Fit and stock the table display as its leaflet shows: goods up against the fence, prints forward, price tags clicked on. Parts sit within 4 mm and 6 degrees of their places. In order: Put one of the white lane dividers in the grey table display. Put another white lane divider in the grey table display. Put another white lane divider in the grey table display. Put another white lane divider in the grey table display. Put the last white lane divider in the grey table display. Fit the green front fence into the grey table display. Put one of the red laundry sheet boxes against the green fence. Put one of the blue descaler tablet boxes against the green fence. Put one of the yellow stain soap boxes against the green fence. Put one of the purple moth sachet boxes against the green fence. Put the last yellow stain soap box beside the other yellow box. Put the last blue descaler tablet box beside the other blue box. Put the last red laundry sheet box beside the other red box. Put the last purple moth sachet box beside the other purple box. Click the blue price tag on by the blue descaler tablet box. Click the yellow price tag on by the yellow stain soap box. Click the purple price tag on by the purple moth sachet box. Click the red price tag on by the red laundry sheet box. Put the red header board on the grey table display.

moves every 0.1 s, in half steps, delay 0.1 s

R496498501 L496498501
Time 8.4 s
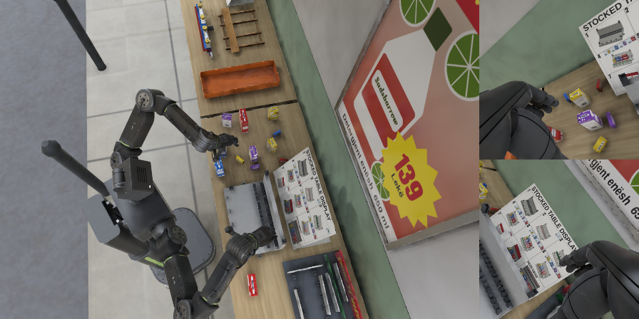C566 R515801308500600500582500558081t513490603i518589604m503590605r489590602l476588586e456792241 L483816405500600500418500442081t513510603i518411604m503410605r489410602l476412586e404772441

hold
Ri501500500r500491501l500498501
R497498500m501500500r500464495l502480506
Ri502500500m502500500r502447472l505455497 L497500500
Rr502459456l506450473
Rr502482464l503470461
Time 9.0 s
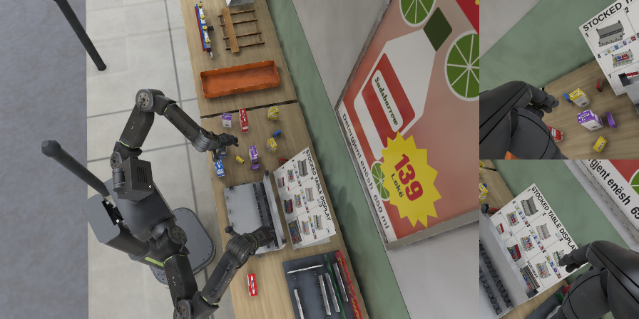C566 R516801308500600500582500558081t513490603i519589604m504590605r490551594l479563591e456792241 L483816405500600500418500442081t513510603i518411604m503410605r489410602l476412586e404772441

Rl502491470
Rr500500496l500500487
Rr500501496
B501496494
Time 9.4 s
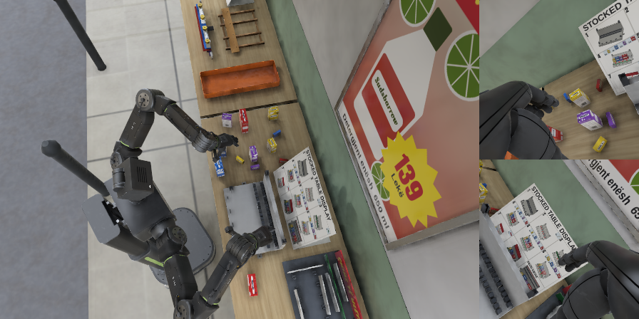C566 R516801308500600500582500558081t513489603i520589604m505590605r491533559l482532552e456792241 L483816405500600500418500442081t513510603i518411604m503410605r489410602l476412586e404772441

Rr500500498 B502486480
B503472462
B504461447
B504455439
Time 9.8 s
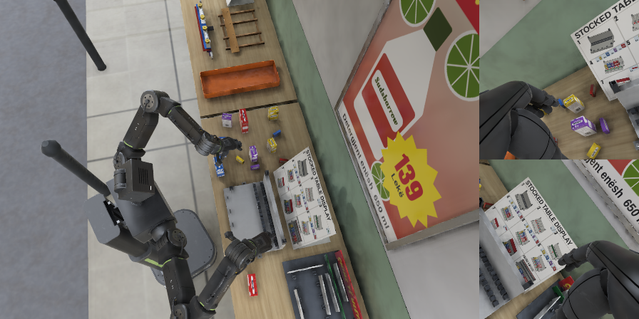C566 R516800299500600499585500553081t513489603i520589604m505590605r492534556l482532551e455792234 L489816398501600499415500447081t513510603i518411604m503410605r489410602l476412586e414772435

B504455439
B504461446
B503472460
B501485478
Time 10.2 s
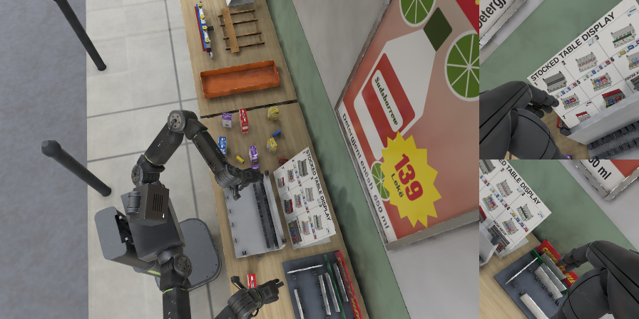C566 R520801258499600501593500538081t513489603i520589604m505590605r492534556l482532551e447792209 L510816361500600500407500462081t513510603i518411604m503410605r489410602l476412586e441772415

hold
hold
hold
hold
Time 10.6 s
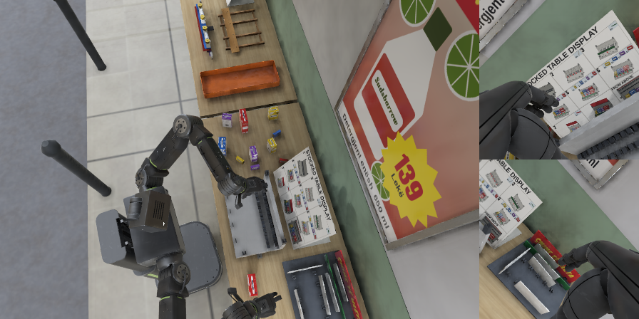C566 R518800253500600500594500534081t513489603i520589604m505590605r492534556l482532551e444791204 L512816356500600499406500466081t513510603i518411604m503410605r489410602l476412586e445772411

hold
hold
hold
hold
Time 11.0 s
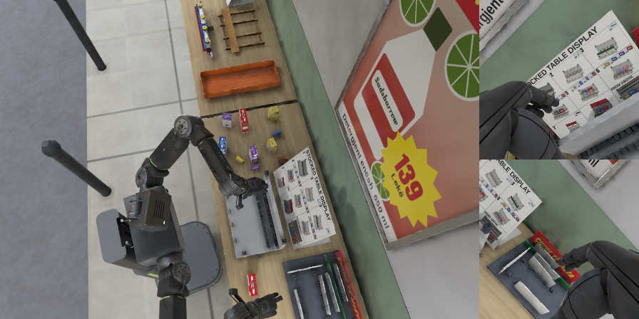C566 R519801252500600501594500534081t513489603i520589604m505590605r492534556l482532551e444792204 L513816354500600500406500466081t513510603i518411604m503410605r489410602l476412586e446772410

hold
hold
hold
hold
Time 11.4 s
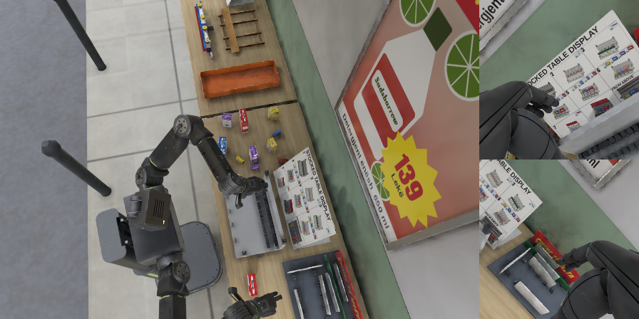C566 R518800253500600500594500534081t513489603i520589604m505590605r492534556l482532551e444792204 L512816355500600500406500466081t513510603i518411604m503410605r489410602l476412586e446772410

hold
R501504499501496501500
R513514491506490503500
R531534480513480505500e526540490
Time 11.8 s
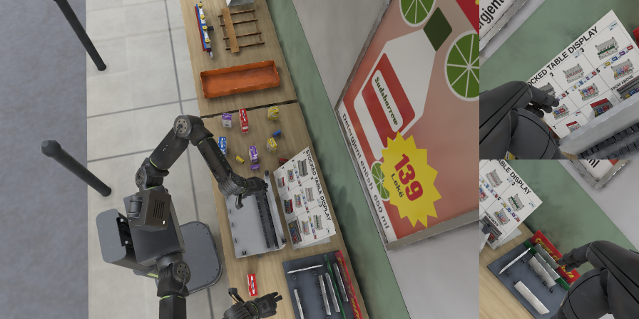C566 R519801252500600500594500535081t513489603i520589604m505590605r492534556l482532551e444792204 L512816355500600500406500466081t513510603i518411604m503410605r489410602l476412586e446772410

R548556472520468507500e539558489
R565582473524456505500
R581608482527446503500
R596632502527438497500
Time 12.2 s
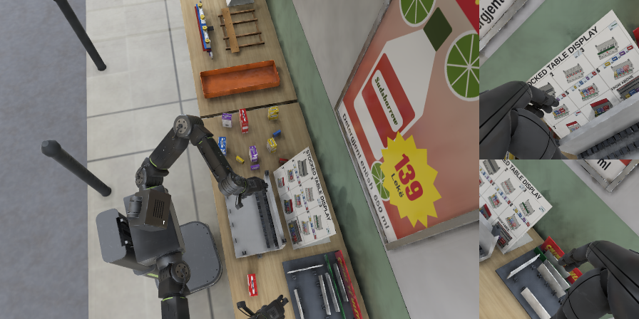C566 R526809248495599510587499550081t513489603i520589604m505590605r492534556l482532551e450801202 L512816355500600500406500466081t513510603i518411604m503410605r489410602l476412586e446772410

R606654527524432491500
R609670557522428483500e620600545 Le503500497
R606678587517426477500e622590562
R600670609510426469500e622564581
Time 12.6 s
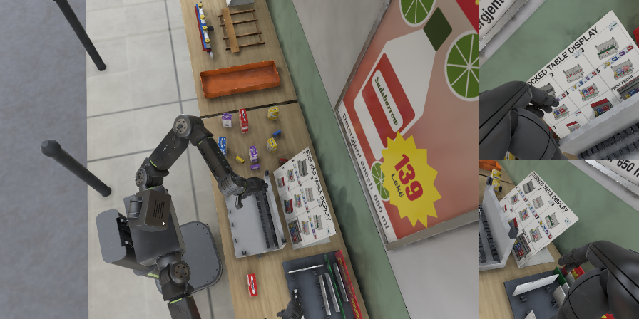C566 R546838253491596525556484581081t513489603i520589604m505590605r492534556l482532551e472822208 L512816355500600500406500466081t513510603i518411604m503410605r489410602l476412586e446772410

R589658622502430463500e619546595
R578636621495434456500e607530600
R567612612489440453500e595514601
R557586595484446453500e578502594
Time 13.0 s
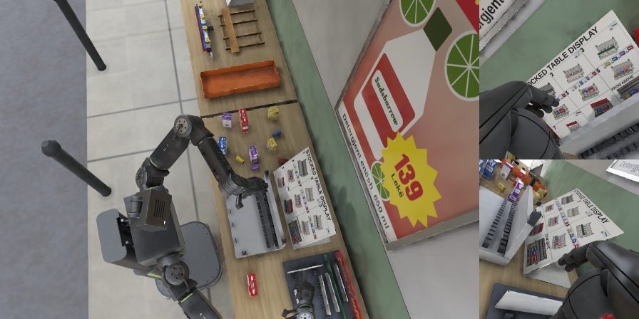C566 R563866273501597525513475596081t513489603i520589604m505590605r492534556l482532551e492829224 L512816355500600500406500466081t513510603i518411604m503410605r489410602l476412586e446772410

R548560576482454457500e560492583
R537538555483464464500e546488569
R527522538488474473500e530490551
R516508521492486483500
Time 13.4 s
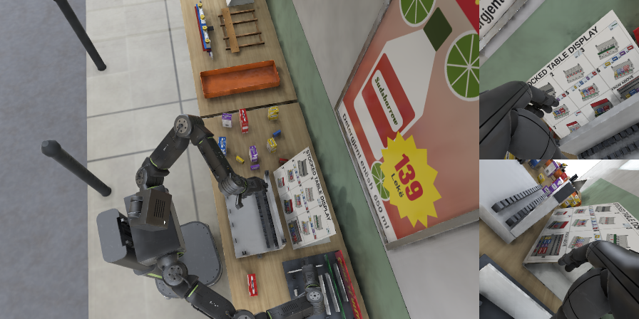C566 R572876285518597519482485597081t513489603i520589604m505590605r492534556l482532551e501827237 L512816355500600500406500466081t513510603i518411604m503410605r489410602l476412586e446772410

R505502509
hold
R496498501
hold
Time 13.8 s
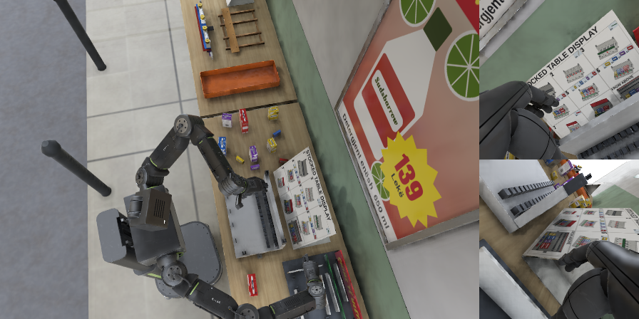C566 R574877287523596517477488597081t513489603i520589604m505590605r492534556l482532551e501827238 L512816355500600500406500466081t513510603i518411604m503410605r489410602l476412586e446772410

hold
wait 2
R494496503
hold
R494496503
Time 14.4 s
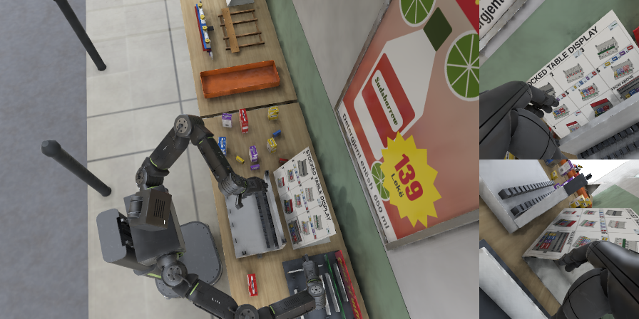C566 R574877287523596517477488597081t513489603i520589604m505590605r492534556l482532551e501827238 L512816355500600500406500466081t513510603i518411604m503410605r489410602l476412586e446772410

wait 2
R496496501t500502501i500496501m500498500 L494502508501502499500
Rt500507501i500490501m500493500 L491506519500506497500e482496513
R496504501t500511501i500486501m500488500 L480514546502514493500e464504544
R496512501t500513501i500488500m500488500 L468522572503520489500
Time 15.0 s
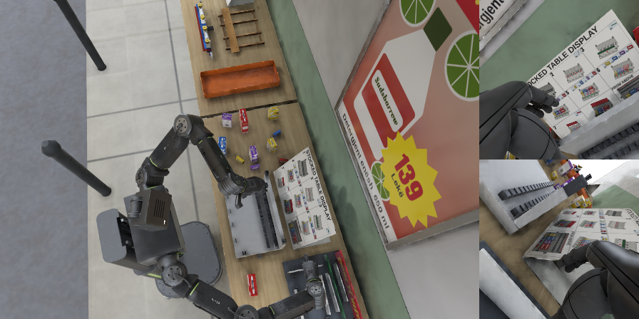C566 R573877287523596517477488597080t513492604i520584605m505587605r492534556l482532551e501826237 L512817356501600500406501467081t513510603i518411604m503410605r489410602l476412586e445772411

R496512501t500512500i500489500m500488500 L459532597503528486500
Rt500511500i500489500m500488500 L453540611504532483500
Rt500511500i500489500m500488500 L451544618504536483500
Rt500511500i500489500m500488500 L451544618502536482500
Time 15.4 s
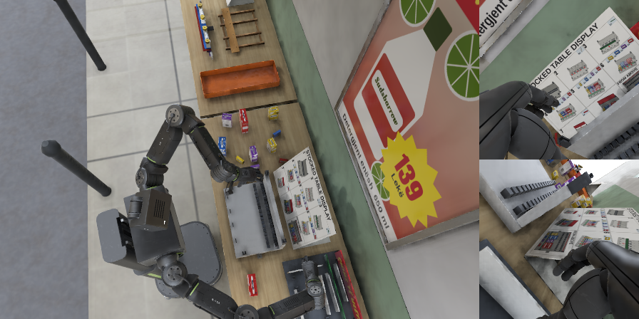C566 R573879287523596517477488597049t513508605i520568606m505571605r492534556l482532551e501828238 L507822370509600501402509481081t513510603i518411604m503410605r489410602l476412586e433777427

Rt500510500i500494500 L451544618501536483500e374598593
Rt500503500i500496500m500495500 L451544618499536482500e363602576
Rt500504500m500497500 L451542618498536483500
Rt500503499i500497499m500498499l501501499 L451544618498536483500
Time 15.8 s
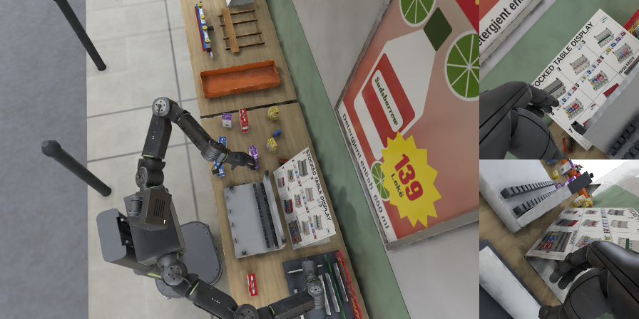C566 R573879287523596517477488597027t513519605i520557606m505558605r492534556l482532551e501828238 L498830393521598498403522506081t513510603i518411604m503410605r489410602l476412586e406799447

Rt501512497i499494498m500494498r500500498l501501498 L452550617498534483500
Rt500501500i500501500m500499500r500501500l501500500 L454560613498532483500
R497500500m500501501r500500501l500500501 L460574602496530484500
Rt499496501i501503501r500500501l500500501 L465584589496526487500
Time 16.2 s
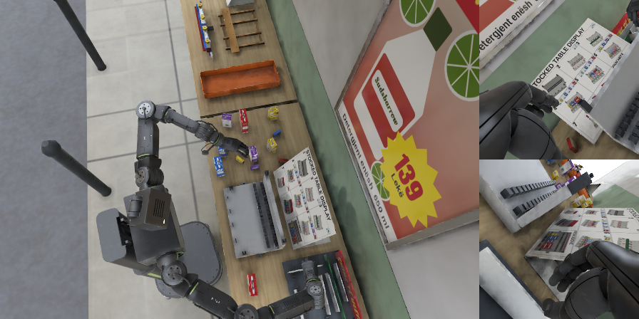C566 R573879287523596517477488597018t513525604i520555605m505555605r492534555l483533550e501828238 L490840413530595491408532525081t513510603i518411604m503410605r489410602l476412586e385815449

L474572564496518490500
L483550540499512493500
L491524519
hold
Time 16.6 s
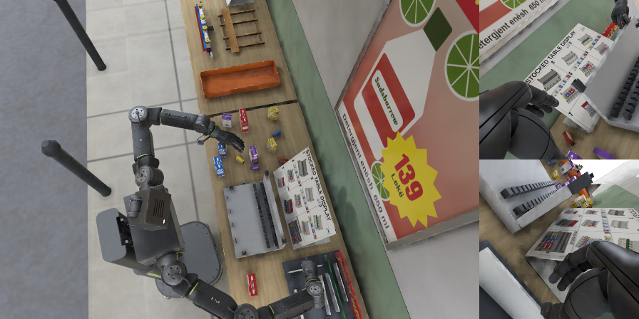C566 R573879287523596517477488597022t513522604i520557605m505557605r492534556l482533550e501828238 L487851423535593486413537533081t513510603i518411604m503410605r489410602l476412586e378820448

hold
hold
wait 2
R499498499 L497498497
L496498496
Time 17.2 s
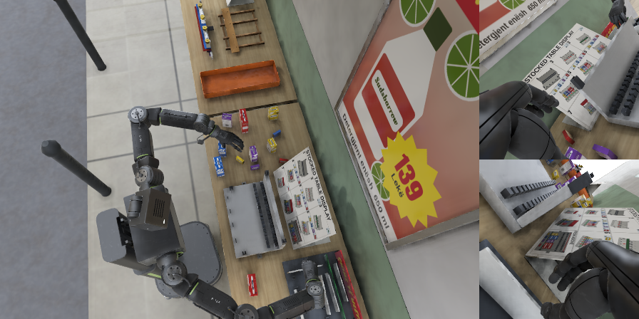C566 R573879287523596517477488597022t513522604i520557605m505557605r492534556l482533550e501828238 L486852424535593486414538534081t513510603i518411604m503410605r489410602l476412586e378820448

hold
R499500499
hold
hold
hold
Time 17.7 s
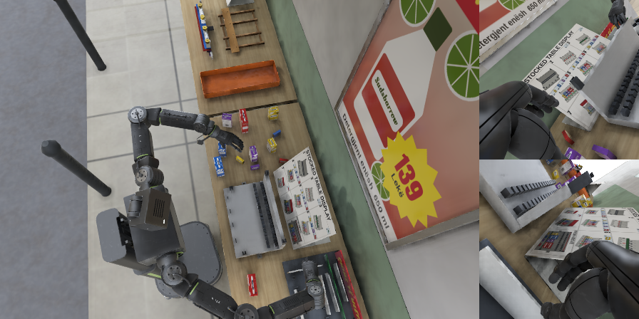C566 R573879287523596517477488597022t513522604i520557605m505557605r492534556l482533550e501828238 L486852424535593486414538535081t513510603i518411604m503410605r489410602l476412586e378820448

R497502500
R497510500
R497526500
R497544500
R497554500
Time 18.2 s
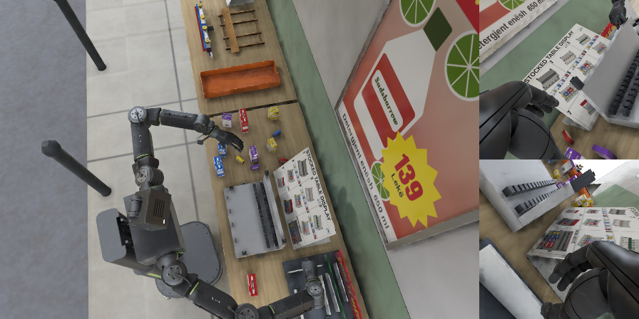C566 R573881287523596517477488597022t513522604i520557605m505557605r492534556l482533550e501829238 L486852424535593486414538535081t513510603i518411604m503410605r489410602l476412586e378820448

R496556498
R496542498
R497526500
R497512500
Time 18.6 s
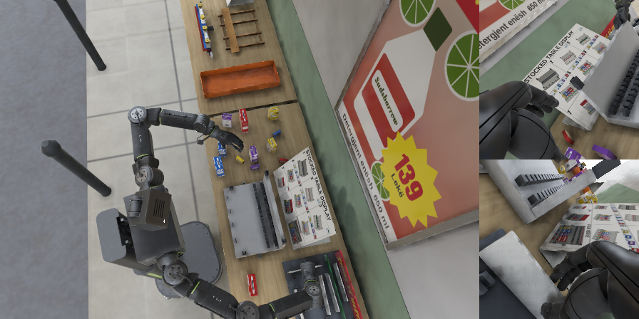C566 R573890287523596517477488597022t513522604i520557605m505557605r492534556l482533550e502833240 L486852424535593486414537535081t513510603i518411604m503410605r489410602l476412586e378820448

hold
hold
Rt500503500i500497500m500497500
Rt500505500i500494500m500495500
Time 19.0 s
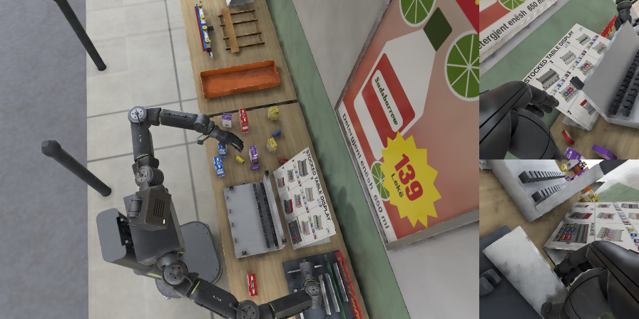C566 R573892287523596517477488597022t513522604i520556605m505556605r492534556l482533550e502834241 L486852424535593486414538535081t513510603i518411604m503410605r489410602l476412586e378820448

Rm500495500
Rt500504500i500494500m500495500
Rt500504500i500494500m500495500
Rt500504500i500494500m500495500
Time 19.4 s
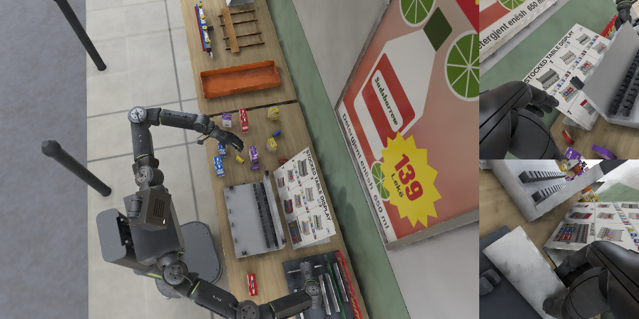C566 R573892287523596517477488597010t513528604i520549606m505550605r492534556l482533550e502834241 L486852424535593486414537535081t513510603i518411604m503410605r489410602l476412586e378820448

Rt500504500i499494500m500495500
Rt500504500i499495500m500495500
Rt500502500i499497499m500497500
Rt501515494i498491496m500494496r500500499l500500499
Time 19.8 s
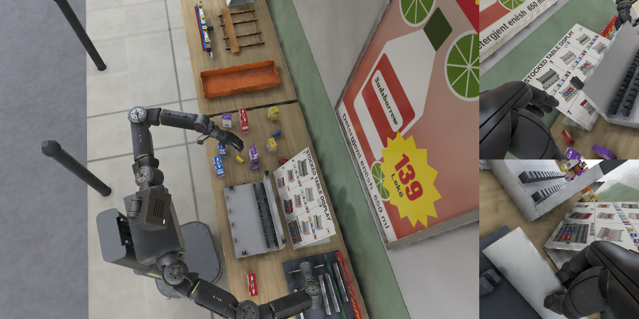C566 R573892287523596517477488597002t513530605i520544606m505545606r492534556l482533550e502834241 L486852424535593486414538535081t513510603i518411604m503410605r489410602l476412586e378820448

Rt504529485i496485493m499488492r500500497l500500498
Rt506537476i494481490m498483488
R496496498r500500497l501500498
R489484499i493480489m499482488l501500498e499486490
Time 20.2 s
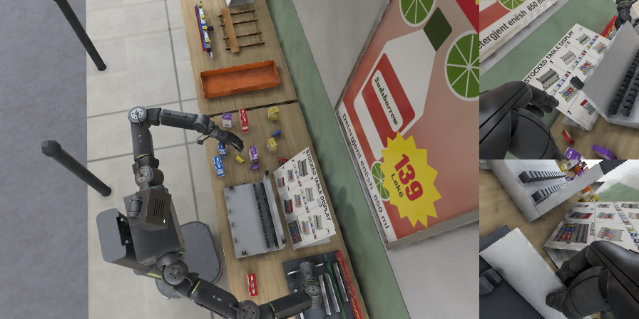C566 R573892287523596517477488597000t512534604i521543606m505544605r492534553l482533548e502834241 L486852424535593486414537535081t513510603i518411604m503410605r489410602l476412586e378820448

R479466500t506535478i493480489r500500498
R453440502r500500498l500500498
R428420504
R401420507r500500498l500500498
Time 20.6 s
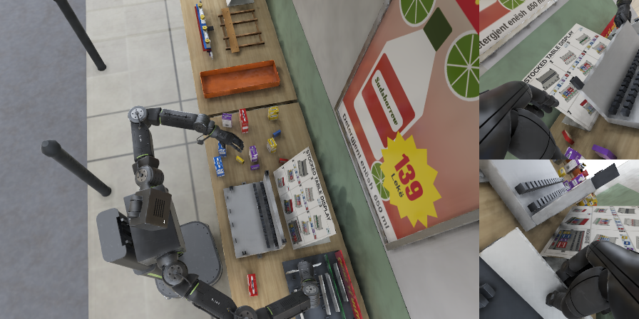C566 R567884287523596516477489597000t512534604i521543606m505544605r492534551l482533546e497829232 L486852424535593486414537535081t513510603i518411604m503410605r489410602l476412586e378820448

R383432512
R372458517
R367478524r500501498l500501499
R367490529
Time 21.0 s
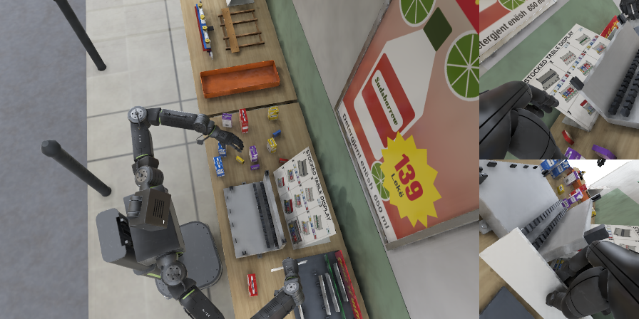C566 R549875289524596516477489597000t512534604i520543606m505544605r492533549l482533544e488824220 L486852424535593486414538535081t513510603i518411604m503410605r489410602l476412586e378820448

R369494538
R376496545
R383496550501498501500
R391496556
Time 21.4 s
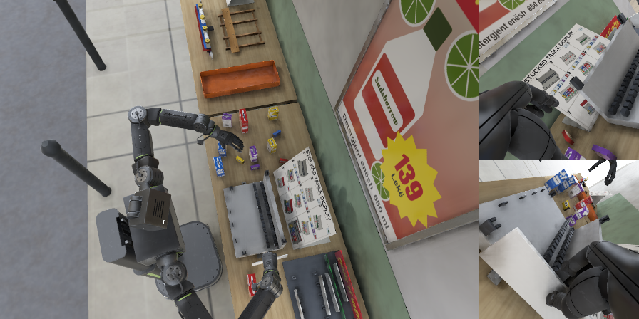C566 R527874296524596516477489597000t512534604i520543606m505544605r492534548l482534544e478823212 L486852424535593486414538535081t513510603i518411604m503410605r489410602l476412586e378820448

R400496562e504494502
R411496568
R420494576
R428496582
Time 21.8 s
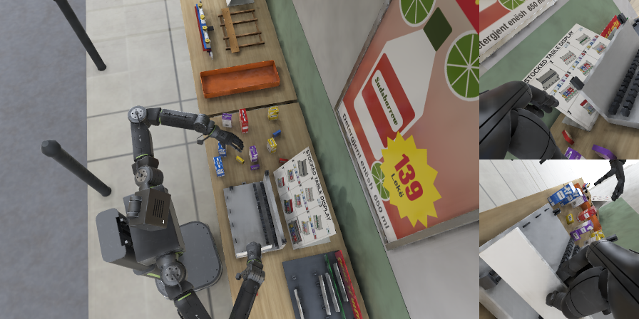C566 R511874307523596517477489597000t512534604i520543606m505544605r492534548l482534544e477822211 L486852424535593486414537535081t513510603i518411604m503410605r489410602l476412586e378820448

R437496588
R445496594e572502564
R454494598
R464494606
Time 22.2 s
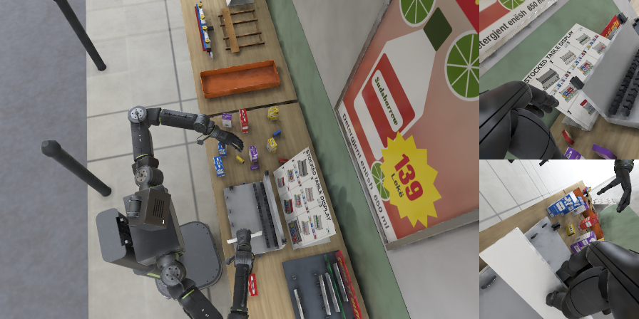C566 R500873325523596517477489597000t512534604i520543606m505544605r492534548l482534544e491823223 L486852424535593486414537535081t513510603i518411604m503410605r489410602l476412586e378821448

R471494611
R481496618
R490496623
R498496629
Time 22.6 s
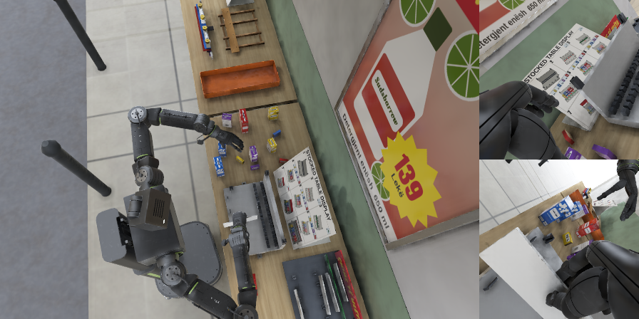C566 R496873342523596517476489597000t512534604i520543606m505544605r492534548l482534544e501824237 L486852424535593486414537535081t513510603i518411604m503410605r489410602l476412586e378821448

R507494632e543506636
R515496632e532500633
R521500630
R525518626
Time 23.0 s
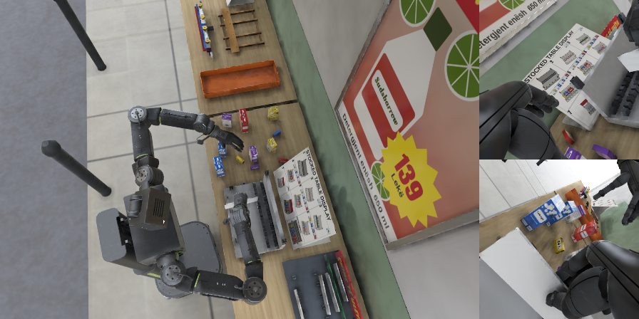C566 R498873365522596516476489597000t512534604i520543606m505544605r492534548l482534544e509825260 L486852424535593486414537535081t513510603i518411604m503410605r489410602l476412586e378820448

R527534613
R523538585
R517530552
R509514524
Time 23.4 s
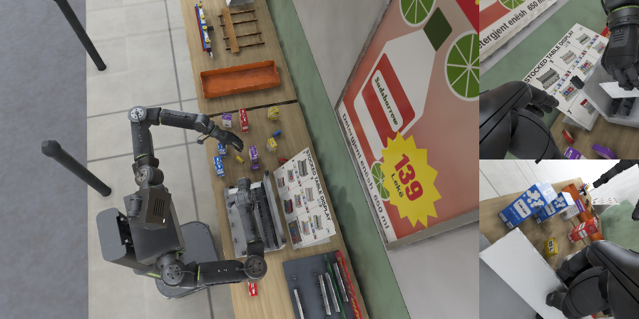C566 R502879385522596516476489597000t512534604i520543606m505544605r492534548l482534544e510829282 L486852425535593486414537534081t513510603i518411604m503410605r489410602l476412586e378820448

hold
R501500499
Rt507534478i493479489r500501499l500501499
hold
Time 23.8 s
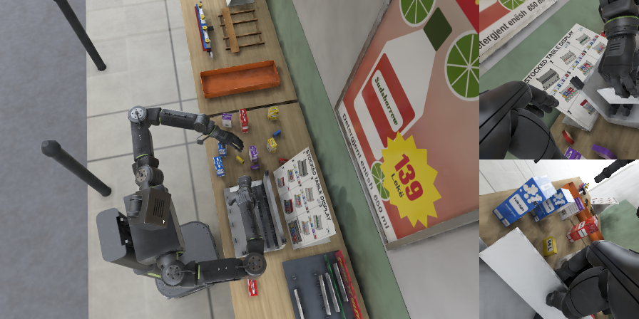C566 R503879386523596517476488597000t512534604i520543606m505544605r492535547l482534543e510830283 L486852424535593486414538535081t513510603i518411604m503410605r489410602l476412586e378820448

hold
hold
R499498496
R500500494
hold
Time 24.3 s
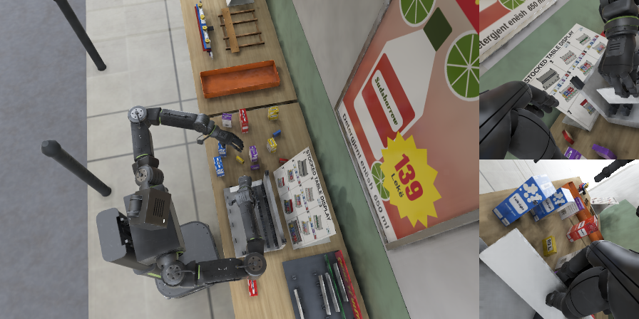C566 R503879386523596517477488597000t512533604i521543606m505544605r492535547l482535543e510830283 L486852424535593486414538534081t513510603i518411604m503410605r489410602l476412586e378820448

hold
hold
R501502499503502503500
R506506500504506504500
R510510502508508506500
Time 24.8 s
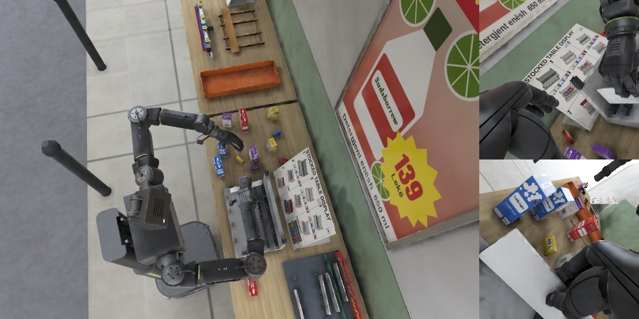C566 R504880386522596518477488597000t512533604i521543606m505544605r492535547l482535543e510830283 L486852424535593486414538535081t513510603i518411604m503410605r489410602l476412586e378820448

R513510502508510506500
R510510499
R506510497
R501508499
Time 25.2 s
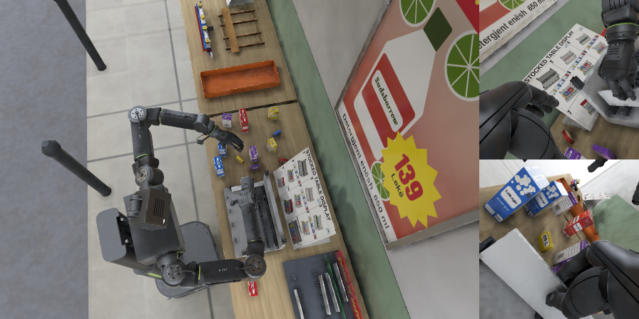C566 R506882387520596520482483597000t512533604i521543606m505544605r492535547l482535543e510833282 L486852424535593486414538535081t513510603i518411604m503410605r489410602l476412586e378820448

R499506501
R497506500
R499506499
R499510496i493478488r499501500
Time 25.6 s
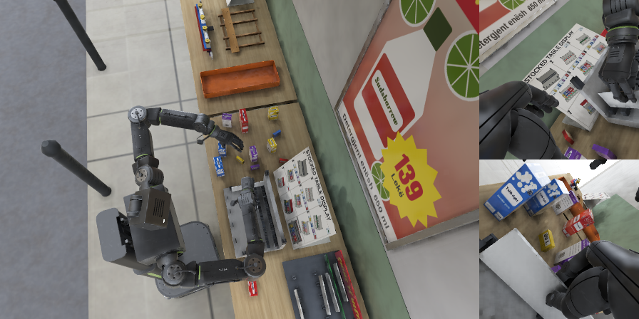C566 R506883387520596520482483597000t512533604i521543606m505544605r492535547l482535543e509834282 L486852424535593486414538534081t513510603i518411604m503410605r489410602l476412586e378820448

R502512496
R502512496
R503512497
R503508500
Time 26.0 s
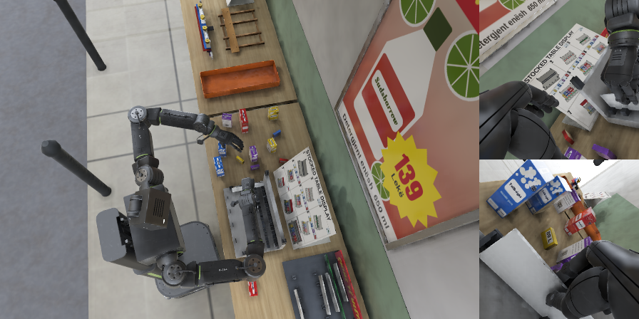C566 R506886387520596520483483597000t512533604i520543606m505544605r491536547l482535543e509836282 L486852424535593486414538535081t513510603i518411604m503410605r489410602l476412586e378820448

R504504499
R504500499
hold
hold
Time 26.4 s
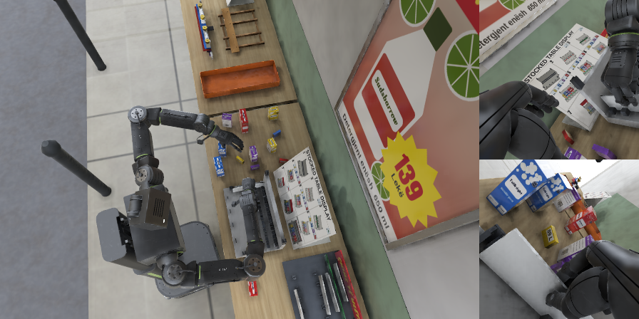C566 R507887387520596520482483597000t512533604i520543606m505544605r491536547l482535543e509836282 L486852424535593486414538535081t513510603i518411604m503410605r489410602l476412586e378820448

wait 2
Rt503519492i497488495m499490495
Rt499500500i500499500m500499500
Rt500499500i499501500m500501500
R499498499t500500499i498502500m501502499
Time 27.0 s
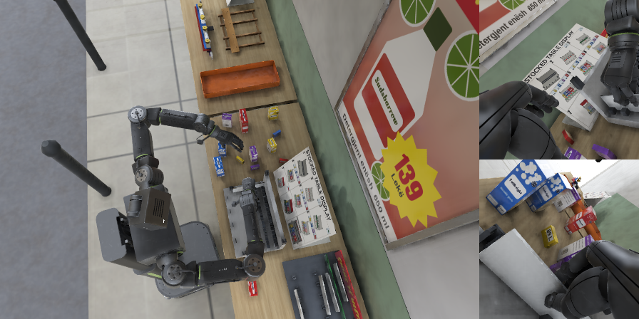C566 R507887387520596520483483597000t513531604i522543606m504545606r491536547l482535543e509836282 L486852424535593486414538534081t513510603i518411604m503410605r489410602l476412586e378820448

Rt500499499i499503500m501502499
R499496499t500499500m501503500
R497490497t500493500i499510499m500507500r500499503l500499503
R497480497t500494500i499508499m500506500e503484500
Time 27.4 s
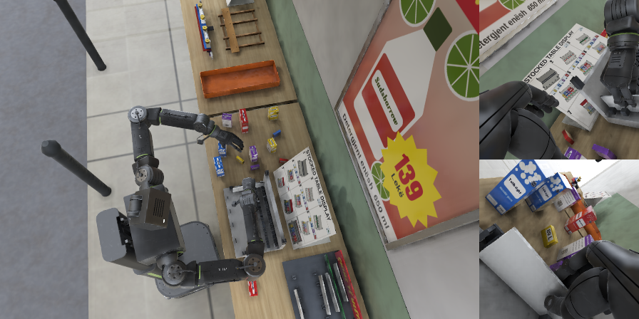C566 R507886387520596520483483597005t513529604i520547606m505548605r491536547l482535543e509836282 L486852424535593486414538535081t513510603i518411604m503410605r489410602l476412586e378820448

R497462497t500497500r501498504l501499505e506470500
R499444496i500501500r500499504e507460499
R499434496r500499504l500500502e506464497
R503430492500502500500r500500503l500500501e506460492
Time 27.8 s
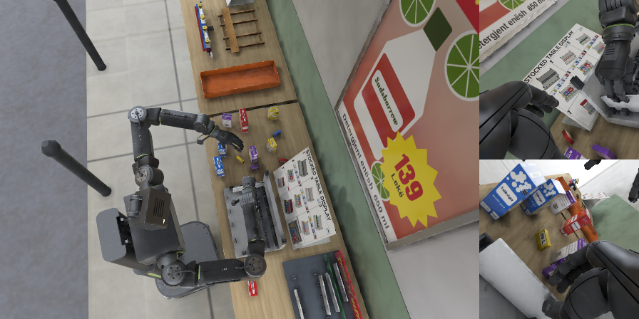C566 R507878387520596520483483597016t513525604i520554605m505553605r492534553l482534548e510830282 L486852424535593486414538535081t513510603i518411604m503410605r489410602l476412586e378821448

R514420477501508501500l500500501
R529410457500514503500r500500501
R544402438500520503500r500500501
R553404427501524504500
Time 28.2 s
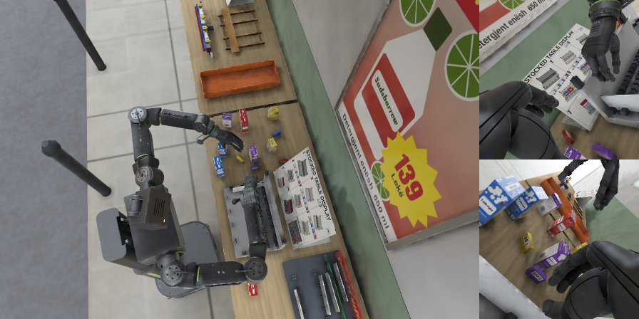C566 R510866383520596519488483598016t513525604i520553605m505553605r492534555l482534549e511825278 L486852424535593486414538535081t513510603i518411604m503410605r489410602l476412586e378821448

R560410418501526504500
R566418412501530504500
R571438406501532504500l500499501e488472419
R575462399503534506500e484484417
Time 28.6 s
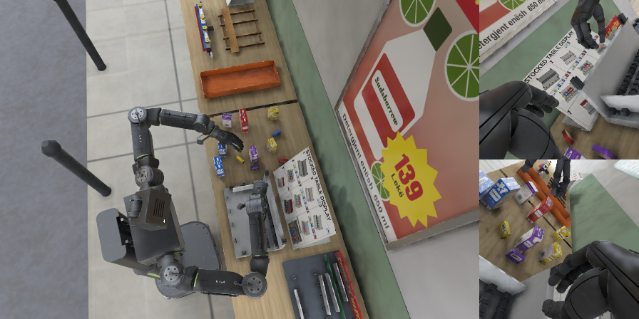C566 R521851369521596517504482598016t513525604i520553605m505553605r492534555l482534549e510817266 L486852424535593486414538535081t513510603i518411604m503410605r489410602l476412586e378821448

R578486393503536506500e480492416
R580502392503536506500
R580510392504538504500l501500500
R580514392504538504500
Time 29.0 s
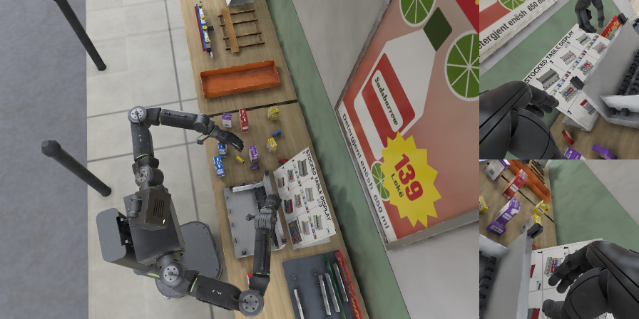C566 R535848351521597515525480595016t513525604i520553605m505553605r492534555l482533550e507815251 L486852424535593486414538534081t513510603i518411604m503410605r489410602l476412586e378820448

R580514392503538503500
R580514392503536503500
R580512392503536503500e473506449
R580514392504536504500e472506452
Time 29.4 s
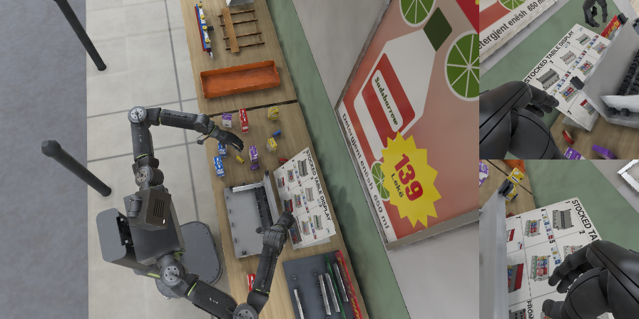C566 R551851330521597512548479585016t513525604i520553605m505553605r492534555l482533550e501819236 L486852424535593486414538535081t513510603i518411604m503410605r489410602l476412586e378820448

R578512393506536503500e476504462
R578514393506536503500e477504466
R578512393504538502500
R581512393504538502500
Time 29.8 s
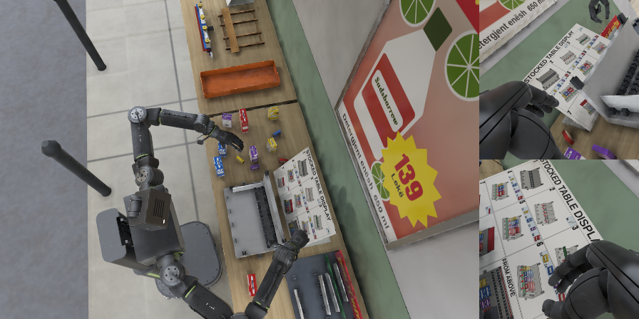C566 R565853312522597511566478572016t513525604i520553605m505553605r492534555l482533550e496819229 L486852424535593486414538535081t513510603i518411604m503410605r489410602l476412586e378820448

R580512395504538502500
R580512392506536500500
R578512393506536500500
R578514393504536499500
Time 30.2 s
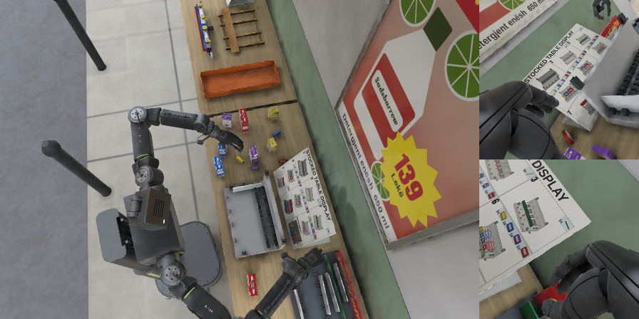C566 R579856293522597509580476555016t513525604i520553605m505553605r492534555l482533550e494821227 L486852424535593486414538535081t513510603i518411604m503410605r489410602l476412586e378820448

R578518396504538499500
R577528397504536499500e512506513
R572548404504534499500
R566570412504532499500
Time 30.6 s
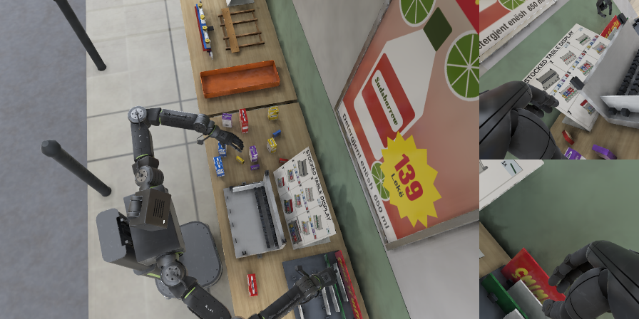C566 R591859277524597507589475538016t513525604i520553605m505553605r492534555l482533550e495822227 L486852424535593486414538535081t513510603i518411604m503410605r489410602l476412586e378820448

R556590425503528497500
R547596436503524497500
R533582456501516499500
R520556474
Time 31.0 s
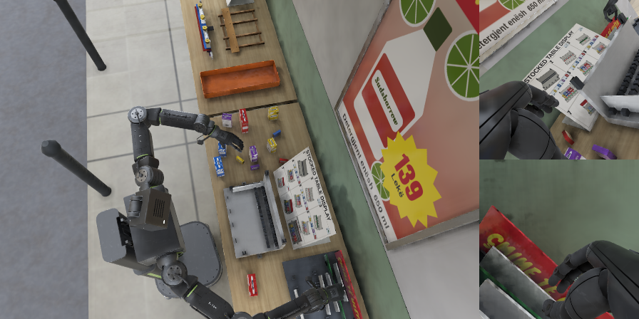C566 R601876263525597506594475521016t513525604i520553605m505553605r492534555l482533550e498828233 L486852424535593486414537535081t513510603i518411604m503410605r489410602l476412586e378820448

R508528490499504499500
L497498500
hold
hold
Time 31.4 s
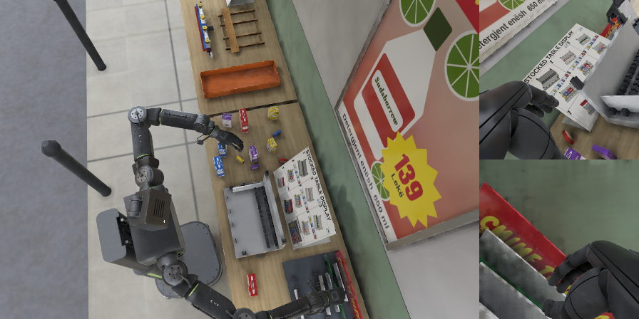C566 R603880262525597505595474520016t513525604i520553605m505553605r492534555l482533550e499830234 L486852424535593486414538535081t513510603i518411604m503410605r489410602l476412586e378820448

hold
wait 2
R497498503
hold
hold
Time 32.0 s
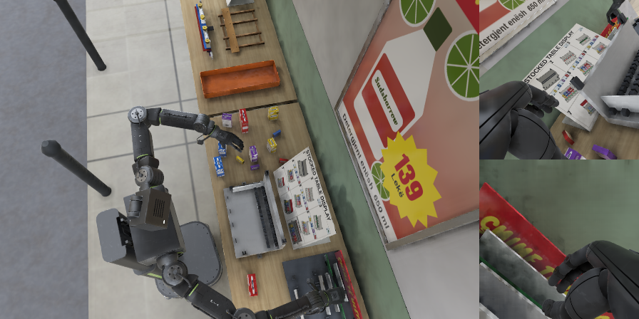C566 R603880262525597505595474520016t513525604i520553605m505553605r492534555l482533550e499830234 L486852424535593486414537535081t513510603i518411604m503410605r489410602l476412586e378820448

R496498501
hold
hold
R499506499
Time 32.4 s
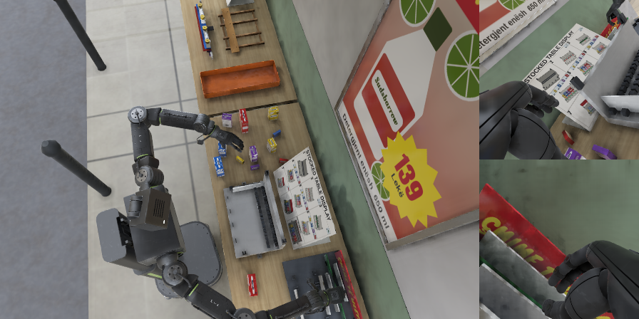C566 R602880262525597505595474520016t513525604i520553605m505553605r492534555l482533550e499830234 L486852424535593486414537535081t513510603i518411604m503410605r489410602l476412586e378820448

R497516497
R497534497
R496548498
R496546498
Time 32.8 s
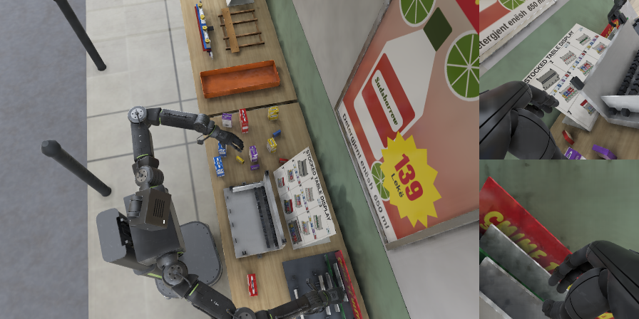C566 R602884262525597505595474520016t513525604i520553605m505553605r492534555l482533550e499831235 L486852424535593486414538535081t513510603i518411604m503410605r489410602l476412586e378820448

R496534498
R497516500
hold
hold
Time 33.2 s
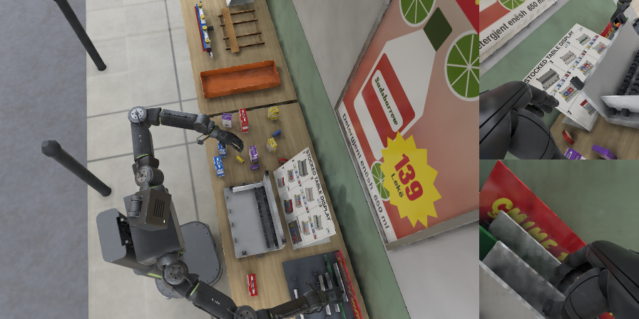C566 R602889262525597505595474520016t513525604i520553605m505553605r492534555l482533550e499834236 L486852424535593486414537535081t513510603i518411604m503410605r489410602l476412586e378820448

Rt500501500i500498500m500498500
Rt500503500i500496500m500496500
Ri500496500m500496500
Rt500503500i500495500m500496500
Rt500503500i500495500m500496500
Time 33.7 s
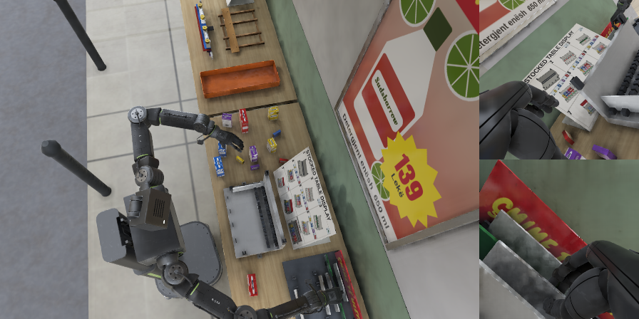C566 R602889262525597505595474520009t513528604i520549605m505550605r492534555l482533550e499834236 L486852424535593486414537535081t513510603i518411604m503410605r489410602l476412586e378820448

Ri500495500m500496500
Rt500503500i500495500m500496500
Rt500503501i500496500m500496501
Rt501506498i499496498m500498498
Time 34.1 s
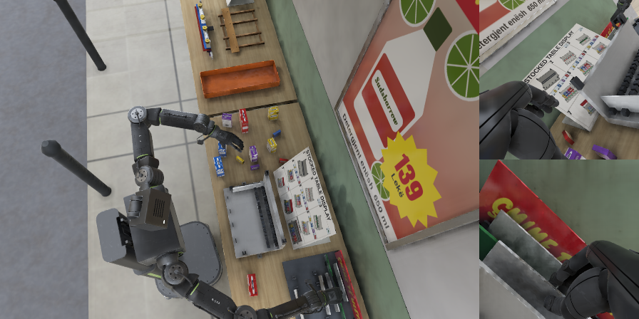C566 R602889262525597505595474520002t513530604i520544606m505545605r492534555l482533550e499834236 L486852424535593486414537535081t513510603i518411604m503410605r489410602l476412586e378820448

Rt502521490i497490494m499491494r500500498l500500498
Rt505533480i496484490m499485489
Rt506534478i496483490m499484489r500500497
R496494498i496481490l501500498
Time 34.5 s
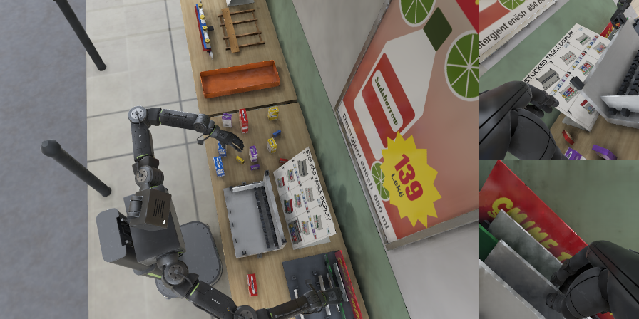C566 R602889262525597505595474520000t513533603i519544605m504544604r492534554l482533548e499834236 L486852424535593486414537535081t513510603i518411604m503410605r489410602l476412586e378820448

R496478498t505532480m499484490r500500498
R497458500r500500498l501500498
R497432500i495480489r500500498l500500498e501468489
R496418504e498460486
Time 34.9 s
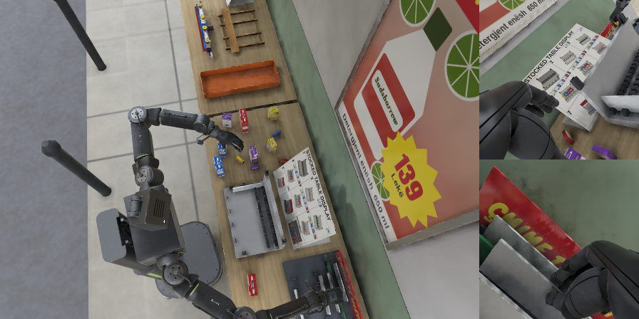C566 R602885262525597505595474520000t513534603i520544605m505544604r492533551l483533546e499833235 L486852424535593486414537535081t513510603i518411604m503410605r489410602l476412586e378820448

R487424515504496502500r500500498l500500498
R476444530510490505500
R462452556517482506500
R450450576522476509500r500501499l500501499
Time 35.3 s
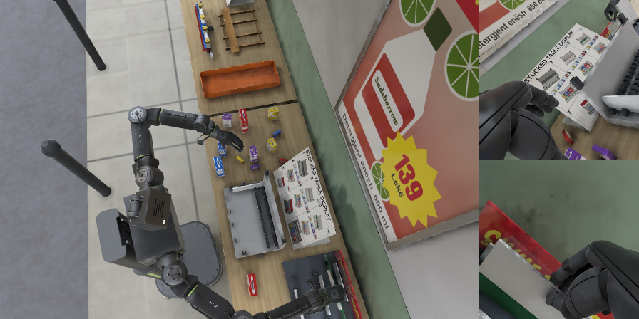C566 R600874265524597509594475522000t513534603i520544605m505544604r492533549l482533544e498827232 L486852424535593486414537535081t513510603i518411604m503410605r489410602l476412586e378820448

R441444592526470511500
R435440598528468513500
R435438600529468514500
R435440600529468514500r499501499l500501500
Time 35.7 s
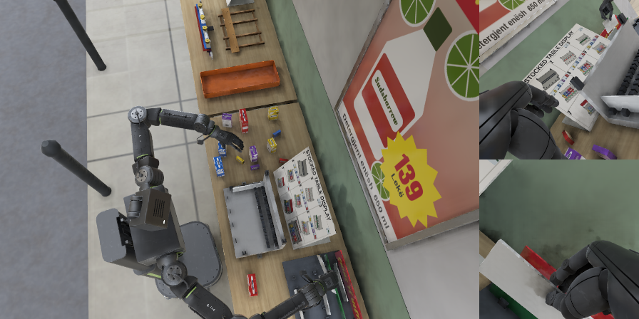C566 R589863283513595528590477536000t513534603i520544605m505544604r492534548l482534543e495825229 L486852424535593486414537535081t513510603i518411604m503410605r489410602l476412586e378820448

R433442602528466513500e505494506
R429448600522464509500e508494509
R420456600514462503500e507494507
R413464598504458499500e504496507
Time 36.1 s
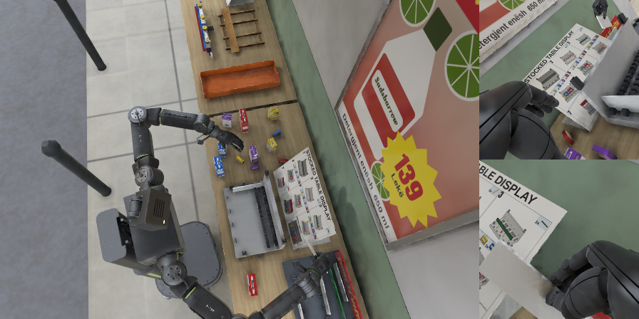C566 R579855299502591541584476548000t513534603i520544605m505544604r491535548l482535543e496825229 L486852424535593486414537535081t513510603i518411604m503410605r489410602l476412586e378820448

R406472596497456494500e505498509
R404476596493454490500e509496513
R401480596491454487500e515492519
R401480596489454488500
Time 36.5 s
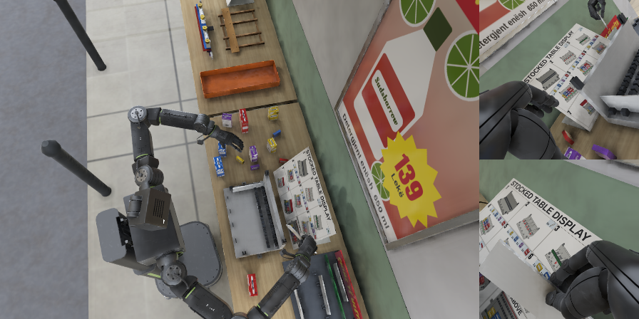C566 R563850316496592539568474568000t513534603i520544605m505544604r491535548l482535543e496824230 L486852424535593486414537535081t513510603i518411604m503410605r489410602l476412586e378820448

R401480596489454488500
R401480596489454488500
R401480596489454488500
R401480596489454488500
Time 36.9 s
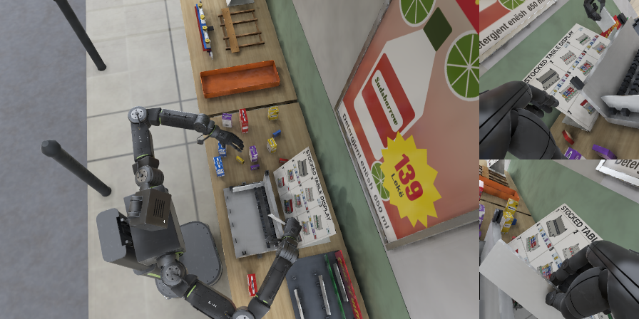C566 R544847334493595530542476587000t513534603i520544605m505544604r491535548l482535543e501822237 L486852424535593486414537535081t513510603i518411604m503410605r489410602l476412586e378821448

R401480596491454487500e532486565
R402480595491454487500e531482572
R401480593491454487500e530480581
R401480593489454488500e528480590
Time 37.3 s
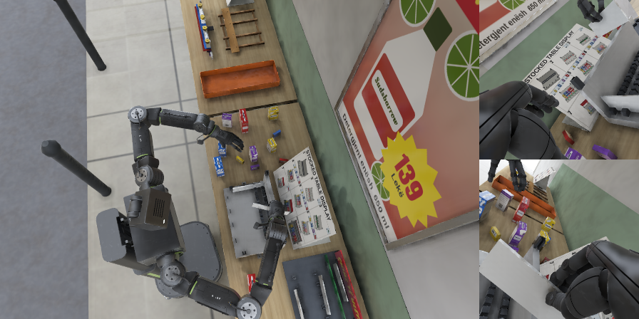C566 R530844349494597523518479596000t513534603i520544605m505544604r491535548l482535543e505820245 L486852424535593486414538535081t513510603i518411604m503410605r489410602l476412586e378820448

R401480593489456488500e524476595
R404482590489458488500
R416482577492462488500
R432486559495470491500
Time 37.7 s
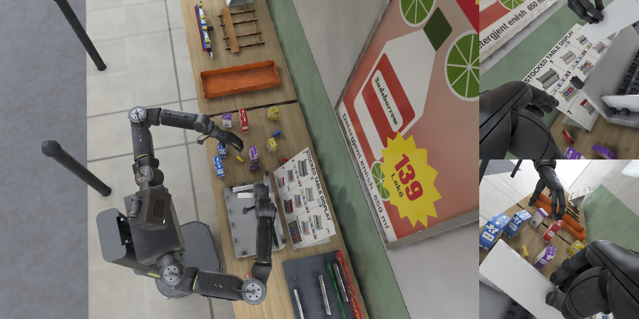C566 R511840367496599514488486598000t513534603i520544605m505544604r491535548l482535543e510815266 L486852424535593486414537535081t513510603i518411604m503410605r489410602l476412586e378821448

R457502536497480494500
R479524516
R491560502
R497592497
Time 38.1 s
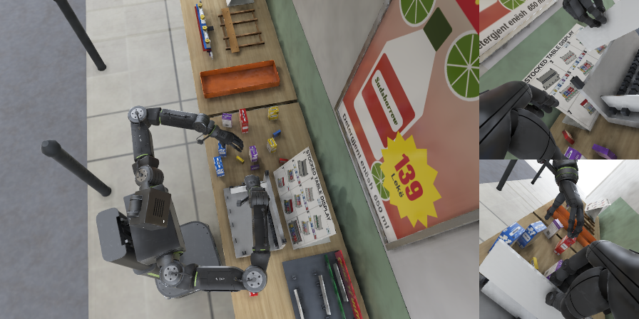C566 R506842372498599512480488597000t513534603i520544605m505544604r491535548l482535543e511815271 L486852424535593486414538535081t513510603i518411604m503410605r489410602l476412586e378821448

R499618496e500556494
R500628497e499560499
R497624497e496560496
R497612497e496554501
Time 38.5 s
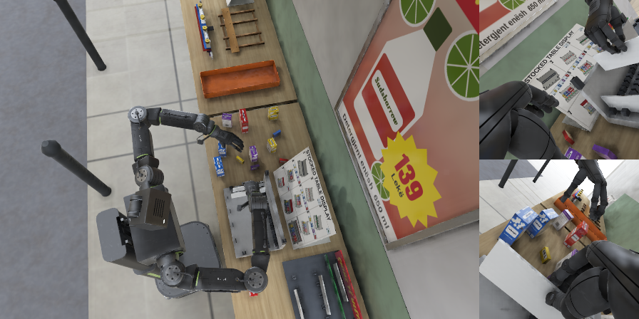C566 R506865372498599512480488597000t513534603i520544605m505544604r491535548l482535543e511826270 L486852424535593486414538534081t513510603i518411604m503410605r489410602l476412586e378821448

R497582497
R499552496
R499522496t504531481r500501499l500500499
hold
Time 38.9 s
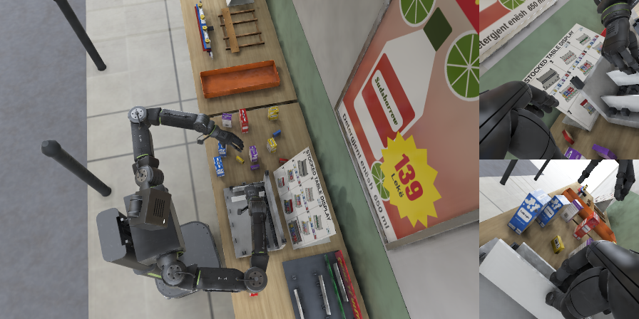C566 R506877372498599512480488597000t513534603i520544605m505544604r491535547l482535543e510832270 L486852424535593486414538535081t513510603i518411604m503410605r489410602l476412586e378821448

hold
R499498499
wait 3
R499498496
hold
R500498494
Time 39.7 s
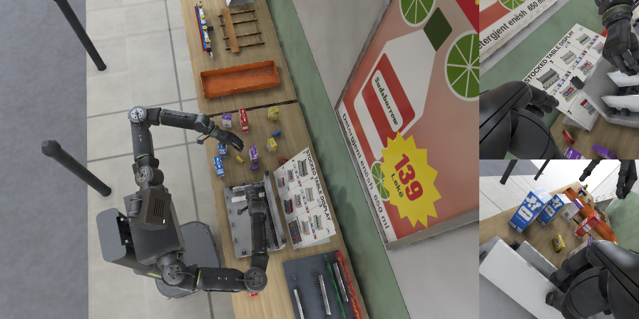C566 R506877372498599512480488597000t513534603i520544605m505544604r491536547l482535542e510832270 L486852424535593486414538534081t513510603i518411604m503410605r489410602l476412586e378821448

R499498496
hold
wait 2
R503504497504500502500
R509508498507500502500
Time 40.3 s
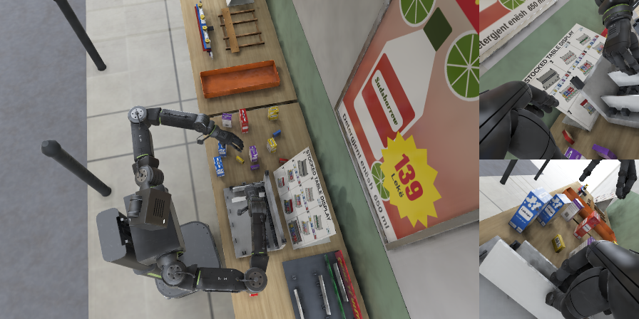C566 R506877372498599513480487597000t513534603i520544605m505544604r491536547l482535542e510832270 L486852424535593486414538534081t513510603i518411604m503410605r489410602l476412586e378821448

R513514499510500502500
R514514498510498502500
R509514498
R504512496
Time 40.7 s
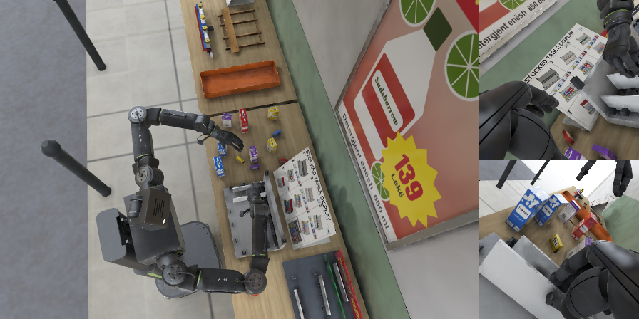C566 R509879372496598518479482596000t513534603i520544605m505544604r491536547l482535542e509836269 L486852424535593486414538535081t513510603i518411604m503410605r489410602l476412586e378821448

R501508499
R501506501
R499504501
R499506499
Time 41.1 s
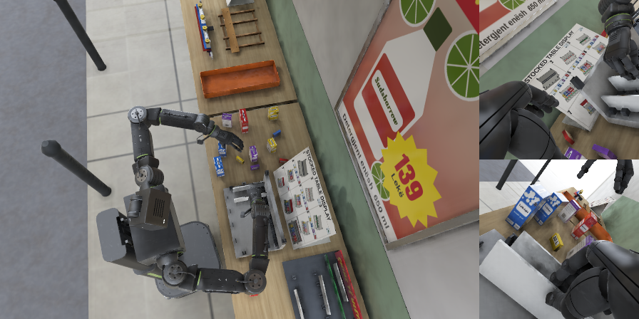C566 R509881372496598518479482596000t513534603i520544605m505544604r491536547l482535542e509836269 L486852424535593486414538534081t513510603i518411604m503410605r489410602l476412586e378821448

R499508496
R502512496
R502512496
R501512499
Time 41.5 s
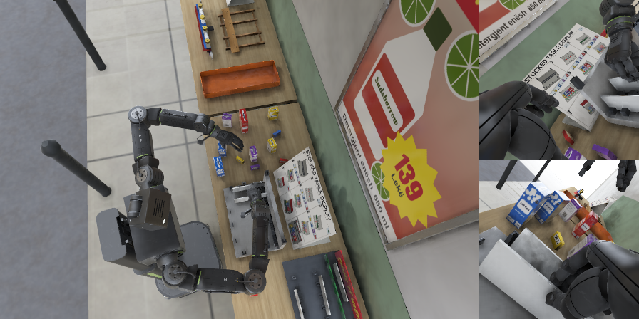C566 R509883372496598518479482596000t513534603i520544605m505544604r491536547l482535542e509837269 L486852424535593486414538535081t513510603i518411604m503410605r489410602l476412586e378821448

R504510499
R506506500
hold
hold
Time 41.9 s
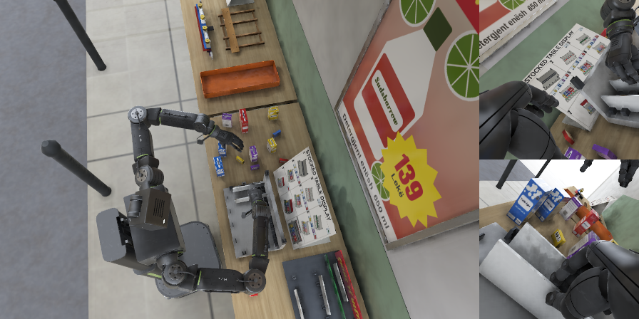C566 R510884372496598518479482596000t513534603i520544605m505544604r491536547l482535542e509839269 L486852424535593486414538535081t513510603i518411604m503410605r489410602l476412586e378821448

hold
Rt501517492i497489495m499492495
R500498497t500499500i500499500m500499500
Ri500501500m500501500
Rt500499500i500502500m500502500
Rt500499500i500502500m500502500
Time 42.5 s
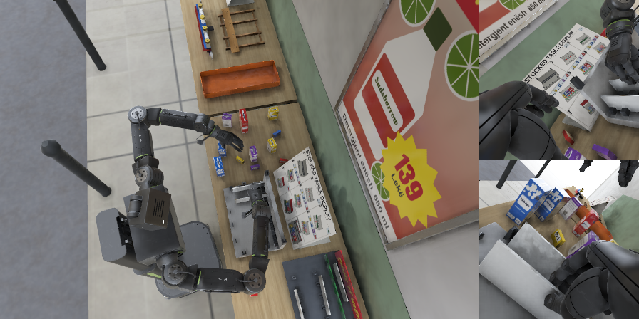C566 R510884372496598518479482596002t513531603i520545605m505545605r491536547l482535542e509838269 L486852424535593486414538534081t513510603i518411604m503410605r489410602l476412586e378821448

R499496499t500498500i500503500m500502500
R497486497t500494500i500507500m500506500r500499503l501499502
R497474497t499496501i500505500m500504500l501499504
R499454496i500504500m500504501r500499506l500499503
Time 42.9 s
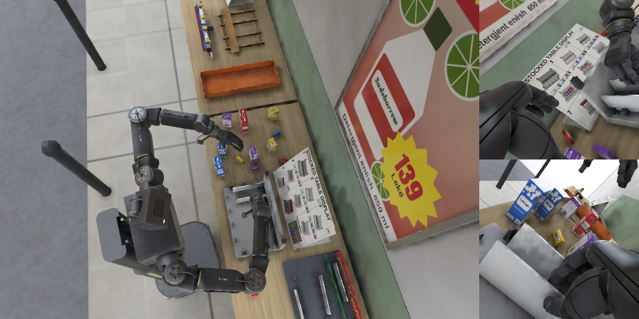C566 R510882372496598518479482596012t513527604i520551605m505551605r491535549l482534544e509838269 L486852424535593486414538535081t513510603i518411604m503410605r489410602l476412586e378821448

R503436494501502501500t500499501m500502501r500499504l500499505
R515420481503508500500m500502500r500500503e505460479
R530410467504514499500r500500502e503452462
R548406448506522495500r500500502e500448446
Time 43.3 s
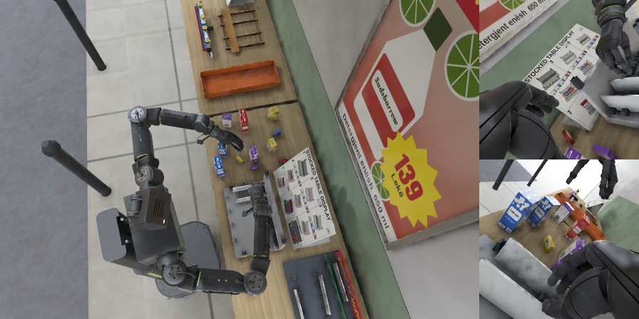C566 R513870370497598519483481597015t513525605i520553605m505553605r492534554l482533549e510831266 L486852424535593486414538534081t513510603i518411604m503410605r489410602l476412586e378820448

R563408432506528495500l500500501e493452430
R574422418509534495500
R583440410509536495500
R589468408509538492500
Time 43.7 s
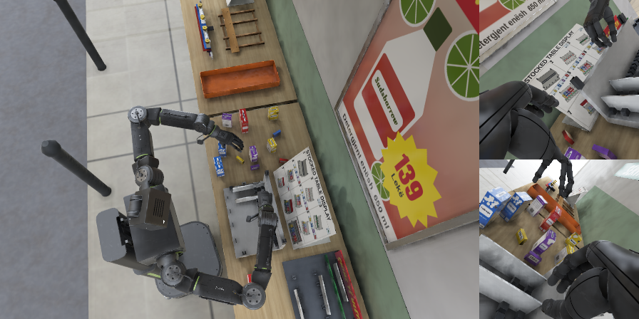C566 R525856358504597524500476597015t513525605i520553605m505553605r492534555l482533550e508825253 L486852424535593486414538535081t513510603i518411604m503410605r489410602l476412586e378820448

R594492404509540492500
R594508404508542490500
R592514402508544490500e468500432
R594514404506544489500
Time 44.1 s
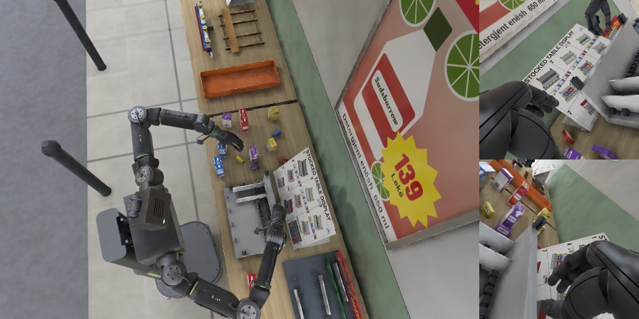C566 R542856341515595526523471593015t513525605i520553605m505553605r492534555l482533550e502825240 L486852424535593486414538535081t513510603i518411604m503410605r489410602l476412586e378820448

R594514404506542489500
R594514404506542489500
R594516404505542487500
R594516404505542487500
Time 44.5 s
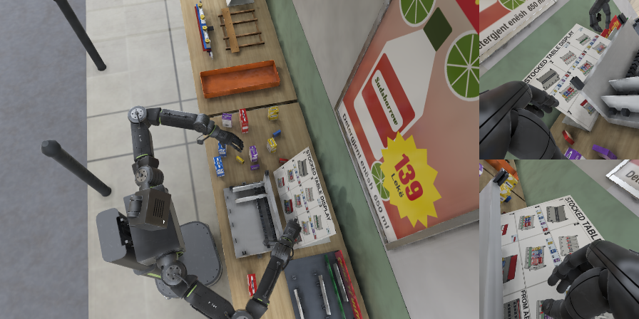C566 R559858325528593524543465583015t513525605i520553605m505553605r492534555l482533550e497826231 L486852424535593486414538535081t513510603i518411604m503410605r489410602l476412586e378820448

R594516404503542486500
R595514405503542486500
R593514407502544487500
R593514407501544486500e497514500
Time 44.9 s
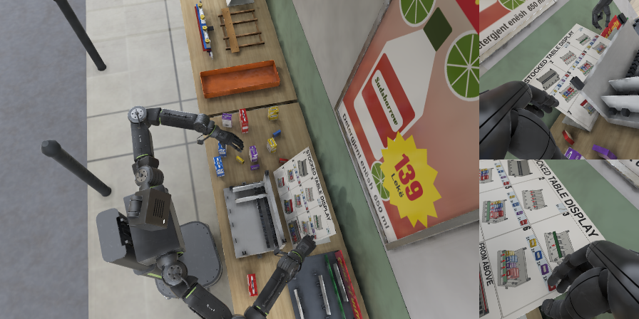C566 R574861310538590519558460572015t513525605i520553605m505553605r492534555l482533550e495827229 L486852424535593486414538535081t513510603i518411604m503410605r489410602l476412586e378820448

R593516407501544486500e504514507
R596514407499542484500
R595518408499542487500
R595522408498544486500
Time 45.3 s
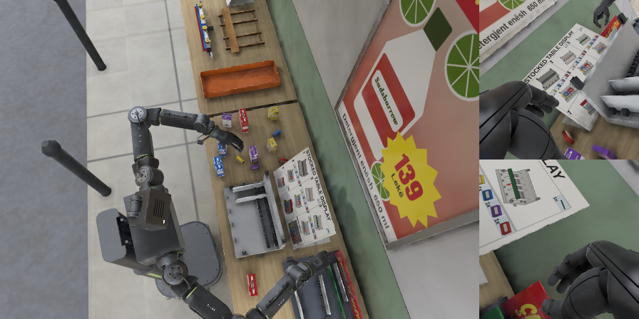C566 R591864293549587508571455555015t513525605i520553605m505553605r492534555l482533550e495830229 L486852424535593486414538535081t513510603i518411604m503410605r489410602l476412586e378820448

R590532412498542486500
R583554419496538487500
R572574431498534489500
R549572453498524491500
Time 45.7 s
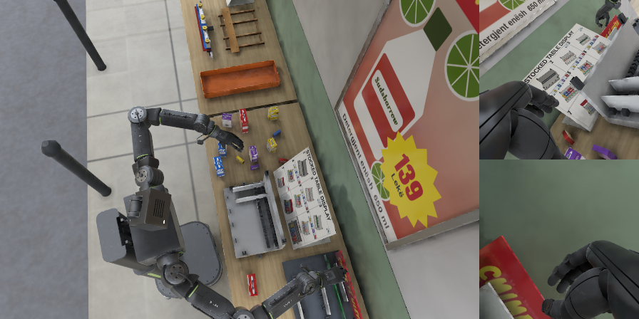C566 R608872276555583494579450536015t513525605i520553605m505553605r492534555l482533550e499837237 L486852424535593486414537535081t513510603i518411604m503410605r489410602l476412586e378821448

R527556473499516496500
R509530489
hold
R500502500
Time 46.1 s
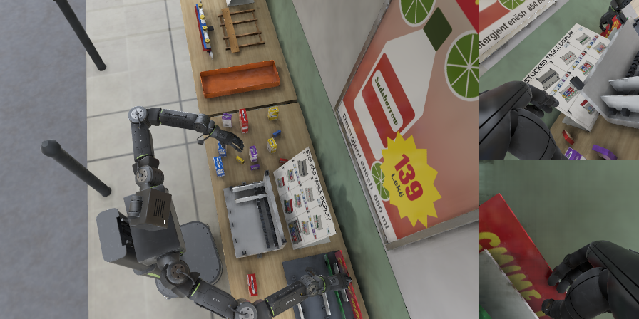C566 R612879273556582490580449531015t513525605i520553605m505553605r492534555l482533550e500842241 L486852424535593486414537535081t513510603i518411604m503410605r489410602l476412586e378821448

hold
hold
R497506500
R496516498
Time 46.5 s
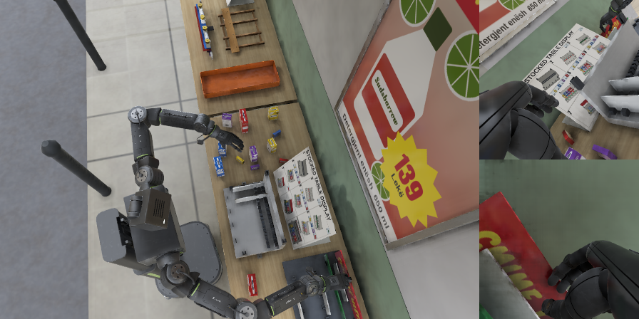C566 R612880273556582489580449531015t513525605i520553605m505553605r492534555l482533550e500842242 L486852424535593486414538535081t513510603i518411604m503410605r489410602l476412586e378821448

R496536498
R497550497
R499548499
R496538498
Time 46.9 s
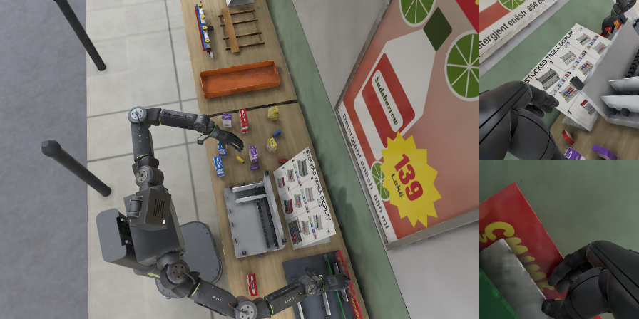C566 R612887273556582489580449531015t513525605i520553605m505553605r492534555l482533550e500846245 L486852424535593486414537535081t513510603i518411604m503410605r489410602l476412586e378821448

hold
R496508498
hold
Rt500503500i500497500m500498500
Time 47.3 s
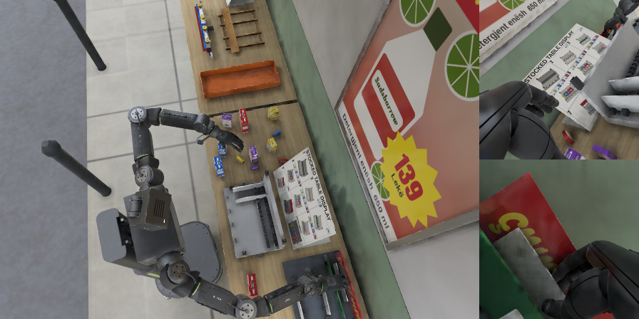C566 R612890273556582489580449531015t513525605i520553605m505553605r492534555l482533550e500848245 L486852424535593486414538535081t513510603i518411604m503410605r489410602l476412586e378821448

Rt500506500i500495500m500496500
Ri499495500m500496500
Rt500505500i499494500m500496500
Rt500505500i500494500m500496500
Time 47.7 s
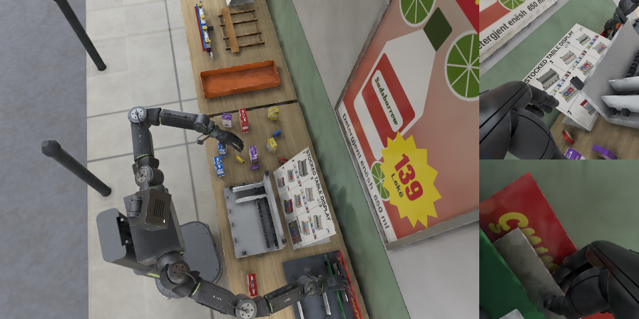C566 R612890273556582489580449531006t513530605i520548606m505549605r492534555l482533550e500848246 L486852424535593486414537535081t513510603i518411604m503410605r489410602l476412586e378821448

Rt500500499i500499499m500496500
Rt500500499m500495500
Rt500510497i499495499m500498499
Rt502526490i497487496m499492495r500500498l501500498
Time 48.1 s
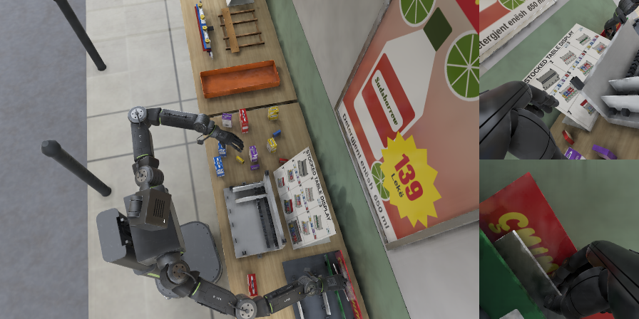C566 R612890273556582489580449531003t513530605i520546605m505545606r492534555l482533550e500848246 L486852424535593486414537535081t513510603i518411604m503410605r489410602l476412586e378821448

Rt505537480i495480491m499486491
R497496500t506538476i494478488m499483489r500500498
R497488500i494477487m499482488r500500498l501500498
R497474500r500500498
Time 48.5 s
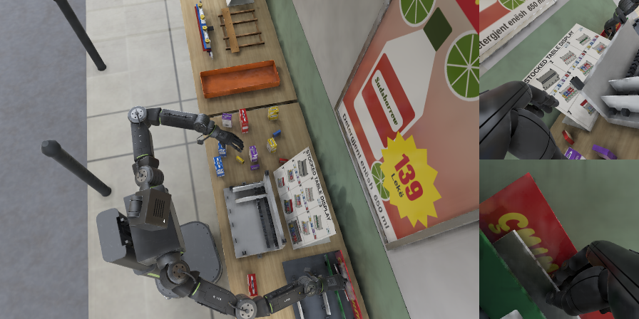C566 R612890273556582489580449531000t513535604i521545606m505546605r492534553l482533548e500848246 L486852424535593486414538535081t513510603i518411604m503410605r489410602l476412586e378821448

R497442497i493478488r500500498l500500498e504464480
R493412498499498499500m498483489r500500498l500500498e502446466
R479396503499494501500
R457400509498488504500t506536476i493478488r500500498l500501498
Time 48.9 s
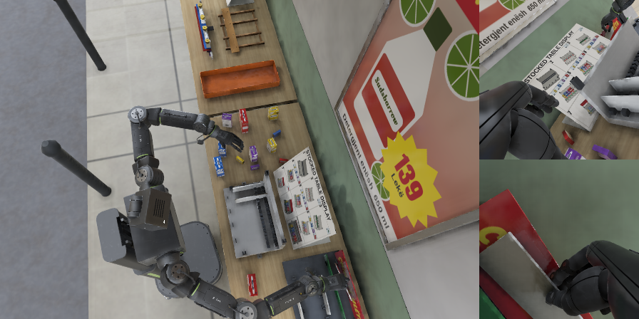C566 R611877273557582489580449532000t513535604i521544606m506546605r492534550l482533545e500840240 L486852424535593486414537535081t513510603i518411604m503410605r489410602l476412586e378820448

R426428516500480508500
R398456522498474510500
R378478527498468513500r500501498l500501499
R368488531497466514500
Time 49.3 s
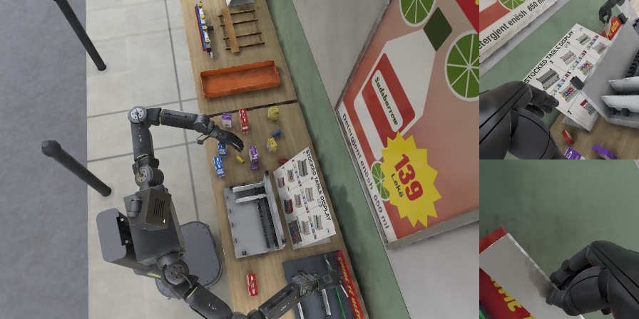C566 R596867277554584496577453543000t513535604i520544606m506546605r492534548l482534544e493833226 L486852424535593486414538535081t513510603i518411604m503410605r489410602l476412586e378820448

R367492532496464517500
R367494532496464517500
R367494532496464517500t507536477r500501499
R365492534498464515500
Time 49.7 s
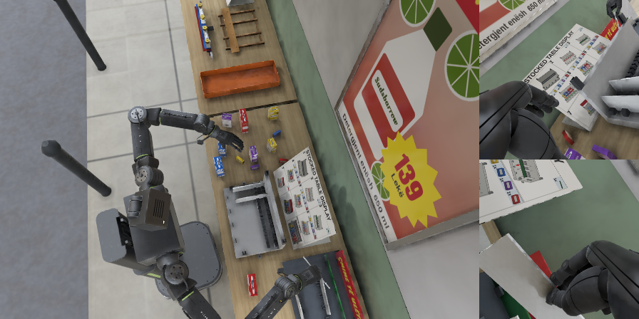C566 R576866282548588503572460557000t513535604i520544606m506546605r492535547l482535543e485829218 L486852424535593486414538535081t513510603i518411604m503410605r489410602l476412586e378820448

R365492534498464515500
R368492534498464515500
R368492534496464517500
R368492534496464517500i493477487
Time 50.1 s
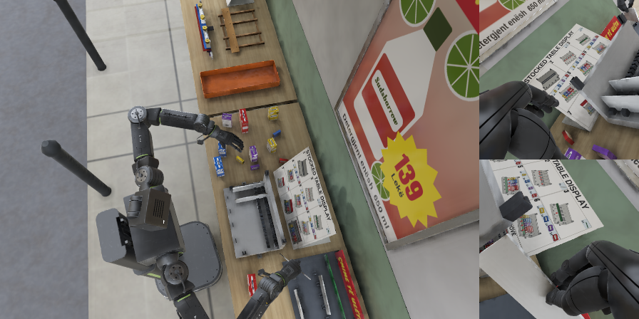C566 R554864288539592510561466571000t513535604i520544606m506546605r492536547l482535543e476825210 L486852424535593486414538535081t513510603i518411604m503410605r489410602l476412586e378820448

R368492534497464514500
R371490537497464514500
R383484547495464513500
R401478563495462510500
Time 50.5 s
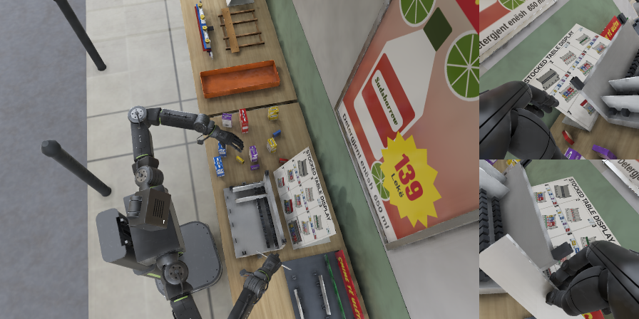C566 R531863294529595515548472584000t513535604i521544606m506546605r492536547l482535543e468821206 L486852424535593486414538535081t513510603i518411604m503410605r489410602l476412586e378820448

R427468586493460504500
R449458604492458500500e583512549
R465450616492458497500e603512571
R470448622492458494500e609504587
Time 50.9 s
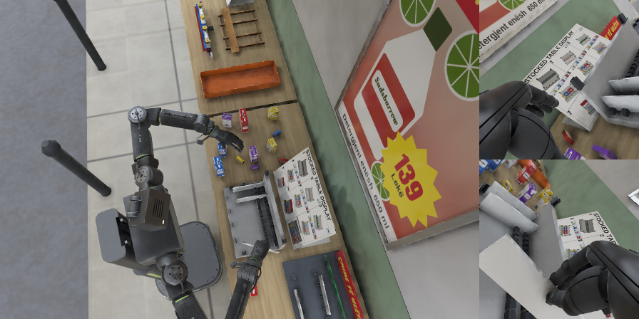C566 R519858309524596516527478594000t513535604i521544606m506546605r492536547l482535543e474823209 L486852424535593486414537535081t513510603i518411604m503410605r489410602l476412586e378820448

R470446622492458494500e607498600
R470446622490458492500e601490608
R472446620490458492500e592484616
R473450619493458493500e581482621
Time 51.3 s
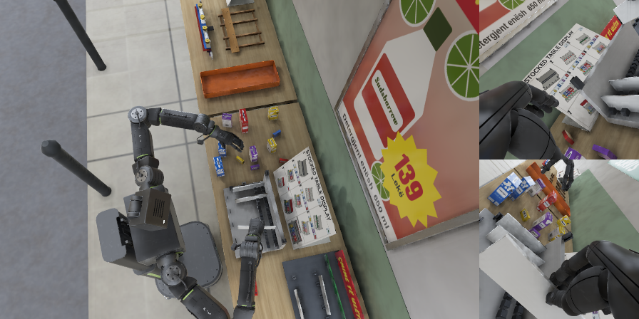C566 R514849330523596516502483599000t513535604i521544606m506546605r492536547l482535543e493822225 L486852424535593486414537535081t513510603i518411604m503410605r489410602l476412586e378820448

R475464609493462493500e564486615
R479490592495468494500e548496600
R484534563496478496500e527516562
R490578534t508535477i493476486e510536526
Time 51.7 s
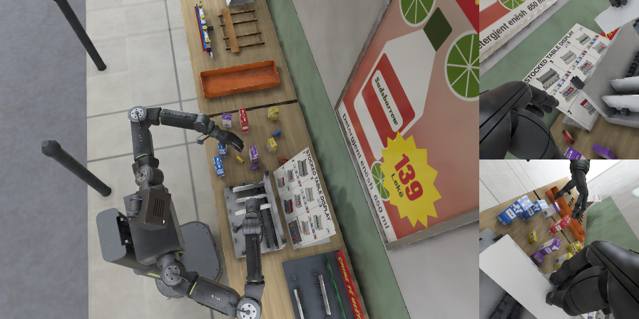C566 R511844349523596516480488597000t513535604i521544606m506546605r492536547l482535543e505820245 L486852424535593486414537535081t513510603i518411604m503410605r489410602l476412586e378820448

R495612510501496499500e499552501
R497624500
R499626496
R497612497
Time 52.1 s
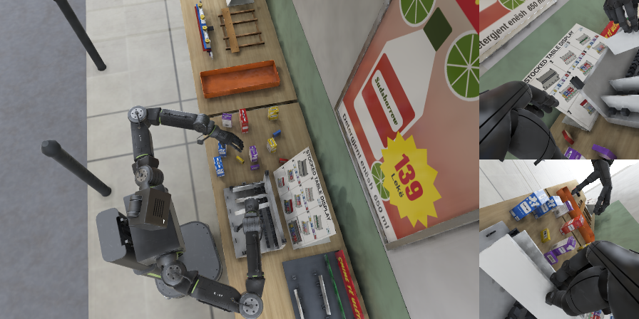C566 R510863352523596517477488597000t513535604i520544606m506546605r492536547l482535543e506827249 L486852424535593486414538535081t513510603i518411604m503410605r489410602l476412586e378820448

R497582497
R497550497
R497522497
hold
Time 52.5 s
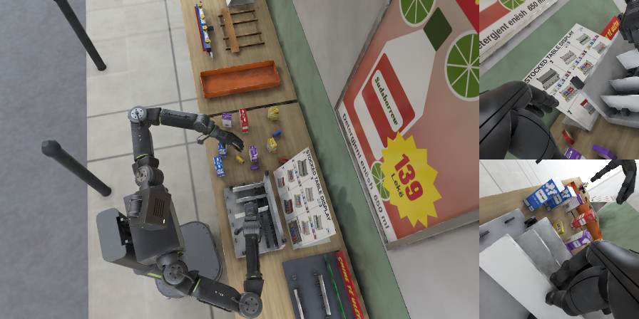C566 R510876352523596517477488597000t513535604i520544606m506546605r492536547l482535543e505835248 L486852424535593486414538534081t513510603i518411604m503410605r489410602l476412586e378820448

hold
hold
R504502499501504501500
R510506499504506504500
R514510498507510505500
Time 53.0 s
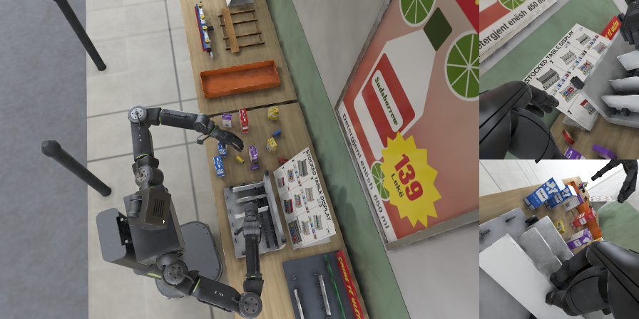C566 R510877352522596517478488597000t513535604i520544606m506546605r492536547l482535543e505836248 L486852424535593486414538534081t513510603i518411604m503410605r489410602l476412586e378820448

R514510498507510505500
R510510496
R504510496
R501508499
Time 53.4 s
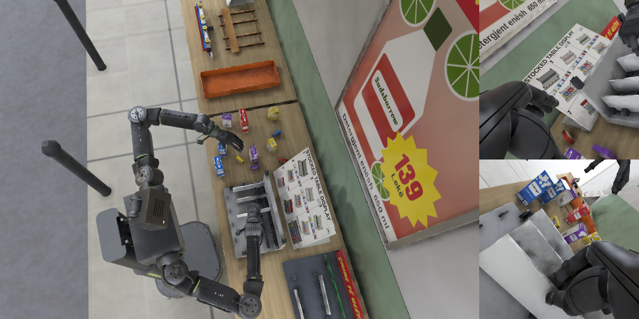C566 R513879352521596519483484597000t513535604i520544606m506546605r492536547l482535543e504837247 L486852424535593486414538535081t513510603i518411604m503410605r489410602l476412586e378820448

R499506501
R499504501
R499506499
R500508497
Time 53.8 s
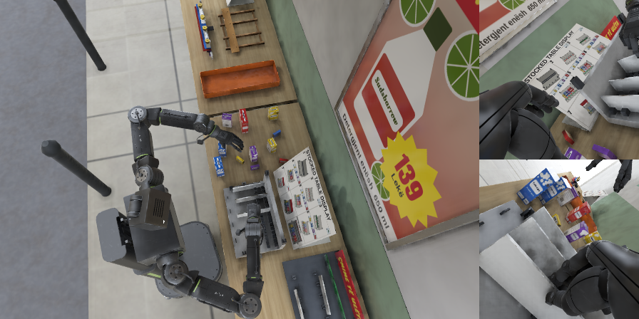C566 R513881352521596519483484597000t513535604i520544606m506546605r492536547l482535543e504838247 L486852424535593486414538535081t513510603i518411604m503410605r489410602l476412586e378820448

R502512496
R502514496t508535478i493475485
R501514499
R503510500
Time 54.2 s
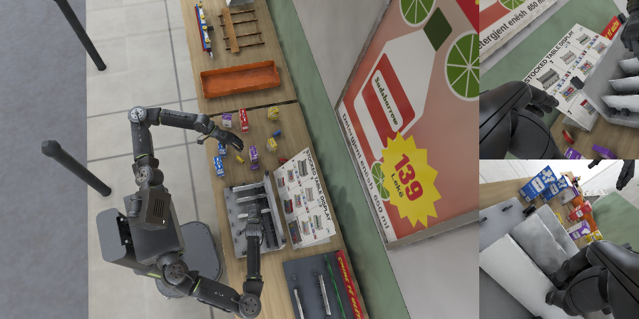C566 R513883352521596519483484597000t513535604i520544606m506546605r492536547l482535543e503839247 L486852424535593486414538535081t513510603i518411604m503410605r489410602l476412586e378820448

R506504500
hold
R501500499
hold
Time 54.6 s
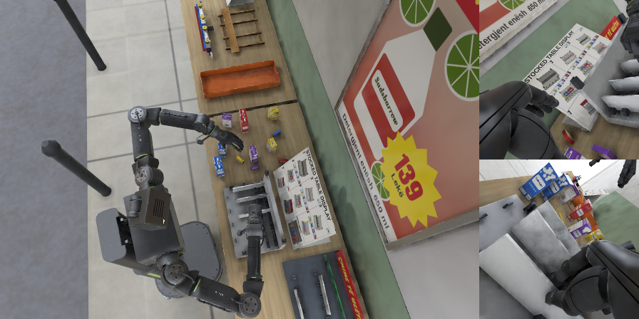C566 R514884352521596519483484597000t513535604i520544606m506546605r492536547l482535543e503840248 L486852424535593486414538535081t513510603i518411604m503410605r489410602l476412586e378820448

hold
Rt504519492i496487494m499491495
R500498497t501500500i500499500m500499500
Rt500499500i502501500m500501500
Rt500499500i503501500m500502500
Rt500499499i501502499m500502499
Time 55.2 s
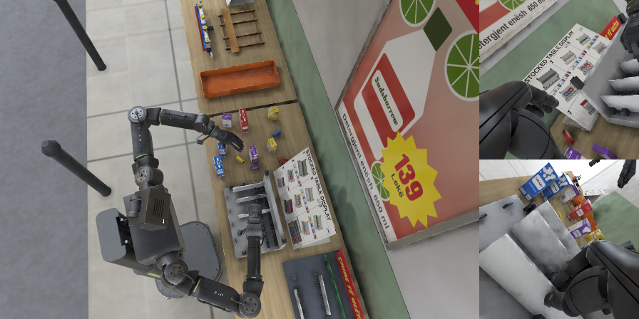C566 R514884352521596519483484597002t513532605i520546606m506547605r492536547l482535543e503840248 L486852424535593486414538534081t513510603i518411604m503410605r489410602l476412586e378820448

R499496499t500501500i500499500m500499500
R497488500t500495500i500506500m500505500r500499501l500500501
R497472497t500490500i500510500m500510500r500497503l500499503
R498444491500504500500m499509500r500499505
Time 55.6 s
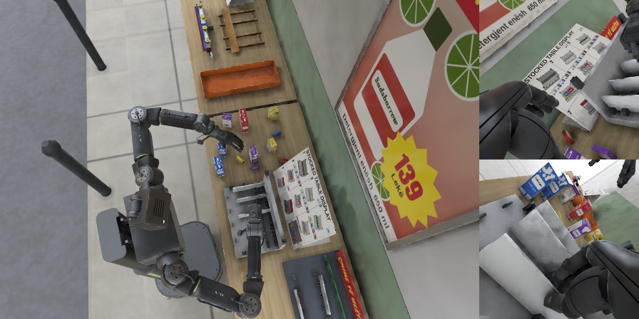C566 R514883352521596519483484597005t513531605i520548606m506549605r492535547l482535543e503839248 L486852424535593486414538535081t513510603i518411604m503410605r489410602l476412586e378820448

R500422479500508503500m499504500r500500504l501499504e502460482
R502432452500516503500t499498500r500500502e491460457
R505462422498526504500r500500503l500499503
R509488394500534506500
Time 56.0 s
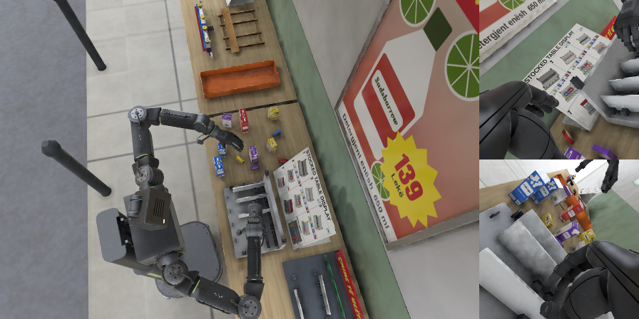C566 R515872348521596518489484598022t513522605i520557606m505557605r492534552l482533548e502833241 L486852424535593486414538534081t513510603i518411604m503410605r489410602l476412586e378820448

R513498377498542507500
R519502372500544508500r500500502
R523502371500546508500
R528502374500546508500
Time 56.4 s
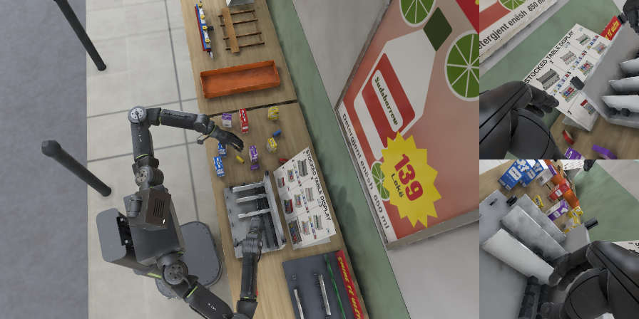C566 R517871330521597513510484598023t512522605i520557606m505557605r492534554l482532549e494831228 L486852424535593486414538535081t513510603i518411604m503410605r489410602l476412586e378820448

R531502374498546507500
R537502377501546507500
R539502380501544507500
R545502383501544507500
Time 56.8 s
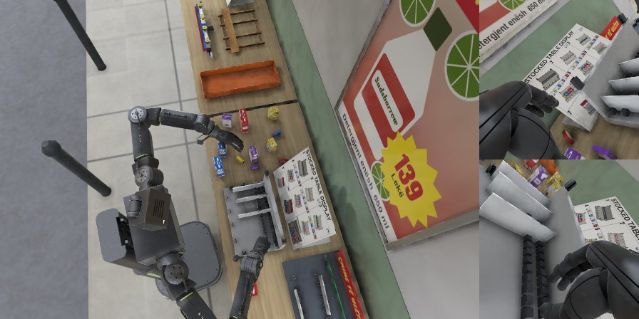C566 R523871306519598508540485590023t512522605i520557606m505557605r492534555l482532549e476825211 L486852424535593486414538535081t513510603i518411604m503410605r489410602l476412586e378820448

R549502385501546507500
R555500385501546507500
R559500387503546506500
R562500390503546506500
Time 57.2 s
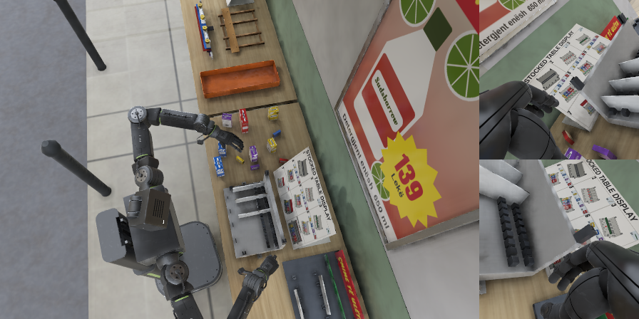C566 R530872288517598505561486578023t512522605i520557606m505557605r492534555l482532549e468822206 L486852424535593486414538535081t513510603i518411604m503410605r489410602l476412586e378820448

R566502391504546504500
R571500394504546504500
R575500396504546504500
R581502399504546504500
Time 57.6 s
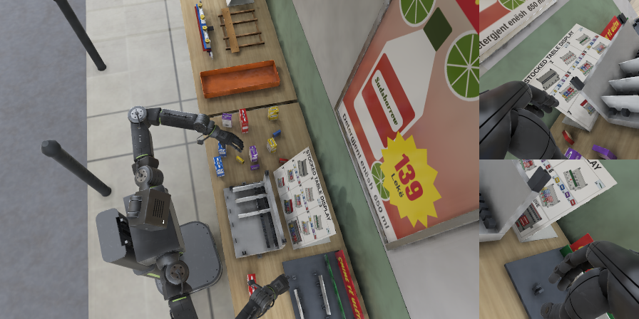C566 R542872269514599503580487558023t512522605i520557606m505557605r492534555l482532549e463820203 L486852424535593486414538535081t513510603i518411604m503410605r489410602l476412586e378820448

R584506402506544503500
R582524409504542502500
R576540420503538500500
R556542443501528501500
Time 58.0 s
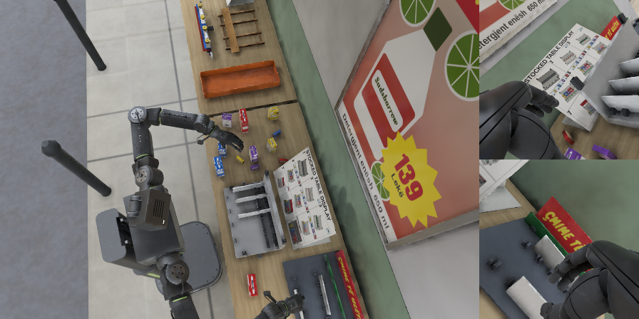C566 R558874250512599503594488532023t512522605i520557606m505557605r492534555l482532549e467822205 L486852424535593486414538535081t513510603i518411604m503410605r489410602l476412586e378820448

R534532466500518500500
R516518485
R504508496
hold
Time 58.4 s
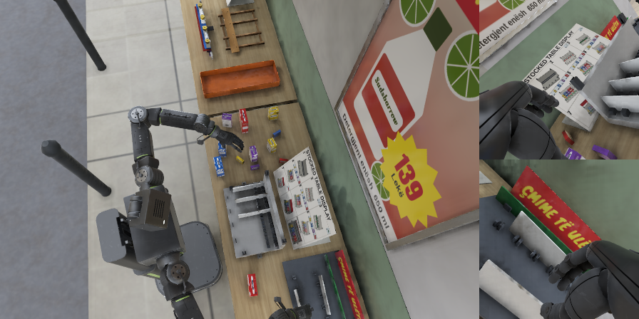C566 R564880244511599503597488522023t512522605i520557606m505557605r492534555l482532549e470823207 L486852424535593486414537535081t513510603i518411604m503410605r489410602l476412586e378820448

hold
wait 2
R499498501
R497498503
hold
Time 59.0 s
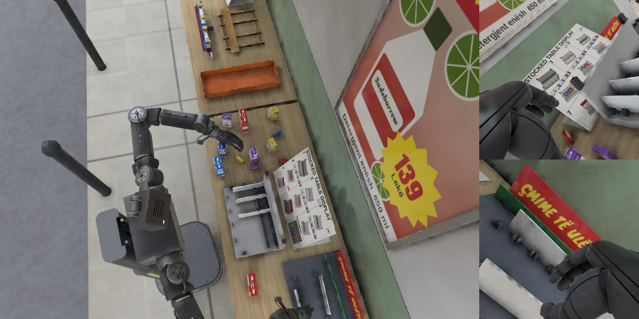C566 R564880244512599502597488521023t512522605i520557606m505557605r492534555l482532549e470824207 L486852424535593486414537535081t513510603i518411604m503410605r489410602l476412586e378820448

hold
hold
R499502501
R500510500
R499526499
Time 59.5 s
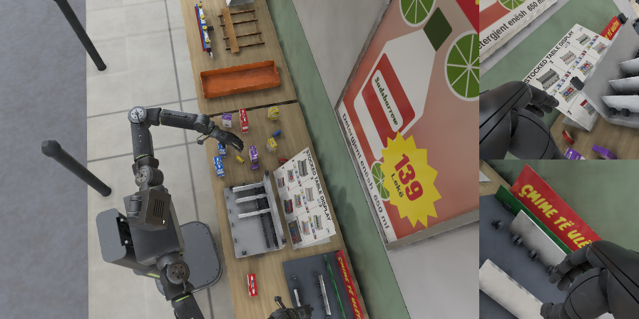C566 R564880244512599502597488521023t512522605i520557606m505557605r492534555l482532549e470824207 L486852424535593486414537535081t513510603i518411604m503410605r489410602l476412586e378820448

R499542499
R496552498
R497552500
R497540497
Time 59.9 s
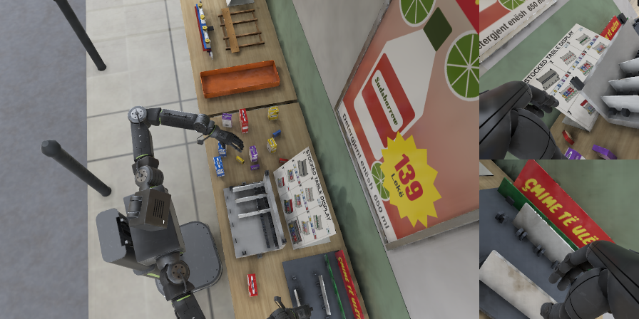C566 R564886244512599502597488522023t512522605i520557606m505557605r492534555l482532549e471825207 L486852424535593486414537535081t513510603i518411604m503410605r489410602l476412586e378820448

R499526499
hold
hold
R497500500
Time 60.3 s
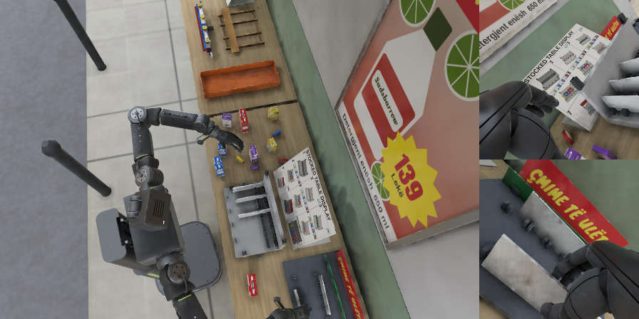C566 R564892244512599502597488521023t512522605i520557606m505557605r492534555l482532549e472827208 L486852424535593486414537535081t513510603i518411604m503410605r489410602l476412586e378820448

Rt500504500i500495500m500498501
Rt500506500i500493500m500496501
Rt500506500i500493500m500495500
Rt500505499i500493499m500494499
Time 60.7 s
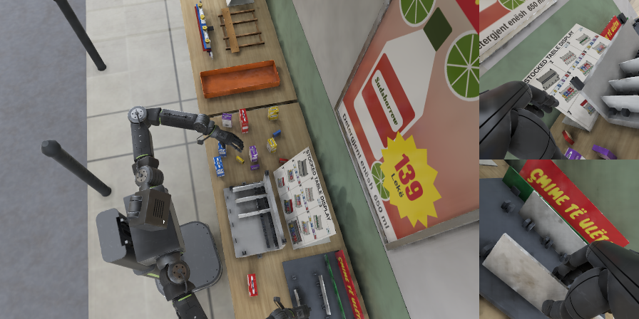C566 R564892244512599502597488521013t513527605i520551606m505553606r492534555l482532549e472827208 L486852424535593486414537535081t513510603i518411604m503410605r489410602l476412586e378820448

Rt500505500i500493500m500494500
Rt500504500i499494500m500495500
Rt500504500i499495499m500495500
Rt500500499i499497499m500494500
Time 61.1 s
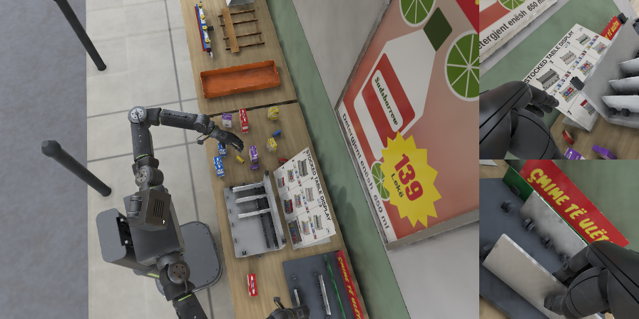C566 R564892244512599502597488521002t513531605i520545606m505546606r492534555l482532549e472827208 L486852424535593486414537535081t513510603i518411604m503410605r489410602l476412586e378820448

Rt501509497i499494498m500496498
Rt503524489i497487495m499491494r500500498l501501499
Rt505536479i495481490m498486489l501501498
Rt506537477i493480489m498484489r500500497
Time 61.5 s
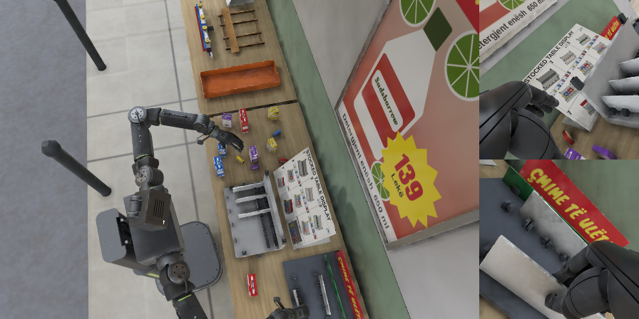C566 R564892244512599502597488521000t513532604i521543606m505544604r492534554l482533548e472827208 L486852424535593486414537535081t513510603i518411604m503410605r489410602l476412586e378820448

R499494501l500500498
R494472505501498499500i494480489r500500498l500500498
R487450515501494499500m498484490r500500498
R472446534504484499500r500500498l500500498
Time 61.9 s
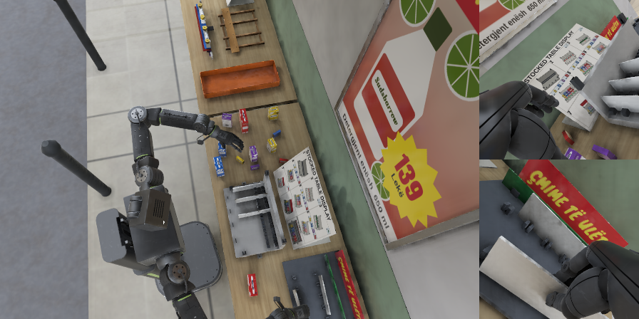C566 R564890244512599503597488522000t512533604i520543606m506544604r492534552l482533546e472826208 L486852424535593486414537535081t513510603i518411604m503410605r489410602l476412586e378820448

R455456557504474499500
R441468578507464499500r500500498l500501498
R431470590509460498500
R426470597510456499500
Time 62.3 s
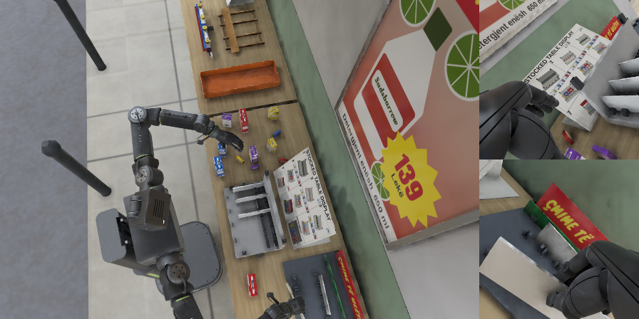C566 R557883254512599507592486536000t512533604i520543606m505544605r492534549l482534544e468823206 L486852424535593486414537535081t513510603i518411604m503410605r489410602l476412586e378820448

R425470599510454499500i494479489r499501498l500501499
R426472600510454499500
R426472600510454499500
R425472601510454499500
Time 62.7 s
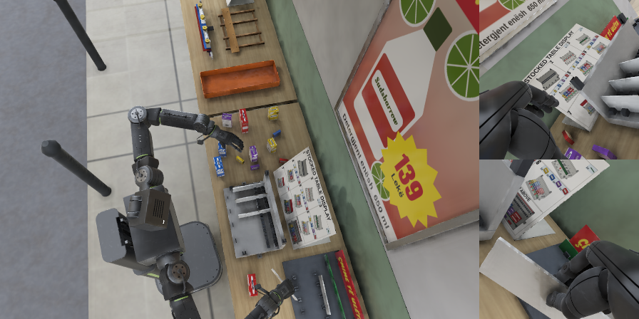C566 R544878272511598515579482558000t512533604i520543606m505544605r491535548l482535543e466821205 L486852424535593486414537535081t513510603i518411604m503410605r489410602l476412586e378820448

R423472600510454499500
R423472600511454498500r500501499
R425470599511454498500
R425470601510454499500
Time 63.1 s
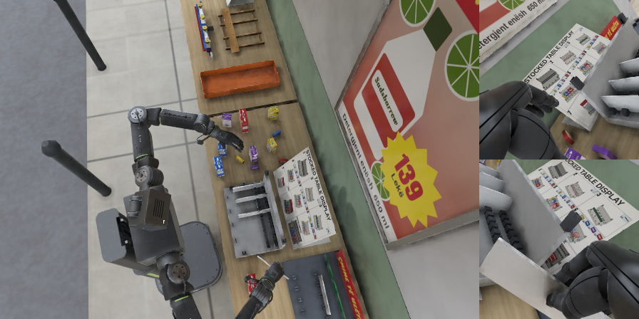C566 R532873289507597523561478576000t512533604i520543606m505544605r491535547l482535543e467822205 L486852424535593486414537535081t513510603i518411604m503410605r489410602l476412586e378820448

R426472600510454499500e540512523 Le500500500
R427472601510454499500
R429474600509454498500
R438482595506454497500
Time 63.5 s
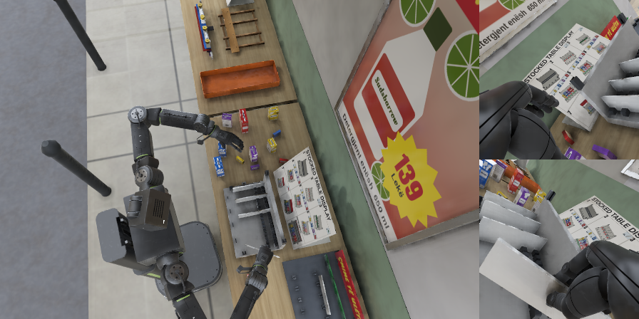C566 R519868307501596529538473588000t512533604i520543606m505544605r491535547l482535543e473824208 L486852424535593486414537535081t513510603i518411604m503410605r489410602l476412586e378820448

R452494590502456496500
R474510581495456494500
R488524576488458492500
R500532571483460491500
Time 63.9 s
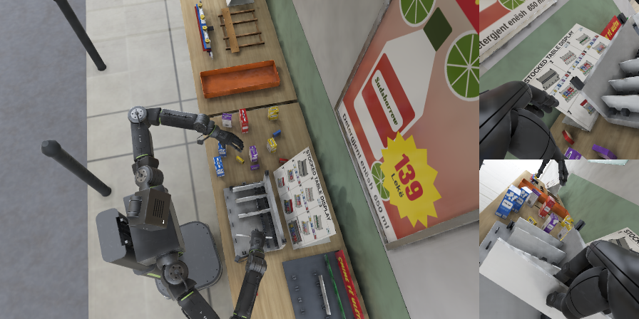C566 R512869323496596526510474596000t512533604i520543606m505544605r491535547l482535543e488830220 L486852424535593486414537535081t513510603i518411604m503410605r489410602l476412586e378820448

R503536568482460489500
R504542561482464489500e559518582
R503546554485468489500e549516577
R503538538490478492500
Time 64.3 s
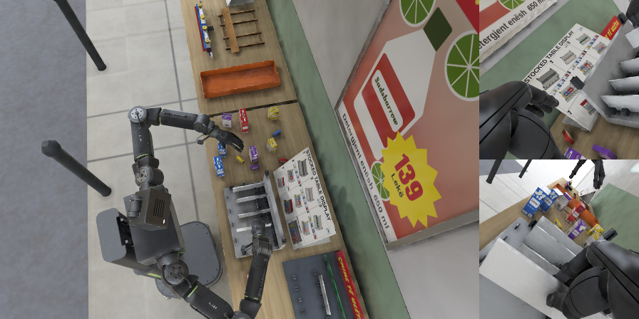C566 R513875333496599516489484598000t512533604i520543606m505544605r491535547l482535543e496833231 L486852424535593486414537535081t513510603i518411604m503410605r489410602l476412586e378820448

R500522524493486495500
hold
hold
R497498497501500499500
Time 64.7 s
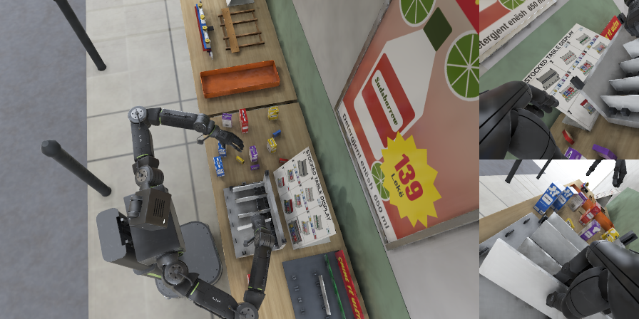C566 R513879338497599511480488597000t512533604i520543606m505544605r491535547l482535543e501835239 L486852424535593486414538535081t513510603i518411604m503410605r489410602l476412586e378821448

hold
R499500499
hold
R504504499501504501500
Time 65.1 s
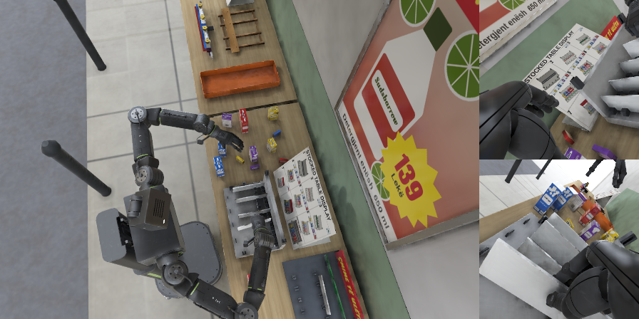C566 R513879338498599512480488597000t512533604i520543606m505544605r491535547l482535543e501835239 L486852424535593486414538535081t513510603i518411604m503410605r489410602l476412586e378821448

R507510499501508504500
R511514498503512506500
R511514498503514506500t508536477i494479488r500501500
R509514498
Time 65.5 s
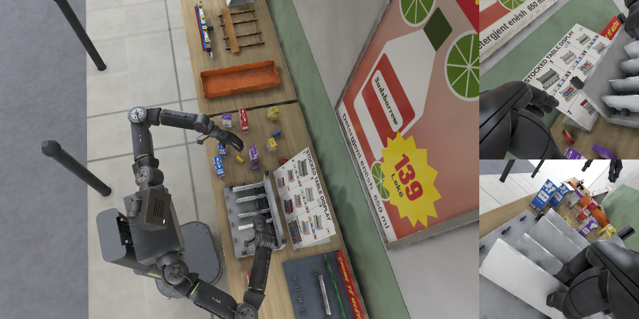C566 R515881338496599513485486598000t512533604i520543606m505544605r491536547l482535543e500836239 L486852424535593486414538535081t513510603i518411604m503410605r489410602l476412586e378821448

R503512497
R500510500
R500506503
R500506503
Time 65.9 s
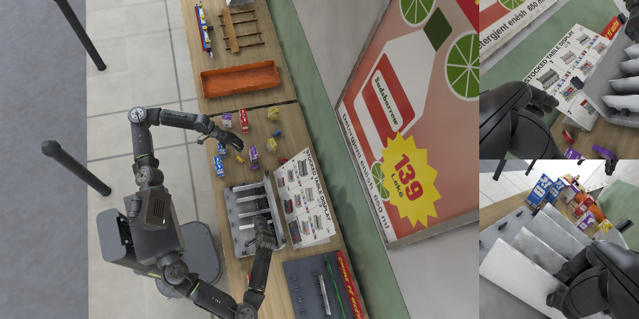C566 R516883338495599514488486598000t512533604i520542606m505544605r492536547l482535543e500837239 L486852424535593486414538535081t513510603i518411604m503410605r489410602l476412586e378821448

R500506500
R500510497
R499512496
R500514497
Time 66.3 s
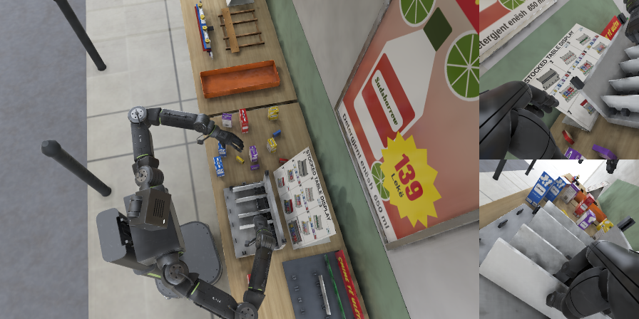C566 R516885338495599514488486598000t512533604i520542606m505544605r492536547l482535543e500838239 L486852424535593486414538535081t513510603i518411604m503410605r489410602l476412586e378821448

R501512499
R506508500
R506504500
hold
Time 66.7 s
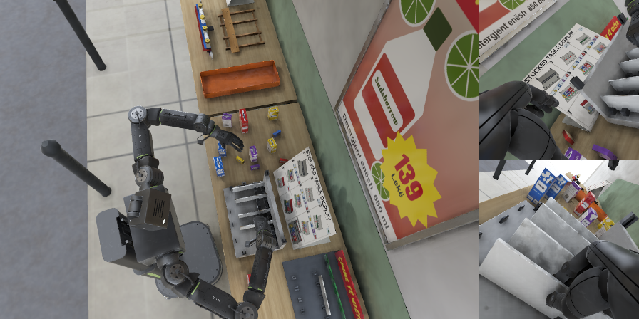C566 R517887338495599514488486598000t512533604i520542606m505544605r492536547l482535543e500839240 L486852424535593486414538535081t513510603i518411604m503410605r489410602l476412586e378821448

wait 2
Rt506528485i495484492m499487492
Rt502510497i498494498m500495498
R499498499t500499500i500501500m500501500
Rt500499500
Rt500499500i500504501m500502500
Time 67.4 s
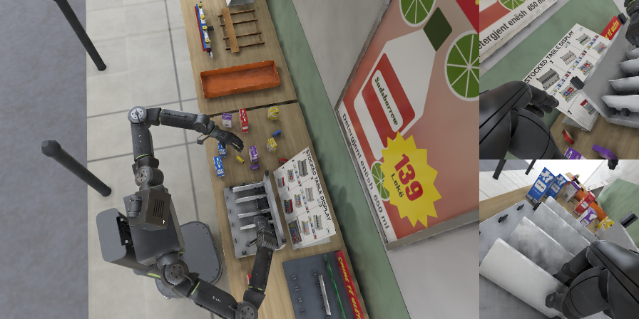C566 R517887338495599514488486598001t512530604i520543606m505545605r492536547l482535543e500839240 L486852424535593486414538535081t513510603i518411604m503410605r489410602l476412586e378821448

Rt500499499i500504500m500503500
R499492499t500496499i500508499m500506500r500499501l500499501
R499482499t501498500m500502500
R499462499t501494500i500512499m500506500r500497503l501498502
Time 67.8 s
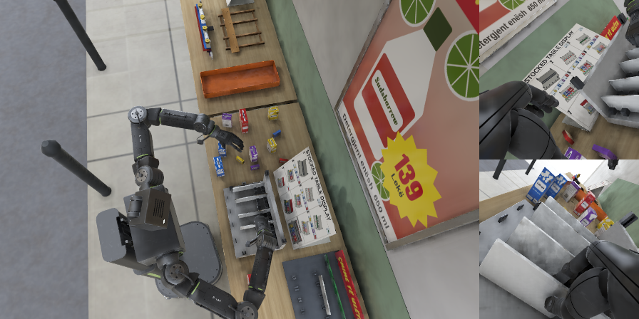C566 R517887338495599514488486598008t512528604i520547606m505550605r492536547l482535543e500838240 L486852424535593486414538535081t513510603i518411604m503410605r489410602l476412586e378821448

R499442496t501495501i500509500m500507500r500499505l501499504
R499424487500504500500i500505500r500499504l500500503
R500420473500508500500l500500502e491462470
R501442439500518500500r500500502l500500501e473462444
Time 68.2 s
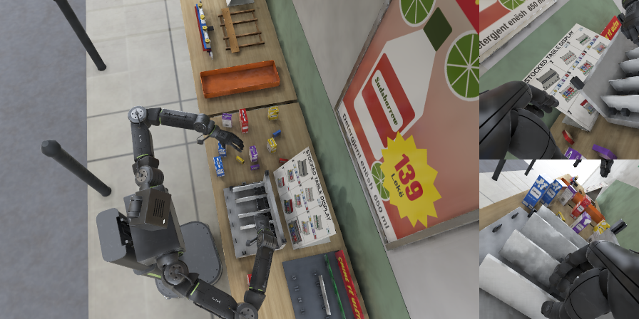C566 R517877337496599514490486598021t513523605i520557605m505556605r492534552l482533547e500834237 L486852424535593486414538535081t513510603i518411604m503410605r489410602l476412586e378821448

R506468408500528500500l500500501
R512490380500538500500r500500502l500500501
R517500371500542500500r500500502l500500501
R526502371500546500500l500500501
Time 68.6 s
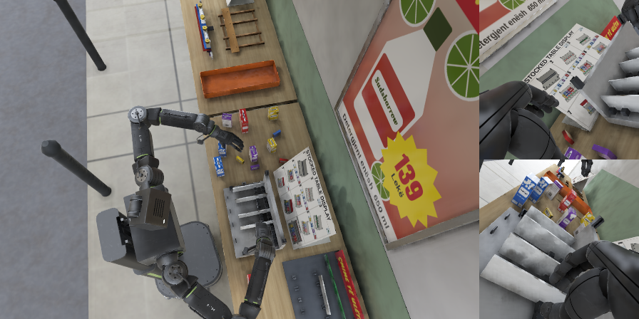C566 R518871324498599514504486599022t513522605i520557605m505557605r492534554l482533548e493829226 L486852424535593486414538535081t513510603i518411604m503410605r489410602l476412586e378821448

R533502375499546499500l500500501
R541502382497546500500
R548502386497546500500l501500501
R554502393499546501500
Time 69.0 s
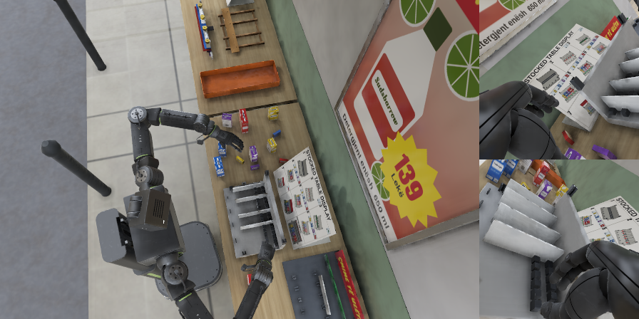C566 R525871300503599514534486593022t513522605i520557605m505557605r492534555l482533549e475824210 L486852424535593486414538535081t513510603i518411604m503410605r489410602l476412586e378820448

R560500399499548499500
R568500408499548499500
R575500416497548500500
R583500422497546500500
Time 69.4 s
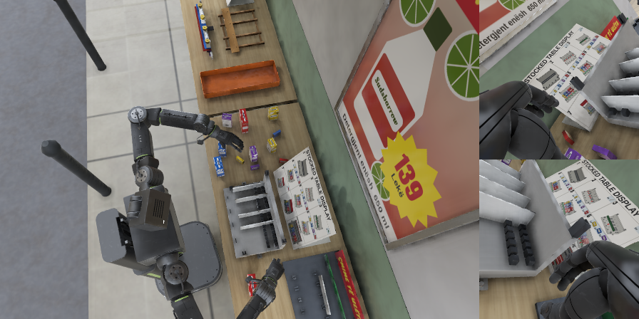C566 R534872285506599513556486582022t513522605i520557605m505557605r492534555l482533550e469822206 L486852424535593486414538535081t513510603i518411604m503410605r489410602l476412586e378820448

R588500428497546500500
R596500436499546499500
R603500444499548499500
R611500450497548497500
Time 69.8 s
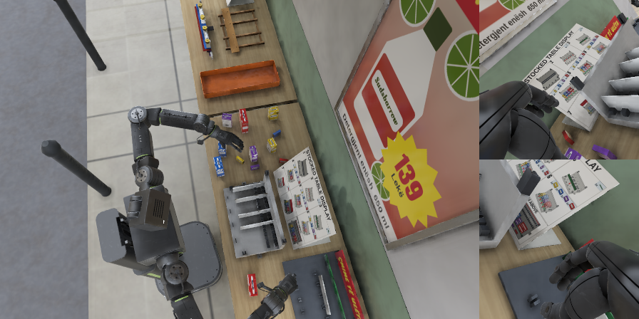C566 R550872272508599510576487564022t513522605i520557605m505557605r492534555l482533550e470823207 L486852424535593486414538535081t513510603i518411604m503410605r489410602l476412586e378820448

R617500456497548497500e560514540
R622502464497548497500e571510551
R626506472497546497500e581512565
R624522482496544498500e584520577
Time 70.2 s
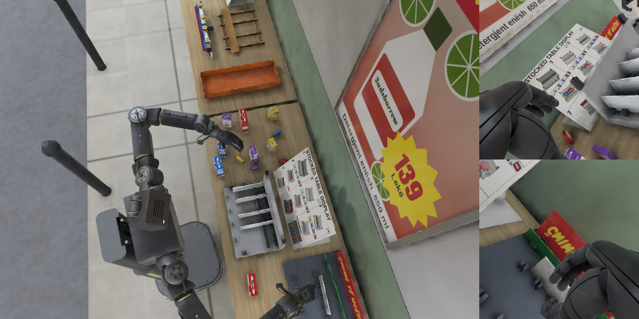C566 R572873262511599506592488537022t513522605i520557605m505557605r492534555l482533550e483826216 L486852424535593486414537535081t513510603i518411604m503410605r489410602l476412586e378820448

R614538485496538498500
R584540494497528497500
R552532498497518497500
R523516501
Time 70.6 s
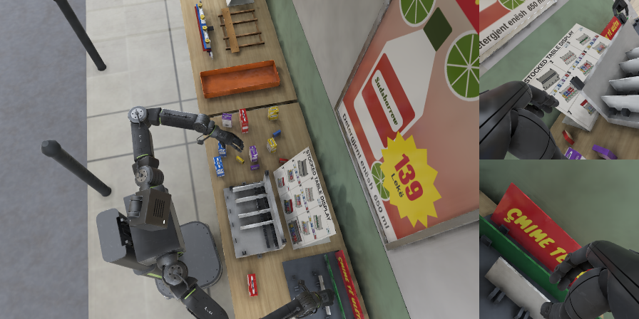C566 R589878260511599503598489518022t513522605i520557605m505557605r492534555l482533550e493829225 L486852424535593486414537535081t513510603i518411604m503410605r489410602l476412586e378820448

R508506500
hold
hold
hold
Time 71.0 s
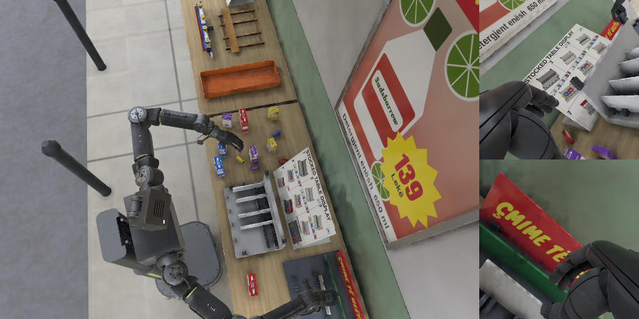C566 R593880259512599501598488515022t513522605i520557605m505557605r492534555l482533550e495830229 L486852424535593486414538535081t513510603i518411604m503410605r489410602l476412586e378820448

R499504501
R499510501
R497526500
R497540500
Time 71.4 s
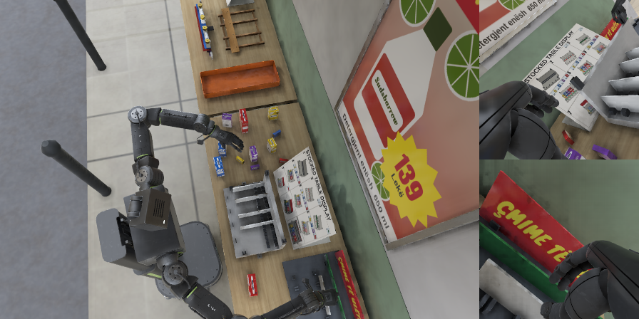C566 R593881260512599501598488515022t513522605i520557605m505557605r492534555l482533550e495830229 L486852424535593486414537535081t513510603i518411604m503410605r489410602l476412586e378820448

R499552499
R499552499
R499542499
R497526497
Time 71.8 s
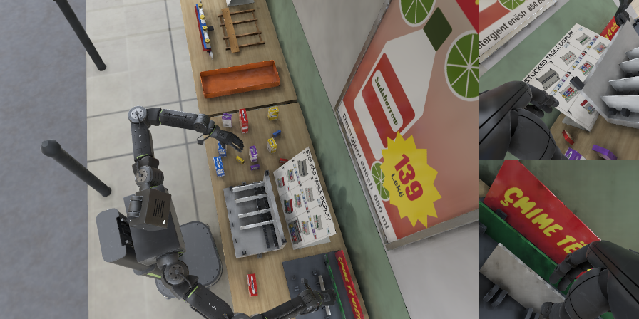C566 R593890260512599501598488515022t513522605i520557605m505557605r492534555l482533550e495833230 L486852424535593486414537535081t513510603i518411604m503410605r489410602l476412586e378820448

R497512500
hold
hold
Rt500503500i500498500m500498500
Rt500505500i500496500m500496500
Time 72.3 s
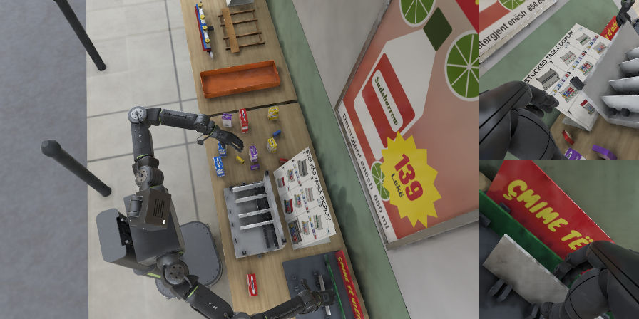C566 R593892259512599501598488515022t513522605i520557605m505557605r492534555l482533550e496835231 L486852424535593486414538535081t513510603i518411604m503410605r489410602l476412586e378820448

Rt500505500i500496500m500496500
Rt500505500i500496500m500496500
Rt500505500i500495500m500496500
Rt500505500m500496500
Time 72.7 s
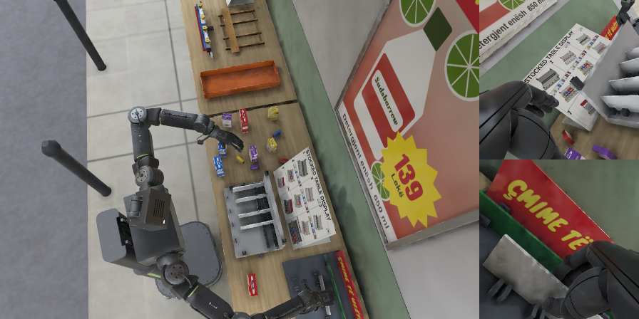C566 R593892260512599501598488515009t513529605i520551605m505551605r492534555l482533550e496835231 L486852424535593486414537535081t513510603i518411604m503410605r489410602l476412586e378820448

Rt500505500i500495500m500496500
Rt500505500i500495500m500495500
Rt500505500i500495500m500495500
Rt500502499i500499500m500499500
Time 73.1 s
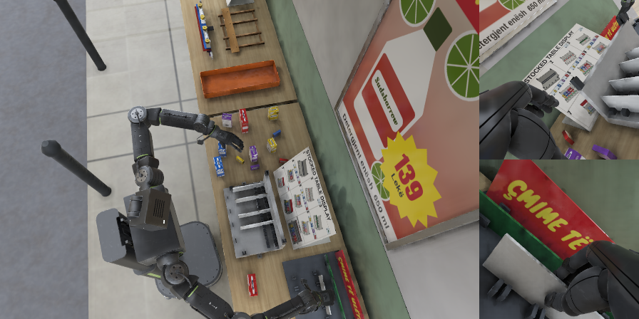C566 R593892260512599501598488515001t513533606i520546606m505546606r492534555l482533550e496835231 L486852424535593486414538535081t513510603i518411604m503410605r489410602l476412586e378820448

Rt502517493i498493497m499494497r500500499l500500499
Rt504531483i496486493m499488492r500500497l500500498
R497496500t506538474i495480489m499482488
R490482495500498500500t506536476l500500498
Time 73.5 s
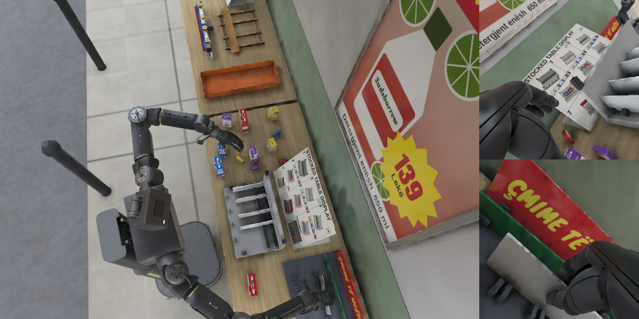C566 R593892260512599501598488515000t513535604i517546605m506546605r492534554l482533548e496835231 L486852424535593486414537535081t513510603i518411604m503410605r489410602l476412586e378820448

R479462492500496500500r500500498l500500498
R460434483501490499500r500500498
R438412473500484500500r500500498l501501498
R417404465501476501500
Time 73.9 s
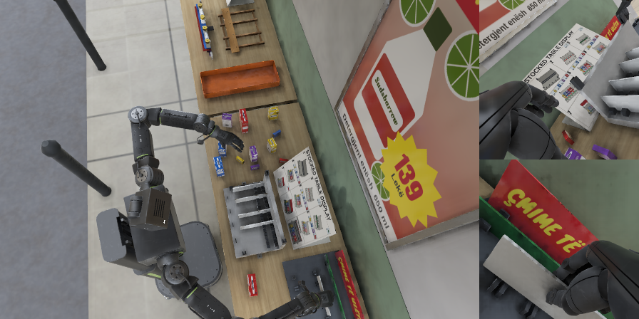C566 R589885258513599502598487518000t513536604i520545605m505546605r492534551l482533546e493833227 L486852424535593486414537535081t513510603i518411604m503410605r489410602l476412586e378820448

R401410463501470501500r500500498l500500498
R387428462501464501500
R378444465501460501500
R375456470501456501500r500501498l500501499
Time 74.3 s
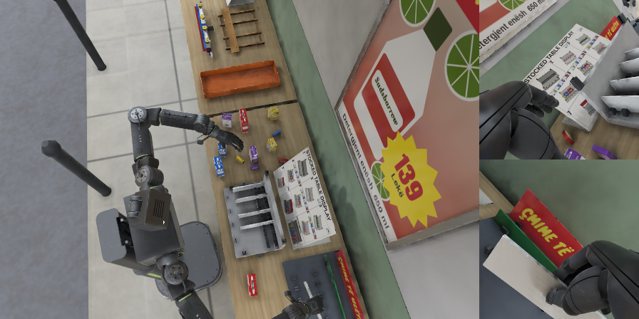C566 R572871252512599504593487535000t513536604i520545605m505546605r492533549l482534544e480825213 L486852424535593486414538535081t513510603i518411604m503410605r489410602l476412586e378820448

R375460479501454501500
R379460489501452501500
R385460499500452503500
R393460511500452503500r499501499e436486477
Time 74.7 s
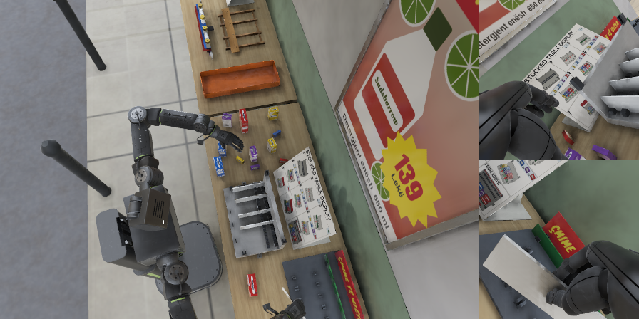C566 R549863248511599507578487561000t513536604i520545605m505546605r492534548l482535543e459818202 L486852424535593486414538535081t513510603i518411604m503410605r489410602l476412586e378820448

R403460521501452501500
R411460533501452501500
R417462543503452503500
R425460555500452503500
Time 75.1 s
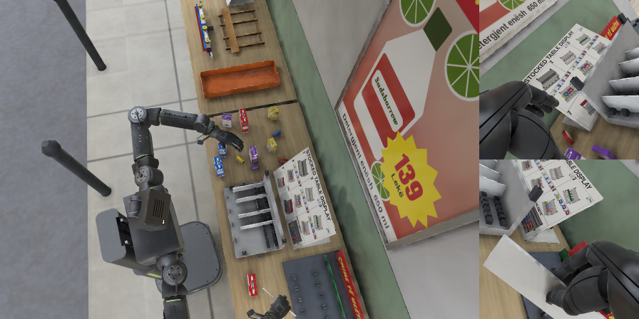C566 R535858252509599509561487578000t513536604i520545605m505546605r491535547l482535543e451817200 L486852424535593486414537535081t513510603i518411604m503410605r489410602l476412586e378820448

R435460565501452501500
R444460578501452501500
R451464588501452501500
R457476599501452501500
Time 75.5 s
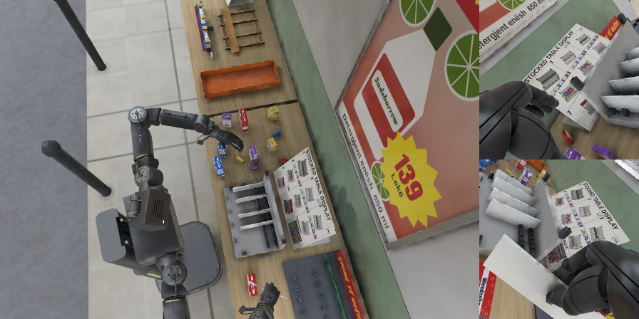C566 R524851264505599511537488592000t513536604i520545605m505546605r491535547l482535543e451817200 L486852424535593486414537535081t513510603i518411604m503410605r489410602l476412586e378820448

R464496609501452501500
R472524615501456501500
R479548617501458501500
R489564616500462500500
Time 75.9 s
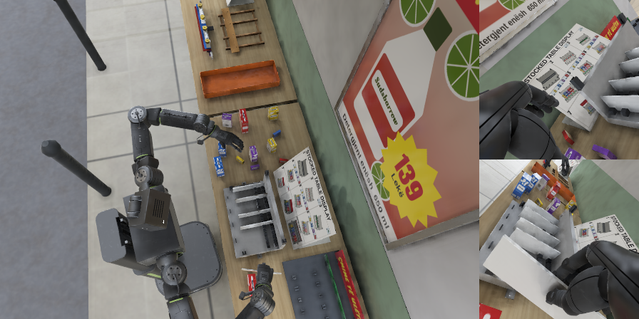C566 R518851283502599512511488599000t513536604i520545605m505546605r491535547l482535543e462818203 L486852424535593486414537535081t513510603i518411604m503410605r489410602l476412586e378820448

R493570614500464500500
R498574613501466499500
R501578608501470499500e589536571
R502586585501476499500
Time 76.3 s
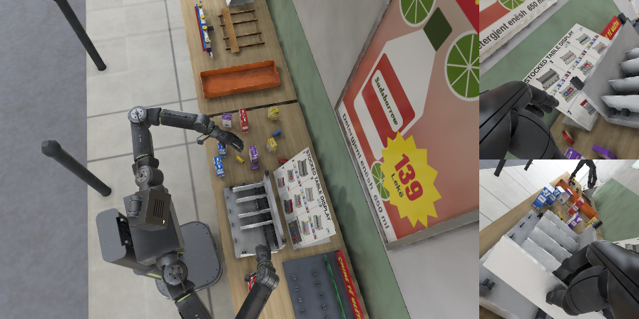C566 R517864303498599512489488599000t513536604i520545605m505546605r491535547l482535543e479824212 L486852424535593486414537535081t513510603i518411604m503410605r489410602l476412586e378820448

R503586560501484499500
R501570531
R498548513
R499522501
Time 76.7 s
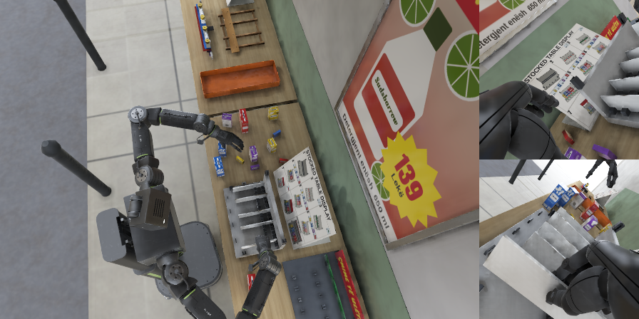C566 R518877313497599512480488597000t513536604i520545605m505546605r491535547l482535543e489830222 L486852424535593486414537535081t513510603i518411604m503410605r489410602l476412586e378820448

R499508499
hold
hold
hold
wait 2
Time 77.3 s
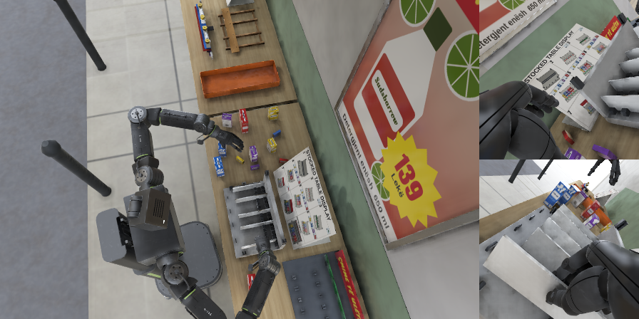C566 R518879313498599512480488597000t513536604i520545605m505546605r491535547l482535543e489831222 L486852424535593486414537535081t513510603i518411604m503410605r489410602l476412586e378820448

R499500496
hold
hold
Rt505535477i495480489m499482488r500501500l500500499
hold
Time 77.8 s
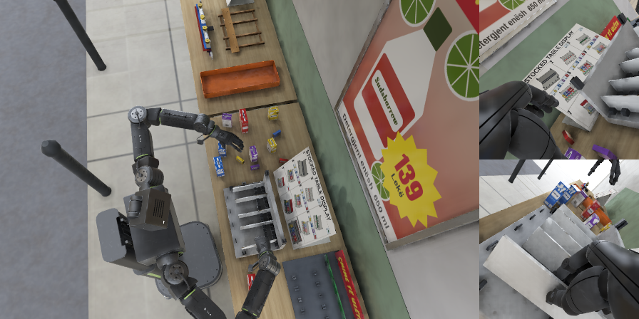C566 R518880313498599512480488597000t513536604i520545605m505546605r491535547l482535543e489831222 L486852424535593486414538535081t513510603i518411604m503410605r489410602l476412586e378820448

hold
R501502499499500499500
R506508500496502498500
R510510499496504498500
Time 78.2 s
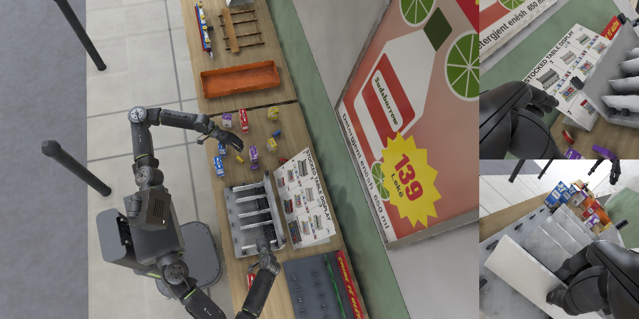C566 R519880313498599512480488597000t513536604i519546605m505546605r491536547l481535542e489831222 L486852424535593486414538535081t513510603i518411604m503410605r489410602l476412586e378820448

R510512499496504498500
R509512498
R503512497
R500508500
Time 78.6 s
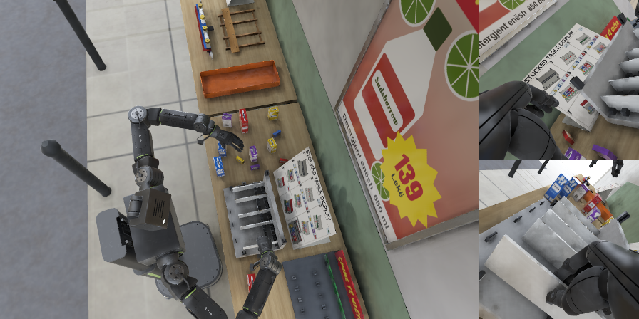C566 R520882313499600510482490598000t513536604i519546605m505546605r491536547l481535542e490831223 L486852424535593486414537535081t513510603i518411604m503410605r489410602l476412586e378820448

R500506503
R500506503
R500506500
R499508499
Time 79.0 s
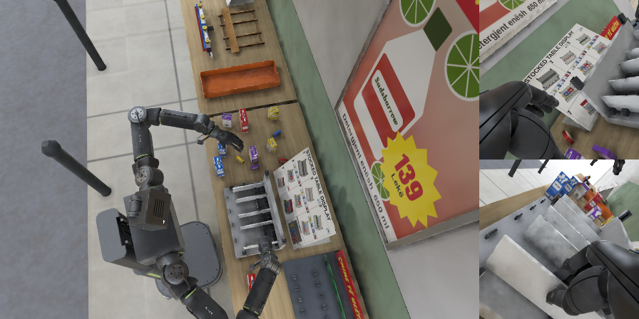C566 R521884313499600509482491598000t513536604i519546605m505546605r491536547l481535542e490832224 L486852424535593486414538535081t513510603i518411604m503410605r489410602l476412586e378820448

R500510497
R501514499
R501514499
R503510500
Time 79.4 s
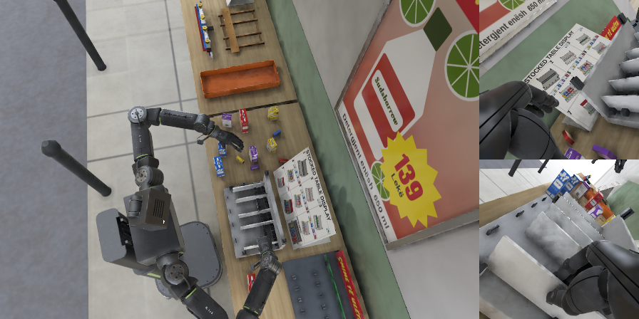C566 R521886313499600510482490598000t513536604i519546605m505546605r491536547l481535542e490833224 L486852424535593486414538535081t513510603i518411604m503410605r489410602l476412586e378820448

R506504500
hold
hold
hold
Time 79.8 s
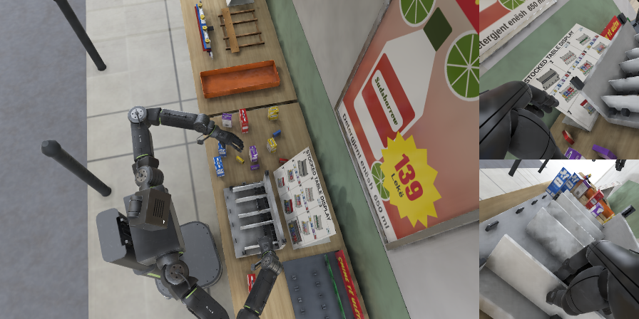C566 R522887313499600510482490598000t513536604i519546605m505546605r491536547l481535542e491833224 L486852424535593486414538535081t513510603i518411604m503410605r489410602l476412586e378820448

Rt502519491i498489495m499490495
Rt501500500i500499500m500499500
Rt500499500i500501500m500501500
R499498499t500499500i500502500m500502500
Rt500499499i500502499m500502499
Rt500499500i500503500m500502500
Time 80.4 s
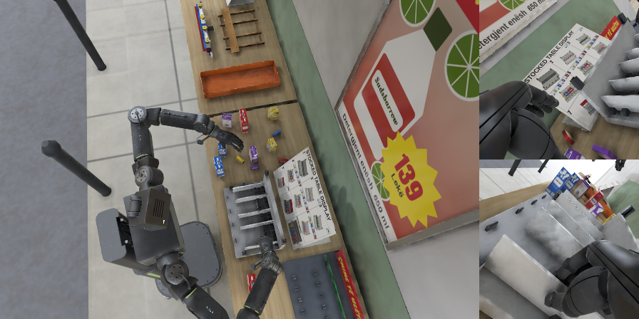C566 R522887313499600510482490598002t513533605i519547606m505548605r491536547l481535542e491833225 L486852424535593486414538535081t513510603i518411604m503410605r489410602l476412586e378820448

R499492499t500492500i500506500m500506500r500499503l501499502
R499482499t500495500i500503500m500504500l501498504
R497462500t500492500i500507500m500508500r500497504l500499503
R497442497500502500500t500494500m500504500r500499505l500501503
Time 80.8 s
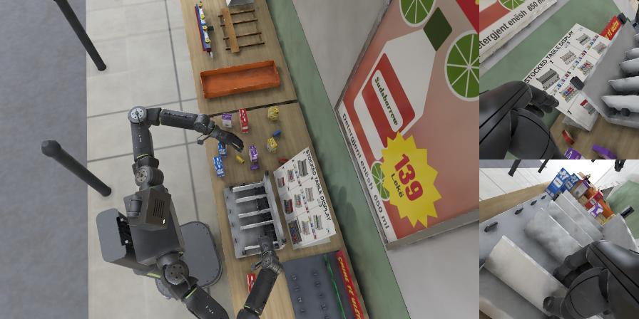C566 R522886313499600510482490598013t513527604i519552605m505553605r491535549l482534544e491833224 L486852424535593486414538535081t513510603i518411604m503410605r489410602l476412586e378820448

R501426489500504500500i501504500l500500504
R507424475500508500500r500501503e488466481
R518446448500518500500r500500502
R530474421501530501500
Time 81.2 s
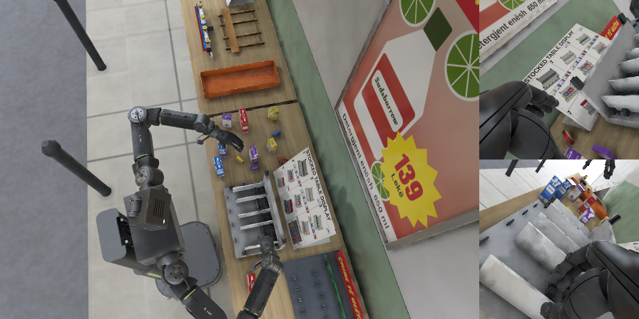C566 R522875312499600510484491598023t513522604i520557605m505557605r491534554l482533549e490829222 L486852424535593486414538535081t513510603i518411604m503410605r489410602l476412586e378820448

R540496401501538501500
R550504395501544501500
R556506398500546500500
R560506405500546500500
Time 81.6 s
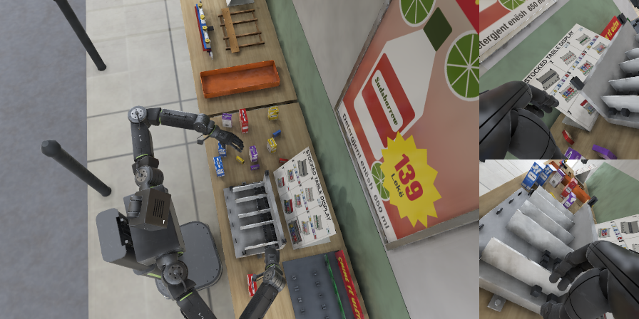C566 R529872297501599510504490599023t513522604i520557605m505557605r491534555l482533550e481826214 L486852424535593486414538535081t513510603i518411604m503410605r489410602l476412586e378820448

R563506415500546500500
R566506424500546500500
R571506432499546499500
R573506441499546499500
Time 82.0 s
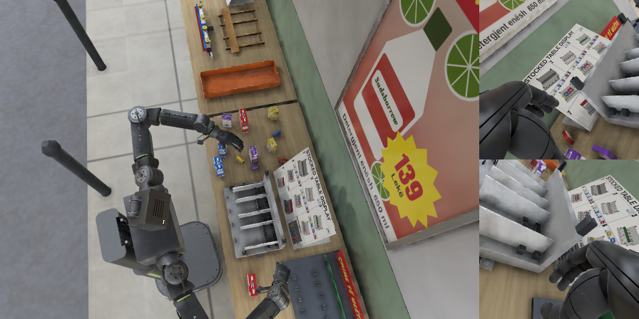C566 R540873281503599510531489594023t513522604i520557605m505557605r491534555l482533550e475824210 L486852424535593486414538535081t513510603i518411604m503410605r489410602l476412586e378820448

R579506450500548497500
R583506460500548497500
R586506470500546497500
R590506477500546497500
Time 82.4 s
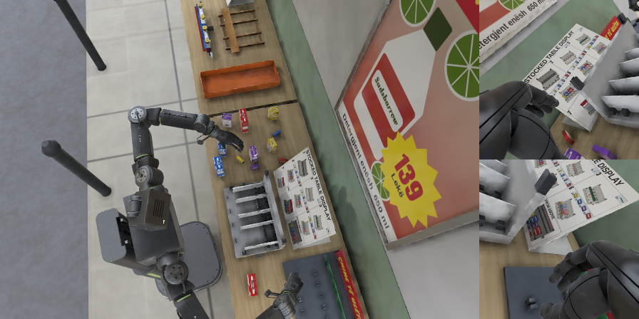C566 R554874272506599509557489582023t513522604i520557605m505557605r491534555l482533550e476825210 L486852424535593486414537535081t513510603i518411604m503410605r489410602l476412586e378820448

R594506487500546497500e546508536
R596504496500548497500e555506545
R602504505499548499500
R604504513499548499500
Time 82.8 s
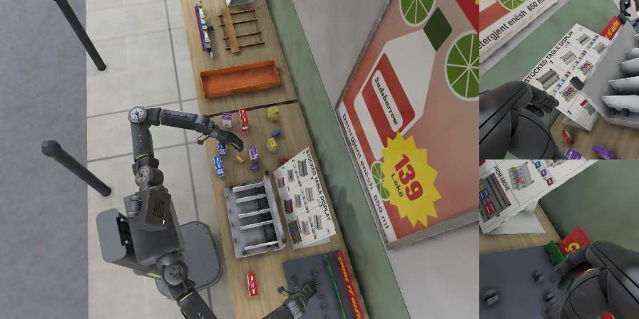C566 R570876268508599508577489563023t513522604i520557605m505557605r491534555l482533550e484826216 L486852424535593486414537535081t513510603i518411604m503410605r489410602l476412586e378820448

R609506522499546496500
R612510531499546496500
R607528537499544496500
R599542540497540497500
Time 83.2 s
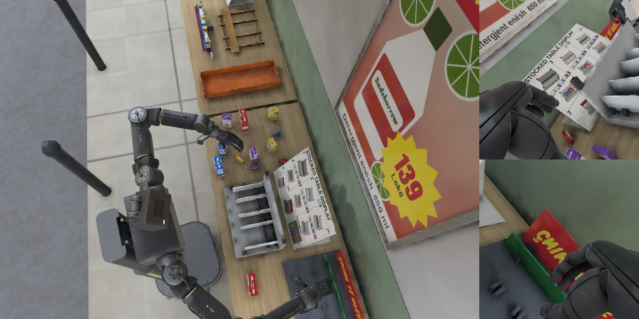C566 R592878271510599505592489537023t513521604i520557605m505557605r491534555l482533550e499829234 L486852424535593486414537535081t513510603i518411604m503410605r489410602l476412586e378821448

R574544533497528497500
R546532523497518497500
R519518512
hold
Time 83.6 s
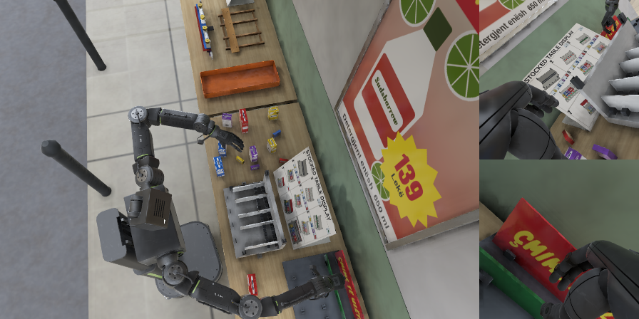C566 R604884276511599503597489521023t513521604i520557605m505557605r491534555l482533550e505833249 L486852424535593486414537535081t513510603i518411604m503410605r489410602l476412586e378821448

hold
hold
hold
hold
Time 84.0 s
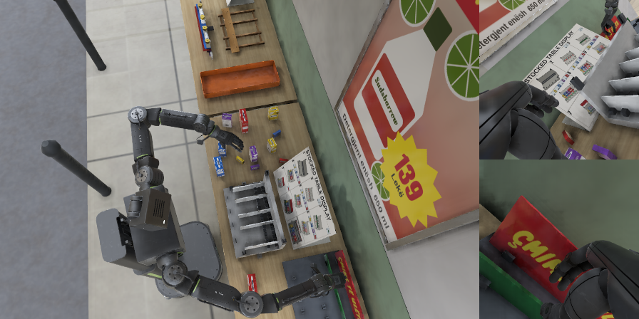C566 R604885277512599502597488521023t513521604i520557605m505557605r491534555l482533550e506833249 L486852424535593486414538535081t513510603i518411604m503410605r489410602l476412586e378821448

hold
R496496501
hold
hold
hold
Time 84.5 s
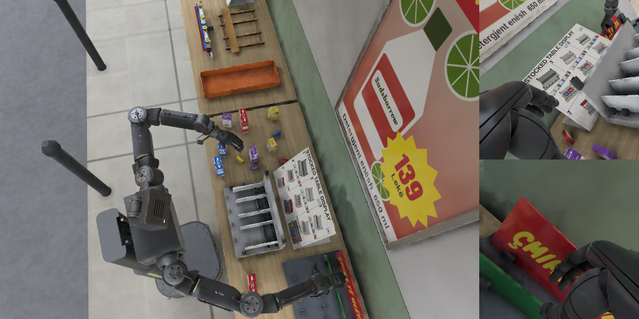C566 R604885277512599502597488521023t513521604i520557605m505557605r491534555l482533550e506833249 L486852424535593486414538535081t513510603i518411604m503410605r489410602l476412586e378821448

R497508500
R497518500
R497538500
R497552497
R496552498
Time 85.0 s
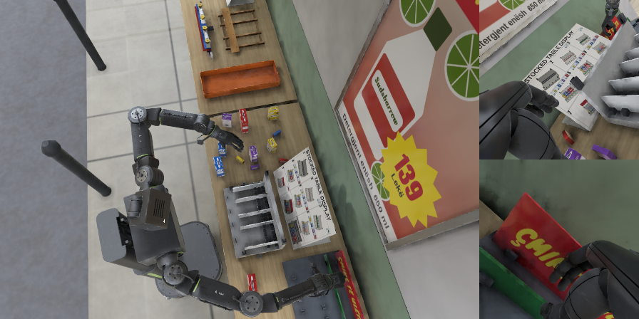C566 R604889277512599502597488521023t513521604i520557605m505557605r491534555l482533550e506836251 L486852424535593486414538535081t513510603i518411604m503410605r489410602l476412586e378821448

R497538500
hold
R497506500
hold
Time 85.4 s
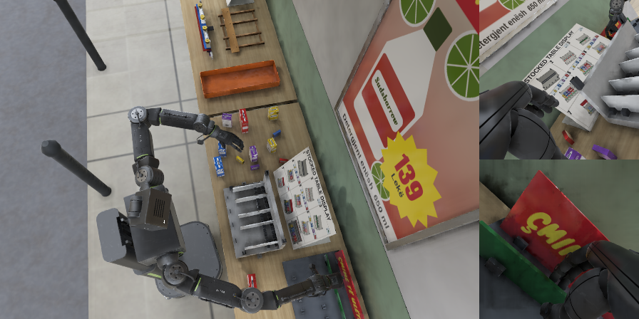C566 R604895277512599502597488521023t513521604i520557605m505557605r491534555l482533550e506838253 L486852424535593486414537535081t513510603i518411604m503410605r489410602l476412586e378821448

Rt500503500i500498500m500498500
Rt500505500i500496500m500496500
Rt500505500i500496500m500496500
Rt500504500i500495500m500496500
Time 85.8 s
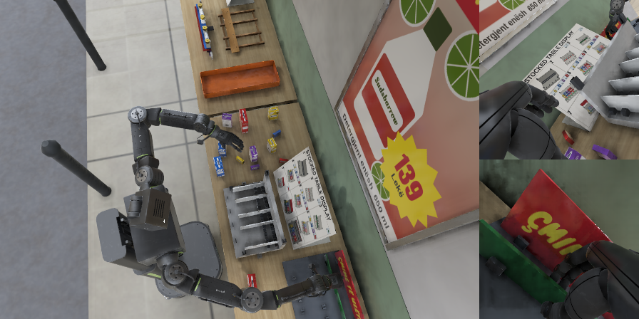C566 R604896277512599502597488521017t513525604i520555605m505554605r491534555l482533550e506838253 L486852424535593486414538535081t513510603i518411604m503410605r489410602l476412586e378821448

Rt500504500i500495500m500496500
Rt500504500i500495500m500496500
Rt500504500i500495500m500496500
Rt500504500i500495500m500496500
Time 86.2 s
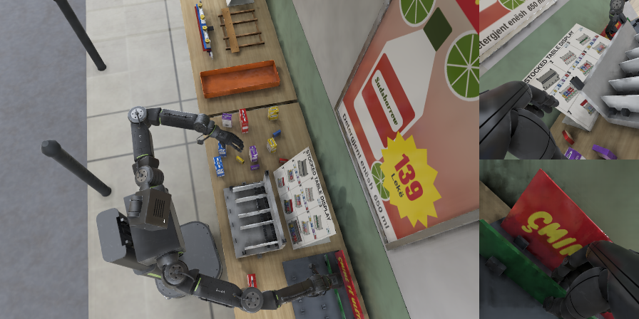C566 R604896277512599502597488521008t513529605i520549605m505550605r491534555l482533550e506838253 L486852424535593486414538535081t513510603i518411604m503410605r489410602l476412586e378821448

Rt500504500i500495500m500496500
Rt499500500i499499500m500495500
Rt500508497i498496498m500497498
Rt502523490i497489495m499491495r500500498l501500499
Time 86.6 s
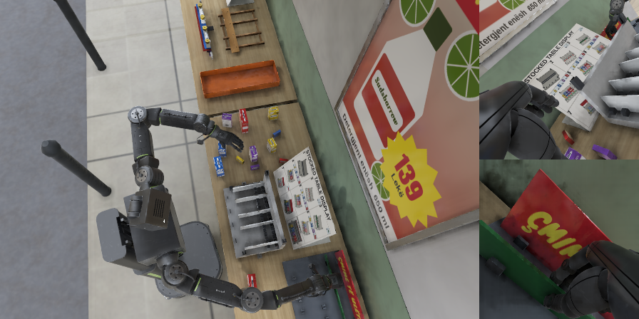C566 R604895277512599502597488521003t513531605i520546606m505546606r491534555l482533550e506838253 L486852424535593486414538535081t513510603i518411604m503410605r489410602l476412586e378821448

Rt505535479i496482491m499485490l501500498
Rt506537476i495481490m499483489r500500497
R497496500t506536477i495480490l500500498
R497490500r500500498l500500498
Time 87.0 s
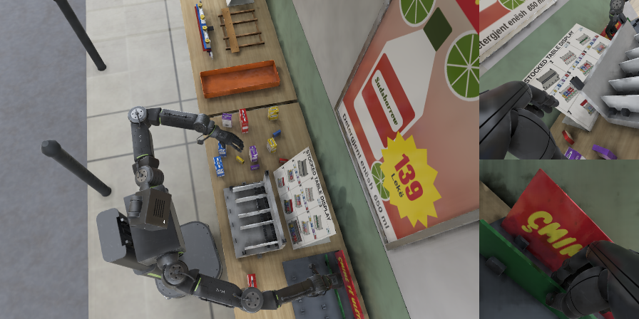C566 R604896277512599502597488521000t513534604i520545605m504545605r492534553l482533548e506838253 L486852424535593486414537535081t513510603i518411604m503410605r489410602l476412586e378821448

R497476500r500500498e502482496
R496446498r500500498l501501498
R496414498
R496386498r500500498l500500498
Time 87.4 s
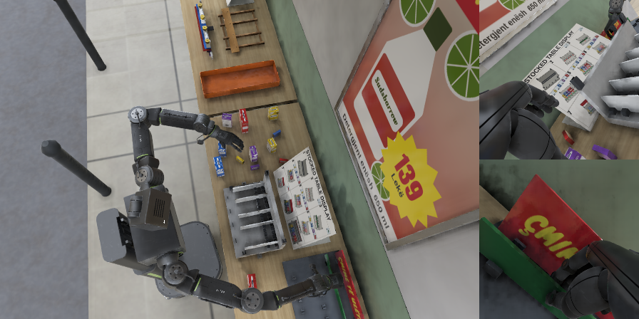C566 R604892277512599502597488521000t513534604i520545606m505545605r492534551l482533546e506836252 L486852424535593486414537535081t513510603i518411604m503410605r489410602l476412586e378820448

R497370500
R497364500
R496362498m499482488r500501499l500501499
R497362500e503438500 Le506498503
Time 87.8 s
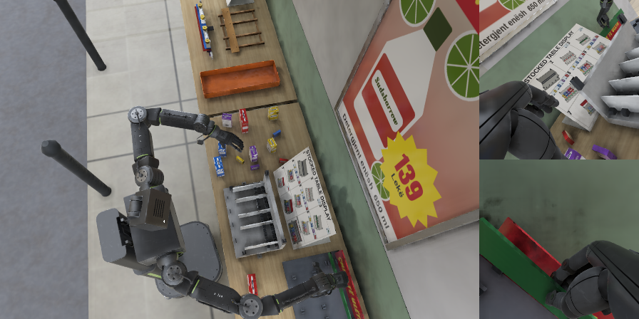C566 R604872277512599502597488520000t513534604i520545606m505545605r492533549l482533544e505827247 L486852424535593486414538535081t513510603i518411604m503410605r489410602l476412586e378820448

R496362498
R497372500
R496386501r500501499
R493420504
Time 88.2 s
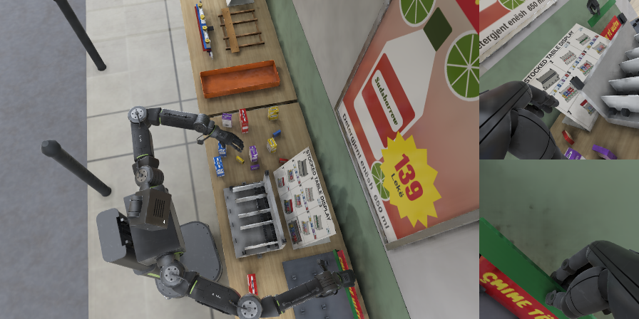C566 R604848277512599502597488521000t513534604i520545605m505545605r492534548l482535543e506816247 L486852424535593486414537535081t513510603i518411604m503410605r489410602l476412586e378820448

R485452508499500499500
R464484522495500494500
R440502538488500490500
R412514558484498485500
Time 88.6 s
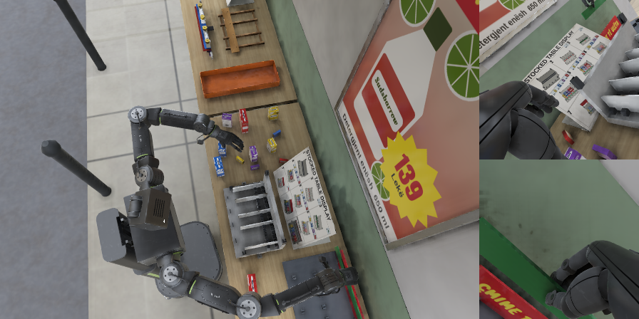C566 R601838279514599501597486521000t513534604i520545605m505545605r492535547l482535543e504813243 L486852424535593486414537535081t513510603i518411604m503410605r489410602l476412586e378820448

R398518572482498484500e473502446
R387520578481496482500e479498462
R386522583480496484500
R384524581480496484500
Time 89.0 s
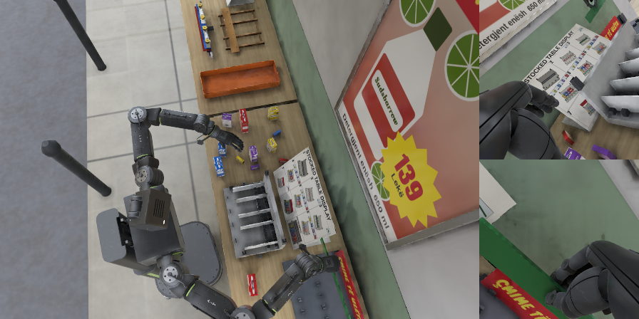C566 R585841291525596490595478524000t513534604i520545605m505545605r492535547l482535543e499813235 L486852424535593486414537535081t513510603i518411604m503410605r489410602l476412586e378821448

R386522583480498484500
R384522581481498485500e514484528
R384520584482498486500e518452543
R384516584486496491500e513408556
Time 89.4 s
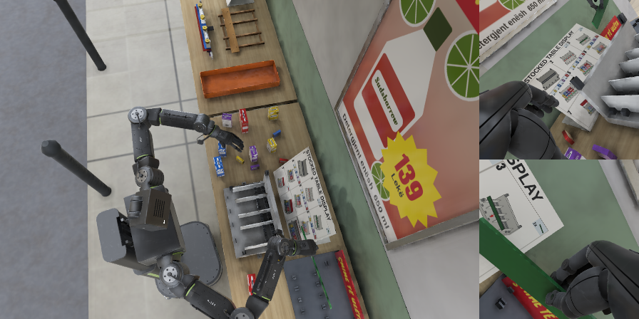C566 R568844303533592480592473527000t513534604i520545605m505545605r492535547l482535543e500813236 L486852424535593486414537535081t513510603i518411604m503410605r489410602l476412586e378821448

R385510578494498497500e504378575
R386502574501500504500e495372583
R386496568507502510500e488384584
R386492568512502513500e481396585
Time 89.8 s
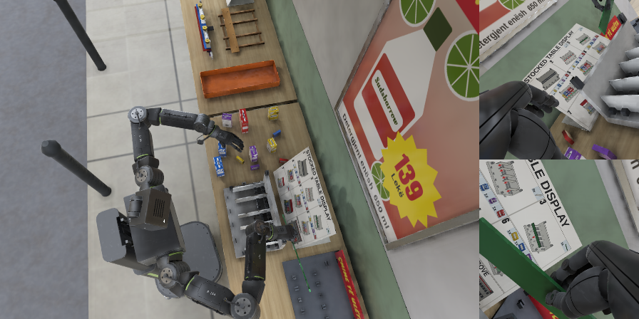C566 R549846318538590477590470530000t513534604i520545605m505545605r492535547l482535543e501796247 L486852424535593486414537535081t513510603i518411604m503410605r489410602l476412586e378821448

R386490571513504515500t506535478i495480489r499501499e473402589
R386490571515504516500e463404596
R385490573515502516500e450406600
R385492573515502516500e437410601
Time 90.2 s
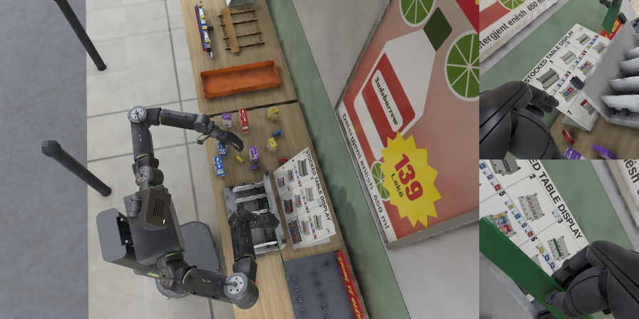C566 R529845330531594483593474527000t513534604i519545605m505545605r491536547l482535543e497778262 L486852424535593486414537535081t513510603i518411604m503410605r489410602l476412586e378820448

R386490571513502515500e426414603
R386492571513502515500e428432596
R386492571516502515500e444456584
R386492571516502515500e460478572
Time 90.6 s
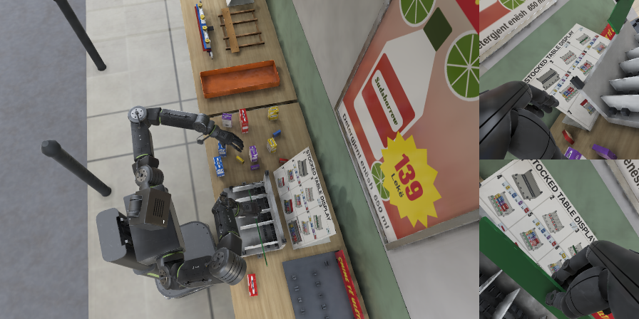C566 R507844345522597492595480524000t513534604i519545605m505545605r491536547l482535543e483762282 L486852424535593486414538535081t513510603i518411604m503410605r489410602l476412586e378820448

R391492570516502515500e469490567
R405492559512502513500e475496558
R424496548511500512500e481498547
R451510529507500507500e491504538
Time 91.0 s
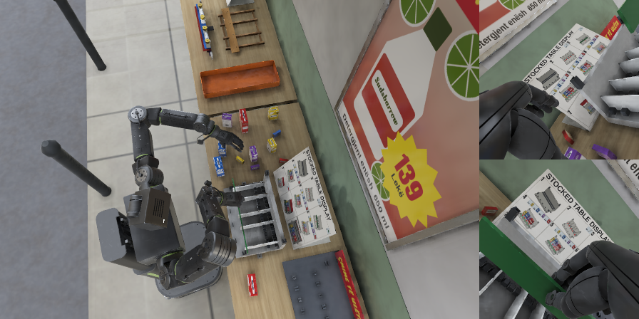C566 R490843357515599500597485521000t513534604i519545605m505545605r491536547l482535543e478760293 L486852424535593486414537535081t513510603i518411604m503410605r489410602l476412586e378820448

R474530513
R491562502
R497592500e544560554
R499616499e574600560
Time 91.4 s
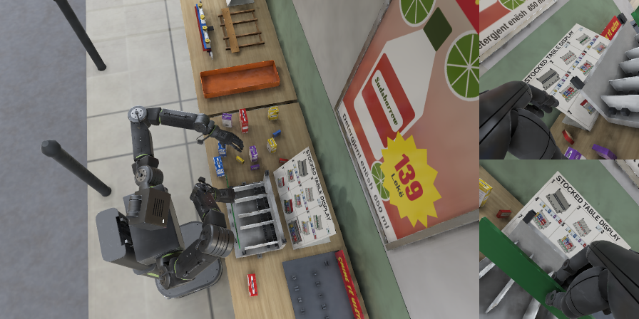C566 R485847360513599502597487520000t513534604i519545605m505545605r491536547l482535543e479762297 L486852424535593486414538535081t513510603i518411604m503410605r489410602l476412586e378820448

R499628499e588630555
R497626497t505534479i496480489e573628550
R497612497
R496582496
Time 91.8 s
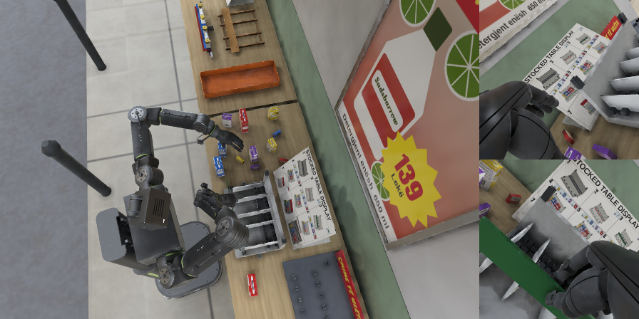C566 R485868360512599502597488520000t513534604i519545605m505545605r491536547l482535543e491780307 L486852424535593486414537534081t513510603i518411604m503410605r489410602l476412586e378820448

R496550496
R497522497
hold
R500500497
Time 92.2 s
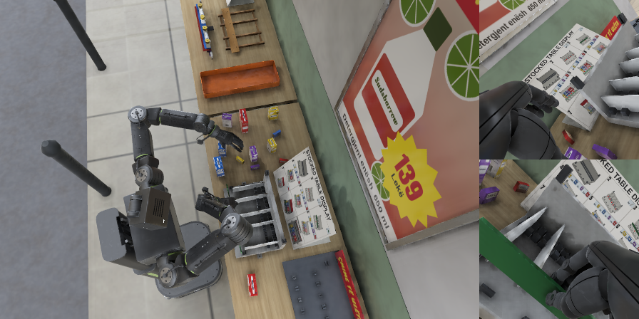C566 R485880360512599502597487520000t513534604i520545605m505545605r491536547l482535543e494790312 L486852424535593486414538535081t513510603i518411604m503410605r489410602l476412586e378821448

hold
hold
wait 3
R500500494
hold
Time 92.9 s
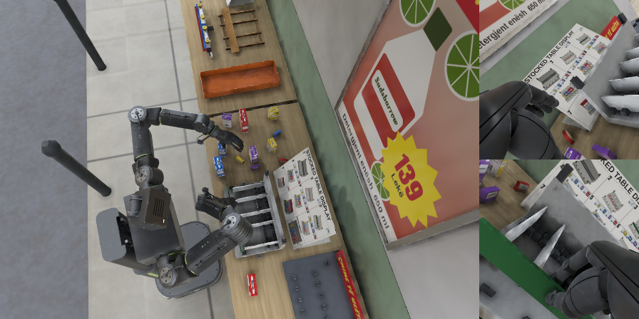C566 R485880360512599502597487520000t513534604i520545605m505545605r491536547l482535543e494790312 L486852424535593486414538534081t513510603i518411604m503410605r489410602l476412586e378820448

hold
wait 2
R501498499
R507498502
R515500505500502500500
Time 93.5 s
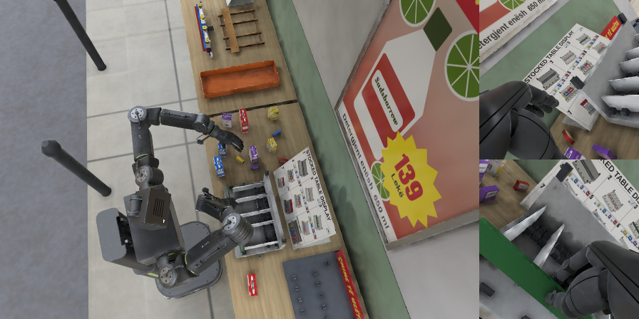C566 R485880360512599502597487520000t513534604i520545605m505545605r491536547l482535543e494790312 L486852424535593486414538535081t513510603i518411604m503410605r489410602l476412586e378820448

R520500507e512512492
R518500505500504500500e512514492
R514500503
R508502500
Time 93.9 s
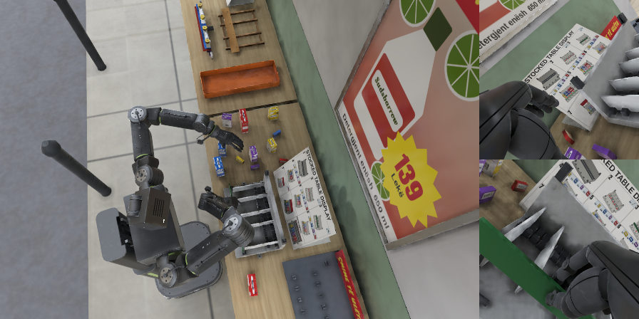C566 R488880361512599502597488519000t512534604i520545605m505545605r491536547l482535543e496791310 L486852424535593486414538534081t513510603i518411604m503410605r489410602l476412586e378820448

R503504500
R500506497
R500508497
R499508496
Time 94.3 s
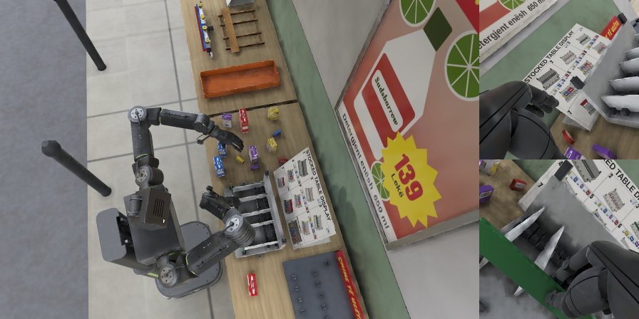C566 R489881362512599502598488518000t512534604i520545605m505545605r491536547l482535543e496793310 L486852424535593486414538535081t513510603i518411604m503410605r489410602l476412586e378820448

R497508497
R497508497
R497508497
R499506493
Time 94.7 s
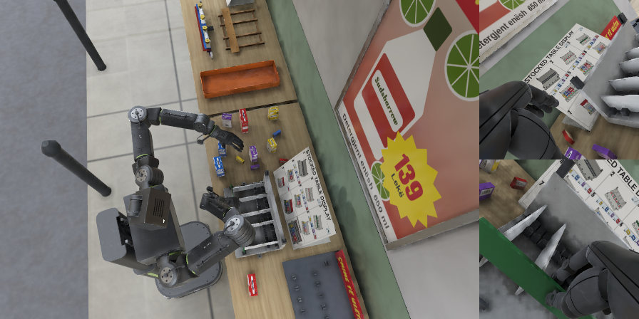C566 R489883361512599502597488518000t512534604i520545605m505545605r491536547l482535543e497794311 L486852424535593486414538535081t513510603i518411604m503410605r489410602l476412586e378820448

R499502490
R501498489
hold
R500498494
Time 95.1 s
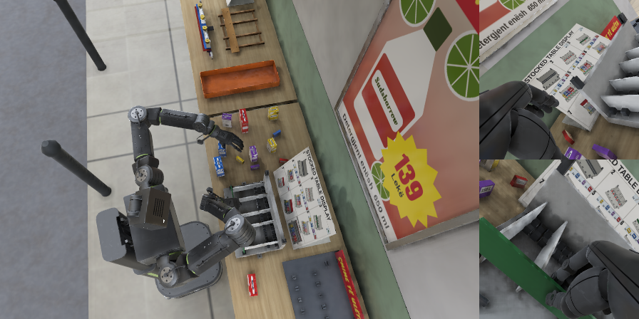C566 R489884361512599502598488518000t512534604i520545605m505545605r491536547l482535543e497794311 L486852424535593486414538534081t513510603i518411604m503410605r489410602l476412586e378820448

hold
hold
R499500496497500500500i495481490m499481487
R499502496
R499504496
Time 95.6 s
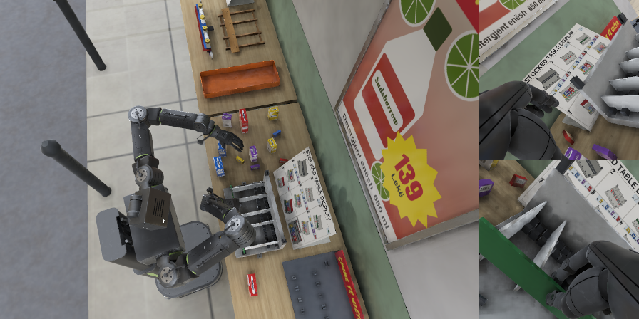C566 R490884360512599501597488519000t513534604i520545605m505545605r491536547l482535543e497794310 L486852424535593486414538534081t513510603i518411604m503410605r489410602l476412586e378820448

R497506497497500500500i494482490m499482487
R499506499
R499506499496500498500
R500506497496500498500
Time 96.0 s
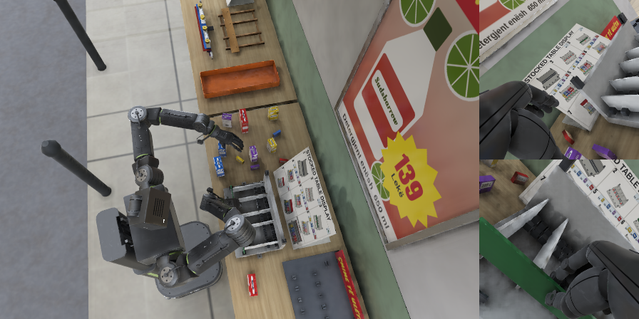C566 R490885360512599499598488519000t513534604i521544605m505545605r491536547l482535543e497795312 L486852424535593486414538535081t513510603i518411604m503410605r489410602l476412586e378820448

R497506497496500498500
R497506497496500498500
Re494502511
R499502496497500500500
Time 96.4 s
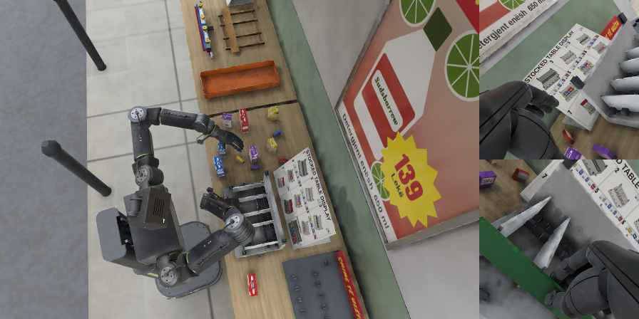C566 R489886360513599497597488519000t513534604i521545605m505545605r491536547l482535543e496796313 L486852424535593486414538534081t513510603i518411604m503410605r489410602l476412586e378820448

hold
hold
hold
R499502496
R500506494
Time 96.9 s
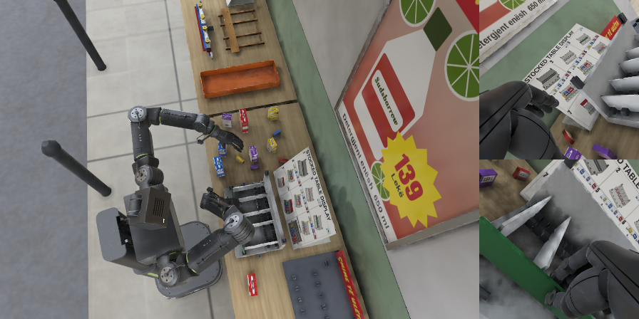C566 R490887360513599496597488519000t513534604i521545605m505545605r491536547l482535543e496796313 L486852424535593486414538534081t513510603i518411604m503410605r489410602l476412586e378820448

R500514494
R500518494
R499518493
R499514493t503527486i495486493m499486491
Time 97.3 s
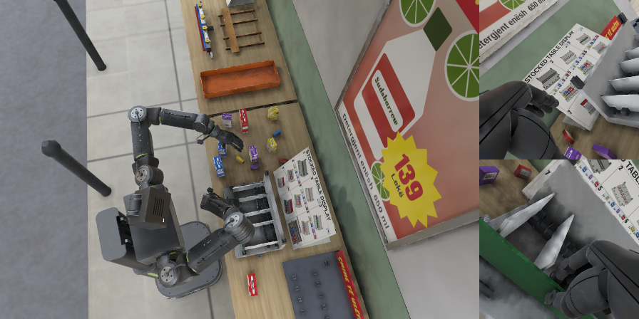C566 R490889360513599496597488519000t513534604i521545605m505545604r491536547l482535543e496797314 L486852425535593486414538534081t513510603i518411604m503410605r489410602l476412586e378820448

R499508493t501510496i498495498m500495497
Rt500499500i499500500m500501500
Rt499499500i499501500m500501500
R499500496t499499500i499502500m500501500
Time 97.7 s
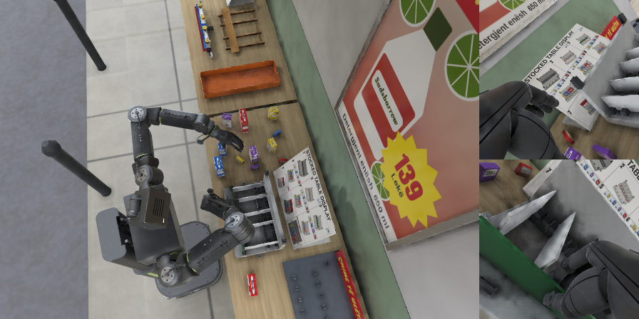C566 R490890360513599496597488519002t514532604i522546606m505547605r491536547l482535543e496799314 L486852424535593486414538535081t513510603i518411604m503410605r489410602l476412586e378820448

Rt499498500i500502500m500502500
R499496499t499495500i500506500m500506500r500499501l500500501
R499488499t499494500i499506500m500506500l501498502
R499476499m500504500r500499505l500499504
R500450497t500498500r500499504e495460483
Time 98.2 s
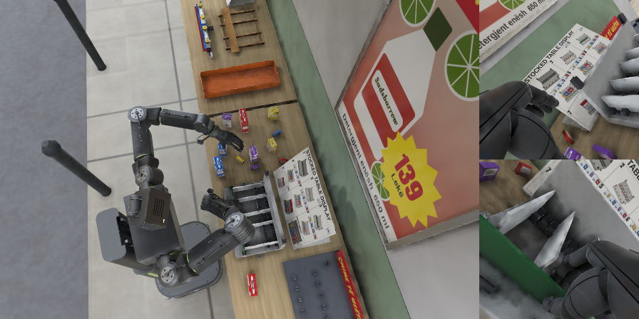C566 R490889360513599496597488519014t513526604i521552606m505553605r491535548l482533544e496798314 L486852424535593486414538535081t513510603i518411604m503410605r489410602l476412586e378820448

R505426493501498499500l500500502
R522420485503492497500r501499503l501500501
R544430474502484496500l501500501e497428435
R574446457503476494500r500500502l500500501e504432410
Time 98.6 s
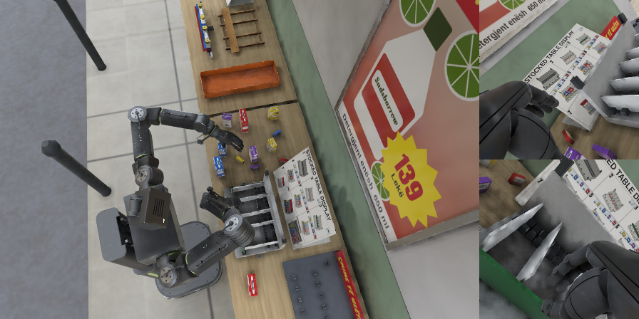C566 R492878359514599498597487521016t513525604i520553606m505553605r492534553l482533547e496787306 L486852424535593486414538534081t513510603i518411604m503410605r489410602l476412586e378820448

R593456439503468492500r500500502l500500501e514446382
R600460425506464492500l500500501e530476346
R597462417508460490500r500500501l500500501e537510312
R590464409508460490500l500500501e531542288
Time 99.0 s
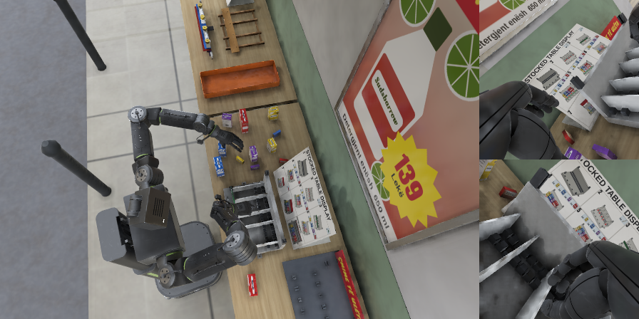C566 R505871351518598502592483536016t513525604i520554606m505553605r492533555l482533548e498781290 L486852424535593486414538534081t513510603i518411604m503410605r489410602l476412586e378820448

R584464405508460490500l501499501e510566274
R575464399509462492500e481582271
R567464393509462492500e451590280
R559462387509460492500e423590297
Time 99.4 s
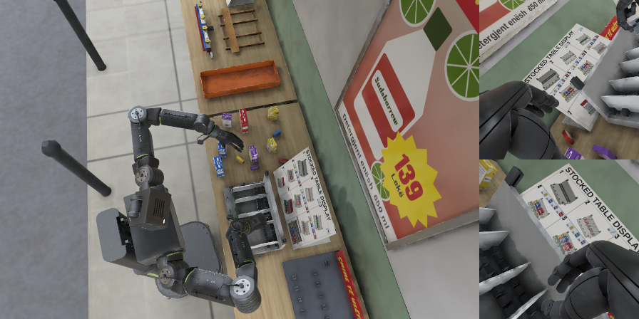C566 R521865336521597511579477556016t513525604i520554606m505553605r492534555l482533550e501789252 L486852424535593486414538535081t513510603i518411604m503410605r489410602l476412586e378820448

R551464381509460492500e404586327
R541464379510462493500e393582354
R534466380512464495500e393582383
R526466384512464495500e399588408
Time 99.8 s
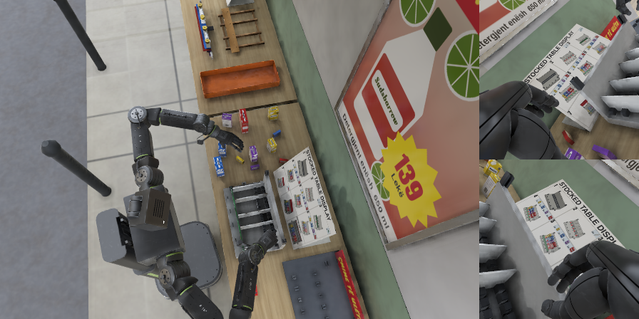C566 R531858313520595522561470573016t513525604i520554606m505553605r492533555l483532550e481808215 L486852424535593486414538535081t513510603i518411604m503410605r489410602l476412586e378820448

R519468388512466495500
R510474410509472495500
R503482441506482497500
R500490470503490500500
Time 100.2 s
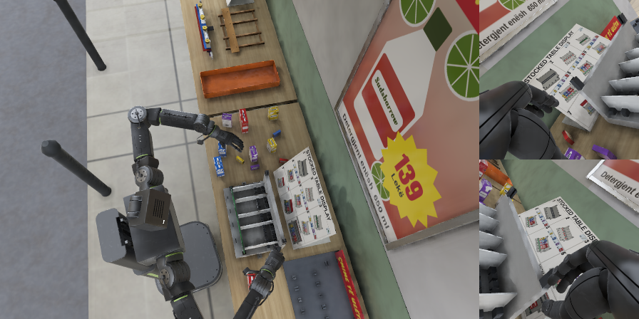C566 R534853297519593531547463580016t513525604i520554606m505553605r492533555l483532550e469818206 L486852424535593486414538535081t513510603i518411604m503410605r489410602l476412586e378820448

hold
R497498497499498501500
hold
hold
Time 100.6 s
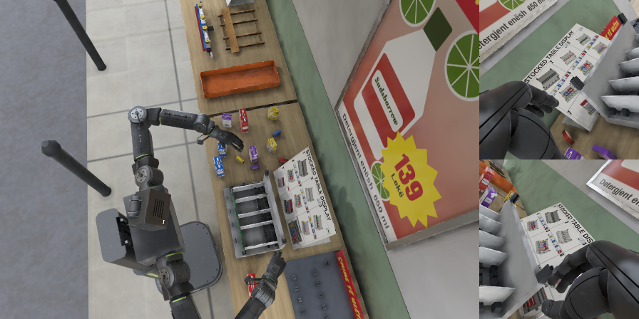C566 R534852293518593533543462582016t513525604i520554606m505553605r492533555l483532550e467820205 L486852424535593486414537535081t513510603i518411604m503410605r489410602l476412586e378820448

hold
hold
R499500501
R497500503
hold
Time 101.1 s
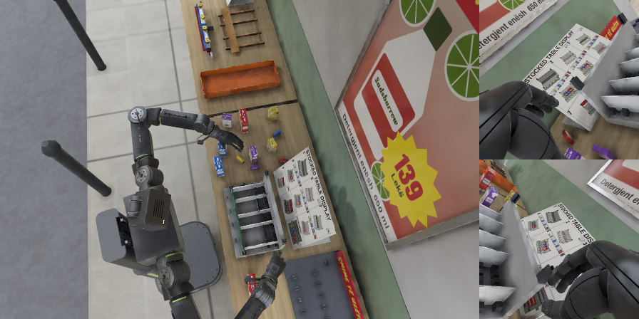C566 R534852293517593533543463582016t513525604i520554606m505553605r492533555l483532550e467820205 L486852424535593486414538535081t513510603i518411604m503410605r489410602l476412586e378820448

hold
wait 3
Li501500500r500513501l500504502
Li502500500m501500500r500537494l502524506
Lm502500500r502552471l505548493
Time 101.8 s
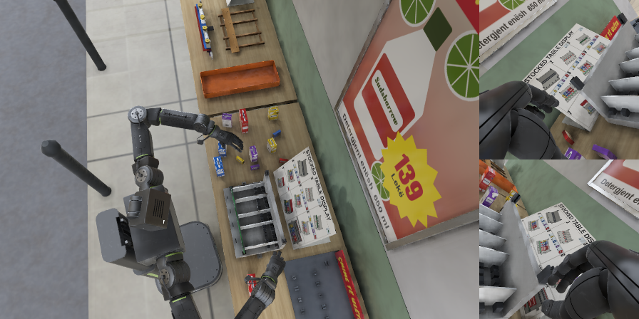C566 R534852294517593533543463582016t513525604i520554606m505553605r492533555l483532550e467820205 L486852424535593486414537535081t513510603i519411604m504410605r489428602l477421590e378820448

Lr502539456l506548469
Lr502517466l504527461
Ll501505473
Ll500500492
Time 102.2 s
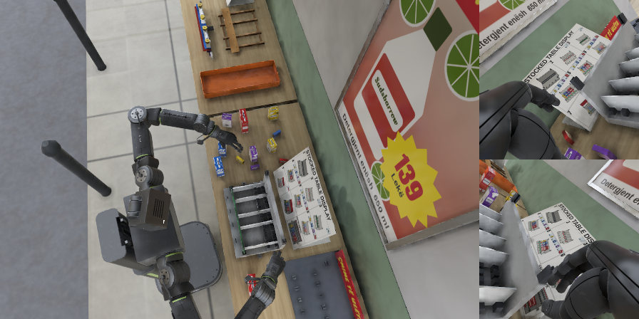C566 R534852294517593533543463582016t513525604i520554606m505553605r492533555l483532550e467820205 L486852424535593486414538535081t513510603i520411604m505410605r491467561l482468556e378820448

Lt500499500i500504501m500502500r500499496l500499497
L498500504t500493501i500510501m500507500r500499496l500500498
L501500513500498503500t500488501i500514501m500512500
L507502534498492507500t500485501i500512500m500512500
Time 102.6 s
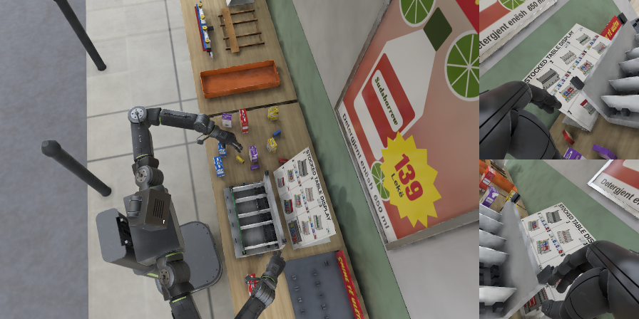C566 R534852294517593533543463582016t513525604i520554606m505553605r492533555l483532550e467820205 L486852424535593486414537535076t513506604i520419606m505415605r492466556l482467551e378820448

L513506561497484514500t500488500i500504500m500512500
L520508590495478518500t500495500i500504500m500505500
L523510609493474522500t500497500i501500500m500501500
L526510617492472524500t500491500i500505500m500503500r500500499l500500499
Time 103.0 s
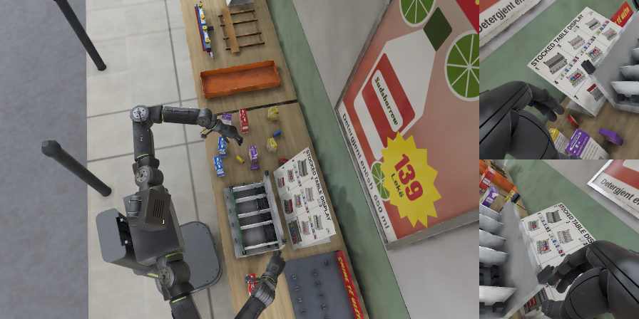C566 R534852294517593533543463582016t513525604i520554606m505553605r492533555l483532550e467820205 L489853436528595486408531526053t513493605i520428606m505428605r492466556l482467550e381819449

L527510622492470524500t500499500i500499500m500501500r500500499l501500500
L527512622489468524500i500501500m500502500r500500501e565474506
L527512622489468524500r500500501e571470503
L527512624488470522500e581472499
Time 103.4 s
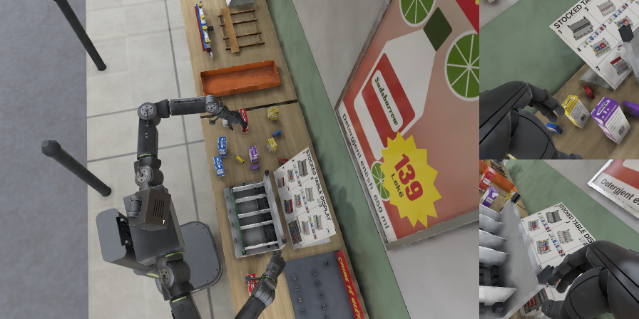C566 R534852294517593533543463582016t513525604i520554606m505553605r492533555l483532550e467820205 L494856459515597483401516505050t513491605i520429606m505429605r492466556l483467550e393814450

L527516624488470519500
L526532614489472518500
L522548602489474515500
L516550574492480512500
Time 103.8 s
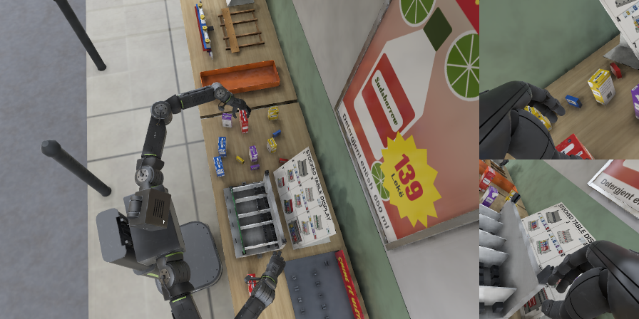C566 R534852294518593533543463582016t513525604i520554606m505553605r492533555l483532550e467820205 L498860477508597477401505490050t513492605i520429606m505430605r492466556l483467550e405812450

L509538549495486507500
L503520521
L500508508
hold
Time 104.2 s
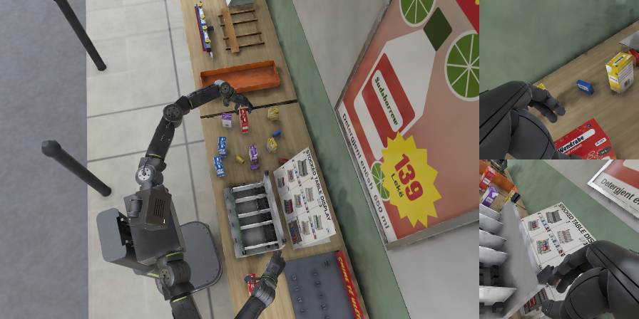C566 R534852294517593533543463582016t513525604i520554606m505553605r492533555l483532550e467820205 L500866485505596474402501482050t513492605i520429606m505430605r492466556l483467550e417816448

hold
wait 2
L499502499
L497508500
L497524500
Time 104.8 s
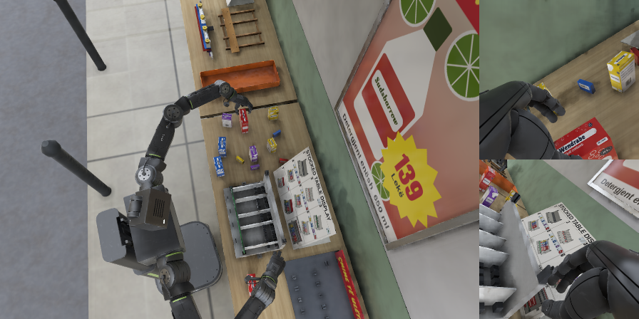C566 R534852294517593533543463582016t513525604i520554606m505553605r492533555l483532550e467820205 L500867486505597475402501482050t513492605i520429606m505430605r492466556l483467550e417816448

L497538500
L497550500
L499550501500498500500
L497540500
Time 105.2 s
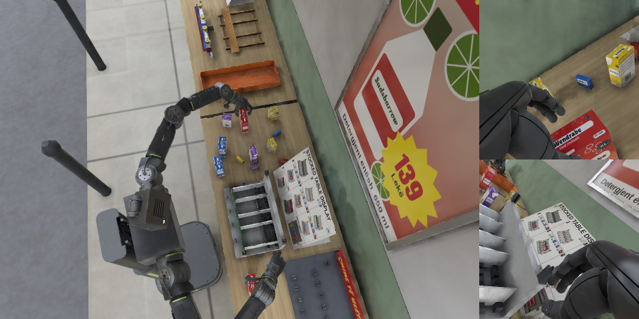C566 R534852294517593533543463582016t513525604i520554606m505553605r492533555l483532550e467820205 L500873486505597474402501482050t513492605i520429606m505430605r492466556l483467550e419820448

L499524499
L497510500
hold
hold
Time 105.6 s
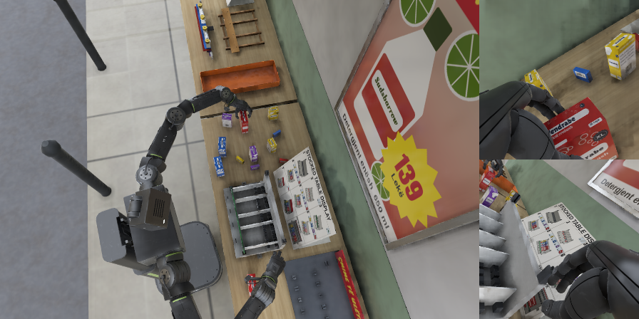C566 R534852294517593533543463582016t513525604i520554606m505553605r492533555l483532550e467820205 L500878486505597474402501481050t513492605i520429606m505430605r492466556l483467550e419822447

Lt500497500i500502500m500503500
Lt500495500i500505500m500505500
Lm500505500
L497498497t500496500i500505500m500505500
Lt500496500i500505500m500505500
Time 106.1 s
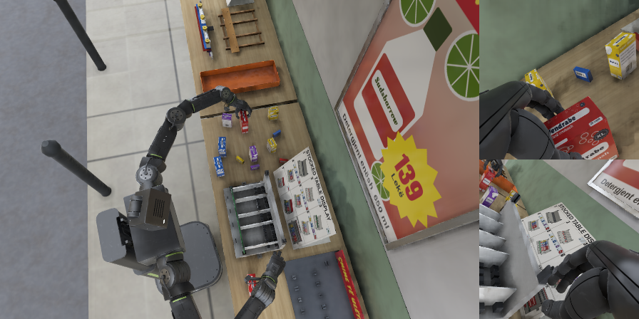C566 R534852294517593533543463582016t513525604i520554606m505553605r492533555l483532550e467820205 L500878486505597474402501481041t513488605i520434606m505435605r492466556l483467550e419822448

Lt500496500i500506500m500505500
Lt500496500i500506500m500505500
Lt500501500i500506500m500500499
Lt500496499i500502499m500502499r500500499
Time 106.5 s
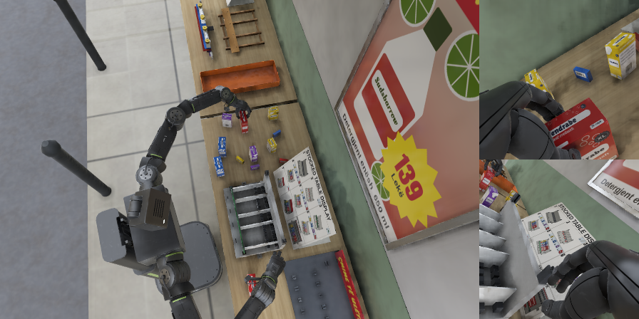C566 R534852294517593533543463582016t513525604i520554606m505553605r492533555l483532550e467820205 L500878486505597475402501481034t513485605i520439606m505439606r492466556l483467550e419822448

Lt500490498i499503499m500503499r500500498l500500498
L497496497t501485498i499504499m500506499r500500497
L496478490t501487498i499505499l500500498
L494456481i499507498m500507498r500500498l501500498e479468503
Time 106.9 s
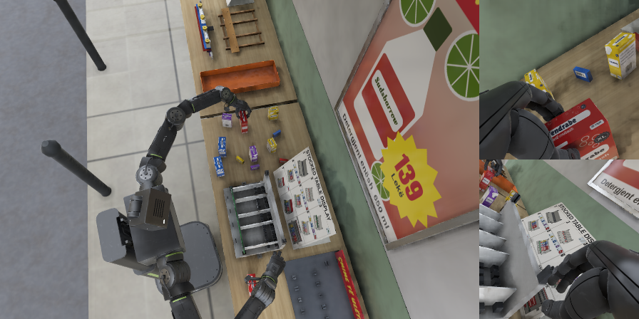C566 R534852294517593533543463582016t513525604i520554606m505553605r492533555l483532550e467820205 L500878486505597474402500481032t513484604i520440606m505439605r492466554l482467549e419822448

L489428458r500500498
L482414433501500501500r500500498l500500498
L477424404
L473446384i500506499r500500498l500500498
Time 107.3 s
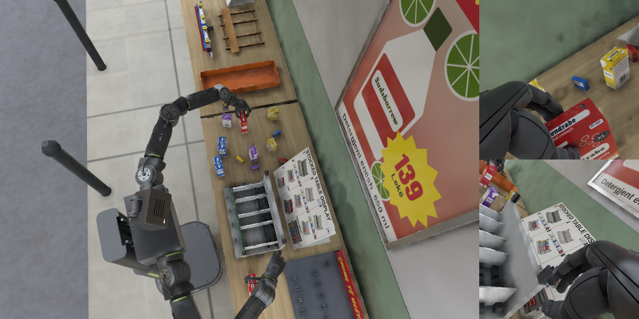C566 R534852294517593533543463582016t513525604i520554606m505553605r492533555l483532550e467820205 L499868480505597475402501481031t513484604i520440605m505440605r492467552l483467546e411815449

L475464371500500500500
L476472367r500500498l500499498
L479474367501500501500
L482476368
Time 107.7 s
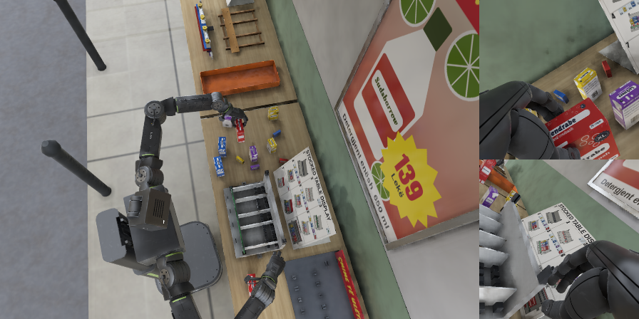C566 R534852294517593533543463582016t513525604i520554606m505553605r492533555l483532550e467820205 L495860460505597476402501481031t513484604i520440605m505440605r492467549l482467544e397812450

L485476368r500499499l500499499
L486476369500500500500
L489476369
L492476369
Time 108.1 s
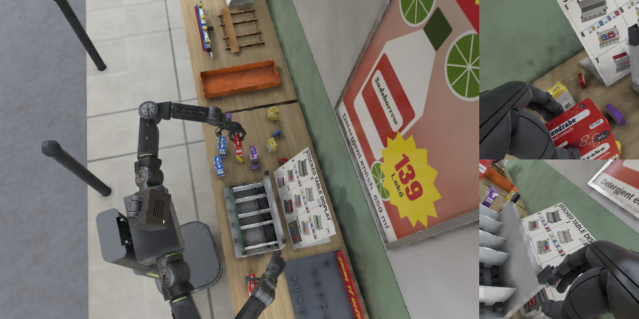C566 R534852294517593533543463582016t513525604i520554606m505553605r492533555l483532550e467820205 L492856434505597477402500480031t513484604i520440605m505440605r492466548l482466543e392812450

L496476368501502501500r499499499l500499500
L499478368e548464497
L500476370503500500500e560452491
L503476370e570446488
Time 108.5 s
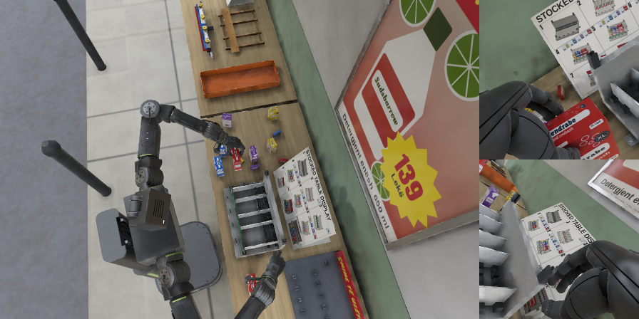C566 R534852294517593533543463582016t513525604i520554606m505553605r492533555l483532550e467820205 L491852412504598478402500481031t513484604i520440605m505440605r491465547l482465543e399806449

L504476371e582444480
L507476372500500500500e593442472
L510478372e599438461
L513476372500500500500
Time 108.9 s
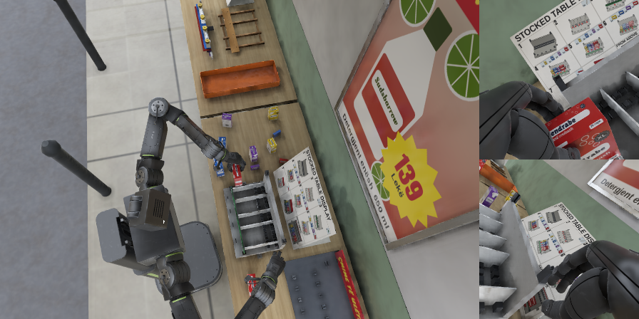C566 R534852294517593533543463582016t513525604i520554606m505553605r492533555l483532550e467820205 L492849392505598480402500480031t513484604i520440605m505440605r491465547l482465543e410799446

L516476372
L519476372500500500500
L521476372e606446414
L523478374501500499500e599450404
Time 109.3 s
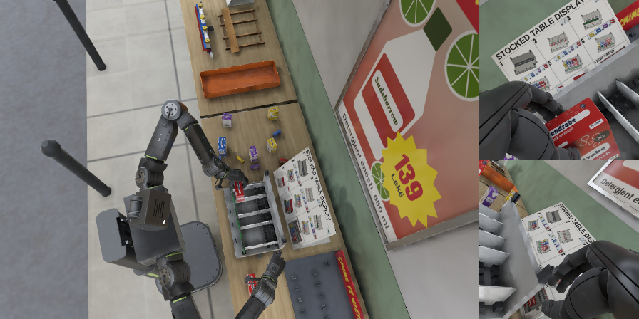C566 R534852294517593533543463582016t513525604i520554606m505553605r492533555l483532550e467820205 L495845370504598480402500480031t513484604i520440605m505440605r491465547l482465543e429788436

L524476372501500499500e592454397
L527476372e586464392
L531476374500500500500e577472389
L533484375e570482387
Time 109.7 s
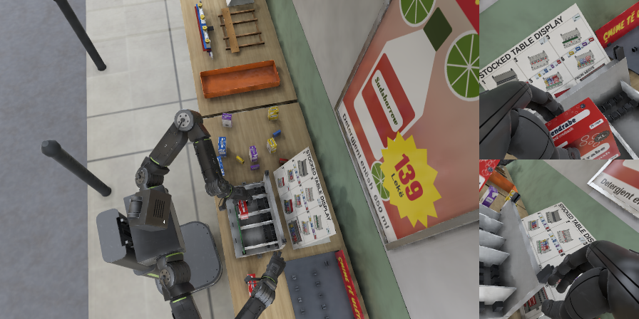C566 R534852293517593533543463582016t513525604i520554606m505553605r492533555l483532550e467820205 L500841348504598482402500480031t513484604i520440605m505440605r491465547l482465543e445780419

L532502384501500499500e564496390
L530520397e558510398
L523526427e543516426
L515522457e526514454
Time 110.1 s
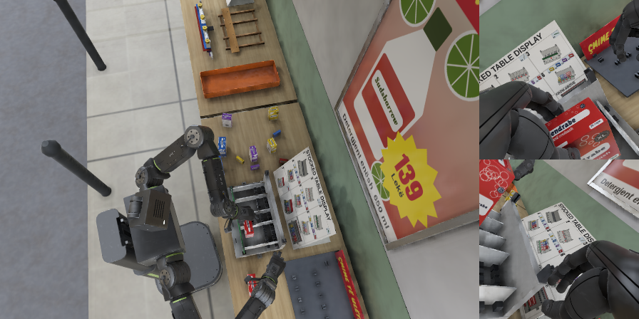C566 R534852293517593533543463582016t513525604i520554606m505553605r492533555l483532550e467820205 L506841327504598483402500480031t513484604i520440605m505440605r491465547l482465543e457778399

L506512483
L500504497
Lt502488498r500499500
hold
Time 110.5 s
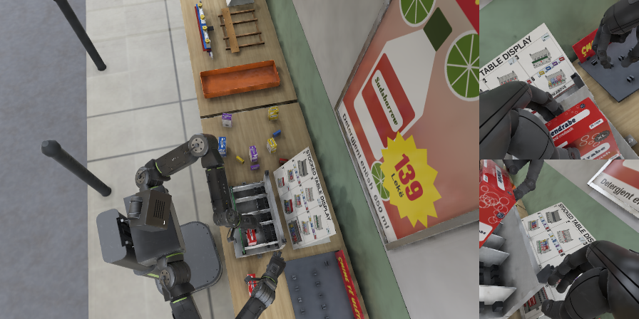C566 R534852293517593533543463582016t513525604i520554606m505553605r492533555l483532550e467820205 L508844321504598483402500480031t513484604i520440605m505440605r491465547l482465543e460779393

hold
hold
hold
L497498506
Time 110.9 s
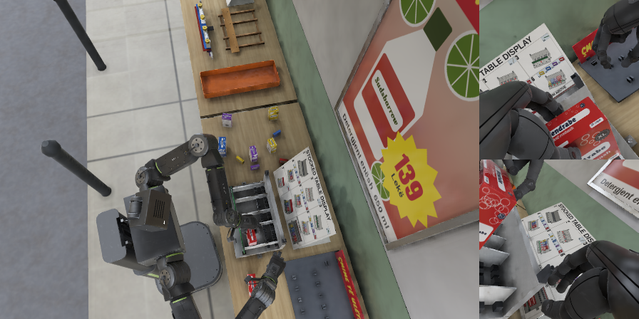C566 R534852293517593533543463582016t513525604i520554606m505553605r492533555l483532550e467820205 L508844321504598483402501480031t514484605i520440605m505440605r491464547l482465543e460779393

hold
hold
hold
hold
L499498501501502504500
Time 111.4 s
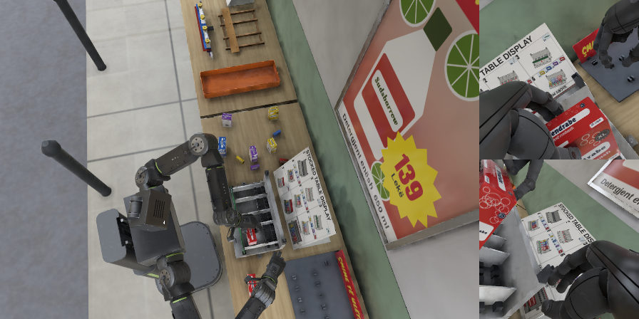C566 R534852293517593533543463582016t513525604i520554606m505553605r492533555l483532550e467820205 L508844321504598482402501480031t514484605i520440605m505440605r491464547l482465543e460779394

L499500501502504509500
L500504503504504510500
L498510504502502509500t500488497
L498528504
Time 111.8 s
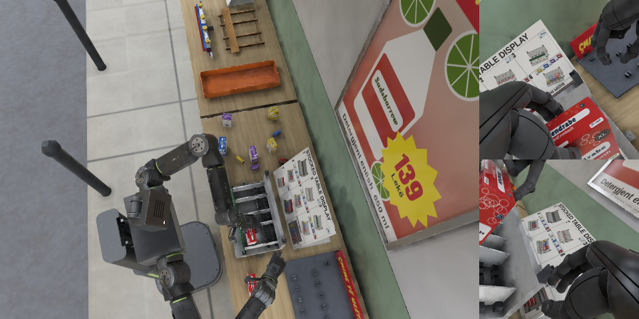C566 R534852293517593533543463582016t513525604i520554606m505553605r492533555l483532550e467820205 L508845321499599484402496481031t514484605i520440605m505440605r491464547l482465543e460780394

L497544506
L497548506
L495540507
L497528506
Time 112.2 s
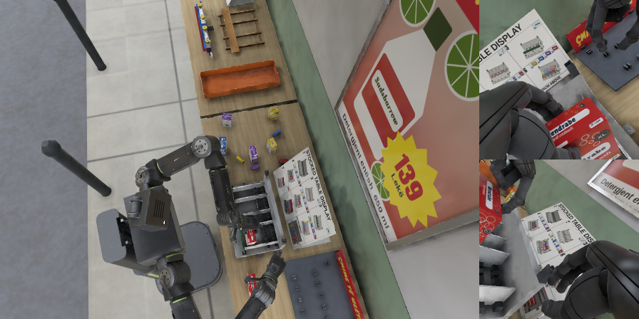C566 R534852293517593533543463582016t513525604i520554606m505553605r492533555l483532550e467820205 L508852322498599484402495481031t514484604i520440605m505440605r491464547l482465543e462783394

L497522503
L497514497
L499506493
L499500490
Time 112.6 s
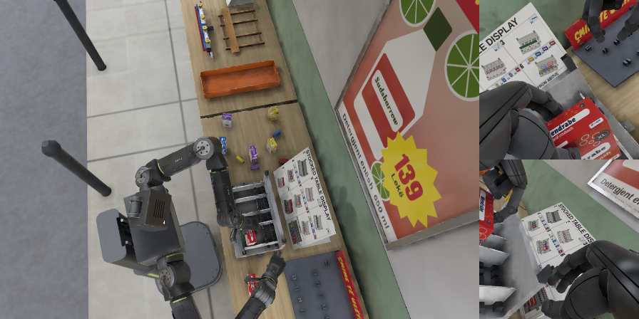C566 R534852293517593533543463582016t513525604i520554606m505553605r492533555l483532550e467820205 L508856322498599484402495481031t514484604i520440605m505440605r491464547l482465543e464786393

L499500490e502496485
L497506494
L497512500
L491520508496500498500
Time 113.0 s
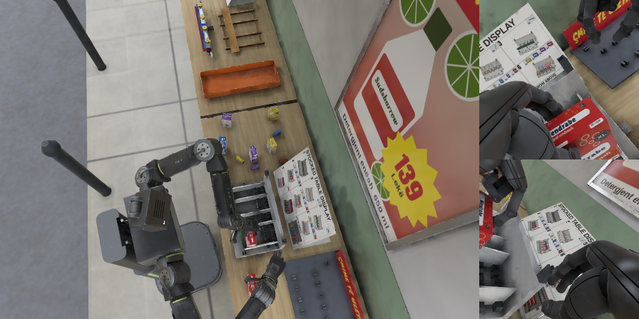C566 R534852293517593533543463582016t513525604i520554606m505553605r492533555l483532550e467820205 L509856320498599484402495481031t514484604i520440605m505440605r491464547l482465543e464785391

L487526512493500498500
L485528513493500498500
L484530509493500498500t499488498m500507497
L481536506493500498500
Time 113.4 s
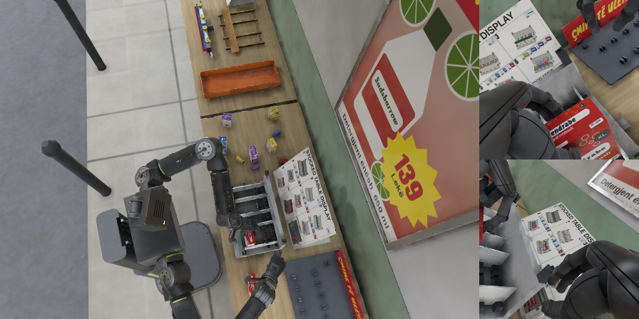C566 R534852294517593533543463582016t513525604i520554606m505553605r492533555l483532550e467820205 L507861322499598481402495482031t513484604i520440605m505440605r491464547l482465543e465788394

L478542506493500498500
L480538508493500498500
L483528505
L487516504t501487498i499505499m499507498
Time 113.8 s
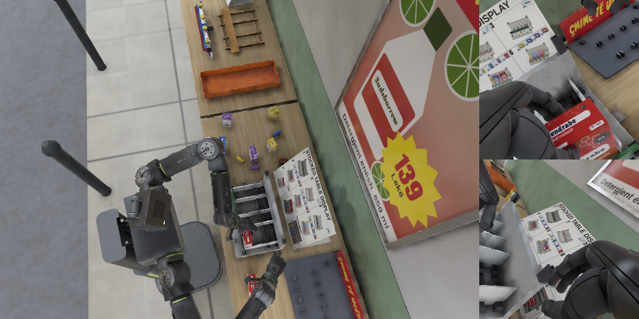C566 R534852293517593533543463582016t513525604i520554606m505553605r492533555l483532550e467820205 L504868323500597477402495482031t512484604i520441605m506440604r491464547l482465543e466792396

L490508501
hold
hold
hold
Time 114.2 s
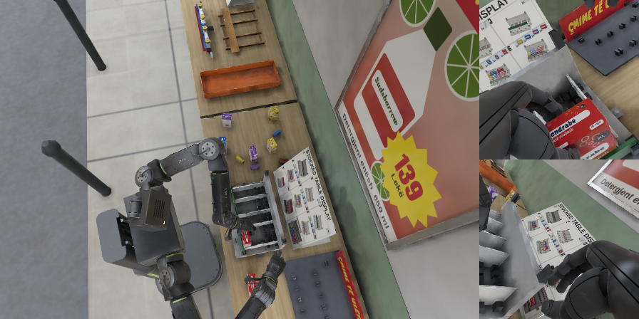C566 R534852293517593533543463582016t513525604i520554606m505553605r492533555l483532550e467820205 L503870323500597477402495482031t513484604i520440605m505440604r491464547l482465543e466794396

L497504503
L499510501t501490499i500504500m500505499
L497510500t500497500i500501500m500502500e503502494
L497506500t500501500i500499500m500499500
Lt500501500
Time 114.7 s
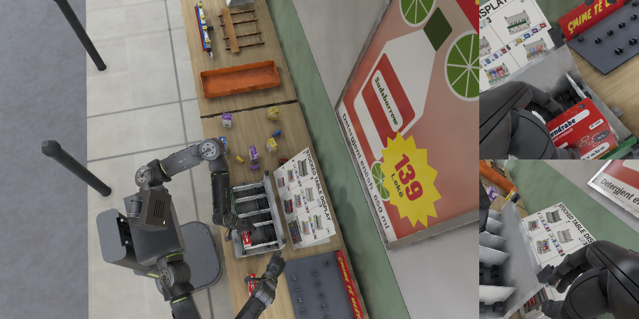C566 R534852294517593533543463582016t513525604i520554606m505553605r492533555l483532550e467820205 L503871323500597477402496482033t513485605i520440605m505440605r491464547l482465543e467794396

Lt500502500i500498500m500498500
Lt500502500i500498500m500498500
Lt500504500i500494500m500495500r500501501l500501501
L497492503t500502500m500495500r500501504l500500502
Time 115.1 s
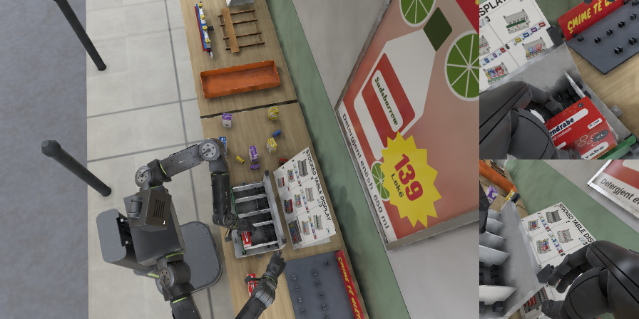C566 R534852293517593533543463582016t513525604i520554606m505553605r492533555l483532550e467820205 L503871323500597477402495482037t513487605i520438605m505438605r491464547l482465543e467794396

L497480503i500498500m500498500r500501504l501502504
L497458503t500505500i500494500m500494501l500501503
L497438500m500494501r500500502l501502503
L497428500m500495500r500500502l501501502
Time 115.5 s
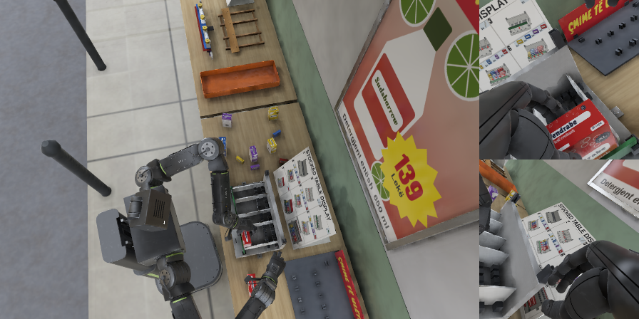C566 R534852293517593533543463582016t513525604i520554606m505553605r492533555l483532550e467820205 L503867323500597477402495482048t512491605i520430606m505431605r491465552l482466547e465791397

L497430500l501501502e478460506
L496452501i500499500r500500502
Ll500500501
Ll500500501
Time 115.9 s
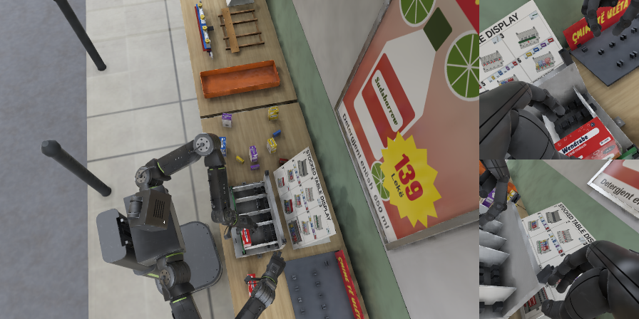C566 R534852293517593533543463582016t513525604i520554606m505553605r492533555l483532550e467820205 L503857323500597477402495482054t512494605i520428605m505428605r491466554l482468549e462786398

L499498501r500500501
hold
Lr500501501
R496490501e501492501 L496492501e501492499
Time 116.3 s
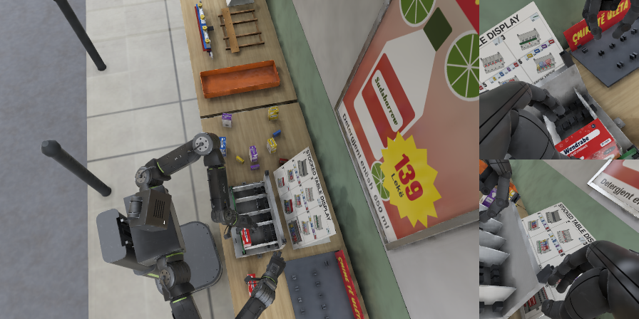C566 R534852293517593533543463582016t513525604i520554606m505553605r492533555l483532550e467820205 L503856323500597477402495482054t512494605i520427605m505428605r491466555l482468550e462785398

R496478501e501478501 L496478501e501480499
R497462500e501462501 L497462503e501464499
R499448501e501450501 L499448501e500452500
R497434503e501446501 L499436501e499444501
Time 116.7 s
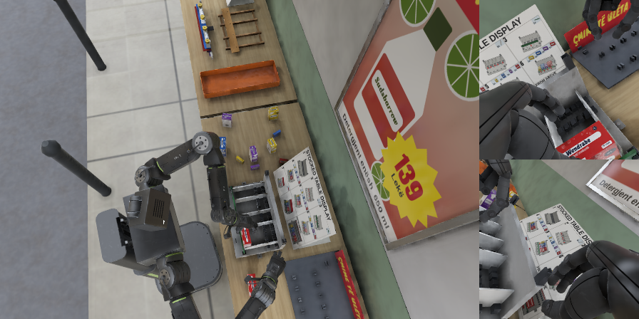C566 R534849293517593533543463582016t513525604i520554606m505553605r492533555l483532550e467817205 L503853323500597477402495482054t512494605i520427605m505428605r492467556l482468550e462782398

R497436503e501446501 L497436500e499446501
R496442501e501448501 L496442501e500448500
R496448501e501448501 L496448501e501450499
R497448500e501448501 L497450503e501450499
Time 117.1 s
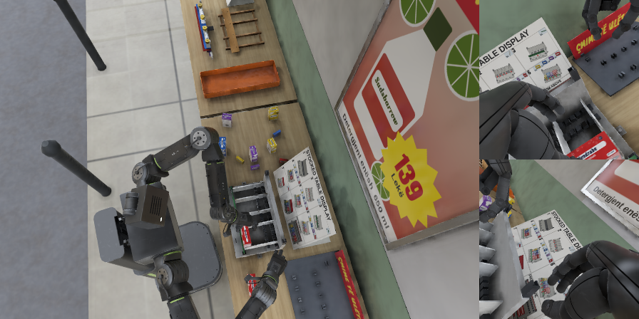C566 R534838293517593533543463582016t513525604i520554606m505553605r492533555l483532550e467808205 L503843323500597477402495482054t512494605i520427605m505428605r492467556l482468550e462773398

R497448503e501448501 L499450501e501450499
R497446503e501448501 L499448501e501452499
R497450503e501448501 L497450500e501452499
R496448501e500448500 L496448501e501452499
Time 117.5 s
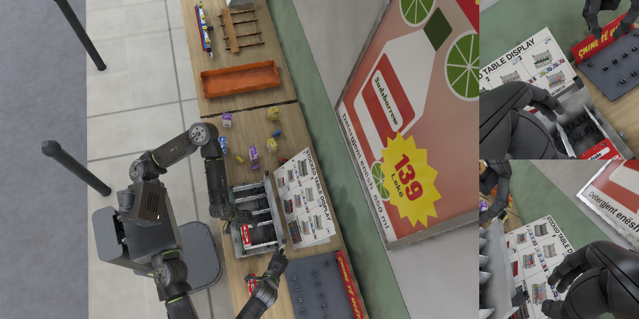C566 R534830293517593533543463582016t513525604i520554606m505553605r492533555l483532550e467799205 L503834323500597477402495482054t512494605i520427605m505428605r492467556l482468550e462764398

R497448500e500448500 L496448501e501450499
R496450501e500448500 L497452503e501452499
R496462501e501450501 L497462503e506458497
hold
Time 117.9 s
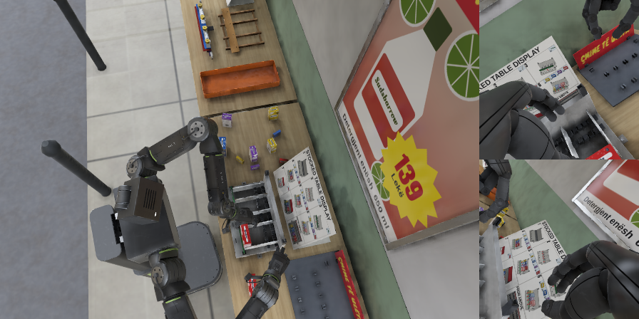C566 R534821293517593533543463582016t513525604i520554606m505553605r492533555l483532550e467791205 L503825323500597477402495482054t512494605i520427605m505428605r492467556l482468550e462755398

hold
hold
R499496501
hold
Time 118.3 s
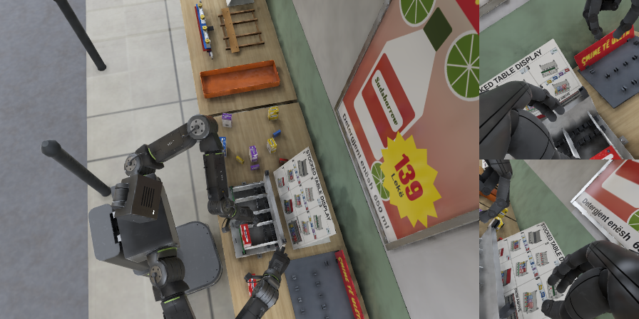C566 R534819293517593533543463582016t513525604i520554606m505553605r492533555l483532550e467787205 L503823323500597477402495482054t512494605i520427605m505428605r492467556l482468550e462752398

L496496501
hold
L497500508
L498504518
L499514544
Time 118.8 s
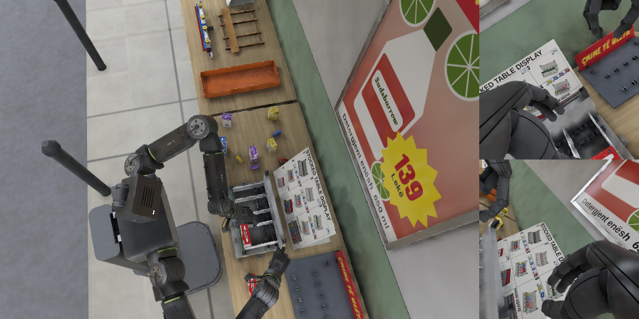C566 R534819293517593533543463582016t513525604i520554606m505553605r492533555l483532550e467787205 L503823323500597477402495482054t512494605i520427605m505428605r492467556l482468550e462752398

L500524574
L500534600499498499500e470520579
L495540616e459524589
L490542623500496497500e452526593
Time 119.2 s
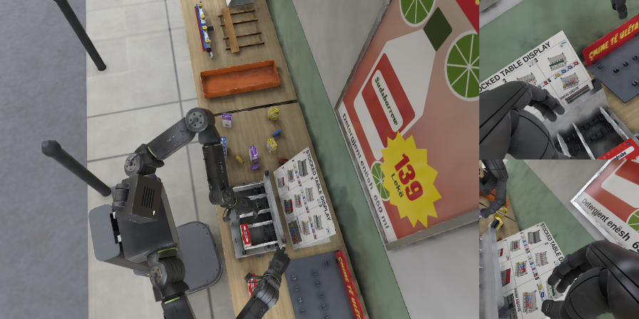C566 R534819293517593533543463582016t513525604i520554606m505553605r492533555l483532550e467787205 L504828338501597476402496481054t512494605i520427605m505428605r492467556l482468550e457755411

L485542622e445530591
L479544619500498497500e436532591
L472544618499498499500
L468544616
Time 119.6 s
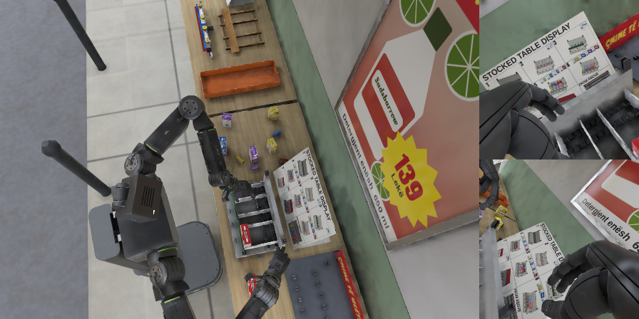C566 R534819293517593533543463582016t513525604i520554606m505553605r492533555l483532550e467787205 L501836359502597475402497480054t512494605i520427605m505428605r492467556l482468550e446761427

L462544613500496500500
L457544610e403570581
L451544610501496499500e389582577
L444544608500498497500e372586571
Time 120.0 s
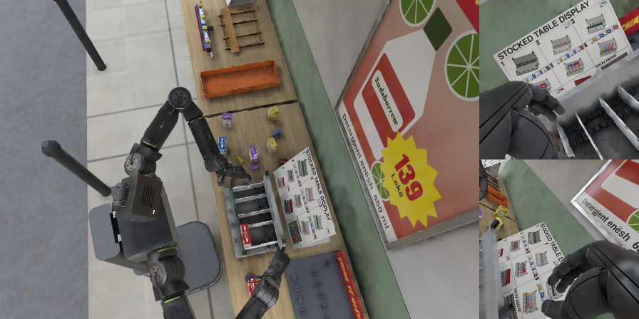C566 R534819293517593533543463582016t513525604i520554606m505553605r492533555l483532550e467787205 L496843376503597475402497479054t512494605i520427605m505428605r492467556l482468550e435768438

L440544606500498497500e367572553
L433546602499498499500e364564538
L430546599e362560523
L425546596500496500500e359550509
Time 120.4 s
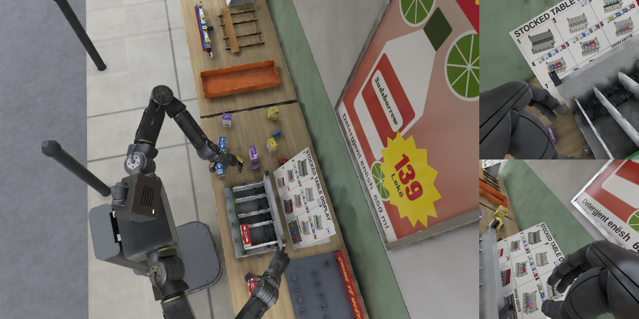C566 R534818294517593533543463582016t513525604i520554606m505553605r492533555l483532550e467786205 L484852397505597475403499477054t512494605i520427605m505428605r492467556l482468550e406784450

L422550593501496499500
L423562584
L430574572500498497500
L447566551
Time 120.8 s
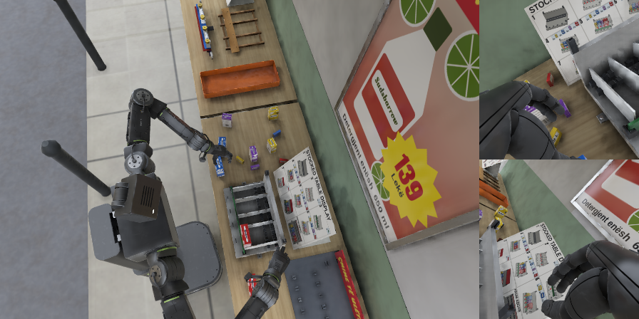C566 R534818294517593533543463582016t513525604i520554606m505553605r492533555l483532550e467787205 L471862412506597475403500476054t512494605i520427605m505428605r492467556l482468550e385790449

L465548532
L481524515
L491510505
hold
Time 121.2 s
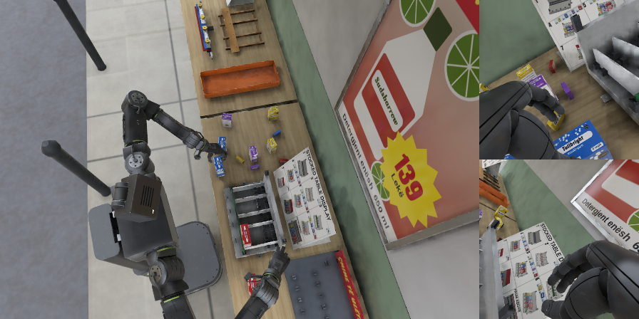C566 R534818294517593533543463582016t513525604i520554606m505553605r492533555l483532550e467787205 L467869416507597475403501476054t512494605i520427605m505428605r492467556l482468550e381791448

hold
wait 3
L500498497
hold
hold
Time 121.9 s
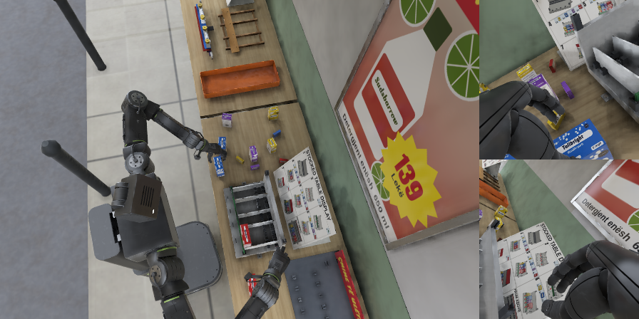C566 R534818294517593533543463582016t513525604i520554606m505553605r492533555l483532550e467787205 L467869416507597475403500475054t512494605i520427605m505428605r492467556l482468550e381791448

L499500499
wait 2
L499502499
L499508499
L497524500
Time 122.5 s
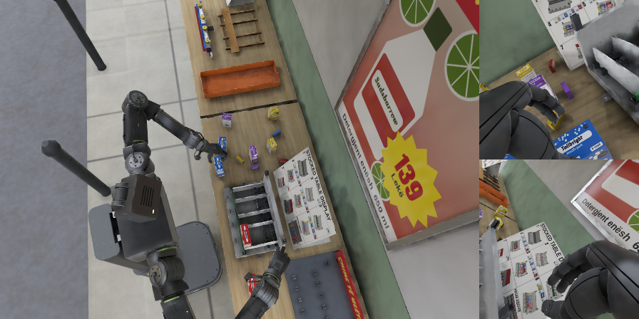C566 R534818294517593533543463582016t513525604i520554606m505553605r492533555l483532550e467787205 L467869416507597475403500475054t512494605i520427605m505428605r492467556l482468550e381791449

L499540501
L499550501
L497550500e527516503
L497538500e517518501
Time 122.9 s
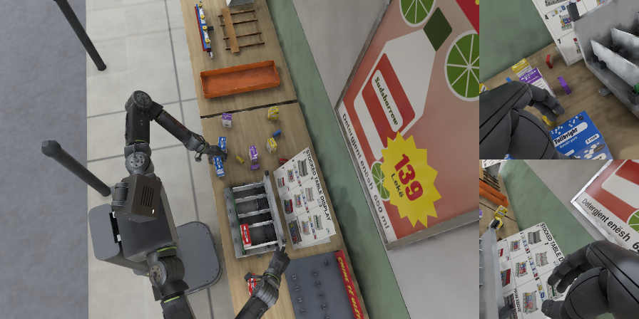C566 R534818294517593533543463582016t513525604i520554606m505553605r492533555l483532550e467787205 L467877416507597475403500476054t512494605i520427605m505428605r492467556l482468550e386793449

L497524500
L497510500
L497504500500498500500
hold
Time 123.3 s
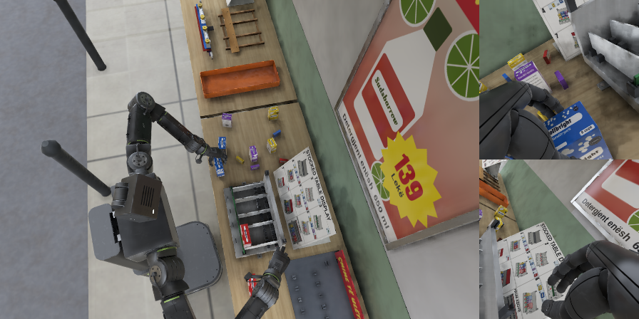C566 R534818294517593533543463582016t513525604i520554606m505553605r492533555l483532550e467787205 L467880416507597475403500475054t512494605i520427605m505428605r492467556l482468550e387794449

Lt500498500i500502500m500503500
Lt500496500i500504500m500505500
Li500504500m500505500
Lt500496500i500505500m500505500
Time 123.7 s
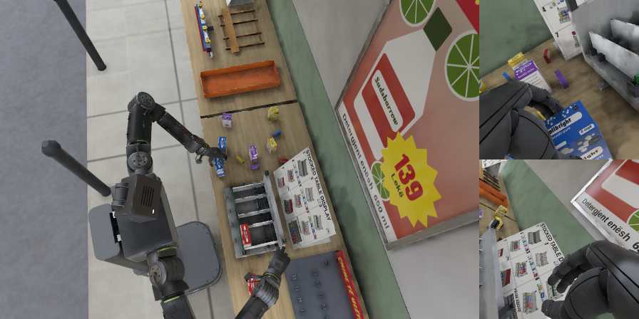C566 R534818294517593533543463582016t513525604i520554606m505553605r492533555l483532550e467787205 L467880416507597475403500475047t513491605i520431605m505432605r492467556l482468550e387795449

Lt500496500i500505500m500505500
Lt500496500i500505500m500505500
Lt500496500i500505500m500505500
Lt500496500i500505500m501500500
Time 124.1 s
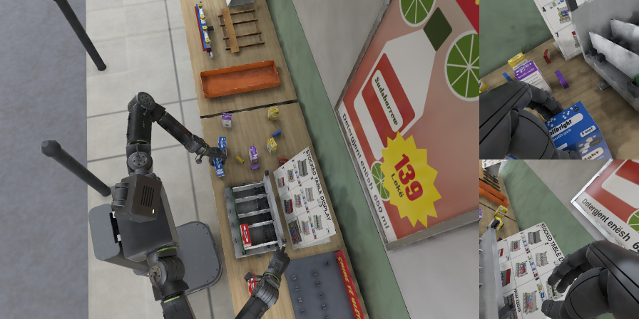C566 R534818294517593533543463582016t513525604i520554606m505553605r492533555l483532550e467787205 L467880416507597475403500475039t513488605i520436606m505437605r492467556l482468550e387795449

Lt500501500i500503500m500499500
Lt500495499m500503499r500500499
Lt501490499i499504499m500505499r500500498l500499498
Lt501487498i499506499m500506499r500500497l501500498
L499496499l501500498
L500488497t501487498i500508499m500507499r500500498l501500498
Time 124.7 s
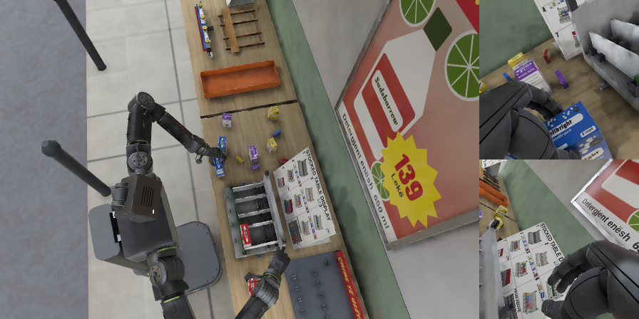C566 R534818294517593533543463582016t513525604i520554606m505553605r492533555l483532550e467787205 L467880416507597475403500475036t513486605i520438606m505437605r492467553l482467548e387795449

L502474493m500508498r500500498
L511444479r500500498l500500498
L520416463499502499500
L529398449497502500500m499507498r500500498l500500498
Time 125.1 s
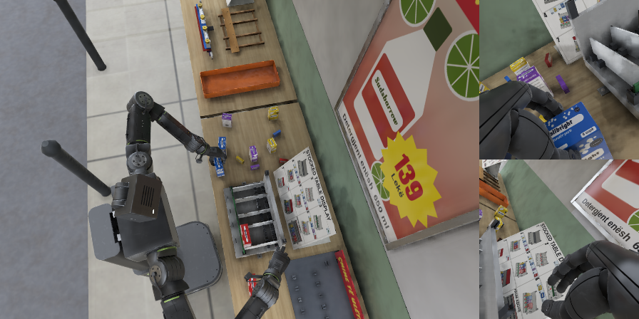C566 R534818294517593533543463582016t513525604i520554606m505553605r492533555l483532550e467787205 L468875414507597475403500474035t513486605i521439606m506438605r492467551l482467546e386794449

L535396438496504498500
L543404426
L549416417496504498500r500499498l500499499e575486508
L555432409494502500500e600484506
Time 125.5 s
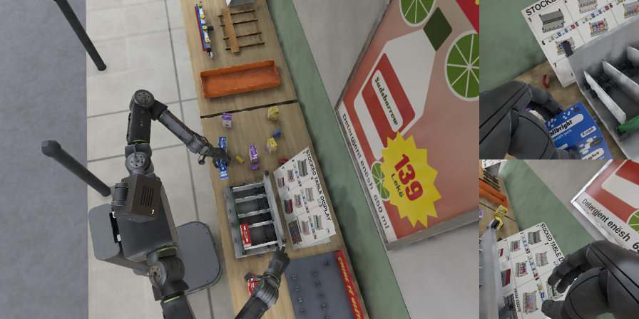C566 R534818294517593533543463582016t513525604i520554606m505553605r492533555l483532550e467787205 L475857403507596473403500476035t513486605i520439606m505438605r492467549l482467544e389791450

L560446402493502498500e616486500
L561454398493504498500e628488489
L563458397494504497500e631492478
L561460398494504497500e629492469
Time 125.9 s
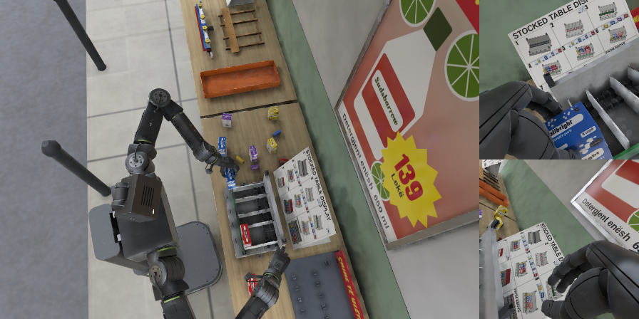C566 R534819294517593533543463582016t513525604i520554606m505553605r492533555l483532550e467786205 L487847384507595469402500478035t513486605i520439606m505438605r492466548l482466543e413788449

L558466398494502497500e623490463
L554486405493502498500e611500458
L549504417493502498500e595510456
L534516442
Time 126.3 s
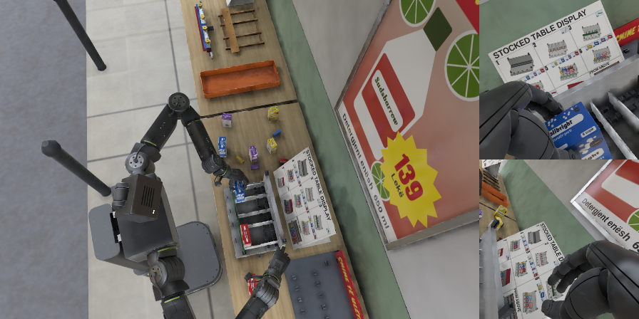C566 R534819293517593533543463582016t513525604i520554606m505553605r492533555l483532550e467787205 L497844367507594466402500479035t513486605i520439606m505438605r492466548l482466543e433788442

L520516466
L506508486
hold
L497500500
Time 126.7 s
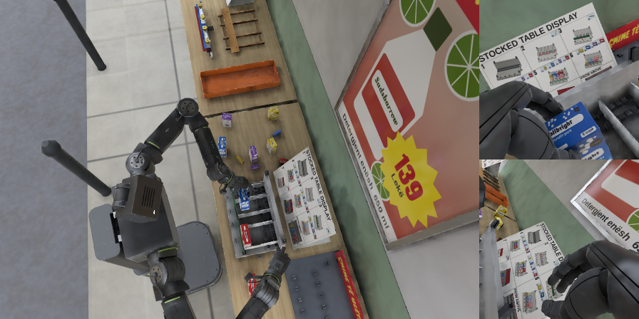C566 R534818293517593533543463582016t513525604i520554606m505553605r492533555l483532550e467787205 L500846362507593465402500480035t513486605i520439606m505438605r492466548l482466543e439790439

hold
hold
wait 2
L494498503
hold
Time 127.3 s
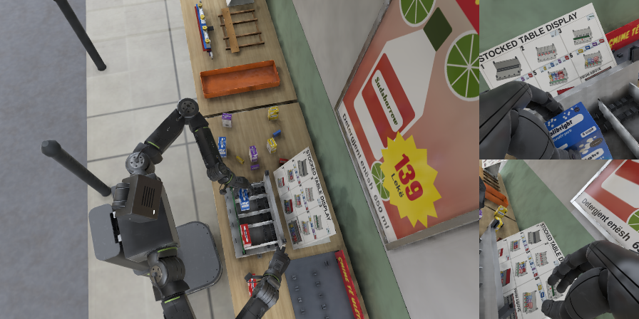C566 R534819293517593533543463582016t513525604i520554606m505553605r492533555l483532550e467787205 L500846362507593465402500480035t513486605i520439606m505438605r492466548l482466543e439790439

L494498503
hold
hold
L500500503497500503500
L501502504497500506500
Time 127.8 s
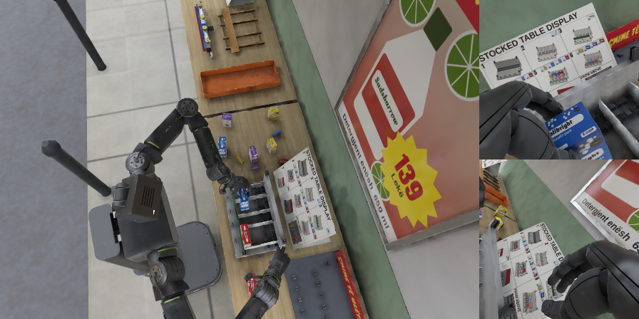C566 R534818293517593533543463582016t513525604i520554606m505553605r492533555l483532550e467787205 L500846363507593465402500480035t513486605i520439606m505438605r492466548l482466543e438790439

L503510503497502506500
L501518501
L499534499
L497544497
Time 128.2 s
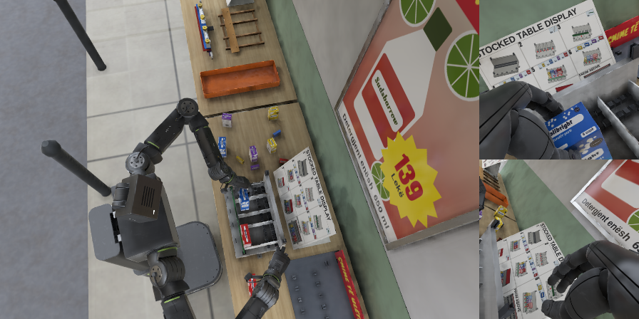C566 R534818293517593533543463582016t513525604i520554606m505553605r492533555l483532550e467787205 L501849363504593463402497481035t513486605i520439606m505438605r492466548l482466543e439792439

L497542497
L497534497
L496524498
L497520500e504506496
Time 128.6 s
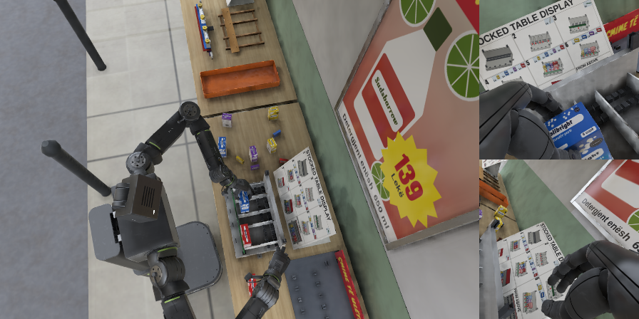C566 R534818293517593533543463582016t513525604i520554606m505553605r492533555l483532550e467787205 L501855362504593463402497481035t513486605i520439606m505438605r492466548l482466543e439796438

L497512506
L495506510
L495500513
L494500511
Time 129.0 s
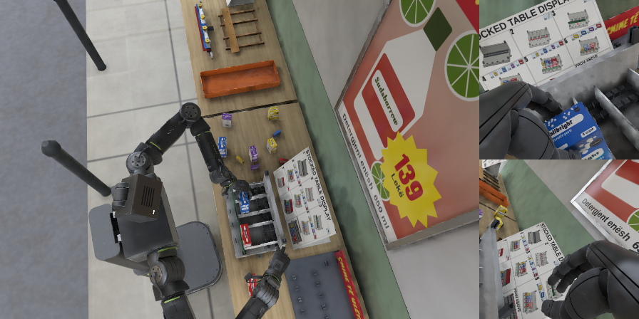C566 R534819293517593533543463582016t513525604i520554606m505553605r492533555l483532550e467787205 L501858363504593463402497481035t513486605i520439606m505438605r492466548l482466543e439796438

L495506510
L497514503
L495522494504500502500
L492524485508500503500
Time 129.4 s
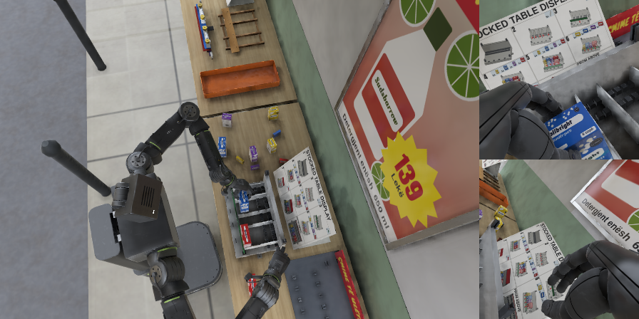C566 R534818293517593533543463582016t513525604i520554606m505553605r492533555l483532550e467787205 L500860364504593463402497481035t513486605i520439606m505438605r492466548l482466543e439798438

L489526483510498502500
L489528485510500502500
L486534488508500500500
L484540488510500502500
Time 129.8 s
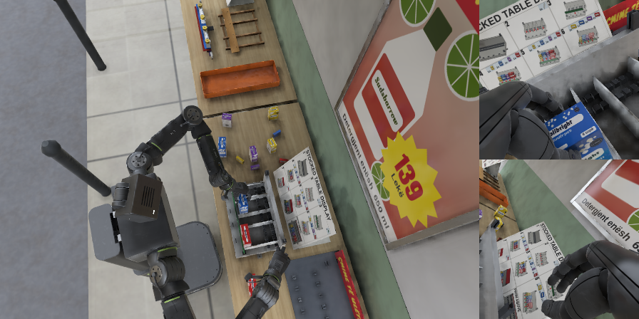C566 R534819293517593533543463582016t513525604i520554606m505553605r492533555l483532550e467787205 L499864362503595468402496480035t513486605i520439606m505438605r492466548l482466543e441800436

L482536489
L485528492506500500500i498507498m500507498r500499499l500499499
L487516495e506506495
L490508498
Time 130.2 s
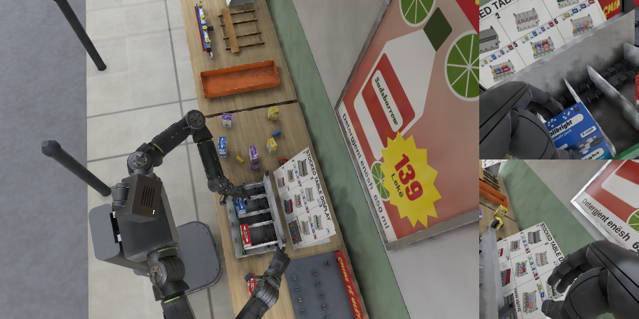C566 R534819293517593533543463582016t513525604i520554606m505553605r492533555l483532550e467787205 L497871360502596473402497480035t513486605i520439605m505438605r492465547l482466543e443805433

L493502501
Lr499499500
hold
hold
L497504500
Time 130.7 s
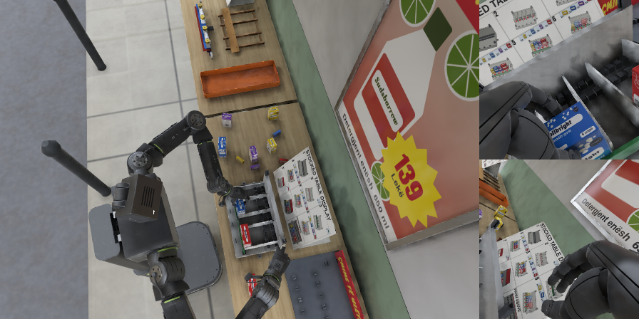C566 R534818293517593533543463582016t513525604i520554606m505553605r492533555l483532550e467787205 L496872360502596473402497480035t513486605i519438605m505438605r491464547l482465543e444805433

L497508500t500490498i500505499m500505498
L497508500t500497500i500502500m500502500
L497506503t500501500i500499500m500499500
L497504503i500498500m500498500
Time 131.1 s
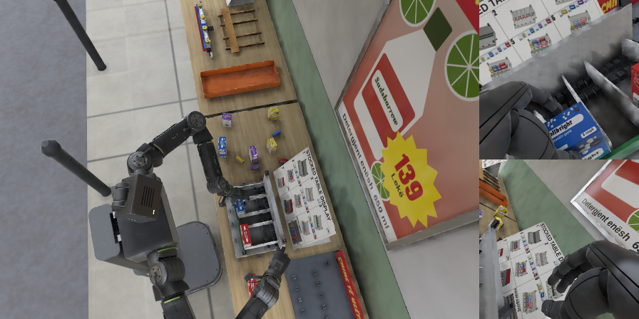C566 R534818293517593533543463582016t513525604i520554606m505553605r492533555l483532550e467787205 L496873359502596473402497480037t513488605i519438605m505438605r491464547l482465543e444806433

Lt500501500i500498500m500498500
Lt500502500i500497500m500497500
Lt500505500i500494500m500494500r500501501l500500501
L497492500t500504500r500501504
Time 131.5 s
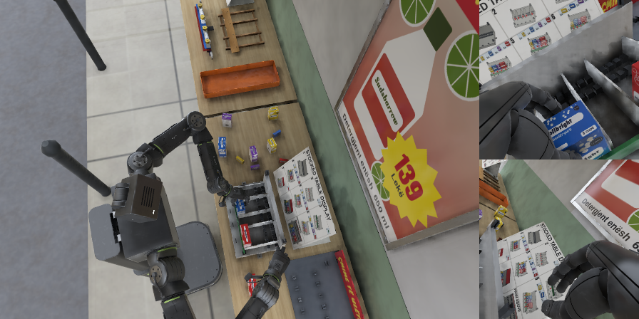C566 R534819293517593533543463582016t513525604i520554606m505553605r492533555l483532550e467787205 L496874359502596473402497480044t513490605i520434605m505434605r491465547l482465543e443806433

L497484500t500500499i500498500m500497500l501502504
L499464501t500498500r501501504l500501503
L499448501r500501504l501501504
L499430501r500501504l500501503e502456509
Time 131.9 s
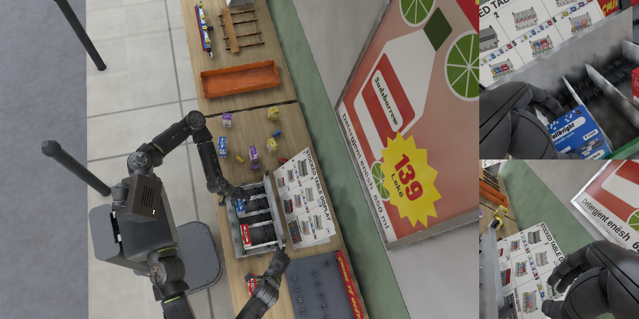C566 R534819293517593533543463582016t513525604i520554606m505553605r492533555l483532550e467787205 L496869359502596473402497480047t513491605i520432605m505431605r492466553l482467547e443803433

L496420501r500500502l501501503e502448509
L496406501r500500501e502436509
L497402500
L497418500
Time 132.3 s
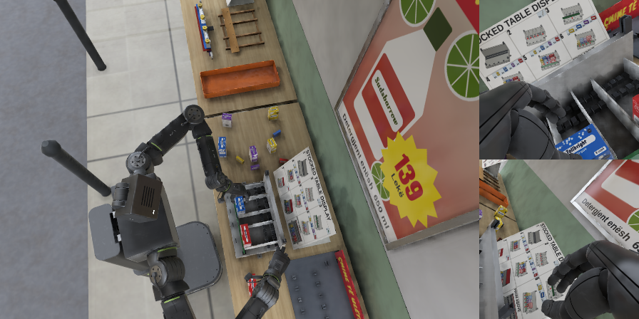C566 R534819293517593533543463582016t513525604i520554606m505553605r492533555l483532550e467787205 L496856359502596473402497480046t513490605i520432605m505431605r492466555l482468549e444796435

L497442500
L497470503
hold
hold
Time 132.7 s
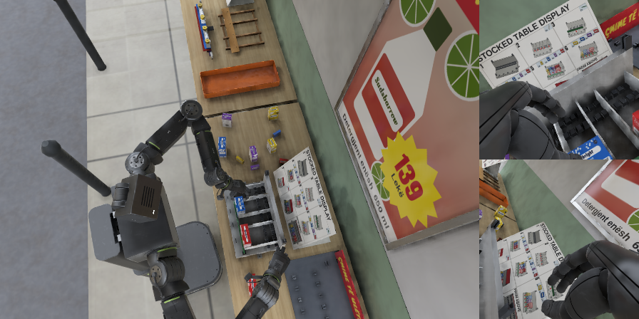C566 R534819293517593533543463582016t513525604i520554606m505553605r492533555l483532550e467787205 L496846359502596473402497480046t513490605i520432605m505431605r492467555l482468550e443789436

hold
hold
B507506500
B519515500
B531525500
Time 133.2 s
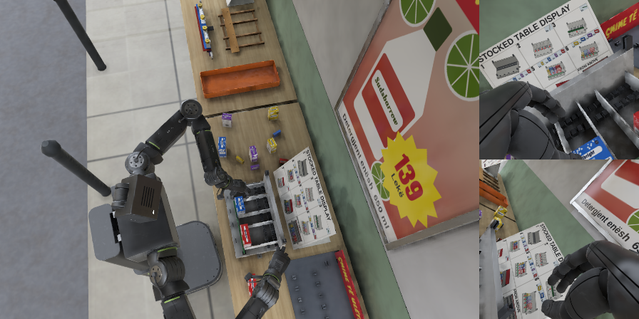C566 R534818294518593533543462582016t513525604i520554606m505553605r492533555l483532550e468787206 L497846360502596474402497480046t513490605i520432605m505431605r492467555l482468550e444789437

B539531500
L506504513 B543534500
B541533500
B534528499
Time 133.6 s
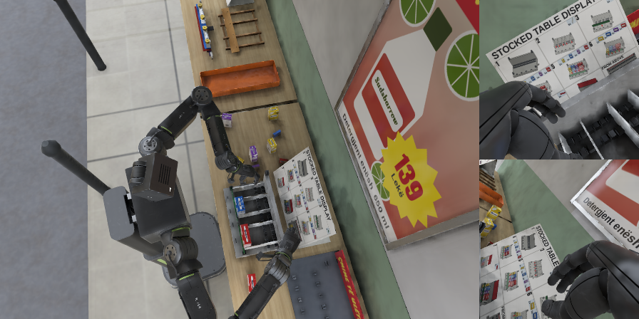C566 R548819317517593532543463582016t513525604i520554606m505553605r492533555l483532550e481786227 L510847383502596472402496480046t513490605i520432605m505431605r492467555l482468550e456789458

B524519499
hold
hold
hold
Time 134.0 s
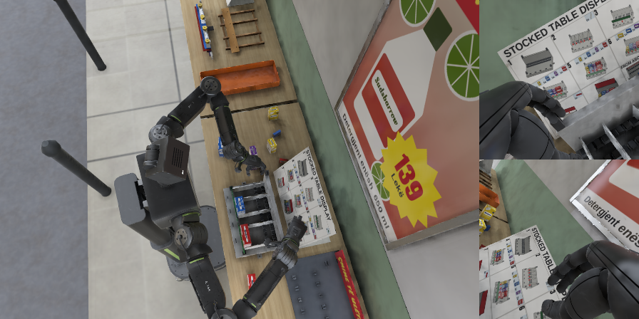C566 R552818323517593532543463582016t513525604i520554606m505553605r492533555l483532550e484787233 L514847389502596473402496480046t513490605i520432605m505431605r492467555l482468550e461789464

L500500503503500500500 B501501500
L510508523504498502500
L522516553510496502500
L529524574515492502500
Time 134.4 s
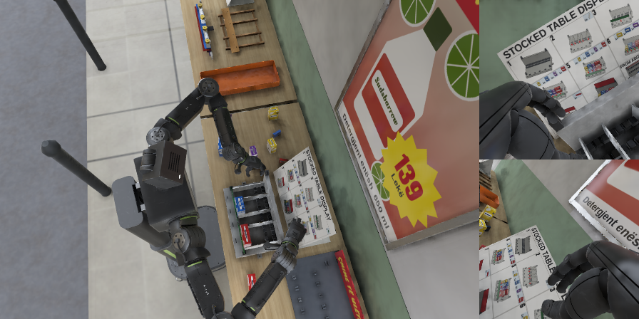C566 R551819322517593533543463582016t513525604i520554606m505553605r492533555l483532550e484787234 L514847390502597475402497480046t513490605i520432605m505431605r492467555l482468550e461789465

L533526586524490502500
L538530598528490504500
L543534607529488506500e494488505
L547538614531488507500
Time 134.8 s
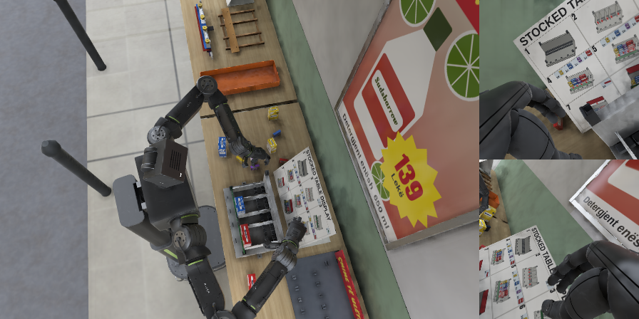C566 R551818322518593533543463582016t513525604i520554606m505553605r492533555l483532550e484787234 L521852405501599488403498474046t513490605i520432605m505431605r492467555l482468550e458789467

L549540615531488507500
L549538615531488507500
L546538612531488507500
L543542610531488507500
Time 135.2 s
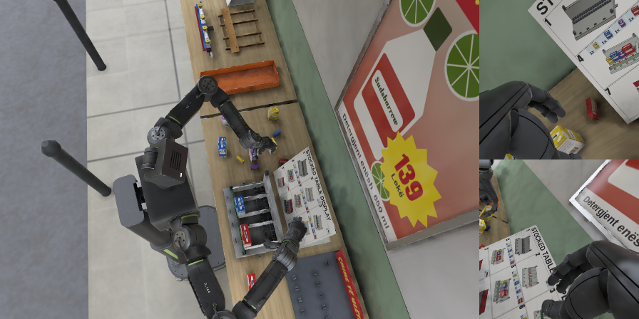C566 R552819322517593533543463582016t513525604i520554606m505553605r492533555l483532550e484787234 L530859426496600505406498467046t513490605i520432605m505431605r492467555l482468550e458788467

L541556601528490507500e531518477
L537570588525490507500
L528564564518494505500
L515546540513496502500
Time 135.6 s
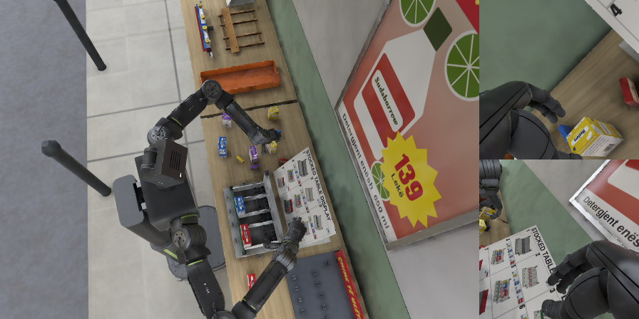C566 R552818322518593533543463582016t513525604i520554606m505553605r492533555l483532550e484787234 L537869443490597521408499461046t513490605i520432605m505431605r492467555l482468550e462791464

L506522519
L498508507
hold
hold
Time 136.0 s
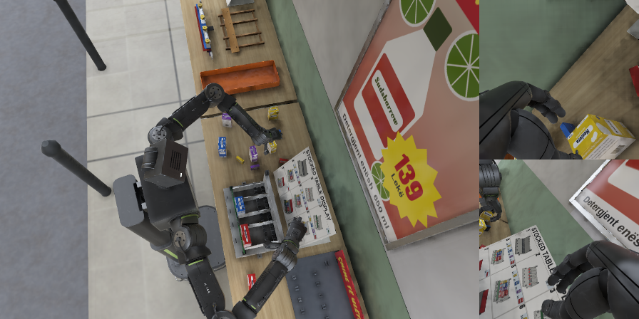C566 R552818322517593533543463582016t513525604i520554606m505553605r492533555l483532550e484787234 L539873447489596524408500460046t513490605i520432605m505431605r492467555l482468550e464794462

hold
hold
hold
L499500499
hold
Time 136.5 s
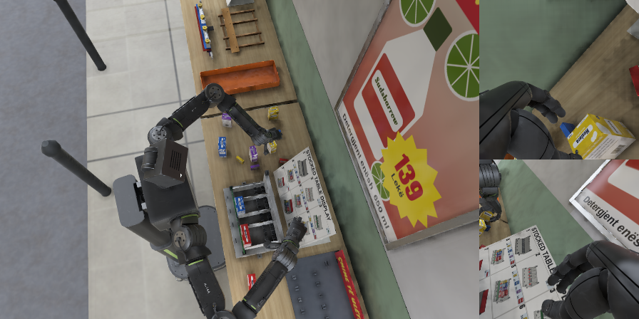C566 R552819322517593533543463582016t513525604i520554606m505553605r492533555l483532550e484787234 L539874447490596524408500460046t513490605i520432605m505431605r492467555l482468550e464794462

hold
hold
L498508504
L500520506499500499500
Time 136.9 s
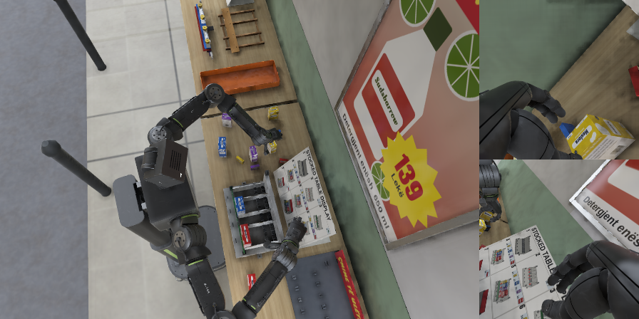C566 R552818322517593533543463582016t513525604i520554606m505553605r492533555l483532550e484787234 L539874447490596524408500460046t513490605i520432605m505431605r492467555l482468550e464794461

L501540507
L500554506
L497554503
L497544503
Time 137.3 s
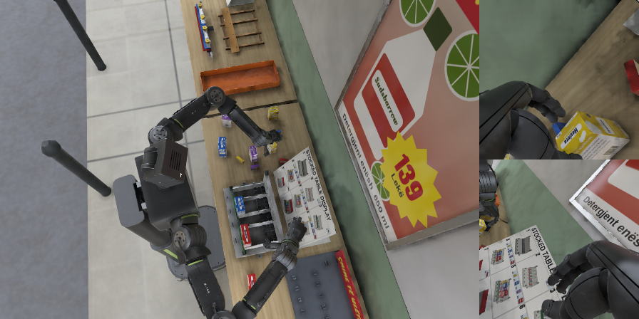C566 R552818322517593533543463582016t513525604i520554606m505553605r492533555l483532550e484787234 L539881448490597524408500460046t513490605i520432605m505431605r492467555l482468550e465798460

L496526501
L497512500500500500500
hold
Lt500497500i500503500m500503500
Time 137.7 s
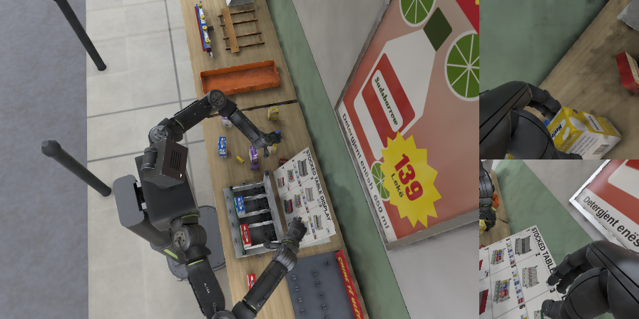C566 R552818322517593533543463582016t513525604i520554606m505553605r492533555l483532550e484787234 L539885448490597524408500460046t513490605i520432605m505431605r492467555l482468550e465802459

Lt500495500i500505500m500505500
Lm500505500
Lt500495500i500505500m500505500
Lt500495500i500505500m500505500
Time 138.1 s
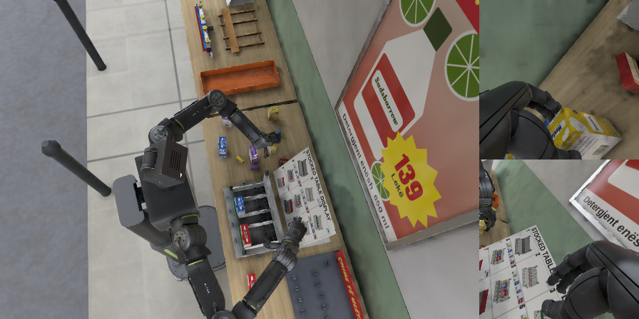C566 R552818322517593533543463582016t513525604i520554606m505553605r492533555l483532550e484787234 L539885448490597524408500460037t513486605i520436605m505436605r492467555l482468550e466802459

Li500505500m500505500
Lt500495500i500505500m500505500
Lt500500499i501500500m500503500
Lt500495499i500502499m500502499
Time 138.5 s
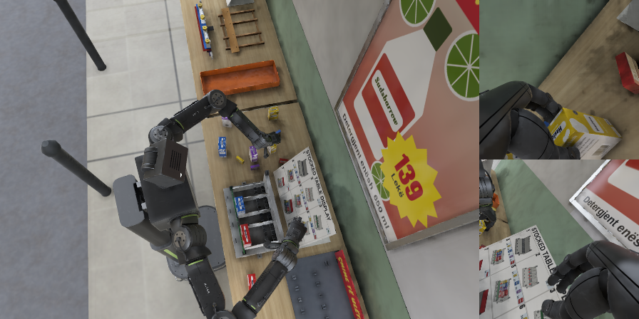C566 R552818322517593533543463582016t513525604i520554606m505553605r492533555l483532550e484787234 L539885448490597524408500460029t513483605i520441606m505441606r492467555l482468550e466802459

Lt500490498i500504499m500503499r500499498l500499499
L496498501t501486497i499506499m500505498r500500497l500500498
L496490501
L497478500i499507499m500506498r500500498l501500498e498482504
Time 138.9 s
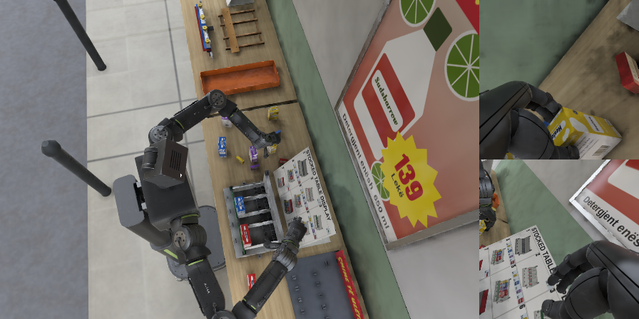C566 R552819322517593533543463582016t513525604i520554606m505553605r492533555l483532550e484787234 L539885448490597524408500460028t513481604i520441605m506441605r492466553l482467548e465802459

L494446497500506500500r500500498l501499498e495462513
L492414491500512500500r500500498e483446523
L485386484500524500500r500500498l500500498e469430534
L481376477500534500500e464424535
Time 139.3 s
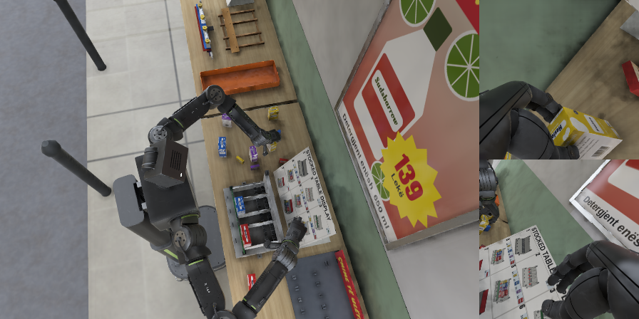C566 R552819322517593533543463582016t513525604i520554606m505553605r492533555l483532550e484787234 L539876447491597524407500464028t513481604i520441606m506441605r492466551l483467546e464796461

L476388471501542501500i499507498r500500498l500500498e460430531
L475412466501546501500
L476442465501548501500
L477466466501548501500
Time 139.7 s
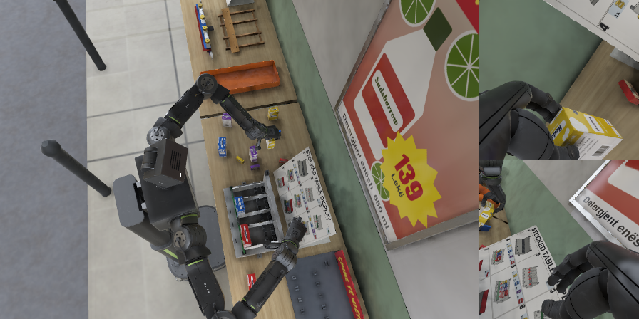C566 R551818322517593533543463582016t513525604i520554606m505553605r492533555l483532550e484787234 L535858442497596527401501488027t513481604i520441605m506441605r492466549l482467544e457785467

L475482466501548501500m499506498r500499499l500499499
L473490468501548501500
L473492468500548500500
L473492468500548500500e483486508
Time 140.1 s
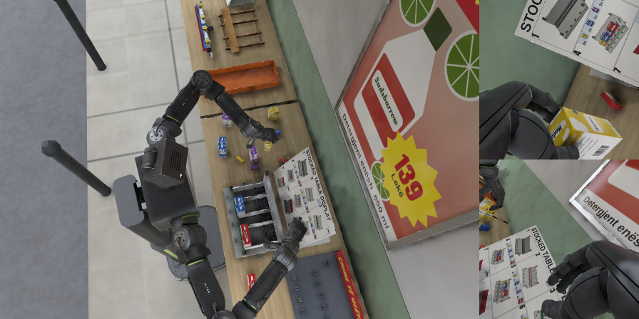C566 R552819322517593533543463582016t513525604i520554606m505553605r492533555l483532550e484787234 L531855435506596528402500520027t513481604i520441605m505441605r492466548l482466543e451782471

L475490466501548499500
L475490466501548499500r500499499l500499500
L475492466501548499500
L475490466500548500500
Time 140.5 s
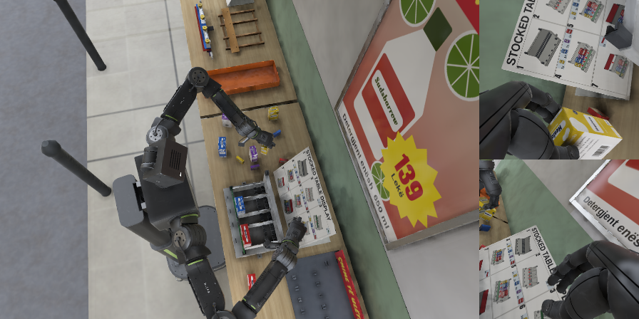C566 R552819322517593533543463582016t513525604i520554606m505553605r492533555l483532550e484786234 L528853430513596526410500544027t513481604i520441605m505441605r492465547l482465543e449780472

L473492468500548500500e487492504
L475490469500548500500e484498506
L475492469501548499500e490502504
L476490468501546499500e494500503
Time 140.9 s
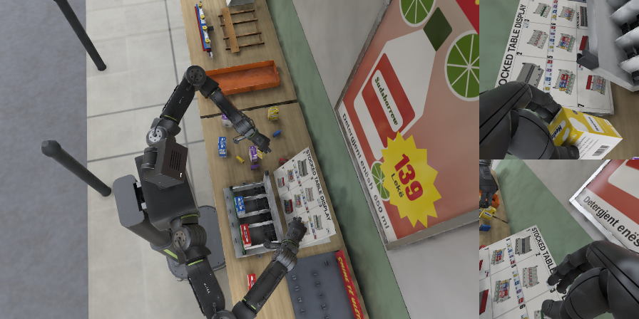C566 R552818322517593533543463582016t513525604i520554606m505553605r492533555l483532550e484787234 L524852423522595522429500571027t513481604i520441605m505441605r492465547l482465543e445778473

L476490468501546499500e494500503
L475490466500548500500
L475490466500548497500
L475490466500548497500
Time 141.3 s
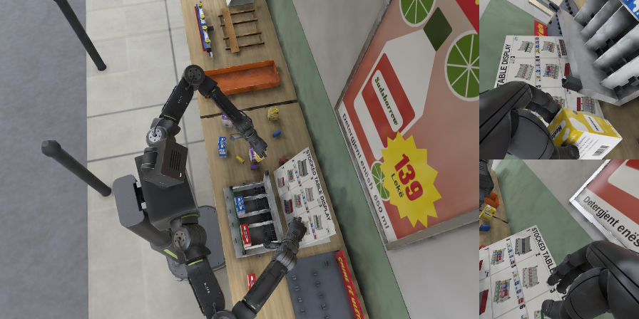C566 R552819322517593533543463582016t513525604i520554606m505553605r492533555l483532550e484787234 L520850418527595516449500586027t513481604i520441605m505441605r492465547l482465543e444778473

L475492466500548497500
L476492468500550500500
L476492468500550500500
L475490469499548499500
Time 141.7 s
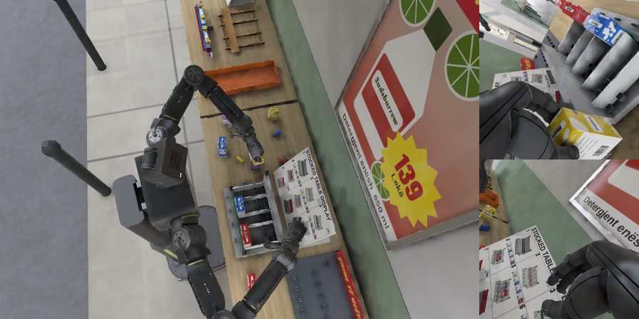C566 R552818322517593533543463582016t513525604i520554606m505553605r492533555l483532550e484787234 L517849412532594508475500597027t513481604i520441605m505441605r492465547l482465543e444778473

L475490469499548499500
L475492469499548499500
L476492468500548497500e520514492
Re503496500 L476492468500548497500
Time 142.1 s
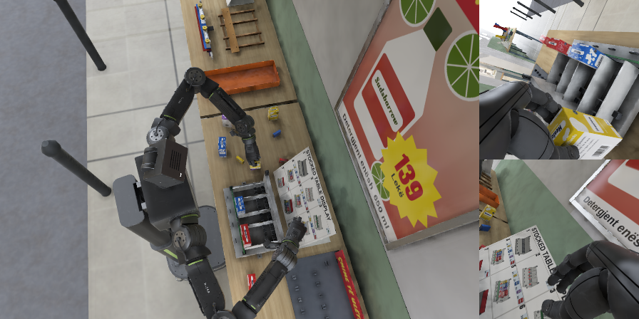C566 R552818322517593533543463582016t513525604i520554606m505553605r492533555l483532550e484787234 L512848406534594498507500600027t513481604i520441605m505441605r492465547l482465543e446783473

L476490468499548499500
L477492469499548499500e525512488
L477490469499548499500e532508484
Re503494500 L477490469499548499500e532504484
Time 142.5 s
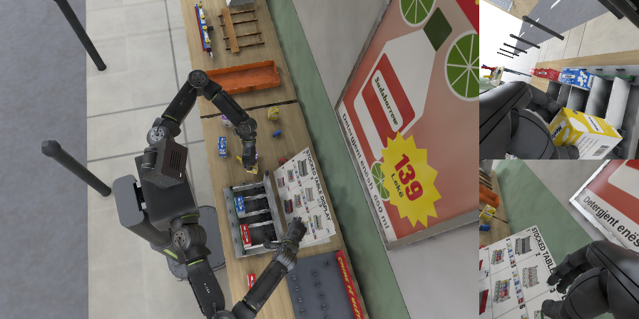C566 R552818322517593533543463582016t513525604i520554606m505553605r492533555l483532550e484787234 L509846400533594488535500594027t513481604i520441605m505441605r492465547l482465543e450785471

L476490468499548499500e533508483
Re503500500 L477492469499548499500e533506480
L477492469499548499500
L477492469499548499500
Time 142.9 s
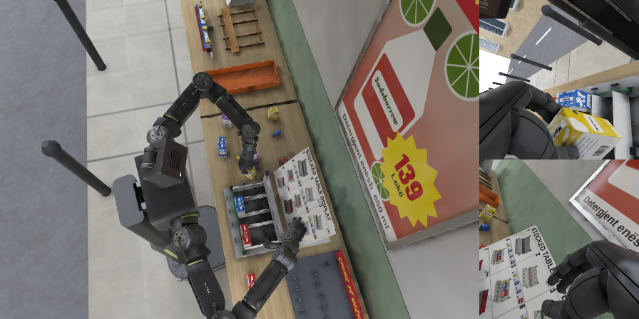C566 R552819322517593533543463582016t513525604i520554606m505553605r492533555l483532550e484786234 L505845394529593478561500579027t513481604i520441605m505441605r492465547l482465543e455786468

L479490468499548499500
L479490468499546499500e539500475
L479490468499546499500e541490468
L477492469499548499500e543486467
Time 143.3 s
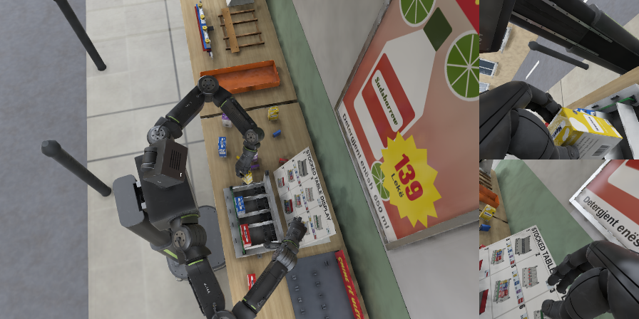C566 R552818322517593533543463582016t513525604i520554606m505553605r492533555l483532550e484786234 L502844389523593471579500562027t513481604i520441605m505441605r492465547l482465543e460786465

L477492469497548500500
L477496469497548500500
L479512471497544500500e540504464
L481532474499540499500t500488498m500506498r499499500e541502459
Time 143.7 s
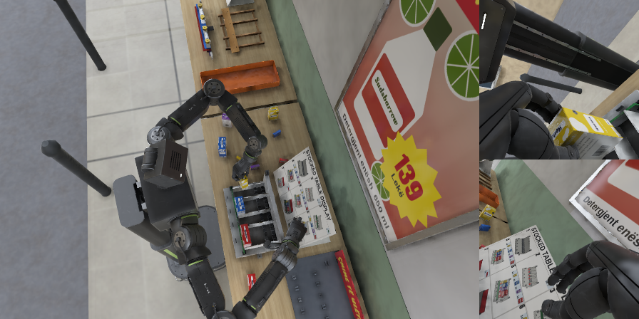C566 R552818322517593533543463582016t513525604i520554606m505553605r492533555l483532550e484787234 L498843383513592464594500534027t513481604i520441605m505441605r492465547l482465543e469785458

L485536481500528500500e531502469
L489530488500518500500e521506478
Le510504488
hold
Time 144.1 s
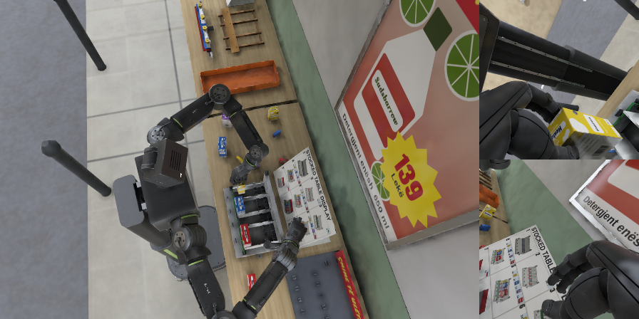C566 R552819322517593533543463582016t513525604i520554606m505553605r492533555l483532550e484786234 L496849380508592462598500521028t513482605i520441605m505441605r491464547l482465543e473786454

hold
hold
hold
L496502504
L494506505499500501500
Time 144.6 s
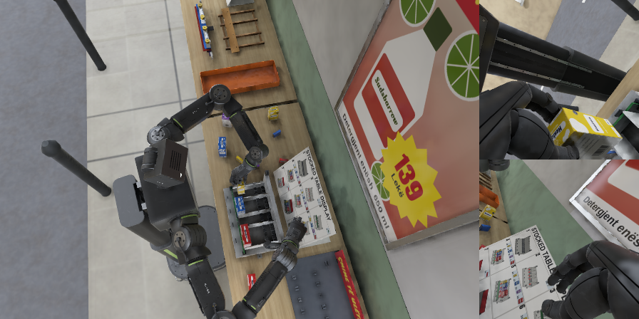C566 R552818322517593533543463582016t513525604i520554606m505553605r492533555l483532550e484787234 L496849380508592462598500520028t513482605i520441605m505441605r491464547l482465543e473786454

L494516505
L497528503
L499546499
L497556497e509530489
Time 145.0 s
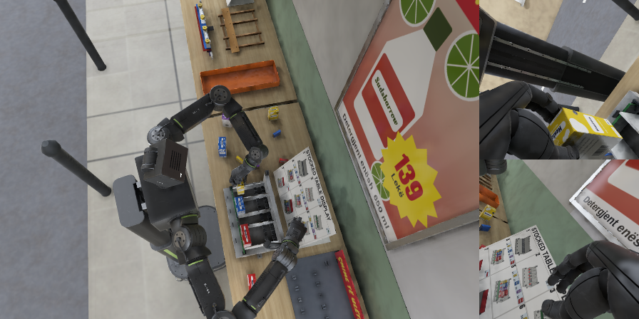C566 R552818322517593533543463582016t513525604i520554606m505553605r492533555l483532550e484787234 L496853380507592462598501520028t513482605i520441605m505441605r491464547l482465543e473788454

L497552497e509528486
L499540499e505518493
L497526500
L496522501
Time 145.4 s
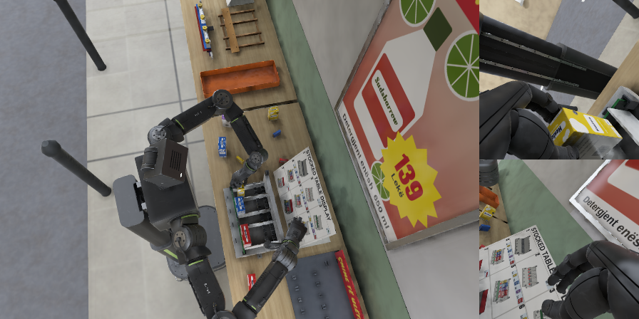C566 R552819322517593533543463582016t513525604i520554606m505553605r492533555l483532550e484786234 L496861379507592461598501520028t513482605i520441605m505441605r491464547l482465543e474792452

L496510504
L495506510
L495502513
L495502513
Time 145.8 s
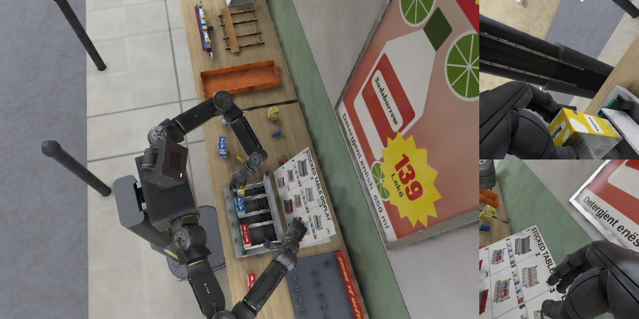C566 R552818322517593533543463582016t513525604i520554606m505553605r492533555l483532550e484787234 L496864380507592462598501520028t513482605i520441605m505441605r491464547l482465543e474794452

L495506507
L496512501
L495520491506500500500
L494526484511500503500
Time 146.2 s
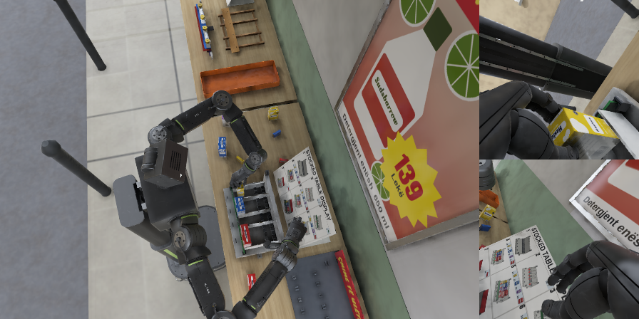C566 R552818322517593533543463582016t513525604i520554606m505553605r492533555l483532550e484787234 L495865381507592462598501520028t512482605i520441605m505441605r491464547l482465543e473795453

L491526484513500502500
L489528488513500502500
L485534489511500501500e518510473
L482540486513500502500e520512468
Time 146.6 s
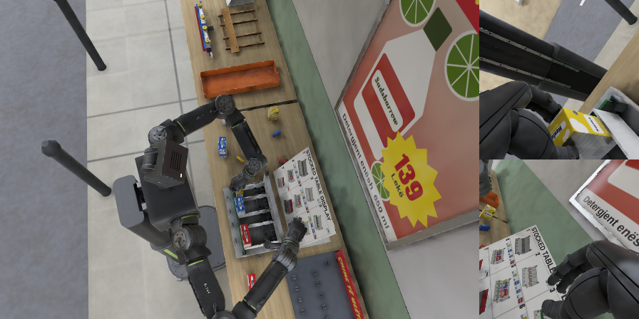C566 R552819322517593533543463582016t513525604i520554606m505553605r492533555l483532550e484787234 L494870378505595468598501520028t512482605i520441605m505441605r491464547l482465543e476796449

L482536489510500502500e515510475
L485526492507500502500
L489516497
hold
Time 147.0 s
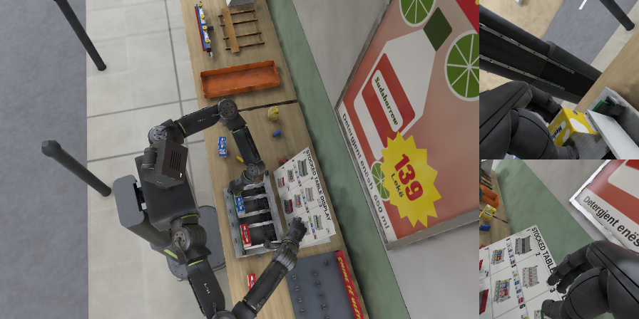C566 R552819322517593533543463582016t513525604i520554606m505553605r492533555l483532550e484787234 L492877377504596474598501520028t512482605i520441605m505441605r491464547l482465543e479798445

L494502500
L496500501
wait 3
L496502501t502487497
L496506501t501490498i500505499m500504499
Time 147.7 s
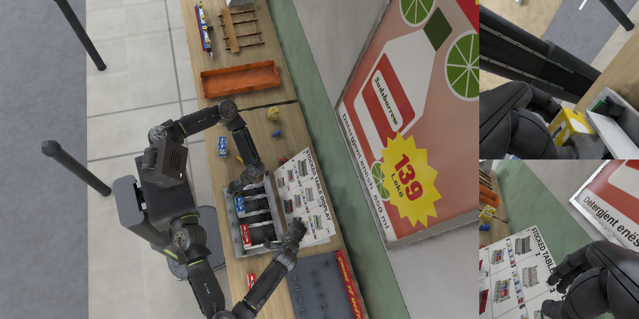C566 R552819322517593533543463582016t513525604i520554606m505553605r492533555l483532550e484787234 L491877376504596474598501520028t512482605i520441605m505441605r491464547l482465543e479799444

Lt500497500i500502500m500501500
L499504501t500501500i500499500m500499500
Lt500502500i500499500m500499500
Lt500502500i500498500m500498500
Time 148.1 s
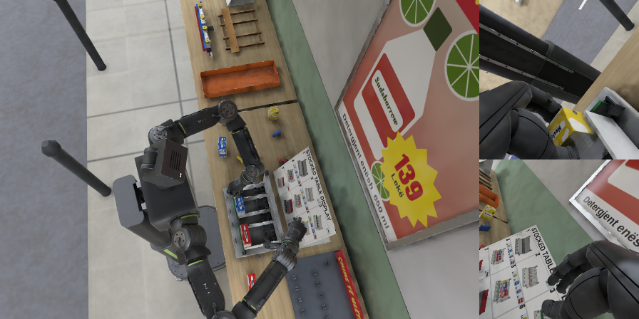C566 R551818322517593533543463582016t513525604i520554606m505553605r492533555l483532550e484787234 L491878376504596474598501520030t512483605i520440605m505440605r491464547l482465543e479800444

Lt500502500i500498500m500498500
Lt500505500i500495500m500495500r500501501l500501501
L496490501t500503500r500500503l500500502
L496478501t500501500i500499500m500499500r500500503l500502504
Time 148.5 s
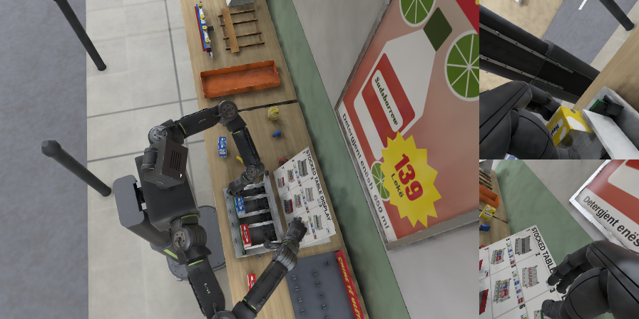C566 R552819322517593533543463582016t513525604i520554606m505553605r492533555l483532550e484787234 L491879376504596474598501520038t512486605i520436606m505436605r491465548l481465543e479800444

L496454501t500503500i500496500m500496500r500501502l500501502
L497436503500498500500r501502504l501502503e498458513
L495428507500494500500
L494436514500486500500r500501503l501501502
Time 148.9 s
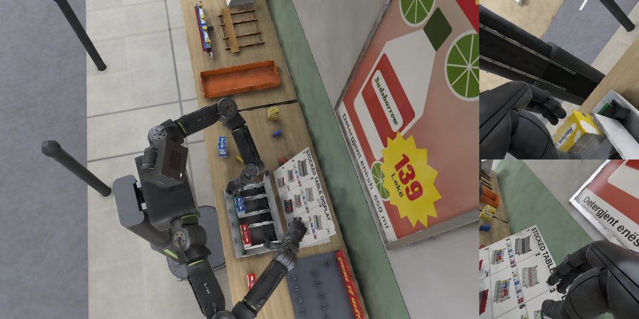C566 R552819322517593533543463582016t513525604i520554606m505553605r492533555l483532550e484787234 L491872376504596474598501521044t512489605i520433606m505432605r492466551l481467547e479796446

L489458521500474500500
L487480531500464500500r500500502l500500501
L487494536500458500500
L487500539500454500500e451490553
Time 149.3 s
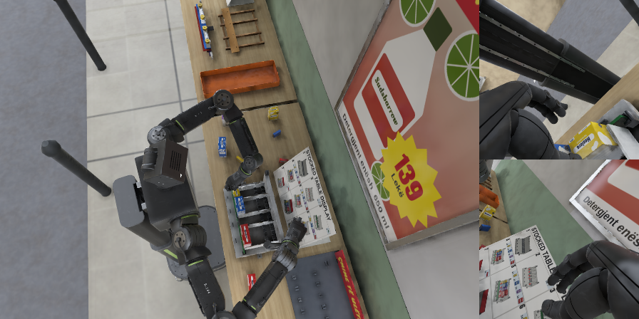C566 R552819322517593533543463582016t513525604i520554606m505553605r492533555l483532550e484787234 L490864379508597475594501533046t512490605i520432606m505431605r492467554l482468549e474790452

Re503498500 L488500538500454500500l500499501
L490500536500454500500
L491498535500454500500
L490500536500452500500
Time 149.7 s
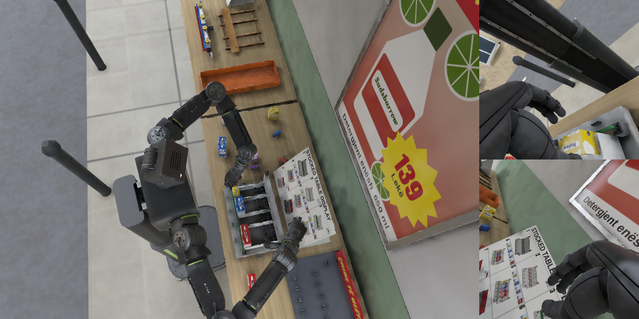C566 R552818322517593533543463582016t513525604i520554606m505553605r492533555l483532550e484787234 L489864386515597478582501558046t512490605i520432606m505431605r492466555l482467550e466788461

L490500536500452500500
L493500536500452500500
L494500535500454500500
L496500534500454500500
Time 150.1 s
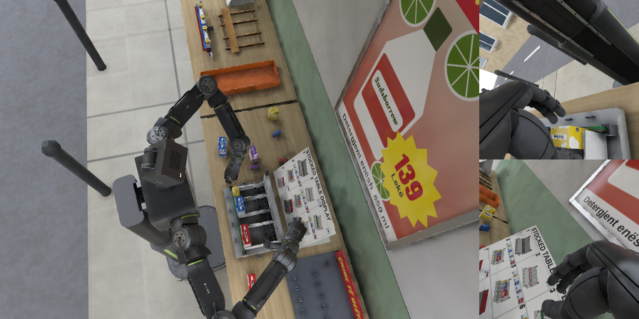C566 R552819322517593533543463582016t513525604i520554606m505553605r492533555l483532550e484787234 L488864392520597484562500579046t512490605i520431605m505431605r492466555l482467550e456787468

L497498532500454500500
L499498531500454500500
L500498533500454500500e448500523
Re503498500 L501500531500454500500e444510522
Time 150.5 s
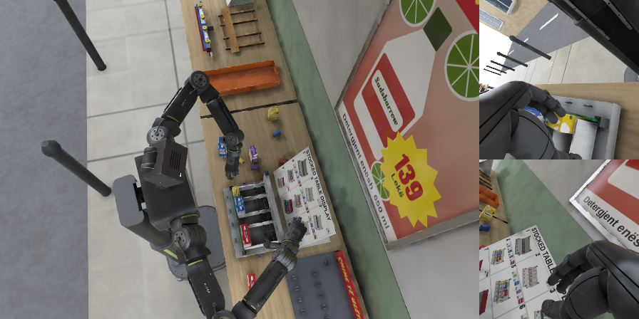C566 R552818322517593533543463582016t513525604i520554606m505553605r492533555l483532550e484787234 L488864399524597491534501594046t512490605i520431606m505431605r492466555l482467550e444786474

L501500531500452500500e444516519
L503500530500452500500
L503500530500452500500e450512513
L506498530501454499500e456510511
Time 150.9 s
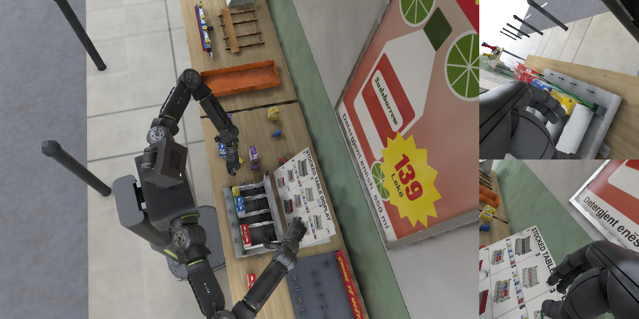C566 R552818322517593533543463582016t513525604i520554606m505553605r492533555l483532550e484787234 L489864404525597497510501600046t512490605i520431605m505431605r492466555l482467550e437788476

L507498529501454499500e460508510
L507500529501454499500e466506507
L510500529499452499500e471504504
L510500529500452500500e473510503
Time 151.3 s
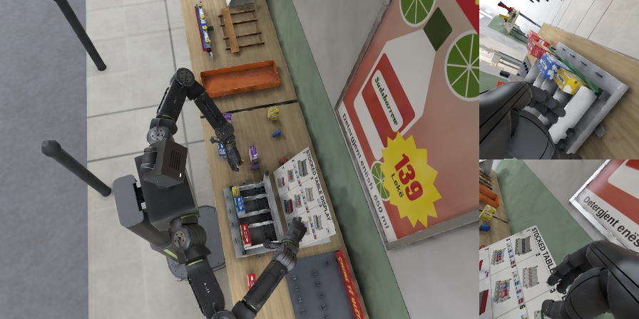C566 R551818322517593533543463582016t513525604i520554606m505553605r492533555l483532550e484787234 L490864409525597505482500598046t512490605i520431605m505431605r492466555l482467550e430789478

L512498527500452500500
L513498529500452500500
L514500528501452499500
L516500526501452499500
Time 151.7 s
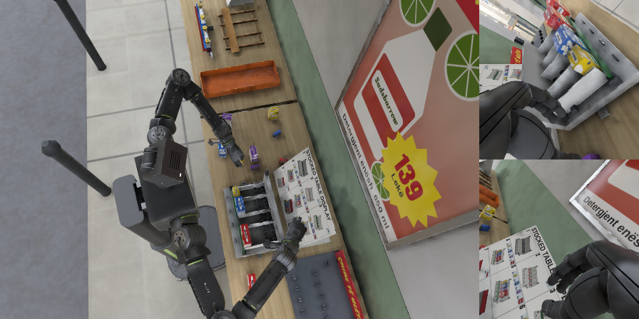C566 R551818322517593533543463582016t513525604i520554606m505553605r492533555l483532550e484787234 L493864415522597512452500588046t512490605i520431606m505431605r492466555l482467550e424792479

L516498526501452499500
L517498525499452499500
L519498526499452499500
L520500525500454500500
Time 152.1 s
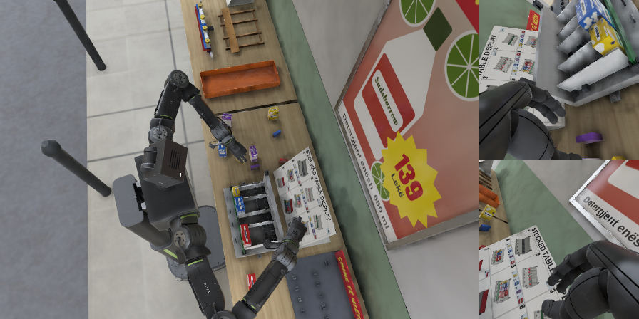C566 R552818322517593533543463582016t513525604i520554606m505553605r492533555l483532550e484787234 L496864420518597518429500570046t512490605i520431605m505431605r492466555l482467550e423795478

L522498524501454499500
L522500524501454499500
L523498525501452499500
L524498524500452500500
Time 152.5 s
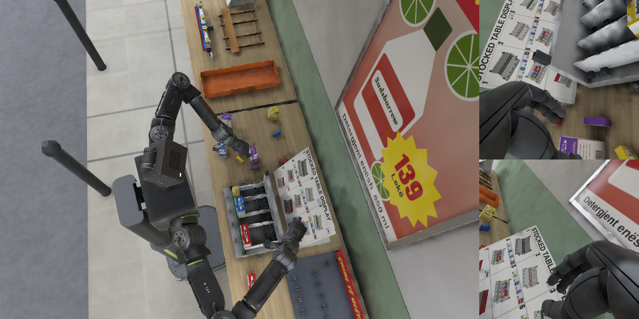C566 R552818322517593533543463582016t513525604i520554606m505553605r492533555l483532550e484787234 L500864424513597522414500551046t512490605i520431605m505431605r492466555l482467550e425798478

L526498522500452500500e536506495
L527500524501454499500
L527498524501454499500
L529500523501454499500
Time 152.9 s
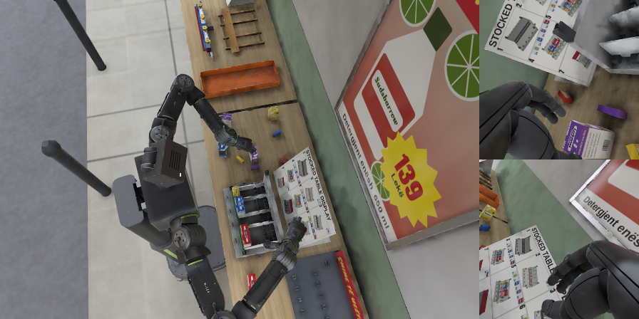C566 R552818322517593533543463582016t513525604i520554606m505553605r492533555l483532550e484787234 L505864429506597525402500521046t512490605i520431605m505431605r492466555l482467550e432800477

L529500523500452500500e547506487
L530504521500454500500
L529520520500456500500
L526538517501460499500
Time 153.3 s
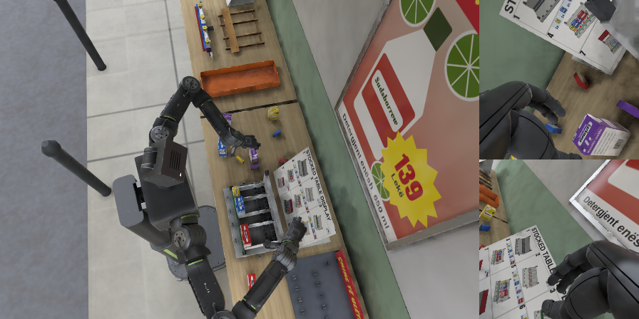C566 R552818322518593533543463582016t513525604i520554606m505553605r492533555l483532550e484787234 L510865433498597525400500493046t512490605i520431605m505431605r492466555l482467550e439801474

L519540512503472500500
L511532509501482499500
L504516504
hold
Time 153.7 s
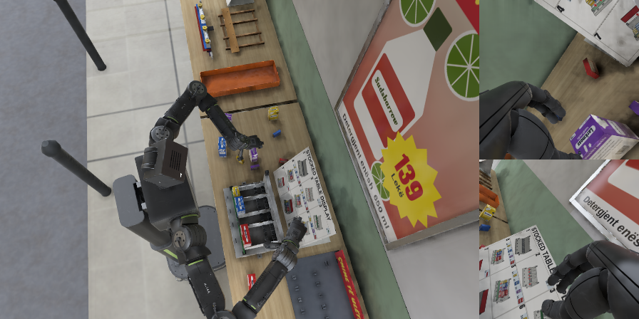C566 R552819322517593533543463582016t513525604i520554606m505553605r492533555l483532550e484787234 L513870435494597525403500477046t512490605i520431605m505431605r492466555l482467550e443805472

L497500500500500500500
hold
hold
L497504500
L497510500
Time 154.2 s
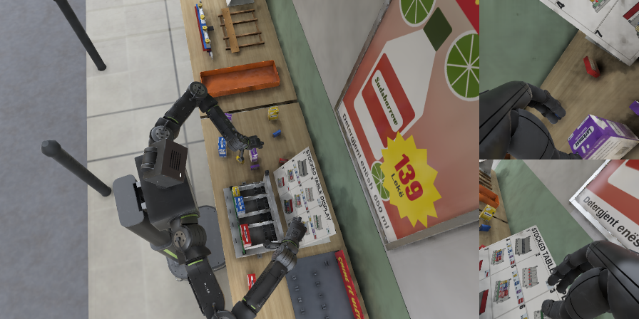C566 R552818322517593533543463582016t513525604i520554606m505553605r492533555l483532550e484787234 L514871435494597525403500476046t512490605i520431606m505431605r492466555l482467550e444806471

L497526500
L499538501
L499548501
L497550500e509520489
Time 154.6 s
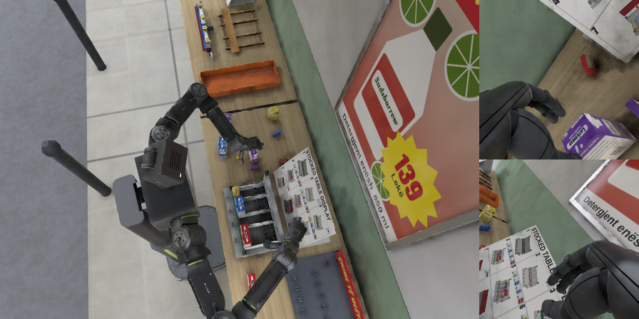C566 R552818322517593533543463582016t513525604i520554606m505553605r492533555l483532550e484787234 L514875435494597525403500476046t512490605i520431605m505431605r492466555l482467550e444808471

L497540500
L497526500
hold
hold
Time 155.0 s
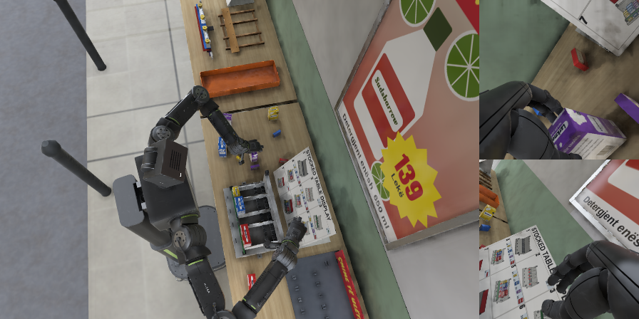C566 R552818322517593533543463582016t513525604i520554606m505553605r492533555l483532550e484787234 L514883435494597525403500476046t512490605i520431605m505431605r492466555l482467550e445811469

hold
Lt500497500i500503500m500503500
Lt500495500i500505500m500505500
Li500505500m500505500
Lt500495500i500505500m500505500
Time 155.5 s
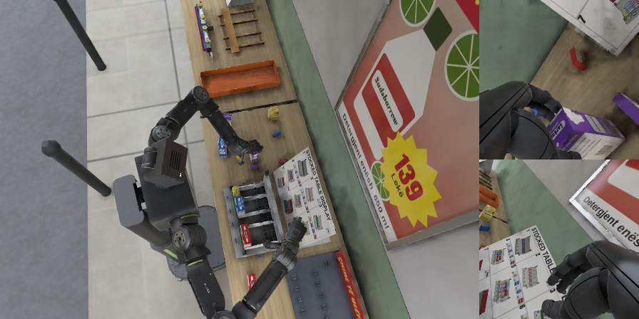C566 R552818322517593533543463582016t513525604i520554606m505553605r492533555l483532550e484787234 L514883435494597525403500476038t512486605i520436606m505436605r492466555l482467550e445811469

Lt500495500i500505500m500505500
Lt500495500i500506500m500505500
Lt500495500i500506500m500506500
Lt500498499i500502499m500501499
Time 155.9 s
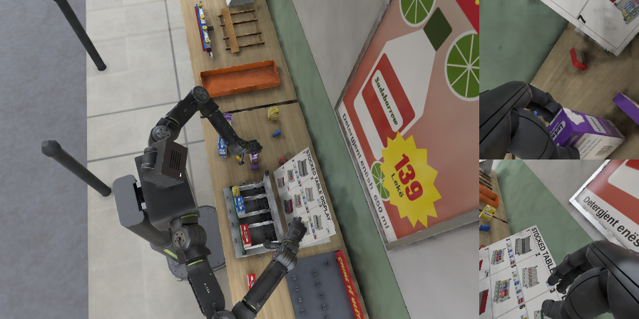C566 R552818322517593533543463582016t513525604i520554606m505553605r492533555l483532550e484787234 L514883435494597525403500476030t512483605i520441606m505440606r492466555l482467550e445811469

Lt501493498i500502499m500502499r500500499l500500499
Lt501487497i499504499m500504498r500500498l500500498
L497496500t501486497i499506499m500505498r500500497l501500498
L496476498500504500500m500506498l501500498
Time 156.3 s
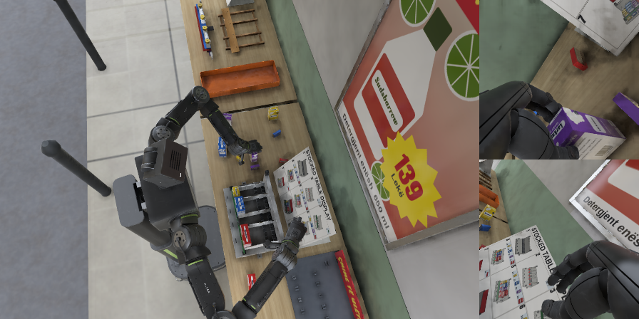C566 R552818322517593533543463582016t513525604i520554606m505553605r492533555l483532550e484787234 L514883435494597525403500476028t513481604i520441605m505441605r492466553l482467548e445811469

L497452494500508500500i499507498r500500498l501500498
L495426483500518500500r500500498l500500498
L494414473500528500500r500500498l500500498
L492424461501538501500e494458514
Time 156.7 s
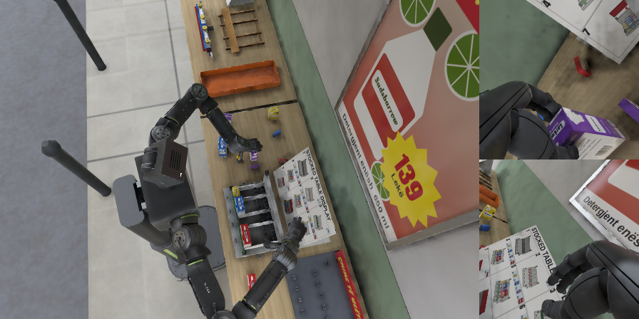C566 R552818322517593533543463582016t513525604i520554606m505553605r492533555l483532550e484787234 L513875433496597525402500482027t513481604i520441605m506441605r492467551l482467546e444808471

L491448457503544500500r500500498l500500498e494468511
L491466454503548500500e498474507
L492474453501548499500
L491474451500548500500i500506499r499499499l500499499
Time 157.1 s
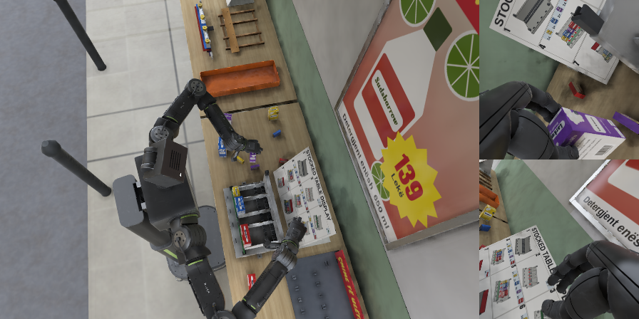C566 R552819322517593533543463582016t513525604i520554606m505553605r492533555l483532550e484787234 L512865425502596527400500509027t513481604i520441605m506441605r492467549l482467544e443802473

L489476453500548500500
L489476453500548500500
L491476454500548500500r500499499l500499499
L491474454501548499500
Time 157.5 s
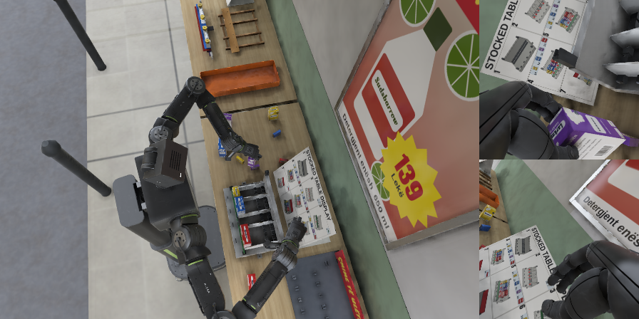C566 R552818322517593533543463582016t513525604i520554606m505553605r492533555l483532550e484787234 L511861417510596526407500537027t513481604i520441605m506441605r491466548l482466543e442799474

L491474454501548499500
L491476454501548499500e511470501
L491476454500548500500
L491474454500548500500r500499499
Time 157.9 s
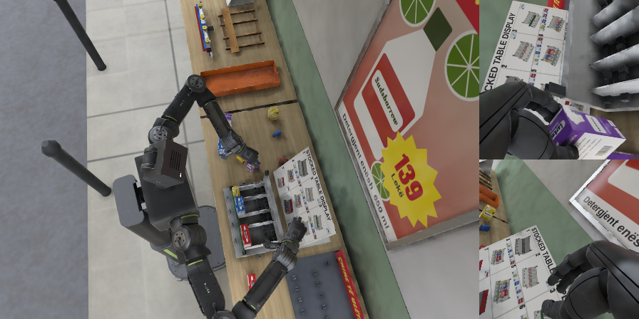C566 R552818322517593533543463582016t513525604i520554606m505553605r492533555l483532550e484787234 L510857408519596523424500565027t513481604i520441605m506441605r492465548l482465543e444794473

L491474454500548500500
L491474454500550500500
L491476454500548500500
L492476456499548499500
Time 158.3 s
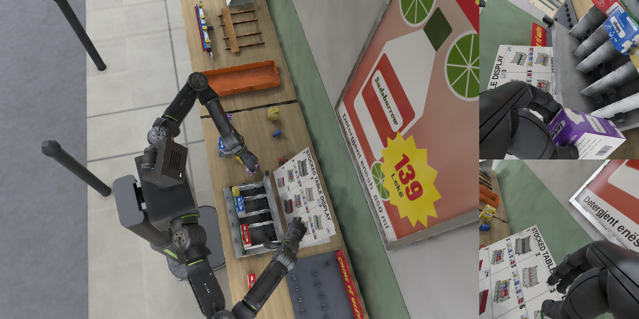C566 R552818322517593533543463582016t513525604i520554606m505553605r492533555l483532550e484787234 L509852400525595517446500584027t513481604i520441605m506441605r492464547l482465543e448789472

L491476454500548497500
L492474456500548497500
L491474454501548499500
L492474456500548500500e537456475
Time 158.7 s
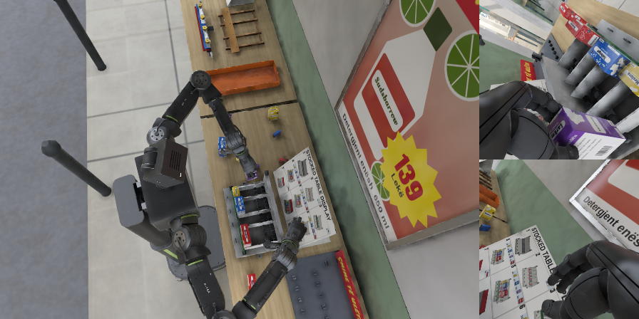C566 R552818322517593533543463582016t513525604i520554606m505553605r492533555l483532550e484787234 L509849392530595510468500595027t513481604i520441605m506441605r492464547l482465543e451784471

L492474453499548499500
L492476456499550499500
L492474456499550499500
L491474454499550499500
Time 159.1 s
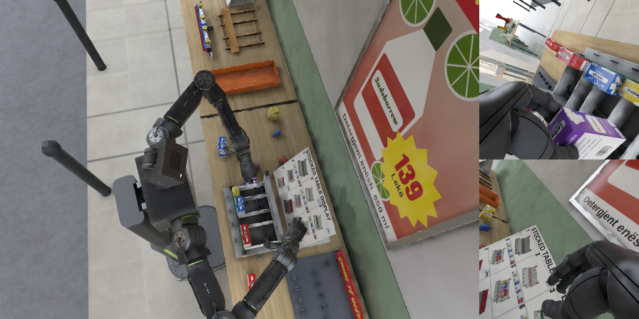C566 R552818322517593533543463582016t513525604i520554606m505553605r492533555l483532550e484787234 L508844384532595501497500600027t513481604i520441605m506441605r492464547l482465543e457778467

L491474454499548499500
L491476454499548499500
L492476456499548499500
L492476456499548499500e538512471
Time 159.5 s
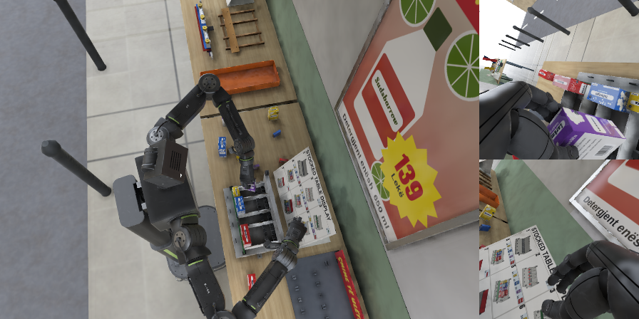C566 R552818322517593533543463582016t513525604i520554606m505553605r492533555l483532550e484787234 L507840375531594491529500596027t513481604i520441605m506441605r492464547l482465543e464781462

L492474456499548499500
L492474456499548499500
L492476456499548499500
L492476456499548499500
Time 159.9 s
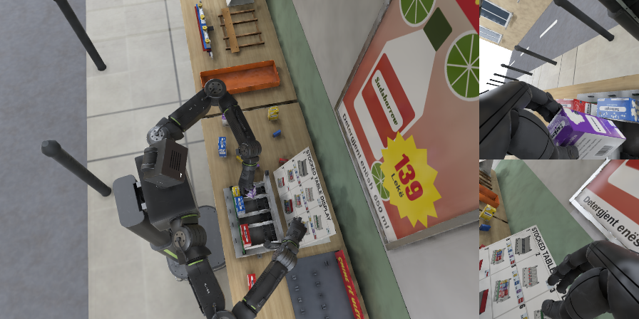C566 R552819322517593533543463582016t513525604i520554606m505553605r492533555l483532550e484787234 L506835367528594481556500583027t513481604i520441605m506441605r492464547l482465543e471783455

L492476456499548499500
L494474454499548499500e542504448
L494474454499548499500e542498442
L494474454499548499500
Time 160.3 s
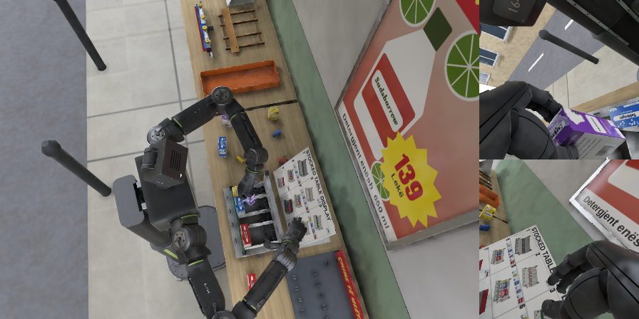C566 R552819322517593533543463582016t513525604i520554606m505553605r492533555l483532550e484787234 L505831358522594474577500563027t513481604i520441605m506441605r492464547l482465543e479784446

L494480454499548499500
L492500456497548500500t502488497
L492526456497548500500e536514429
L493560460497544500500e533518429
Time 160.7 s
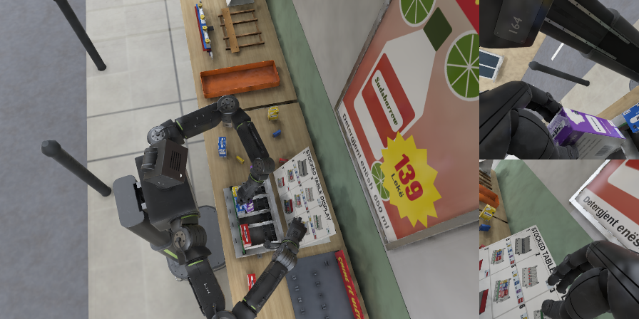C566 R552818322517593533543463582016t513525604i520554606m505553605r492533555l483532550e484787234 L504831350513593467592500538027t513481604i520441605m506441605r492464547l482465543e485786435

L496580466499538499500e526526436
L495574477499526499500e518532451
L496552487
L494526497
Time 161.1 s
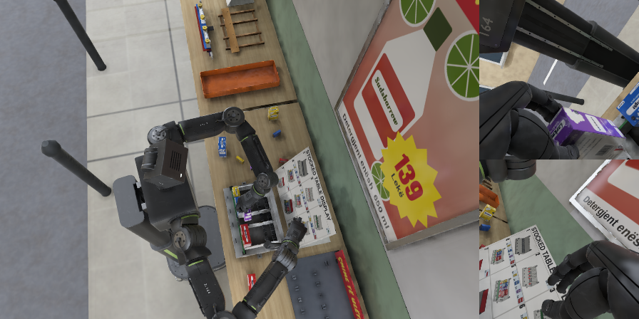C566 R552819322517593533543463582016t513525604i520554606m505553605r492533555l483532550e484786234 L504842345507593464598501521027t513481604i520441605m506441605r492464547l482465543e488789427

L496510501500502497500
hold
hold
hold
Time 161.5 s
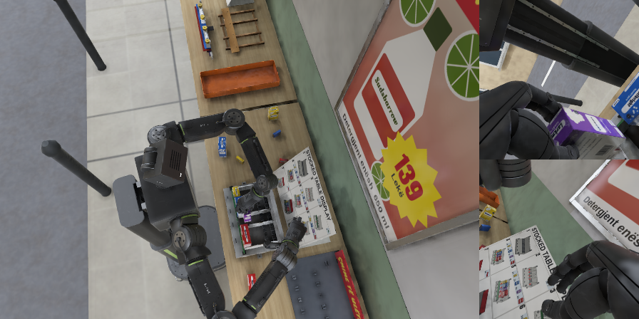C566 R552818322517593533543463582016t513525604i520554606m505553605r492533555l483532550e484786234 L503844345508593464598500520027t513481604i520441605m506441605r492464547l482465543e489791426

L497500503500500503500
L496506504498502504500e502498496
L496520504498502504500e503494492
L496536501e503504489
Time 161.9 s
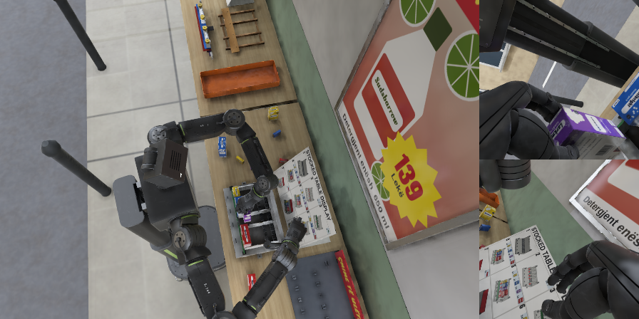C566 R552819322517593533543463582016t513525604i520554606m505553605r492533555l483532550e484787234 L503846345505593464598502519027t513481604i520441605m506441605r492464547l482465543e489790425

L496554498e502524487
L496564498e502538485
L499560499500500500500e501534486
L497546500
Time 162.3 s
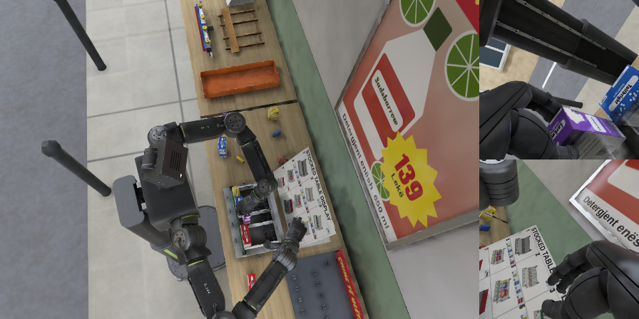C566 R552818322517593533543463582016t513525604i520554606m505553605r492533555l483532550e484787234 L503855345505593464598502519027t513481604i520441605m506441605r492464547l482465543e489793424

L497532500
L496522501
L496512504
L495504510
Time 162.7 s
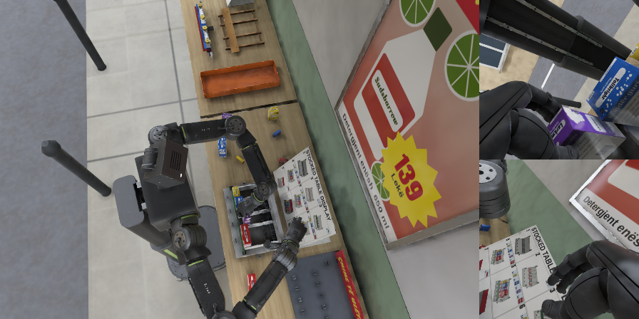C566 R552818322517593533543463582016t513525604i520554606m505553605r492533555l483532550e484787234 L503861344505593464598502519027t513481604i520441605m506441605r492464547l482465543e489797423

L495500513t500488498i499507499
L495500513
L495506507
L496514501
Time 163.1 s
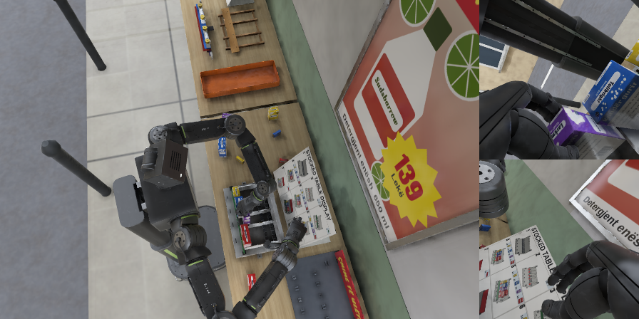C566 R552818322517593533543463582016t513525604i520554606m505553605r492533555l483532550e484787234 L503861346505593464598502519027t513481605i520441606m506441605r492464547l482465543e489798424

L495522494504500502500
L494526487510500502500
L491526484511500501500e504520469
L488528487510500502500e501528475
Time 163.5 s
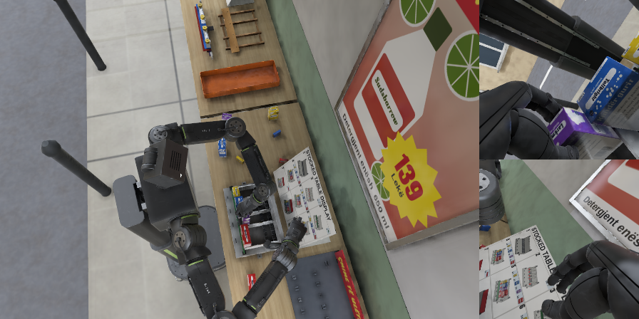C566 R552818322517593533543463582016t513525604i520554606m505553605r492533555l483532550e484787234 L502866344504595468598502519027t513481605i520441606m506441605r492464547l482465543e489800421

L485534489510500502500e495540480
L482542489510500502500e495544474
L482538489508500500500e492542480
L485528492506500500500e494534484
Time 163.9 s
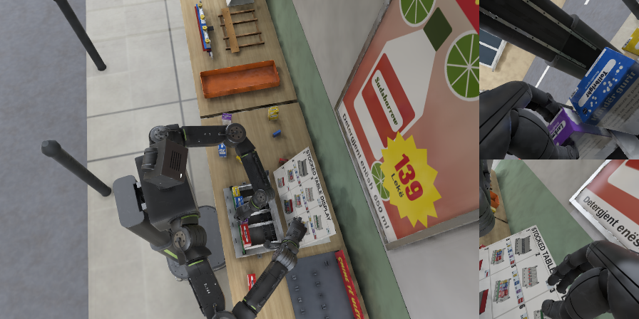C566 R552818322517593533543463582016t513525604i520554606m505553605r492533555l483532550e484787234 L500872343503596472598503519027t513481605i520441606m506441605r492464547l482465543e489806418

L487516495e493526493
Le494520497
L494504500
hold
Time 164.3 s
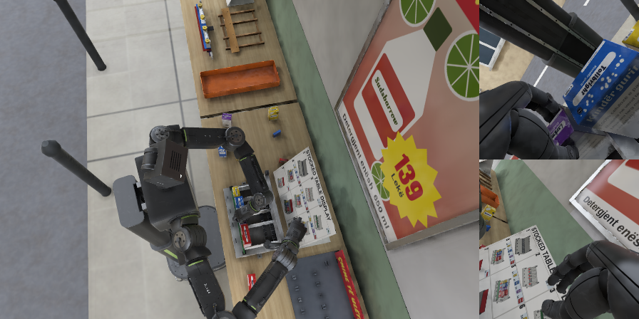C566 R552819322517593533543463582016t513525604i520554606m505553605r492533555l483532550e484787234 L499875342503597474598503519027t513481605i520441606m506441605r492464547l482465543e487811416

hold
hold
L497502503
L497506503t501491498i499505499m499504499e494512500
L497506503t500497500i500502500m500501500e494516497
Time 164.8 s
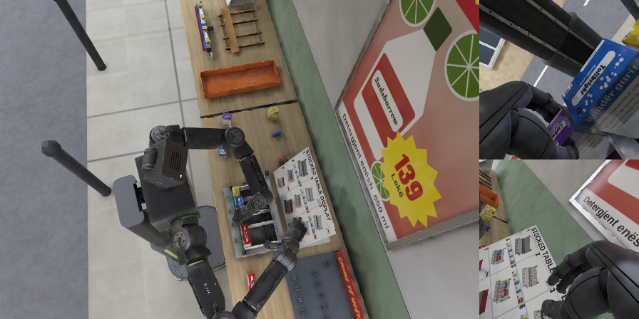C566 R552818322517593533543463582016t513525604i520554606m505553605r492533555l483532550e484787234 L499876342502597474598503519027t513481605i520441606m505441605r492464547l482465543e487812416

L499504501t500501500i500499500m500499500
Lt500501500i500499500
L499502501t500502500i500498500m500498500
Lt500502500i500498500m500497500
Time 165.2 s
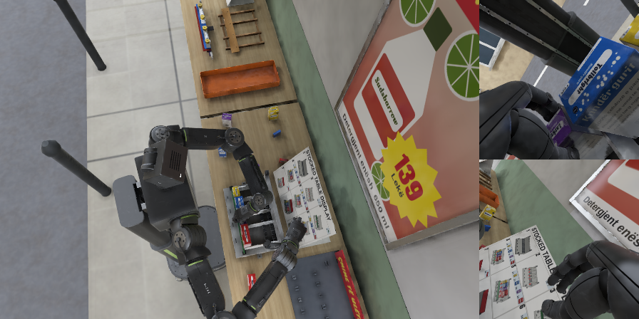C566 R552818322517593533543463582016t513525604i520554606m505553605r492533555l483532550e484787234 L499876342502597474598503519031t512483605i520440606m505440605r492464547l482465543e486814416

Lt500505500i500494500m500495500r500501501l500500501
L496490501t501504500r500502503
L496478501t501501500i500499500m500499500r500501505l500502504
L497454503t500503500i500497500m500496500l500501503
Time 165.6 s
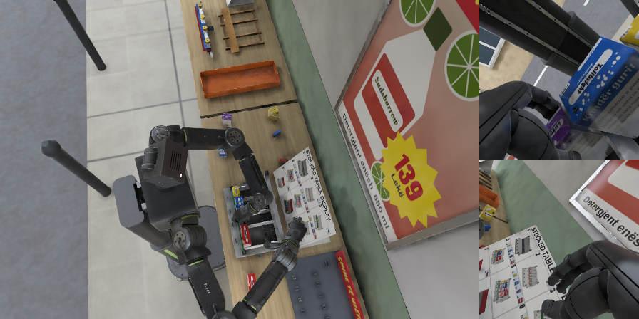C566 R552819322517593533543463582016t513525604i520554606m505553605r492533555l483532550e484787234 L499875342503597474598503519040t513487605i520434606m506435605r492466549l482465544e486814416

L498432504500498500500r500500502l501501504e511460515
L497410511500492500500r500500502l501501503e513440526
L495404521501484501500l501501503e507436543
L494428535504472502500r500500502
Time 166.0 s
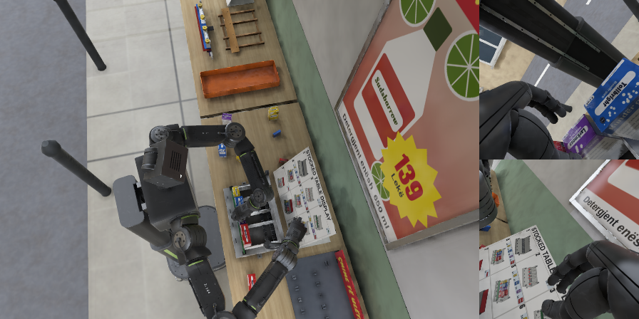C566 R552819322517593533543463582016t513525604i520554606m505553605r492533555l483532550e484787234 L499861343504597475597502523045t512490605i520432606m506431605r492466553l482467549e488804421

L495464548504462502500r500500502
L496490558504456502500l500500501
L496500561504454502500
L497502559504452504500
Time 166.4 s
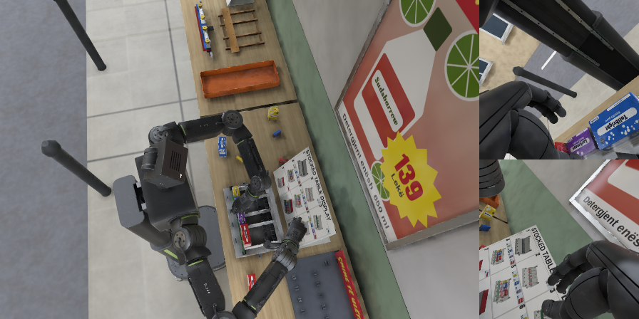C566 R552818322517593533543463582016t513525604i520554606m505553605r492533555l483532550e484787234 L499857351509597478590502543046t512490605i520432606m506431605r492466555l482467550e486801431

L497504559504452504500e466488566
L499504558504452504500
L497502559504454504500
L500502559504452504500
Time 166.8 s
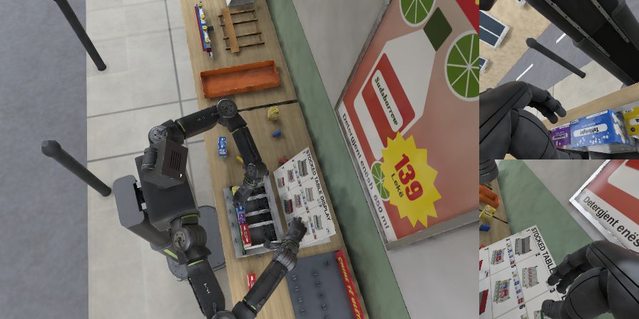C566 R552818322517593533543463582016t513525604i520554606m505553605r492533555l483532550e484787234 L499858361512598484574502567046t512490605i520432606m506431605r492466555l482467550e479799444

L500502559504452504500
L500504559504452504500
L502502558503454503500
L502502558503454503500e452482549
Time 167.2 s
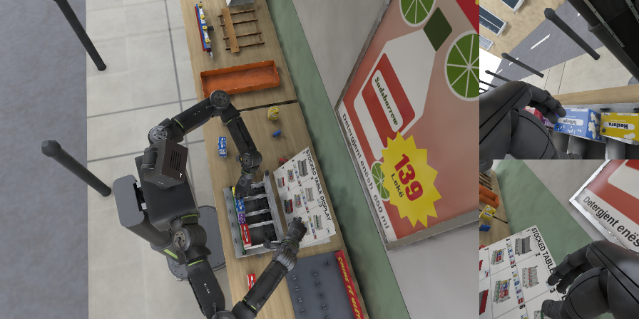C566 R552818322517593533543463582016t513525604i520554606m505553605r492533555l483532550e484787234 L499858371513599490552502586046t512490605i520432606m506431605r492466555l482467550e471798454

L503502560503452506500
L503502560503452506500
L504502558503452506500
L506502557501452504500
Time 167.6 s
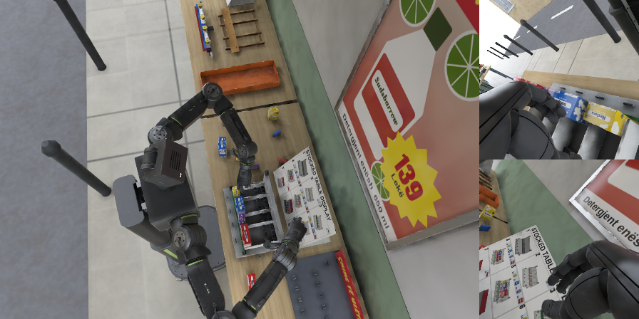C566 R552819322517593533543463582016t513525604i520554606m505553605r492533555l483532550e484787234 L501859383512599495522502598046t512490605i520432606m506431605r492466555l482467550e461794464

L506504557501452504500
L504504558501454504500
L504504558500454506500e456484526
L507502558500452506500e456486524
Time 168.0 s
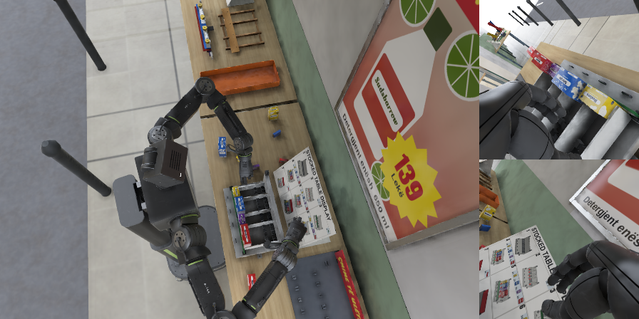C566 R552819322517593533543463582016t513525604i520554606m505553605r492533555l483532550e484787234 L502860393510599499493502600046t512490605i520432606m506431605r492466555l482467550e452793470

L509502557500452506500e458488522
L509502557500452506500e457492521
L509504557498452504500e460494518
L509502557498452504500e460488518
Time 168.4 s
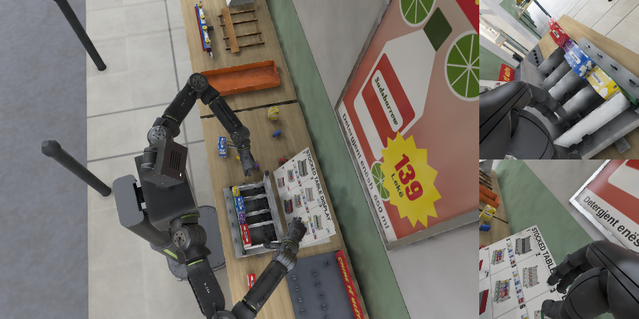C566 R552818322517593533543463582016t513525604i520554606m505553605r492533555l483532550e484786234 L504860402507600500468502595046t512490605i520432606m506431605r492466555l482467550e447791473

L509502557498452504500e464492514
L512500557498454504500
L512502557498452504500
L512504557498452504500
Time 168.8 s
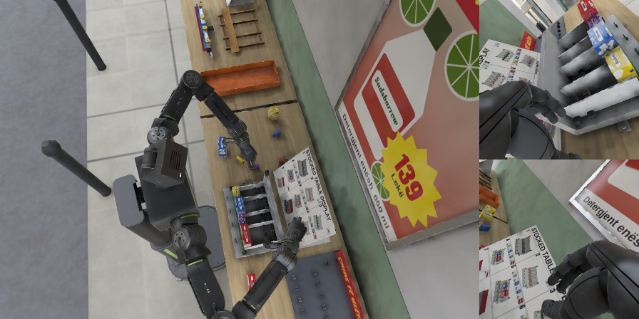C566 R552818322517593533543463582016t513525604i520554606m505553605r492533555l483532550e484787234 L506861413503600500440502580046t512490605i520432606m506431605r492466555l482467550e438790476

L512504557498452504500
L513502556497452503500
L513502556497452503500
L513502556497452503500
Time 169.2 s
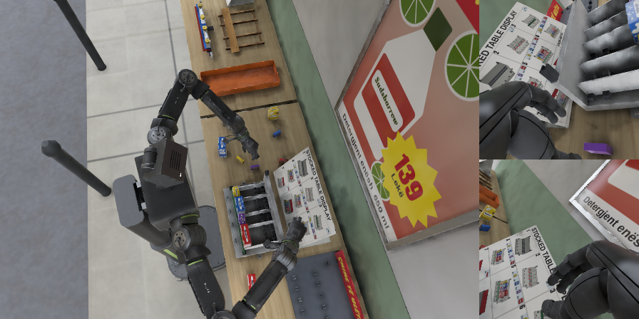C566 R552818322517593533543463582016t513525604i520554606m505553605r492533555l483532550e484787234 L508861423501600499419501559046t512490605i520432606m506431605r492466555l482467550e433791477

L514502557497452503500
L514502557496452501500
L516502556496452501500
L516502556496452501500
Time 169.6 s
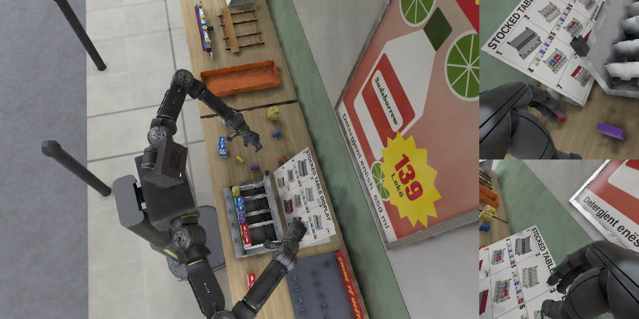C566 R552818322517593533543463582016t513525604i520554606m505553605r492533555l483532550e484787234 L511862432500600496406501533046t512490605i520432606m506431605r492466555l482467550e429792478

L516502556496454501500
L516502556496452501500
L516502556496452498500
L517502555496452498500
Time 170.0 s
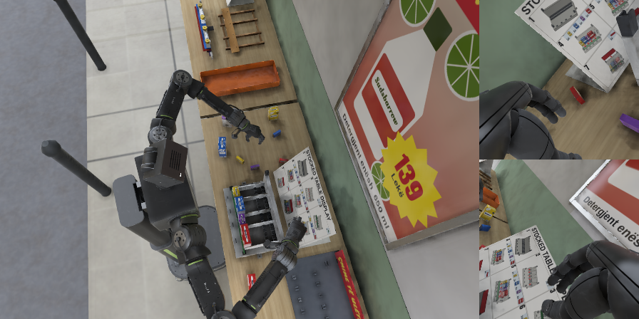C566 R552818322517593533543463582016t513525604i520554606m505553605r492533555l483532550e484787234 L515862442500600493400501505046t512490605i520432606m506431605r492466555l482467550e428794478

L517502555496452498500e504504499
L517502555496452498500e507500499
L517502555496452498500
L519504553496452498500
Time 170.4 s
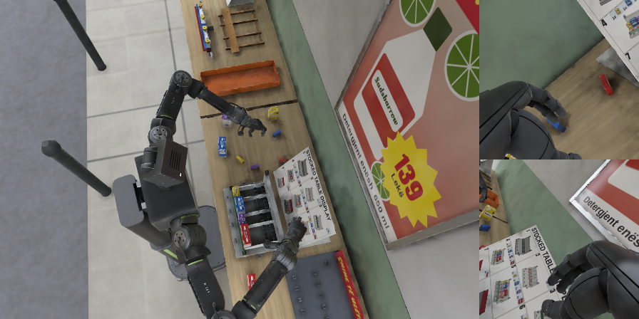C566 R551818322517593533543463582016t513525604i520554606m505553605r492533555l483532550e484787234 L518863450503600491402501480046t512490605i520432606m506431605r492466555l482467550e428794478

L519504553496452498500
L522502553496452498500
L522502553497452497500
L520502552497452497500
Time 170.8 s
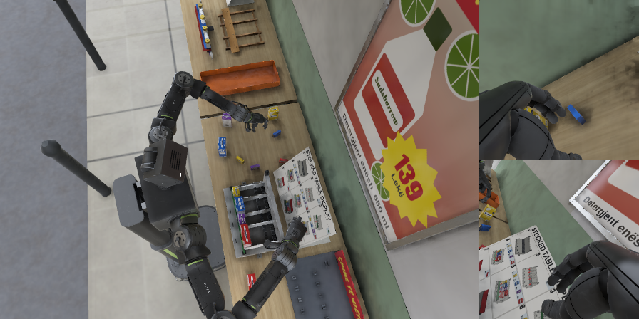C566 R552818322517593533543463582016t513525604i520554606m505553605r492533555l483532550e484787234 L522864461507599489414500450046t512490605i520432606m506431605r492466555l482467550e431796477

L520502552497454497500
L522502553497454497500
L522502553496452496500
L523502552497452494500
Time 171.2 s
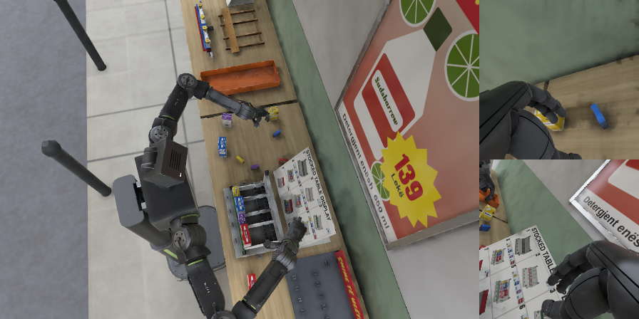C566 R551818322518593533543463582016t513525604i520554606m505553605r492533555l483532550e484787234 L526865470511599489431500428046t512490605i520432606m506431605r492466555l482467550e435798476

L523500552497452494500
L523502549499452496500e542506486
L523502549499452496500e547504484
L525502551499452496500
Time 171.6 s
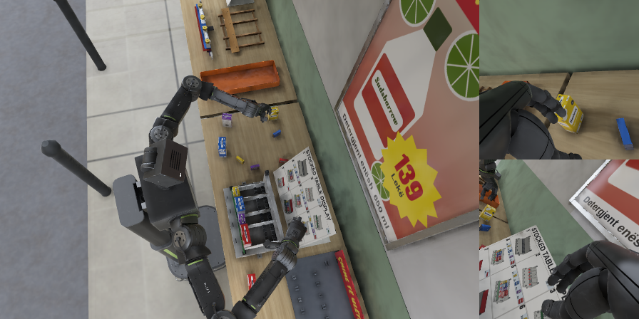C566 R551818322518593533543463582016t513525604i520554606m505553605r492533555l483532550e484787234 L531865479517598491455500411046t512490605i520432606m506431605r492466555l482467550e441799474

L526502552500452494500
L526502549500452494500
L526502549500452494500
L526502549500452494500
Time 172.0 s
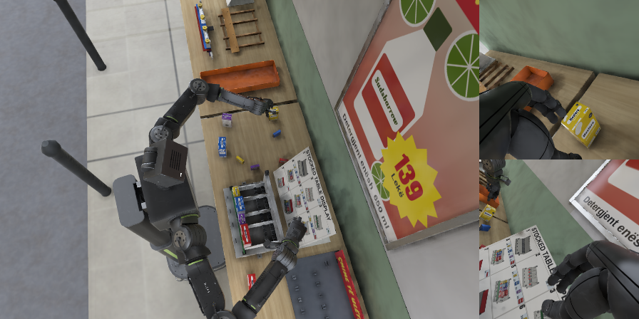C566 R552818322518593533543463582016t513525604i520554606m505553605r492533555l483532550e484787234 L536865487521598495479500402046t512490605i520432606m506431605r492466555l482467550e447800471

L528506548500452494500
L528524545500456494500
L525540539502460496500
L517544528502470496500
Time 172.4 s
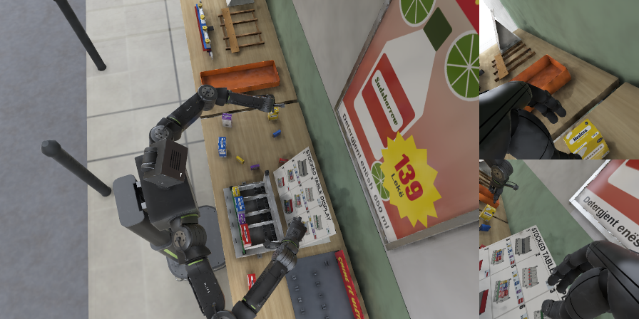C566 R552818322518593533543463582016t513525604i520554606m505553605r492533555l483532550e484787234 L541868496525597501506499400046t512490605i520432606m506431605r492466555l482467550e457803465

L508534517503482497500
L501518507501492499500
hold
hold
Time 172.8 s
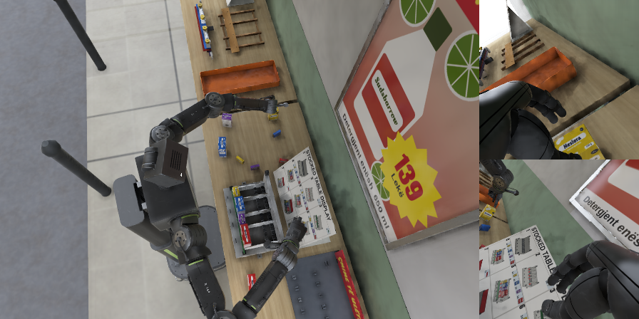C566 R552818322517593533543463582016t513525604i520554606m505553605r492533555l483532550e484787234 L543874499526597504517500402046t512490605i520432606m506431605r492466555l482467550e464808458

hold
hold
L499506501
L499516501
L497536500
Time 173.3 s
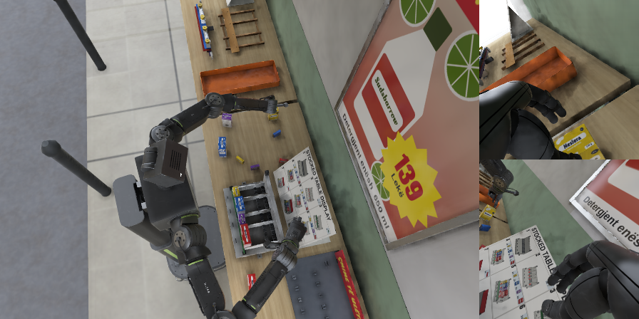C566 R552818322517593533543463582016t513525604i520554606m505553605r492533555l483532550e484787234 L543874499526597504517500402046t512490605i520432606m506431605r492466555l482467550e465809457

L494550500
L494548500
L497536500501500499500
L497518500
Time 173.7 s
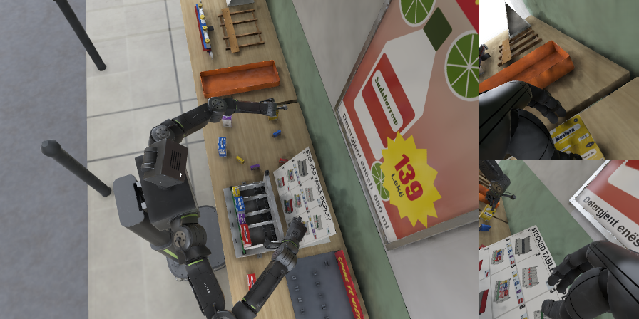C566 R552818322517593533543463582016t513525604i520554606m505553605r492533555l483532550e484787234 L543881499525597504517500401046t512490605i520432606m506431605r492466555l482467550e467812454

hold
hold
Lt500497500i500503500m500503500
Lt500495500i500505500m500505500
Li500506500m500505500
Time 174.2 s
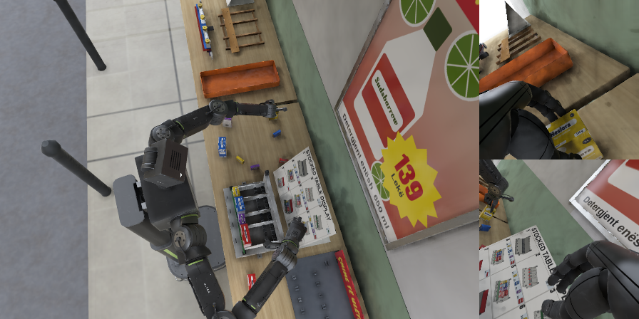C566 R552818322517593533543463582016t513525604i520554606m505553605r492533555l483532550e484787234 L543884500526596505517500402045t512489605i520432606m506432605r492466555l482467550e468814452

Lt500495500i500506500m500505500
Lt500495500i500507500m500505500
Li500507500m500505500
Lt500495500i500503500m500505500
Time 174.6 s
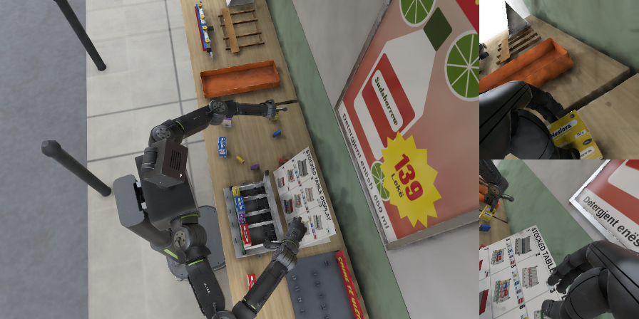C566 R552818322517593533543463582016t513525604i520554606m505553605r492533555l483532550e484787234 L543884500526596505517500402031t512483605i520440606m506439605r492466555l482467550e468814452

Lt500499500m500505500
Lt501495499i499506499m500501500
Lt501490498i499508498m500503499r500500499l500500499
Lt501485497i499509498m499505498r500500497l500500498
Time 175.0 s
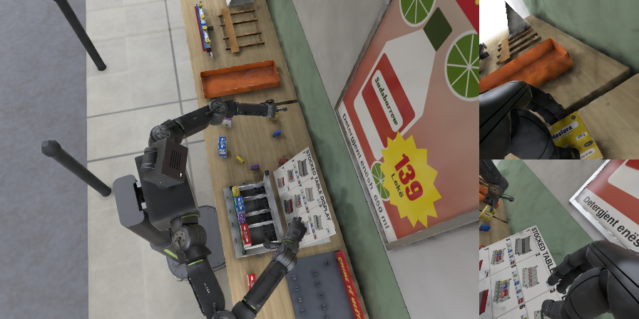C566 R552818322517593533543463582016t513525604i520554606m505553605r492533555l483532550e484787234 L543884500526596505517500402029t512484605i520442606m506442606r492466555l482467550e468814452

Ll501500498
L496494498r500500498l501500498
L493468493500502500500m500505498r500500498l501500498
L491442481499506499500t502486497r500500498l500500498e467460549
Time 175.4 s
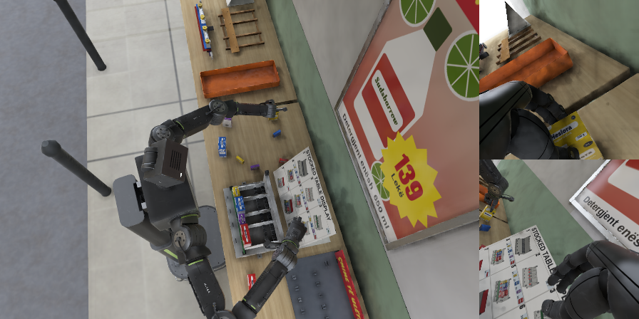C566 R552818322517593533543463582016t513525604i520554606m505553605r492533555l483532550e484787234 L543884499526596505517500401028t512482605i521443606m505442605r492466552l483467548e468814452

L482434457497518497500
L472442428494528497500r500500498l500500498
L465454402494538497500
L461458386493544498500
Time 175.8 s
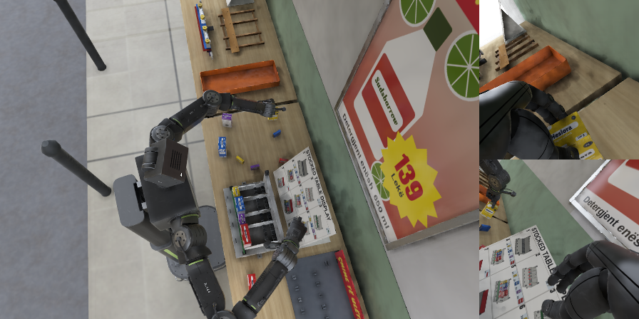C566 R552819322517593533543463582016t513525604i520554606m505553605r492533555l483532550e484787234 L541875493527596502509499400027t512482605i521443606m505442605r492466550l482467546e459807463

L462460381492548497500r500499498l500499499
L462460378490548498500e446474533
L462460378490548498500e454476526
L462462378490548498500e464478520
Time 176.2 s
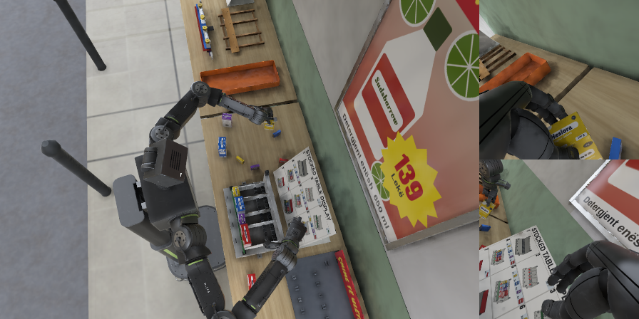C566 R552818322517593533543463582016t513525604i520554606m505553605r492533555l483532550e484787234 L534867470528595490479496402027t512482605i521443606m505442605r492465548l482466544e445802472

L462462378490548498500r499499499l500499499e468484516
L464462378490548501500e478484512
L464460378490550501500e485486508
L463462377490550501500e493488504
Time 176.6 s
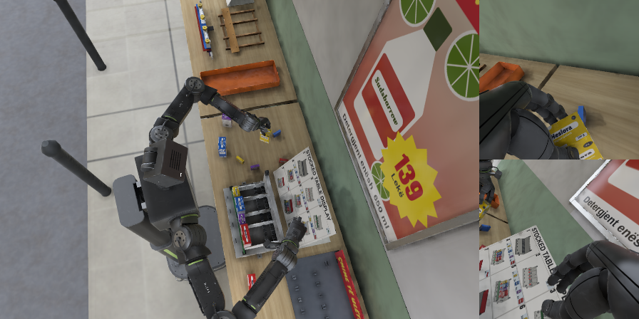C566 R551818322517593533543463582016t513525604i520554606m505553605r492533555l483532550e484787234 L528860449524594478453491412027t512482605i521443606m505442605r491464547l482465543e441799474

L463460377490548501500e497490503
L464460378490548501500e507490499
L464460378491548502500e516490496
L464462378491550502500e524490491
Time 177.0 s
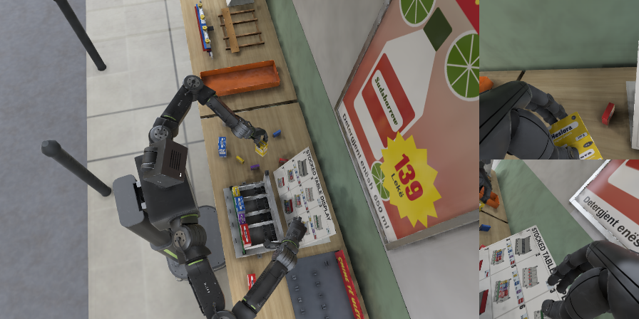C566 R552818322517593533543463582016t513525604i520554606m505553605r492533555l483532550e484787234 L523855430517593468433488427027t512482605i521443606m505442605r491464547l482465543e441798474

L463462377493550504500e533488489
L465460375491548505500e542490483
L466462377491548505500e551488478
L466464377491548505500e556490473
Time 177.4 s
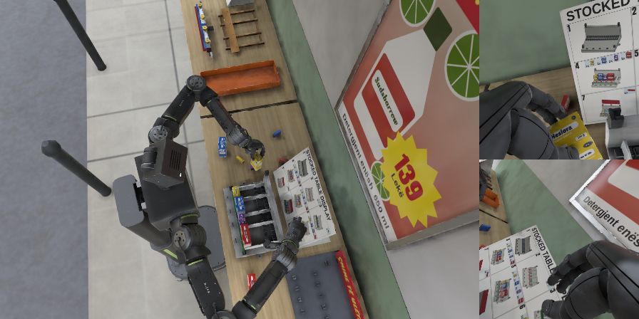C566 R552819322517593533543463582016t513525604i520554606m505553605r492533555l483532550e484787234 L517848409505592461415484450027t512482605i521443606m505442605r491464547l482465543e446796473

L467486384493546504500e558498469
L469504395493542504500
L477518424494530503500
L484516453497520503500
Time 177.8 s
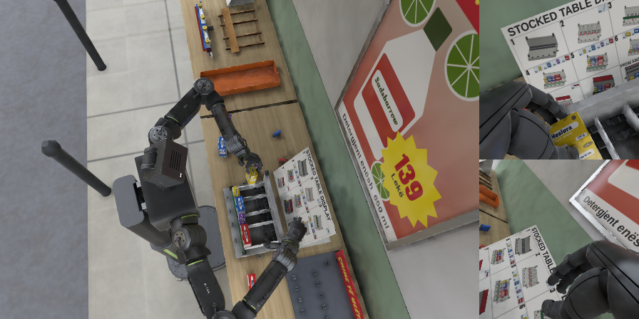C566 R552818322517593533543463582016t513525604i520554606m505553605r492533555l483532550e484787234 L510845387490590458405479477027t512482605i521443606m505442605r491464547l482465543e457796467

L491510478
hold
hold
L496500501497500500500
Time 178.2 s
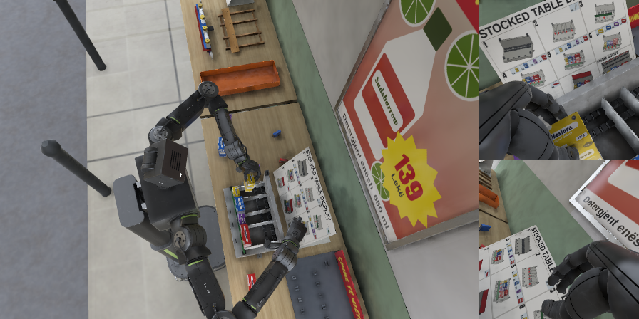C566 R552818322517593533543463582016t513525604i520554606m505553605r492533555l483532550e484787234 L509847382487590458404478483027t512482605i521443606m505442605r491464547l482465543e459797465

hold
hold
L497498503497496503500
L497502503497494506500
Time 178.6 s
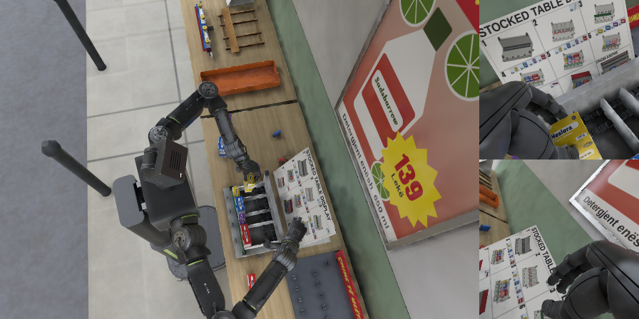C566 R552818322517593533543463582016t513525604i520554606m505553605r492533555l483532550e484787234 L509848382487589457404478484027t512482605i521443606m505442605r491464547l482465543e458797466

L497512503
L499526501
L499544499
L497556497
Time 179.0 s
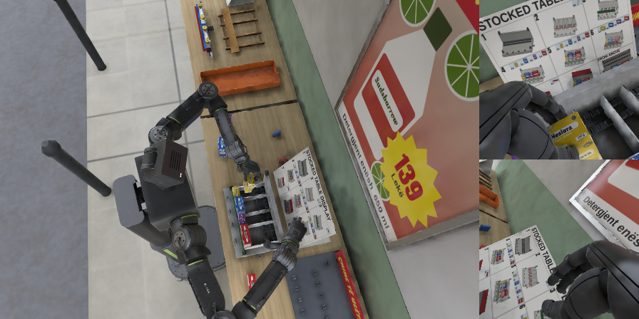C566 R552818322517593533543463582016t513525604i520554606m505553605r492533555l483532550e484787234 L509849382486589456405475481027t512482605i521443606m505442605r491464547l482465543e458799465

L497552497
L496542498
L497530500e502512496
L497522500
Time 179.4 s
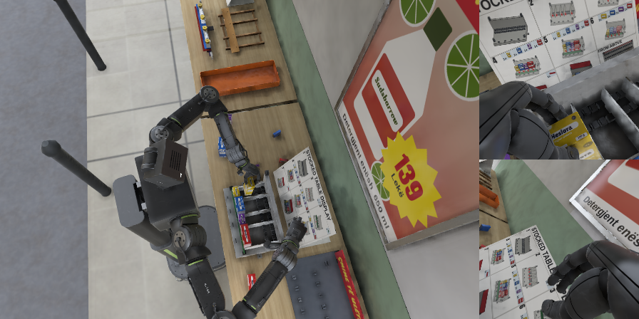C566 R552819322517593533543463582016t513525604i520554606m505553605r492533555l483532550e484787234 L509858382486588456405475481027t512482605i521443606m505442605r491464547l482465543e458804464

L496512504
L497504508
L495500513
L495500513
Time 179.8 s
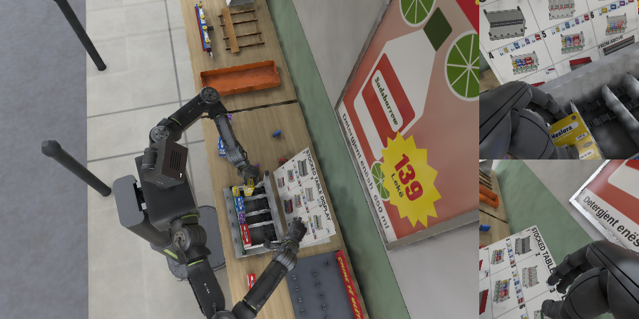C566 R552819322517593533543463582016t513525604i520554606m505553605r492533555l483532550e484787234 L509862382486589456405475481027t512482605i521443606m505442605r491464547l482465543e458805464

L495506507
L496514501
L496522493504500502500
L494526484511500503500
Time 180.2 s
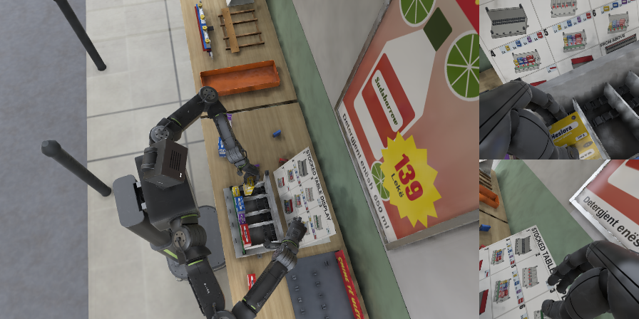C566 R552818322517593533543463582016t513525604i520554606m505553605r492533555l483532550e484787234 L509863383486589456405475481027t512482605i521443606m505442605r491464547l482465543e457806464

L492526483513500502500
L489528485513500502500
L485534487513500502500t503486497i498509497
L482540486513500502500
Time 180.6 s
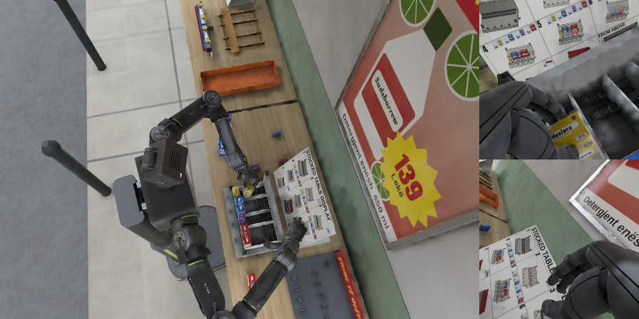C566 R552819322517593533543463582016t513525604i520554606m505553605r492533555l483532550e484787234 L508868381484591462405475480027t512482605i521443606m505442605r491464547l482465543e461809460

L484536488510500502500
L486528491507500502500
L490516495e508504490
L490508498
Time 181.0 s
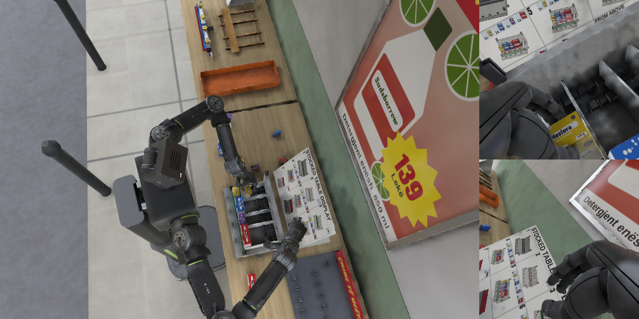C566 R552818322517593533543463582016t513525604i520554606m505553605r492533555l483532550e484787234 L505875379483593467406475478027t513482605i520443606m505442605r491464547l482465543e463813457

hold
hold
hold
hold
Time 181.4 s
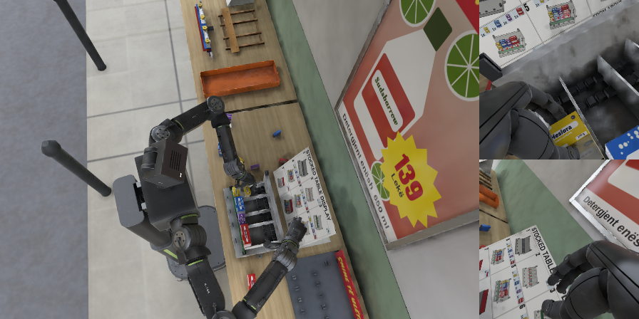C566 R552819322517593533543463582016t513525604i520554606m505553605r492533555l483532550e484787234 L505875379483593468406475478027t513482605i520443606m505442605r491464547l482465543e463812457

L499504501
L499510501t501490498i499507499m500503499
L497510500t500497500i500502500m500501500
L497506500t500501500i500499500m500499500
L496504501t500501500
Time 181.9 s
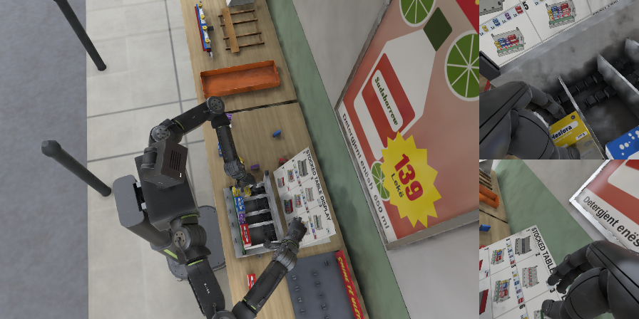C566 R552818322517593533543463582016t513525604i520554606m505553605r492533555l483532550e484787234 L505876378483593468406475478029t513484605i520442606m505442605r491464547l482465543e463813457

Lt500501500i500498500m500498500
Lt500502500i500497500m500497500
Lt500502500m500497500
L499494501
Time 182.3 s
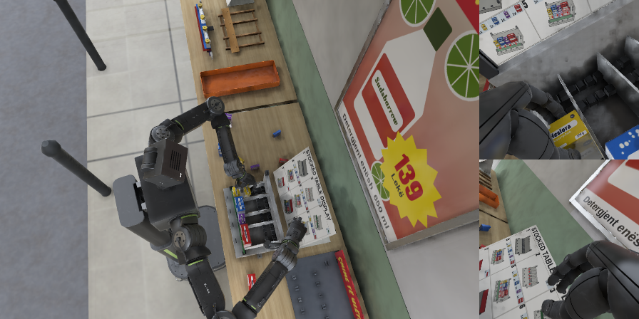C566 R552819322517593533543463582016t513525604i520554606m505553605r492533555l483532550e484787234 L505877378483593468406475478034t513486605i520439606m505439605r491464547l482465543e463813457

L499490501t500502500i500498500m500498500
L499482501t500506499i500492499m500493500r500502502l500501503
L494474503t500509499i500489499m500490500r500502505
L491462511500500497500t500507500r500501504l501502503
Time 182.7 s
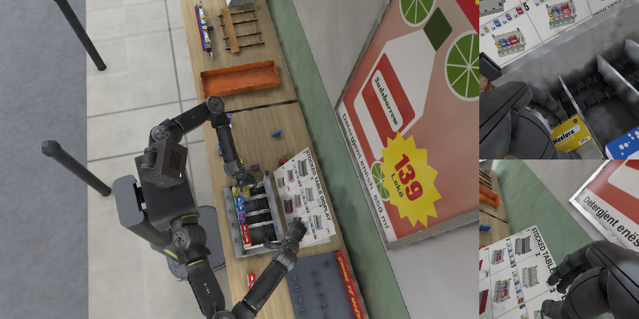C566 R552818322517593533543463582016t513525604i520554606m505553605r492533555l483532550e484787234 L505875379483593468406475478044t512490605i520434605m505434605r491466548l482466545e463813457

L485454525500502497500t500503500i500496500l501501504
L471462554502504493500r500500502e457466545
L457478580502508493500t500499500e425464563
L446490601502510490500r500500502l500500501e395466572
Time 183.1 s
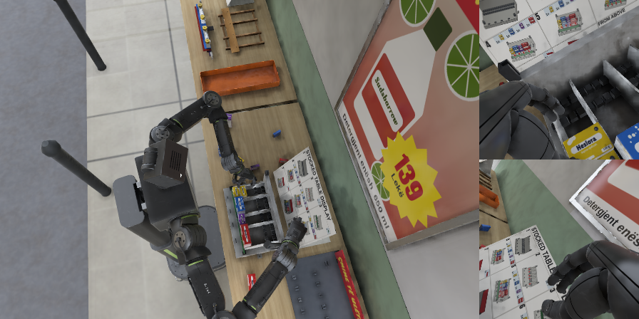C566 R552819322517593533543463582016t513525604i520554606m505553605r492533555l483532550e484787234 L501868386485594469404479480055t512495604i520427605m505428605r491466553l482467549e456807464

L441494611503512489500r500500502l500500501e375464571
L437496615503512489500
L438496616503512489500r500500502
L438496616502512487500
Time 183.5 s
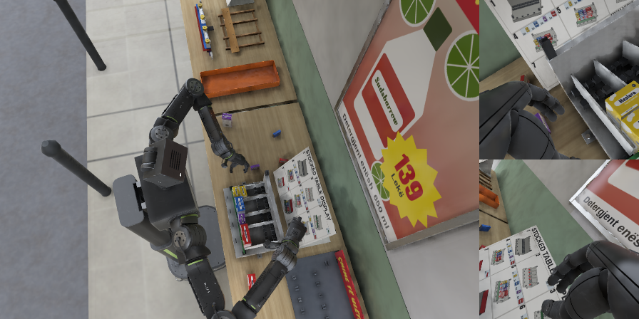C566 R551818322517593533543463582016t513525604i520554606m505553605r492533555l483532550e484787234 L492868403489595471402485486054t512494605i520427605m505428605r491466555l482468550e439802474

L437496615502512487500
L437496615502510487500
L437496615501510489500
L441496613501510489500
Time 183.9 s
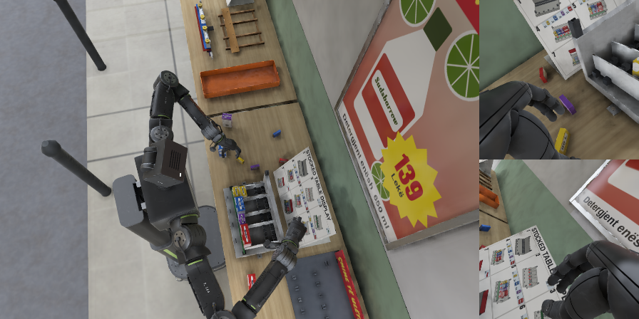C566 R551818322517593533543463582016t513525604i520554606m505553605r492533555l483532550e484787234 L481867426495596473400493493054t512494605i520427605m505428605r491466556l482467550e404794478

L444496608501510489500
L454496588502510490500
L466498566503508492500
L478508539
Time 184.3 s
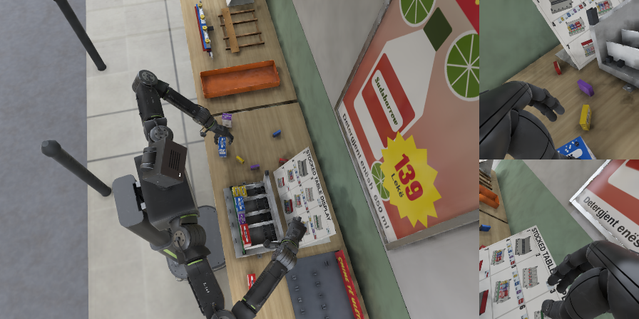C566 R551818322517593533543463582016t513525604i520554606m505553605r492533555l483532550e485786234 L473866442500596473400500499054t512494605i520427605m505428605r491466556l482467550e387789474

L489518518501502499500
hold
L497508500
hold
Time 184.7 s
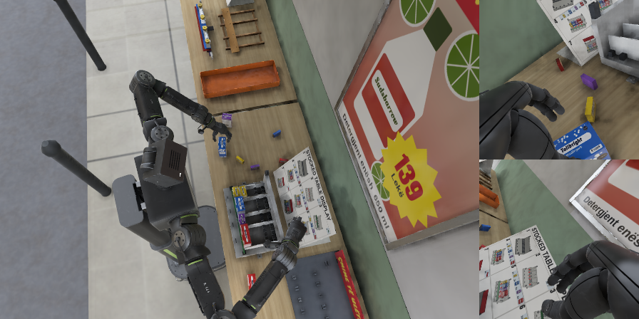C566 R552818322517593533543463582016t513525604i520554606m505553605r492533555l483532550e485786234 L472869445500597474400500500054t512494605i520427605m505428605r491466556l482467550e387788474

hold
hold
L499508499
L500518500
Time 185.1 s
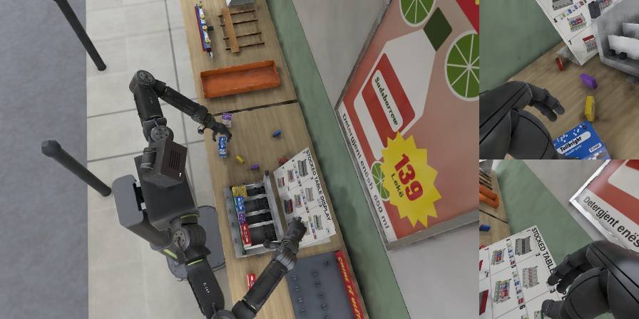C566 R551818322518593533543463582016t513525604i520554606m505553605r492533555l483532550e485786234 L471869445500597474400500499054t512494605i520427605m505428605r491466556l482467550e387788474

L499538501
L500550503
L499548501
L499534501
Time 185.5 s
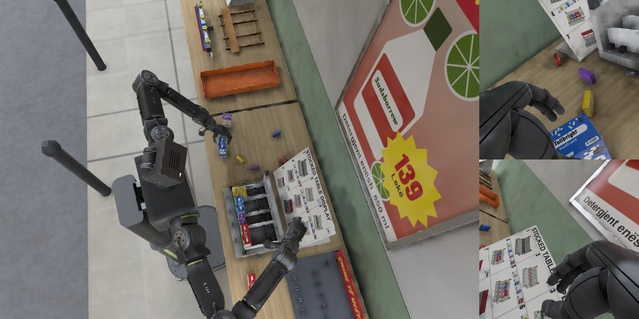C566 R551818322517593533543463582016t513525604i520554606m505553605r492533555l483532550e485786234 L472876445500597474400500500054t512494605i520427605m505428605r491466556l482467550e390790475

L497518500
hold
hold
Lt500497500i500503500m500503500
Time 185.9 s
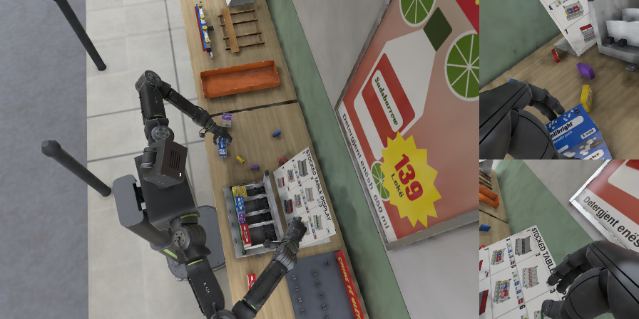C566 R551818322517593533543463582016t513525604i520554606m505553605r492533555l483532550e485787234 L472879445500597474400500500054t512494605i520427605m505428605r491466556l482467550e393791476

Lt500495500i500505500m500505500
Li500505500m500505500
Lt500495500i500505500m500505500
Lt500496500i500505500m500505500
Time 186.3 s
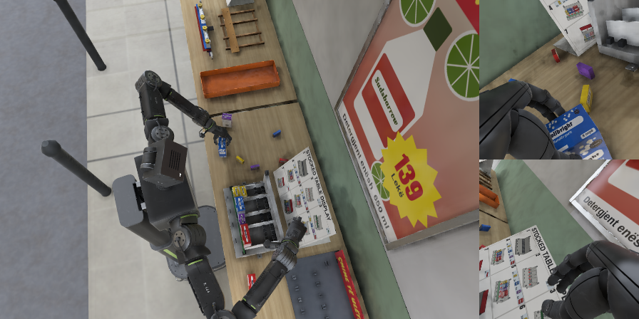C566 R551818322517593533543463582016t513525604i520554606m505553605r492533555l483532550e485787234 L472879445500597474400500500045t512490605i520432605m505433605r491466556l482467550e393791476

Lt500496500i500505500m500505500
Lt500496500i500505500m500505500
Lt500501500i500502500m500500499
Lt500496500m500501500r500500499
Lt501490498i500503499m500503499r500500498l500499498
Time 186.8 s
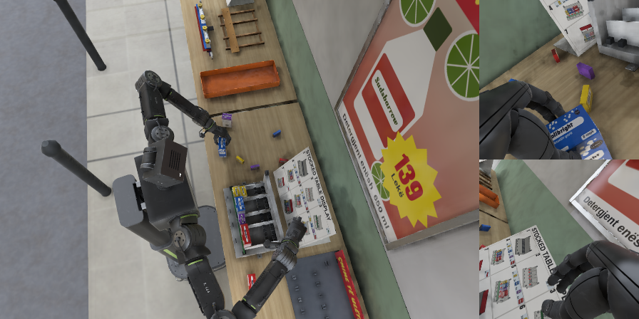C566 R551818322517593533543463582016t513525604i520554606m505553605r492533555l483532550e485787234 L472879445500597474400500500038t512488605i520437605m505437605r491466556l482467550e393791476

L499498499t501486498i499505499m500506499r500500497l501500498
L500488497t501489498l501499498
L507472493t501488498i499507499m500508498r500500498l501499498
L525440483499498501500r500500498
L542412469r500500498l500500498
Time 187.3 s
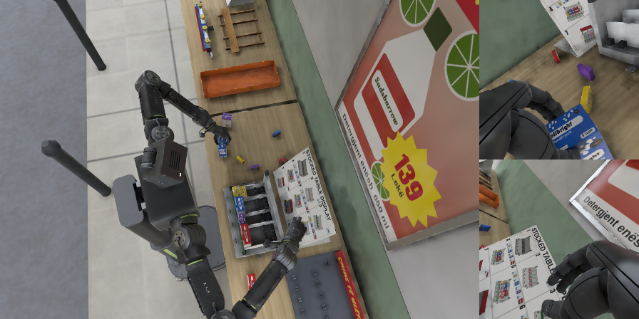C566 R551818322517593533543463582016t513525604i520554606m505553605r492533555l483532550e485787234 L472876444500597474400500499035t513485604i520437605m506438605r492466552l482466547e392791476

L559394455498496504500
L569396445498496504500r500500498l500500498
L577412433497494506500
L584430423494494505500r500499498l500499498e611502521
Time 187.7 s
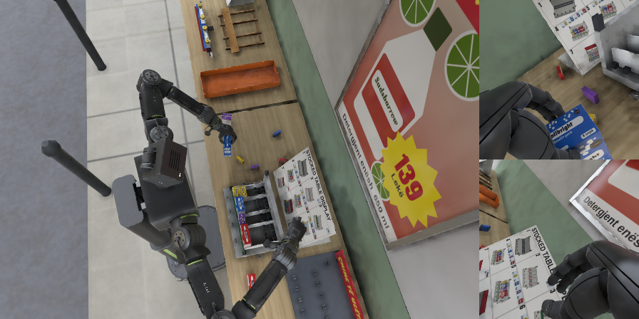C566 R551818322518593533543463582016t513525604i520554606m505553605r492533555l483532550e485786234 L481861438499596473400498497035t513486604i520438605m506438605r492466550l482466545e395790476

L585448412494494505500
L584460405497492506500
L575466399497492506500t500488498i500506499r500499499
L571468394496492504500
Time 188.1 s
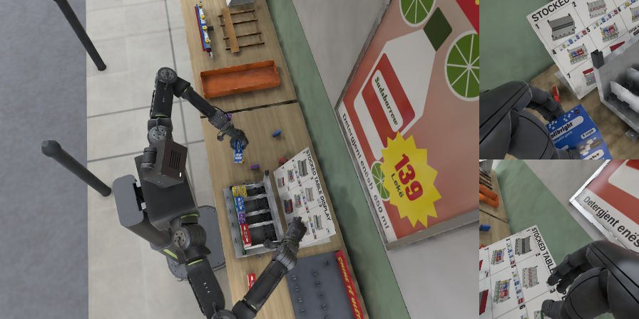C566 R552818322517593533543463582016t513525604i520554606m505553605r492533555l483532550e485787234 L498851422495595470400493493035t513486604i520438605m506438605r492465548l482465543e422791479

L562468390494492505500
L553468386494492505500e638498461
L546468382494492505500e634494451
L539468380494492505500e629494439
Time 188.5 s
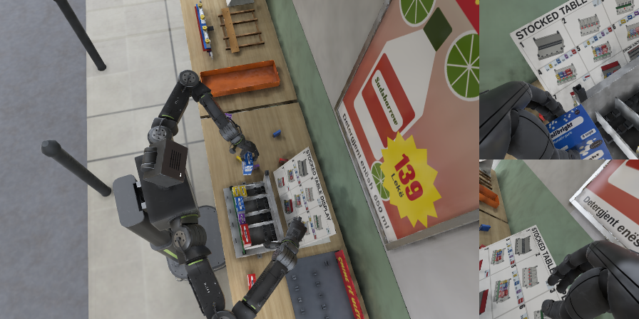C566 R552818322518593533543463582016t513525604i520554606m505553605r492533555l483532550e484787234 L509846402493594467401489488035t512486604i520438605m506438605r492465548l482465543e446791473

L531470374494492505500e622498432
L523474371494494505500e617498420
L514492376496494504500e606508414
L508512387496494504500e589520416
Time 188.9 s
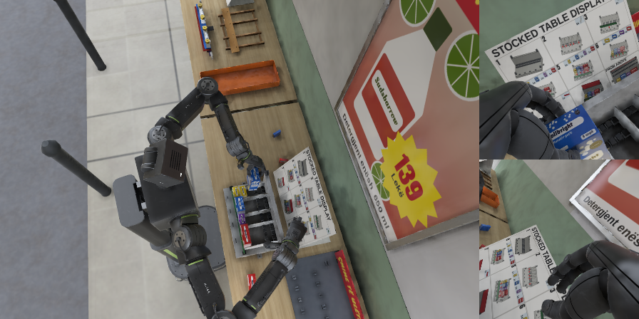C566 R552819322517593533543463582016t513525604i520554606m505553605r492533555l483532550e484787234 L514841383491593464402485485035t512486604i520438605m506438605r492465548l482465543e462790464

L502522417e561524436
L498520448e536518459
L497510479497498500500t502488498m499507498r500499499
hold
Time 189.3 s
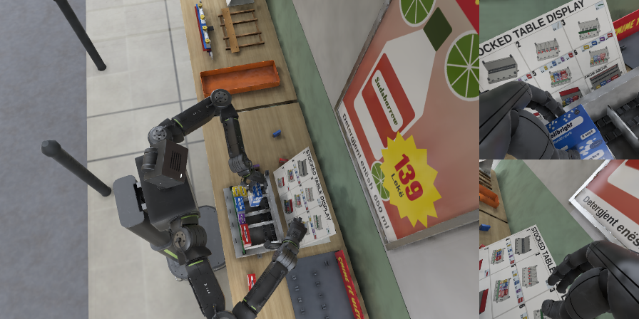C566 R552819322517593533543463582016t513525604i520554606m505553605r492533555l483532550e484787234 L516844366490592462403482482035t512486604i520438605m506438605r492465548l482465543e475794451

L496500501
hold
hold
L497500500499502499500
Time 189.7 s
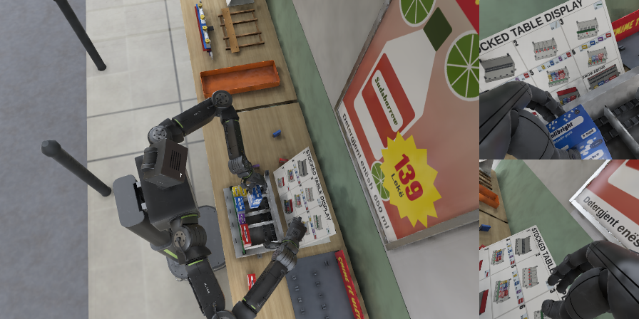C566 R552818322517593533543463582016t513525604i520554606m505553605r492533555l483532550e484787234 L515845366490592461403482482035t513486604i520438605m505438605r492464547l482465543e475794451

L497504503497502497500
L497510503
L496518501499502499500
L496532498
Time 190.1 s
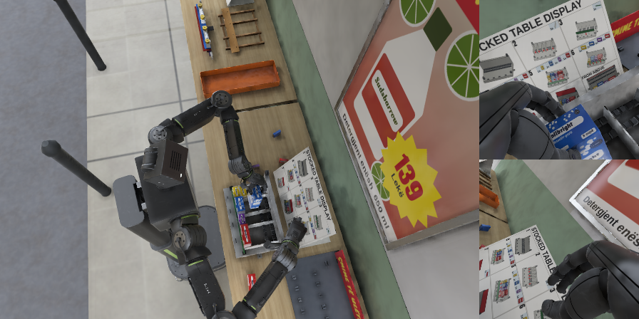C566 R552819322517593533543463582016t513525604i520554606m505553605r492533555l483532550e484787234 L516846366491591461403483483035t513486604i520438605m505438605r492464547l482465543e474795452

L497544497
L497544497
L499534499
L497524500
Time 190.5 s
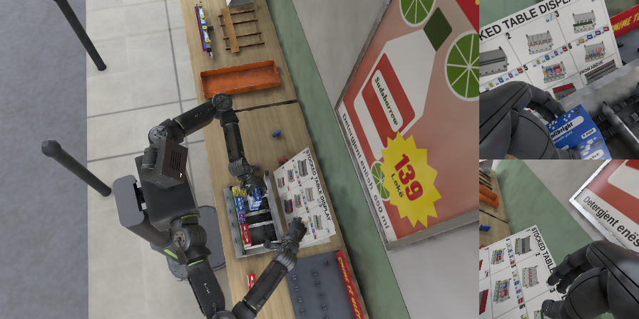C566 R552819322517593533543463582016t513525604i520554606m505553605r492533555l483532550e484787234 L515853365491591461403483484035t513486604i520438605m505438605r492464547l482465543e474800451

L497518500
L496512504
L495506510
L494500514
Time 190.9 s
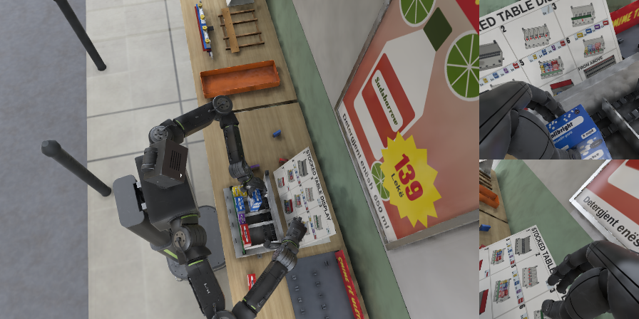C566 R552818322517593533543463582016t513525604i520554606m505553605r492533555l483532550e484787234 L515856365491591461403483484035t513486604i520438605m505438605r492464547l482465543e474802450

L495500513e494492511
L497506508t500488498
L497514503
L496522493506500500500
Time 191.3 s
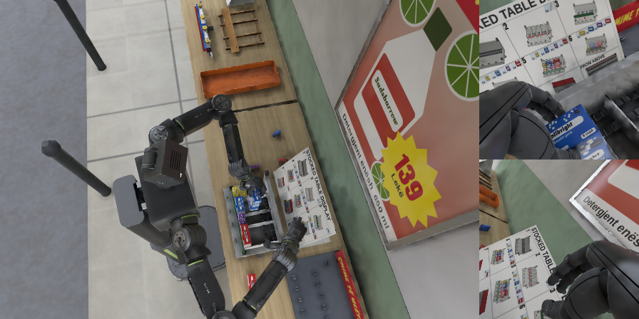C566 R552818322517593533543463582016t513525604i520554606m505553605r492533555l483532550e484787234 L515857367491591460403483484035t513486604i520438605m505438605r492464547l482465543e473802452

L492524485508500500500
L489526483510500502500
L488528487510500502500
L485534487510500502500
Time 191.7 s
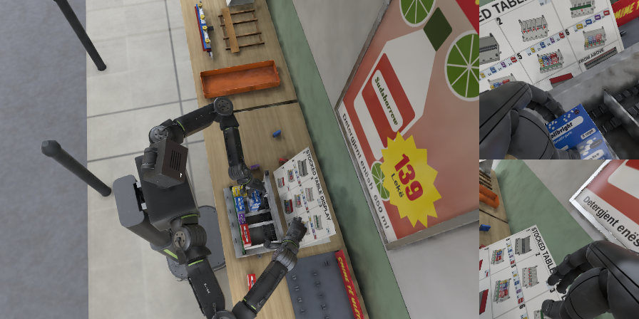C566 R552819322517593533543463582016t513525604i520554606m505553605r492533555l483532550e484787234 L514862364490593465403483483035t512486604i520438605m505438605r492464547l482465543e475805448

L484540488510500502500
L482536489
L485528492504500502500e506514483
L489516497e505504490
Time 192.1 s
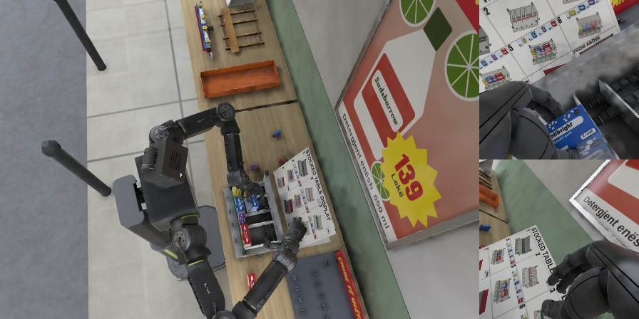C566 R552819322517593533543463582016t513525604i520554606m505553605r492533555l483532550e484787234 L512868362489594469403483482035t512486604i520438605m505438605r492464547l482465543e476808445

L492508500
hold
hold
hold
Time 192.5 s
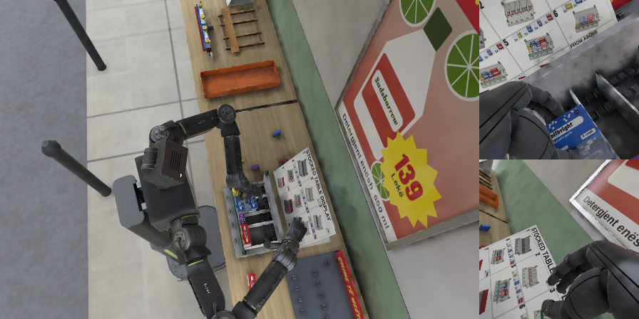C566 R552819322517593533543463582016t513525604i520554606m505553605r492533555l483532550e484787234 L511870362489595470403483482035t512486604i520438605m505438605r492464547l482465543e477809444

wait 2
L496498501
hold
L494502500
L496506501t500491499i499505500m500505499
L497506500t500497500i500502500m500502500
Lt500501500i500499500m500499500
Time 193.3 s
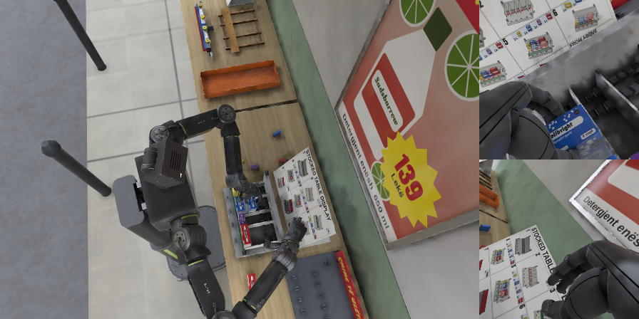C566 R552819322517593533543463582016t513525604i520554606m505553605r492533555l483532550e484787234 L511871362489595470403483482035t512486604i520438605m505438605r492464547l482465543e477809443

Lt500501500i500498500
L497502503t500501500i500497500m500498500
Lt500501500m500498500
Lt500501500m500498500
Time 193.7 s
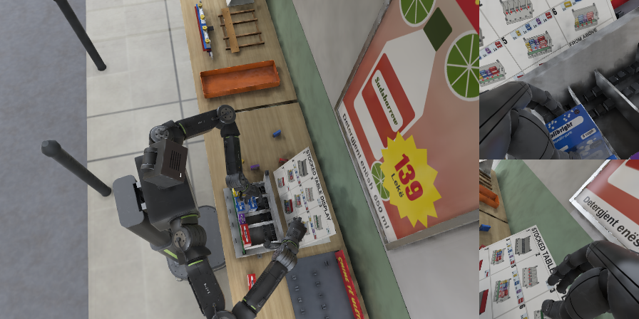C566 R552819322517593533543463582016t513525604i520554606m505553605r492533555l483532550e484787234 L511872362488595470403482482040t512488605i520435605m505436605r492464547l482465543e477809443

L497494500
L497490500
L497482500
L497474503
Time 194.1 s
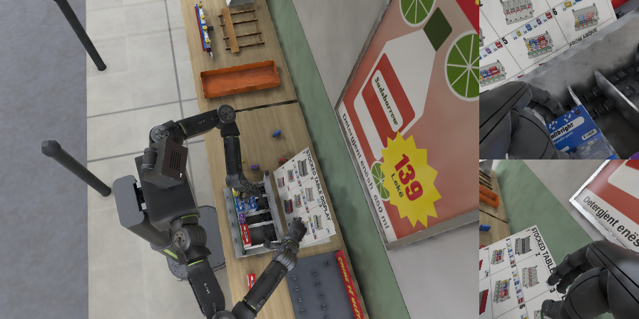C566 R552819322517593533543463582016t513525604i520554606m505553605r492533555l483532550e484787234 L511871362489595470403483482042t512489605i520435605m505434605r492464547l482465543e477809443

L497460514501502499500
L496450528503504497500e499446525
L493456558506510495500i500499500m500499500r500500501l500500501e487426545
L490470587509516492500t500499500r500502503e463430566
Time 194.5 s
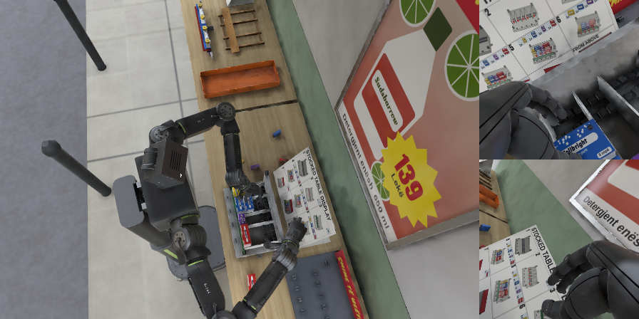C566 R552819322517593533543463582016t513525604i520554606m505553605r492533555l483532550e484787234 L511865364489595471403483483042t512489605i520435605m505434605r492464547l482465543e477805446

L489480610512520492500r500502505l500502504e434452588
L487482623512522492500r500501503l500501503
L487482628512524489500r500500502l501502503
L487482628512524489500r500500502l501501502
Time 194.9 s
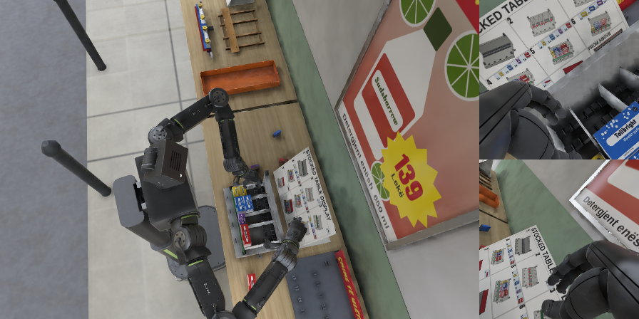C566 R552818322517593533543463582016t513525604i520554606m505553605r492533555l483532550e484787234 L509860383491597478401490494042t512488605i520434605m505433605r492466551l482467547e463794463

L487482628512524489500l501501502
L487482625512524489500r500500502e390460560
L487482628510524488500l500500501e387462552
Re504496502 L487482628510524488500r500500502e388464540
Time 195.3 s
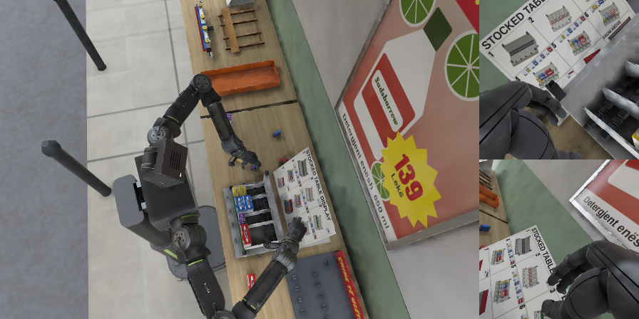C566 R552818322517593533543463582016t513525604i520554606m505553605r492533555l483532550e484786234 L508857406496599486400497508042t512488605i520434605m505433605r492466554l482468549e443787474

L487484628509524489500e390472530
L487484628508524488500l500499501e394486521
L489482627509524486500e399502514
L487482625508522485500
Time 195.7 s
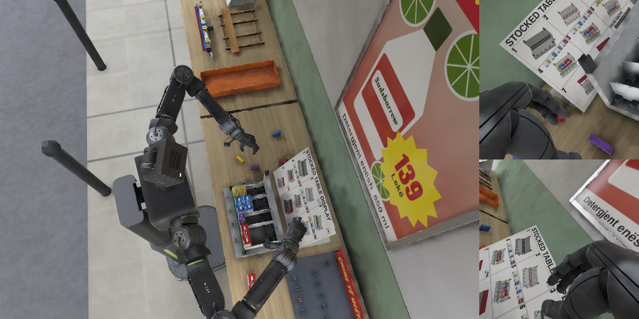C566 R551819322517593533543463582016t513525604i520554606m505553605r492533555l483532550e484787234 L506855425501600491402502521042t512488605i520434605m505433605r492466555l482468550e429784478

L489484618509522486500
L490486604508520488500
L492488575505516490500
L494494546
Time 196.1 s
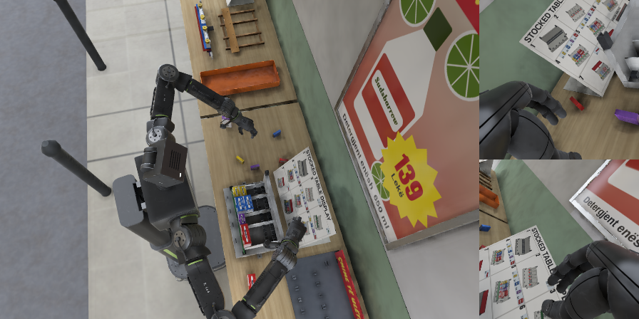C566 R551818322518593533543463582016t513525604i520554606m505553605r492533555l483532550e484787234 L505852446508600495406509534042t512488605i520434605m505433605r492466555l482467550e414785479

L496496522
hold
hold
hold
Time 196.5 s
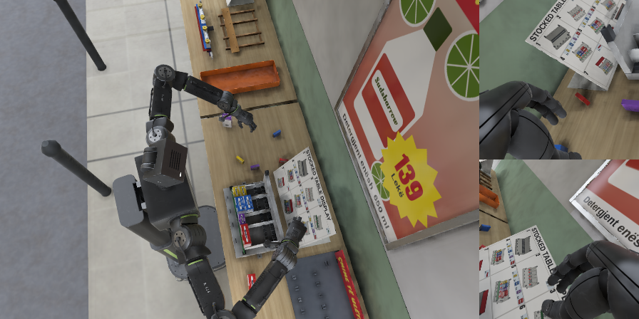C566 R552818322517593533543463582016t513525604i520554606m505553605r492533555l483532550e484787234 L504852453510599495408511537042t512488605i520434605m505433605r492466555l482467550e411786479

B500500499
B500501492
B499503479
B499506464
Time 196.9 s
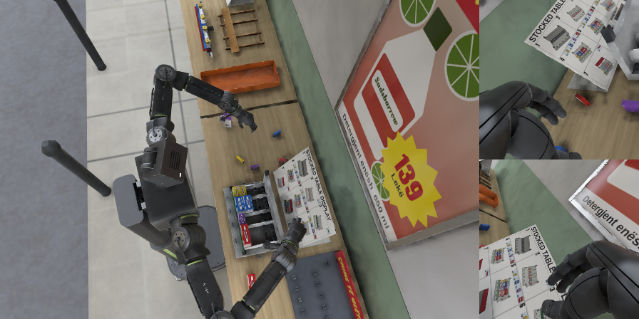C566 R551818319518593532546463581016t513525604i520554606m505553605r492533555l483532550e481787233 L507852451510599495409511540042t512488605i520434605m505433605r492466555l482467550e414786480

B499508451
B499510440
B498512431
B499513426
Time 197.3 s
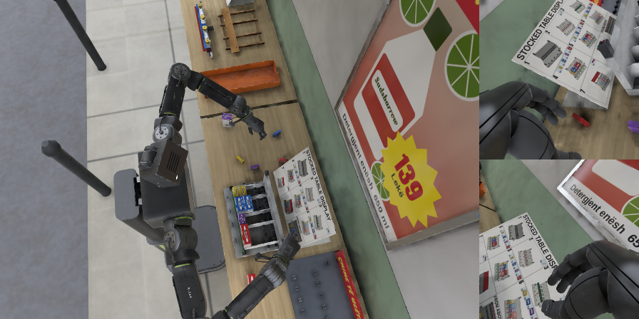C566 R544818304523593530556463574016t513525604i520554606m505553605r492533555l483532550e467787228 L519852440509599494415511552042t512488605i520434605m505433605r492466555l482467550e428786482

B499513424
B499513426
B498512431
B499510439
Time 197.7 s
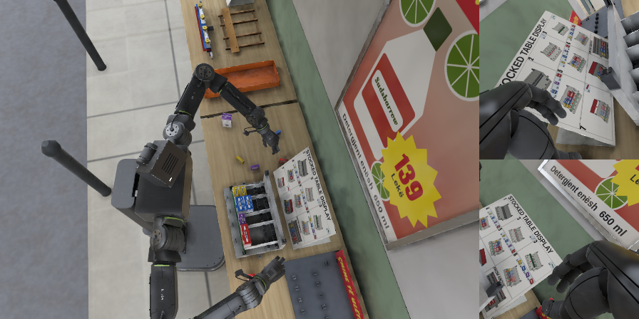C566 R530818283528593524571463560016t513525604i520554606m505553605r492533555l483532550e438787226 L535852421507599492428511569042t512488605i520434605m505433605r492466555l482467550e454786481

B499508450
B499506463
B499504478
hold
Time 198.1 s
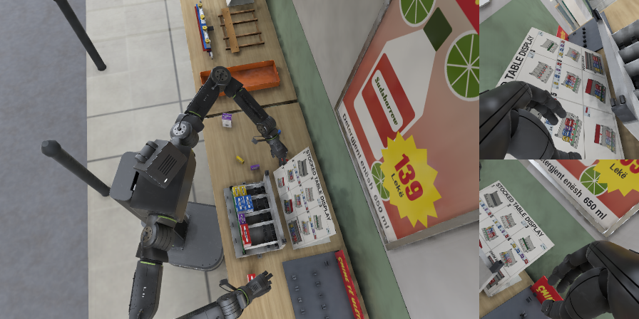C566 R519818271531593520578463550016t513525604i520554606m505553605r492533555l483532550e418787227 L542852408506599491438511578042t512488605i520434605m505433605r492466555l482467550e472786477

hold
hold
hold
hold
R496504501499502501500t500496500i499505500m500505500
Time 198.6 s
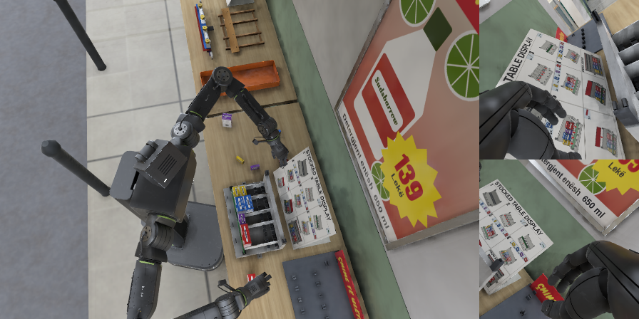C566 R518818271531593520579463550016t513525604i520554606m505553605r492533555l483532550e416787228 L542852407506599491439511578042t512488605i520434605m505433605r492466555l482467550e474786477

R496512501497504503500t500490500i499510500m500510500
R492532500495510507500t500485500i500515500m500515500
R490552498492516512500t500487500i500512500m500512500
R485576498492524518500
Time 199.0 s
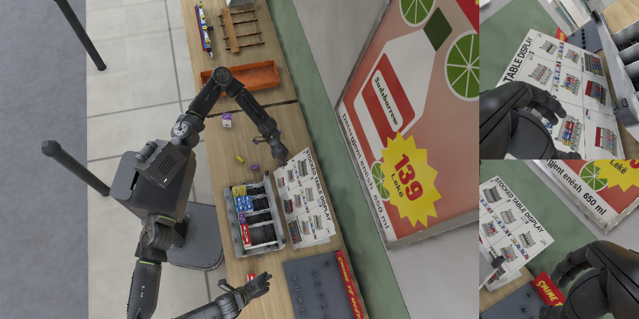C566 R518821271530594518580465548035t513516605i520563606m505563605r492533555l483532550e416787228 L542852407506599491439511578042t512488605i520434605m505433605r492466555l482467550e474786477

R482590498491528522500
R480598496489532524500
R480600496489532526500
R482604495490532525500e540502499 Le503500500
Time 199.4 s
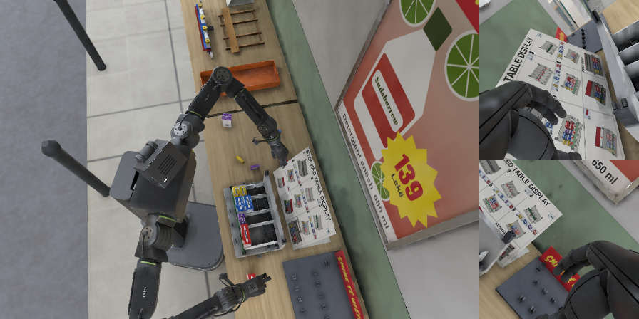C566 R515835270521597509590478536050t513508604i520570606m505570605r492533555l483532550e417787227 L542852407506599491439511578042t512488605i520434605m505433605r492466555l482467550e474786477

R483608496493530525500
R485612495495528521500
R486608497495524518500
R489586497495516513500
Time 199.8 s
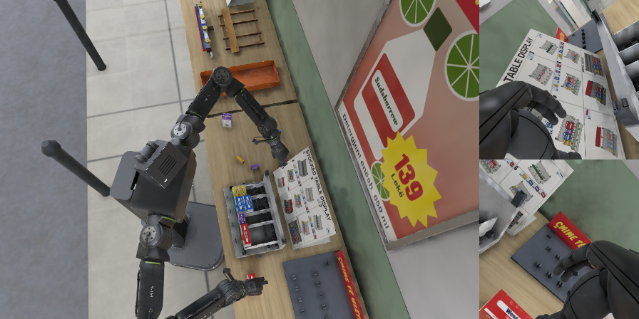C566 R512855269506600502598493520050t513508604i520570606m505570605r492533555l483532550e425788227 L542852407506599491439511578042t512488605i520434605m505433605r492466555l482467550e474786477

R492556500497510508500
R494526500
hold
hold
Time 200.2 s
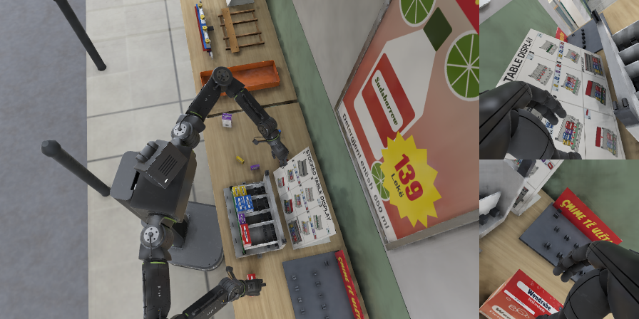C566 R510867268500600500599500512050t513508604i520570606m505570605r492533555l483532550e431789228 L542852407506599491439511578042t512488605i520434605m505433605r492466555l482467550e474786477

hold
hold
R499506501
R499516501e504512502 Le503500500
R499534501e511520503
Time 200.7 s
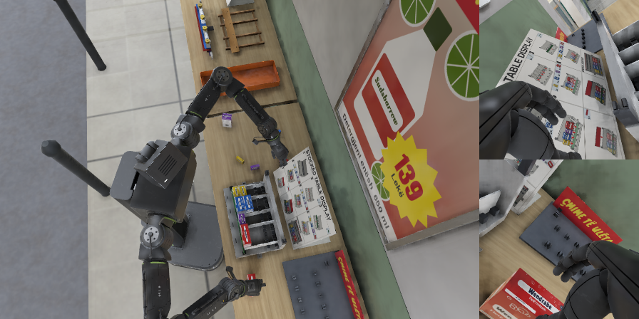C566 R510867268500600500599500512050t513508604i520570606m505570605r492533555l483532550e431789228 L542852407506599491439511578042t512488605i520434605m505433605r492466555l482467550e474786477

R497548500
R497546500
R497534500
R497518500
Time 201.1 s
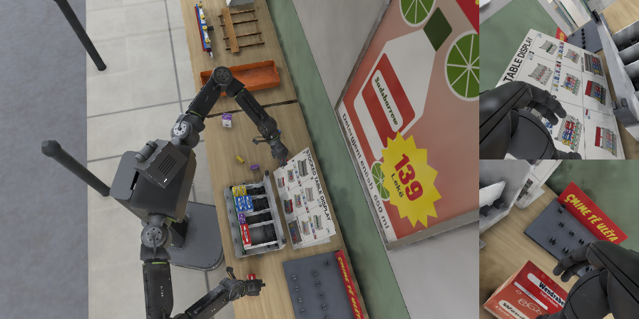C566 R510874268500600500599500512050t513508604i520570606m505570605r492533555l483532550e434792228 L542852407506599491439511578042t512488605i520434605m505433605r492466555l482467550e474785477

hold
hold
Rt500504500i500498500m500497500
Rt500506500i500496500m500495500
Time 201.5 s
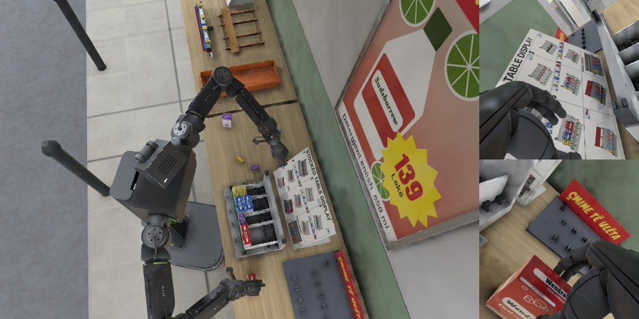C566 R510877268500600500599500512050t513508604i520570606m505570605r492533555l483532550e434793229 L542852407506599491439511578042t512488605i520434605m505433605r492466555l482467550e474785477

Ri500496500m500495500
Rt500505500i500495500m500495500
Rt500504500i500495500m500495500
Rt500504500i500494500m500495500
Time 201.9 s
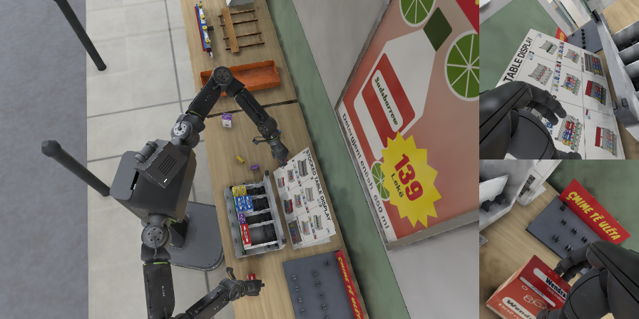C566 R510877268500600500599500512039t513514605i520566606m505565605r492533555l483532550e434793229 L542852407506599491439511578042t512488605i520434605m505433605r492466555l482467550e474785477

Rt500504500i500494500m500495500
Rt500499500i500496500m500501500
Rt500505499i500498499m500499499
Rt500510498i500496499m500497499r500500498l500501499
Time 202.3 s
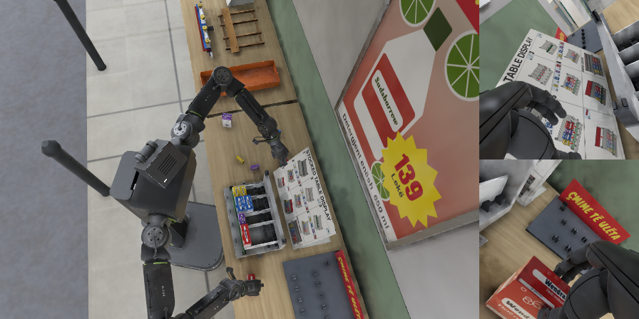C566 R510876268500600500599500512034t513515605i520561606m505561605r492533555l483532550e434793229 L542852407506599491439511578042t512488605i520434605m505433605r492466555l482467550e474785477

R499496501t501514497i499495498m500494498l500500498
R504478504t501512498i499494499r500500497
R509456510501500501500t501512498i499493499m500494499l501500498
R523430522r500500498l501500498
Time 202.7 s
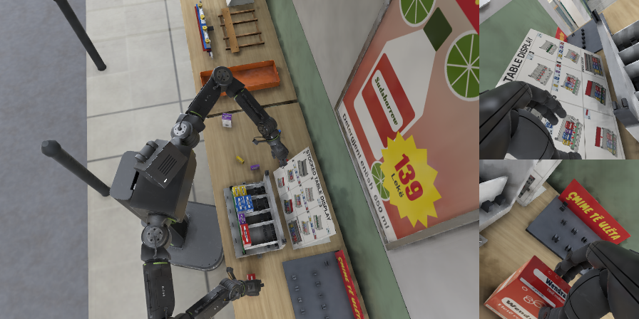C566 R511876268500600500599500512032t513517604i520561605m506561605r492533553l482533548e434793229 L542852407506599491439511578042t512488605i520434605m505433605r492466555l482467550e474785477

R537410534503498503500r500500498
R553408552503496506500r500500498l500500498
R562420568501496507500
R564434582502496509500r500500498l500500498e598464530
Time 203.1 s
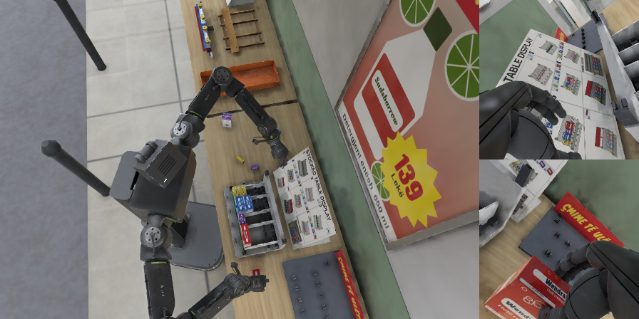C566 R518861275498600501599502513031t513517604i520560606m506561605r492533551l483533545e441788230 L542852407506599491439511578042t512488605i520434605m505433605r492466555l482467550e474785477

R557442589502496509500 Le501506501
R545444594504496507500
R530446598504494507500m499494498r500501499l500501499
R515446600504494507500e576470544
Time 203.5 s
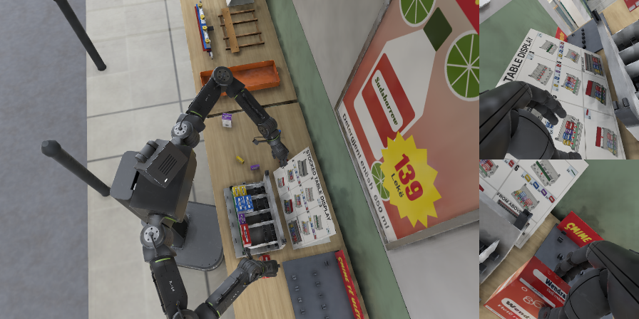C566 R528851290492600502598507516031t513517604i520560606m506561605r492533549l483533544e457783236 L542852407506599491439511578042t512488605i520434605m505433605r492466555l482467550e474786477

R504448602504494507500e569464546
R492450604502496509500e566464548
R480456605502496509500r499501499l500501500
R470476601502496509500
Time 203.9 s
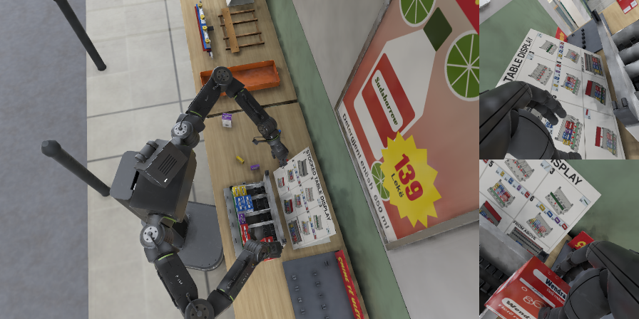C566 R528842308487599504598512519031t513517604i520560606m505560605r492534548l482534543e468777244 L542852407506599491439511578042t512488605i520434605m505433605r492466555l482467550e474786477

R463500588503496506500
R470512562
R478512539503498503500
R488506516
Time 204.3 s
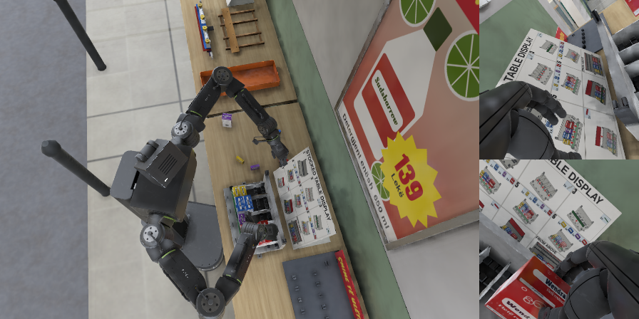C566 R523842323484599504597515521031t513517604i520560606m505560605r491535548l482535543e475777250 L542852408506599491439511578042t512488605i520434605m505433605r492466555l482467550e474786477

hold
hold
hold
hold
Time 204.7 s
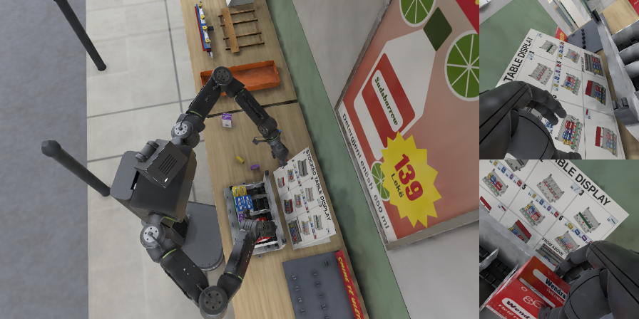C566 R522842324483598505596516521031t513517604i520560606m505560605r491535548l482535543e476777250 L542852407506599491439511578042t512488605i520434605m505433605r492466555l482467550e474786477

hold
R497498497
R496498496
hold
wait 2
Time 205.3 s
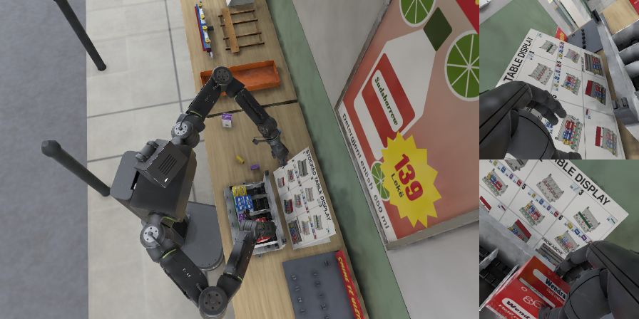C566 R522842324483598505596516521031t513517604i520560606m505560605r491535548l482535543e475777250 L542852407506599491439511578042t512488605i520434605m505433605r492466555l482467550e474786477

R497500500
R497504500
R497510500499500501500
R497518500
R497534503
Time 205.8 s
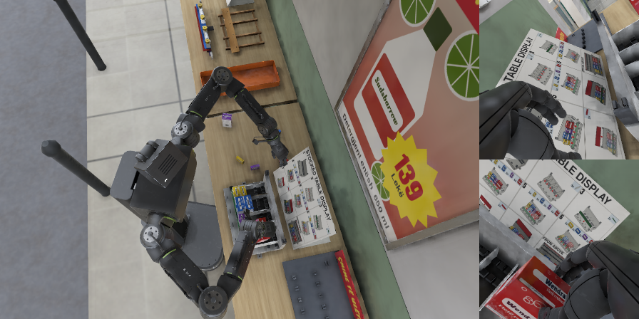C566 R522844324482598504596516521031t513517604i520560606m505560605r491535548l482535543e476778250 L542852407506599491439511578042t512488605i520434605m505433605r492466555l482467550e474786477

R496546504
R496544504e511520509
R496534501
R497524500
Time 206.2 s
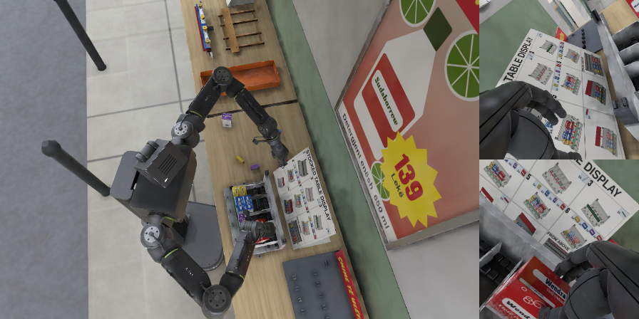C566 R522851325482598504596517521031t513517604i520560606m505560605r491535548l482535543e477781251 L542852407506599491439511578042t512488605i520434605m505433605r492466555l482467550e474786477

R497518500
R499512496
R499506490
R501502486
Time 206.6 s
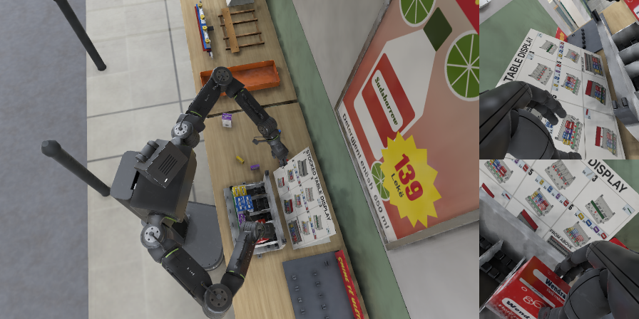C566 R522854324482598504596517521031t513517604i520560606m505560605r491535548l482535543e478783251 L542852407506599491439511578042t512488605i520434605m505433605r492466555l482467550e474786477

R499500487
R499506493
R496514498
R493522504496500498500
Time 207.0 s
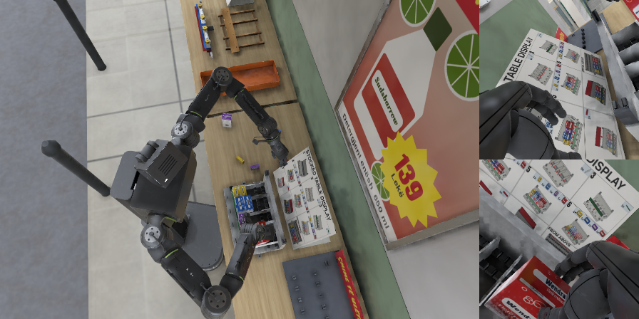C566 R522855323482598504596517521031t513517604i520560606m505560605r491535548l482535543e477784250 L542852407506599491439511578042t512488605i520434605m505433605r492466555l482467550e474786477

R487526509493500498500
R485528511493500498500
R484528509494500497500
R481536506493498498500
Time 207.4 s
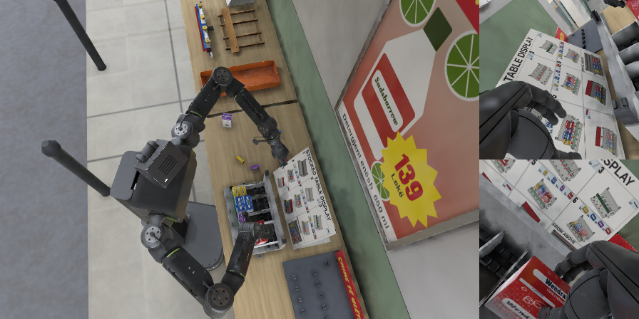C566 R521859324483599501596516521031t513517604i520560606m505560605r491535548l482535543e479786252 L542852407506599491439511578042t512488605i520434605m505433605r492466555l482467550e474786477

R478542506493498498500
R479538503493500498500e511516512
R483528502
R487516501
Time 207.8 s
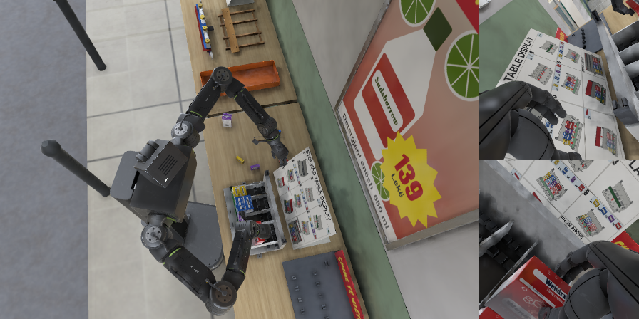C566 R518867325484599497597516520031t513517604i520560606m505560605r491535548l482535543e481790255 L542852407506599491439511578042t512488605i520434605m505433605r492466555l482467550e474786477

R490510498
hold
hold
hold
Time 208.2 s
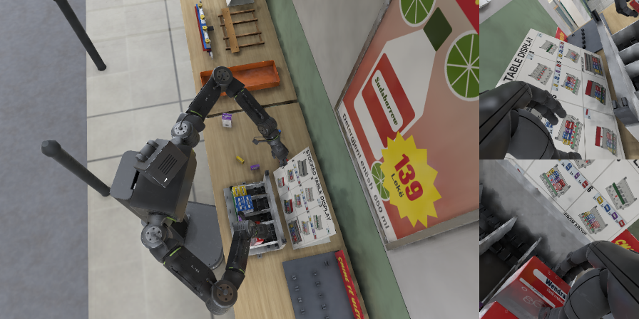C566 R517868325484599496597516520031t513517604i520560606m505560605r491535548l482535543e481791255 L542852407506599491439511578042t512488605i520434605m505433605r492466555l482467550e474786477

R497502500 L493498504500502500500t500502500i500498500m500498500
R497506500t501509499i499495499m500496499r500501499 L484500515501504499500
R496506498t500503500i500498500m500499500r500501500 L466504537503512497500i500498500
R496504498t500499500i500501500m500501500r500499500 L446508560504518496500
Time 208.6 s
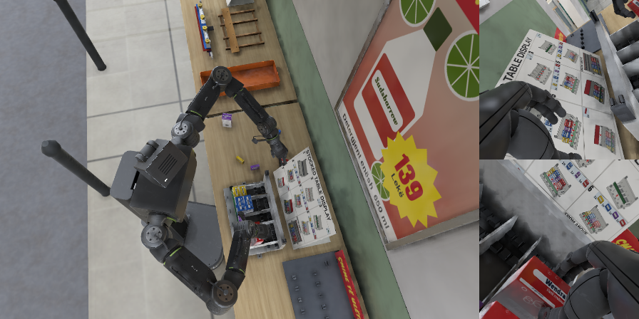C566 R517869325484599497597516520032t513516605i519560606m505560605r491536547l482535543e481791255 L540852410507599491441511580045t512490605i520432605m505432605r492466555l482467550e471786478

Ri500502500m500502500r500499500 L428510582507524496500
Rt500499500i500502500m500502500 L418512594509528495500
Rt500498500i500502500m500502500 L415514599510530493500e387530522
L412514599507532493500
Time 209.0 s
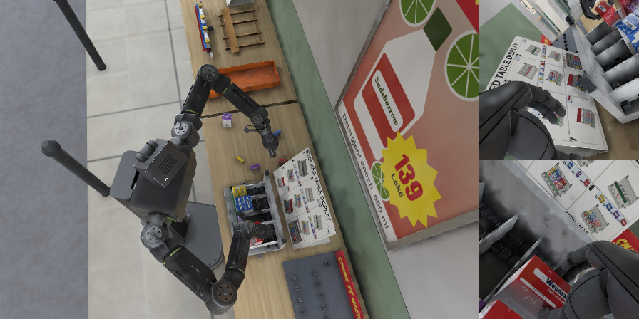C566 R517869325484599497597516520036t513514605i520563606m505563605r492535548l482535543e481792255 L529854423509599494452509587046t512490605i520431605m505432605r492466555l482467550e458789483

R499496499m500501500 L412514599507532493500
R499490499 L412514602507530493500
R499480499 L412514602507530493500
R497468497 L412514602507530493500e410524487
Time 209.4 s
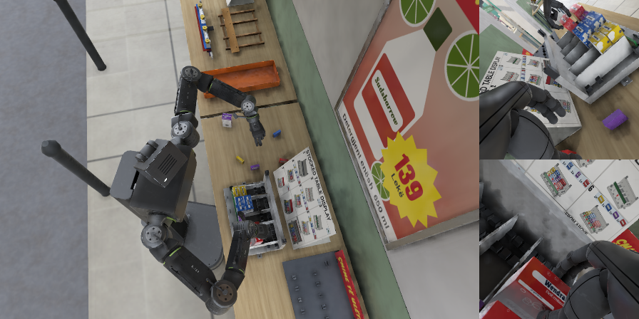C566 R517868325484599497597516520039t513513605i520564606m505564605r492535548l482535543e481791255 L513857444514599497471507595046t512490605i520431605m505432605r492466555l482467550e433796484

R498442489501498499500 L412514602507530493500e417524484
R498422477500496497500 L413514604507530493500e427518483
R498432450502490493500t500501500i500502500r500500503l500499503 L412516602506532492500e445492488
R498456421502486490500i500501500 L412516602506532492500e458468492
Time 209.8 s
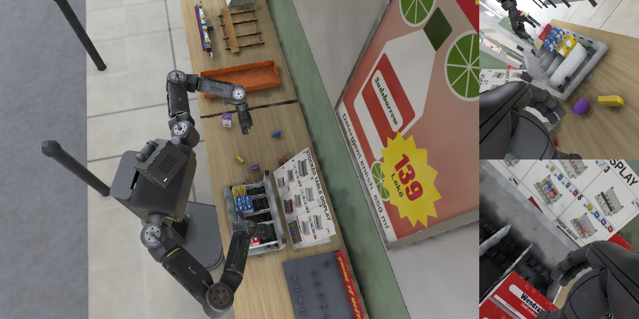C566 R517858323485599497597515522039t513513605i520564606m505564605r492535548l482535543e479786252 L500859459518598498486505599046t512490605i520431605m505432605r492466555l482467550e422799482

R499480392503480486500m500501500r500499506l501498503 L412516602506530492500e470446497
R498488377505478485500l500499504 L415518602506530492500e487444501
R497490370506476483500r500500504 L421534597506528492500e505448506
R499490368506478483500 L428550587506526492500e518472508
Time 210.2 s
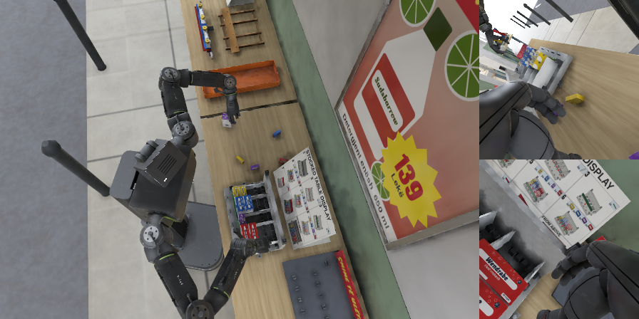C566 R517854302495600498594505535039t513513605i520565606m505565605r492534554l482533549e458783236 L484863479523597496507502600046t512490605i520431605m505432605r492466555l482467550e416790481

R500492370508478482500 L446552566503518494500
R500490373508476485500l501500501 L466540542503512497500
R500490378508478485500
R501492391506480486500 L493508507
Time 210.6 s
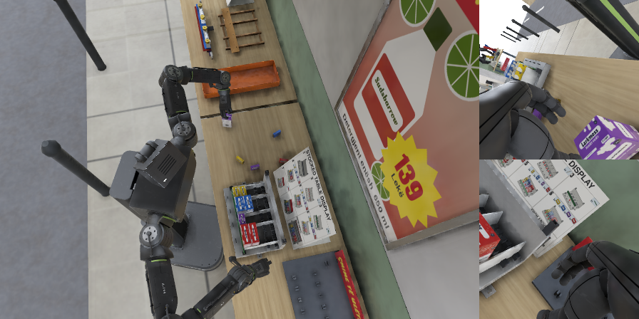C566 R518853283503600503589496546039t513513605i520565606m505565605r492534555l482533550e442784230 L477871488526596495515501599046t512490605i520431605m505432605r492466555l482467550e418789482

R501494421505486487500
R499496452
R498498477500496497500
R498498491500498500500
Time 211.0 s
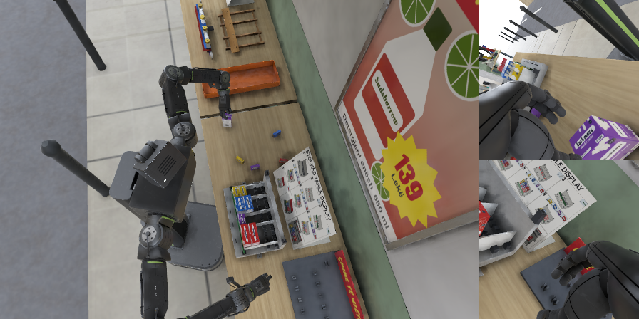C566 R518852270510599506584488552039t513513605i520565606m505565605r492534555l482533550e431786228 L477871488525597496516500599046t512490605i520431605m505432605r492466555l482467550e418790482

R499500499
hold
hold
hold
hold
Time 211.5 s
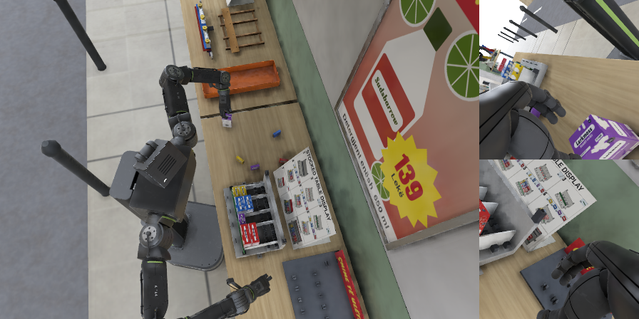C566 R518852270509599506584489553039t513513605i520565606m505565605r492534555l482533550e431786228 L477871488525597496516500599046t512490605i520431605m505432605r492466555l482467550e419790482

L499500499
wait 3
L499506499
L497516500
L497536500
L496550501
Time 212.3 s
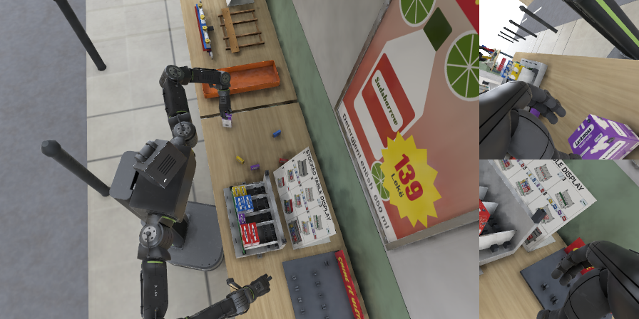C566 R518852270509599506584489553039t513513605i520565606m505565605r492534555l482533550e431786228 L477872488525597496516500599046t512490605i520431605m505432605r492466555l482467550e419790482

L497548500
L499536501
L497518500
hold
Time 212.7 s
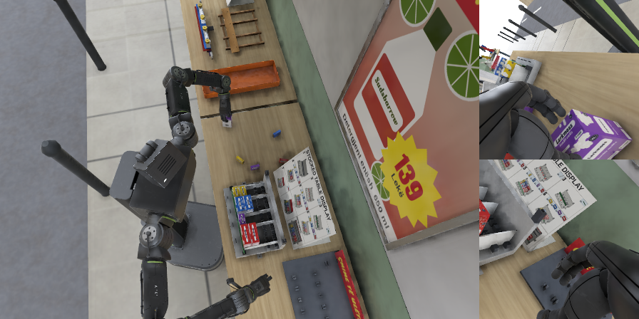C566 R518852270509599506584489553039t513513605i520565606m505565605r492534555l482533550e431786228 L477880488525597495516501599046t512490605i520431605m505432605r492466555l482467550e423793483

hold
Lt500497500i500503500m500503500
Lt500495500i500505500m500505500
Lt500495500i500505500m500505500
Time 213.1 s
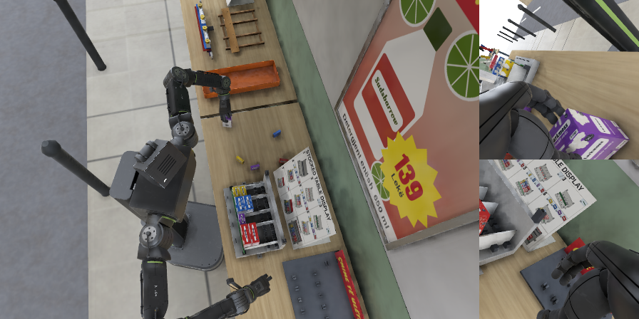C566 R518852270509599506584489553039t513513605i520565606m505565605r492534555l482533550e431786228 L477881488525597496516500599043t512489605i520433605m505433605r492466555l482467550e423793483

Lt500495500i500505500m500505500
Lt500496500i500505500m500505500
Lt500496500i500505500m500505500
Lt500495500i500506500m500505500
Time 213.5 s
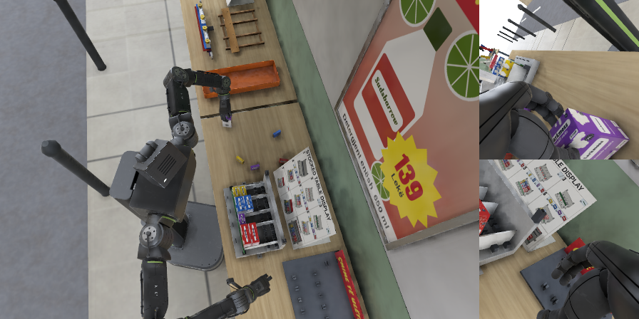C566 R518852270509599506584489553039t513513605i520565606m505565605r492534555l482533550e431786228 L477881488525597496516500599031t513483605i520440605m505440605r492466555l482467550e423793483

Lt500500499i500506500m500501500
Lt500495499i499502499m500502499
Lt501489498i499503499m500503499r500500498l500500498
Lt501485497i499504498m500505498
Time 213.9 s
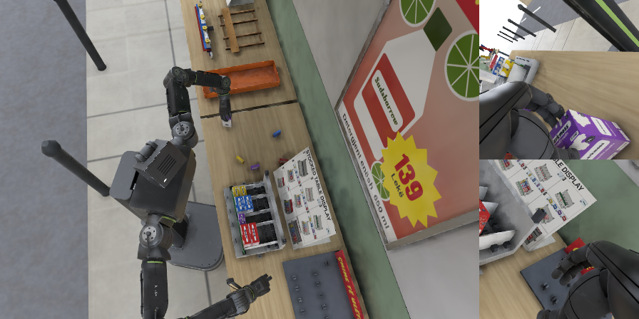C566 R518852270509599506584489553039t513513605i520565606m505565605r492534555l482533550e431786228 L477881488525597496516500599029t512483604i520442605m505442605r492466555l482467550e423793483

L499492499r500500497l501500498
L499478499i499507499m500507498l501500498
L503446494500498500500r500500498
L510416488500494500500r500500498l500500498
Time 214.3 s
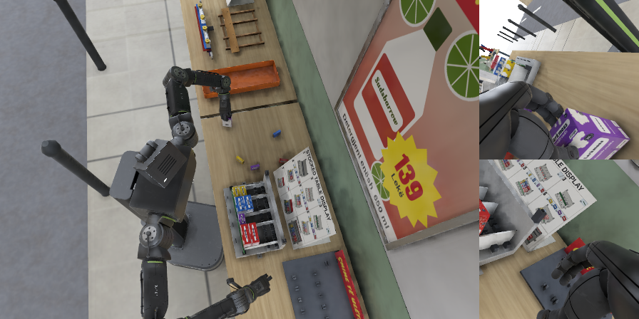C566 R518852270509599506584489553039t513513605i520565606m505565605r492534555l482533550e431786228 L477879488525597496516500599027t513481604i520441605m505442605r492466552l483467547e422793483

L528396472501488499500
L546390455503480500500r500500498l500500498
L559392440503474500500
L565394432501468501500r500500498l500499498
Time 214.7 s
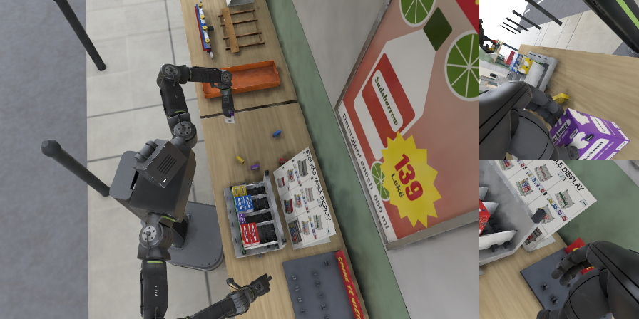C566 R518852270509599506584489553039t513513605i520565606m505565605r492534555l482533550e431786228 L484860482525597500505498600027t513482604i520442606m505442605r492466550l482467545e415786481

L568398427501466501500
L567400425501466501500
L564400422501466501500r499499499l500499499
L562400419501466501500
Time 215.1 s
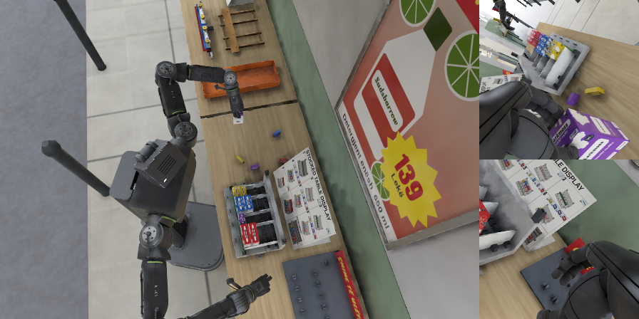C566 R518852270509599506584489553039t513513605i520565606m505565605r492534555l482533550e431786228 L494845471524597507488496599027t513482604i520442606m505442605r492466548l482466544e414781480

L563406412501462501500
L565418405501460501500
L566442397503456503500r500499499
L564464390501454504500
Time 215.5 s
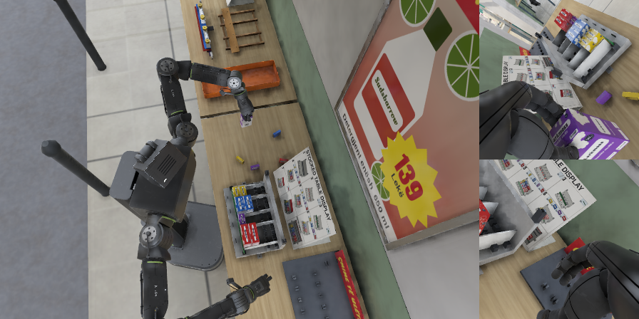C566 R518852270509599506584489553039t513513605i520565606m505565605r492534555l482533550e431786228 L505829456520597514466494594027t513482604i520442606m505442605r491465548l482465543e418776481

L562482384501452504500
L558490379500452503500e601506516
L549494376501452501500e620532512
L542494375501452501500
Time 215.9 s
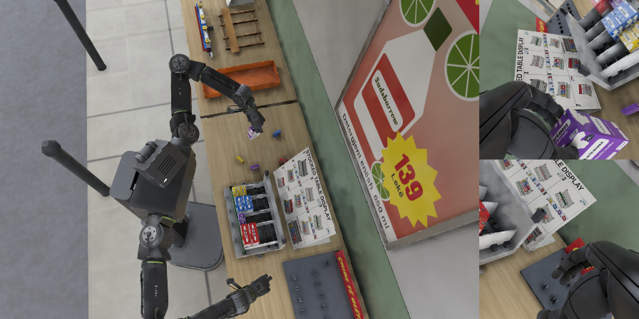C566 R518852270509599506584489553039t513513605i520565606m505565605r492534555l482533550e431785228 L516826437511597520442490581027t513482604i520442606m505442605r491464547l482465543e432773483

L537492374501450501500
L532492378499452501500
L523492398499458501500
L514494420499468501500e615546463
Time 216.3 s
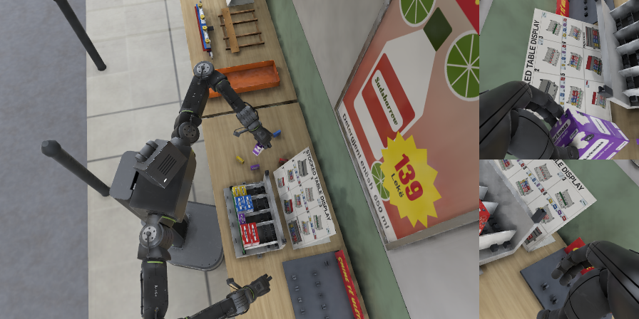C566 R518852270509599506584489553039t513513605i520565606m505565605r492534555l482533550e431785228 L523825414502597522420488559027t513482604i520442606m505442605r491464547l482465543e464788481

L506494435499476501500e589504464
Re500504500 L503494443500480500500
L501494436500478500500
R497498500 L501496415500468503500e597396431
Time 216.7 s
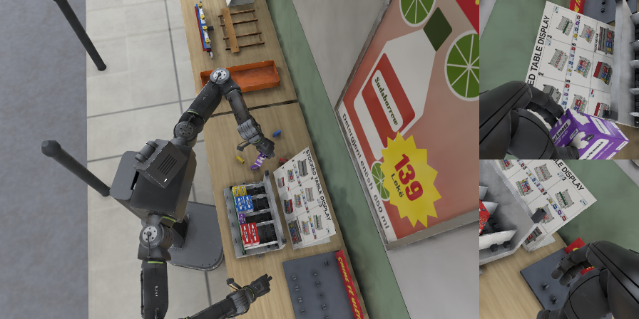C566 R518852270509599506584489553039t513513605i520565606m505565605r492534555l482533550e430785228 L524825404498598522413488548027t513482604i520442606m505442605r491464547l482465543e475789476

L502494395501460504500e611366399
L498492382501454504500e609356365
L493492374501452504500e596368342
L482496368498452504500e577380324
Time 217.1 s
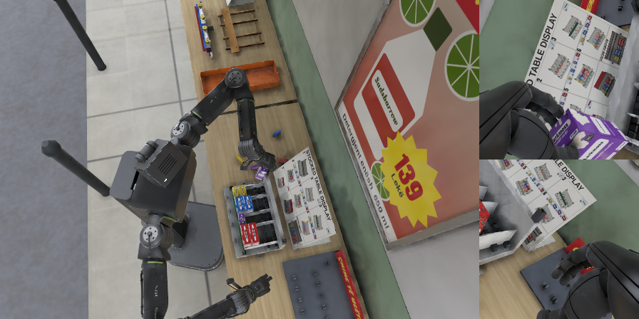C566 R518852270509599506584489553039t513513605i520565606m505565605r492534555l482533550e430786228 L524824383489597521404484523027t513482604i520442606m505442605r491464547l482465543e497764454

L476506367497452503500e554394313
L472530374496454504500e534414309
L471556385497458503500e520440311
L471580400496464501500e514472322
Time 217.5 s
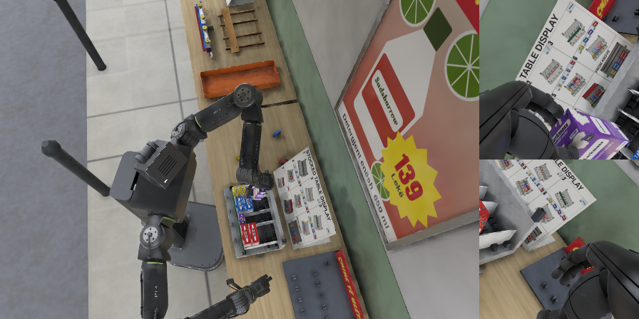C566 R518852269509599506584489553039t513513605i520565606m505565605r492534555l482533550e430786228 L520827363482597516402482499027t513482604i520442606m505442605r491464547l482465543e504750429

L475586417496472501500e514506352
L480572445496482501500
L487548471496490501500
L492524491497496500500
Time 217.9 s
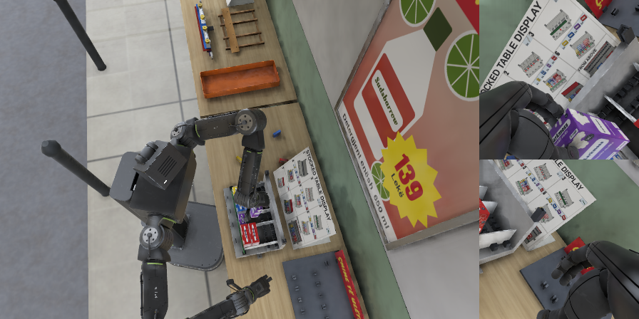C566 R518852269509599506584489553039t513513605i520565606m505565605r492534555l482533550e430786228 L516840348479597512403481483027t513482604i520442606m505442605r491464547l482465543e506748403

hold
hold
hold
hold
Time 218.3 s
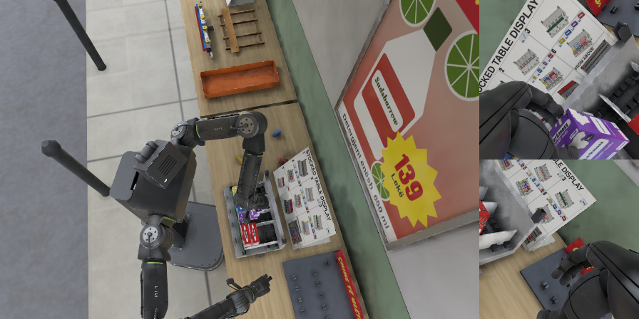C566 R518852269509599506584489553039t513513605i520565606m505565605r492534555l482533550e430786228 L516842348479597511403481482027t513482604i520442606m505442605r491464547l482465543e507750400

hold
hold
L497500506
hold
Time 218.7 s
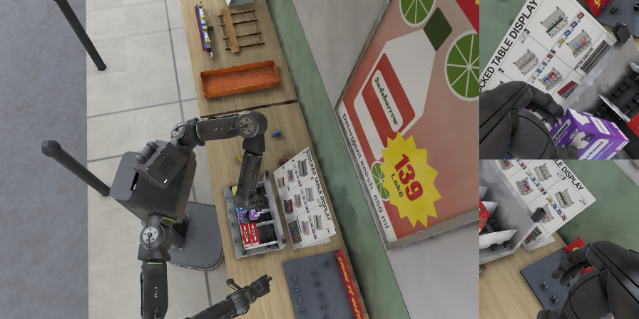C566 R518852269509599506584489553039t513513605i520565606m505565605r492534555l482533550e430786228 L516842348479597511403481483027t513482604i520442606m505442605r491464547l482465543e507750400

hold
hold
L499500501497500497500
L499504501494500497500
L499518501494500497500
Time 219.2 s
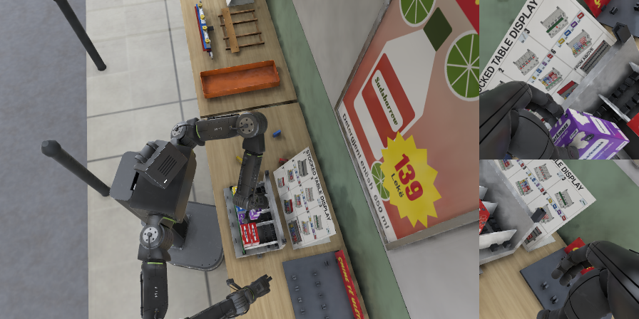C566 R518852269509599506584489553039t513513605i520565606m505565605r492534555l482533550e430786228 L516843348479597511403481483027t513482604i520442606m505442605r491464547l482465543e507750400

L499536501
L499554501
L499564499
L499560499
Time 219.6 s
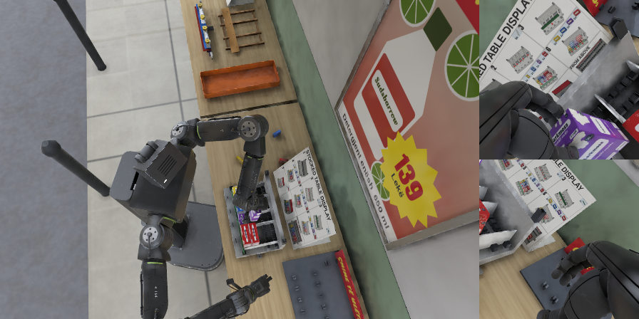C566 R518852269509599506584489553039t513513605i520565606m505565605r492534555l482533550e430786228 L516849347480598509403482483027t513482604i520442606m505442605r491464547l482465543e509753399

L499548499
L499532501e513536496
L498520504e513534505
L497512508e509524510
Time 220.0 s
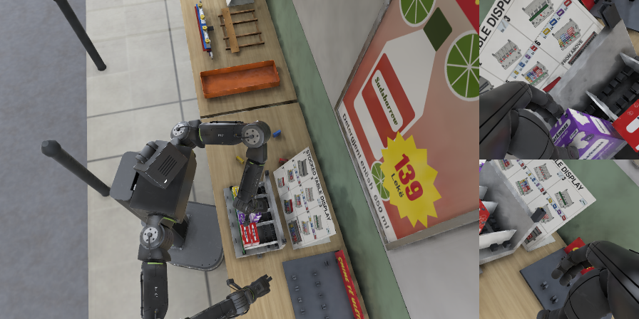C566 R518852269509599506584489553039t513513605i520565606m505565605r492534555l482533550e430786228 L516858347480598509403482483027t513482604i520442606m505442605r491464547l482465543e512762396

L497504511
L495502513
L495500513
L497506508
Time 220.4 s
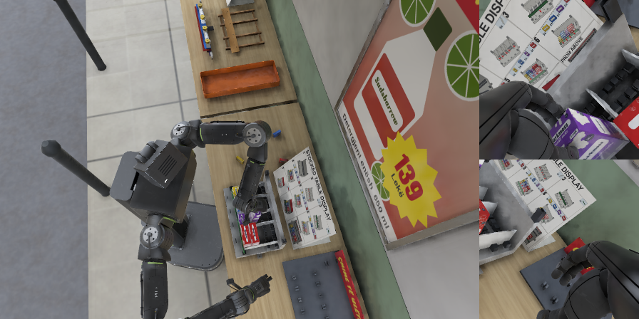C566 R518852269509599506584489553039t513513605i520565606m505565605r492534555l482533550e430786228 L516859348480598509403482483027t513482604i520442606m505442605r491464547l482465543e513763398

L498514504
L496522496506498500500
L494526487508500500500
L491528484511500501500
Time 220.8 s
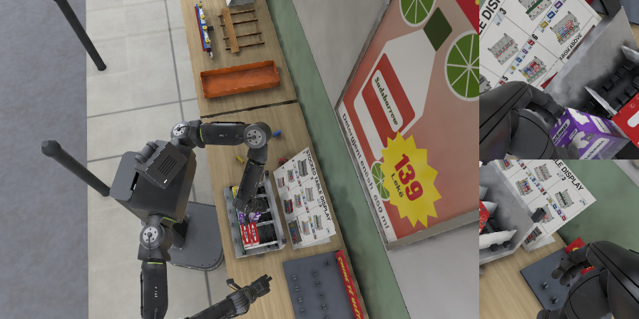C566 R518852269509599506584489553039t513513605i520565606m505565605r492534555l482533550e430786228 L515861348480597510403482482027t513482604i520442606m505442605r491464547l482465543e513765397

L489530485510500502500
L486536488510500502500t500488498i500507498m499506498r500499500
L485542489510500502500e502546466
L483538491e504550478
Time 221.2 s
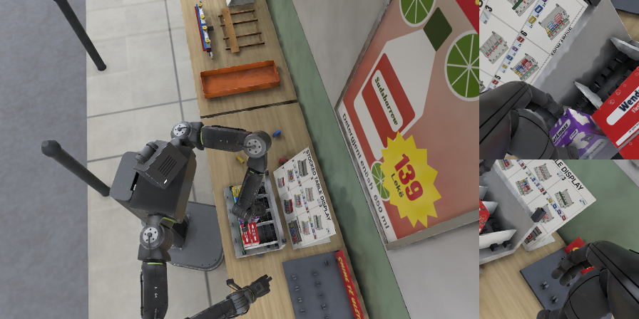C566 R518852269509599506584489553039t513513605i520565606m505565605r492534555l482533550e430786228 L514867345479596517403482481027t512482604i520442606m505442605r492464547l482465543e513770390

L486530494504500502500e505542490
L489518497e503532494
hold
L494502503
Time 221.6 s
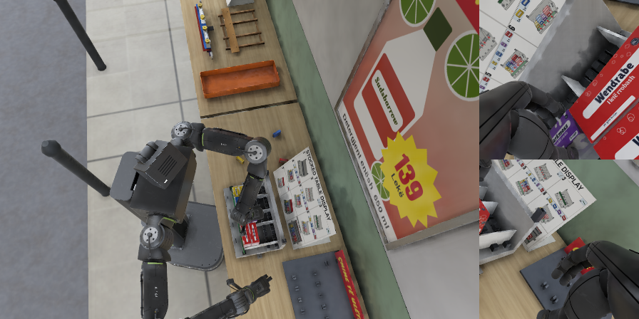C566 R518852269509599506584489553039t513513605i520565606m505565605r492534555l482533550e430786228 L512872344478596519404482481027t512482605i520443605m505442605r492464547l482465543e514777387

hold
hold
hold
R498480504 L500504503
R497464503 L500508503t501490498i500504499m500504499e503518503
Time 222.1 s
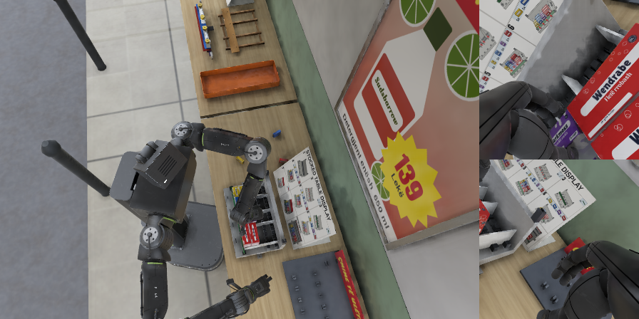C566 R518852269509599506584489553039t513513605i520565606m505565605r492534555l482533550e430786228 L511873344478596519404482481027t512482605i520443605m505442605r492464547l482465543e514778387

R497464503 L500508503t500497500i500501500m500502500e503520503
R497478503 L499506501t500501500i500499500m500499500e503518503
Lt500501500i500499500
Lt500501500i500498500m500498500
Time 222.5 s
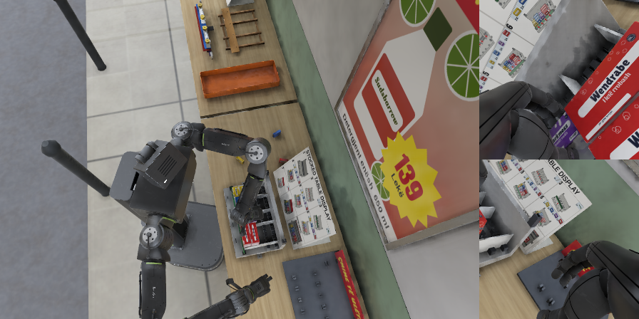C566 R518847269510599506584489553039t513513605i520565606m505565605r492534555l482533550e428785228 L512874344478596519404482481030t512484605i521441606m505441605r492464547l482465543e514780388

Lt500502500i500497500m500497500
L498498504t500502500
L497492503t500501500i500498500m500498500r500500501l500500501
L497488503t501499500r500502505l501502502
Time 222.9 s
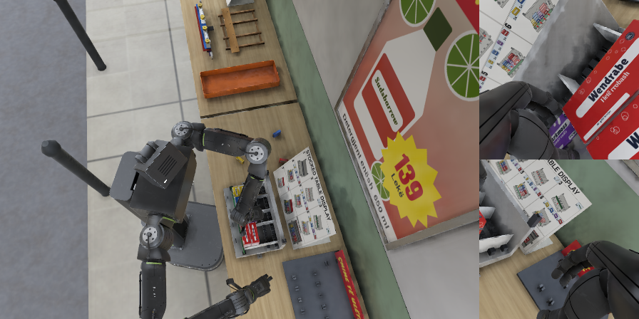C566 R518847269509599506584489553039t513513605i520565606m505565605r492534555l482533550e428785228 L512874344478596519404482481035t512486605i521438606m505438605r492464547l482465543e514780388

L497480503r500501503l500502504e496478496
L500472506r500502503l500501503e494464497
L504456513500506497500i499500500r500502503e491442502
L509444524499512496500l500500501e493438520
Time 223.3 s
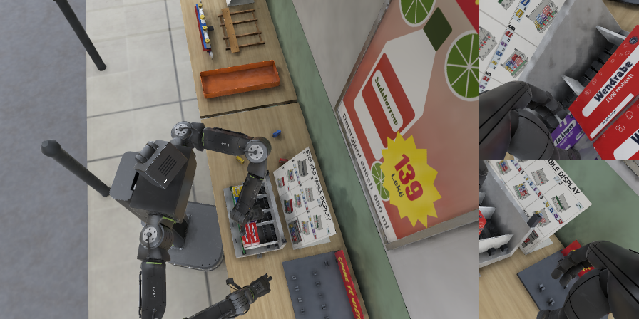C566 R518847269509599506584489553039t513513605i520565606m505565605r492534555l482533550e428786228 L512872344478596519404482481035t512485605i521438606m505437606r492465551l482467546e514777388

L518444546496522490500t500499500r500500502l500500501
L527450568495532488500m501500500l500500501e502450582
L533456584492538485500r500500501l501500501
L537456591492542485500r500500501l501500501
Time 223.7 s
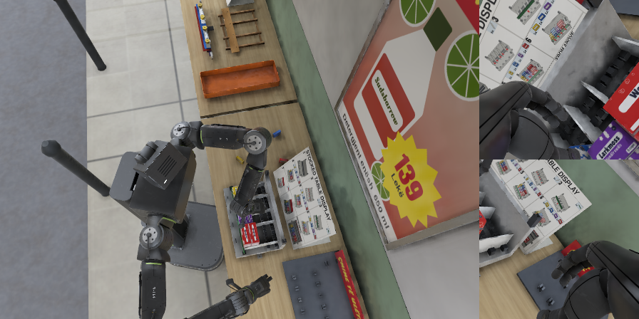C566 R518847269509599506584489553039t513513605i520565606m505565605r492534555l482533550e428785228 L515863350485597519401486492034t512484605i520438606m505437606r492467554l482467548e513766395

L537456591489544485500r500500501l500500501
L537456591489544485500l500500502e475470648
L536456589488544487500e462494675
L535456592488544487500e443518693
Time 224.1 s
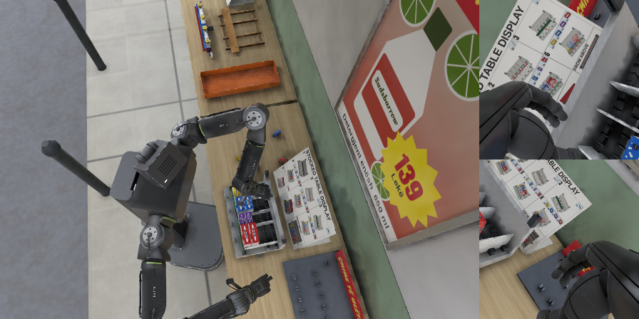C566 R518847269509599506584489553039t513513605i520565606m505565605r492534555l482533550e428786228 L522855366498599516402496519034t512484605i520438606m506437605r492467555l482467549e511759418

L537458594486544488500e420536700
L538458595485544489500e395548691
L537458594483544491500e378556671
L537458594483544491500e370560643
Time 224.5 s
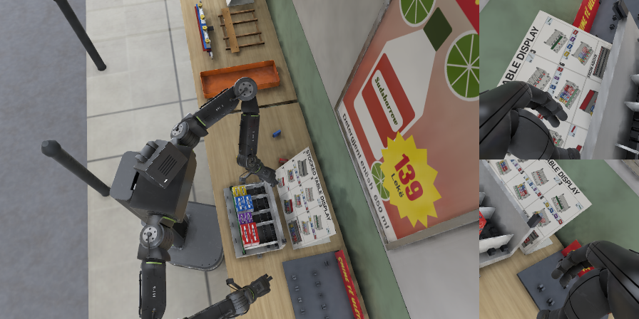C566 R518847270509599506584489553039t513513605i520565606m505565605r492534555l482533550e428786228 L529848381508599507410505544034t512484605i520438606m506437605r492467555l482467550e499763452

L538458592483544491500e372564617
L538462590483544494500e387568587
L539478584483542494500e412564558
L536494575483538494500e439554537
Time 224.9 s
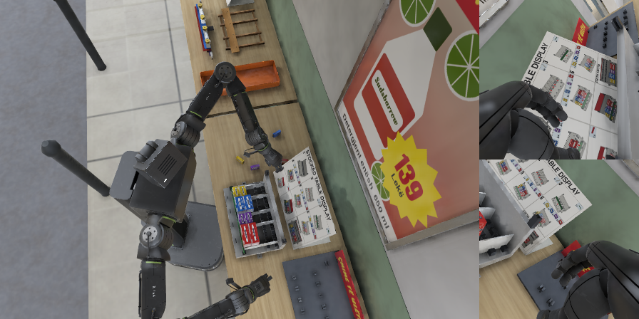C566 R518847270510599506584489553039t513513605i520565606m505565605r492534555l482533550e428786228 L536841396513599494425514565034t512484605i520438606m506437605r492467555l482467550e477774474

L527500556487528495500e467540520
L515498535492518497500
hold
L500498506
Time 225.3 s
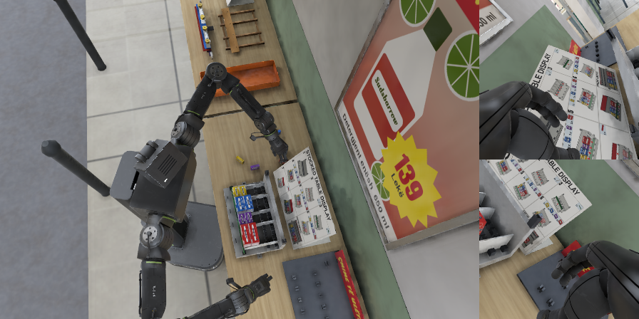C566 R518847270509599506584489553039t513513605i520565606m505565605r492534555l482533550e428786228 L542840407513598483438521576034t512484605i520438606m506437605r492467555l482467550e468782479

hold
hold
L497498500
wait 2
R499498501
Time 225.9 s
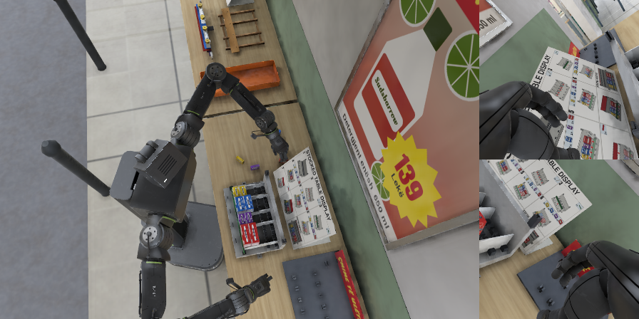C566 R518847270509599506584489553039t513513605i520565606m505565605r492534555l482533550e428786228 L542840408514598483440522577034t512484605i520438606m506437605r492467555l482467550e468783480

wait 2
R497498503i500501500m500499500
Rt500495501i499507501m500492497
Rt499486501i496516501m499479483
Rt500480499i495520498m500474466
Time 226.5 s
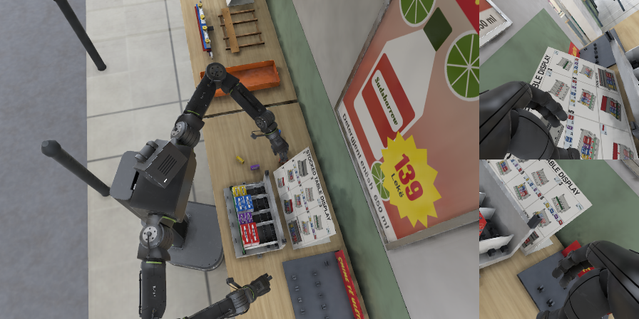C566 R518847270509599506584489553044t513507606i518574607m504554599r492534555l482533550e429786228 L542839408514598483440522577034t512484605i520438606m506437605r492467555l482467550e468783480

Rt500482498i495515497m501484468
Rm501494479
Rm500499491
Ri499502499m500499495
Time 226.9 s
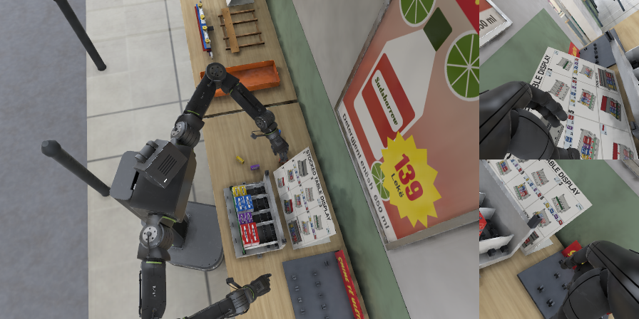C566 R518847270509599506584489553060t513490604i513588604m505537567r492534555l482533550e428786228 L542839407514598483440522577034t512484605i520438606m506437605r492467555l482467550e468783480

Rm500500497
B499502502
B497507510
B493515522
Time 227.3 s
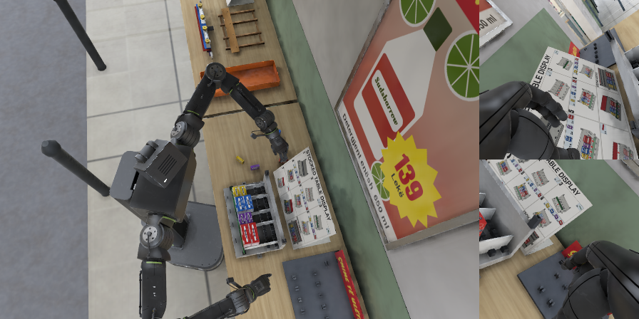C566 R519847271509599507584489554060t512490603i513587605m505537563r492534555l482533550e430786229 L541839409514598483439522576034t512484605i520438606m506437605r492467555l482467550e466783481

B489523535
B485531546
B481538555
B478544564
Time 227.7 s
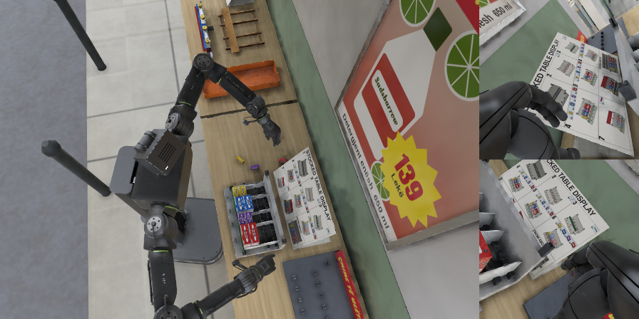C566 R524847294509599508578489562060t512490603i513587605m505537563r492534555l482533550e438786239 L532839433515598485431522569034t512484605i520438606m506437605r492467555l482467550e453783494

R497498503 B475548571
B473551577
B472553580
B471554581
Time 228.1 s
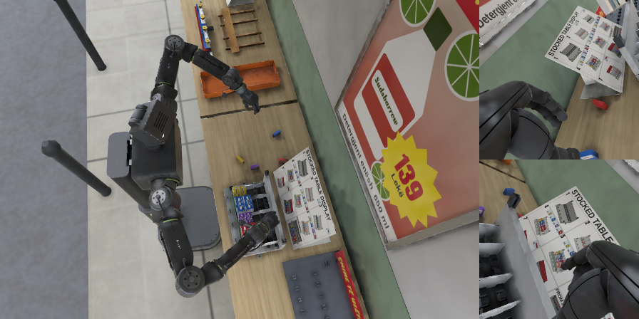C566 R528847340507599509563489577060t512490603i513587605m505537563r492534555l482533550e454786267 L507840478518598488418522554034t512484605i520438606m506437605r492467555l482467550e418783520

B471553581
B472552579
B474550575
B476546569
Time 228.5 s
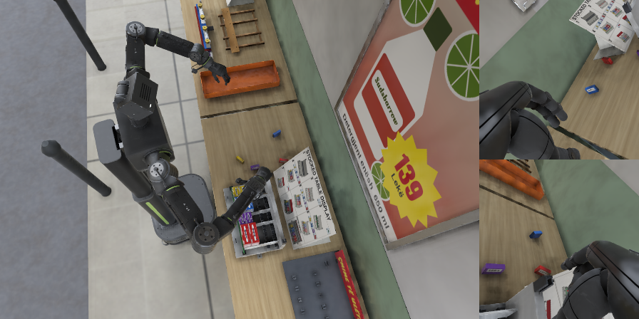C566 R518846396505599510541489590060t512490603i513587605m505537563r492534555l482533550e467786311 L462840524521598493407522531034t512484605i520438606m506437605r492467555l482467550e361783543

B479541561
B483535552
B487528542
B490520530
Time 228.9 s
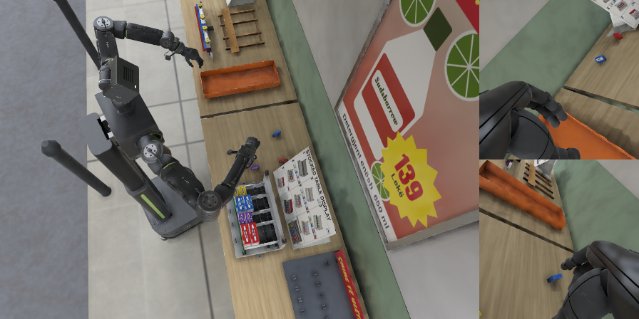C566 R507846426503599511528489595060t512490603i513587605m505537563r492534555l482533550e469786331 L433840544522597496404522517034t512484605i520438606m506437605r492467555l482467550e334782548

B494512518
hold
hold
hold
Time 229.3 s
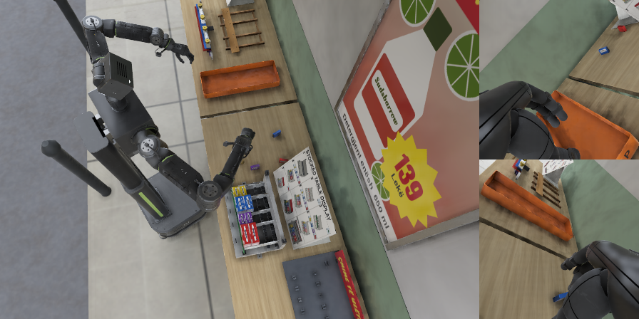C566 R503847434503599511523489597060t512490603i513587605m505537563r492534555l482533550e469786341 L424839549522598497403522513034t512484605i520438606m506437605r492467555l482467550e321782549

hold
hold
hold
hold
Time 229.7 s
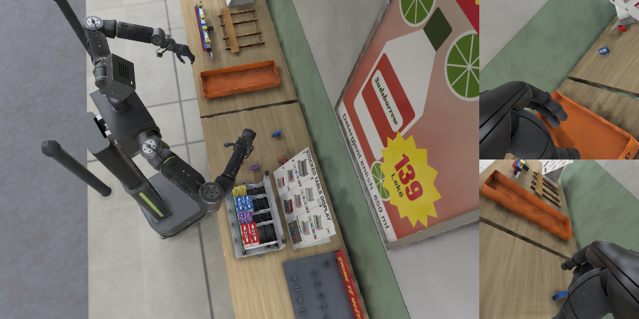C566 R503847434502599511523489597060t512490603i513587605m505537563r492534555l482533550e469786341 L424839549522598497403522513034t512484605i520438606m506437605r492467555l482467550e321783549

hold
hold
hold
hold
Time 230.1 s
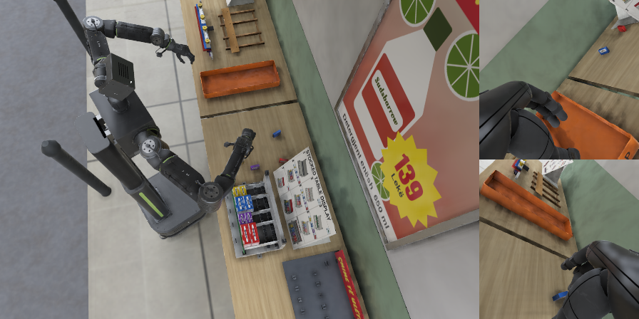C566 R503847434502599511523489597060t512490603i513587605m505537563r492534555l482533550e469786341 L425840549522598497403522513034t512484605i520438606m506437605r492467555l482467550e321782549

R496500498 L496500498
R497510500e501512501 L496510498e501510501
R499528499e501526501 L499528499e503524500
R499544499e503544503 L499544499e504542502
R499554499e501552501 L500554500e504550502
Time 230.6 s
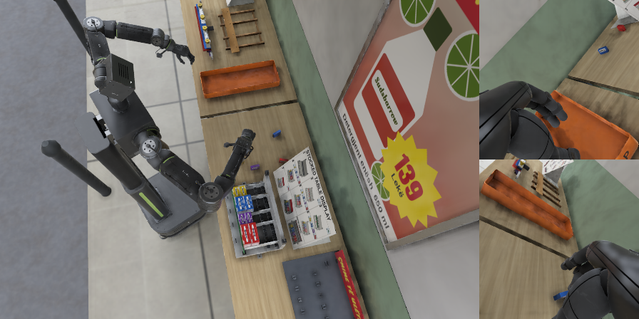C566 R503849434502599511523489597060t512490603i513587605m505537563r492534555l482533550e469787341 L424841549522598497403522513034t512484605i520438606m506437605r492467555l482467550e321784549

R497554500e501554501 L499554499e501554501
R499544499e500550500 L499544499e500550500
R499524499
hold
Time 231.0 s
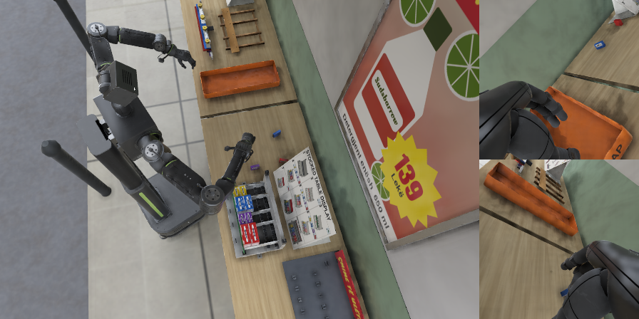C566 R503859434502599511523489597060t512490603i513587605m505537563r492534555l482533550e468798341 L424851549522598497403522513034t512484605i520438606m506437605r492467555l482467550e321795549

L497500497
hold
hold
hold
hold
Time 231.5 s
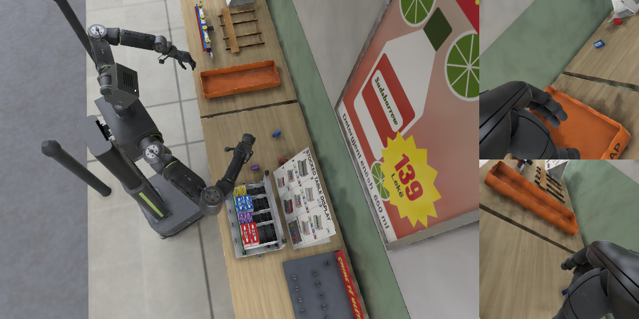C566 R503859434502599511523489597060t512490603i513587605m505537563r492534555l482533550e469798341 L424852549522598497403522513034t512484605i520438606m506437605r492467555l482467550e321795549

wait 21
R501500501499502499500t500509501i500495500
R508504509499506496500
R523512522495514491500t500508501i500496500
R539520537494520487500t500506500i500500499
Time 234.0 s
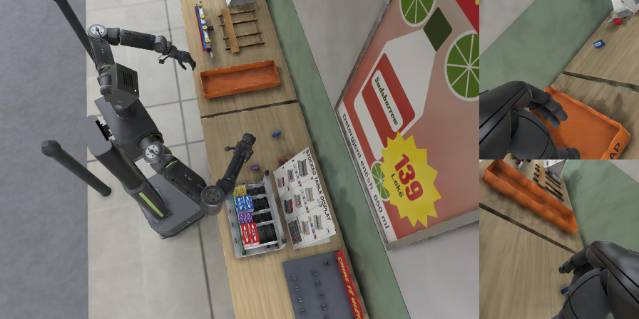C566 R504860434504599510525489596048t513498604i513579607m505537563r492534555l482533550e469798341 L424852549522598497403522513034t512484605i520438606m506437605r492467555l482467550e321795549

R554526551489528483500i500502498
R562530559487532480500i500503498
R566532564485536478500
R569532567485538478500i500497499
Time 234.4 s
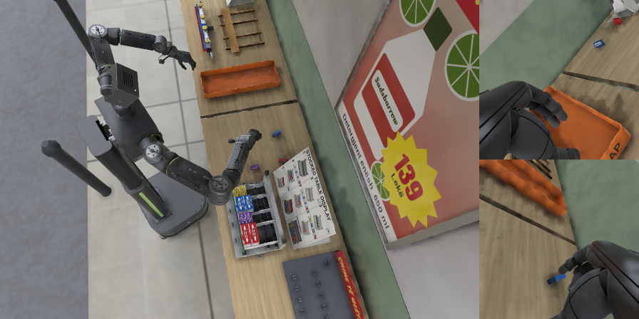C566 R514865443514599502540493592043t513502604i513579605m505537563r492534555l482533550e476797352 L424852549522598497403522513034t512484605i520438606m506437605r492467555l482467550e321795549

R569532567484538477500t500504501i500496501m500500499e546514615
R572532567483538478500t500500501i500497500m500499500e540514624
R571532568483536478500t500499500
R572532567481538479500
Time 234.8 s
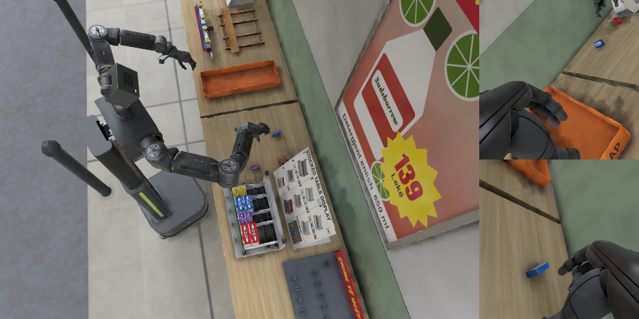C566 R529871455525596485560496580040t513503605i513576605m505536563r492534555l482533550e486800376 L424852549522598497403522513034t512484605i520438606m506437605r492467555l482467550e321796549

R571536568480538481500 L499498499
R571540565478538482500m500501500
R565556562479534486500
R558566555481530488500
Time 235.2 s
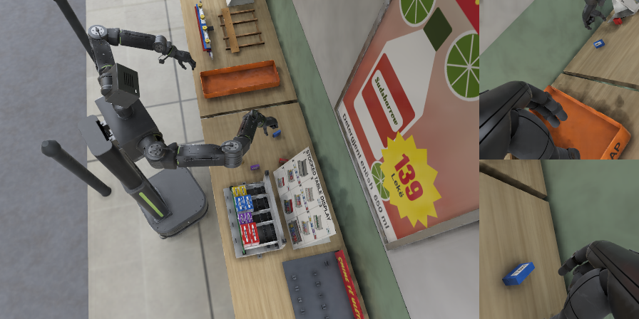C566 R540877465528591470575499567041t513502605i513576605m505536563r492534555l482533550e487804394 L424852549522598497403522513034t512484605i520438606m506437605r492467555l482467550e321796549

R541560539486522491500
R523542522492514491500
hold
R501508499
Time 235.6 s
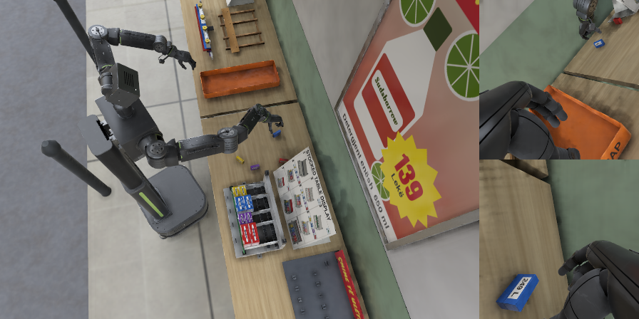C566 R547887472528587459582500557041t513502605i513576605m505537563r492534555l482533550e482815415 L424852549522598497403522513034t512484605i520438606m506437605r492467555l482467550e321796549

Re495500513
hold
hold
hold
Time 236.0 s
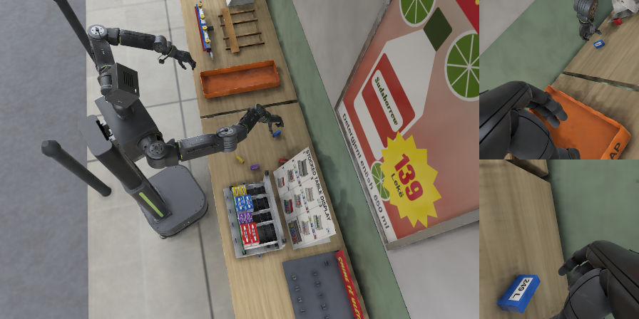C566 R547887472529586459583500556041t513502605i513576605m505537563r492534555l482533550e481815417 L424852549522598497403522513034t512484605i520438606m506437605r492467555l482467550e321795549

R499506499
R499518496
R499540496
R497556497
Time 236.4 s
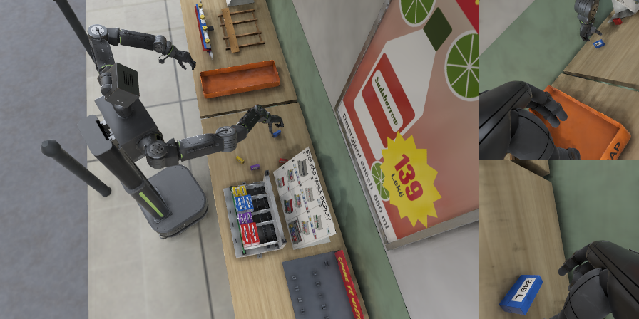C566 R547889472529586459583499556041t513502605i513576605m505537563r492534555l482533550e481816418 L424852549522598497403522513034t512484605i520438606m506437605r492467555l482467550e321795549

R497554497
R497538497500500500500
R497518497
R497506497
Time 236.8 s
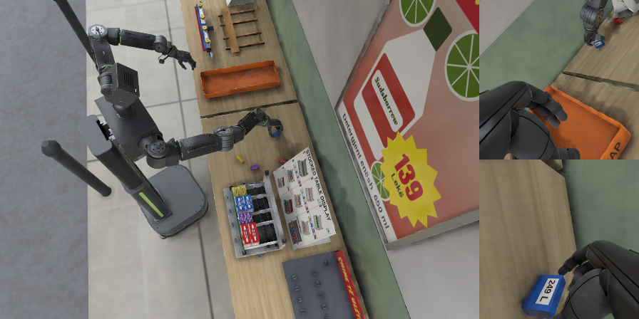C566 R547898472528586459583500556041t513502605i513576605m505537563r492534555l482533550e477823422 L424852549522598497403522513034t512484605i520438606m506437605r492467555l482467550e321795549

hold
Rt500502500i500496500
Rt500504500i500494500
Rt500504500i500494500
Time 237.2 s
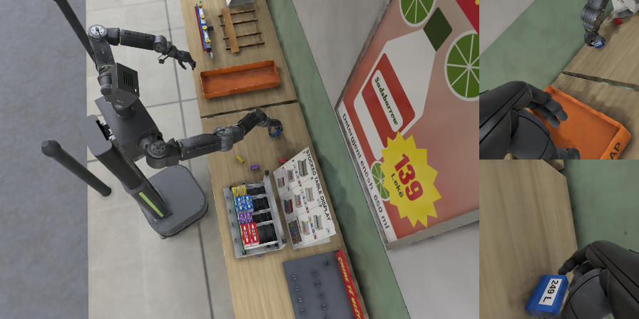C566 R547898472529586459583500556039t513503605i513573605m505537563r492534555l482533550e476824422 L424852549522598497403522513034t512484605i520438606m506437605r492467555l482467550e321795549

Rt500504500i500494500
Rt500504500i500494500
Ri500495500
Rt500499500i499500500
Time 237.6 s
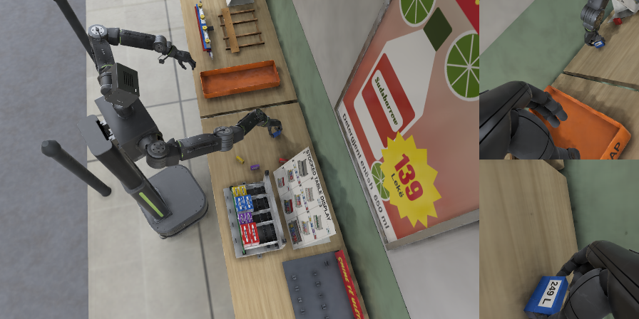C566 R547898472529586459583500556031t513508605i513566605m505537563r492534555l482533550e476824422 L424852549522598497403522513034t512484605i520438606m506437605r492467555l482467550e321795549

Rt500506500i500494500m500500499l500500499
Rt501514499i501487498m500500497r500500497l500500498
Rt501519498i502482497
R499494496m500500497l501500498
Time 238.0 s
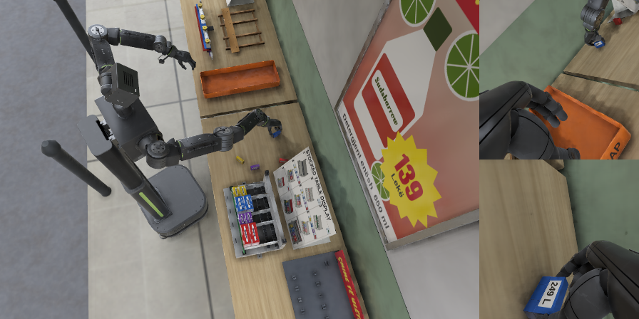C566 R547898472529586459583500556029t513509605i512565605m505537561r492534554l482533549e476824422 L424852549522598497403522513034t512484605i520438606m506437605r492467555l482467550e321795549

R495470491500498500500t501520497i502481496m500500497r500500498l501500498
R490442480500496500500r500500498
R475432455500488500500m500500497r500500498l500500498e551426410
R459440426500480500500e551424381
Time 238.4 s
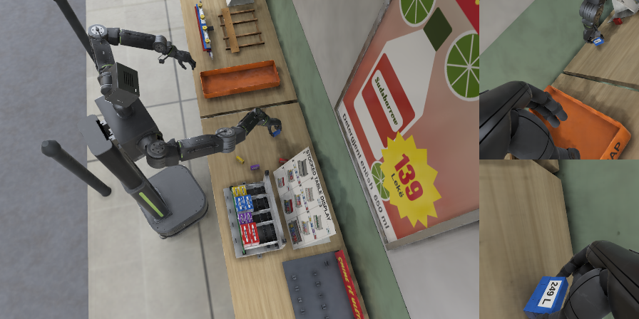C566 R546893470529586459582499558029t513509605i512564605m505537557r492534551l483533547e479820418 L424852549522598497403522513034t512484605i520438606m506437605r492467555l482467550e321795549

R446452400499474501500m500500498r500500498l500500498e539432353
R437458387500470503500m500500498r500500498e524442343
R435458381500468503500e507450339
R432460381500466503500e490454338
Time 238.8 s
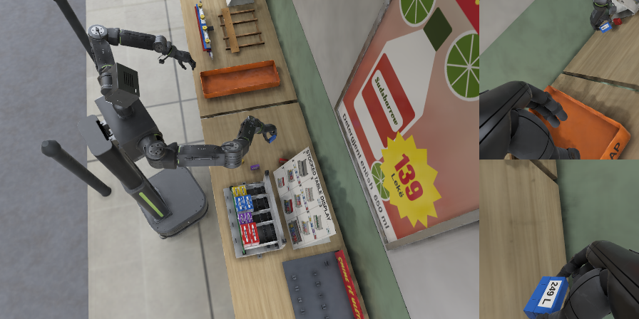C566 R536883452537586465570499572029t513509605i512564605m505537554r492534549l482533544e487805388 L424852549522598497403522513034t512484605i520438606m506437605r492467555l482467550e321796549

R432460381500466503500t500520497m500501498r500501499l500501499
R432460381500468503500e455482338
R432460381500468503500e438492337
R432460381499466501500
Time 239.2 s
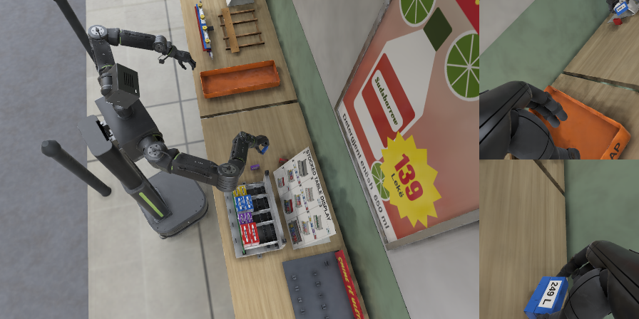C566 R526877435542586472556499583029t512509605i512564605m505538552r492535548l482534543e483801367 L424852549522598497403522513034t512484605i520438606m506437605r492467555l482467550e321796549

R432462381499466501500r499501499l500501499
R433460382499466501500
R433460382499466501500
R433460382500466500500
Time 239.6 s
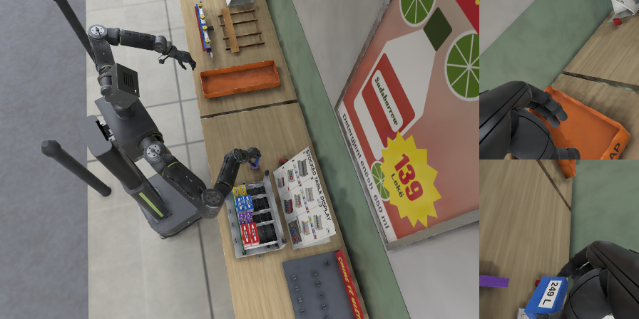C566 R515870415547586481538500592029t512509605i512564605m505538552r491535547l482535543e467801339 L424852549522598497403522513034t512484605i520438606m506437605r492467555l482467550e321795549

R432462384501466501500e345508398
R434460384501466501500e345490419
R436460382499466501500e354464441 Le503498500
R437458381499466499500e358456457 Le503498500
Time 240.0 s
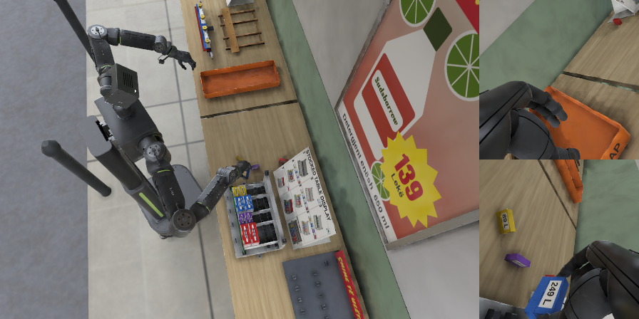C566 R502863393549587492516500599029t512509605i512564605m505538552r491535547l482535543e434802318 L424852549522598497403522513034t512484605i520438606m506437605r492467555l482467550e321795549

R437458381499468499500e360470471 Le500502500
R437458381500468500500e362500482
R436464382501466501500
R437478387503466500500
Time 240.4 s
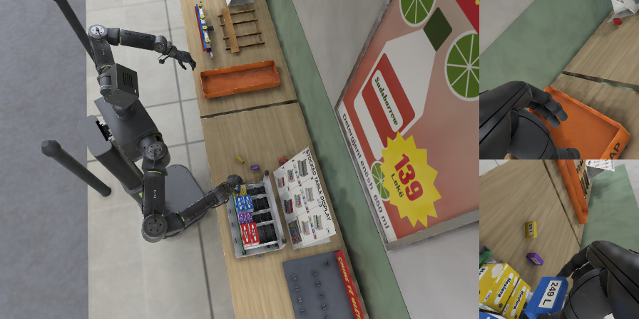C566 R493857375550586499500501600029t512509605i512564605m505538552r491535547l482535543e416799314 L424852549522598497403522513034t512484605i520438606m506437605r492467555l482467550e321795549

R444514400503468500500
R454552417501474501500
R469592445
R483614470499492501500
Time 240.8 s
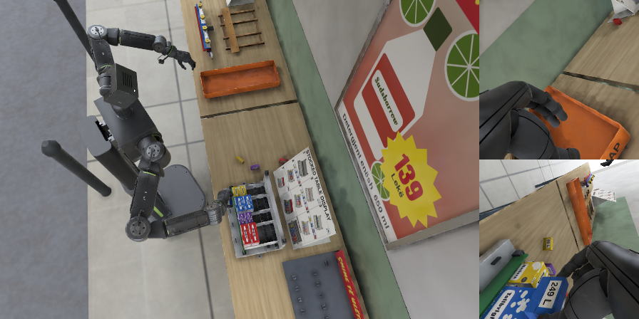C566 R484860359550586509482500598029t512509605i512564605m505538552r491535547l482535543e400805315 L424852549522598497403522513034t512484605i520438606m506437605r492467555l482467550e321795549

R494622487
R497612497
R499582499
R497550500
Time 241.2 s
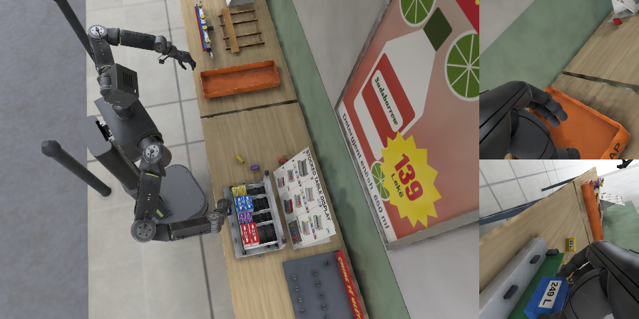C566 R483881357549586510480500598029t512509605i512564605m505538552r491535547l482535543e401813316 L424852549522598497403522513034t512484605i520438606m506437605r492467555l482467550e321795549

hold
hold
R499500499
hold
hold
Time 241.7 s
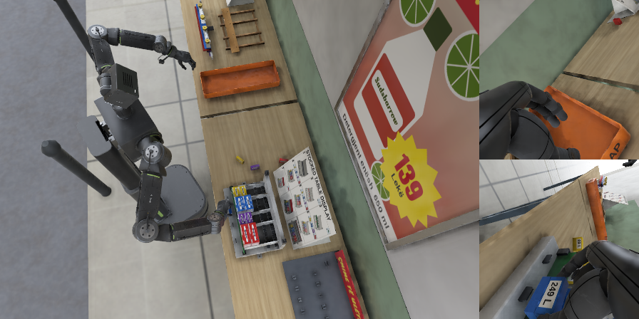C566 R482885356549587510480500598029t512509605i512564605m505538552r491535547l482535543e403815316 L424852549522598497403522513034t512484605i520438606m506437605r492467555l482467550e321795549

hold
R499506501501500499500
R500512503503500497500
R500516503504500496500
R500514503
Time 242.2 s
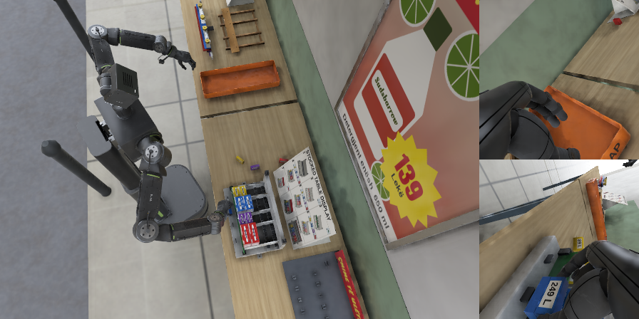C566 R483887357550586511480499598029t512509605i512564605m505538552r491535547l482535543e402817317 L424852549522598497403522513034t512484605i520438606m506437605r492467555l482467550e321795549

R499514501t502520497r500501500
R500516500
R500514500
R499510499
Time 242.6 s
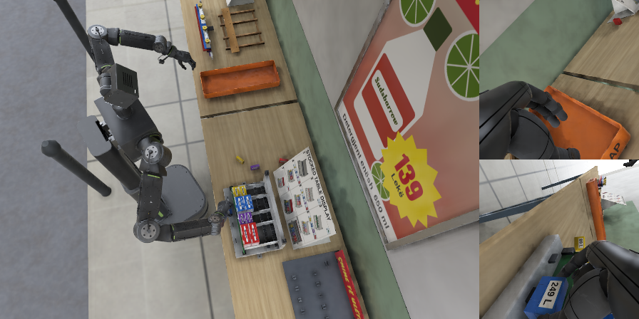C566 R483889357551585512480499598029t512509605i512564605m505538552r491536547l482535543e403819317 L424852549522598497403522513034t512484605i520438606m506437605r492467555l482467550e321795549

hold
R499502501
hold
R500500500
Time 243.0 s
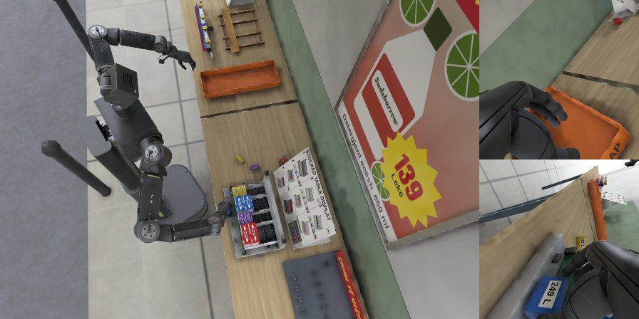C566 R483890357551585512480499598029t512509605i512564605m505538552r491536547l482535543e403819317 L424852549522598497403522513034t512484605i520438606m506437605r492467555l482467550e321795549

hold
R500500500t502524495i503477494m500500501
R499506501t503537489i505466487l500500501
R499514501t504542486i506461483
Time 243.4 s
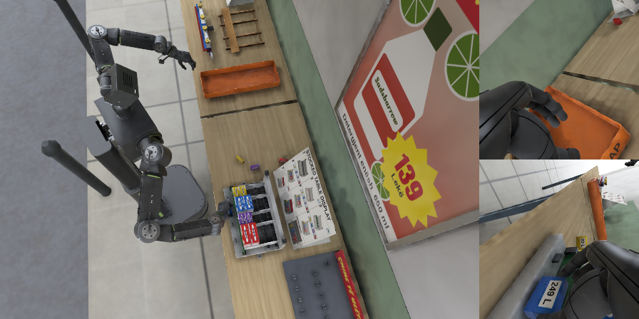C566 R483890357551585512480499598029t512510604i512564605m505538553r491536547l482535543e403819317 L424852549522598497403522513034t512484605i520438606m506437605r492467555l482467550e321795549

R497520500t504543485i506460482
R500526500
R500526500t507543484l500500499
Rt507543485
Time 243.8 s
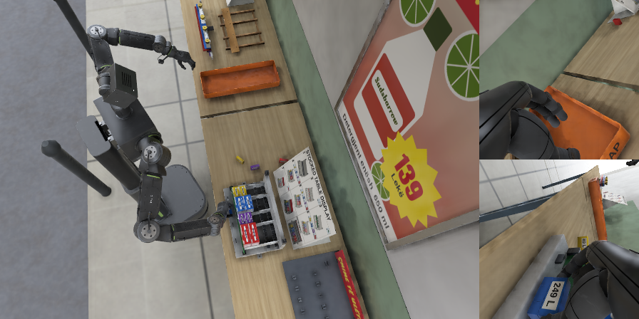C566 R482892357551585511480499598028t508510604i512563605m505538553r491536547l481535543e403820317 L424852549522598497403522513034t512484605i520438606m506437605r492467555l482467550e321795549

R503520500500498503500
hold
R506508500
R506498500
R504492502
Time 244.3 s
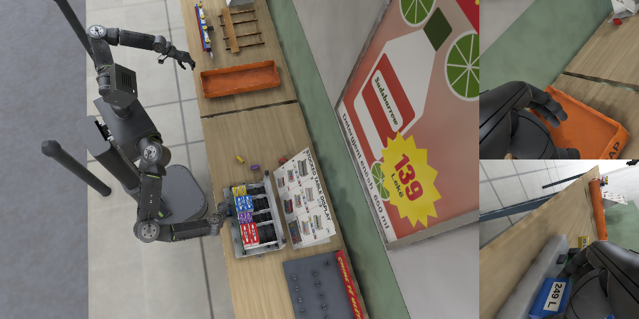C566 R482892357551585511480499598028t508510604i512563605m505538553r491536547l481535542e403821317 L424852549522598497403522513034t512484605i520438606m506437605r492467555l482467550e321795549

R503490500
hold
hold
hold
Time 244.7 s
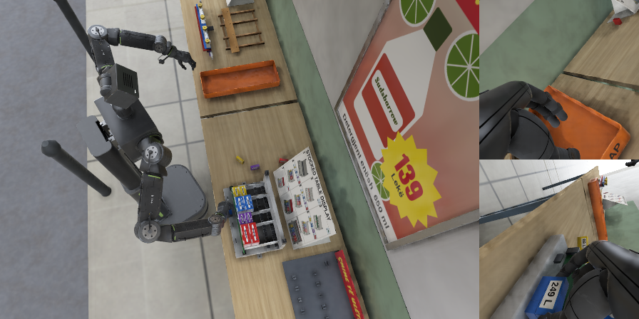C566 R483891357550586512480498598028t511510604i513563605m505538553r491536547l481535542e403820317 L424852549522598497403522513034t512484605i520438606m506437605r492467555l482467550e321796549

Rt503533491i504469489
Rt500512499i501489498
Rt500499500i501501500
Rt500499500
R500486500t500499500i500501500
R499474501t499498500i500502500
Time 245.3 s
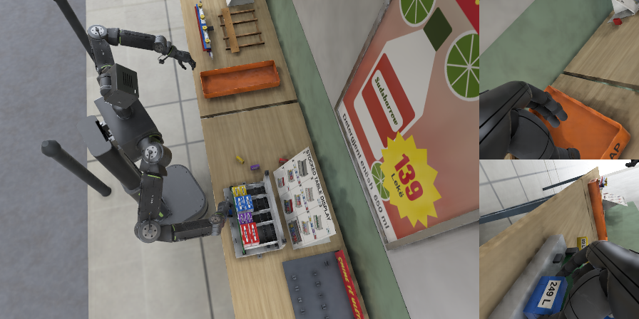C566 R483891357550586512479499598032t512507604i513566605m505538553r491536547l481535542e403820317 L424852549522598497403522513034t512484605i520438606m506437605r492467555l482467550e321795549

R495452507500498500500t500495499i500506500m500500501r500499501l500500501
R491432517500496500500t501493499i500511500m500499504r500500503l500499503
R483414537500490500500t501496500i500508500m500498506r500499504l501499505
R476406560500484500500m500499506l501499503
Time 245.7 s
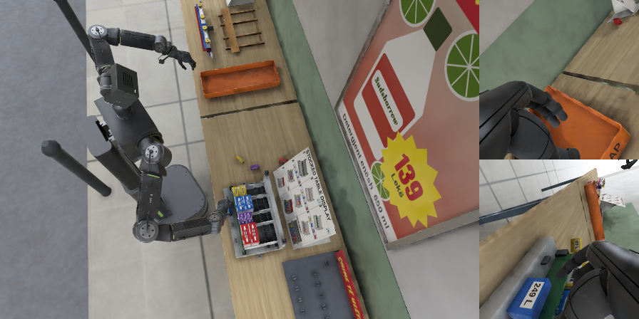C566 R482884358550586512479499598040t512502604i513572605m505538555r491536549l481534544e402816316 L424852549522598497403522513034t512484605i520438606m506437605r492467555l482467550e321795549

R471414584500478500500t500501501m500500505r500498504
R470430598500474500500l500500501
R475456612501470501500r500499503
R483478618501468501500t500501500l500500501
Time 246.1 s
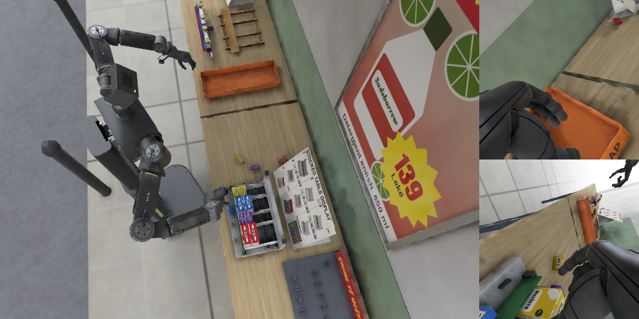C566 R477868373548586518466499594042t512501605i513576605m505537562r491534554l482533547e404807315 L424852549522598497403522513034t512484605i520438606m506437605r492467555l482467550e321795549

R493494620501466501500l501500501
R503502619500466500500r500500501l501500501
R516502618500464500500l500500501
R526504617500464500500l500500501
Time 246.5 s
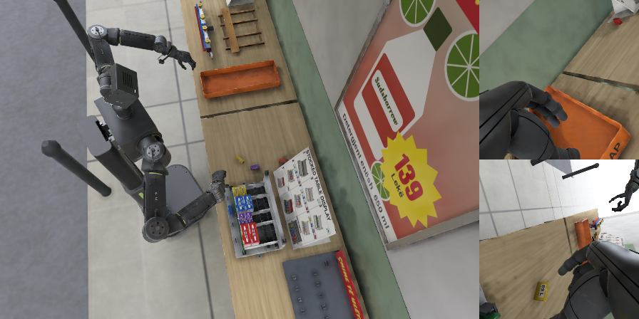C566 R476866391544586526451499587042t512502605i513576605m505537562r491534555l482533548e418806315 L424852549522598497403522513034t512484605i520438606m506437605r492467555l482467550e321795549

R540510615500466500500l500500501
R549520610500468500500
R555540602500470500500
R557562592500472500500
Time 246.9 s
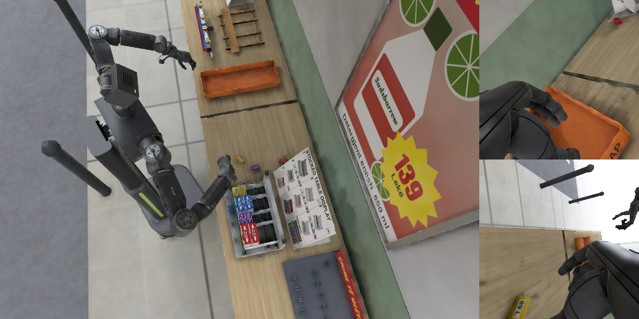C566 R482868412537587534434499575041t512502605i513576605m505537562r491534556l482533549e446805323 L424852549522598497403522513034t512484605i520438606m506437605r492467555l482467550e321795549

R555582577499476499500
R551590565500480497500e597518603
R536574543500486497500e563526575
R521552526e536524548
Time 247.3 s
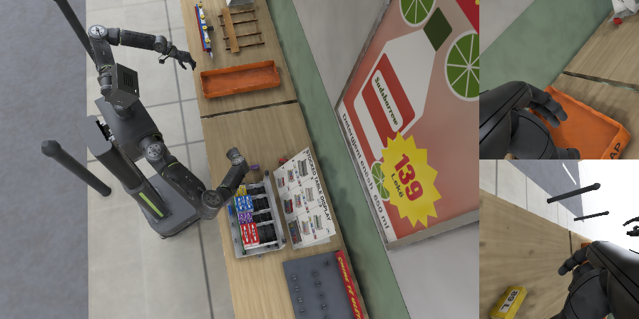C566 R492880426531587538423499564041t512502605i513576605m505537562r491534556l482533549e468803341 L424852549522598497403522513034t512484605i520438606m506437605r492467555l482467550e321795549

R508526509
hold
R500502497
hold
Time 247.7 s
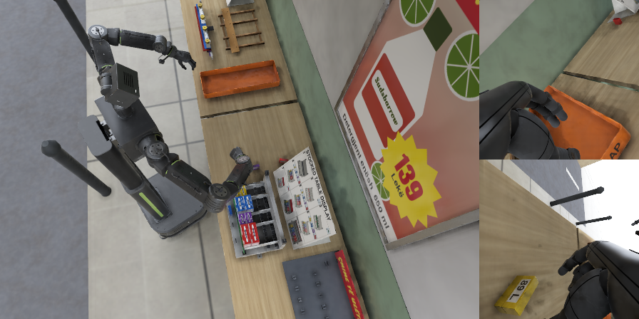C566 R495887430530587540421500561041t512502605i513576605m505537562r491534556l482533549e473806346 L424852549522598497403522513034t512484605i520438606m506437605r492467555l482467550e321796549

hold
hold
hold
R499508499
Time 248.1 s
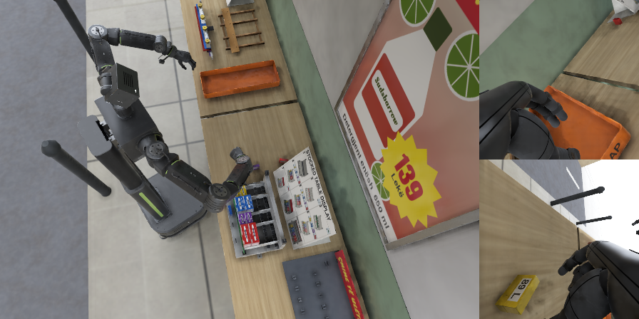C566 R495887430531587540421500561041t512502605i513576605m505537562r491534556l482533549e473806346 L424852549522598497403522513034t512484605i520438606m506437605r492467555l482467550e321796549

R499518499
R499540499
R499554499
R499554499
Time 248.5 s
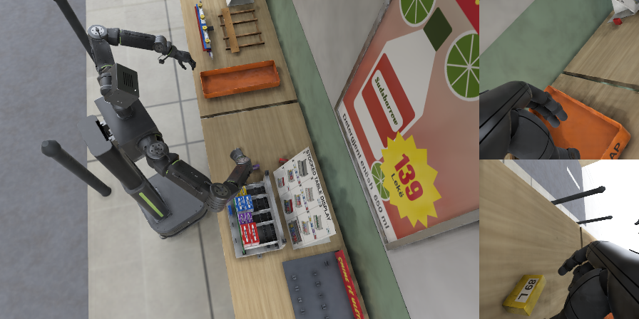C566 R495892430531587540421500561041t512502605i513576605m505537562r491534556l482533549e473808348 L424852549522598497403522513034t512484605i520438606m506437605r492467555l482467550e321796549

R499538499
R497518500
hold
R497500500
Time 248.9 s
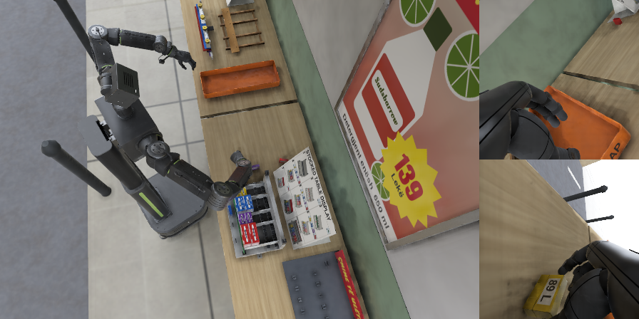C566 R495898430531587540421500561041t512502605i513576605m505537562r491534556l482533549e474812350 L424852549522598497403522513034t512484605i520438606m506437605r492467555l482467550e321796549

R499500499t500501500i499496500
Rt500504500i499494500
Ri500494500
Ri500494500
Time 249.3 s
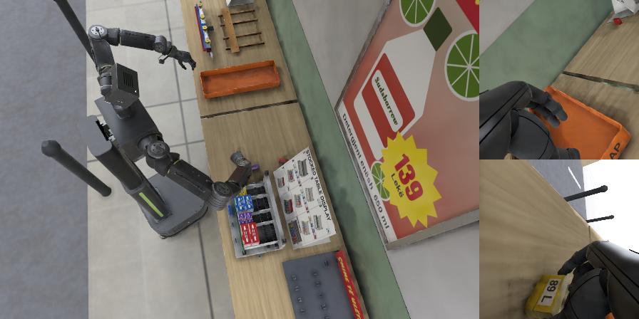C566 R495898430531587540421500561037t512504605i512571605m505537562r491534556l482533549e474812350 L424852549522598497403522513034t512484605i520438606m506437605r492467555l482467550e321796549

Rt500503500i500495500
Rt500503500i500495500
Rt500503500i500495500
Rt501500500i500499500
Rt501507499i501493499m500500499r500500499
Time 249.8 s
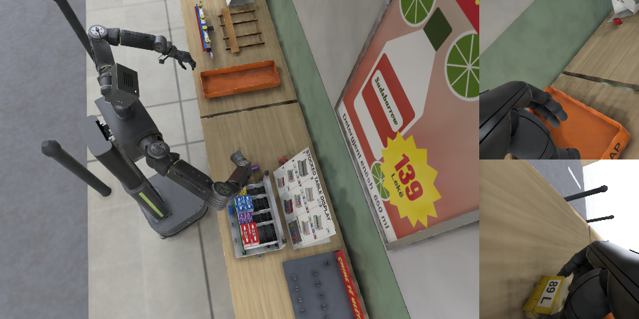C566 R495898430531587540421500561032t512507605i512565605m505537562r491534556l482533549e474812350 L424852549522598497403522513034t512484605i520438606m506437605r492467555l482467550e321796549

Rt501515499i502486498m500500497r500500497l501500498
R499494499t501519498i502483497
R499474499m500500497
R497452497t501520497i502481496m500500497r500500498l500500498
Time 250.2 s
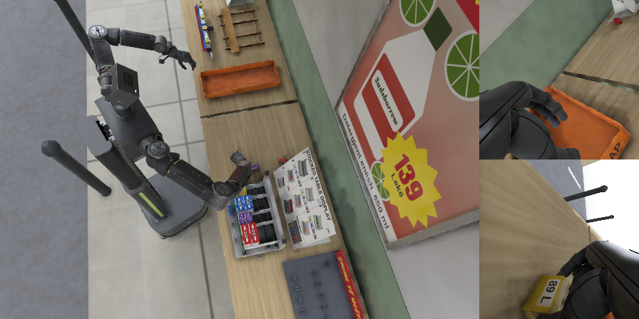C566 R495897430531587540421500561029t513509605i513564605m505537559r492533553l482533548e474811350 L424852549522598497403522513034t512484605i520438606m506437605r492467555l482467550e321796549

R495440494500502500500r500500498
R486438488499504501500m500500497r500500498l500500498
R469446469496510501500
R451452450493518501500t501519497m500500498r500500498l501501498
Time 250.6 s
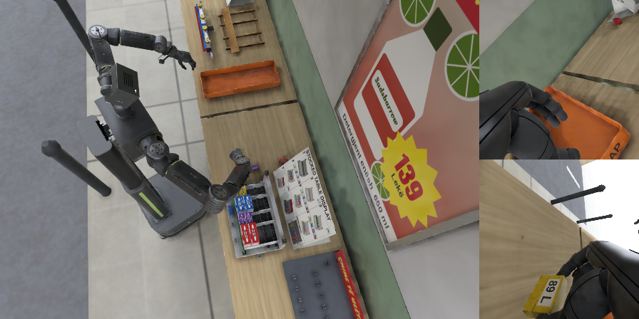C566 R494888428531587539422500563029t513509604i513564605m505537556r492533551l482533546e472808346 L424852549522598497403522513034t512484605i520438606m506437605r492467555l482467550e321796549

R435452432492526500500
R424448420490530501500m500501498r500501498l500501498
R426444413493534501500
R435444408494536503500
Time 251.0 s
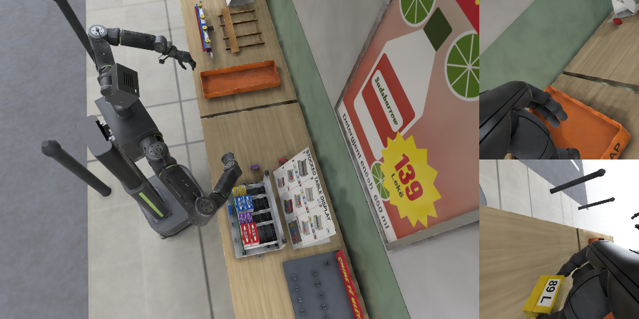C566 R482878414537589527434504575029t512509604i513564605m505538553r492534549l482535543e454803328 L424852549522598497403522513034t512484605i520438606m506437605r492467555l482467550e321796549

R456444402497536500500
R478446393501538499500r500501499
R497444387506540497500e342490455
R504444383507542499500e341500469
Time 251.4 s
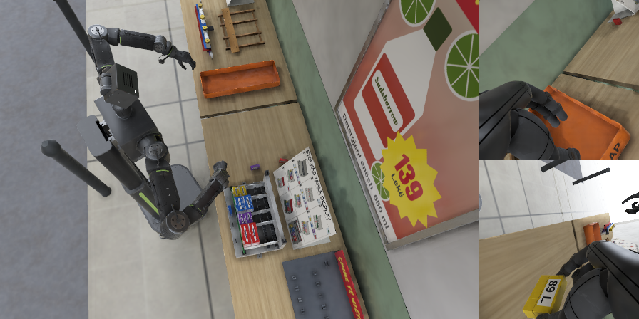C566 R477869397543588519453504588029t512509604i513564605m505538553r492535548l482535543e427800316 L424852549522598497403522513034t512484605i520438606m506437605r492467555l482467550e321795549

R508444384509540498500e355500484
R506448391507538496500e373504497
R507460413504530496500
R506476438503522497500
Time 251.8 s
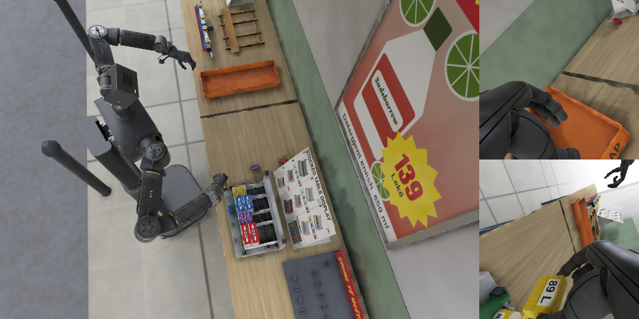C566 R478860378548587512474501597029t512509604i513564605m505538553r492535548l482535543e404801314 L424852549522598497403522513034t512484605i520438606m506437605r492467555l482467550e321795549

R503506465
R504536483
R503574494500502500500
R501602499
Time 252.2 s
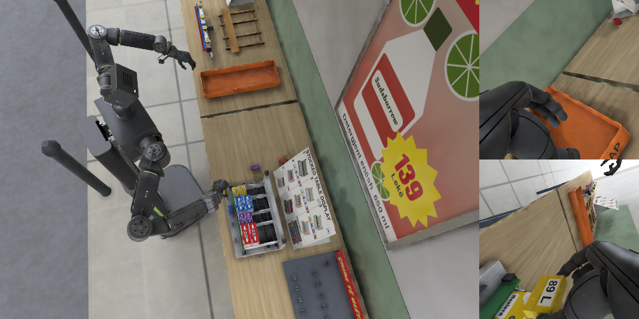C566 R479864374549586511479500598029t512509604i513564605m505538553r492535548l482535543e402803315 L424852549522598497403522513034t512484605i520438606m506437605r492467555l482467550e321795549

R499612499t502519497r500501499
R496604498
R496576498
R497546500
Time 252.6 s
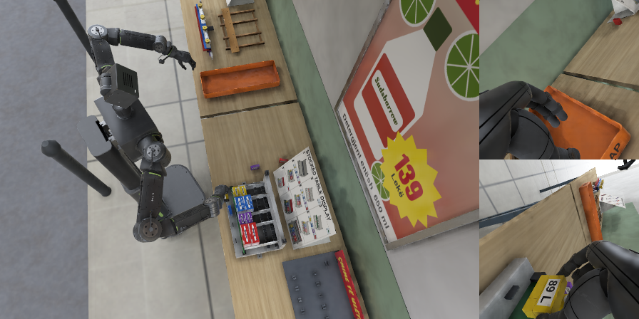C566 R479881374549586510480500598029t513509604i513564605m505538553r492536547l482535543e407807315 L424852549522598497403522513034t512484605i520438606m506437605r492467555l482467550e321795549

R497520500
hold
hold
R499500499
hold
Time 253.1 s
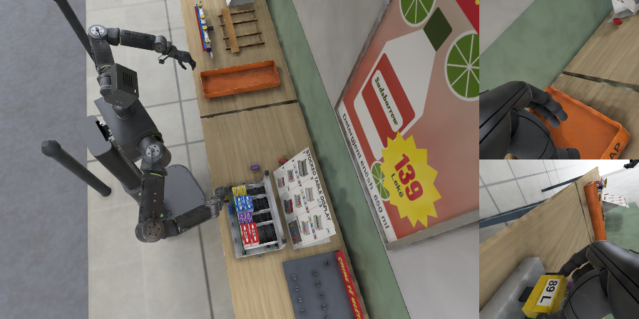C566 R479885373549587510480500598029t513510604i513564605m505538553r492536547l482535543e409810315 L424852549522598497403522513034t512484605i520438606m506437605r492467555l482467550e321795549

hold
R501504501
R504510504501500499500
R506512503
R506514503
R503514500
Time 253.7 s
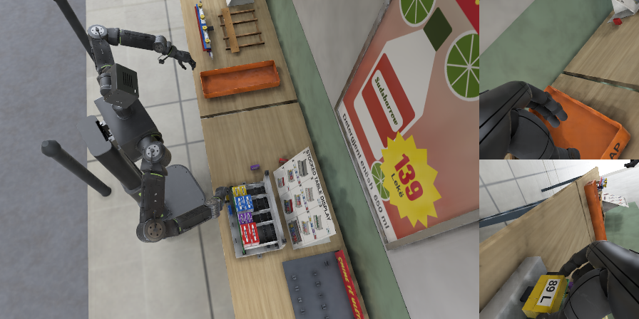C566 R479887374549586511480500598029t513510604i513564605m505538553r492536547l482535543e410811315 L424852549522598497403522513034t512484605i520438606m506437605r492467555l482467550e321795549

R500516500
R499512499
R497510500
hold
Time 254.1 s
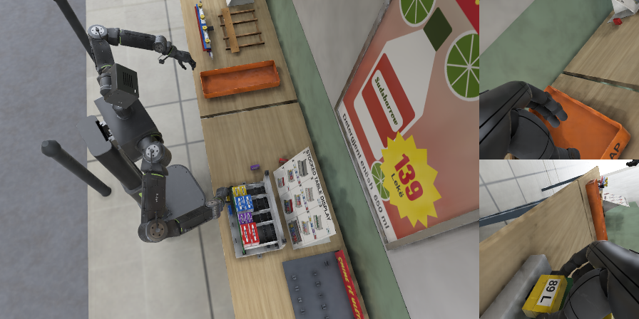C566 R480889374550586511480499598029t513509604i513564605m505538553r492536547l482535543e411812315 L424852549522598497403522513034t512484605i520438606m506437605r492467555l482467550e321795549

hold
hold
R499506499t503523496i502476494
R499514499t504536490i504465487r500500501
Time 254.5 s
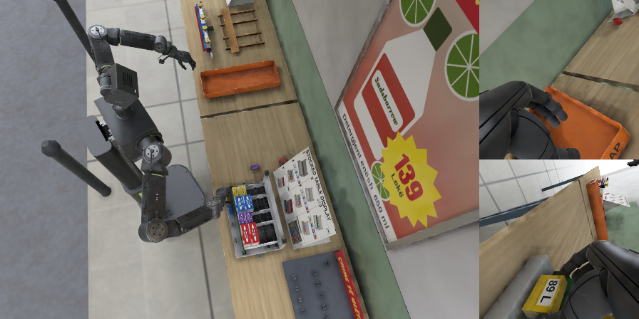C566 R480890374550586511480500598029t513509604i513564605m505538553r492536547l482535543e411813315 L424852549522598497403522513034t512484605i520438606m506437605r492467555l482467550e321795549

R499522499t504541486i505461482
R499524499t504543485i506460482r499500500
R500524500
R503520500501500501500t506542485
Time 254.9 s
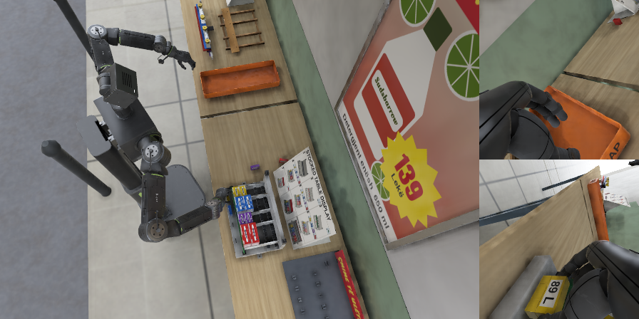C566 R479892374550586511480500598028t510510604i512563605m505538553r491536547l482535543e411814316 L424852549522598497403522513034t512484605i520438606m506437605r492467555l482467550e321795549

hold
R504516499
R504508499
R503498500
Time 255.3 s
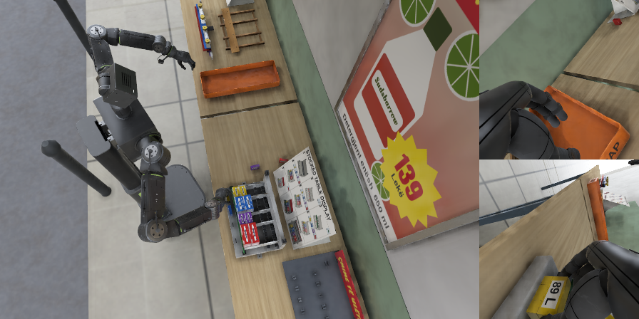C566 R479892374550586511480499598028t509510604i511564605m505538553r491536547l482535543e411814316 L424852549522598497403522513034t512484605i520438606m506437605r492467555l482467550e321795549

R503492500
R503488500
hold
hold
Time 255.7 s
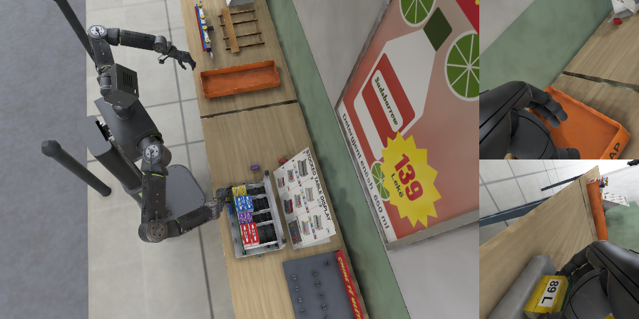C566 R480891374549586511480499598028t513510604i513564605m505538553r491536547l482535543e411813315 L424852549522598497403522513034t512484605i520438606m506437605r492467555l482467550e321796549

Rt502542486
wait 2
Rt501533492i504468489
R499496501t500511499i501488498
R500496500t501500500i502500500
R500494500t501499500i502501500
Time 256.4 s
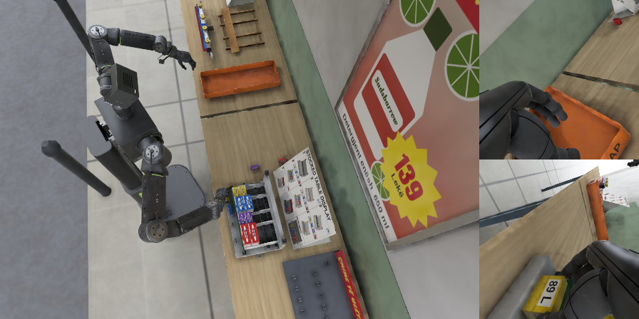C566 R480891374549586511480499598029t512509604i511564605m505538553r491536547l482535543e411813315 L424852549522598497403522513034t512484605i520438606m506437605r492467555l482467550e321795549

R499484499t500499500i500502500
R497472500t499499500i500502500
R499452499t499495499i500505500m500500501r500500501l500500501
R499434499i500508500m500499505r500499504l501498502
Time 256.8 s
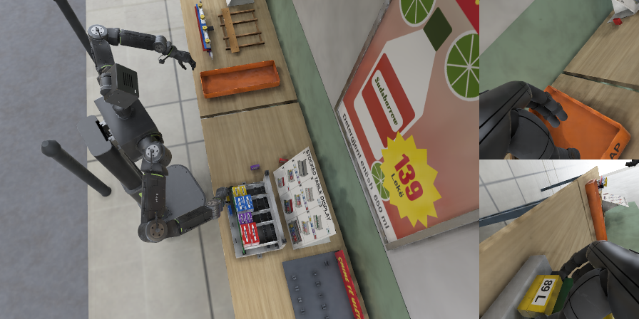C566 R480888374549586511480499598033t513507604i513567605m505538553r491536547l482535543e410812315 L424852549522598497403522513034t512484605i520438606m506437605r492467555l482467550e321795549

R499414499t499498500i499505500m500498506r500499503l500499504
R499398501i500503500m500499506r500499505l500499503
R500386503500502500500t500499501i500503500m500500505
R504382507501506501500t500499500i500503500r500499504l500500501
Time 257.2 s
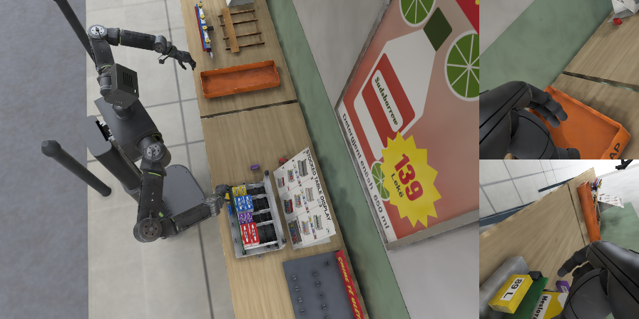C566 R480872374549586511480499598039t512503604i513574605m505536560r491534552l482533547e405804314 L424852549522598497403522513034t512484605i520438606m506437605r492467555l482467550e321795549

R512398516500516506500r500500502l501500501
R520422528500526508500l501500501
R529462538499536511500r500500501l501500501e552450501
R535496544499540514500l500500501e576454503
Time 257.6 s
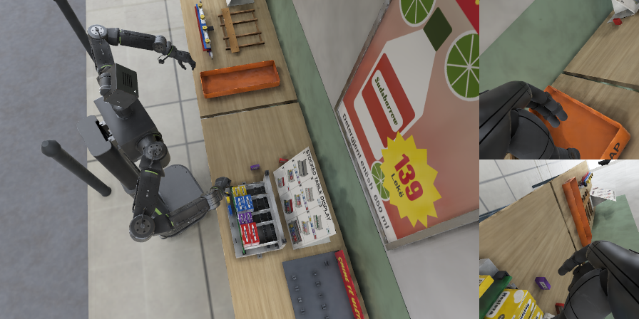C566 R481857376548588506488499599042t512502604i513576605m505536562r491534555l482533548e405798314 L424852549522598497403522513034t512484605i520438606m506437605r492467555l482467550e321795549

R538520547501544516500l500500501e589464505
R536530548502544514500l500500502e594482511
R535532550504544513500e586510511
R535532550504544513500e582534512
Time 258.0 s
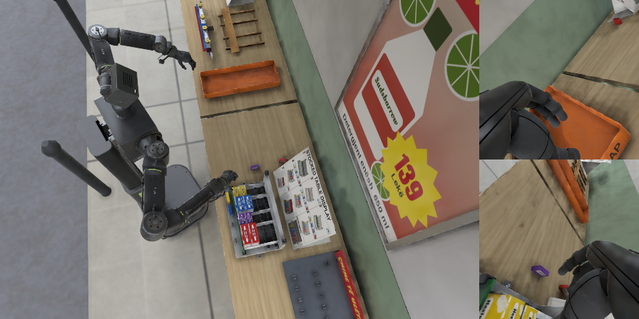C566 R488859385538592494516500599042t512502604i513576605m505536562r491534556l482533550e423791316 L424852549522598497403522513034t512484605i520438606m506437605r492467555l482467550e321795549

R536532548505546512500
R538532547505546512500
R539534546508546512500
R539534546508546512500
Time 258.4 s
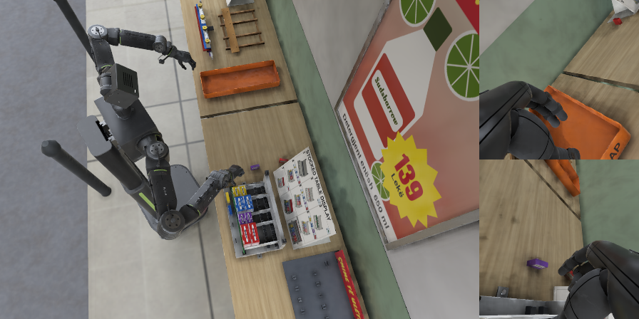C566 R494865393528595488542500591042t512502604i513576605m505536562r491534556l482533550e437799319 L424852549522598497403522513034t512484605i520438606m506437605r492467555l482467550e321795549

R538534544508544512500
R538534544508544512500
R536534546509544510500
R536534546509546510500
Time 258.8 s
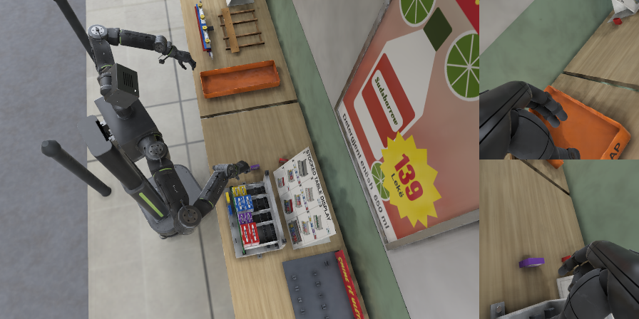C566 R501871401517598487564500577042t512502604i513576605m505537562r491534556l482533550e451802326 L424852549522598497403522513034t512484605i520438606m506437605r492467555l482467550e321795549

R536534543511546509500
R536534543511546509500
R536534543512544508500
R535534544514544506500
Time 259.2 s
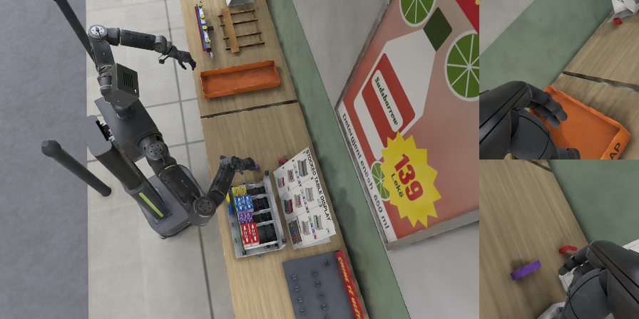C566 R507878409507599490583500556042t512502604i513576605m505537562r491534556l482533550e464804336 L424852549522598497403522513034t512484605i520438606m506437605r492467555l482467550e321795549

R533532543515544505500
R532530541514542503500
R525526534511534503500e540508553
R520522525508526503500
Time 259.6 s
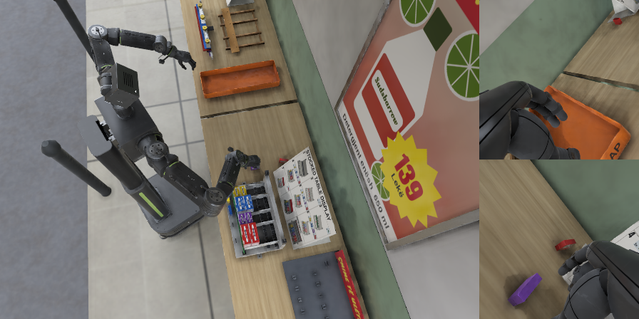C566 R513883416502600496593500536042t512502604i513576605m505537562r491534556l482533550e470806343 L424852549522598497403522513034t512484605i520438606m506437605r492467555l482467550e321796549

R512520513
R504522504503508500500
hold
R499508499
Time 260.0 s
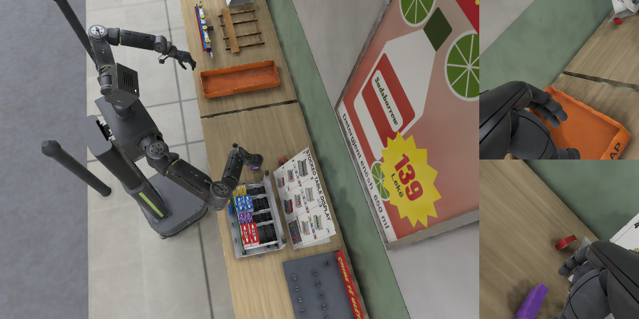C566 R516887419500600500597500525042t512502604i513576605m505537562r491534556l482533550e474807349 L424852549522598497403522513034t512484605i520438606m506437605r492467555l482467550e321795549

R499502499
hold
hold
R499506499
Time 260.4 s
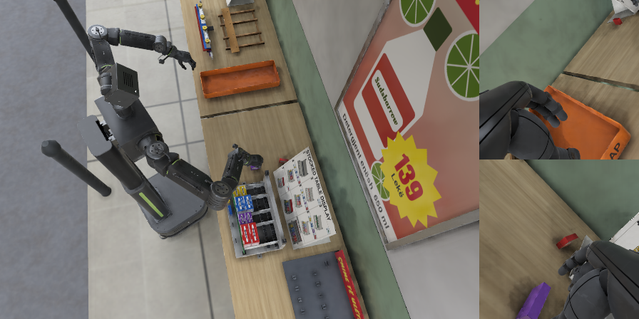C566 R515888419500600500597500524042t512502604i513576605m505537562r491534556l482533550e474807349 L424852549522598497403522513034t512484605i520438606m506437605r492467555l482467550e321795549

R499516499
R499534499
R499548499
R499546499
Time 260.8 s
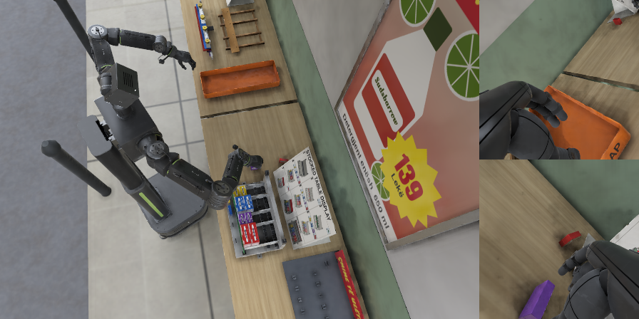C566 R516892419500600500597500524042t512502604i513576605m505537562r491534556l482533550e475808350 L424852549522598497403522513034t512484605i520438606m506437605r492467555l482467550e321795549

R499534499
R499516499
hold
hold
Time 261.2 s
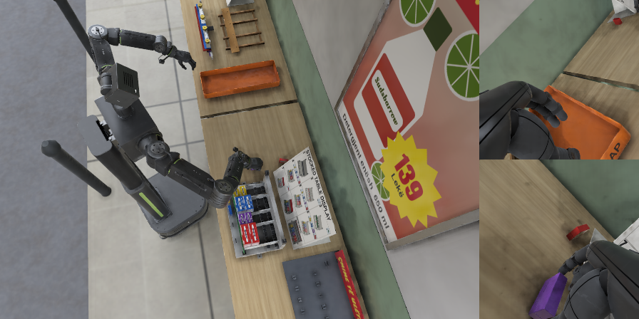C566 R516898419500600500597500524042t512502604i513576605m505537562r491534556l482533550e476811353 L424852549522598497403522513034t512484605i520438606m506437605r492467555l482467550e321795549

Rt500504500i499497500
R500500500t500506500i499495500
Ri500495500
Rt500505500i500496500
Rt500504500i500495500
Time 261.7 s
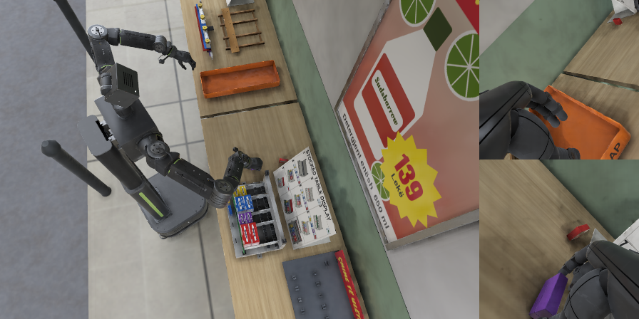C566 R516898419500600500597500524035t512507604i512572605m505537562r491534556l482533550e476811353 L424852549522598497403522513034t512484605i520438606m506437605r492467555l482467550e321795549

Rt500504500i500495500
Rt500504500i500495500
Ri501496500
Rt501511499i501490499m500500498r500500498l501500498
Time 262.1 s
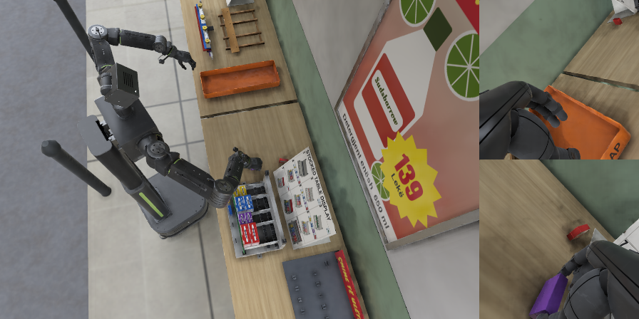C566 R516898419500600500597500524030t512510604i512568605m505537562r491534556l482533550e476811353 L424852549522598497403522513034t512484605i520438606m506437605r492467555l482467550e321795549

Rt502518497i502483497m500500497
R499496499t502518497i502482497r500500497l501500498
R496486498500498500500t502519497i502481496m500500497l501500498
R494470500501496499500t501519497r500500498
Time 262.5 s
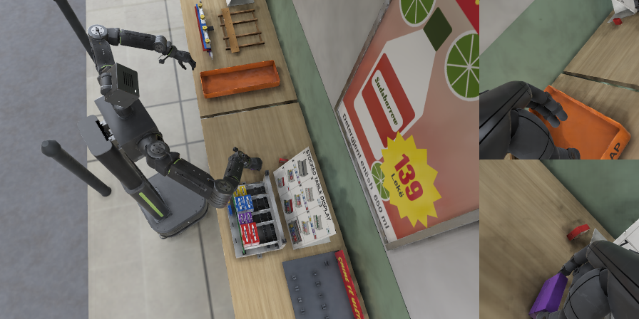C566 R516898419500600500597500524027t513512604i513567605m505537559r491534553l482533548e476811353 L424852549522598497403522513034t512484605i520438606m506437605r492467555l482467550e321795549

R491436502501492499500m500500497r500500498l500500498
R489402502501488499500r500500498l500500498
R484378504503484497500
R483370505503480497500m500500498r500500498l500500498
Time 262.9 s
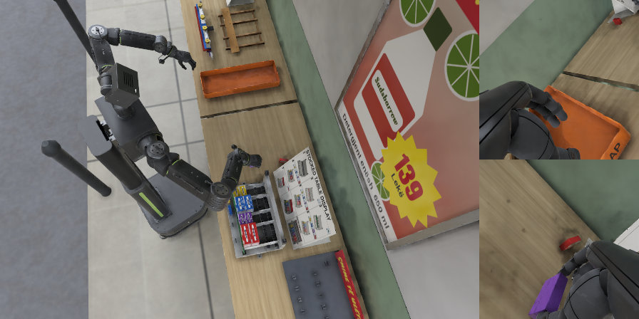C566 R514883420502600501595498530028t513511604i513566605m505537556r492533551l482533545e472806346 L424852549522598497403522513034t512484605i520438606m506437605r492467555l482467550e321795549

R478370506504476496500
R477370507504472496500
R473372509506468495500m500501498r500501498l500501499
R470374511506464495500
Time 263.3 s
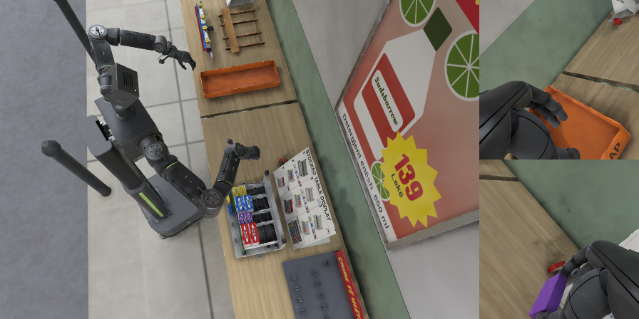C566 R511861421504600504589495545028t513511604i513566605m505537554r492534549l482533544e466802338 L424852549522598497403522513034t512484605i520438606m506437605r492467555l482467550e321795549

R468384510506462495500
R471398510507466496500
R477426507506474497500
R486454505504484499500
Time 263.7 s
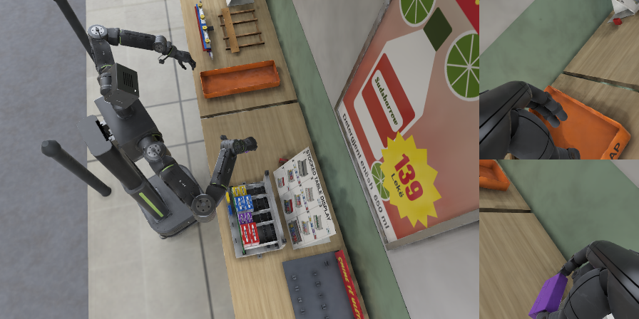C566 R506843423506599509578490561028t513511604i513566605m505538553r492534548l482534543e461800333 L424852549522598497403522513034t512484605i520438606m506437605r492467555l482467550e321795549

hold
R497492500
hold
hold
B500498500
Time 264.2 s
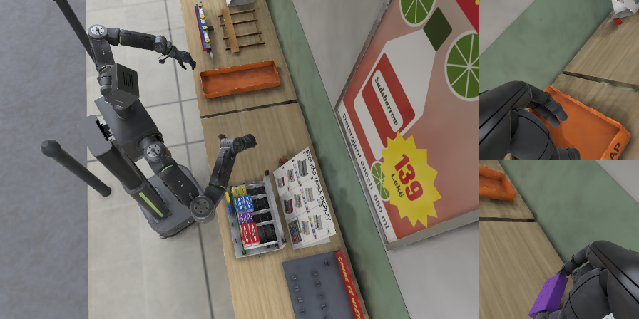C566 R505840424506599509576489564028t513511604i513566605m505538553r492534548l482534543e460799333 L424852549522598497403522513034t512484605i520438606m506437605r492467555l482467550e321795549

B500493500
B499486500
B499478500
B498471500
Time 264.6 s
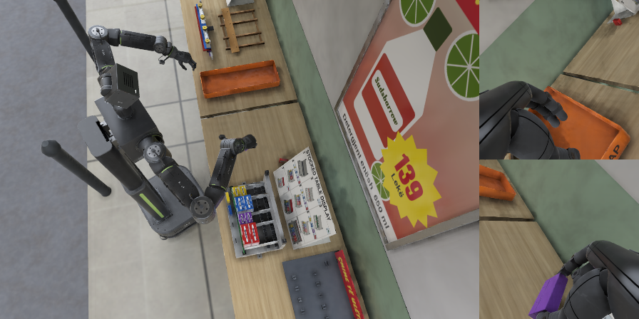C566 R506840422506599509576489564028t513511604i513566605m505538553r492534548l482534543e462799330 L425852547522598497403522513034t512484605i520438606m506437605r492467555l482467550e323795547

B498464501
B497457501
B497451500
B497446500
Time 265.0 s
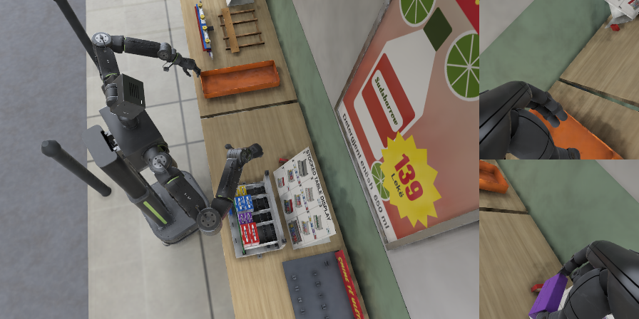C566 R514840409506599509576489564028t513511604i513566605m505538553r492534548l482534543e469799318 L433852534522598497403522513034t512484605i520438606m506437605r492467555l482467550e330795534

B497441500
B496437501
B496434501
B496432501
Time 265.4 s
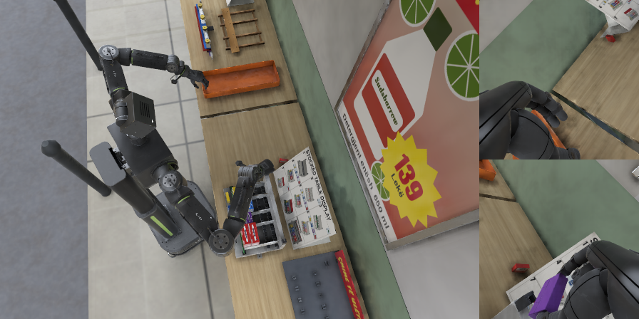C566 R527840389506599509576489564028t513511604i513566605m505538553r492534548l482534543e482799298 L445852514522598497403522513034t512484605i520438606m506437605r492467555l482467550e342795513

B496430500
B496429500
B496429500
B496431501
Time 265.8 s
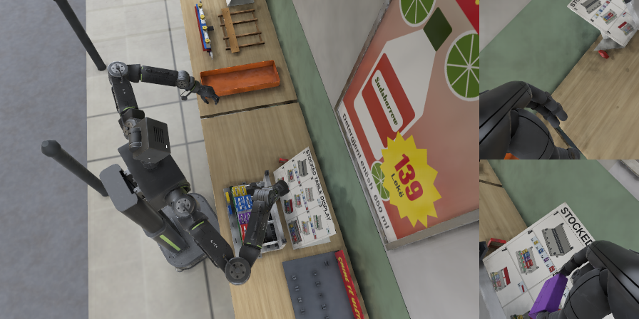C566 R544840361506599510576489564028t513511604i513566605m505538553r492534548l482534543e501799267 L462852486522598497403522513034t512484605i520438606m506437605r492467555l482467550e361795482

B496433501
B496435501
B497439500
B497444500
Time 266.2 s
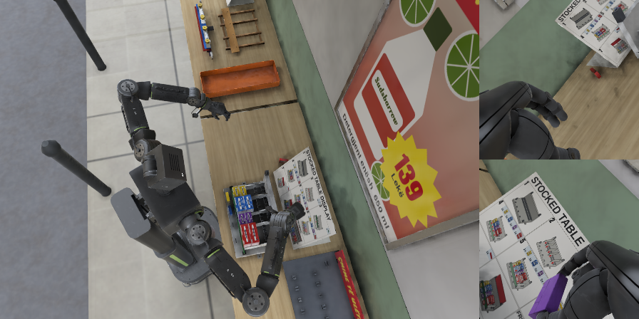C566 R556841340506599510576489564028t513511604i513566605m505538553r492534548l482534543e512799249 L475852464522598497403522512034t512484605i520438606m506437605r492467555l482467550e371795464

Rt502520497i501482497r500501499l500501499 B497449500
B497454501
B498460500
B498467500
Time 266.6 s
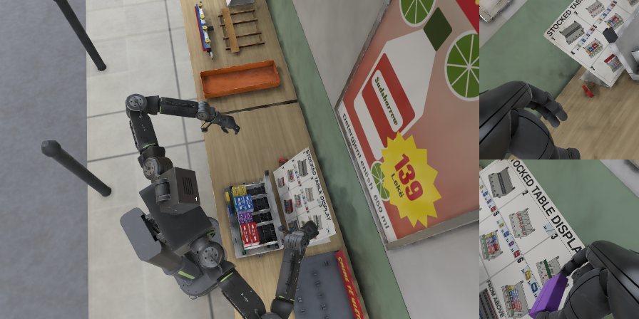C566 R569841319506599510576489564028t513512604i512567605m505538553r492535547l481535542e526799227 L487852444522598497403522512034t512484605i520438606m506437605r492467555l482467550e385795442

B498474500
B499481501
B500489500
hold
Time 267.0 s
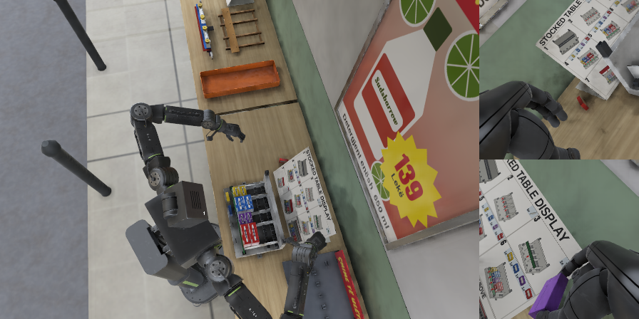C566 R574841311506599510576489564028t513512604i512567605m505538553r492535547l481535542e530799220 L492852435522598497403522512034t512484605i520438606m506437605r492467555l482467550e389795435

hold
hold
hold
hold
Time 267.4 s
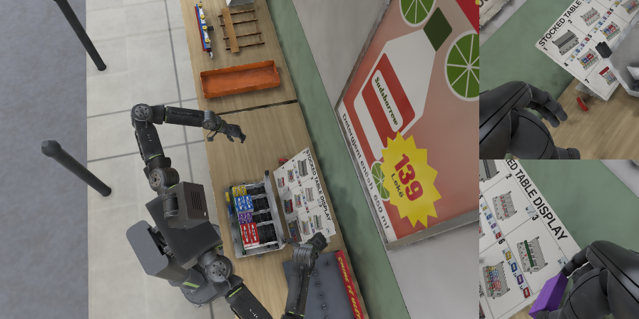C566 R574840311506599509576489564028t513512604i512567605m505538553r492535547l481535542e530799220 L492852436522598497403522512034t512484605i520438606m506437605r492467555l482467550e389795435

hold
Rt500519497r500501500
hold
hold
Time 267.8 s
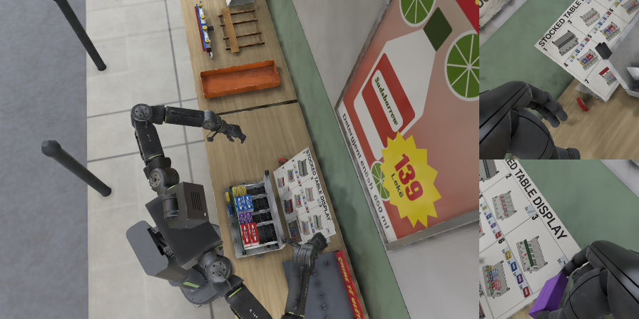C566 R574841311506599510576489564028t513512604i512567605m505538553r492535547l481535542e530799220 L493852435522598497403522512034t512484605i520438606m506437605r492467555l482467550e389795435

R494498500500498500500
R490498501500492500500
R481496503500482497500
R470494506502470496500
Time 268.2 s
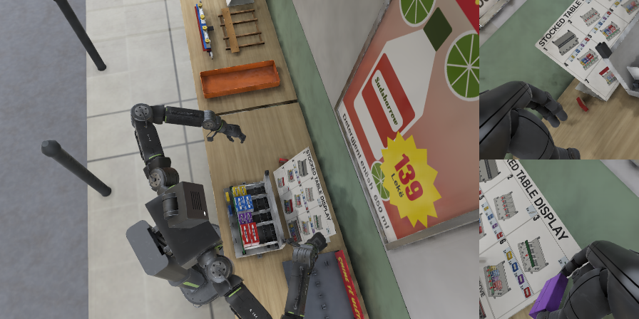C566 R574840311505599510574490566028t513512605i512567605m505538553r492536547l481535542e530799219 L493852435522598497403522512034t512484605i520438606m506437605r492467555l482467550e389795435

R460492510502460496500
R456490511502456496500
R453490511500452494500
R451490512500452494500
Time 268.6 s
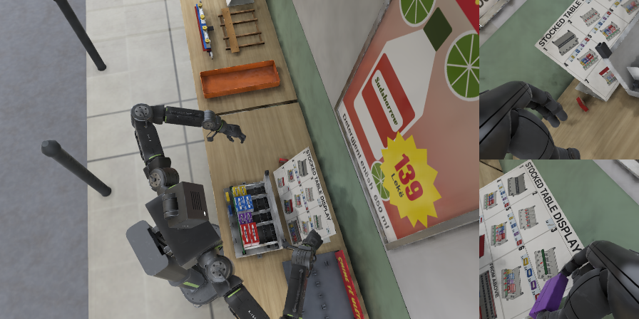C566 R567839313506599511557487581028t513512605i512567605m505538553r492536547l481535542e527800217 L492852435522598497403522512034t512484605i520438606m506437605r492467555l482467550e389795435

R451490512502452496500
R453490513502452496500
R453490513502452496500
R451490512502452496500
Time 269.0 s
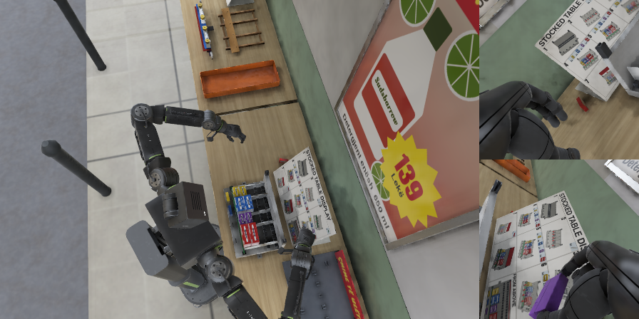C566 R560838315506599513534486593028t513512605i512567605m505538553r492536547l481535542e527800217 L493852435522598497403522512034t512484605i520438606m506437605r492467555l482467550e389795435

R451490512502452496500
R453490511502452496500
R454492512500450494500
R454492512500450494500
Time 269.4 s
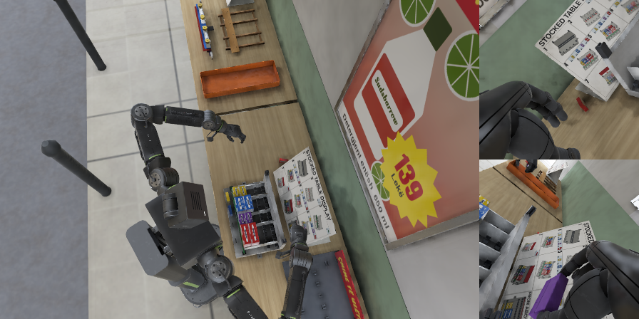C566 R552836317505599515506484599028t513512605i512567605m505538553r492536547l481535542e527799217 L492852435522598497403522512034t512484605i520438606m506437605r492467555l482467550e389795435

R453490513502452496500t500519496i503481496
R451490512502452496500
R451490512502452496500
R453490511500452494500
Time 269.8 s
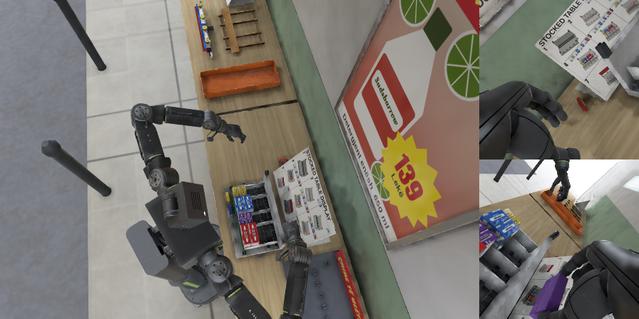C566 R544835320503598517477484596028t512512604i513566605m505538553r492536547l481535542e530799220 L493852435522598497403522512034t512484605i520438606m506437605r492467555l482467550e389795435

R451490512499452496500
R453490513500452497500
R453492513502452496500
R454492512502452496500e530490535
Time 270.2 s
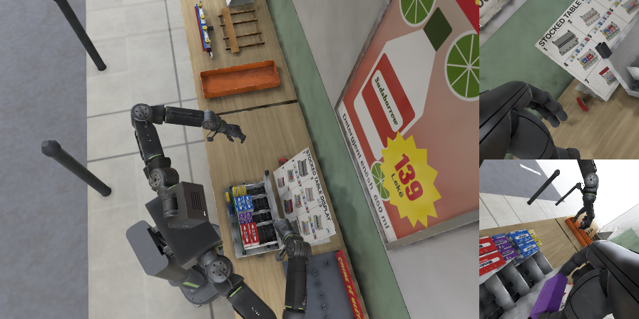C566 R536833322502598518449486585028t511512604i513566605m505538553r492536547l481535542e535798224 L492852435522598497403522512034t512484605i520438606m506437605r492467555l482467550e389795435

R453492511500452494500e529484538
R453490511500452494500e532484541
R451490512500452494500
R453490513502452496500t503519497
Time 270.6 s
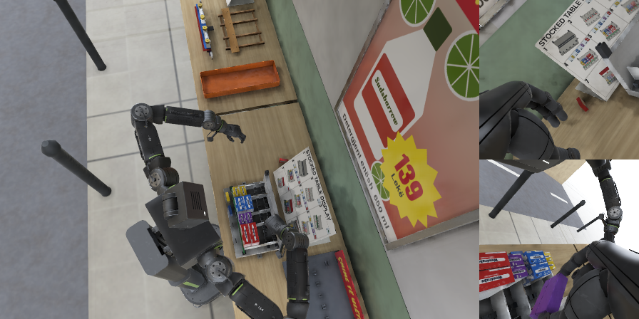C566 R528832325500598518427487567028t511512604i513566605m505538553r492536547l481535542e540796230 L492852435522598497403522512034t512484605i520438606m506437605r492467555l482467550e389795435

R453490513500452497500
R453492511500452497500
R453490511500452494500
R453490511500452494500
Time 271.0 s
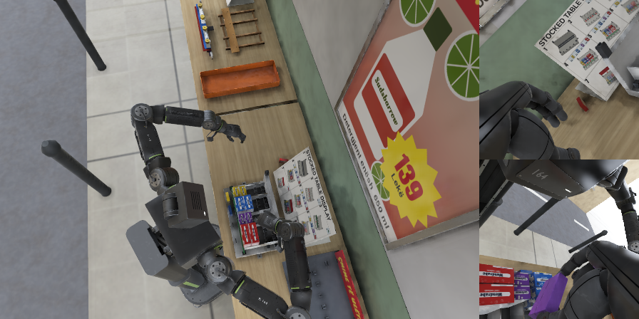C566 R520830327497598518410490543028t512511604i513566605m505538553r492536547l481535542e545795238 L492852435522598497403522512034t512484605i520438606m506437605r492467555l482467550e389795435

R453490513500452494500
R453490513502452496500
R453492513502452496500e525486572
R454492512502452496500e521480573
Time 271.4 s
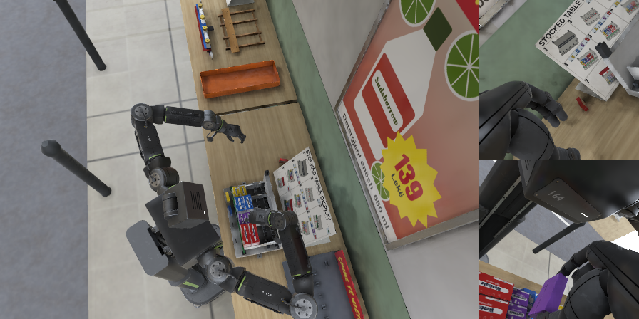C566 R511829330495598517401493512028t513511604i513566605m505538553r492536547l481535542e552793252 L492852435522598497403522512034t512484605i520438606m506437605r492467555l482467550e389795435

R453492511500452494500e519482577
R453492511500452494500e516484580
R457498509500452494500e511476580
R463508510500452497500e504464578
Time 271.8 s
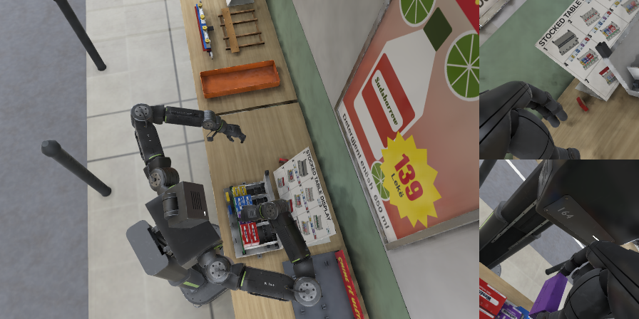C566 R504828332494599516401496486028t513511604i513566605m505538553r492536547l481535542e554790262 L492852435522598497403522512034t512484605i520438606m506437605r492467555l482467550e389796435

R473522509499452496500e500456571
R478534506499452496500e495460572
R483540505499452496500e491458570
R484544504499452496500e487460574
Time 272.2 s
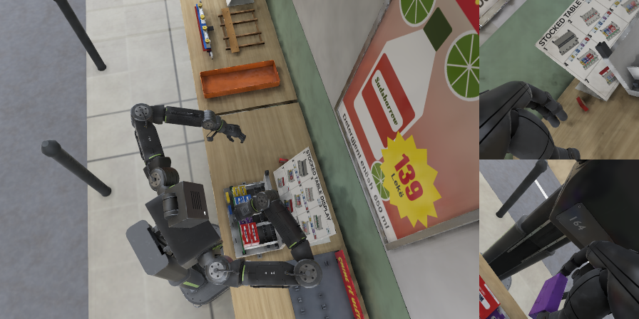C566 R498832334492599513411499455028t513511604i513566605m505538553r492536547l481535542e554782278 L492852435522598497403522512034t512484605i520438606m506437605r492467555l482467550e389795435

R486544505497452494500e484456574
R486544505499452493500e478460580
R486544505499452493500e477466578
R484544504499452493500t502520496i501482497e472472579
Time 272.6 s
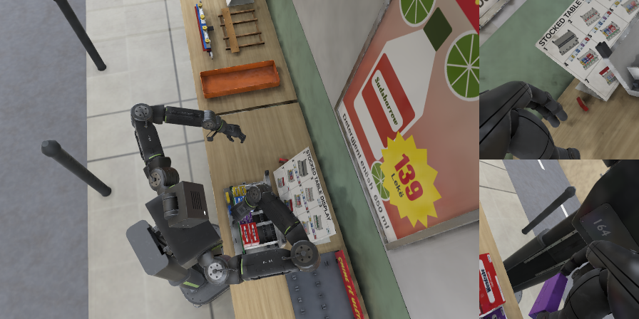C566 R496839335492599509425500434028t513511604i513566605m505538553r492536547l481535542e552776288 L492852435522598497403522512034t512484605i520438606m506437605r492467555l482467550e389796435

R484544504497452494500e471480581
R484544504497452494500e464478582
R486544505499454496500e464490579
R484544504500454494500e467502574
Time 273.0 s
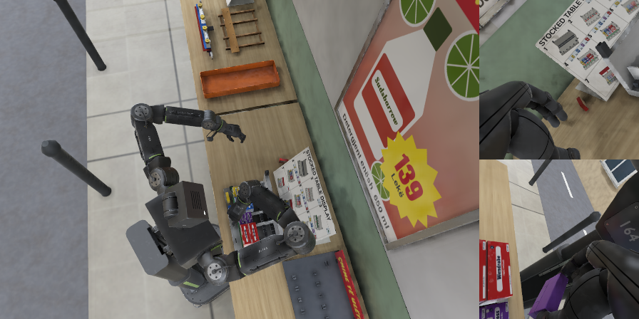C566 R493848337493600505450501413028t513512604i512567605m505538553r492536547l481535542e545772306 L492852436522598497403522512034t512484605i520438606m506437605r492467555l482467550e389796435

R484544504500452494500e470516571
R484544504499452493500e467518571
R486544505499452493500e459510570
R483544505497452494500e456514570
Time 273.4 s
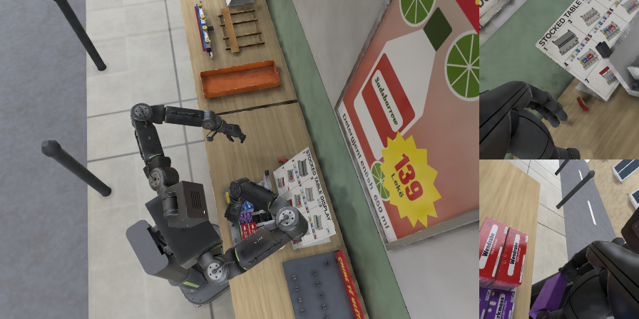C566 R491856338495600503477501403028t513512604i512567605m505538553r492536547l481535542e540774318 L492852436522598497403522512034t512484605i520438606m506437605r492467555l482467550e389795435

R483544505499452496500e460524563
R483546505499452496500e473548554
R487556504500456494500e481566547
R489572502500464494500e481578544
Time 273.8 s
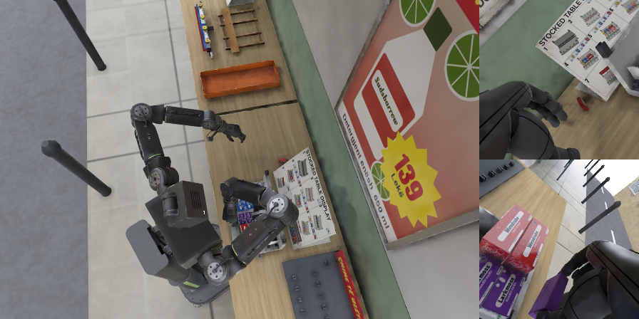C566 R488864339498600500506500400028t513512604i512567605m505538553r492536547l481535542e534781329 L492852436522598497403522512034t512484605i520438606m506437605r492467555l482467550e389796435

R493590501500476497500e483588537
R496602498501486499500e490596525
R497586497e498584513
R499558496
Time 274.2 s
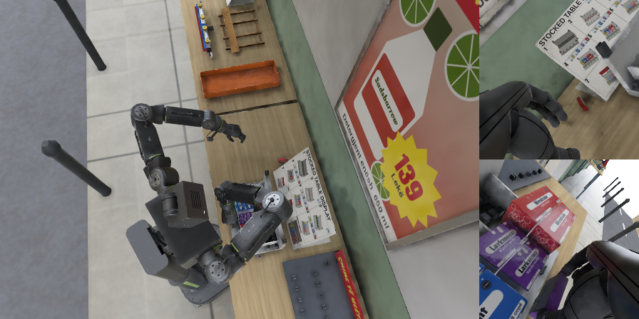C566 R487877340500600499520499402028t513512604i512567605m505538553r492536547l481535542e532792333 L492852436522598497403522512034t512484605i520438606m506437605r492467555l482467550e389796435

R499528496t500519497
hold
hold
hold
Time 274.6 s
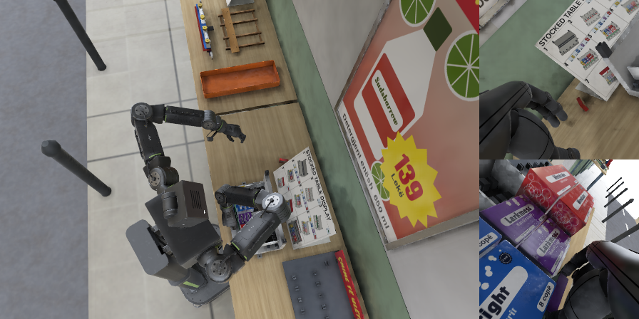C566 R487885340500600500521500402028t513512604i512567605m505538553r492536547l481535542e532800334 L492852435522598497403522512034t512484605i520438606m506437605r492467555l482467550e389794435

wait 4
R502500496
hold
hold
hold
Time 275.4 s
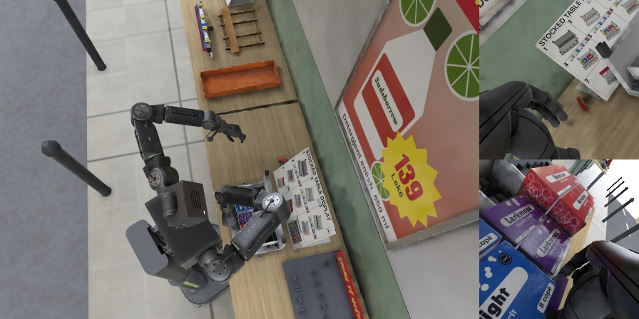C566 R487885339500600500520500402028t512512604i512567605m505538553r492536547l481535542e532800334 L492852436522598497403522512034t512484605i520438606m506437605r492467555l482467550e389794435

R497502497497498497500
R496504498497498494500
R497508500495496488500e470498527
R496510501495494486500e462492532
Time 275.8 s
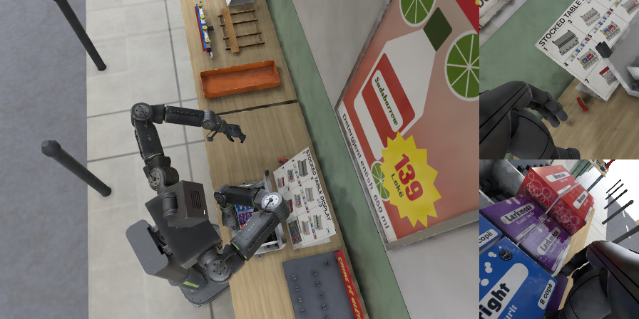C566 R487886339502600499521499402028t512512604i512567605m505538553r492536547l481535542e531800335 L492852436522598497403522512034t512484605i520438606m506437605r492467555l482467550e389794435

R497510500496496487500e466496528
R497510500498498491500e477500519
R499512499e487506509
R500514497e497510503
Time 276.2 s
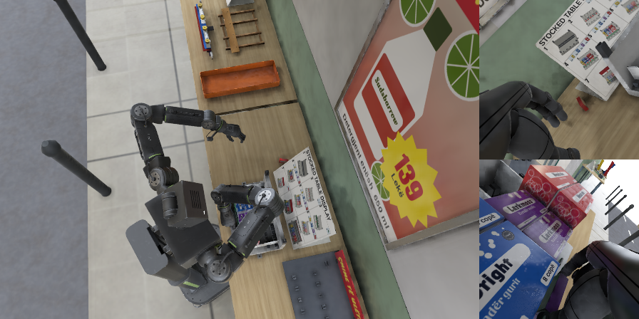C566 R487888340509600496523495403028t512512604i512567605m505538553r492536547l481535542e526799339 L492852436522598497403522512034t512484605i520438606m506437605r492467555l482467550e389795435

R500512497
R500510497
hold
hold
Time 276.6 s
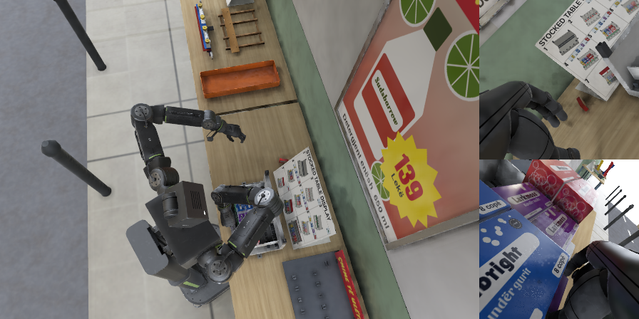C566 R487890340509600496523494403028t512512604i512567605m505538553r492536547l481535542e525801340 L492852436522598497403522512034t512484605i520438606m506437605r492467555l482467550e389796435

hold
R500508497t501523495i503476495l500500501
R500516497t502535488i505464488m500500501
R500522497t503540485i506460484
R500526497t503541484i505459483e497528500
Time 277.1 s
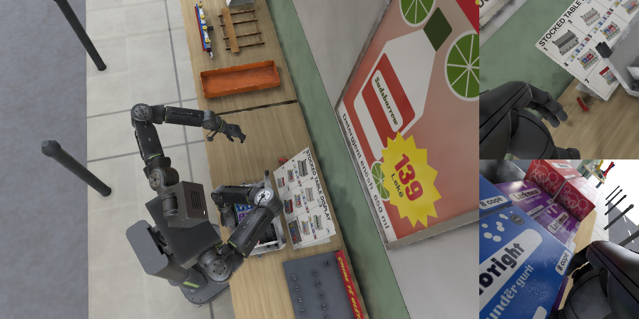C566 R487891340509600496523494403027t512513604i514567605m505538553r492536547l481535543e525802340 L492852435522598497403522512034t512484605i520438606m506437605r492467555l482467550e389796435

R500526497500498500500t504540485m500500499
hold
hold
R502516496
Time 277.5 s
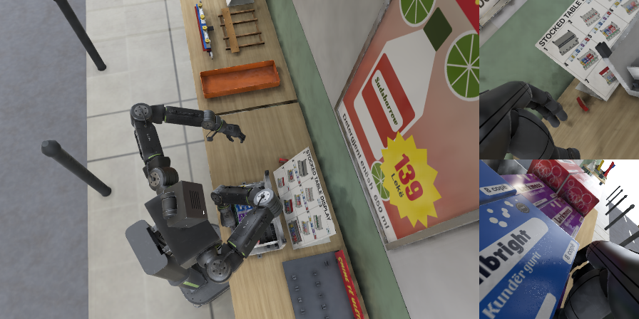C566 R486892340509600496524494403025t513515604i514569605m505538553r492536547l481535543e525804339 L492852436522598497403522512034t512484605i520438606m506437605r492467555l482467550e389795435

R502508496
R502498496
R502492496e499492501
R500490494e497488503
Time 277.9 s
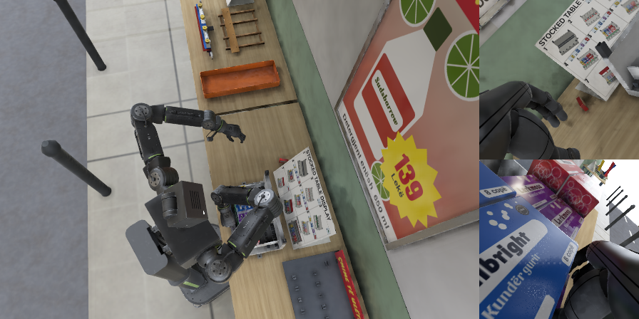C566 R487891340509600496524494403026t513515604i513569605m505538552r492536547l481535543e525804339 L492852436522598497403522512034t512484605i520438606m506437605r492467555l482467550e389795435

R499490496
hold
hold
R500494497t503531491i503467491
Rt501511498i501488499
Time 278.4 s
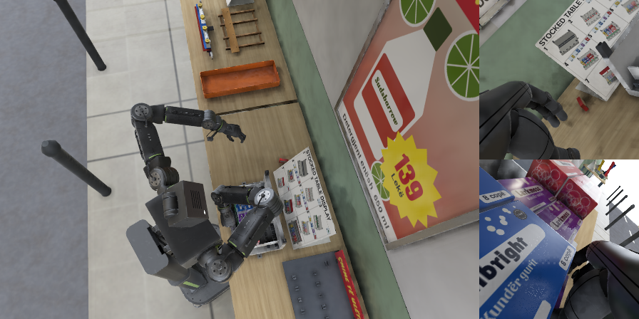C566 R487891340509600497524495403026t512515604i513568605m505538552r492536547l481535543e525802340 L492852436522598497403522512034t512484605i520438606m506437605r492467555l482467550e389795435

Rt500500499i500501500
R499494499t500499500i500502500
R500484497t500499500i500502500
R499472496t500499500i500502500e503476500
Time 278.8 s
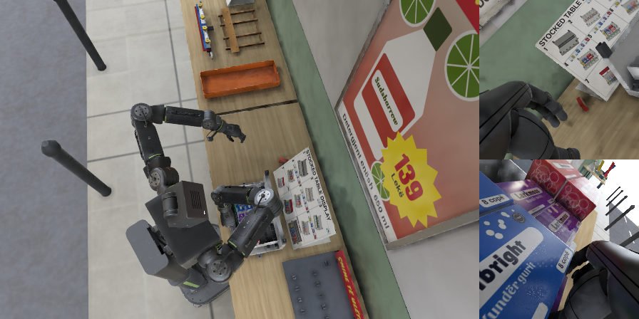C566 R487890340509600496524494403030t512512604i513571605m505538552r492536547l481535543e525802340 L492852436522598497403522512034t512484605i520438606m506437605r492467555l482467550e389795435

R499452496t500495500i500505500m500500502r500499501l500500501e503456497
R500434497t501490500i500506500m500499505r500498503e500434497
R500412497t501494500i500502500m500498506r500498505l500499502e495412494
R500396497500502500500t500498500i500499500m500499506r500500504l501498505e494396487
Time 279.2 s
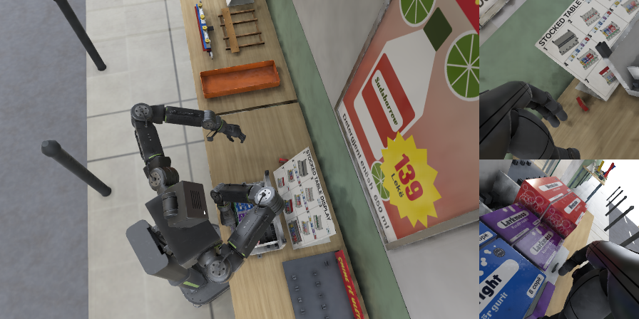C566 R487882340509600497524495403039t512505604i513576605m505537556r492534549l481535544e526795339 L492852436522598497403522512034t512484605i520438606m506437605r492467555l482467550e389795435

R502386493500508500500t500501500i500497500m500500505r500500503e495390474
R506388486497514500500e503394462
R515412475497526500500t500501500r500500502
R523442468496536501500l500500501
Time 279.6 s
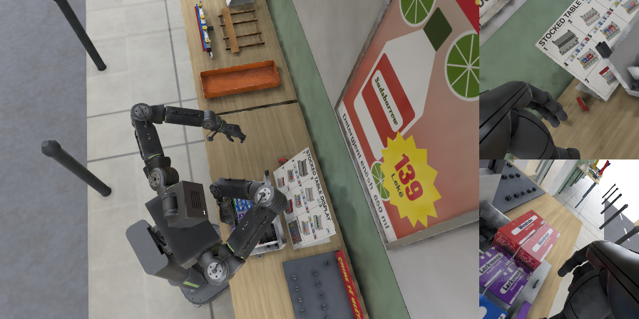C566 R487863339509600496519495402038t513505604i513574605m505536562r492534553l482533549e525777335 L492852436522598497403522512034t512484605i520438606m506437605r492467555l482467550e389796435

R529470463496544501500r500500502
R531486463496548501500
R531492463497548500500e542488445
R530494465497548500500e542490442
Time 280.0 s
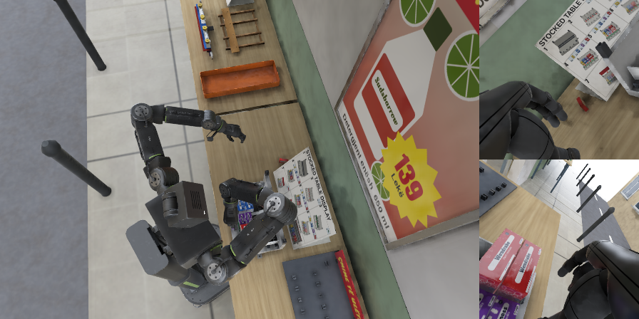C566 R492857333507599492493493400037t512506604i513573605m505536562r492534555l482533550e533771325 L492852436522598497403522512034t512484605i520438606m506437605r492467555l482467550e389796435

R530494465499548501500e541492438
R530494465497548503500e544500433
R533496465497550503500e542498427
R534496466497548503500e537498425
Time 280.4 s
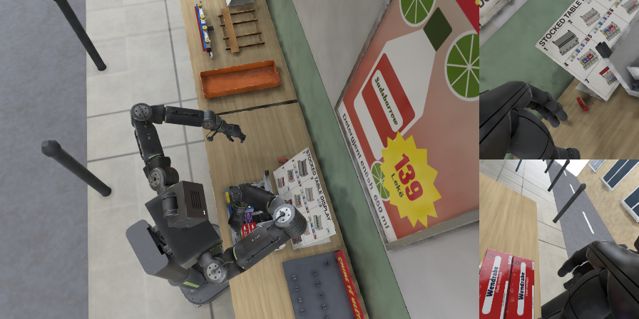C566 R498856327502599489462491408037t512506604i513573605m505536562r492534555l482533550e542769311 L492852435522598497403522512034t512484605i520438606m506437605r492467555l482467550e389795435

R533494468499548501500e535498422
R533494468499548501500e530500421
R533494468499548501500e528500418
R534496469499548501500e524502416
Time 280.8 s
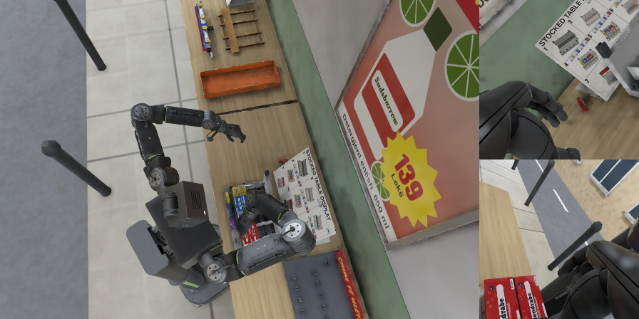C566 R504855321498599488437490423037t512506604i513573605m505536562r492534555l482533550e547769297 L492852435522598497403522512034t512484605i520438606m506437605r492467555l482467550e389795435

R535494470499548501500e519504415
R535494470499548501500e520516406
R535494470500548503500e519528399
R535496470500548503500e513530399
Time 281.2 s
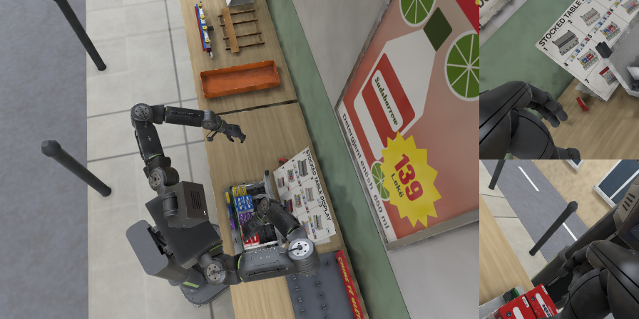C566 R510854317493599489417488445037t512506604i513573605m505536562r492534555l482533550e551771281 L492852436522598497403522512034t512484605i520438606m506437605r492467555l482467550e389795435

R537496472500548503500e509538397
R535496473500548503500e500534402
R537494475500548503500e494536405
R535494476500548503500e489540402
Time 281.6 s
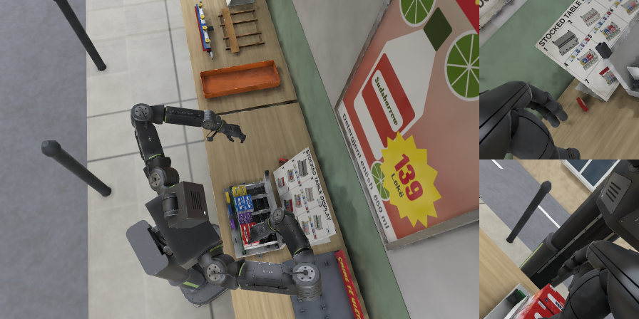C566 R516854313489599492406487468037t512506604i513573605m505536562r492534555l482533550e552776267 L492852435522598497403522512034t512484605i520438606m506437605r492467555l482467550e389795435

R536494478500548503500e484540406
R536496478500548503500e480542410
R538496476499548501500e476544414
R536496478500546503500
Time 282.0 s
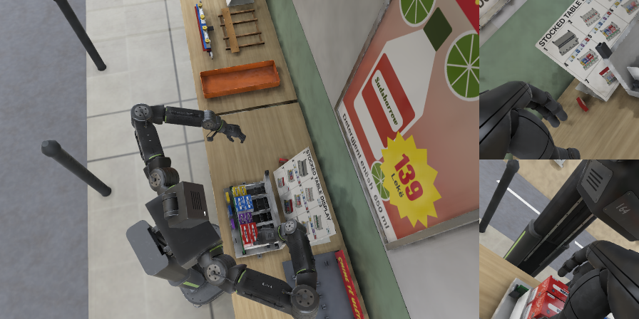C566 R523853309485599496401485500037t512506604i513573605m505536562r492534555l482533550e548784246 L492852435522598497403522512034t512484605i520438606m506437605r492467555l482467550e389796435

R538494479501546501500e468542426
R539494481501548501500e466542433
R539494481501548501500e463540436
R538496482501548501500e463536442
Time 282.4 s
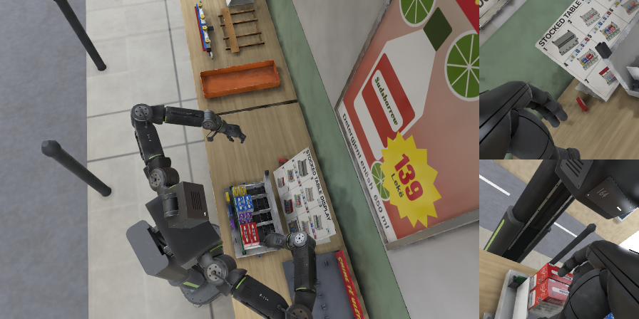C566 R530852306483599502405483527037t512506604i513573605m505536562r492534555l482533550e542792233 L492852435522598497403522512034t512484605i520438606m506437605r492467555l482467550e389795435

R539496483501548501500e463534447
R539494483501548501500e462530453
R540494485501548501500e462526456
R539494486503548500500
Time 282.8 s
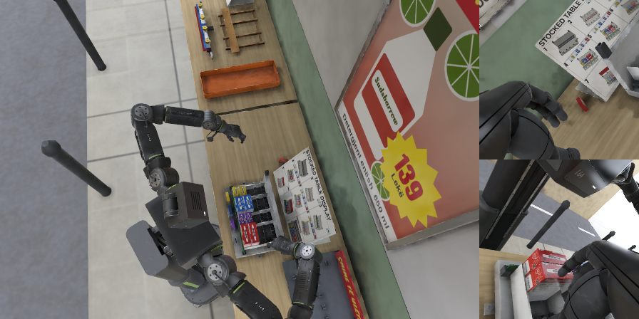C566 R537851303483598507417482553037t512506604i513573605m505536562r492534555l482533550e535797225 L493852435522598497403522512034t512484605i520438606m506437605r492467555l482467550e389795435

R539496486503548500500
R539494486503548500500
R540494488503548500500
R540494490503548500500
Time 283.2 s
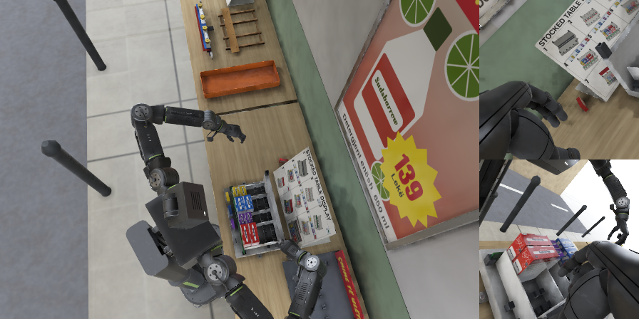C566 R543850302485598513434480572037t512506604i513573605m505536562r492534555l482533550e530800220 L492852435522598497403522512034t512484605i520438606m506437605r492467555l482467550e389796435

R540496490503548500500
R540494490503548500500
R541494492503548500500
R541494492503548500500
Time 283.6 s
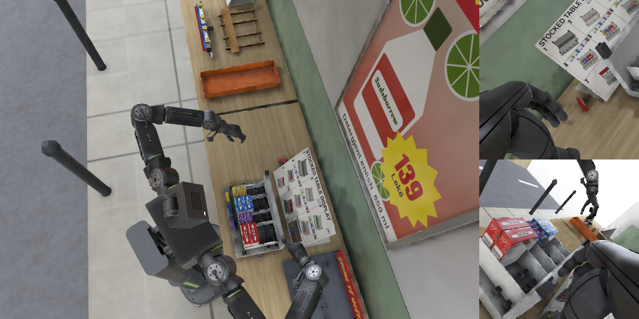C566 R551849300489598518457479588037t512506604i513573605m505536562r492534555l482533550e524803215 L493852435522598497403522512034t512484605i520438606m506437605r492467555l482467550e389795435

R541494495504548499500
R541494495503548497500
R541494495503548497500
R543494496503550497500
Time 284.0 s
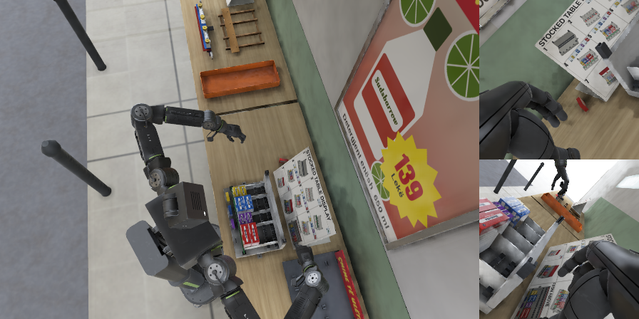C566 R559848299495597522484477596037t512506604i513573605m505536562r492534555l482533550e520805212 L493852435522598497403522512034t512484605i520438606m506437605r492467555l482467550e389795435

R543494496503550497500
R541496498503548497500
R538500500503544497500
R535508500503540497500
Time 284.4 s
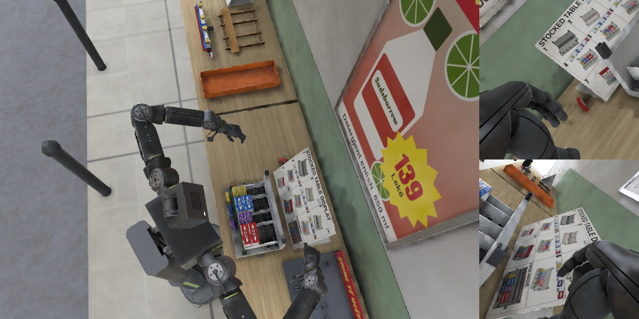C566 R567848299502597524512476596037t512506604i513573605m505536562r492534555l482533550e517806210 L493852435522598497403522512034t512484605i520438606m506437605r492467555l482467550e389795435

R525518501501530499500
R516526499501518499500
R504522499
hold
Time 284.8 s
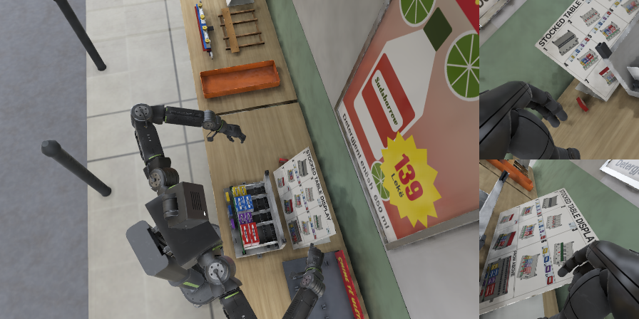C566 R571852299507597524528475593037t512506604i513573605m505536562r492534555l482533550e517805210 L493852435522598497403522512034t512484605i520438606m506437605r492467555l482467550e389795435

hold
R497500500
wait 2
Lt500503500i500496501m499503498
Lt500511501i498487501m499515489
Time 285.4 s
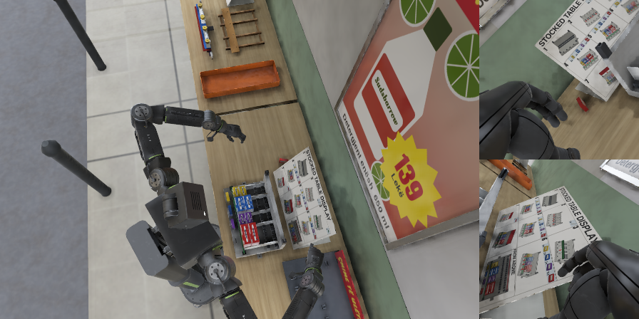C566 R571852299507597524528475592037t512506604i513573605m505536562r492534555l482533550e517805210 L493852435522598497403522512034t512484605i520437606m505438605r492467555l482467550e389795435

Lt500520500i496479500m499525473
Lt500522498i494479497m500520466
Lt500516498i495487497m501509471
Lm501502487
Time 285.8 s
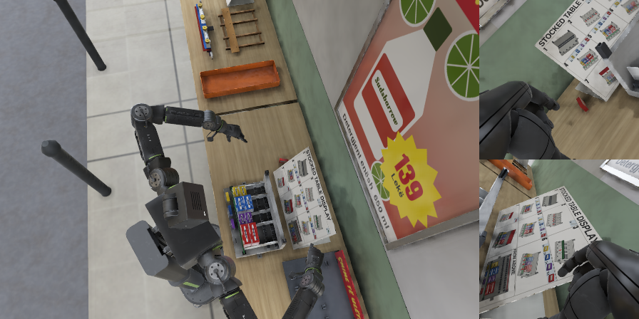C566 R571852299507597524528475593037t512506604i513573605m505536562r492534555l482533550e517805210 L493852435522598497403522512057t512508604i514414605m505463569r492467555l482467550e389795435

Lm500501495
Lm500500497
Lt500494501i500503501
L506502497t500491501i500508501
L517508498501500501500t501492501i500511501
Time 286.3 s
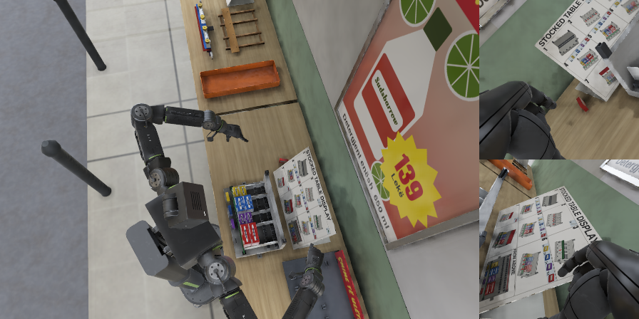C566 R571852299507597524528475593037t512506604i513573605m505536562r492534555l482533550e517805210 L493852435522598497403522512058t512509604i513412604m505464562r492467555l482467550e389795435

L544520495501500504500t500494500i500506500e560482521
L571532492501500507500t500498500i500501500e594484528
L598544489501502510500t500493501i500506501l500500499e623496531
Re500506500 L614552485501502510500t500498500i500503500l501500500e640506526
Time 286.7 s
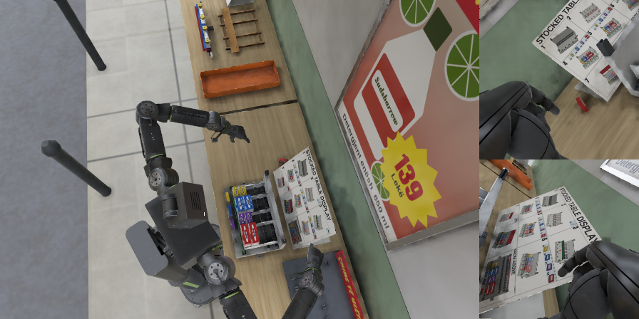C566 R571852299508597524528475593037t512506604i513573605m505536562r492534555l482533550e517805210 L501856435519598498403519512045t513500604i513421605m505464562r492467555l482467550e403792439

L621556484502502511500t500495500i500504500
L623556483502500511500t500492500i500507500m500500498r500499498l500500498
L622554486504500510500t500501500i500498500m500500501r500500501l500501500
L622554486504500510500t500504500m500500501r500500501l500500501
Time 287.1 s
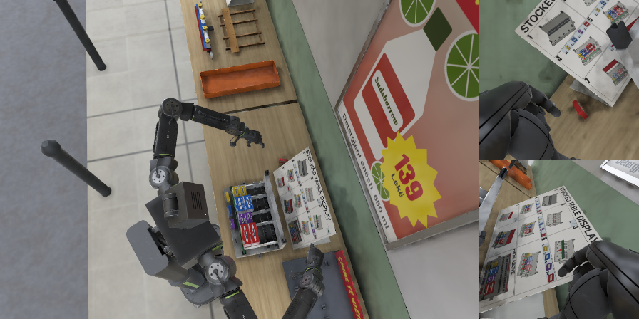C566 R572852299507597524528475593037t512506604i513573605m505536562r492534555l482533550e516806210 L519865433512599498402512514035t513493605i513428606m505464562r492466555l482467549e423794441

L622556489504500510500
L621560487504500510500
L611572488502500509500
L597580487503500506500
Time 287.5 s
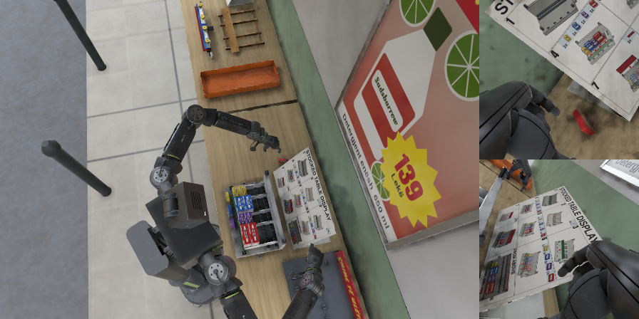C566 R572852299507597524528475592037t512506604i513573605m505536562r492534555l482533550e516806210 L540875431504600499401504514041t513497605i513424606m505464563r492466555l482467550e448801436

L568572492501500504500
L541552495
L517528498503500500500
hold
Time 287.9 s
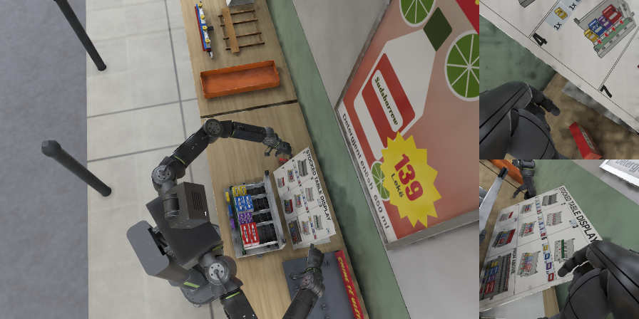C566 R572852299507597524528475592037t512506604i513573605m505536562r492534555l482533550e516806210 L555888429500600499401500515041t513497605i513424606m505464563r492466556l482467550e464815425

hold
hold
hold
L497506500e506502495
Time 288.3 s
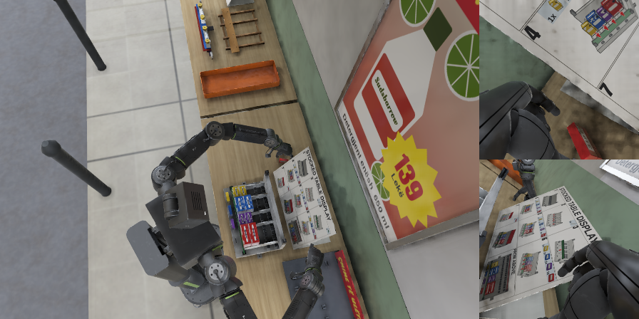C566 R571852299507597524528475592037t512506604i513573605m505536562r492534555l482533550e516806210 L555888429500600500401500515041t513497605i513424606m505464563r492466556l482467550e464815425

L497516500e509510492
R497498500 L499534501e512526484
L499548501e517542477
L499546501
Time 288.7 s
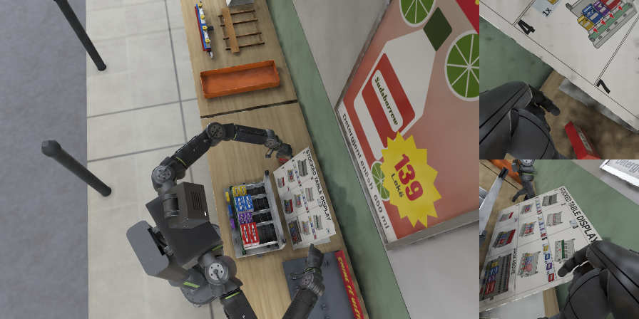C566 R572852299507597524528475592037t512506604i513573605m505536562r492534555l482533550e516806210 L555892429500600500401500515041t513497605i513424606m505464563r492466556l482467550e466818423

L499536499
L497520500
hold
hold
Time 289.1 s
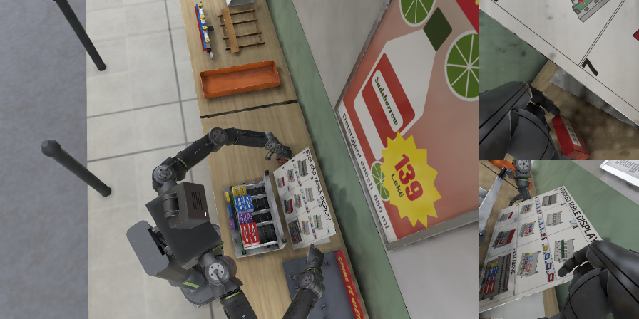C566 R572852299507597524528475592037t512506604i513573605m505536562r492534555l482533550e516806210 L555898429500600500401500515041t513497605i513424606m505464563r492466556l482467550e467822420

Lt500499500i500502500
Lt500496500i500504500
Li500504500
Lt500497500i500504500
Lt500497500i500504500
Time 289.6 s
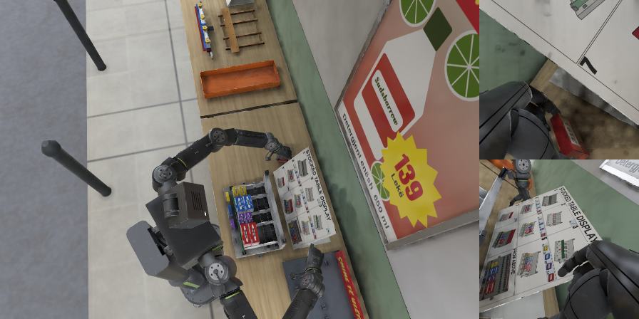C566 R572852299507597524528475592037t512506604i513573605m505536562r492534555l482533550e516806210 L555898429500600500401500515036t513494605i513428605m505464563r492466556l482467550e467822420

Li500504500
Lt500497500i500505500
Lt500497500i500505500
Lt500497500i500505500
Lt500497500
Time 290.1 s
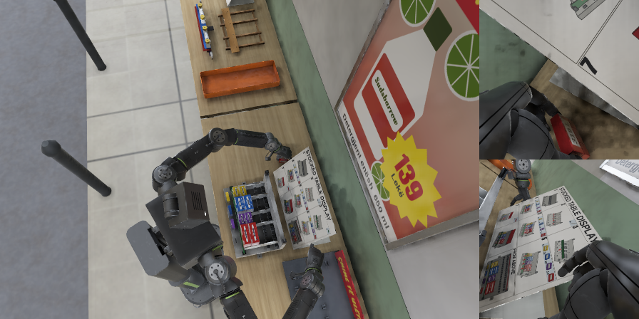C566 R572852299507597524528475592037t512506604i513573605m505536562r492534555l482533550e516806210 L555898429500600500401500515030t513491605i513434606m505464562r492466555l482467550e467822420

Lt501489499i501510499m500500498r500500498l500500498
Lt501482498i501516497m500500497
L496494498t501482497i501517496r500500497l501500498
L492472500500504500500t501480497i502520496m500500497l501500498
L487448501500508500500r500500498
L474444502500516500500m500500497r500500498l500500498
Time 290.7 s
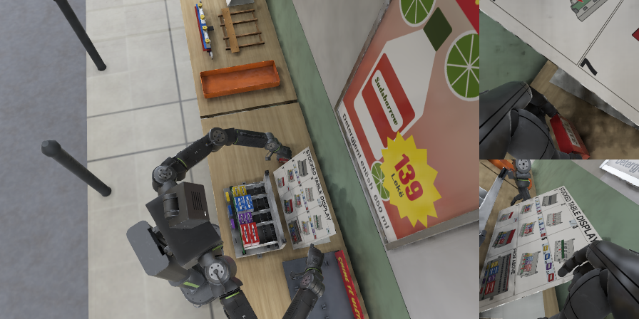C566 R572852299507597524528475592037t512506604i513573605m505536562r492534555l482533550e516806210 L555897429500600500401500515028t513490605i512435605m505463559r492466553l483467548e467821421

L460454504499524499500i502519496r500500498l500500498
L446468506499534499500
L439478507499540501500m500500498r500500498l500500498
L435484506499544501500e458500525
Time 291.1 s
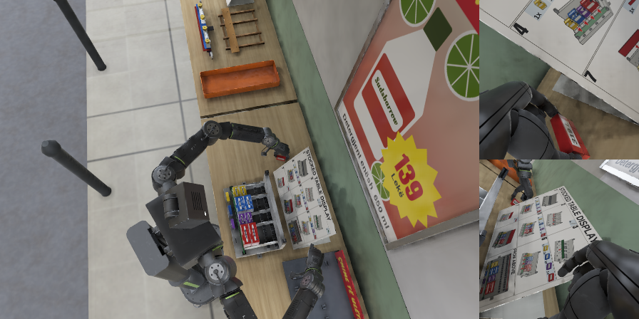C566 R572852299507597524528475592037t512506604i513573605m505536562r492534555l482533550e516806210 L549889430501600501405501530028t513490605i513435605m505463556r492467550l482467545e458817429

L435490506499546501500
L437508506499542499500m500499498r500499499l500499499
L445526505499538499500
L459532502499526501500
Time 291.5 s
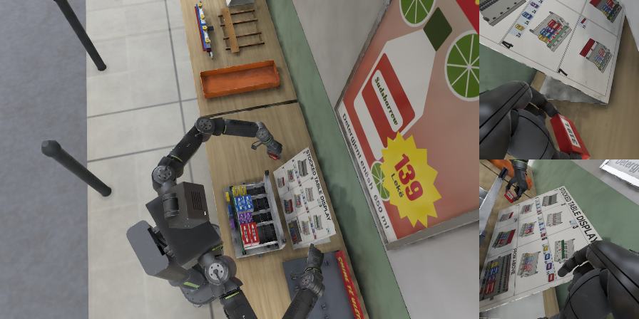C566 R572852299507597524528475592037t512506604i513573605m505536562r492534555l482533550e516806210 L538888431501600501415500553029t513490605i513435605m505463554r492466548l482466544e451819432

L474526502499516501500
Lr499499499l500499499
hold
L497500500500502500500
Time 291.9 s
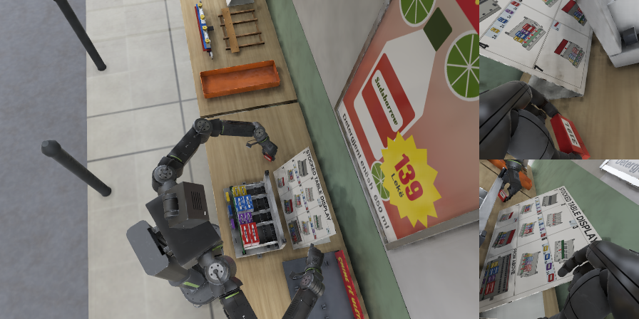C566 R572852299507597524528475592037t512506604i513573605m505536562r492534555l482533550e516806210 L534893431500600500421500561029t513490605i513435605m505462553r492465548l482466543e451821431

hold
hold
hold
L499508499500498500500
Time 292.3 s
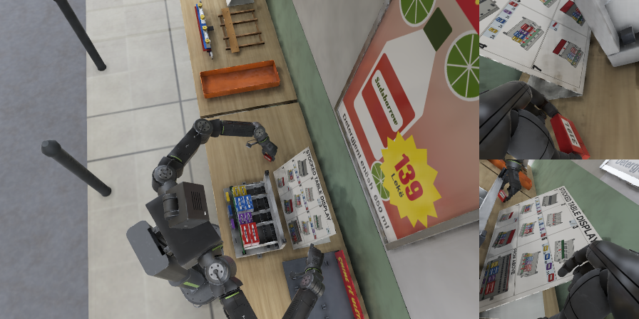C566 R572852299507597524528475592037t512506604i513573605m505536562r492534555l482533550e516806210 L534893431500600500422500562029t513490605i513435605m505462553r491465547l482465543e451821431

L501516499
L501524499501498501500
L503526500
L500522500503498500500
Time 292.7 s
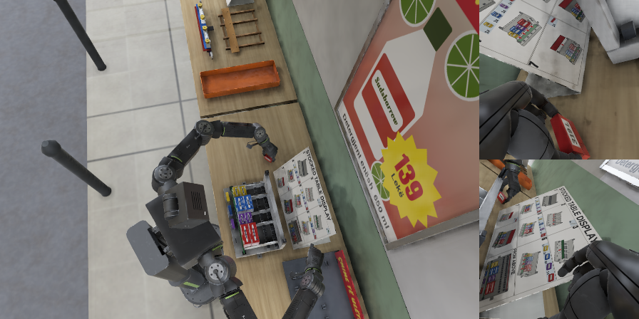C566 R572852299507597524528475592037t512506604i513573605m505536562r492534555l482533550e516806210 L535896431499600500421499561029t513490605i513435605m505462553r491465547l482465543e452823430

L500516500t500485498i501514497r500499500
Lt500495500i500505500
Lt500501500i500499500r500501500
L497498500t500501500r500501500
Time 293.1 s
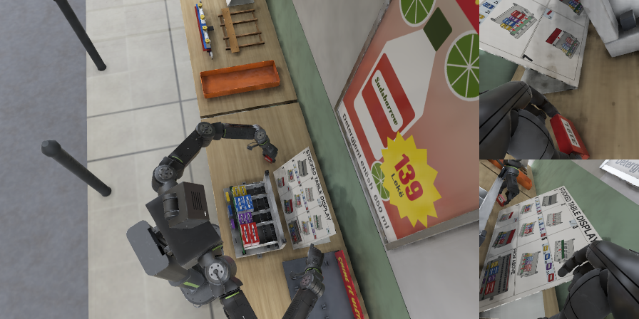C566 R572852299507597524528475592037t512506604i513573605m505536562r492534555l482533550e516806210 L535898431500600501420499561031t512492605i512433606m505462553r491465547l482465543e453825429

Lt500502500i500499500
Lt500502500i500498500
L497496500t500505500i500493500m500500501r500500501l500500501
L497492500t500506500i500492500m500501505
L497482500t500501500i500496500m500500505r500501505l500501503
L497460500t500501500i500497500m500500505r500501504l501502505
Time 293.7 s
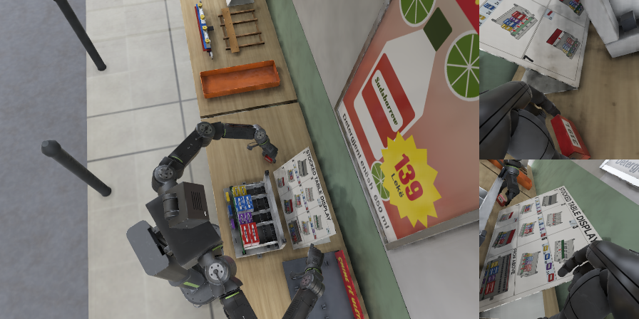C566 R572852299507597524528475592037t512506604i513573605m505536562r492534555l482533550e516806210 L535898431500600501420499561040t512497605i512426606m505463556r491465548l481465544e453824429

L497440500m500500505
L496432498r500500502l500500502e491456519
L496440501l500500501
L497460500r500500502l500500501
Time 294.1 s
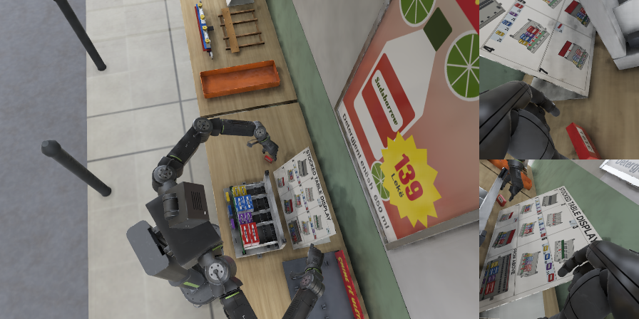C566 R572852299507597524528475592037t512506604i513573605m505536562r492534555l482533550e516806210 L535887431500600501420499561041t512498605i512424606m505463562r492466553l482467548e450817432

L497480500l501501502
Lr500500502l500500501
Ll500500501
hold
B499501500
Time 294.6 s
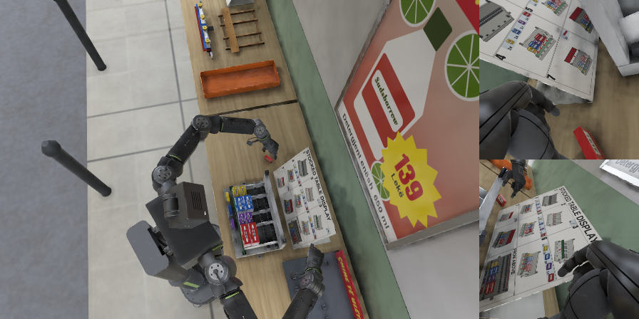C566 R572852299507597524528475592037t512506604i513573605m505536562r492534555l482533550e516806210 L535885431500600501420499561041t512498605i512424606m505463562r492466555l482467550e450816433

B491504501
B478511502
B465517503
B458520504
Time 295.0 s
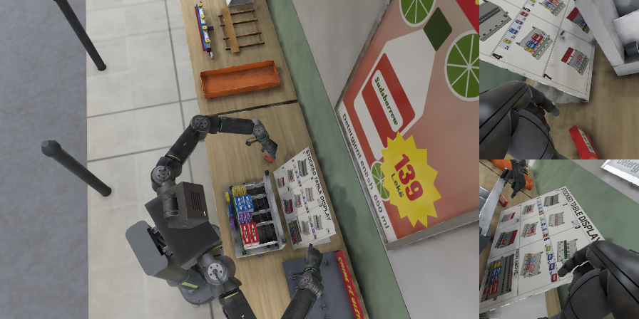C566 R569853299507597524528475593037t512506604i513573605m505536562r492534555l482533550e512806210 L532886431499600501420499560041t512498605i512424606m505463562r492466555l482467550e445816432

B460519504
B471514503
B487507501
hold
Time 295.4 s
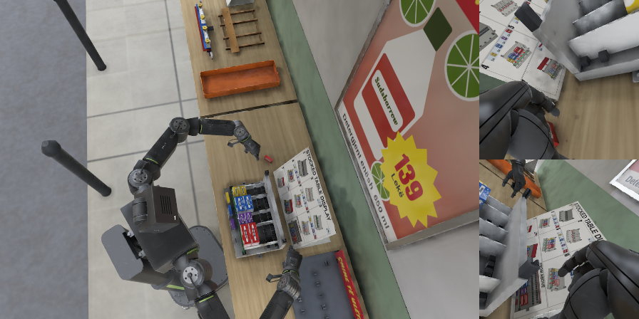C566 R548851297508597525527474593037t512506604i513573605m505536562r492534555l482533550e496806208 L510884429501600501420500560041t512498605i512424606m505463562r492466555l482467550e427816430

hold
hold
hold
hold
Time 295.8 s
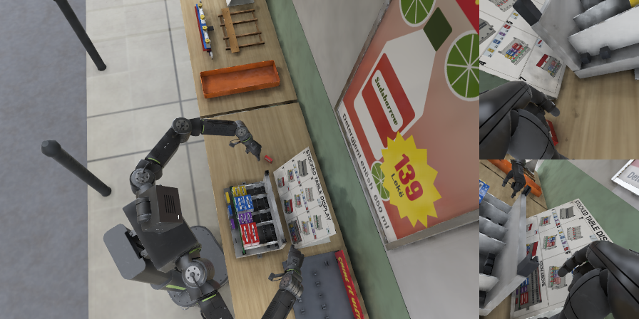C566 R551853298506597524527475593037t512506604i513573605m505536562r492534555l482533550e496806208 L513886429499600501420499560041t512498605i512424606m505463562r492466555l482467550e427816430

hold
hold
hold
hold
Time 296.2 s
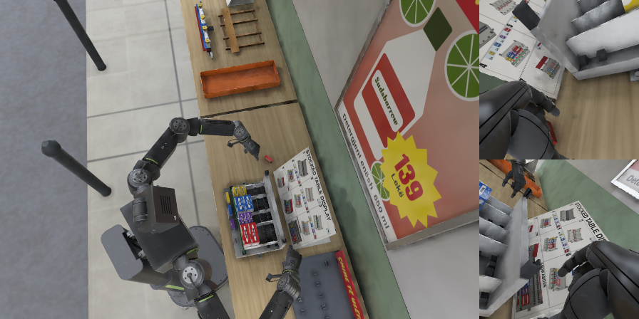C566 R549852298507597524527475593037t512506604i513573605m505536562r492534555l482533550e496806208 L511885429500600501420499560041t512498605i512424606m505463562r492466555l482467550e426816430

hold
hold
hold
L503498500501500499500
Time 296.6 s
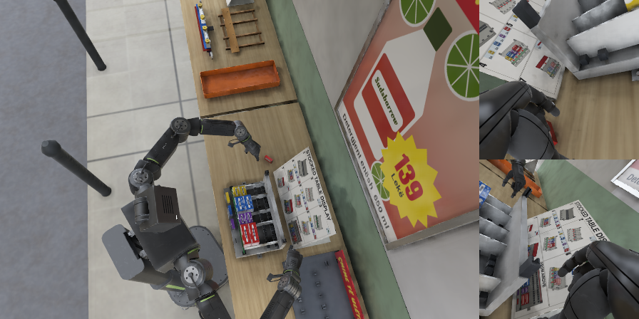C566 R550852297507597524527475593037t512506604i513573605m505536562r492534555l482533550e495806208 L511885429500600501420499560041t512498605i512424606m505463562r492466555l482467550e426816430

L508498500504500496500
L521494500513502491500
L533490500521502484500
L547486501528502477500
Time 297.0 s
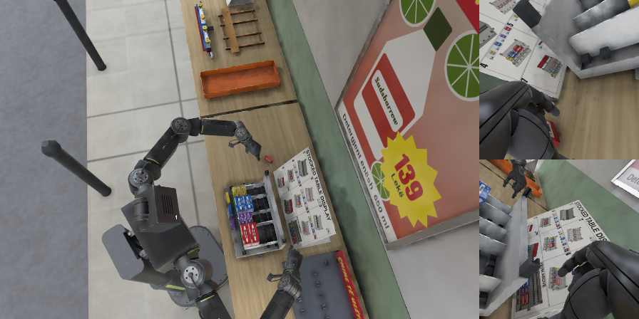C566 R550852298507597524527475593037t512506604i513573605m505536562r492534555l482533550e496806208 L513885429502600504420499560041t512498605i512424606m505463562r492466555l482467550e427816430

L557486503532502473500
L562486503535502473500
L564492501535502473500
L558508501532502473500
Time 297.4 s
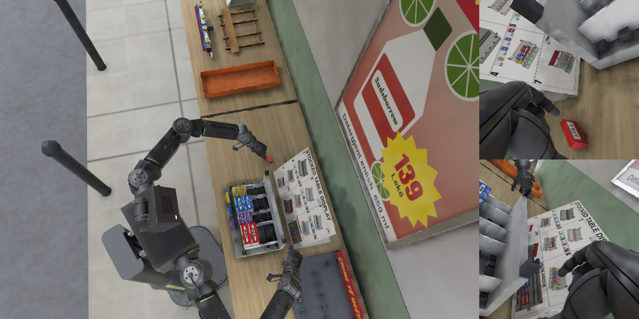C566 R550852298507597524527475593037t512506604i513573605m505536562r492534555l482533550e496806208 L523883430516596521421500561041t512498605i512424606m505463562r492466555l482467550e430814428

L551526499529502476500e535514476
L535532500521502481500e529518479
L520526501513502488500
hold
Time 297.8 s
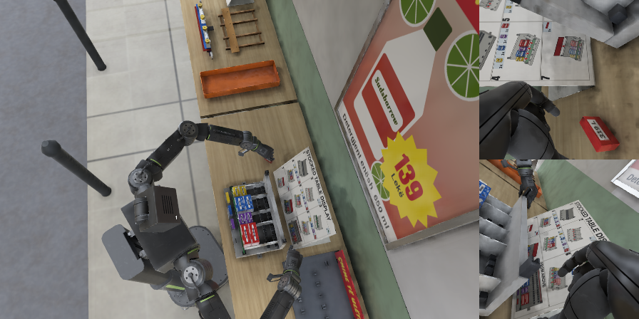C566 R550852297507597524527475593037t512506604i513573605m505536562r492534555l482533550e496806208 L533885431529588537421500562041t512498605i512424606m505463562r492466555l482467550e436816425

hold
L497500500
hold
hold
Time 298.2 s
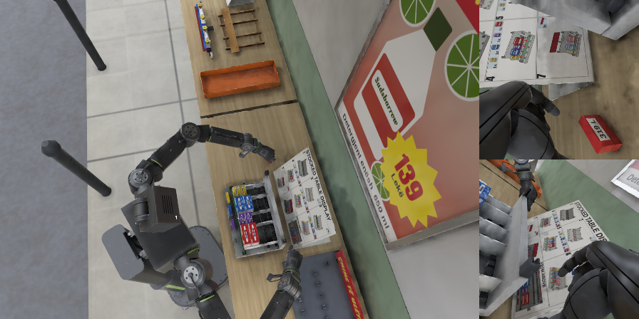C566 R550852298507597524527475593037t512506604i513573605m505536562r492534555l482533550e496806208 L535887431531587539422500562041t512498605i512424606m505463562r492466555l482467550e437817424

L497508500
L497518500
L497540500500498500500
L497554500
L496554498
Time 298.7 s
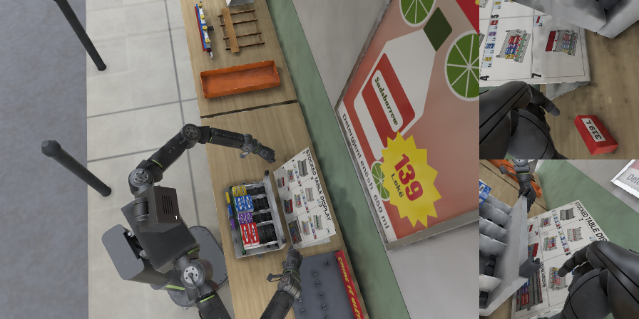C566 R550852297507597524527475593037t512506604i513573605m505536562r492534555l482533550e496806208 L535892431531587539421500562041t512498605i512424606m505463562r492466555l482467550e438822422

L496538498501498499500
L496520498
hold
hold
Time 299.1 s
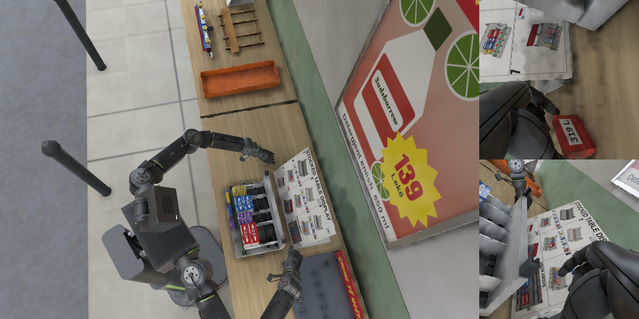C566 R550852298507597524527475593037t512506604i513573605m505536562r492534555l482533550e496806208 L535898431531587540421500561041t512498605i512424606m505463562r492466555l482467550e438825420

Lt500499500i500501500
Lt500497500i500503500
Li500503500
Lt500497500i500503500
Lt500497500i500503500
Li500503500
Lt500497500i500504500
Lt500497500i500504500
Lt500497500i500504500
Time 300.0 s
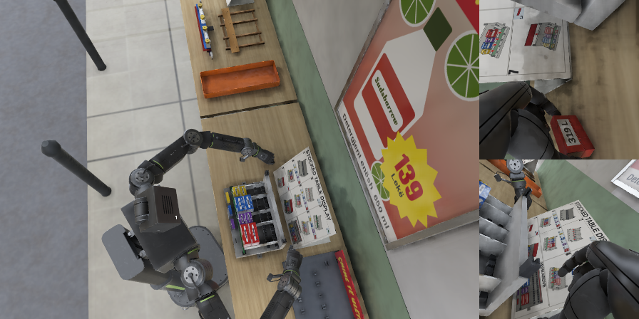C566 R550852297507597524527475593037t512506604i513573605m505536562r492534555l482533550e496806208 L535898431531586540421500561032t512492605i512431606m505463562r492466555l482467550e438825420

Lt500496500i500505500
Lt501498500i501503500
Lt501491499i501509499m500500499r500500498l500500499
Lt502484498i502516497m500500497l501500498
Lt501482497i502517496r500500497
L497496500t501480497i502519496m500500497l501500498
L496490498m500500497r500500498l501500498
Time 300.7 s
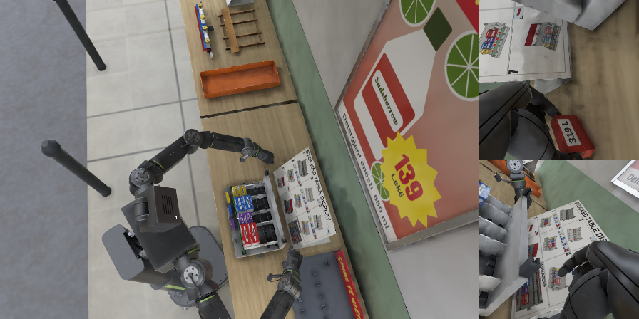C566 R550852298507597524527475593037t512506604i513573605m505536562r492534555l482533550e496806208 L535898431531586540421500561028t513489605i513434605m505463559r492466553l483467548e438825420

L493476498r500500498
L482448492500504500500m500500497r500500498l500500498
L464418484500508500500e468420545
L443400471499512501500m500500498r500500498l500500498
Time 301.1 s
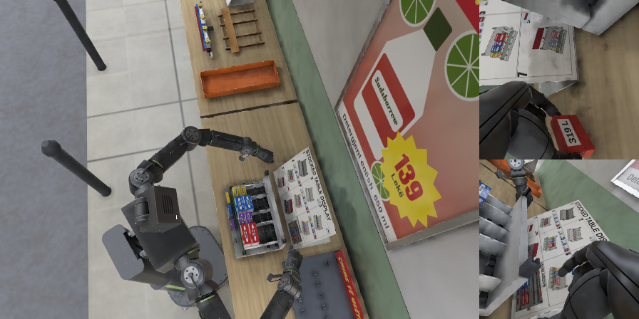C566 R550852298507597524527475593037t512506604i513573605m505536562r492534555l482533550e496806208 L533893430531586540421500562028t512490605i513435605m505463556r492467551l483467546e437822422

L427394458499516501500m500500498r500500498
L415396448499520501500
L409404439499522501500
L404420431499526501500
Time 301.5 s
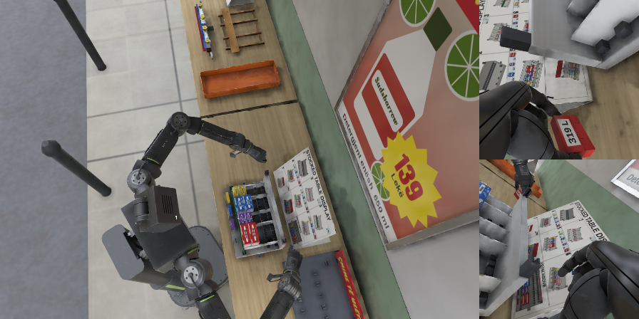C566 R550852297507597524527475593037t512506604i513573605m505536562r492534555l482533550e496806208 L522875423535586537428500569028t512489605i513435605m505463554r492467549l482467544e427805431

L402440422499528501500m500499499r500499499l500499499e420462522
L402458413499532501500e426472516
L404470406499532501500e437478511
L412476401499532501500
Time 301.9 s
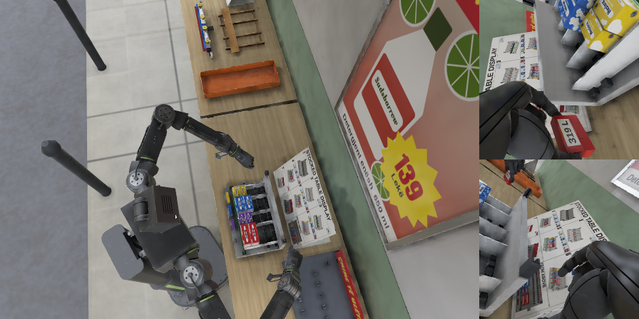C566 R550852298507597524527475593037t512506604i513573605m505536562r492534555l482533550e496806208 L506865410541586530440500580029t512489605i513435605m505462553r492466548l482466543e412798436

L420478397499532501500
L428480395499534501500t502480497r500499499l500499499
L437480392499534501500
L447480389499534501500
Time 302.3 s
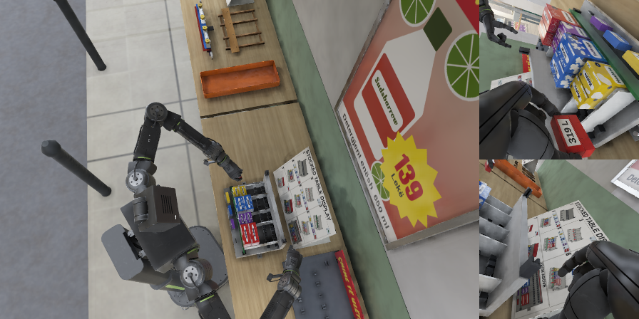C566 R550852298507597524527475593037t512506604i513573605m505536562r492534555l482533550e496805208 L491861390546586521459500591029t513489605i513434605m505462553r492465547l482465543e403796437

L454480385499532501500e527494497
L462480381500530500500r499499500e546496494
L470480378500526500500
L480480375500518500500
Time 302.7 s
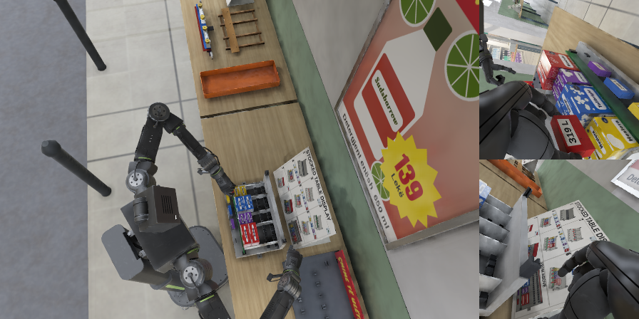C566 R550852298507597524527475593037t512506604i513573605m505536562r492534555l482533550e496806208 L485858369549586513475500597029t513489605i513434605m505462553r491464547l482465542e409796436

L489484372
L497502370
L504522371
L510548377
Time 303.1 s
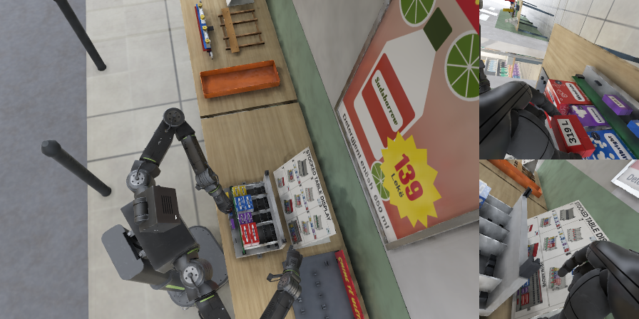C566 R550852298507597524527475593037t512506604i513573605m505536562r492534555l482533550e496806208 L484858347549587511479499598029t513489605i513434605m505462553r491464547l482465542e428804431

L514566385
L516580390
L519588399
L518594416
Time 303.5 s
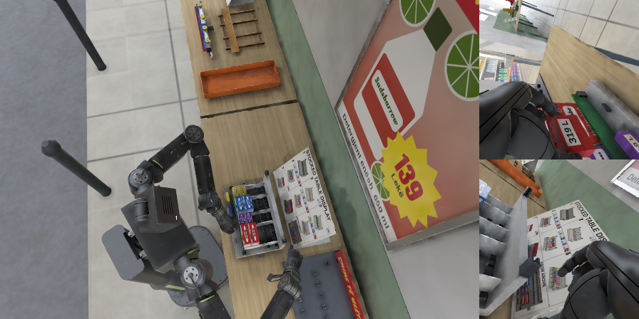C566 R550852297507597524527475593037t512506604i513573605m505536562r492534555l482533550e496806208 L488870328549587511479500598029t513489605i513434605m505462553r491464547l482465542e444822417

L514596438
L507576466
L499552487
L496526498
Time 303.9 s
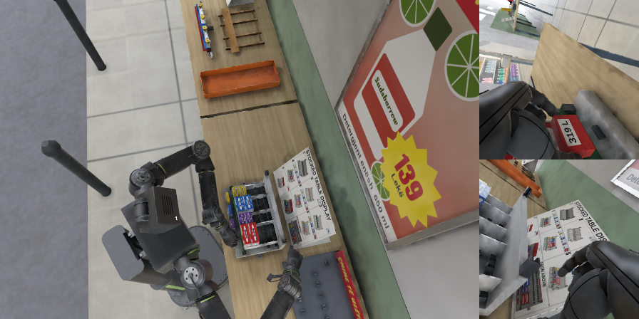C566 R550852297507597524527475593037t512506604i513573605m505536562r492534555l482533550e496806208 L490883319549587511479500598029t513489605i513434605m505462553r491464547l482465542e447832409

hold
hold
L499500501
hold
hold
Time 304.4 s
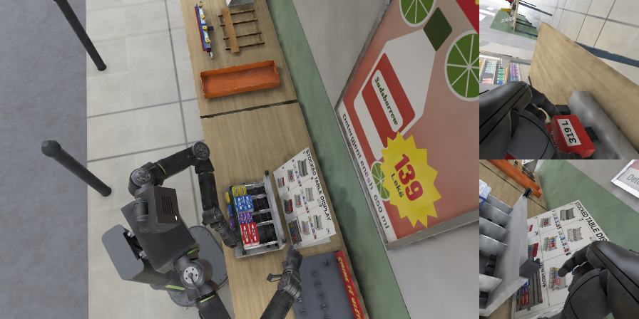C566 R550852297507597524527475593037t512506604i513573605m505536562r492534555l482533550e496806208 L490885319549587511479500598029t513489605i513434605m505462553r491464547l482465542e446834409

hold
L501504501500502497500
L503510500
L504512499500500497500
L503512500500500497500
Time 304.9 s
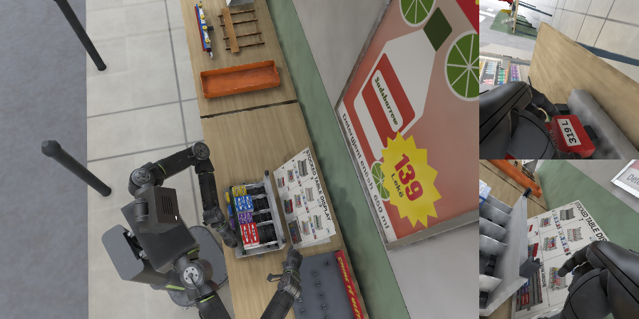C566 R550852297507597524527475593037t512506604i513573605m505536562r492534555l482533550e496806208 L490886319550586510480500598029t513489605i513434605m505462553r491464547l482465542e446835409

L500514500
L499516501
L497514500
L497508500
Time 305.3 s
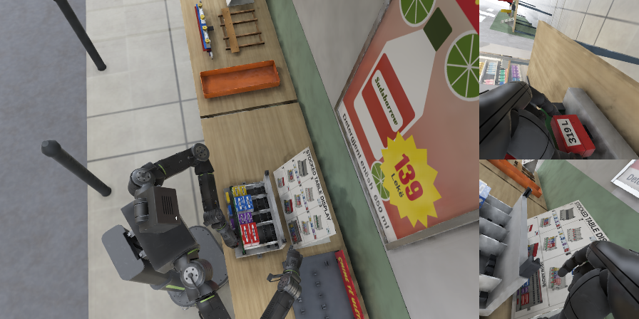C566 R550852297507597524527475593037t512506604i513573605m505536562r492534555l482533550e496806208 L491889319551586510480500598029t513489605i513434605m505462553r491464547l482465542e445836408

L497504500
hold
hold
hold
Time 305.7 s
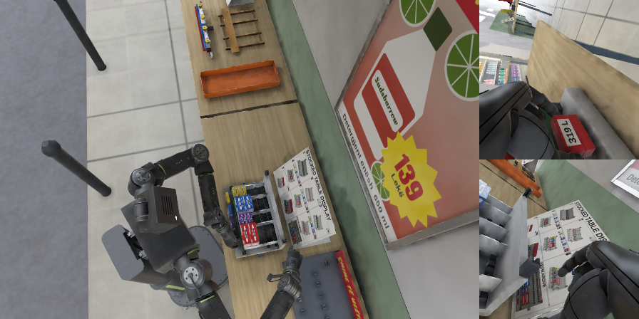C566 R550852297507597524527475593037t512506604i513573605m505536562r492534555l482533550e496806208 L491890319551586510480500598029t513489605i513435605m505462553r491464547l482465542e445837408

L497506500t502476495i502523495e503498497
L497514500t504463488i504534488m500500501l500500501e502502496
L497520500t504458485i505539484
L499524501
L499524501
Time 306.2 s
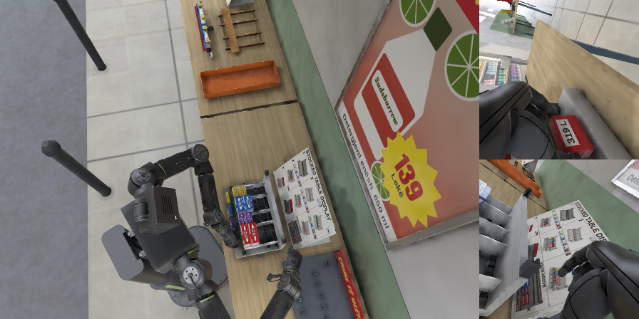C566 R549852298507597524527475593037t512506604i513573605m505536562r492534555l482533550e496806208 L491891319551585510480500598028t511489604i512435605m505462553r491464547l481465543e444838407

L501522501t506459485i507539484m500500499
hold
L503516500
L501506501
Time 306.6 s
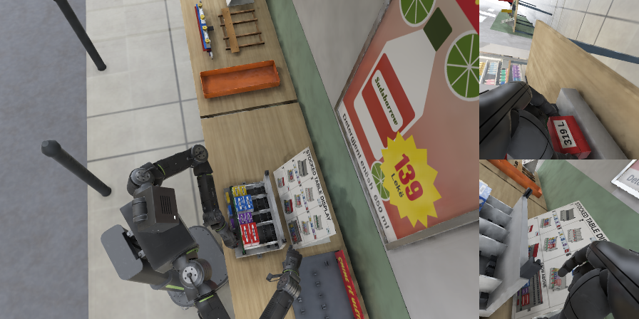C566 R549852298507597524527475593037t512506604i513573605m505536562r492534555l482533550e496805208 L490892319552585510480501598028t509489604i511435605m505462553r491464547l481465543e444838407

L501498501
L503492503
L501488501
hold
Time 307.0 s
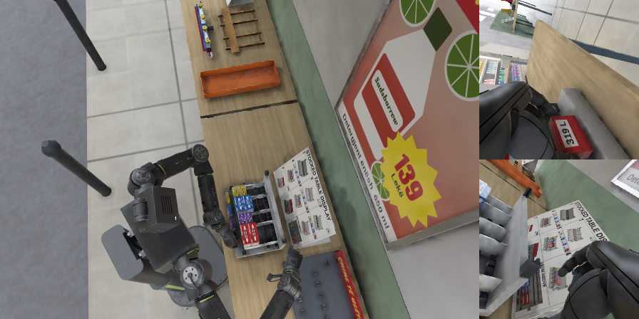C566 R550852297507597524527475593037t512506604i513573605m505536562r492534555l482533550e496806208 L491891319551585510480500598028t511489604i512435605m505462552r491464547l481465543e445838408

hold
hold
Lt500478496i502521495
Lt499500500i500501500
L499496501t500501500i500499500
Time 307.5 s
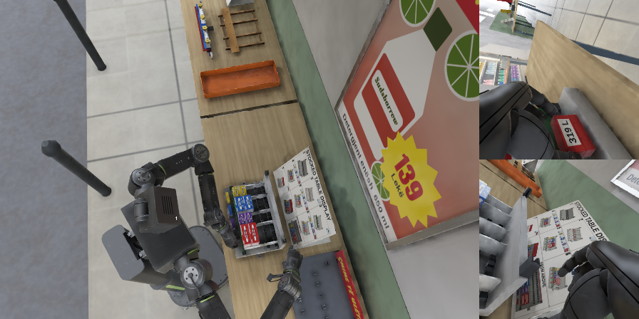C566 R550852297507597524527475593037t512506604i513573605m505536562r492534555l482533550e496806208 L491891319551586510480500598029t513490604i513435605m505462552r491464547l481465543e445837408

L499494501t500501500i500499500
L497486500t500501500i500498500
L497474500t500502500i500498500
L497452500t500507499i500492500m500501504r500500501l501501502
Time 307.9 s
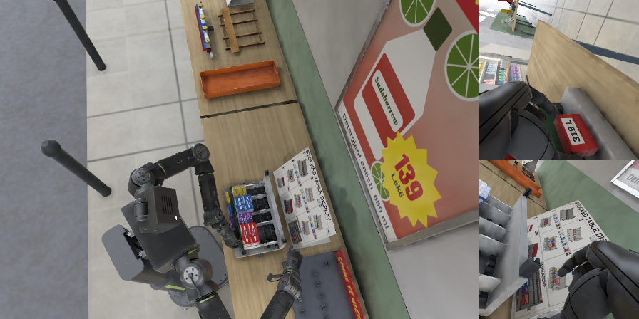C566 R550852298507597524527475593037t512506604i513573605m505536562r492534555l482533550e496806208 L491888319551585510480500598033t513492605i513432605m505462552r491464547l481465543e445836408

L497434500t500504500i500494500m500502506r500502505l500501503
L499412501t500501500i500497500m500501506r500501504
L498398504500498500500i500501500m500500505l500500503
L501388518499494501500m500500504r500500502e520420522
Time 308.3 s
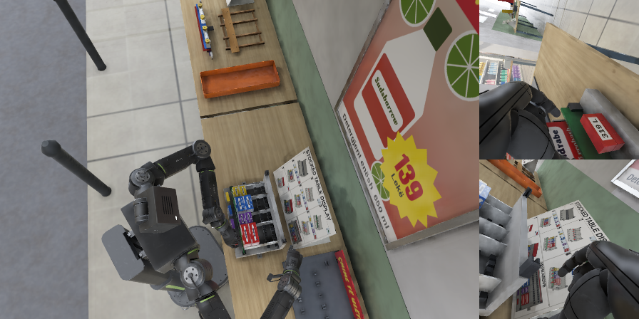C566 R550852297507597524527475593037t512506604i513573605m505536562r492534555l482533550e496806208 L491877319551585510480500598039t513496604i513426605m505464559r491466551l481466546e448831409

L504388537498490504500t500499500
L511408571494480508500r500500502l500500501
L514432601491472511500r500500502
L514460622487464512500
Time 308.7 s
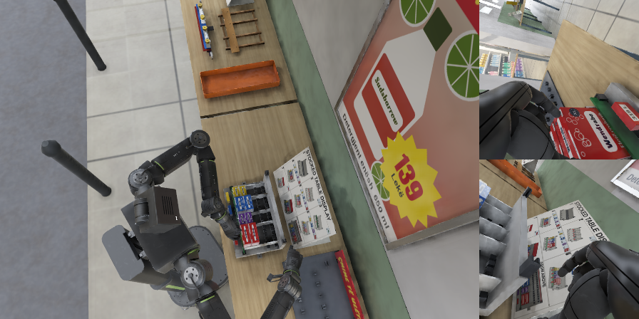C566 R550852297507597525527475593037t512506604i513573605m505536562r492534555l482533550e496806208 L493858330546588513470502595037t513495604i513427605m505464562r491466554l481466548e446815418

L511474631487462512500l501500501
L507484635487462512500r500500501
L502486633487462512500
L497486630485462511500r500501501l500501501
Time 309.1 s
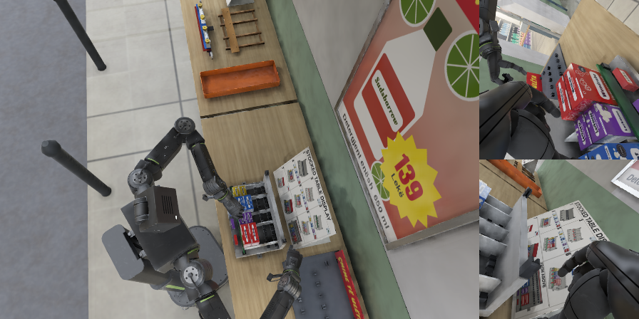C566 R550852298507597524527475593037t512506604i513573605m505536562r492534555l482533550e496806208 L494855350538592514452506587037t513495604i513427605m505464562r491466555l482466549e433811427

L491486630485460511500
L486486630484460509500e395474531
L480486629483460508500l501500500
L473486628484462506500
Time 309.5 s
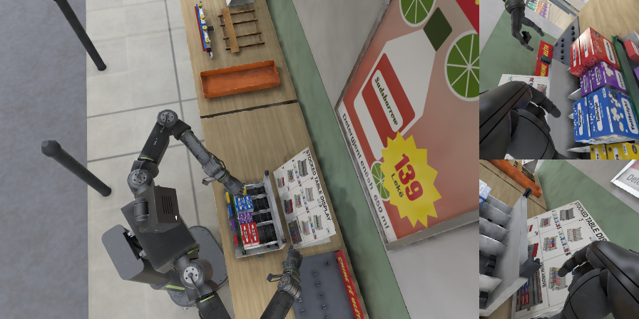C566 R550852298507597525527475593037t512506604i513573605m505536562r492534555l482533550e496806208 L493852375528595512430511571037t513495604i513427605m505464562r491467556l482467550e410806436

L467488627483462505500
L462488627483462505500
L458486625481460503500
L452486625481460503500
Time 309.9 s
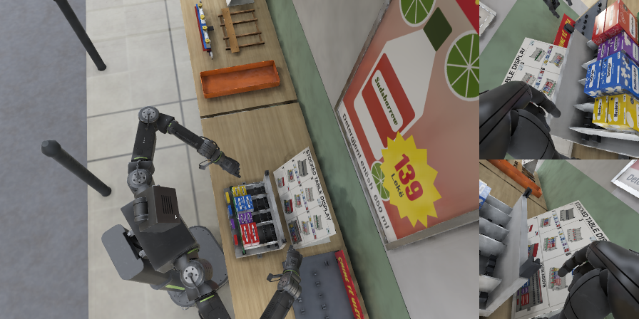C566 R550852298507597524527475593037t512506604i513573605m505536562r492534555l482533550e496806208 L488851394523597508417515554037t513495604i513427605m505464562r491467556l482467550e395805437

L446488622483462502500
L441488622482462501500
L437488617483462499500
L436494610483464499500
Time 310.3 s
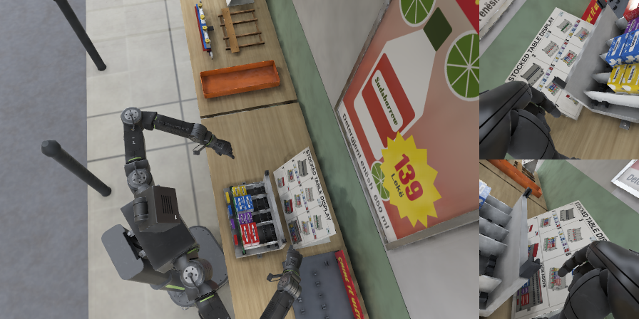C566 R550852298507597524527475593037t512506604i513573605m505536562r492534555l482533550e496806208 L479849416521598502407519532037t513495604i513427605m505464562r491467556l482467550e377803435

L439504596485468498500
L454516569490478498500
L473524541494486500500
L486522518
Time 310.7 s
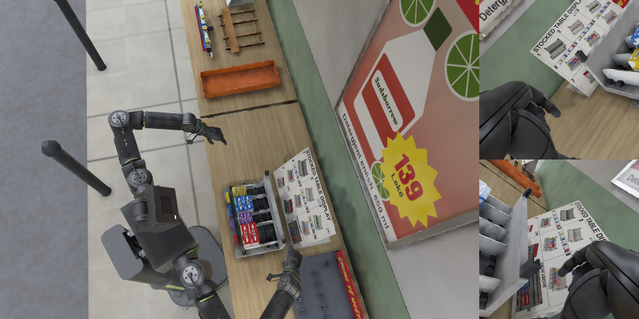C566 R549852298507597524527475593037t512506604i513573605m505536562r492534555l482533550e496806208 L469850431522597498403522513037t513495604i513427605m505464562r491467556l482467550e365802430

hold
hold
hold
hold
hold
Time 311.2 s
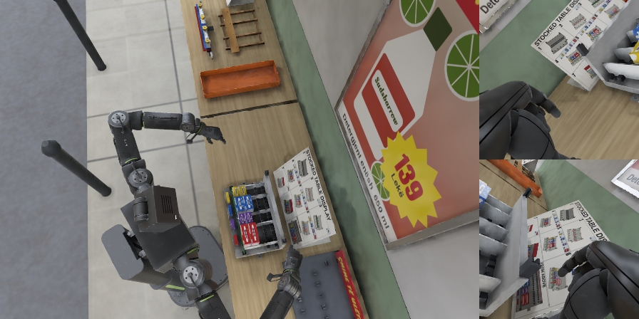C566 R550852298507597524527475593037t512506604i513573605m505536562r492534555l482533550e496806208 L468852432522598497403522511037t513495604i513427605m505464562r491467556l482467550e364802430

hold
L501498499
hold
hold
hold
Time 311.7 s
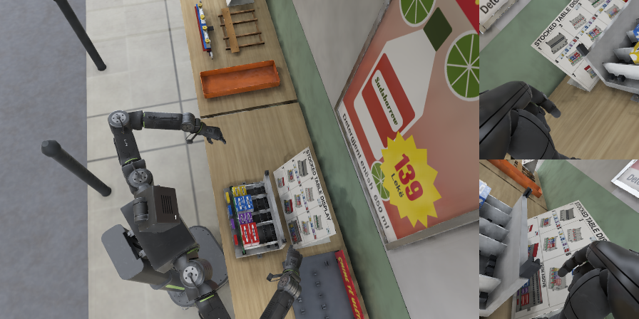C566 R550852298507597524527475593037t512506604i513573605m505536562r492534555l482533550e496806208 L469852432522598498403522511037t513495604i513427605m505464562r491467556l482467550e364802430

hold
Rt500498501i501502501m500500504
Rt500493501i503508501m499505520
Rt500488500i505510500m499524537
Rt500487498i505510499m500544536
Ri504508498m501545520
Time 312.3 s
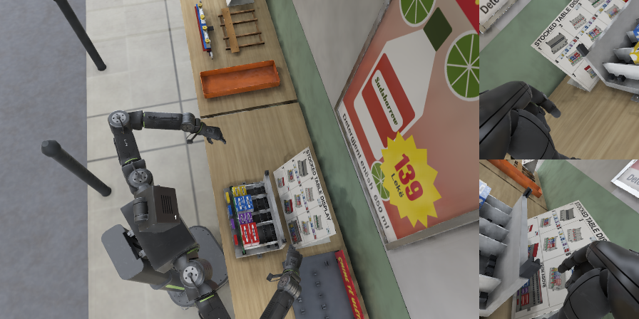C566 R550852298507597524527475593051t512498605i516581606m504542585r492534555l482533550e496806208 L469852432522598498403522511037t513495604i513427605m505464562r491467556l482467550e364802430

Rm501530505
Rm501514500
hold
hold
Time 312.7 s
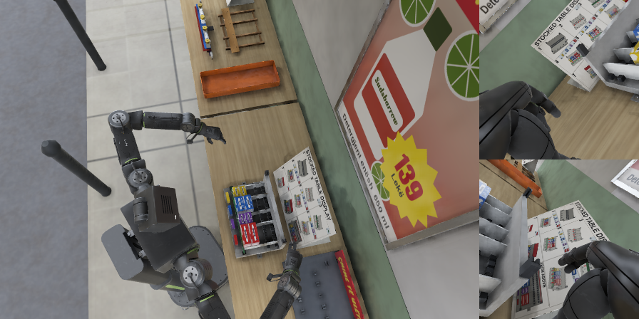C566 R550852298507597524527475593081t512490603i520589604m505588605r492534555l482533550e496806208 L469852432522598498403522511037t513495604i513427605m505464562r491467556l482467550e364802430

hold
R504500496500502500500t500507502i500495502m500498500
R515500492500506503500t500512502i500488502m500492500
R538504482498516504500t500515501i500485501m500488500
R561506472498528507500t500511500m500489500
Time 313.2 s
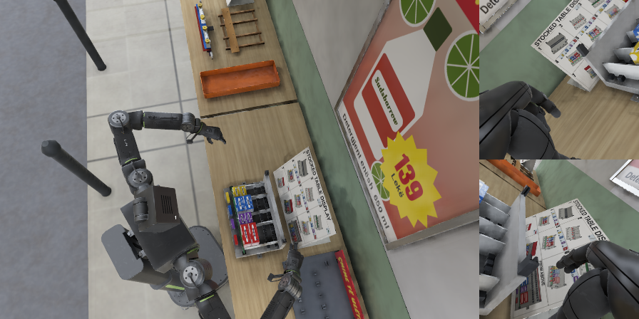C566 R552852297507597524531475592066t512501605i520577606m506582605r492534555l482533550e497805208 L469852432522598498403522511037t513495604i513427605m505464562r491467556l482467550e364802430

R581510461500536508500t500508499i500492499m500488500
R593512456501542510500t500510500i500489500m500488500
R600512452501544510500t500513500i500488500m500488500
R600512452499544511500t500511500i500489500m500488500
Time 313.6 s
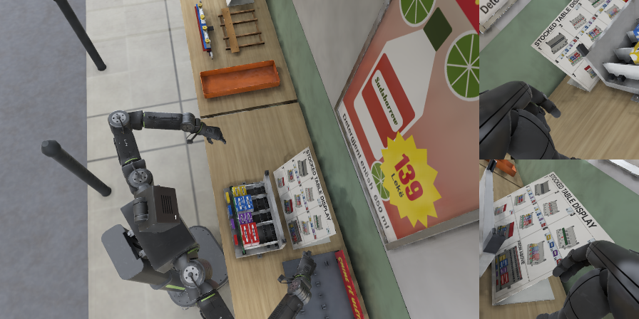C566 R565854291506597523549477584043t512512605i520566606m505569606r492534555l482533550e499804210 L469852432522598498403522511037t513495604i513427605m505464562r491467556l482467550e364802430

R603512452501546510500t500503500i500494500m500494500
R603512452502546511500t500503500i500496500m500494500
R603512452504546510500t500504499m500497499
R603510452504546510500t501514496i499493498m500493497r500500498l501500499
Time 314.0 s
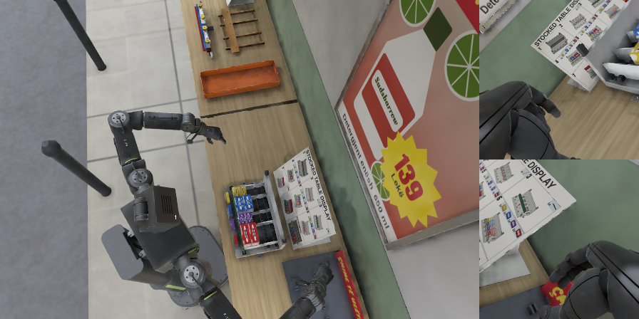C566 R583857282504597522571481568026t512519605i520557606m505559606r492534555l482533550e505802214 L469852432522598498403522511037t513495604i513427605m505464562r491467556l482467550e364802430

R601512451504546507500t500503499i500499499m500498499r499500500l501500500
R601512451504546507500t500497501i500502500m500501501r500500501l500500501
R601512451505546509500
R601516451507544507500t500497501e555494566 Le501502501
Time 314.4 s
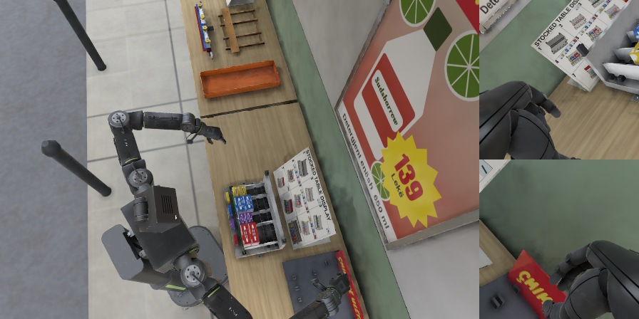C566 R601859274504597524587485546020t513523604i519556605m505557605r492534555l482533550e513800221 L469852432522598498403522511037t513495604i513427605m505464562r491467556l482467550e364802430

R597532455507542507500
R587548459506538503500
R562550470503530503500
R539538481501520501500
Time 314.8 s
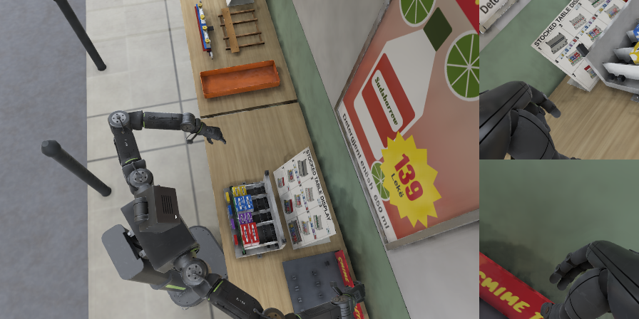C566 R617865267505596528596488524023t513522604i519557605m505557605r492534556l482533550e522801233 L469852432522598498403522511037t513495604i513427605m505464562r491467556l482467550e364802430

R517520489 L496498498
hold
hold
hold
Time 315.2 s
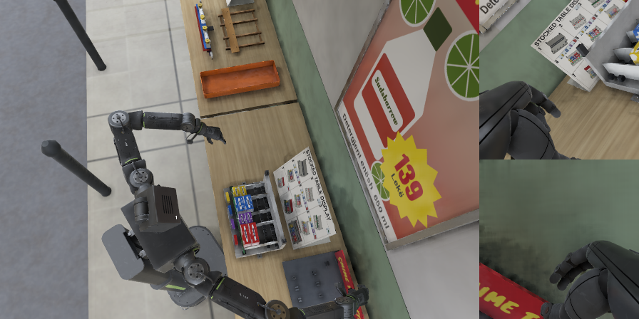C566 R621869265506596528598489518023t513522604i519557605m505557605r492534556l482533550e526805239 L469852432522598498403522511037t513495604i513427605m505464562r491467556l482467550e364802430

hold
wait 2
R496498501
R494496503
hold
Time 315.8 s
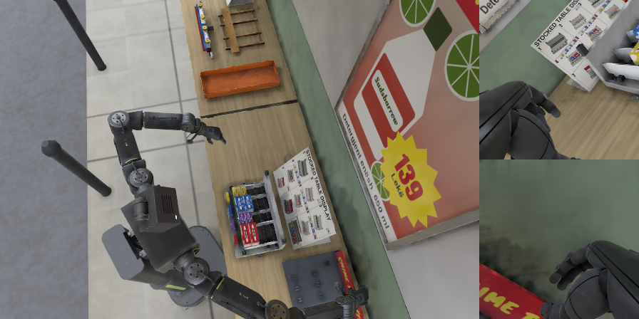C566 R621869265506596527598489517023t513522604i519557605m505557605r492534556l482533550e526805239 L469852432522598498403522511037t513495604i513427605m505464562r491467556l482467550e364802430

hold
hold
R501506501
R503512503501502499500
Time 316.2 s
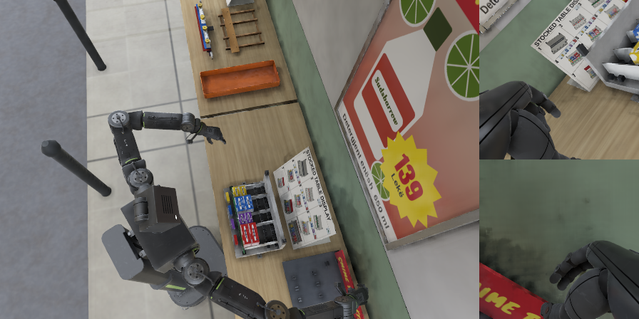C566 R621869265506596527598488517023t513522604i519557605m505557605r492534556l482533550e526805239 L469852432522598498403522511037t513495604i513427605m505464562r491467556l482467550e364802430

R506526503
R506536503
R504548502
R500556500
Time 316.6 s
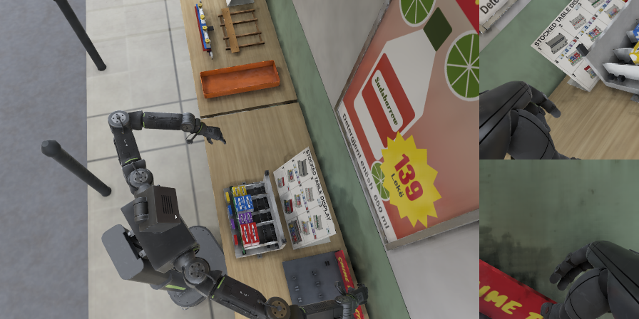C566 R622874266507596528598488517023t513522604i519557605m505557605r492534556l482533550e527808241 L469852432522598498403522511037t513495604i513427605m505464562r491467556l482467550e364802430

R497548500
R496534498
R497516500
R497506500
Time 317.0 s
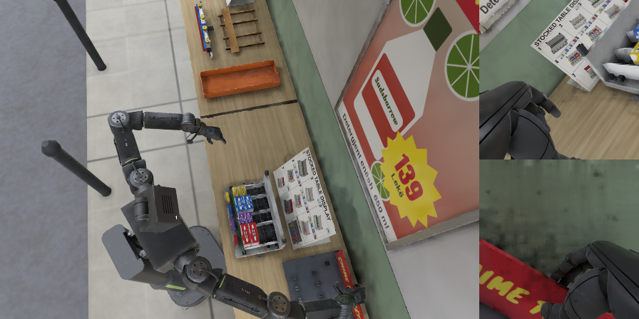C566 R622882266507596528598488517023t513522604i519557605m505557605r492534556l482533550e528815246 L469852432522598498403522511037t513495604i513427605m505464562r491467556l482467550e364802430

hold
Rt500503500i500498500m500497500
Rt500505500i500496500m500495500
Rt500505500m500495500
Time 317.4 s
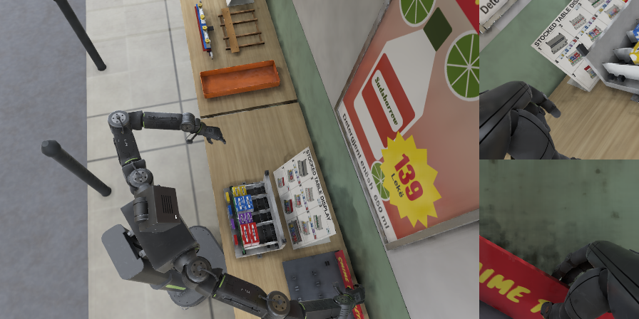C566 R622882266507596528598488517020t513523604i519556605m505556605r492534556l482533550e528816246 L469852432522598498403522511037t513495604i513427605m505464562r491467556l482467550e364802430

Rt500504500i500496500m500495500
Rt500504500i500496500m500495500
Rt500504500i500496500m500495500
Rt500504500i500496500m500495500
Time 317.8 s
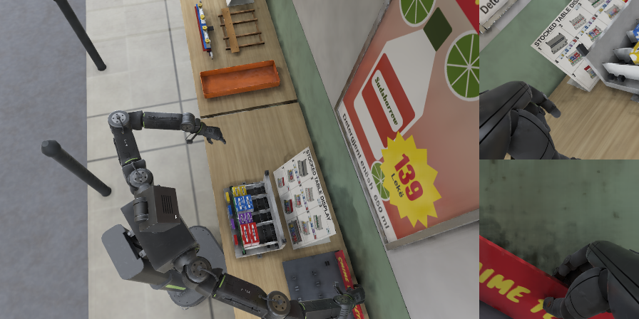C566 R622882266507596528598488517009t513529604i519551605m505549605r492534555l482533550e528816246 L469852432522598498403522511037t513495604i513427605m505464562r491467556l482467550e364802430

Rt500504500i500496500m500495500
Rt500504500i500496500m500499500
Rt500499500i500495500
Rt500502499i500499500m500497499
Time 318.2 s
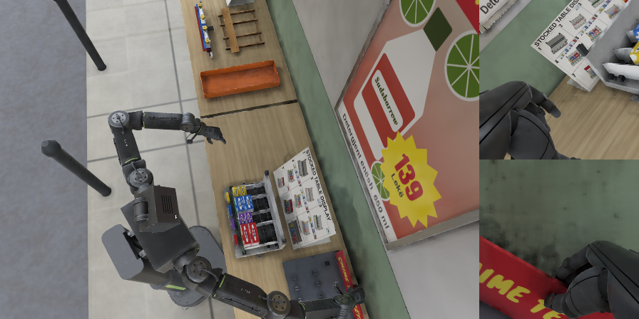C566 R622882266507596528598488517003t513531605i520547606m506547606r492534555l482533550e528816246 L469852432522598498403522511037t513495604i513427605m505464562r491467556l482467550e364802430

Rt502517493i499493497m499490495r500500499l500500499
Rt504531484i497487493m498484491r500500497l501500498
Rt506538475i496482490m498481487
R497496500t506537477i496483491m498481488r500500498l501500498
R497490500r500500498l500500498
R497478500r500500498l500500498
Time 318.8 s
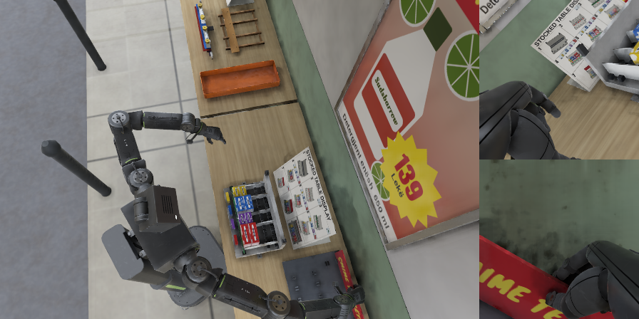C566 R622882266507596528598488517000t513534604i519545605m505545605r492534553l483533548e528815246 L469852432522598498403522511037t513495604i513427605m505464562r491467556l482467550e364802430

R497448500r500500498l500500498
R499418501
R497392508i496482490m498480487r500500498l500500498
R492380521
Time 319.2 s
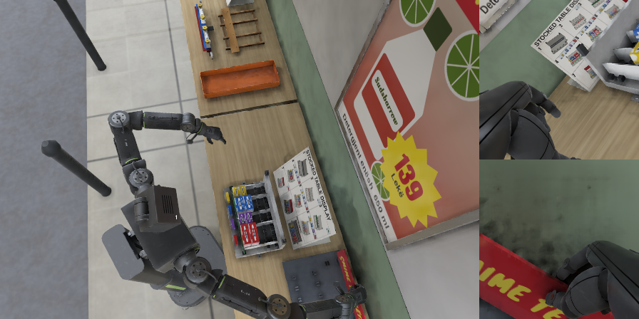C566 R622876266507596528598488517000t513534604i519545605m505545605r492534550l482533546e527810243 L469852432522598498403522511037t513495604i513427605m505464562r491467556l482467550e364802430

R488380546
R486390570r499501498l500501499
R483400588
R480404597
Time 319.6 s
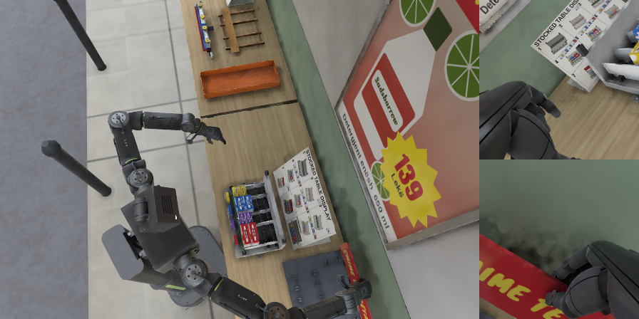C566 R621854275507596528598488517000t513534604i520545605m506545605r492534548l482534544e525796238 L469852432522598498403522511037t513495604i513427605m505464562r491467556l482467550e364802430

R476406598
R473408598
R467408595
R463406593
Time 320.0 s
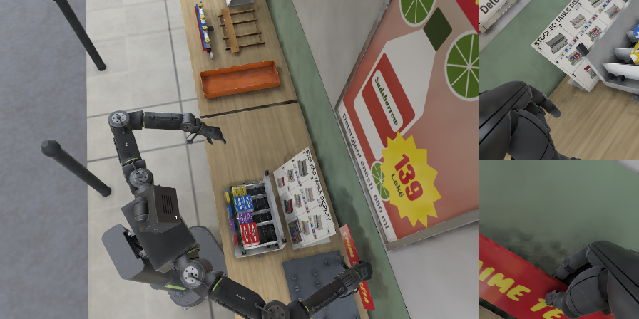C566 R618840290507596528598488517000t513534604i520545605m506545605r491535548l482534544e526790239 L469852432521598498403522511037t513495604i513427605m505464562r491467556l482467550e364802430

R461404590
R458406590
R454408588
R448412588
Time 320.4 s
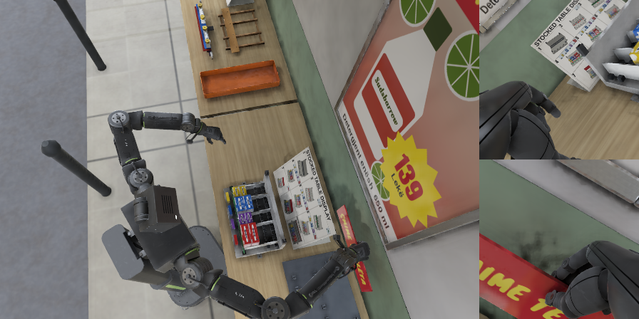C566 R612824306507596528598488516000t513534604i520545605m506545605r491535548l482534544e526783243 L469852432522598498403522511037t513495604i513427605m505464562r491467556l482467550e364802430

R439426588
R431446590e499460531
R421472588e500462533
R417492584
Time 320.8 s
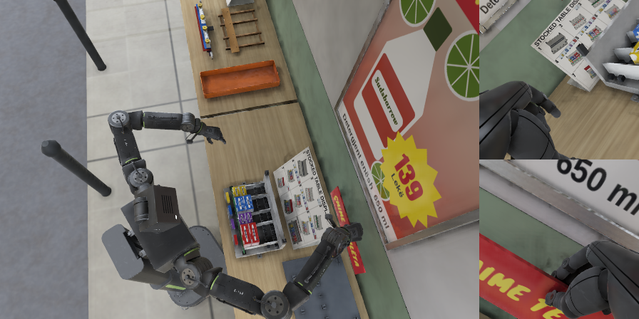C566 R602811321507596528598488516000t513534604i520545605m506545605r491535548l482534544e526777248 L469852432522598498403522511037t513495604i513427605m505464562r491467556l482467550e364802430

R412504578
R405508574
R398510566
R392510563e498476524
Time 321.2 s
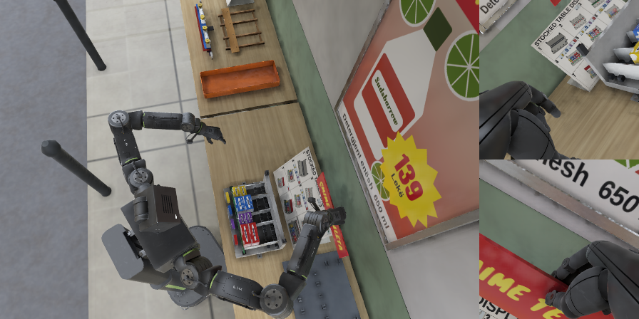C566 R588811336508596528598488516000t513534604i520545605m506545605r491535548l482534544e526772252 L469852432522598497403522511037t513495604i513427605m505464562r491467556l482467550e364802430

R386510556e497474530
R382512551e496472531
R379518543e497478530
R379528537e498480534
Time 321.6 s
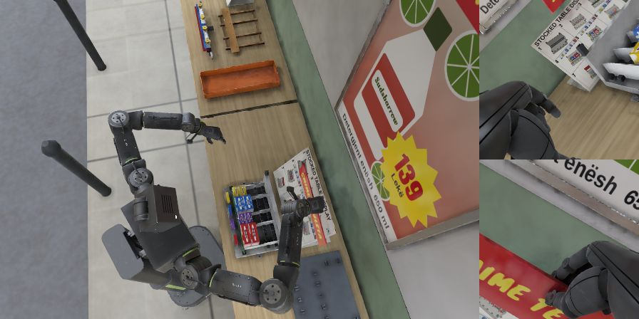C566 R566813348508596528598487516000t513534604i520545605m506545605r491535548l482534544e525767257 L469852432522598497403522511037t513495604i513427605m505464562r491467556l482467550e364802430

R384548530
R391568523
R402586517
R416592512
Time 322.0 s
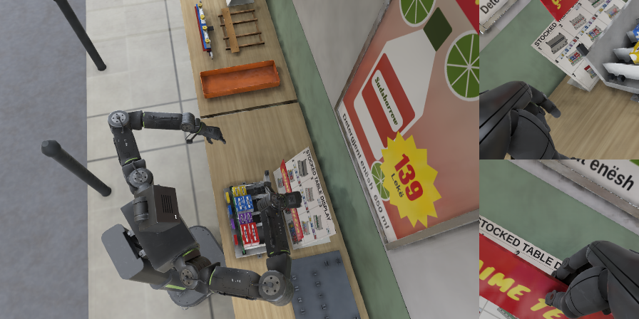C566 R549820353508596528598487516000t513534604i520545605m506545605r491535548l482534544e526766262 L468852433522598497403522511037t513495604i513427605m505464562r491467556l482467550e364802430

R440576506e514518544
R463552501
R482526498
hold
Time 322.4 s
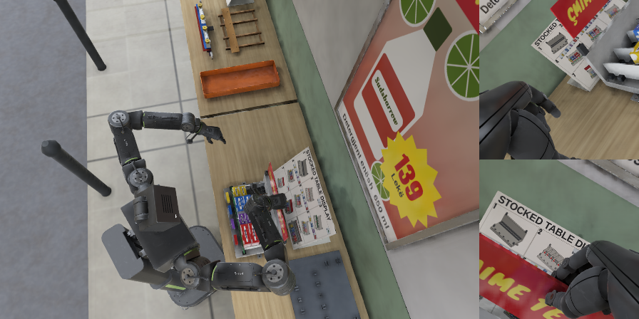C566 R537835355507596528598488517000t513534604i520545605m506545605r491535548l482534544e529769270 L469852433522598497403522511037t513495604i513427605m505464562r491467556l482467550e364802430

hold
hold
hold
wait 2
R502500496
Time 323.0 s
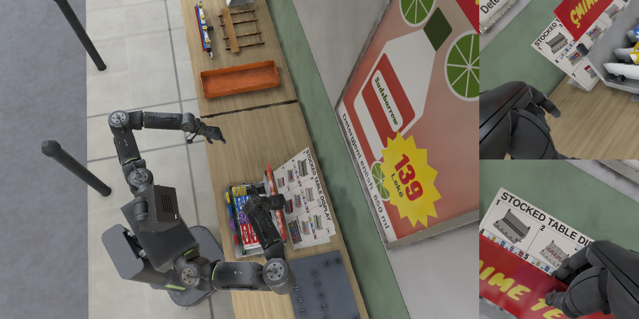C566 R536835355507596528598488517000t513534604i520545605m506545605r491535548l482534544e529769270 L469852433522598497403522511037t513495604i513427605m505464562r491467556l482467550e364802430

hold
hold
hold
R501496501503498497500
R504496504504496496500
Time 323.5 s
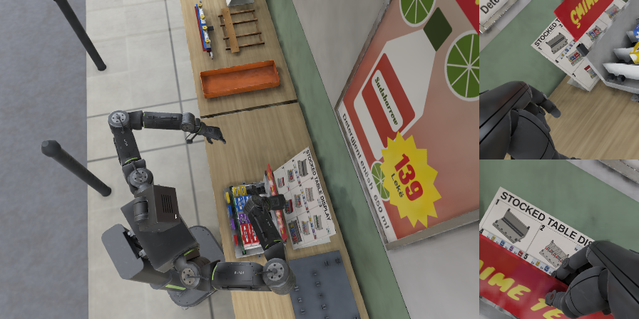C566 R537835355507596528598488517000t513534604i520545605m506545605r491535548l482534544e529769270 L469852433522598497403522511037t513495604i513427605m505464562r491467556l482467550e364802430

R503498503
R501502501
R500506497501500499500
R500508497
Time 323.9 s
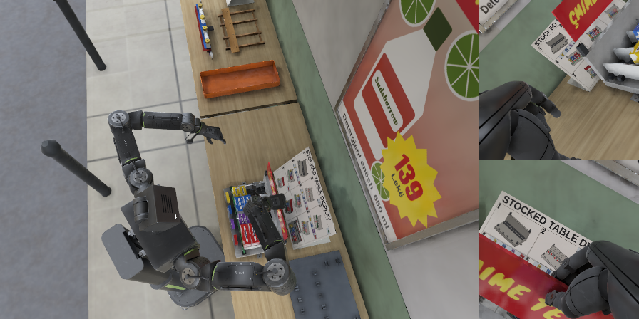C566 R537836356508595530597486518000t513534604i520545605m506545605r491535548l482534544e529770270 L469852433522598497403522511037t513495604i513427605m505464562r491467556l482467550e364802430

R497508497
R497508497
R497508497
R499508496
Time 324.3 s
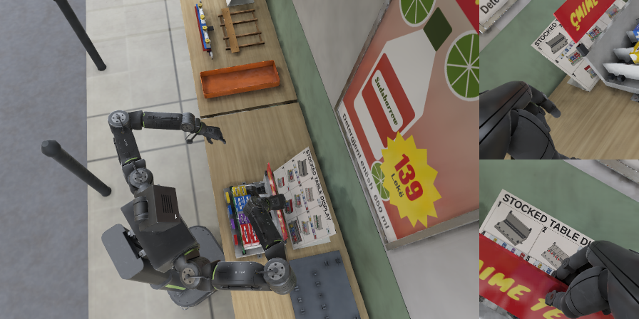C566 R537837356509595530597486518000t513534604i520545605m506545605r491535548l482534544e529771270 L469852433522598497403522511037t513495604i513427605m505464562r491467556l482467550e364802430

R500504494
R502502490
R501498489
R501498489
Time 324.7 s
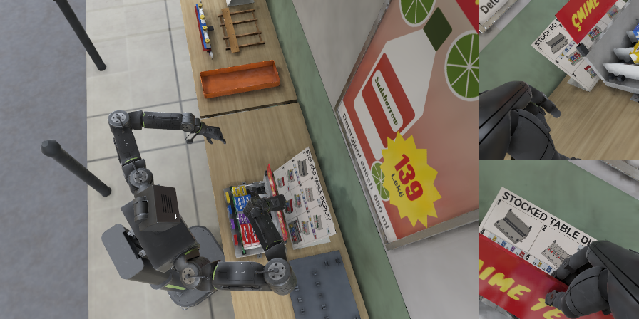C566 R538838355509595530597486518000t513534604i520545605m506545605r491535548l482534544e530772269 L469852433522598497403522511037t513495604i513427605m505464562r491467556l482467550e364802430

hold
hold
Rt505535478r500501499l500501499
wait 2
R499498499497500500500
R499500499
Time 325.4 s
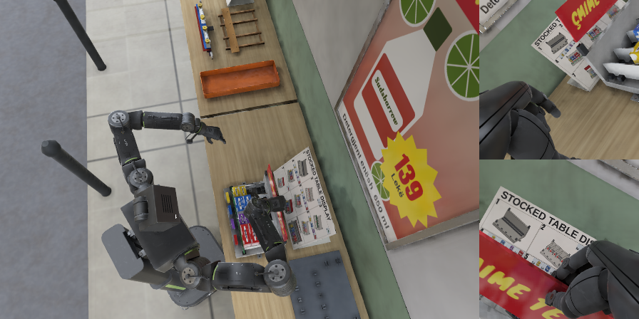C566 R538838354509595530597486518000t513534604i520545605m506545605r491536547l482535543e530772269 L469852433522598497403522511037t513495604i513427605m505464562r491467556l482467550e364802430

R499500499496498498500
R499502499496498498500
R499502499494500500500
R499502499494500500500
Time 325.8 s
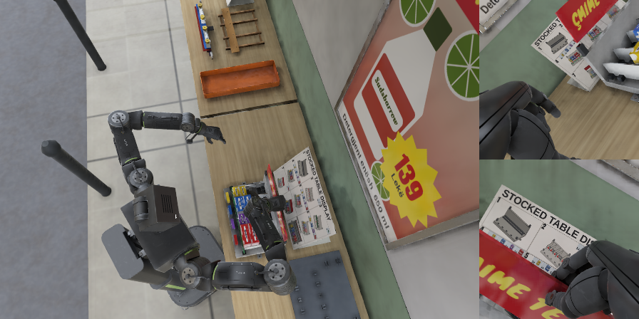C566 R538839355509596528597486519000t513534604i520545605m506545605r491536547l482535543e530772270 L469852433522598497403522511037t513495604i513427605m505464562r491467556l482467550e364802430

R499502499
R499504499496500498500
R499504499496500498500
R499504499496500498500
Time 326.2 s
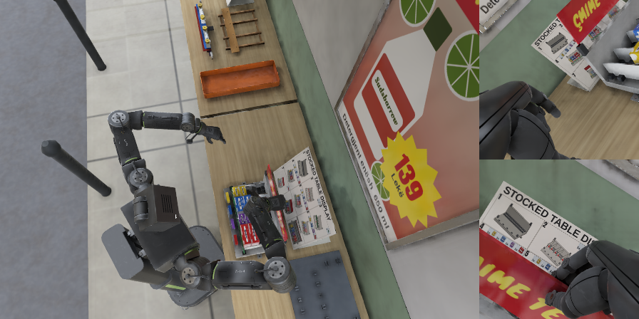C566 R537839355509596525597486519000t513534604i520545605m506545605r491536547l482535543e530771271 L468852433522598497403522511037t513495604i513427605m505464562r491467556l482467550e364802430

R499504499496500498500
R499504499
hold
hold
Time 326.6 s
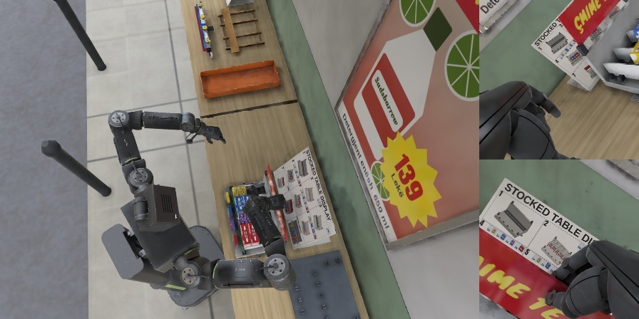C566 R537840355510597523597486520000t513534604i520545605m506545605r491536547l482535543e530771273 L468852433522598497403522511037t513495604i513427605m505464562r491467556l482467550e364802430

hold
R500502497
R499506499e500498508
R499514499e501502510
R499518496e501506510
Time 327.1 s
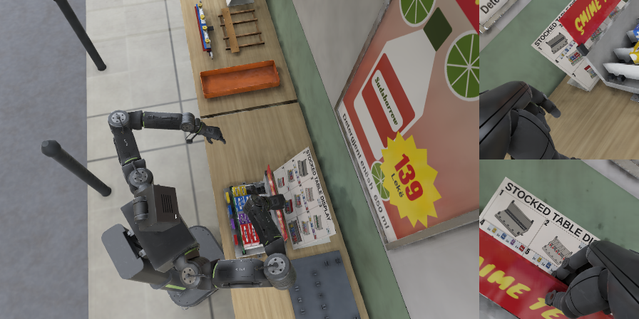C566 R537841356510597523597486520000t513534604i520545605m506545605r491536547l482535543e530771274 L468852433522598497403522511037t513495604i513427605m505464562r491467556l482467550e364802430

R500522494
R500522494
R499520496
R500514497t503528485i496486493m498485490
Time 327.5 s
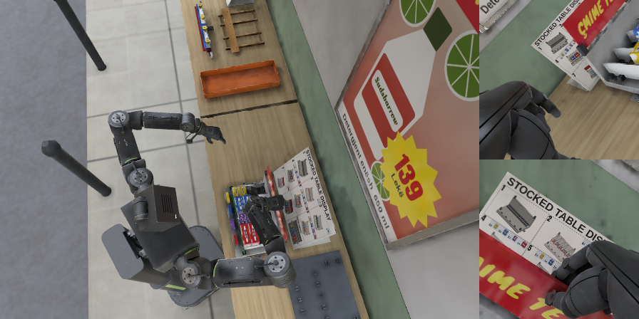C566 R537845356510597523597486520000t513534604i520545605m506545605r491536547l482535543e530773275 L468852433522598497403522511037t513495604i513427605m505464562r491467556l482467550e364802430

Rt501510496i499495498m499494497
Rt500499500i499501500m500501500
R499498496i497502500m500502500
Rt500499500i499502500m500502500
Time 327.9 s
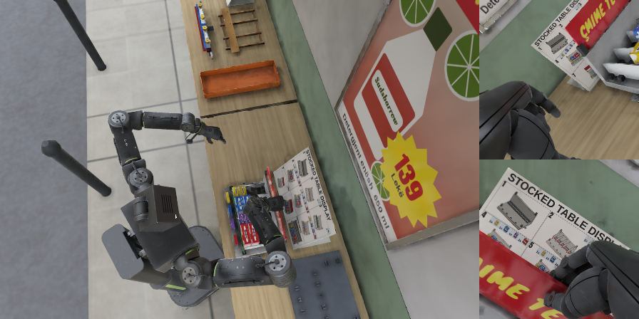C566 R537847356510597523597486520002t514531604i521546605m506546606r491536547l482535543e531774276 L469852433522598497403522511037t513495604i513427605m505464562r491467556l482467550e364802430

Rt500499500i500502500m500502500
Rt499495500i500506500m500506500r500500501l500500501
R500492497t499494500i500507500m500507500r500498503
R500484497t499498500i499502501m500502500r500499505l501498504
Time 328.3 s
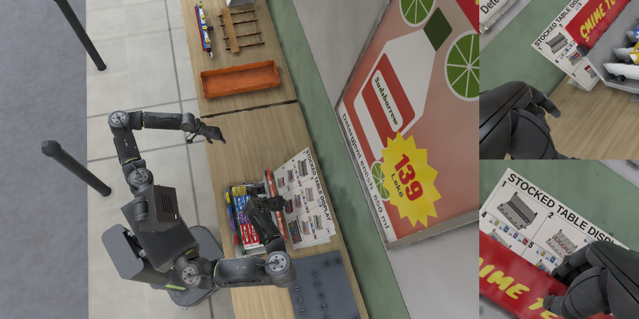C566 R537846355510597523597486520013t513527605i520552605m506552606r491535548l481535543e530774276 L468852433522598497403522511037t513495604i513427605m505464562r491467556l482467550e364802430

R499466499t500495500i500505501m500505500r500499503l501497504
R497450497t500490500i500510500m500510500r500500502l501499504
R497444494500498500500t500485500i500515500m500515500r500500502l500500503e488468481
R498448489499494499500t500483500i500517500m500517500
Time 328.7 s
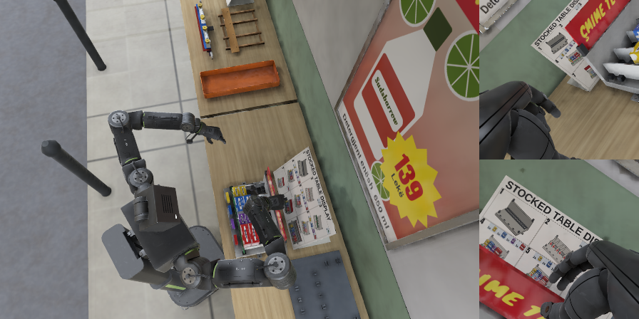C566 R537841355510597523597486520028t513519605i520560606m506560606r492534552l482533548e530772274 L469852433522598497403522511037t513495604i513427605m505464562r491467556l482467550e364802430

R497452476499486496500t500482500i500517500m500517500r500500502
R496456463499476493500t500486500i500512500m500513500r500500502l500500501
R495454453502468490500
R493452444501462489500r500500502
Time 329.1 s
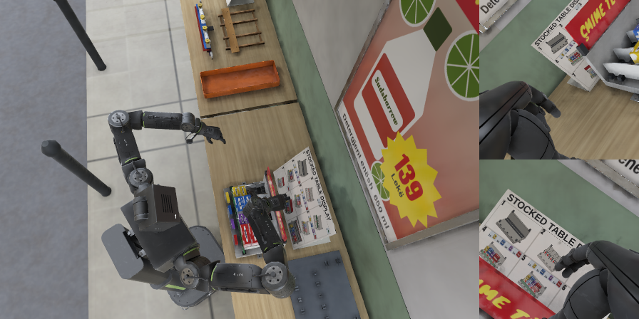C566 R537831351511597523593482531069t513498605i520580606m506580606r492534554l482533550e527768263 L468852433522598497403522511037t513495604i513427605m505464562r491467556l482467550e364802430

R494448440501460489500r500500501e480534380
R494448440501460489500e477552380
R494452446503462489500e475562390
R494458452502468490500e473552408
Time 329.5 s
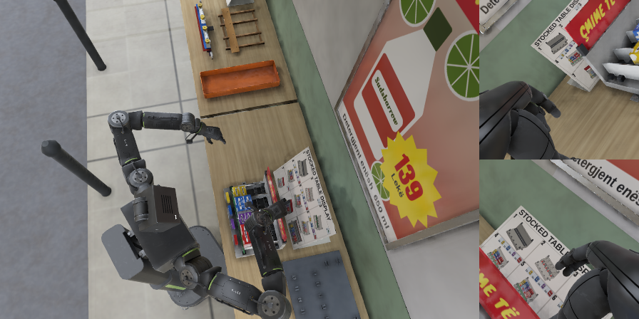C566 R536822341511596527582476552070t513498605i520580606m506581606r492534555l482533550e523775242 L468852432522598497403522511037t513495604i513427605m505464562r491467556l482467550e364802430

R496470466502476493500e477536437
R498482477502486496500
hold
R499496496500498500500
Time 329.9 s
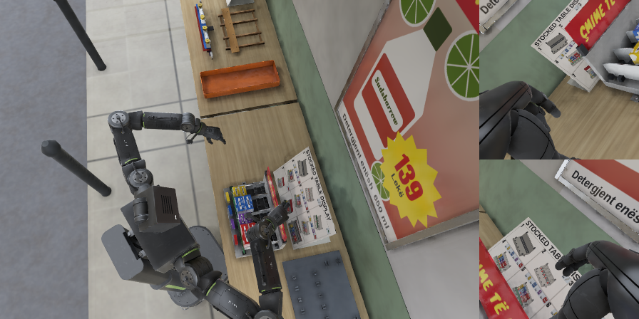C566 R535818336512595529575472561070t513498605i520580606m506581606r492534555l482533550e520780233 L469852432522598497403522511037t513495604i513427605m505464562r491467556l482467550e364803430

hold
hold
hold
hold
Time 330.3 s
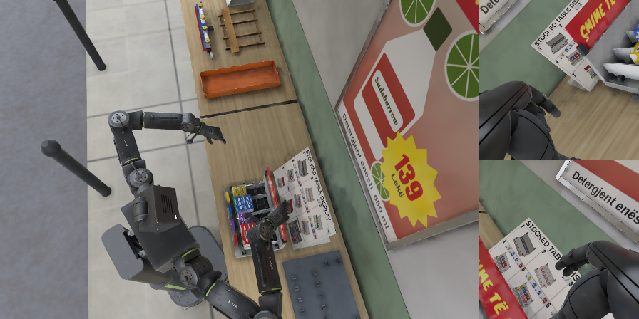C566 R536818336511595529575473561070t513498605i520580606m506581606r492534555l482533550e520780233 L469852433522598497403522511037t513495604i513427605m505464562r491467556l482467550e364803430

hold
hold
hold
hold
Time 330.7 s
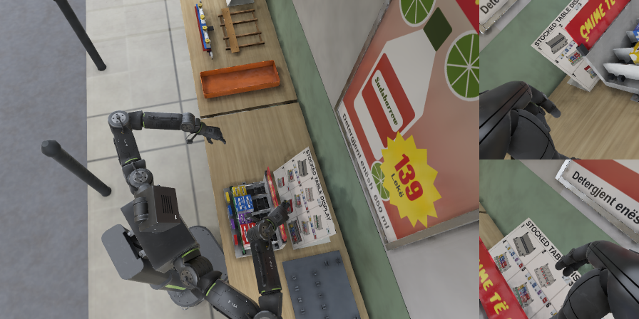C566 R535818336511595529575473561070t513498605i520580606m506581606r492534555l482533550e520780233 L469852432522598498403522511037t513495604i513427605m505464562r491467556l482467550e364803430

hold
hold
hold
hold
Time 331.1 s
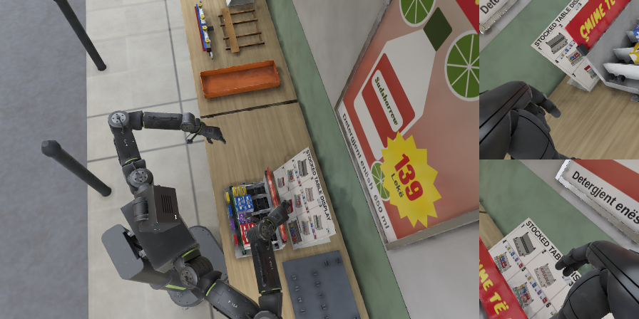C566 R536818336511595529575473561070t513498605i520580606m506581606r492534555l482533550e520780233 L469852432522598497403522511037t513495604i513427605m505464562r491467556l482467550e364803430

done
